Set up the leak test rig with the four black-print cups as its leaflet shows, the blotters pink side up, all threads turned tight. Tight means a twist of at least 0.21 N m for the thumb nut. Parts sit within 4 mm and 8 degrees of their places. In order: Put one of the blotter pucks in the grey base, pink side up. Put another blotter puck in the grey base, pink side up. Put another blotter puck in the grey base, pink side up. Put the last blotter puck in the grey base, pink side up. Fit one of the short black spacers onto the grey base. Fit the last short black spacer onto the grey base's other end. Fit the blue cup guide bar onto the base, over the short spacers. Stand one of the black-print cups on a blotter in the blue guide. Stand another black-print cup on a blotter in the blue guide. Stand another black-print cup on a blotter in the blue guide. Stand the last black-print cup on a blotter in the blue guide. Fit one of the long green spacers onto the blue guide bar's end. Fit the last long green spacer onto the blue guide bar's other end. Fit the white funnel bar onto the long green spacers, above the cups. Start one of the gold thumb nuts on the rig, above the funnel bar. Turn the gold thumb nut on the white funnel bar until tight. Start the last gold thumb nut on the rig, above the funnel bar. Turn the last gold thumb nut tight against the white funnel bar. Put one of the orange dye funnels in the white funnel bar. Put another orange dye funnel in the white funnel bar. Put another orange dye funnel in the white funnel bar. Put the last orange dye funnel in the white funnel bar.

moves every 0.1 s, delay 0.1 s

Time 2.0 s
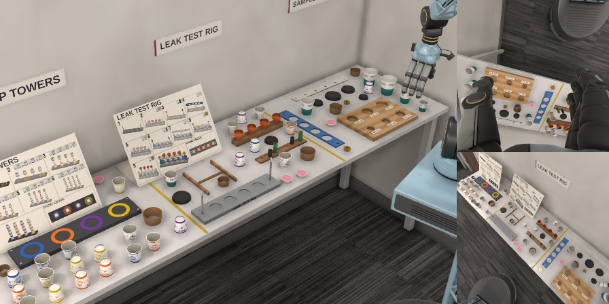C534 R692793815500600500437500422152t500408676i530590678m500590678r470590678e700654722

hold
R495504504500499500500t500503500i500497500m500497500r500497500
R486511510500497500500t500507500i500493500m500493500r500493500
R474522519500496500500t500510500i500490500m500490500r500490500
R464530528500495500500t500510499i500490499m500490499r500490499
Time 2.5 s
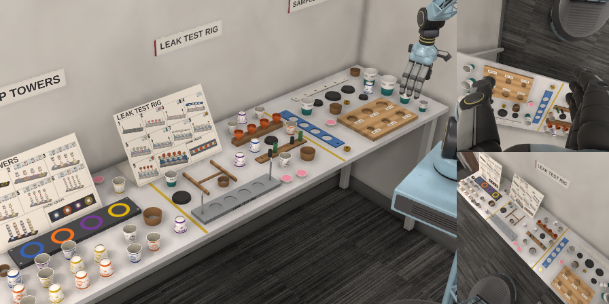C534 R686798819500600500440500420145t500415677i530583679m500583679r470583679e699657728

R457536533500494500500t500509499i500490499m500490499r500490499
R453538535500493500500t500507500i500490500m500490500r500490500
R451539535500493500500t500507500i500490500m500490500r500490500
R451539536500492500500t500507500i500489500m500489500r500489500
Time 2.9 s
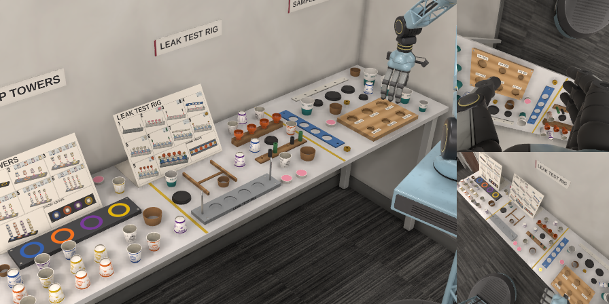C534 R668813833500600499447499415123t500424676i530570678m500570678r470570678e694671747

R452539537501492500500t500507500i500489500m500489500r500489500
R452539537501492501500t500508499i500489500m500489500r500489500
R452539536501492501500t500508499i500489500m500489500r500489500
R452540536501492500500t500509499i500488500m500488500r500488500
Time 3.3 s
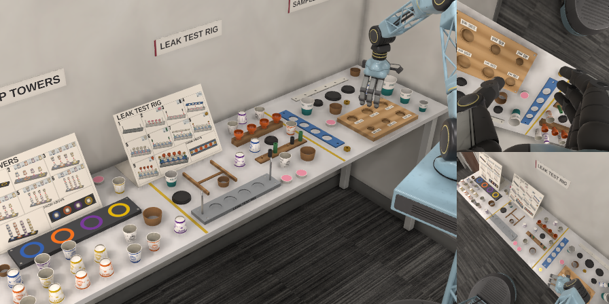C534 R649829848499600498457498410100t500433676i530556678m500556678r470556678e684689764

R451540536501492500500t500509500i500488500m500488500r500488500
R451540536501492500500t500510500i500488500m500488500r500488500
R453538536501493500500t500511500i500490500m500490500r500490500
R455536534501494501500t500510500i500495500m500495500r500495500
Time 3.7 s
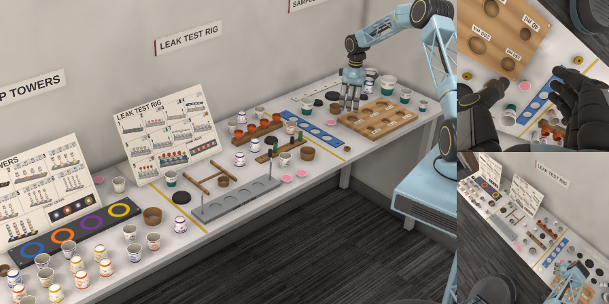C534 R629845863500600497467497405076t500444676i530542678m500542678r470542678e672712778

R462531529502494501500t500510500i500496500m500496500r500496500
R472523521502495500500t500511500
R484513513502497500500t500501500i500499500m500499500r500499500
R493505506t500506499i500496499m500496499r500496499
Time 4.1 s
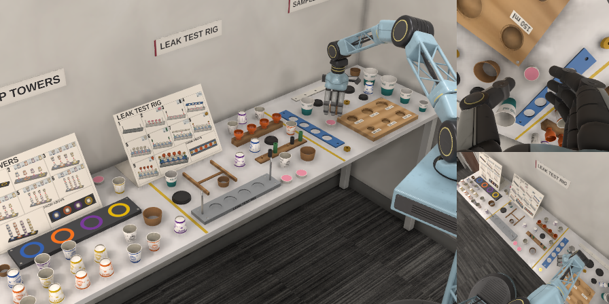C534 R617855872500600497474498403062t500454676i530539678m500539678r470539678e663729783

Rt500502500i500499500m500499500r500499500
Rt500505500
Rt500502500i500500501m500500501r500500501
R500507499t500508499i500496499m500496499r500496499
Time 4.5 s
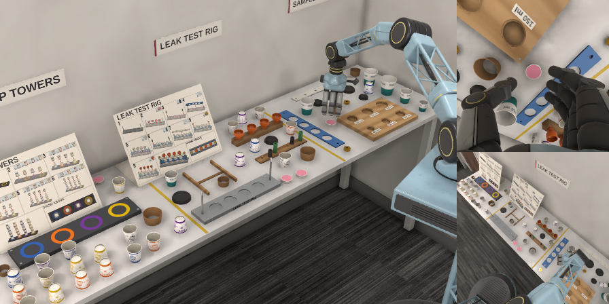C534 R617856872500600498474498403058t500457676i530538678m500538678r470538678e663729783

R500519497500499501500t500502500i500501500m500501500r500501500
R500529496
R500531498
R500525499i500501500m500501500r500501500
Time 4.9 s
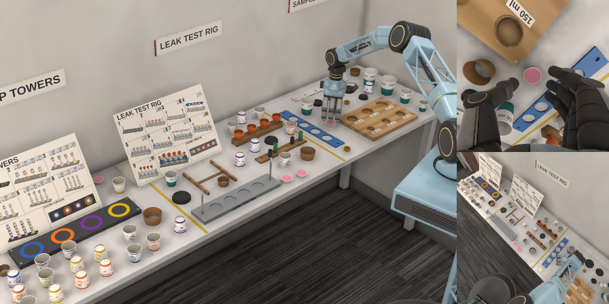C534 R617865871499600498475498403056t500460675i530538678m500538678r470538678e663735784

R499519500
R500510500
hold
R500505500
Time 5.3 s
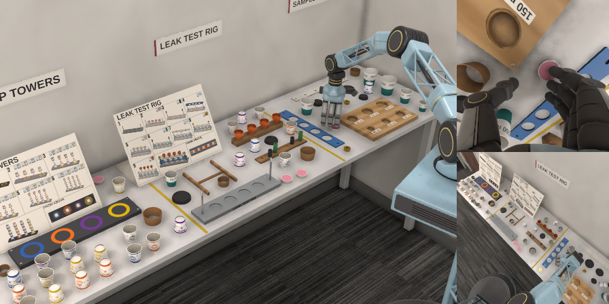C534 R617869871499600498475498403055t500459675i530538677m500538677r470538678e662739785

hold
Ri500501501m500501501
R500500500
R500491500
R500486499501505500500i500501501m500501501
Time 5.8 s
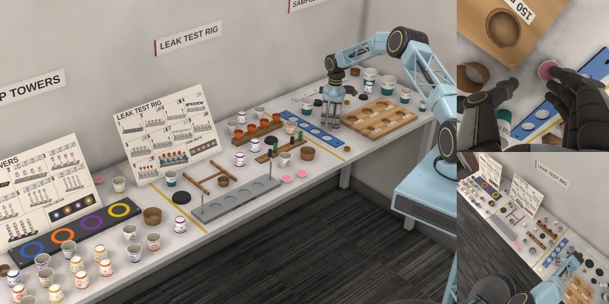C534 R617869871499600497475497403056t500459675i530539678m500539678r470538678e662738785

R501484499501512500500
R501489498501522500500
R501490498501529500500
R501491496500536500500
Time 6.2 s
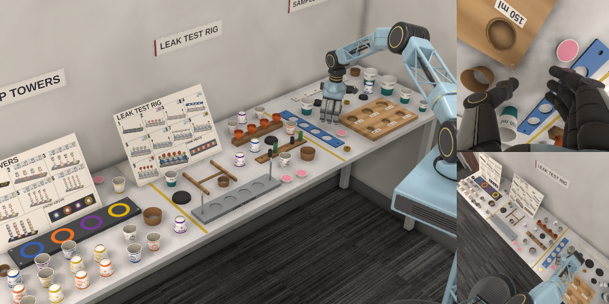C534 R617864871499600499454499411057t500459675i530539679m500539679r470538678e661731783

R502491495500540500500
R503493494500544500500
R503494493500546500500
R503494493500548500500
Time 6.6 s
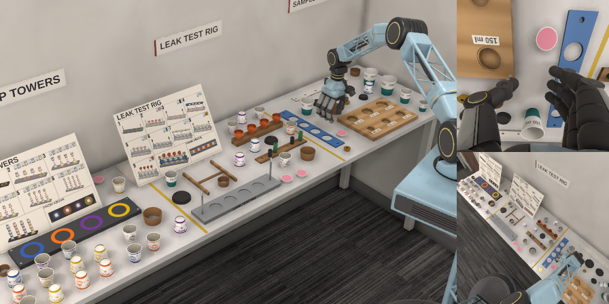C534 R618861869498600500413498451057t500459675i530539679m500539679r470538678e657725780

R503495493499548500500
R503495493500547500500
R503495492500546500500
R503495492500543499500
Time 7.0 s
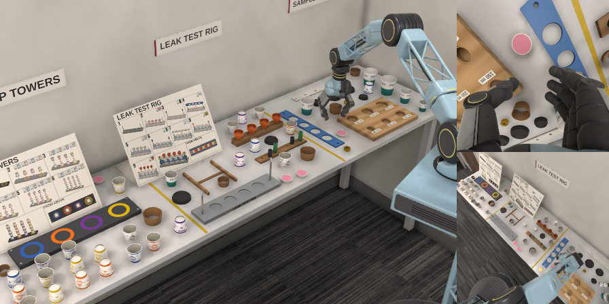C534 R619859866498600501401498517057t500459675i530539679m500539679r470538678e650719777

R503495493500540499500
R503496492500535500500
R503494492500530500500
R503495494500520500500
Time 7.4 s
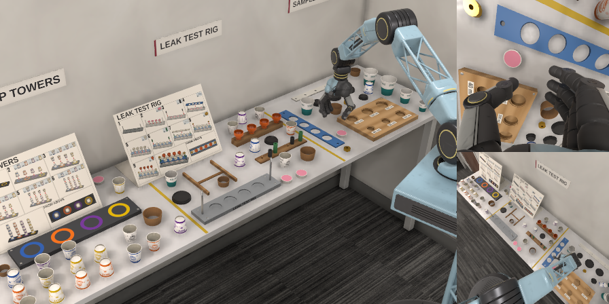C534 R620857863499600502425498566057t500459675i530539679m500539679r470538678e645715773

R501498498500509500500
hold
R500500500
R500500499
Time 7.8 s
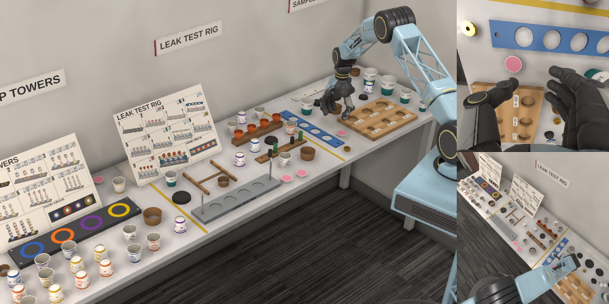C534 R620856862499600502434498575057t500459675i530539679m500539679r470538678e644714772

R501497496500504500500
R503492491500509500500
R506493483500515500500
R510500475499518500500
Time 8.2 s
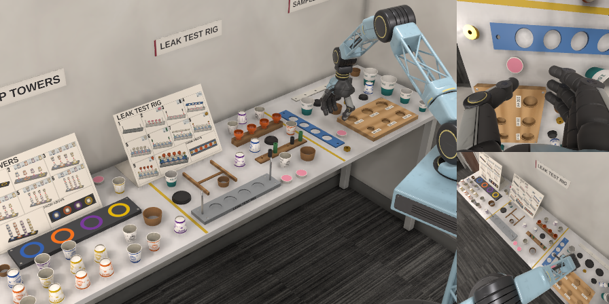C534 R621854859499600502440498580057t500459675i530539679m500539679r470538678e643710770

R511507473499518500500
R510507478499516500500
R506505485500511500500
hold
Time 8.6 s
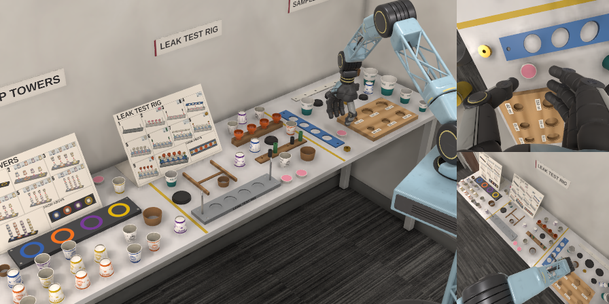C534 R625856850499600501462498592057t500459675i530539679m500539679r470538678e641706767

hold
hold
R500502500
R500512501500501500500
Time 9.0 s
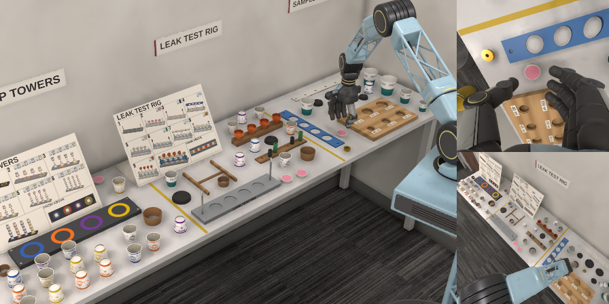C534 R625857849499600502463498593057t500459675i530539679m500539679r470538678e641706767

R500523501
R500529501
R500528500
R500522500500500500500
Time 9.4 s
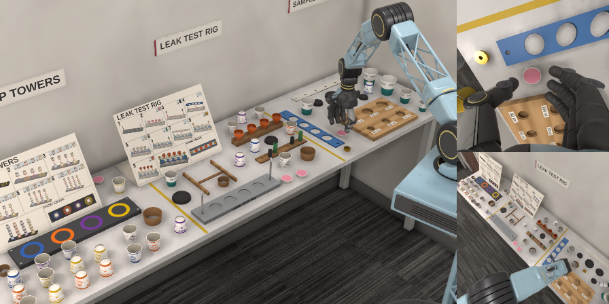C534 R625866849499600501464499593057t500459675i530539679m500539679r470538678e640713770

R500515500
R499507500
hold
R500500499
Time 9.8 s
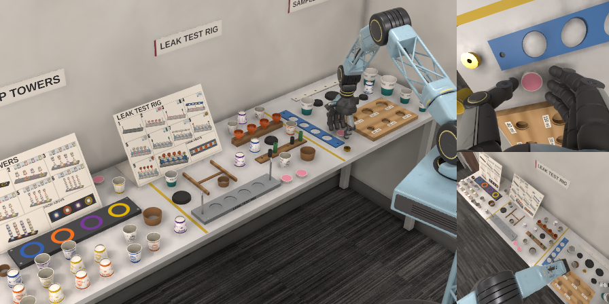C534 R625871849499600501464499593057t500459675i530539679m500539679r470538678e640716772

hold
hold
R500501500
R500502500
R500503500
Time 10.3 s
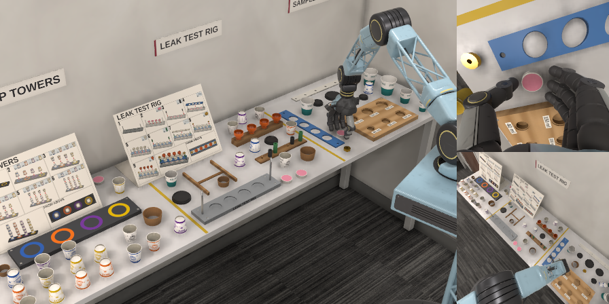C534 R626872849499600501464499593057t500459675i530539679m500539679r470538678e640716772

R500503500
R500503500
R500503500
R500500500i500500499
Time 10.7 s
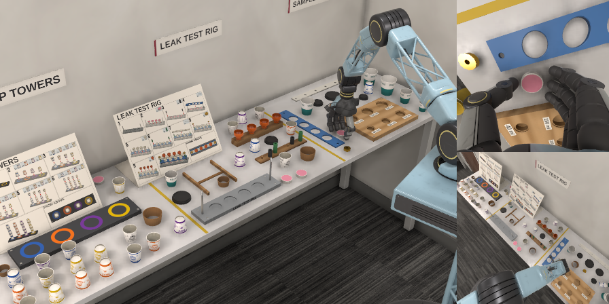C534 R626873849499600501464498593056t500459675i530539678m500539678r470538678e640717772

Rm500500499
hold
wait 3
R500499499t500500501m500500501
R500498499
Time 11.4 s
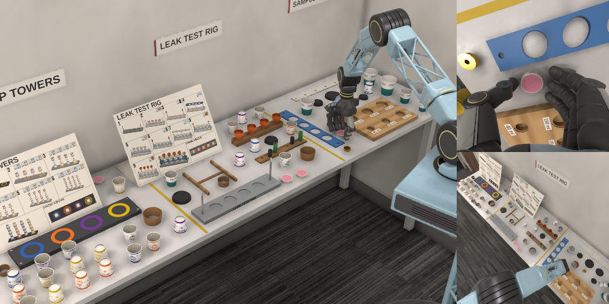C534 R626873849499600501464499593056t500459676i530539678m500539678r470538678e640717772

R500498499
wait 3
Rt500504499i500497500m500496499r500497500
Rt500508499i500494500m500492499r500493500
Rt500506500i500491501m500490500r500490500
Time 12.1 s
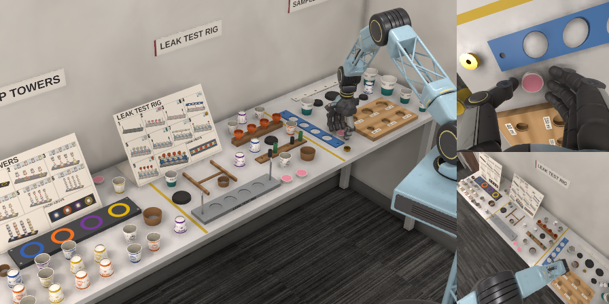C534 R626872849499600501464499593053t500461676i530537678m500537678r470537678e640716772

Rt500505500i500496500m500496500r500495500
Rt500505500i500496500m500496500r500495500
Rt500501500i500499500m500499500r500499500
Rt500504499i500498500m500497500r500499500
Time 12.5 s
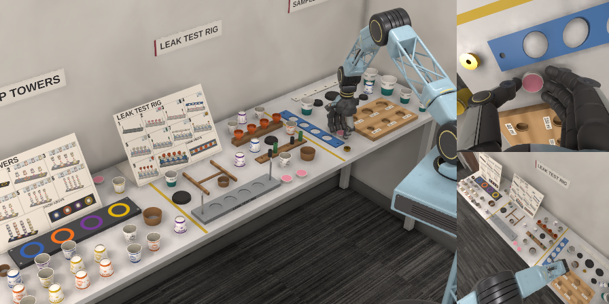C534 R626872849499600501464499593042t500466676i530531678m500531678r470529678e640716772

Rt500507498i500497499m500495499r500498499
R500495500t500508498i500497499m500494499r500497499
R500486500500498500500t500508498i500496499m500493498r500496499
R498472498500497500500m500492498
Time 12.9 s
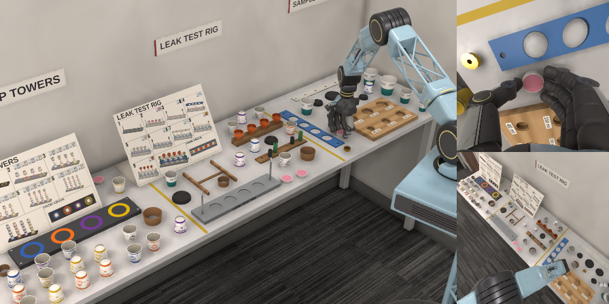C534 R626870849499600501463499593040t500468675i530528677m500532679r470527677e640715771

R497458496500496500500m500491498
R492448492500495500500
R486443485500494500500i500499500m500490498r500499500
R477445477500494500500
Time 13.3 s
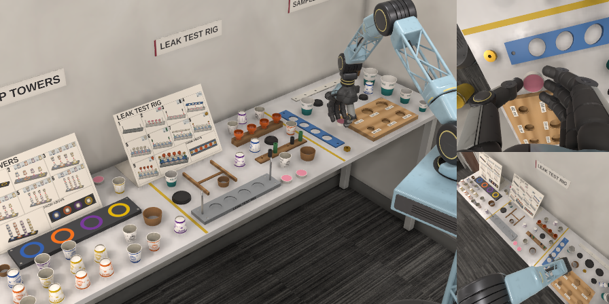C534 R622850846499600502457498590040t500469675i530526677m500532678r470525677e641700763

R468452468500493500500
R461466460500493499500
R457478456499492499500
R454488453499492500500
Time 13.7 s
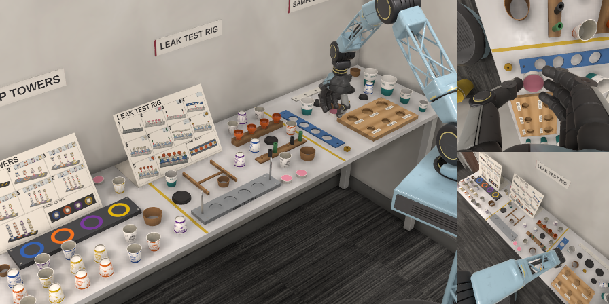C534 R607835831499600503448497585040t500469675i530525677m500532679r470524677e636686750

R454493452500492500500
R454495452500492500500
R452495452499491500500
R453496452499491500500
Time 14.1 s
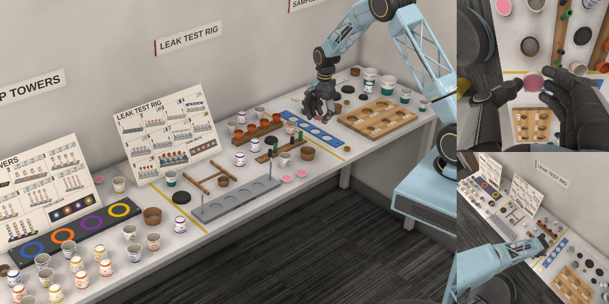C534 R588832811498600503438497579040t500469675i530525677m500532679r470524677e628680739

R453496452500491500500
R453496452500491501500
R453495452500491501500
R454496452500492500500
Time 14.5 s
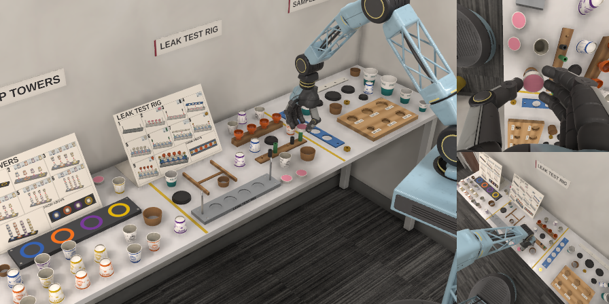C534 R569831792497600503429496570040t500469675i530525677m500532679r470524677e620676728

R453496452500492500500
R453497452500492500500
R454497452500492501500
R454503453500492501500
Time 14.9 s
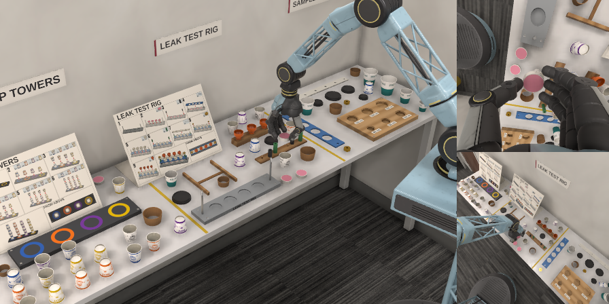C534 R547829769497600503421496561040t500469675i530525677m500532679r470524677e612676717

R455512454500492501500
R460527459500492500500
R467542466500493500500
R476552476500494501500
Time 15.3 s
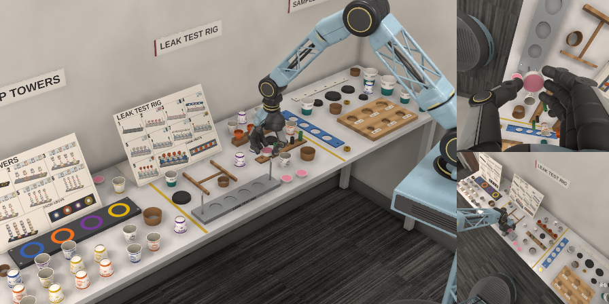C534 R533839755497600503415496553040t500469675i530525677m500532679r470524677e600683712

R485556485500494501500
R493550493500495501500
R497538497500495502500
R499524499
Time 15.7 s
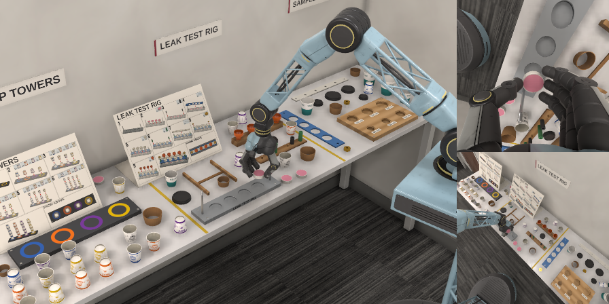C534 R528860751496600502411496546040t500469675i530525677m500532679r470524677e590696715

R501510500500498501500
hold
hold
hold
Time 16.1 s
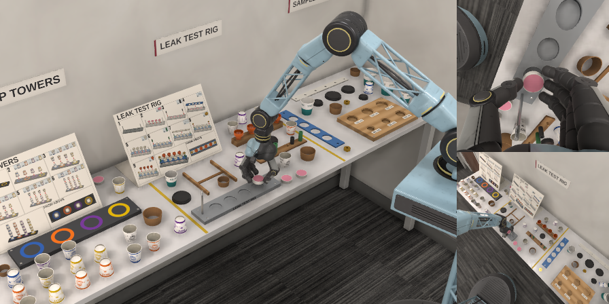C534 R528862750495600502411495544040t500469675i530525677m500532679r470524677e590698716

hold
R499507501500500498500
R499513502499500497500
R498514501499500497500
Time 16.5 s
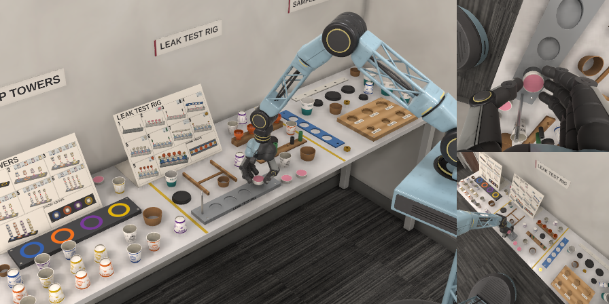C534 R528865751498600501410497545040t500469675i530525677m500532679r470524677e588701717

R499509501
R500507500
R500506500
R500504500
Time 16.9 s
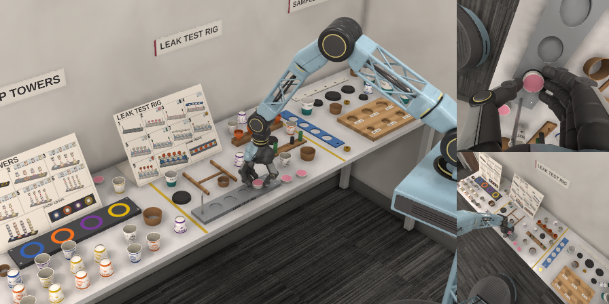C534 R528868751499600501411499545040t500469675i530525677m500532679r470524677e587704717

hold
hold
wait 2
R500501499
hold
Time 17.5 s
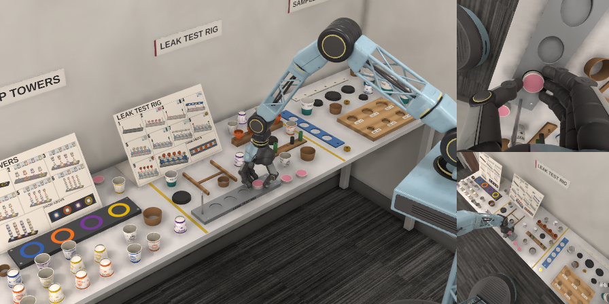C534 R528868751499600501411498545040t500469675i530525677m500532678r470524677e586704717

hold
Rt500503500m500495499
Rt500499500m500499500
Ri500501500m500501500r500501500
Rt500499500
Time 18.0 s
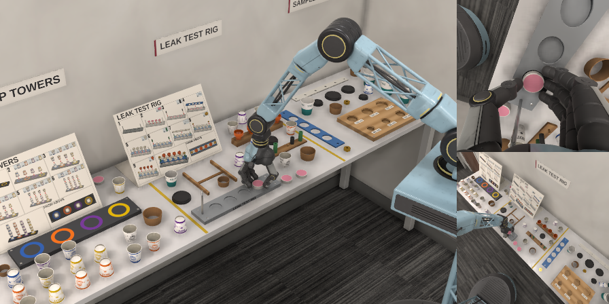C534 R528868751499600501411498545041t500468676i530525677m500532679r470524677e586704717

Rt500499500i500502500m500501500r500502500
Rt500498500i500502500m500502500r500502500
Rt500494500i500506500m500505500r500506500
Rt500490500i500510501m500509500r500511501
Rt500489500i500509501r500510501
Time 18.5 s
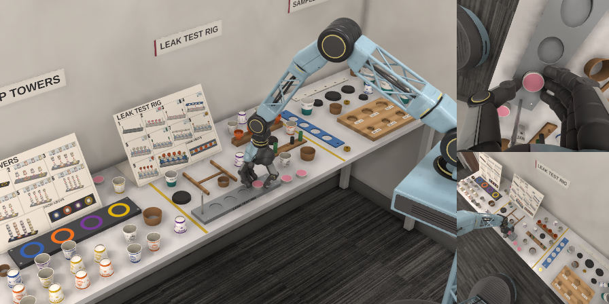C534 R528868751499600501411498545050t500463675i530531677m500537678r470531677e586704717

Rt500490500i500507501m500507499r500507501
Rt500493500r500504500
Rr500502500
R500493500500502500500t500502501m500497500
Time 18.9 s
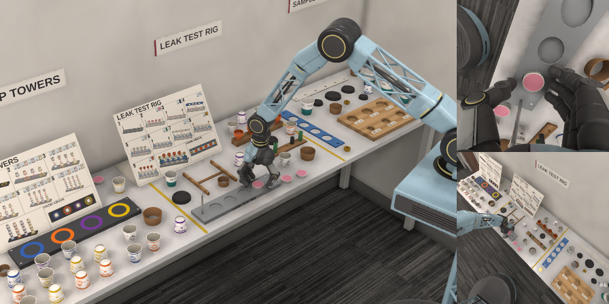C534 R528869751499600501410498545066t500454675i530537678m500543678r470538678e586704717

R501481500500505500500t500503500i500499500m500498500r500499500
R502464501500511500500t500507500i500498500m500497500r500497500
R504449502500519500500t500509499i500496500m500496500r500496500
R512441506500527500500t500502500i500502500m500498500r500501500e518459474
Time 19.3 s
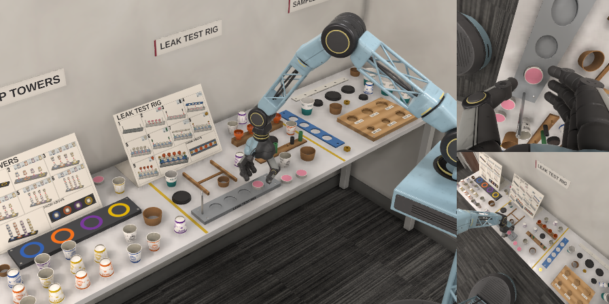C534 R529856751499600501418498558057t500460675i530536678m500540678r470536678e590695713

R524440512500532500500m500498500r500503500e523458475
R539455519500536499500i500503500e524465484
R552479527500538499500e520478497
R560503531499539499500e513490507
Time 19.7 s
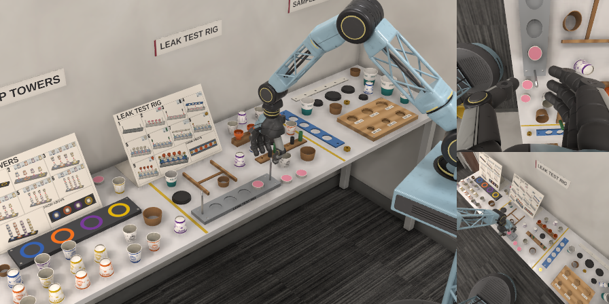C534 R543838758499600502455498589056t500460675i530538678m500539678r470538678e600680706

R562518532499539499500
R558526530500538500500
R552533526500536500500
R539534520500532499500
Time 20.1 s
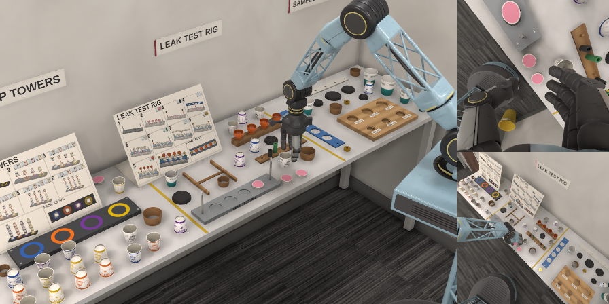C534 R567847770500600501508499600056t500460675i530538678m500539678r470539678e602682714

R524532512501527499500
R510523505501518500500
R503511500501509500500
hold
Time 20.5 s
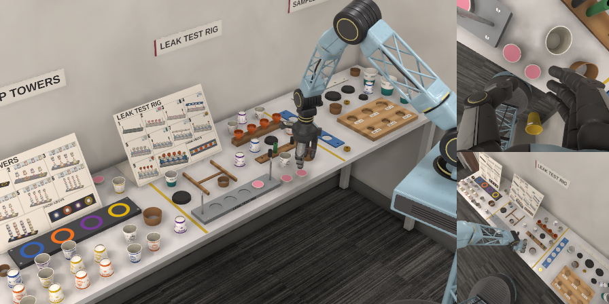C534 R573857773501600501536498593056t500460675i530538678m500539678r470539678e598688718

R500500500
R500500500500499500500
hold
hold
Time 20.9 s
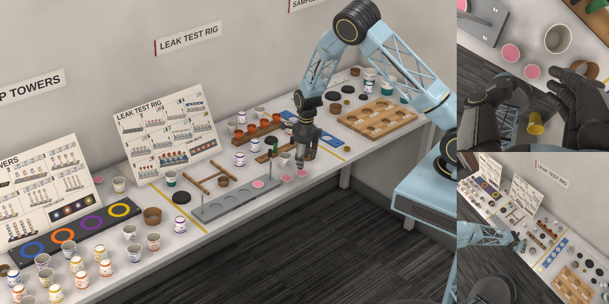C534 R573857773501600502535498594056t500460675i530538678m500539678r470539678e598689718

R500512500
R499524501
R500532501
R500529500
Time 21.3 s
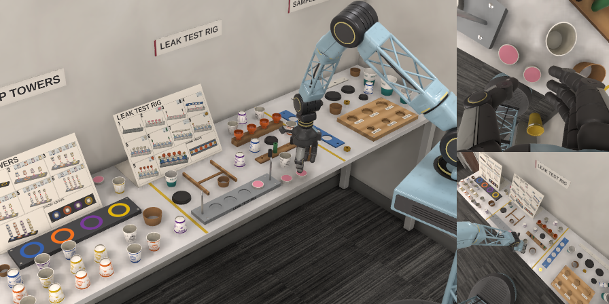C534 R573865774501600501535498594056t500460675i530538678m500539678r470539678e596694721

R500522500
R500515500
hold
R501502500
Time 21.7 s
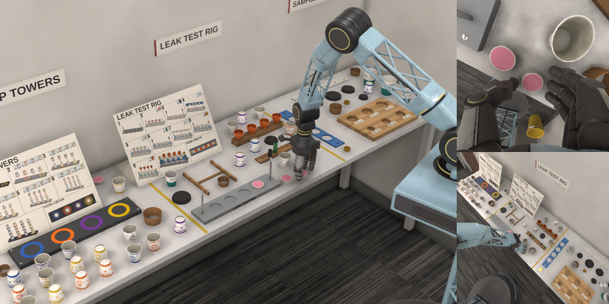C534 R573872774501600501535498594056t500460675i530538678m500539678r470539678e594699725

R500499500
hold
Rt500501500i500498500m500499500r500499500
Rt500505500i500495500m500495500r500495500
Rt500508500i500492500m500492500r500492500
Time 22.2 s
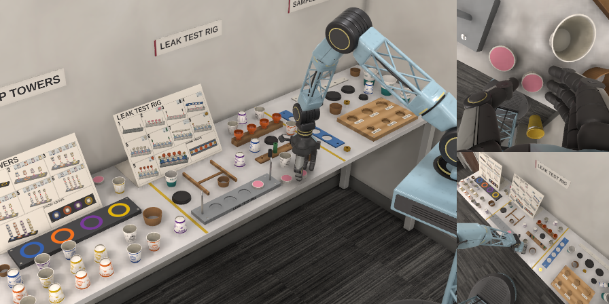C534 R573872774501600502535498594053t500461675i530537678m500537678r470537678e594699725

Rt500510500i500495500m500490500r500490500
Rt500504500i500495500m500496500r500495500
Rt500499500i500499500m500501500r500501500
Rt500502500i500499500m500499500r500501500
Rt500506498i500498499m500496499r500499499
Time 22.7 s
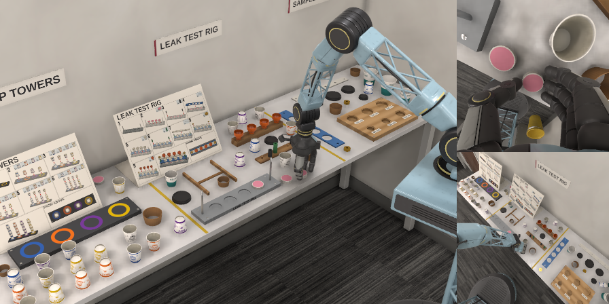C534 R573872774501600502535498594043t500466676i530530678m500532678r470531678e594699725

R500499500500499500500t500509498i500497499m500495499r500496499
R500491500500496500500
R500480499500493500500i500497500m500493499r500497500
R499465499500489500500r500498500
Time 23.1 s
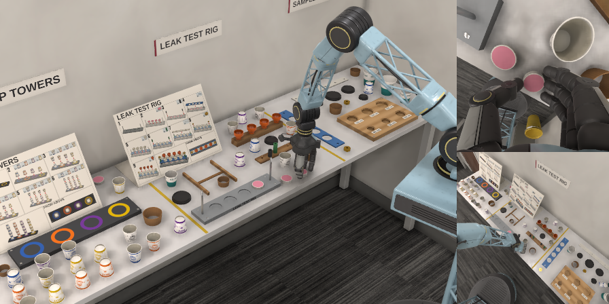C534 R573868773501600502530498595040t500470675i530527677m500533678r470527677e596696724

R497455497500486500500t500506499i500498500m500491498r500498500
R493445493501484500500i500498500r500498500
R488441487501482500500m500490498
R478447476500480499500t500506499
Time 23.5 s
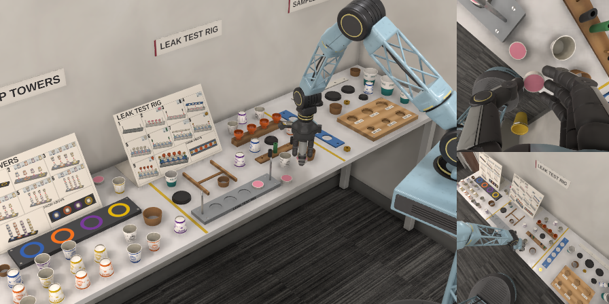C534 R570847771499600503509497600040t500470675i530525677m500533678r470525677e604681714

R469460467500479499500t500507499i500499500r500499500
R459479460500478499500
R453492458500477499500
R447500461500477499500t500505498m500491498
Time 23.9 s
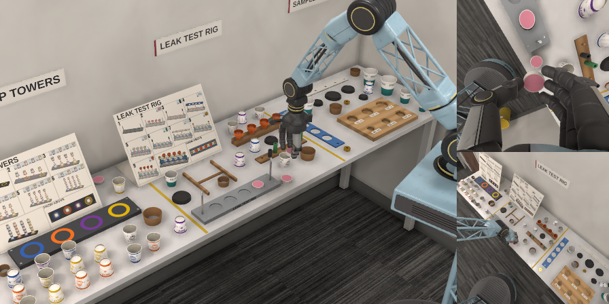C534 R555836756499600503478497597040t500470676i530524677m500533679r470524677e603675702

R443501467501477500500t500504498i500501500m500492498r500501500
R439502473501478501500t500503499
R439505478500478501500m500492499
R443518483500479501500t500505499m500491498
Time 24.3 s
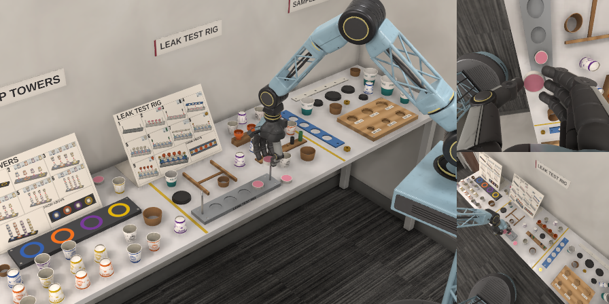C534 R531837744498600504448496585040t500469676i530525677m500533679r470525677e595681697

R450532487500480501500t500506499i500499500m500490498r500499500
R465545491500482501500
R479549495500483501500
R492543498500486502500m500491498
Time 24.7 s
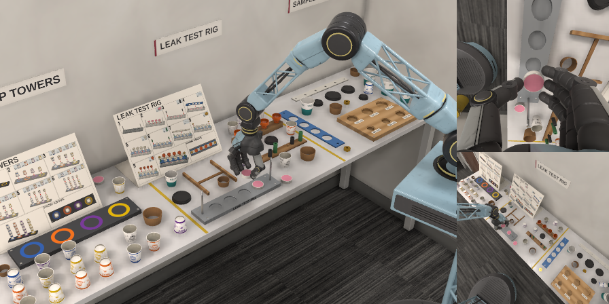C534 R515853740498600503427496569040t500470676i530524677m500532679r470524677e584696701

R497531499500488502500t500505498i500501500m500492498r500501500
R501517501501493501500t500504499
Rm500493498
R500500500500500501500m500491498
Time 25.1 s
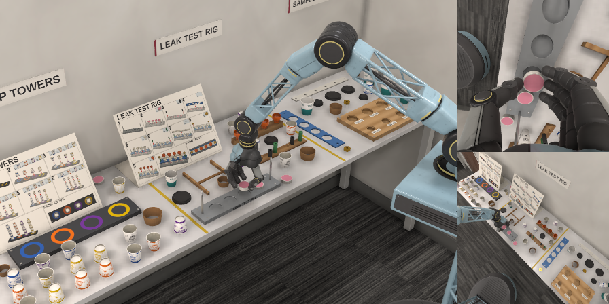C534 R514862740497600504420495560040t500469676i530525677m500532679r470525677e581702704

Rt500505499
R501500501
hold
hold
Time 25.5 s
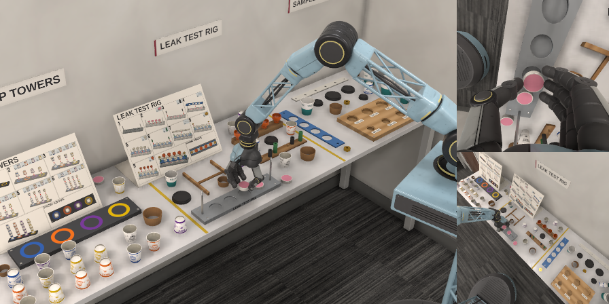C534 R514862740496600503420495560040t500469676i530525677m500532679r470525677e582702704

R501507500499500499500
R501513500497500497500
R501515500
R500510500
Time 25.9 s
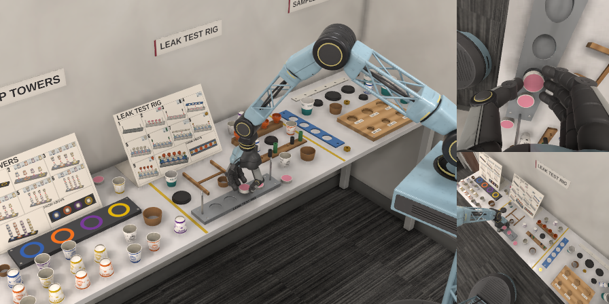C534 R515866740499600501420498560040t500469676i530525677m500532679r470525677e580706706

R501507499
R500506500
hold
hold
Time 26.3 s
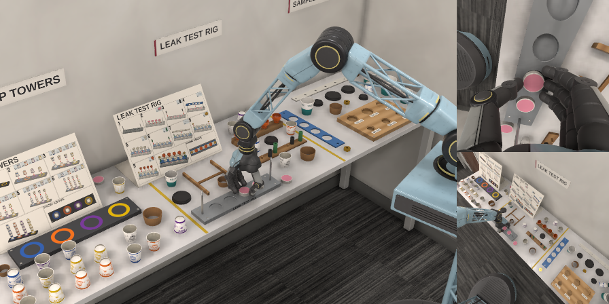C534 R515868739499600501420499560040t500469676i530525677m500532679r470525677e579707707

hold
Rt500504499m500493499
Rt500501500m500498500
Rt500499500m500501500
Ri500501500r500501500
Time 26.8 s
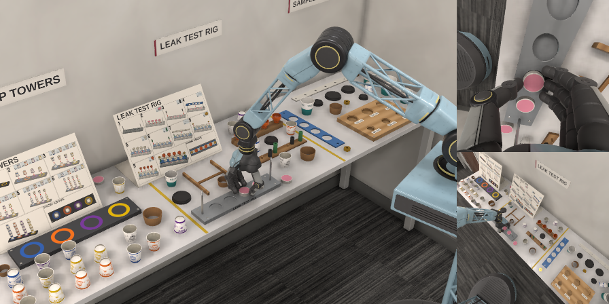C534 R515868740499600501420498560042t500469676i530525677m500534679r470525677e579707707

Rt500498500i500502500r500502500
Ri500502500m500501500r500502500
Rt500496500i500504500m500503500r500504500
Rt500492500i500508500m500506499r500508500
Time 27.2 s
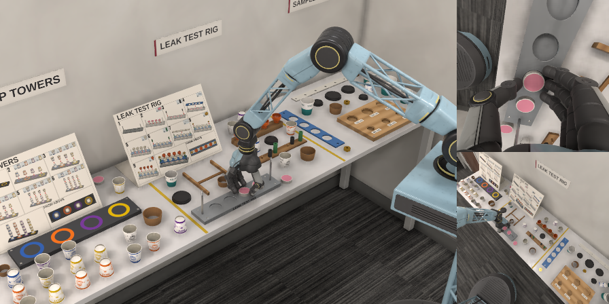C534 R515868740499600501420498560044t500467676i530528677m500535679r470528677e579707707

Rt500489500i500510501m500506500r500510501
Rt500489500i500508501m500503500r500508501
Rt500492500m500500499
Rt500498500m500499499
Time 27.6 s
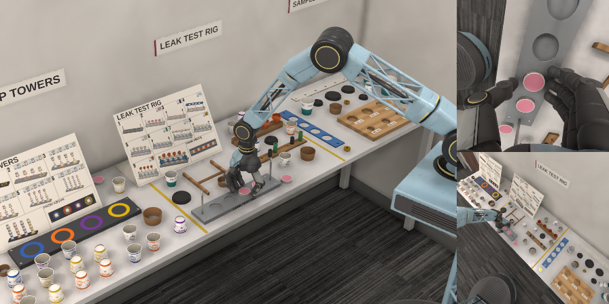C534 R515868739498600501420498560060t500456676i530537678m500540678r470537678e579707707

R500498500t500502500i500501500r500501500
R500489500t500503500i500501500r500501500
R501478501500502500500t500503500
R504463502500505500500
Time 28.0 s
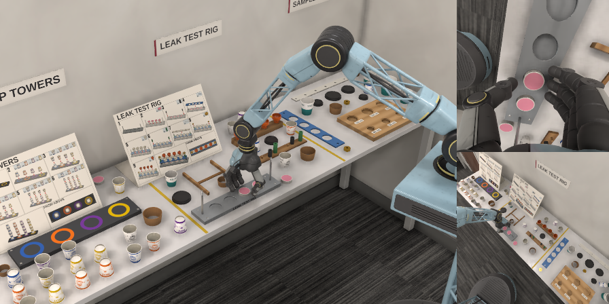C534 R515864740498600501421498561058t500458676i530538678m500539678r470538678e581704706

R509453504500508500500
R517447510500511500500
R527449516500512499500
R538459524500513499500
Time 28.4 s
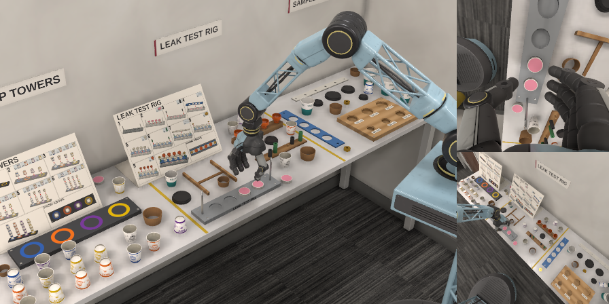C534 R521844743498600501430498571057t500459676i530538678m500539678r470538678e590689703

R547470529500514499500
R553482531500515499500
R554492532500515499500
R552508530499514500500
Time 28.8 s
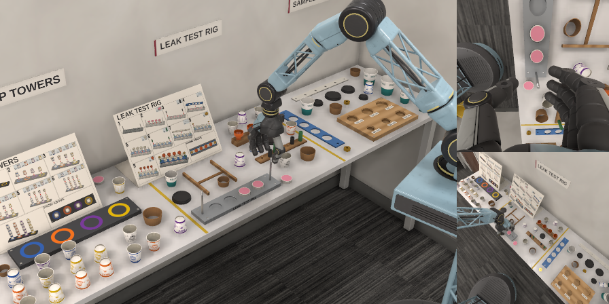C534 R544836757499600502448498585057t500459676i530538678m500539678r470538678e601678706

R547523528499514500500
R535537521500513499500
R521544512500512499500
R509540505500511499500
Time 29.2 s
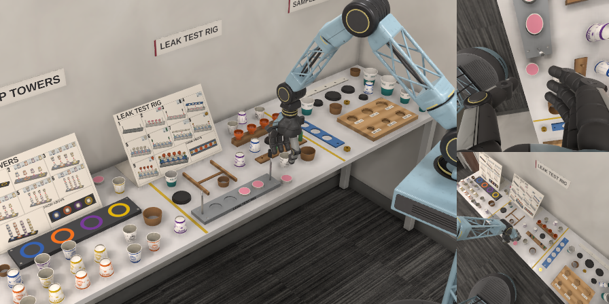C534 R556849764499600501463499593057t500459676i530538678m500539678r470538678e601683715

R504530503501509500500
R501515501501505500500
hold
hold
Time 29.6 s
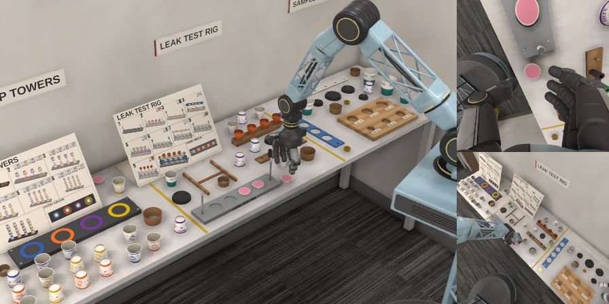C534 R557857765500600502471498596057t500459676i530538678m500539678r470538678e598689717

R500500500
R500502500
R499513500
R499524500500500501500
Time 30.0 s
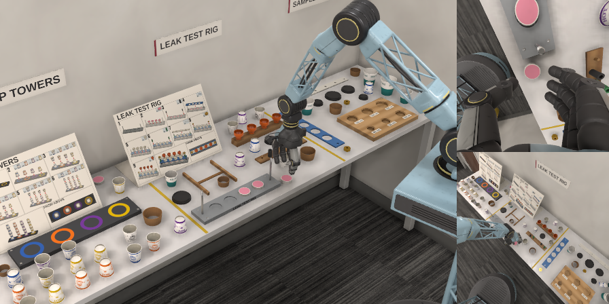C534 R557858765500600502470498596057t500459676i530538678m500539678r470538678e597690718

R500531500
R501530500
R500523499
R499516500
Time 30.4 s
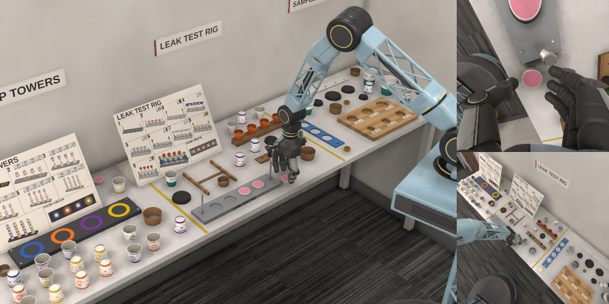C534 R557870765499600502470498596057t500459676i530538678m500539678r470538678e593698722

R500508500
hold
hold
hold
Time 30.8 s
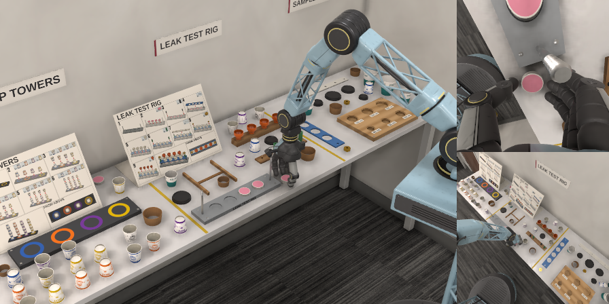C534 R557872765499600502470498596057t500459676i530538678m500539678r470538678e593700723

Rt500502500i500498500m500499500r500498500
Rt500505500i500495500m500495500r500495500
Rt500509500i500491500m500492500r500492500
Rt500505500i500495500m500490500r500495500
Rt500505500i500495500m500496500r500495500
Rt500505500i500496500m500500501r500496500
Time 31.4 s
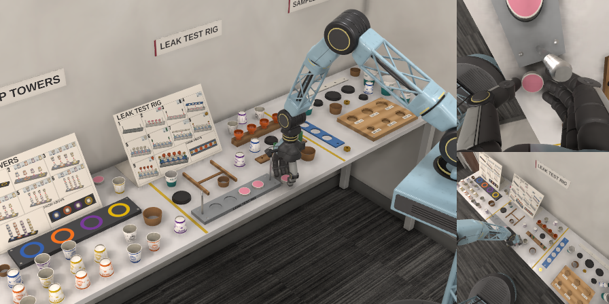C534 R557872765499600502470498596043t500465676i530531678m500531678r470531678e593700723

Rt500504499i500499500m500500499r500499500
Rt500506498i500498499m500497499r500499499
R500498500t500507498i500498499m500494499r500498499
R500490500500499500500
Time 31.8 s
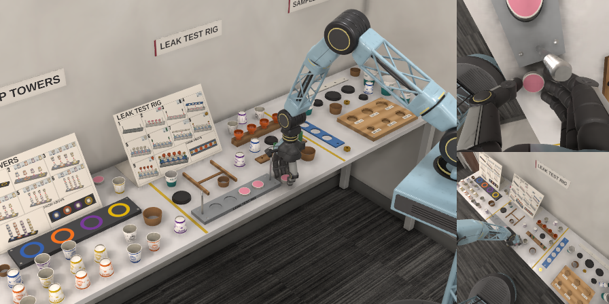C534 R557872765499600502470498596041t500468675i530528678m500533678r470529677e593700723

R500480500500498500500t500506499i500497500m500492499r500497500
R499466499500496500500t500506499m500491498
R499454498500494500500m500490498r500498500
R497443497501492500500t500507499i500498500r500498500
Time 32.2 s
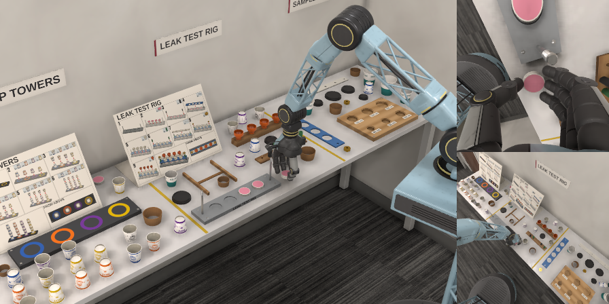C534 R557862764499600502467498594040t500470675i530525677m500533678r470526677e598690719

R495438493501491500500
R490438487500490500500m500490498e521462469
R485444480500490499500t500506499m500492499e517468468
R475467468500489499500t500504499r500501500e504483471
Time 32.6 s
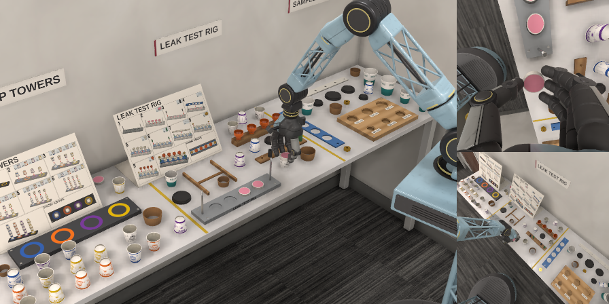C534 R554838761497600503455496589040t500470676i530524677m500533679r470524677e607674707

R465493458500488499500t500503499i500501500m500492498
R458517456500488500500t500502499i500502500m500493498r500502500
R455527459500488500500
R453530466500489501500
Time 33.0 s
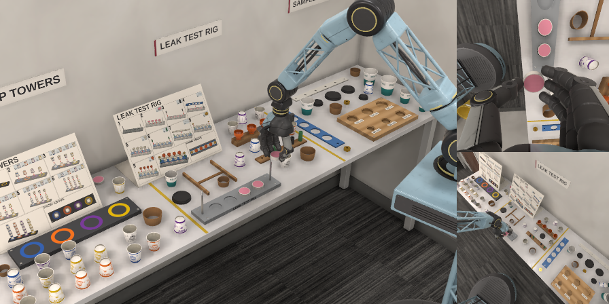C534 R540836745497600503441496581041t500469676i530525677m500533679r470526677e599678699

R450530470501489501500t500505499i500499500m500491498r500499500
R446530476501489501500t500507498i500498500r500498500
R445530481501489501500t500508498m500490498
R448530485500491501500t500507498
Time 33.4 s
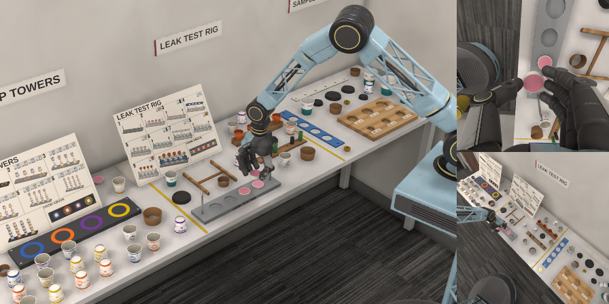C534 R516850733497600503428495569040t500469676i530524677m500532678r470525677e585692696

R454530487500492502500m500492498
R467527491500493502500t500505499
R481522496500494502500i500501500m500493498r500501500
R492512499500496501500t500504499
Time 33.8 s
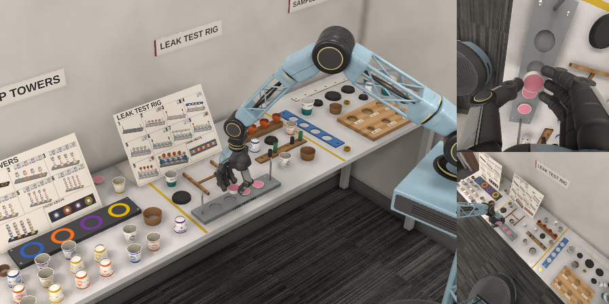C534 R502860728496600503421495562040t500469676i530524677m500533678r470524677e577706696

R498504500
Rm500491498
R501500501500500501500
hold
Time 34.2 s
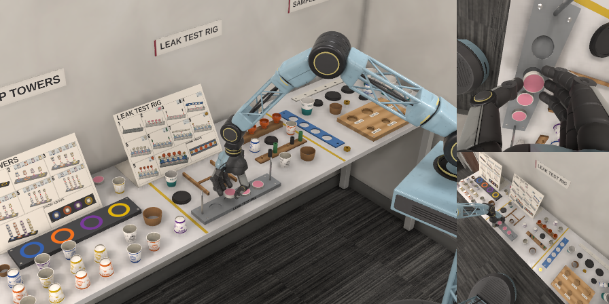C534 R501862728495600503420495560040t500469676i530524677m500532678r470525677e576707697

hold
R499506500499500499500t500505499
R499512501498500497500
R500514501
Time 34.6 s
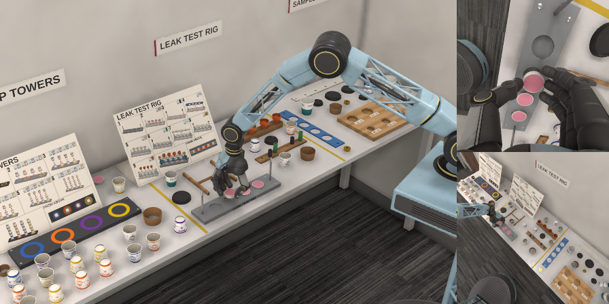C534 R501864728496600502420496560040t500469676i530524677m500532678r470525677e575709698

R500510501
R500506500500500500500
R500506500
hold
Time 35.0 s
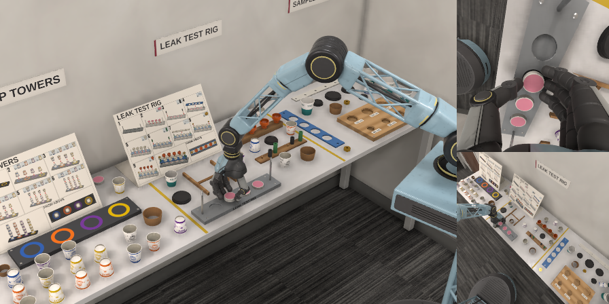C534 R501868729498600501420498560040t500469676i530524677m500532678r470525677e574712699

hold
hold
hold
Rt500503499m500495499
Rt500501500m500499500
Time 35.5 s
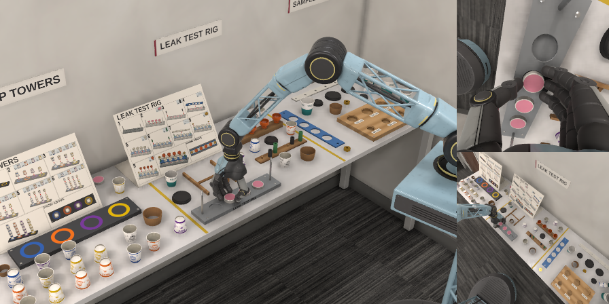C534 R501868729498600501420498560040t500469676i530524677m500532678r470525677e574712699

Rt500499500i500501500m500501500r500501500
Rt500499500
Rt500498500i500502500m500501500r500502500
Rt500498500i500502500r500502500
Rt500494500i500506500m500505500r500506500
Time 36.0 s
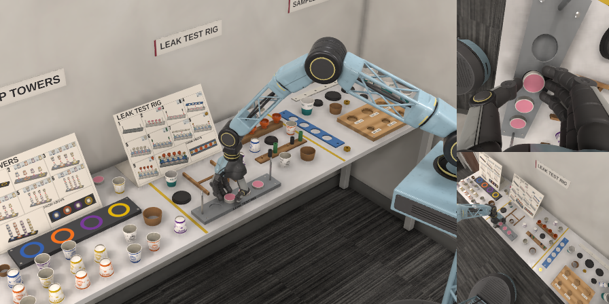C534 R501868729498600501420498560044t500467676i530526677m500534679r470527677e574712699

Rt500490500i500511501m500508500r500511501
Rt500489500i500511501m500506500
Rt500495500m500502500
Rt500499500m500499500r500503500
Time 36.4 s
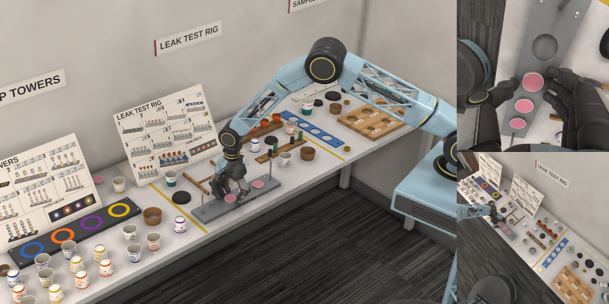C534 R501868729498600501420498560059t500458676i530536678m500541679r470536678e574712699

Rm500498500
R501494501t500501500
R501482502t500501500
R502471512500499500500
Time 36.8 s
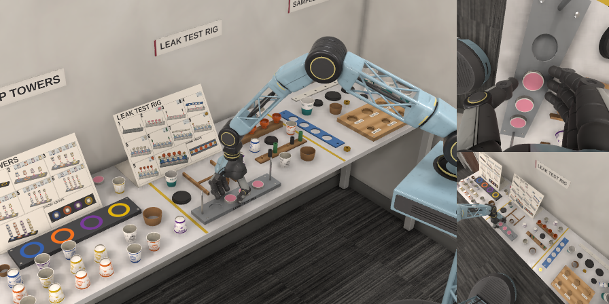C534 R501866729498600501420498560058t500458676i530538678m500539679r470538678e575710698

R504464528
R507468547500498500500
R509476560500497499500
R512487567500497499500
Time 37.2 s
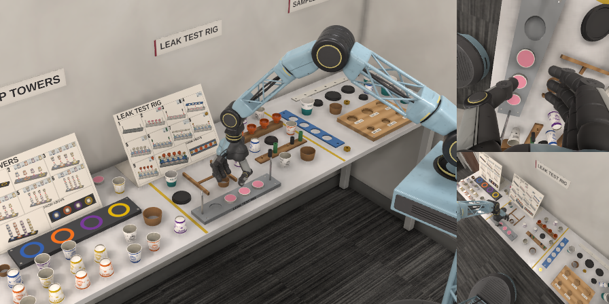C534 R504853745498600501418498557057t500459676i530538678m500539679r470538678e581705707

R513493569500497500500
R522496566500497500500
R533495561500496500500
R544495553500496500500
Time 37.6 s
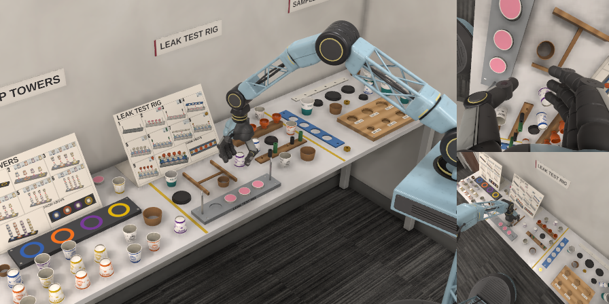C534 R512851772498600501415498553057t500459676i530538678m500539679r470538678e588707722

R554495544500497500500
R561496534500497500500
R565496526500497500500
R566496520500497500500
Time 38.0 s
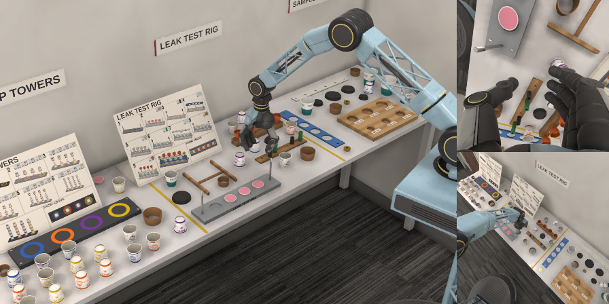C534 R536849787498600501413498549057t500459676i530538678m500539679r470538678e601699733

R565496514500497500500
R556497509500497499500
R542497506500498499500
R525499503
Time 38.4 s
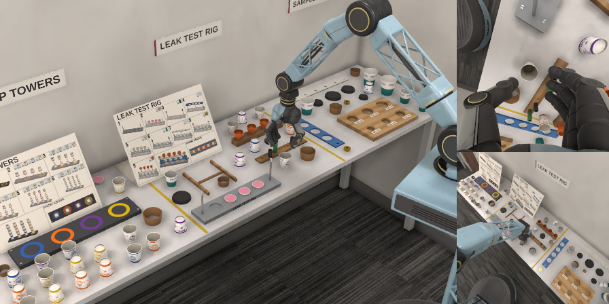C534 R559847792498600501411497545057t500459676i530538678m500539679r470538678e613690737

R511500501
hold
hold
R500500499500499500500
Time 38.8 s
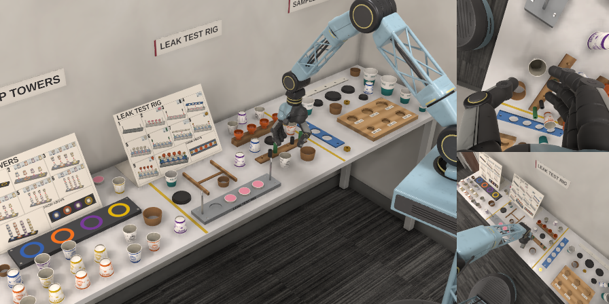C534 R562848792498600501411498545057t500459676i530538678m500539679r470538678e615689738

B504500505
R500499500500500500500 B511500513
B519500523
R498501500 B527501532
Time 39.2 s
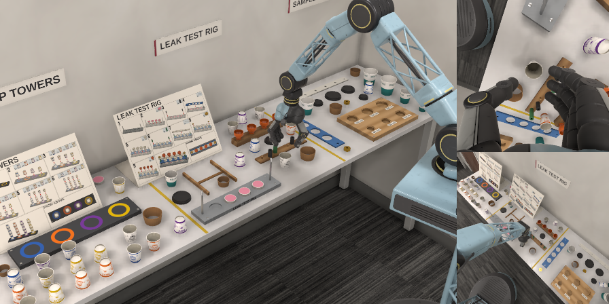C534 R554847790498600501409497542057t500459676i530538678m500539679r470538678e609689738

R499500499 B534501542
B541502550
R499501499 B548502557
B554503564
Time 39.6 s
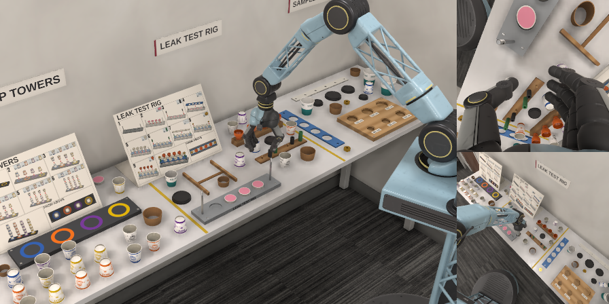C534 R519847777498600501404498527057t500459676i530538678m500539679r470538678e585689734

R499501499 B559504570
B562504575
B565505577
B567505580
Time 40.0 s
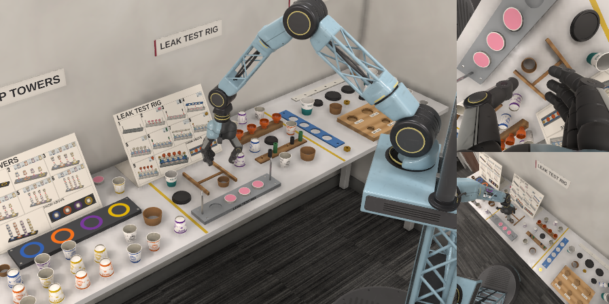C534 R481848754498600500400498509057t500459676i530538678m500539679r470538678e550689723

B568505581
B568505580
B567505580
R500499499 B565505577
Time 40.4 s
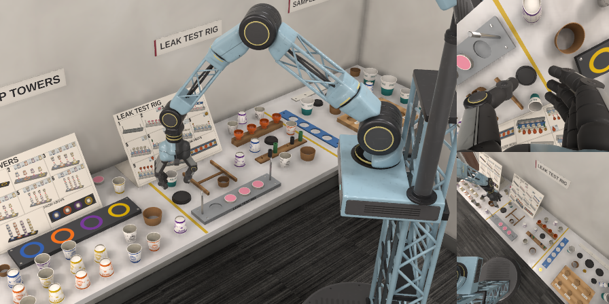C534 R440848717498600500401498485057t500459676i530538678m500539679r470538678e515689703

B562505573
B557504568
B552503561
B547503554
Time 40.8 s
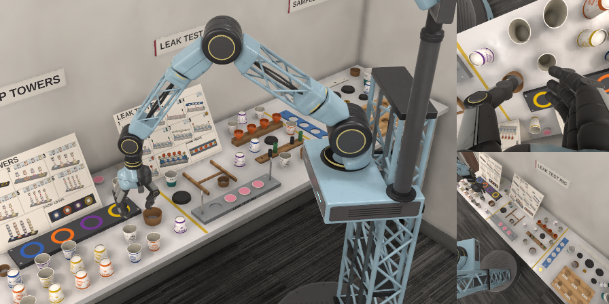C534 R413848678498600499406498466057t500459676i530538678m500539679r470538678e489689679

R501499501 B541502548
R500500501 B533502539
B525502530
B517501520
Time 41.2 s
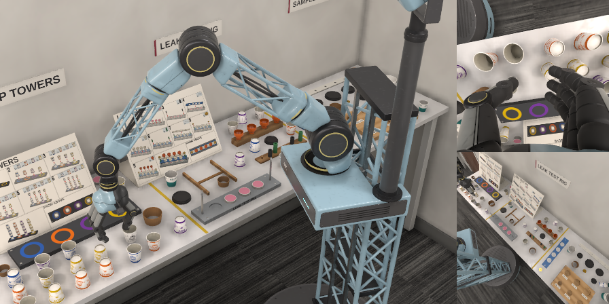C534 R400848653498600499411498455057t500459676i530538678m500539679r470538678e476689663

R501499501 B509501510
R501499503
hold
R500500500
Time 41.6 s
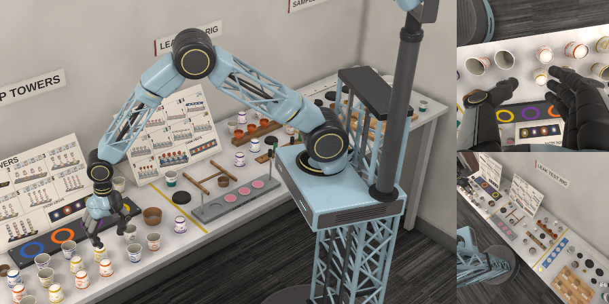C534 R399847651498600499411498454057t500459676i530538678m500539679r470538678e474689661

hold
hold
hold
hold
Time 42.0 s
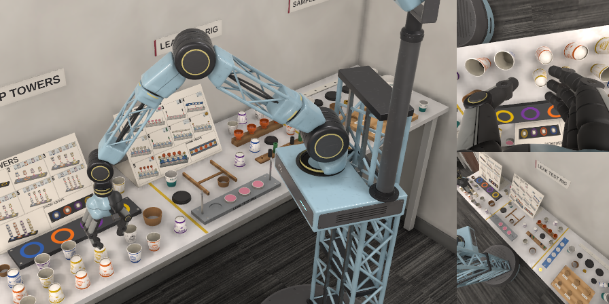C534 R399847650498600499411498454057t500459676i530538678m500539679r470538678e474689661

hold
R501501512500499500500 B500500500
R501502526500498500500
R501504544500497500500
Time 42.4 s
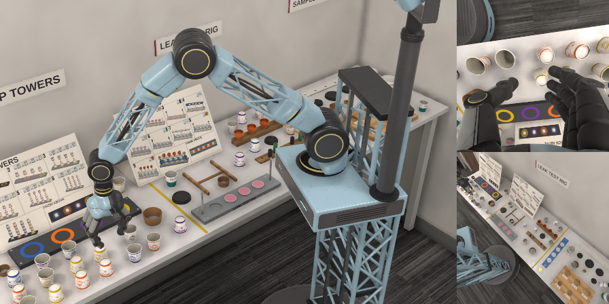C534 R399848654498600499412498452057t500459676i530538678m500539679r470538678e474689664

R501504555500496500500
R502505564500495500500
R502506568500495500500
R503506569500495500500
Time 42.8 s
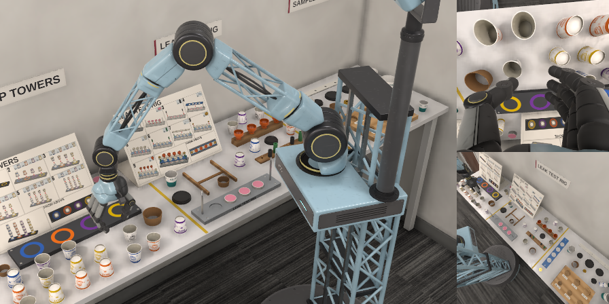C534 R400850679498600499415498447057t500459676i530538678m500539679r470538678e473689680

R502506568500495500500
R502505568500495500500
R502506568500495500500
R502506565500496500500
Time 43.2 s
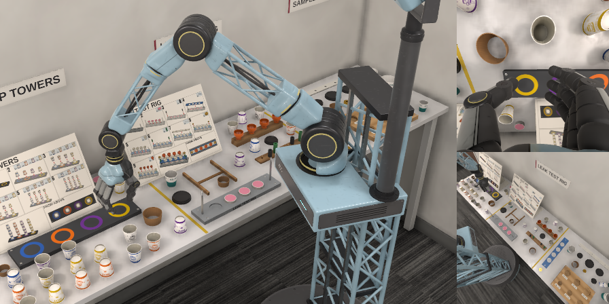C534 R401852707498600499420498441057t500459676i530538678m500539679r470538678e474692699

R503505559500496500500
R502503547500497500500
R502503533501497500500
R500502517
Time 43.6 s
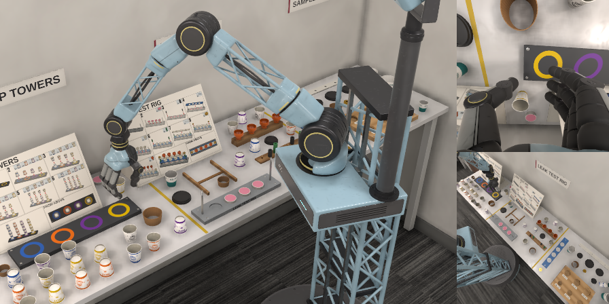C534 R402854727498600499423498437057t500459676i530538678m500539679r470538678e476696712

hold
R500499500500500500500
hold
hold
R492500508
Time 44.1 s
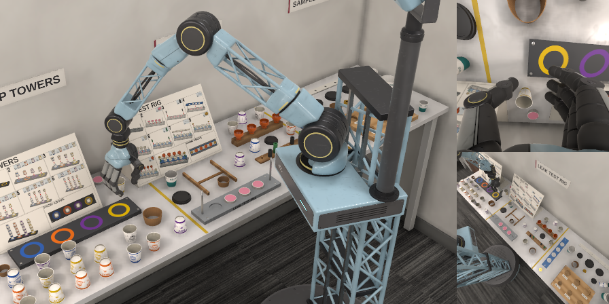C534 R402854729498600499423498436057t500459676i530538678m500539679r470538678e476696713

R484501516
R478501523
R478501525
R477500526
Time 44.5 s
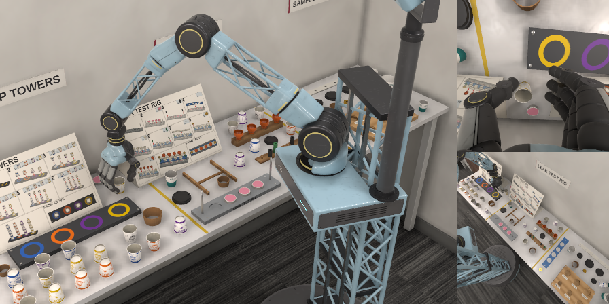C534 R395855735499600499423498436057t500459676i530538678m500539679r470538678e473702717

R477501527
R477501527
R478500527
R478500527
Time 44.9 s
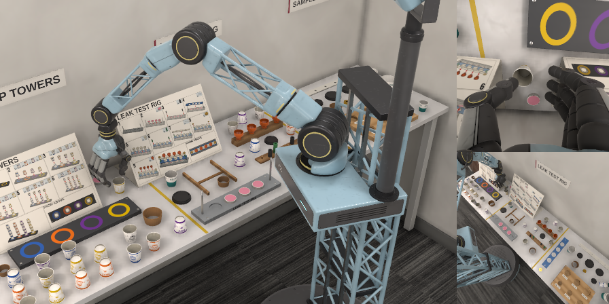C534 R386855746499600499423498436057t500459676i530538678m500539679r470538678e471711722

R477500527
R477501527
R478502527
R478507524
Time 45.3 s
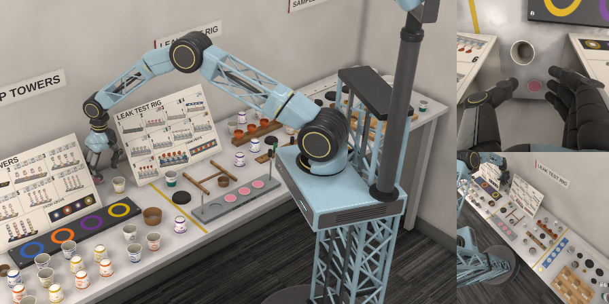C534 R377855757499600499423498436057t500459676i530538678m500539679r470538678e468722726

R480514518
R485524509
R492530501
R497529498
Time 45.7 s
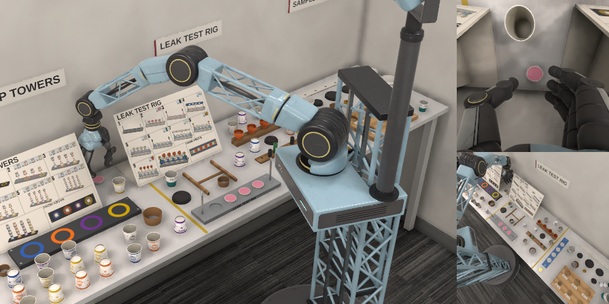C534 R370864764499600498423498436057t500459676i530538678m500539679r470538678e464736728

R499523498
R501517500501501500500
R501513500
R500507500
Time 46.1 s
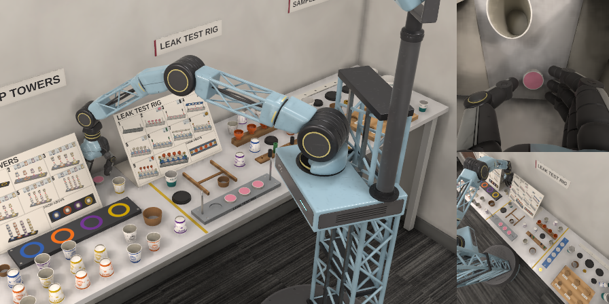C534 R369871763499600499423499437057t500459676i530538678m500539679r470538678e463742728

hold
hold
hold
Rt500502500i500498500m500497500r500498500
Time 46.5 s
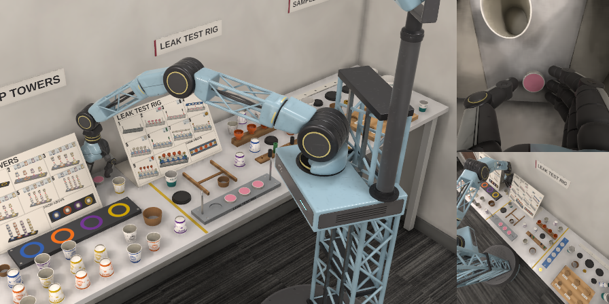C534 R369872763499600499422499437057t500459676i530538678m500539679r470538678e463743728

Rt500505500i500494500m500494500r500495500
Rt500509500i500491500r500491500
Rt500506500i500494500m500494500r500495500
Rt500505500i500494500m500494500r500495500
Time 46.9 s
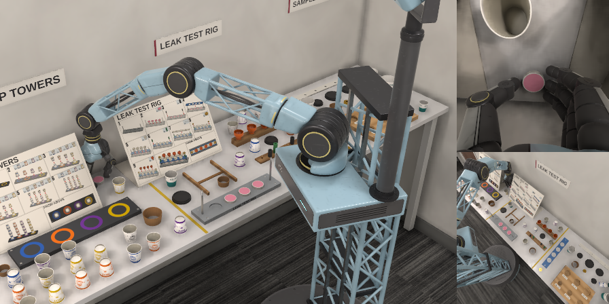C534 R369872763499600499422499437045t500465676i530531678m500533679r470531678e463742728

Rt500502500i500499500m500499500r500499500
Rt500504499i500498500m500498499r500498500
Rt500507498i500497499m500496498r500497499
R500498500t500509498i500496499m500494498r500496499
R500490500
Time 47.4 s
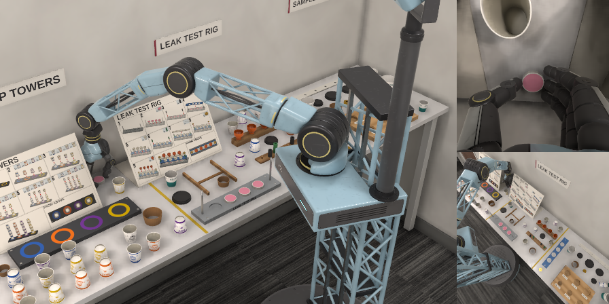C534 R369872763499600499422499437041t500468676i530527678m500532678r470528678e463742728

R501479500i500497499m500492498r500497499
R503464501t500507498m500491498
R508455500r500498500
R517462488i500499500
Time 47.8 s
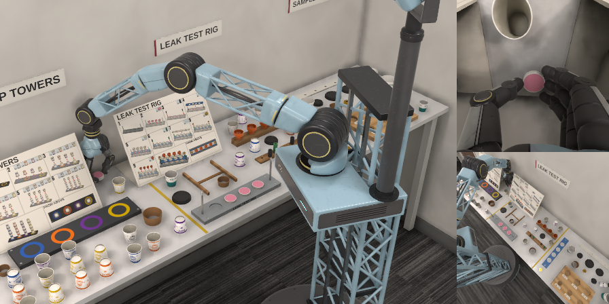C534 R370862764499600500422499437040t500470675i530524677m500533678r470525677e465731728

R528477472
R535489458
R539492452
R542495449499505499500
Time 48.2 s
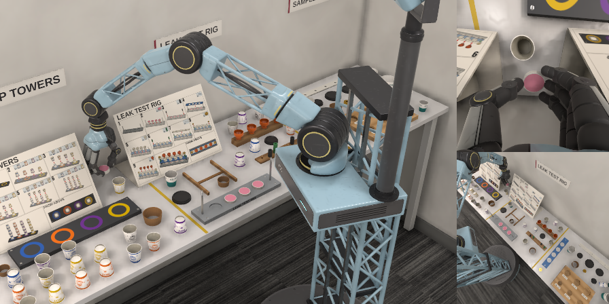C534 R381853751498600500422498437040t500470675i530524677m500533678r470524677e471710721

R543496447499513500500
R539494447499523499500
R532490447500530499500
R522489453500532499500
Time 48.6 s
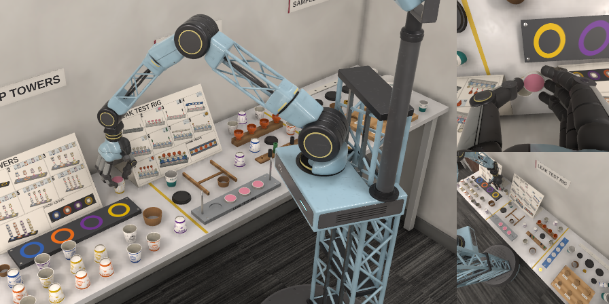C534 R398851730498600499410498456040t500470675i530523677m500533678r470524677e475694707

R514490464500530499500
R506493479499521499500
R502497491499510499500
Rt500506499
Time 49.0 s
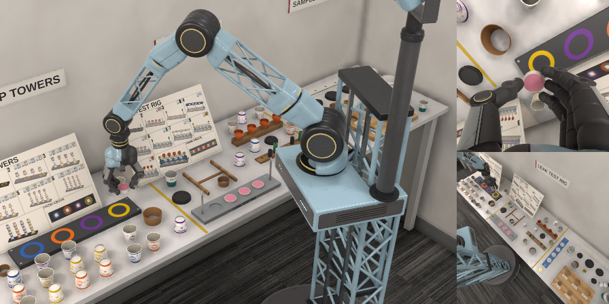C534 R403847717498600500400498491040t500470675i530523677m500533678r470524677e476689696

R500500500
hold
B497500499
B488500495
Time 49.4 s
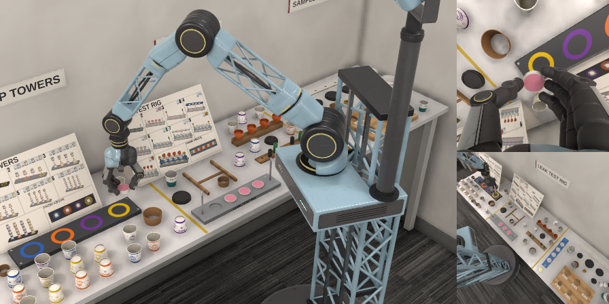C534 R403847717499600500400499492040t500470676i530523677m500533678r470524677e476689697

Rt500505498 B474500489
Rt500505499m500492499 B460501483
Rr500501500 B449501479
R501499501m500491498 B441501476
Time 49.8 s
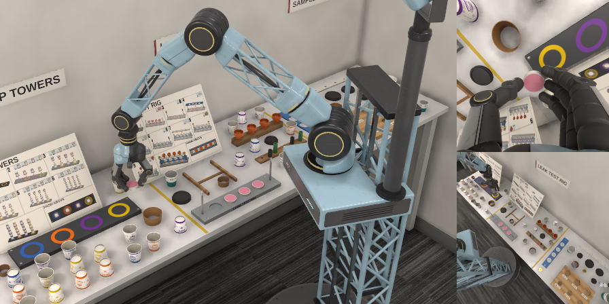C534 R416847727499600500400499495040t500470676i530523677m500533678r470524677e491689705

B435501474
Rm500491498 B433502471
Rt500505499 B435502472
R500500501 B441501475
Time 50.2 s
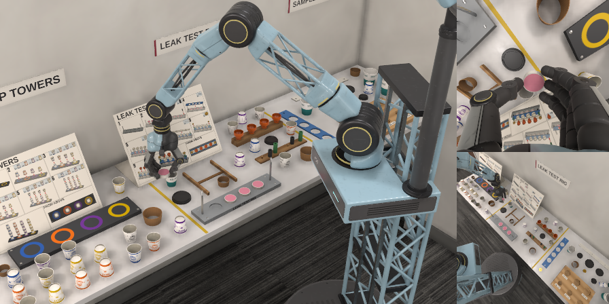C534 R446847747499600500400499503040t500469676i530523677m500533678r470525677e519689719

B450501480
B461501483
R499501499 B474500489
hold
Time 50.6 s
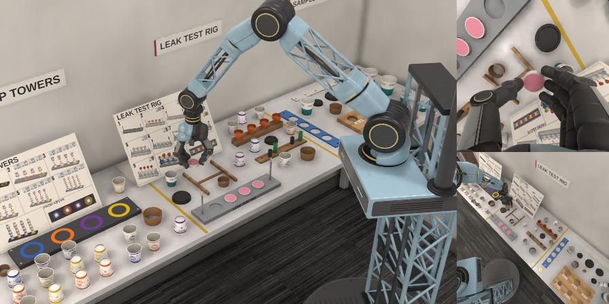C534 R469847759498600500400498509040t500469676i530523677m500532678r470525677e538689726

hold
Rt500505499
Ri500501501
hold
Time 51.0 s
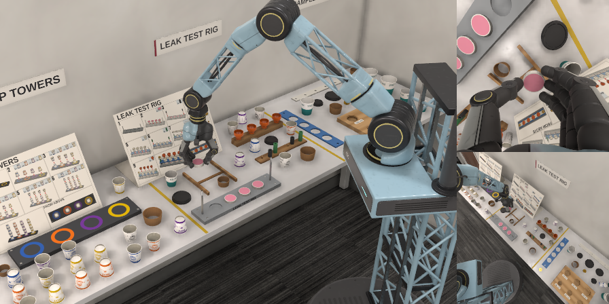C534 R470847759499600500400499509040t500469676i530524677m500532678r470525677e538689726

hold
hold
Rt500504499m500493499
hold
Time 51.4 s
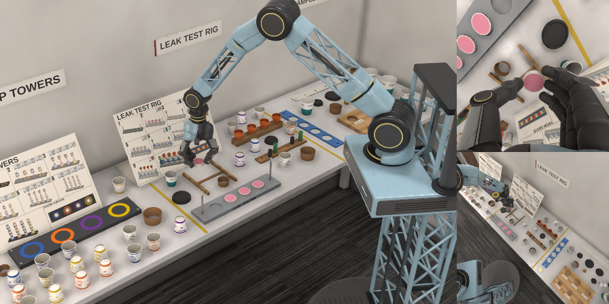C534 R470847759499600500400499509040t500469676i530525678m500532678r470525677e538689726

hold
R505501489500505500500
R510502476500510501500
R517504460500514501500
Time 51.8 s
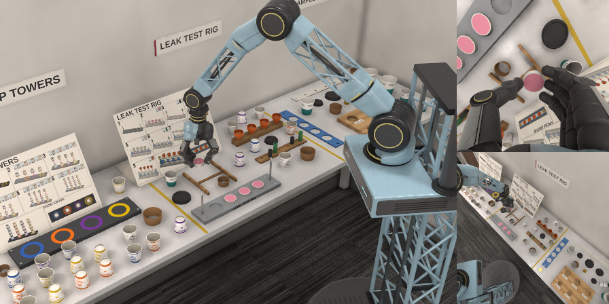C534 R471848757499600500401499513040t500469676i530525678m500533679r470525677e538688723

R521506450501516501500t500503499
R525508442501517501500
R526510439501518501500
R524515443500518501500
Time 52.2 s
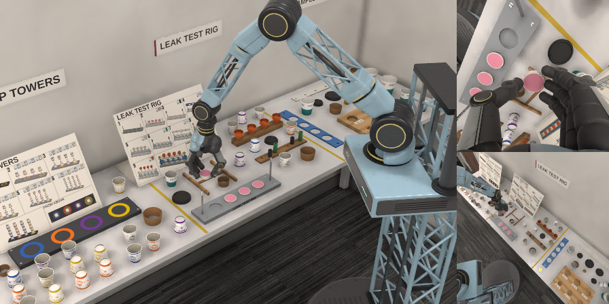C534 R480850736497600501407496535040t500469676i530525678m500532679r470525677e538682708

R520522452500517500500t500505499
R513527468500515500500
R507525484500512500500
R503515495500507500500
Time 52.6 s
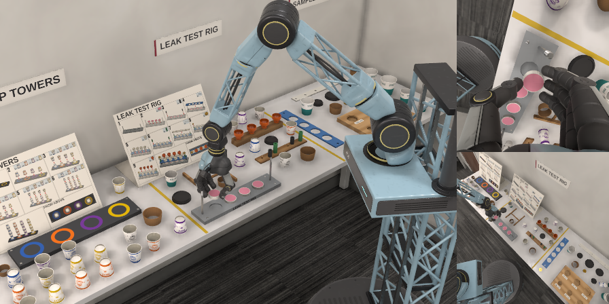C534 R487860719496600503418495556040t500469676i530525678m500532679r470525677e533686697

R501505499
hold
hold
R500507501499500499500
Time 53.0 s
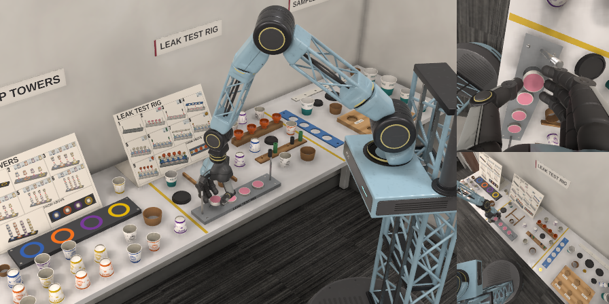C534 R487862718496600503420495560040t500469676i530525678m500532679r470525677e532686697

R500513501498500498500
R500514501498500498500
R500510501
R500506500
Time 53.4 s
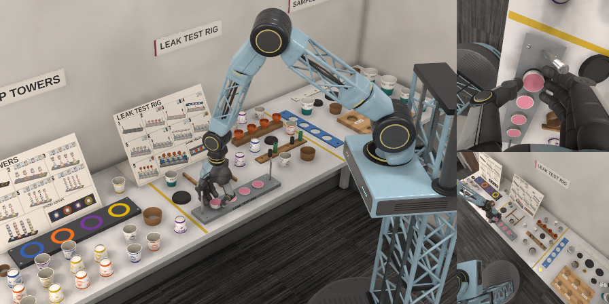C534 R487867718499600501420499560040t500469676i530525678m500532679r470525677e530691700

R500506500
hold
hold
hold
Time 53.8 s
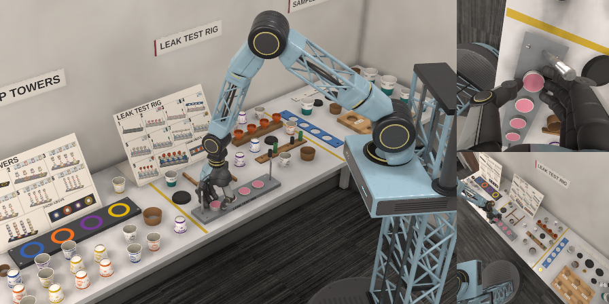C534 R487868718499600501420498560040t500469676i530525678m500532679r470525677e529692700

hold
Rt500503500m500495499
Rt500501500m500498500
Rt500499500m500501500
R500501500i500501500r500501500
Rt500499500i500502500m500501500r500502500
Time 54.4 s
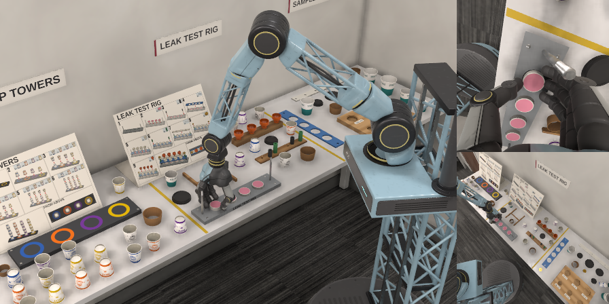C534 R487868718498600501420498560043t500468676i530525678m500534679r470526677e529692700

Rt500498500
Rt500496500i500504500m500503500r500504500
Rt500491500i500509500m500507499r500508500
Rt500488500i500512500m500509499r500510501
Rt500489500i500509500m500506499r500508501
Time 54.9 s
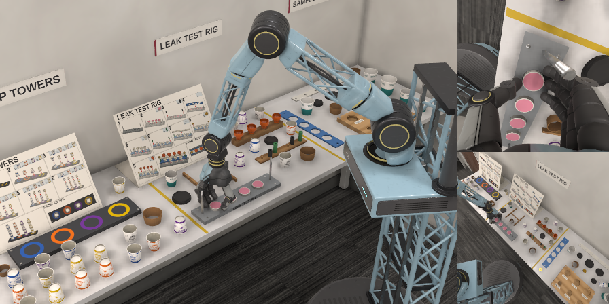C534 R487868718498600501420498560051t500464676i530531678m500538679r470532677e529692700

Rt500491500m500501500
Rt500497500m500497500
R500498500t500502500r500502500
R500488500t500504500
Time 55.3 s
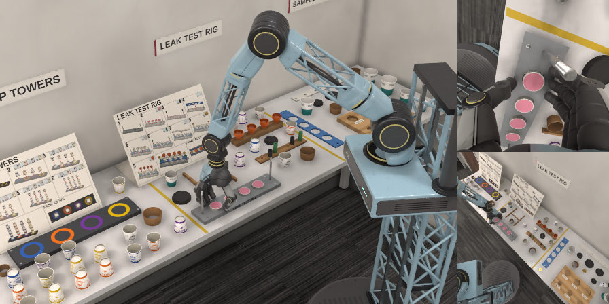C534 R487869718498600501420498560062t500455676i530538678m500540678r470537678e529692700

R502476502500498500500t500504500r500501500
R507463510500496500500
R513456521500493500500
R522460536500491499500
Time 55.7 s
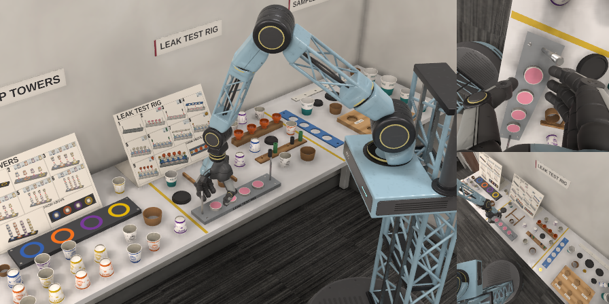C534 R490855722498600501417498555057t500459676i530538678m500539678r470538678e537681701

R530471547500490499500
R535484555500490499500
R536492558500489499500
R537497558499488499500
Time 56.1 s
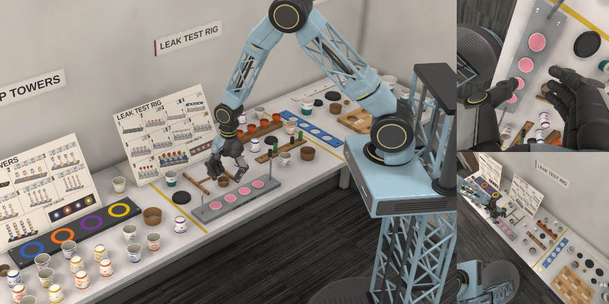C534 R501847740498600501410498544057t500459676i530538678m500539678r470538678e549673716

R537500558499487499500
R537501558500487500500
R537500558500488500500
R537500557500488499500
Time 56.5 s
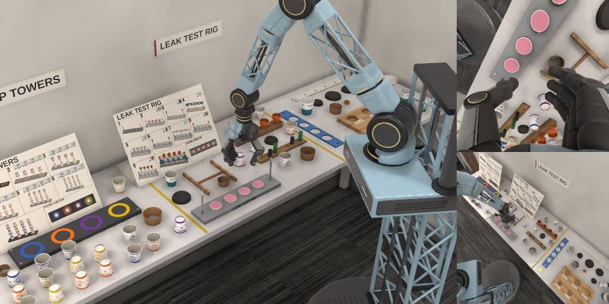C534 R518847767499600500403499525057t500459676i530538678m500539678r470538678e560673736

R537500558500488499500
R537503558500488500500
R536505557500489500500
R534511553500490500500
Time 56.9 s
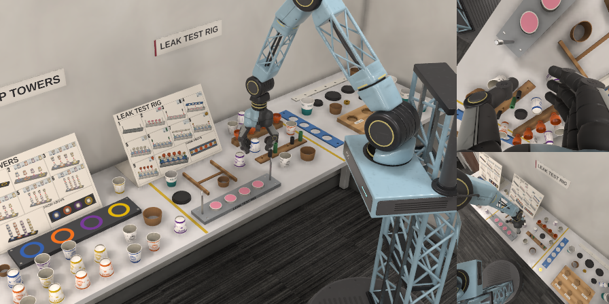C534 R532847787499600499400499510057t500459676i530538678m500539678r470538678e572675753

R529516547501490500500
R521521532501492500500
R511521518501493500500
R504514506
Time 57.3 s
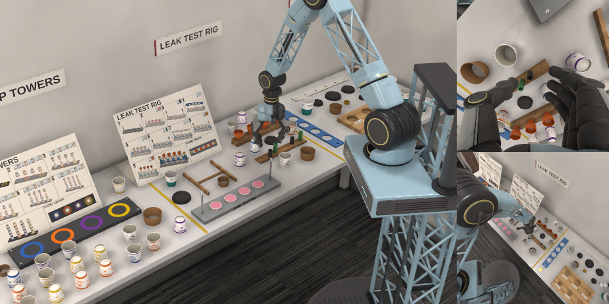C534 R543854804499600499400499497057t500459676i530538678m500539678r470538678e578682765

hold
R500500500
hold
Rt500502500i500498500m500498500r500498500
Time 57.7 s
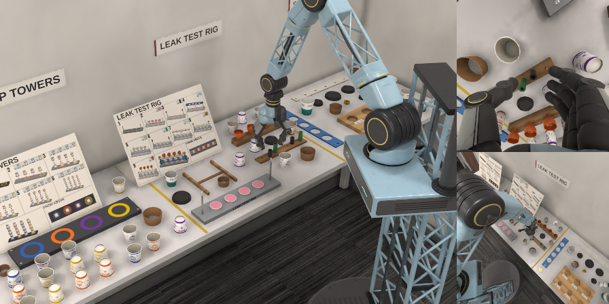C534 R543857805499600500400499494057t500459676i530538678m500539678r470538678e577683766

Rt500505500i500495500m500495500r500495500
Rt500509500i500492500m500491500r500492500
Rt500511500i500490500m500489500r500490500
Rt500504500i500498500m500498500r500498500
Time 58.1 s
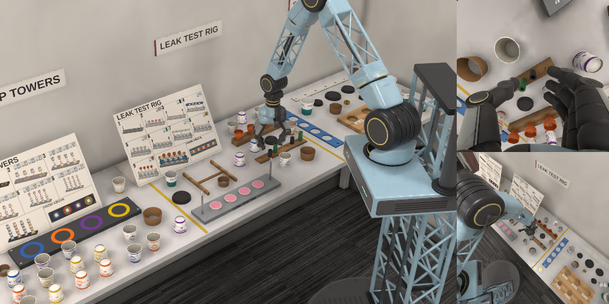C534 R543857805499600500400499495045t500464676i530532678m500533678r470533678e577683766

Rt500504499i500498499m500498499r500498499
Rt500501500i500499500m500498500r500499500
Rt500505500i500496500m500495500r500496500
hold
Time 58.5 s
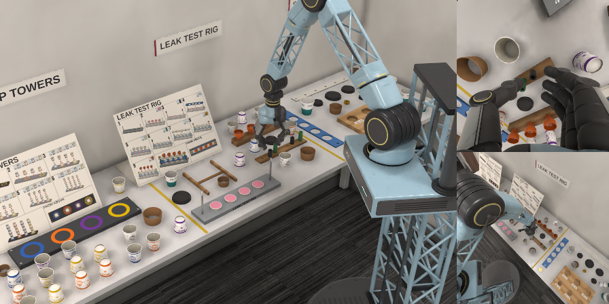C534 R543857805499600500400499495035t500470676i530528678m500528678r470529678e577683766

Rt500504500i500496500m500496500r500496500
Ri500499500m500499500r500499500
Rt500505498i500497499m500497499r500497499
R500501500t500501500i500499500m500499500r500498500
R499509501t500502500m500499500r500499500
R498518501500500499500t500504499i500499500m500498500r500499500
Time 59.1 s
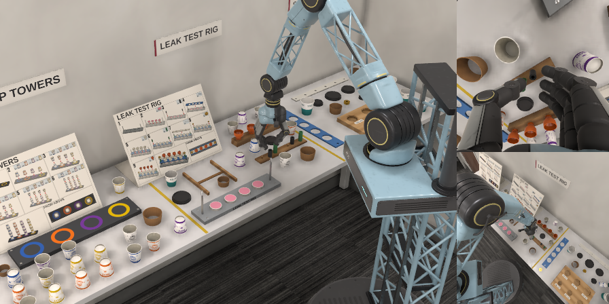C534 R543858805499600500400499495026t500475675i530524678m500524678r470524678e577684767

R498523501t500499500i500501500m500501500r500501500
R499521500t500498501i500500501r500500501
R500515500m500501500
R500511499
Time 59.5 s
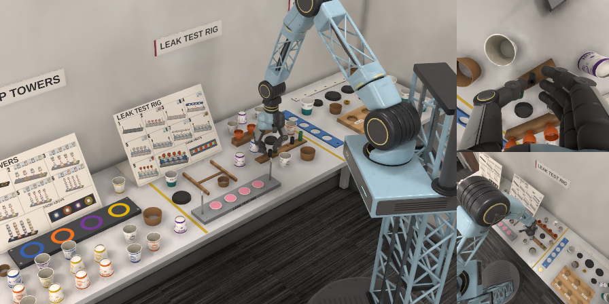C534 R543866805501600500400501495026t500475675i530525678m500524678r470525678e573691770

R500506499i500499500
hold
hold
R500500500
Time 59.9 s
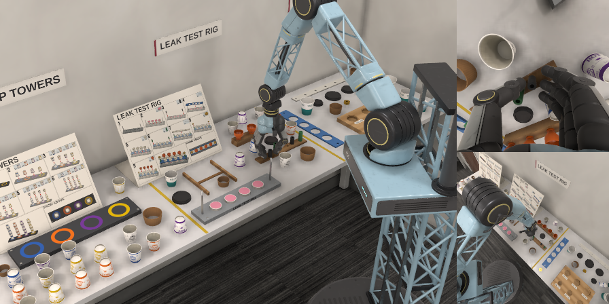C534 R543868805500600500400500495027t500474676i530524678m500524678r470524678e572692771

Rt500502500i500497500m500499501r500497500
Rt500505500i500494500m500495501r500494500
Rt500505500m500492500
Rt500505500i500494500r500494500
Rt500505500i500494500m500494500r500494500
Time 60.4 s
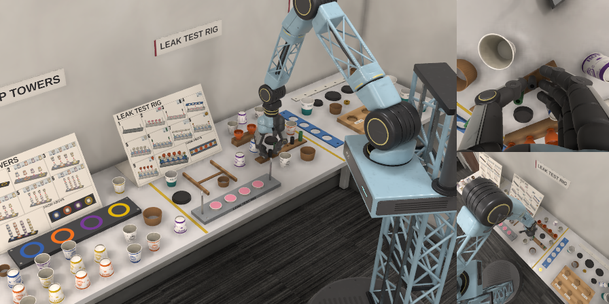C534 R543868805500600500400500495018t500478676i530519678m500519678r470519679e572692771

Rt500501500i500499500m500499500r500499500
Rt500504498i500499499m500497499r500499499
Rt500508496i500498498m500495497r500498498
R500499500t500510496i500496498m500493497r500496498
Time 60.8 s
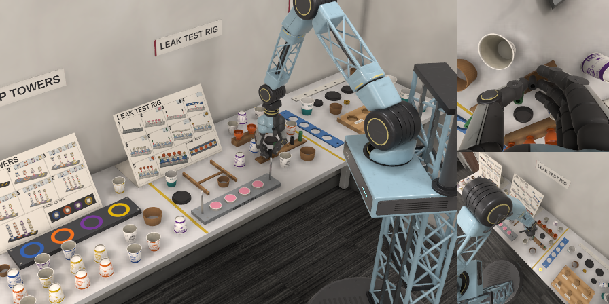C534 R543868805500600500400500495014t500481675i530515678m500518679r470515678e572692771

R500492500
R500484500i500497499m500491497r500497499
R499476499m500490497
R497471496
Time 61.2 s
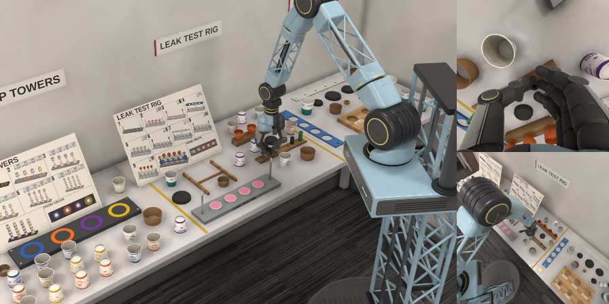C534 R543864805500600500400500495013t500483675i530512676m500519679r470512676e574688768

R489466483t500506498
R479464469500501501500
R468470455
R463479448500501501500
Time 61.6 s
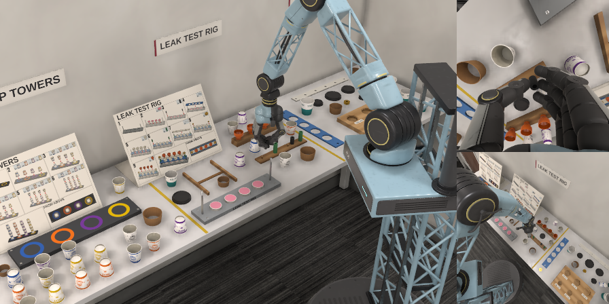C534 R535849794499600501400499495013t500483675i530511676m500519679r470511676e574677756

R460487444499501501500
R459490442499501501500
R459492442500502502500
R459493442500502502500
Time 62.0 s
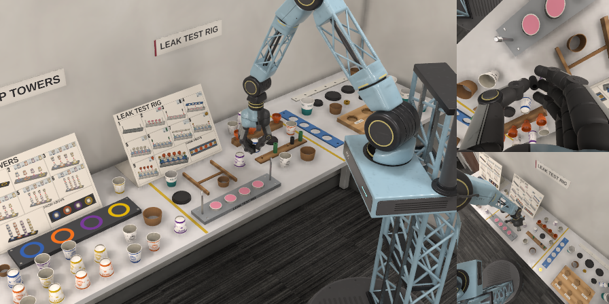C534 R520845774498600500400498497013t500483675i530511676m500519679r470511676e565672740

R459493442
R459493442499501502500
R458494442499502502500m500489496
R459493442500502502500
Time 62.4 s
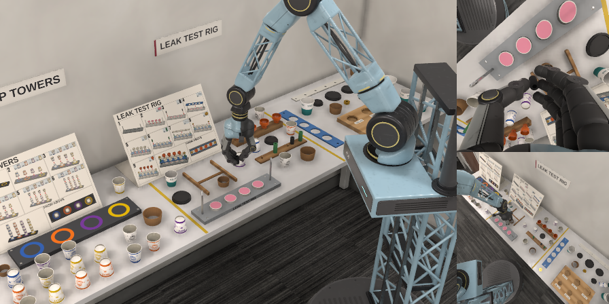C534 R503842750495600500400495499013t500483675i530511676m500519679r470511676e556671725

R459493442500501502500
R460493442500501502500
R461494445499501502500
R463494449499501502500
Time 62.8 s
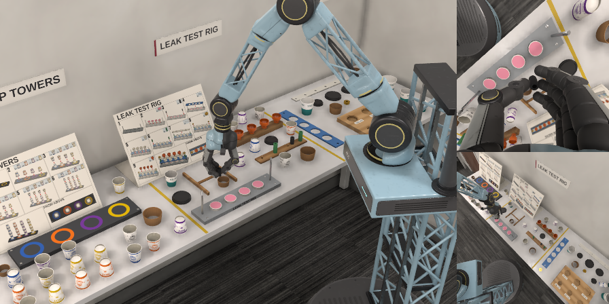C534 R486839727493600500400493502013t500483675i530511676m500519679r470511676e549671708

R471495460
R480496472500501501500
R490498486
R496499495
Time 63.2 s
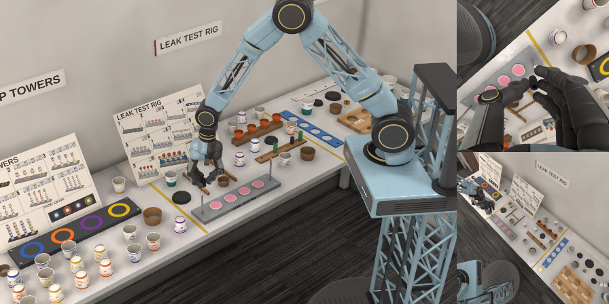C534 R475837711492600500400492503013t500483675i530511676m500519679r470511676e546673700

hold
hold
hold
R501500498500500501500
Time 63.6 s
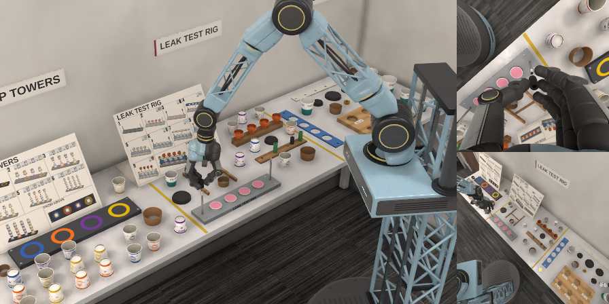C534 R475837711491600500400491503013t500483675i530511676m500519679r470511676e546673700

R502501496500500502500
R502501494500500503500
R502501494500500503500
R501502496
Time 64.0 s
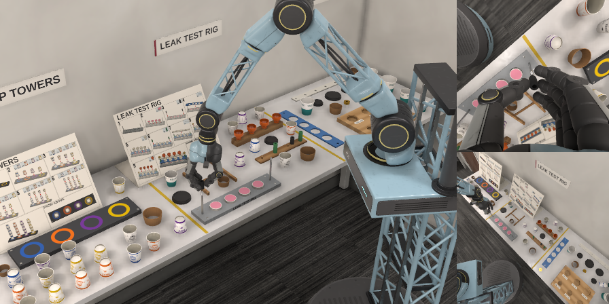C534 R475838709488599500401488503013t500483675i530511676m500519679r470511676e547672699

R500504499t500505498m500488495
R500505500
R500505500
R500505500
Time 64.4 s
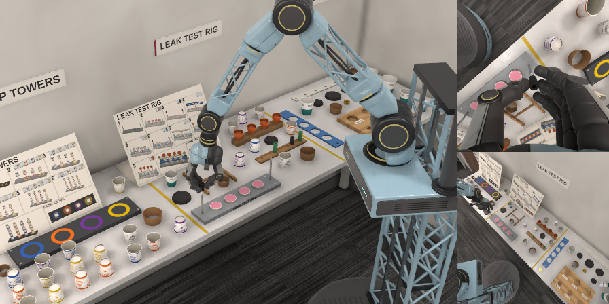C534 R475839708487599500401487503013t500482675i530511676m500518678r470511676e546673699

R500505500
R500505500
R501505500
R500505500
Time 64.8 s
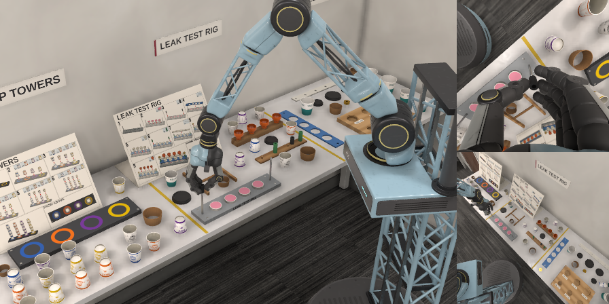C534 R475841708487599500401487503013t500482675i530511676m500518678r470511676e544674699

R500505500
R500505500
R500505500
R500505500
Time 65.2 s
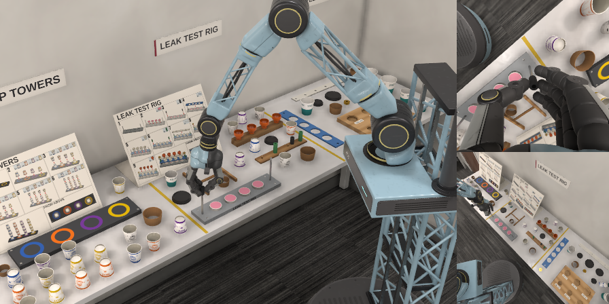C534 R475844708488599500401488503013t500482675i530511676m500518678r470511676e543675700

R500505500
R500505500
R500505500
R500504500
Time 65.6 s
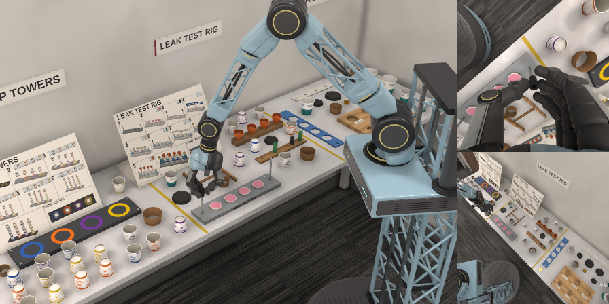C534 R475846708487599500401487503013t500482675i530511676m500518678r470511676e542677700

hold
hold
hold
R500511500
R500523500
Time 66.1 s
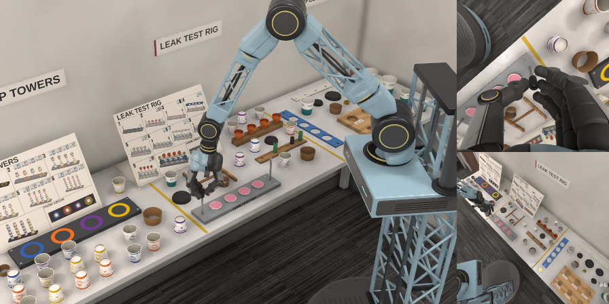C534 R475847708487599500401487503013t500482675i530511676m500518678r470511676e540678700

R500532500
R500532500
R501530500
R500526500
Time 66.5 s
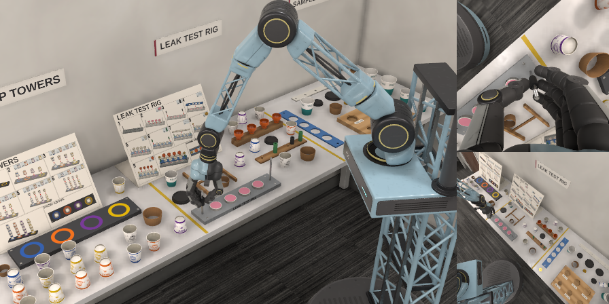C534 R475859708488599500401488503013t500482675i530511676m500518678r470511676e533687702

R500519500
R500511500
R500504500
hold
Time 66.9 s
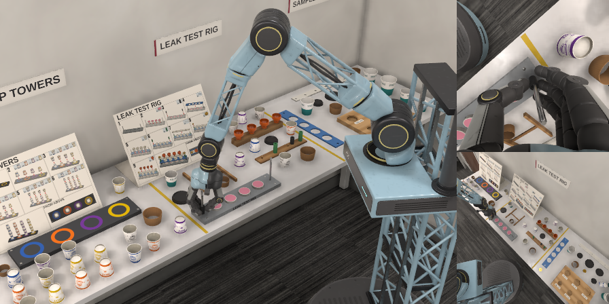C534 R475866709488599500401488503013t500482675i530511676m500518678r470511676e530691702

hold
Rt500504499m500491497
Rt500501500m500497499
Rt500499500m500501500
Ri500501500r500501500
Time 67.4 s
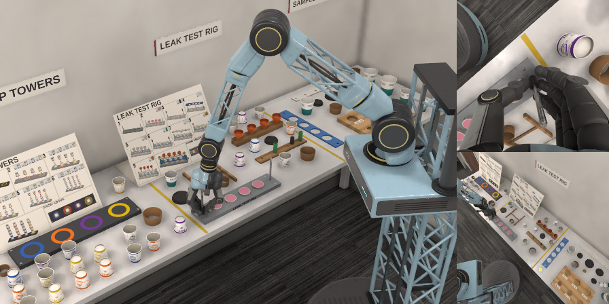C534 R475866709487599500401487503015t500481675i530511676m500519678r470511676e530691702

Rt500499500i500502500m500501500r500502500
Rt500499500
Rt500497499i500504500m500503499r500504500
Rt500494500i500508501m500505500r500508501
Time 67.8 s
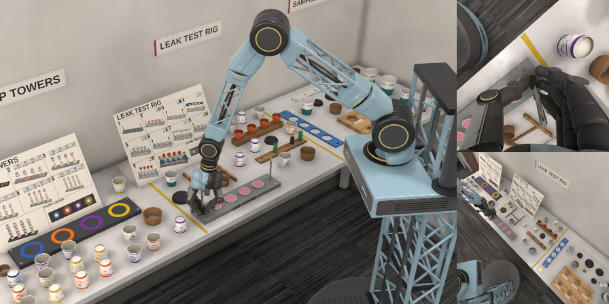C534 R475866709487599500401487503018t500480675i530513676m500520678r470514676e530691702

Ri500509501m500504500r500509501
Rt500496501i500507501m500502500r500507501
R500498500i500504501r500504501
R500489500i500503501r500502501
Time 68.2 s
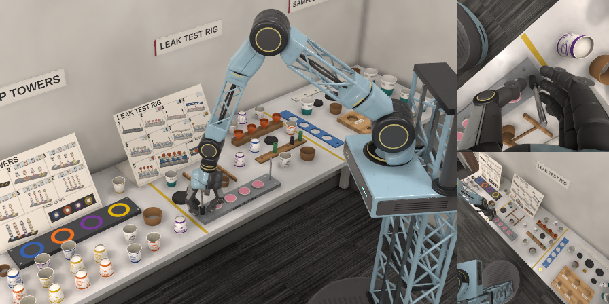C534 R475866709487599500401487503026t500475675i530522677m500524678r470522677e530691702

R500477500
R500460500t500499500
R502448500r500501500
R503439503500501500500
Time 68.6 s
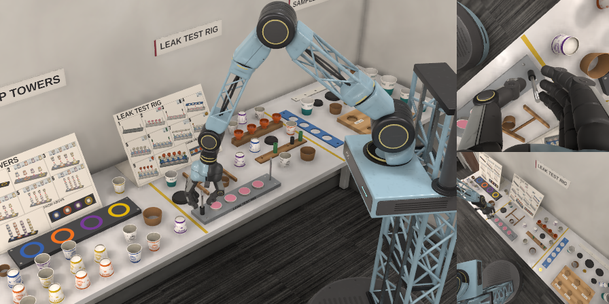C534 R475851709487599500401487503027t500474676i530524678m500524678r470523678e538680701

R507438509500503499500
R517449523500505498500
R529465538500506498500
R537484549500507498500
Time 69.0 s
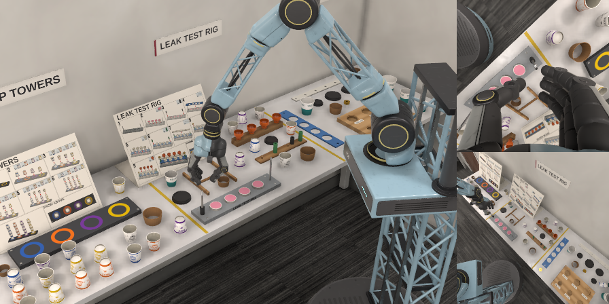C534 R484830719488599501401488510027t500474676i530524678m500524678r470524678e554666702

R540498553499508498500
R540508553499509498500
R540512553500510498500
R540514553500511498500
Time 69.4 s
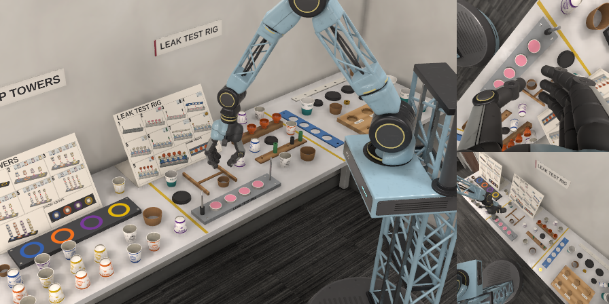C534 R498832738490599502403490521027t500474676i530524678m500524678r470524678e561664714

R540514552500511498500
R540514552500511498500
R540514552500511498500
R540514552500511498500
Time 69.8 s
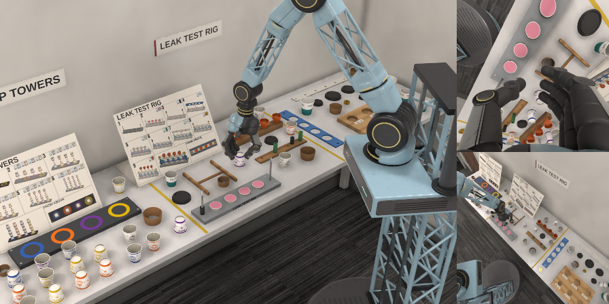C534 R515838760493600502407492536027t500474676i530524678m500524678r470524678e564666727

R540514553500512498500
R540514553500512498500
R540514552500512499500
R540514552499511499500
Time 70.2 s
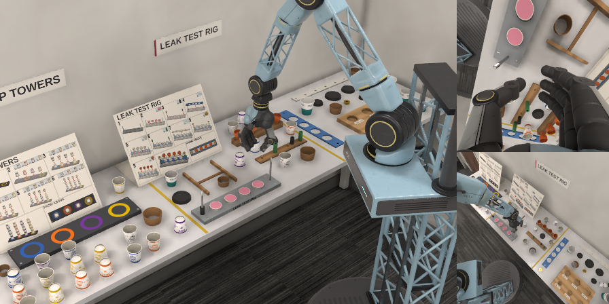C534 R531844781495600503414495551027t500474676i530524678m500524678r470524678e569670742

R540513553499511499500
R540514552499511498500
R539513552500510498500
R539514552500509499500
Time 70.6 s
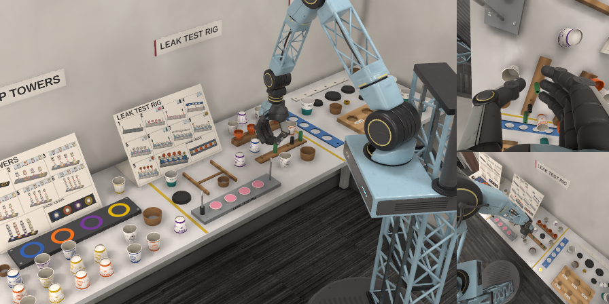C534 R548849803498600501423498564027t500474676i530524678m500524678r470524678e576676757

R540513552500509499500e515518531
R538513550500509499500
R534512545500508499500
R527509536500507499500
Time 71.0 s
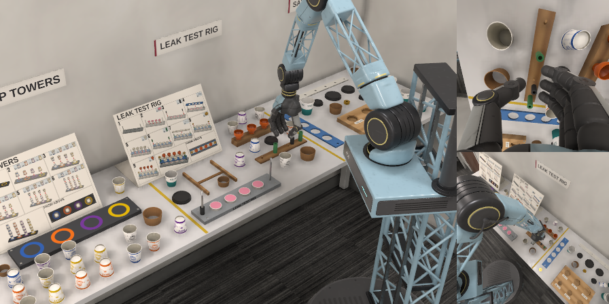C534 R563855823499600501431499573027t500474676i530524678m500524678r470524678e582684770

R520506525500506499500
R509503512
hold
hold
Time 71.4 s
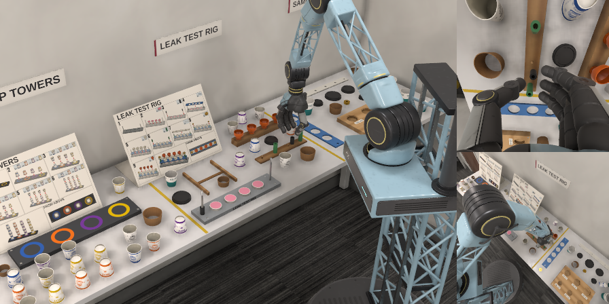C534 R569857830500600500435500576027t500474676i530524678m500524678r470524678e584687773

hold
R500500500
R500501501
R499509502500501500500
R498518503
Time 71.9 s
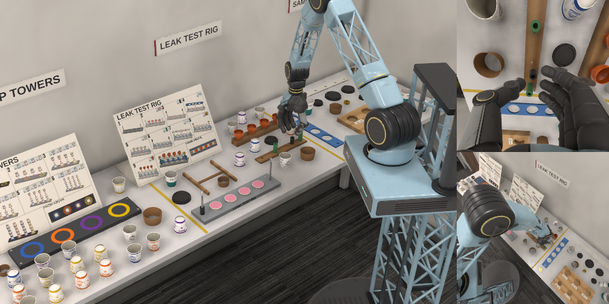C534 R569857830500600501435500576027t500474676i530524678m500524678r470524678e584688774

R499523503
R500521501500500501500
R500515500
R500511500
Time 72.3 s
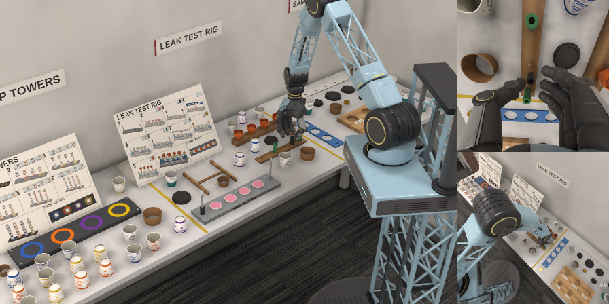C534 R568866831500600500436500577027t500474676i530524678m500524678r470524678e583694779

R500506500
hold
hold
hold
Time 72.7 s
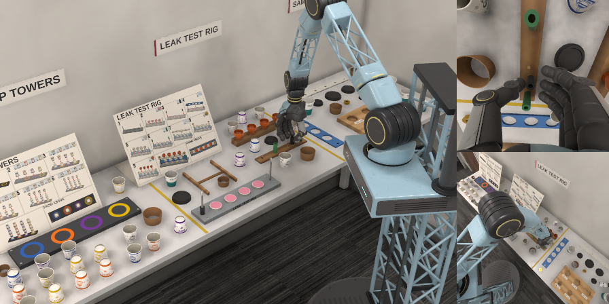C534 R568868831499600500436499577027t500474676i530524678m500524678r470524678e583695780

Rt500501500i500499500m500499500r500499500
Rt500505500i500495500m500495500r500495500
Rt500508500i500492500m500492500r500492500
Rt500504500i500498500m500498500r500498500
Rt500503499i500499499m500499499r500498499
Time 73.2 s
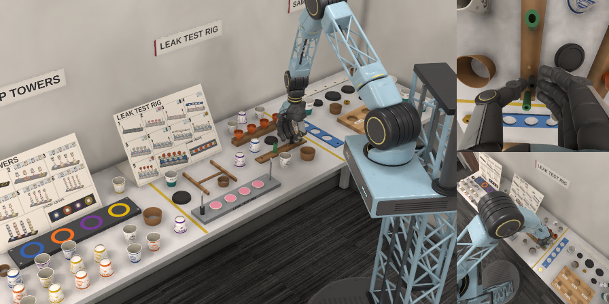C534 R568868831499600500436499577017t500479676i530518678m500519678r470519678e583695780

Rt500507498i500497499m500497499r500497499
Rt500510496i500494498m500494498r500494498
Rt500509497r500495499
R500499500m500493498
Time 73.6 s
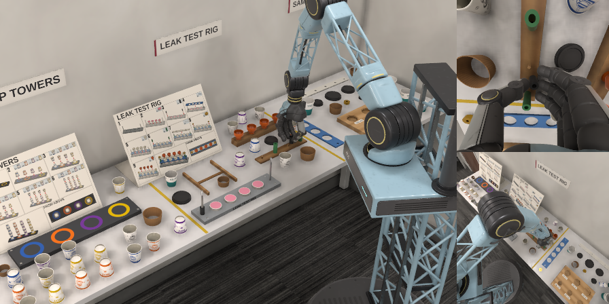C534 R568868831499600500436499577013t500484674i530514676m500520678r470515676e583695780

R500492500t500505498m500492498
R500484500r500499500
R500475500500499500500m500491498
R499470496500497500500
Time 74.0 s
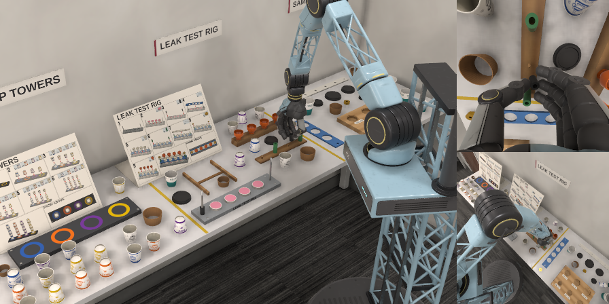C534 R568862831499600500436499576013t500484674i530514676m500520678r470513676e584691777

R492467480500490500500i500499500m500491497
R484467462501481501500r500499500
R477471446501473501500
R475477438501468502500m500491497
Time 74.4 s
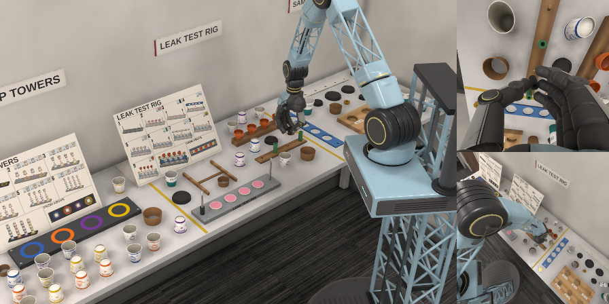C534 R562849818498600502419497559013t500484674i530513676m500520678r470512676e586678765

R473483435500465502500
R473485434500463502500t500505499
R473487433500462502500
R473487434499462503500
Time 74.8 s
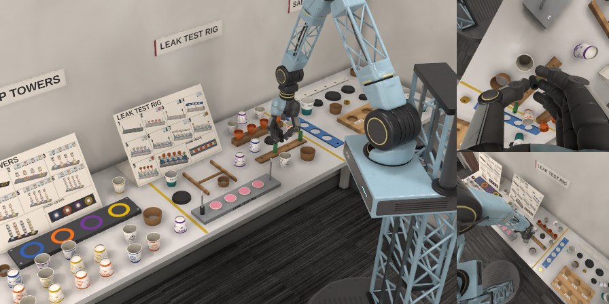C534 R551843791494600501401494511013t500484675i530513676m500519678r470512676e587668754

R474487437499464503500t500506498i500499500m500490497
R476488442498467502500r500499500
R480491453498471502500
R486494468498477502500
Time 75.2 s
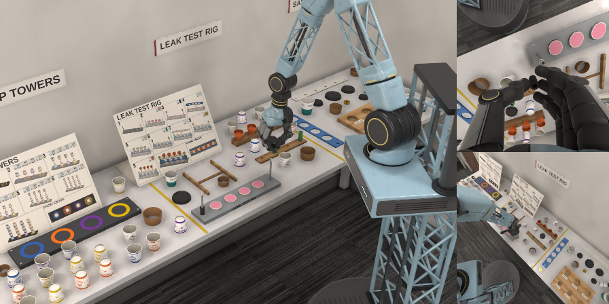C534 R541838767492600497407491464013t500484675i530512676m500519678r470512676e588663746

R493497485498487501500m500489496
R497499495499495500500i500499500
hold
hold
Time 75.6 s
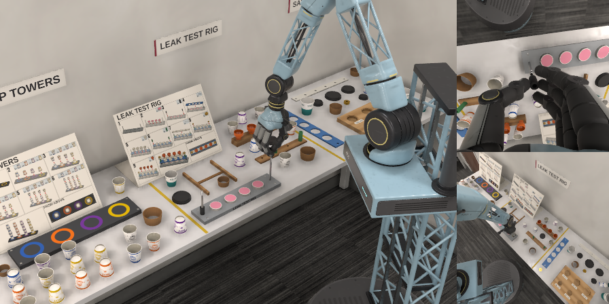C534 R539837763492600495412490453012t500484675i530511676m500519678r470511676e588662746

R501500501499501501500
hold
R501500499
R503500498499500501500
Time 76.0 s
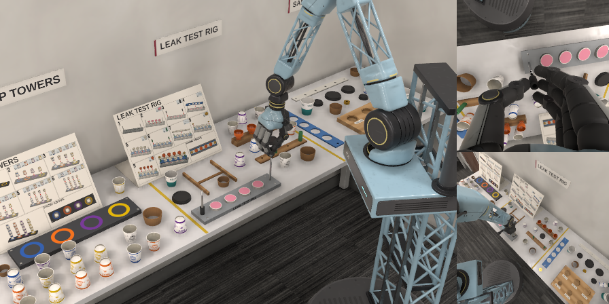C534 R539837763491599494412489454012t500484675i530511676m500519678r470511676e590662747

R504501497498500502500
R505502498498500502500
R503503498
R501504498
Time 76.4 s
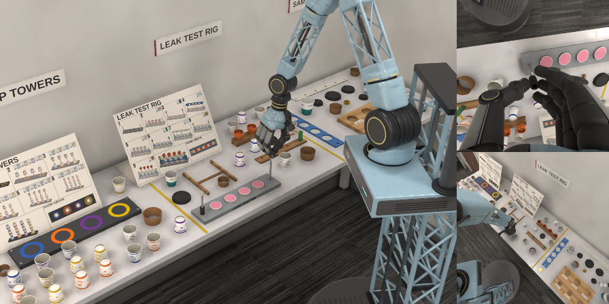C534 R541838762489599492412486454012t500484675i530511676m500519678r470511676e592663749

R500505499
R500505500
R500505500
R500505500
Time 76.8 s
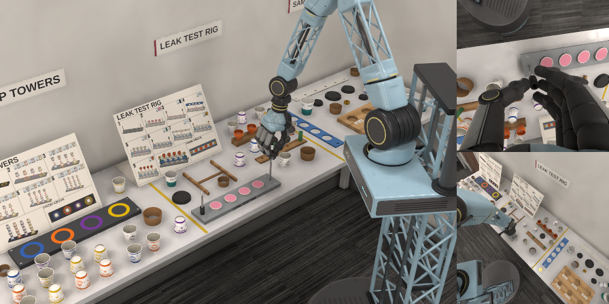C534 R541840762489599492412486454012t500484675i530511676m500519678r470511676e591664751

R500505500
R500504500
R500504500
R500505500
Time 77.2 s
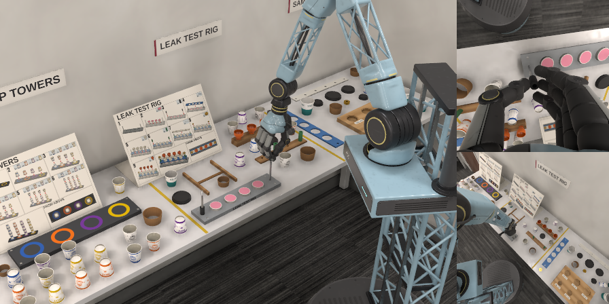C534 R541842762489599492412486454012t500484675i530511676m500519678r470511676e590665752

R500505500
R500505500
R501505500
R501505500
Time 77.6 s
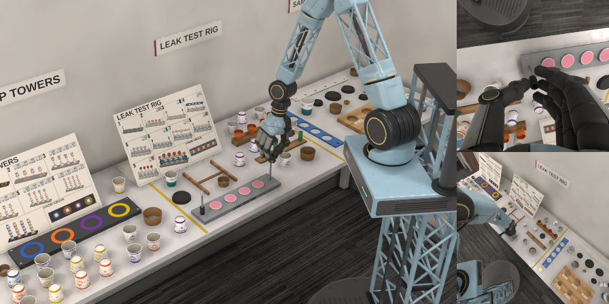C534 R541844762489599492412486454012t500484675i530511676m500519678r470511676e588667753

R500505500
R500504500
hold
hold
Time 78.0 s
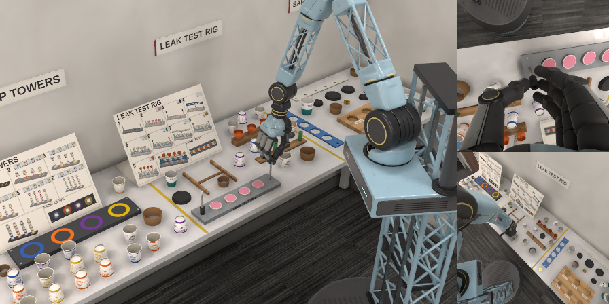C534 R541846762489599492412486454012t500484675i530511676m500519678r470511676e587668754

R500502499
R500512499
R500523500
R500530500
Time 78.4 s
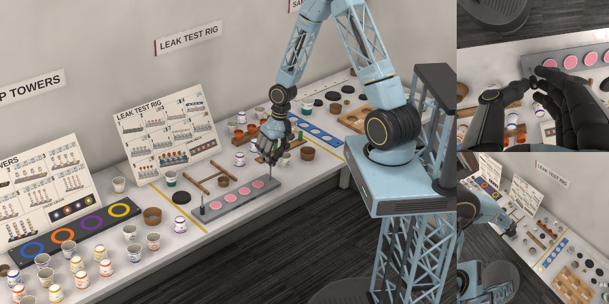C534 R541850762489599492412486454012t500484675i530511676m500519678r470511676e584671757

R500532500t500505499m500488496
R500530500
R500526500
R500518500
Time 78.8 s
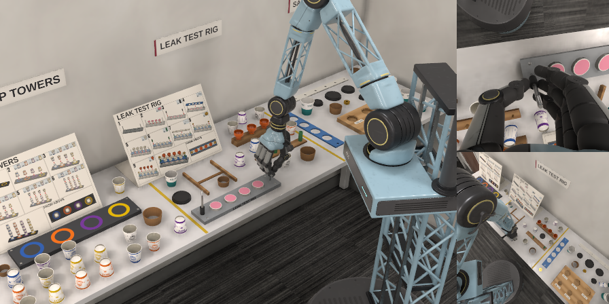C534 R541863762489599492412486454012t500483675i530511676m500519678r470511676e576681763

R500511500
hold
hold
hold
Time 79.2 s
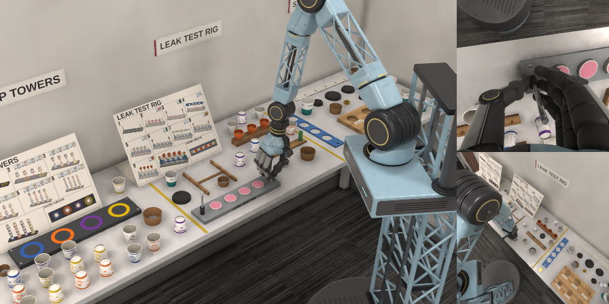C534 R541865762489599492412487454012t500483675i530511676m500519678r470511676e574684764

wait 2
Rt500503499m500494498
Rt500501500m500499500
Rt500499500i500501500m500501500r500501500
Rt500499500
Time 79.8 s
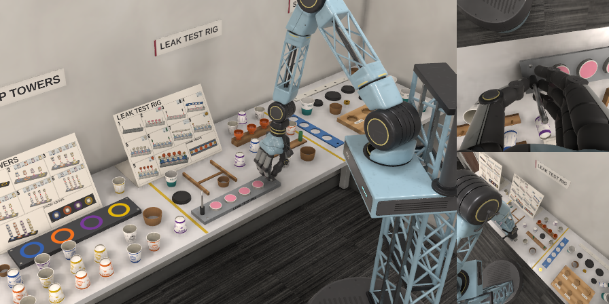C534 R541865762489599493412487454014t500483676i530511676m500520679r470511676e574684764

Rt500499500i500502500m500500499r500502500
Rt500498500i500502500m500501500r500502500
Rt500494499i500506500m500505499r500506500
Rt500492500i500509501m500506500r500509501
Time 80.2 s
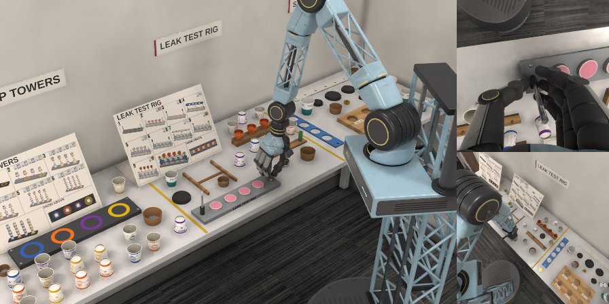C534 R541865762489599493412487454017t500481676i530513676m500521678r470513676e574683764

Rt500494500i500509502m500504500r500509502
Rm500501500
R500494500i500504501m500499500r500504501
R501482500
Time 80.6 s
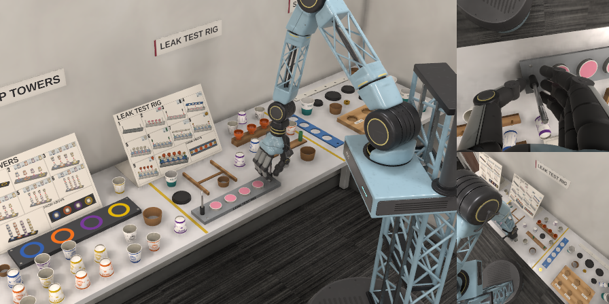C534 R541865762489599493412487454028t500474676i530522677m500526678r470522678e575683764

R501467500
R501453500m500499500
R500451500
R500458500
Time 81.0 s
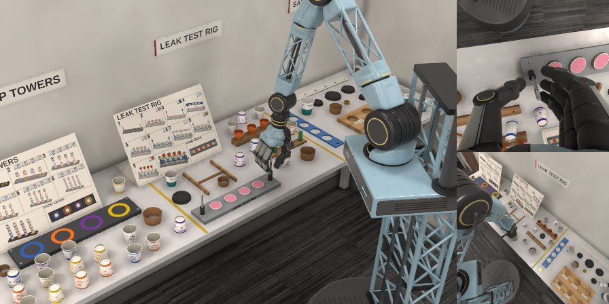C534 R541850762488599493412487454027t500474676i530524678m500524678r470524678e585670755

R500473500
R499488500
hold
hold
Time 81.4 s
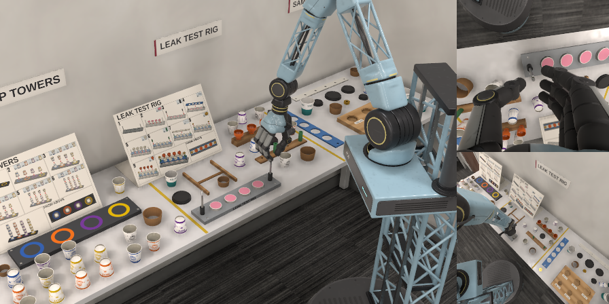C534 R541841762489599493412487454027t500474676i530524678m500524678r470524678e591665752

hold
Rt500496501i500505502m500503501r500505502
Rt500481506i500526505m500519505r500523504
Rt500456506i500561501m500542505r500557502
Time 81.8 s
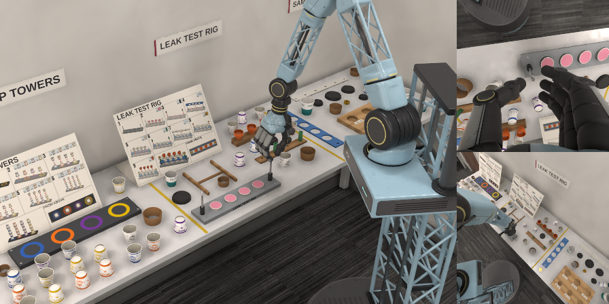C534 R541841762489599492412486454030t500472676i530527679m500526679r470527679e591665752

Rt500443501i500587482m500556500r500579488
Rt500451495i500564481m500543496r500568480
Rt500471493i500532484m500528494r500538482
Rt500485495i500515489m500512496r500517489
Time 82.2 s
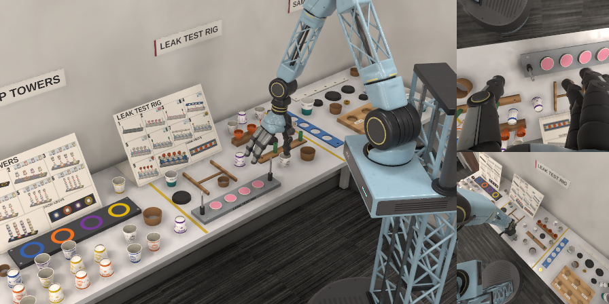C534 R541841762489599492412486454148t500414679i530612666m500585680r470612667e591665752

Ri500512490r500513490
hold
R503500505500502500500t500502499m500497500
R508501515500507500500t500507500m500493500
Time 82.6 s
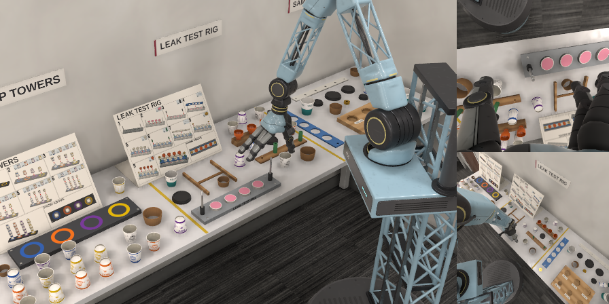C534 R541841762489599492412486454152t500407676i530623658m500590678r470624658e591665752

R514503528500512499500t500510500m500491500
R520504541501515499500t500510499m500490499
R525505550501517499500t500509499m500490499
R528505556501519499500t500508499m500490500
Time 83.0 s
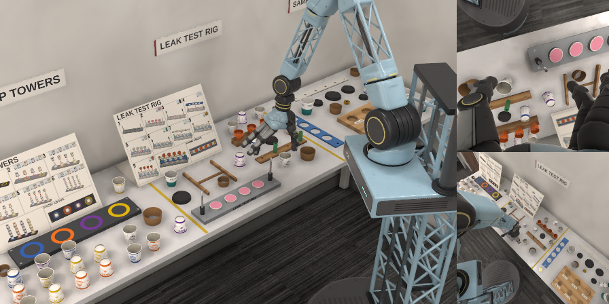C534 R547842775488599495405487470135t500419676i530624657m500578678r470624657e596667757

R530506558500521499500t500507500m500490500
R529506559501522499500t500507500m500489500
R529506559501523499500t500507500m500489500
R529505558501523498500t500507499m500489500e504511515
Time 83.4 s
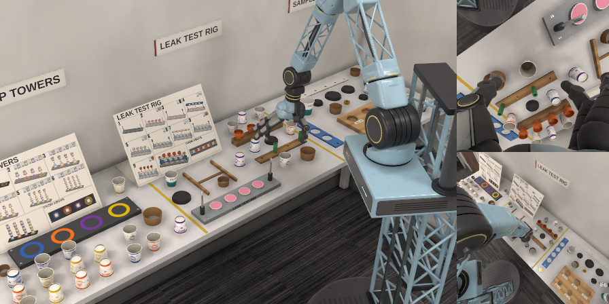C534 R559845799489599499401489499114t500428676i530624657m500565678r470624657e602671766

R529506559501524498500t500508499m500489500e502513515
R529506559501524498500t500508500m500489500e501514516
R529506559501523498500t500508500m500488498
R529505559501523498500t500509500m500488493
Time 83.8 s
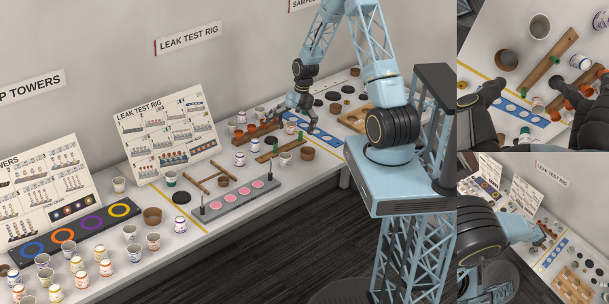C534 R572847823491600502406491533092t500436676i530624657m500551678r470624657e604677773

R528506558500522499500t500510500m500488488
R528507558500521499500t500510500m500490485
R528509557501520499500t500509500m500491489
R526511553501518498500t500509495m500491494
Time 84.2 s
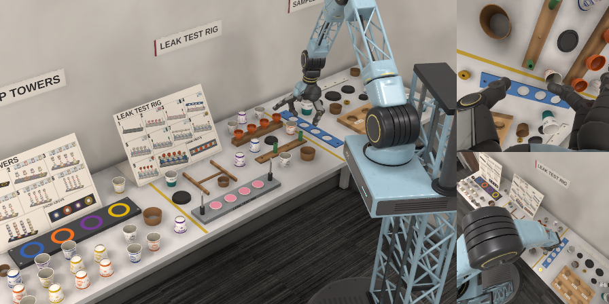C534 R584850847494600503420493560066t500446676i530624657m500535663r470624657e605687782

R521513543501516499500t500510490m500497498
R514514529500514499500t500511486m500496500
R508512516501510499500t500511486m500497500
R502506506t500510491
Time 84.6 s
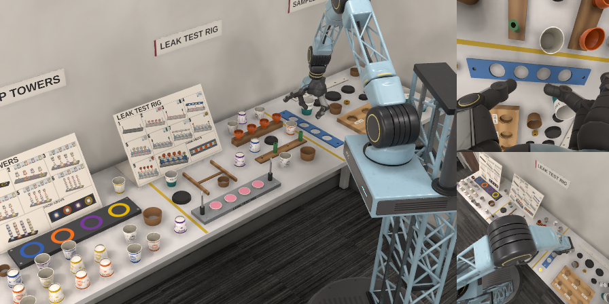C534 R592855863496600503436495576046t500460665i530624657m500529660r470624657e604696788

R500501501501501500500t500508496
Rt500498503i500500501m500498499
Rt500496504i500498502m500494498r500498502
Rt500497500i500500501m500500501r500500499
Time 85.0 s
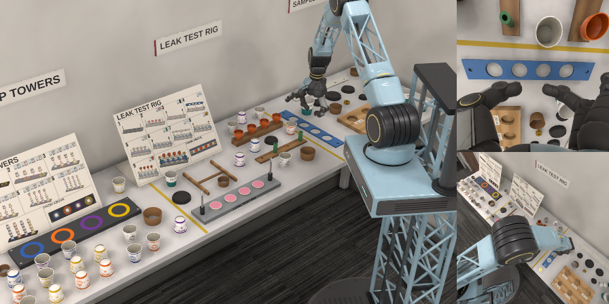C534 R592856863496600504438494578037t500466659i530626656m500527660r470624657e604696788

Rt500502498m500502501
Rm500503501
hold
Rt500504499
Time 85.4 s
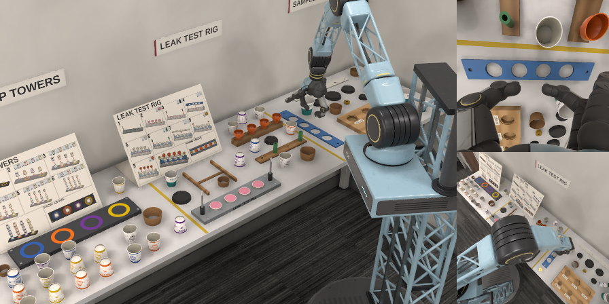C534 R592856863496600504438494578037t500467658i530623659m500527660r470620661e604696788

R500507500m500498499r500505496
R500518501500499500500t500502500m500500499r500505495
R500528501t500502500i500502498m500501500
R500534500m500501501r500505496
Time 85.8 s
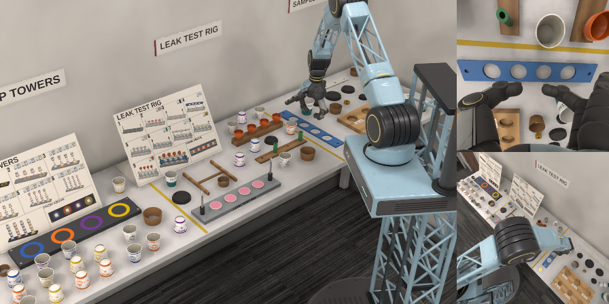C534 R592863864496600504437495577034t500469658i530623658m500527659r470620661e604701791

R500531499r500503497
R500526499
R500518500i500503497r500505496
R500513500r500505496
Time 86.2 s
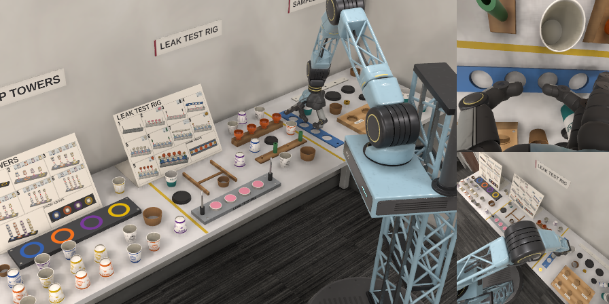C534 R592874864496600504437495577034t500470658i530623659m500527660r470620661e604709795

R500508500
hold
hold
hold
hold
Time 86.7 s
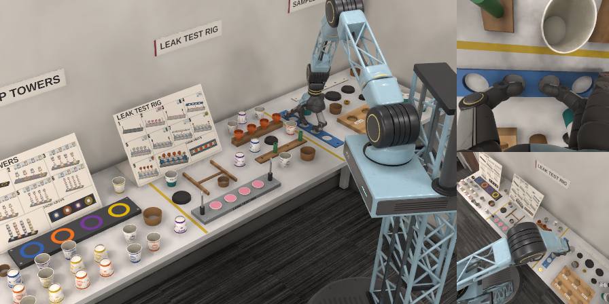C534 R592876864496600504437494577034t500470658i530623659m500527660r470625657e604710796

R500501500
R500502499
R500502499
R500502500
R500503500
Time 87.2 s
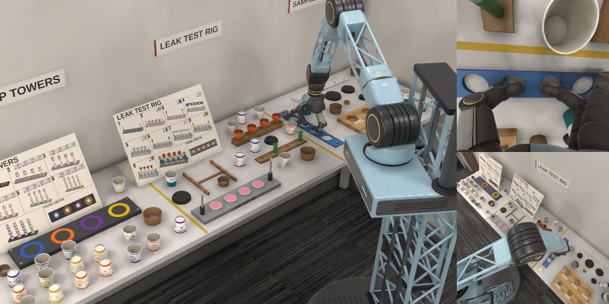C534 R592876864496600504437494577034t500470658i530622659m500527660r470625657e604711796

R500503500
R500500500
hold
hold
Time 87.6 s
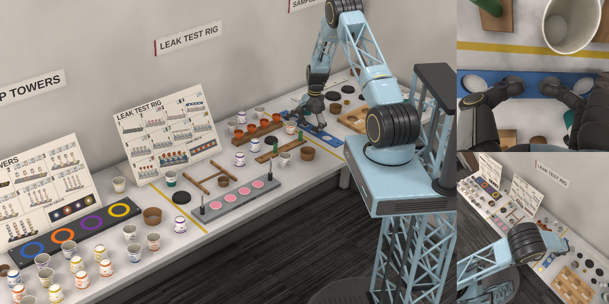C534 R592877864497600504437495577034t500471658i530622659m500527660r470625657e603711797

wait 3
Ri500502498m500499500
Rt500504500m500496500
Rt500507500m500492500
Rt500510500m500495500
Rt500503500m500494500
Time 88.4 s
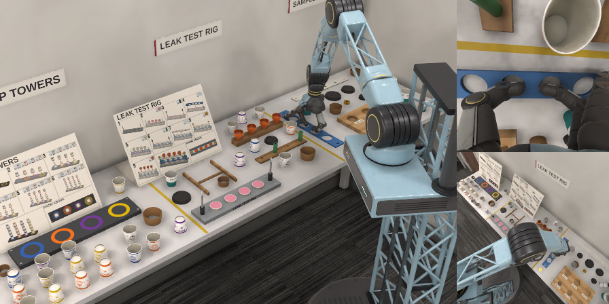C534 R592877864496600504437494577022t500476658i530621660m500521660r470625657e603711797

Rt500497499m500499499
Rt500499498i500502498m500494497r500498501
Rt500505497i500498501m500488494r500495504
Rt500508496i500494505m500485493r500493506
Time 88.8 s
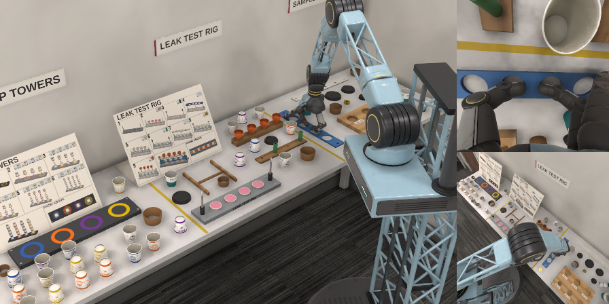C534 R592877864496600504437494577020t500476657i530620662m500519659r470622659e603711797

Ri500493505r500492506
Rt500509496i500493505m500485493r500492506
Rt500510496i500493505r500492506
Rr500492505
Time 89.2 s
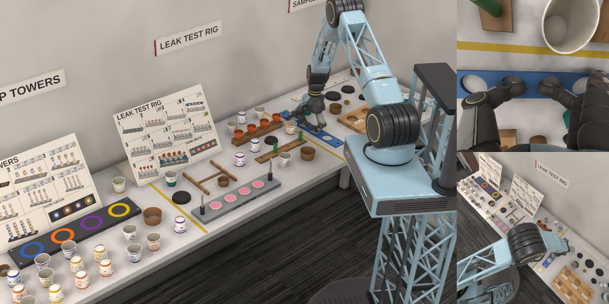C534 R592877864496600505437493577019t500475658i530613666m500518661r470614665e604711797

Ri500495504r500492505
Rt500509495m500487492r500492505
Rt500509496i500498501r500499501
Ri500508493r500508494
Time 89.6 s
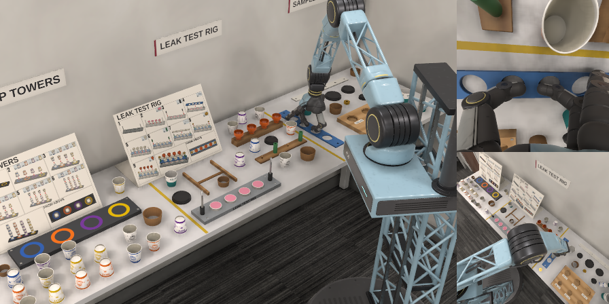C534 R592877864495600506437493577019t500475658i530613667m500518661r470611667e605711797

Rr500508494
Ri500505496r500508494
Ri500497503r500508493
Ri500497503r500508494
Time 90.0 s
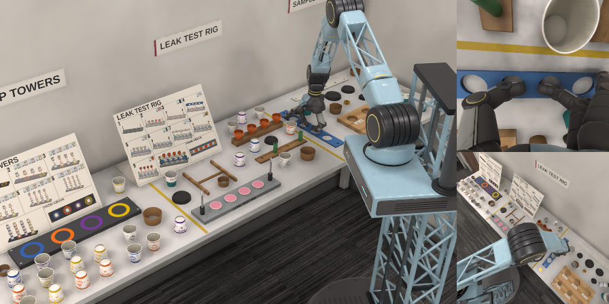C534 R592877864496600505437494577019t500476658i530619662m500518661r470621660e604711797

hold
Ri500502498
hold
hold
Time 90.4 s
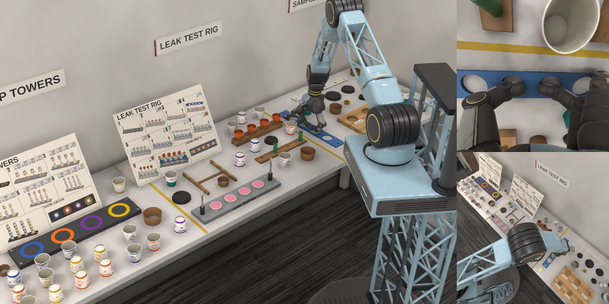C534 R592877864496600505437494577019t500476658i530616664m500518661r470626656e604711797

R500499499
R500497499
R500495500
R500494500
R500492500
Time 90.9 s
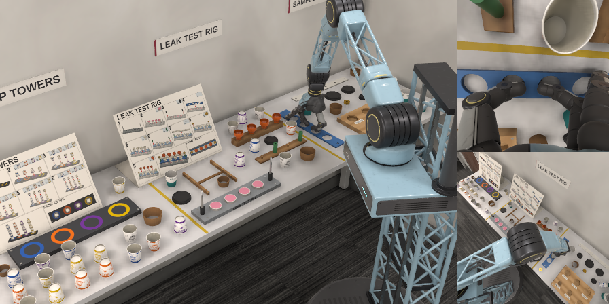C534 R592875864496600504437494577019t500476658i530615665m500518660r470626656e604710796

R500490500
R500488500
R500489499
R500492499
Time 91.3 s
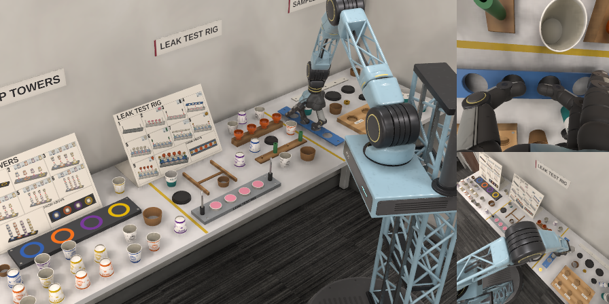C534 R592872864496600505437494577019t500476658i530615665m500518660r470626656e604707794

hold
hold
hold
R499487499500496500500
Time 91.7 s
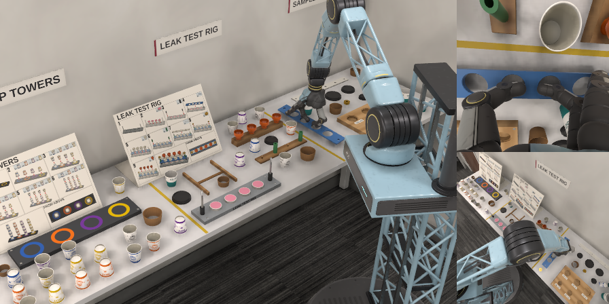C534 R592870864496600504437494577019t500476658i530615665m500518660r470626656e604706794

R497474495500491500500
R490460484500488500500
R482457470499487500500
R472461457498486501500
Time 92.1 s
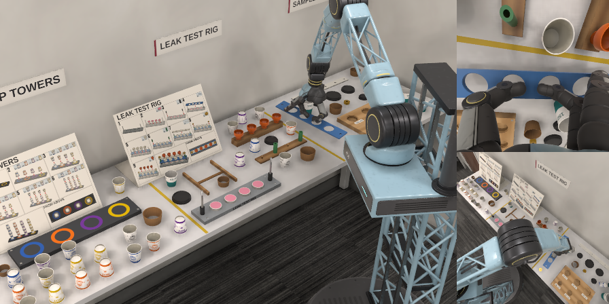C534 R589859859496600504428494569019t500476658i530615665m500518660r470626656e605694787

R467470448498485501500
R463481443498483500500
R461487441498482500500
R460490439497481500500
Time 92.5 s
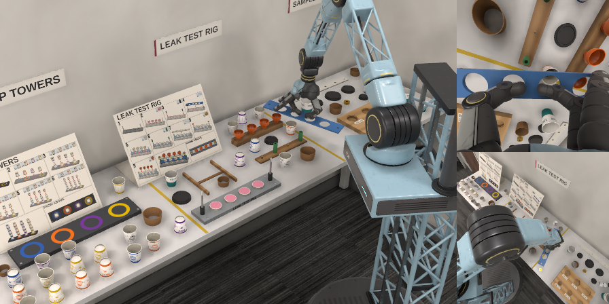C534 R575848839494600502414494551019t500476658i530615665m500518660r470626656e601681775

R462491440497481500500
R462491441498480500500
R461491441498480500500
R461491440498479500500
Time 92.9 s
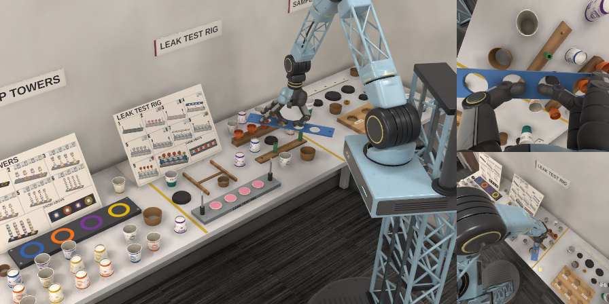C534 R559844814494600498403495525019t500476658i530615665m500518660r470626656e594674765

R462491441497479500500
R461491441497479500500
R461491442498480500500
R461491441498480500500
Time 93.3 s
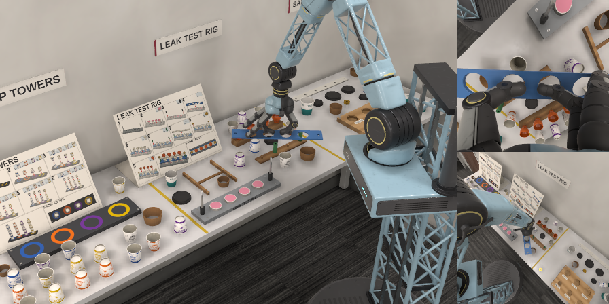C534 R543841790496600494400496496019t500476658i530615665m500518660r470626656e586669755

R461491441498481500500
R462491441498481499500
R461492441498482499500
R461492441498483500500
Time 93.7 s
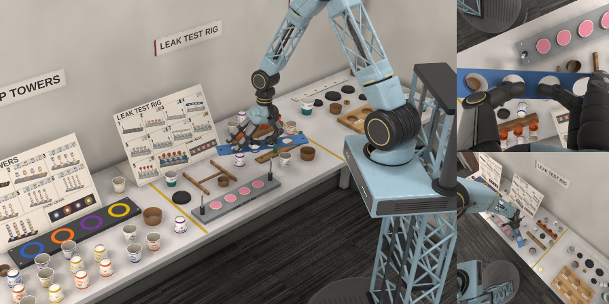C534 R528837766499600491405496468019t500476658i530615665m500518660r470626656e577667745

R461495441498484500500
R463501445499485499500
R466509450499486499500
R476516464499488500500
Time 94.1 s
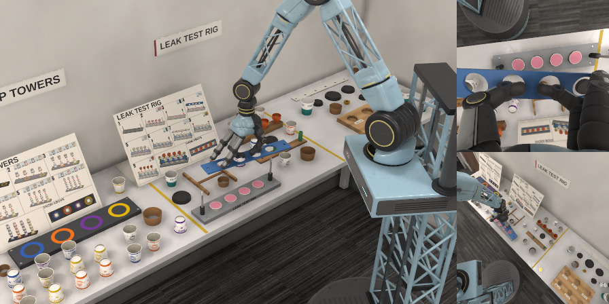C534 R512837742502599490415497448019t500476658i530615665m500518660r470626656e566668736

R488519480499490500500
R496513493499494500500
R499506498
hold
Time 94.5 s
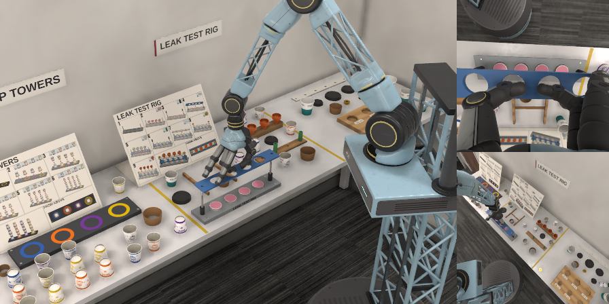C534 R507843734504599489421497438019t500476658i530615665m500518660r470626656e560673736

hold
R500500500499500500500
R499501500498500499500
R500502500497501499500
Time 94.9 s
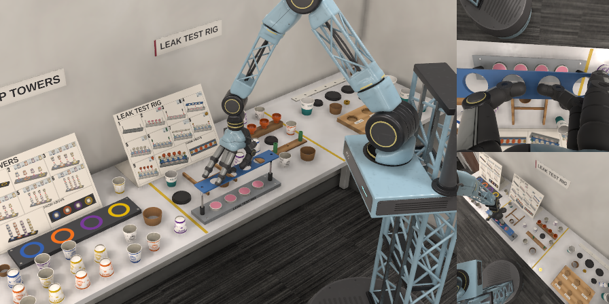C534 R507843734504599488421496438019t500476658i530615665m500518660r470626656e561673737

R500503499498501499500
R500504500
R500504500
R500504500
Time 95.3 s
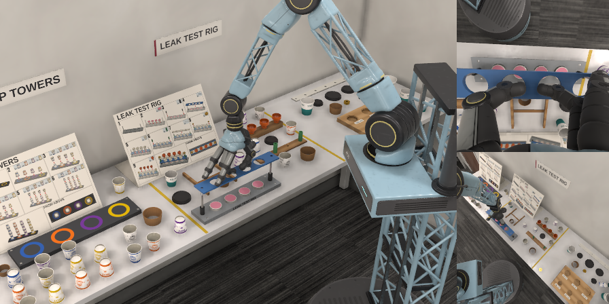C534 R507844734505599486421496439019t500476658i530615665m500518660r470626656e560675739

R500504500
R500503500
R500502500
hold
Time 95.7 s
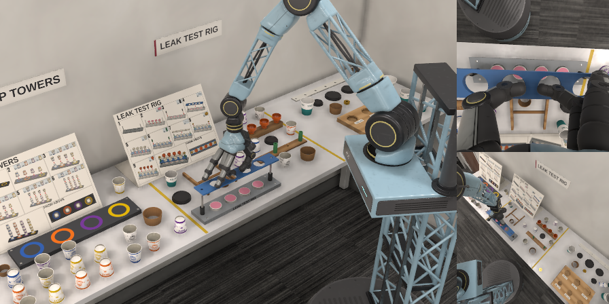C534 R507846734505599486421496439019t500476658i530615665m500518660r470626656e559676739

hold
hold
R500504500
R500510500
R500513500
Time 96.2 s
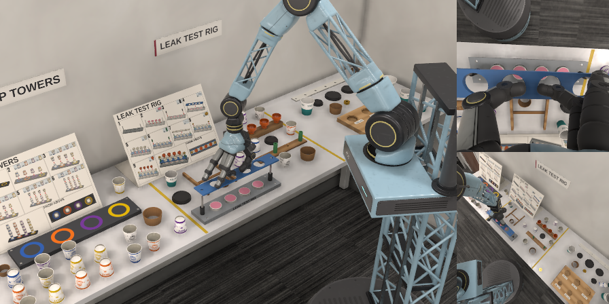C534 R507847734505599486421496439019t500476658i530615665m500518660r470626656e558677740

R500512500
hold
hold
R500500500
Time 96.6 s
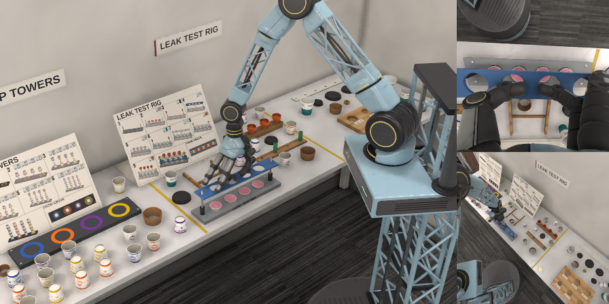C534 R507851734505599486421496439019t500476659i530615665m500518660r470626656e556679741

hold
hold
R500499500
hold
hold
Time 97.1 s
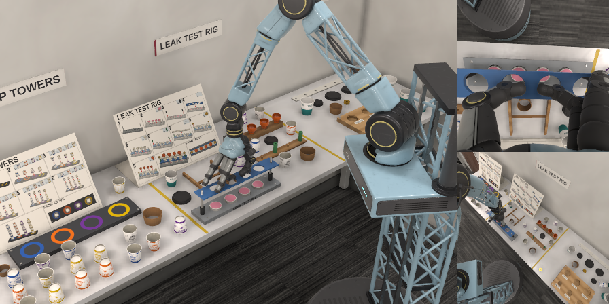C534 R507851734505599486421496439019t500476659i530615665m500518660r470626656e556679741

R499499500
R500499499
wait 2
R501500500
hold
R501499501
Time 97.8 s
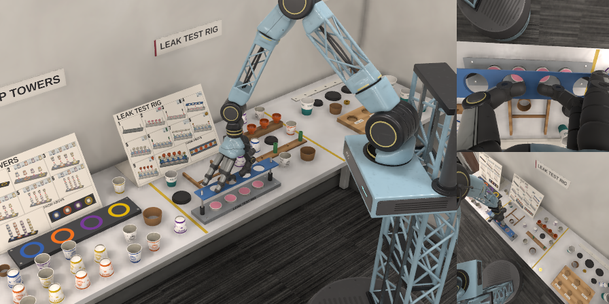C534 R507851734505599486421496439019t500476658i530615665m500518660r470626656e556679740

hold
R500499501
hold
R499500500
hold
R500500499500500499500
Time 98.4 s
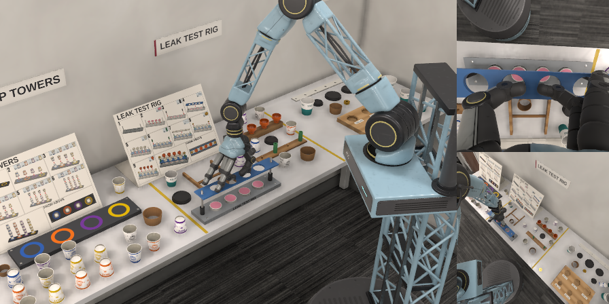C534 R507851734505599486421496439019t500476659i530615665m500518660r470626656e556679741

hold
hold
R500500500
hold
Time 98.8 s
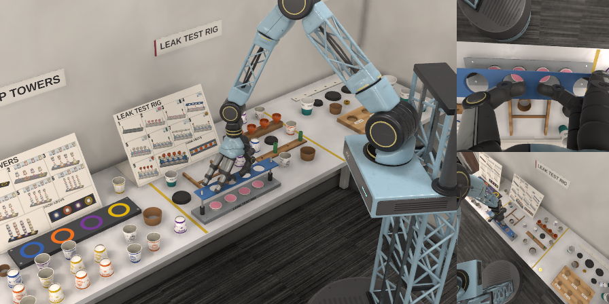C534 R507851734506599486421496439019t500476659i530615665m500518660r470626656e555679740

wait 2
R500499501
hold
R499500500
hold
R500500499
R501499499
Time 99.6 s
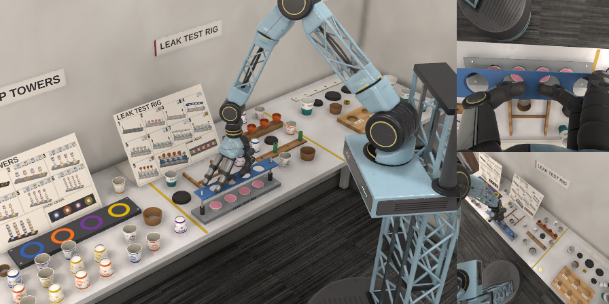C534 R506851734506599486421496439019t500475659i530615665m500518660r470626656e555680740

hold
R502499499
R502500500
R502500501
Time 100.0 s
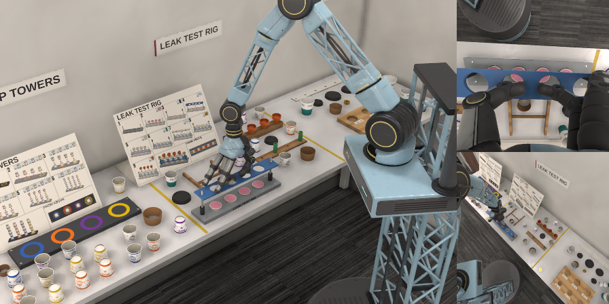C534 R507851734506599486421496439019t500476659i530615665m500518660r470626656e556679740

R501500502
R500499502
R499499501
hold
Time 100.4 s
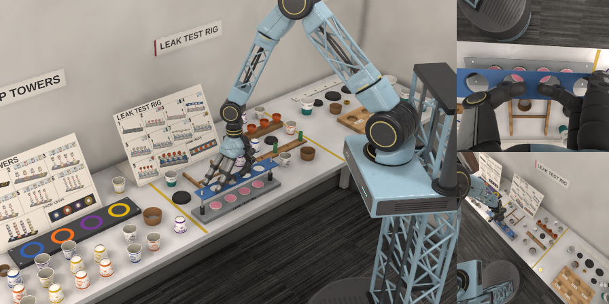C534 R507851734506599486421496439019t500476659i530615665m500518660r470626656e556679741

R499500500500500499500
R500500499499500498500
R500500499499500498500
hold
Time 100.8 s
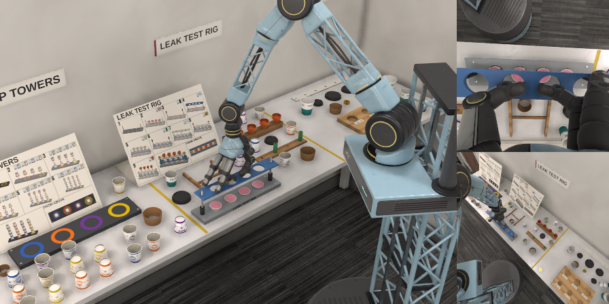C534 R507851734508599485421497439019t500476659i530615665m500518660r470626656e555680741

hold
R500508500
R500516500
R500522500
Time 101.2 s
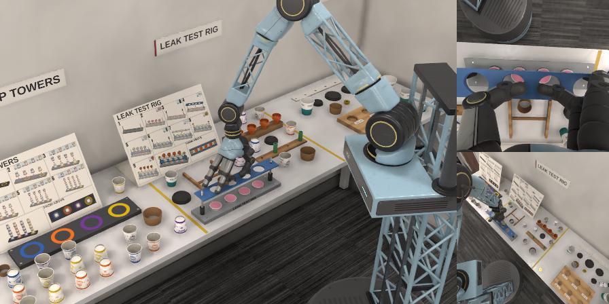C534 R507856734508599485421497439019t500476659i530615665m500518660r470626656e553683742

R499521500
R500517500500500499500
R500512500
R500508500
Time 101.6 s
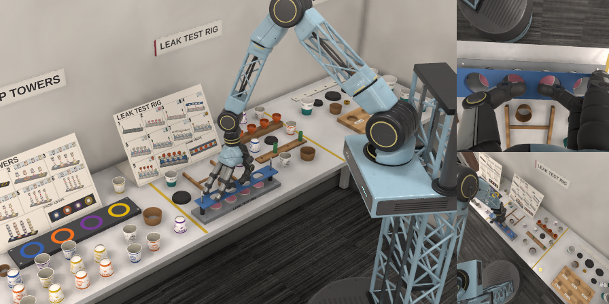C534 R507862734510598485421498439019t500476659i530615665m500518660r470626656e548688743

R500506500
R500504500
hold
hold
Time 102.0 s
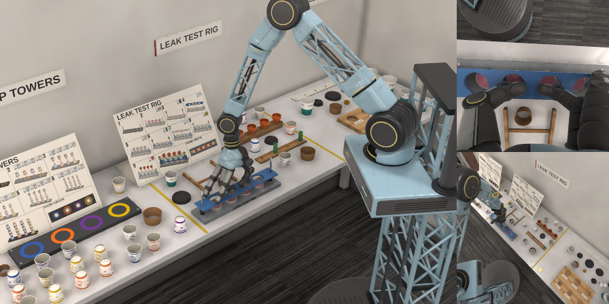C534 R507864734509598485421498439019t500476659i530615665m500518660r470626656e547690744

hold
Rt500504498i500503497m500493497
Rt500501500i500501500m500499500
Rt500499500m500501500
Ri500501499
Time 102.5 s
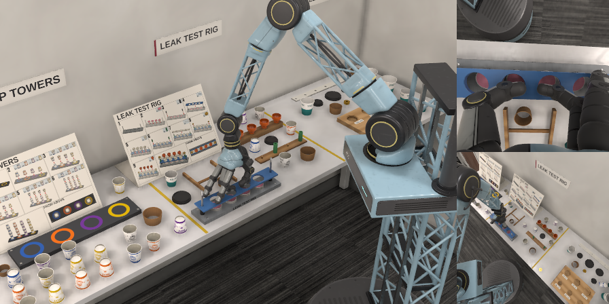C534 R507864734509598485421498439019t500476659i530614666m500518660r470626656e547690744

Rt500498500i500500501m500502500
Rt500497500i500503498m500505500
Rt500494500i500506495m500508500r500499501
Rt500496499i500505496
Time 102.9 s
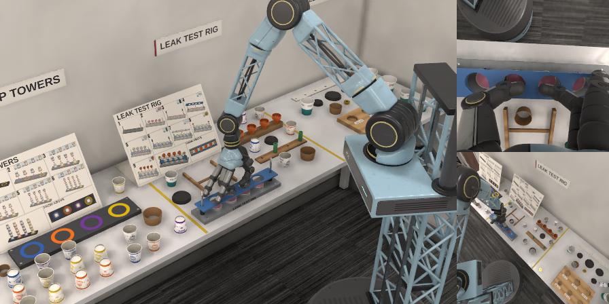C534 R507864734509598485421498439027t500473659i530616664m500523660r470626656e547690744

Ri500505495
Ri500505496
hold
Ri500508493
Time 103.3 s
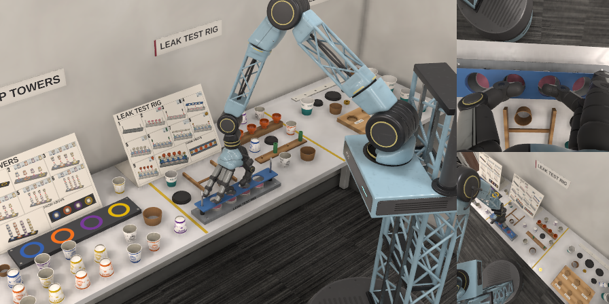C534 R507864734509598485421498439033t500470658i530619662m500527660r470625656e547690744

R500495500t500501500i500505496
R500486500i500504497
R500479500
R501477499
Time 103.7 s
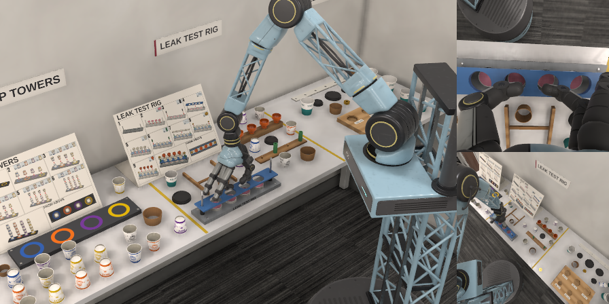C534 R506859734509598485421498439033t500471657i530625657m500527660r470625656e550686743

R500482500
R500491500
hold
hold
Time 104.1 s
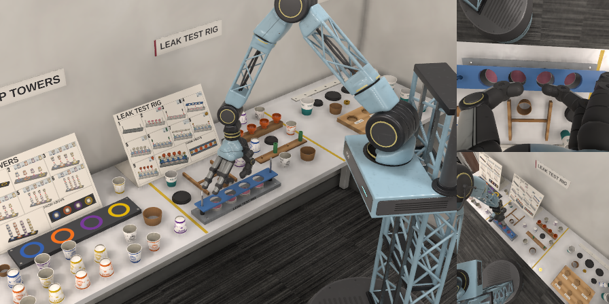C534 R506854734509598485421498439032t500471657i530624658m500527660r470625656e553683742

Rt500499501m500501500
Rt500492508i500496503m500507506r500495504
Rt500474519i500489509m500527517r500484512
Rt500451519i500480514m500549518r500474517
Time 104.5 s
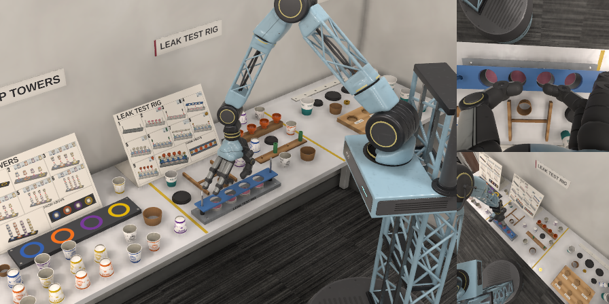C534 R506854734509598485421498439051t500463666i530617664m500536669r470619661e553683742

Rt500449511i500475514m500553510r500473516
Rt500465502i500481509r500480511
Rt500483498m500516498
Rt500490497i500497500m500505498
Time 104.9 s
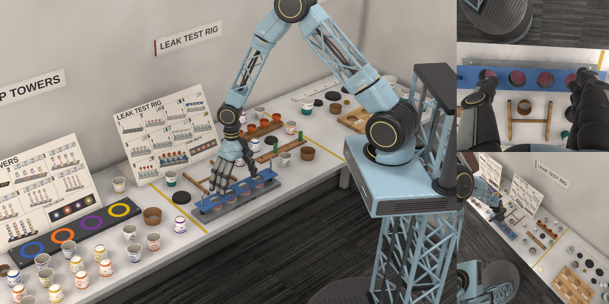C534 R507854734509598485421498439152t500413678i530591678m500589679r470592677e553683742

Rt500494498i500499500m500502499
R500499502t500499498i500498500m500499499r500498500
R501494511500503501500t500505499i500495500m500495500r500494500
R502490523501506501500t500508500i500492500m500492500r500492500
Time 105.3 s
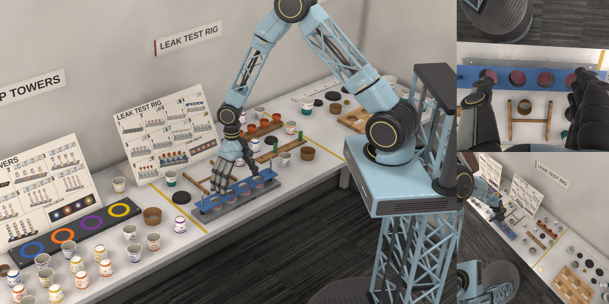C534 R506854736509598485420498440152t500411676i530588678m500588678r470588678e554682742

R504491540502509502500t500509500i500490500m500491500r500490500
R505494554502510502500t500510500i500490500m500490500r500490500
R506497565502511502500t500509500i500490500m500490500r500490500
R508499569503512502500t500507500i500490500m500489500r500490500
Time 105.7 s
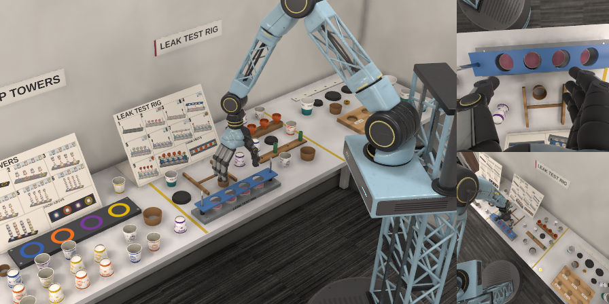C534 R508851756504599487413497451129t500423676i530575678m500575678r470575679e561681750

R515501567503513503500t500506500i500489500m500489500r500489500
R523501563503514503500t500506500i500489500m500489500r500489500
R538500555504514503500t500507500i500489500m500489500r500489500
R550500544504514502500t500507499i500489500m500489500r500490499
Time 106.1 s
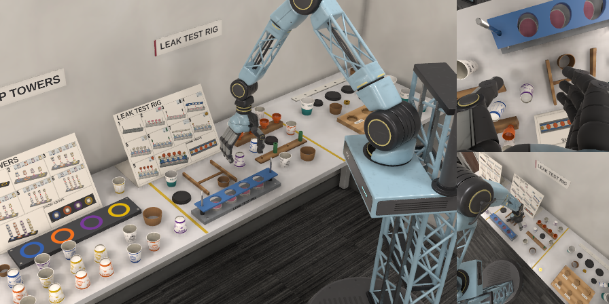C534 R521851785498600491404496471106t500431677i530560678m500560678r470560678e570682760

R561500527504513502500t500508499i500488500m500489500r500489500
R567501514504512502500t500509499i500488500m500488500r500489500
R567504506504512501500t500510500i500488500m500488500r500489500
R561507502503511501500t500510500i500495500m500495500r500490500
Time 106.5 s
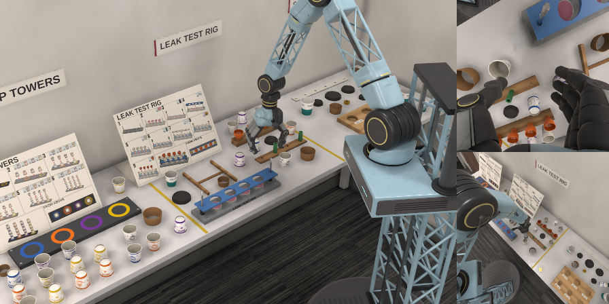C534 R544852790495600496401494486085t500439676i530548678m500547678r470549678e584677763

R545511501503509500500t500510500i500495500m500495500r500495500
R529513500502508500500t500510500i500496500m500496500r500496500
R512510500t500510500
R505504500t500501500i500499500m500499500
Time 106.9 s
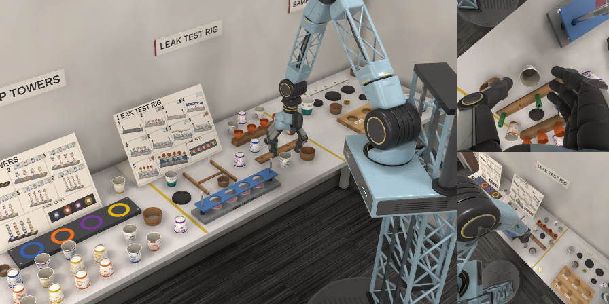C534 R557856791494600500400494497069t500450676i530542678m500542678r470543678e588677766

Rt500505499i500496499m500496499r500496499
Rt500502500i500499500m500499500r500499500
Rt500501500
Rt500506500i500498500m500498500r500498500
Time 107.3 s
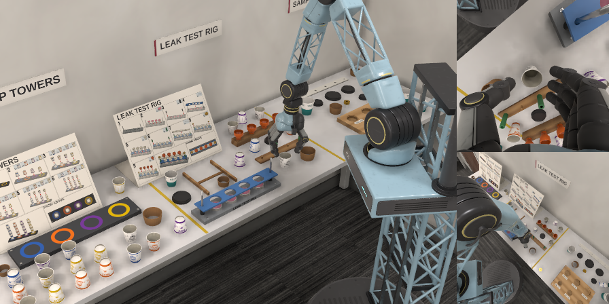C534 R558856791494600500400494497065t500453676i530541678m500541678r470541678e588677765

R499506501t500503500i500501500m500501500r500501500
R498516502501500499500t500503500i500499500m500499500r500499500
R498522502i500501500m500501500r500502500
R499519501i500501500m500501500r500501500
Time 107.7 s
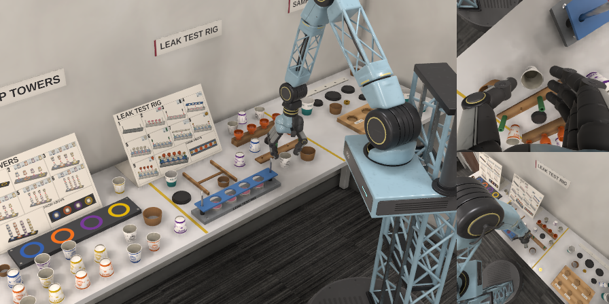C534 R557863791495600500400495496061t500456676i530541678m500540678r470541678e584681768

R501511500
R501505499
hold
hold
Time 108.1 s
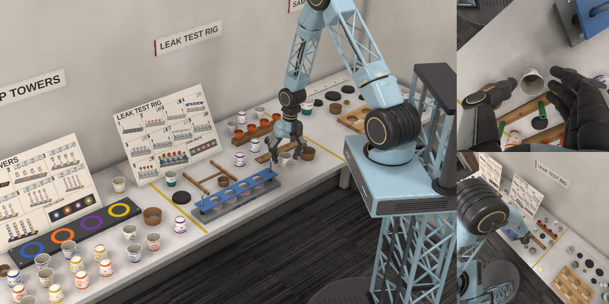C534 R557865791495600500400495497062t500456676i530541678m500541678r470541678e582684769

hold
Rt500503500i500497500m500497500r500497500
Rt500507500i500495500m500495500r500495500
Rt500505500
Rt500505500i500495500m500495500r500495500
Rt500505500i500495500m500495500r500495500
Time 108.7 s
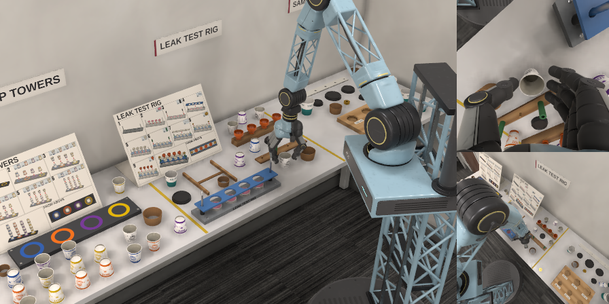C534 R557865791495600501400495497053t500461676i530537678m500537678r470537678e582684769

Rt500505500i500495500m500495500r500495500
Rt500503500i500499500m500499500r500499500
Rt500501500i500499500m500499500r500499500
Rt500501500
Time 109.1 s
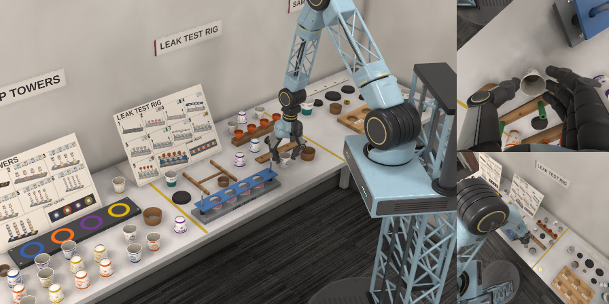C534 R557865791495600501400495497045t500465676i530533678m500533678r470533678e582684769

Rt500504499i500498500m500497500r500498500
Rt500506499i500497500r500497500
hold
R500495500500501500500i500498499m500495499
R499486500t500503500i500498500m500496499r500499500
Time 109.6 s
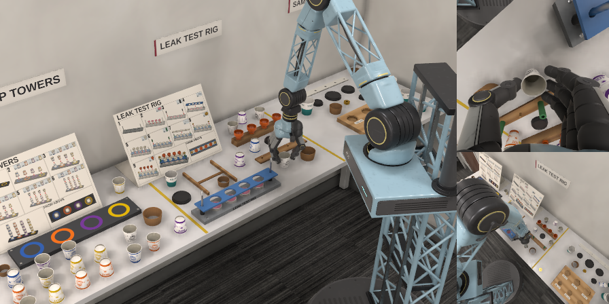C534 R557864791495600501400495497042t500468675i530530678m500533678r470530678e582683769

R495474500500502500500t500501500i500499500
R489464500500504500500
R475461500500505500500i500501500
R458465501500505500500t500501500m500497500r500501500
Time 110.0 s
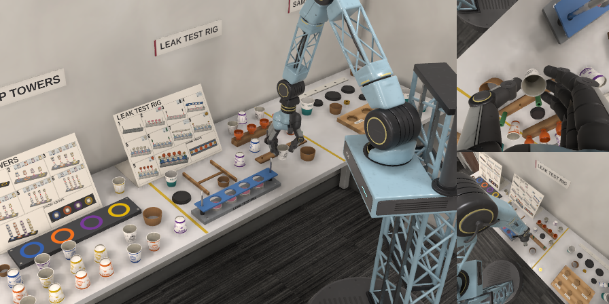C534 R552851792495600501400494502042t500468676i530529678m500533678r470529678e585674760

R443476500500505500500t500500499
R436487498500506500500t500499500m500498500
R439495487500506500500
R445498472500506500500
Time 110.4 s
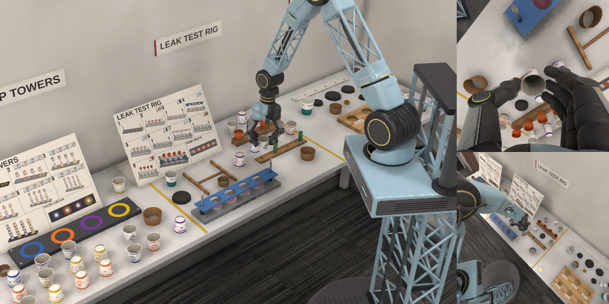C534 R528844790495600501401495510043t500466676i530530678m500532678r470530678e573673751

R457499457500507500500t500501500
R471499444500507500500i500501500
R485499437501506501500
R494499434501505501500
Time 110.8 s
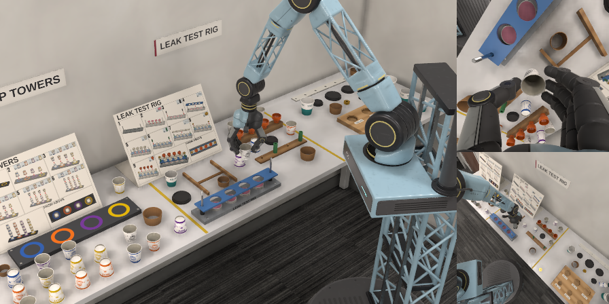C534 R515844769495600502402495519043t500466676i530530678m500532678r470530678e562672736

R498501435500505500500
R500505440499505500500
R500508451500505500500
R500511466500504500500
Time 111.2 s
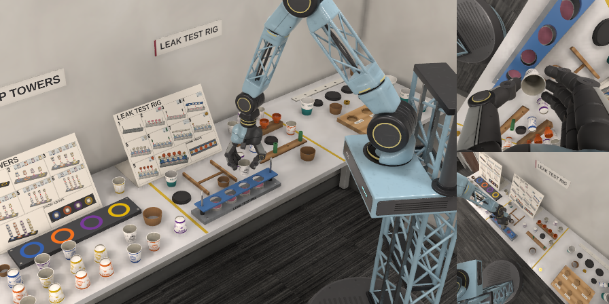C534 R514846745495600503404494527043t500466676i530531678m500532678r470530678e556669721

R500511481
R500507493499501500500
hold
R500499500
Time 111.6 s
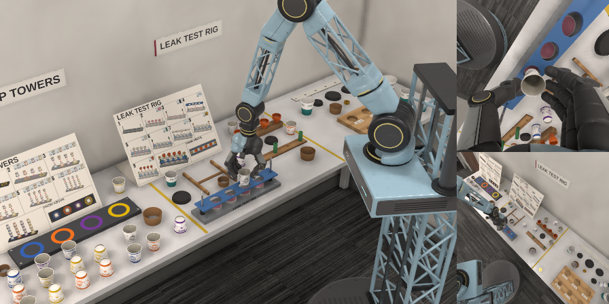C534 R514849740495600503404494529043t500466676i530531678m500532678r470530678e553671719

hold
R500505500
R500515501
R500521501500500501500
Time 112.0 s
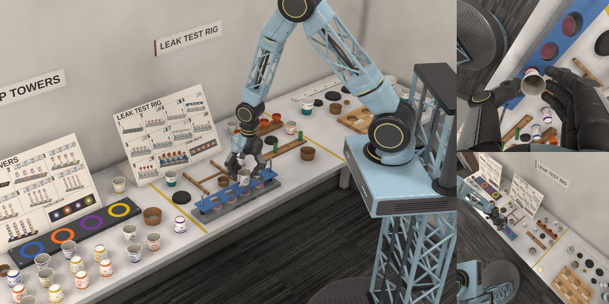C534 R514851740495600502404494529043t500466676i530531678m500532678r470530678e552672720

R500519501
R501514500
R500511499
R500509499
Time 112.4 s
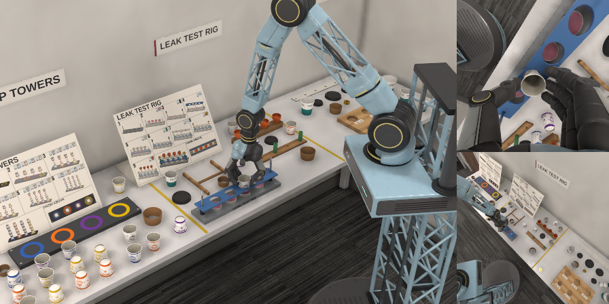C534 R514858740494600502404494529043t500466676i530531678m500532678r470530678e548677723

R500504500
hold
hold
hold
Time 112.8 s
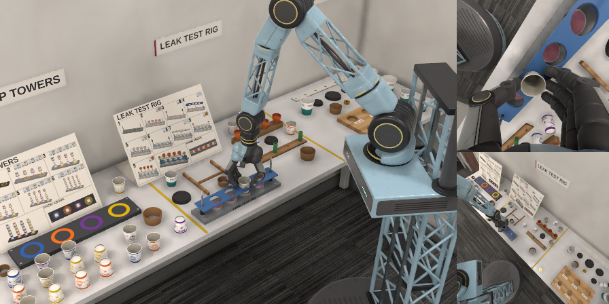C534 R514859740494600502404494529043t500466676i530531678m500532678r470530678e547678724

hold
Rm500499500
Rt500499500m500501500
Ri500501500r500501500
Rm500501500
Rt500498500i500502500m500501500r500502500
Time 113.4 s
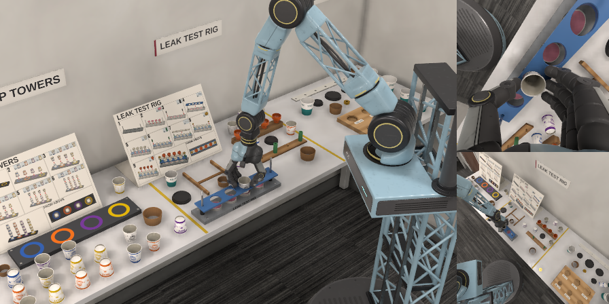C534 R514859740494600502404493529044t500466676i530531678m500533678r470531678e547678724

Rt500497500i500503500m500503500r500503500
Rt500493500i500506500m500507500r500507500
Rt500489500i500509500m500509500r500509500
Rt500488500m500506500
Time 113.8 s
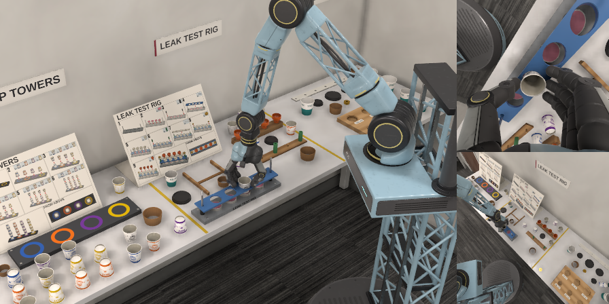C534 R514859740494600502404493529052t500462676i530535678m500538678r470536678e547678724

Rt500493500
Rt500499500r500502500
Rt500502500
R500491501500501500500
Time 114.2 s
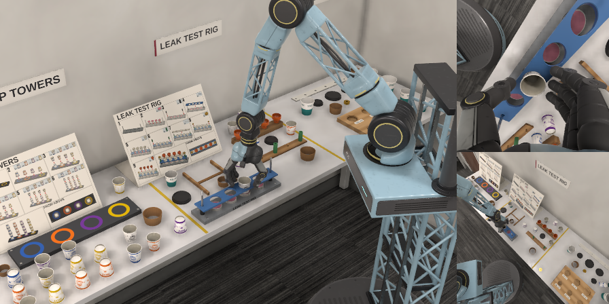C534 R514859740494600502404493529064t500455676i530541678m500542678r470541678e547678724

R500480502
R503473518500504500500
R506476539500508500500
R508484559500512500500
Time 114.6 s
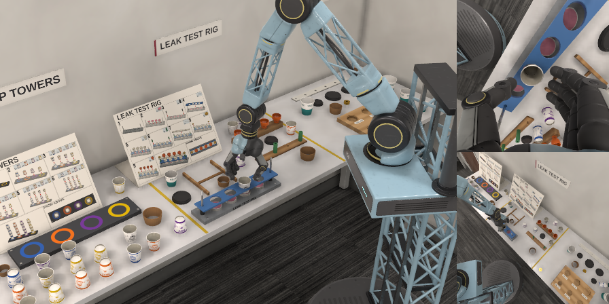C534 R515850747494600503406493534063t500456676i530541678m500542678r470541678e554672725

R510492568499514499500
R511498570499516499500
R510501571500517500500
R510502570501517500500
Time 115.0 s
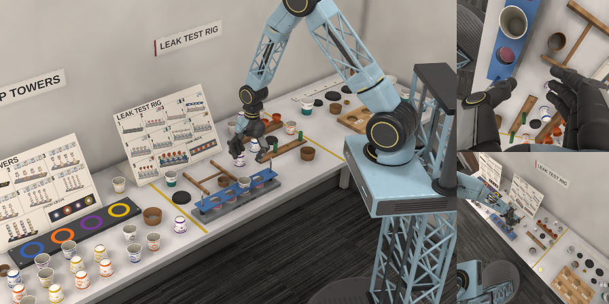C534 R519848776495600503416494554063t500456676i530541678m500542678r470541678e560675738

R511502570501518500500
R511502571501519500500
R511503571500520500500
R510503570500521500500
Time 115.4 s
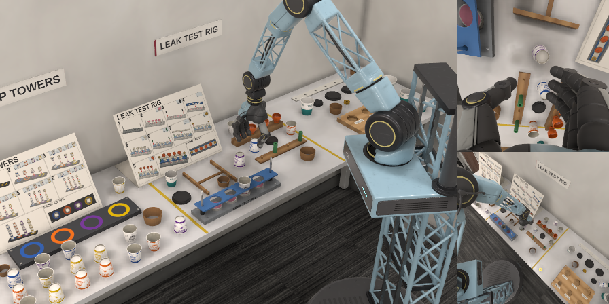C534 R524849804497600504433495574063t500456676i530541678m500542678r470541678e561682751

R510502571501521500500
R510502571501520500500
R510502571501520500500
R511503570501520500500
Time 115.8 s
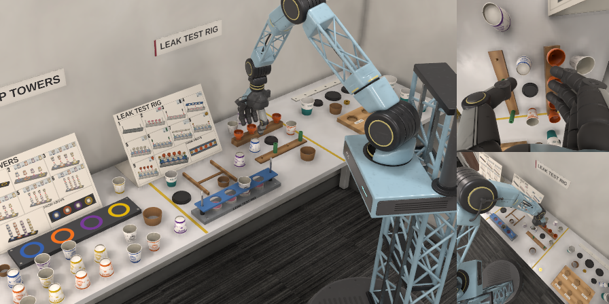C534 R528850834498600504458495591063t500456676i530541678m500542678r470541678e561692762

R510503570501519501500
R510503570501518501500
R511503571501518500500
R510505568501516500500
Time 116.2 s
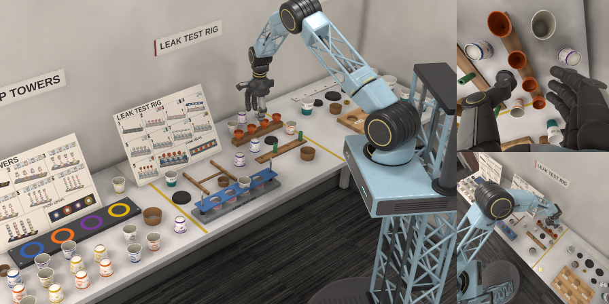C534 R533851862500600504483496598063t500456676i530541678m500542678r470541678e561708775

R510508565501515500500
R508511551501513501500
R505514535501511501500
R502511518502507500500
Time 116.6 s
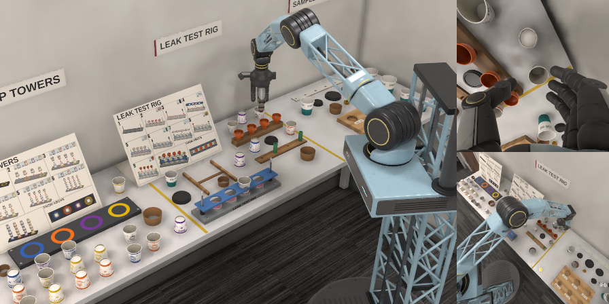C534 R536855884500600504502496600063t500456676i530541678m500542678r470541678e564726786

hold
hold
hold
R498510498500500501500
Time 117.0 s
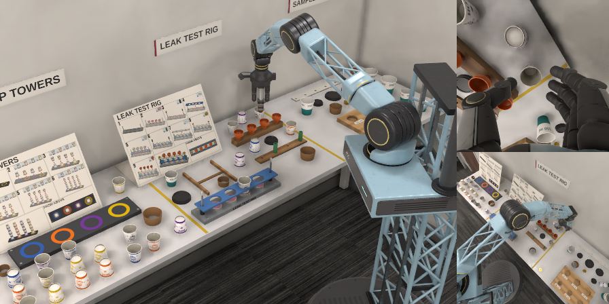C534 R537857886501600505505495600063t500456676i530541678m500542678r470541678e564728786

R497519498
R498521498500500501500
R499515499
R501507499
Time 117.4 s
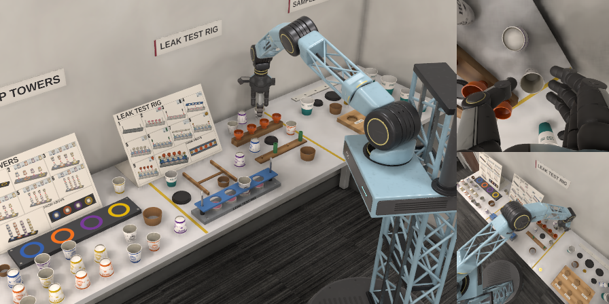C534 R536864885500600505505495600063t500456676i530541678m500542678r470541678e564732788

hold
R500500500
hold
Rt500502500i500499500m500498500r500498500
Rt500505500i500495500m500495500r500495500
Rt500508500m500495500
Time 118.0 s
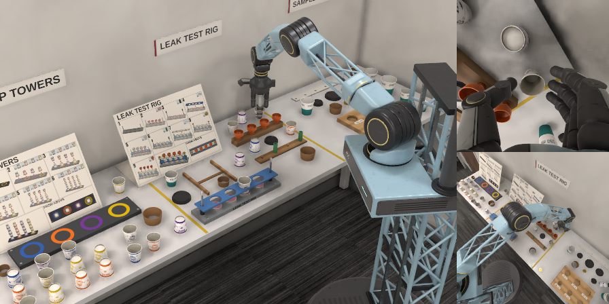C534 R536865885500600505505495600060t500457676i530540678m500540678r470540678e564733788

Rt500505500i500495500m500494500r500495500
Rt500505500i500495500m500494500r500495500
Rt500505500i500495500m500495500r500495500
Rt500502500i500499500m500499500r500499500
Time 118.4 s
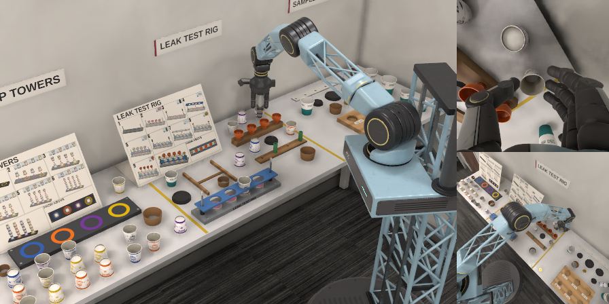C534 R536865885500600505505495600047t500463676i530534678m500533678r470533678e564733788

Rt500505499i500498500m500497499r500498500
Rt500501500i500501500m500499500r500501500
Rt500503500i500499500m500497500r500498500
Rt500505499i500497499m500496499r500497499
hold
R500498500t500505499i500497500m500495499
R500489499500499500500t500503499m500496499r500499500
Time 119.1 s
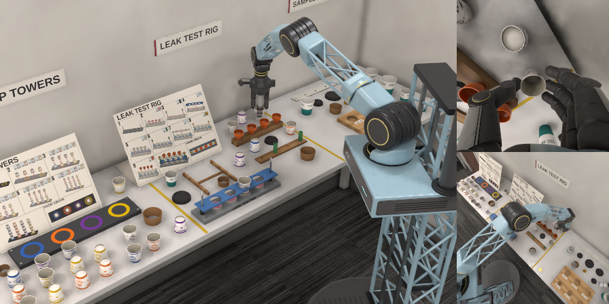C534 R536865885500600505505495600042t500467675i530531677m500532678r470530677e564733788

R500477497500498500500
R500460490501496500500t500502500i500501500
R499451480500495500500t500501500m500497500r500501501e495454477
R498452464500495500500t500500501e491446467
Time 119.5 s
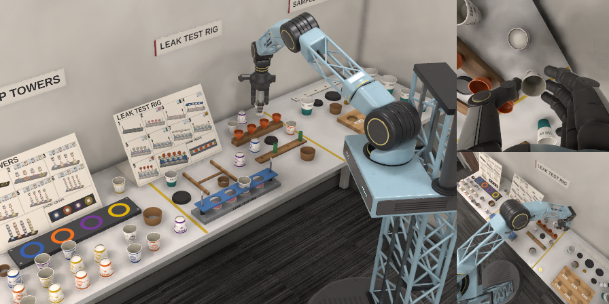C534 R536854883499600506501494600042t500467675i530530678m500532678r470530677e563720783

R497461449499495500500m500498500e491445462
R496474438499494500500e494446460
R497485432499493499500e496451460
R497495428499492499500
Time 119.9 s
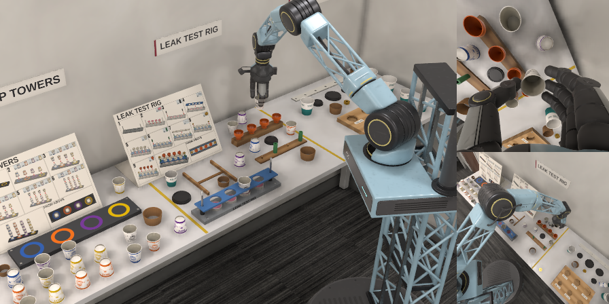C534 R534839862498600506493494600042t500466676i530531678m500532678r470531678e561697767

R496499428499492499500i500501501
R496500428499492499500t500500499
R496500428499492499500i500501500
R496500427499492500500
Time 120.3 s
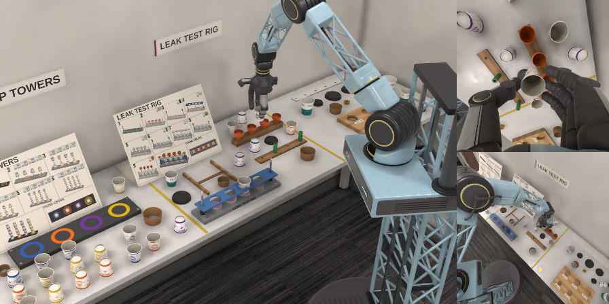C534 R533839833498600506482494598043t500466676i530532678m500532678r470531678e561683752

R496500428499492500500
R497500429499492500500
R496500429499492499500t500502500i500499500
R496500428499492499500
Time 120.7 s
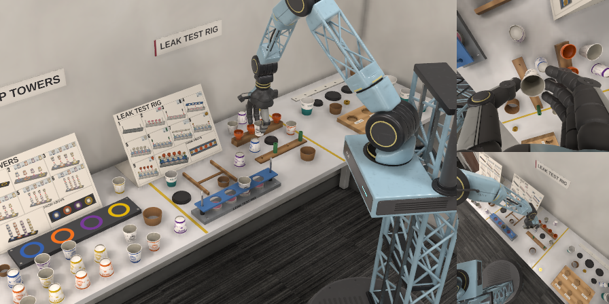C534 R531839803497600506471493595043t500466676i530532678m500532678r470531678e562673738

R496500428499493500500
R496501429499493500500
R496503430499494500500
R496509433500494499500t500501500
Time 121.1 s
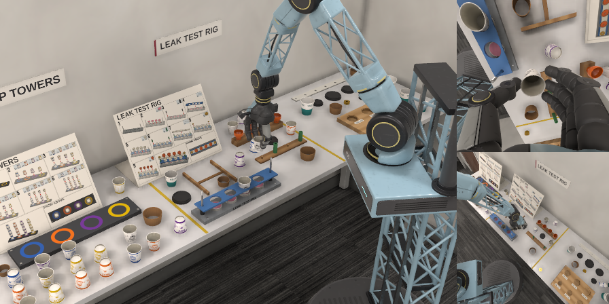C534 R529839774496600505461494592042t500466676i530531678m500532678r470531678e562666724

R497516440500494500500
R498521457499495500500
R499523476499496500500
R499516490
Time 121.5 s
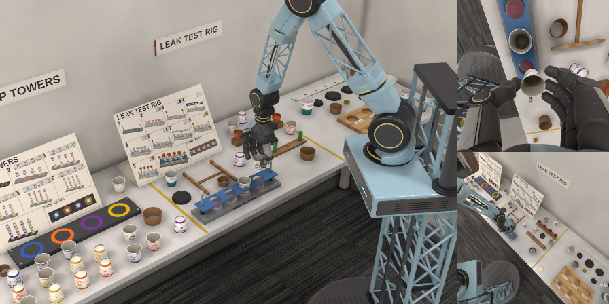C534 R528846752496600506454493589042t500466676i530531678m500532678r470531678e557668719

R499507497499499500500i500501500
R500499500
hold
R500500500
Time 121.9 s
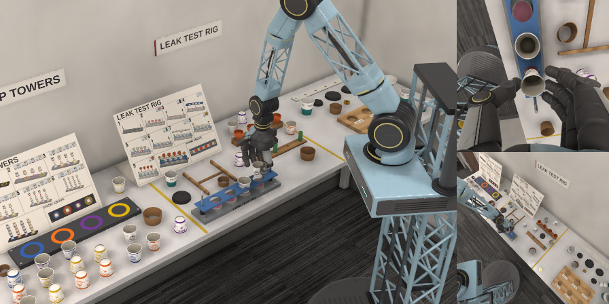C534 R528848751496600505453494588042t500466676i530532678m500532678r470531678e556669721

hold
R500505500500500499500
R499514500501500498500
R498520499501500497500
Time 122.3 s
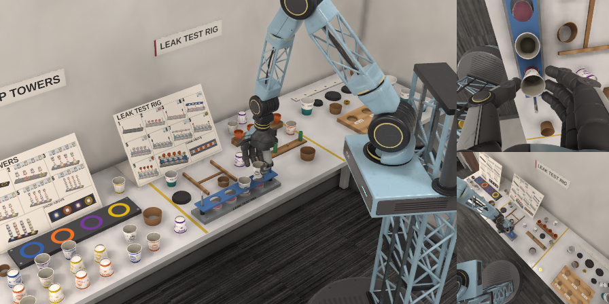C534 R528850751497600505453494588042t500466676i530532678m500532678r470531678e553671721

R499519499
R500514500
R500511500
R500509500
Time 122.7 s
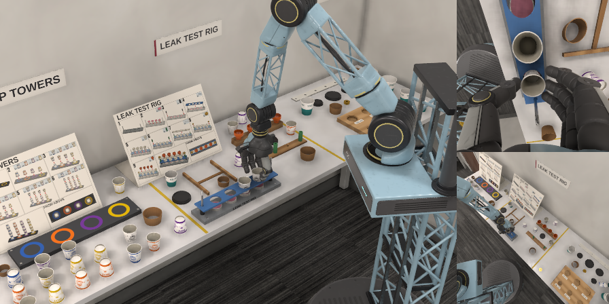C534 R527857751499600505453495588042t500466676i530532678m500532678r470531678e548677723

R500505500
hold
Rt500501500
hold
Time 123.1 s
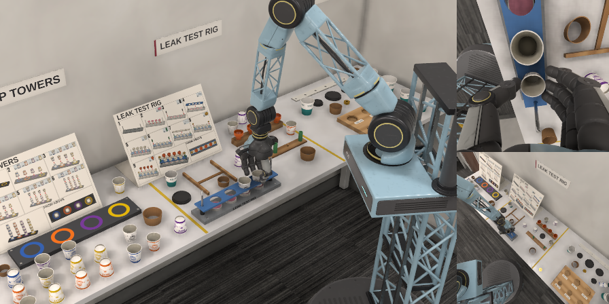C534 R527859751499600506453495588042t500466676i530532678m500532678r470531678e548678724

Rt500500499m500499500
Rt500500499m500499500
Rt500499500m500501500r500501500
Ri500501500
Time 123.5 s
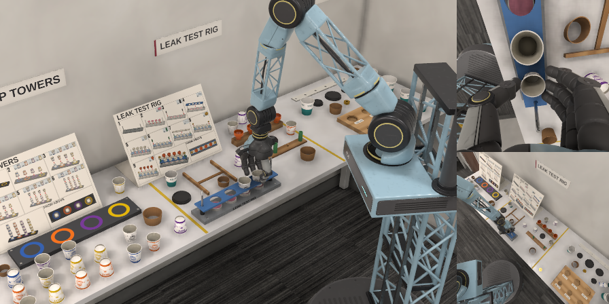C534 R527859751499600506453495588043t500466675i530532678m500532678r470531678e548678724

Rt500498501i500502500m500502500r500502500
Rt500498500i500503500m500502500r500502500
Rt500495500i500505500m500505500r500505500
Rt500492500i500508500m500508500r500508500
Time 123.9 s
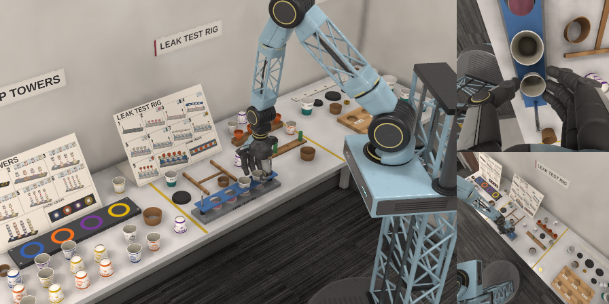C534 R527859751499600506453495588050t500463676i530536678m500536679r470535678e548677724

Rr500508500
Rt500495500
hold
hold
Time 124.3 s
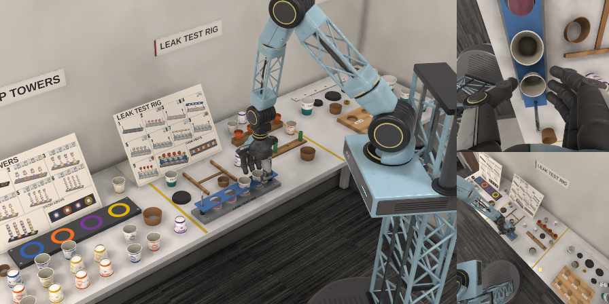C534 R527859751499600506453495588061t500457676i530541678m500541679r470541678e548677724

R500495500
R500484500
R498473507500499500500
R496467522500498500500
R491470540500498500500
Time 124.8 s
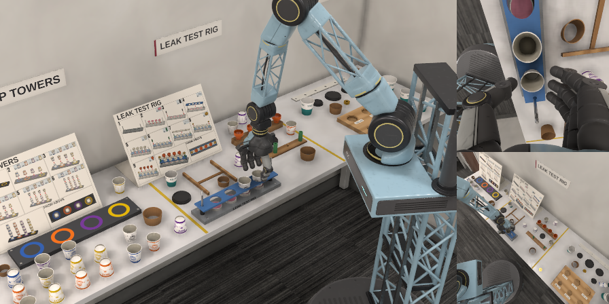C534 R527851753499600506452494588061t500457676i530541678m500541679r470541678e553671720

R488481555500498500500
R486492563500497500500
R485501566500496500500
R485504566500497500500
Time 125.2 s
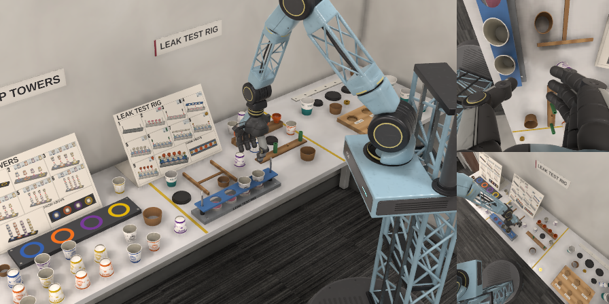C534 R522844775498600505449495586061t500457676i530541678m500541679r470541678e555673730

R486506566500497500500
R486506566500496501500
R486506566501496501500
R486506566501496501500
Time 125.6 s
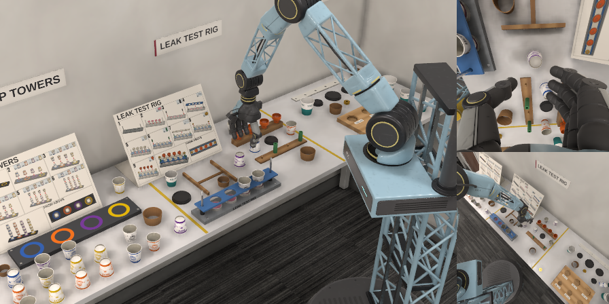C534 R516847802498600504444496583061t500457676i530541678m500541679r470541678e554684745

R485506565501496501500
R485507566500496501500
R485507566500497501500
R486509563501497501500
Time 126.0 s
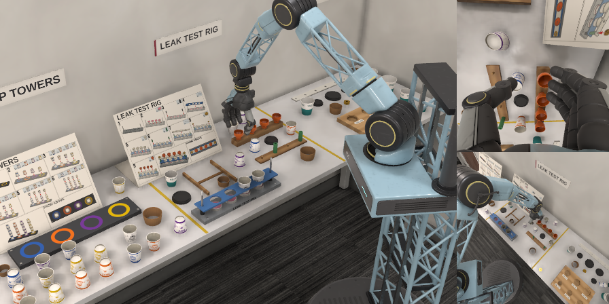C534 R510849829498600504440496580061t500457676i530541678m500541679r470541678e553698760

R487511559501497501500
R489513549501497501500
R492515535501498501500
R495513520501498501500
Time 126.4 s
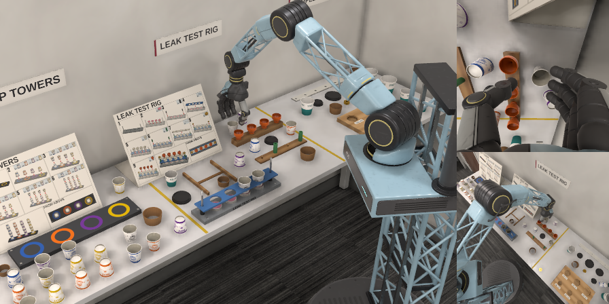C534 R506854852498600503436496577061t500457676i530541678m500541679r470541678e553714772

R498507508
hold
hold
hold
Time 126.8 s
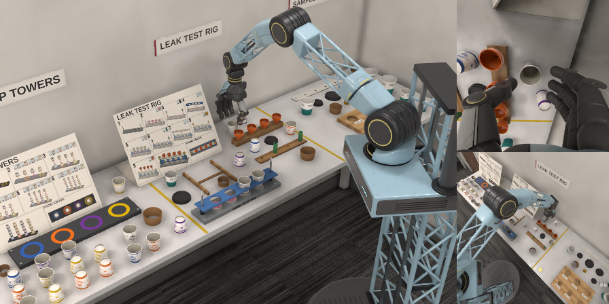C534 R505857855497600504435495576061t500457676i530541678m500541679r470541678e553717773

hold
R498510497500496501500
R497519494500493501500
R498522495
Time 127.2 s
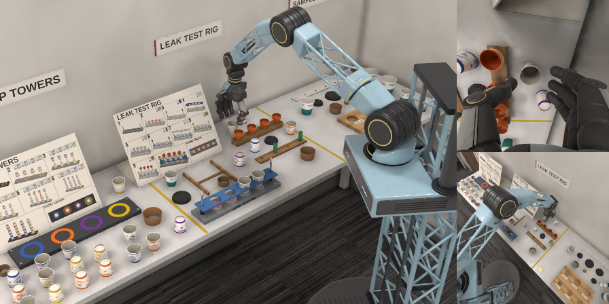C534 R505859854496600504433495574061t500457676i530541678m500541679r470541678e554718774

R499515498500498500500
R500508499
hold
hold
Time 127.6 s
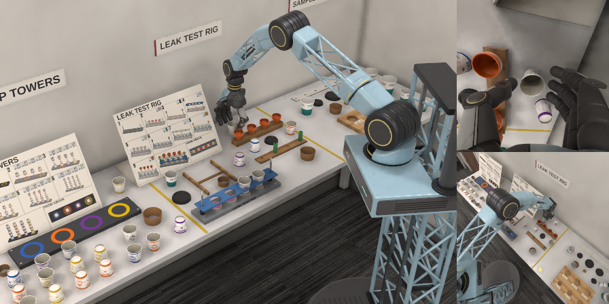C534 R504865853496600504430495572061t500457676i530541678m500541679r470541678e553721775

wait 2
Rt500502500i500499500m500498499r500498500
Rt500505500i500495500m500494499r500495500
Rm500495500
Rt500505500i500495500m500495500r500495500
Rt500505500i500495500m500496500r500495500
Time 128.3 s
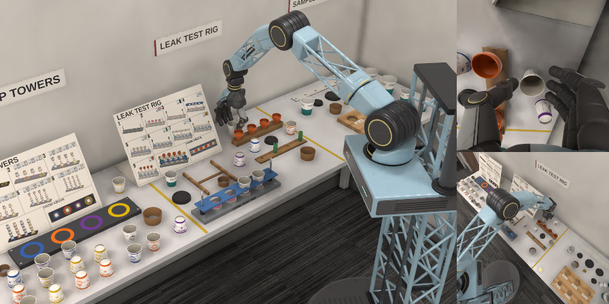C534 R504865853496600504430495572053t500460676i530537678m500536678r470537678e553721775

Rt500505500i500495500m500496500r500495500
Rt500502500i500499500m500499500r500499500
Rt500505499i500498500m500497500r500497500
Rt500501500i500500501m500500501r500499500
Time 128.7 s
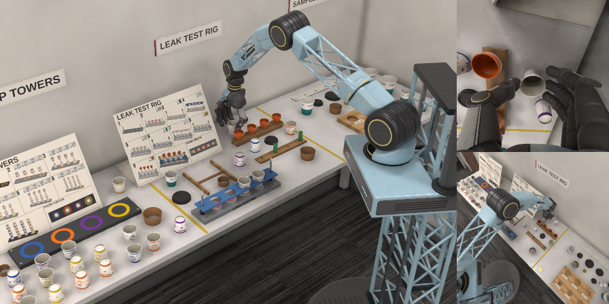C534 R504865853496600504430495572046t500464676i530533678m500533678r470533678e553721775

Rt500503500i500498500m500498500r500498500
Rt500505499i500497499m500497499r500498499
Ri500498499
R500498500i500498500m500496499r500498500
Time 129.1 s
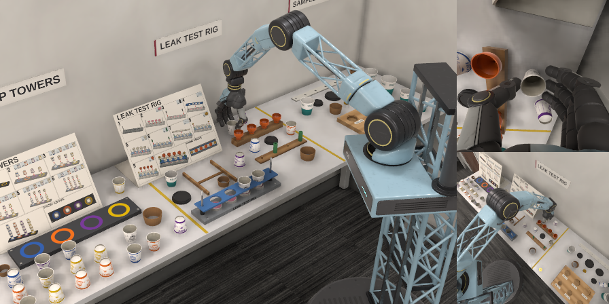C534 R504865853496600504430495572043t500467676i530531677m500533678r470530677e553721775

R500490500t500502499m500497499
R501479500t500501500
R502463498i500501500m500498500e503475488
R504454493t500500501r500501500
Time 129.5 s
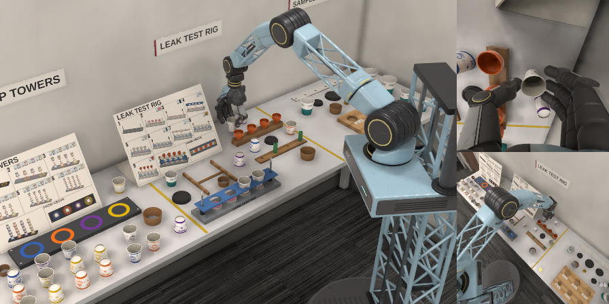C534 R504857853496600504431494572043t500467675i530530678m500533678r470529678e554715773

R508459475
R511473456500499500500
R508487440500497500500
R502492433500495499500
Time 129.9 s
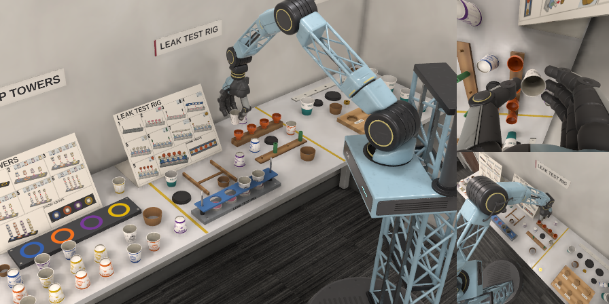C534 R508845838495600505429493570043t500466676i530531678m500533678r470530678e557697762

R498496430499493499500t500500499
R496496431499492499500
R496496432499492499500m500499500
R496496431499492500500
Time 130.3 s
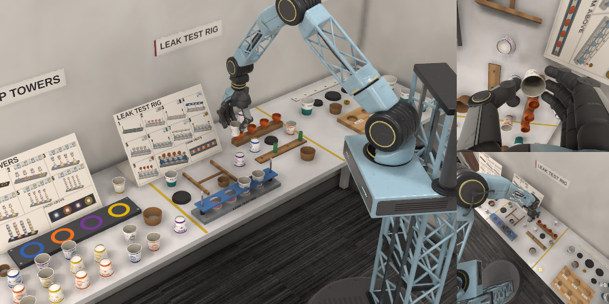C534 R506843810495600504422493563043t500466676i530531678m500532678r470530678e556685748

R496496431499491500500
R496496431499491500500t500501500m500498499
R495496432500491499500t500502500
R495497431500491499500
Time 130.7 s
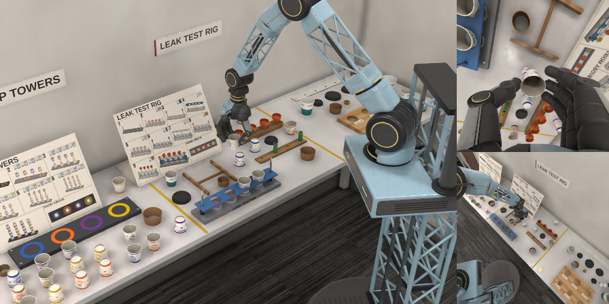C534 R504841782494600504415493553043t500466676i530531678m500532678r470530678e556676734

R495496431499490500500
R496496432499491500500m500499500
R496498433499491500500t500501500
R495501432499492500500
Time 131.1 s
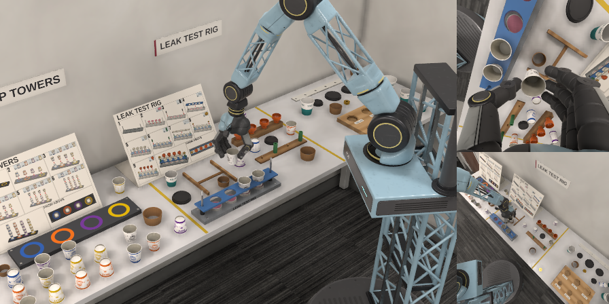C534 R502840754493600503409493541042t500467676i530531678m500532678r470530678e555670720

R496507437499492500500
R496513444500493499500t500500501
R497519461500494499500t500499500
R498521477499495500500
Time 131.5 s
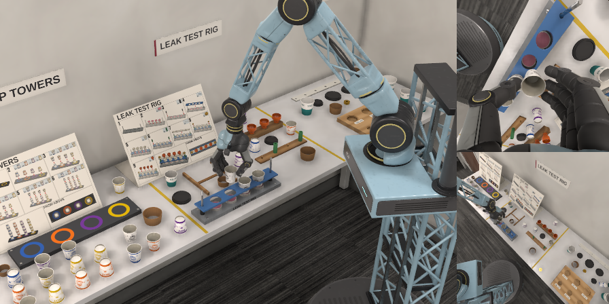C534 R500845731494600502405494532043t500466676i530531678m500532678r470530678e550671709

R500514493499497501500t500500499
R500505499t500501500
hold
Rt500502500
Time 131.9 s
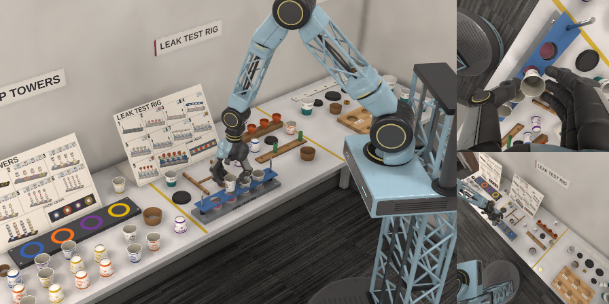C534 R500848729493600501405493529043t500466676i530531678m500532678r470530678e548673710

R500502501
R500510500501500498500
R500519498502500497500
R499522498t500501500
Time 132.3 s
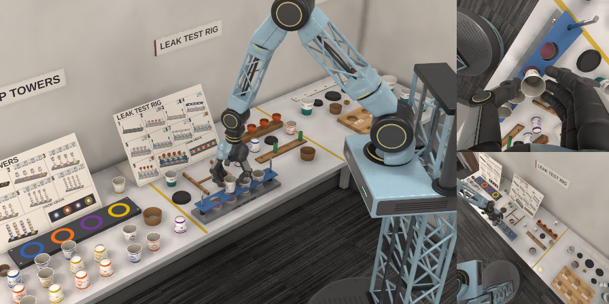C534 R500852729495600502404495529043t500466676i530531678m500532678r470530678e544676709

R500518499
R501513500
R500510500
R500506500
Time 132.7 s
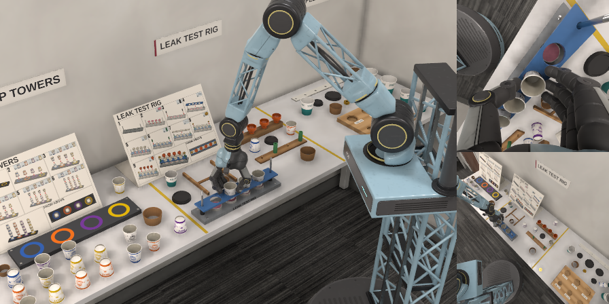C534 R500858729496600503404495529043t500466676i530531678m500532678r470530678e540680710

hold
hold
hold
hold
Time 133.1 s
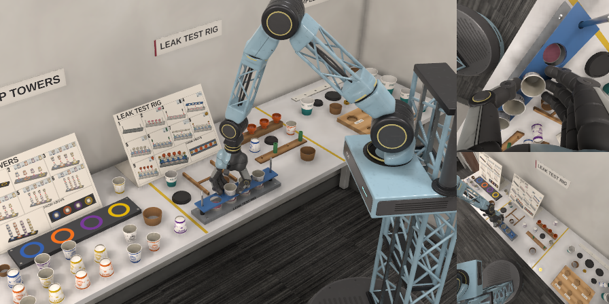C534 R500859729496600503404495529042t500467676i530531678m500532678r470530678e540681710

R500500500
Rt500500499m500499500
Rt500499500m500501500
Ri500501500r500501500
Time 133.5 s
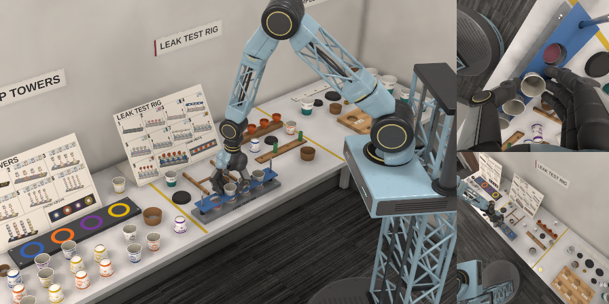C534 R500859729496600503404495529043t500466676i530531678m500532678r470530678e540681710

Rt500499500m500501500
Rt500498500i500502500m500501500r500502500
Rt500497500i500503500m500502500r500503500
Rt500493500i500506500m500506500r500507500
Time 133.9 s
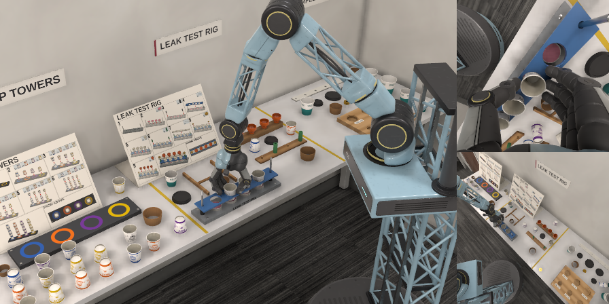C534 R500859729496600503404495529046t500465676i530533678m500534678r470532678e540681710

Rt500489500i500509500m500509500r500509500
Rt500489500i500507500m500506500
Rt500495500
Rt500499500r500502500
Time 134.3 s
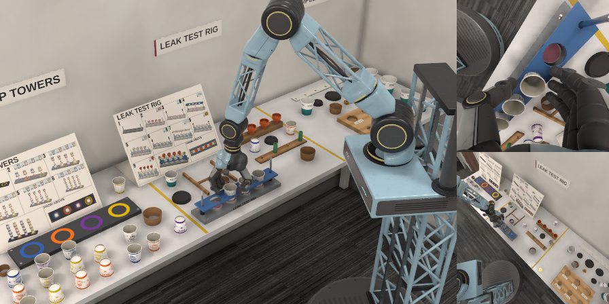C534 R500859729496600503404495529063t500455676i530541678m500541678r470541678e540681710

Rt500501500
R500491500
R499479500t500501500
R486468500500498500500
R468465500500497500500
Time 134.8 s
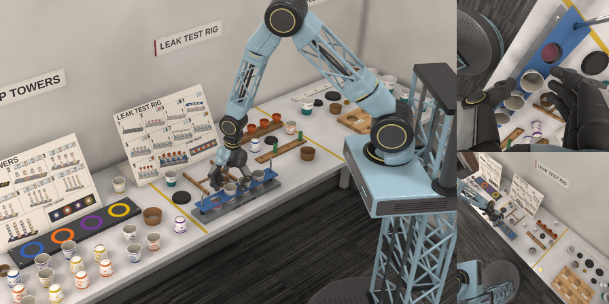C534 R499851729495600503404495528062t500455676i530541678m500541678r470541678e544676708

R448473501500496500500
R436485501500495499500
R430497500500495499500
R427503498500494500500
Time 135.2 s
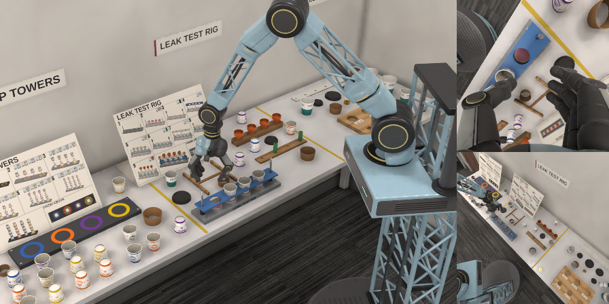C534 R475844729496600502403496522062t500456676i530541678m500541678r470541678e540680704

R429505494500494501500
R430506489500494501500
R433507480500494501500
R435507471500493502500
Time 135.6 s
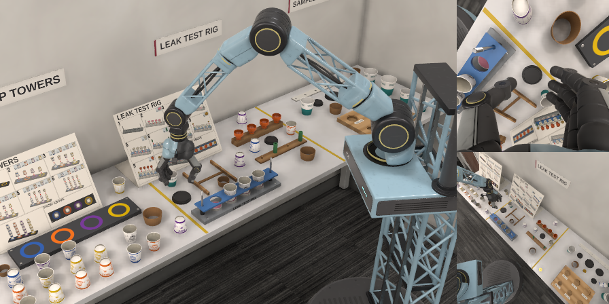C534 R446846725497600502401497514062t500456676i530541678m500541678r470541678e527695702

R442507460500493502500
R450507451500493502500
R458508443500494501500
R464507438499494501500
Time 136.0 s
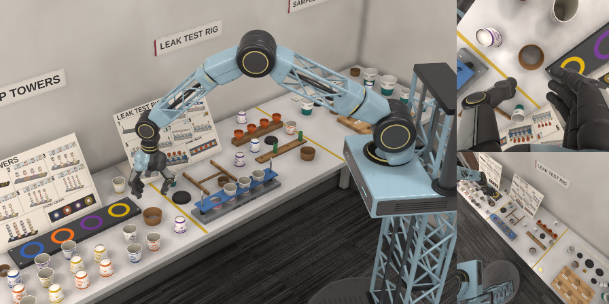C534 R425849706496600501400496504062t500456676i530541678m500541678r470541678e518709693

R469509439499494501500
R472511442500495501500
R478514454500496501500
R485516468500496501500
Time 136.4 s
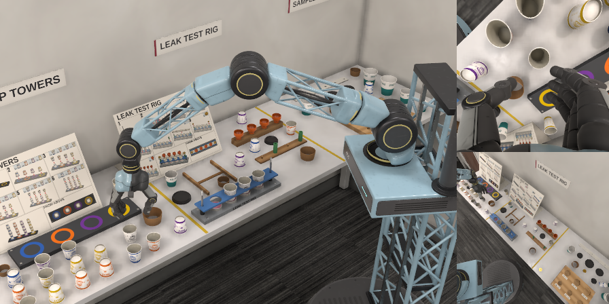C534 R413854683496600500400496497062t500456676i530541678m500541678r470541678e513721681

R493513485
hold
hold
hold
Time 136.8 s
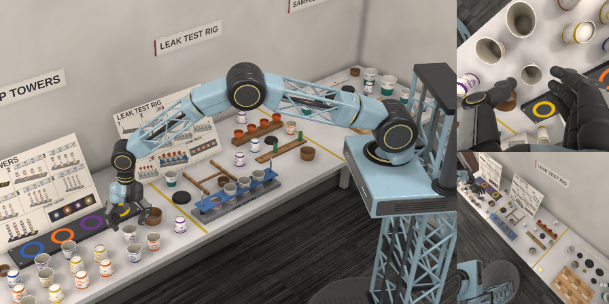C534 R411857679495600500400495495062t500456676i530541678m500541678r470541678e512724680

R501509497499500501500
R501518493
R502521494
R500515498
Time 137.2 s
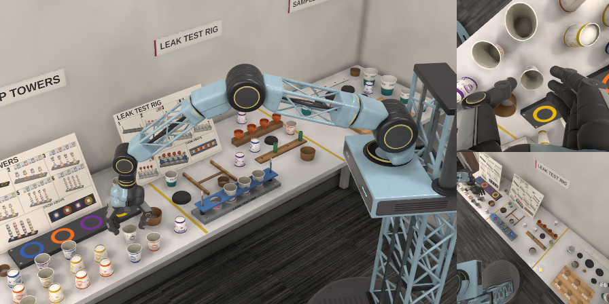C534 R411862677495600499400495495062t500456676i530541678m500541678r470541678e511727679

R500508501
hold
hold
hold
Rt500503500i500497500m500497500r500497500
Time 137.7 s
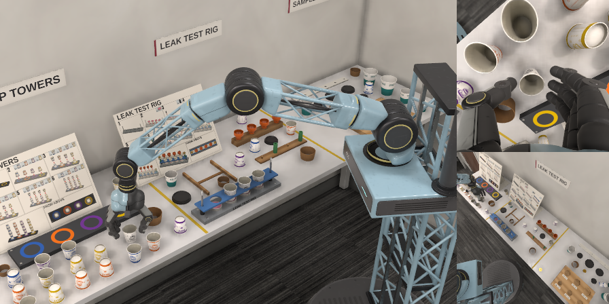C534 R411864677495600499400495495062t500456676i530541678m500541678r470541678e510729679

Rt500507500i500495500m500495500r500495500
Rt500510500
Rt500505500i500495500m500495500r500495500
Rt500505500i500495500m500495500r500495500
Rt500503500i500495500m500495500r500495500
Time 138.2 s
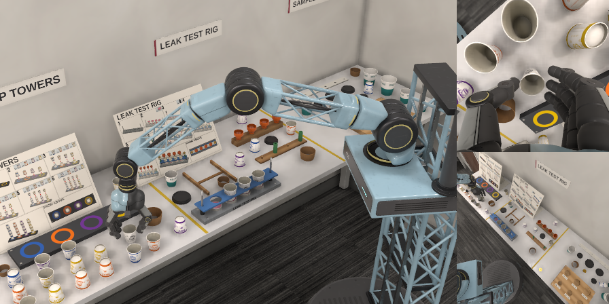C534 R411864677495600499400495495049t500463676i530536678m500536678r470536678e510729679

Rt500504499i500499500m500499500r500499500
Rt500507499i500498500m500497500r500498500
R501494500
R501484500500502501500t500506499i500498499m500496499r500498499
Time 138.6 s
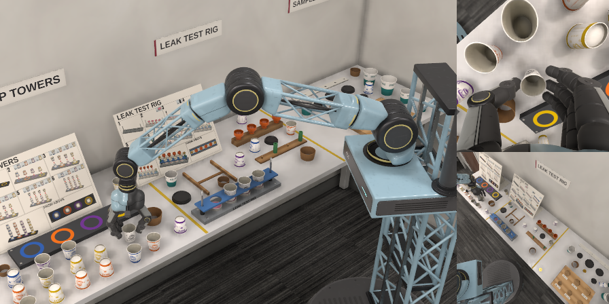C534 R411864677495600499400495495043t500467676i530532678m500534678r470532678e510728679

R503469502500505501500t500504499r500498499
R507456504500507500500t500502500i500499500m500496499r500499500
R516449511500508500500t500501500
R527449518500509500500i500501501m500497500r500501501e524446501
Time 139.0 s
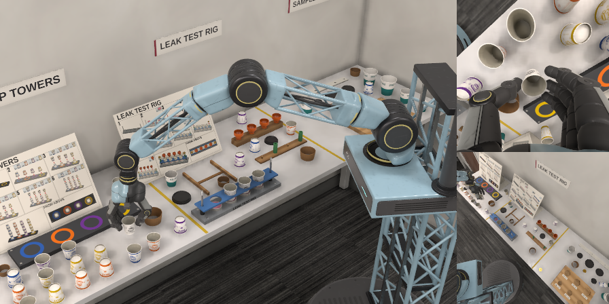C534 R413851678494600500400494502042t500468676i530531677m500533678r470531677e516714679

R539456526500510499500t500501500m500498500e528445504
R549468531500511499500t500500501
R555480535500512499500
R558485536500512499500
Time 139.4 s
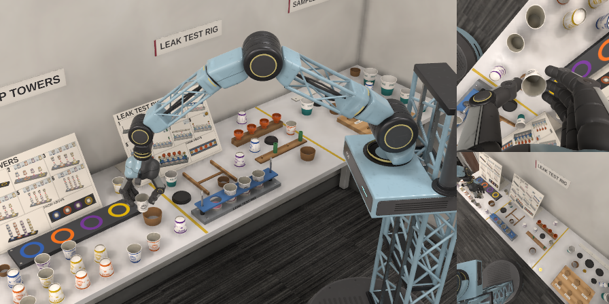C534 R430835689493600501402493516042t500468676i530531678m500533678r470532678e528692682

R559487535500512499500
R560488534500513499500t500501499
R561488533500513499500
R562489531500512499500
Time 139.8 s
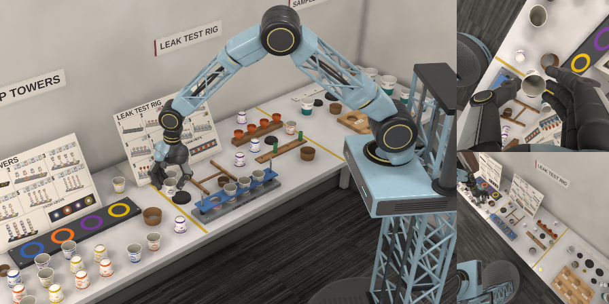C534 R457829704493600502407492536042t500468676i530531678m500533678r470532678e541676686

R561495530500511499500
R559508528500511499500
R551524524500511499500
R537541517500510499500
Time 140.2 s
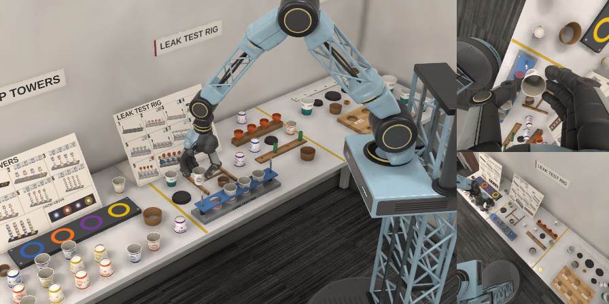C534 R481831716493600503414492550042t500468676i530532678m500533678r470532678e550668691

R521547510500509499500
R509541505500507499500
R503526501500505499500
R501511500500503500500
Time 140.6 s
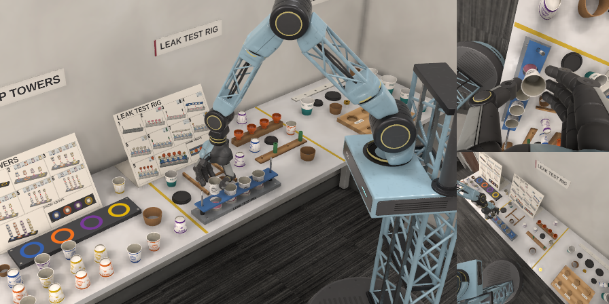C534 R487847718494600503419493558042t500468676i530532678m500533678r470532678e542676695

hold
hold
R500500500
R500505499
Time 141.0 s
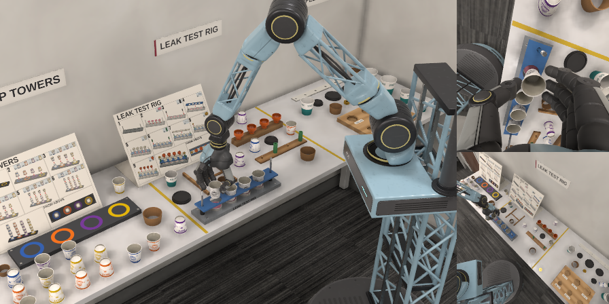C534 R487848718494600503420493560042t500468676i530532678m500533678r470532678e541677695

R501516499501500499500
R501522499
R500522499501500499500
R501516499
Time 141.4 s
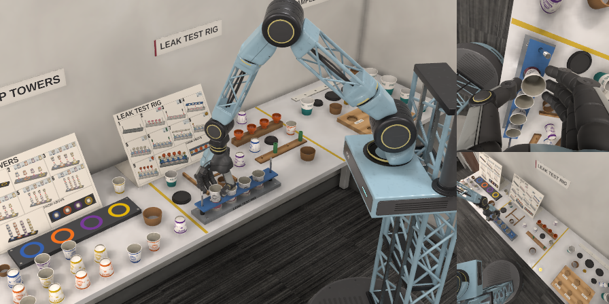C534 R487855718495600504420494560042t500468676i530532678m500533678r470532678e536682694

R501513500
R500509500
hold
hold
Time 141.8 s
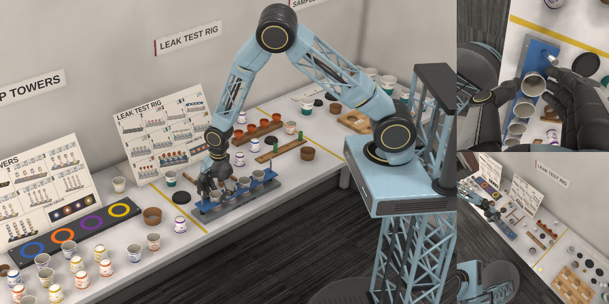C534 R487859718496600504420494560042t500468676i530531678m500533678r470532678e534684695

Ri500501500
R500501500
hold
Rm500499500
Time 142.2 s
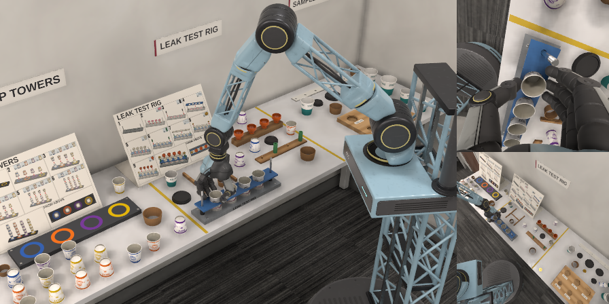C534 R487859718495600504420494560042t500468676i530532678m500533678r470532678e534684695

hold
Rt500499500m500501500
Rr500501500
Rt500498500i500501500m500502500r500502500
Rt500498500i500502500
Rt500496500i500504500m500503500r500504500
Rt500491500i500508500m500506500r500506500
Rt500487500i500512500m500508500r500508500
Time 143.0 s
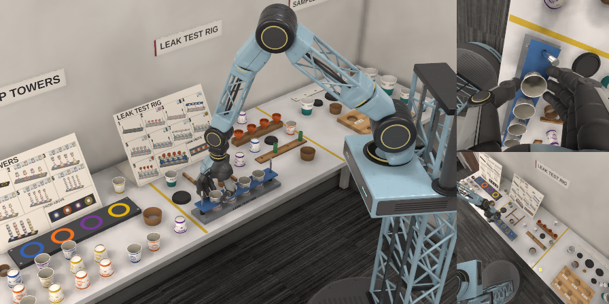C534 R487859718495600504420494560050t500463676i530536678m500537678r470536678e534685695

Rt500492500m500505500
Rt500496500i500504500
Ri500499500
R500498500
R500489500i500498500
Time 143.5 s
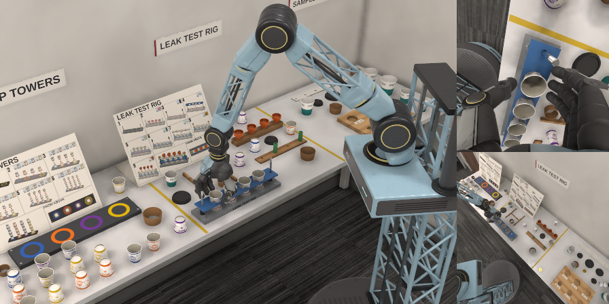C534 R487859718495600504420494560062t500456676i530543678m500541678r470541678e534684695

R502477502
R511470516499503500500
R522472534499506499500
R531481550499509499500
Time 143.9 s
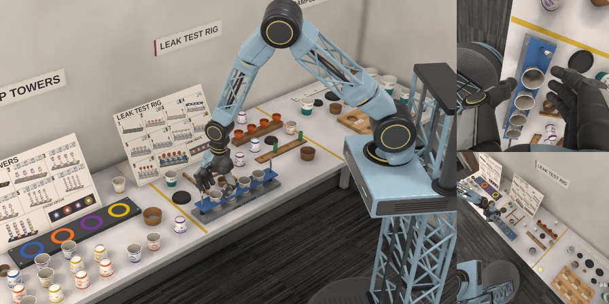C534 R490850722495600504422494562062t500456676i530542678m500541678r470541678e541677698

R536490556499510499500
R539497559499512499500
R539499560500513499500
R539500560500514499500
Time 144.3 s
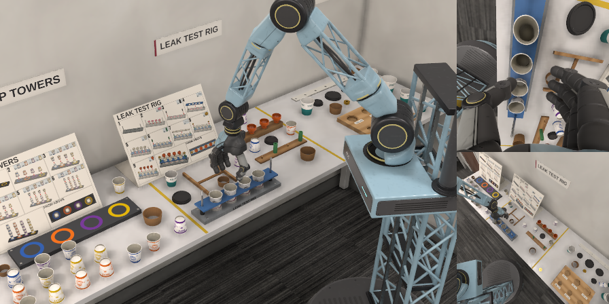C534 R507847748497600503434496575062t500456676i530542678m500541678r470541678e549673713

R538500559499514499500
R539501560499514499500
R539501560499514499500
R539501559500515499500
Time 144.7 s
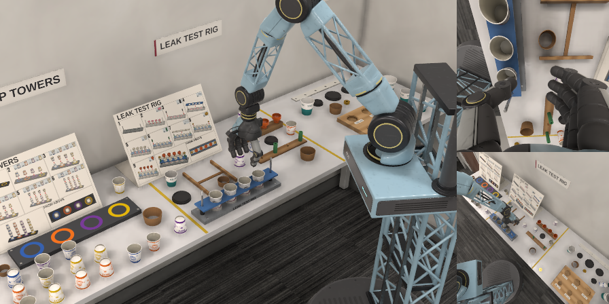C534 R521847769499600503448497585062t500456676i530542678m500541678r470541678e555674730

R538500560500515500500
R538502560499514500500
R539504560499513499500
R536510556500512499500
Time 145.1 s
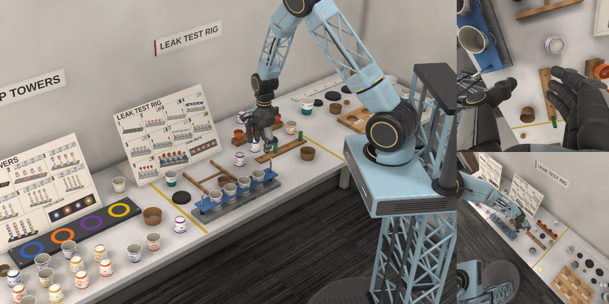C534 R537847794499600501466499594062t500456676i530542678m500541678r470541678e562677745

R532516549500511500500
R523521535500510500500
R514523521500508500500
R505516507500505500500
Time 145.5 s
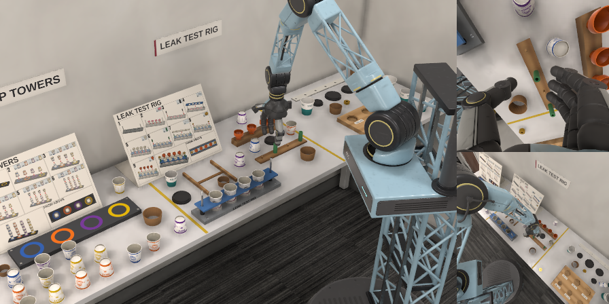C534 R549854812500600500481500598062t500456676i530542678m500541678r470541678e565685758

R501506502
hold
hold
hold
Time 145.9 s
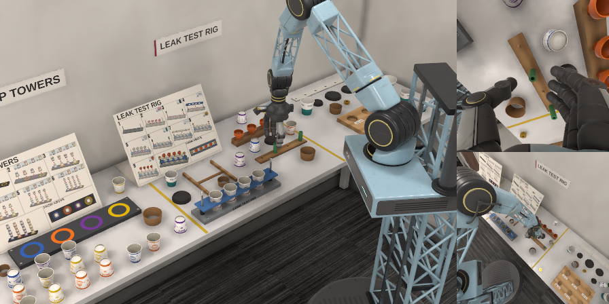C534 R549857813500600500484500599062t500456676i530542678m500541678r470541678e565686759

hold
R500509500t500503500i500497500m500496500r500497500
R499518500t500507500i500493500m500493500r500493500
R499520500t500510500i500490500m500490500r500490500
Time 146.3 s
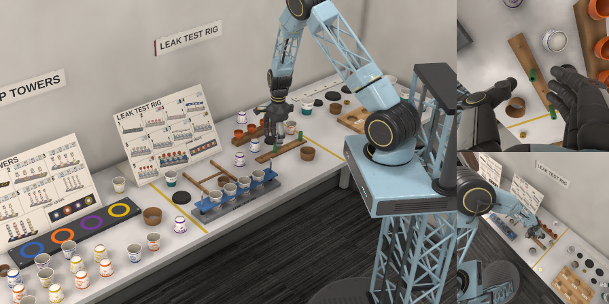C534 R549859813500600500484500599060t500457676i530541678m500540678r470540678e564689761

R500514500t500511500i500489500m500489500r500489500
R500507500t500512500i500489500m500489500r500488500
Rt500505500i500495500m500494500r500495500
Rt500505500i500495500m500495500r500495500
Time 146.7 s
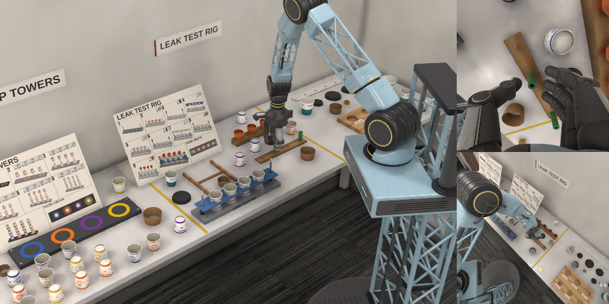C534 R549865813500600500484500599035t500469676i530528678m500527679r470527678e563691763

Rt500502500i500499500r500499500
Rt500501500i500499500r500498500
Rt500504500i500496500m500495500r500496500
Rt500507500i500493500m500494500r500492500
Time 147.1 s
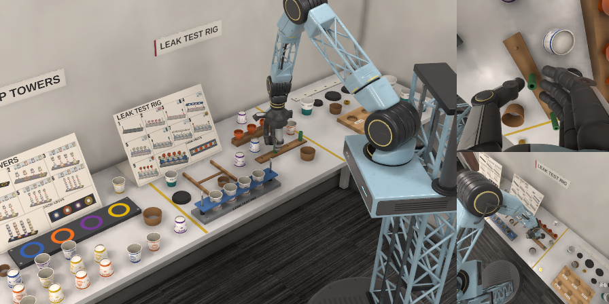C534 R549865813500600500484500599028t500472676i530525678m500523679r470524678e563691763

Rt500510500i500490500m500494500r500490500
Rt500510500i500495500m500494500r500494500
Rt500505500i500495500m500494500r500495500
Rt500501500i500499500m500498499r500499500
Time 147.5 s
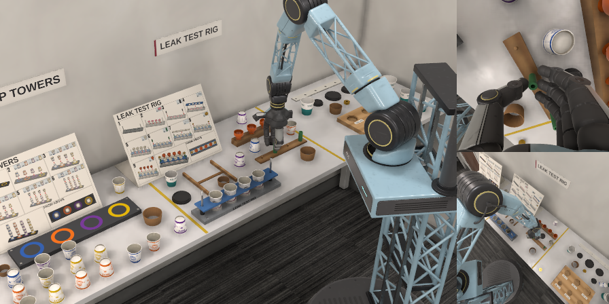C534 R549865813500600500484500599014t500481676i530517678m500518679r470515678e563691763

Rt500503498i500498499m500496498r500498499
Rt500508496i500497498m500494497r500496498
Rt500510496i500496498m500493497r500495498
R501498499
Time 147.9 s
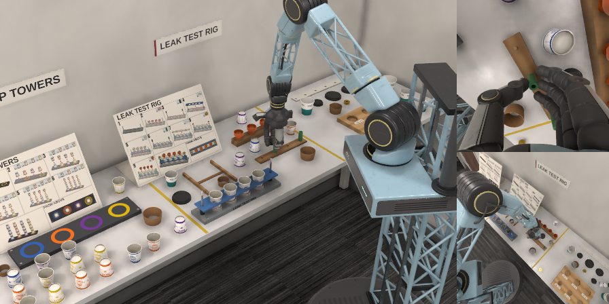C534 R549865813500600500484500599012t500483675i530514677m500518679r470512677e563691763

R501492500m500491497
R500485500i500498500m500490497
R499478499501498500500t500506498m500489497r500499500
R497474495501496500500
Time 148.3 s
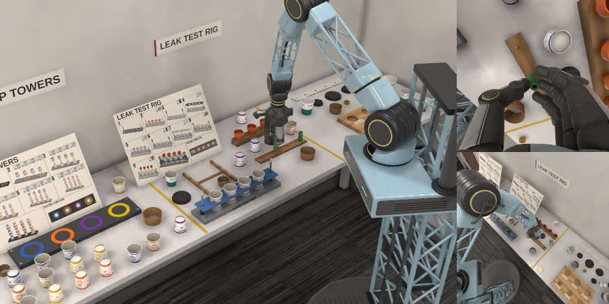C534 R549859813500600501483499599012t500484675i530512676m500519679r470510676e564687760

R489469483501493500500m500489496
R479467471500490500500
R469471457501488500500
R464479450501486500500
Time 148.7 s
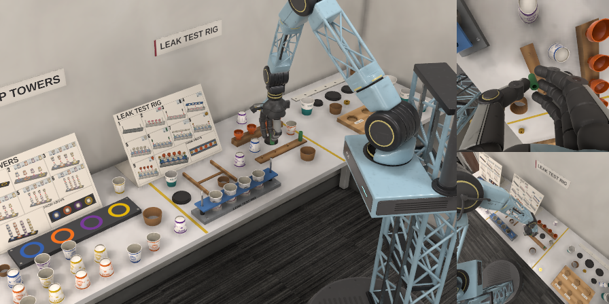C534 R541847802499600502471498596012t500483675i530511676m500518679r470509676e564677748

R460487445501485500500
R460491444501484500500
R460493444501483500500
R460493445501482501500
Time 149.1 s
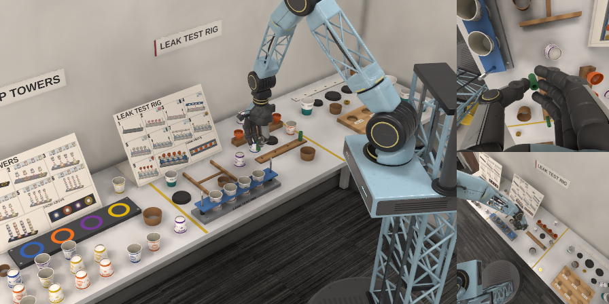C534 R525842780498600504450496586012t500483675i530511676m500518679r470509676e559672731

R460493445500482501500
R461494444500482501500
R460494444501481501500
R460493444501481501500
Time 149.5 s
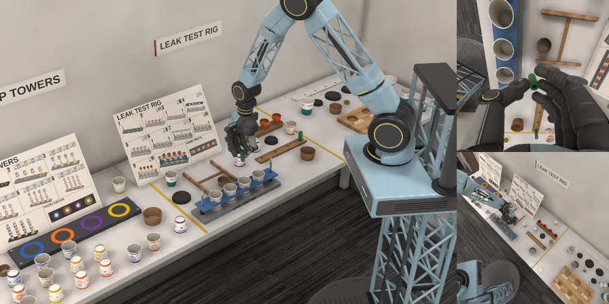C534 R509840757496600504429494570012t500483675i530511676m500518679r470509676e555669717

R460493444501482501500
R461494445500483501500
R461494445500484502500
R460493446500485502500
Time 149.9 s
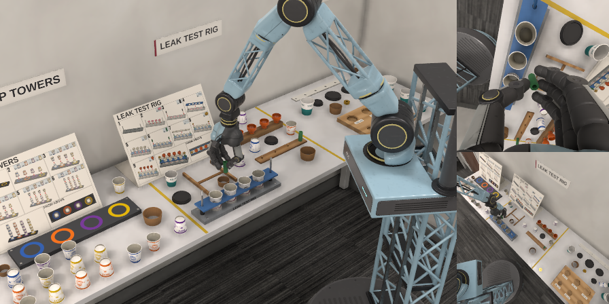C534 R490837731493600504413492549012t500483675i530511676m500518679r470509676e551669704

R462493447500486502500
R465494451500487501500
R473496462500488501500
R481497474500490501500i500499500m500488496r500499500
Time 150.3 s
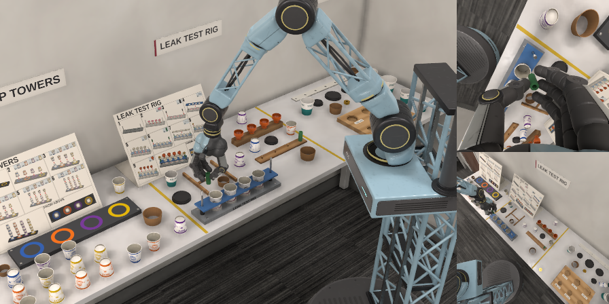C534 R477835713491600503406491532012t500483675i530511676m500518679r470509676e548670694

R490498487500494501500
R497499495
hold
hold
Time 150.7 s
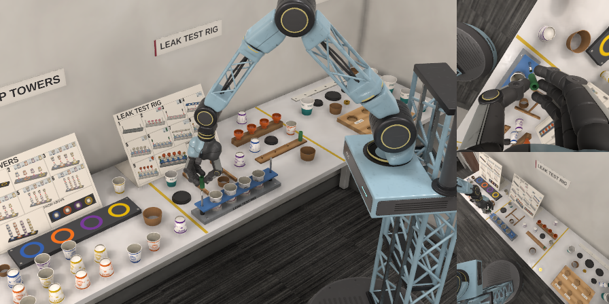C534 R475834711491600503405490528012t500483675i530510676m500518679r470508676e547671693

hold
R500501498500500501500
R500501495501500501500
R500501494501500501500
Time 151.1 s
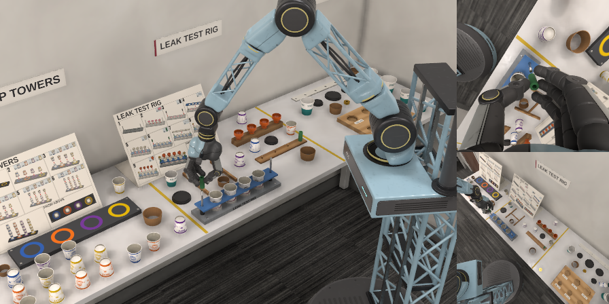C534 R475835710490599503405489528012t500483675i530510676m500518679r470508676e547671692

R500500493501500502500
R500501495
R500502497501500501500
R500504498
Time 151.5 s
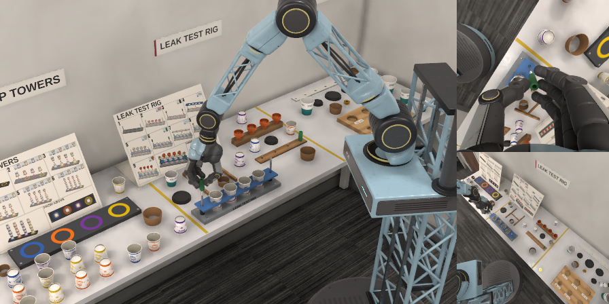C534 R475835708488599505405487528012t500483675i530510676m500518679r470508676e547670690

R500505499
R500505501
R500505501
R500505500
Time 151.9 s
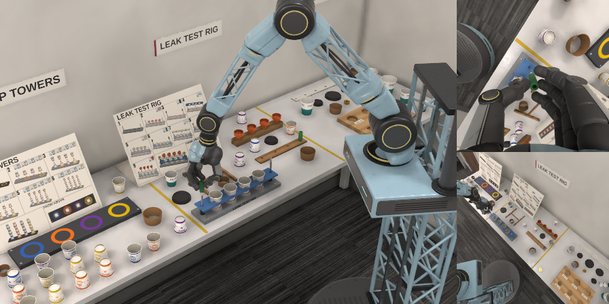C534 R475837708488599505405487528012t500483675i530510676m500518679r470508676e546672690

R500504500
R500504500
R500505500
R500505500
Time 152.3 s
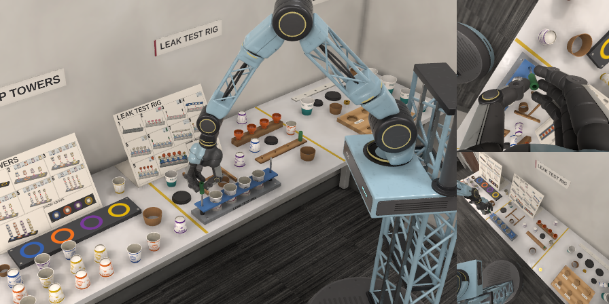C534 R475839708488599505405487528012t500483675i530510676m500518679r470508676e545673690

R500505500
R500505500
R500505500
R500504500
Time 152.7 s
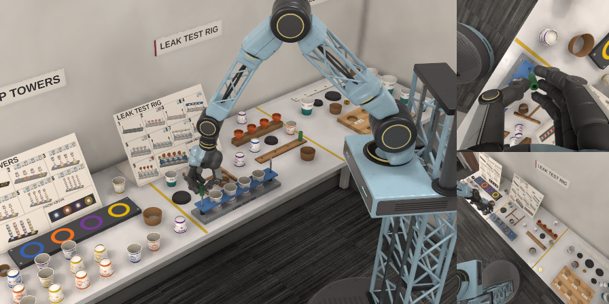C534 R475841708488599505405487528012t500483675i530510676m500518679r470508676e543674690

R500499500
R500497500t500506498m500487495
hold
hold
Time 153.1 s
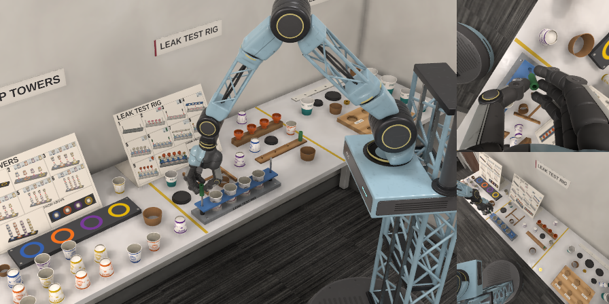C534 R475841708488599505405487528012t500483675i530510676m500518679r470508676e543674690

hold
hold
hold
R500501499
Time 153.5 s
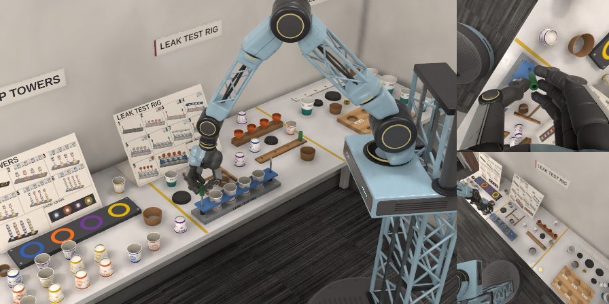C534 R475841708488599505405487528012t500483675i530510676m500518679r470508676e544674690

R501501499499500499500
hold
R500501500500500500500
R500500499
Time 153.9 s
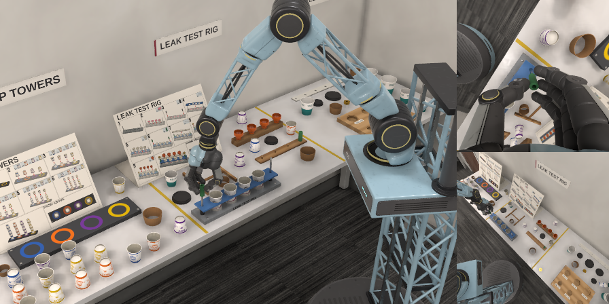C534 R475841708488599504405488528012t500483675i530510676m500518679r470508676e543674691

hold
R501499500
hold
hold
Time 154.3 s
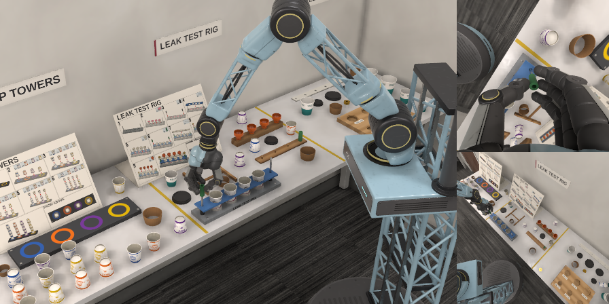C534 R475841708488599505405487528012t500483675i530510676m500518679r470508676e543674690

R500500501
hold
hold
hold
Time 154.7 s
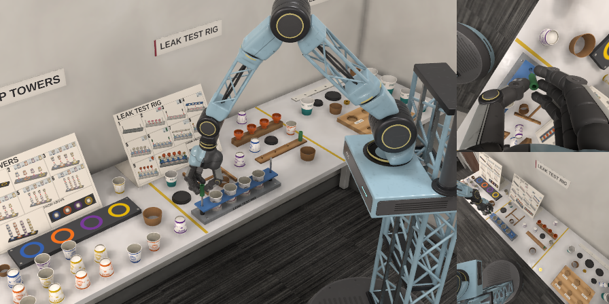C534 R475841708488599505405487528012t500483675i530510676m500518679r470508676e543674691

hold
R500500499
hold
hold
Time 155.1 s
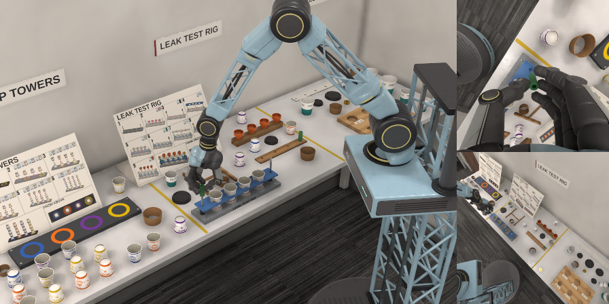C534 R475841708488599505405487528012t500483675i530510676m500518679r470508676e543674690

hold
R500501500
R500503500
R500504500
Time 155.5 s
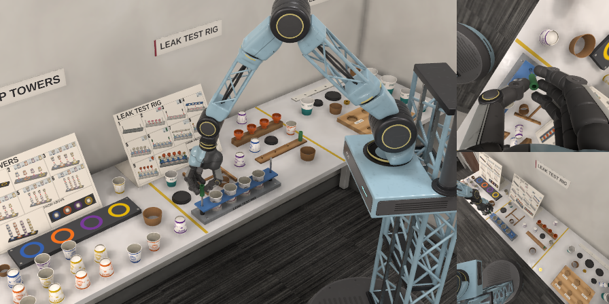C534 R475842708488599505405487528012t500483675i530510676m500518679r470508676e543674690

R500504500
R500503500
hold
hold
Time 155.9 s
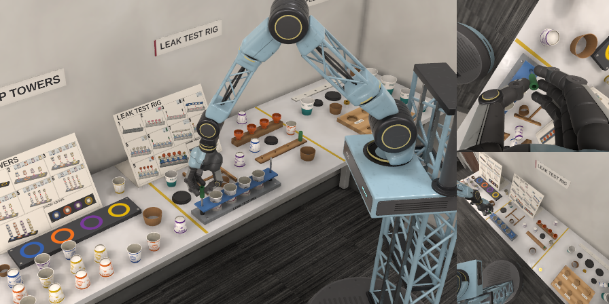C534 R475843708488599505405488528012t500483675i530510676m500518679r470508676e542675691

hold
R500509500
R500519500
R500524500
R500520500
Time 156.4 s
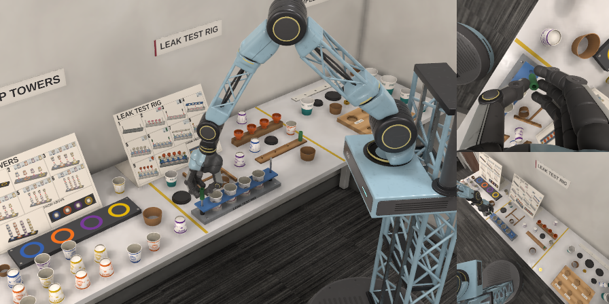C534 R475848708488599505405488528012t500483675i530510676m500518679r470508676e538679691

R501514500
R501509500
hold
hold
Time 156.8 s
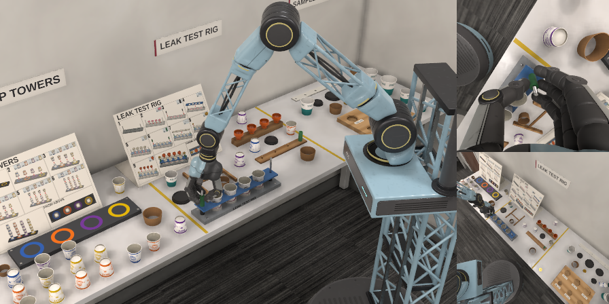C534 R475853708488599505405488528012t500483675i530510676m500518679r470508676e536682692

hold
Rt500503499m500493498
Rt500499500m500499500
Ri500501500m500501500r500501500
Rt500499500
Rt500499500i500502500m500500499r500502500
Rt500498500i500502500m500501499r500502500
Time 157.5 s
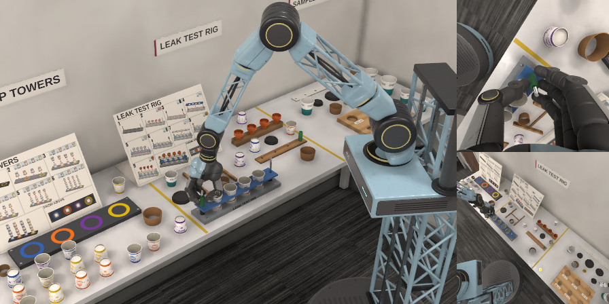C534 R475853708488599505405488528015t500482675i530511676m500520679r470509676e536682692

Rt500495500i500506500m500504499r500506500
R500500500t500493500i500510501m500507499r500512501
Ri500510502m500504500r500512502
Rm500501500
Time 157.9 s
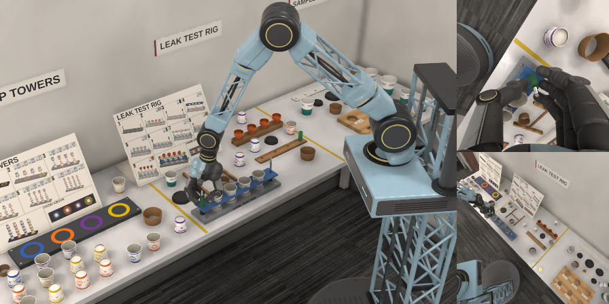C534 R475853708488599505405488528025t500477675i530518677m500525678r470517677e536682692

Ri500504501
R500500500r500502500
R500494500m500499500
R500482500r500501500
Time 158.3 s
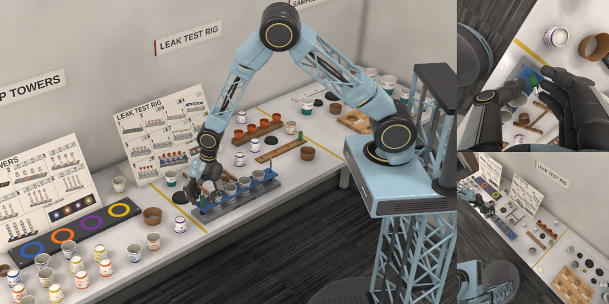C534 R475853708488599505405488528027t500474675i530523678m500525678r470523678e536681692

R502465502500501500500
R504449505500503500500
R513448516500505499500
R526458531499506499500
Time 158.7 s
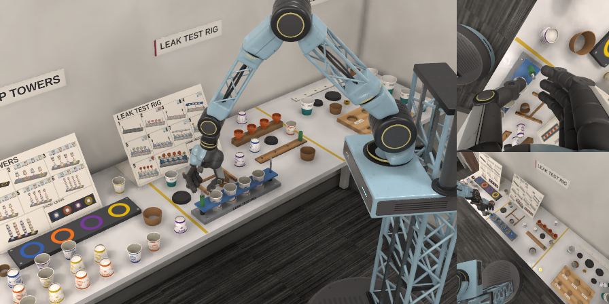C534 R477835710488599505406487532027t500474675i530524678m500524678r470524678e548670691

R537476546499508498500
R543492554499510498500
R544505555499511498500
R544512555499512498500
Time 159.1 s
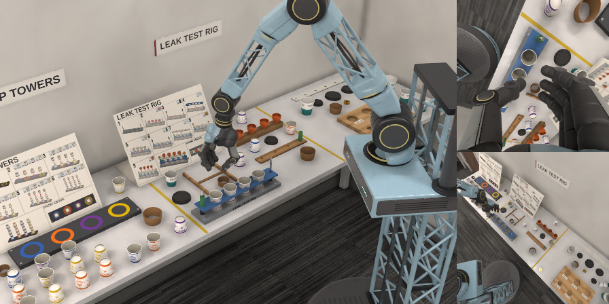C534 R494830730490599505411489544027t500474675i530524678m500524678r470524678e558663702

R544514555499512498500
R544514555500513498500
R544514554500514498500
R544514554499514498500
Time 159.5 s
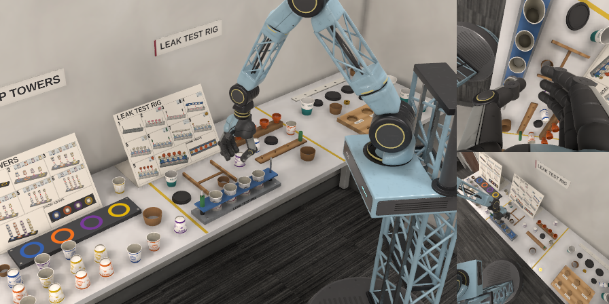C534 R514836755494600505422492562027t500474675i530524678m500524678r470524678e560665716

R544514555499514499500
R544513555499514499500
R544514554499515499500
R543514555499514499500
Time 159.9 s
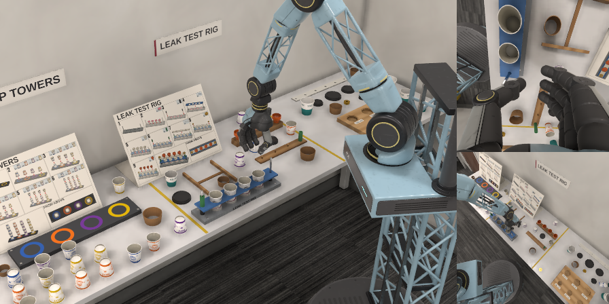C534 R530841775496600504434494575027t500474675i530524678m500524678r470524678e565668733

R544514555499514499500
R544513555499514499500
R544513554499514499500
R544514555499513499500
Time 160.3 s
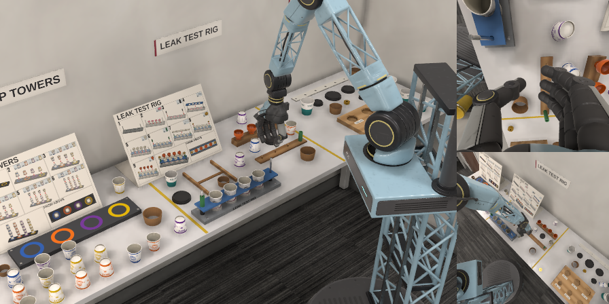C534 R548847798498600503450497587027t500474675i530524678m500524678r470524678e572674750

R544514555499513499500
R544513555499512499500
R543513553499511499500
R541513551500510500500
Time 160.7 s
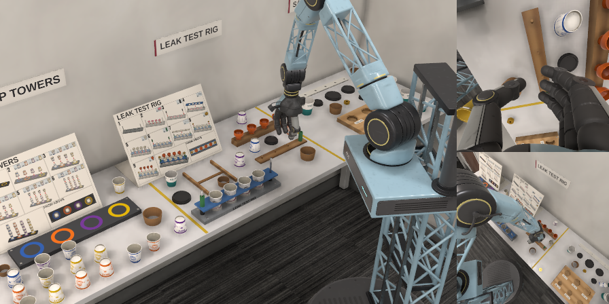C534 R567853820500600500466500594027t500474675i530524678m500524678r470524678e580682766

R535511543500509500500
R527508533500508500500
R516505520500506500500
R507502509
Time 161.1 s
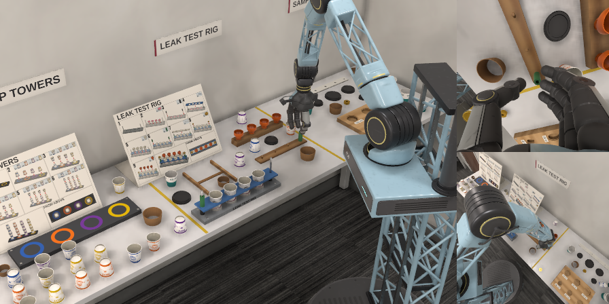C534 R578857834500600499476501597027t500474675i530524678m500524678r470524678e586688775

hold
hold
hold
R499510502
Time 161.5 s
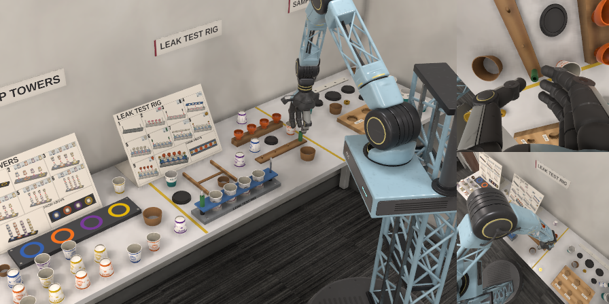C534 R579857835500600500477500597027t500474675i530524678m500524678r470524678e586688775

R499519504
R499521504500500499500
R499514503
R499507499501500500500
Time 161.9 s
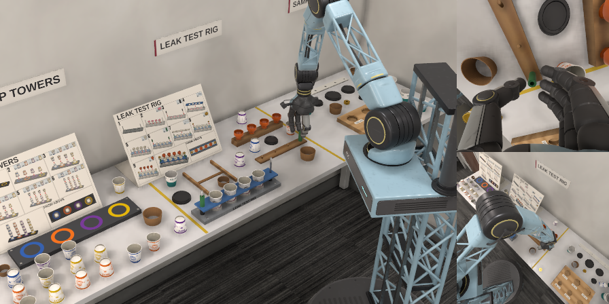C534 R578864836501600500477501597027t500474675i530524678m500524678r470524678e584694779

hold
hold
R500500500
Rt500501500i500498500m500499500r500498500
Rt500504500i500495500m500495500r500495500
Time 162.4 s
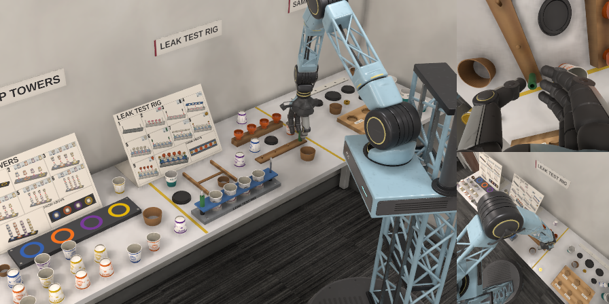C534 R578865836500600500477500597026t500474675i530523678m500524678r470523678e584694779

Rt500508500i500492500m500492500
Rt500509500i500495500m500495500r500495500
Rt500504500i500495500m500495500r500495500
Rt500499500i500496500m500499500r500495500
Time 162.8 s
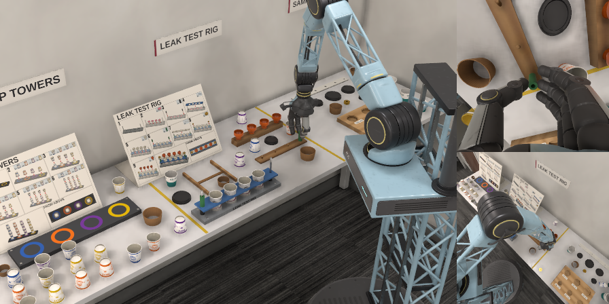C534 R578865836500600500477500597014t500481676i530517678m500519678r470517678e584694779

Rt500501499i500499499m500498499r500500499
Rt500506498i500498499m500496499r500499499
Rt500511496i500497498m500495498r500498498
Rm500494498r500497499
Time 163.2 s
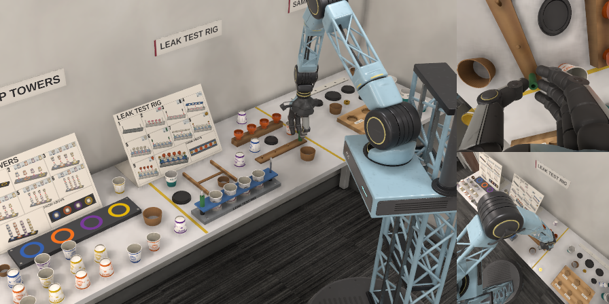C534 R578865836500600500477500597013t500483675i530514677m500518678r470515677e584694779

R500498500i500497499m500493497r500497499
R500492500t500506498m500491497
R500485500m500490497
R500477499
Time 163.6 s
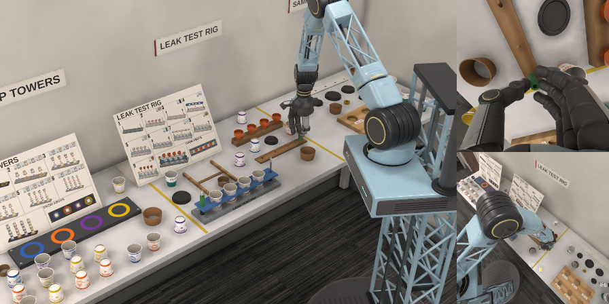C534 R578862836500600500477500597012t500484674i530511676m500520679r470512676e584692778

R499473496t500506498
R493467484501501500500
R486463469501502500500
R478466453501503500500
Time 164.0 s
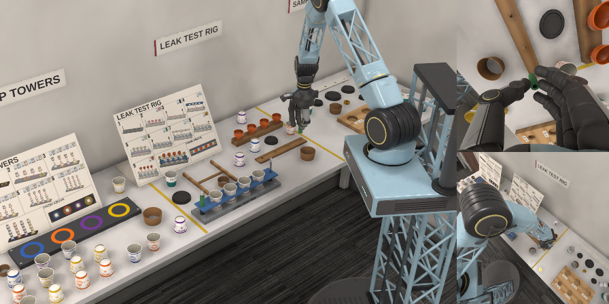C534 R575849830500600502478498598012t500484675i530511676m500519679r470512676e584681768

R474475443501504500500
R472484438502504500500
R471487437502504500500
R471489437502504500500
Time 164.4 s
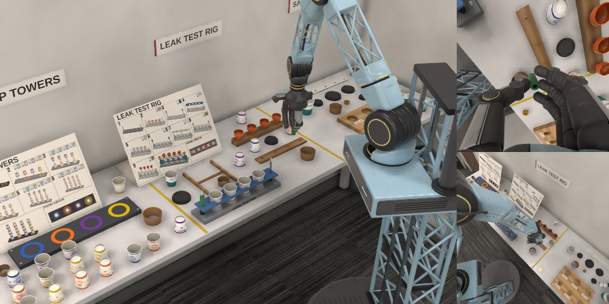C534 R564840806499600505484495599012t500484675i530511676m500519679r470512676e578669749

R472491439501504500500
R472492438501504500500e491484460
R472491438501504500500e497484463
R473490440502504500500e500485465
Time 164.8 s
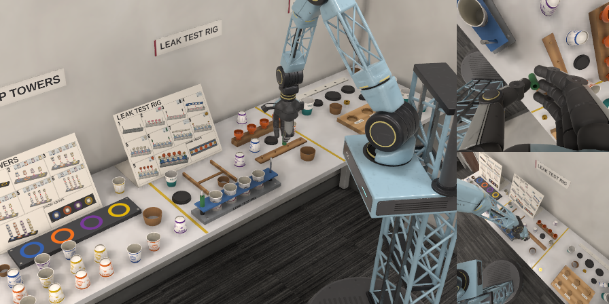C534 R552837781500600508490492599012t500484675i530511676m500519679r470512676e574662732

R474491444501503499500e499488467
R479494455501503500500m500489496r500499500e496492471
R485495468e495495476
R493498482500502500500e496497486
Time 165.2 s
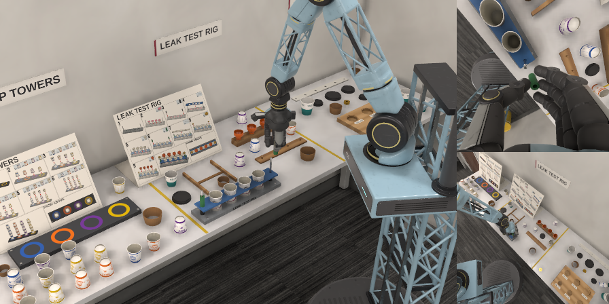C534 R544834762500600510494490599012t500484675i530511676m500519679r470512676e572658719

R497499494
hold
hold
hold
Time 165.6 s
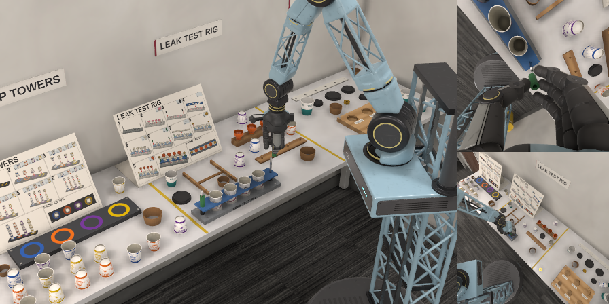C534 R543834760500600510495490599012t500484675i530511676m500519679r470512676e571658718

R498500500501500500500
R496501500502500500500
R494501499503500501500
R493501499
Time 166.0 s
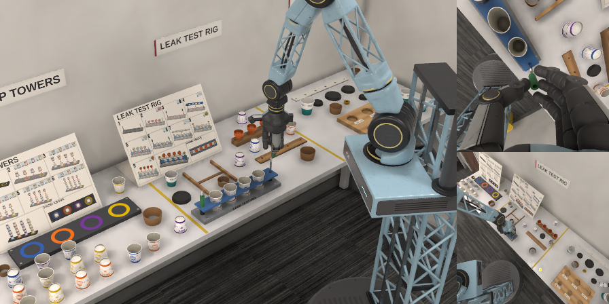C534 R541834760500599512495488599012t500484675i530511676m500519679r470511676e570658716

R495502499502499501500
R498504500
R500505499501500500500
R500505500
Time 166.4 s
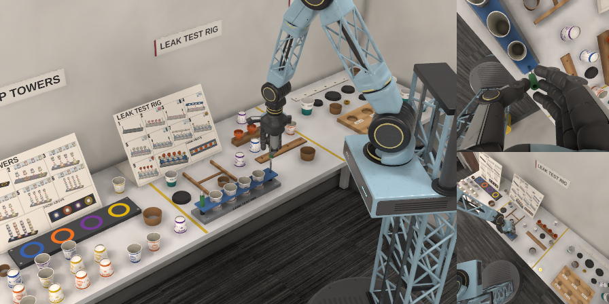C534 R540835760499599514494486599012t500484675i530511676m500519679r470511676e568659715

R500505500
R500505500
R500504500
R500505500
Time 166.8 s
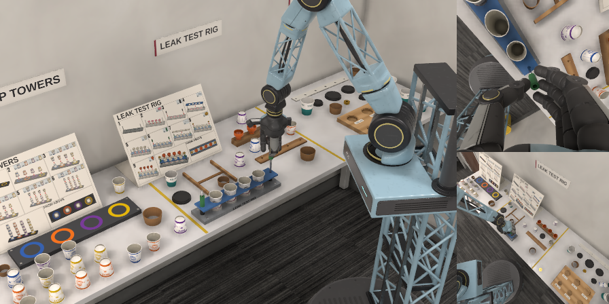C534 R540837760499599514495486599012t500484675i530511676m500519679r470511676e566661716

R500505500
R500505500
R500505500
R500505500
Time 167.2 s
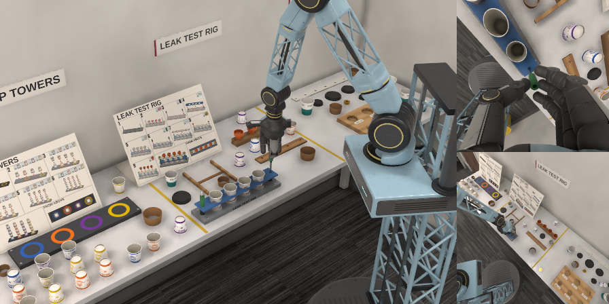C534 R540840760499599514495486599012t500484675i530511676m500519679r470511676e564662717

R500505500
R500505500
R500505500
R500505500t500505499m500488496
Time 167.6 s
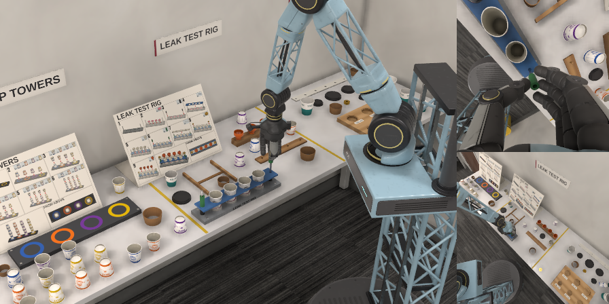C534 R540842760499599514495486599012t500484675i530511676m500519678r470511676e563664718

R500504500
hold
hold
Rt500507498i500499500
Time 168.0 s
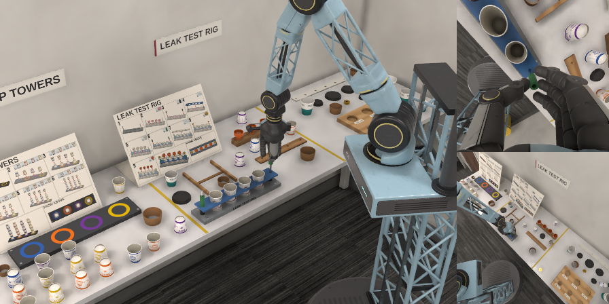C534 R540843760499599514495486599012t500483675i530511676m500518678r470511676e562664719

hold
R500505500
R500514500
R500521500
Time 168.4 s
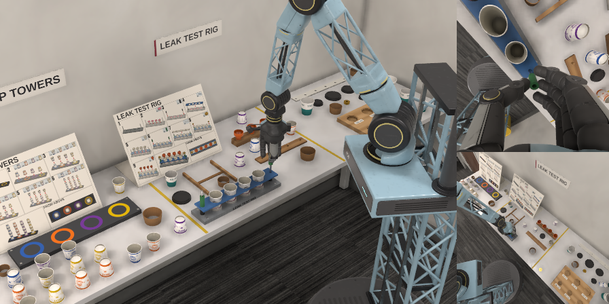C534 R540845760499599514495486599012t500484676i530510676m500519678r470511676e560666720

R500522500
R500517500
R500511500
R500506500
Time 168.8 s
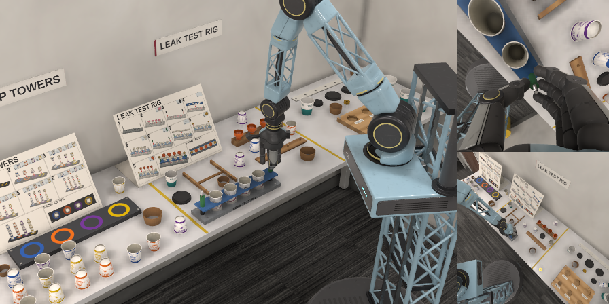C534 R540852760499599514495486599012t500484676i530510676m500519679r470511676e555671724

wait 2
R500500500
hold
Rt500503499m500494498
Rt500499500m500499500
Ri500501500m500501500r500501500
Rt500499500
Rt500499500i500502500m500501500r500502500
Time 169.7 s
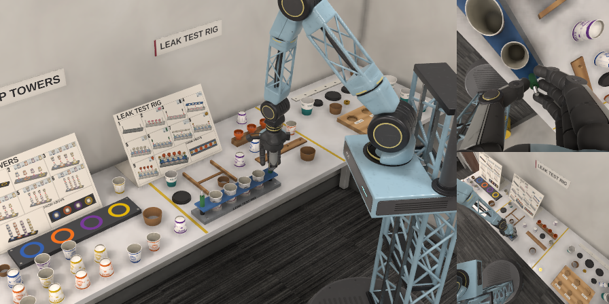C534 R540853760499599514495486599015t500482676i530510676m500520679r470512676e555672725

Rt500499500i500502500r500502500
Rt500494499i500506500m500505499r500506500
Rt500492500i500510501m500506499r500509501
Ri500510501m500504499r500508501
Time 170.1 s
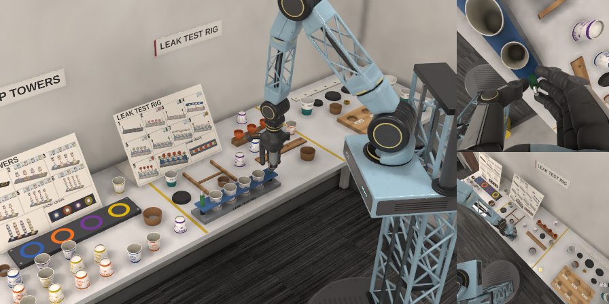C534 R540853760499599514495486599023t500478675i530516676m500524678r470517676e555672725

Ri500507502m500501500r500506502
Ri500504501m500499500
Rr500502501
R500494500
R500483500
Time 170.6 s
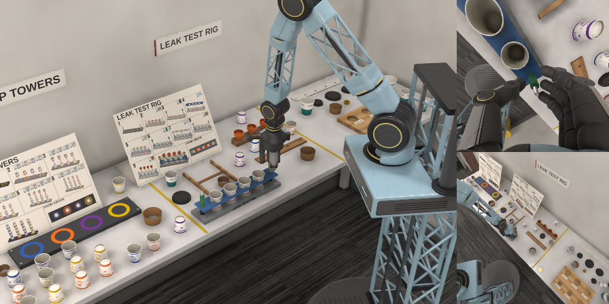C534 R540853760499599514495486599028t500474676i530523678m500525678r470523678e555671724

R500474500i500501500
R501470499
R500477500
R500488500
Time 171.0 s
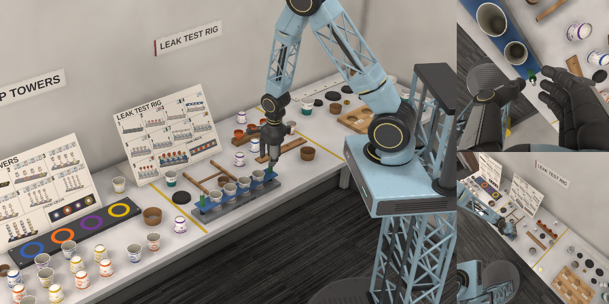C534 R540842760499599514495486599028t500474676i530524678m500525678r470523678e563664718

hold
hold
hold
Rt500497501i500505502m500503501r500506502
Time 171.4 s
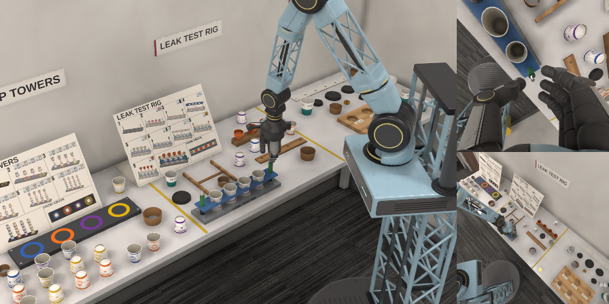C534 R540841760499599514495486599028t500474676i530524678m500525678r470523678e563663718

Rt500481506i500525505m500519505r500522504
Rt500457506i500560501m500541505r500557502
Rt500443500i500587482m500556500r500579488
Rt500451495i500564481m500543496r500569480
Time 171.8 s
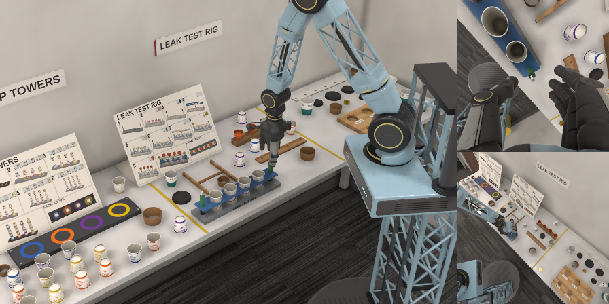C534 R540841760499599514495486599101t500439683i530582681m500563684r470577682e563663718

Ri500532484m500528494r500539482
Ri500514490m500512496r500516490
Rt500493497i500513490r500513490
Rt500496498
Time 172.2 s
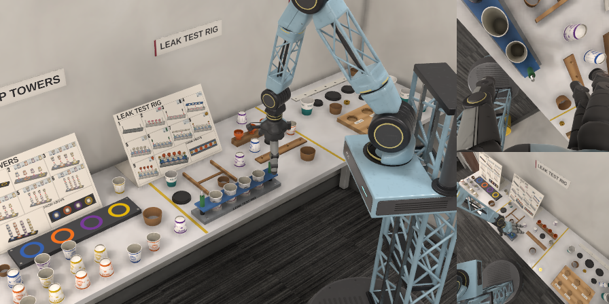C534 R540841760499599514495486599152t500410677i530621661m500590678r470619662e563663718

R500497501t500501499i500504496m500497500
R501492501t500506500m500493500
R501490501t500509500m500490500
Rt500510500m500490500
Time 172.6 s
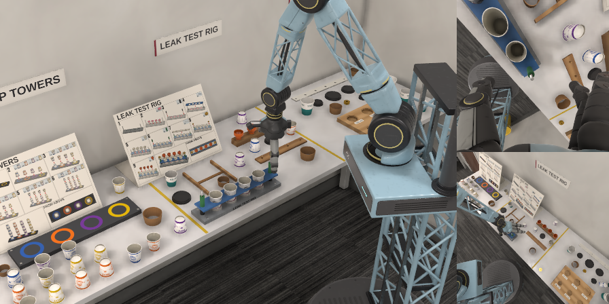C534 R540839760499599514495486599145t500414677i530621660m500583678r470625657e565662716

Rt500509499m500490499
Rt500508499m500490499
Rt500507500m500496500
Rt500507500m500496500
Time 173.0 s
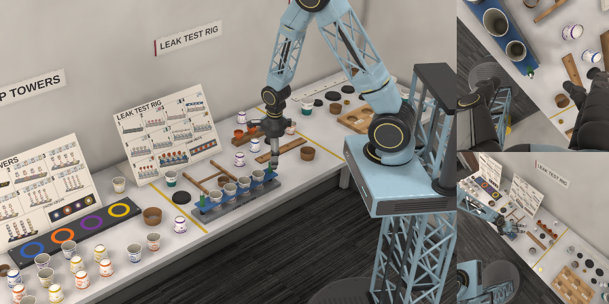C534 R540838760499599514495486599123t500425676i530620661m500571678r470625657e565661716

Rt500501500 B500500504
Rt500498501i500503497m500491501r500499501 B500500511
Rt500498499i500505496m500498500r500500499 B500500520
Rt500503499 B500500528
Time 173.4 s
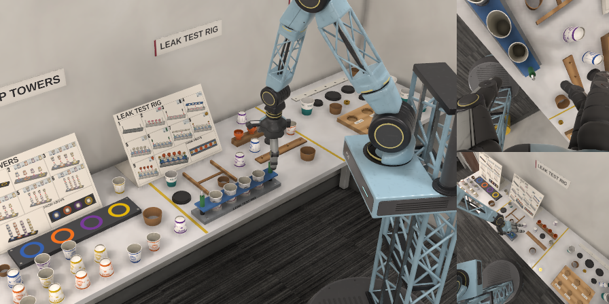C534 R538838756499599514491486599118t500425676i530621661m500566678r470623659e565661714

Rt500505499r500501499 B500500537
R500499499t500504500i500502498m500495500r500502498 B500500545
Rt500501500i500502498m500501500r500504496 B500500553
R500500499t500501500i500503497m500501500r500505496 B500500559
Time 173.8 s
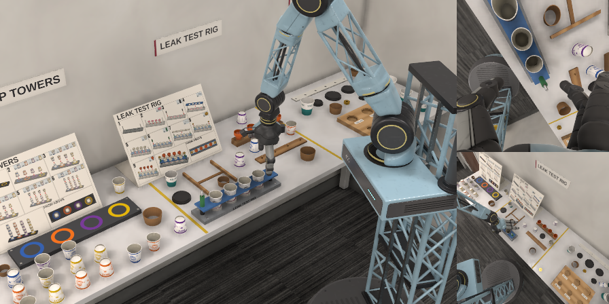C534 R531838744497599514480486597112t500429676i530622660m500565678r470621661e562661704

Rr500503497 B500500565
Rr500504496 B501500570
Rt500501500r500502498 B501500575
R500500499r500501499 B501500579
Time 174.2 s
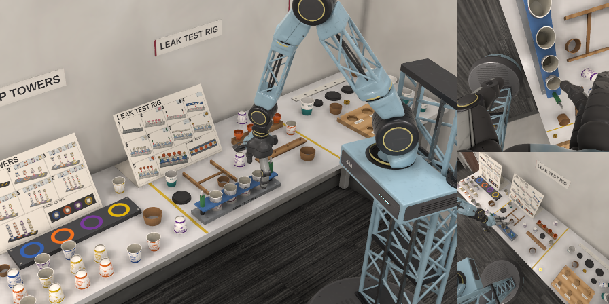C534 R522838720495599513462486591114t500430676i530622660m500567678r470624657e560661687

B500500581
B500500583
B500500583
B501500583
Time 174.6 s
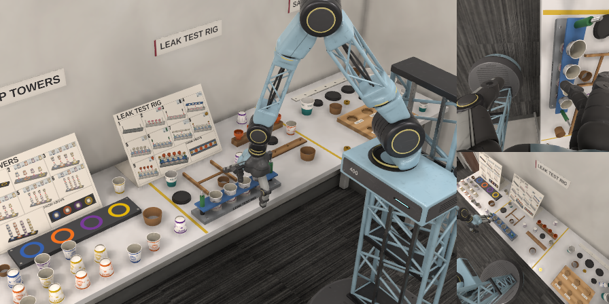C534 R518838691492599511441486580114t500430676i530622660m500567678r470624657e563661667

B501500581
B501500579
B500500576
B500500572
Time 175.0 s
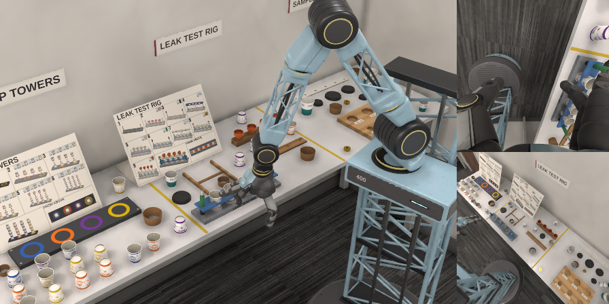C534 R521838662489599509425486565114t500430676i530622660m500567678r470624657e569661649

B500500567
B501500561
B501500554
B501500547
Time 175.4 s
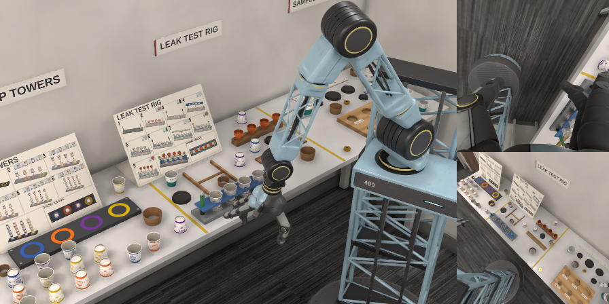C534 R527838640488599507415486550114t500430676i530622660m500567678r470624657e577661637

R499499501 B500500539
B500500531
B500500522
B500500514
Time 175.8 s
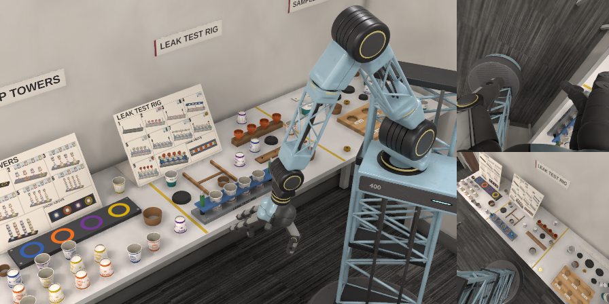C534 R532838630487599506410486542114t500430676i530622660m500567678r470624657e583661631

R500501501 B500500505
R500500501 B496500495
B488500485
B479500475
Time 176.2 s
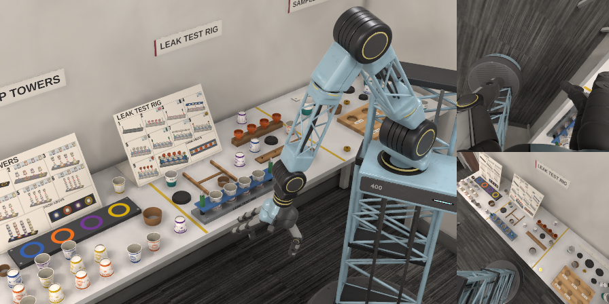C534 R532838632487599506410486542114t500430676i530622660m500567678r470624657e583661633

R500499502 B472500465
R499500501500501500500 B465501455
B458502446
R501500502 B451503440
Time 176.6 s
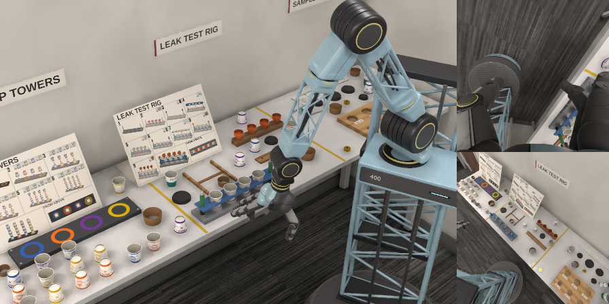C534 R532838657488599508416486552114t500430676i530622660m500567678r470624657e583662652

R501499502 B445503435
B440504429
B436505424
R500500501 B432505420
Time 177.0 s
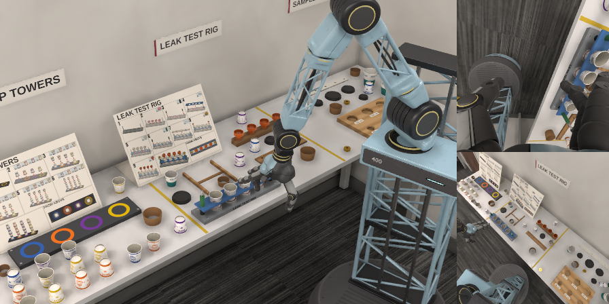C534 R540838701490599510428486568114t500430676i530622660m500567678r470624657e588661686

B429506420
B428506417
B428506417
B428506419
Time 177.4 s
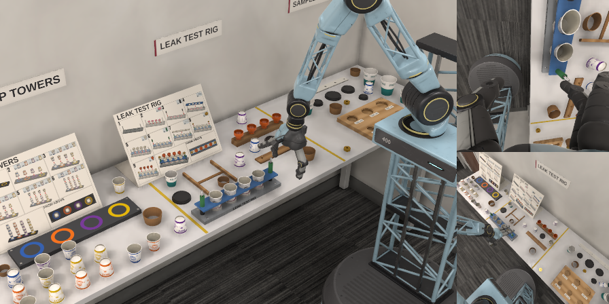C534 R559838751493599512445486583114t500430676i530622660m500567678r470624657e603661725

B429506420
B431506423
B434505427
B438505432
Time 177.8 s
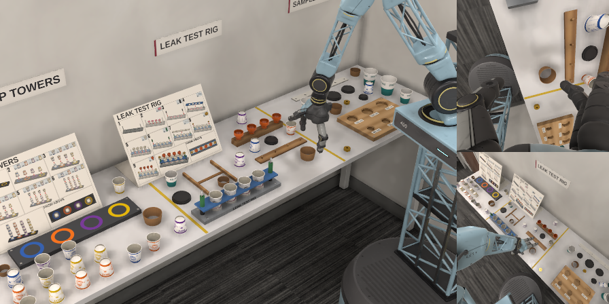C534 R589838793495599513465486593114t500430676i530622660m500567678r470624657e626661758

B442504437
B448504443
B454503450
R499500499 B461502457
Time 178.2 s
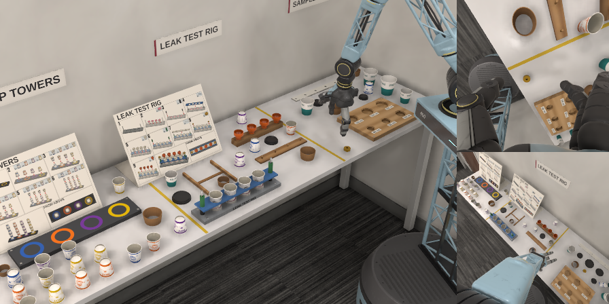C534 R619838820498599514482486597114t500430676i530622660m500567678r470624657e649661780

R499500498 B468502466
B476502473
B484501482
R499500499 B492501492
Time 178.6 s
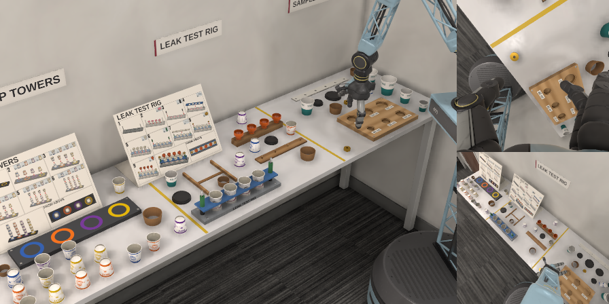C534 R634838831499599514490486598114t500430676i530622660m500567678r470624657e661661788

hold
hold
hold
R500500500
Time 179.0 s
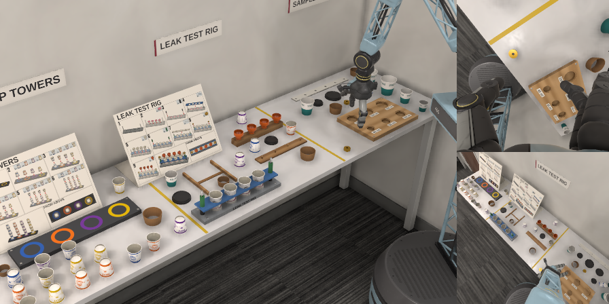C534 R635838831499599514490486598114t500430676i530622660m500567678r470624657e661661788

hold
hold
hold
R499501511500493500500
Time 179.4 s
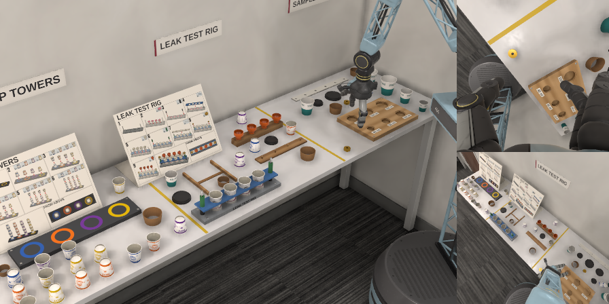C534 R635838831499599514490486598114t500430676i530622660m500567678r470624657e661661788

R498503524499486500500
R497506540498482500500e509507541
R497507548498480500500e508510544
R495507551499479500500e508513545
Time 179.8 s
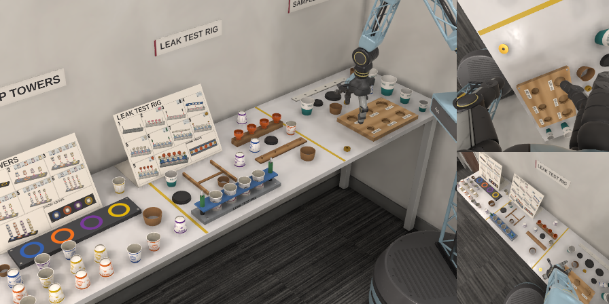C534 R633840845496599512468487594114t500430676i530622660m500567678r470624657e664664802

R495507553499478500500e508514543
R495508556499477500500e507517541
R495508555498476500500e510518543
R495508555499474499500e515519546
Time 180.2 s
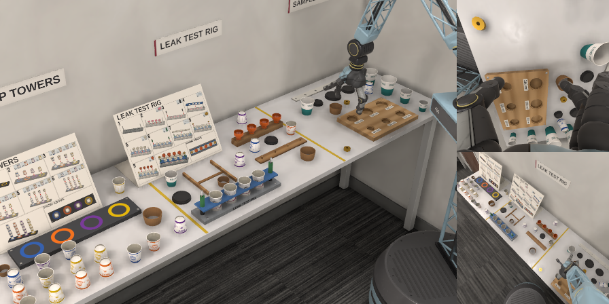C534 R631843867494599508439490578114t500430676i530622659m500567678r470624657e667671819

R495508559499471499500e519522550
R494508564499469499500e521526552
R494509566499468499500e521530551
R494509566499467499500e520533549
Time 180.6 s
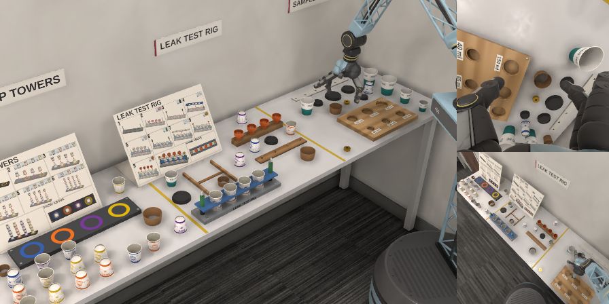C534 R629847893494600503411493545114t500430676i530622659m500567678r470624657e674682840

R494509566499467499500
R494509566500468499500
R494510566500469499500
R493510565501469499500
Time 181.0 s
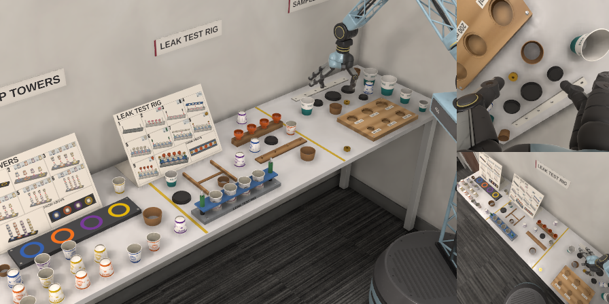C534 R627851919496600499400496500114t500430676i530622659m500567678r470624657e681698858

R493510566501471499500
R493510564501472499500
R494509561501475499500
R495508556502477499500
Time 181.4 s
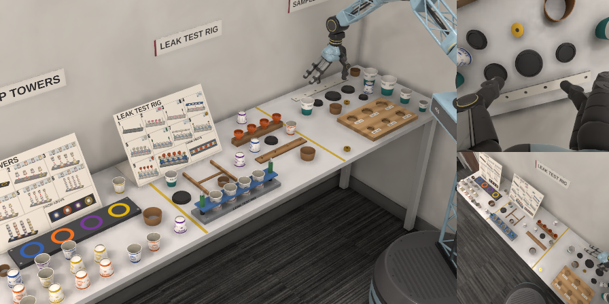C534 R625855946498600498408498460114t500430676i530622659m500567678r470624657e684720871

R495506544502480500500
R495504530502483500500
R496502515502490500500
hold
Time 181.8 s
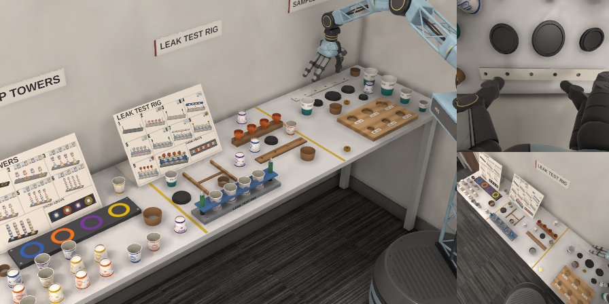C534 R623857960499600499420499440114t500430676i530622659m500567678r470624657e683735875

hold
hold
R499500500500500500500
R499500500
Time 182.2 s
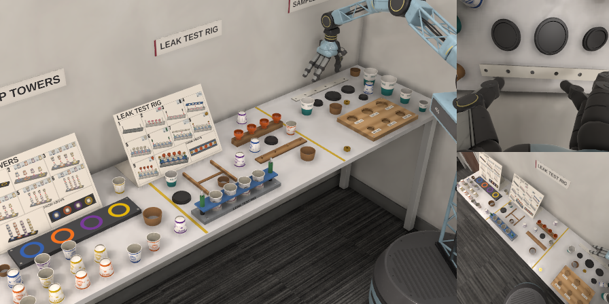C534 R623857960500600499420499439114t500430676i530622659m500567678r470624657e683735875

R499506500
R497516501
R496526501
R497529501
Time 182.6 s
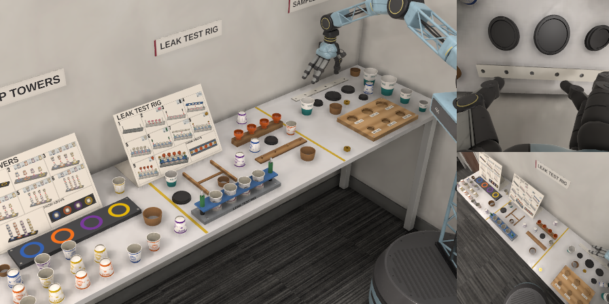C534 R622863960500600499420499439114t500430676i530622659m500567678r470624657e681740876

R500525500
R501517500
R500510500
hold
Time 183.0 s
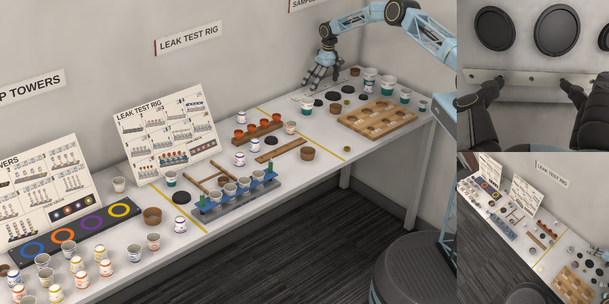C534 R622870960500600499420499439114t500430676i530622659m500567678r470624657e680746877

hold
R500499500
hold
R500501500
R500501500
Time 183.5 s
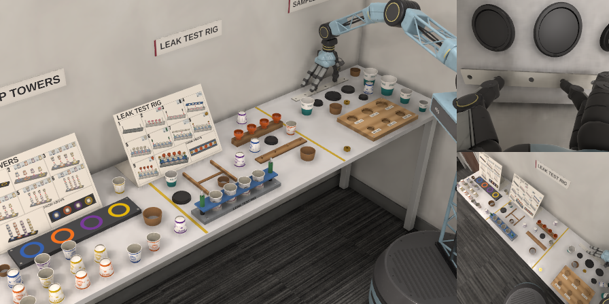C534 R622871960500600499420499439114t500430676i530622659m500567678r470624657e680746877

R500502500
R500502500
R500500500 B500500500
hold
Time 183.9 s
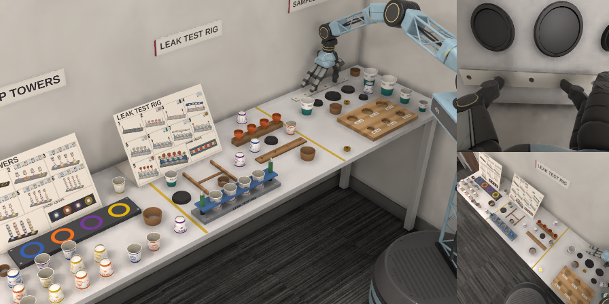C534 R622871960499600499420499439114t500430676i530622659m500567678r470624657e680747877

hold
hold
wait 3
R499500496
R496501493
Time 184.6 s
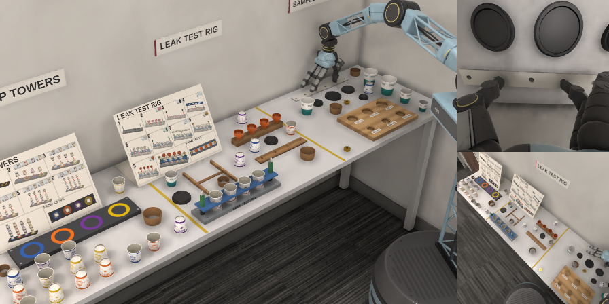C534 R622871960499600499420499439114t500430676i530622659m500567678r470624657e680746877

R493502489
R492502487
R491502484
R490502483
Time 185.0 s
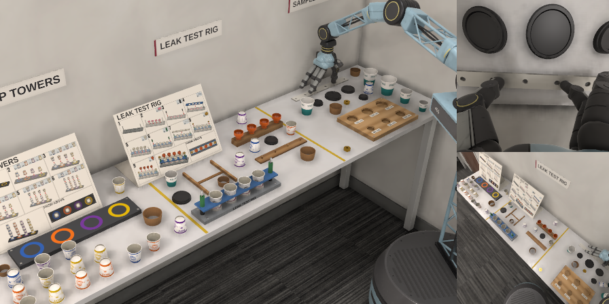C534 R619871956499600499420499440113t500430676i530622659m500567678r470624657e679743876

R489502483
R489502483m500501501
R490502483
R490502483m500502501
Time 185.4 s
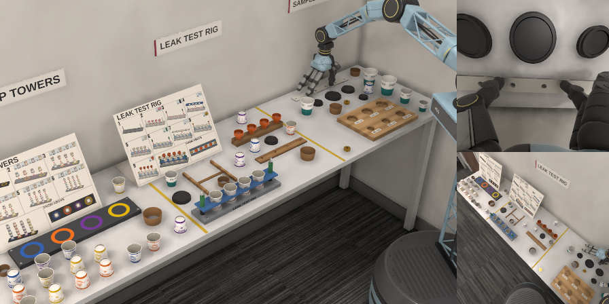C534 R615871950499600499420499439113t500430676i530622659m500566678r470624657e676739874

R491503485
R493503488m500502500
R496503492
R498503496
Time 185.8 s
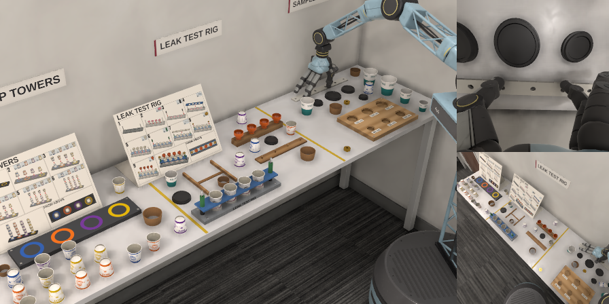C534 R612871944499600499420498440114t500430676i530622659m500567679r470624657e675736872

hold
hold
R495493497501499499500
R489485496501497499500t500501500
R478485493501495499500
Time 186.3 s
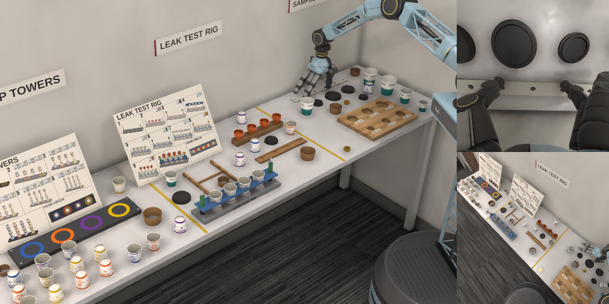C534 R610870943499600500421499439114t500430676i530622659m500568679r470624657e673734871

R470493491500493499500m500500499
R464500489500492499500
R463501489500492500500
R465501489500492500500
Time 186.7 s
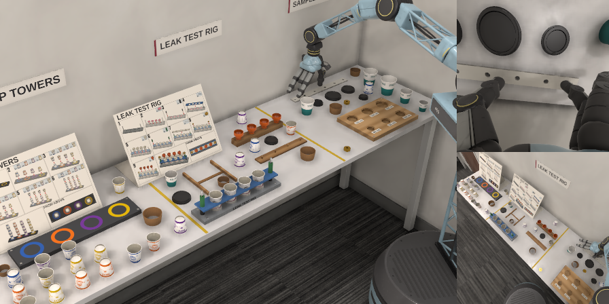C534 R596867939500600500428500430114t500431676i530622659m500568678r470624657e666739868

R468504491500493500500
R477509494501495500500
R490514497
R498512499
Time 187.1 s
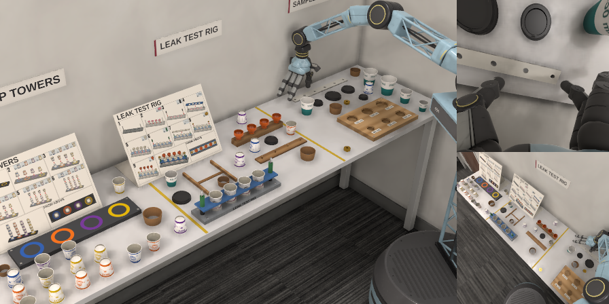C534 R586870937500600500434500425114t500431676i530622659m500568678r470624657e659746866

R500510500
R500505500
hold
R501501500500500500500m500499501
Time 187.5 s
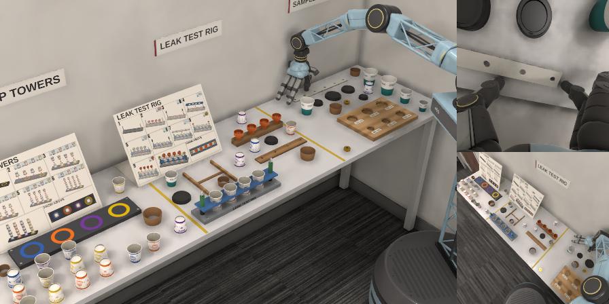C534 R586873937500600500434500425114t500431676i530622659m500568677r470624657e659748866

Rm500499501
hold
R502501499
R505501499500500500500
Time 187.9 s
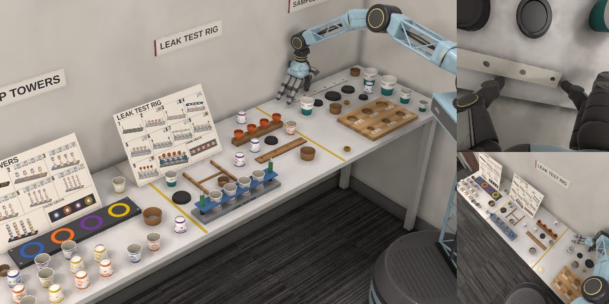C534 R586873937500600500434500425114t500431676i530622659m500568678r470624657e660747866

R510501500
R513500502m500498501
R514500504
R514501504
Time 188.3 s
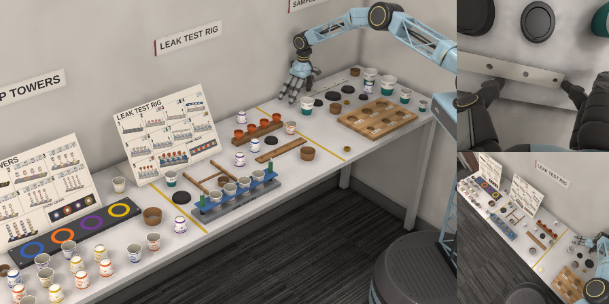C534 R590873937499600499434499425115t500431676i530622659m500569678r470624657e662744867

R514501505i500503497m500498500
R514501504t500504501i500501499m500493501r500498502
R514500504t500505501i500498502m500491501r500493506
R514500504i500496503r500493506
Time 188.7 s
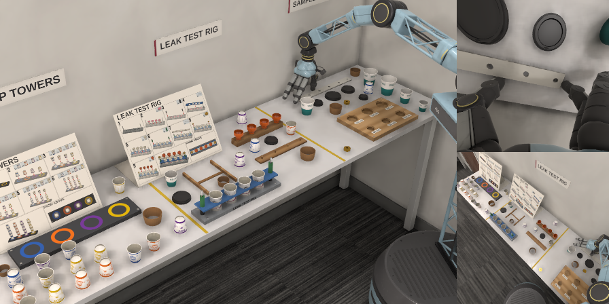C534 R595873939499600499434499425113t500432676i530621660m500568678r470624658e666742869

R515501504t500504500i500496503m500492500r500492506
R513501503t500502500i500495504r500492506
R508501502t500502500m500496500r500492506
Rt500498500i500501499m500500501r500492505
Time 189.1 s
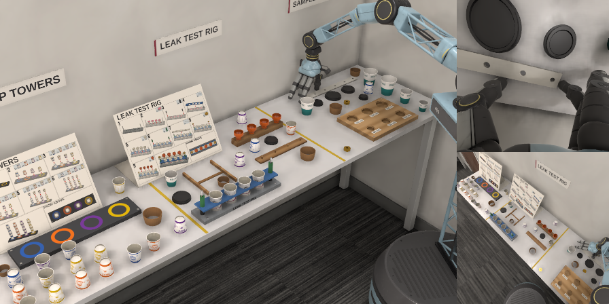C534 R601873940499600500434499425103t500436676i530613667m500562678r470614666e669740870

Rt500500499i500503498m500498500r500497502
Ri500504497m500499500r500502498
R500500499t500503500i500507495m500497500r500507496
R498494498t500506500i500505496m500493500r500505497
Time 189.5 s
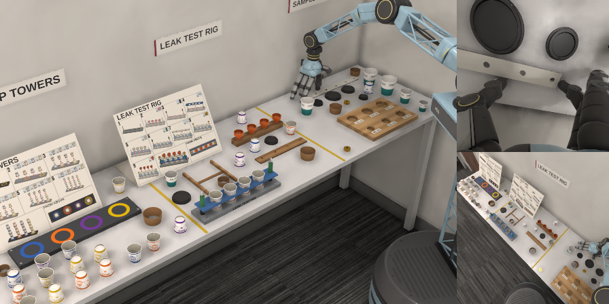C534 R601873940499600499434499425103t500436676i530616665m500562678r470612667e669740870

R497485497t500507500i500501499m500491500r500499500
R497472497t500507500i500499500m500491500r500499500
R501464499500498500500t500508500i500499501m500491500r500496502
R508465502499491500500t500496500i500511491m500499500r500513490
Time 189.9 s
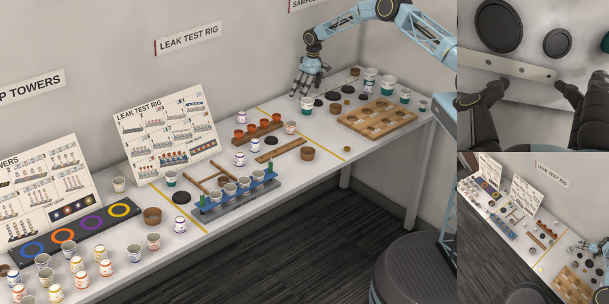C534 R600865939499600500434500425087t500442676i530613667m500553678r470612666e670733869

R509479503499491500500t500498500m500498500
Rt500501500m500496500
R499500499500499500500t500507500m500492495
Rt500510498m500490489
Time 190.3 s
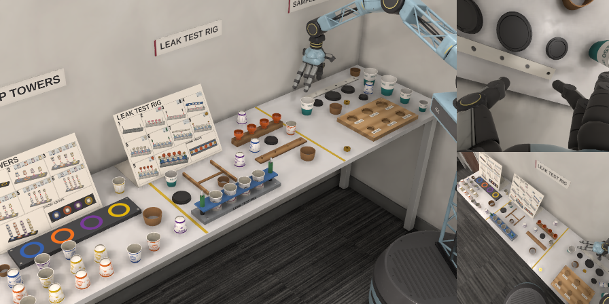C534 R603858940499600499441499420082t500443676i530624657m500548678r470624658e672729869

Rt500512493m500490485
Rt500512489m500494490
Rt500511486m500496493
Rt500509490m500499499
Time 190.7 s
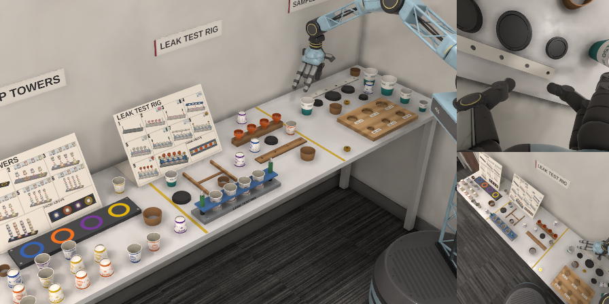C534 R603858940499600500441499419056t500457668i530625657m500536663r470624657e672729869

Rt500505500i500498502m500495498r500497502
Rt500496504i500499500m500499498r500500499
Rt500498499r500501499
Rt500501494i500501499m500501499
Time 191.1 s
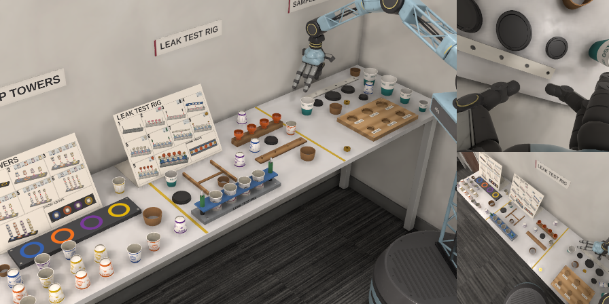C534 R603858940499600500441499419048t500462664i530622659m500533661r470623658e672729869

R503497498500504500500t500502497m500498499r500501500
R508492494500513500500t500501502i500502498m500494498r500496504
R514488489500522500500t500500499i500504497m500501500r500500501
R519490485500527500500t500501498i500504496m500502501
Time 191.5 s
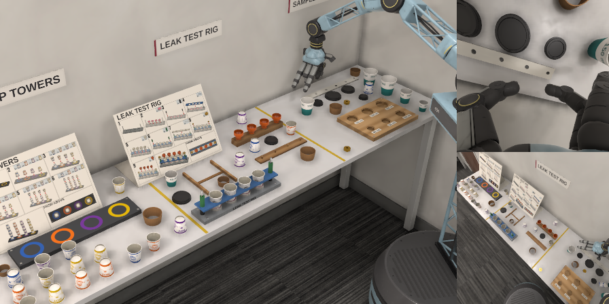C534 R605856939499600500432499427044t500463661i530621661m500530659r470623658e673723867

R522494483500531500500t500501497i500504496
R523497483500534500500
R522498483500536500500
R522499483500538500500
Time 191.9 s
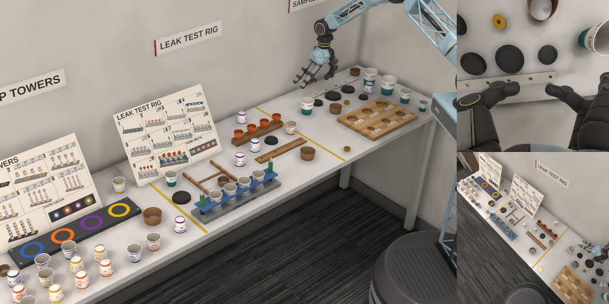C534 R613854932499600500407499464045t500464658i530625657m500533660r470624658e674711862

R522499484499540500500
R522499484499542500500
R523499484500544500500
R523499483500546500500
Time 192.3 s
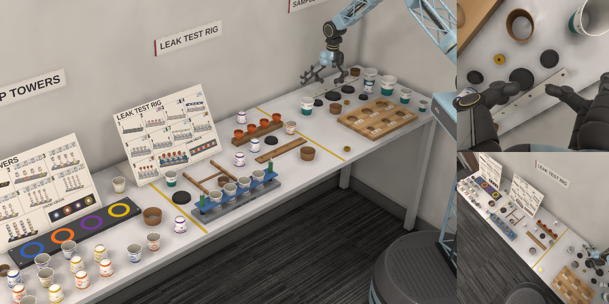C534 R622853926499600501403498522045t500464658i530625657m500533660r470624658e672703856

R523499484500547500500
R523499485500548500500
R524499486500549500500
R525499487500550500500
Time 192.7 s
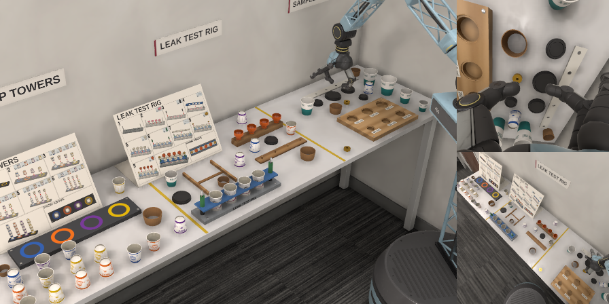C534 R632853919499600502439498579045t500464658i530625657m500533660r470624658e667696848

R525499491500550500500
R525498496500550499500
R521499505500551499500
R511499516500551500500
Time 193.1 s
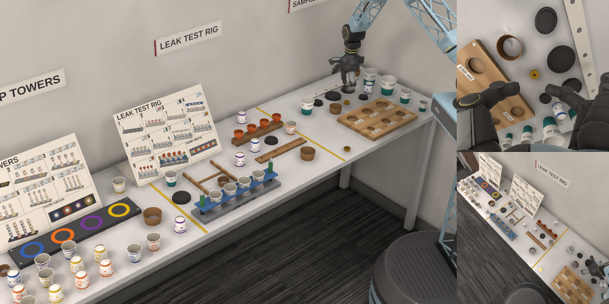C534 R642853916500600502506498600045t500464658i530625657m500533660r470624658e662695843

R502499524500550500500
R495499527500549499500
R491499525500548499500
R489499525501547499500
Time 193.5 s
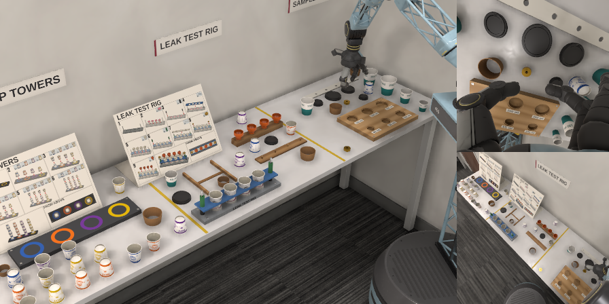C534 R643852926502600501571498571045t500464658i530625657m500533660r470624658e653704842

R490499525501546499500
R490500525501544499500
R489500525501543500500
R489500526501542500500
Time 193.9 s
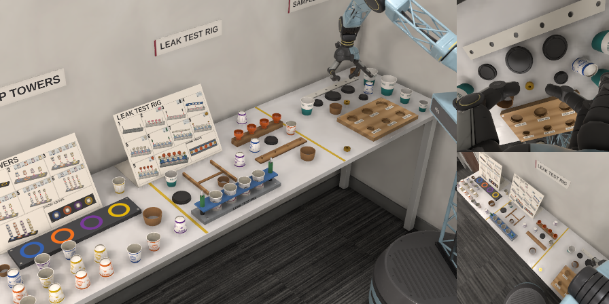C534 R638852936503600500599497513045t500464658i530625657m500533660r470624658e645716843

R489499526501540500500
R489500525501538500500
R490501525501536500500
R490504525500533500500
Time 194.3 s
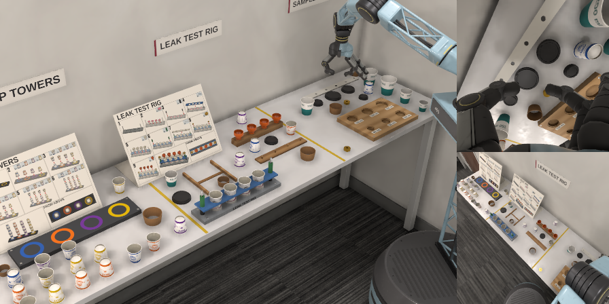C534 R634852946503600499590496457045t500464658i530625657m500533660r470624658e642729847

R491507524500530500500
R493512520501527500500
R494513513501521501500
R497508506501511501500
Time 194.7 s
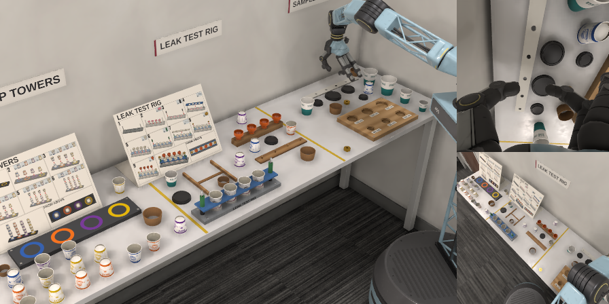C534 R630855955503600497565496424045t500464658i530625657m500533660r470624658e644741853

hold
hold
hold
R499510501
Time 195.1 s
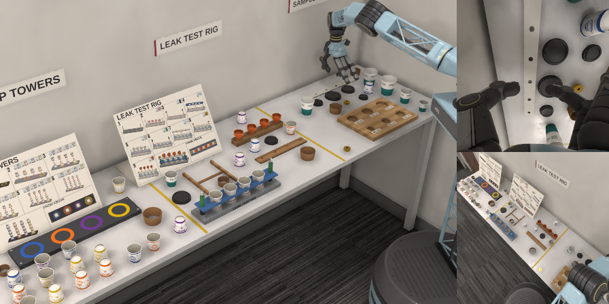C534 R630857956502600498561497421045t500464658i530625657m500533660r470624658e644741853

R498521502
R499531501
R499533501
R500529500
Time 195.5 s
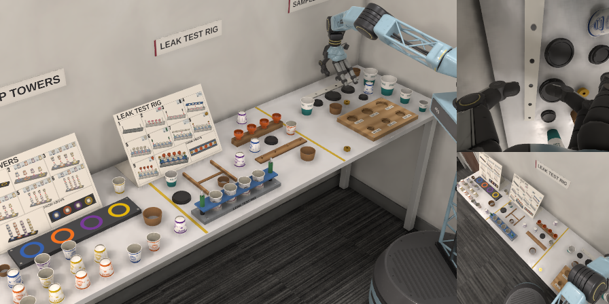C534 R629867957502600497561496421045t500464658i530625657m500533660r470624658e645749855

R500523500
R500517500
R500512500
R500506500
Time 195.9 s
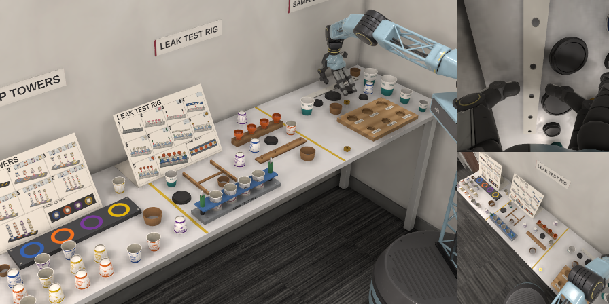C534 R629875957502600497561497421045t500464658i530625657m500533660r470624658e646754856

hold
hold
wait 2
R500501500
R500502500
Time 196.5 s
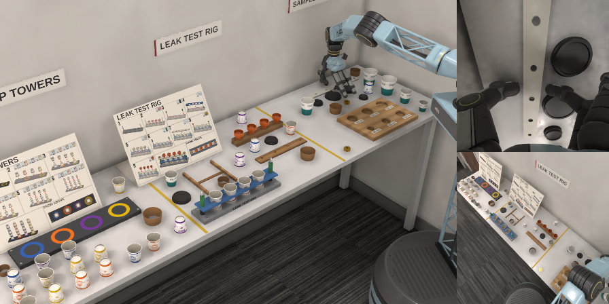C534 R629876957502600498561497421045t500464658i530625657m500533660r470624658e646755857

R500503500
R500502500
R500502499
R500502499
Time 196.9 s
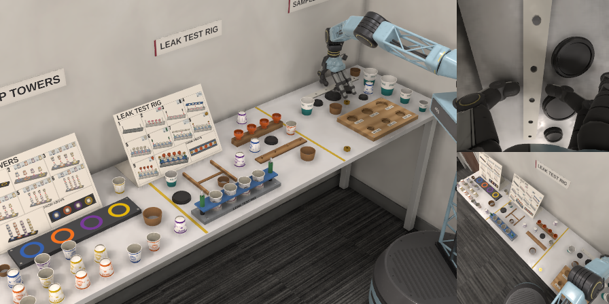C534 R629877957502600498561497421045t500464658i530625657m500533660r470624658e646755857

R500503500
R500502500
hold
R500500500
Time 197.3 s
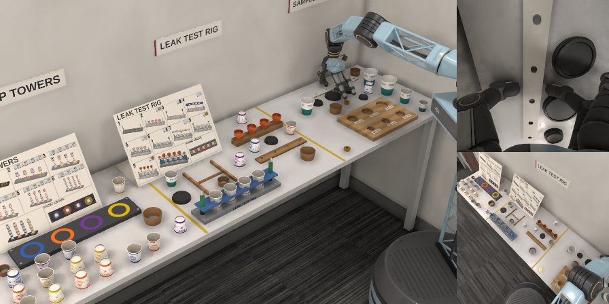C534 R629878957502600498561497421045t500465657i530625657m500533660r470624658e646756857

Rt500499501
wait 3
Rt500499501
R500500499t500505501m500496500
Rt500508501m500493500
Rt500512500m500490500
Rt500512500m500489500
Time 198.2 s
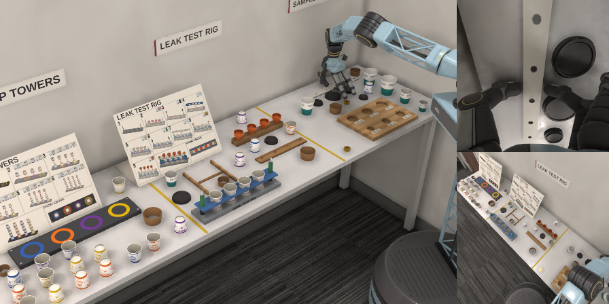C534 R629877957502600498561497421032t500471658i530625657m500527660r470624658e646756857

Rt500506500m500488500
Rt500498498i500499501m500495497
Rt500499498i500496504m500494496r500498502
Ri500494505m500495496r500497503
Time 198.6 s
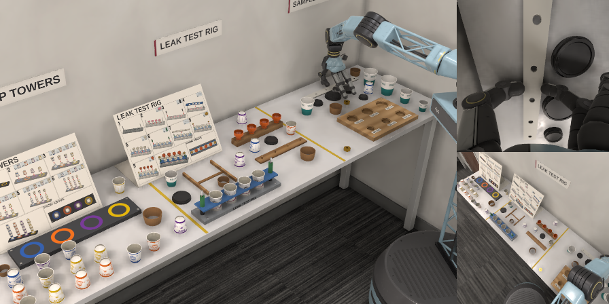C534 R629877957502600498561497421029t500472658i530624658m500524660r470624658e646755857

Rt500503499i500494505m500495499
Rr500497502
Ri500497502
Ri500497502r500498502
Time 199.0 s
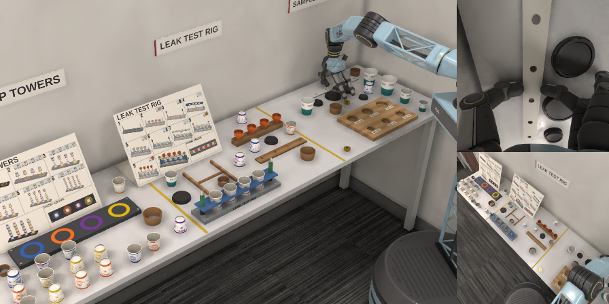C534 R629877957502600498561497421028t500472658i530618663m500523660r470619661e646755857

Rr500496503
R500500500
R500499500r500498501
R500497500m500495498r500499500
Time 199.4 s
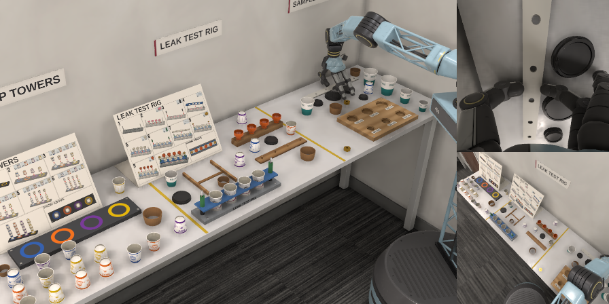C534 R629877957502600497561497421028t500472658i530616664m500523660r470616664e646755857

R500495500
R500493500t500504498i500499501m500494497r500499501
R500491500
R501489500t500505498i500497502m500492497r500498502
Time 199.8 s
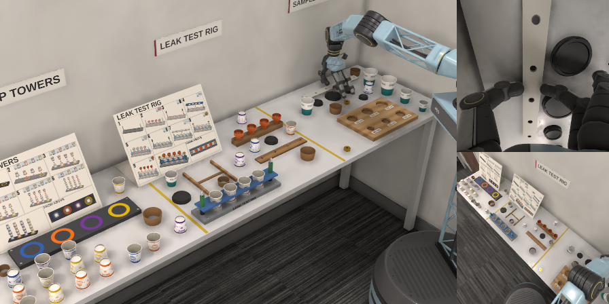C534 R629875957502600498561497421028t500472658i530615665m500523660r470615664e646754856

R501488500t500506498i500497502r500497503
R500490500i500496503m500491496r500496503
R500494500t500507497i500497502m500489495r500498502
Ri500496502r500501499
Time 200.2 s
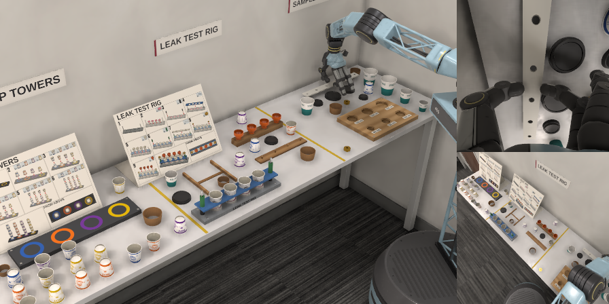C534 R629871957502600498561497421028t500472658i530611667m500523661r470612668e645751856

Rt500508496i500496502m500488494r500500499
Ri500497502m500487494r500501499
R500493500500499500500t500509496i500497502m500486493r500497502
R500481500i500497502m500485493r500493504
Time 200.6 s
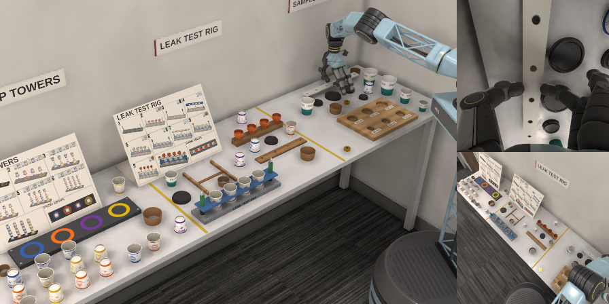C534 R629871957502600498561497421028t500472658i530607670m500523661r470612667e646750856

R497466495500496500500t500510496i500497502r500494504
R492454486500491500500i500497502m500484492r500495503
R484452472499487500500t500511495i500496502m500483492r500495503
R475460457499484499500
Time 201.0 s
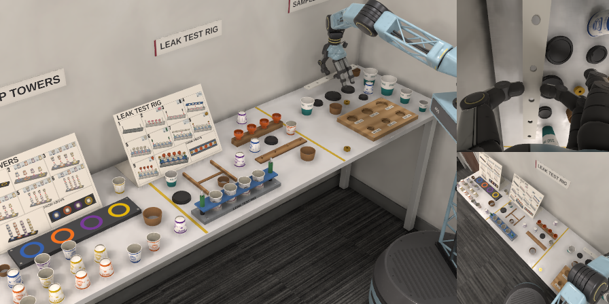C534 R626854952502600498570497428028t500472659i530603672m500523661r470605671e642736849

R469474446500483499500t500512494i500496502m500482491r500496502
R464485441500481499500i500497502m500481490r500496502
R464492439499480499500t500513494i500496502m500480490r500496502e477473454
R464497439499479499500t500513493i500496502m500480489r500495502
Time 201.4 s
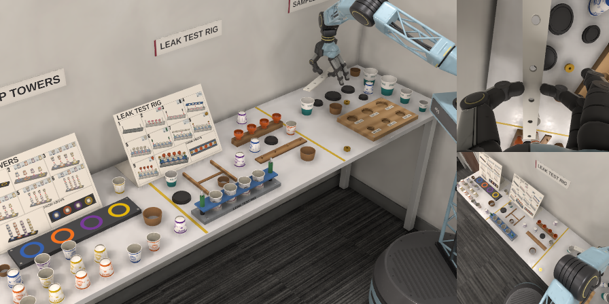C534 R613847929503600499586497449028t500472659i530599674m500523661r470600674e633721831

R464499439499478500500
R464498439499476500500
R465498440499475500500i500498501r500498501
R465498440500475499500
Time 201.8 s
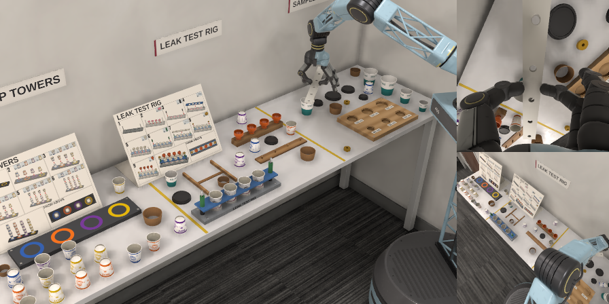C534 R598846905503600500598497480028t500472659i530596676m500523661r470596675e627711815

R465498440500474499500
R464498440500474500500
R464498440499473500500
R465499440499473500500
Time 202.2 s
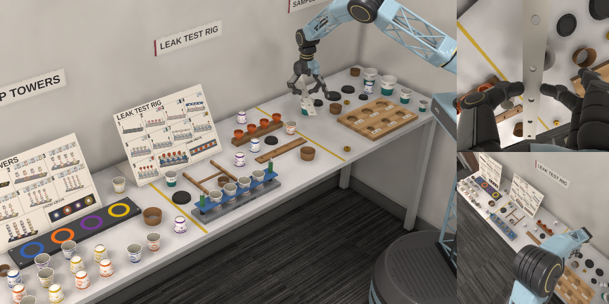C534 R583846880503600501598497518028t500472659i530595676m500523661r470595676e624704799

R465498440499472500500
R465499440499472500500
R465498441499472500500
R465498441500472500500
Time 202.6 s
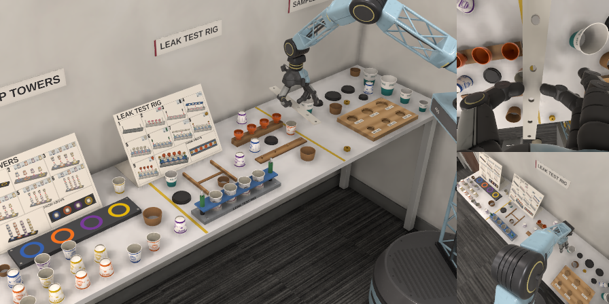C534 R567845853502600502581497559028t500472659i530595676m500523661r470595676e623700787

R465499440500472501500
R465499440499472501500
R464498440499472500500
R464498441500472500500
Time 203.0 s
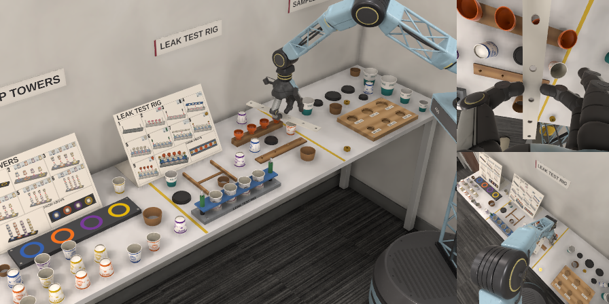C534 R554845831501600502555498583028t500472659i530595676m500523661r470595676e622699776

R465498440500472501500
R465498440499473501500
R465498441499474500500
R465499441500474500500
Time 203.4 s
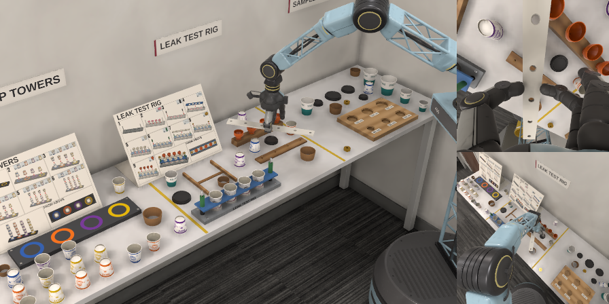C534 R539844807500600502519498598028t500472659i530595676m500523661r470595676e620701766

R465500440500475500500
R465498440499476501500
R465498441499477501500
R465499440499477501500
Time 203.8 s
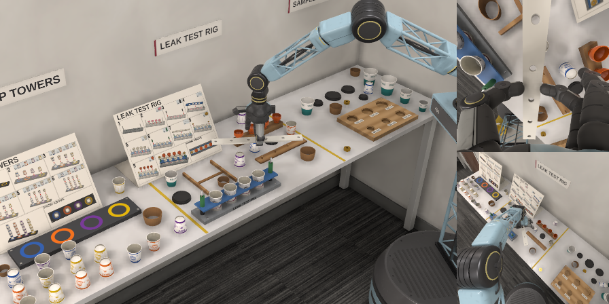C534 R525844782499600502484498599028t500472659i530595676m500523661r470595676e617707758

R465499441500478500500
R464499440500480500500
R465499443500482501500
R467499445499483501500
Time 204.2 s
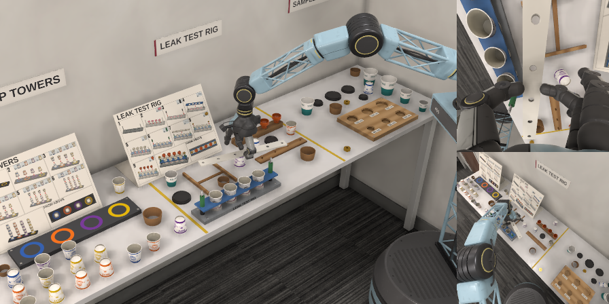C534 R510843758499600502456498590028t500472659i530595676m500523661r470595676e612718749

R473498454499484501500
R479499465499485500500
R487499478500489500500
R494500491
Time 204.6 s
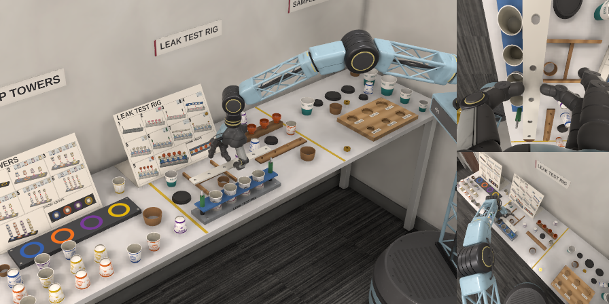C534 R501843743499600502438498579028t500472659i530595676m500523661r470595676e609729745

hold
R501499501499500501500
hold
hold
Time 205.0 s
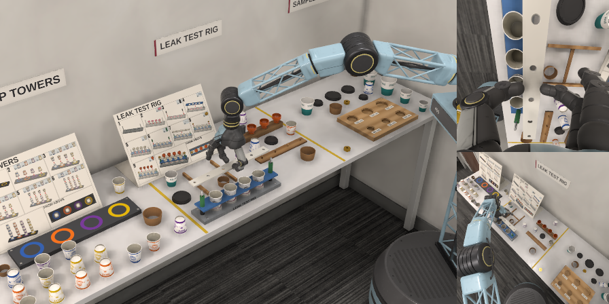C534 R501843742498600501437498578028t500472659i530595676m500523661r470595676e609729745

hold
R507500492
R514500483501501500500
R518500478501501501500
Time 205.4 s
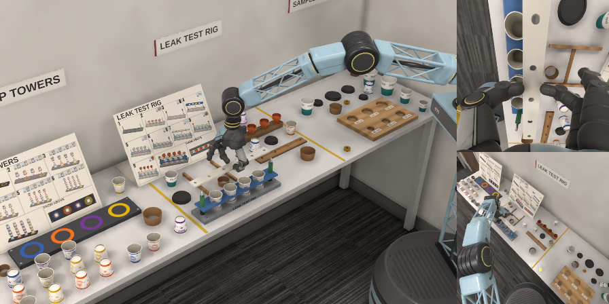C534 R503843739498600501438498578028t500472659i530595676m500523661r470595676e610726743

R516502481
R509502490
hold
hold
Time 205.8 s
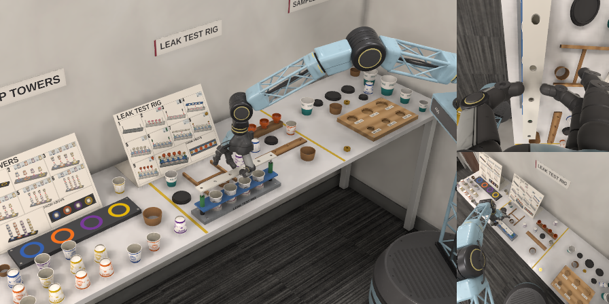C534 R508844734497600502438497579028t500472659i530595676m500523661r470595676e613722739

hold
hold
R501501500
R501502500
R500502500
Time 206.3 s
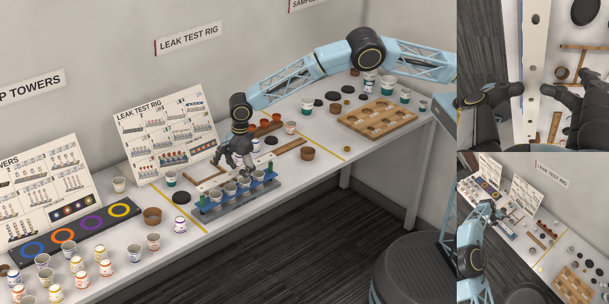C534 R508844734497600502438497579028t500472659i530595676m500523661r470595676e612722739

R500502500
R500503500
R500503501
R500503501
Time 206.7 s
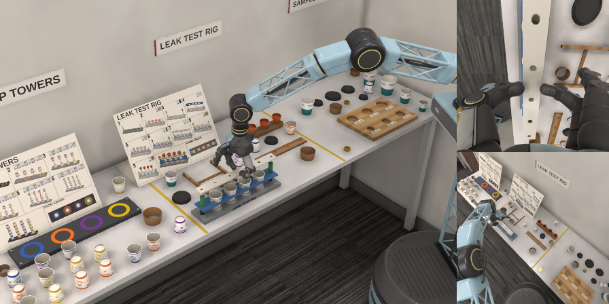C534 R508846734497600502438497579028t500472659i530595676m500523661r470595676e612723739

R500503500
R500499500
hold
R500497500
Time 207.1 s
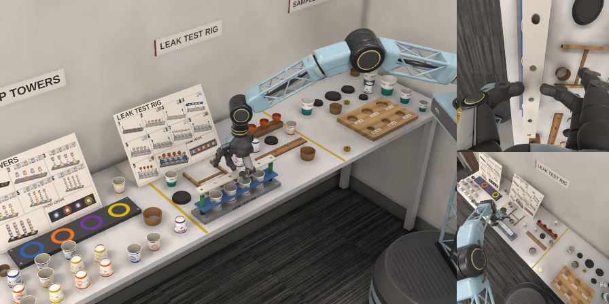C534 R508846734497600502438497579028t500472659i530595676m500523661r470595676e612723739

hold
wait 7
R500500499
hold
R501499499
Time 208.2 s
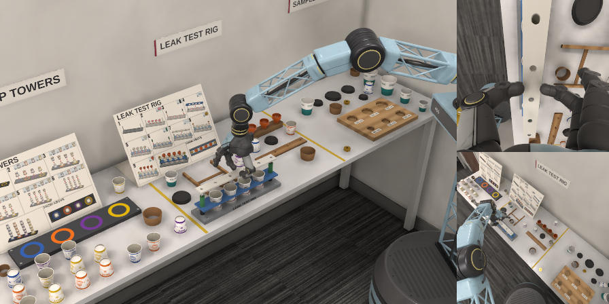C534 R508846734497600502438497578028t500472659i530595676m500523661r470595676e612723739

R501499500
hold
R500500501
hold
R499499501
hold
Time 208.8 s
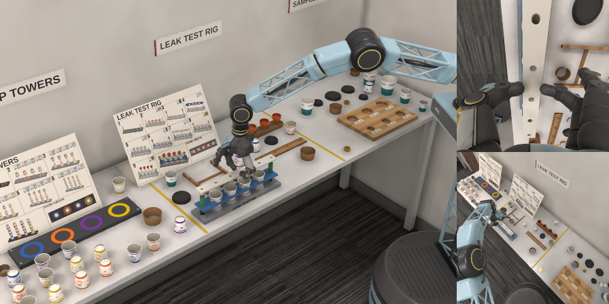C534 R508846734497600502438497578028t500472659i530595676m500523661r470595676e612723739

R499500500499500498500
R500501500498499497500
R500502500
R501500499500500499500t500514492i500499500m500480490
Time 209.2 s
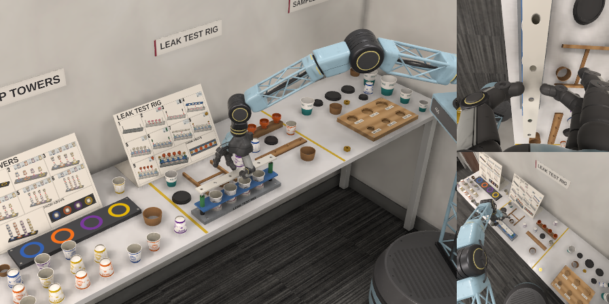C534 R508846734500600500438500578028t500472659i530595676m500523661r470595676e611725740

hold
R500500499
hold
hold
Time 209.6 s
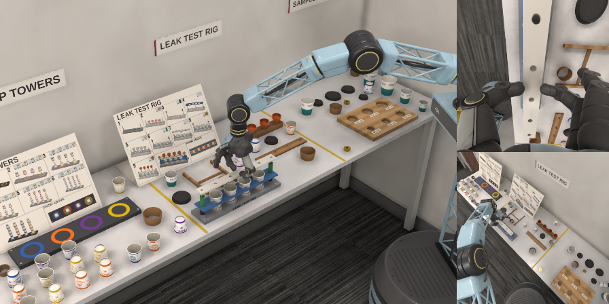C534 R508846734501600501438500578028t500473658i530594676m500523661r470595676e611725740

R500504500
R500509500
R500513500
R500512500
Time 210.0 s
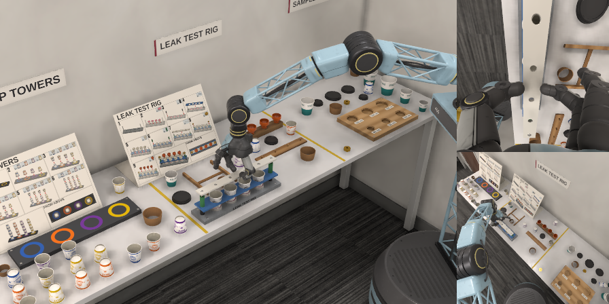C534 R508849734501600501438500578028t500473658i530594676m500523661r470595676e610727740

R500507500
hold
hold
R500500500
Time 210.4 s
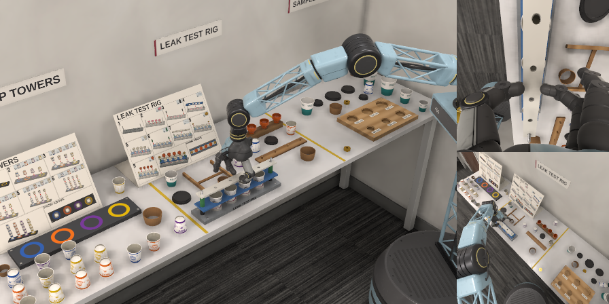C534 R508851734500600501438500578028t500473658i530594676m500523661r470595676e610728740

hold
R499500500
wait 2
R500499499
hold
R501500499
hold
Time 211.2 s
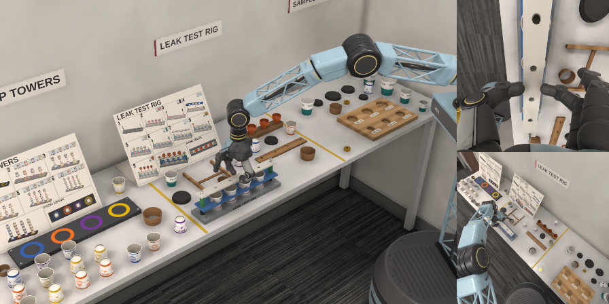C534 R508851734500600501438500578028t500473658i530594676m500524661r470595676e610728740

R501499500
R500499501
hold
R499500501
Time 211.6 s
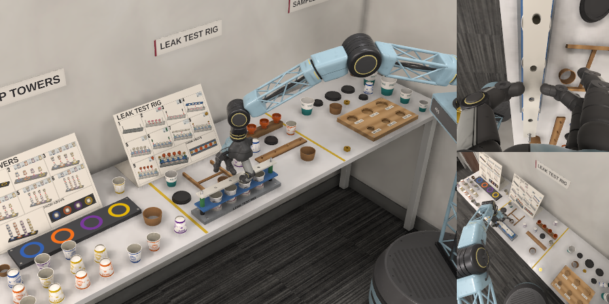C534 R508851734500600501438500578028t500473658i530594676m500524661r470595676e610728740

hold
R500500500501500500500
R500499499502500500500
R500500499
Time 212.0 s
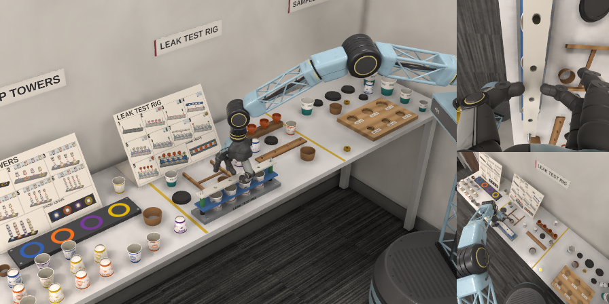C534 R508851734501600502438499578028t500473658i530594676m500524661r470595676e610729739

hold
R500500500
hold
Rt500513494m500479489
hold
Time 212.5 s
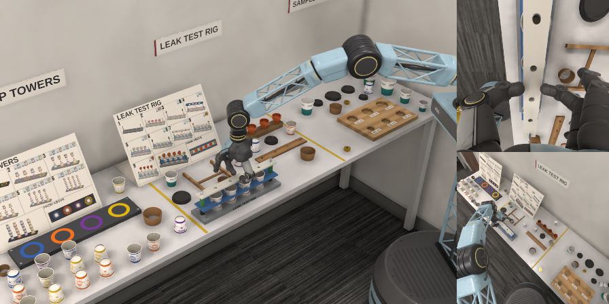C534 R508851734501600502438499578028t500473658i530594676m500524661r470595676e610729739

Rt500510495m500484492
Rt500503499m500494498
Rt500499500m500501500
hold
Rt500499500m500502500
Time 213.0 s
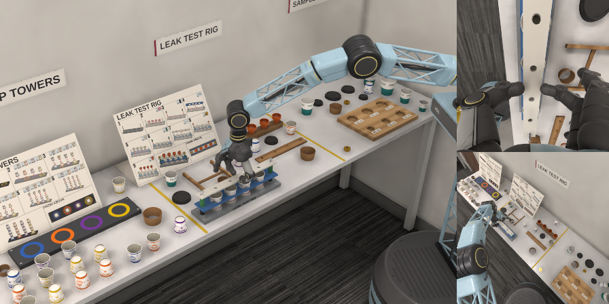C534 R508851734501600502438499578028t500473658i530594676m500524661r470595676e610729739

Rt500497500i500507497m500503500r500507497
Rt500495500i500516491m500506499r500517491
Rt500492500i500517491m500508499r500517490
Ri500516490m500507499r500516489
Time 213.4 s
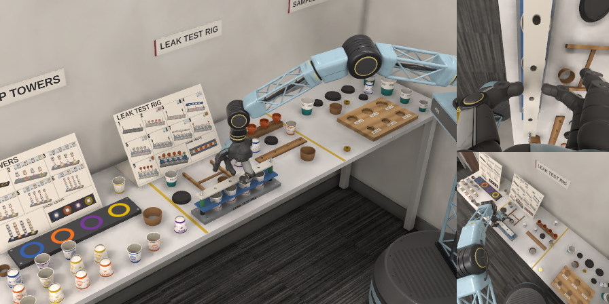C534 R508851734501600502438499578035t500469658i530604671m500528661r470606671e610729739

Ri500513491r500515489
R501499500t500498500i500512491
R501491500r500507494
R500484500i500505496
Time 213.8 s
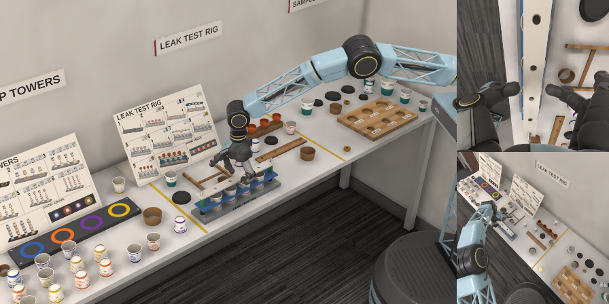C534 R508851734501600502438499578046t500464658i530622659m500534660r470623659e610728739

R499486500
hold
hold
hold
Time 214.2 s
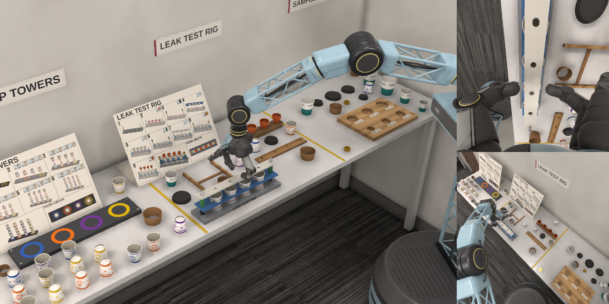C534 R508847734501600502438498578046t500464658i530624657m500534660r470624657e611726739

R501499500
Rt500494507m500507506
Rt500476518m500524517
Rt500458519m500544518
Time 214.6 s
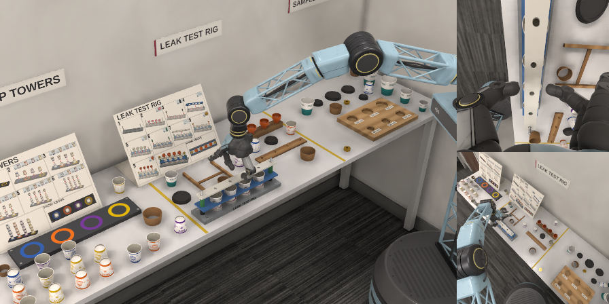C534 R508847734501600502438499578054t500461662i530624657m500538664r470624657e611726739

Rt500453511m500547510
Rt500467502
Rt500483498
Rt500493498
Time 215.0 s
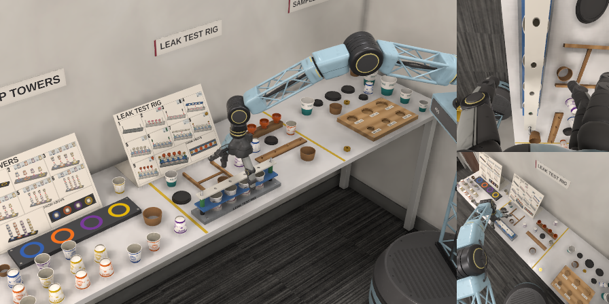C534 R508847734501600502438499578152t500412677i530624657m500589679r470624657e611726739

Rm500501500
R501500502t500500499m500499500
R509500509500498500500t500504500m500495500
R519500518500496500500t500508500m500492500
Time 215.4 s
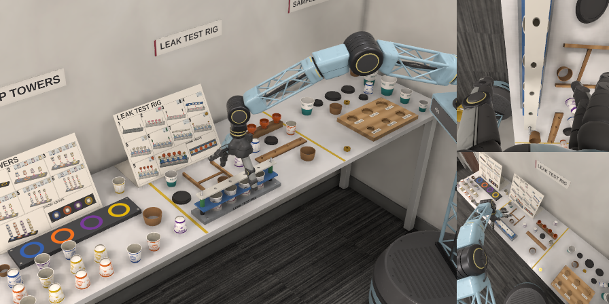C534 R508847734501600502438499578152t500409676i530624657m500589678r470624657e611724739

R531500529500495500500t500510499m500490499
R539500537500495500500t500510499m500490499
R545501543500495500500t500509499m500490499
R549501546500495500500t500507500m500490500
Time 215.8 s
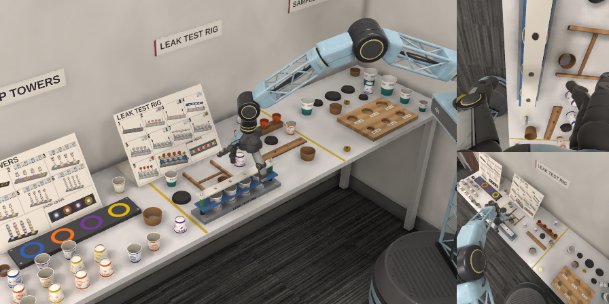C534 R521847747500600503432498574132t500421676i530624657m500576678r470624657e617709745

R550501547500494499500t500506500m500490500
R550500548500493499500t500506500m500489500
R550501548500493499500t500507499m500489500
R550501547500493499500t500508499m500489500
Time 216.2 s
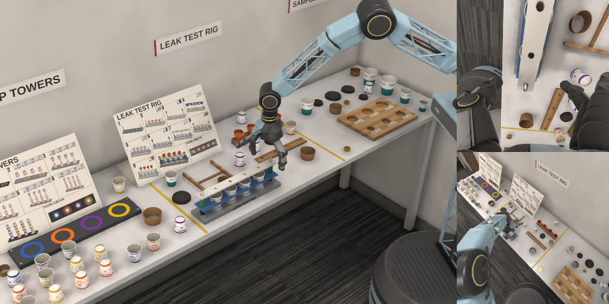C534 R542848766499600503426498567112t500428676i530624657m500563678r470624657e624694757

R549501547500493499500t500508500m500489501
R548501548499492499500t500508500m500488500
R547501549499492499500t500509500m500488500
R546501551500492499500t500509500m500488500
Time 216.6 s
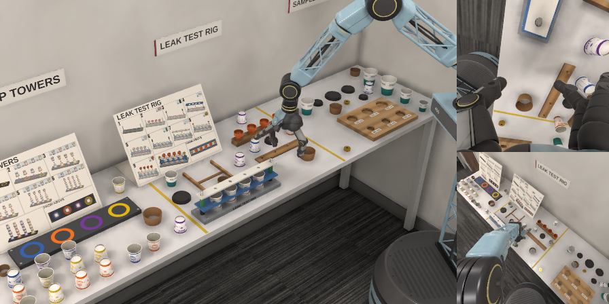C534 R562849785499600502419498558090t500437676i530624657m500550678r470624657e631685771

R545501551500492499500t500509500m500489500
R544501552500492499500t500509500m500489500
R543501554500492500500t500509500m500490500
R541502555500492500500t500510500m500495500
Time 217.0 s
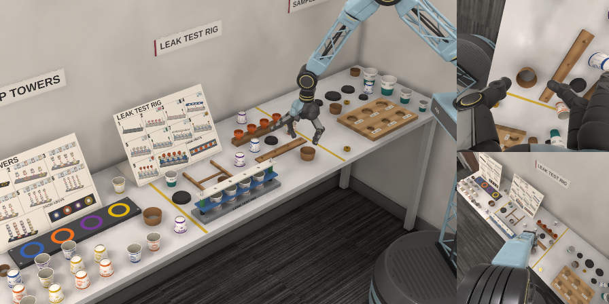C534 R580849807499600502412498548066t500447676i530624657m500536678r470624657e639680787

R540501555499491499500t500511500m500496500
R539501556499491499500t500512500
R537501557500492500500t500512500
R536501558500492500500t500502499m500496499
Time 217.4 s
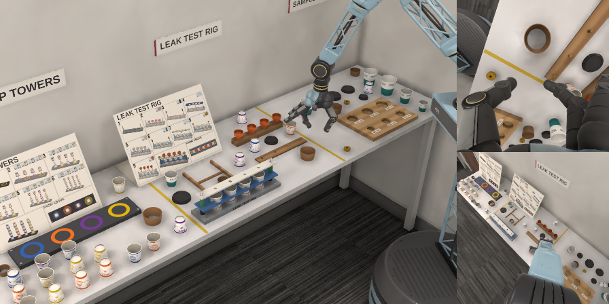C534 R596850829499600501407498537049t500459676i530624657m500531678r470624657e648678806

R534501559500492500500t500506499i500498502m500487497r500496504
R533502560500492500500t500502500i500500499m500501500r500501500
R532502560500492500500t500504500m500504501
R531501560500492500500t500503500i500502498
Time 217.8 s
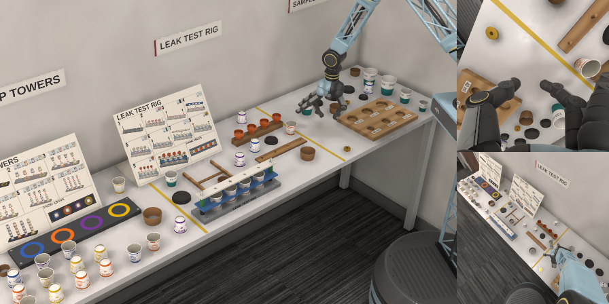C534 R610850853498600501403498525039t500464675i530622659m500526677r470624658e659679824

R531501562500493500500i500503497
R531501561500493500500i500503497
R530501561500493500500i500505496
R530501560500493500500i500503497
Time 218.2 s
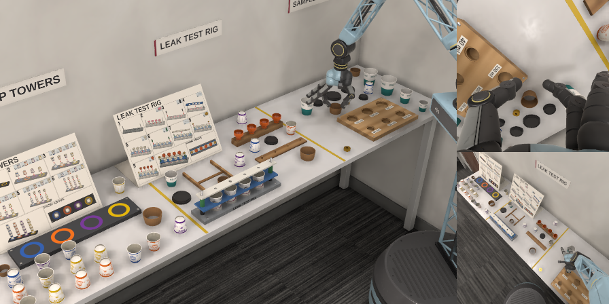C534 R623851879498600501401498515041t500466675i530620661m500530678r470623658e672683839

R531502561500494500500
R531503561500494500500i500505496e531517534
R529506557500495500500i500503497e529519532
R526508552501495500500e525520528
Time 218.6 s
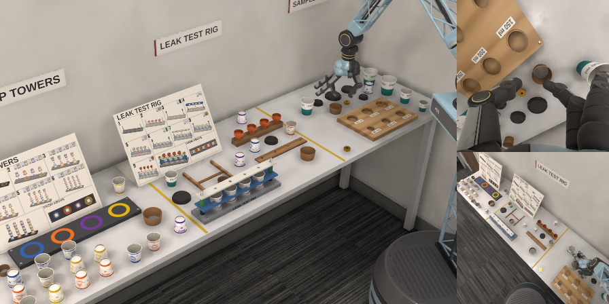C534 R636852903499600500400499505041t500466675i530621660m500530678r470623658e684690853

R519511538501496500500i500505496e517519522
R513512524501496500500i500503497e509516516
R506509511e503509508
Ri500505496e500503502
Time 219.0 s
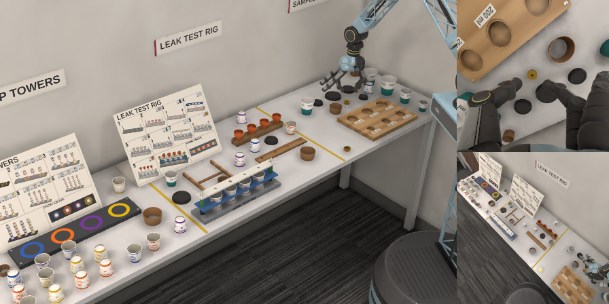C534 R643856917499600500400499499041t500466675i530621661m500530678r470623658e690697861

R500500500i500503497
R500499500500500500500
Ri500505496
Ri500503497
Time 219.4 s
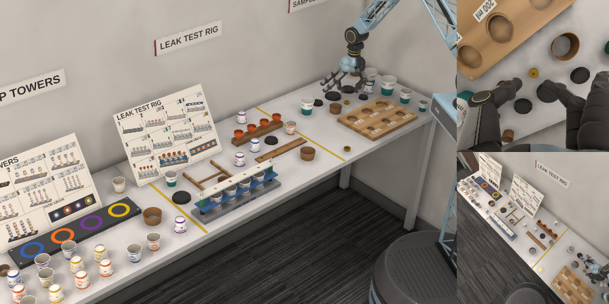C534 R643857918499600500400499499041t500466675i530619662m500530678r470623658e690697861

R499502499
R498512501i500505496
R497525503i500505496
R497533503
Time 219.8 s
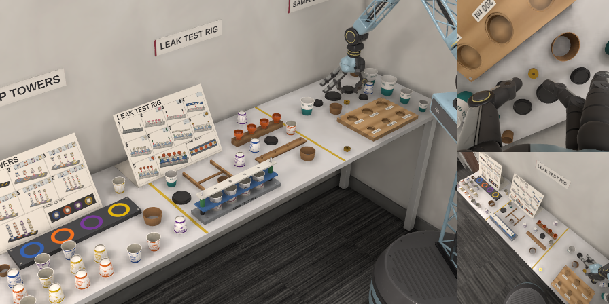C534 R643860918499600500400499499041t500466675i530620661m500530678r470623658e688701863

R498532501i500503497
R500525499
R501516500501500501500
R500507501
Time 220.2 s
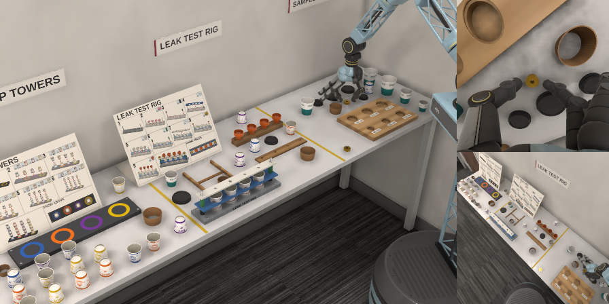C534 R642872919499600500400499499041t500466675i530624657m500530678r470623658e686708866

hold
R500501499
R500501499t500501501
Rm500498500
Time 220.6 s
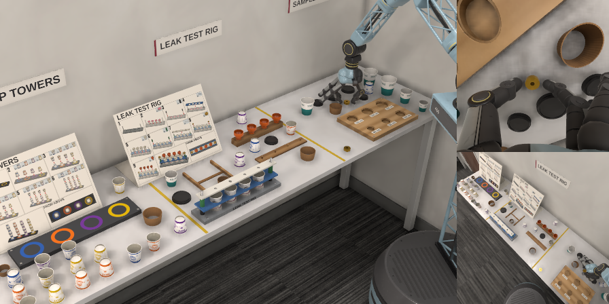C534 R643872919498600500400498499040t500467676i530625657m500530678r470623658e686708866

Rt500504501m500495500
Rt500507500m500492500
Rt500510500m500495500
Rt500506500m500495500
Rt500505500m500495500
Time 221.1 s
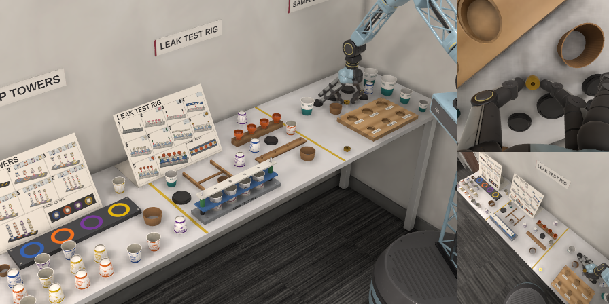C534 R643872919499600500400499499028t500473676i530625657m500524678r470623658e686708866

Rt500502499m500497499r500501499
Rt500505498i500496503m500493497r500499501
Rt500509497i500493506m500488495r500495504
Ri500492506m500488496r500491507
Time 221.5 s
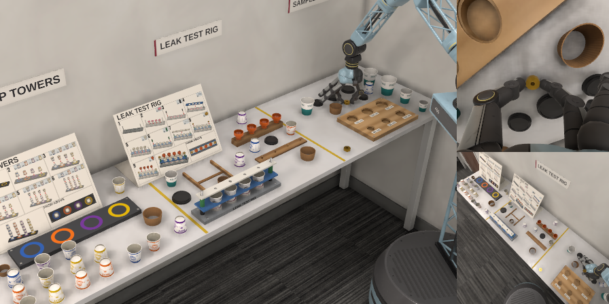C534 R643872919499600500400499499025t500474676i530622659m500522678r470622659e686708866

R499499500i500492506m500488496r500492507
R499490499500498500500i500492506r500492506
R499478498500496500500t500509497i500492505r500492506
R495463491500490500500i500492505r500495504
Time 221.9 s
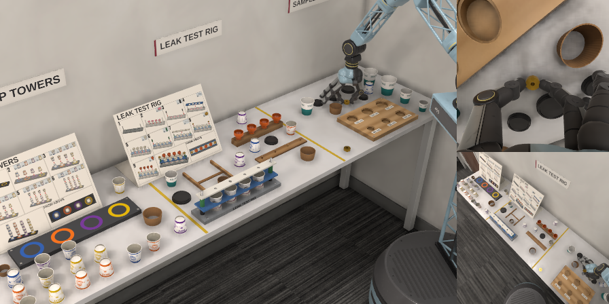C534 R642870919499600500400499497024t500475676i530613666m500522677r470611668e686706865

R489454482500483500500i500492505
R479456467500478500500i500492505
R472464454499476500500i500492505r500501499
R466476445499474500500i500491504r500501499
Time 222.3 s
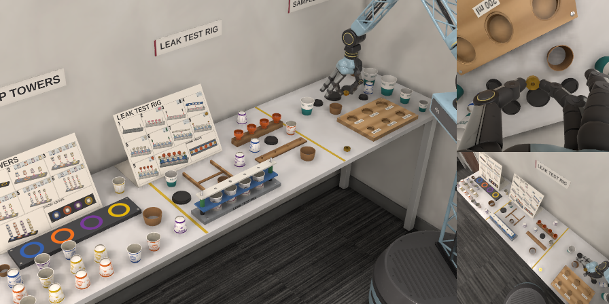C534 R636853909498600500404498473024t500475675i530603672m500522677r470607671e688692856

R465484443499472500500
R464491441499469500500
R464493440499467499500
R463494440500466499500
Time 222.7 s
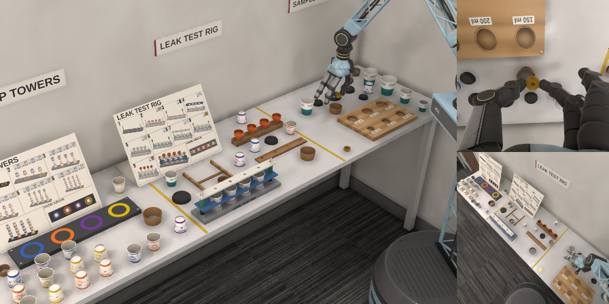C534 R622847886498600499423498436024t500475675i530595676m500522677r470603673e682685848

R463494441500466500500
R464494441499465500500
R464494441499463500500
R463494441499462500500
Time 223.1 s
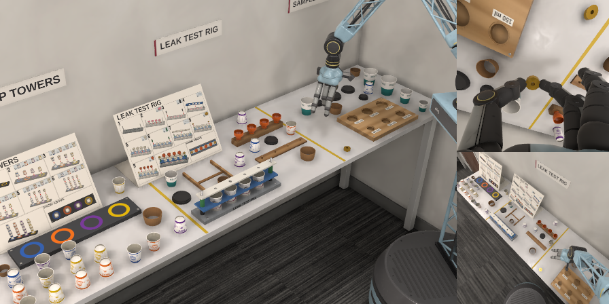C534 R605844859499600499469498405024t500475675i530595676m500522677r470603673e674683841

R463494441499462500500
R464494441499462500500
R464494441500462500500e480508492
R464494441500462500500e478510492
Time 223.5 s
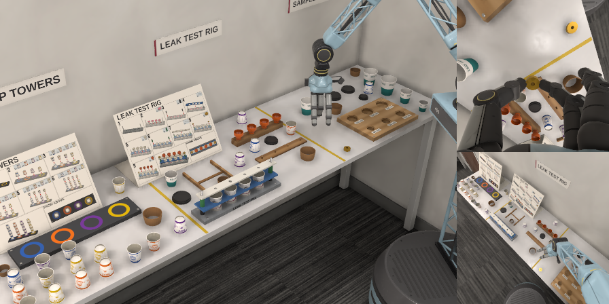C534 R592842837501600498517498401024t500475675i530595676m500522677r470603673e666685837

R463494441499462501500
R463494441499463501500
R464494441500464500500
R464494441500465500500
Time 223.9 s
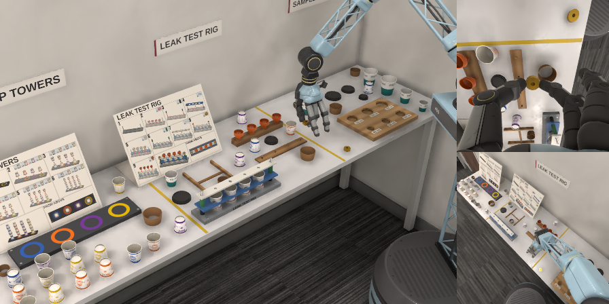C534 R577840813501600498565498424024t500475675i530595676m500522677r470603673e656690833

R464494440499465500500
R463494441499467501500
R463494440500468501500
R464495440500470501500e467523479
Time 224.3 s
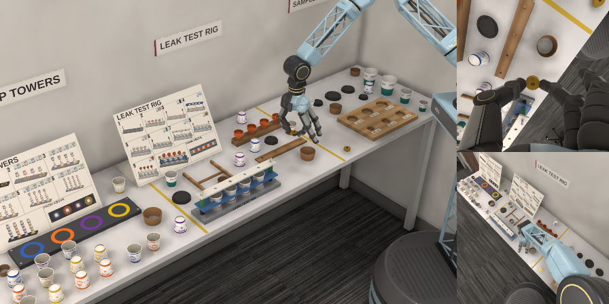C534 R562837789502600499593498464024t500475675i530595676m500522677r470603673e643698826

R465495441500472500500e467525477
R466498445500474500500e468526475
R468501448500476501500e470525474
R476507460500479501500
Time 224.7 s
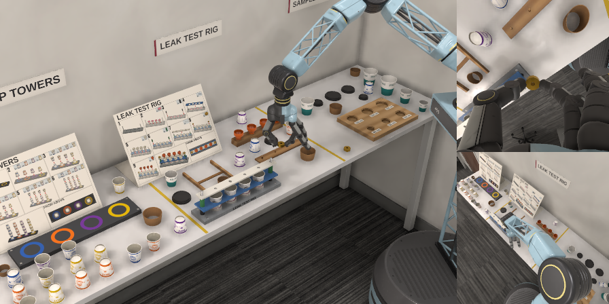C534 R547836766503600500600497503024t500475675i530595676m500522677r470603673e630709816

R485510474500482501500
R493508489500489501500
R498503496
hold
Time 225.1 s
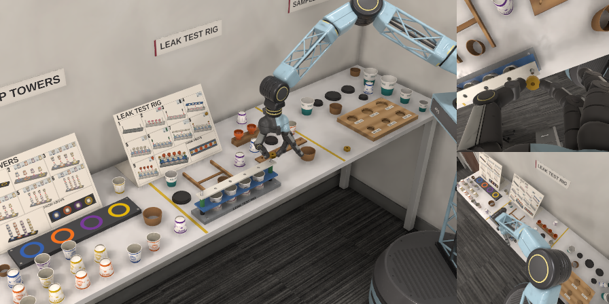C534 R541839756502600500597498525024t500475675i530595676m500522677r470603673e625714812

hold
R500500501
R500500503
R499500505
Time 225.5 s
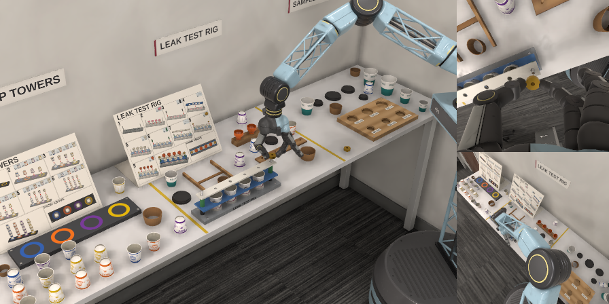C534 R541839756502600500597498524024t500475675i530595676m500522677r470603673e625713812

R499500506
R499500506
R499500506501499500500
R499501506
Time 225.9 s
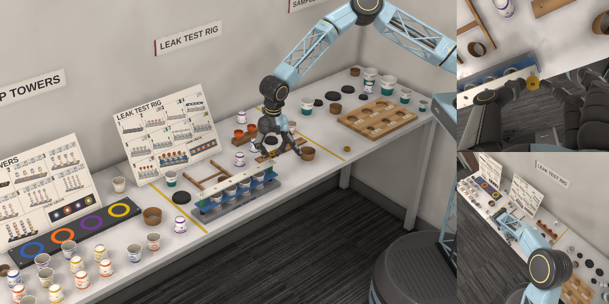C534 R541839759502600501597498525024t500475675i530595676m500522677r470603673e625714813

R499502504
R500504502
R500504500
R500504499
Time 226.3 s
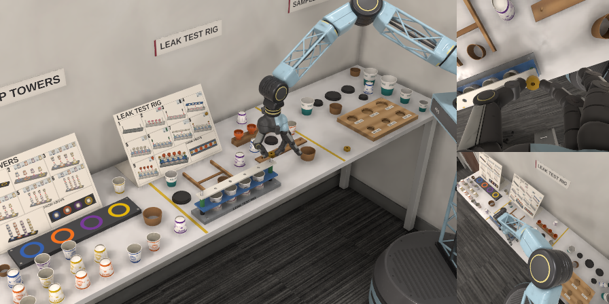C534 R541841760502600501597498525024t500475675i530595676m500522677r470603673e625714813

R500504500
R500504500
R500505500
R500505500
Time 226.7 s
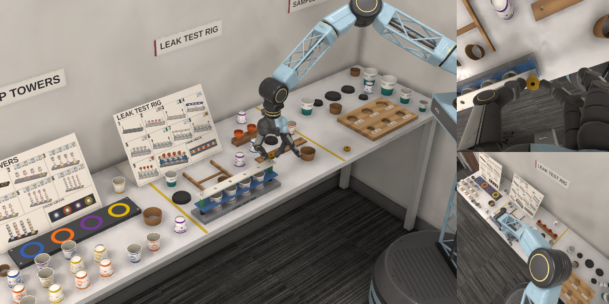C534 R541843760502600501597498525024t500475675i530595676m500522677r470603673e624715813

R500505500
R500504500
R500504500
R500504500
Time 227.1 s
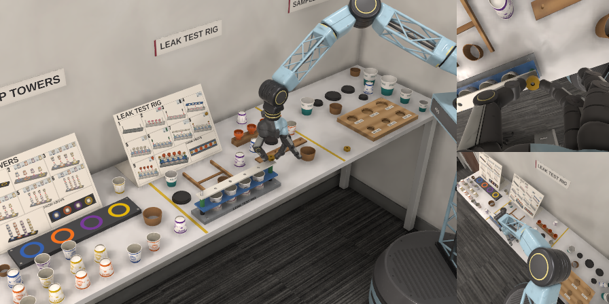C534 R541845760502600501597498525024t500475675i530595676m500522677r470603673e624716813

hold
R500499500
hold
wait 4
R501499501499502500500t500509497i500500501m500486495
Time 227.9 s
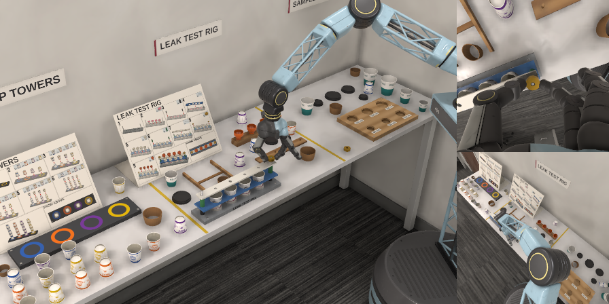C534 R541845760502600501597498525024t500475675i530595676m500522677r470603673e624717813

R501500501499505501500t500511497m500483494
R502500501499509502500t500512496
R502500501499513502500m500482493
R501500501499520501500i500499500m500483494
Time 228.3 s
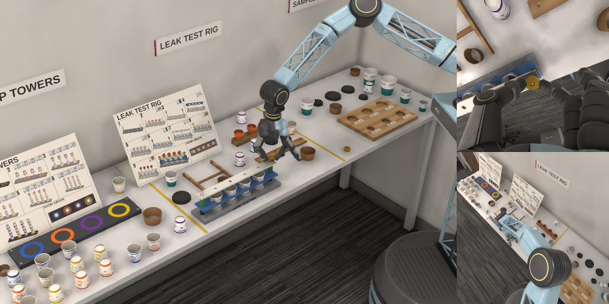C534 R541845760500600500599500514023t500475675i530595676m500521677r470603673e625715813

R501500500500527500500
R501500500500537500500e499480476
R501500500500544500500
R501499500500548500500
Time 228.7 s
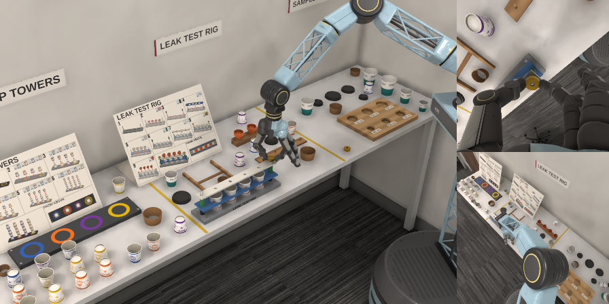C534 R541845760499600499594501466023t500475675i530594676m500521677r470603673e624708806

R502500501500549500500
R502500501500549500500
R502500500500550500500
R501500501500551500500
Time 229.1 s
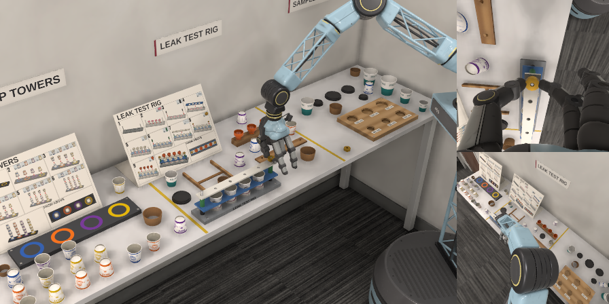C534 R541845760499600499550500414023t500475675i530594676m500521677r470603673e624703797

R502500501501551500500
R502500500501551500500
R502500500500551500500
R502500501500552500500
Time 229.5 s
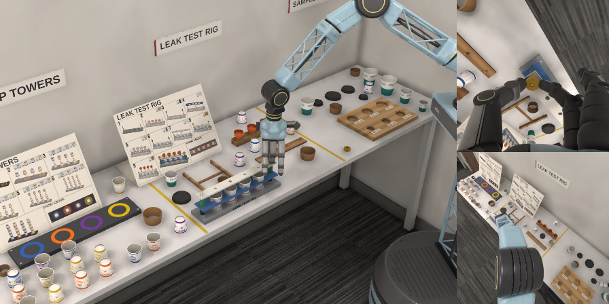C534 R541845760499600500472500404022t500476675i530594676m500521677r470603673e624699786

R502500501500553500500
R502500500500553500500
R502500500500553500500
R502500500501554499500
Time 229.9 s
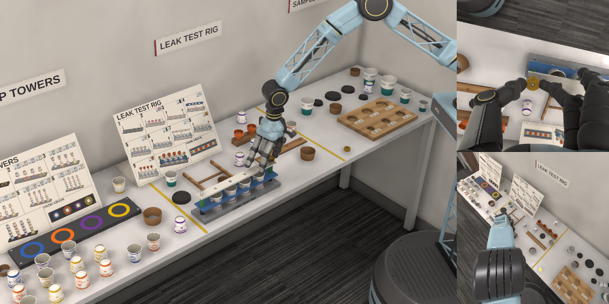C534 R541845760499600500419499441022t500476675i530594676m500522678r470603673e624696776

R502500500501554499500e500498475
R502500500500554500500
R502500500500555500500
R502500500500556500500
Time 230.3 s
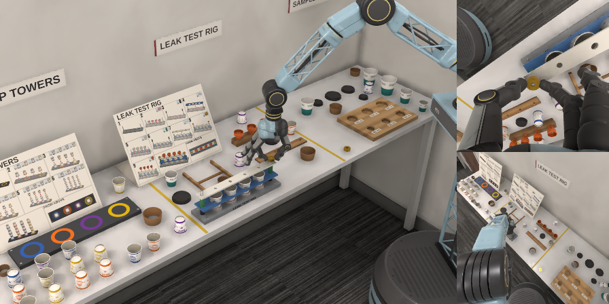C534 R541845760500600500401500514022t500476675i530594676m500522678r470603673e624695766

R502500500500556499500
R502500500500555500500
R502500500501555500500
R502500500501556500500
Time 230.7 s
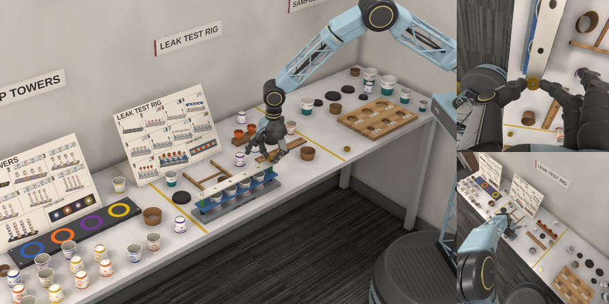C534 R541845760500600500440500580022t500476675i530594676m500522678r470603673e624695755

R502500500500556499500
R502500500500555500500
R502500500500554500500
R502499500500554500500
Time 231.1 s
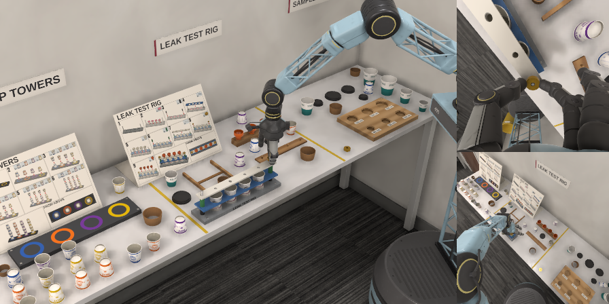C534 R541845760500600500513500599022t500476675i530594676m500522678r470603673e624697744

R502500500500553500500
R503500500500553500500
R502500500500552500500
R502500500500551499500
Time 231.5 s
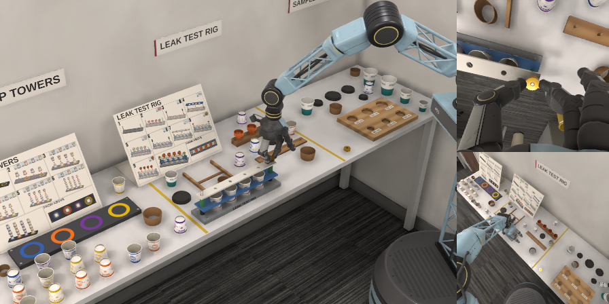C534 R541845760500600499577501564022t500475675i530594676m500521678r470603673e624700735

R502500500500551499500
R502500500501551500500
R502500499501551500500
R502500500500551500500
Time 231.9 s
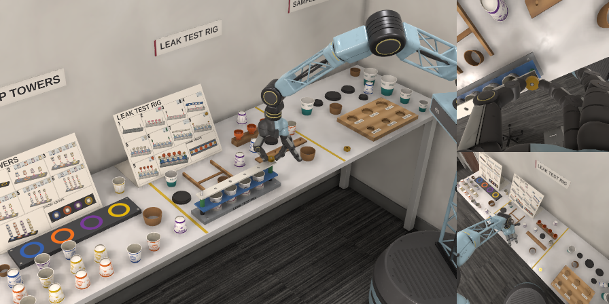C534 R541845760499600499600501498022t500475676i530594676m500520677r470603673e625704725

R501500500500544500500e502516472
R501499500500525500500
hold
R502499501500501500500
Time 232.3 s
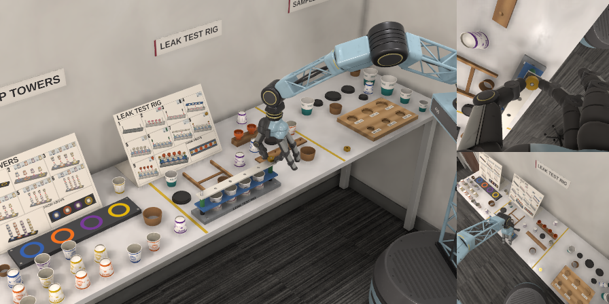C534 R541845760499600499591501459022t500475676i530594676m500520677r470603673e625708718

hold
R501500500500499500500t500508498m500490497r500503498
R501500500500495500500t500501500m500498500r500501500
R500500500500489500500t500499500m500501500
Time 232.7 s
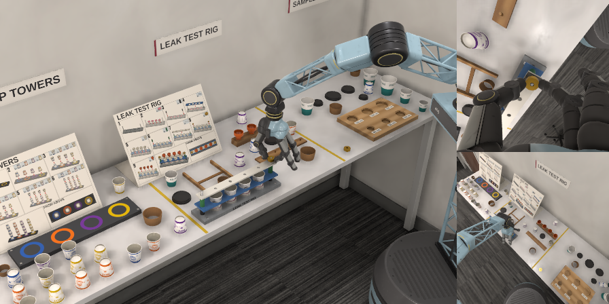C534 R541845760499600499592501461024t500474676i530594676m500521678r470603674e625708718

R500500500500480499500
R500500500500470499500t500500499m500501499r500500501
R500499500500460500500t500499500r500498501
R500499500500454500500t500496500i500504498m500504500r500502499
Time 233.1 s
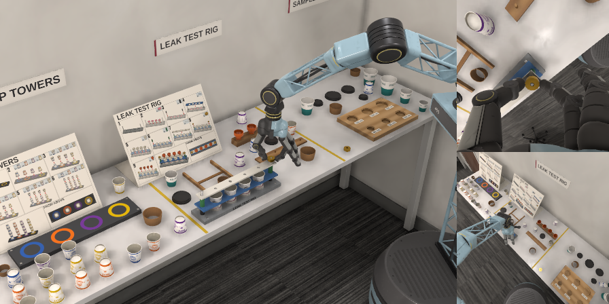C534 R541845760500600499600500500028t500472676i530594676m500523678r470602674e625705723

R500498500500451500500t500496500m500505500
R500498500499450500500i500507497m500505500r500509495
R501499500499450500500t500499500i500514492r500508495
R500499501499450500500t500501500i500516490r500513491
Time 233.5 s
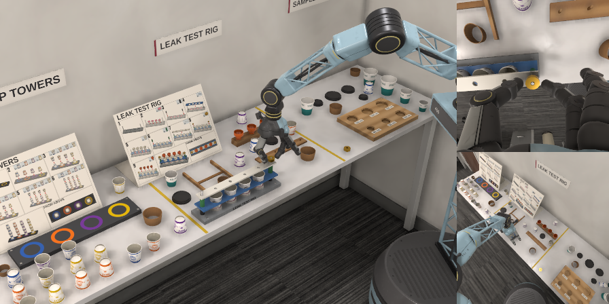C534 R541845760500600499576500565036t500468676i530603672m500528678r470607671e625701732

R500500501500449500500t500501500i500516489r500509493
R500500500500449500500i500512491r500506495
R501499499500448500500i500509494r500505496
R500499500499448500500i500506496
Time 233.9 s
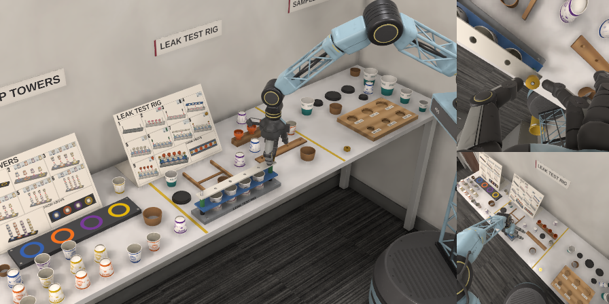C534 R541845760500600500512500599036t500469676i530620660m500529678r470613667e624697741

R500500501499448499500i500504497r500507495
R500500501500448499500i500502498
R500499500500448500500r500505496
R500499500499447500500i500502498r500507494
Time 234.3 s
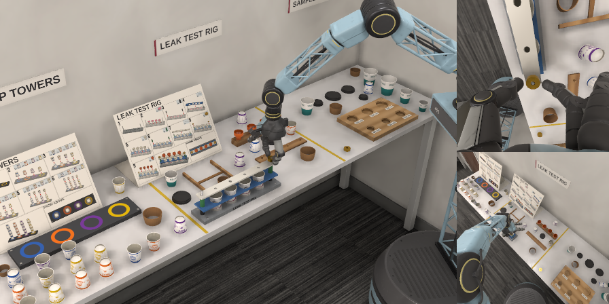C534 R541845760501600501441500581036t500469676i530622659m500529678r470619662e624695751

R500500501499446500500i500504497
R500501500500445500500
R500500499500445500500i500502498
R501499499500445499500
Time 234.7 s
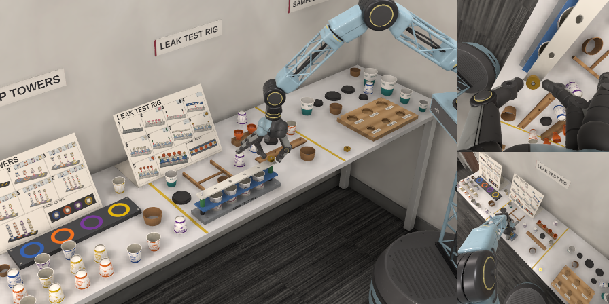C534 R541845760500600501401500516036t500469676i530625657m500529678r470625657e624694761

R500500501500446499500
R500500500499446499500
R500500500499446500500
R500500501500447500500
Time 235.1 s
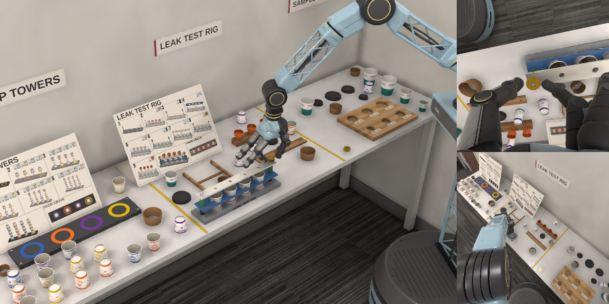C534 R541845760500600501419500442036t500469676i530625657m500529678r470625657e624695772

R501500500500448500500
R501500499500448499500
R500500500500448499500
R499500501500448500500
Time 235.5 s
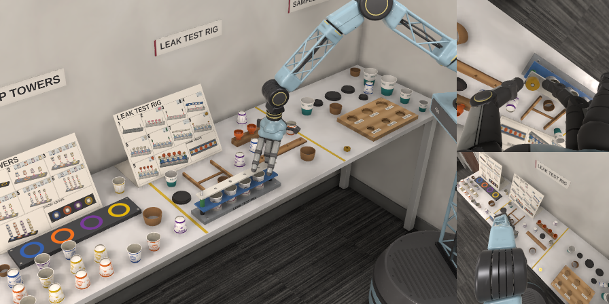C534 R541845760500600501481501402036t500469676i530625657m500529678r470625657e624697782

R500500500499448500500
R501500500499449500500
R500500500500450500500
R500500500500451500500
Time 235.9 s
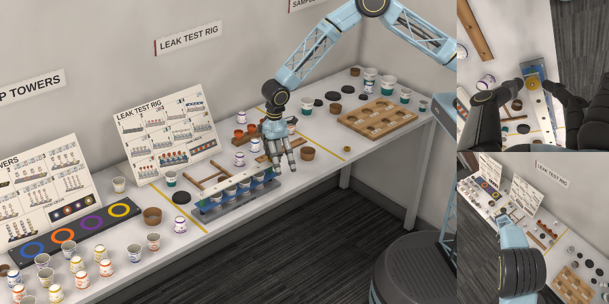C534 R541845760499600500552501414036t500469676i530625657m500529678r470625657e625700792

R500501500500451499500
R500501501500451499500
R500501500500452500500
R501501499499452500500
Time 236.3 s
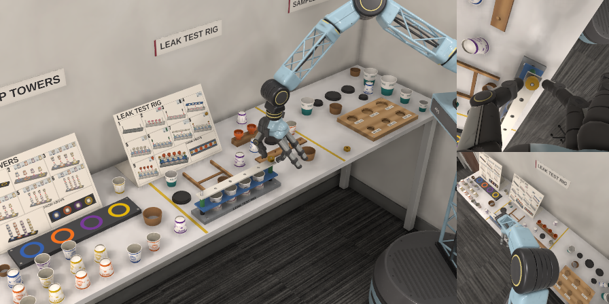C534 R541845760499600500597501476036t500469676i530625657m500529678r470625657e624705801

R501501500500452500500e500517524
R500502501500457500500e500524530
R500501500500474500500
hold
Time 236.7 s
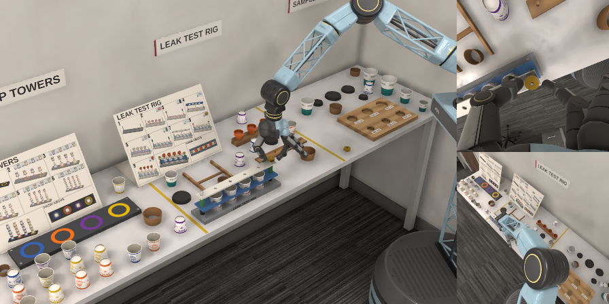C534 R541845760500600499597500524036t500469676i530625657m500529678r470625657e625713811

R500499498500499500500
R500500499
hold
hold
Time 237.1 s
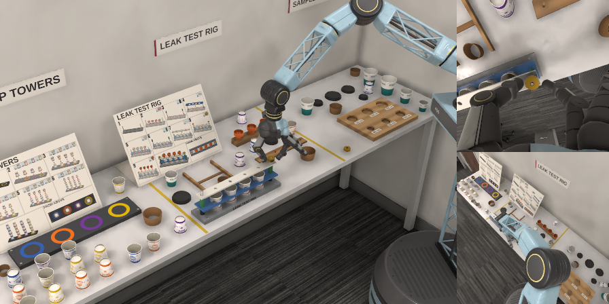C534 R541845760500600499597500525036t500469676i530625657m500529678r470625657e625713811

hold
hold
R501500499
hold
hold
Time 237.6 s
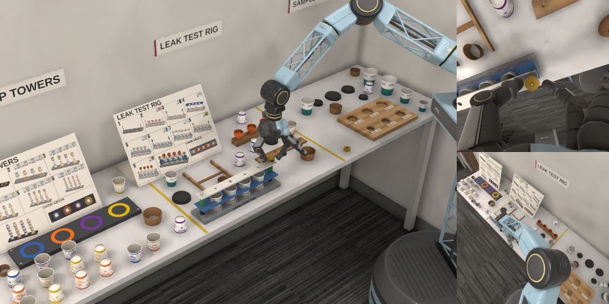C534 R541845760500600499597500525036t500469676i530625657m500529678r470625657e625713811

hold
R500500500500502500500t500502500m500499500
R500500500500505500500t500506500m500495500e500502502
R500500500500509500500t500509500m500492500e500500500
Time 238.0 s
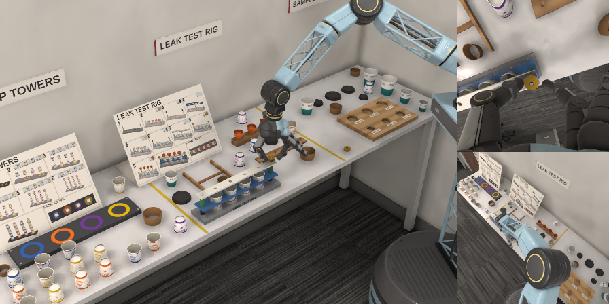C534 R541845760500600499598500522033t500471676i530625657m500527678r470625657e625713811

R500500501500513500500t500505500m500490500
R500500500500520500500t500501499i500499501m500499499
R500500501500527500500t500505498i500495504m500496498r500497502
R500500501500536500500t500510496i500493506m500489495r500493506
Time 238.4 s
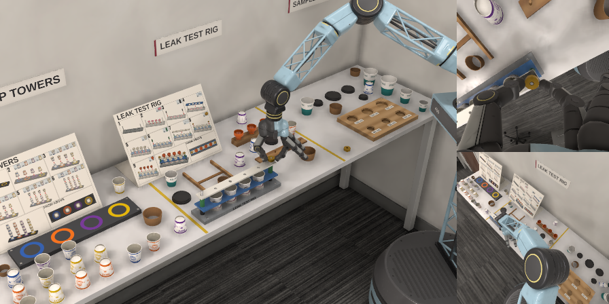C534 R541845759500600499600500495026t500473676i530623658m500522677r470624658e624711809

R500499501500543500500t500512496i500493506m500486495r500493506
R501499500500547500500t500514496i500492506m500484495r500492506
R501499501500549500500i500492506m500485495r500492506
R501499501500549500500i500492506r500492506e500488481
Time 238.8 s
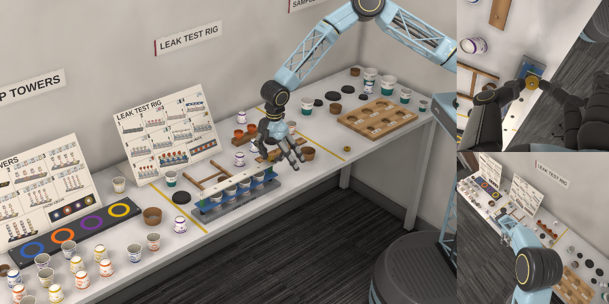C534 R541845759499600499577500436023t500474676i530614666m500521677r470614666e624706801

R502499501501549500500i500492505r500492505
R502499501501550500500i500492505r500492505
R502500500500551500500i500493504r500494504
R502500500500551500500i500493504r500493504
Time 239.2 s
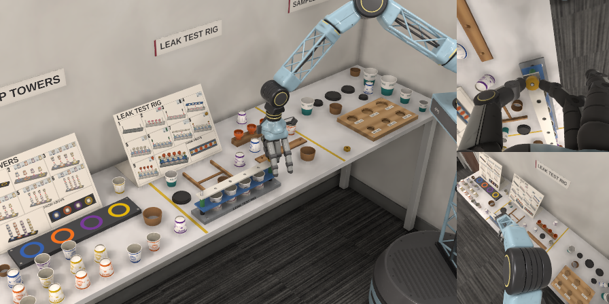C534 R540846760499600500517500401023t500475676i530605672m500521677r470605671e624701792

R502499500500551500500
R502500500501552500500i500495502r500498501
R502500500501553500500t500512496m500484494r500498501
R502500500500553500500i500497501e500494476
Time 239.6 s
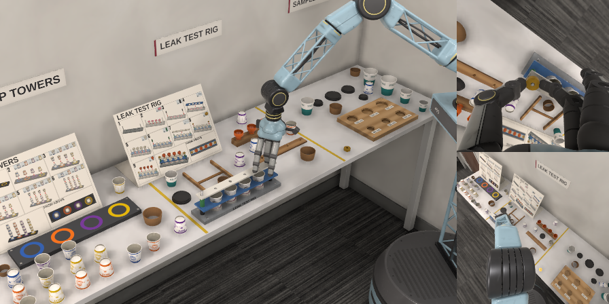C534 R540846760499600501439500421023t500476676i530598675m500522677r470600674e624698781

R502500499500554500500i500496501
R502500499500554500500
R502500499500554500500
R502499499500554500500
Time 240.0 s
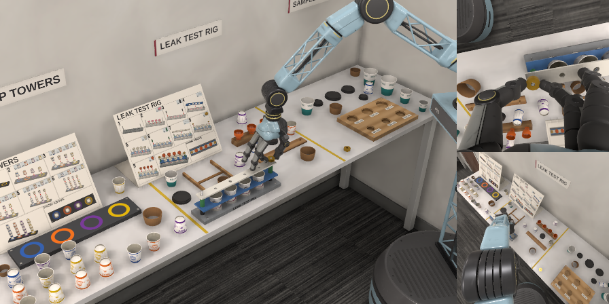C534 R540846760500600500403500476023t500476676i530594676m500522677r470599675e624696771

R502500499500554500500
R501500499501554500500
R501500499500554499500
R501500499500554500500e500501477
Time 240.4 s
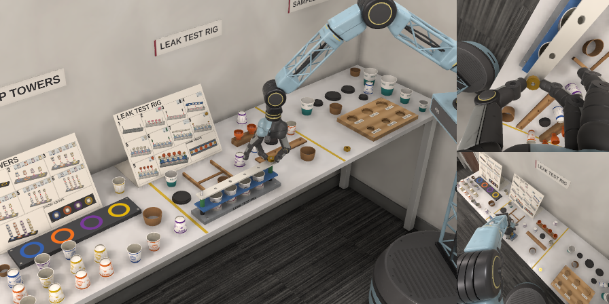C534 R541846760501600500414500550023t500476676i530594676m500522677r470599675e624695760

R501500499500554500500
R501500499500554500500
R501500499500554500500
R501500499500554500500
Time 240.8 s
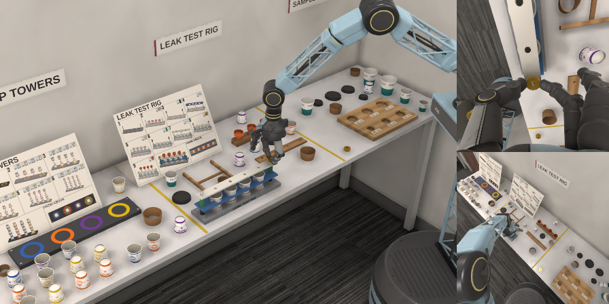C534 R541846760501600499474501596023t500476676i530594676m500522677r470599675e624696751

R501500499501554500500
R501500499501553500500
R501500500500553500500
R501500500500553500500
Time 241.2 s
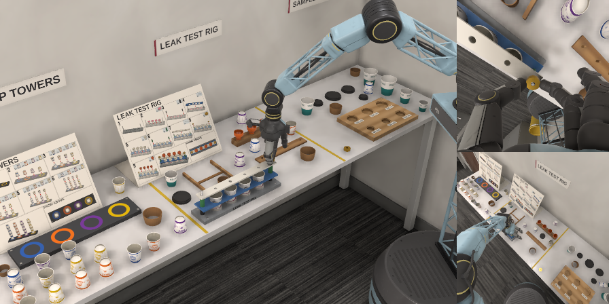C534 R541846760500600499548501588023t500476676i530594676m500522677r470599675e624698740

R501500500500552500500
R501500500501551500500
R501500500500551500500
R501500500500551500500
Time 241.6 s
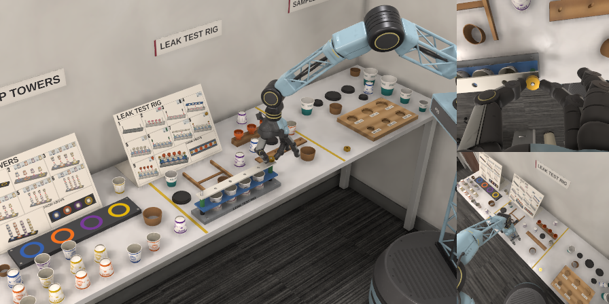C534 R541846760500600499595501533023t500476676i530594676m500522677r470599675e624702730

R501500500500550500500
R501500500501545500500
R501500500501528500500
hold
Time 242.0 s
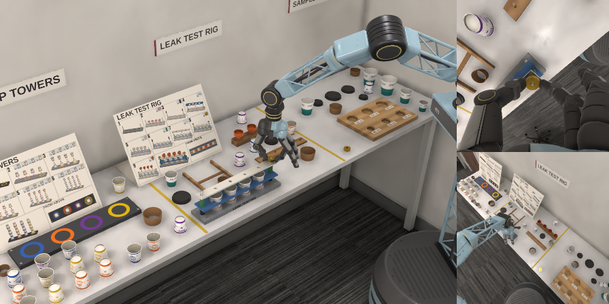C534 R541846760499600500596501473023t500475676i530594676m500521677r470599675e625706722

hold
Rt500511496m500485494r500499500
R501500500500495499500t500505498m500493497
R501500500500490499500t500499500m500500501r500501500
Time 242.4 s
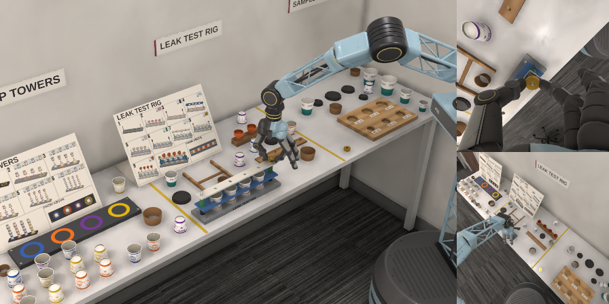C534 R541846759499600500596501474023t500475676i530594676m500521677r470598675e625706722

R501500500500482500500m500501500r500501500
R501499500500474500500m500501500
R501499501500463500500t500499500m500501500
R500498501499454500500t500499500i500504498m500502500r500503498
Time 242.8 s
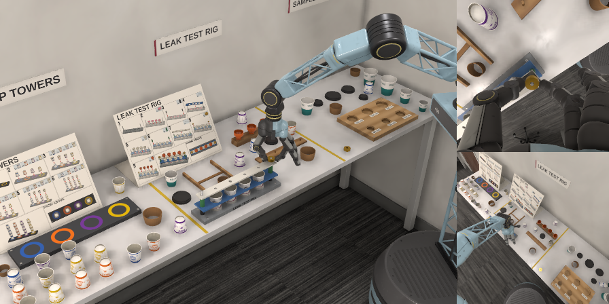C534 R541846760500600500600500509027t500473676i530594676m500523677r470599675e625703726

R501498500499450500500t500496499m500504500
R501498500500449500500t500496499m500504500
R500499500500448500500i500506497r500505497
R500499500500448500500t500499500i500516491r500513492
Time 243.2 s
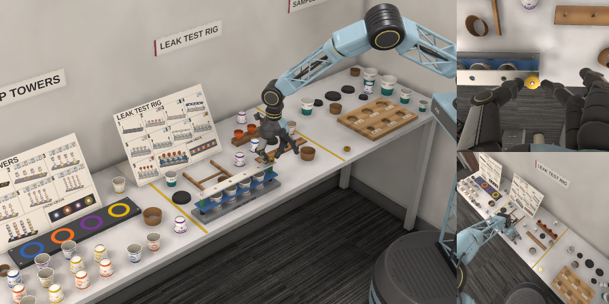C534 R541845759500600500568500573035t500469675i530598674m500527677r470603673e624699736

R500499501499448500500i500516491r500516489
R500499501499448500500i500518489m500501500r500514490
R500500501500448499500i500513491r500510492
R500500500500447499500i500509493r500507494e499495527
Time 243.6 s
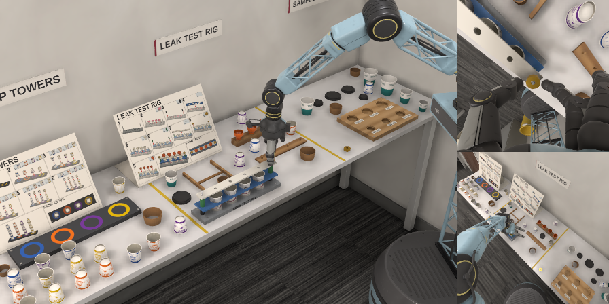C534 R541845760501600500500500600036t500469676i530621661m500528677r470620661e624697746

R500500499500446500500
R500499501499446500500i500503497
R500500500499446500500
R500500500499446499500i500503497
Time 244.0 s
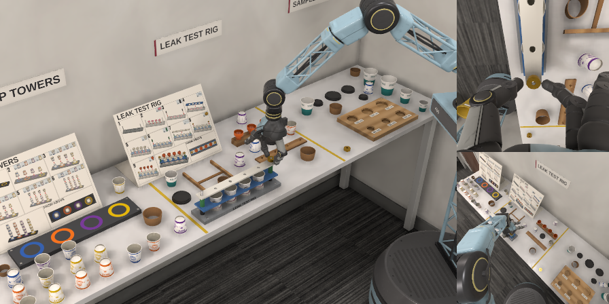C534 R541845760501600500430500571036t500469676i530622659m500528678r470624657e624695757

R500500500500446499500
R500500501500446500500i500504496
R501500500499445500500
R501500500499445500500
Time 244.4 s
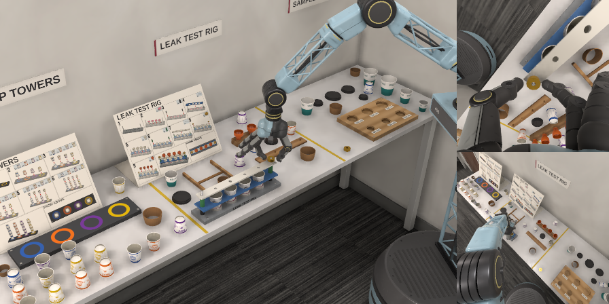C534 R541845760500600501400500501036t500469676i530622660m500528678r470624657e624695767

R500500500500446500500
R500500499500447500500
R500500500500447499500
R500500501500448499500
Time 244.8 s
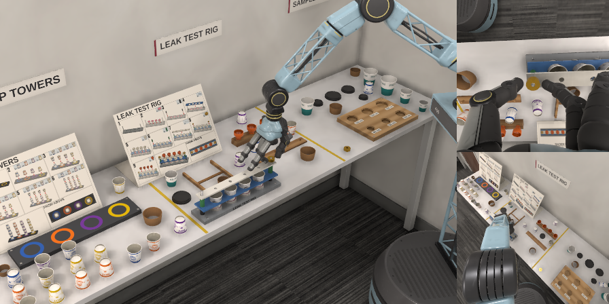C534 R541845760500600501428501431036t500469676i530622660m500528678r470624657e624696777

R500500500500449500500e500507529
R500499500500449500500
R501500501500449500500
R500500500499450499500
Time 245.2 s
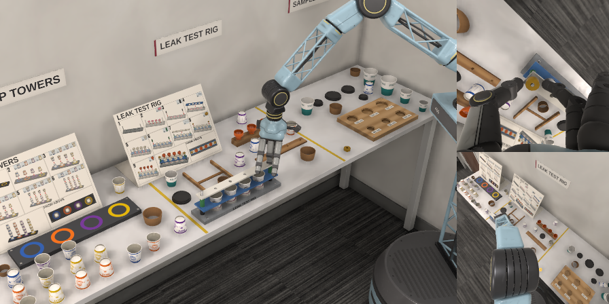C534 R541845760499600501493501400036t500469676i530622660m500528678r470624657e624699789

R500500499499451499500
R500500500500451500500
R500500500500451500500
R500500500500451500500
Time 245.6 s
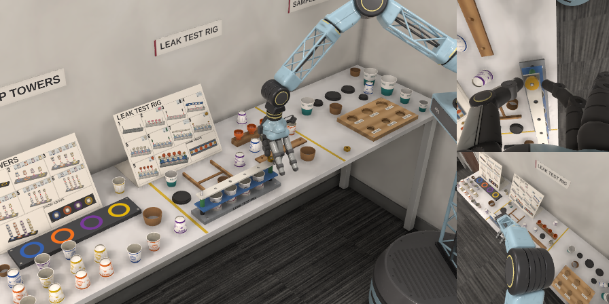C534 R541845760499600500567500426036t500469676i530622660m500528678r470624657e624703798

R500501500500452500500
R501502500500453500500
R501501499500453499500e500520527
R500502500500453499500e501533540
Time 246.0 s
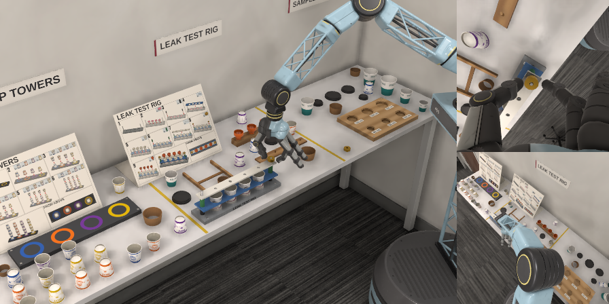C534 R542845759500600500597500476036t500469676i530622660m500528678r470624657e624709807

R499502501499454500500e502545548
R500501501499461500500e502539538
R500500500500478500500
hold
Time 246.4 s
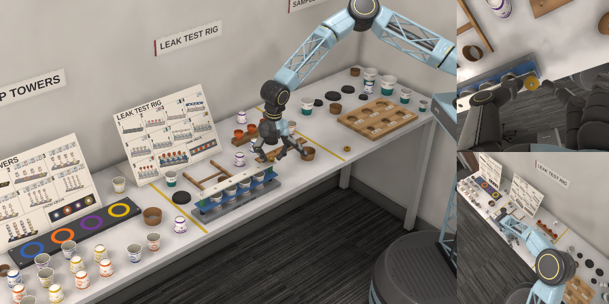C534 R541845760500600499596500529036t500469676i530622660m500528678r470624657e625723821

hold
hold
hold
R500500500500502500500i500503497
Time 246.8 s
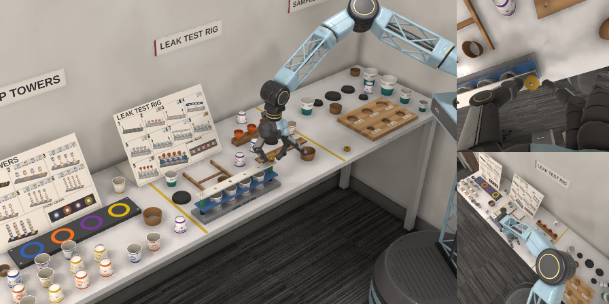C534 R541846760500600499596500529036t500469676i530622660m500528678r470624657e625723821

R500500500500505500500t500504500m500497500
R500500500500509500500t500507500m500493500
R500499500500513500500t500510500m500490500
R500499500500520500500t500501500i500503497m500499500e501496498
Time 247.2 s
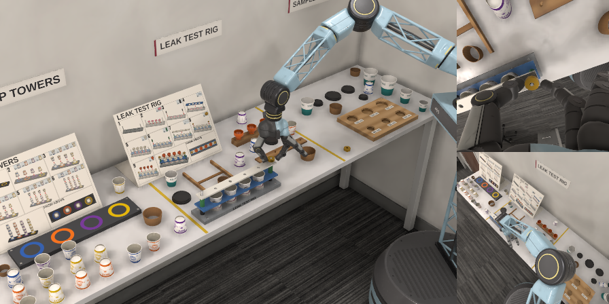C534 R541846760500600499599500517027t500473676i530621660m500523678r470624657e625722820

R501500500500527500500t500503498i500501499m500496498r500496503
R502501500500537500500t500508496i500497502m500489495r500493506e499473475
R501500499500545500500t500510496i500494505m500486494r500492506e498456453
R500498499500549501500t500513496i500494505m500486495r500492506e499458451
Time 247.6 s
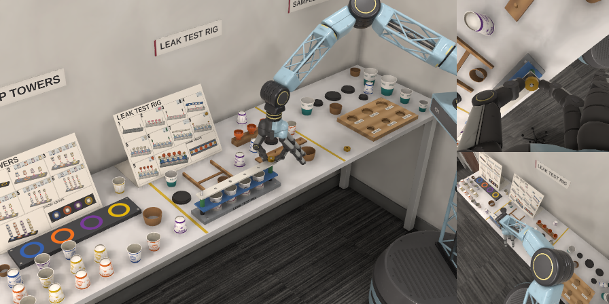C534 R541846760500600499595500468023t500473675i530615666m500520676r470618662e624712810

R500498500500549501500i500495503m500487496r500492506
R500498501500549500500i500496503r500492505
R501499501500550500500i500496503r500492505
R501499500500550500500i500495503m500486495r500492505
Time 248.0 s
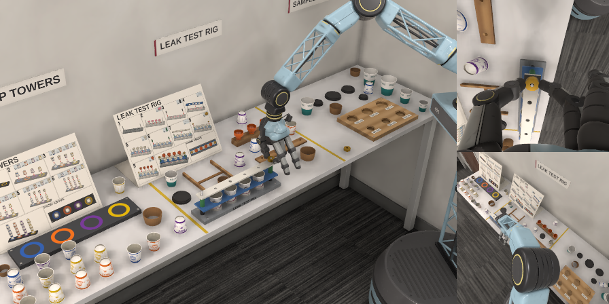C534 R541846760499600500551500414022t500475675i530610669m500520677r470608669e624704798

R501498500500550500500i500498501m500485495r500492505
R501499500501550500500r500492505
R501499501501551500500i500497501r500493504
R501499501500552500500
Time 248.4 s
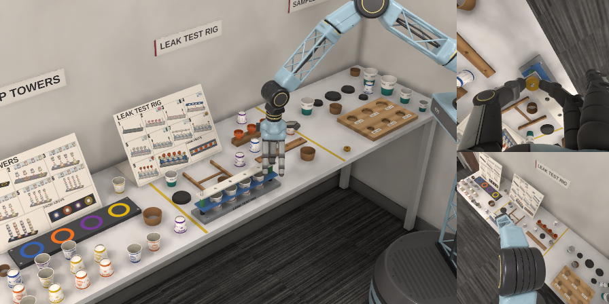C534 R541846760499600500482500402022t500475675i530606671m500521677r470599675e624699787

R501499501500552500500i500495503
R502499500500553500500t500510497i500494503m500484494e500493476
R502499500501553500500
R502499500501553500500
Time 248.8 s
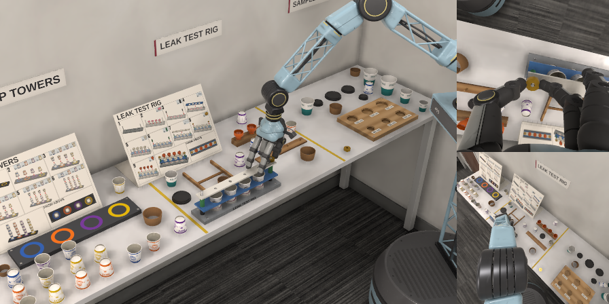C534 R541846760499600500420500441023t500476675i530599675m500521677r470597676e624697777

R502499500500552499500i500497501r500499500
R502499500500553500500
R502499500500555500500i500497501r500499500
R502499500501555500500r500498500
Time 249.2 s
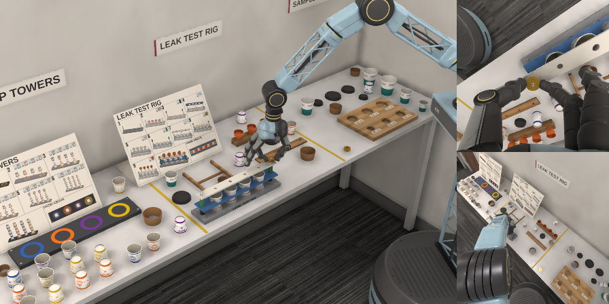C534 R541846760500600500401500513023t500476675i530596676m500522677r470596676e624695767

R502500500500555499500
R502499500500555500500
R502499500500555500500e501501477
R502499500500555500500
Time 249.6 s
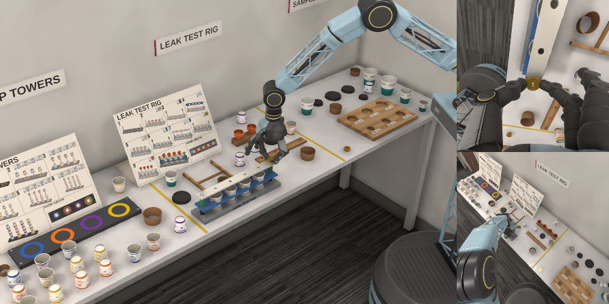C534 R541846760500600500439500579023t500476675i530595676m500522677r470594676e624695756

R502500500500555499500
R502500500500555499500
R502500499500554500500
R502499499501553500500
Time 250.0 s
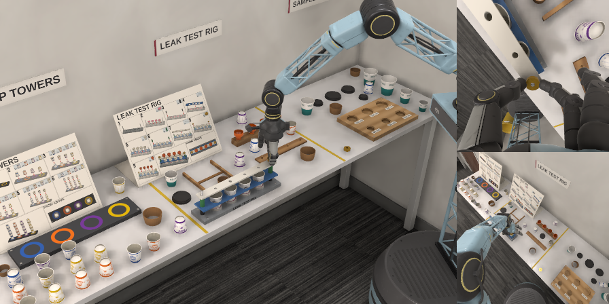C534 R541846760500600499512501599022t500476675i530595676m500521677r470594676e624697746

R502499499501552500500
R502500499500552500500
R502500499500553500500
R501500499500553500500
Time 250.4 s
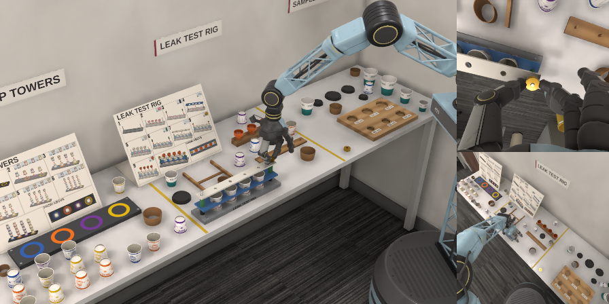C534 R541846760500600499577501564022t500475676i530595676m500521677r470594676e624700736

R501500499500551500500
R501500499500550500500
R501500499500550499500
R501500499500550499500
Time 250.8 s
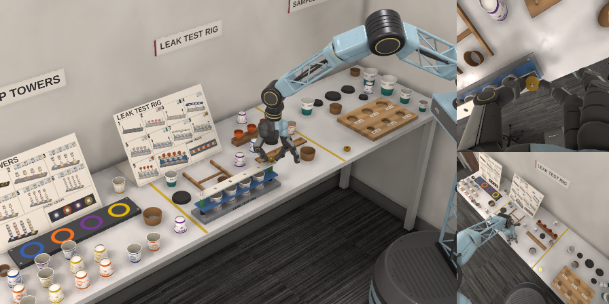C534 R541846760499600499600501497022t500475676i530595676m500521677r470594676e624704726

R500500499500540500500
R501499499501521500500
hold
hold
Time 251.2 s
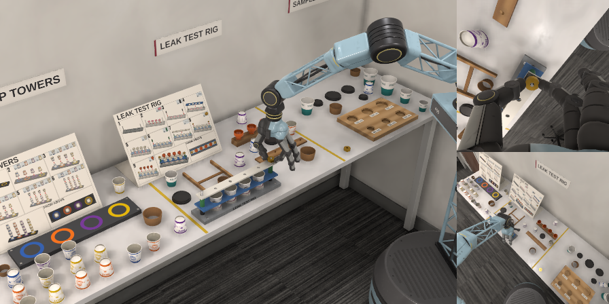C534 R541846760499600500592500461022t500475676i530595676m500520677r470594676e625707721

hold
R500500500500495500500t500506498m500492497
R500499500500490500500t500501500m500499500e500500500
R500499500499482500500t500499500m500501500e500501498
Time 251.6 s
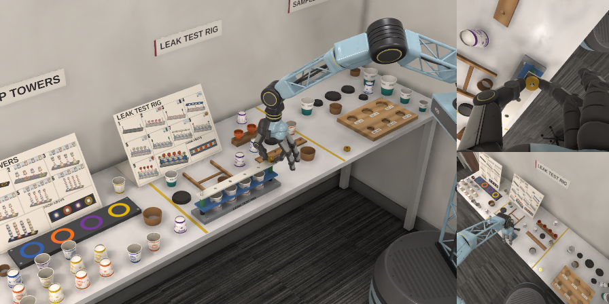C534 R541846760499600500594500467024t500474676i530595676m500521677r470594676e625707721

R501499499500473500500t500499500
R501499499500462500500t500499500m500500499
R501498500500455500500t500499500i500502499m500501500r500502499
R500498502499451500500t500497499i500504498m500505500r500504498
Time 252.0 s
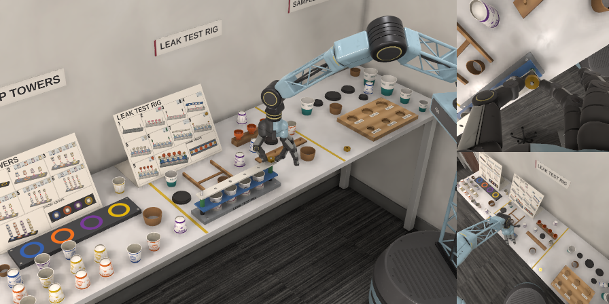C534 R541846759500600499599500515028t500472676i530595676m500523677r470594676e625704725

R500498501500450500500t500497499
R500499500500449500500t500498500i500507497r500507497
R500499499500449500500i500516491r500513493
R500499501499448500500i500519488m500501501r500520488
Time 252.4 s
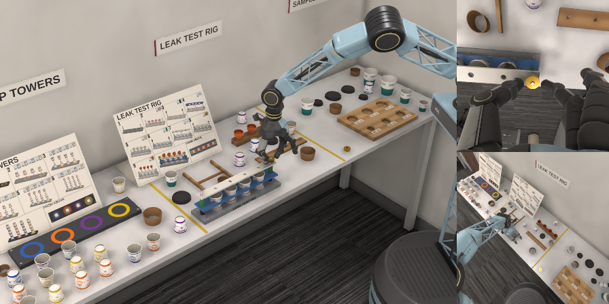C534 R541845760500600500564500577034t500469676i530604672m500527677r470603672e624700734

R501499501499448499500i500516489m500501501r500518488
R500499500500448500500i500512491m500501501r500514490
R500500500500448500500i500508494r500508494
R500500500500447500500i500505496
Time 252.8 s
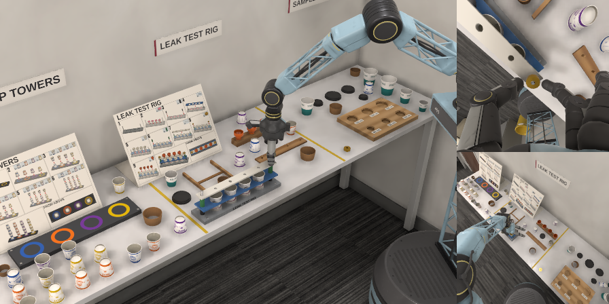C534 R541845760501600500494500600036t500469676i530622659m500528678r470623659e624697744

R500500501499447499500r500502498
R500499500499446499500
R500499500500446500500
R500499500500445500500
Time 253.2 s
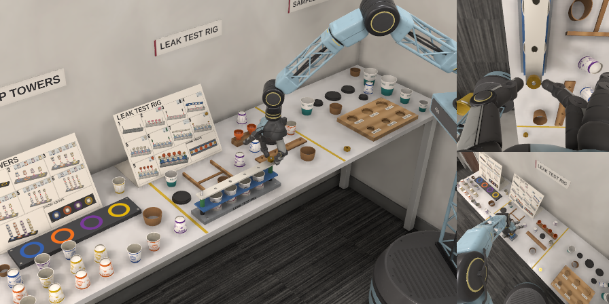C534 R541845760501600501426500567036t500469676i530624658m500528678r470624657e624695754

R501500500499445500500
R500501500499445499500
R500500501500446500500
R500500500500446500500
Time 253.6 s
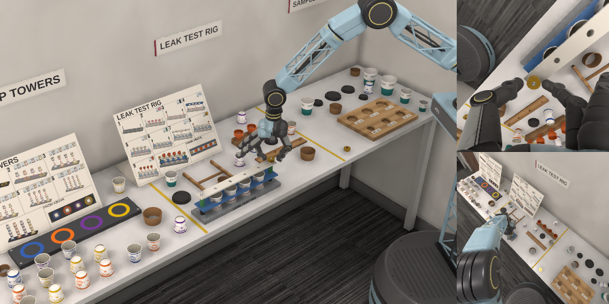C534 R541845760500600501400500495036t500469676i530624658m500528678r470625657e624695764

R501500500500446500500
R500500500500446499500
R500500500500447499500
R500500500499447499500
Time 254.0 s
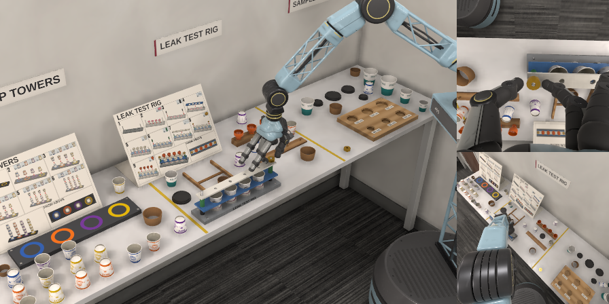C534 R541845760500600501432501426036t500469676i530624658m500528678r470625657e624696775

R501500501499448500500
R500500500500448500500
R500500499500448500500
R500500499500448500500
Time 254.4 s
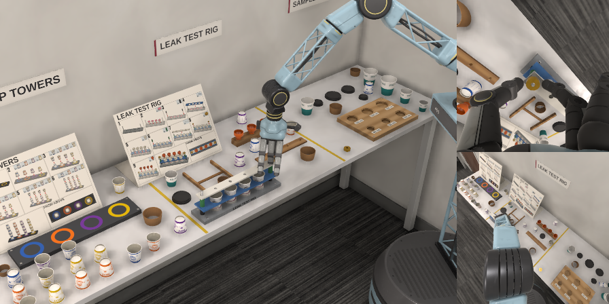C534 R541845759499600501501501400036t500469676i530624658m500528678r470625657e624698785

R500500501500449499500e501511530
R500499501500450500500
R500500500499451500500
R500501500499451499500
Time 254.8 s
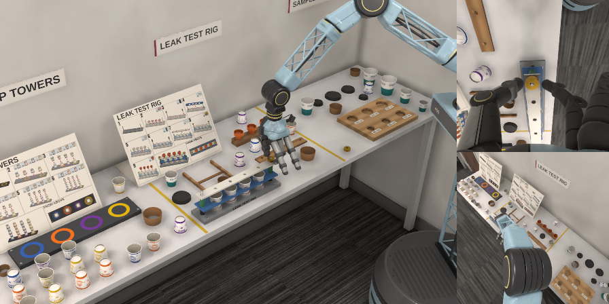C534 R541845760499600500573500432036t500469676i530624658m500528678r470625657e625703797

R500501500500451499500
R500502500500452500500
R501501500500452500500
R501502499500452500500e500528535
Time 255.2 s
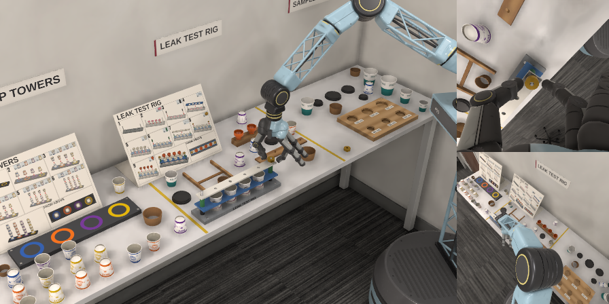C534 R541845760500600500600500495036t500469676i530624658m500528678r470625657e624708805

R500502500500456500500e501540546
R500501502500472500500e501533535
hold
hold
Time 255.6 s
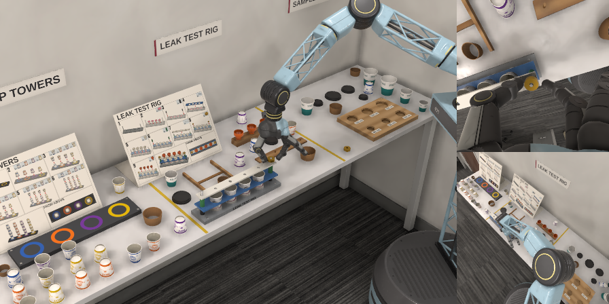C534 R541845760500600500596500529036t500469676i530624658m500528678r470625657e625719818

R500501499
hold
hold
R500500500
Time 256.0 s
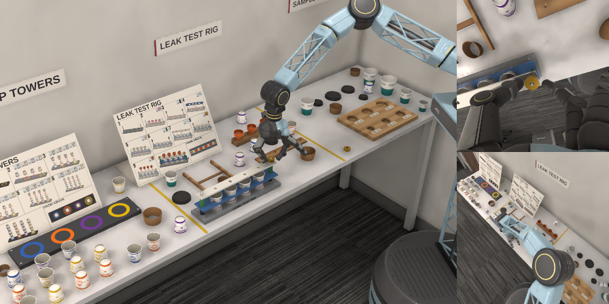C534 R541846760500600500596500528036t500469676i530624658m500528678r470625657e625719818

hold
hold
hold
R500500500500502500500t500502500m500498500
R500500500500504500500t500505500m500494500
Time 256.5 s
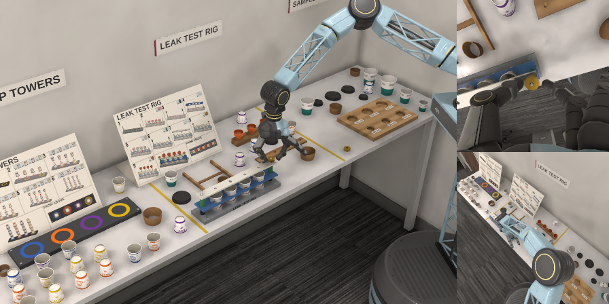C534 R541846760500600500596500528036t500469676i530624658m500528678r470625657e625719817

R500500500500508500500t500508500m500491500
R500500500500513500500t500505500m500495500
R500500500500520500500t500499500m500494500
R501500500500527500500t500504499m500494498r500499501
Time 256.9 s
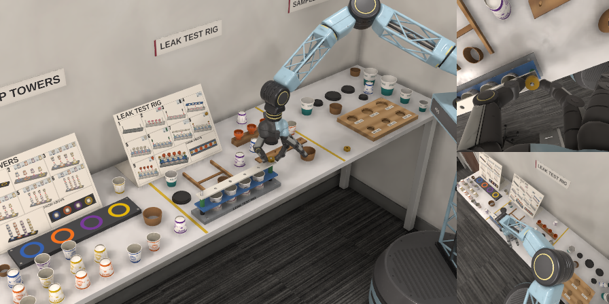C534 R541846760500600500599500514026t500473676i530624658m500523679r470625657e625718816

R501501500500536500500t500511496i500497503m500485494r500494505e499475473
R500500500500544500500t500518494i500493506m500477490r500493506e499467461
R500499500500548500500t500518493i500491508m500477490r500492506
R500499501500548500500i500492507r500492506
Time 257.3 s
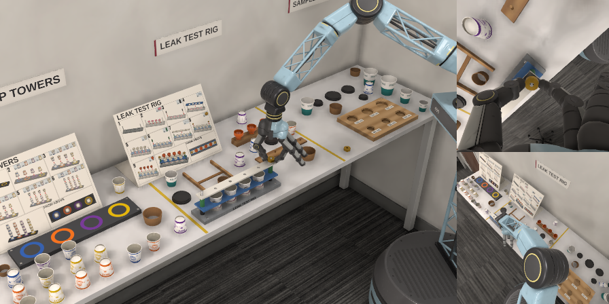C534 R541846760499600500592500461023t500474676i530620661m500520678r470619661e624708804

R500499501500548500500t500518494i500491506r500492506
R501499500500549500500t500517494i500493505m500476490r500492505
R501499501501550501500i500493504r500492505
R501499501501550500500i500493505r500492505
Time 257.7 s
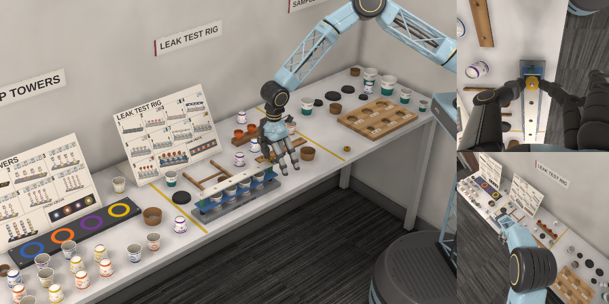C534 R541846760499600499545500411022t500475675i530610669m500520678r470609668e624702794

R501499501500550500500i500494503r500492505
R501499501500551500500i500496502r500492505
R502499501501552500500i500502499r500492504
R502499501501552500500
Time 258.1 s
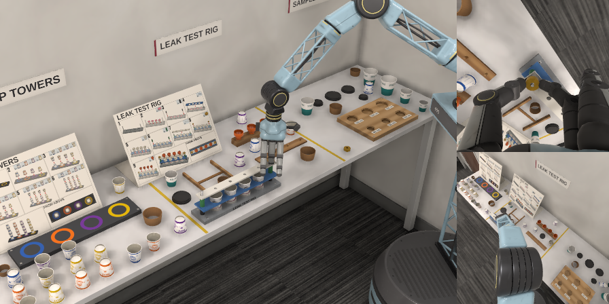C534 R540846760499600500475500403022t500475675i530599675m500521678r470600674e623699784

R502499501500552500500
R502499501500552500500
R502499500501552499500
R502499500501553499500
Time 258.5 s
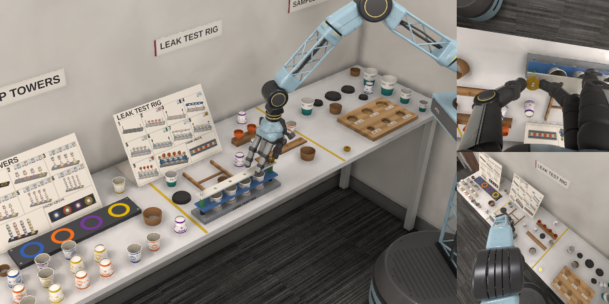C534 R540846760499600500416500446022t500476675i530606672m500521678r470596676e623696774

R502500500500554500500
R502500500500554500500
R502500500501554500500e500499476
R502500500501555499500
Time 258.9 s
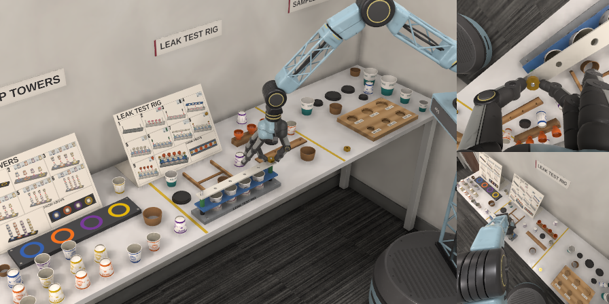C534 R540846760500600500402500520022t500476675i530606672m500521678r470596676e623695763

R502500500500555499500
R502500500500555500500
R502500500500555500500
R502499499500555500500
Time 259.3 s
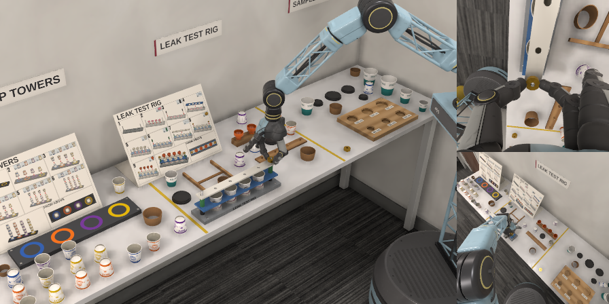C534 R541846760500600500445500583022t500476675i530606672m500521678r470596676e623696753

R501499499500549499500
R501500499500539499500
R501500500500531500500
R501500500500528500500
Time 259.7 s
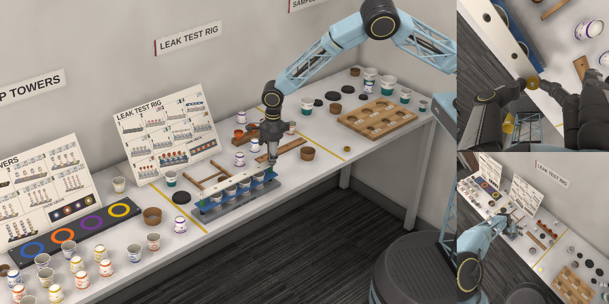C534 R541846760501600499506500600022t500476675i530606672m500521678r470596676e623697745

R501500500500528500500
R501500499500529500500
R501500499500529500500t500513496m500478492r500498501
R501500499500529500500t500514495m500476490
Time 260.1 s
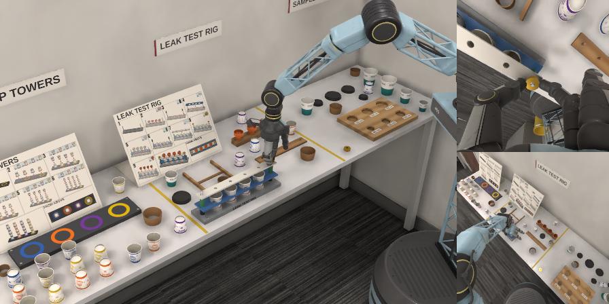C534 R541846760500600499550501587023t500476675i530606672m500521678r470596676e624699739

R501500500500529500500t500515494m500474489
R501500500500529500500
R501500500500529500500
R500500499500529499500t500513495m500478491
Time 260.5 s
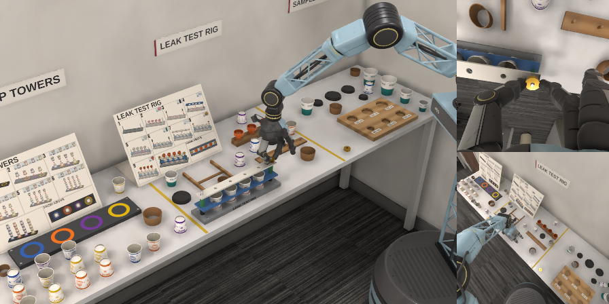C534 R541846760500600499578501563023t500475676i530606672m500521678r470594677e624700734

R500500499501529499500t500512496m500481493
R500500499501529500500t500510497m500483494
R501500500500529500500t500512496m500481492
R500500500500529500500t500514495m500478491
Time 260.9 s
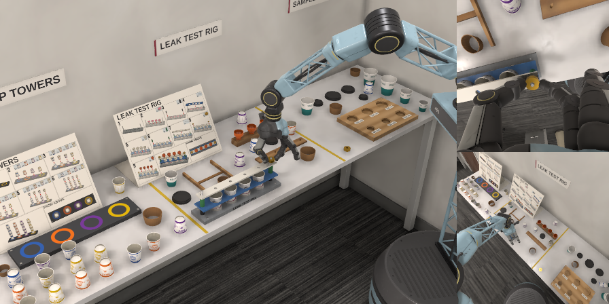C534 R541846760500600499596501527024t500475676i530606672m500521678r470594677e624703728

R500500500500524500500t500516494m500476490
R500500500500517500500m500475489
R500500500500512500500
R500500501500497500500t500517494
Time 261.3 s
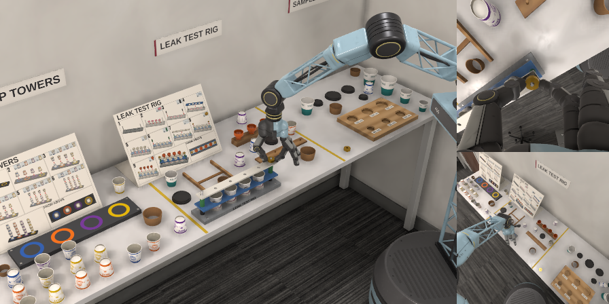C534 R541846759499600499600501497023t500475676i530606672m500521678r470594677e624704725

hold
R500500502500495500500
hold
hold
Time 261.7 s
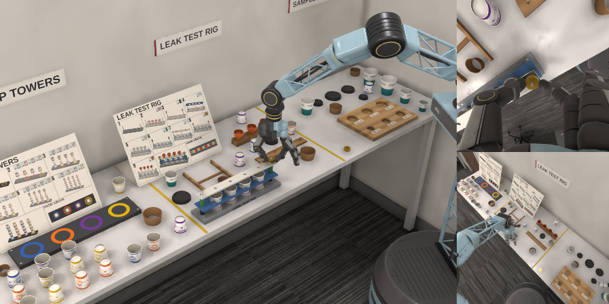C534 R541846759499600499600501502023t500475676i530606672m500521678r470594677e624704726

R500500501500509500500m500474489
R500500501500517500500t500518493m500473488
R500500501500514500500
hold
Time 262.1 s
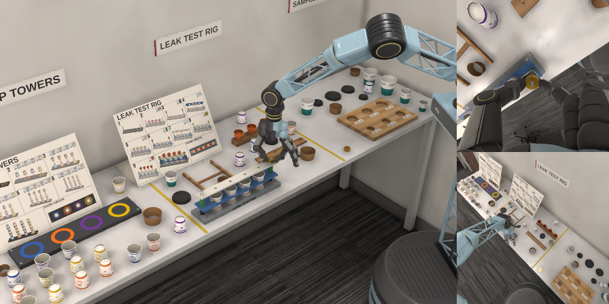C534 R541846759499600499599501488022t500475676i530606672m500520678r470594677e625705724

hold
R501500503501510500500
R501500503501518500500
R501500503500515500500
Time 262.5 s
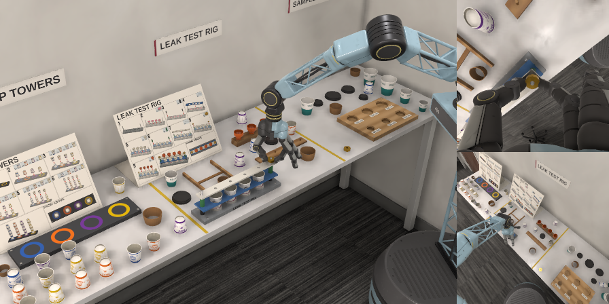C534 R541846759499600499598501478022t500475676i530606672m500520677r470594677e625706722

hold
hold
hold
R502500504501511499500e501510485
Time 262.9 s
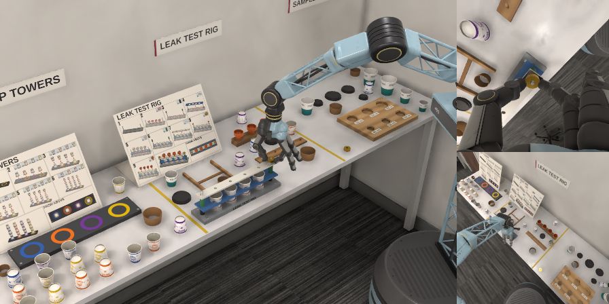C534 R540846759498600499595501470022t500475676i530606672m500520677r470594677e625706722

R502500504501519499500e502522469
R502500504501516500500e502521472
Re501510486
R501499503
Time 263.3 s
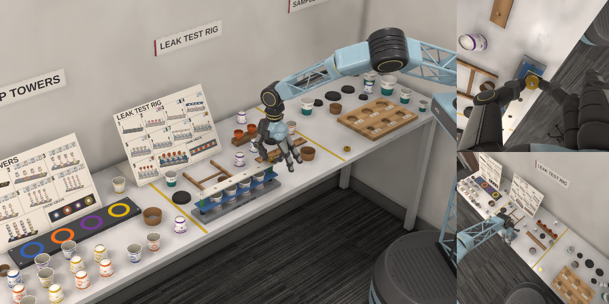C534 R541846759499600500588501453022t500475676i530606672m500520677r470594677e625712713

hold
hold
R501500502500502500500e500508492
R501500502500504500500e501515485
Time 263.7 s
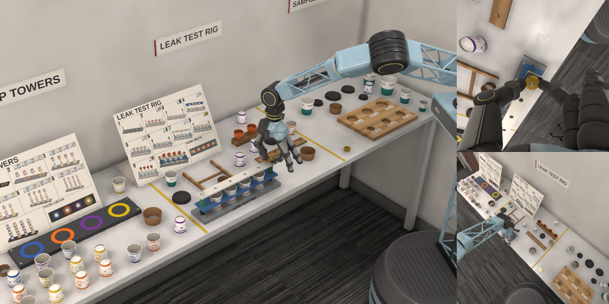C534 R541846759499600500588501453022t500475675i530606672m500520677r470594677e625713712

R501500502500505500500e502518481
R501500502500505500500e501522480
R502500503500506500500e502525477
R501500502501506500500e502528477
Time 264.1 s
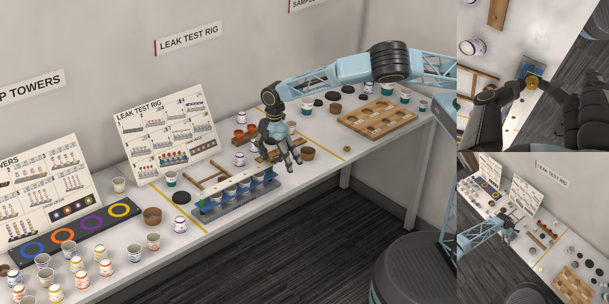C534 R541847760499600499585501447022t500475675i530606672m500520677r470594677e626722703

R501500502500506500500e502534476
R502502505500506499500e502547473
R502502505500506499500e503556472
R500499501501505500500e506559472
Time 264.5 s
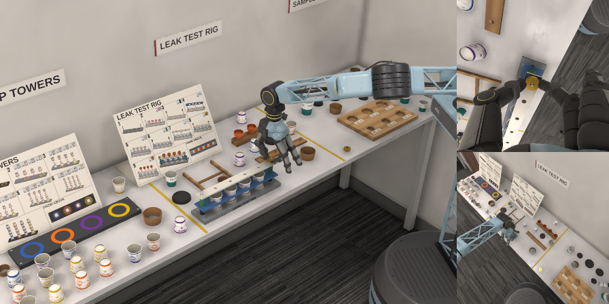C534 R541847760500600499581500441022t500475675i530606672m500520677r470594677e627739693

R500499499e505544481
R500499500500501501500e503522491
hold
hold
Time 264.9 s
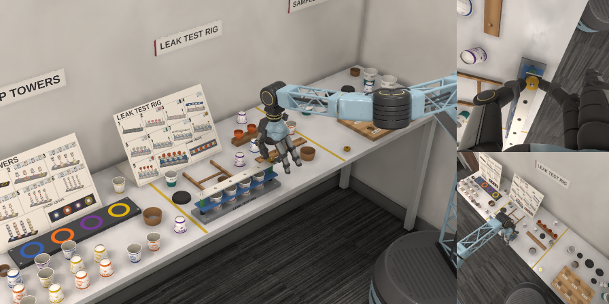C534 R541847760499600500579500439022t500475675i530606672m500520677r470594677e628750688

R500499500500497500500t500516494m500478491
R499499500500492500500t500507498i500501500m500490497
R499498500500483500500t500499500m500500501
R499498500501475500500m500501500e500496501
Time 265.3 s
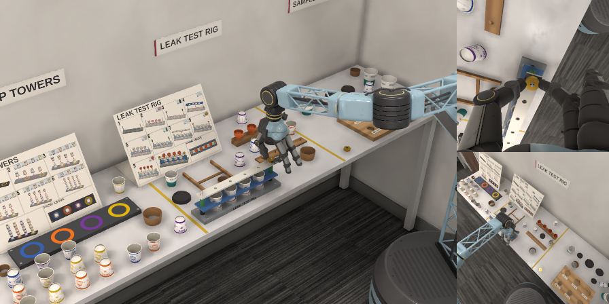C534 R541847760499600499584500445023t500475675i530606672m500521678r470594677e628749689

R500498500501466500500t500499500i500500501e500498500
R501499500500460500500t500498500m500499499
R501499501500457500500t500497500m500500499e499495502
R500500501500457500500t500495500i500499500m500503499
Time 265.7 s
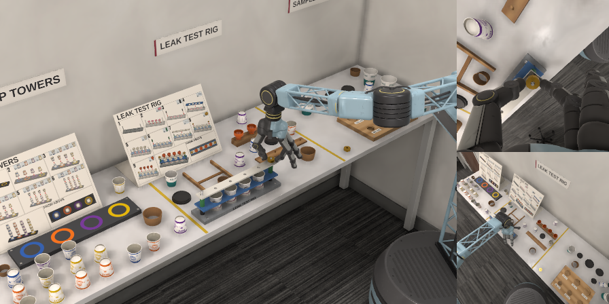C534 R541846760500600500600500492028t500473676i530606671m500524678r470594677e628747689

R500500500500457500500e499494503
R500499500500457500500t500498500i500506496m500504500r500509496e499493503
R501501500500457500500i500516489r500517491
R500501500500457500500i500515490r500523486e499494503
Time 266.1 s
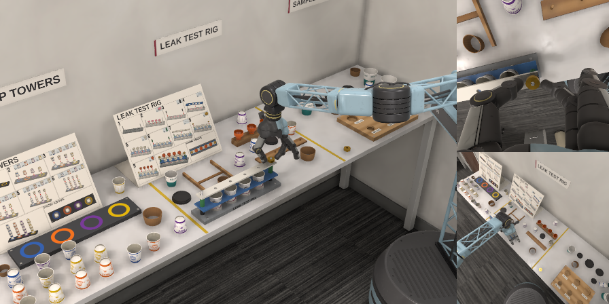C534 R541846760500600500586500552035t500469676i530604673m500527678r470599675e627744690

R500501500500463500500i500515488m500501500r500519487
R500500501500478500500i500509492r500512491
Ri500508493r500507494
Rr500504496
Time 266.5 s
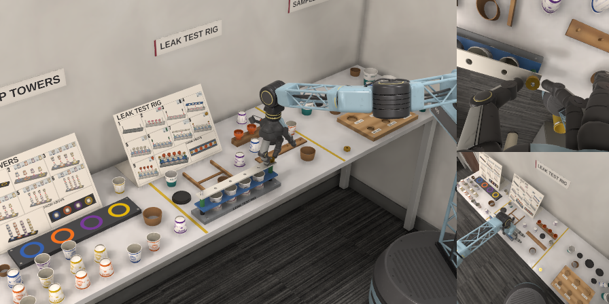C534 R541846760500600500556500583036t500469676i530621660m500528678r470621661e627743691

Rr500503497
Rt500502500m500499500
R501500500500502500500t500506500m500495500
R501501500500505500500t500509500m500492500
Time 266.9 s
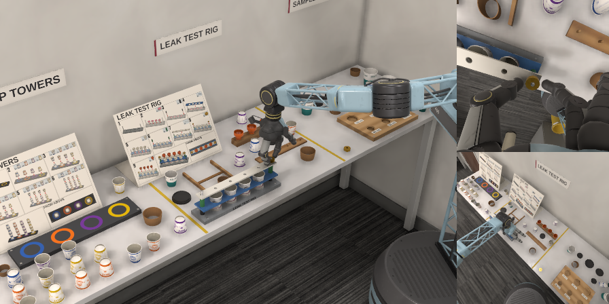C534 R541846760500600500557500582035t500470676i530625657m500527678r470624657e627743691

R501501500500510500500t500501500m500499500e500505498
R500501500500515500500t500504499i500497502m500494498r500498502
R500501501500521500500t500510496i500493506m500485494r500493506
R500500501500526500500t500516494i500493506m500477491e500504499
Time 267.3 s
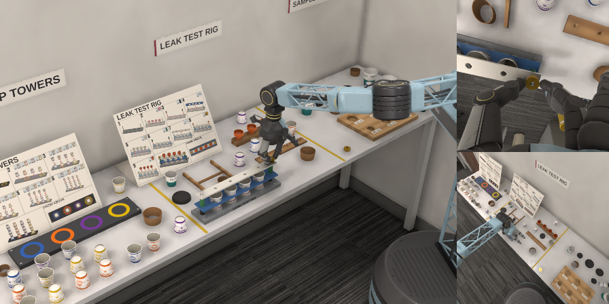C534 R541847760500600500570500572026t500474676i530622659m500523677r470623658e627744691

R500500501500527500500i500492506r500492506
R500500501500527500500t500516495i500492506m500478492r500492506e500507498
R499499502500526500500i500492506r500492506
R499499503500526500500i500492505r500492505
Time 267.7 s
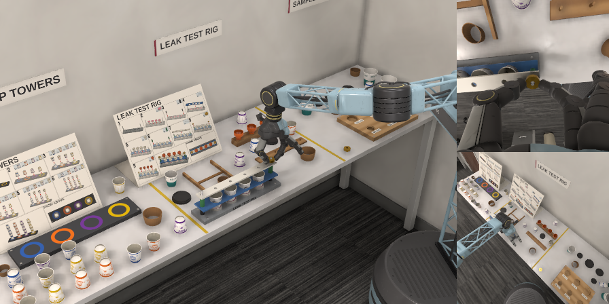C534 R541847759500600499591501541022t500475675i530613666m500520677r470613666e627746690

R500500502500525500500i500492505r500492505e500505499
R500500501500525500500i500492505r500492505
R500500500500526500500i500492505r500492505
R500500500500528500500e501504498
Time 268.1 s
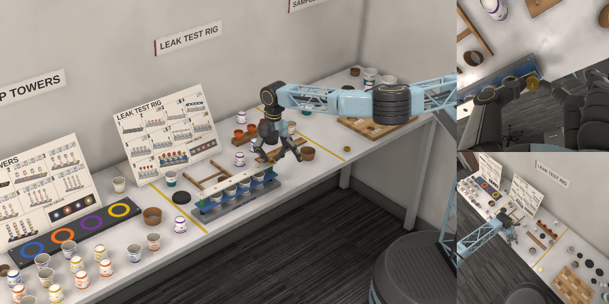C534 R541847760499600499600501502023t500475675i530602673m500521677r470603673e627747690

R500500500500500500500
hold
hold
hold
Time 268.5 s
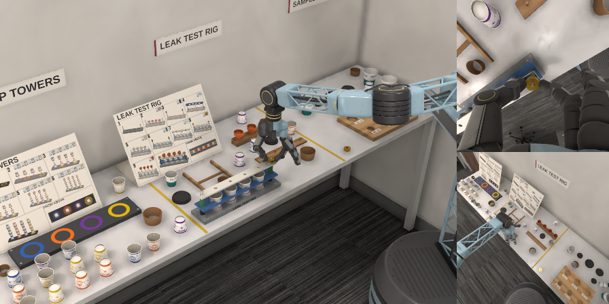C534 R541847760499600499600501502022t500476676i530599675m500521677r470599675e627747690

hold
hold
hold
R500500500500509500500t500516494m500477491
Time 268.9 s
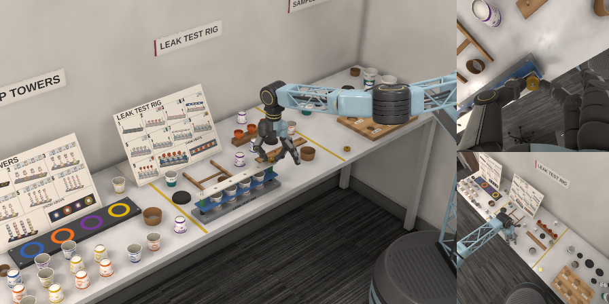C534 R541847760499600499600501502022t500476676i530599675m500521677r470599675e627747690

R500500500500518500500m500476490r500499500e501504498
R500500500500515500500
Rr500499500
Rr500498501
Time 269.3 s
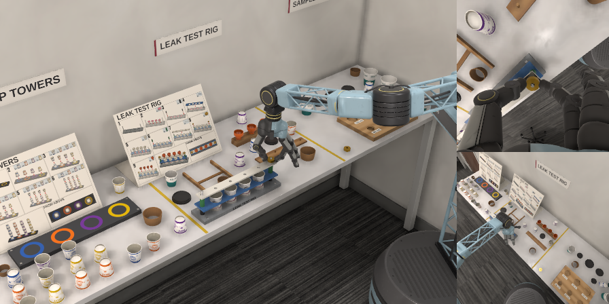C534 R541847760500600500599500485023t500475676i530599675m500521677r470598675e627748689

hold
R500500500500502500500r500497501
R500500500500510500500
R500500500500518500500
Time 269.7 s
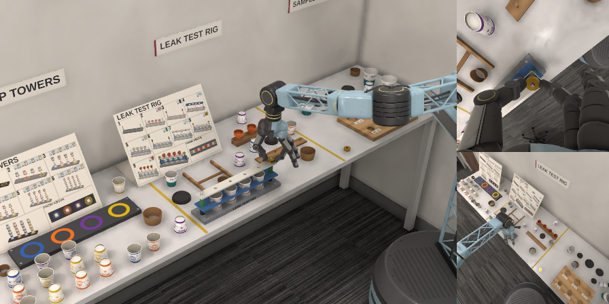C534 R541847760500600499599500484023t500475676i530599675m500521677r470595676e627748689

R500500499500515500500
hold
R500500499
hold
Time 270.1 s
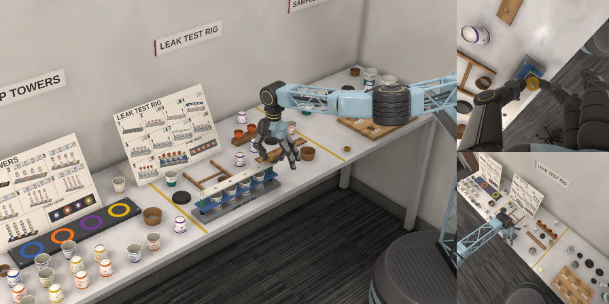C534 R541847760500600500595500469023t500475676i530599675m500522677r470595676e627748689

R500500500500500500500
hold
hold
hold
R500500500500500500500
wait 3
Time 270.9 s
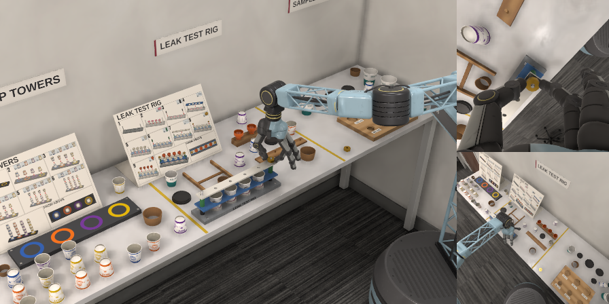C534 R541847760500600500595500469023t500475676i530599675m500522677r470595676e627748690

R500500500500500500500
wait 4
Rt500509497m500486495
Rt500501500m500498500
Rt500499500m500501500
hold
Rt500499500
Rm500501500
Rt500496500m500504500
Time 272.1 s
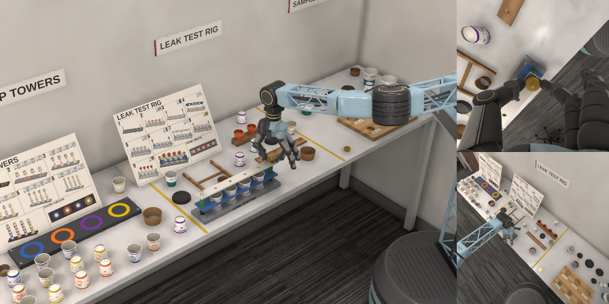C534 R541847760500600500595500469028t500473676i530599675m500524678r470595676e627748690

Rt500493500i500512492m500507500r500515492
Ri500519488r500517491
Rt500497500i500519487r500517490
Ri500514490r500516489
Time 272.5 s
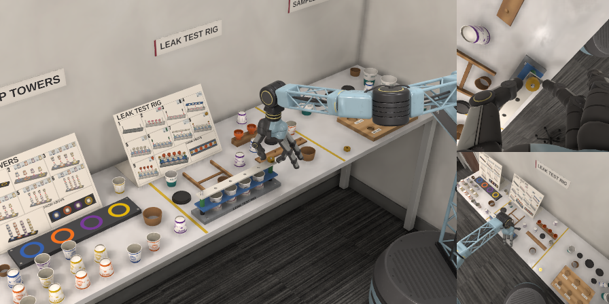C534 R541847760500600500595500469040t500467676i530617664m500530678r470610668e627748690

Rr500513490
R500495500r500509492
R500485499500501501500i500505496
R504478501500496501500i500505496
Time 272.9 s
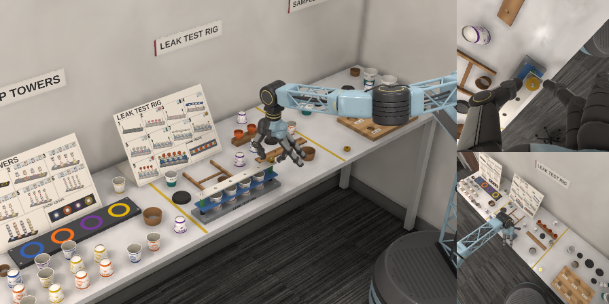C534 R541844760499600500595500469041t500467676i530621660m500531678r470620661e628746689

R511479506500486500500r500503497e505483498
R518486511500477500500r500503497e504485499
R522492515500472499500r500506495e504487499
R524497516500469499500i500502498e503489500
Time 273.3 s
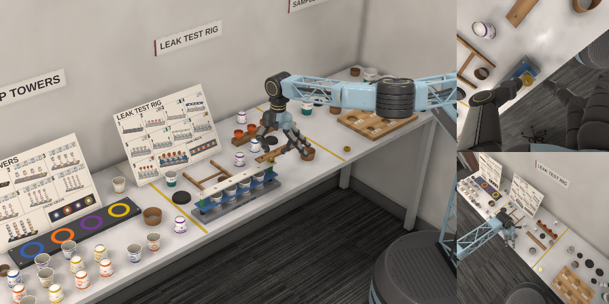C534 R547838764499600500600501497041t500467676i530623659m500531678r470618663e630740688

R524501516500466499500r500508493e502489501
R524503515500464500500r500503497e502489501
R523503515500463500500e502490501
R522504514500463500500i500503497e501489503
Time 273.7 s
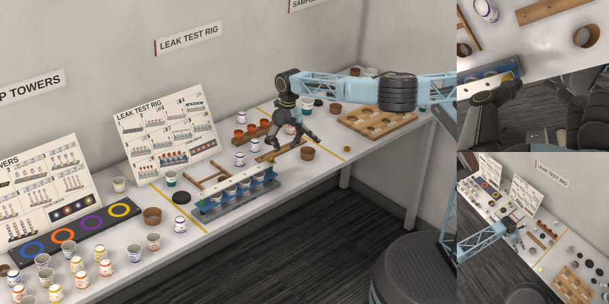C534 R557838770499600499589501545041t500467676i530623659m500531678r470624657e631735689

R521505514500463499500e501490503
R521505513500463499500e501488504
R520504513501462500500e501489504
R519504513501462500500e500489505
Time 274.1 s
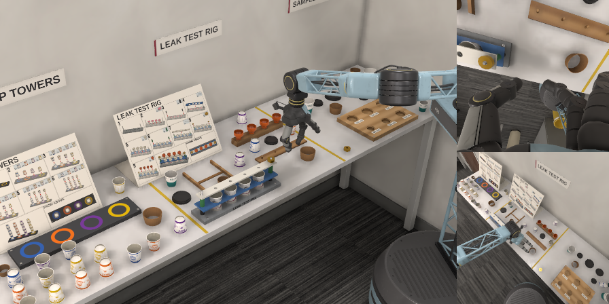C534 R565840776500600499553501585041t500467676i530622659m500531678r470624657e631730691

R519505513501462499500e500490505
R519504512500462499500e500488506
R519504512500461500500e500488507
R519504511500461500500e500488507
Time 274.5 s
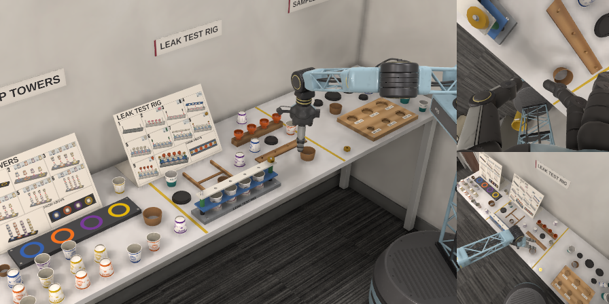C534 R573842781500600500501500600041t500467676i530622659m500531678r470625657e631725693

R518505511500462500500e499489508
R518505512500462500500e499488508
R518504512500462500500e498489510
R517504511501463500500
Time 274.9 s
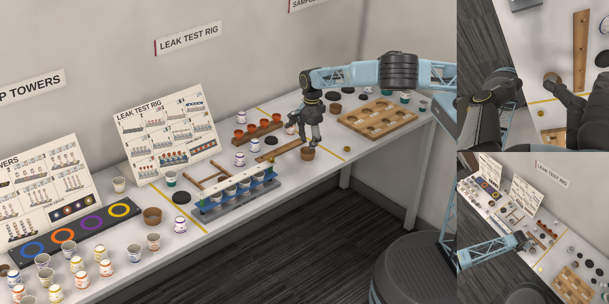C534 R580844786500600500449500586041t500467676i530622659m500531678r470625657e631720697

R517504511501463500500
R517504511500463500500e498487512
R518504512500463500500e498489512
R517505511500463500500e498489513
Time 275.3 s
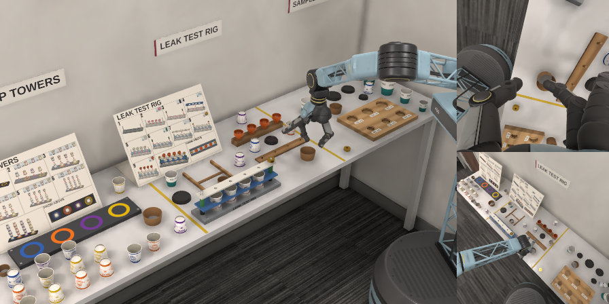C534 R588846791499600500409499542041t500467676i530622659m500531678r470625657e630715702

R517504511500463500500e498488514
R517503512500463500500e497488515
R517504511500463500500e498488515
R517504511500463500500e497488517
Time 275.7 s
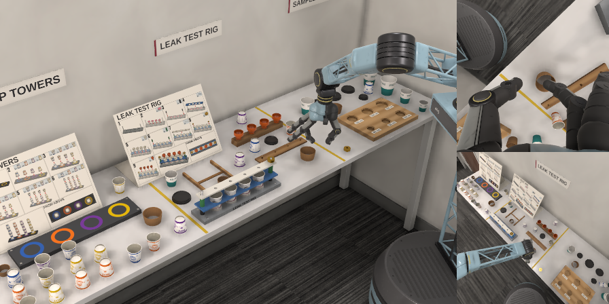C534 R594848795499600500400499497041t500467676i530622659m500531678r470625657e629709709

R518505512500463500500e497487519
R518504512500463500500e499474533
R519505512500464500500e502463549
R518504513500464500500e504464549
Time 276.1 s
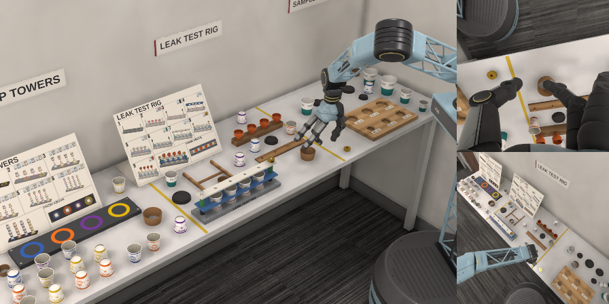C534 R602850799499600499415499447041t500467676i530622659m500531678r470625657e629699722

R519504513500463500500e502477538
R520504512500463500500e500486529
R520504512500464500500
R521505514500465500500
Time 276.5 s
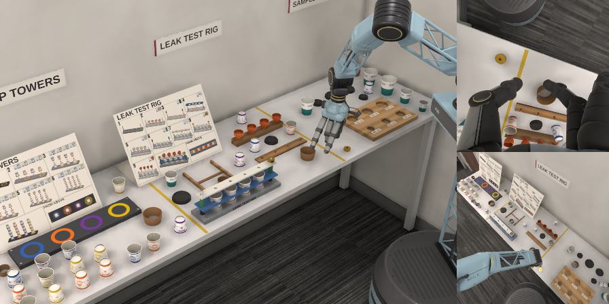C534 R610852805499600499453499412041t500467676i530622659m500531678r470625657e629691736

R517504512500471500500e500493523
R512503508500481500500
R507502504500488500500
R506502503500491500500
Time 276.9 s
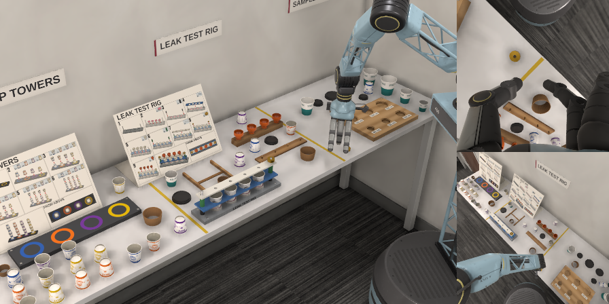C534 R615853808499600499483498401041t500467676i530622659m500531678r470625657e630689744

R508502504500491499500e504490523
R507502504500491499500e511480542
R506501505500491500500e515476551
R506500506500491500500e516480549
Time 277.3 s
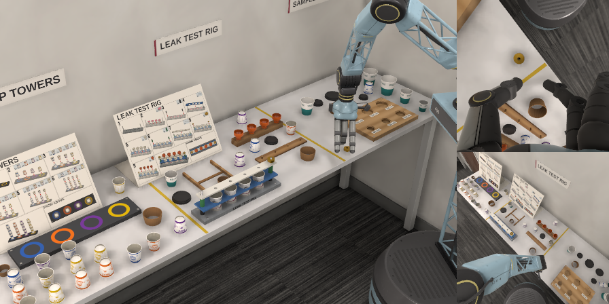C534 R618854810500600499496499400041t500467676i530622659m500531678r470625657e633683759

R507501505500490500500e516483548
R508502505500488500500e516487547
R510502507499488500500e515489544
R510502506499488500500e514492539
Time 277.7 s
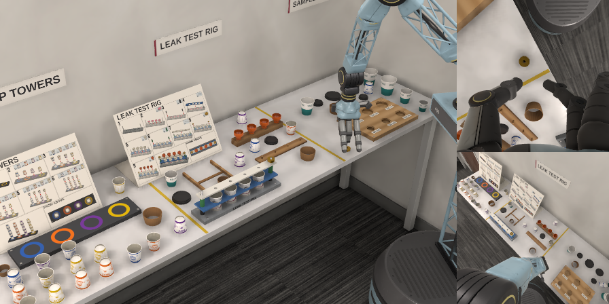C534 R621855812501600499512499401041t500467676i530622659m500531678r470625657e640677777

R510502506500488500500e513494536
R512503508500485500500e514496538
R515503511499482500500e516497540
R513503509499485500500e513498531
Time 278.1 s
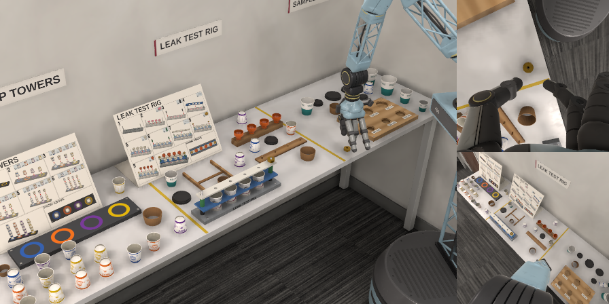C534 R626856815501600499533499406041t500467676i530622659m500531678r470625657e645675792

Re507499515
R501500500500498500500
hold
hold
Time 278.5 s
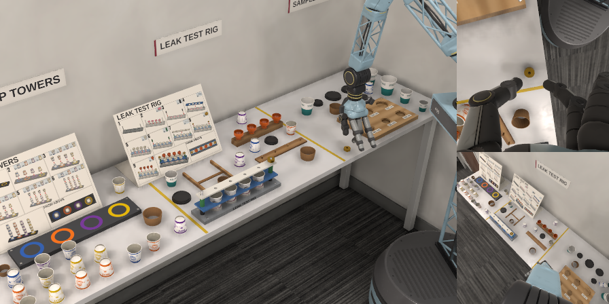C534 R628856816501600499540498408041t500467676i530622659m500531678r470625657e647675796

R498508502
R495520505500501501500e491516522
R495530505e488525531
R498534503e488528532
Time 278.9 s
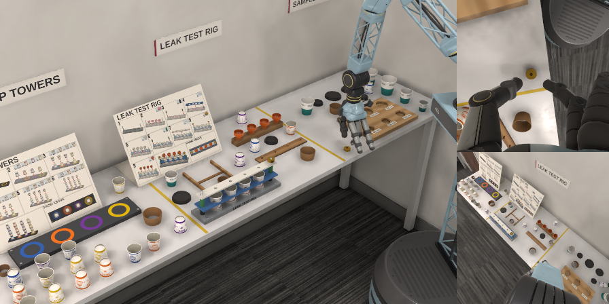C534 R627863818501600499539499408041t500467676i530622659m500531678r470625657e644681803

R500529500e489525524
R500520499e493518517
R500511500
hold
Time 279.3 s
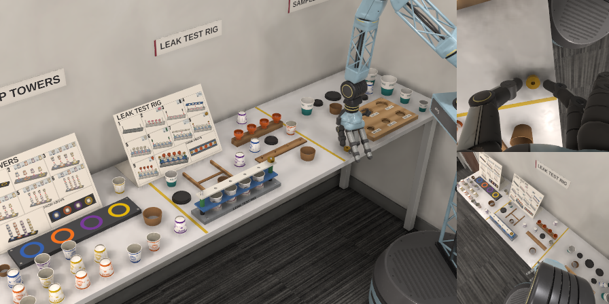C534 R626872818500600499539499408040t500468676i530622659m500531678r470625657e641688810

hold
Ri500502498
Rt500504500m500497500
Rt500507500m500493500
Rt500510500i500503497m500490500
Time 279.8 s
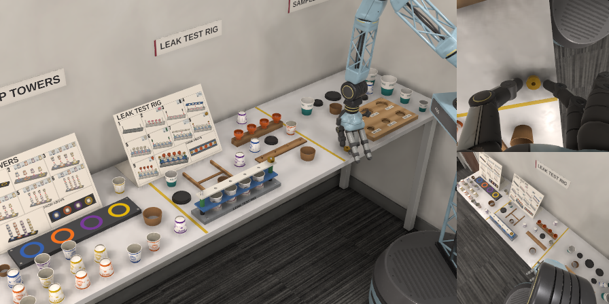C534 R626872818500600499539499408036t500470676i530621660m500528678r470625657e641688810

Rt500502500m500499500
Rt500505499i500502498m500494499r500497503
Rt500508498i500498502m500489497r500493506
Rt500510497i500494505m500487496r500493506
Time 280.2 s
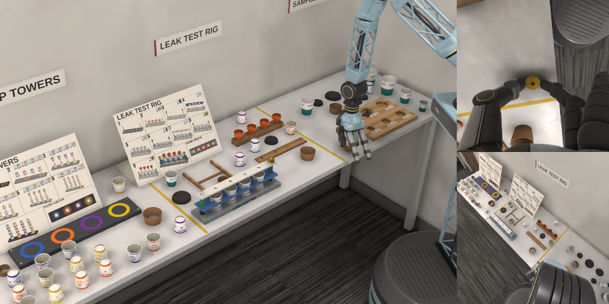C534 R626872818500600499539499408026t500474676i530620661m500523677r470624658e641688810

Ri500492506r500492506
R500495499499504499500i500492506m500489496r500492506
R499486500499511499500i500494504r500492506
R494478500500518500500i500494504r500492505
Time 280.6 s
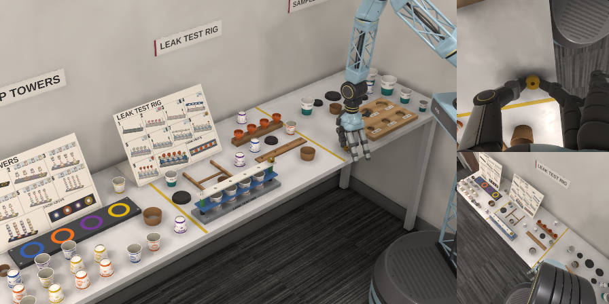C534 R626871818500600499535498407023t500476675i530612668m500522677r470613666e641686808

R489475501500524500500i500495503r500492505e508481482
R484478501500529500500i500495503r500492505e504485478
R480480502500532500500i500495503r500492505
R477483502500535500500
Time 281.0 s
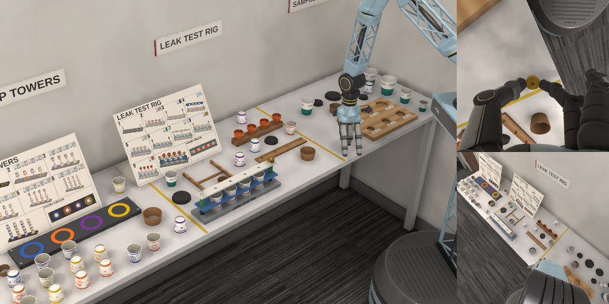C534 R621862819499600498500498400023t500476675i530606671m500522677r470604672e643680800

R475484502500537500500i500496502r500497501
R475487503500539499500
R474488503500541499500i500498501r500499500
R473490502500543500500i500497501r500497501e484507460
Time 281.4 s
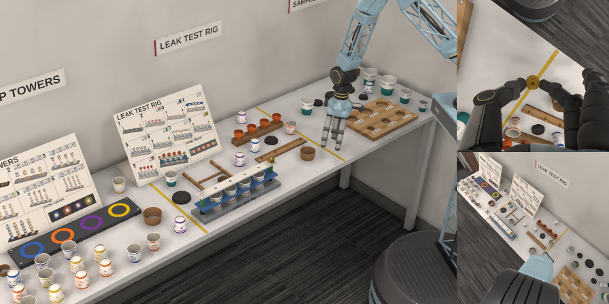C534 R610855820499600499442498418023t500476675i530601674m500522677r470599674e639679786

R473491502501545500500r500496502
R473492502501545500500
R474492502500544500500i500496501
R475493503500544500500
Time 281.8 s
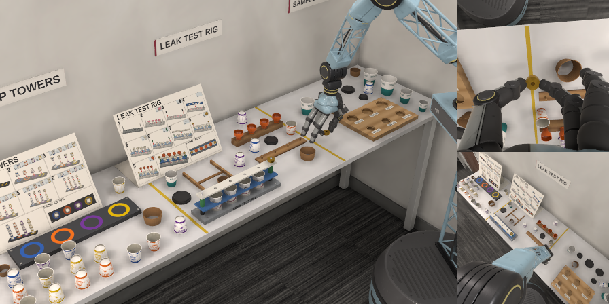C534 R600852821499600500408499462023t500476675i530598675m500522677r470596676e633684770

R476493503500544500500e485517465
R476494502501544500500
R476494502501543500500
R477494502500542500500
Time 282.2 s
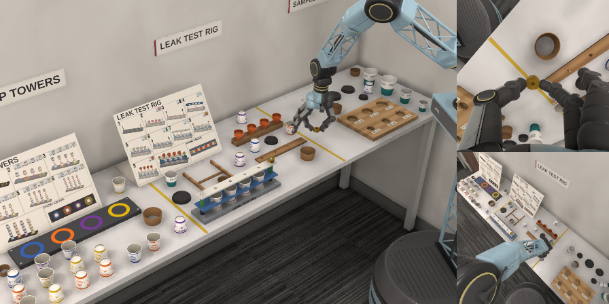C534 R590849822499600501403499524023t500476675i530595676m500522677r470595676e627691757

R478494502500542500500e488521474
R478494502500542500500e488522474
R477494502501541500500e489523477
R477494503501540500500e490522481
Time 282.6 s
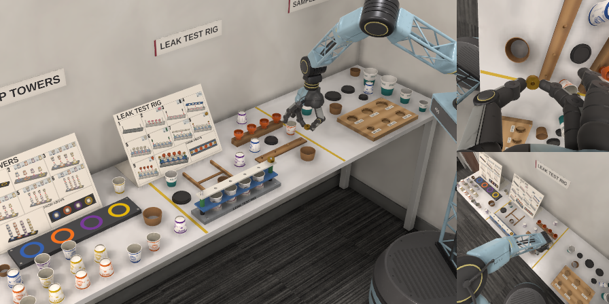C534 R581847822499600501433499574023t500476675i530595676m500522677r470595676e622700747

R478494503500540500500e490522483
R478494502500541500500e491521485
R478494502500541501500e491522487
R477494502500541501500
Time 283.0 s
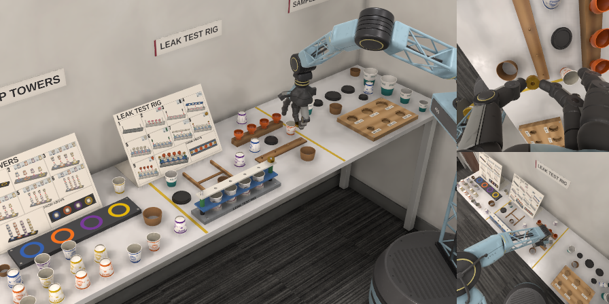C534 R571844824501600501485499599023t500476675i530595676m500522677r470595676e618709740

R477494502500540500500
R476494503501539500500
R476493504501539500500e492522494
R476493502500540501500e492522496
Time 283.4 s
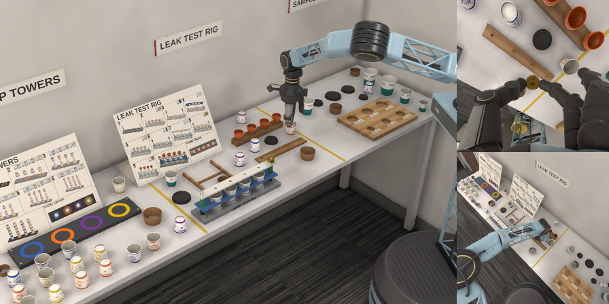C534 R562842825501600501541498591023t500476675i530595676m500522677r470595676e614718737

R475493502500539501500e492521499
R473493503500538500500e493520501
R473493503500537500500e493518505
R472493503500537501500e493518507
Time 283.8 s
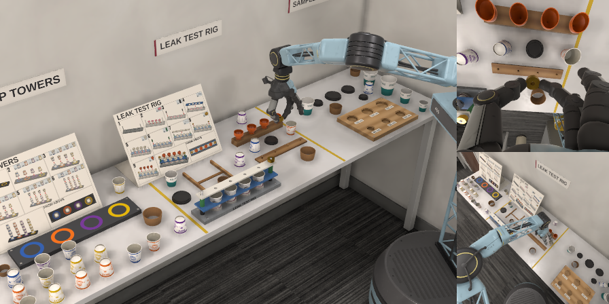C534 R550839826502600500586498550023t500476675i530595676m500522677r470595676e611727738

R473492504500535501500e493517508
R473492504500532500500
R473493503500529500500
R475494502500526501500
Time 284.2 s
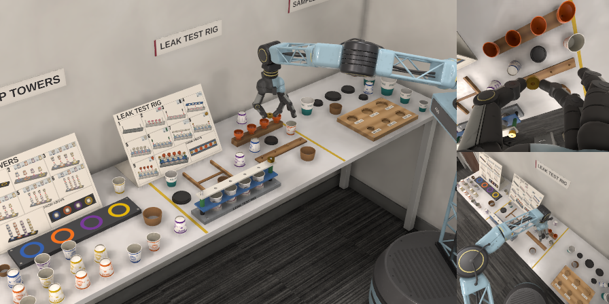C534 R540836827502600500599498511023t500476675i530595676m500522677r470595676e608734742

R482495502500518501500
R492497501500508501500
hold
hold
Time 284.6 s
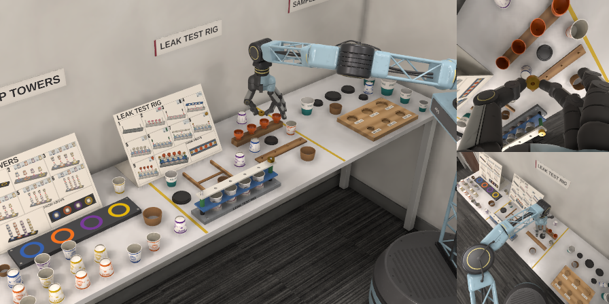C534 R534835827502600499599498489023t500476675i530595676m500522677r470595676e607735744

hold
B504500504
B513500515
B525501529
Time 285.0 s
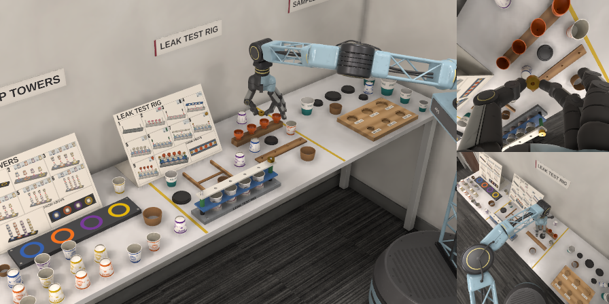C534 R533834826501600499600499490023t500476675i530595676m500522677r470595676e606735742

R498501497 B537501544
B548502555
R499500498 B556503564
B561504571
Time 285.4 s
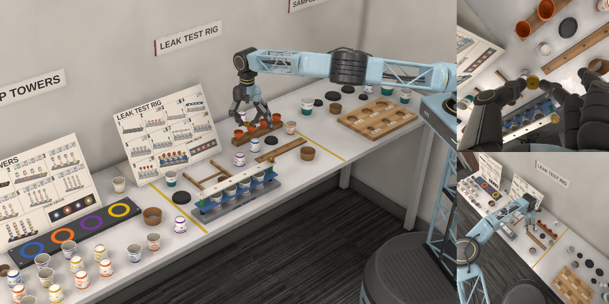C534 R511834795501600499600499504023t500476675i530595676m500522677r470595676e593735718

B563504572
R501499499 B562504570
B557504565
B550503558
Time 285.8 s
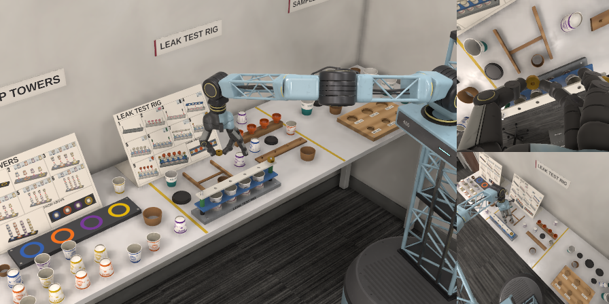C534 R485835740502600500597498524023t500476675i530595676m500522677r470595676e581735683

R501498501 B541502545
B529501532
R500499503 B516501518
R501499503
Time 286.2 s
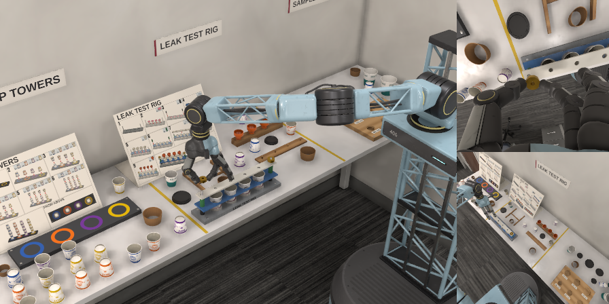C534 R475835707502600501594498535023t500476675i530595676m500522677r470595676e578735665

hold
R500500502
hold
hold
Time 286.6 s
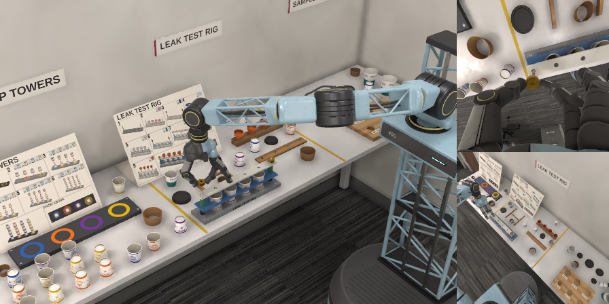C534 R475834706501600500593499535023t500476675i530595676m500522677r470595676e577735665

hold
R500500500500491500500 B500500500
R501501499500481500500
R501501499500474500500
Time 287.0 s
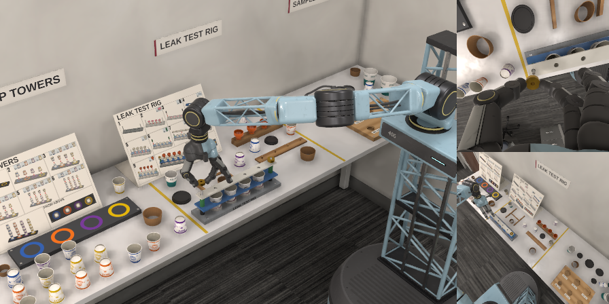C534 R475835706501600500590499543023t500476675i530595676m500522677r470595676e577734665

R501500500500471500500e500495502
R500500500500469500500
R500501499500467500500
R500501499500465500500e500493503
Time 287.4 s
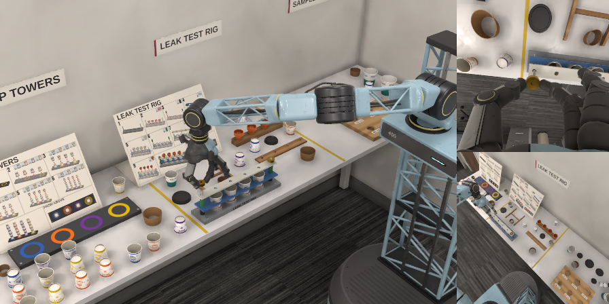C534 R475835706501600501565499576023t500476675i530595676m500522677r470595676e577731666

R501500500500463500500
R501500500500461500500
R501500500500459500500e500490505
R501501500500457500500
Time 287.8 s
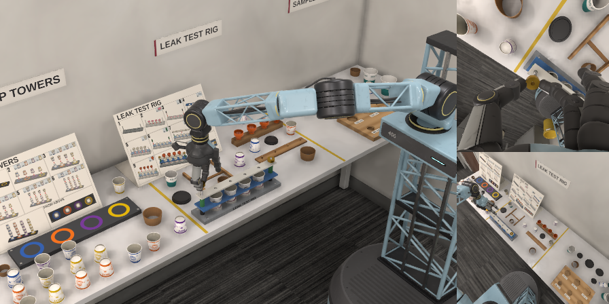C534 R475835706500600501516499599023t500476675i530595676m500522677r470595676e577728668

R501501499500455500500
R501500499500455500500e497475519
R501500500500455499500e495469529
R500499500500455500500
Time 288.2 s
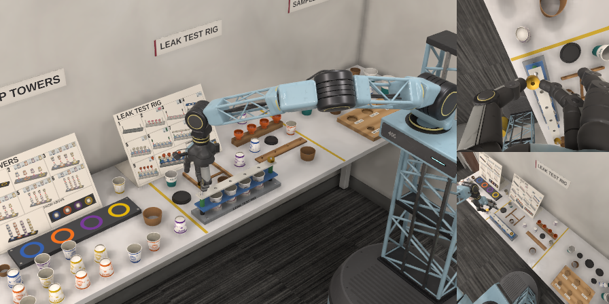C534 R475836705500600502454498589023t500476675i530595676m500522677r470595676e577719675

R500500499499455500500
R501501498500454500500
R501500500500454500500e498489513
R500500501500454500500
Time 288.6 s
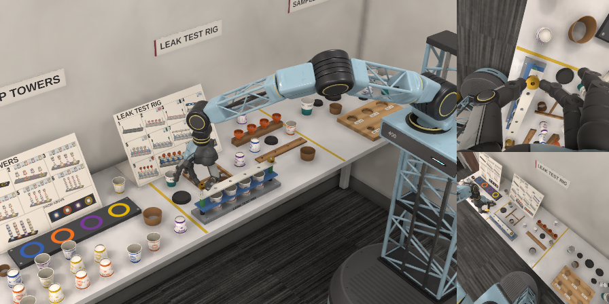C534 R475836705499600501410498543023t500476675i530595676m500522677r470595676e576712682

R501501500500453499500
R500501500500453499500
R501500500500453500500
R501500500499453500500e497491517
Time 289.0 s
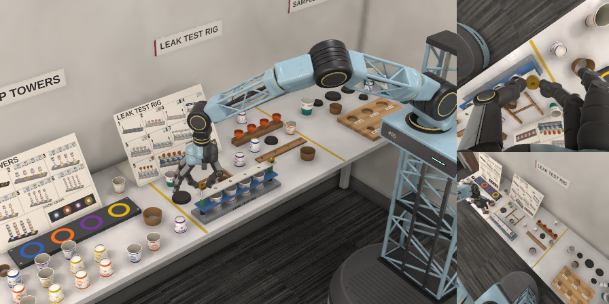C534 R475837705499600500403499477023t500476675i530595676m500522677r470595676e575708690

R501500499499452500500
R500501500500451499500
R500501500500451500500
R500500500500451500500
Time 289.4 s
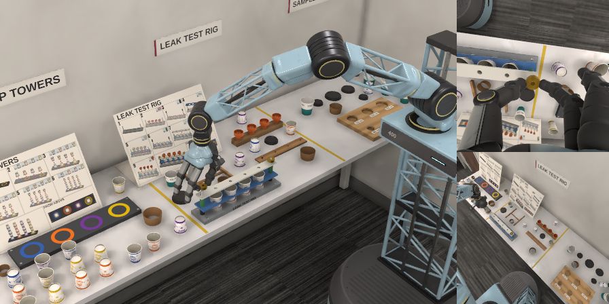C534 R475837705499600499440499420023t500476675i530595676m500522677r470595676e573705697

R501500500500451500500e497495518
R500501500500451500500
R500501499500451500500
R500500500500452500500
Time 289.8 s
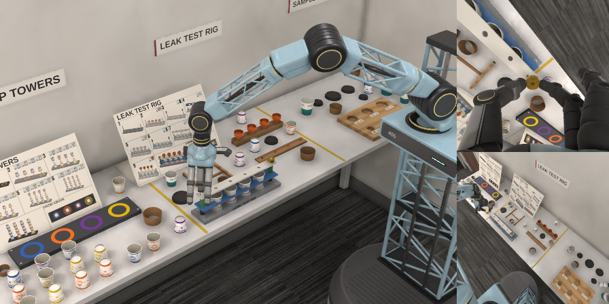C534 R476838705500600499505499400023t500476675i530595676m500522677r470595676e572703705

R500500500500453500500
R501501499499455499500e496499517
R501501499499456499500
R500501499500457500500
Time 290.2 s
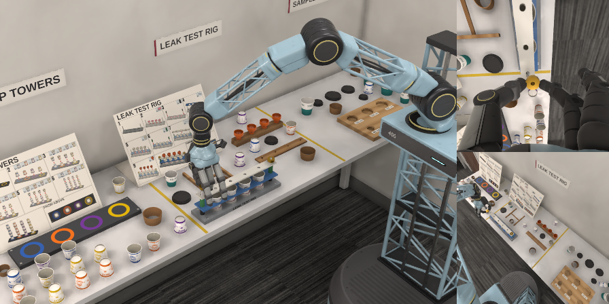C534 R476838705501600499566499425023t500476675i530595676m500522677r470595676e570702713

R500500499500459500500
R500500499500461500500
R501501500499464500500
R501501500499466500500e495502528
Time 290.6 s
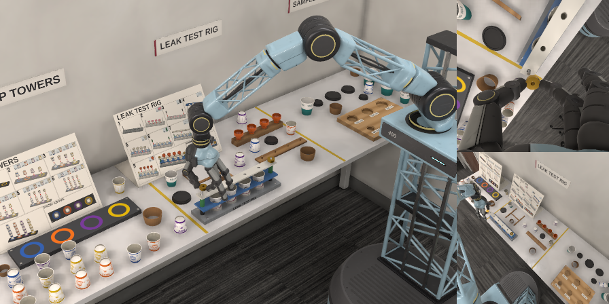C534 R476838704501600500597499474023t500476675i530595676m500522677r470595676e569702720

R501501500500468500500e494504536
R500501500500470500500e494507540
R500501499499475500500e493510543
R500501499499480500500e492515548
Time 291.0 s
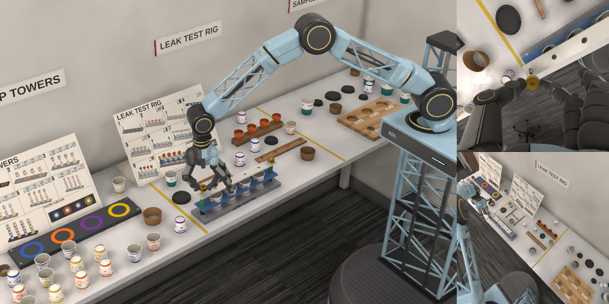C534 R476839704501600500598499519023t500476675i530595676m500522677r470595676e567705735

R500500500500484500500e493517546
hold
hold
R500499499499500500500
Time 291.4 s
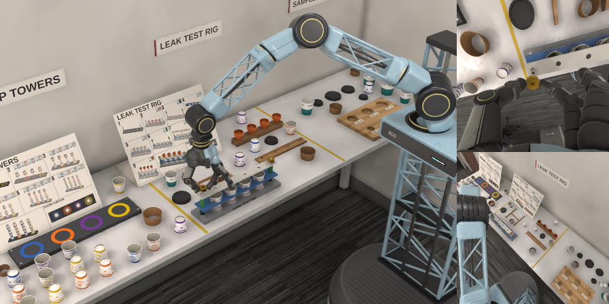C534 R476839704501600500593499536023t500476675i530595676m500522677r470595676e565709747

R500500500
R500500501500500500500
R500500500
R500500502e499503504
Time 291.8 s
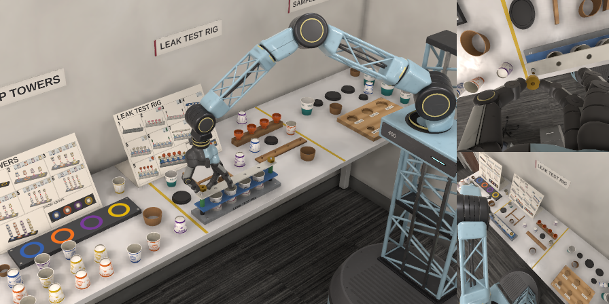C534 R476839704501600500593499536023t500476675i530595676m500522677r470595676e565709747

R499500505e499504508
R498501507e499504508
R498500506500500499500e498504505
R499501505e498505504
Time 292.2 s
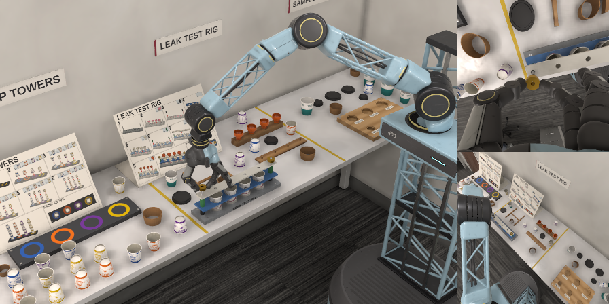C534 R475839706501600500593499536023t500476675i530595676m500522677r470595676e565711750

R498501505e498505505
R499502503501499500500e498506506
R500502501e498506507
R500504500e498507507
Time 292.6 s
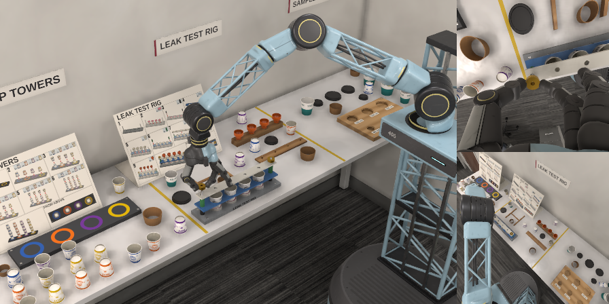C534 R475840708502600501593498537023t500476675i530595676m500522677r470595676e564713752

R500504500e498507506
R500505500
R500504500
R500504500
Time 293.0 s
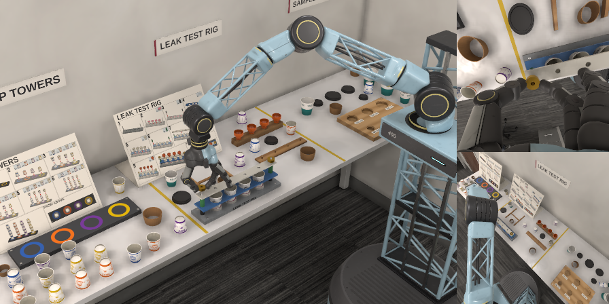C534 R475842708502600501593497537023t500476675i530595676m500522677r470595676e563715754

R500499500
hold
hold
hold
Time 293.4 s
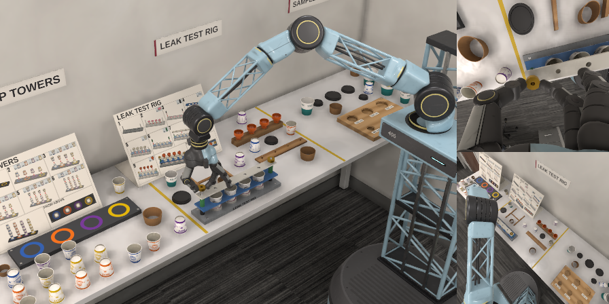C534 R475842708502600501593498537023t500476675i530595676m500522677r470595676e563715754

hold
hold
R500500500499501500500
hold
R500500500
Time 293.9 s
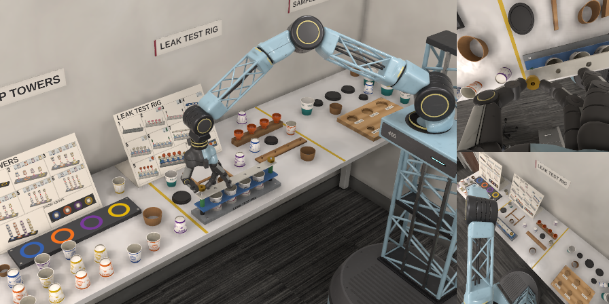C534 R475842708502600500593498536023t500476675i530595676m500522677r470595676e563715754

R500500499
hold
R501500499
hold
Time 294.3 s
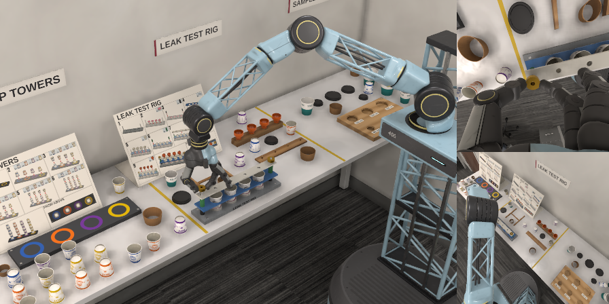C534 R475842708502600500593498536023t500476675i530595676m500522677r470595676e563715754

hold
R501499500
R501499501
hold
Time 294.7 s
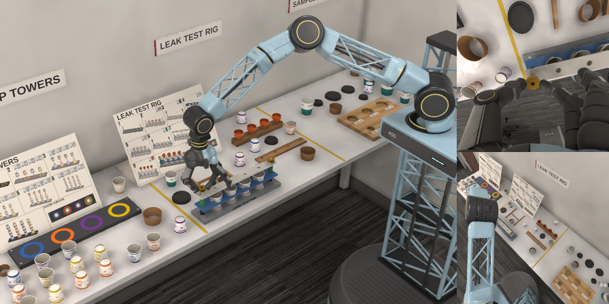C534 R475842707502600500593498536023t500476675i530595676m500522677r470595676e563715754

R500500501
hold
R499500500
hold
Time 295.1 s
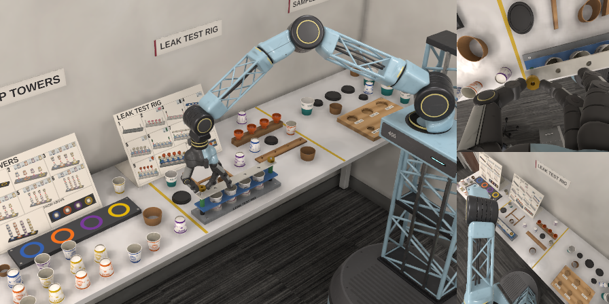C534 R475842708502600500593498536023t500476675i530595676m500522677r470595676e563715754

hold
hold
R501501500
R501503500
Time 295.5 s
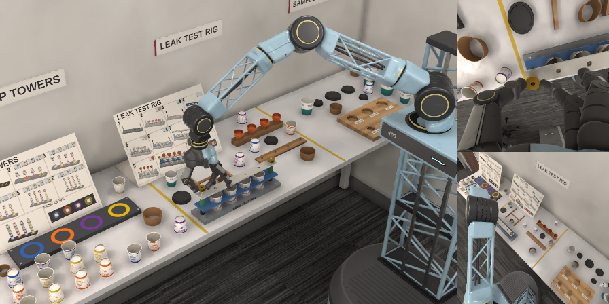C534 R475842708502600500593498536023t500476675i530595676m500522677r470595676e563715754

R500505500
R500505500
R500504500
R500504500
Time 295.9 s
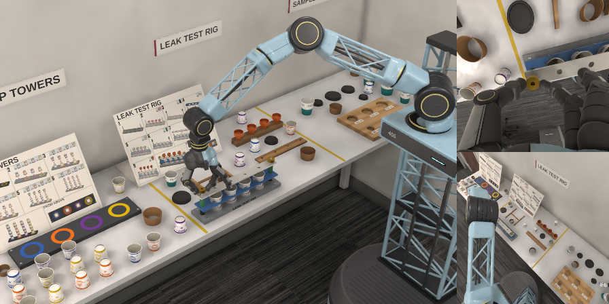C534 R475844708502600500593498536023t500476675i530595676m500522677r470595676e563717754

R500504500
R500504500
R500503500
R500499500
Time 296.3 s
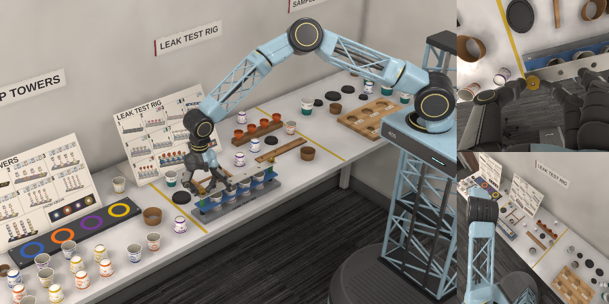C534 R475845707502600500593498536023t500476675i530595676m500522677r470595676e562717754

hold
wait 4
R500499501500502501500
R501500501500505502500t500510497m500483494
R501500501499509502500t500511497m500482493
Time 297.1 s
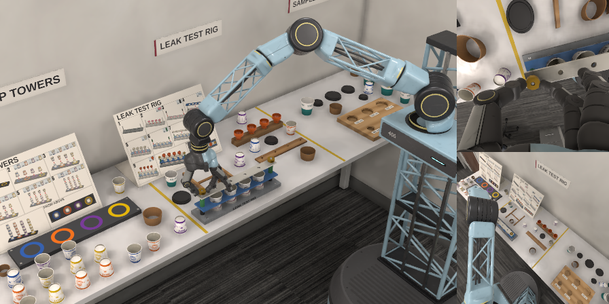C534 R475845707502600500594498535023t500476675i530595676m500522677r470595676e563716754

R501500501499513502500
R501500501500520501500
R501500501500527501500
R501500501500537500500
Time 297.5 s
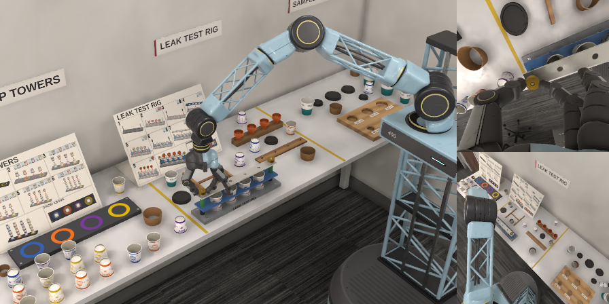C534 R475845707499600499599501513022t500475676i530595676m500521677r470595676e564714751

R501500501500544500500
R501500501500548500500
R501500501501549500500
R501500501500549500500
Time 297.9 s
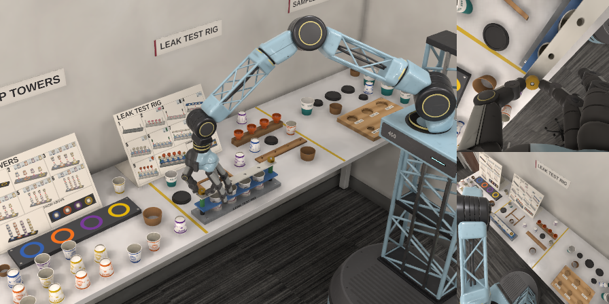C534 R475845707499600500584501445022t500475676i530595676m500521677r470595676e565710744

R501500501500550500500
R502500501500551500500
R502500501501551500500
R502500501500550499500
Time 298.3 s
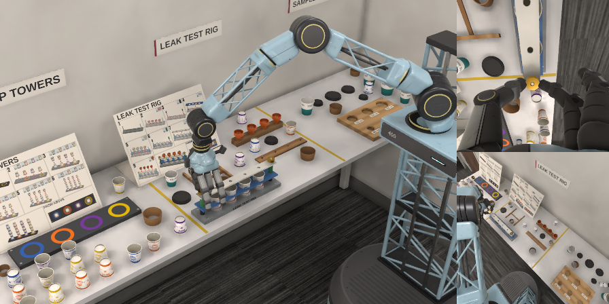C534 R475845707498600500536501407022t500475676i530595676m500521677r470595676e565707735

R502500501500550499500
R502500501500551500500
R502500500501551500500
R502500500501551500500
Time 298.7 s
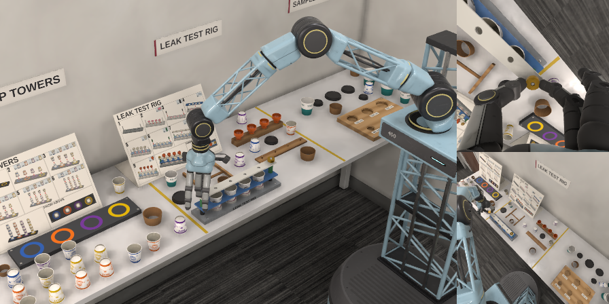C534 R474845708499600501458500409022t500476676i530595676m500521677r470595676e566707726

R502500500500551500500
R502500500500552500500
R502500499500552500500
R502500499500552500500
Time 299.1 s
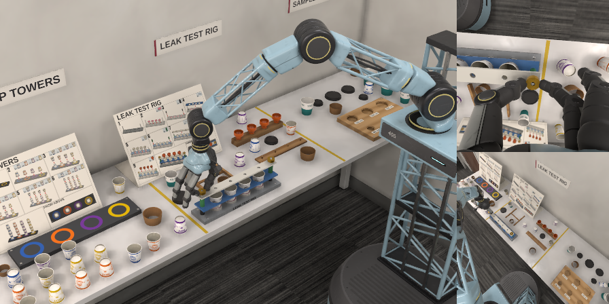C534 R474845708500600501412500452022t500476676i530595676m500521677r470595676e567707718

R502500499500552500500
R502500499500551500500
R501500498500551500500
R501500499500551500500
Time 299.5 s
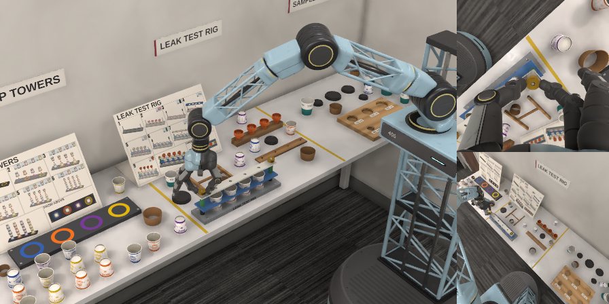C534 R475845708501600500403501523022t500476676i530595676m500521677r470595676e568708710

R501500499500550500500
R501500499500550500500
R500500499500550500500
R500500499501550500500
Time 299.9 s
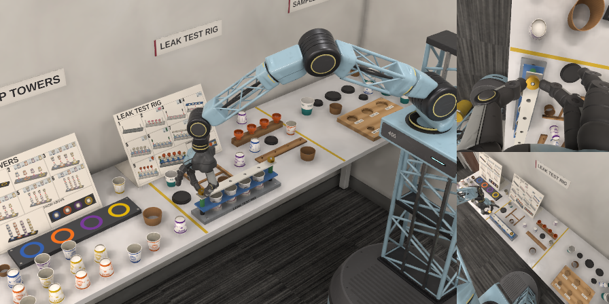C534 R475845708501600499442501581022t500476676i530595676m500521677r470595676e569710702

R500500499501550500500
R500500499500551500500
R500501500500550500500
R500501500500549500500
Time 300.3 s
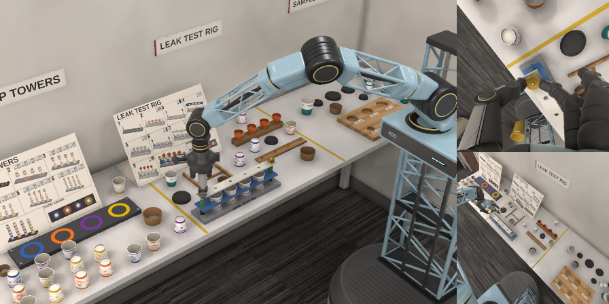C534 R475845708501600499510501599022t500476676i530595676m500521677r470595676e570713694

R499500500501548500500
R500500500501548500500
R500501500501548500500
R500500500500548501500
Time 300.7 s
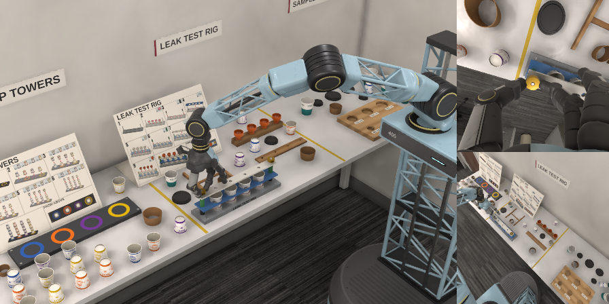C534 R475846707500600499571501570022t500476676i530595676m500521677r470595676e572716687

R500501501500548500500e505514478
R500501501501548500500e506527466
R500501501501549500500t500512496m500484495r500499500e508540457
R500501501501549500500e509550456
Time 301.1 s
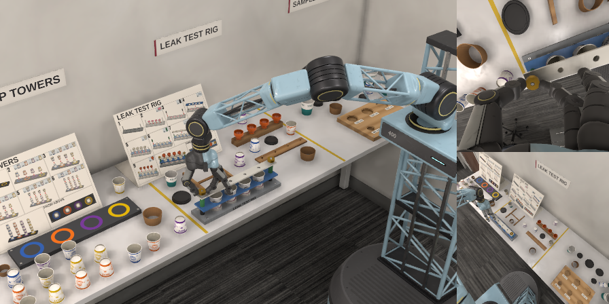C534 R475846707499600499600501509022t500476676i530595676m500521677r470595676e574726674

R500500501500534500500e507538470
R500500501500515500500
hold
hold
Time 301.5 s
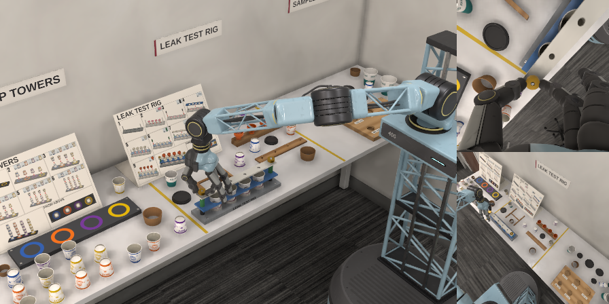C534 R475846707499600499595501469022t500476676i530595676m500521677r470594676e576735667

R500500500500500500500
hold
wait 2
R500500500500499500500
R501500500500495500500t500505498m500492497
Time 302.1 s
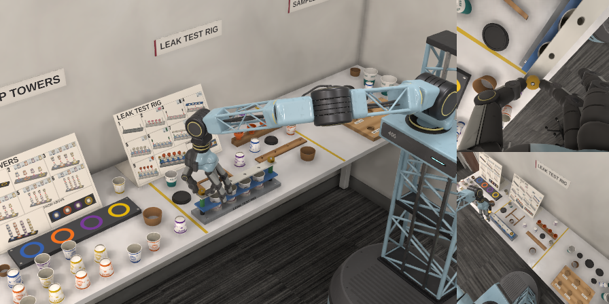C534 R475846707499600499595501469022t500476676i530595676m500521677r470594676e576735667

R501500501501490500500t500499500m500499500
R501499501501482500500m500501500
R501499501500474500500
R501499501500464500500t500499500m500501500e496476518
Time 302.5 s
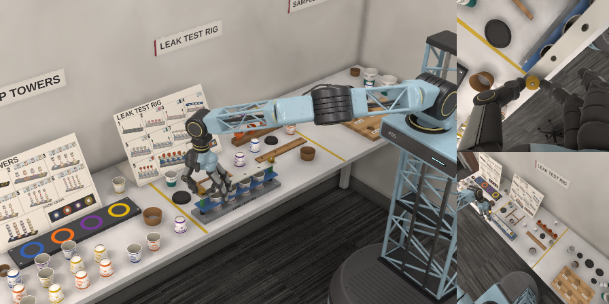C534 R475845707499600500599501487026t500474676i530595676m500523678r470594676e575733668

R501499501500457500500t500499500i500502499m500501500r500502499e493460534
R500497499499453500500t500496500m500505500e493462536
R500497499499453500500
R500499499500454500500i500504498m500503500r500504498
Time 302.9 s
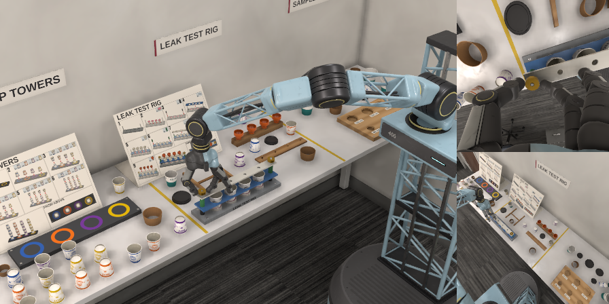C534 R475845708500600499589501546032t500471676i530596675m500526678r470595676e573720680

R500499499500454500500i500514493r500515492
R500499501500453500500i500521488r500517491
R500499501500452500500i500519488m500501500r500516490
R500500500500452500500i500514490r500515489
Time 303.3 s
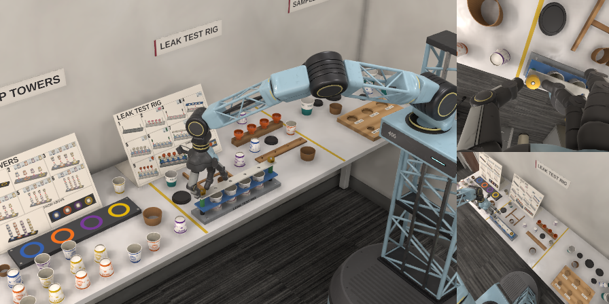C534 R475845708500600499541501591035t500469676i530612666m500528678r470610668e572716687

R500500500500452499500i500509493r500511491
R500499500500453500500r500508493
R501500500499452500500i500502498
R501500500499451500500
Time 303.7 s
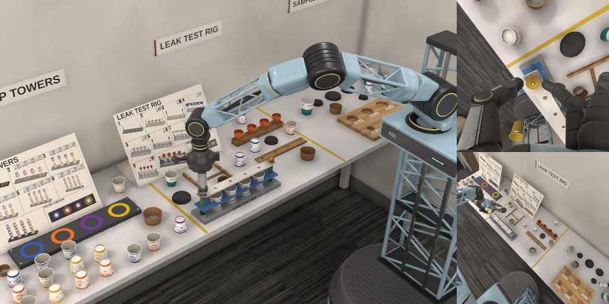C534 R475845707500600500474500596036t500469676i530624658m500528678r470623658e571712694

R500499501500451500500i500501499r500501499e497494515
R500499500500451500500i500503497
R501500499500450499500
R500500501500450499500
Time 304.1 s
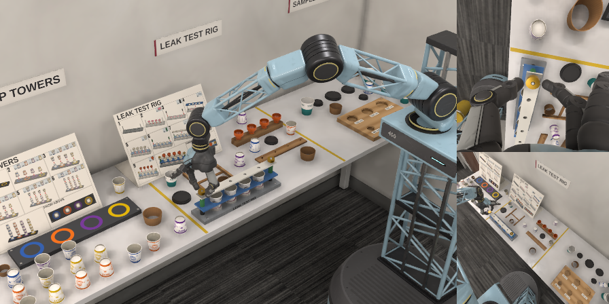C534 R475845707501600500417500556036t500469676i530622659m500529678r470624657e570710701

R499500501500451500500
R500499500500451500500
R501499500500450500500
R500500500500450499500
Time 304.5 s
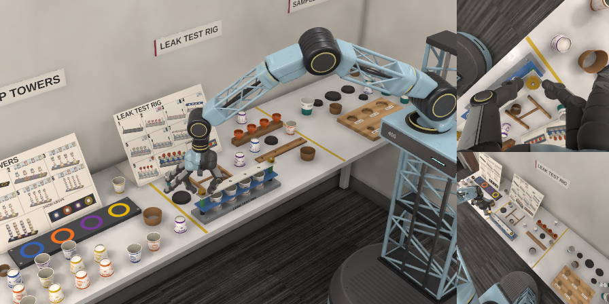C534 R475845708500600501401501488036t500469676i530622659m500529678r470624657e569707709

R500500500500450499500
R500500499499450500500
R501500500499449500500
R500499500500449500500
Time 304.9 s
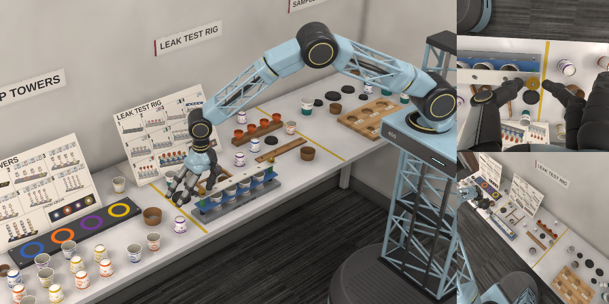C534 R475845707500600501434501425036t500469676i530622659m500529678r470624657e568706718

R500500500500448500500
R500500500500448499500
R500500501500449499500e497501520
R500500500500450500500
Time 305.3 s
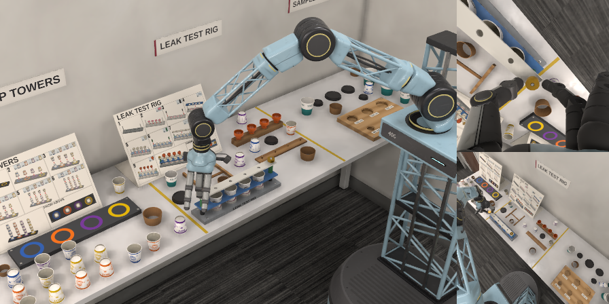C534 R475845708500600501502501400036t500469676i530622659m500529678r470624657e567706726

R501500499499451500500
R501500500499451500500
R500500501500451500500
R500501500500450500500
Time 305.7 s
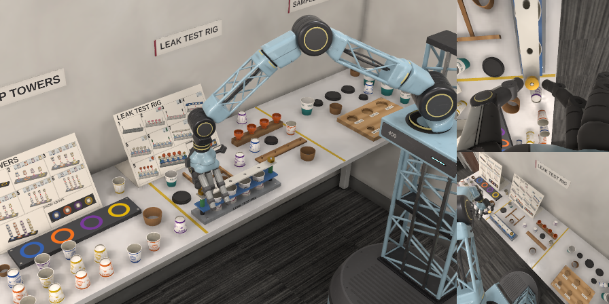C534 R475845708499600500567501426036t500469676i530622659m500529678r470624657e566707735

R501501499500450499500
R501501500500450499500
R500501500500453500500
R500501500500457500500
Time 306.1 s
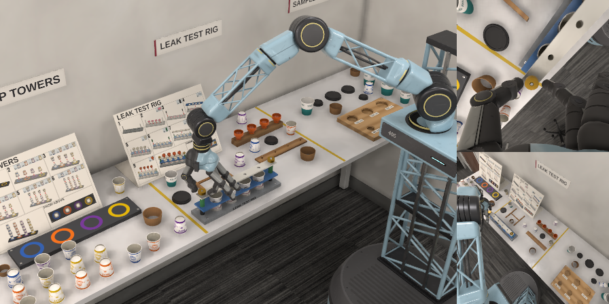C534 R475845708499600500599501488036t500469676i530622659m500529678r470624657e565710744

R500501500499460500500
R500501500499471500500e497510518
R500500500500486500500
hold
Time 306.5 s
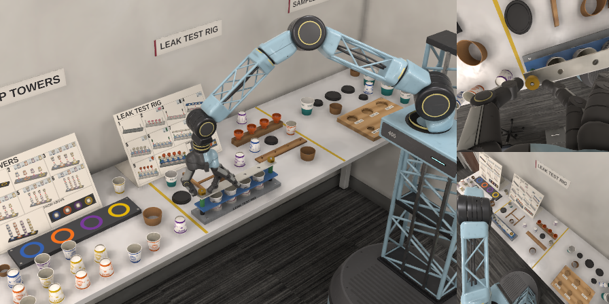C534 R475845708499600499593501537036t500469676i530622659m500529678r470624657e564713750

R500500499500500500500
hold
Rt500501500i500503498
R500499500500502500500t500505500m500497500
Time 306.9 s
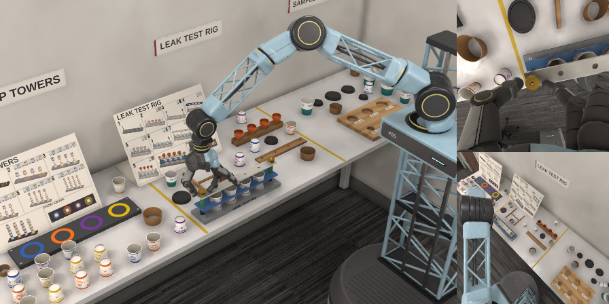C534 R475845708500600499593501537036t500469676i530622659m500529678r470624657e564713750

R500500500500503500500t500508500m500493500e500502505
R500500500500507500500t500506500m500490500e499504508
R500501500500511500500t500502500m500496500
R501501500500517500500t500502499m500499500
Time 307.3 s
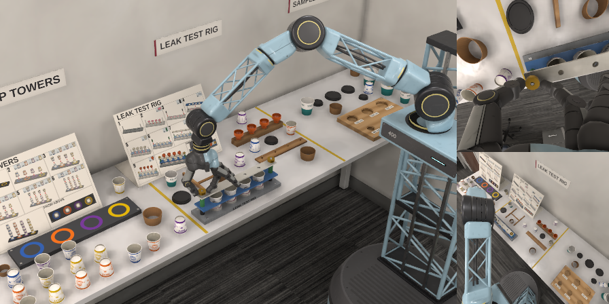C534 R475845708499600499595501530026t500474676i530624657m500523678r470624657e564714752

R501501500500524500500t500507498i500497503m500492497r500498502
R500500501500533500500t500512496i500493506m500485494r500495504
R500500501500542500500t500515495i500493506m500482493r500493506
R501500500500548500500i500492506r500492506
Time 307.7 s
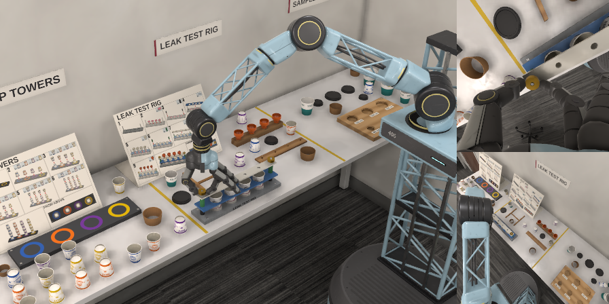C534 R475846707499600499600501492024t500475676i530620661m500522678r470621659e564712747

R501500501500550500500i500492506r500492506
R501500501500549500500i500492506r500492506
R501499501501549500500i500492505r500492505
R502499501501550500500i500492505r500492505
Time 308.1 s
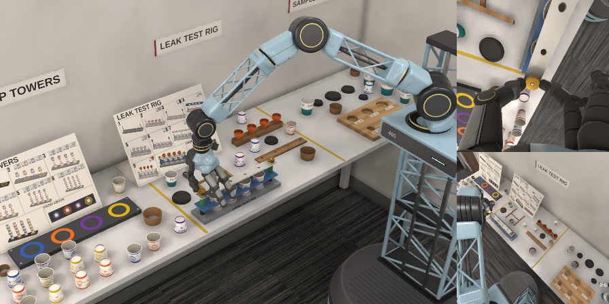C534 R475846707499600499571500430024t500475676i530611668m500522677r470612667e565709738

R502500501500550500500i500492505r500492505
R502500501500551500500i500492505r500492504
R502499500500552500500i500493504m500482493r500492504
R502499500501552500500i500496502r500493504
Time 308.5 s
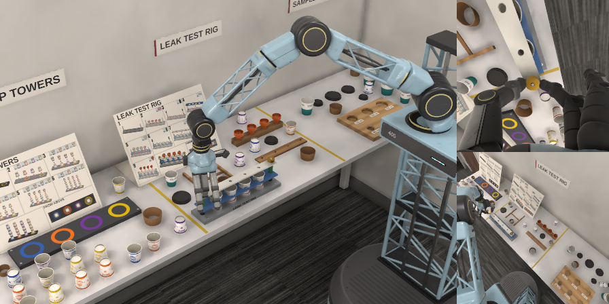C534 R474846708499600500507500400023t500476676i530601674m500522678r470602672e566707730

R502499500500551500500
R502499500500551500500i500498500r500496502
R502499499500552500500
R502499499500552500500t500512496i500497501r500498501
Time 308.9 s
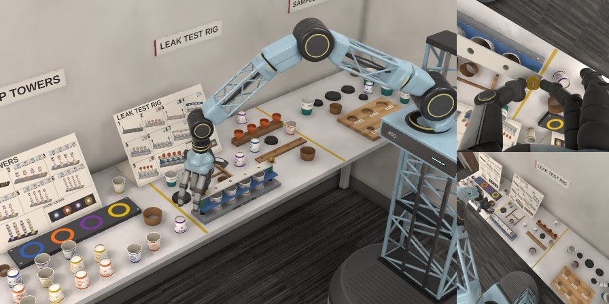C534 R475846708500600501439500421023t500476676i530597675m500523678r470596676e567707721

R502499499500552500500
R501499498500551500500
R501499498500551500500
R501499498500552500500
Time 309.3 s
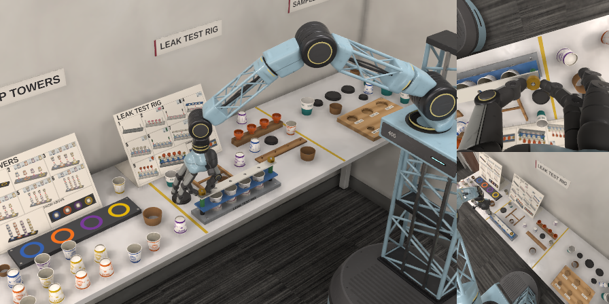C534 R475846708500600501402500482023t500476676i530595676m500523678r470595676e568707712

R501499498500552500500
R501499498500552500500
R500499498500551500500
R500499499500551500500
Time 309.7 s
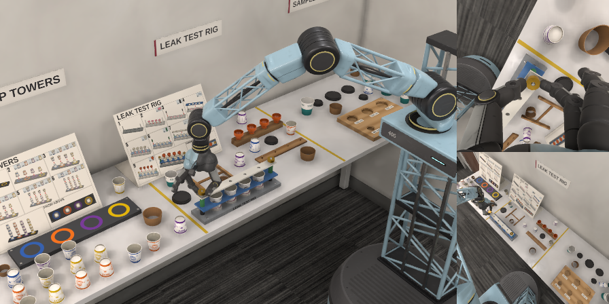C534 R475846708501600500415501553023t500476676i530595676m500523678r470595676e569709704

R500499499500550500500
R500499499500550500500
R500499499500550500500
R500499499500549500500
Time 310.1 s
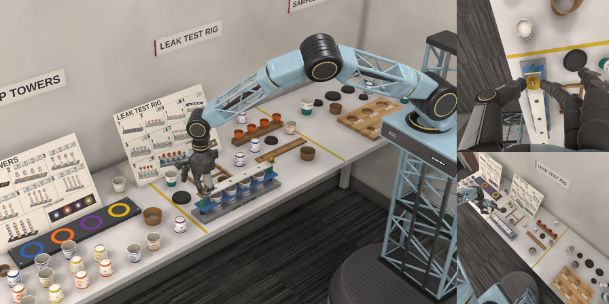C534 R475846708501600499471501596023t500476676i530595676m500523678r470595676e570712696

R500499499501549500500
R500499499501549500500
R500499500500549500500
R500499500500548501500
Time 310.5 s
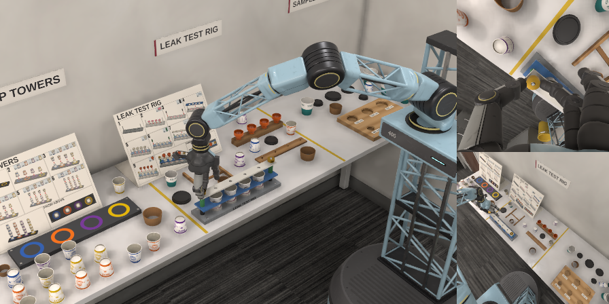C534 R475846707501600499540501592023t500476676i530595676m500523678r470595676e571715689

R500499500501547501500
R500499500501547500500
R500500501500547500500
R500500501500547500500e506523472
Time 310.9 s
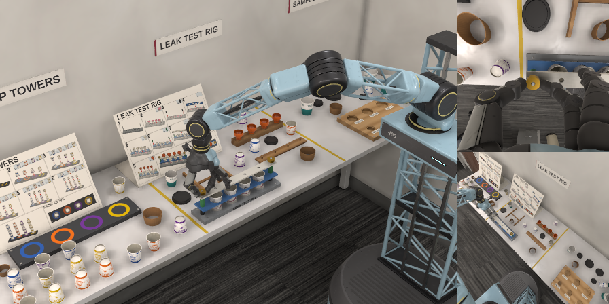C534 R475846707500600499589501546023t500476676i530595676m500523678r470595676e572719683

R501500501500548500500e509537459
R501500500501542500500e508542460
R500499500500524500500
hold
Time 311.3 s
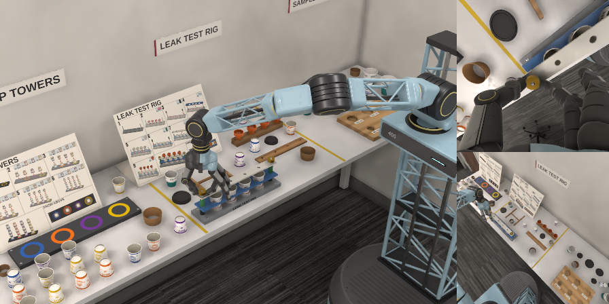C534 R475846707499600499599501484023t500476676i530595676m500522677r470595676e575732670

R501499501500500500500
hold
R501499501500498500500t500508497m500488496
R501499501500495500500t500501500m500498500e500501499
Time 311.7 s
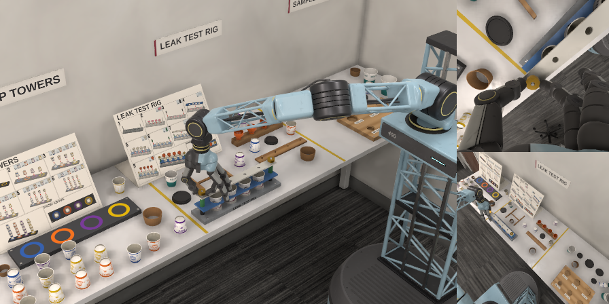C534 R475846707499600499599501485024t500476676i530595676m500522678r470595676e575732670

R501500501500489500500t500499500m500501500e500500500
R501500500500480500500
R501500500500470500500t500499500m500501500e498487510
R501499501500460500500m500501500e495472525
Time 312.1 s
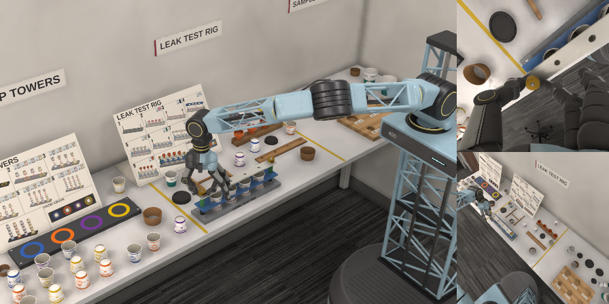C534 R475846707499600499600501505027t500474676i530595676m500523678r470595676e575730671

R501499501500454500500t500496500m500504500e492462539
R500497501500451500500t500496499
R500497499500451500500
R500499498500452500500i500505497r500506497
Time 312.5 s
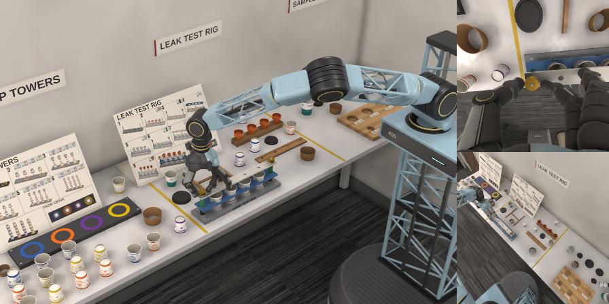C534 R475846708500600499570501571034t500470676i530595676m500527678r470595676e572718684

R500499500500453500500i500516491m500501500r500516491
R500500501500453499500i500520488r500517491
R500500500500452499500i500519488m500501500r500516490
R500499499499452500500i500514490r500514489
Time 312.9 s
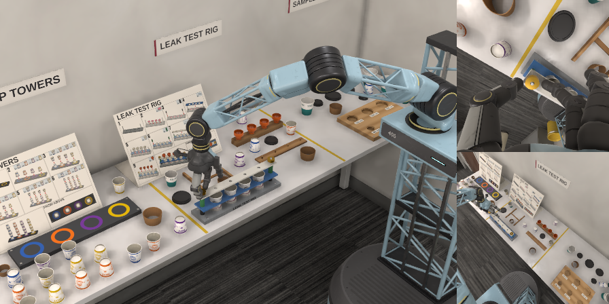C534 R475845708501600500518500598036t500469676i530612667m500528678r470610668e571714690

R501499501499452500500i500509493r500512491
R501499501500451500500i500506495
R500500500500451500500r500504497
R500500500500451499500r500501499
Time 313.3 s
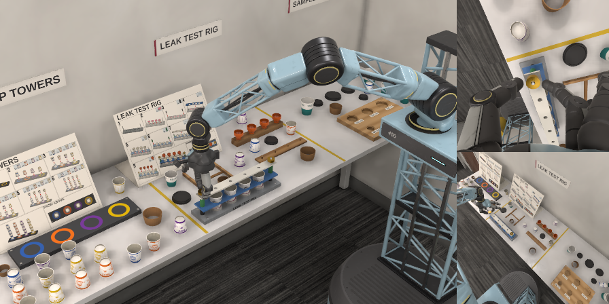C534 R475845708501600500450500587036t500469676i530623658m500528678r470624658e570711698

R500500500500450499500
R500500499499450500500
R500500500499451500500
R500499501500451500500
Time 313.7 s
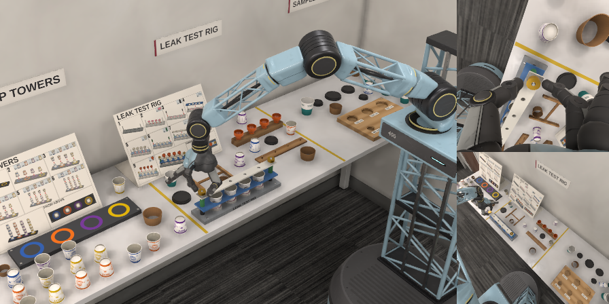C534 R475845707501600500406501533036t500469676i530624657m500528678r470624657e569708706

R500500500500450500500
R500500499500450499500
R500499500500449499500
R500499500500448500500
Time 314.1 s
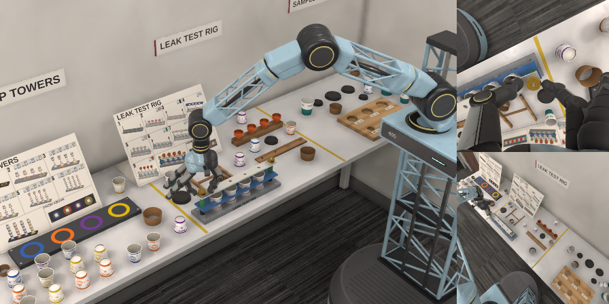C534 R475845707501600501411501454036t500469676i530624657m500528678r470624657e568707714

R501500500499448500500
R501500500500449500500
R500500500500449500500
R500499500500448499500
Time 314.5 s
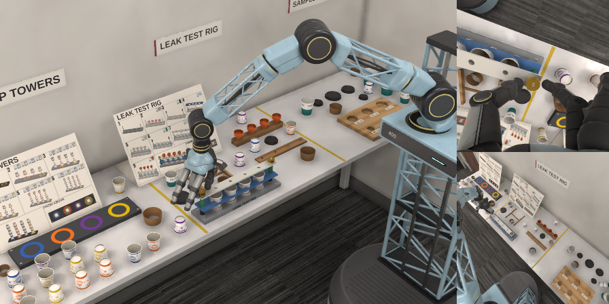C534 R475845707499600501457501410036t500469676i530624657m500528678r470624657e567706723

R500499501500449499500
R500500501500450500500
R500500499499450500500
R500500499499450499500
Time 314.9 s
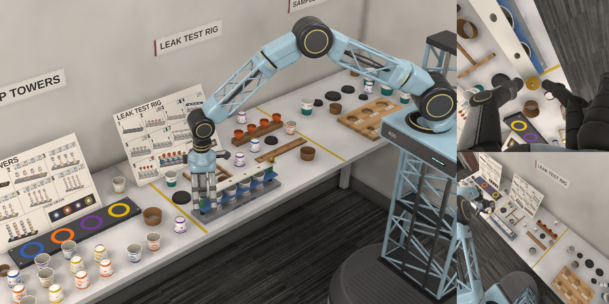C534 R475845708499600501528501404036t500469676i530624657m500528678r470624657e566707733

R500501500500451499500
R501501500500451500500
R501501500500451500500
R500501501499450500500
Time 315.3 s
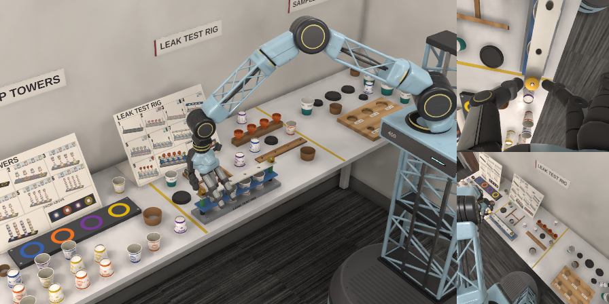C534 R475845707499600500584501446036t500469676i530624657m500528678r470624657e565709741

R500501500499450500500
R500501500500455500500
R501501500500460500500
R500501500500463499500
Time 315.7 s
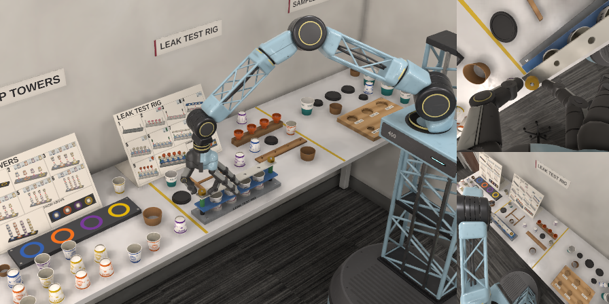C534 R475846708499600499599501511036t500469676i530624657m500528678r470624657e564713749

R500500501500474500500e498509516
R500500500500488500500
hold
hold
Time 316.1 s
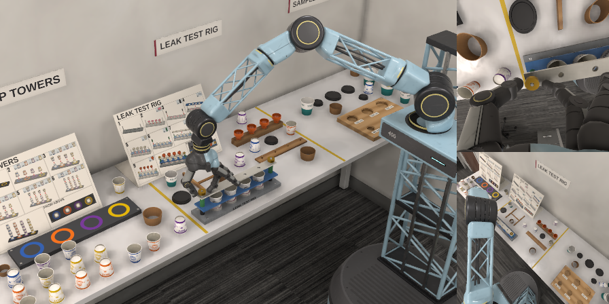C534 R475846708500600499591501541036t500469676i530624657m500528678r470624657e563715753

R500500499500503500500
R500499500500505500500t500504500m500496500
R500499500500509500500t500507500m500493500
R500499500500514500500t500510500m500490500
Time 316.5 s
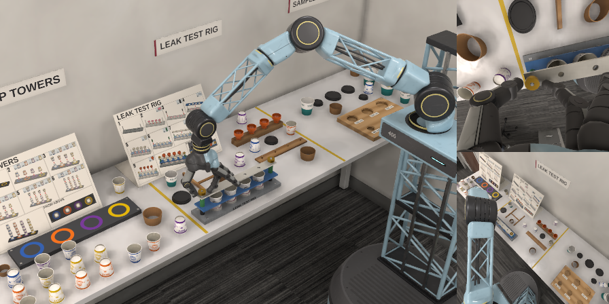C534 R475846708500600499593500536033t500470676i530624657m500527678r470624657e563715753

R500500500500520500500t500501500m500498500
R501500500500527500500t500504498i500496503m500494497r500496503
R501500500500536501500t500508496i500493506m500487494r500493506
R500500500500544501500t500511496i500492506m500485494r500492506
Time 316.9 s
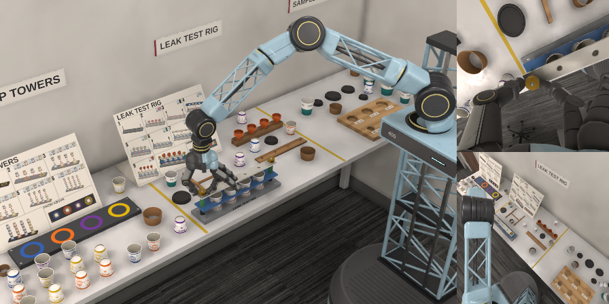C534 R475846708500600499600500504024t500473676i530622659m500521677r470622659e564713749

R500499500500548500500i500492506r500492506
R500499500500549500500t500512496i500492506m500485495r500492506
R500499500500550500500i500492505r500492505
R501499500500550500500i500492505r500492505
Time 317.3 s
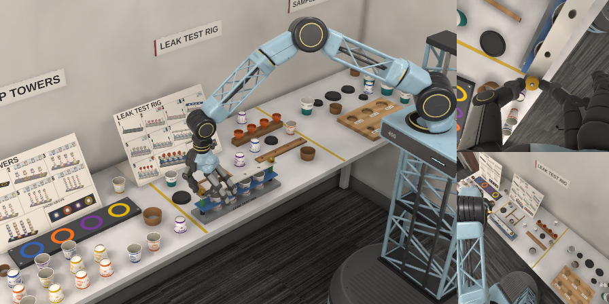C534 R475846707499600500580501440022t500475675i530612666m500520677r470613666e565709740

R501499500500550500500i500492505r500492505
R501499501501550500500i500492505r500492505
R501499500501550500500i500492505r500492505
R501499500501550500500i500491504r500492504
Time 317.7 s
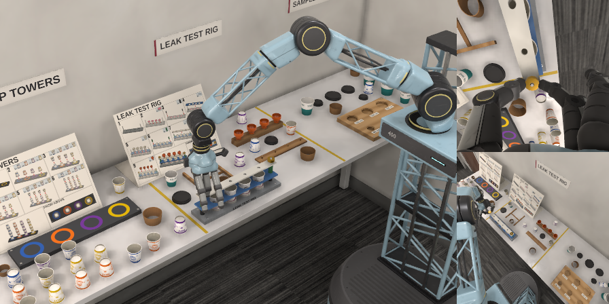C534 R475846707499600500521500402022t500475675i530603672m500520677r470603672e566707731

R501499501500550500500
R501499501500550500500
R502499500500550500500i500499501m500484494r500497501
R502499500501551500500
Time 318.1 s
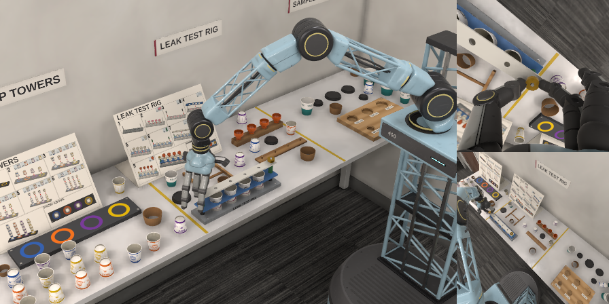C534 R475846708500600500452500412022t500475675i530595676m500521677r470596676e566707723

R502499500501552500500
R502499500501552500500
R502499500500551500500
R502499499500550500500
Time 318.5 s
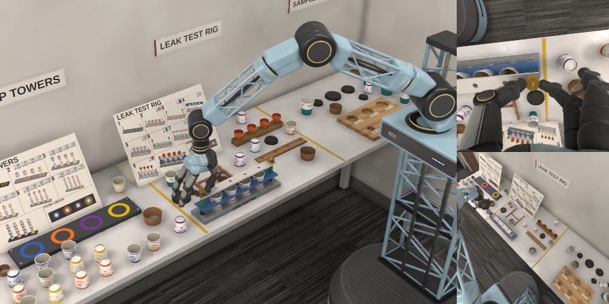C534 R475846708500600501405500468022t500476675i530595676m500521677r470594676e568707714

R502499499500550500500
R502499499500550499500
R502499499500550499500
R501500499500550500500
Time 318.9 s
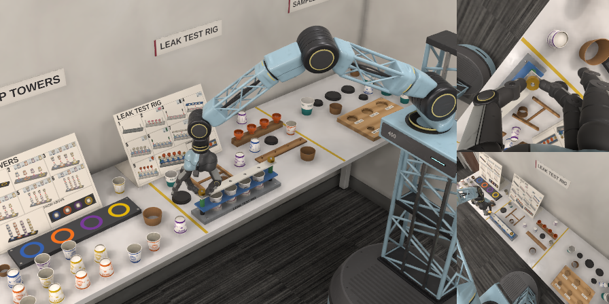C534 R475846708501600500408501538022t500476675i530595676m500521677r470594676e568709706

R501499499500550500500
R501499499500550500500
R501500499500550500500
R501499499501550500500
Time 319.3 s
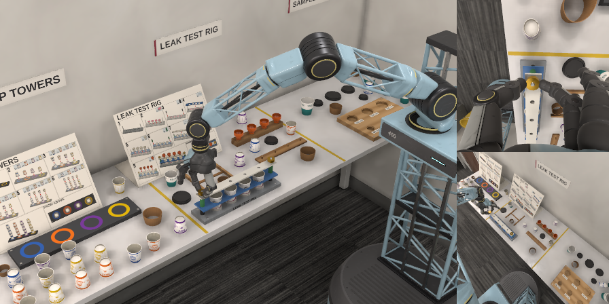C534 R475846708501600499455501589022t500476675i530595676m500521677r470594676e570711698

R501500499500551500500
R501500499500550500500
R501499499500549500500
R500499499500548500500
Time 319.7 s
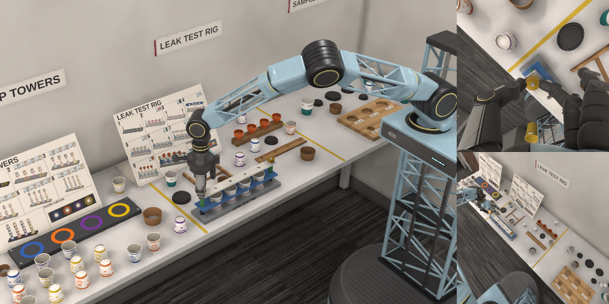C534 R475846708500600499525501597022t500476675i530595676m500521677r470594676e571714691

R500500499500548500500
R500499499500548500500
R500499499500548500500
R501500500500548500500e505516476
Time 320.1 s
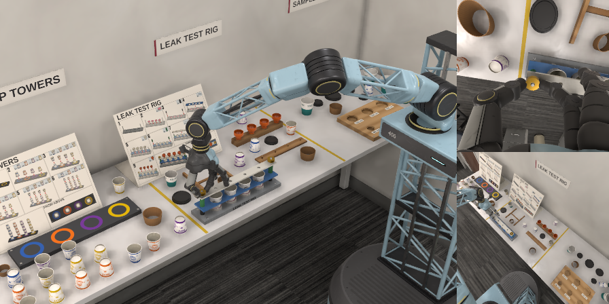C534 R475846708500600499581501559022t500476675i530595676m500521677r470594676e572718684

R501500500501548500500e507529464
R501500500501549500500e509542456
R500499500500548500500e509548459
R500499500500532501500e506535473
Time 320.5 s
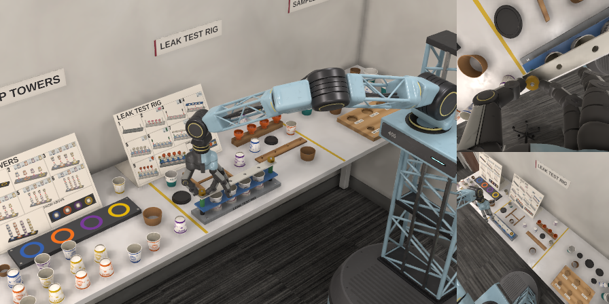C534 R475846707500600499599500485022t500475675i530595676m500521677r470594676e575733669

R500499500500513501500
hold
hold
hold
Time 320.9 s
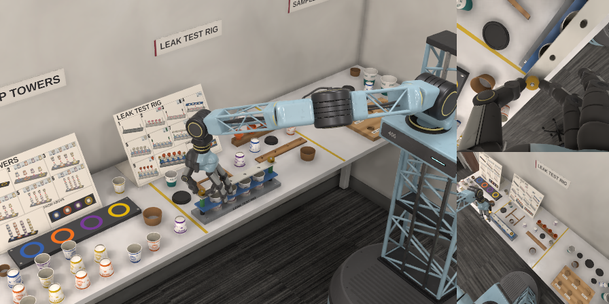C534 R475846707499600499596501473022t500475675i530595676m500521677r470594676e576737666

hold
hold
R500498500
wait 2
R500498500500496500500t500509497m500487495
R500498500500491500500t500503499m500495498
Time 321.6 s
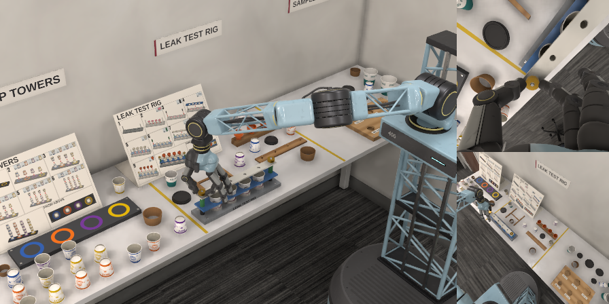C534 R475846707499600499597501475022t500475675i530595676m500521677r470594676e576737666

R500498501500483500500t500499500m500501500
R501497501500474500500
R501498501500463500500t500499500e496475518
R501499501500455500500t500499500m500501500e493459534
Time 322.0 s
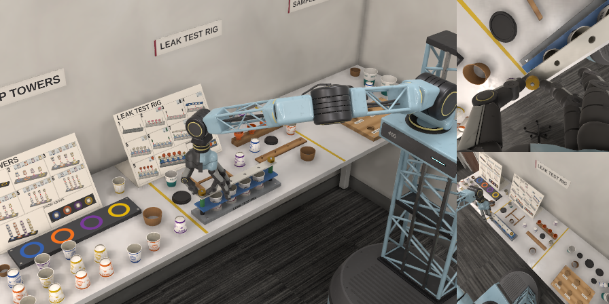C534 R475846708499600499599501511027t500473675i530595676m500523677r470594676e575732670

R500498500500452500500t500498500m500502500e493462535
R500497499500453500500t500497500m500503500
R501498498500454500500
R500499500500453500500i500510495m500503500r500510495
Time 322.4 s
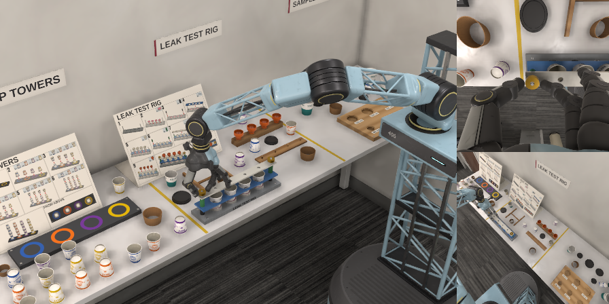C534 R475845707500600499571501570032t500470675i530595676m500525677r470594676e573720681

R500500502500453500500i500517491r500517491
R500500501500453500500i500519489m500502500r500517491
R500499499500452500500i500516489r500516490
R501499500500452499500i500511491r500514490e497492514
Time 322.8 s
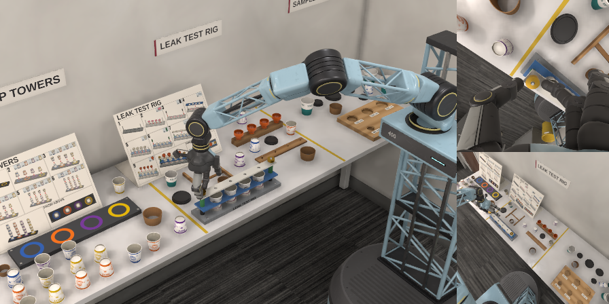C534 R475845708500600500511500599035t500470675i530615665m500528678r470613666e572716688

R500499500500452499500i500509492r500511491
R500500501500452500500i500506495
R500500500499451500500i500504497
R501500501499451499500r500504496
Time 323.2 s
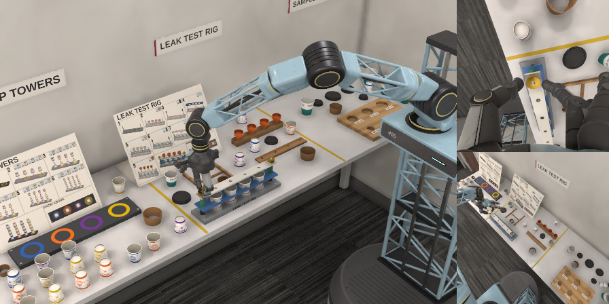C534 R475845708501600500445500583035t500470675i530624657m500528678r470621660e571712694

R500499500500451500500
R500500500500451500500e498494515
R500500500500450500500
R500500500500450499500
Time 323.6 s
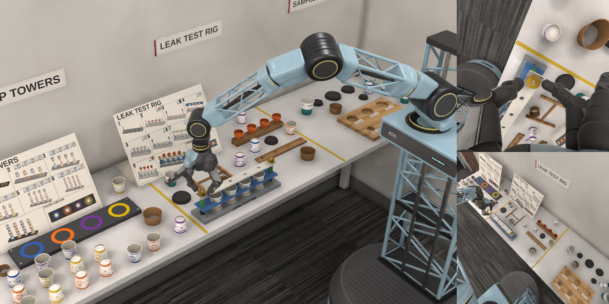C534 R475845708501600501404500527035t500470675i530624657m500528678r470621660e570710701

R500499500500450499500
R500499499499451499500
R500500500499451500500i500500499
R500500501500450500500
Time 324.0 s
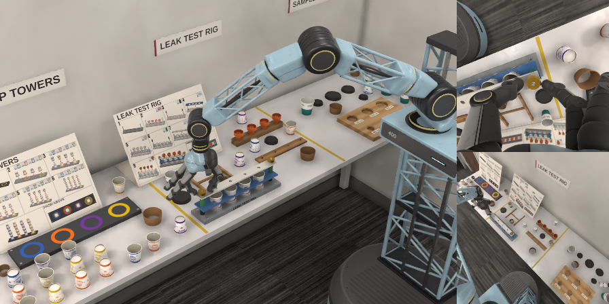C534 R475845708501600501410501457035t500470675i530624658m500528678r470621660e568707710

R501500500500450500500i500501499
R501499499500449500500
R500500500500448500500
R500499500500448500500
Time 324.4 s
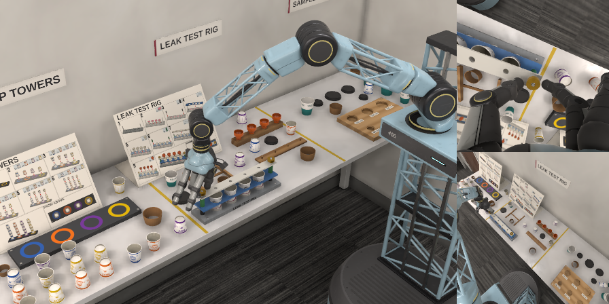C534 R475845708499600501471501404035t500470675i530625657m500528678r470621660e568706718

R500500500500449499500e498500520
R500500500500449499500
R500500500500450499500
R500500500499450500500
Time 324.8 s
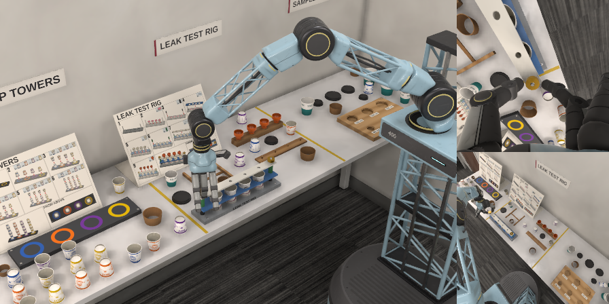C534 R475845708499600501533501406035t500470675i530625657m500528678r470621660e566706727

R501500500499451500500
R501500500500451500500
R500500500500450500500
R500501500500450499500
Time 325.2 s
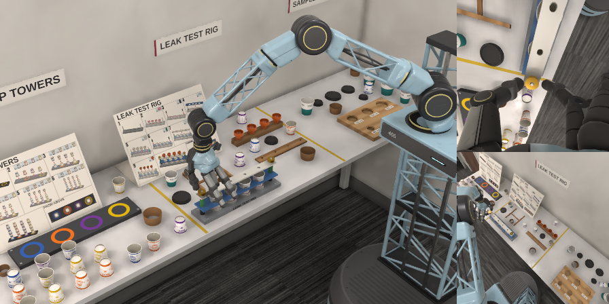C534 R475845708499600500587501451035t500470675i530625657m500528678r470621660e566707736

R500502501500450499500
R500502500499457500500
R500500500499470500500
R501499500500480500500
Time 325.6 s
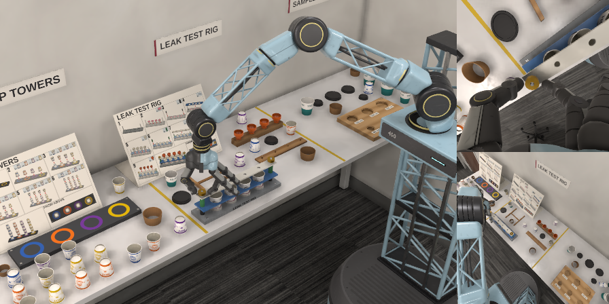C534 R475845708499600499600501508035t500470675i530625657m500528678r470621660e564710744

R501500499500483500500
R500501499500483500500
R500501501500483500500e498508516
R500501500500485500500e497514527
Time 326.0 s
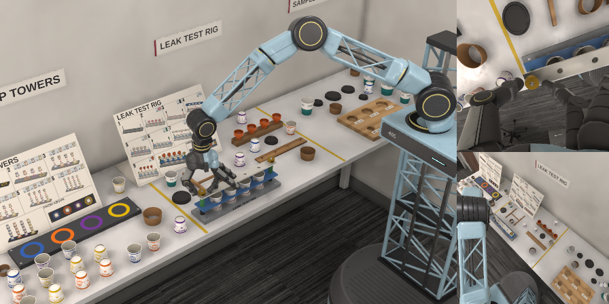C534 R475846708499600499594501533035t500470675i530625657m500528678r470621660e564712748

hold
R500500500499497500500
hold
R500500499500500500500
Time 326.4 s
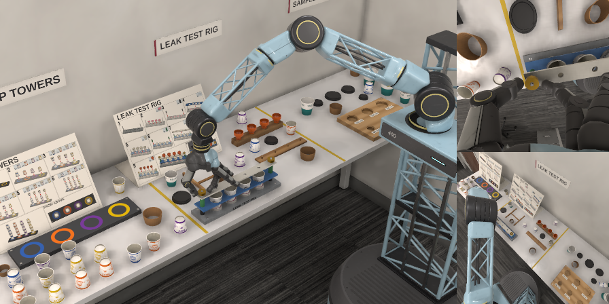C534 R475846707500600499591501541035t500470675i530625657m500528678r470621660e563715753

R500499501500501500500t500502500m500499500r500503497
R500499500500503500500t500505500m500495500
R500499499500506500500t500508500m500492500
R500500499500510500500t500501500m500500501
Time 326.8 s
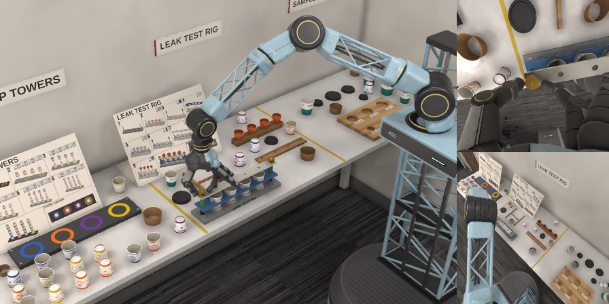C534 R475845708499600499593501537028t500473676i530625657m500524678r470620661e564715753

R501500500500514500500t500503499i500497502m500496498r500503498
R501500500500521500500t500508496i500493506m500486494r500499500
R500500500500529500500t500515494i500493506m500479491r500495504
R500500500500538500500t500514495i500492506m500482493r500492506
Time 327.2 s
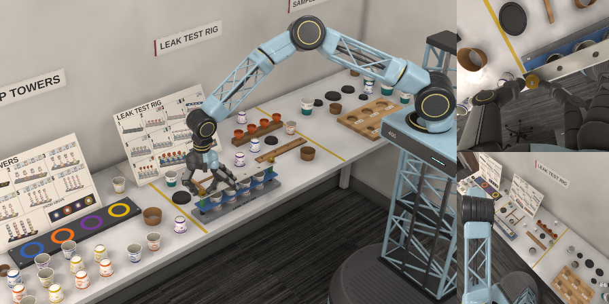C534 R475846707499600499600501508023t500474675i530619661m500520676r470619661e564713750

R501500501501545500500t500515495i500492506m500481493r500492506
R501500501501549500500i500492506r500492506
R501500501500549500500i500492505r500492505
R501500501500549500500i500492505r500492505
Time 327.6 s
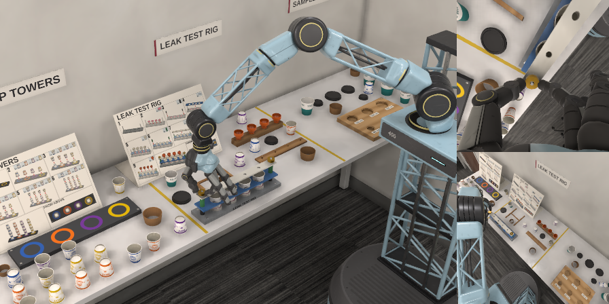C534 R475846707499600500584501445022t500474675i530610668m500520676r470610669e565710742

R501500501500550500500t500516495i500492505r500492505
R501500500501551500500t500515495i500492505r500492504
R502501501500552500500i500492504
R502501501500551500500
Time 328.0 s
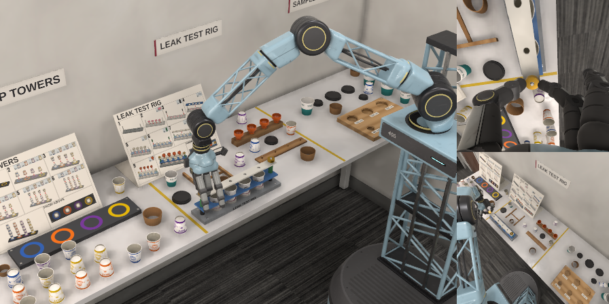C534 R475846707499600500527501404022t500475675i530600674m500520676r470599674e566707733

R502501501500551500500r500496502
R502501500500551500500i500497501r500496502
R502501500500551500500
R502501500500551499500
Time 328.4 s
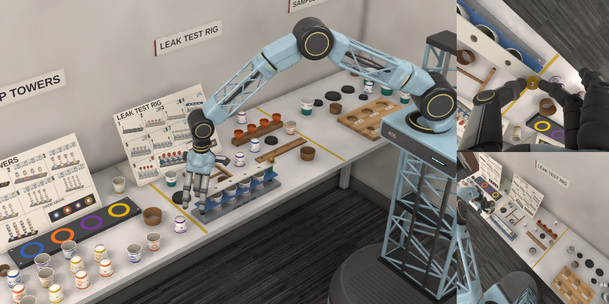C534 R475846708499600501456500410022t500476675i530595676m500521676r470596676e567706724

R502501500500551499500
R502501500500551500500t500512496m500479492
R502501500501551500500
R502501499501552500500
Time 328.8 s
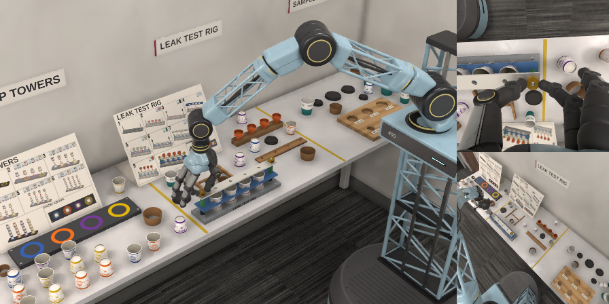C534 R475846708500600501404500471022t500476675i530595676m500521677r470595676e567707715

R502501499500551500500
R502501499500551500500
R502501499500551500500
R502501499500551500500
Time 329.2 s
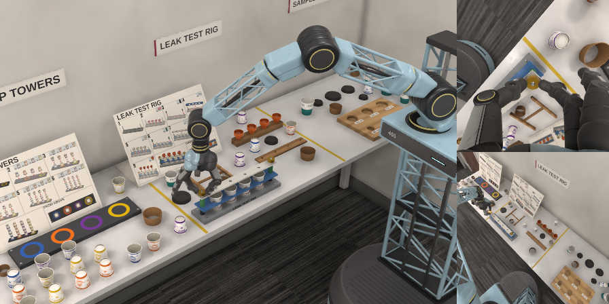C534 R475846708501600500406500534022t500476675i530595676m500521677r470595676e569708707

R502501499500551500500
R501501499500551500500
R501501499500551500500
R501501499500544500500
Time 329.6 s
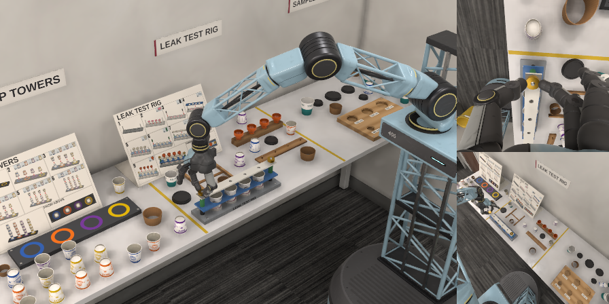C534 R475846708501600500452501588022t500476675i530595676m500521677r470595676e570711699

R501501499500535500500
R501501499500529500500
R501501499500528500500
R501501499500528500500
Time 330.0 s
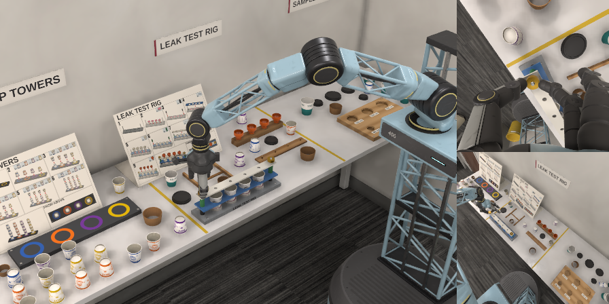C534 R475846708500600499502501600022t500476675i530595676m500521677r470595676e570712694

R501501499500528500500
R501501499500527500500
R501501499500527500500
R501501499500528500500
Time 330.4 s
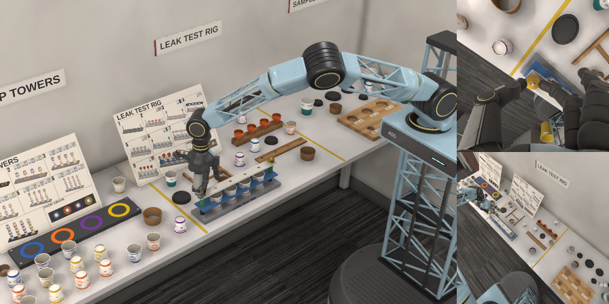C534 R475846708500600499536501593022t500476675i530595676m500521677r470595676e571714691

R501501499500528500500
R501501499500528499500
R501501500500528499500
R501501499500528500500
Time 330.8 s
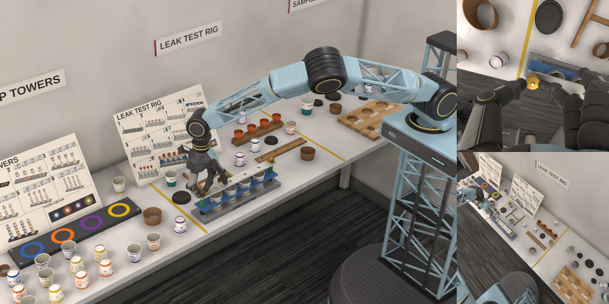C534 R475846708500600499570501572021t500476675i530595676m500521677r470595676e572716687

R501501499501528500500
R501501499501528500500
R500501500500528500500
R500501500500528500500
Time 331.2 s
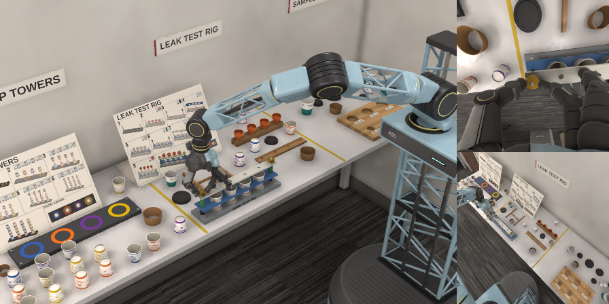C534 R475846708499600499592501539021t500476675i530595676m500521677r470595676e573719683

R500501500500528500500
R501502500500535500500e504520477
R501502500500543500500e507538462
R500502499501537500500e507539464
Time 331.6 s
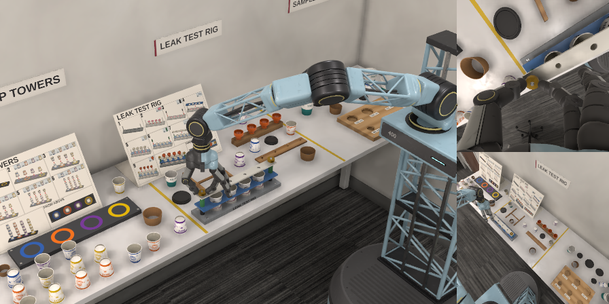C534 R475846708499600499600501491021t500476675i530595676m500520676r470595676e574726674

R500502499501520500500
hold
R500503501t500510497m500484494
R500500500t500506498i500504498m500490496r500503498
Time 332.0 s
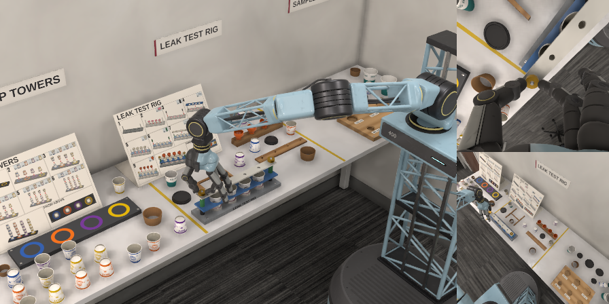C534 R475845707499600500596501474021t500476675i530595676m500520676r470595676e576731669

Rt500502500i500508496m500496499r500508496
Rt500501500i500512494m500497499r500512494
Ri500512493r500512493
Ri500510494r500510494
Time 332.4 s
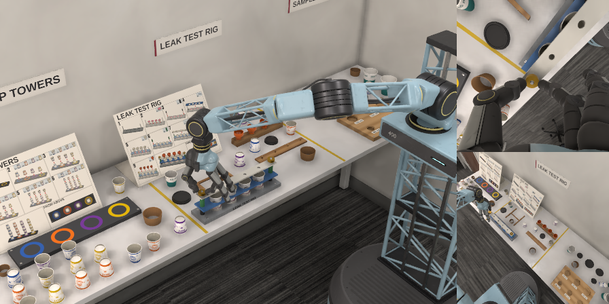C534 R475845707499600500596501473022t500475675i530606670m500520676r470606671e576731669

R500502501500498500500i500503498r500503498
R500503501500494500500t500501500i500495503m500499500r500496503
R500504501499488499500t500499500i500493504m500501500r500493504
R499504501499480499500
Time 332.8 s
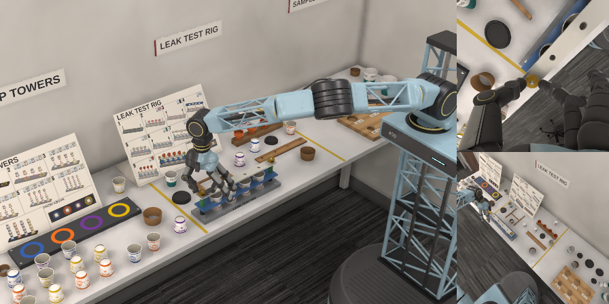C534 R475845707499600499599501484024t500474675i530605671m500522677r470605671e575730670

R499504501499471499500t500498500m500501500e495491513
R500502501500461500500m500501500e494475525
R500499501500455500500t500496500m500502500e494471530
R500497500500453500500m500502500
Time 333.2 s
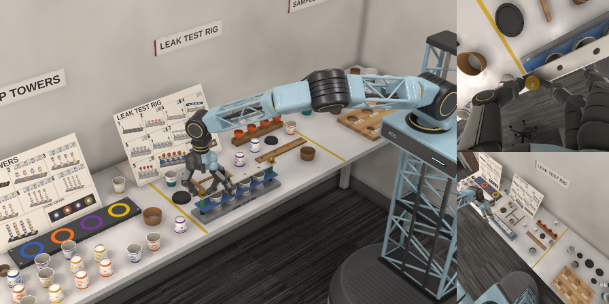C534 R475846708500600499595500531029t500472676i530604671m500524677r470603672e573723679

R500499499500453500500m500502500
R500500499500453500500t500499500i500505498r500505497
R500500501500454499500i500508495r500509495
R500500501499454499500i500510494m500501500r500511493
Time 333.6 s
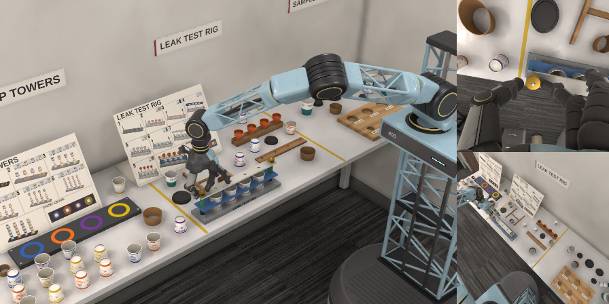C534 R475846708501600500555500583033t500470676i530608669m500526677r470608670e572718685

R500501499499453500500i500511492m500502501r500512492
R501501500499453500500i500510492r500510492
R501500500500467500500i500508494r500508494
R500500500500485500500i500505496
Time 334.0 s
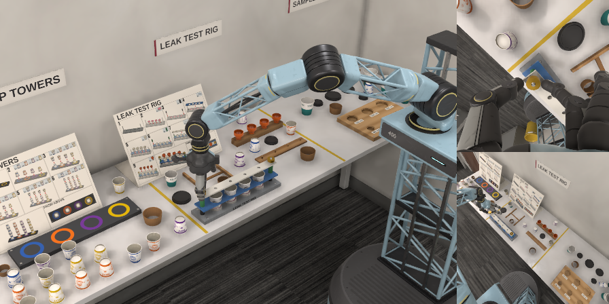C534 R475846707501600500497500600034t500470676i530621660m500527678r470619662e571715691

Ri500503497m500501500r500503497
Ri500501499r500505496
hold
Ri500503497
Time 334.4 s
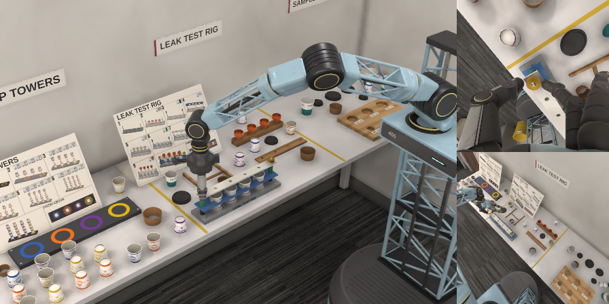C534 R475847707501600500495500600035t500470676i530621660m500528678r470621660e570715692

Ri500504496
R500501500i500504496
Ri500503497
Rm500501501
hold
Ri500503497m500502501
R500501500500501500500t500502500i500506495m500499500
R500501501500503500500t500506500m500495500
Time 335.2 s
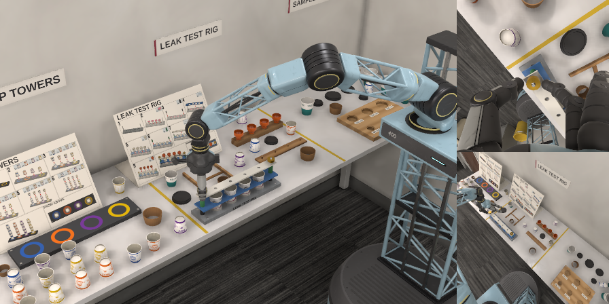C534 R475847707501600500495500600034t500470676i530619662m500528678r470623659e570715691

R501502501500506500500t500509500m500491500
R501502501500510500500t500501500m500498500
R501502500500515500500t500505499i500499501m500492498r500500499e501504493
R500502501500522500500t500510496i500495504m500485494r500496503
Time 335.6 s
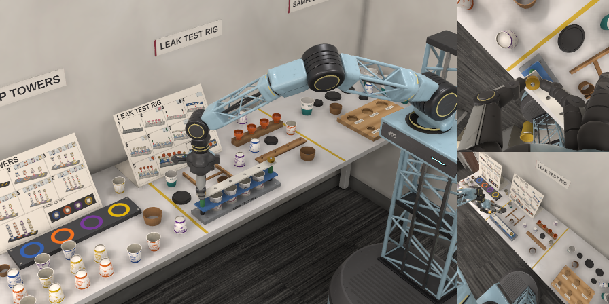C534 R475847708501600500513500599024t500474676i530623658m500522677r470621661e571716690

R500501500499527500500t500516494i500491507m500479492r500493506
R500501500499529500500i500492507r500493505
R500501500500529500500t500516494i500492506m500479492r500495504
R500501500500529500500i500492506r500496503
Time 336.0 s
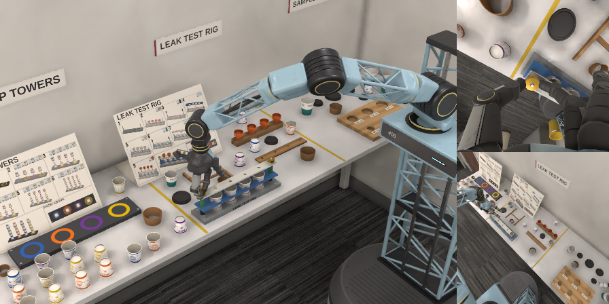C534 R475847708501600499546500589023t500475675i530614666m500521677r470612667e571718687

R500501500500526500500i500492505r500494504
R500500500500499500500i500492505r500497502
hold
Ri500494503r500498501
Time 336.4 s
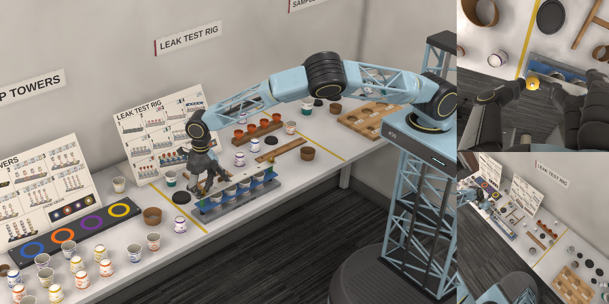C534 R475847708501600499553500585023t500475675i530605672m500521677r470608670e571718686

hold
Ri500496502r500497501
Rt500516494i500495502m500478492r500497502
R500500501500505500500t500517494m500476491r500496502
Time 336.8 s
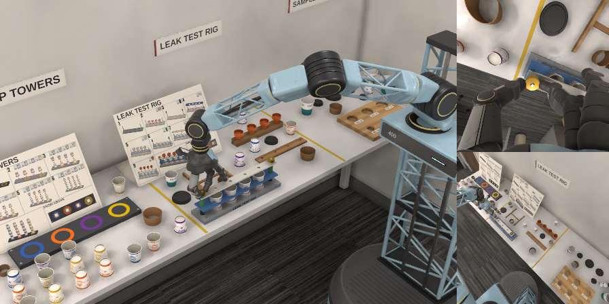C534 R475847708501600499553500585023t500475675i530599674m500521677r470604672e571718686

R500500501500511500500i500496502r500495502
R500500500500511500500i500497501r500498501
Rt500518493r500497501
Rr500496502
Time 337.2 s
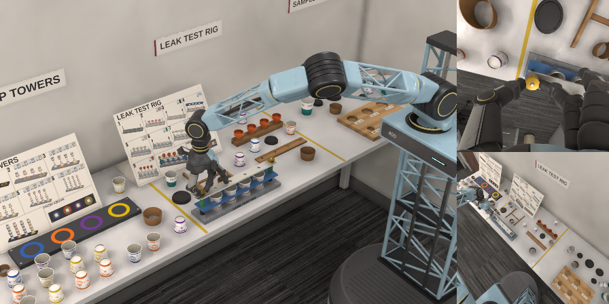C534 R475847708501600499562500578023t500475675i530594676m500521677r470600674e572719685

R499500501
hold
R499500501500506500500r500498501
R499500501500512501500
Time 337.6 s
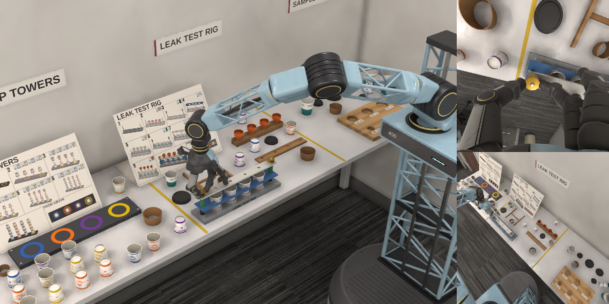C534 R475847708501600499564500577023t500475675i530594676m500521677r470596676e571719685

R500500501500511501500
hold
R498500502500502500500
hold
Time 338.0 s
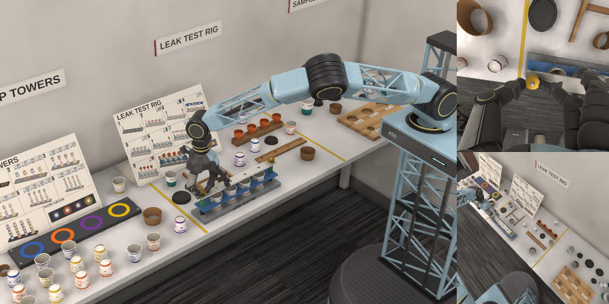C534 R475847707501600499571500571022t500475675i530594676m500521677r470596676e572719684

hold
R498500502500508500500
R498500502500517501500
R499500503500516501500
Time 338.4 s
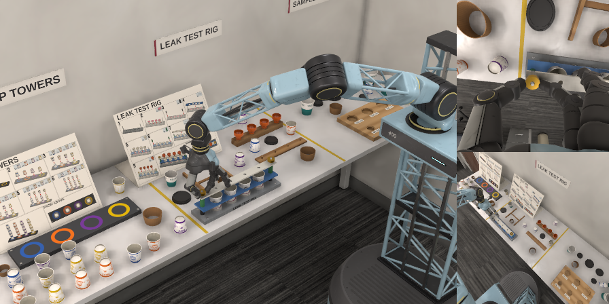C534 R475847707501600499578500563022t500475675i530594676m500521677r470596676e572720683

R499500503500509501500
hold
hold
R498500504500510500500
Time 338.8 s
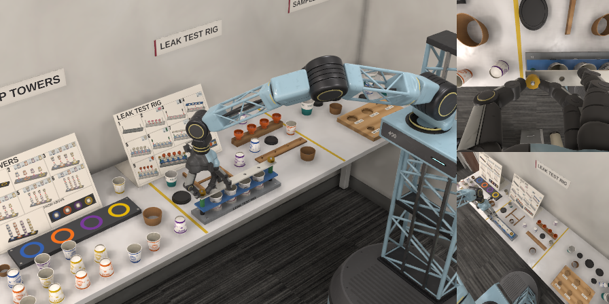C534 R475847707500600499582500557022t500476675i530594676m500520677r470596676e572720682

R498500504500518500500
R498500504500516500500
R499500504
hold
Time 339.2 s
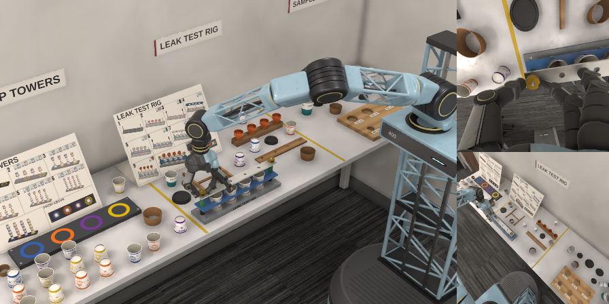C534 R475847707501600499591500542022t500476675i530594676m500520677r470596676e572721681

hold
R500500503500510501500
R500500503500518501500
R500500502500515500500
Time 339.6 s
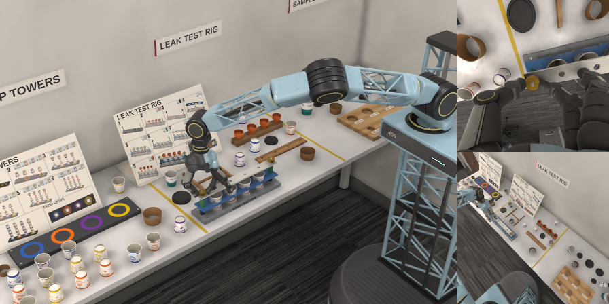C534 R475847707500600499595501531022t500476675i530594676m500520677r470596676e573721680

hold
hold
hold
R500500501500506500500t500519493m500475490r500499500
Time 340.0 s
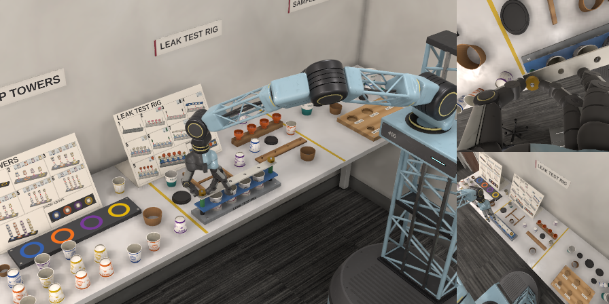C534 R475847708500600499597500526022t500476675i530594676m500520677r470596676e572722680

R500500501500510500500m500474489
R500500501500508500500
hold
hold
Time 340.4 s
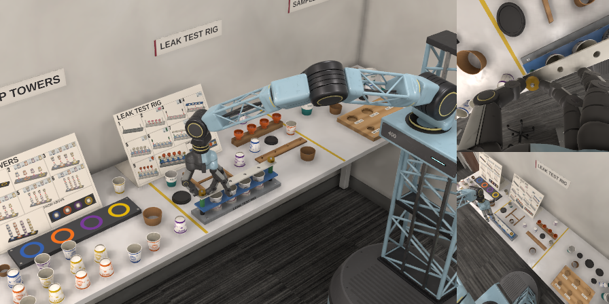C534 R475847708500600499598500517022t500476675i530594676m500521677r470594676e573723680

Rt500515495m500480492
Rt500505499m500493498
Rt500499500m500500501
Rm500501500
Rt500499500
Rm500501499
Rt500498500m500503500
Rt500494499i500510495m500508500r500510495
Rt500493500i500517491m500509501r500517491
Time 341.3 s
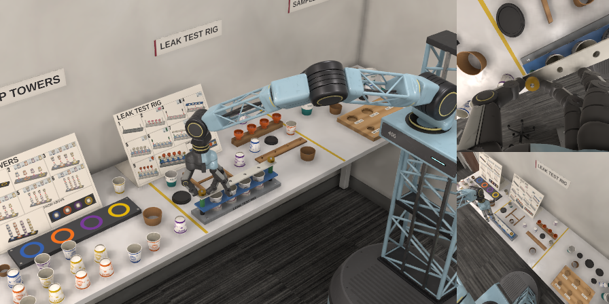C534 R475847708500600499599500517028t500472676i530594676m500524677r470595676e573723680

Rt500495500i500517491m500509501r500517490
R501499500t500498500i500516490m500507501r500516489
R501491500i500514490m500506501r500514489
R500483500i500511491m500504501r500511492e505492497
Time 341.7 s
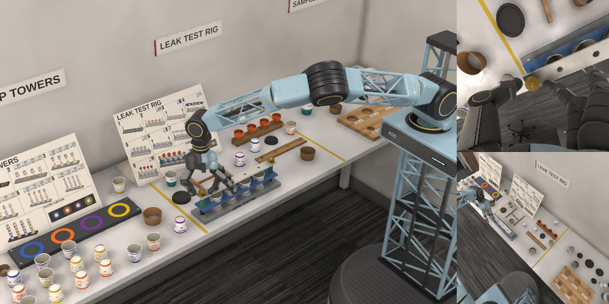C534 R475846708500600499599500517042t500467675i530615665m500533678r470615664e573722680

R499484500m500499500r500507495
R500494500m500496500
Ri500505496
Ri500503497
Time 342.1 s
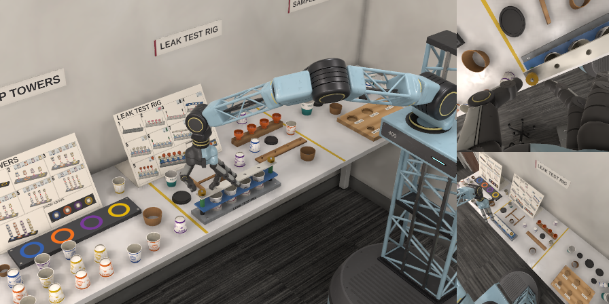C534 R475842708500600499599500517042t500467675i530620661m500532678r470624658e574720679

Ri500504496r500501499
Rt500492504i500497503m500508503r500497503
Rt500472507i500486511m500524505r500490508
Rt500453504i500475517m500547502r500479514
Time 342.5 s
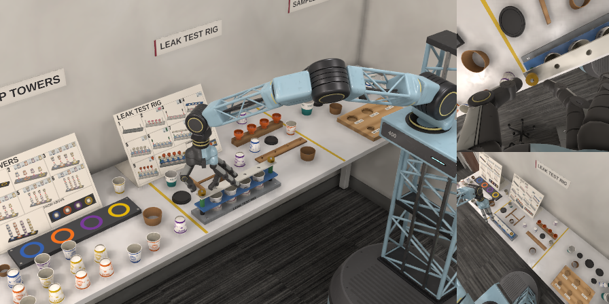C534 R475842708500600499599500517049t500463677i530623659m500535680r470622660e574720679

Rt500450497i500473516m500548497r500472516
Rt500466495i500480510m500531496r500478512
Ri500489505m500517496r500487506
Rt500490496
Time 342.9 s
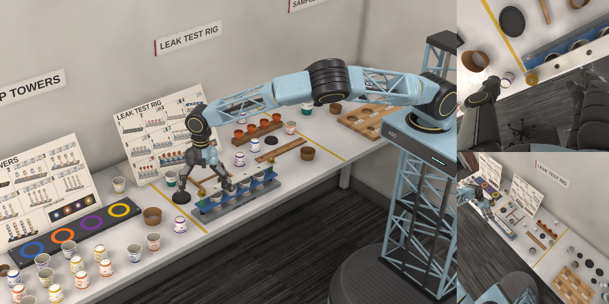C534 R475842708500600499599500517151t500412678i530593677m500586679r470593677e574720679

hold
R501499502t500498498i500497500m500499499r500498500
R505496510500497500500t500504499i500494500m500495500r500495500
R511492521500493500500t500508500i500492500m500492500r500492500
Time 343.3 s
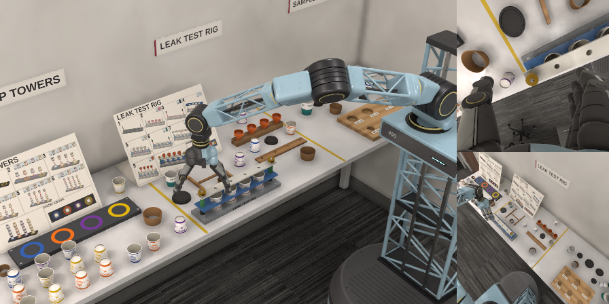C534 R475842708500600499599500517152t500409676i530589678m500588678r470589678e574719679

R518493537500491500500t500510500i500491500m500491500r500490500
R524496549500489500500t500510500i500490500m500490500r500490500
R529501558500488499500t500509500i500490500m500490500r500490500
R531502561501487499500t500507500i500490500m500490500r500490500
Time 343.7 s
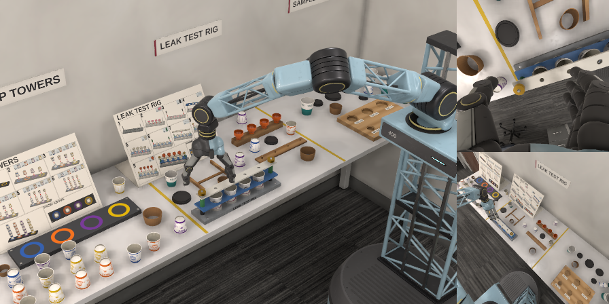C534 R483840724500600499595500531133t500420676i530576678m500576679r470576679e574710687

R532504562501487499500t500506500i500489500m500490500r500489500e498483528
R532504561501486499500t500506500i500489500m500489500r500489500e497485530
R531504562501485499500t500507500i500489500m500489500r500489500e496486534
R531504562501484499500t500508500i500489500m500489500r500489500e496486537
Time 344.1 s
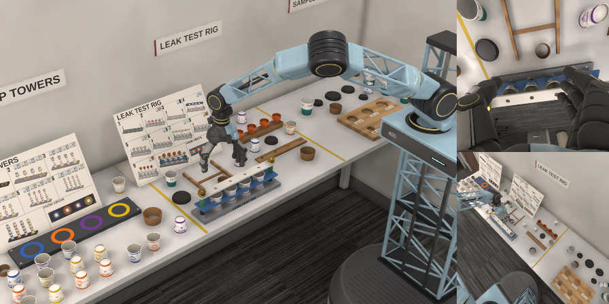C534 R498841753501600500586499551110t500429677i530562678m500562679r470562678e574703700

R531504562500484499500t500509500i500489500m500489500r500489500e496488539
R531504562500484499500t500509500i500489500m500489500r500489500
R531504562501484500500t500510500i500489500m500489500r500489500
R532505562501483500500t500510499i500488500m500489500r500489500
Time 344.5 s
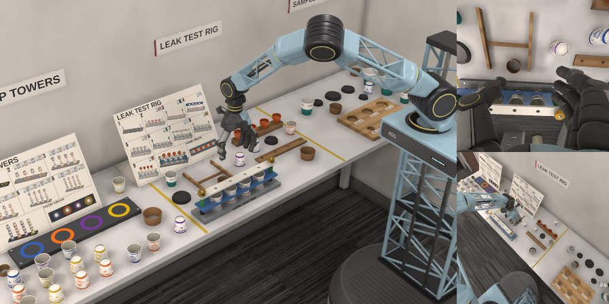C534 R509843775501600500574499568090t500437677i530550678m500550679r470550678e572698717

R531504562501483500500t500510499i500488500m500489500r500488500
R531504562501483499500t500510500i500495500m500495500r500495500
R531504562501483499500t500510500i500495500m500495500r500495500
R531504562501483500500t500511500
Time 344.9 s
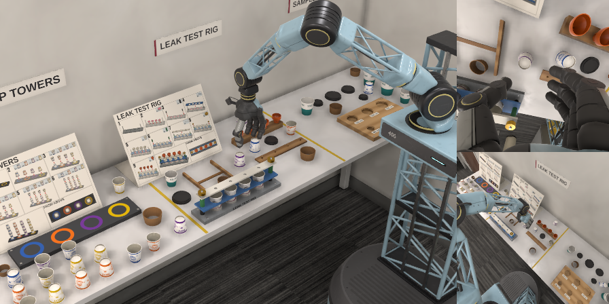C534 R522845801502600502555498584068t500448676i530539678m500540679r470539678e573695737

R532504563501484500500t500512500
R531504562501484500500t500504499i500497499m500496499r500496499
R531504562501485500500t500501500i500499500m500499500r500499500
R531504562501485500500t500502500
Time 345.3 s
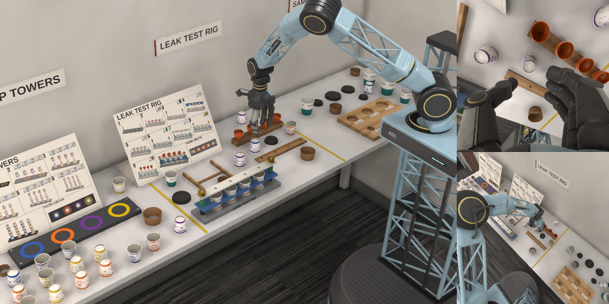C534 R536847829501600503531497595055t500458676i530536678m500536678r470536678e576694758

R532505562501486500500t500504500i500499500m500499500r500499500
R531506560500487500500t500510498i500496499m500495499r500496499
R529507558500488501500t500502500i500501500m500500499r500501500
R527510553501489501500m500502500r500502500
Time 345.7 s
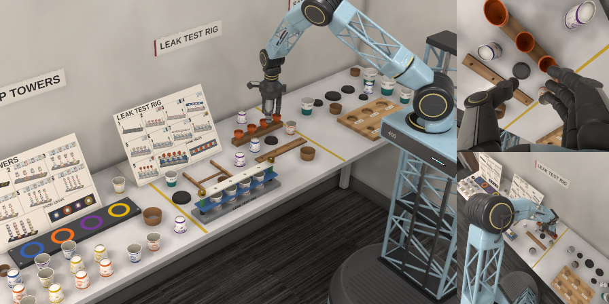C534 R547849851501600504514496599047t500463675i530534678m500534678r470534678e582696779

R520513540501491501500
R513515525501492500500
R506509512501495500500
R502503504
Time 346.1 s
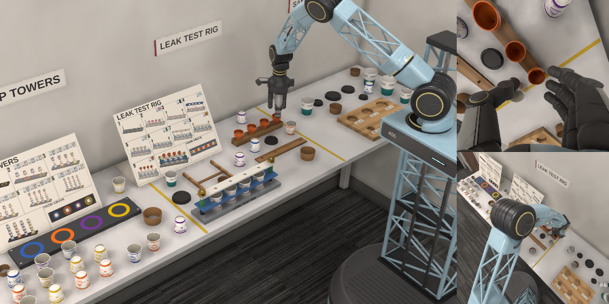C534 R555855866500600504501496600052t500462676i530536678m500536678r470537678e585700790

hold
hold
hold
hold
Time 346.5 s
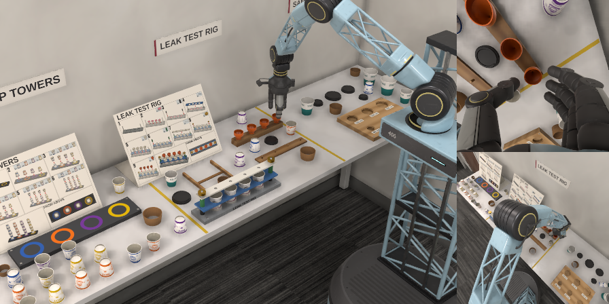C534 R555855867499600505501495600052t500462676i530536678m500536678r470537678e585700790

hold
R500499499
hold
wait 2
R498511501
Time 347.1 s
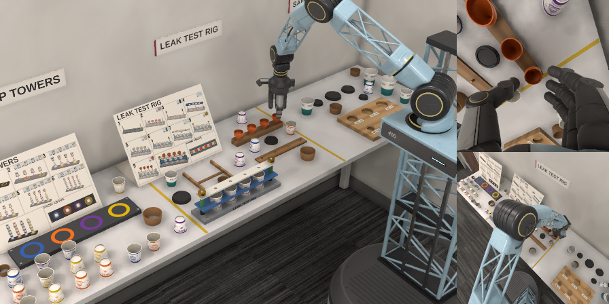C534 R555855867499600505501495600052t500462676i530536678m500536678r470537678e585700790

R497520502
R498523502500500499500
R499515502
R501508500
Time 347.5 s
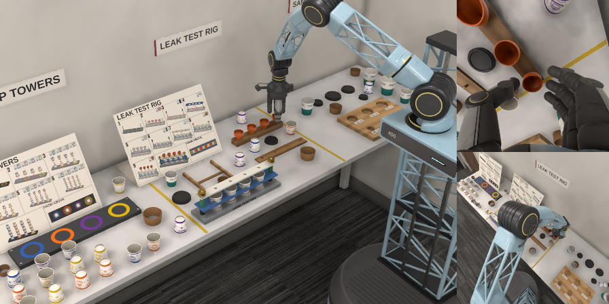C534 R554862867500600505501495600052t500462676i530536678m500536678r470537678e582706792

hold
R500500500
hold
Rt500502500i500498500m500498500r500498500
Rt500505500i500495500m500495500r500495500
Ri500495500
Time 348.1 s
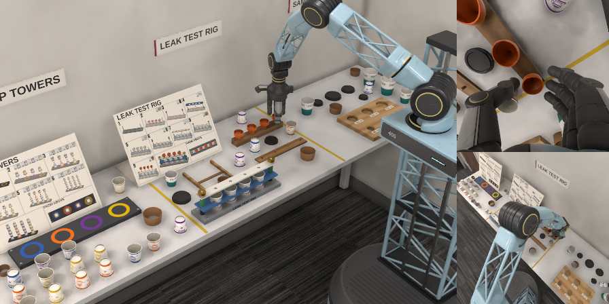C534 R554863867500600505501495600050t500462676i530536678m500536678r470536678e582707793

Rt500505500i500495500m500495500r500495500
Rt500505500i500495500m500495500r500495500
Rt500502500i500499500m500499500r500499500
Rt500505499i500498500m500498500r500498500
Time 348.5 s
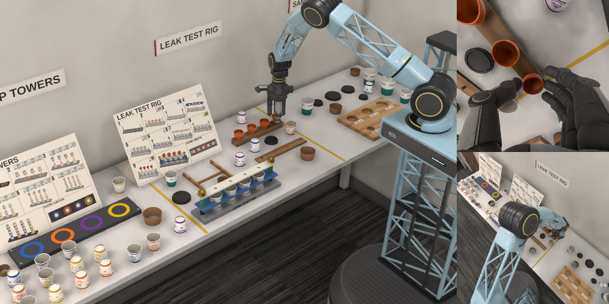C534 R554863867500600505501495600039t500468676i530529678m500530678r470529678e582707793

Rt500507498i500497499m500496499r500497499
R500498500t500507498e498500497
R500492500t500507498i500496499m500494498r500496499
R500485500t500506499m500493499
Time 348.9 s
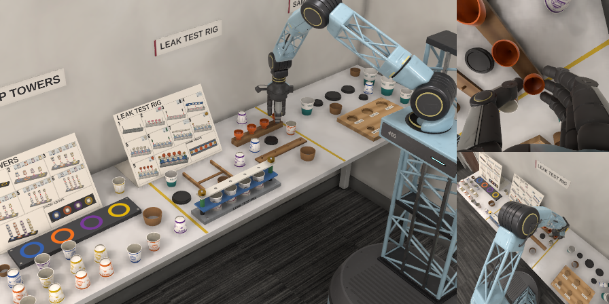C534 R554862867500600505501495600037t500471675i530526677m500531678r470527677e582706792

R500480500500499500500
R500477497500498500500m500492498
R498472486500496500500m500492498
R494466474500494500500t500503499m500493498
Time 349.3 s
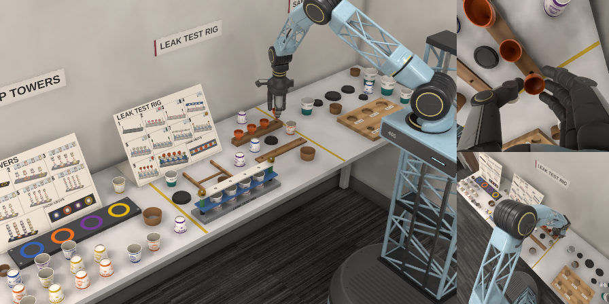C534 R554853865500600505498495600037t500471675i530525677m500531678r470525677e584699788

R491468457500492500500m500494499r500500501
R488475444500491499500t500502500i500500501r500501501
R487483436500490499500
R486488433499489499500t500502500i500501500m500495499
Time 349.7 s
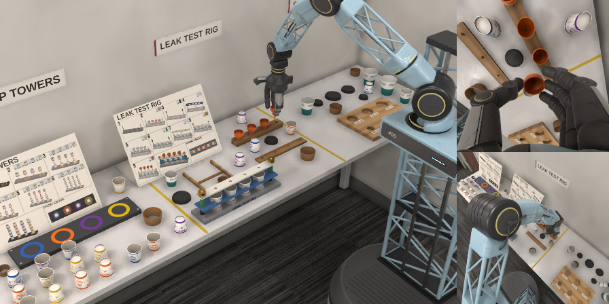C534 R549842845499600506486494599037t500470676i530525678m500531679r470526678e587686773

R487491433499488500500i500501500r500501500
R486493433499488500500t500502500m500496499
R486493433500488499500t500501499i500501500
R486493433500487499500r500501500
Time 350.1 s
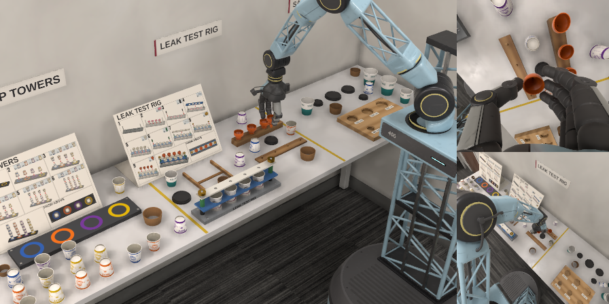C534 R544838817498600505469494595038t500469676i530526678m500530678r470527678e589678757

R486493433499487499500i500501500m500497499
R486492434499487500500t500503500m500496499
R486493434499487500500t500505499i500499500m500494499r500499500
R486493433500488500500t500507499i500498500r500498500
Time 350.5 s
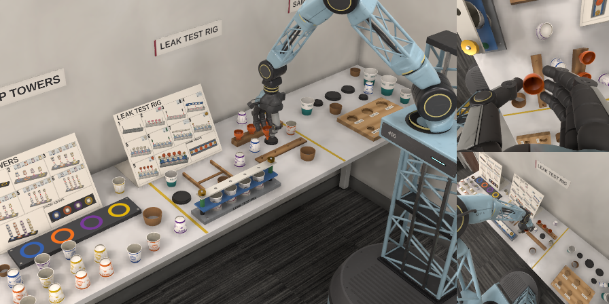C534 R537835787497600504450495586037t500470676i530526678m500530678r470527678e592673742

R487494433500489499500t500506499
R486494433499489499500t500505499
R486497437499490500500t500502499i500501500m500495499
R488501443499491500500r500501500
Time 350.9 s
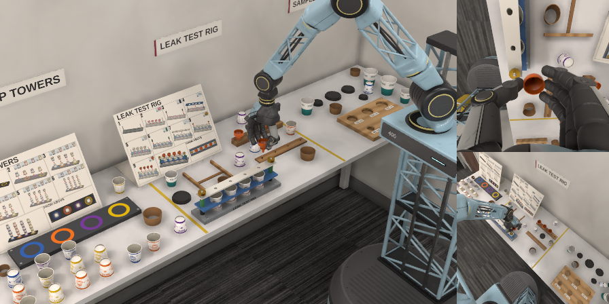C534 R532833763497600504439495579037t500471676i530525678m500531679r470525678e594671727

R491506456500492500500t500501500
R494509471500493500500i500501500m500496499r500502500
R497507487499496500500t500501500
hold
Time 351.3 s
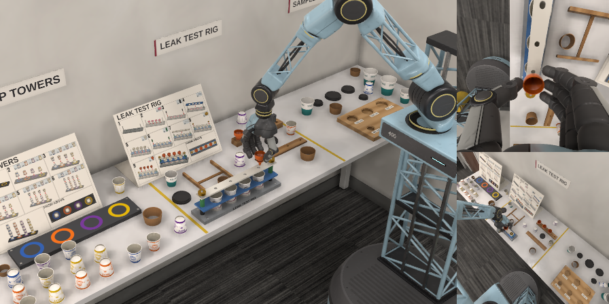C534 R529836749497600504432495573038t500469676i530526678m500530679r470527678e593672721

R500500500
hold
R500501500t500502499m500496499
R500505502500500501500
R499510504500500503500
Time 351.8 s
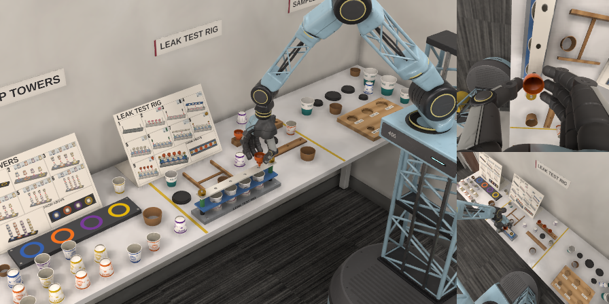C534 R529836749497600503432496573038t500469676i530526678m500530678r470527678e593673722

R499512503t500504499m500495499r500499500
R499511501i500499500
R500510500t500505499m500494499r500498500
R500509500
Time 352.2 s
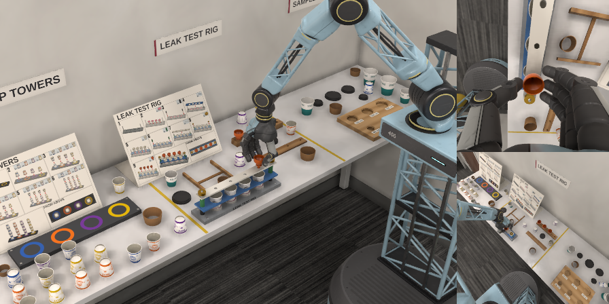C534 R528841750495600503432494573037t500469676i530526678m500530678r470527678e590675724

R500506500t500504499m500495499
Rt500503500r500501500
Rt500502500i500501500m500496499
hold
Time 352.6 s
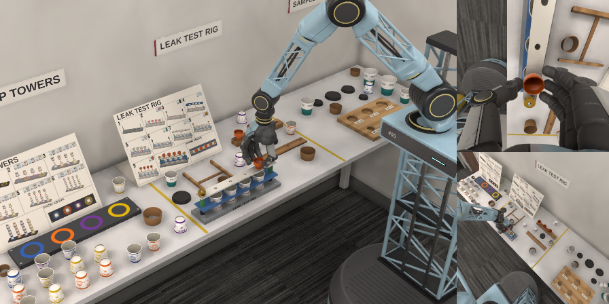C534 R528843750495600503432494573037t500470676i530525678m500530679r470526678e589676724

Rt500501499m500497499
Rt500501500i500499500m500499500
Rt500500499i500499500m500501500
Rt500499500i500501500
Rm500501500r500501500
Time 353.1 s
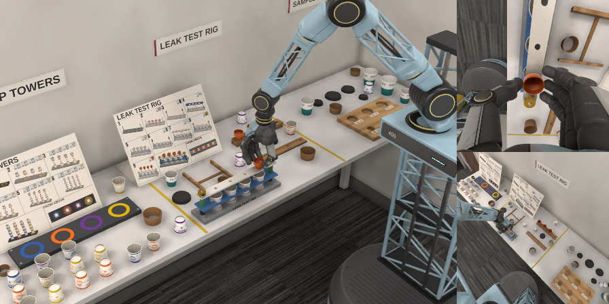C534 R528843750495600503432494573040t500469676i530526678m500532679r470527678e589676724

Rt500498500i500502500m500501500r500502500
Rt500497500i500504500m500503500r500504500
Rt500494500i500508500m500506500r500508500
Rt500494500i500508500r500508500
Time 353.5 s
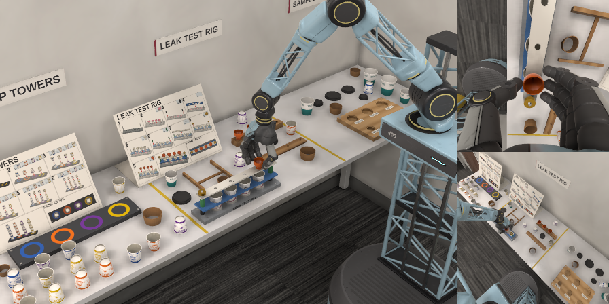C534 R528843750495600503432494573048t500465676i530532678m500536679r470532678e589676724

Ri500506500m500502499
hold
hold
R500498500
R500488500
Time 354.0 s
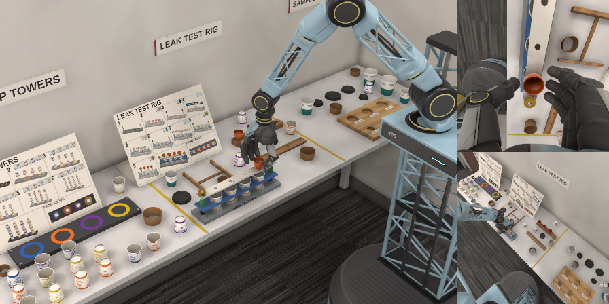C534 R528843750495600503432494573052t500462676i530536678m500536678r470536678e589676724

R501478504
R503473520500502500500
R505477538500504499500
R505488555500507499500
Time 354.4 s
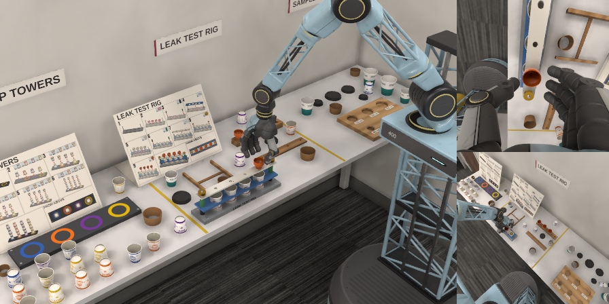C534 R529835755494600503433494574052t500461676i530536678m500536678r470536678e595671727

R506499564500508500500
R507506567500509500500
R508508568500509499500
R507509567501510499500
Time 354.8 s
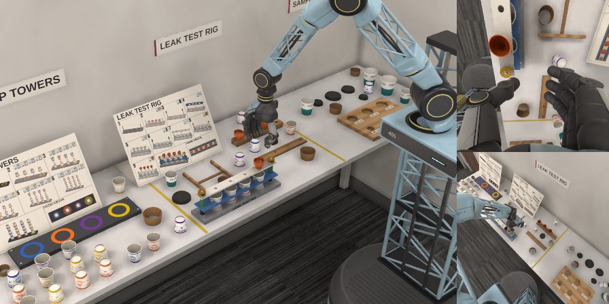C534 R532834781495600504442494581052t500461676i530536678m500536678r470536678e592673741

R507509567501510500500
R507509568501510500500
R508509568500511500500
R507509567500511500500
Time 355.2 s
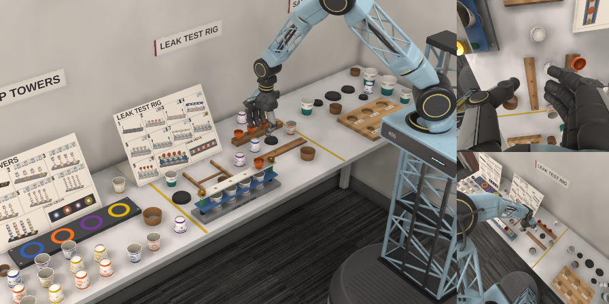C534 R535838809497600505454495589052t500461676i530536678m500536678r470536678e587679756

R507510567501511500500
R507511567501510500500
R507514565501510500500
R507519560500509500500
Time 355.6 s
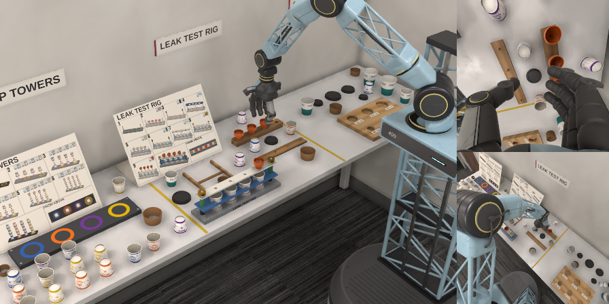C534 R538843836499600505468495595052t500461676i530536678m500536678r470536678e584689771

R506524552500508501500
R503526535501507501500e490528523
R502524519501506501500
R500514506
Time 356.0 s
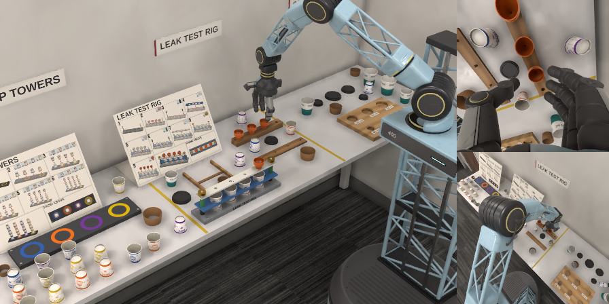C534 R540852855499600505479495598052t500461676i530536678m500536678r470536678e580700782

R501505502
R500500500501500500500
hold
hold
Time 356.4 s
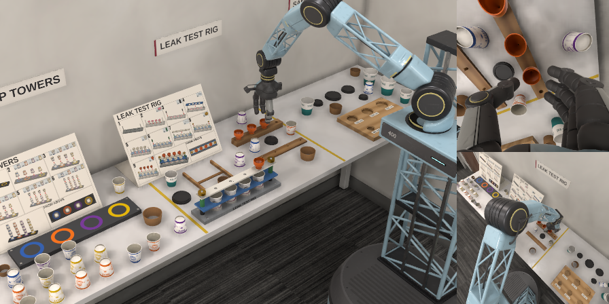C534 R540855856499600505481495598052t500461676i530536678m500536678r470536678e580702782

R499509500
R498519499
R498522498
R499516499
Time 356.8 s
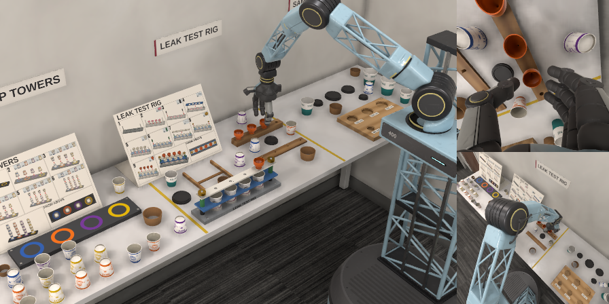C534 R540860856499600505481495598052t500461676i530536678m500536678r470536678e578706784

hold
R500502500
R500500500
hold
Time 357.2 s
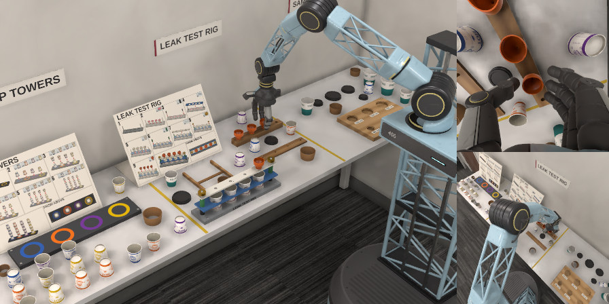C534 R539863856499600505481495598052t500461676i530536678m500536678r470536678e578707785

Rt500502500i500499500m500499500r500498500
Rt500505500i500495500m500495500r500495500
hold
Rt500505500i500495500m500495500r500495500
Rt500505500i500496500m500495500r500495500
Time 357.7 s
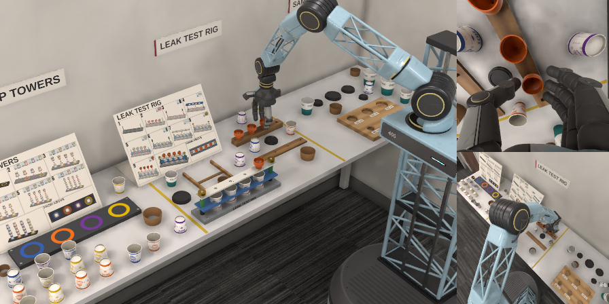C534 R539863856499600505481494598044t500465676i530532678m500532678r470532678e578707785

Rt500501500i500500501m500500501r500499500
Rt500504499i500499500m500499500r500499500
Rt500506498i500498499m500497499r500498499
R500499500t500507498i500497499m500496499r500497499
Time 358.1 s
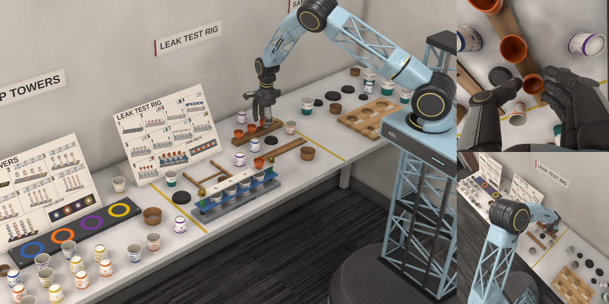C534 R539863856499600505481494598040t500468676i530530678m500531678r470529678e578707784

R500492500
R500485500t500506499i500497500m500494499r500498500
R500479500m500493498r500498500
R500477497500499500500m500492498
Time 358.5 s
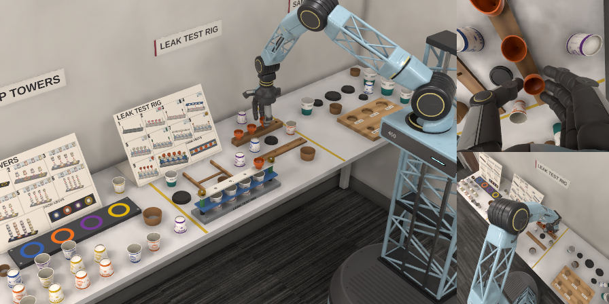C534 R539859856499600506481494598038t500471675i530527677m500532678r470526677e579703783

R497474485500497500500i500498500r500498500
R493470470500494500500i500499500
R489472453500492500500
R486477442500492500500t500504499m500494499
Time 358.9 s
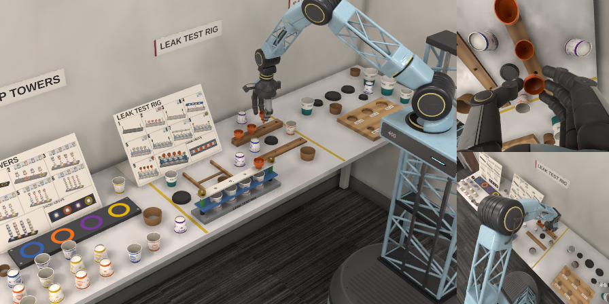C534 R538848848498600506475494597038t500471675i530525677m500531678r470525677e582693774

R484483436500491499500r500501500
R484485434500489499500t500503500i500501500
R484487434499488499500
R485487434499488500500
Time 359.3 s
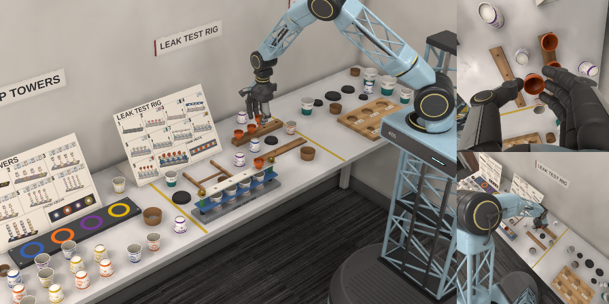C534 R531841822497600506462494592038t500470676i530525677m500532678r470525677e584684757

R485488434499488500500t500503499
R486487434500488500500t500502499i500501500m500495499r500501500
R487488434500487499500
R487488434500487499500
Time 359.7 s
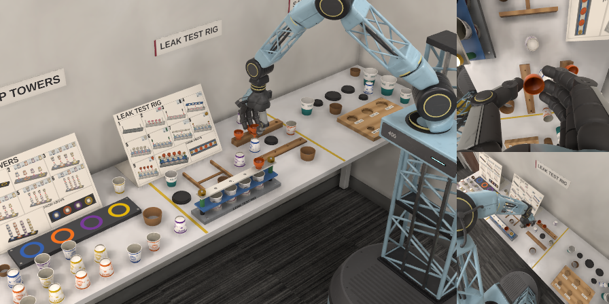C534 R524835791496600505445494583038t500470676i530526677m500531678r470526677e587678742

R487488434499488499500t500503499m500494498
R488488433499488500500t500505499i500499500m500493498r500499500
R488490433500488500500
R488492434500489500500t500506499
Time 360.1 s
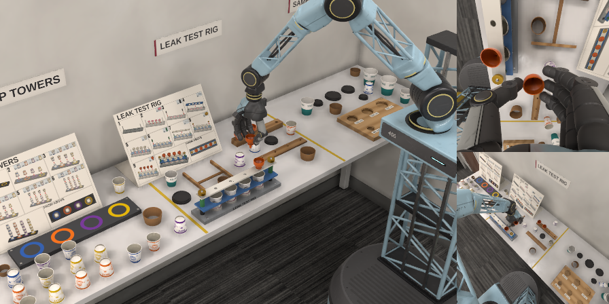C534 R520831767496600504432494573038t500470676i530526677m500531678r470526677e591674728

R488499437500490500500i500499500
R490506444500491500500t500505499m500494499
R493514460499492500500t500504499m500494499
R496518477499494500500t500503499i500501500m500495499r500501500
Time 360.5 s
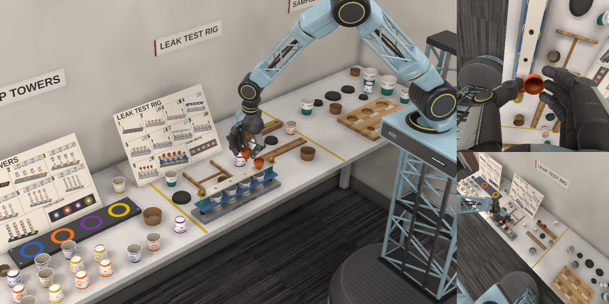C534 R515831743495600504423494563038t500470676i530525677m500531678r470525677e591675717

R499514493499496500500t500502499
hold
R500500500500500500500m500494499
R500499500t500504499
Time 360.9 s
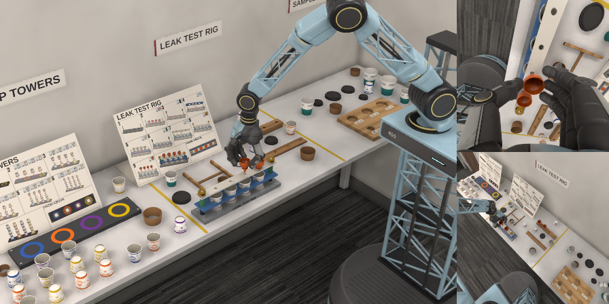C534 R515836739496600503420494559038t500470676i530526677m500531678r470526677e589677717

Rt500505499i500499500m500493498r500499500
R500501500
R501505500500500501500
R501511499500500502500
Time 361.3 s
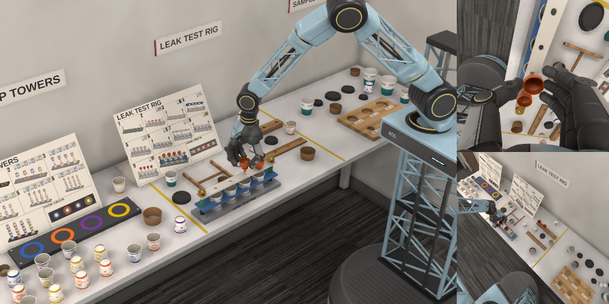C534 R514836739496600504420494560038t500470676i530526677m500531678r470525677e589677717

R500513500500500502500
R500512500
R500511500t500504499m500494499
R501510500i500501500
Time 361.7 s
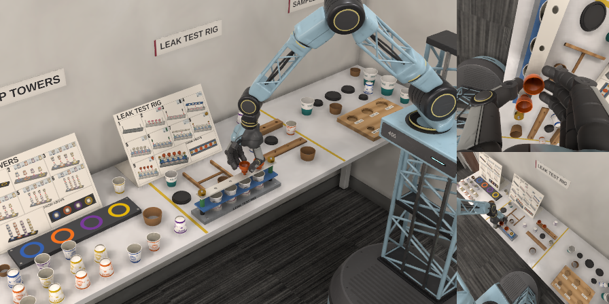C534 R514841739494600504420493560038t500470676i530525677m500531678r470525677e586680717

R500506500r500501500
Rt500503499
hold
hold
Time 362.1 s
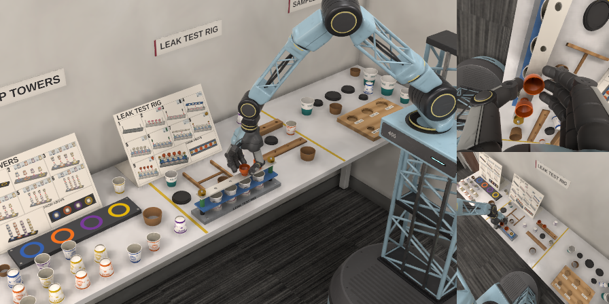C534 R514843739494600504420493560038t500470676i530526677m500531678r470526677e585681717

Rt500502500m500497499
Rt500501500m500501500
Rt500499500
Ri500501500m500501500r500501500
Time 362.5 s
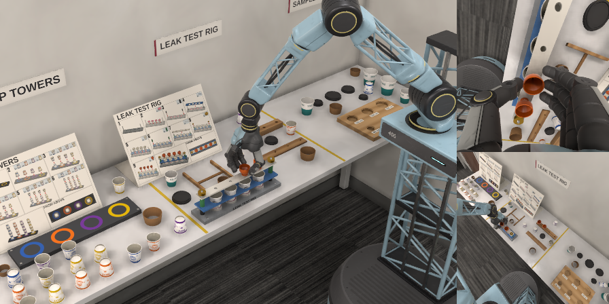C534 R514843739494600504420493560040t500469676i530526677m500532678r470526677e585681717

Rt500499500i500502500m500501500r500502500
Rt500498500i500503500r500502500
Rt500495500i500506500m500505500r500506500
Rt500493500i500508501m500506500r500508501
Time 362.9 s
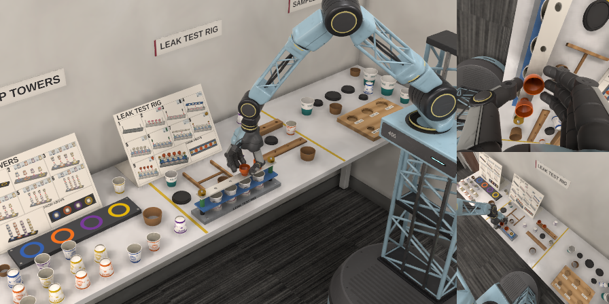C534 R514843739494600504420493560044t500467676i530529677m500534678r470529677e585681717

Rm500504500
Rm500501500r500505501
Ri500502500m500499500
hold
R500494500
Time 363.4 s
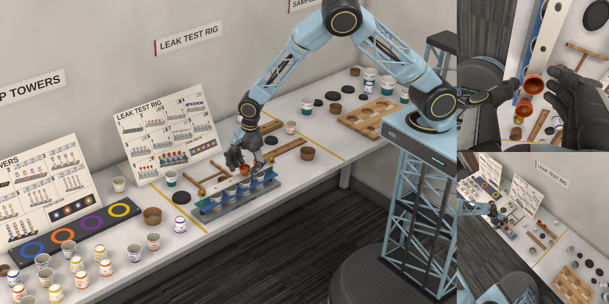C534 R514843739494600504420493560053t500461676i530536678m500537678r470536678e585681717

R501483500
R501472508500501500500
R503467523500503500500
R504474541500506500500
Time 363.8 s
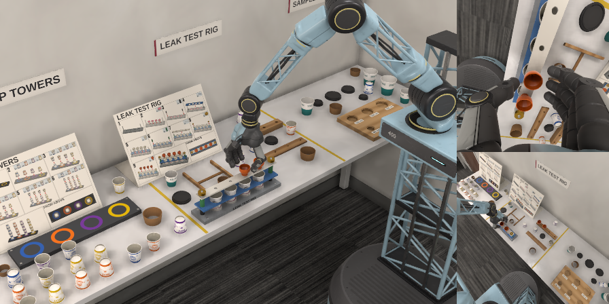C534 R515835741493600504421492560053t500461676i530536678m500537678r470536678e591675719

R505490556500507499500
R506505564500508499500
R506514567499509499500
R507516566500510500500
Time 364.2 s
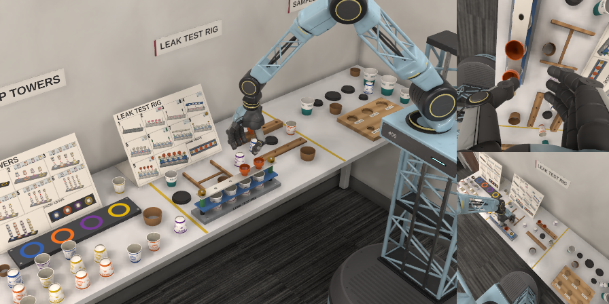C534 R517832764495600504427493568053t500461676i530536678m500537678r470536678e589676731

R507517566500510500500
R506519564500510500500
R506519565500511500500
R506518565500511500500
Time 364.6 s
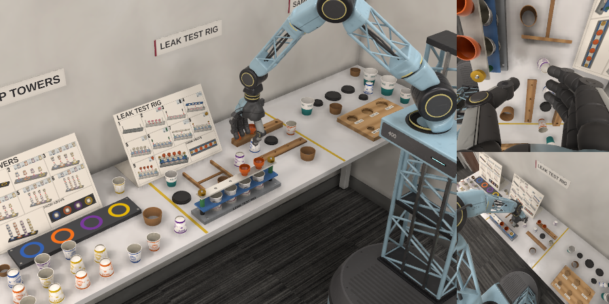C534 R520841794496600504439494579053t500461676i530536678m500537678r470536678e583683747

R506517565500511500500
R506518565500510500500
R507519565501510500500
R507518563501509500500
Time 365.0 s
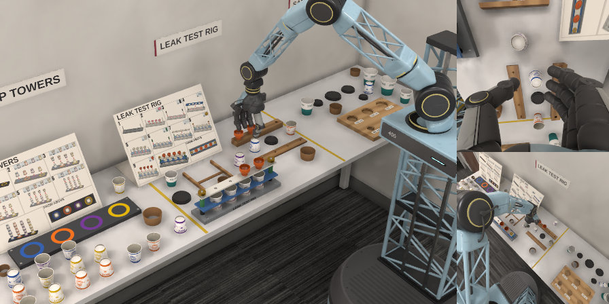C534 R523848821497600504452495587053t500461676i530536678m500537678r470536678e579692762

R506516559500509500500
R505514551500508501500e494523528
R504511538500507501500e495518520
R502506523501504501500e498511512
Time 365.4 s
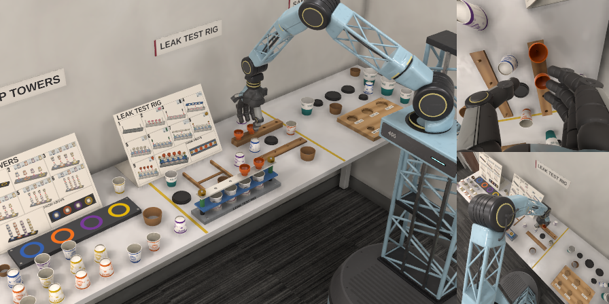C534 R525854842498600504462496592053t500461676i530536678m500537678r470536678e576702775

R501502510501502500500e500504505
hold
hold
hold
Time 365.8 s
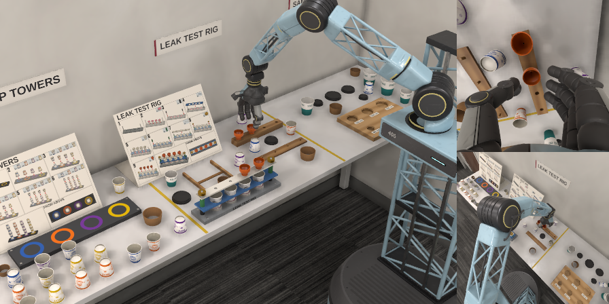C534 R525855844498600505464495593053t500461676i530536678m500537678r470536678e576703776

R499510499
R499519499
R499522499
R500515500
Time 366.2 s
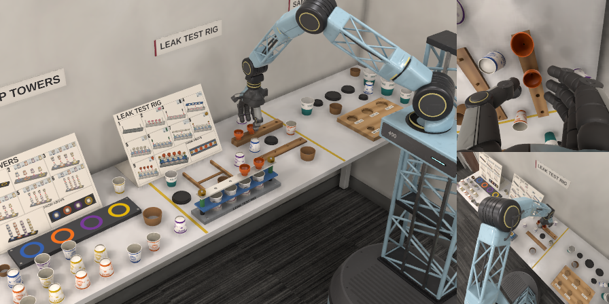C534 R525860844498600505464495593053t500461676i530536678m500537678r470536678e574707777

R500507500
hold
R500500500
hold
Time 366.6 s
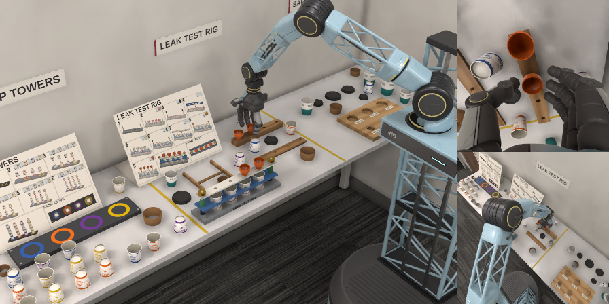C534 R525863844498600505464495593053t500461676i530536678m500537678r470536678e574708778

Rt500502500i500498500m500498500r500497500
Rt500505500i500495500m500494500r500494500
Ri500495500
Rt500505500i500495500m500494500r500494500
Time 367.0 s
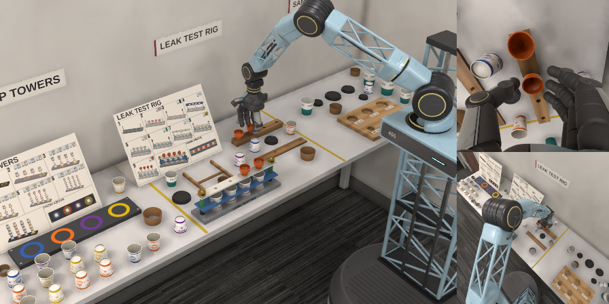C534 R525863844498600505464495593047t500464676i530533678m500533678r470533678e574708778

Rt500505500i500495500m500495500
Rt500502500i500499500m500499500r500498500
Rt500505499i500497499m500497499r500497499
Rt500507498i500497499m500496499r500496499
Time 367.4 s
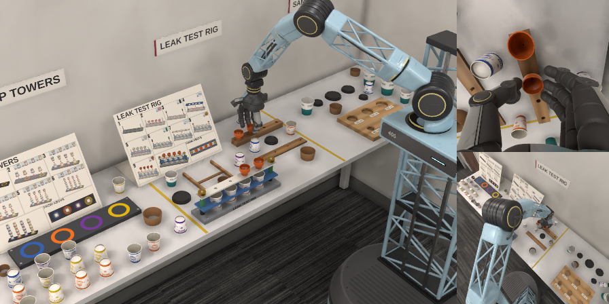C534 R525863844498600505464495593039t500467676i530529678m500530679r470528678e574708778

R500499500t500508498m500495499
R500493500t500507498i500497499m500494498r500497499
R500485500
R500479499500499500500t500505499i500498500
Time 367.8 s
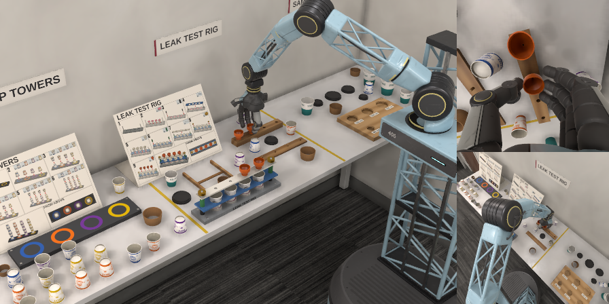C534 R525861844498600505464495593037t500470675i530526677m500530678r470524677e574706777

R500476497t500504499
R498470487500497500500i500500501m500493499
R495465474500495500500t500503499m500494499
R491466457500493500500
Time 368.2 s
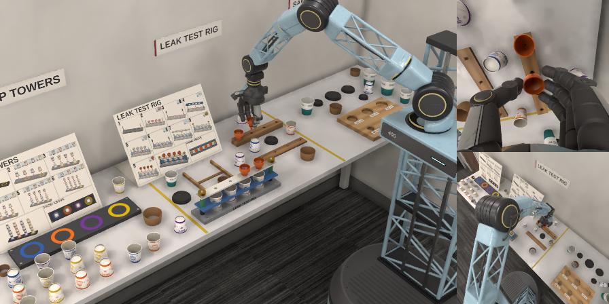C534 R524850841497600505461494592037t500470675i530525677m500530678r470524677e578697772

R489473444500492500500t500502500m500495499r500500501
R486481436500491499500i500501500m500494499
R486485433500490499500
R486488433500490499500m500495499
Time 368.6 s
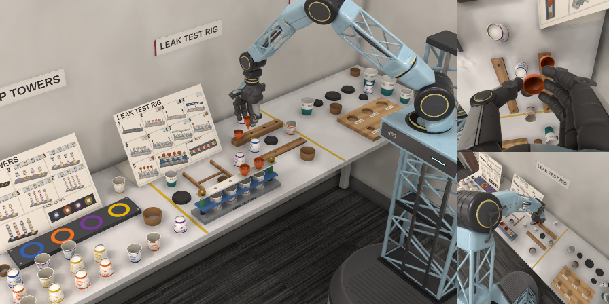C534 R519839815497600505449494586037t500469676i530526678m500530678r470524678e581687756

R487489433499490500500t500502499r500501500
R487490433499489500500t500502500m500496499
R486490433500489500500
R486490433500489499500
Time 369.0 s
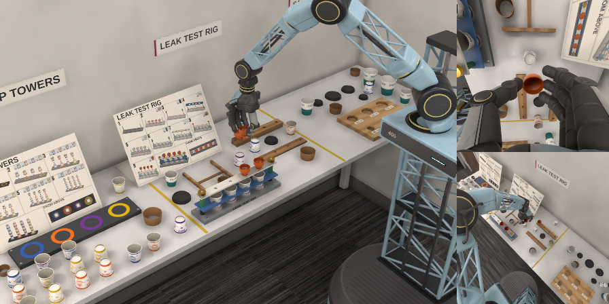C534 R513835787496600504437494577038t500469676i530526678m500530678r470525678e583682741

R486490433500489499500
R487490433499490500500t500502499i500501500
R486490433499490500500
R486491433500490500500t500501499m500497499r500501500
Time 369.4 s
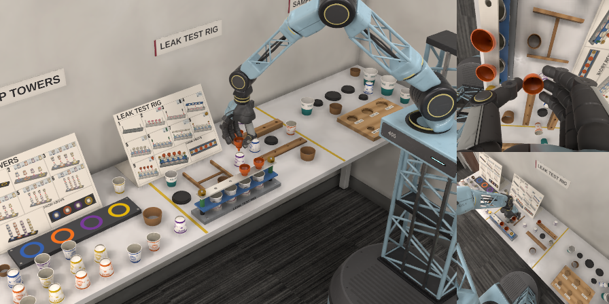C534 R508831763495600504427494568038t500469676i530527678m500530678r470525678e586679727

R486494434500490500500m500496499
R487501437500491500500t500503499i500499500r500499500
R489508444499492500500t500506499i500498500m500495499
R492516460499494500500t500507499m500494499r500498500
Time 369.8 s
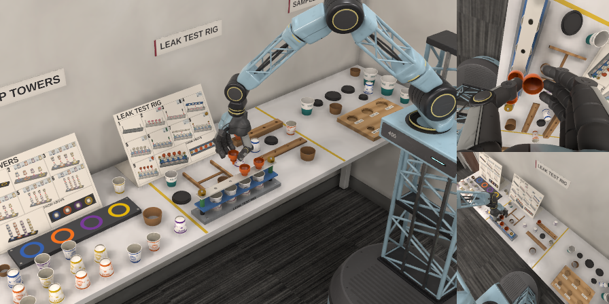C534 R502831734495600503418494556037t500469676i530526678m500529678r470525678e586680715

R495518478499495500500
R499513492500497500500t500504499m500495499
Rt500502500i500501500m500495499
R500500500t500501500r500501500
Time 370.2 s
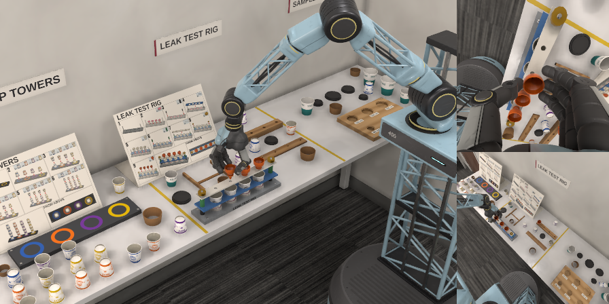C534 R501836728496600503415495553037t500470676i530525678m500530679r470524678e584684712

Rm500496499
Rt500501499i500501500r500502500
Ri500501500
R501502500
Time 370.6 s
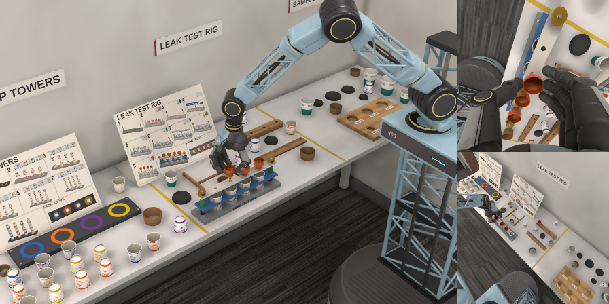C534 R501836728495600503415494553038t500469676i530526678m500530678r470525678e584684712

R501508500499500500500
R501512501t500503500i500499500m500495499r500499500
R500512501t500505499m500494499
R500511500r500498500
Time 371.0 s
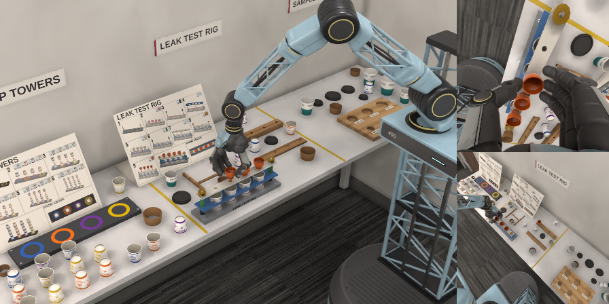C534 R501840728495600502415495553037t500469676i530526678m500529678r470525678e582686713

R500510499m500495499
R500508500t500503499m500496499
Rt500502500r500501500
Rt500501500i500501500
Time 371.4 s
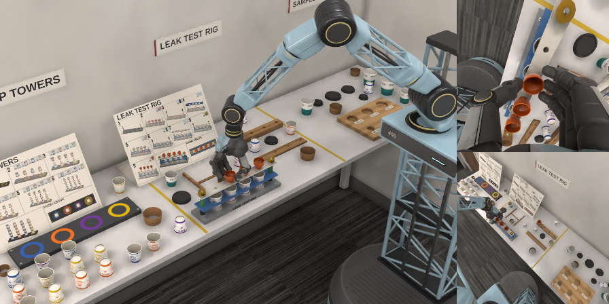C534 R501843728495600502415495553037t500470676i530526678m500530679r470524678e581688713

Rm500496499
Rr500501500
Rt500501500m500498500
Rt500501500i500499500m500500501r500499500
Rt500499500i500500499m500501500r500500499
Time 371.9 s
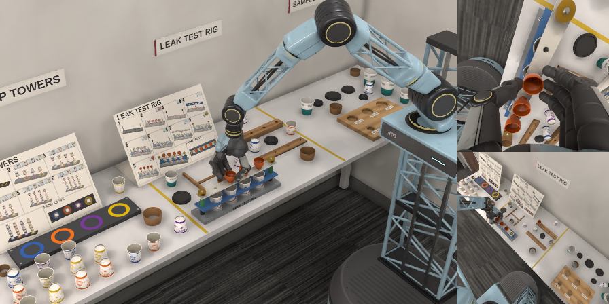C534 R501843728495600502415495553038t500469676i530527678m500530679r470525678e581687713

Ri500501500r500501500
Rt500498500i500502500m500501499r500502500
Rt500498500m500502500
Rt500495500i500506500m500505500r500506500
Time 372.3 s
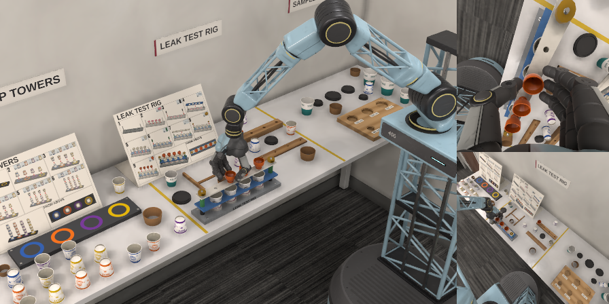C534 R501843728495600502415495553041t500467676i530527678m500531678r470526678e581687713

Rt500493500i500509501m500506500r500510501
Rt500495499r500509500
Rm500502499
Rt500499500i500502500
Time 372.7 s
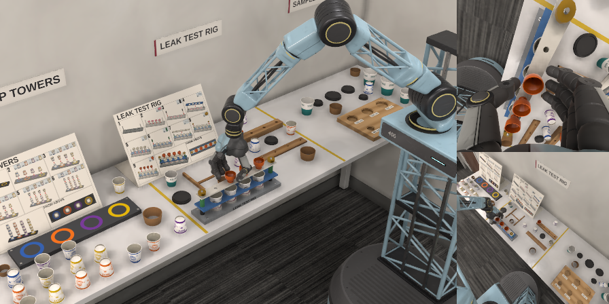C534 R501843728495600502415495553052t500462676i530535678m500537679r470535678e581687713

Rr500501500
R501494500
R501483500
R501472508500501500500
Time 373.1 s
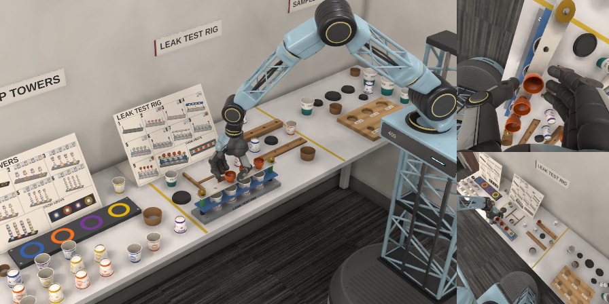C534 R501840728495600502415495553053t500461676i530537678m500537678r470536678e582686713

R502467522500505500500
R504475540500508500500
R505490555500511500500
R506504564500512499500
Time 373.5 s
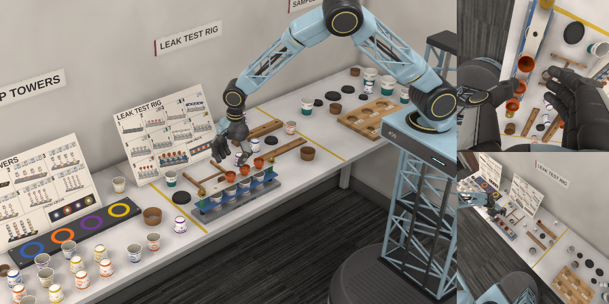C534 R502831743495600503421494561053t500461676i530537678m500537678r470536678e586680719

R506513566500513499500
R506517565500514500500
R506518565500515500500
R506518565501516500500
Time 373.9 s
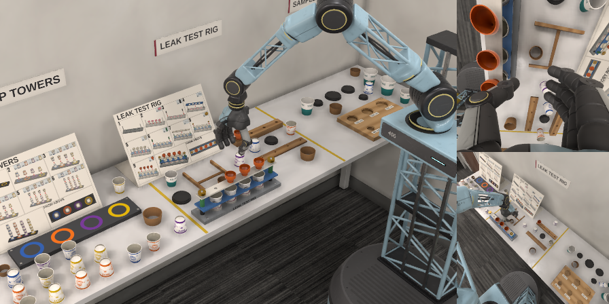C534 R505837769496600503434495575053t500461676i530537678m500537678r470536678e581685732

R506518565501516500500e485519526
R506519564501516500500
R506518565500516500500
R506518565500516501500
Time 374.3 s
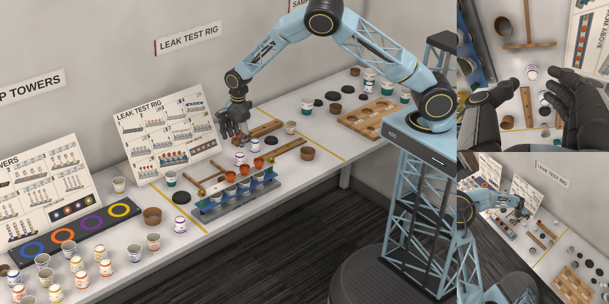C534 R507844796498600504453496588053t500461676i530537678m500537678r470536678e574693744

R507518565501515501500
R506518562501514500500
R505517558501513500500
R505514550500511501500
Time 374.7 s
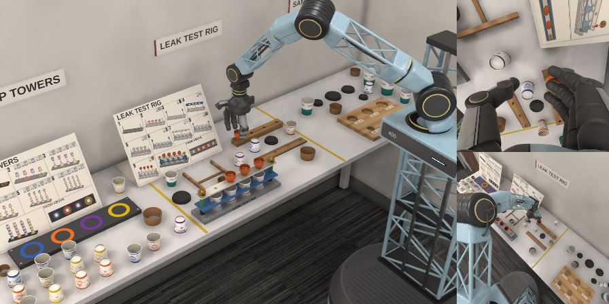C534 R510852822499600505472495596053t500461676i530537678m500537678r470536678e570703758

R504510538501509501500
R502506523501507501500
R500503509
hold
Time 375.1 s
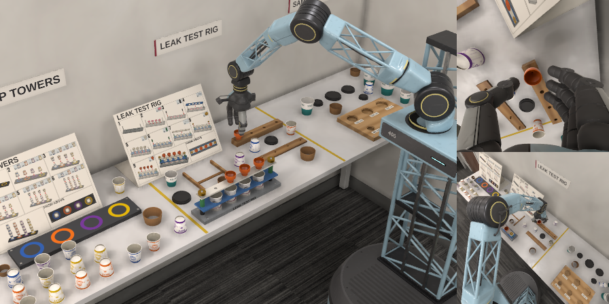C534 R511855833499600505482495598053t500461676i530537678m500537678r470536678e569708765

R501499500500500500500
hold
hold
R499510499
R498519499
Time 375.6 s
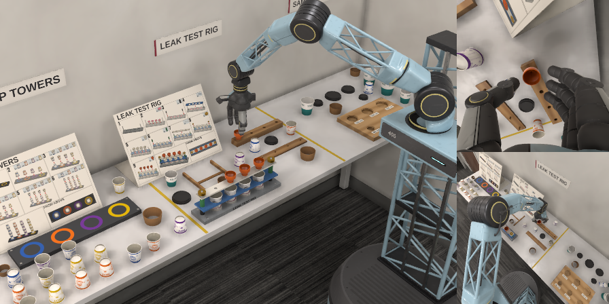C534 R511855833499600505482495598053t500461676i530537678m500537678r470536678e569709765

R499522499
R500515500
R501507500501500500500
hold
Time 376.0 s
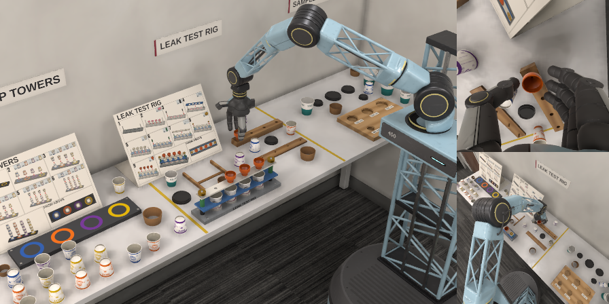C534 R511863833499600505482495598053t500461676i530537678m500537678r470536678e567714766

R499500499
hold
Rt500502500i500498500m500499501r500499501
Rt500505500i500494500m500495500r500495500
Rt500505500
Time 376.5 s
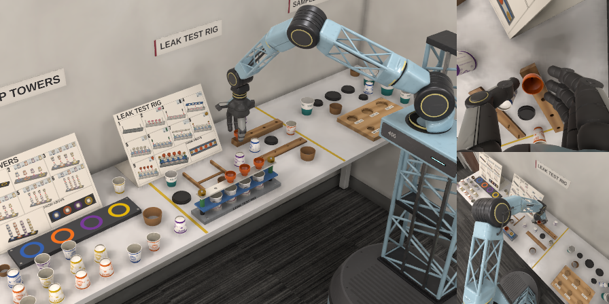C534 R511863832499600506482494598052t500462676i530536678m500537678r470536678e567714766

Rt500505500i500494500m500495500r500494500
Rt500505500i500495500m500495500r500495500
Rt500505500m500495500r500496500
Rm500499500r500499500
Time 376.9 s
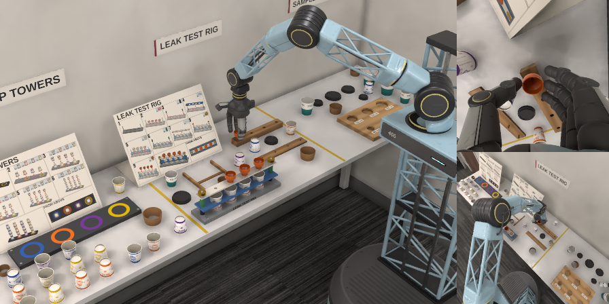C534 R511863832499600506482494598040t500467676i530529678m500531678r470529678e567714766

Rt500505498i500498499m500498499r500499499
R500498500t500507498i500497499m500496499r500498499
R500492500t500506498
R501485500t500506499i500497500m500493499r500497500
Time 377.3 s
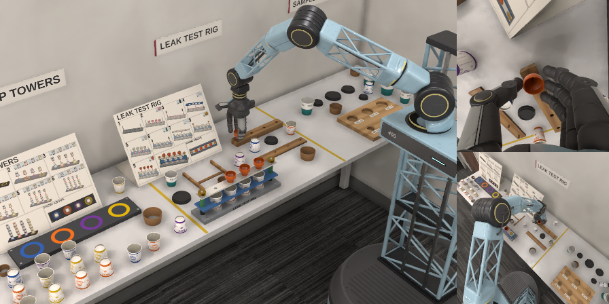C534 R511862832499600506482494598038t500470675i530526678m500532678r470527677e567713765

R501480499
R500478496500499500500
R497476484500497500500t500504499m500494499
R493473469500495500500t500503499
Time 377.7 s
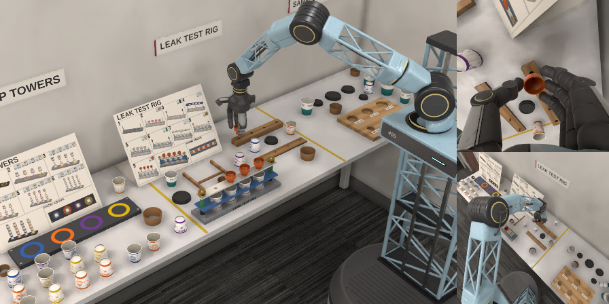C534 R511854832499600506481494598038t500471676i530524678m500532679r470525677e570706763

R490475451500494500500t500502500i500501500m500495499r500501500
R489478441500493499500t500501500
R488483436500492499500t500501500
R487485435500492499500i500501500m500496499r500501500
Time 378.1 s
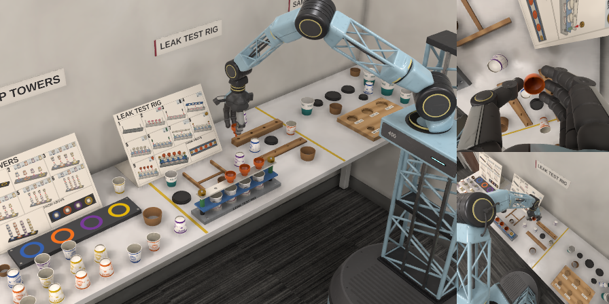C534 R507845811498600506472494596039t500470676i530524678m500532679r470525677e572697748

R487487435500492500500t500501499i500501500
R487487435499491500500
R488487435499490500500r500501500
R488487435500490499500t500503500m500495499r500500501
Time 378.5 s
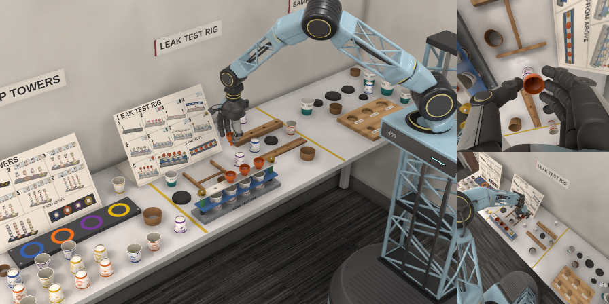C534 R501839785497600505461494592039t500469676i530525678m500531678r470526677e575691733

R487487435500490499500t500505499i500499500m500494499r500499500
R487488435500490500500t500506499i500498500m500493499r500498500
R487487436500491500500t500505499m500495499
R487487436500491500500t500503499i500499500
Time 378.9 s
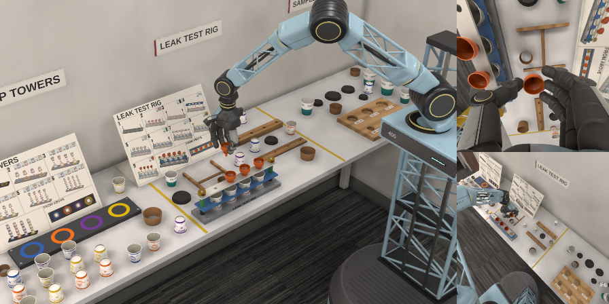C534 R496834758497600505448494585038t500470676i530524678m500531679r470525678e579688719

R486489434500491500500t500502500i500501500m500495499r500501500
R486492435500492500500t500501500m500496499
R488499439499492499500
R489506445499493500500i500501500r500501500e499512474
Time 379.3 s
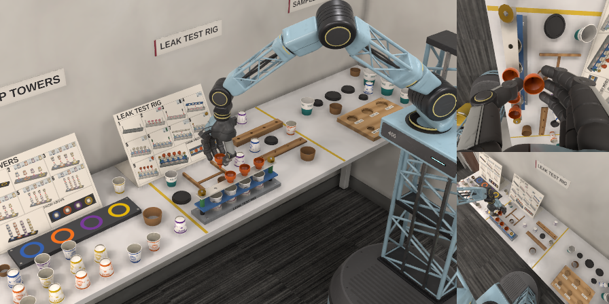C534 R490830732497600505438494578039t500469676i530524678m500531679r470526678e581689706

R492514462500494500500m500497499
R495517478500495500500i500501500
R499513492r500501500
Rt500501499
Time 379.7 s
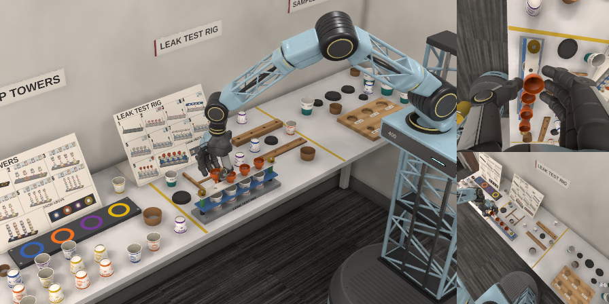C534 R487835717497600505432494573039t500469676i530525678m500531678r470526678e579694700

hold
R500500500t500502499
Rt500504499i500499500m500495499r500499500
Rt500506499i500498500m500494499r500498500
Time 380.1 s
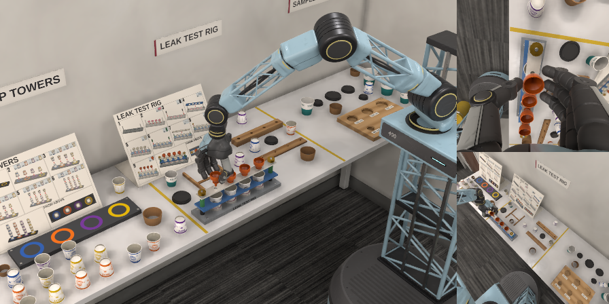C534 R487836717497600505432494573039t500469676i530526678m500531678r470527678e579694701

R500500501
hold
R500500501500499500500t500503499m500495499
Rt500502500i500501500
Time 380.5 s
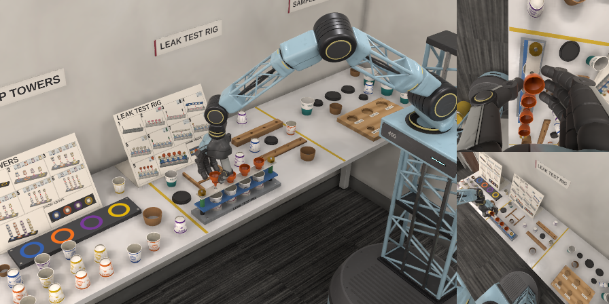C534 R487836718497600505432494573038t500470676i530524678m500531678r470525678e579694701

Rt500501500m500496499r500501500
hold
R500503500500500501500i500501500
R501508500500500503500r500501500
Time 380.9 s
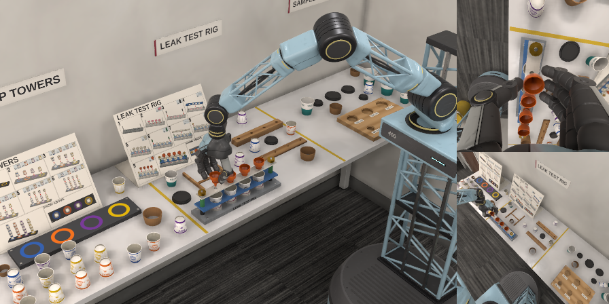C534 R487836718496600505431494572039t500469676i530525678m500531678r470526678e579694701

R502511499t500501499i500501500
R502512499m500497499
R500511499500500501500
R500510500t500503499i500499500m500496499r500499500
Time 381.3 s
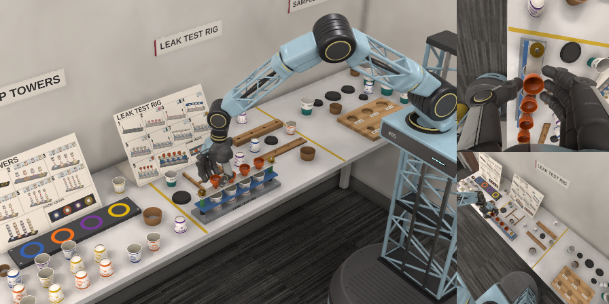C534 R487841717494600505432492572039t500469676i530526678m500531678r470527678e578696701

R500507500t500506499i500498500m500495499
Rm500494499r500498500
Rt500506499
Rt500504499m500495499
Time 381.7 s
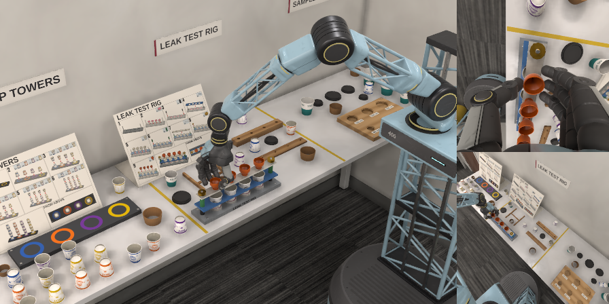C534 R487843717493600505432492572038t500470676i530524678m500531678r470525678e577697701

Rt500502500i500501500r500501500
Rm500496499
Rt500501500
Ri500501500r500501500
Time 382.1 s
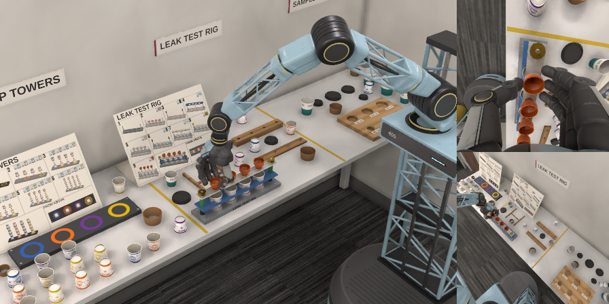C534 R487843717493600505432492572039t500470676i530525678m500531678r470526678e577697701

hold
hold
Rt500501500i500501500m500497500r500501500
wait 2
Rm500498500
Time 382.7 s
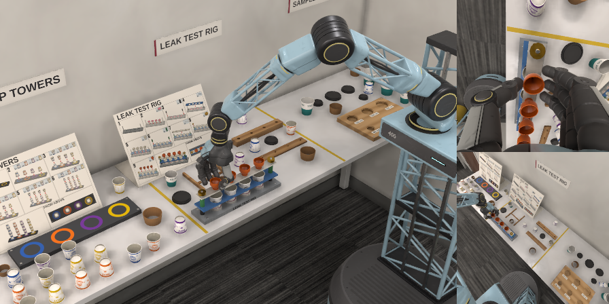C534 R487843717493600505432492572039t500469676i530526678m500531679r470527678e578697701

Rt500501500m500499500
Rt500499500m500501500
Ri500501500r500501500
Rt500499500m500501500
Rt500498500i500502500m500501500r500502500
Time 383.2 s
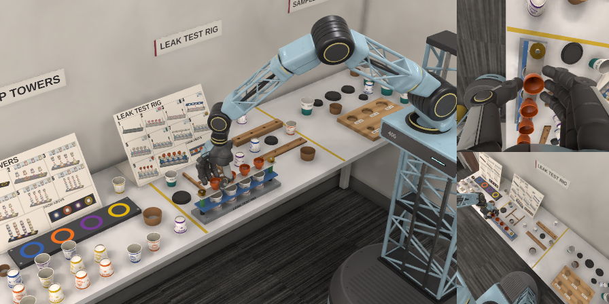C534 R487843717493600505432492572042t500468676i530527678m500533679r470528678e578697701

Rt500496500i500504500m500504500r500504500
Rt500493499i500509500m500507499r500508500
Rm500505499
Ri500506500m500502499r500505500
Rm500499500
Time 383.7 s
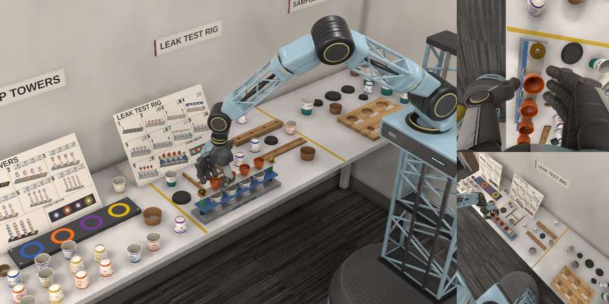C534 R487843717493600505432492572053t500462676i530535678m500538678r470535678e578697701

hold
R500497499
R501489500m500499500
R503478500
R510467501500500499500
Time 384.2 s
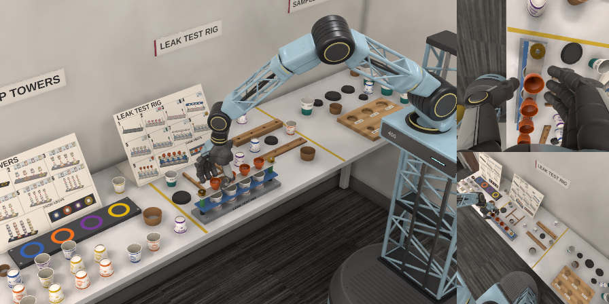C534 R488840717493600505432492573053t500461676i530536678m500537678r470536678e579694701

R520460502499500498500
R532457503499500497500
R540457505498500497500
R541460504498500497500
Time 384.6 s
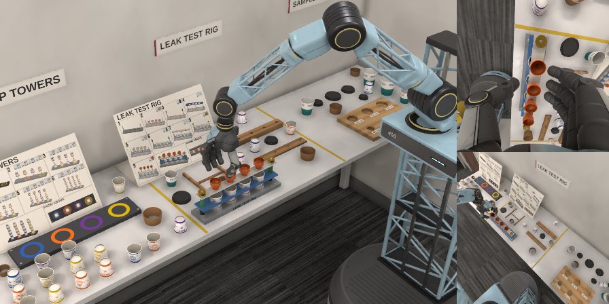C534 R497824718495600503431494573053t500461676i530536678m500537678r470536678e591679703

R537465504498500497500
R528473503498500496500
R520482502
R510491501
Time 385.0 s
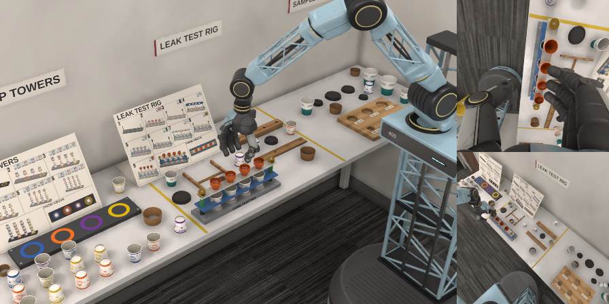C534 R511810720498600500431499573053t500461676i530536678m500537678r470536678e602668706

hold
hold
hold
hold
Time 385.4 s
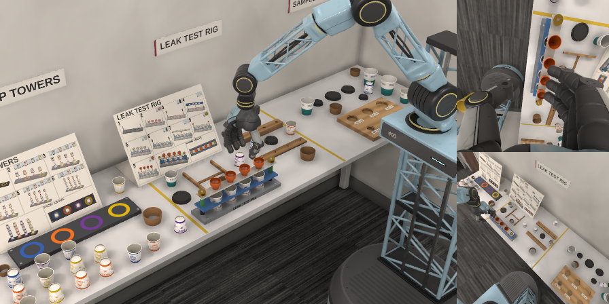C534 R512810719499600500431499573053t500461676i530536678m500537678r470536678e603668706

hold
hold
hold
hold
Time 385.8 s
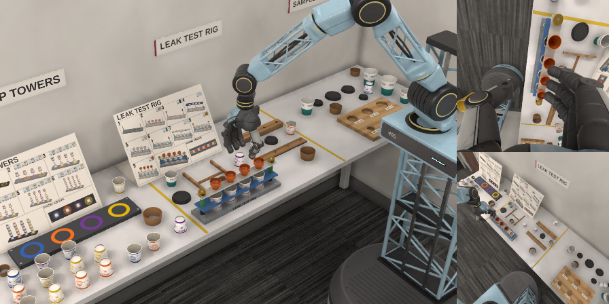C534 R512810720499600500431499573053t500461676i530536678m500537678r470536678e603668706

hold
hold
hold
hold
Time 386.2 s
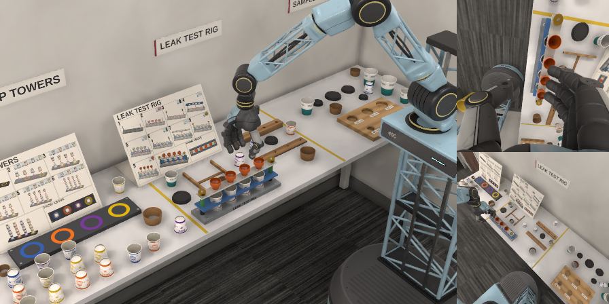C534 R512810719499600500431499573053t500461676i530536678m500537678r470536678e603668706

done
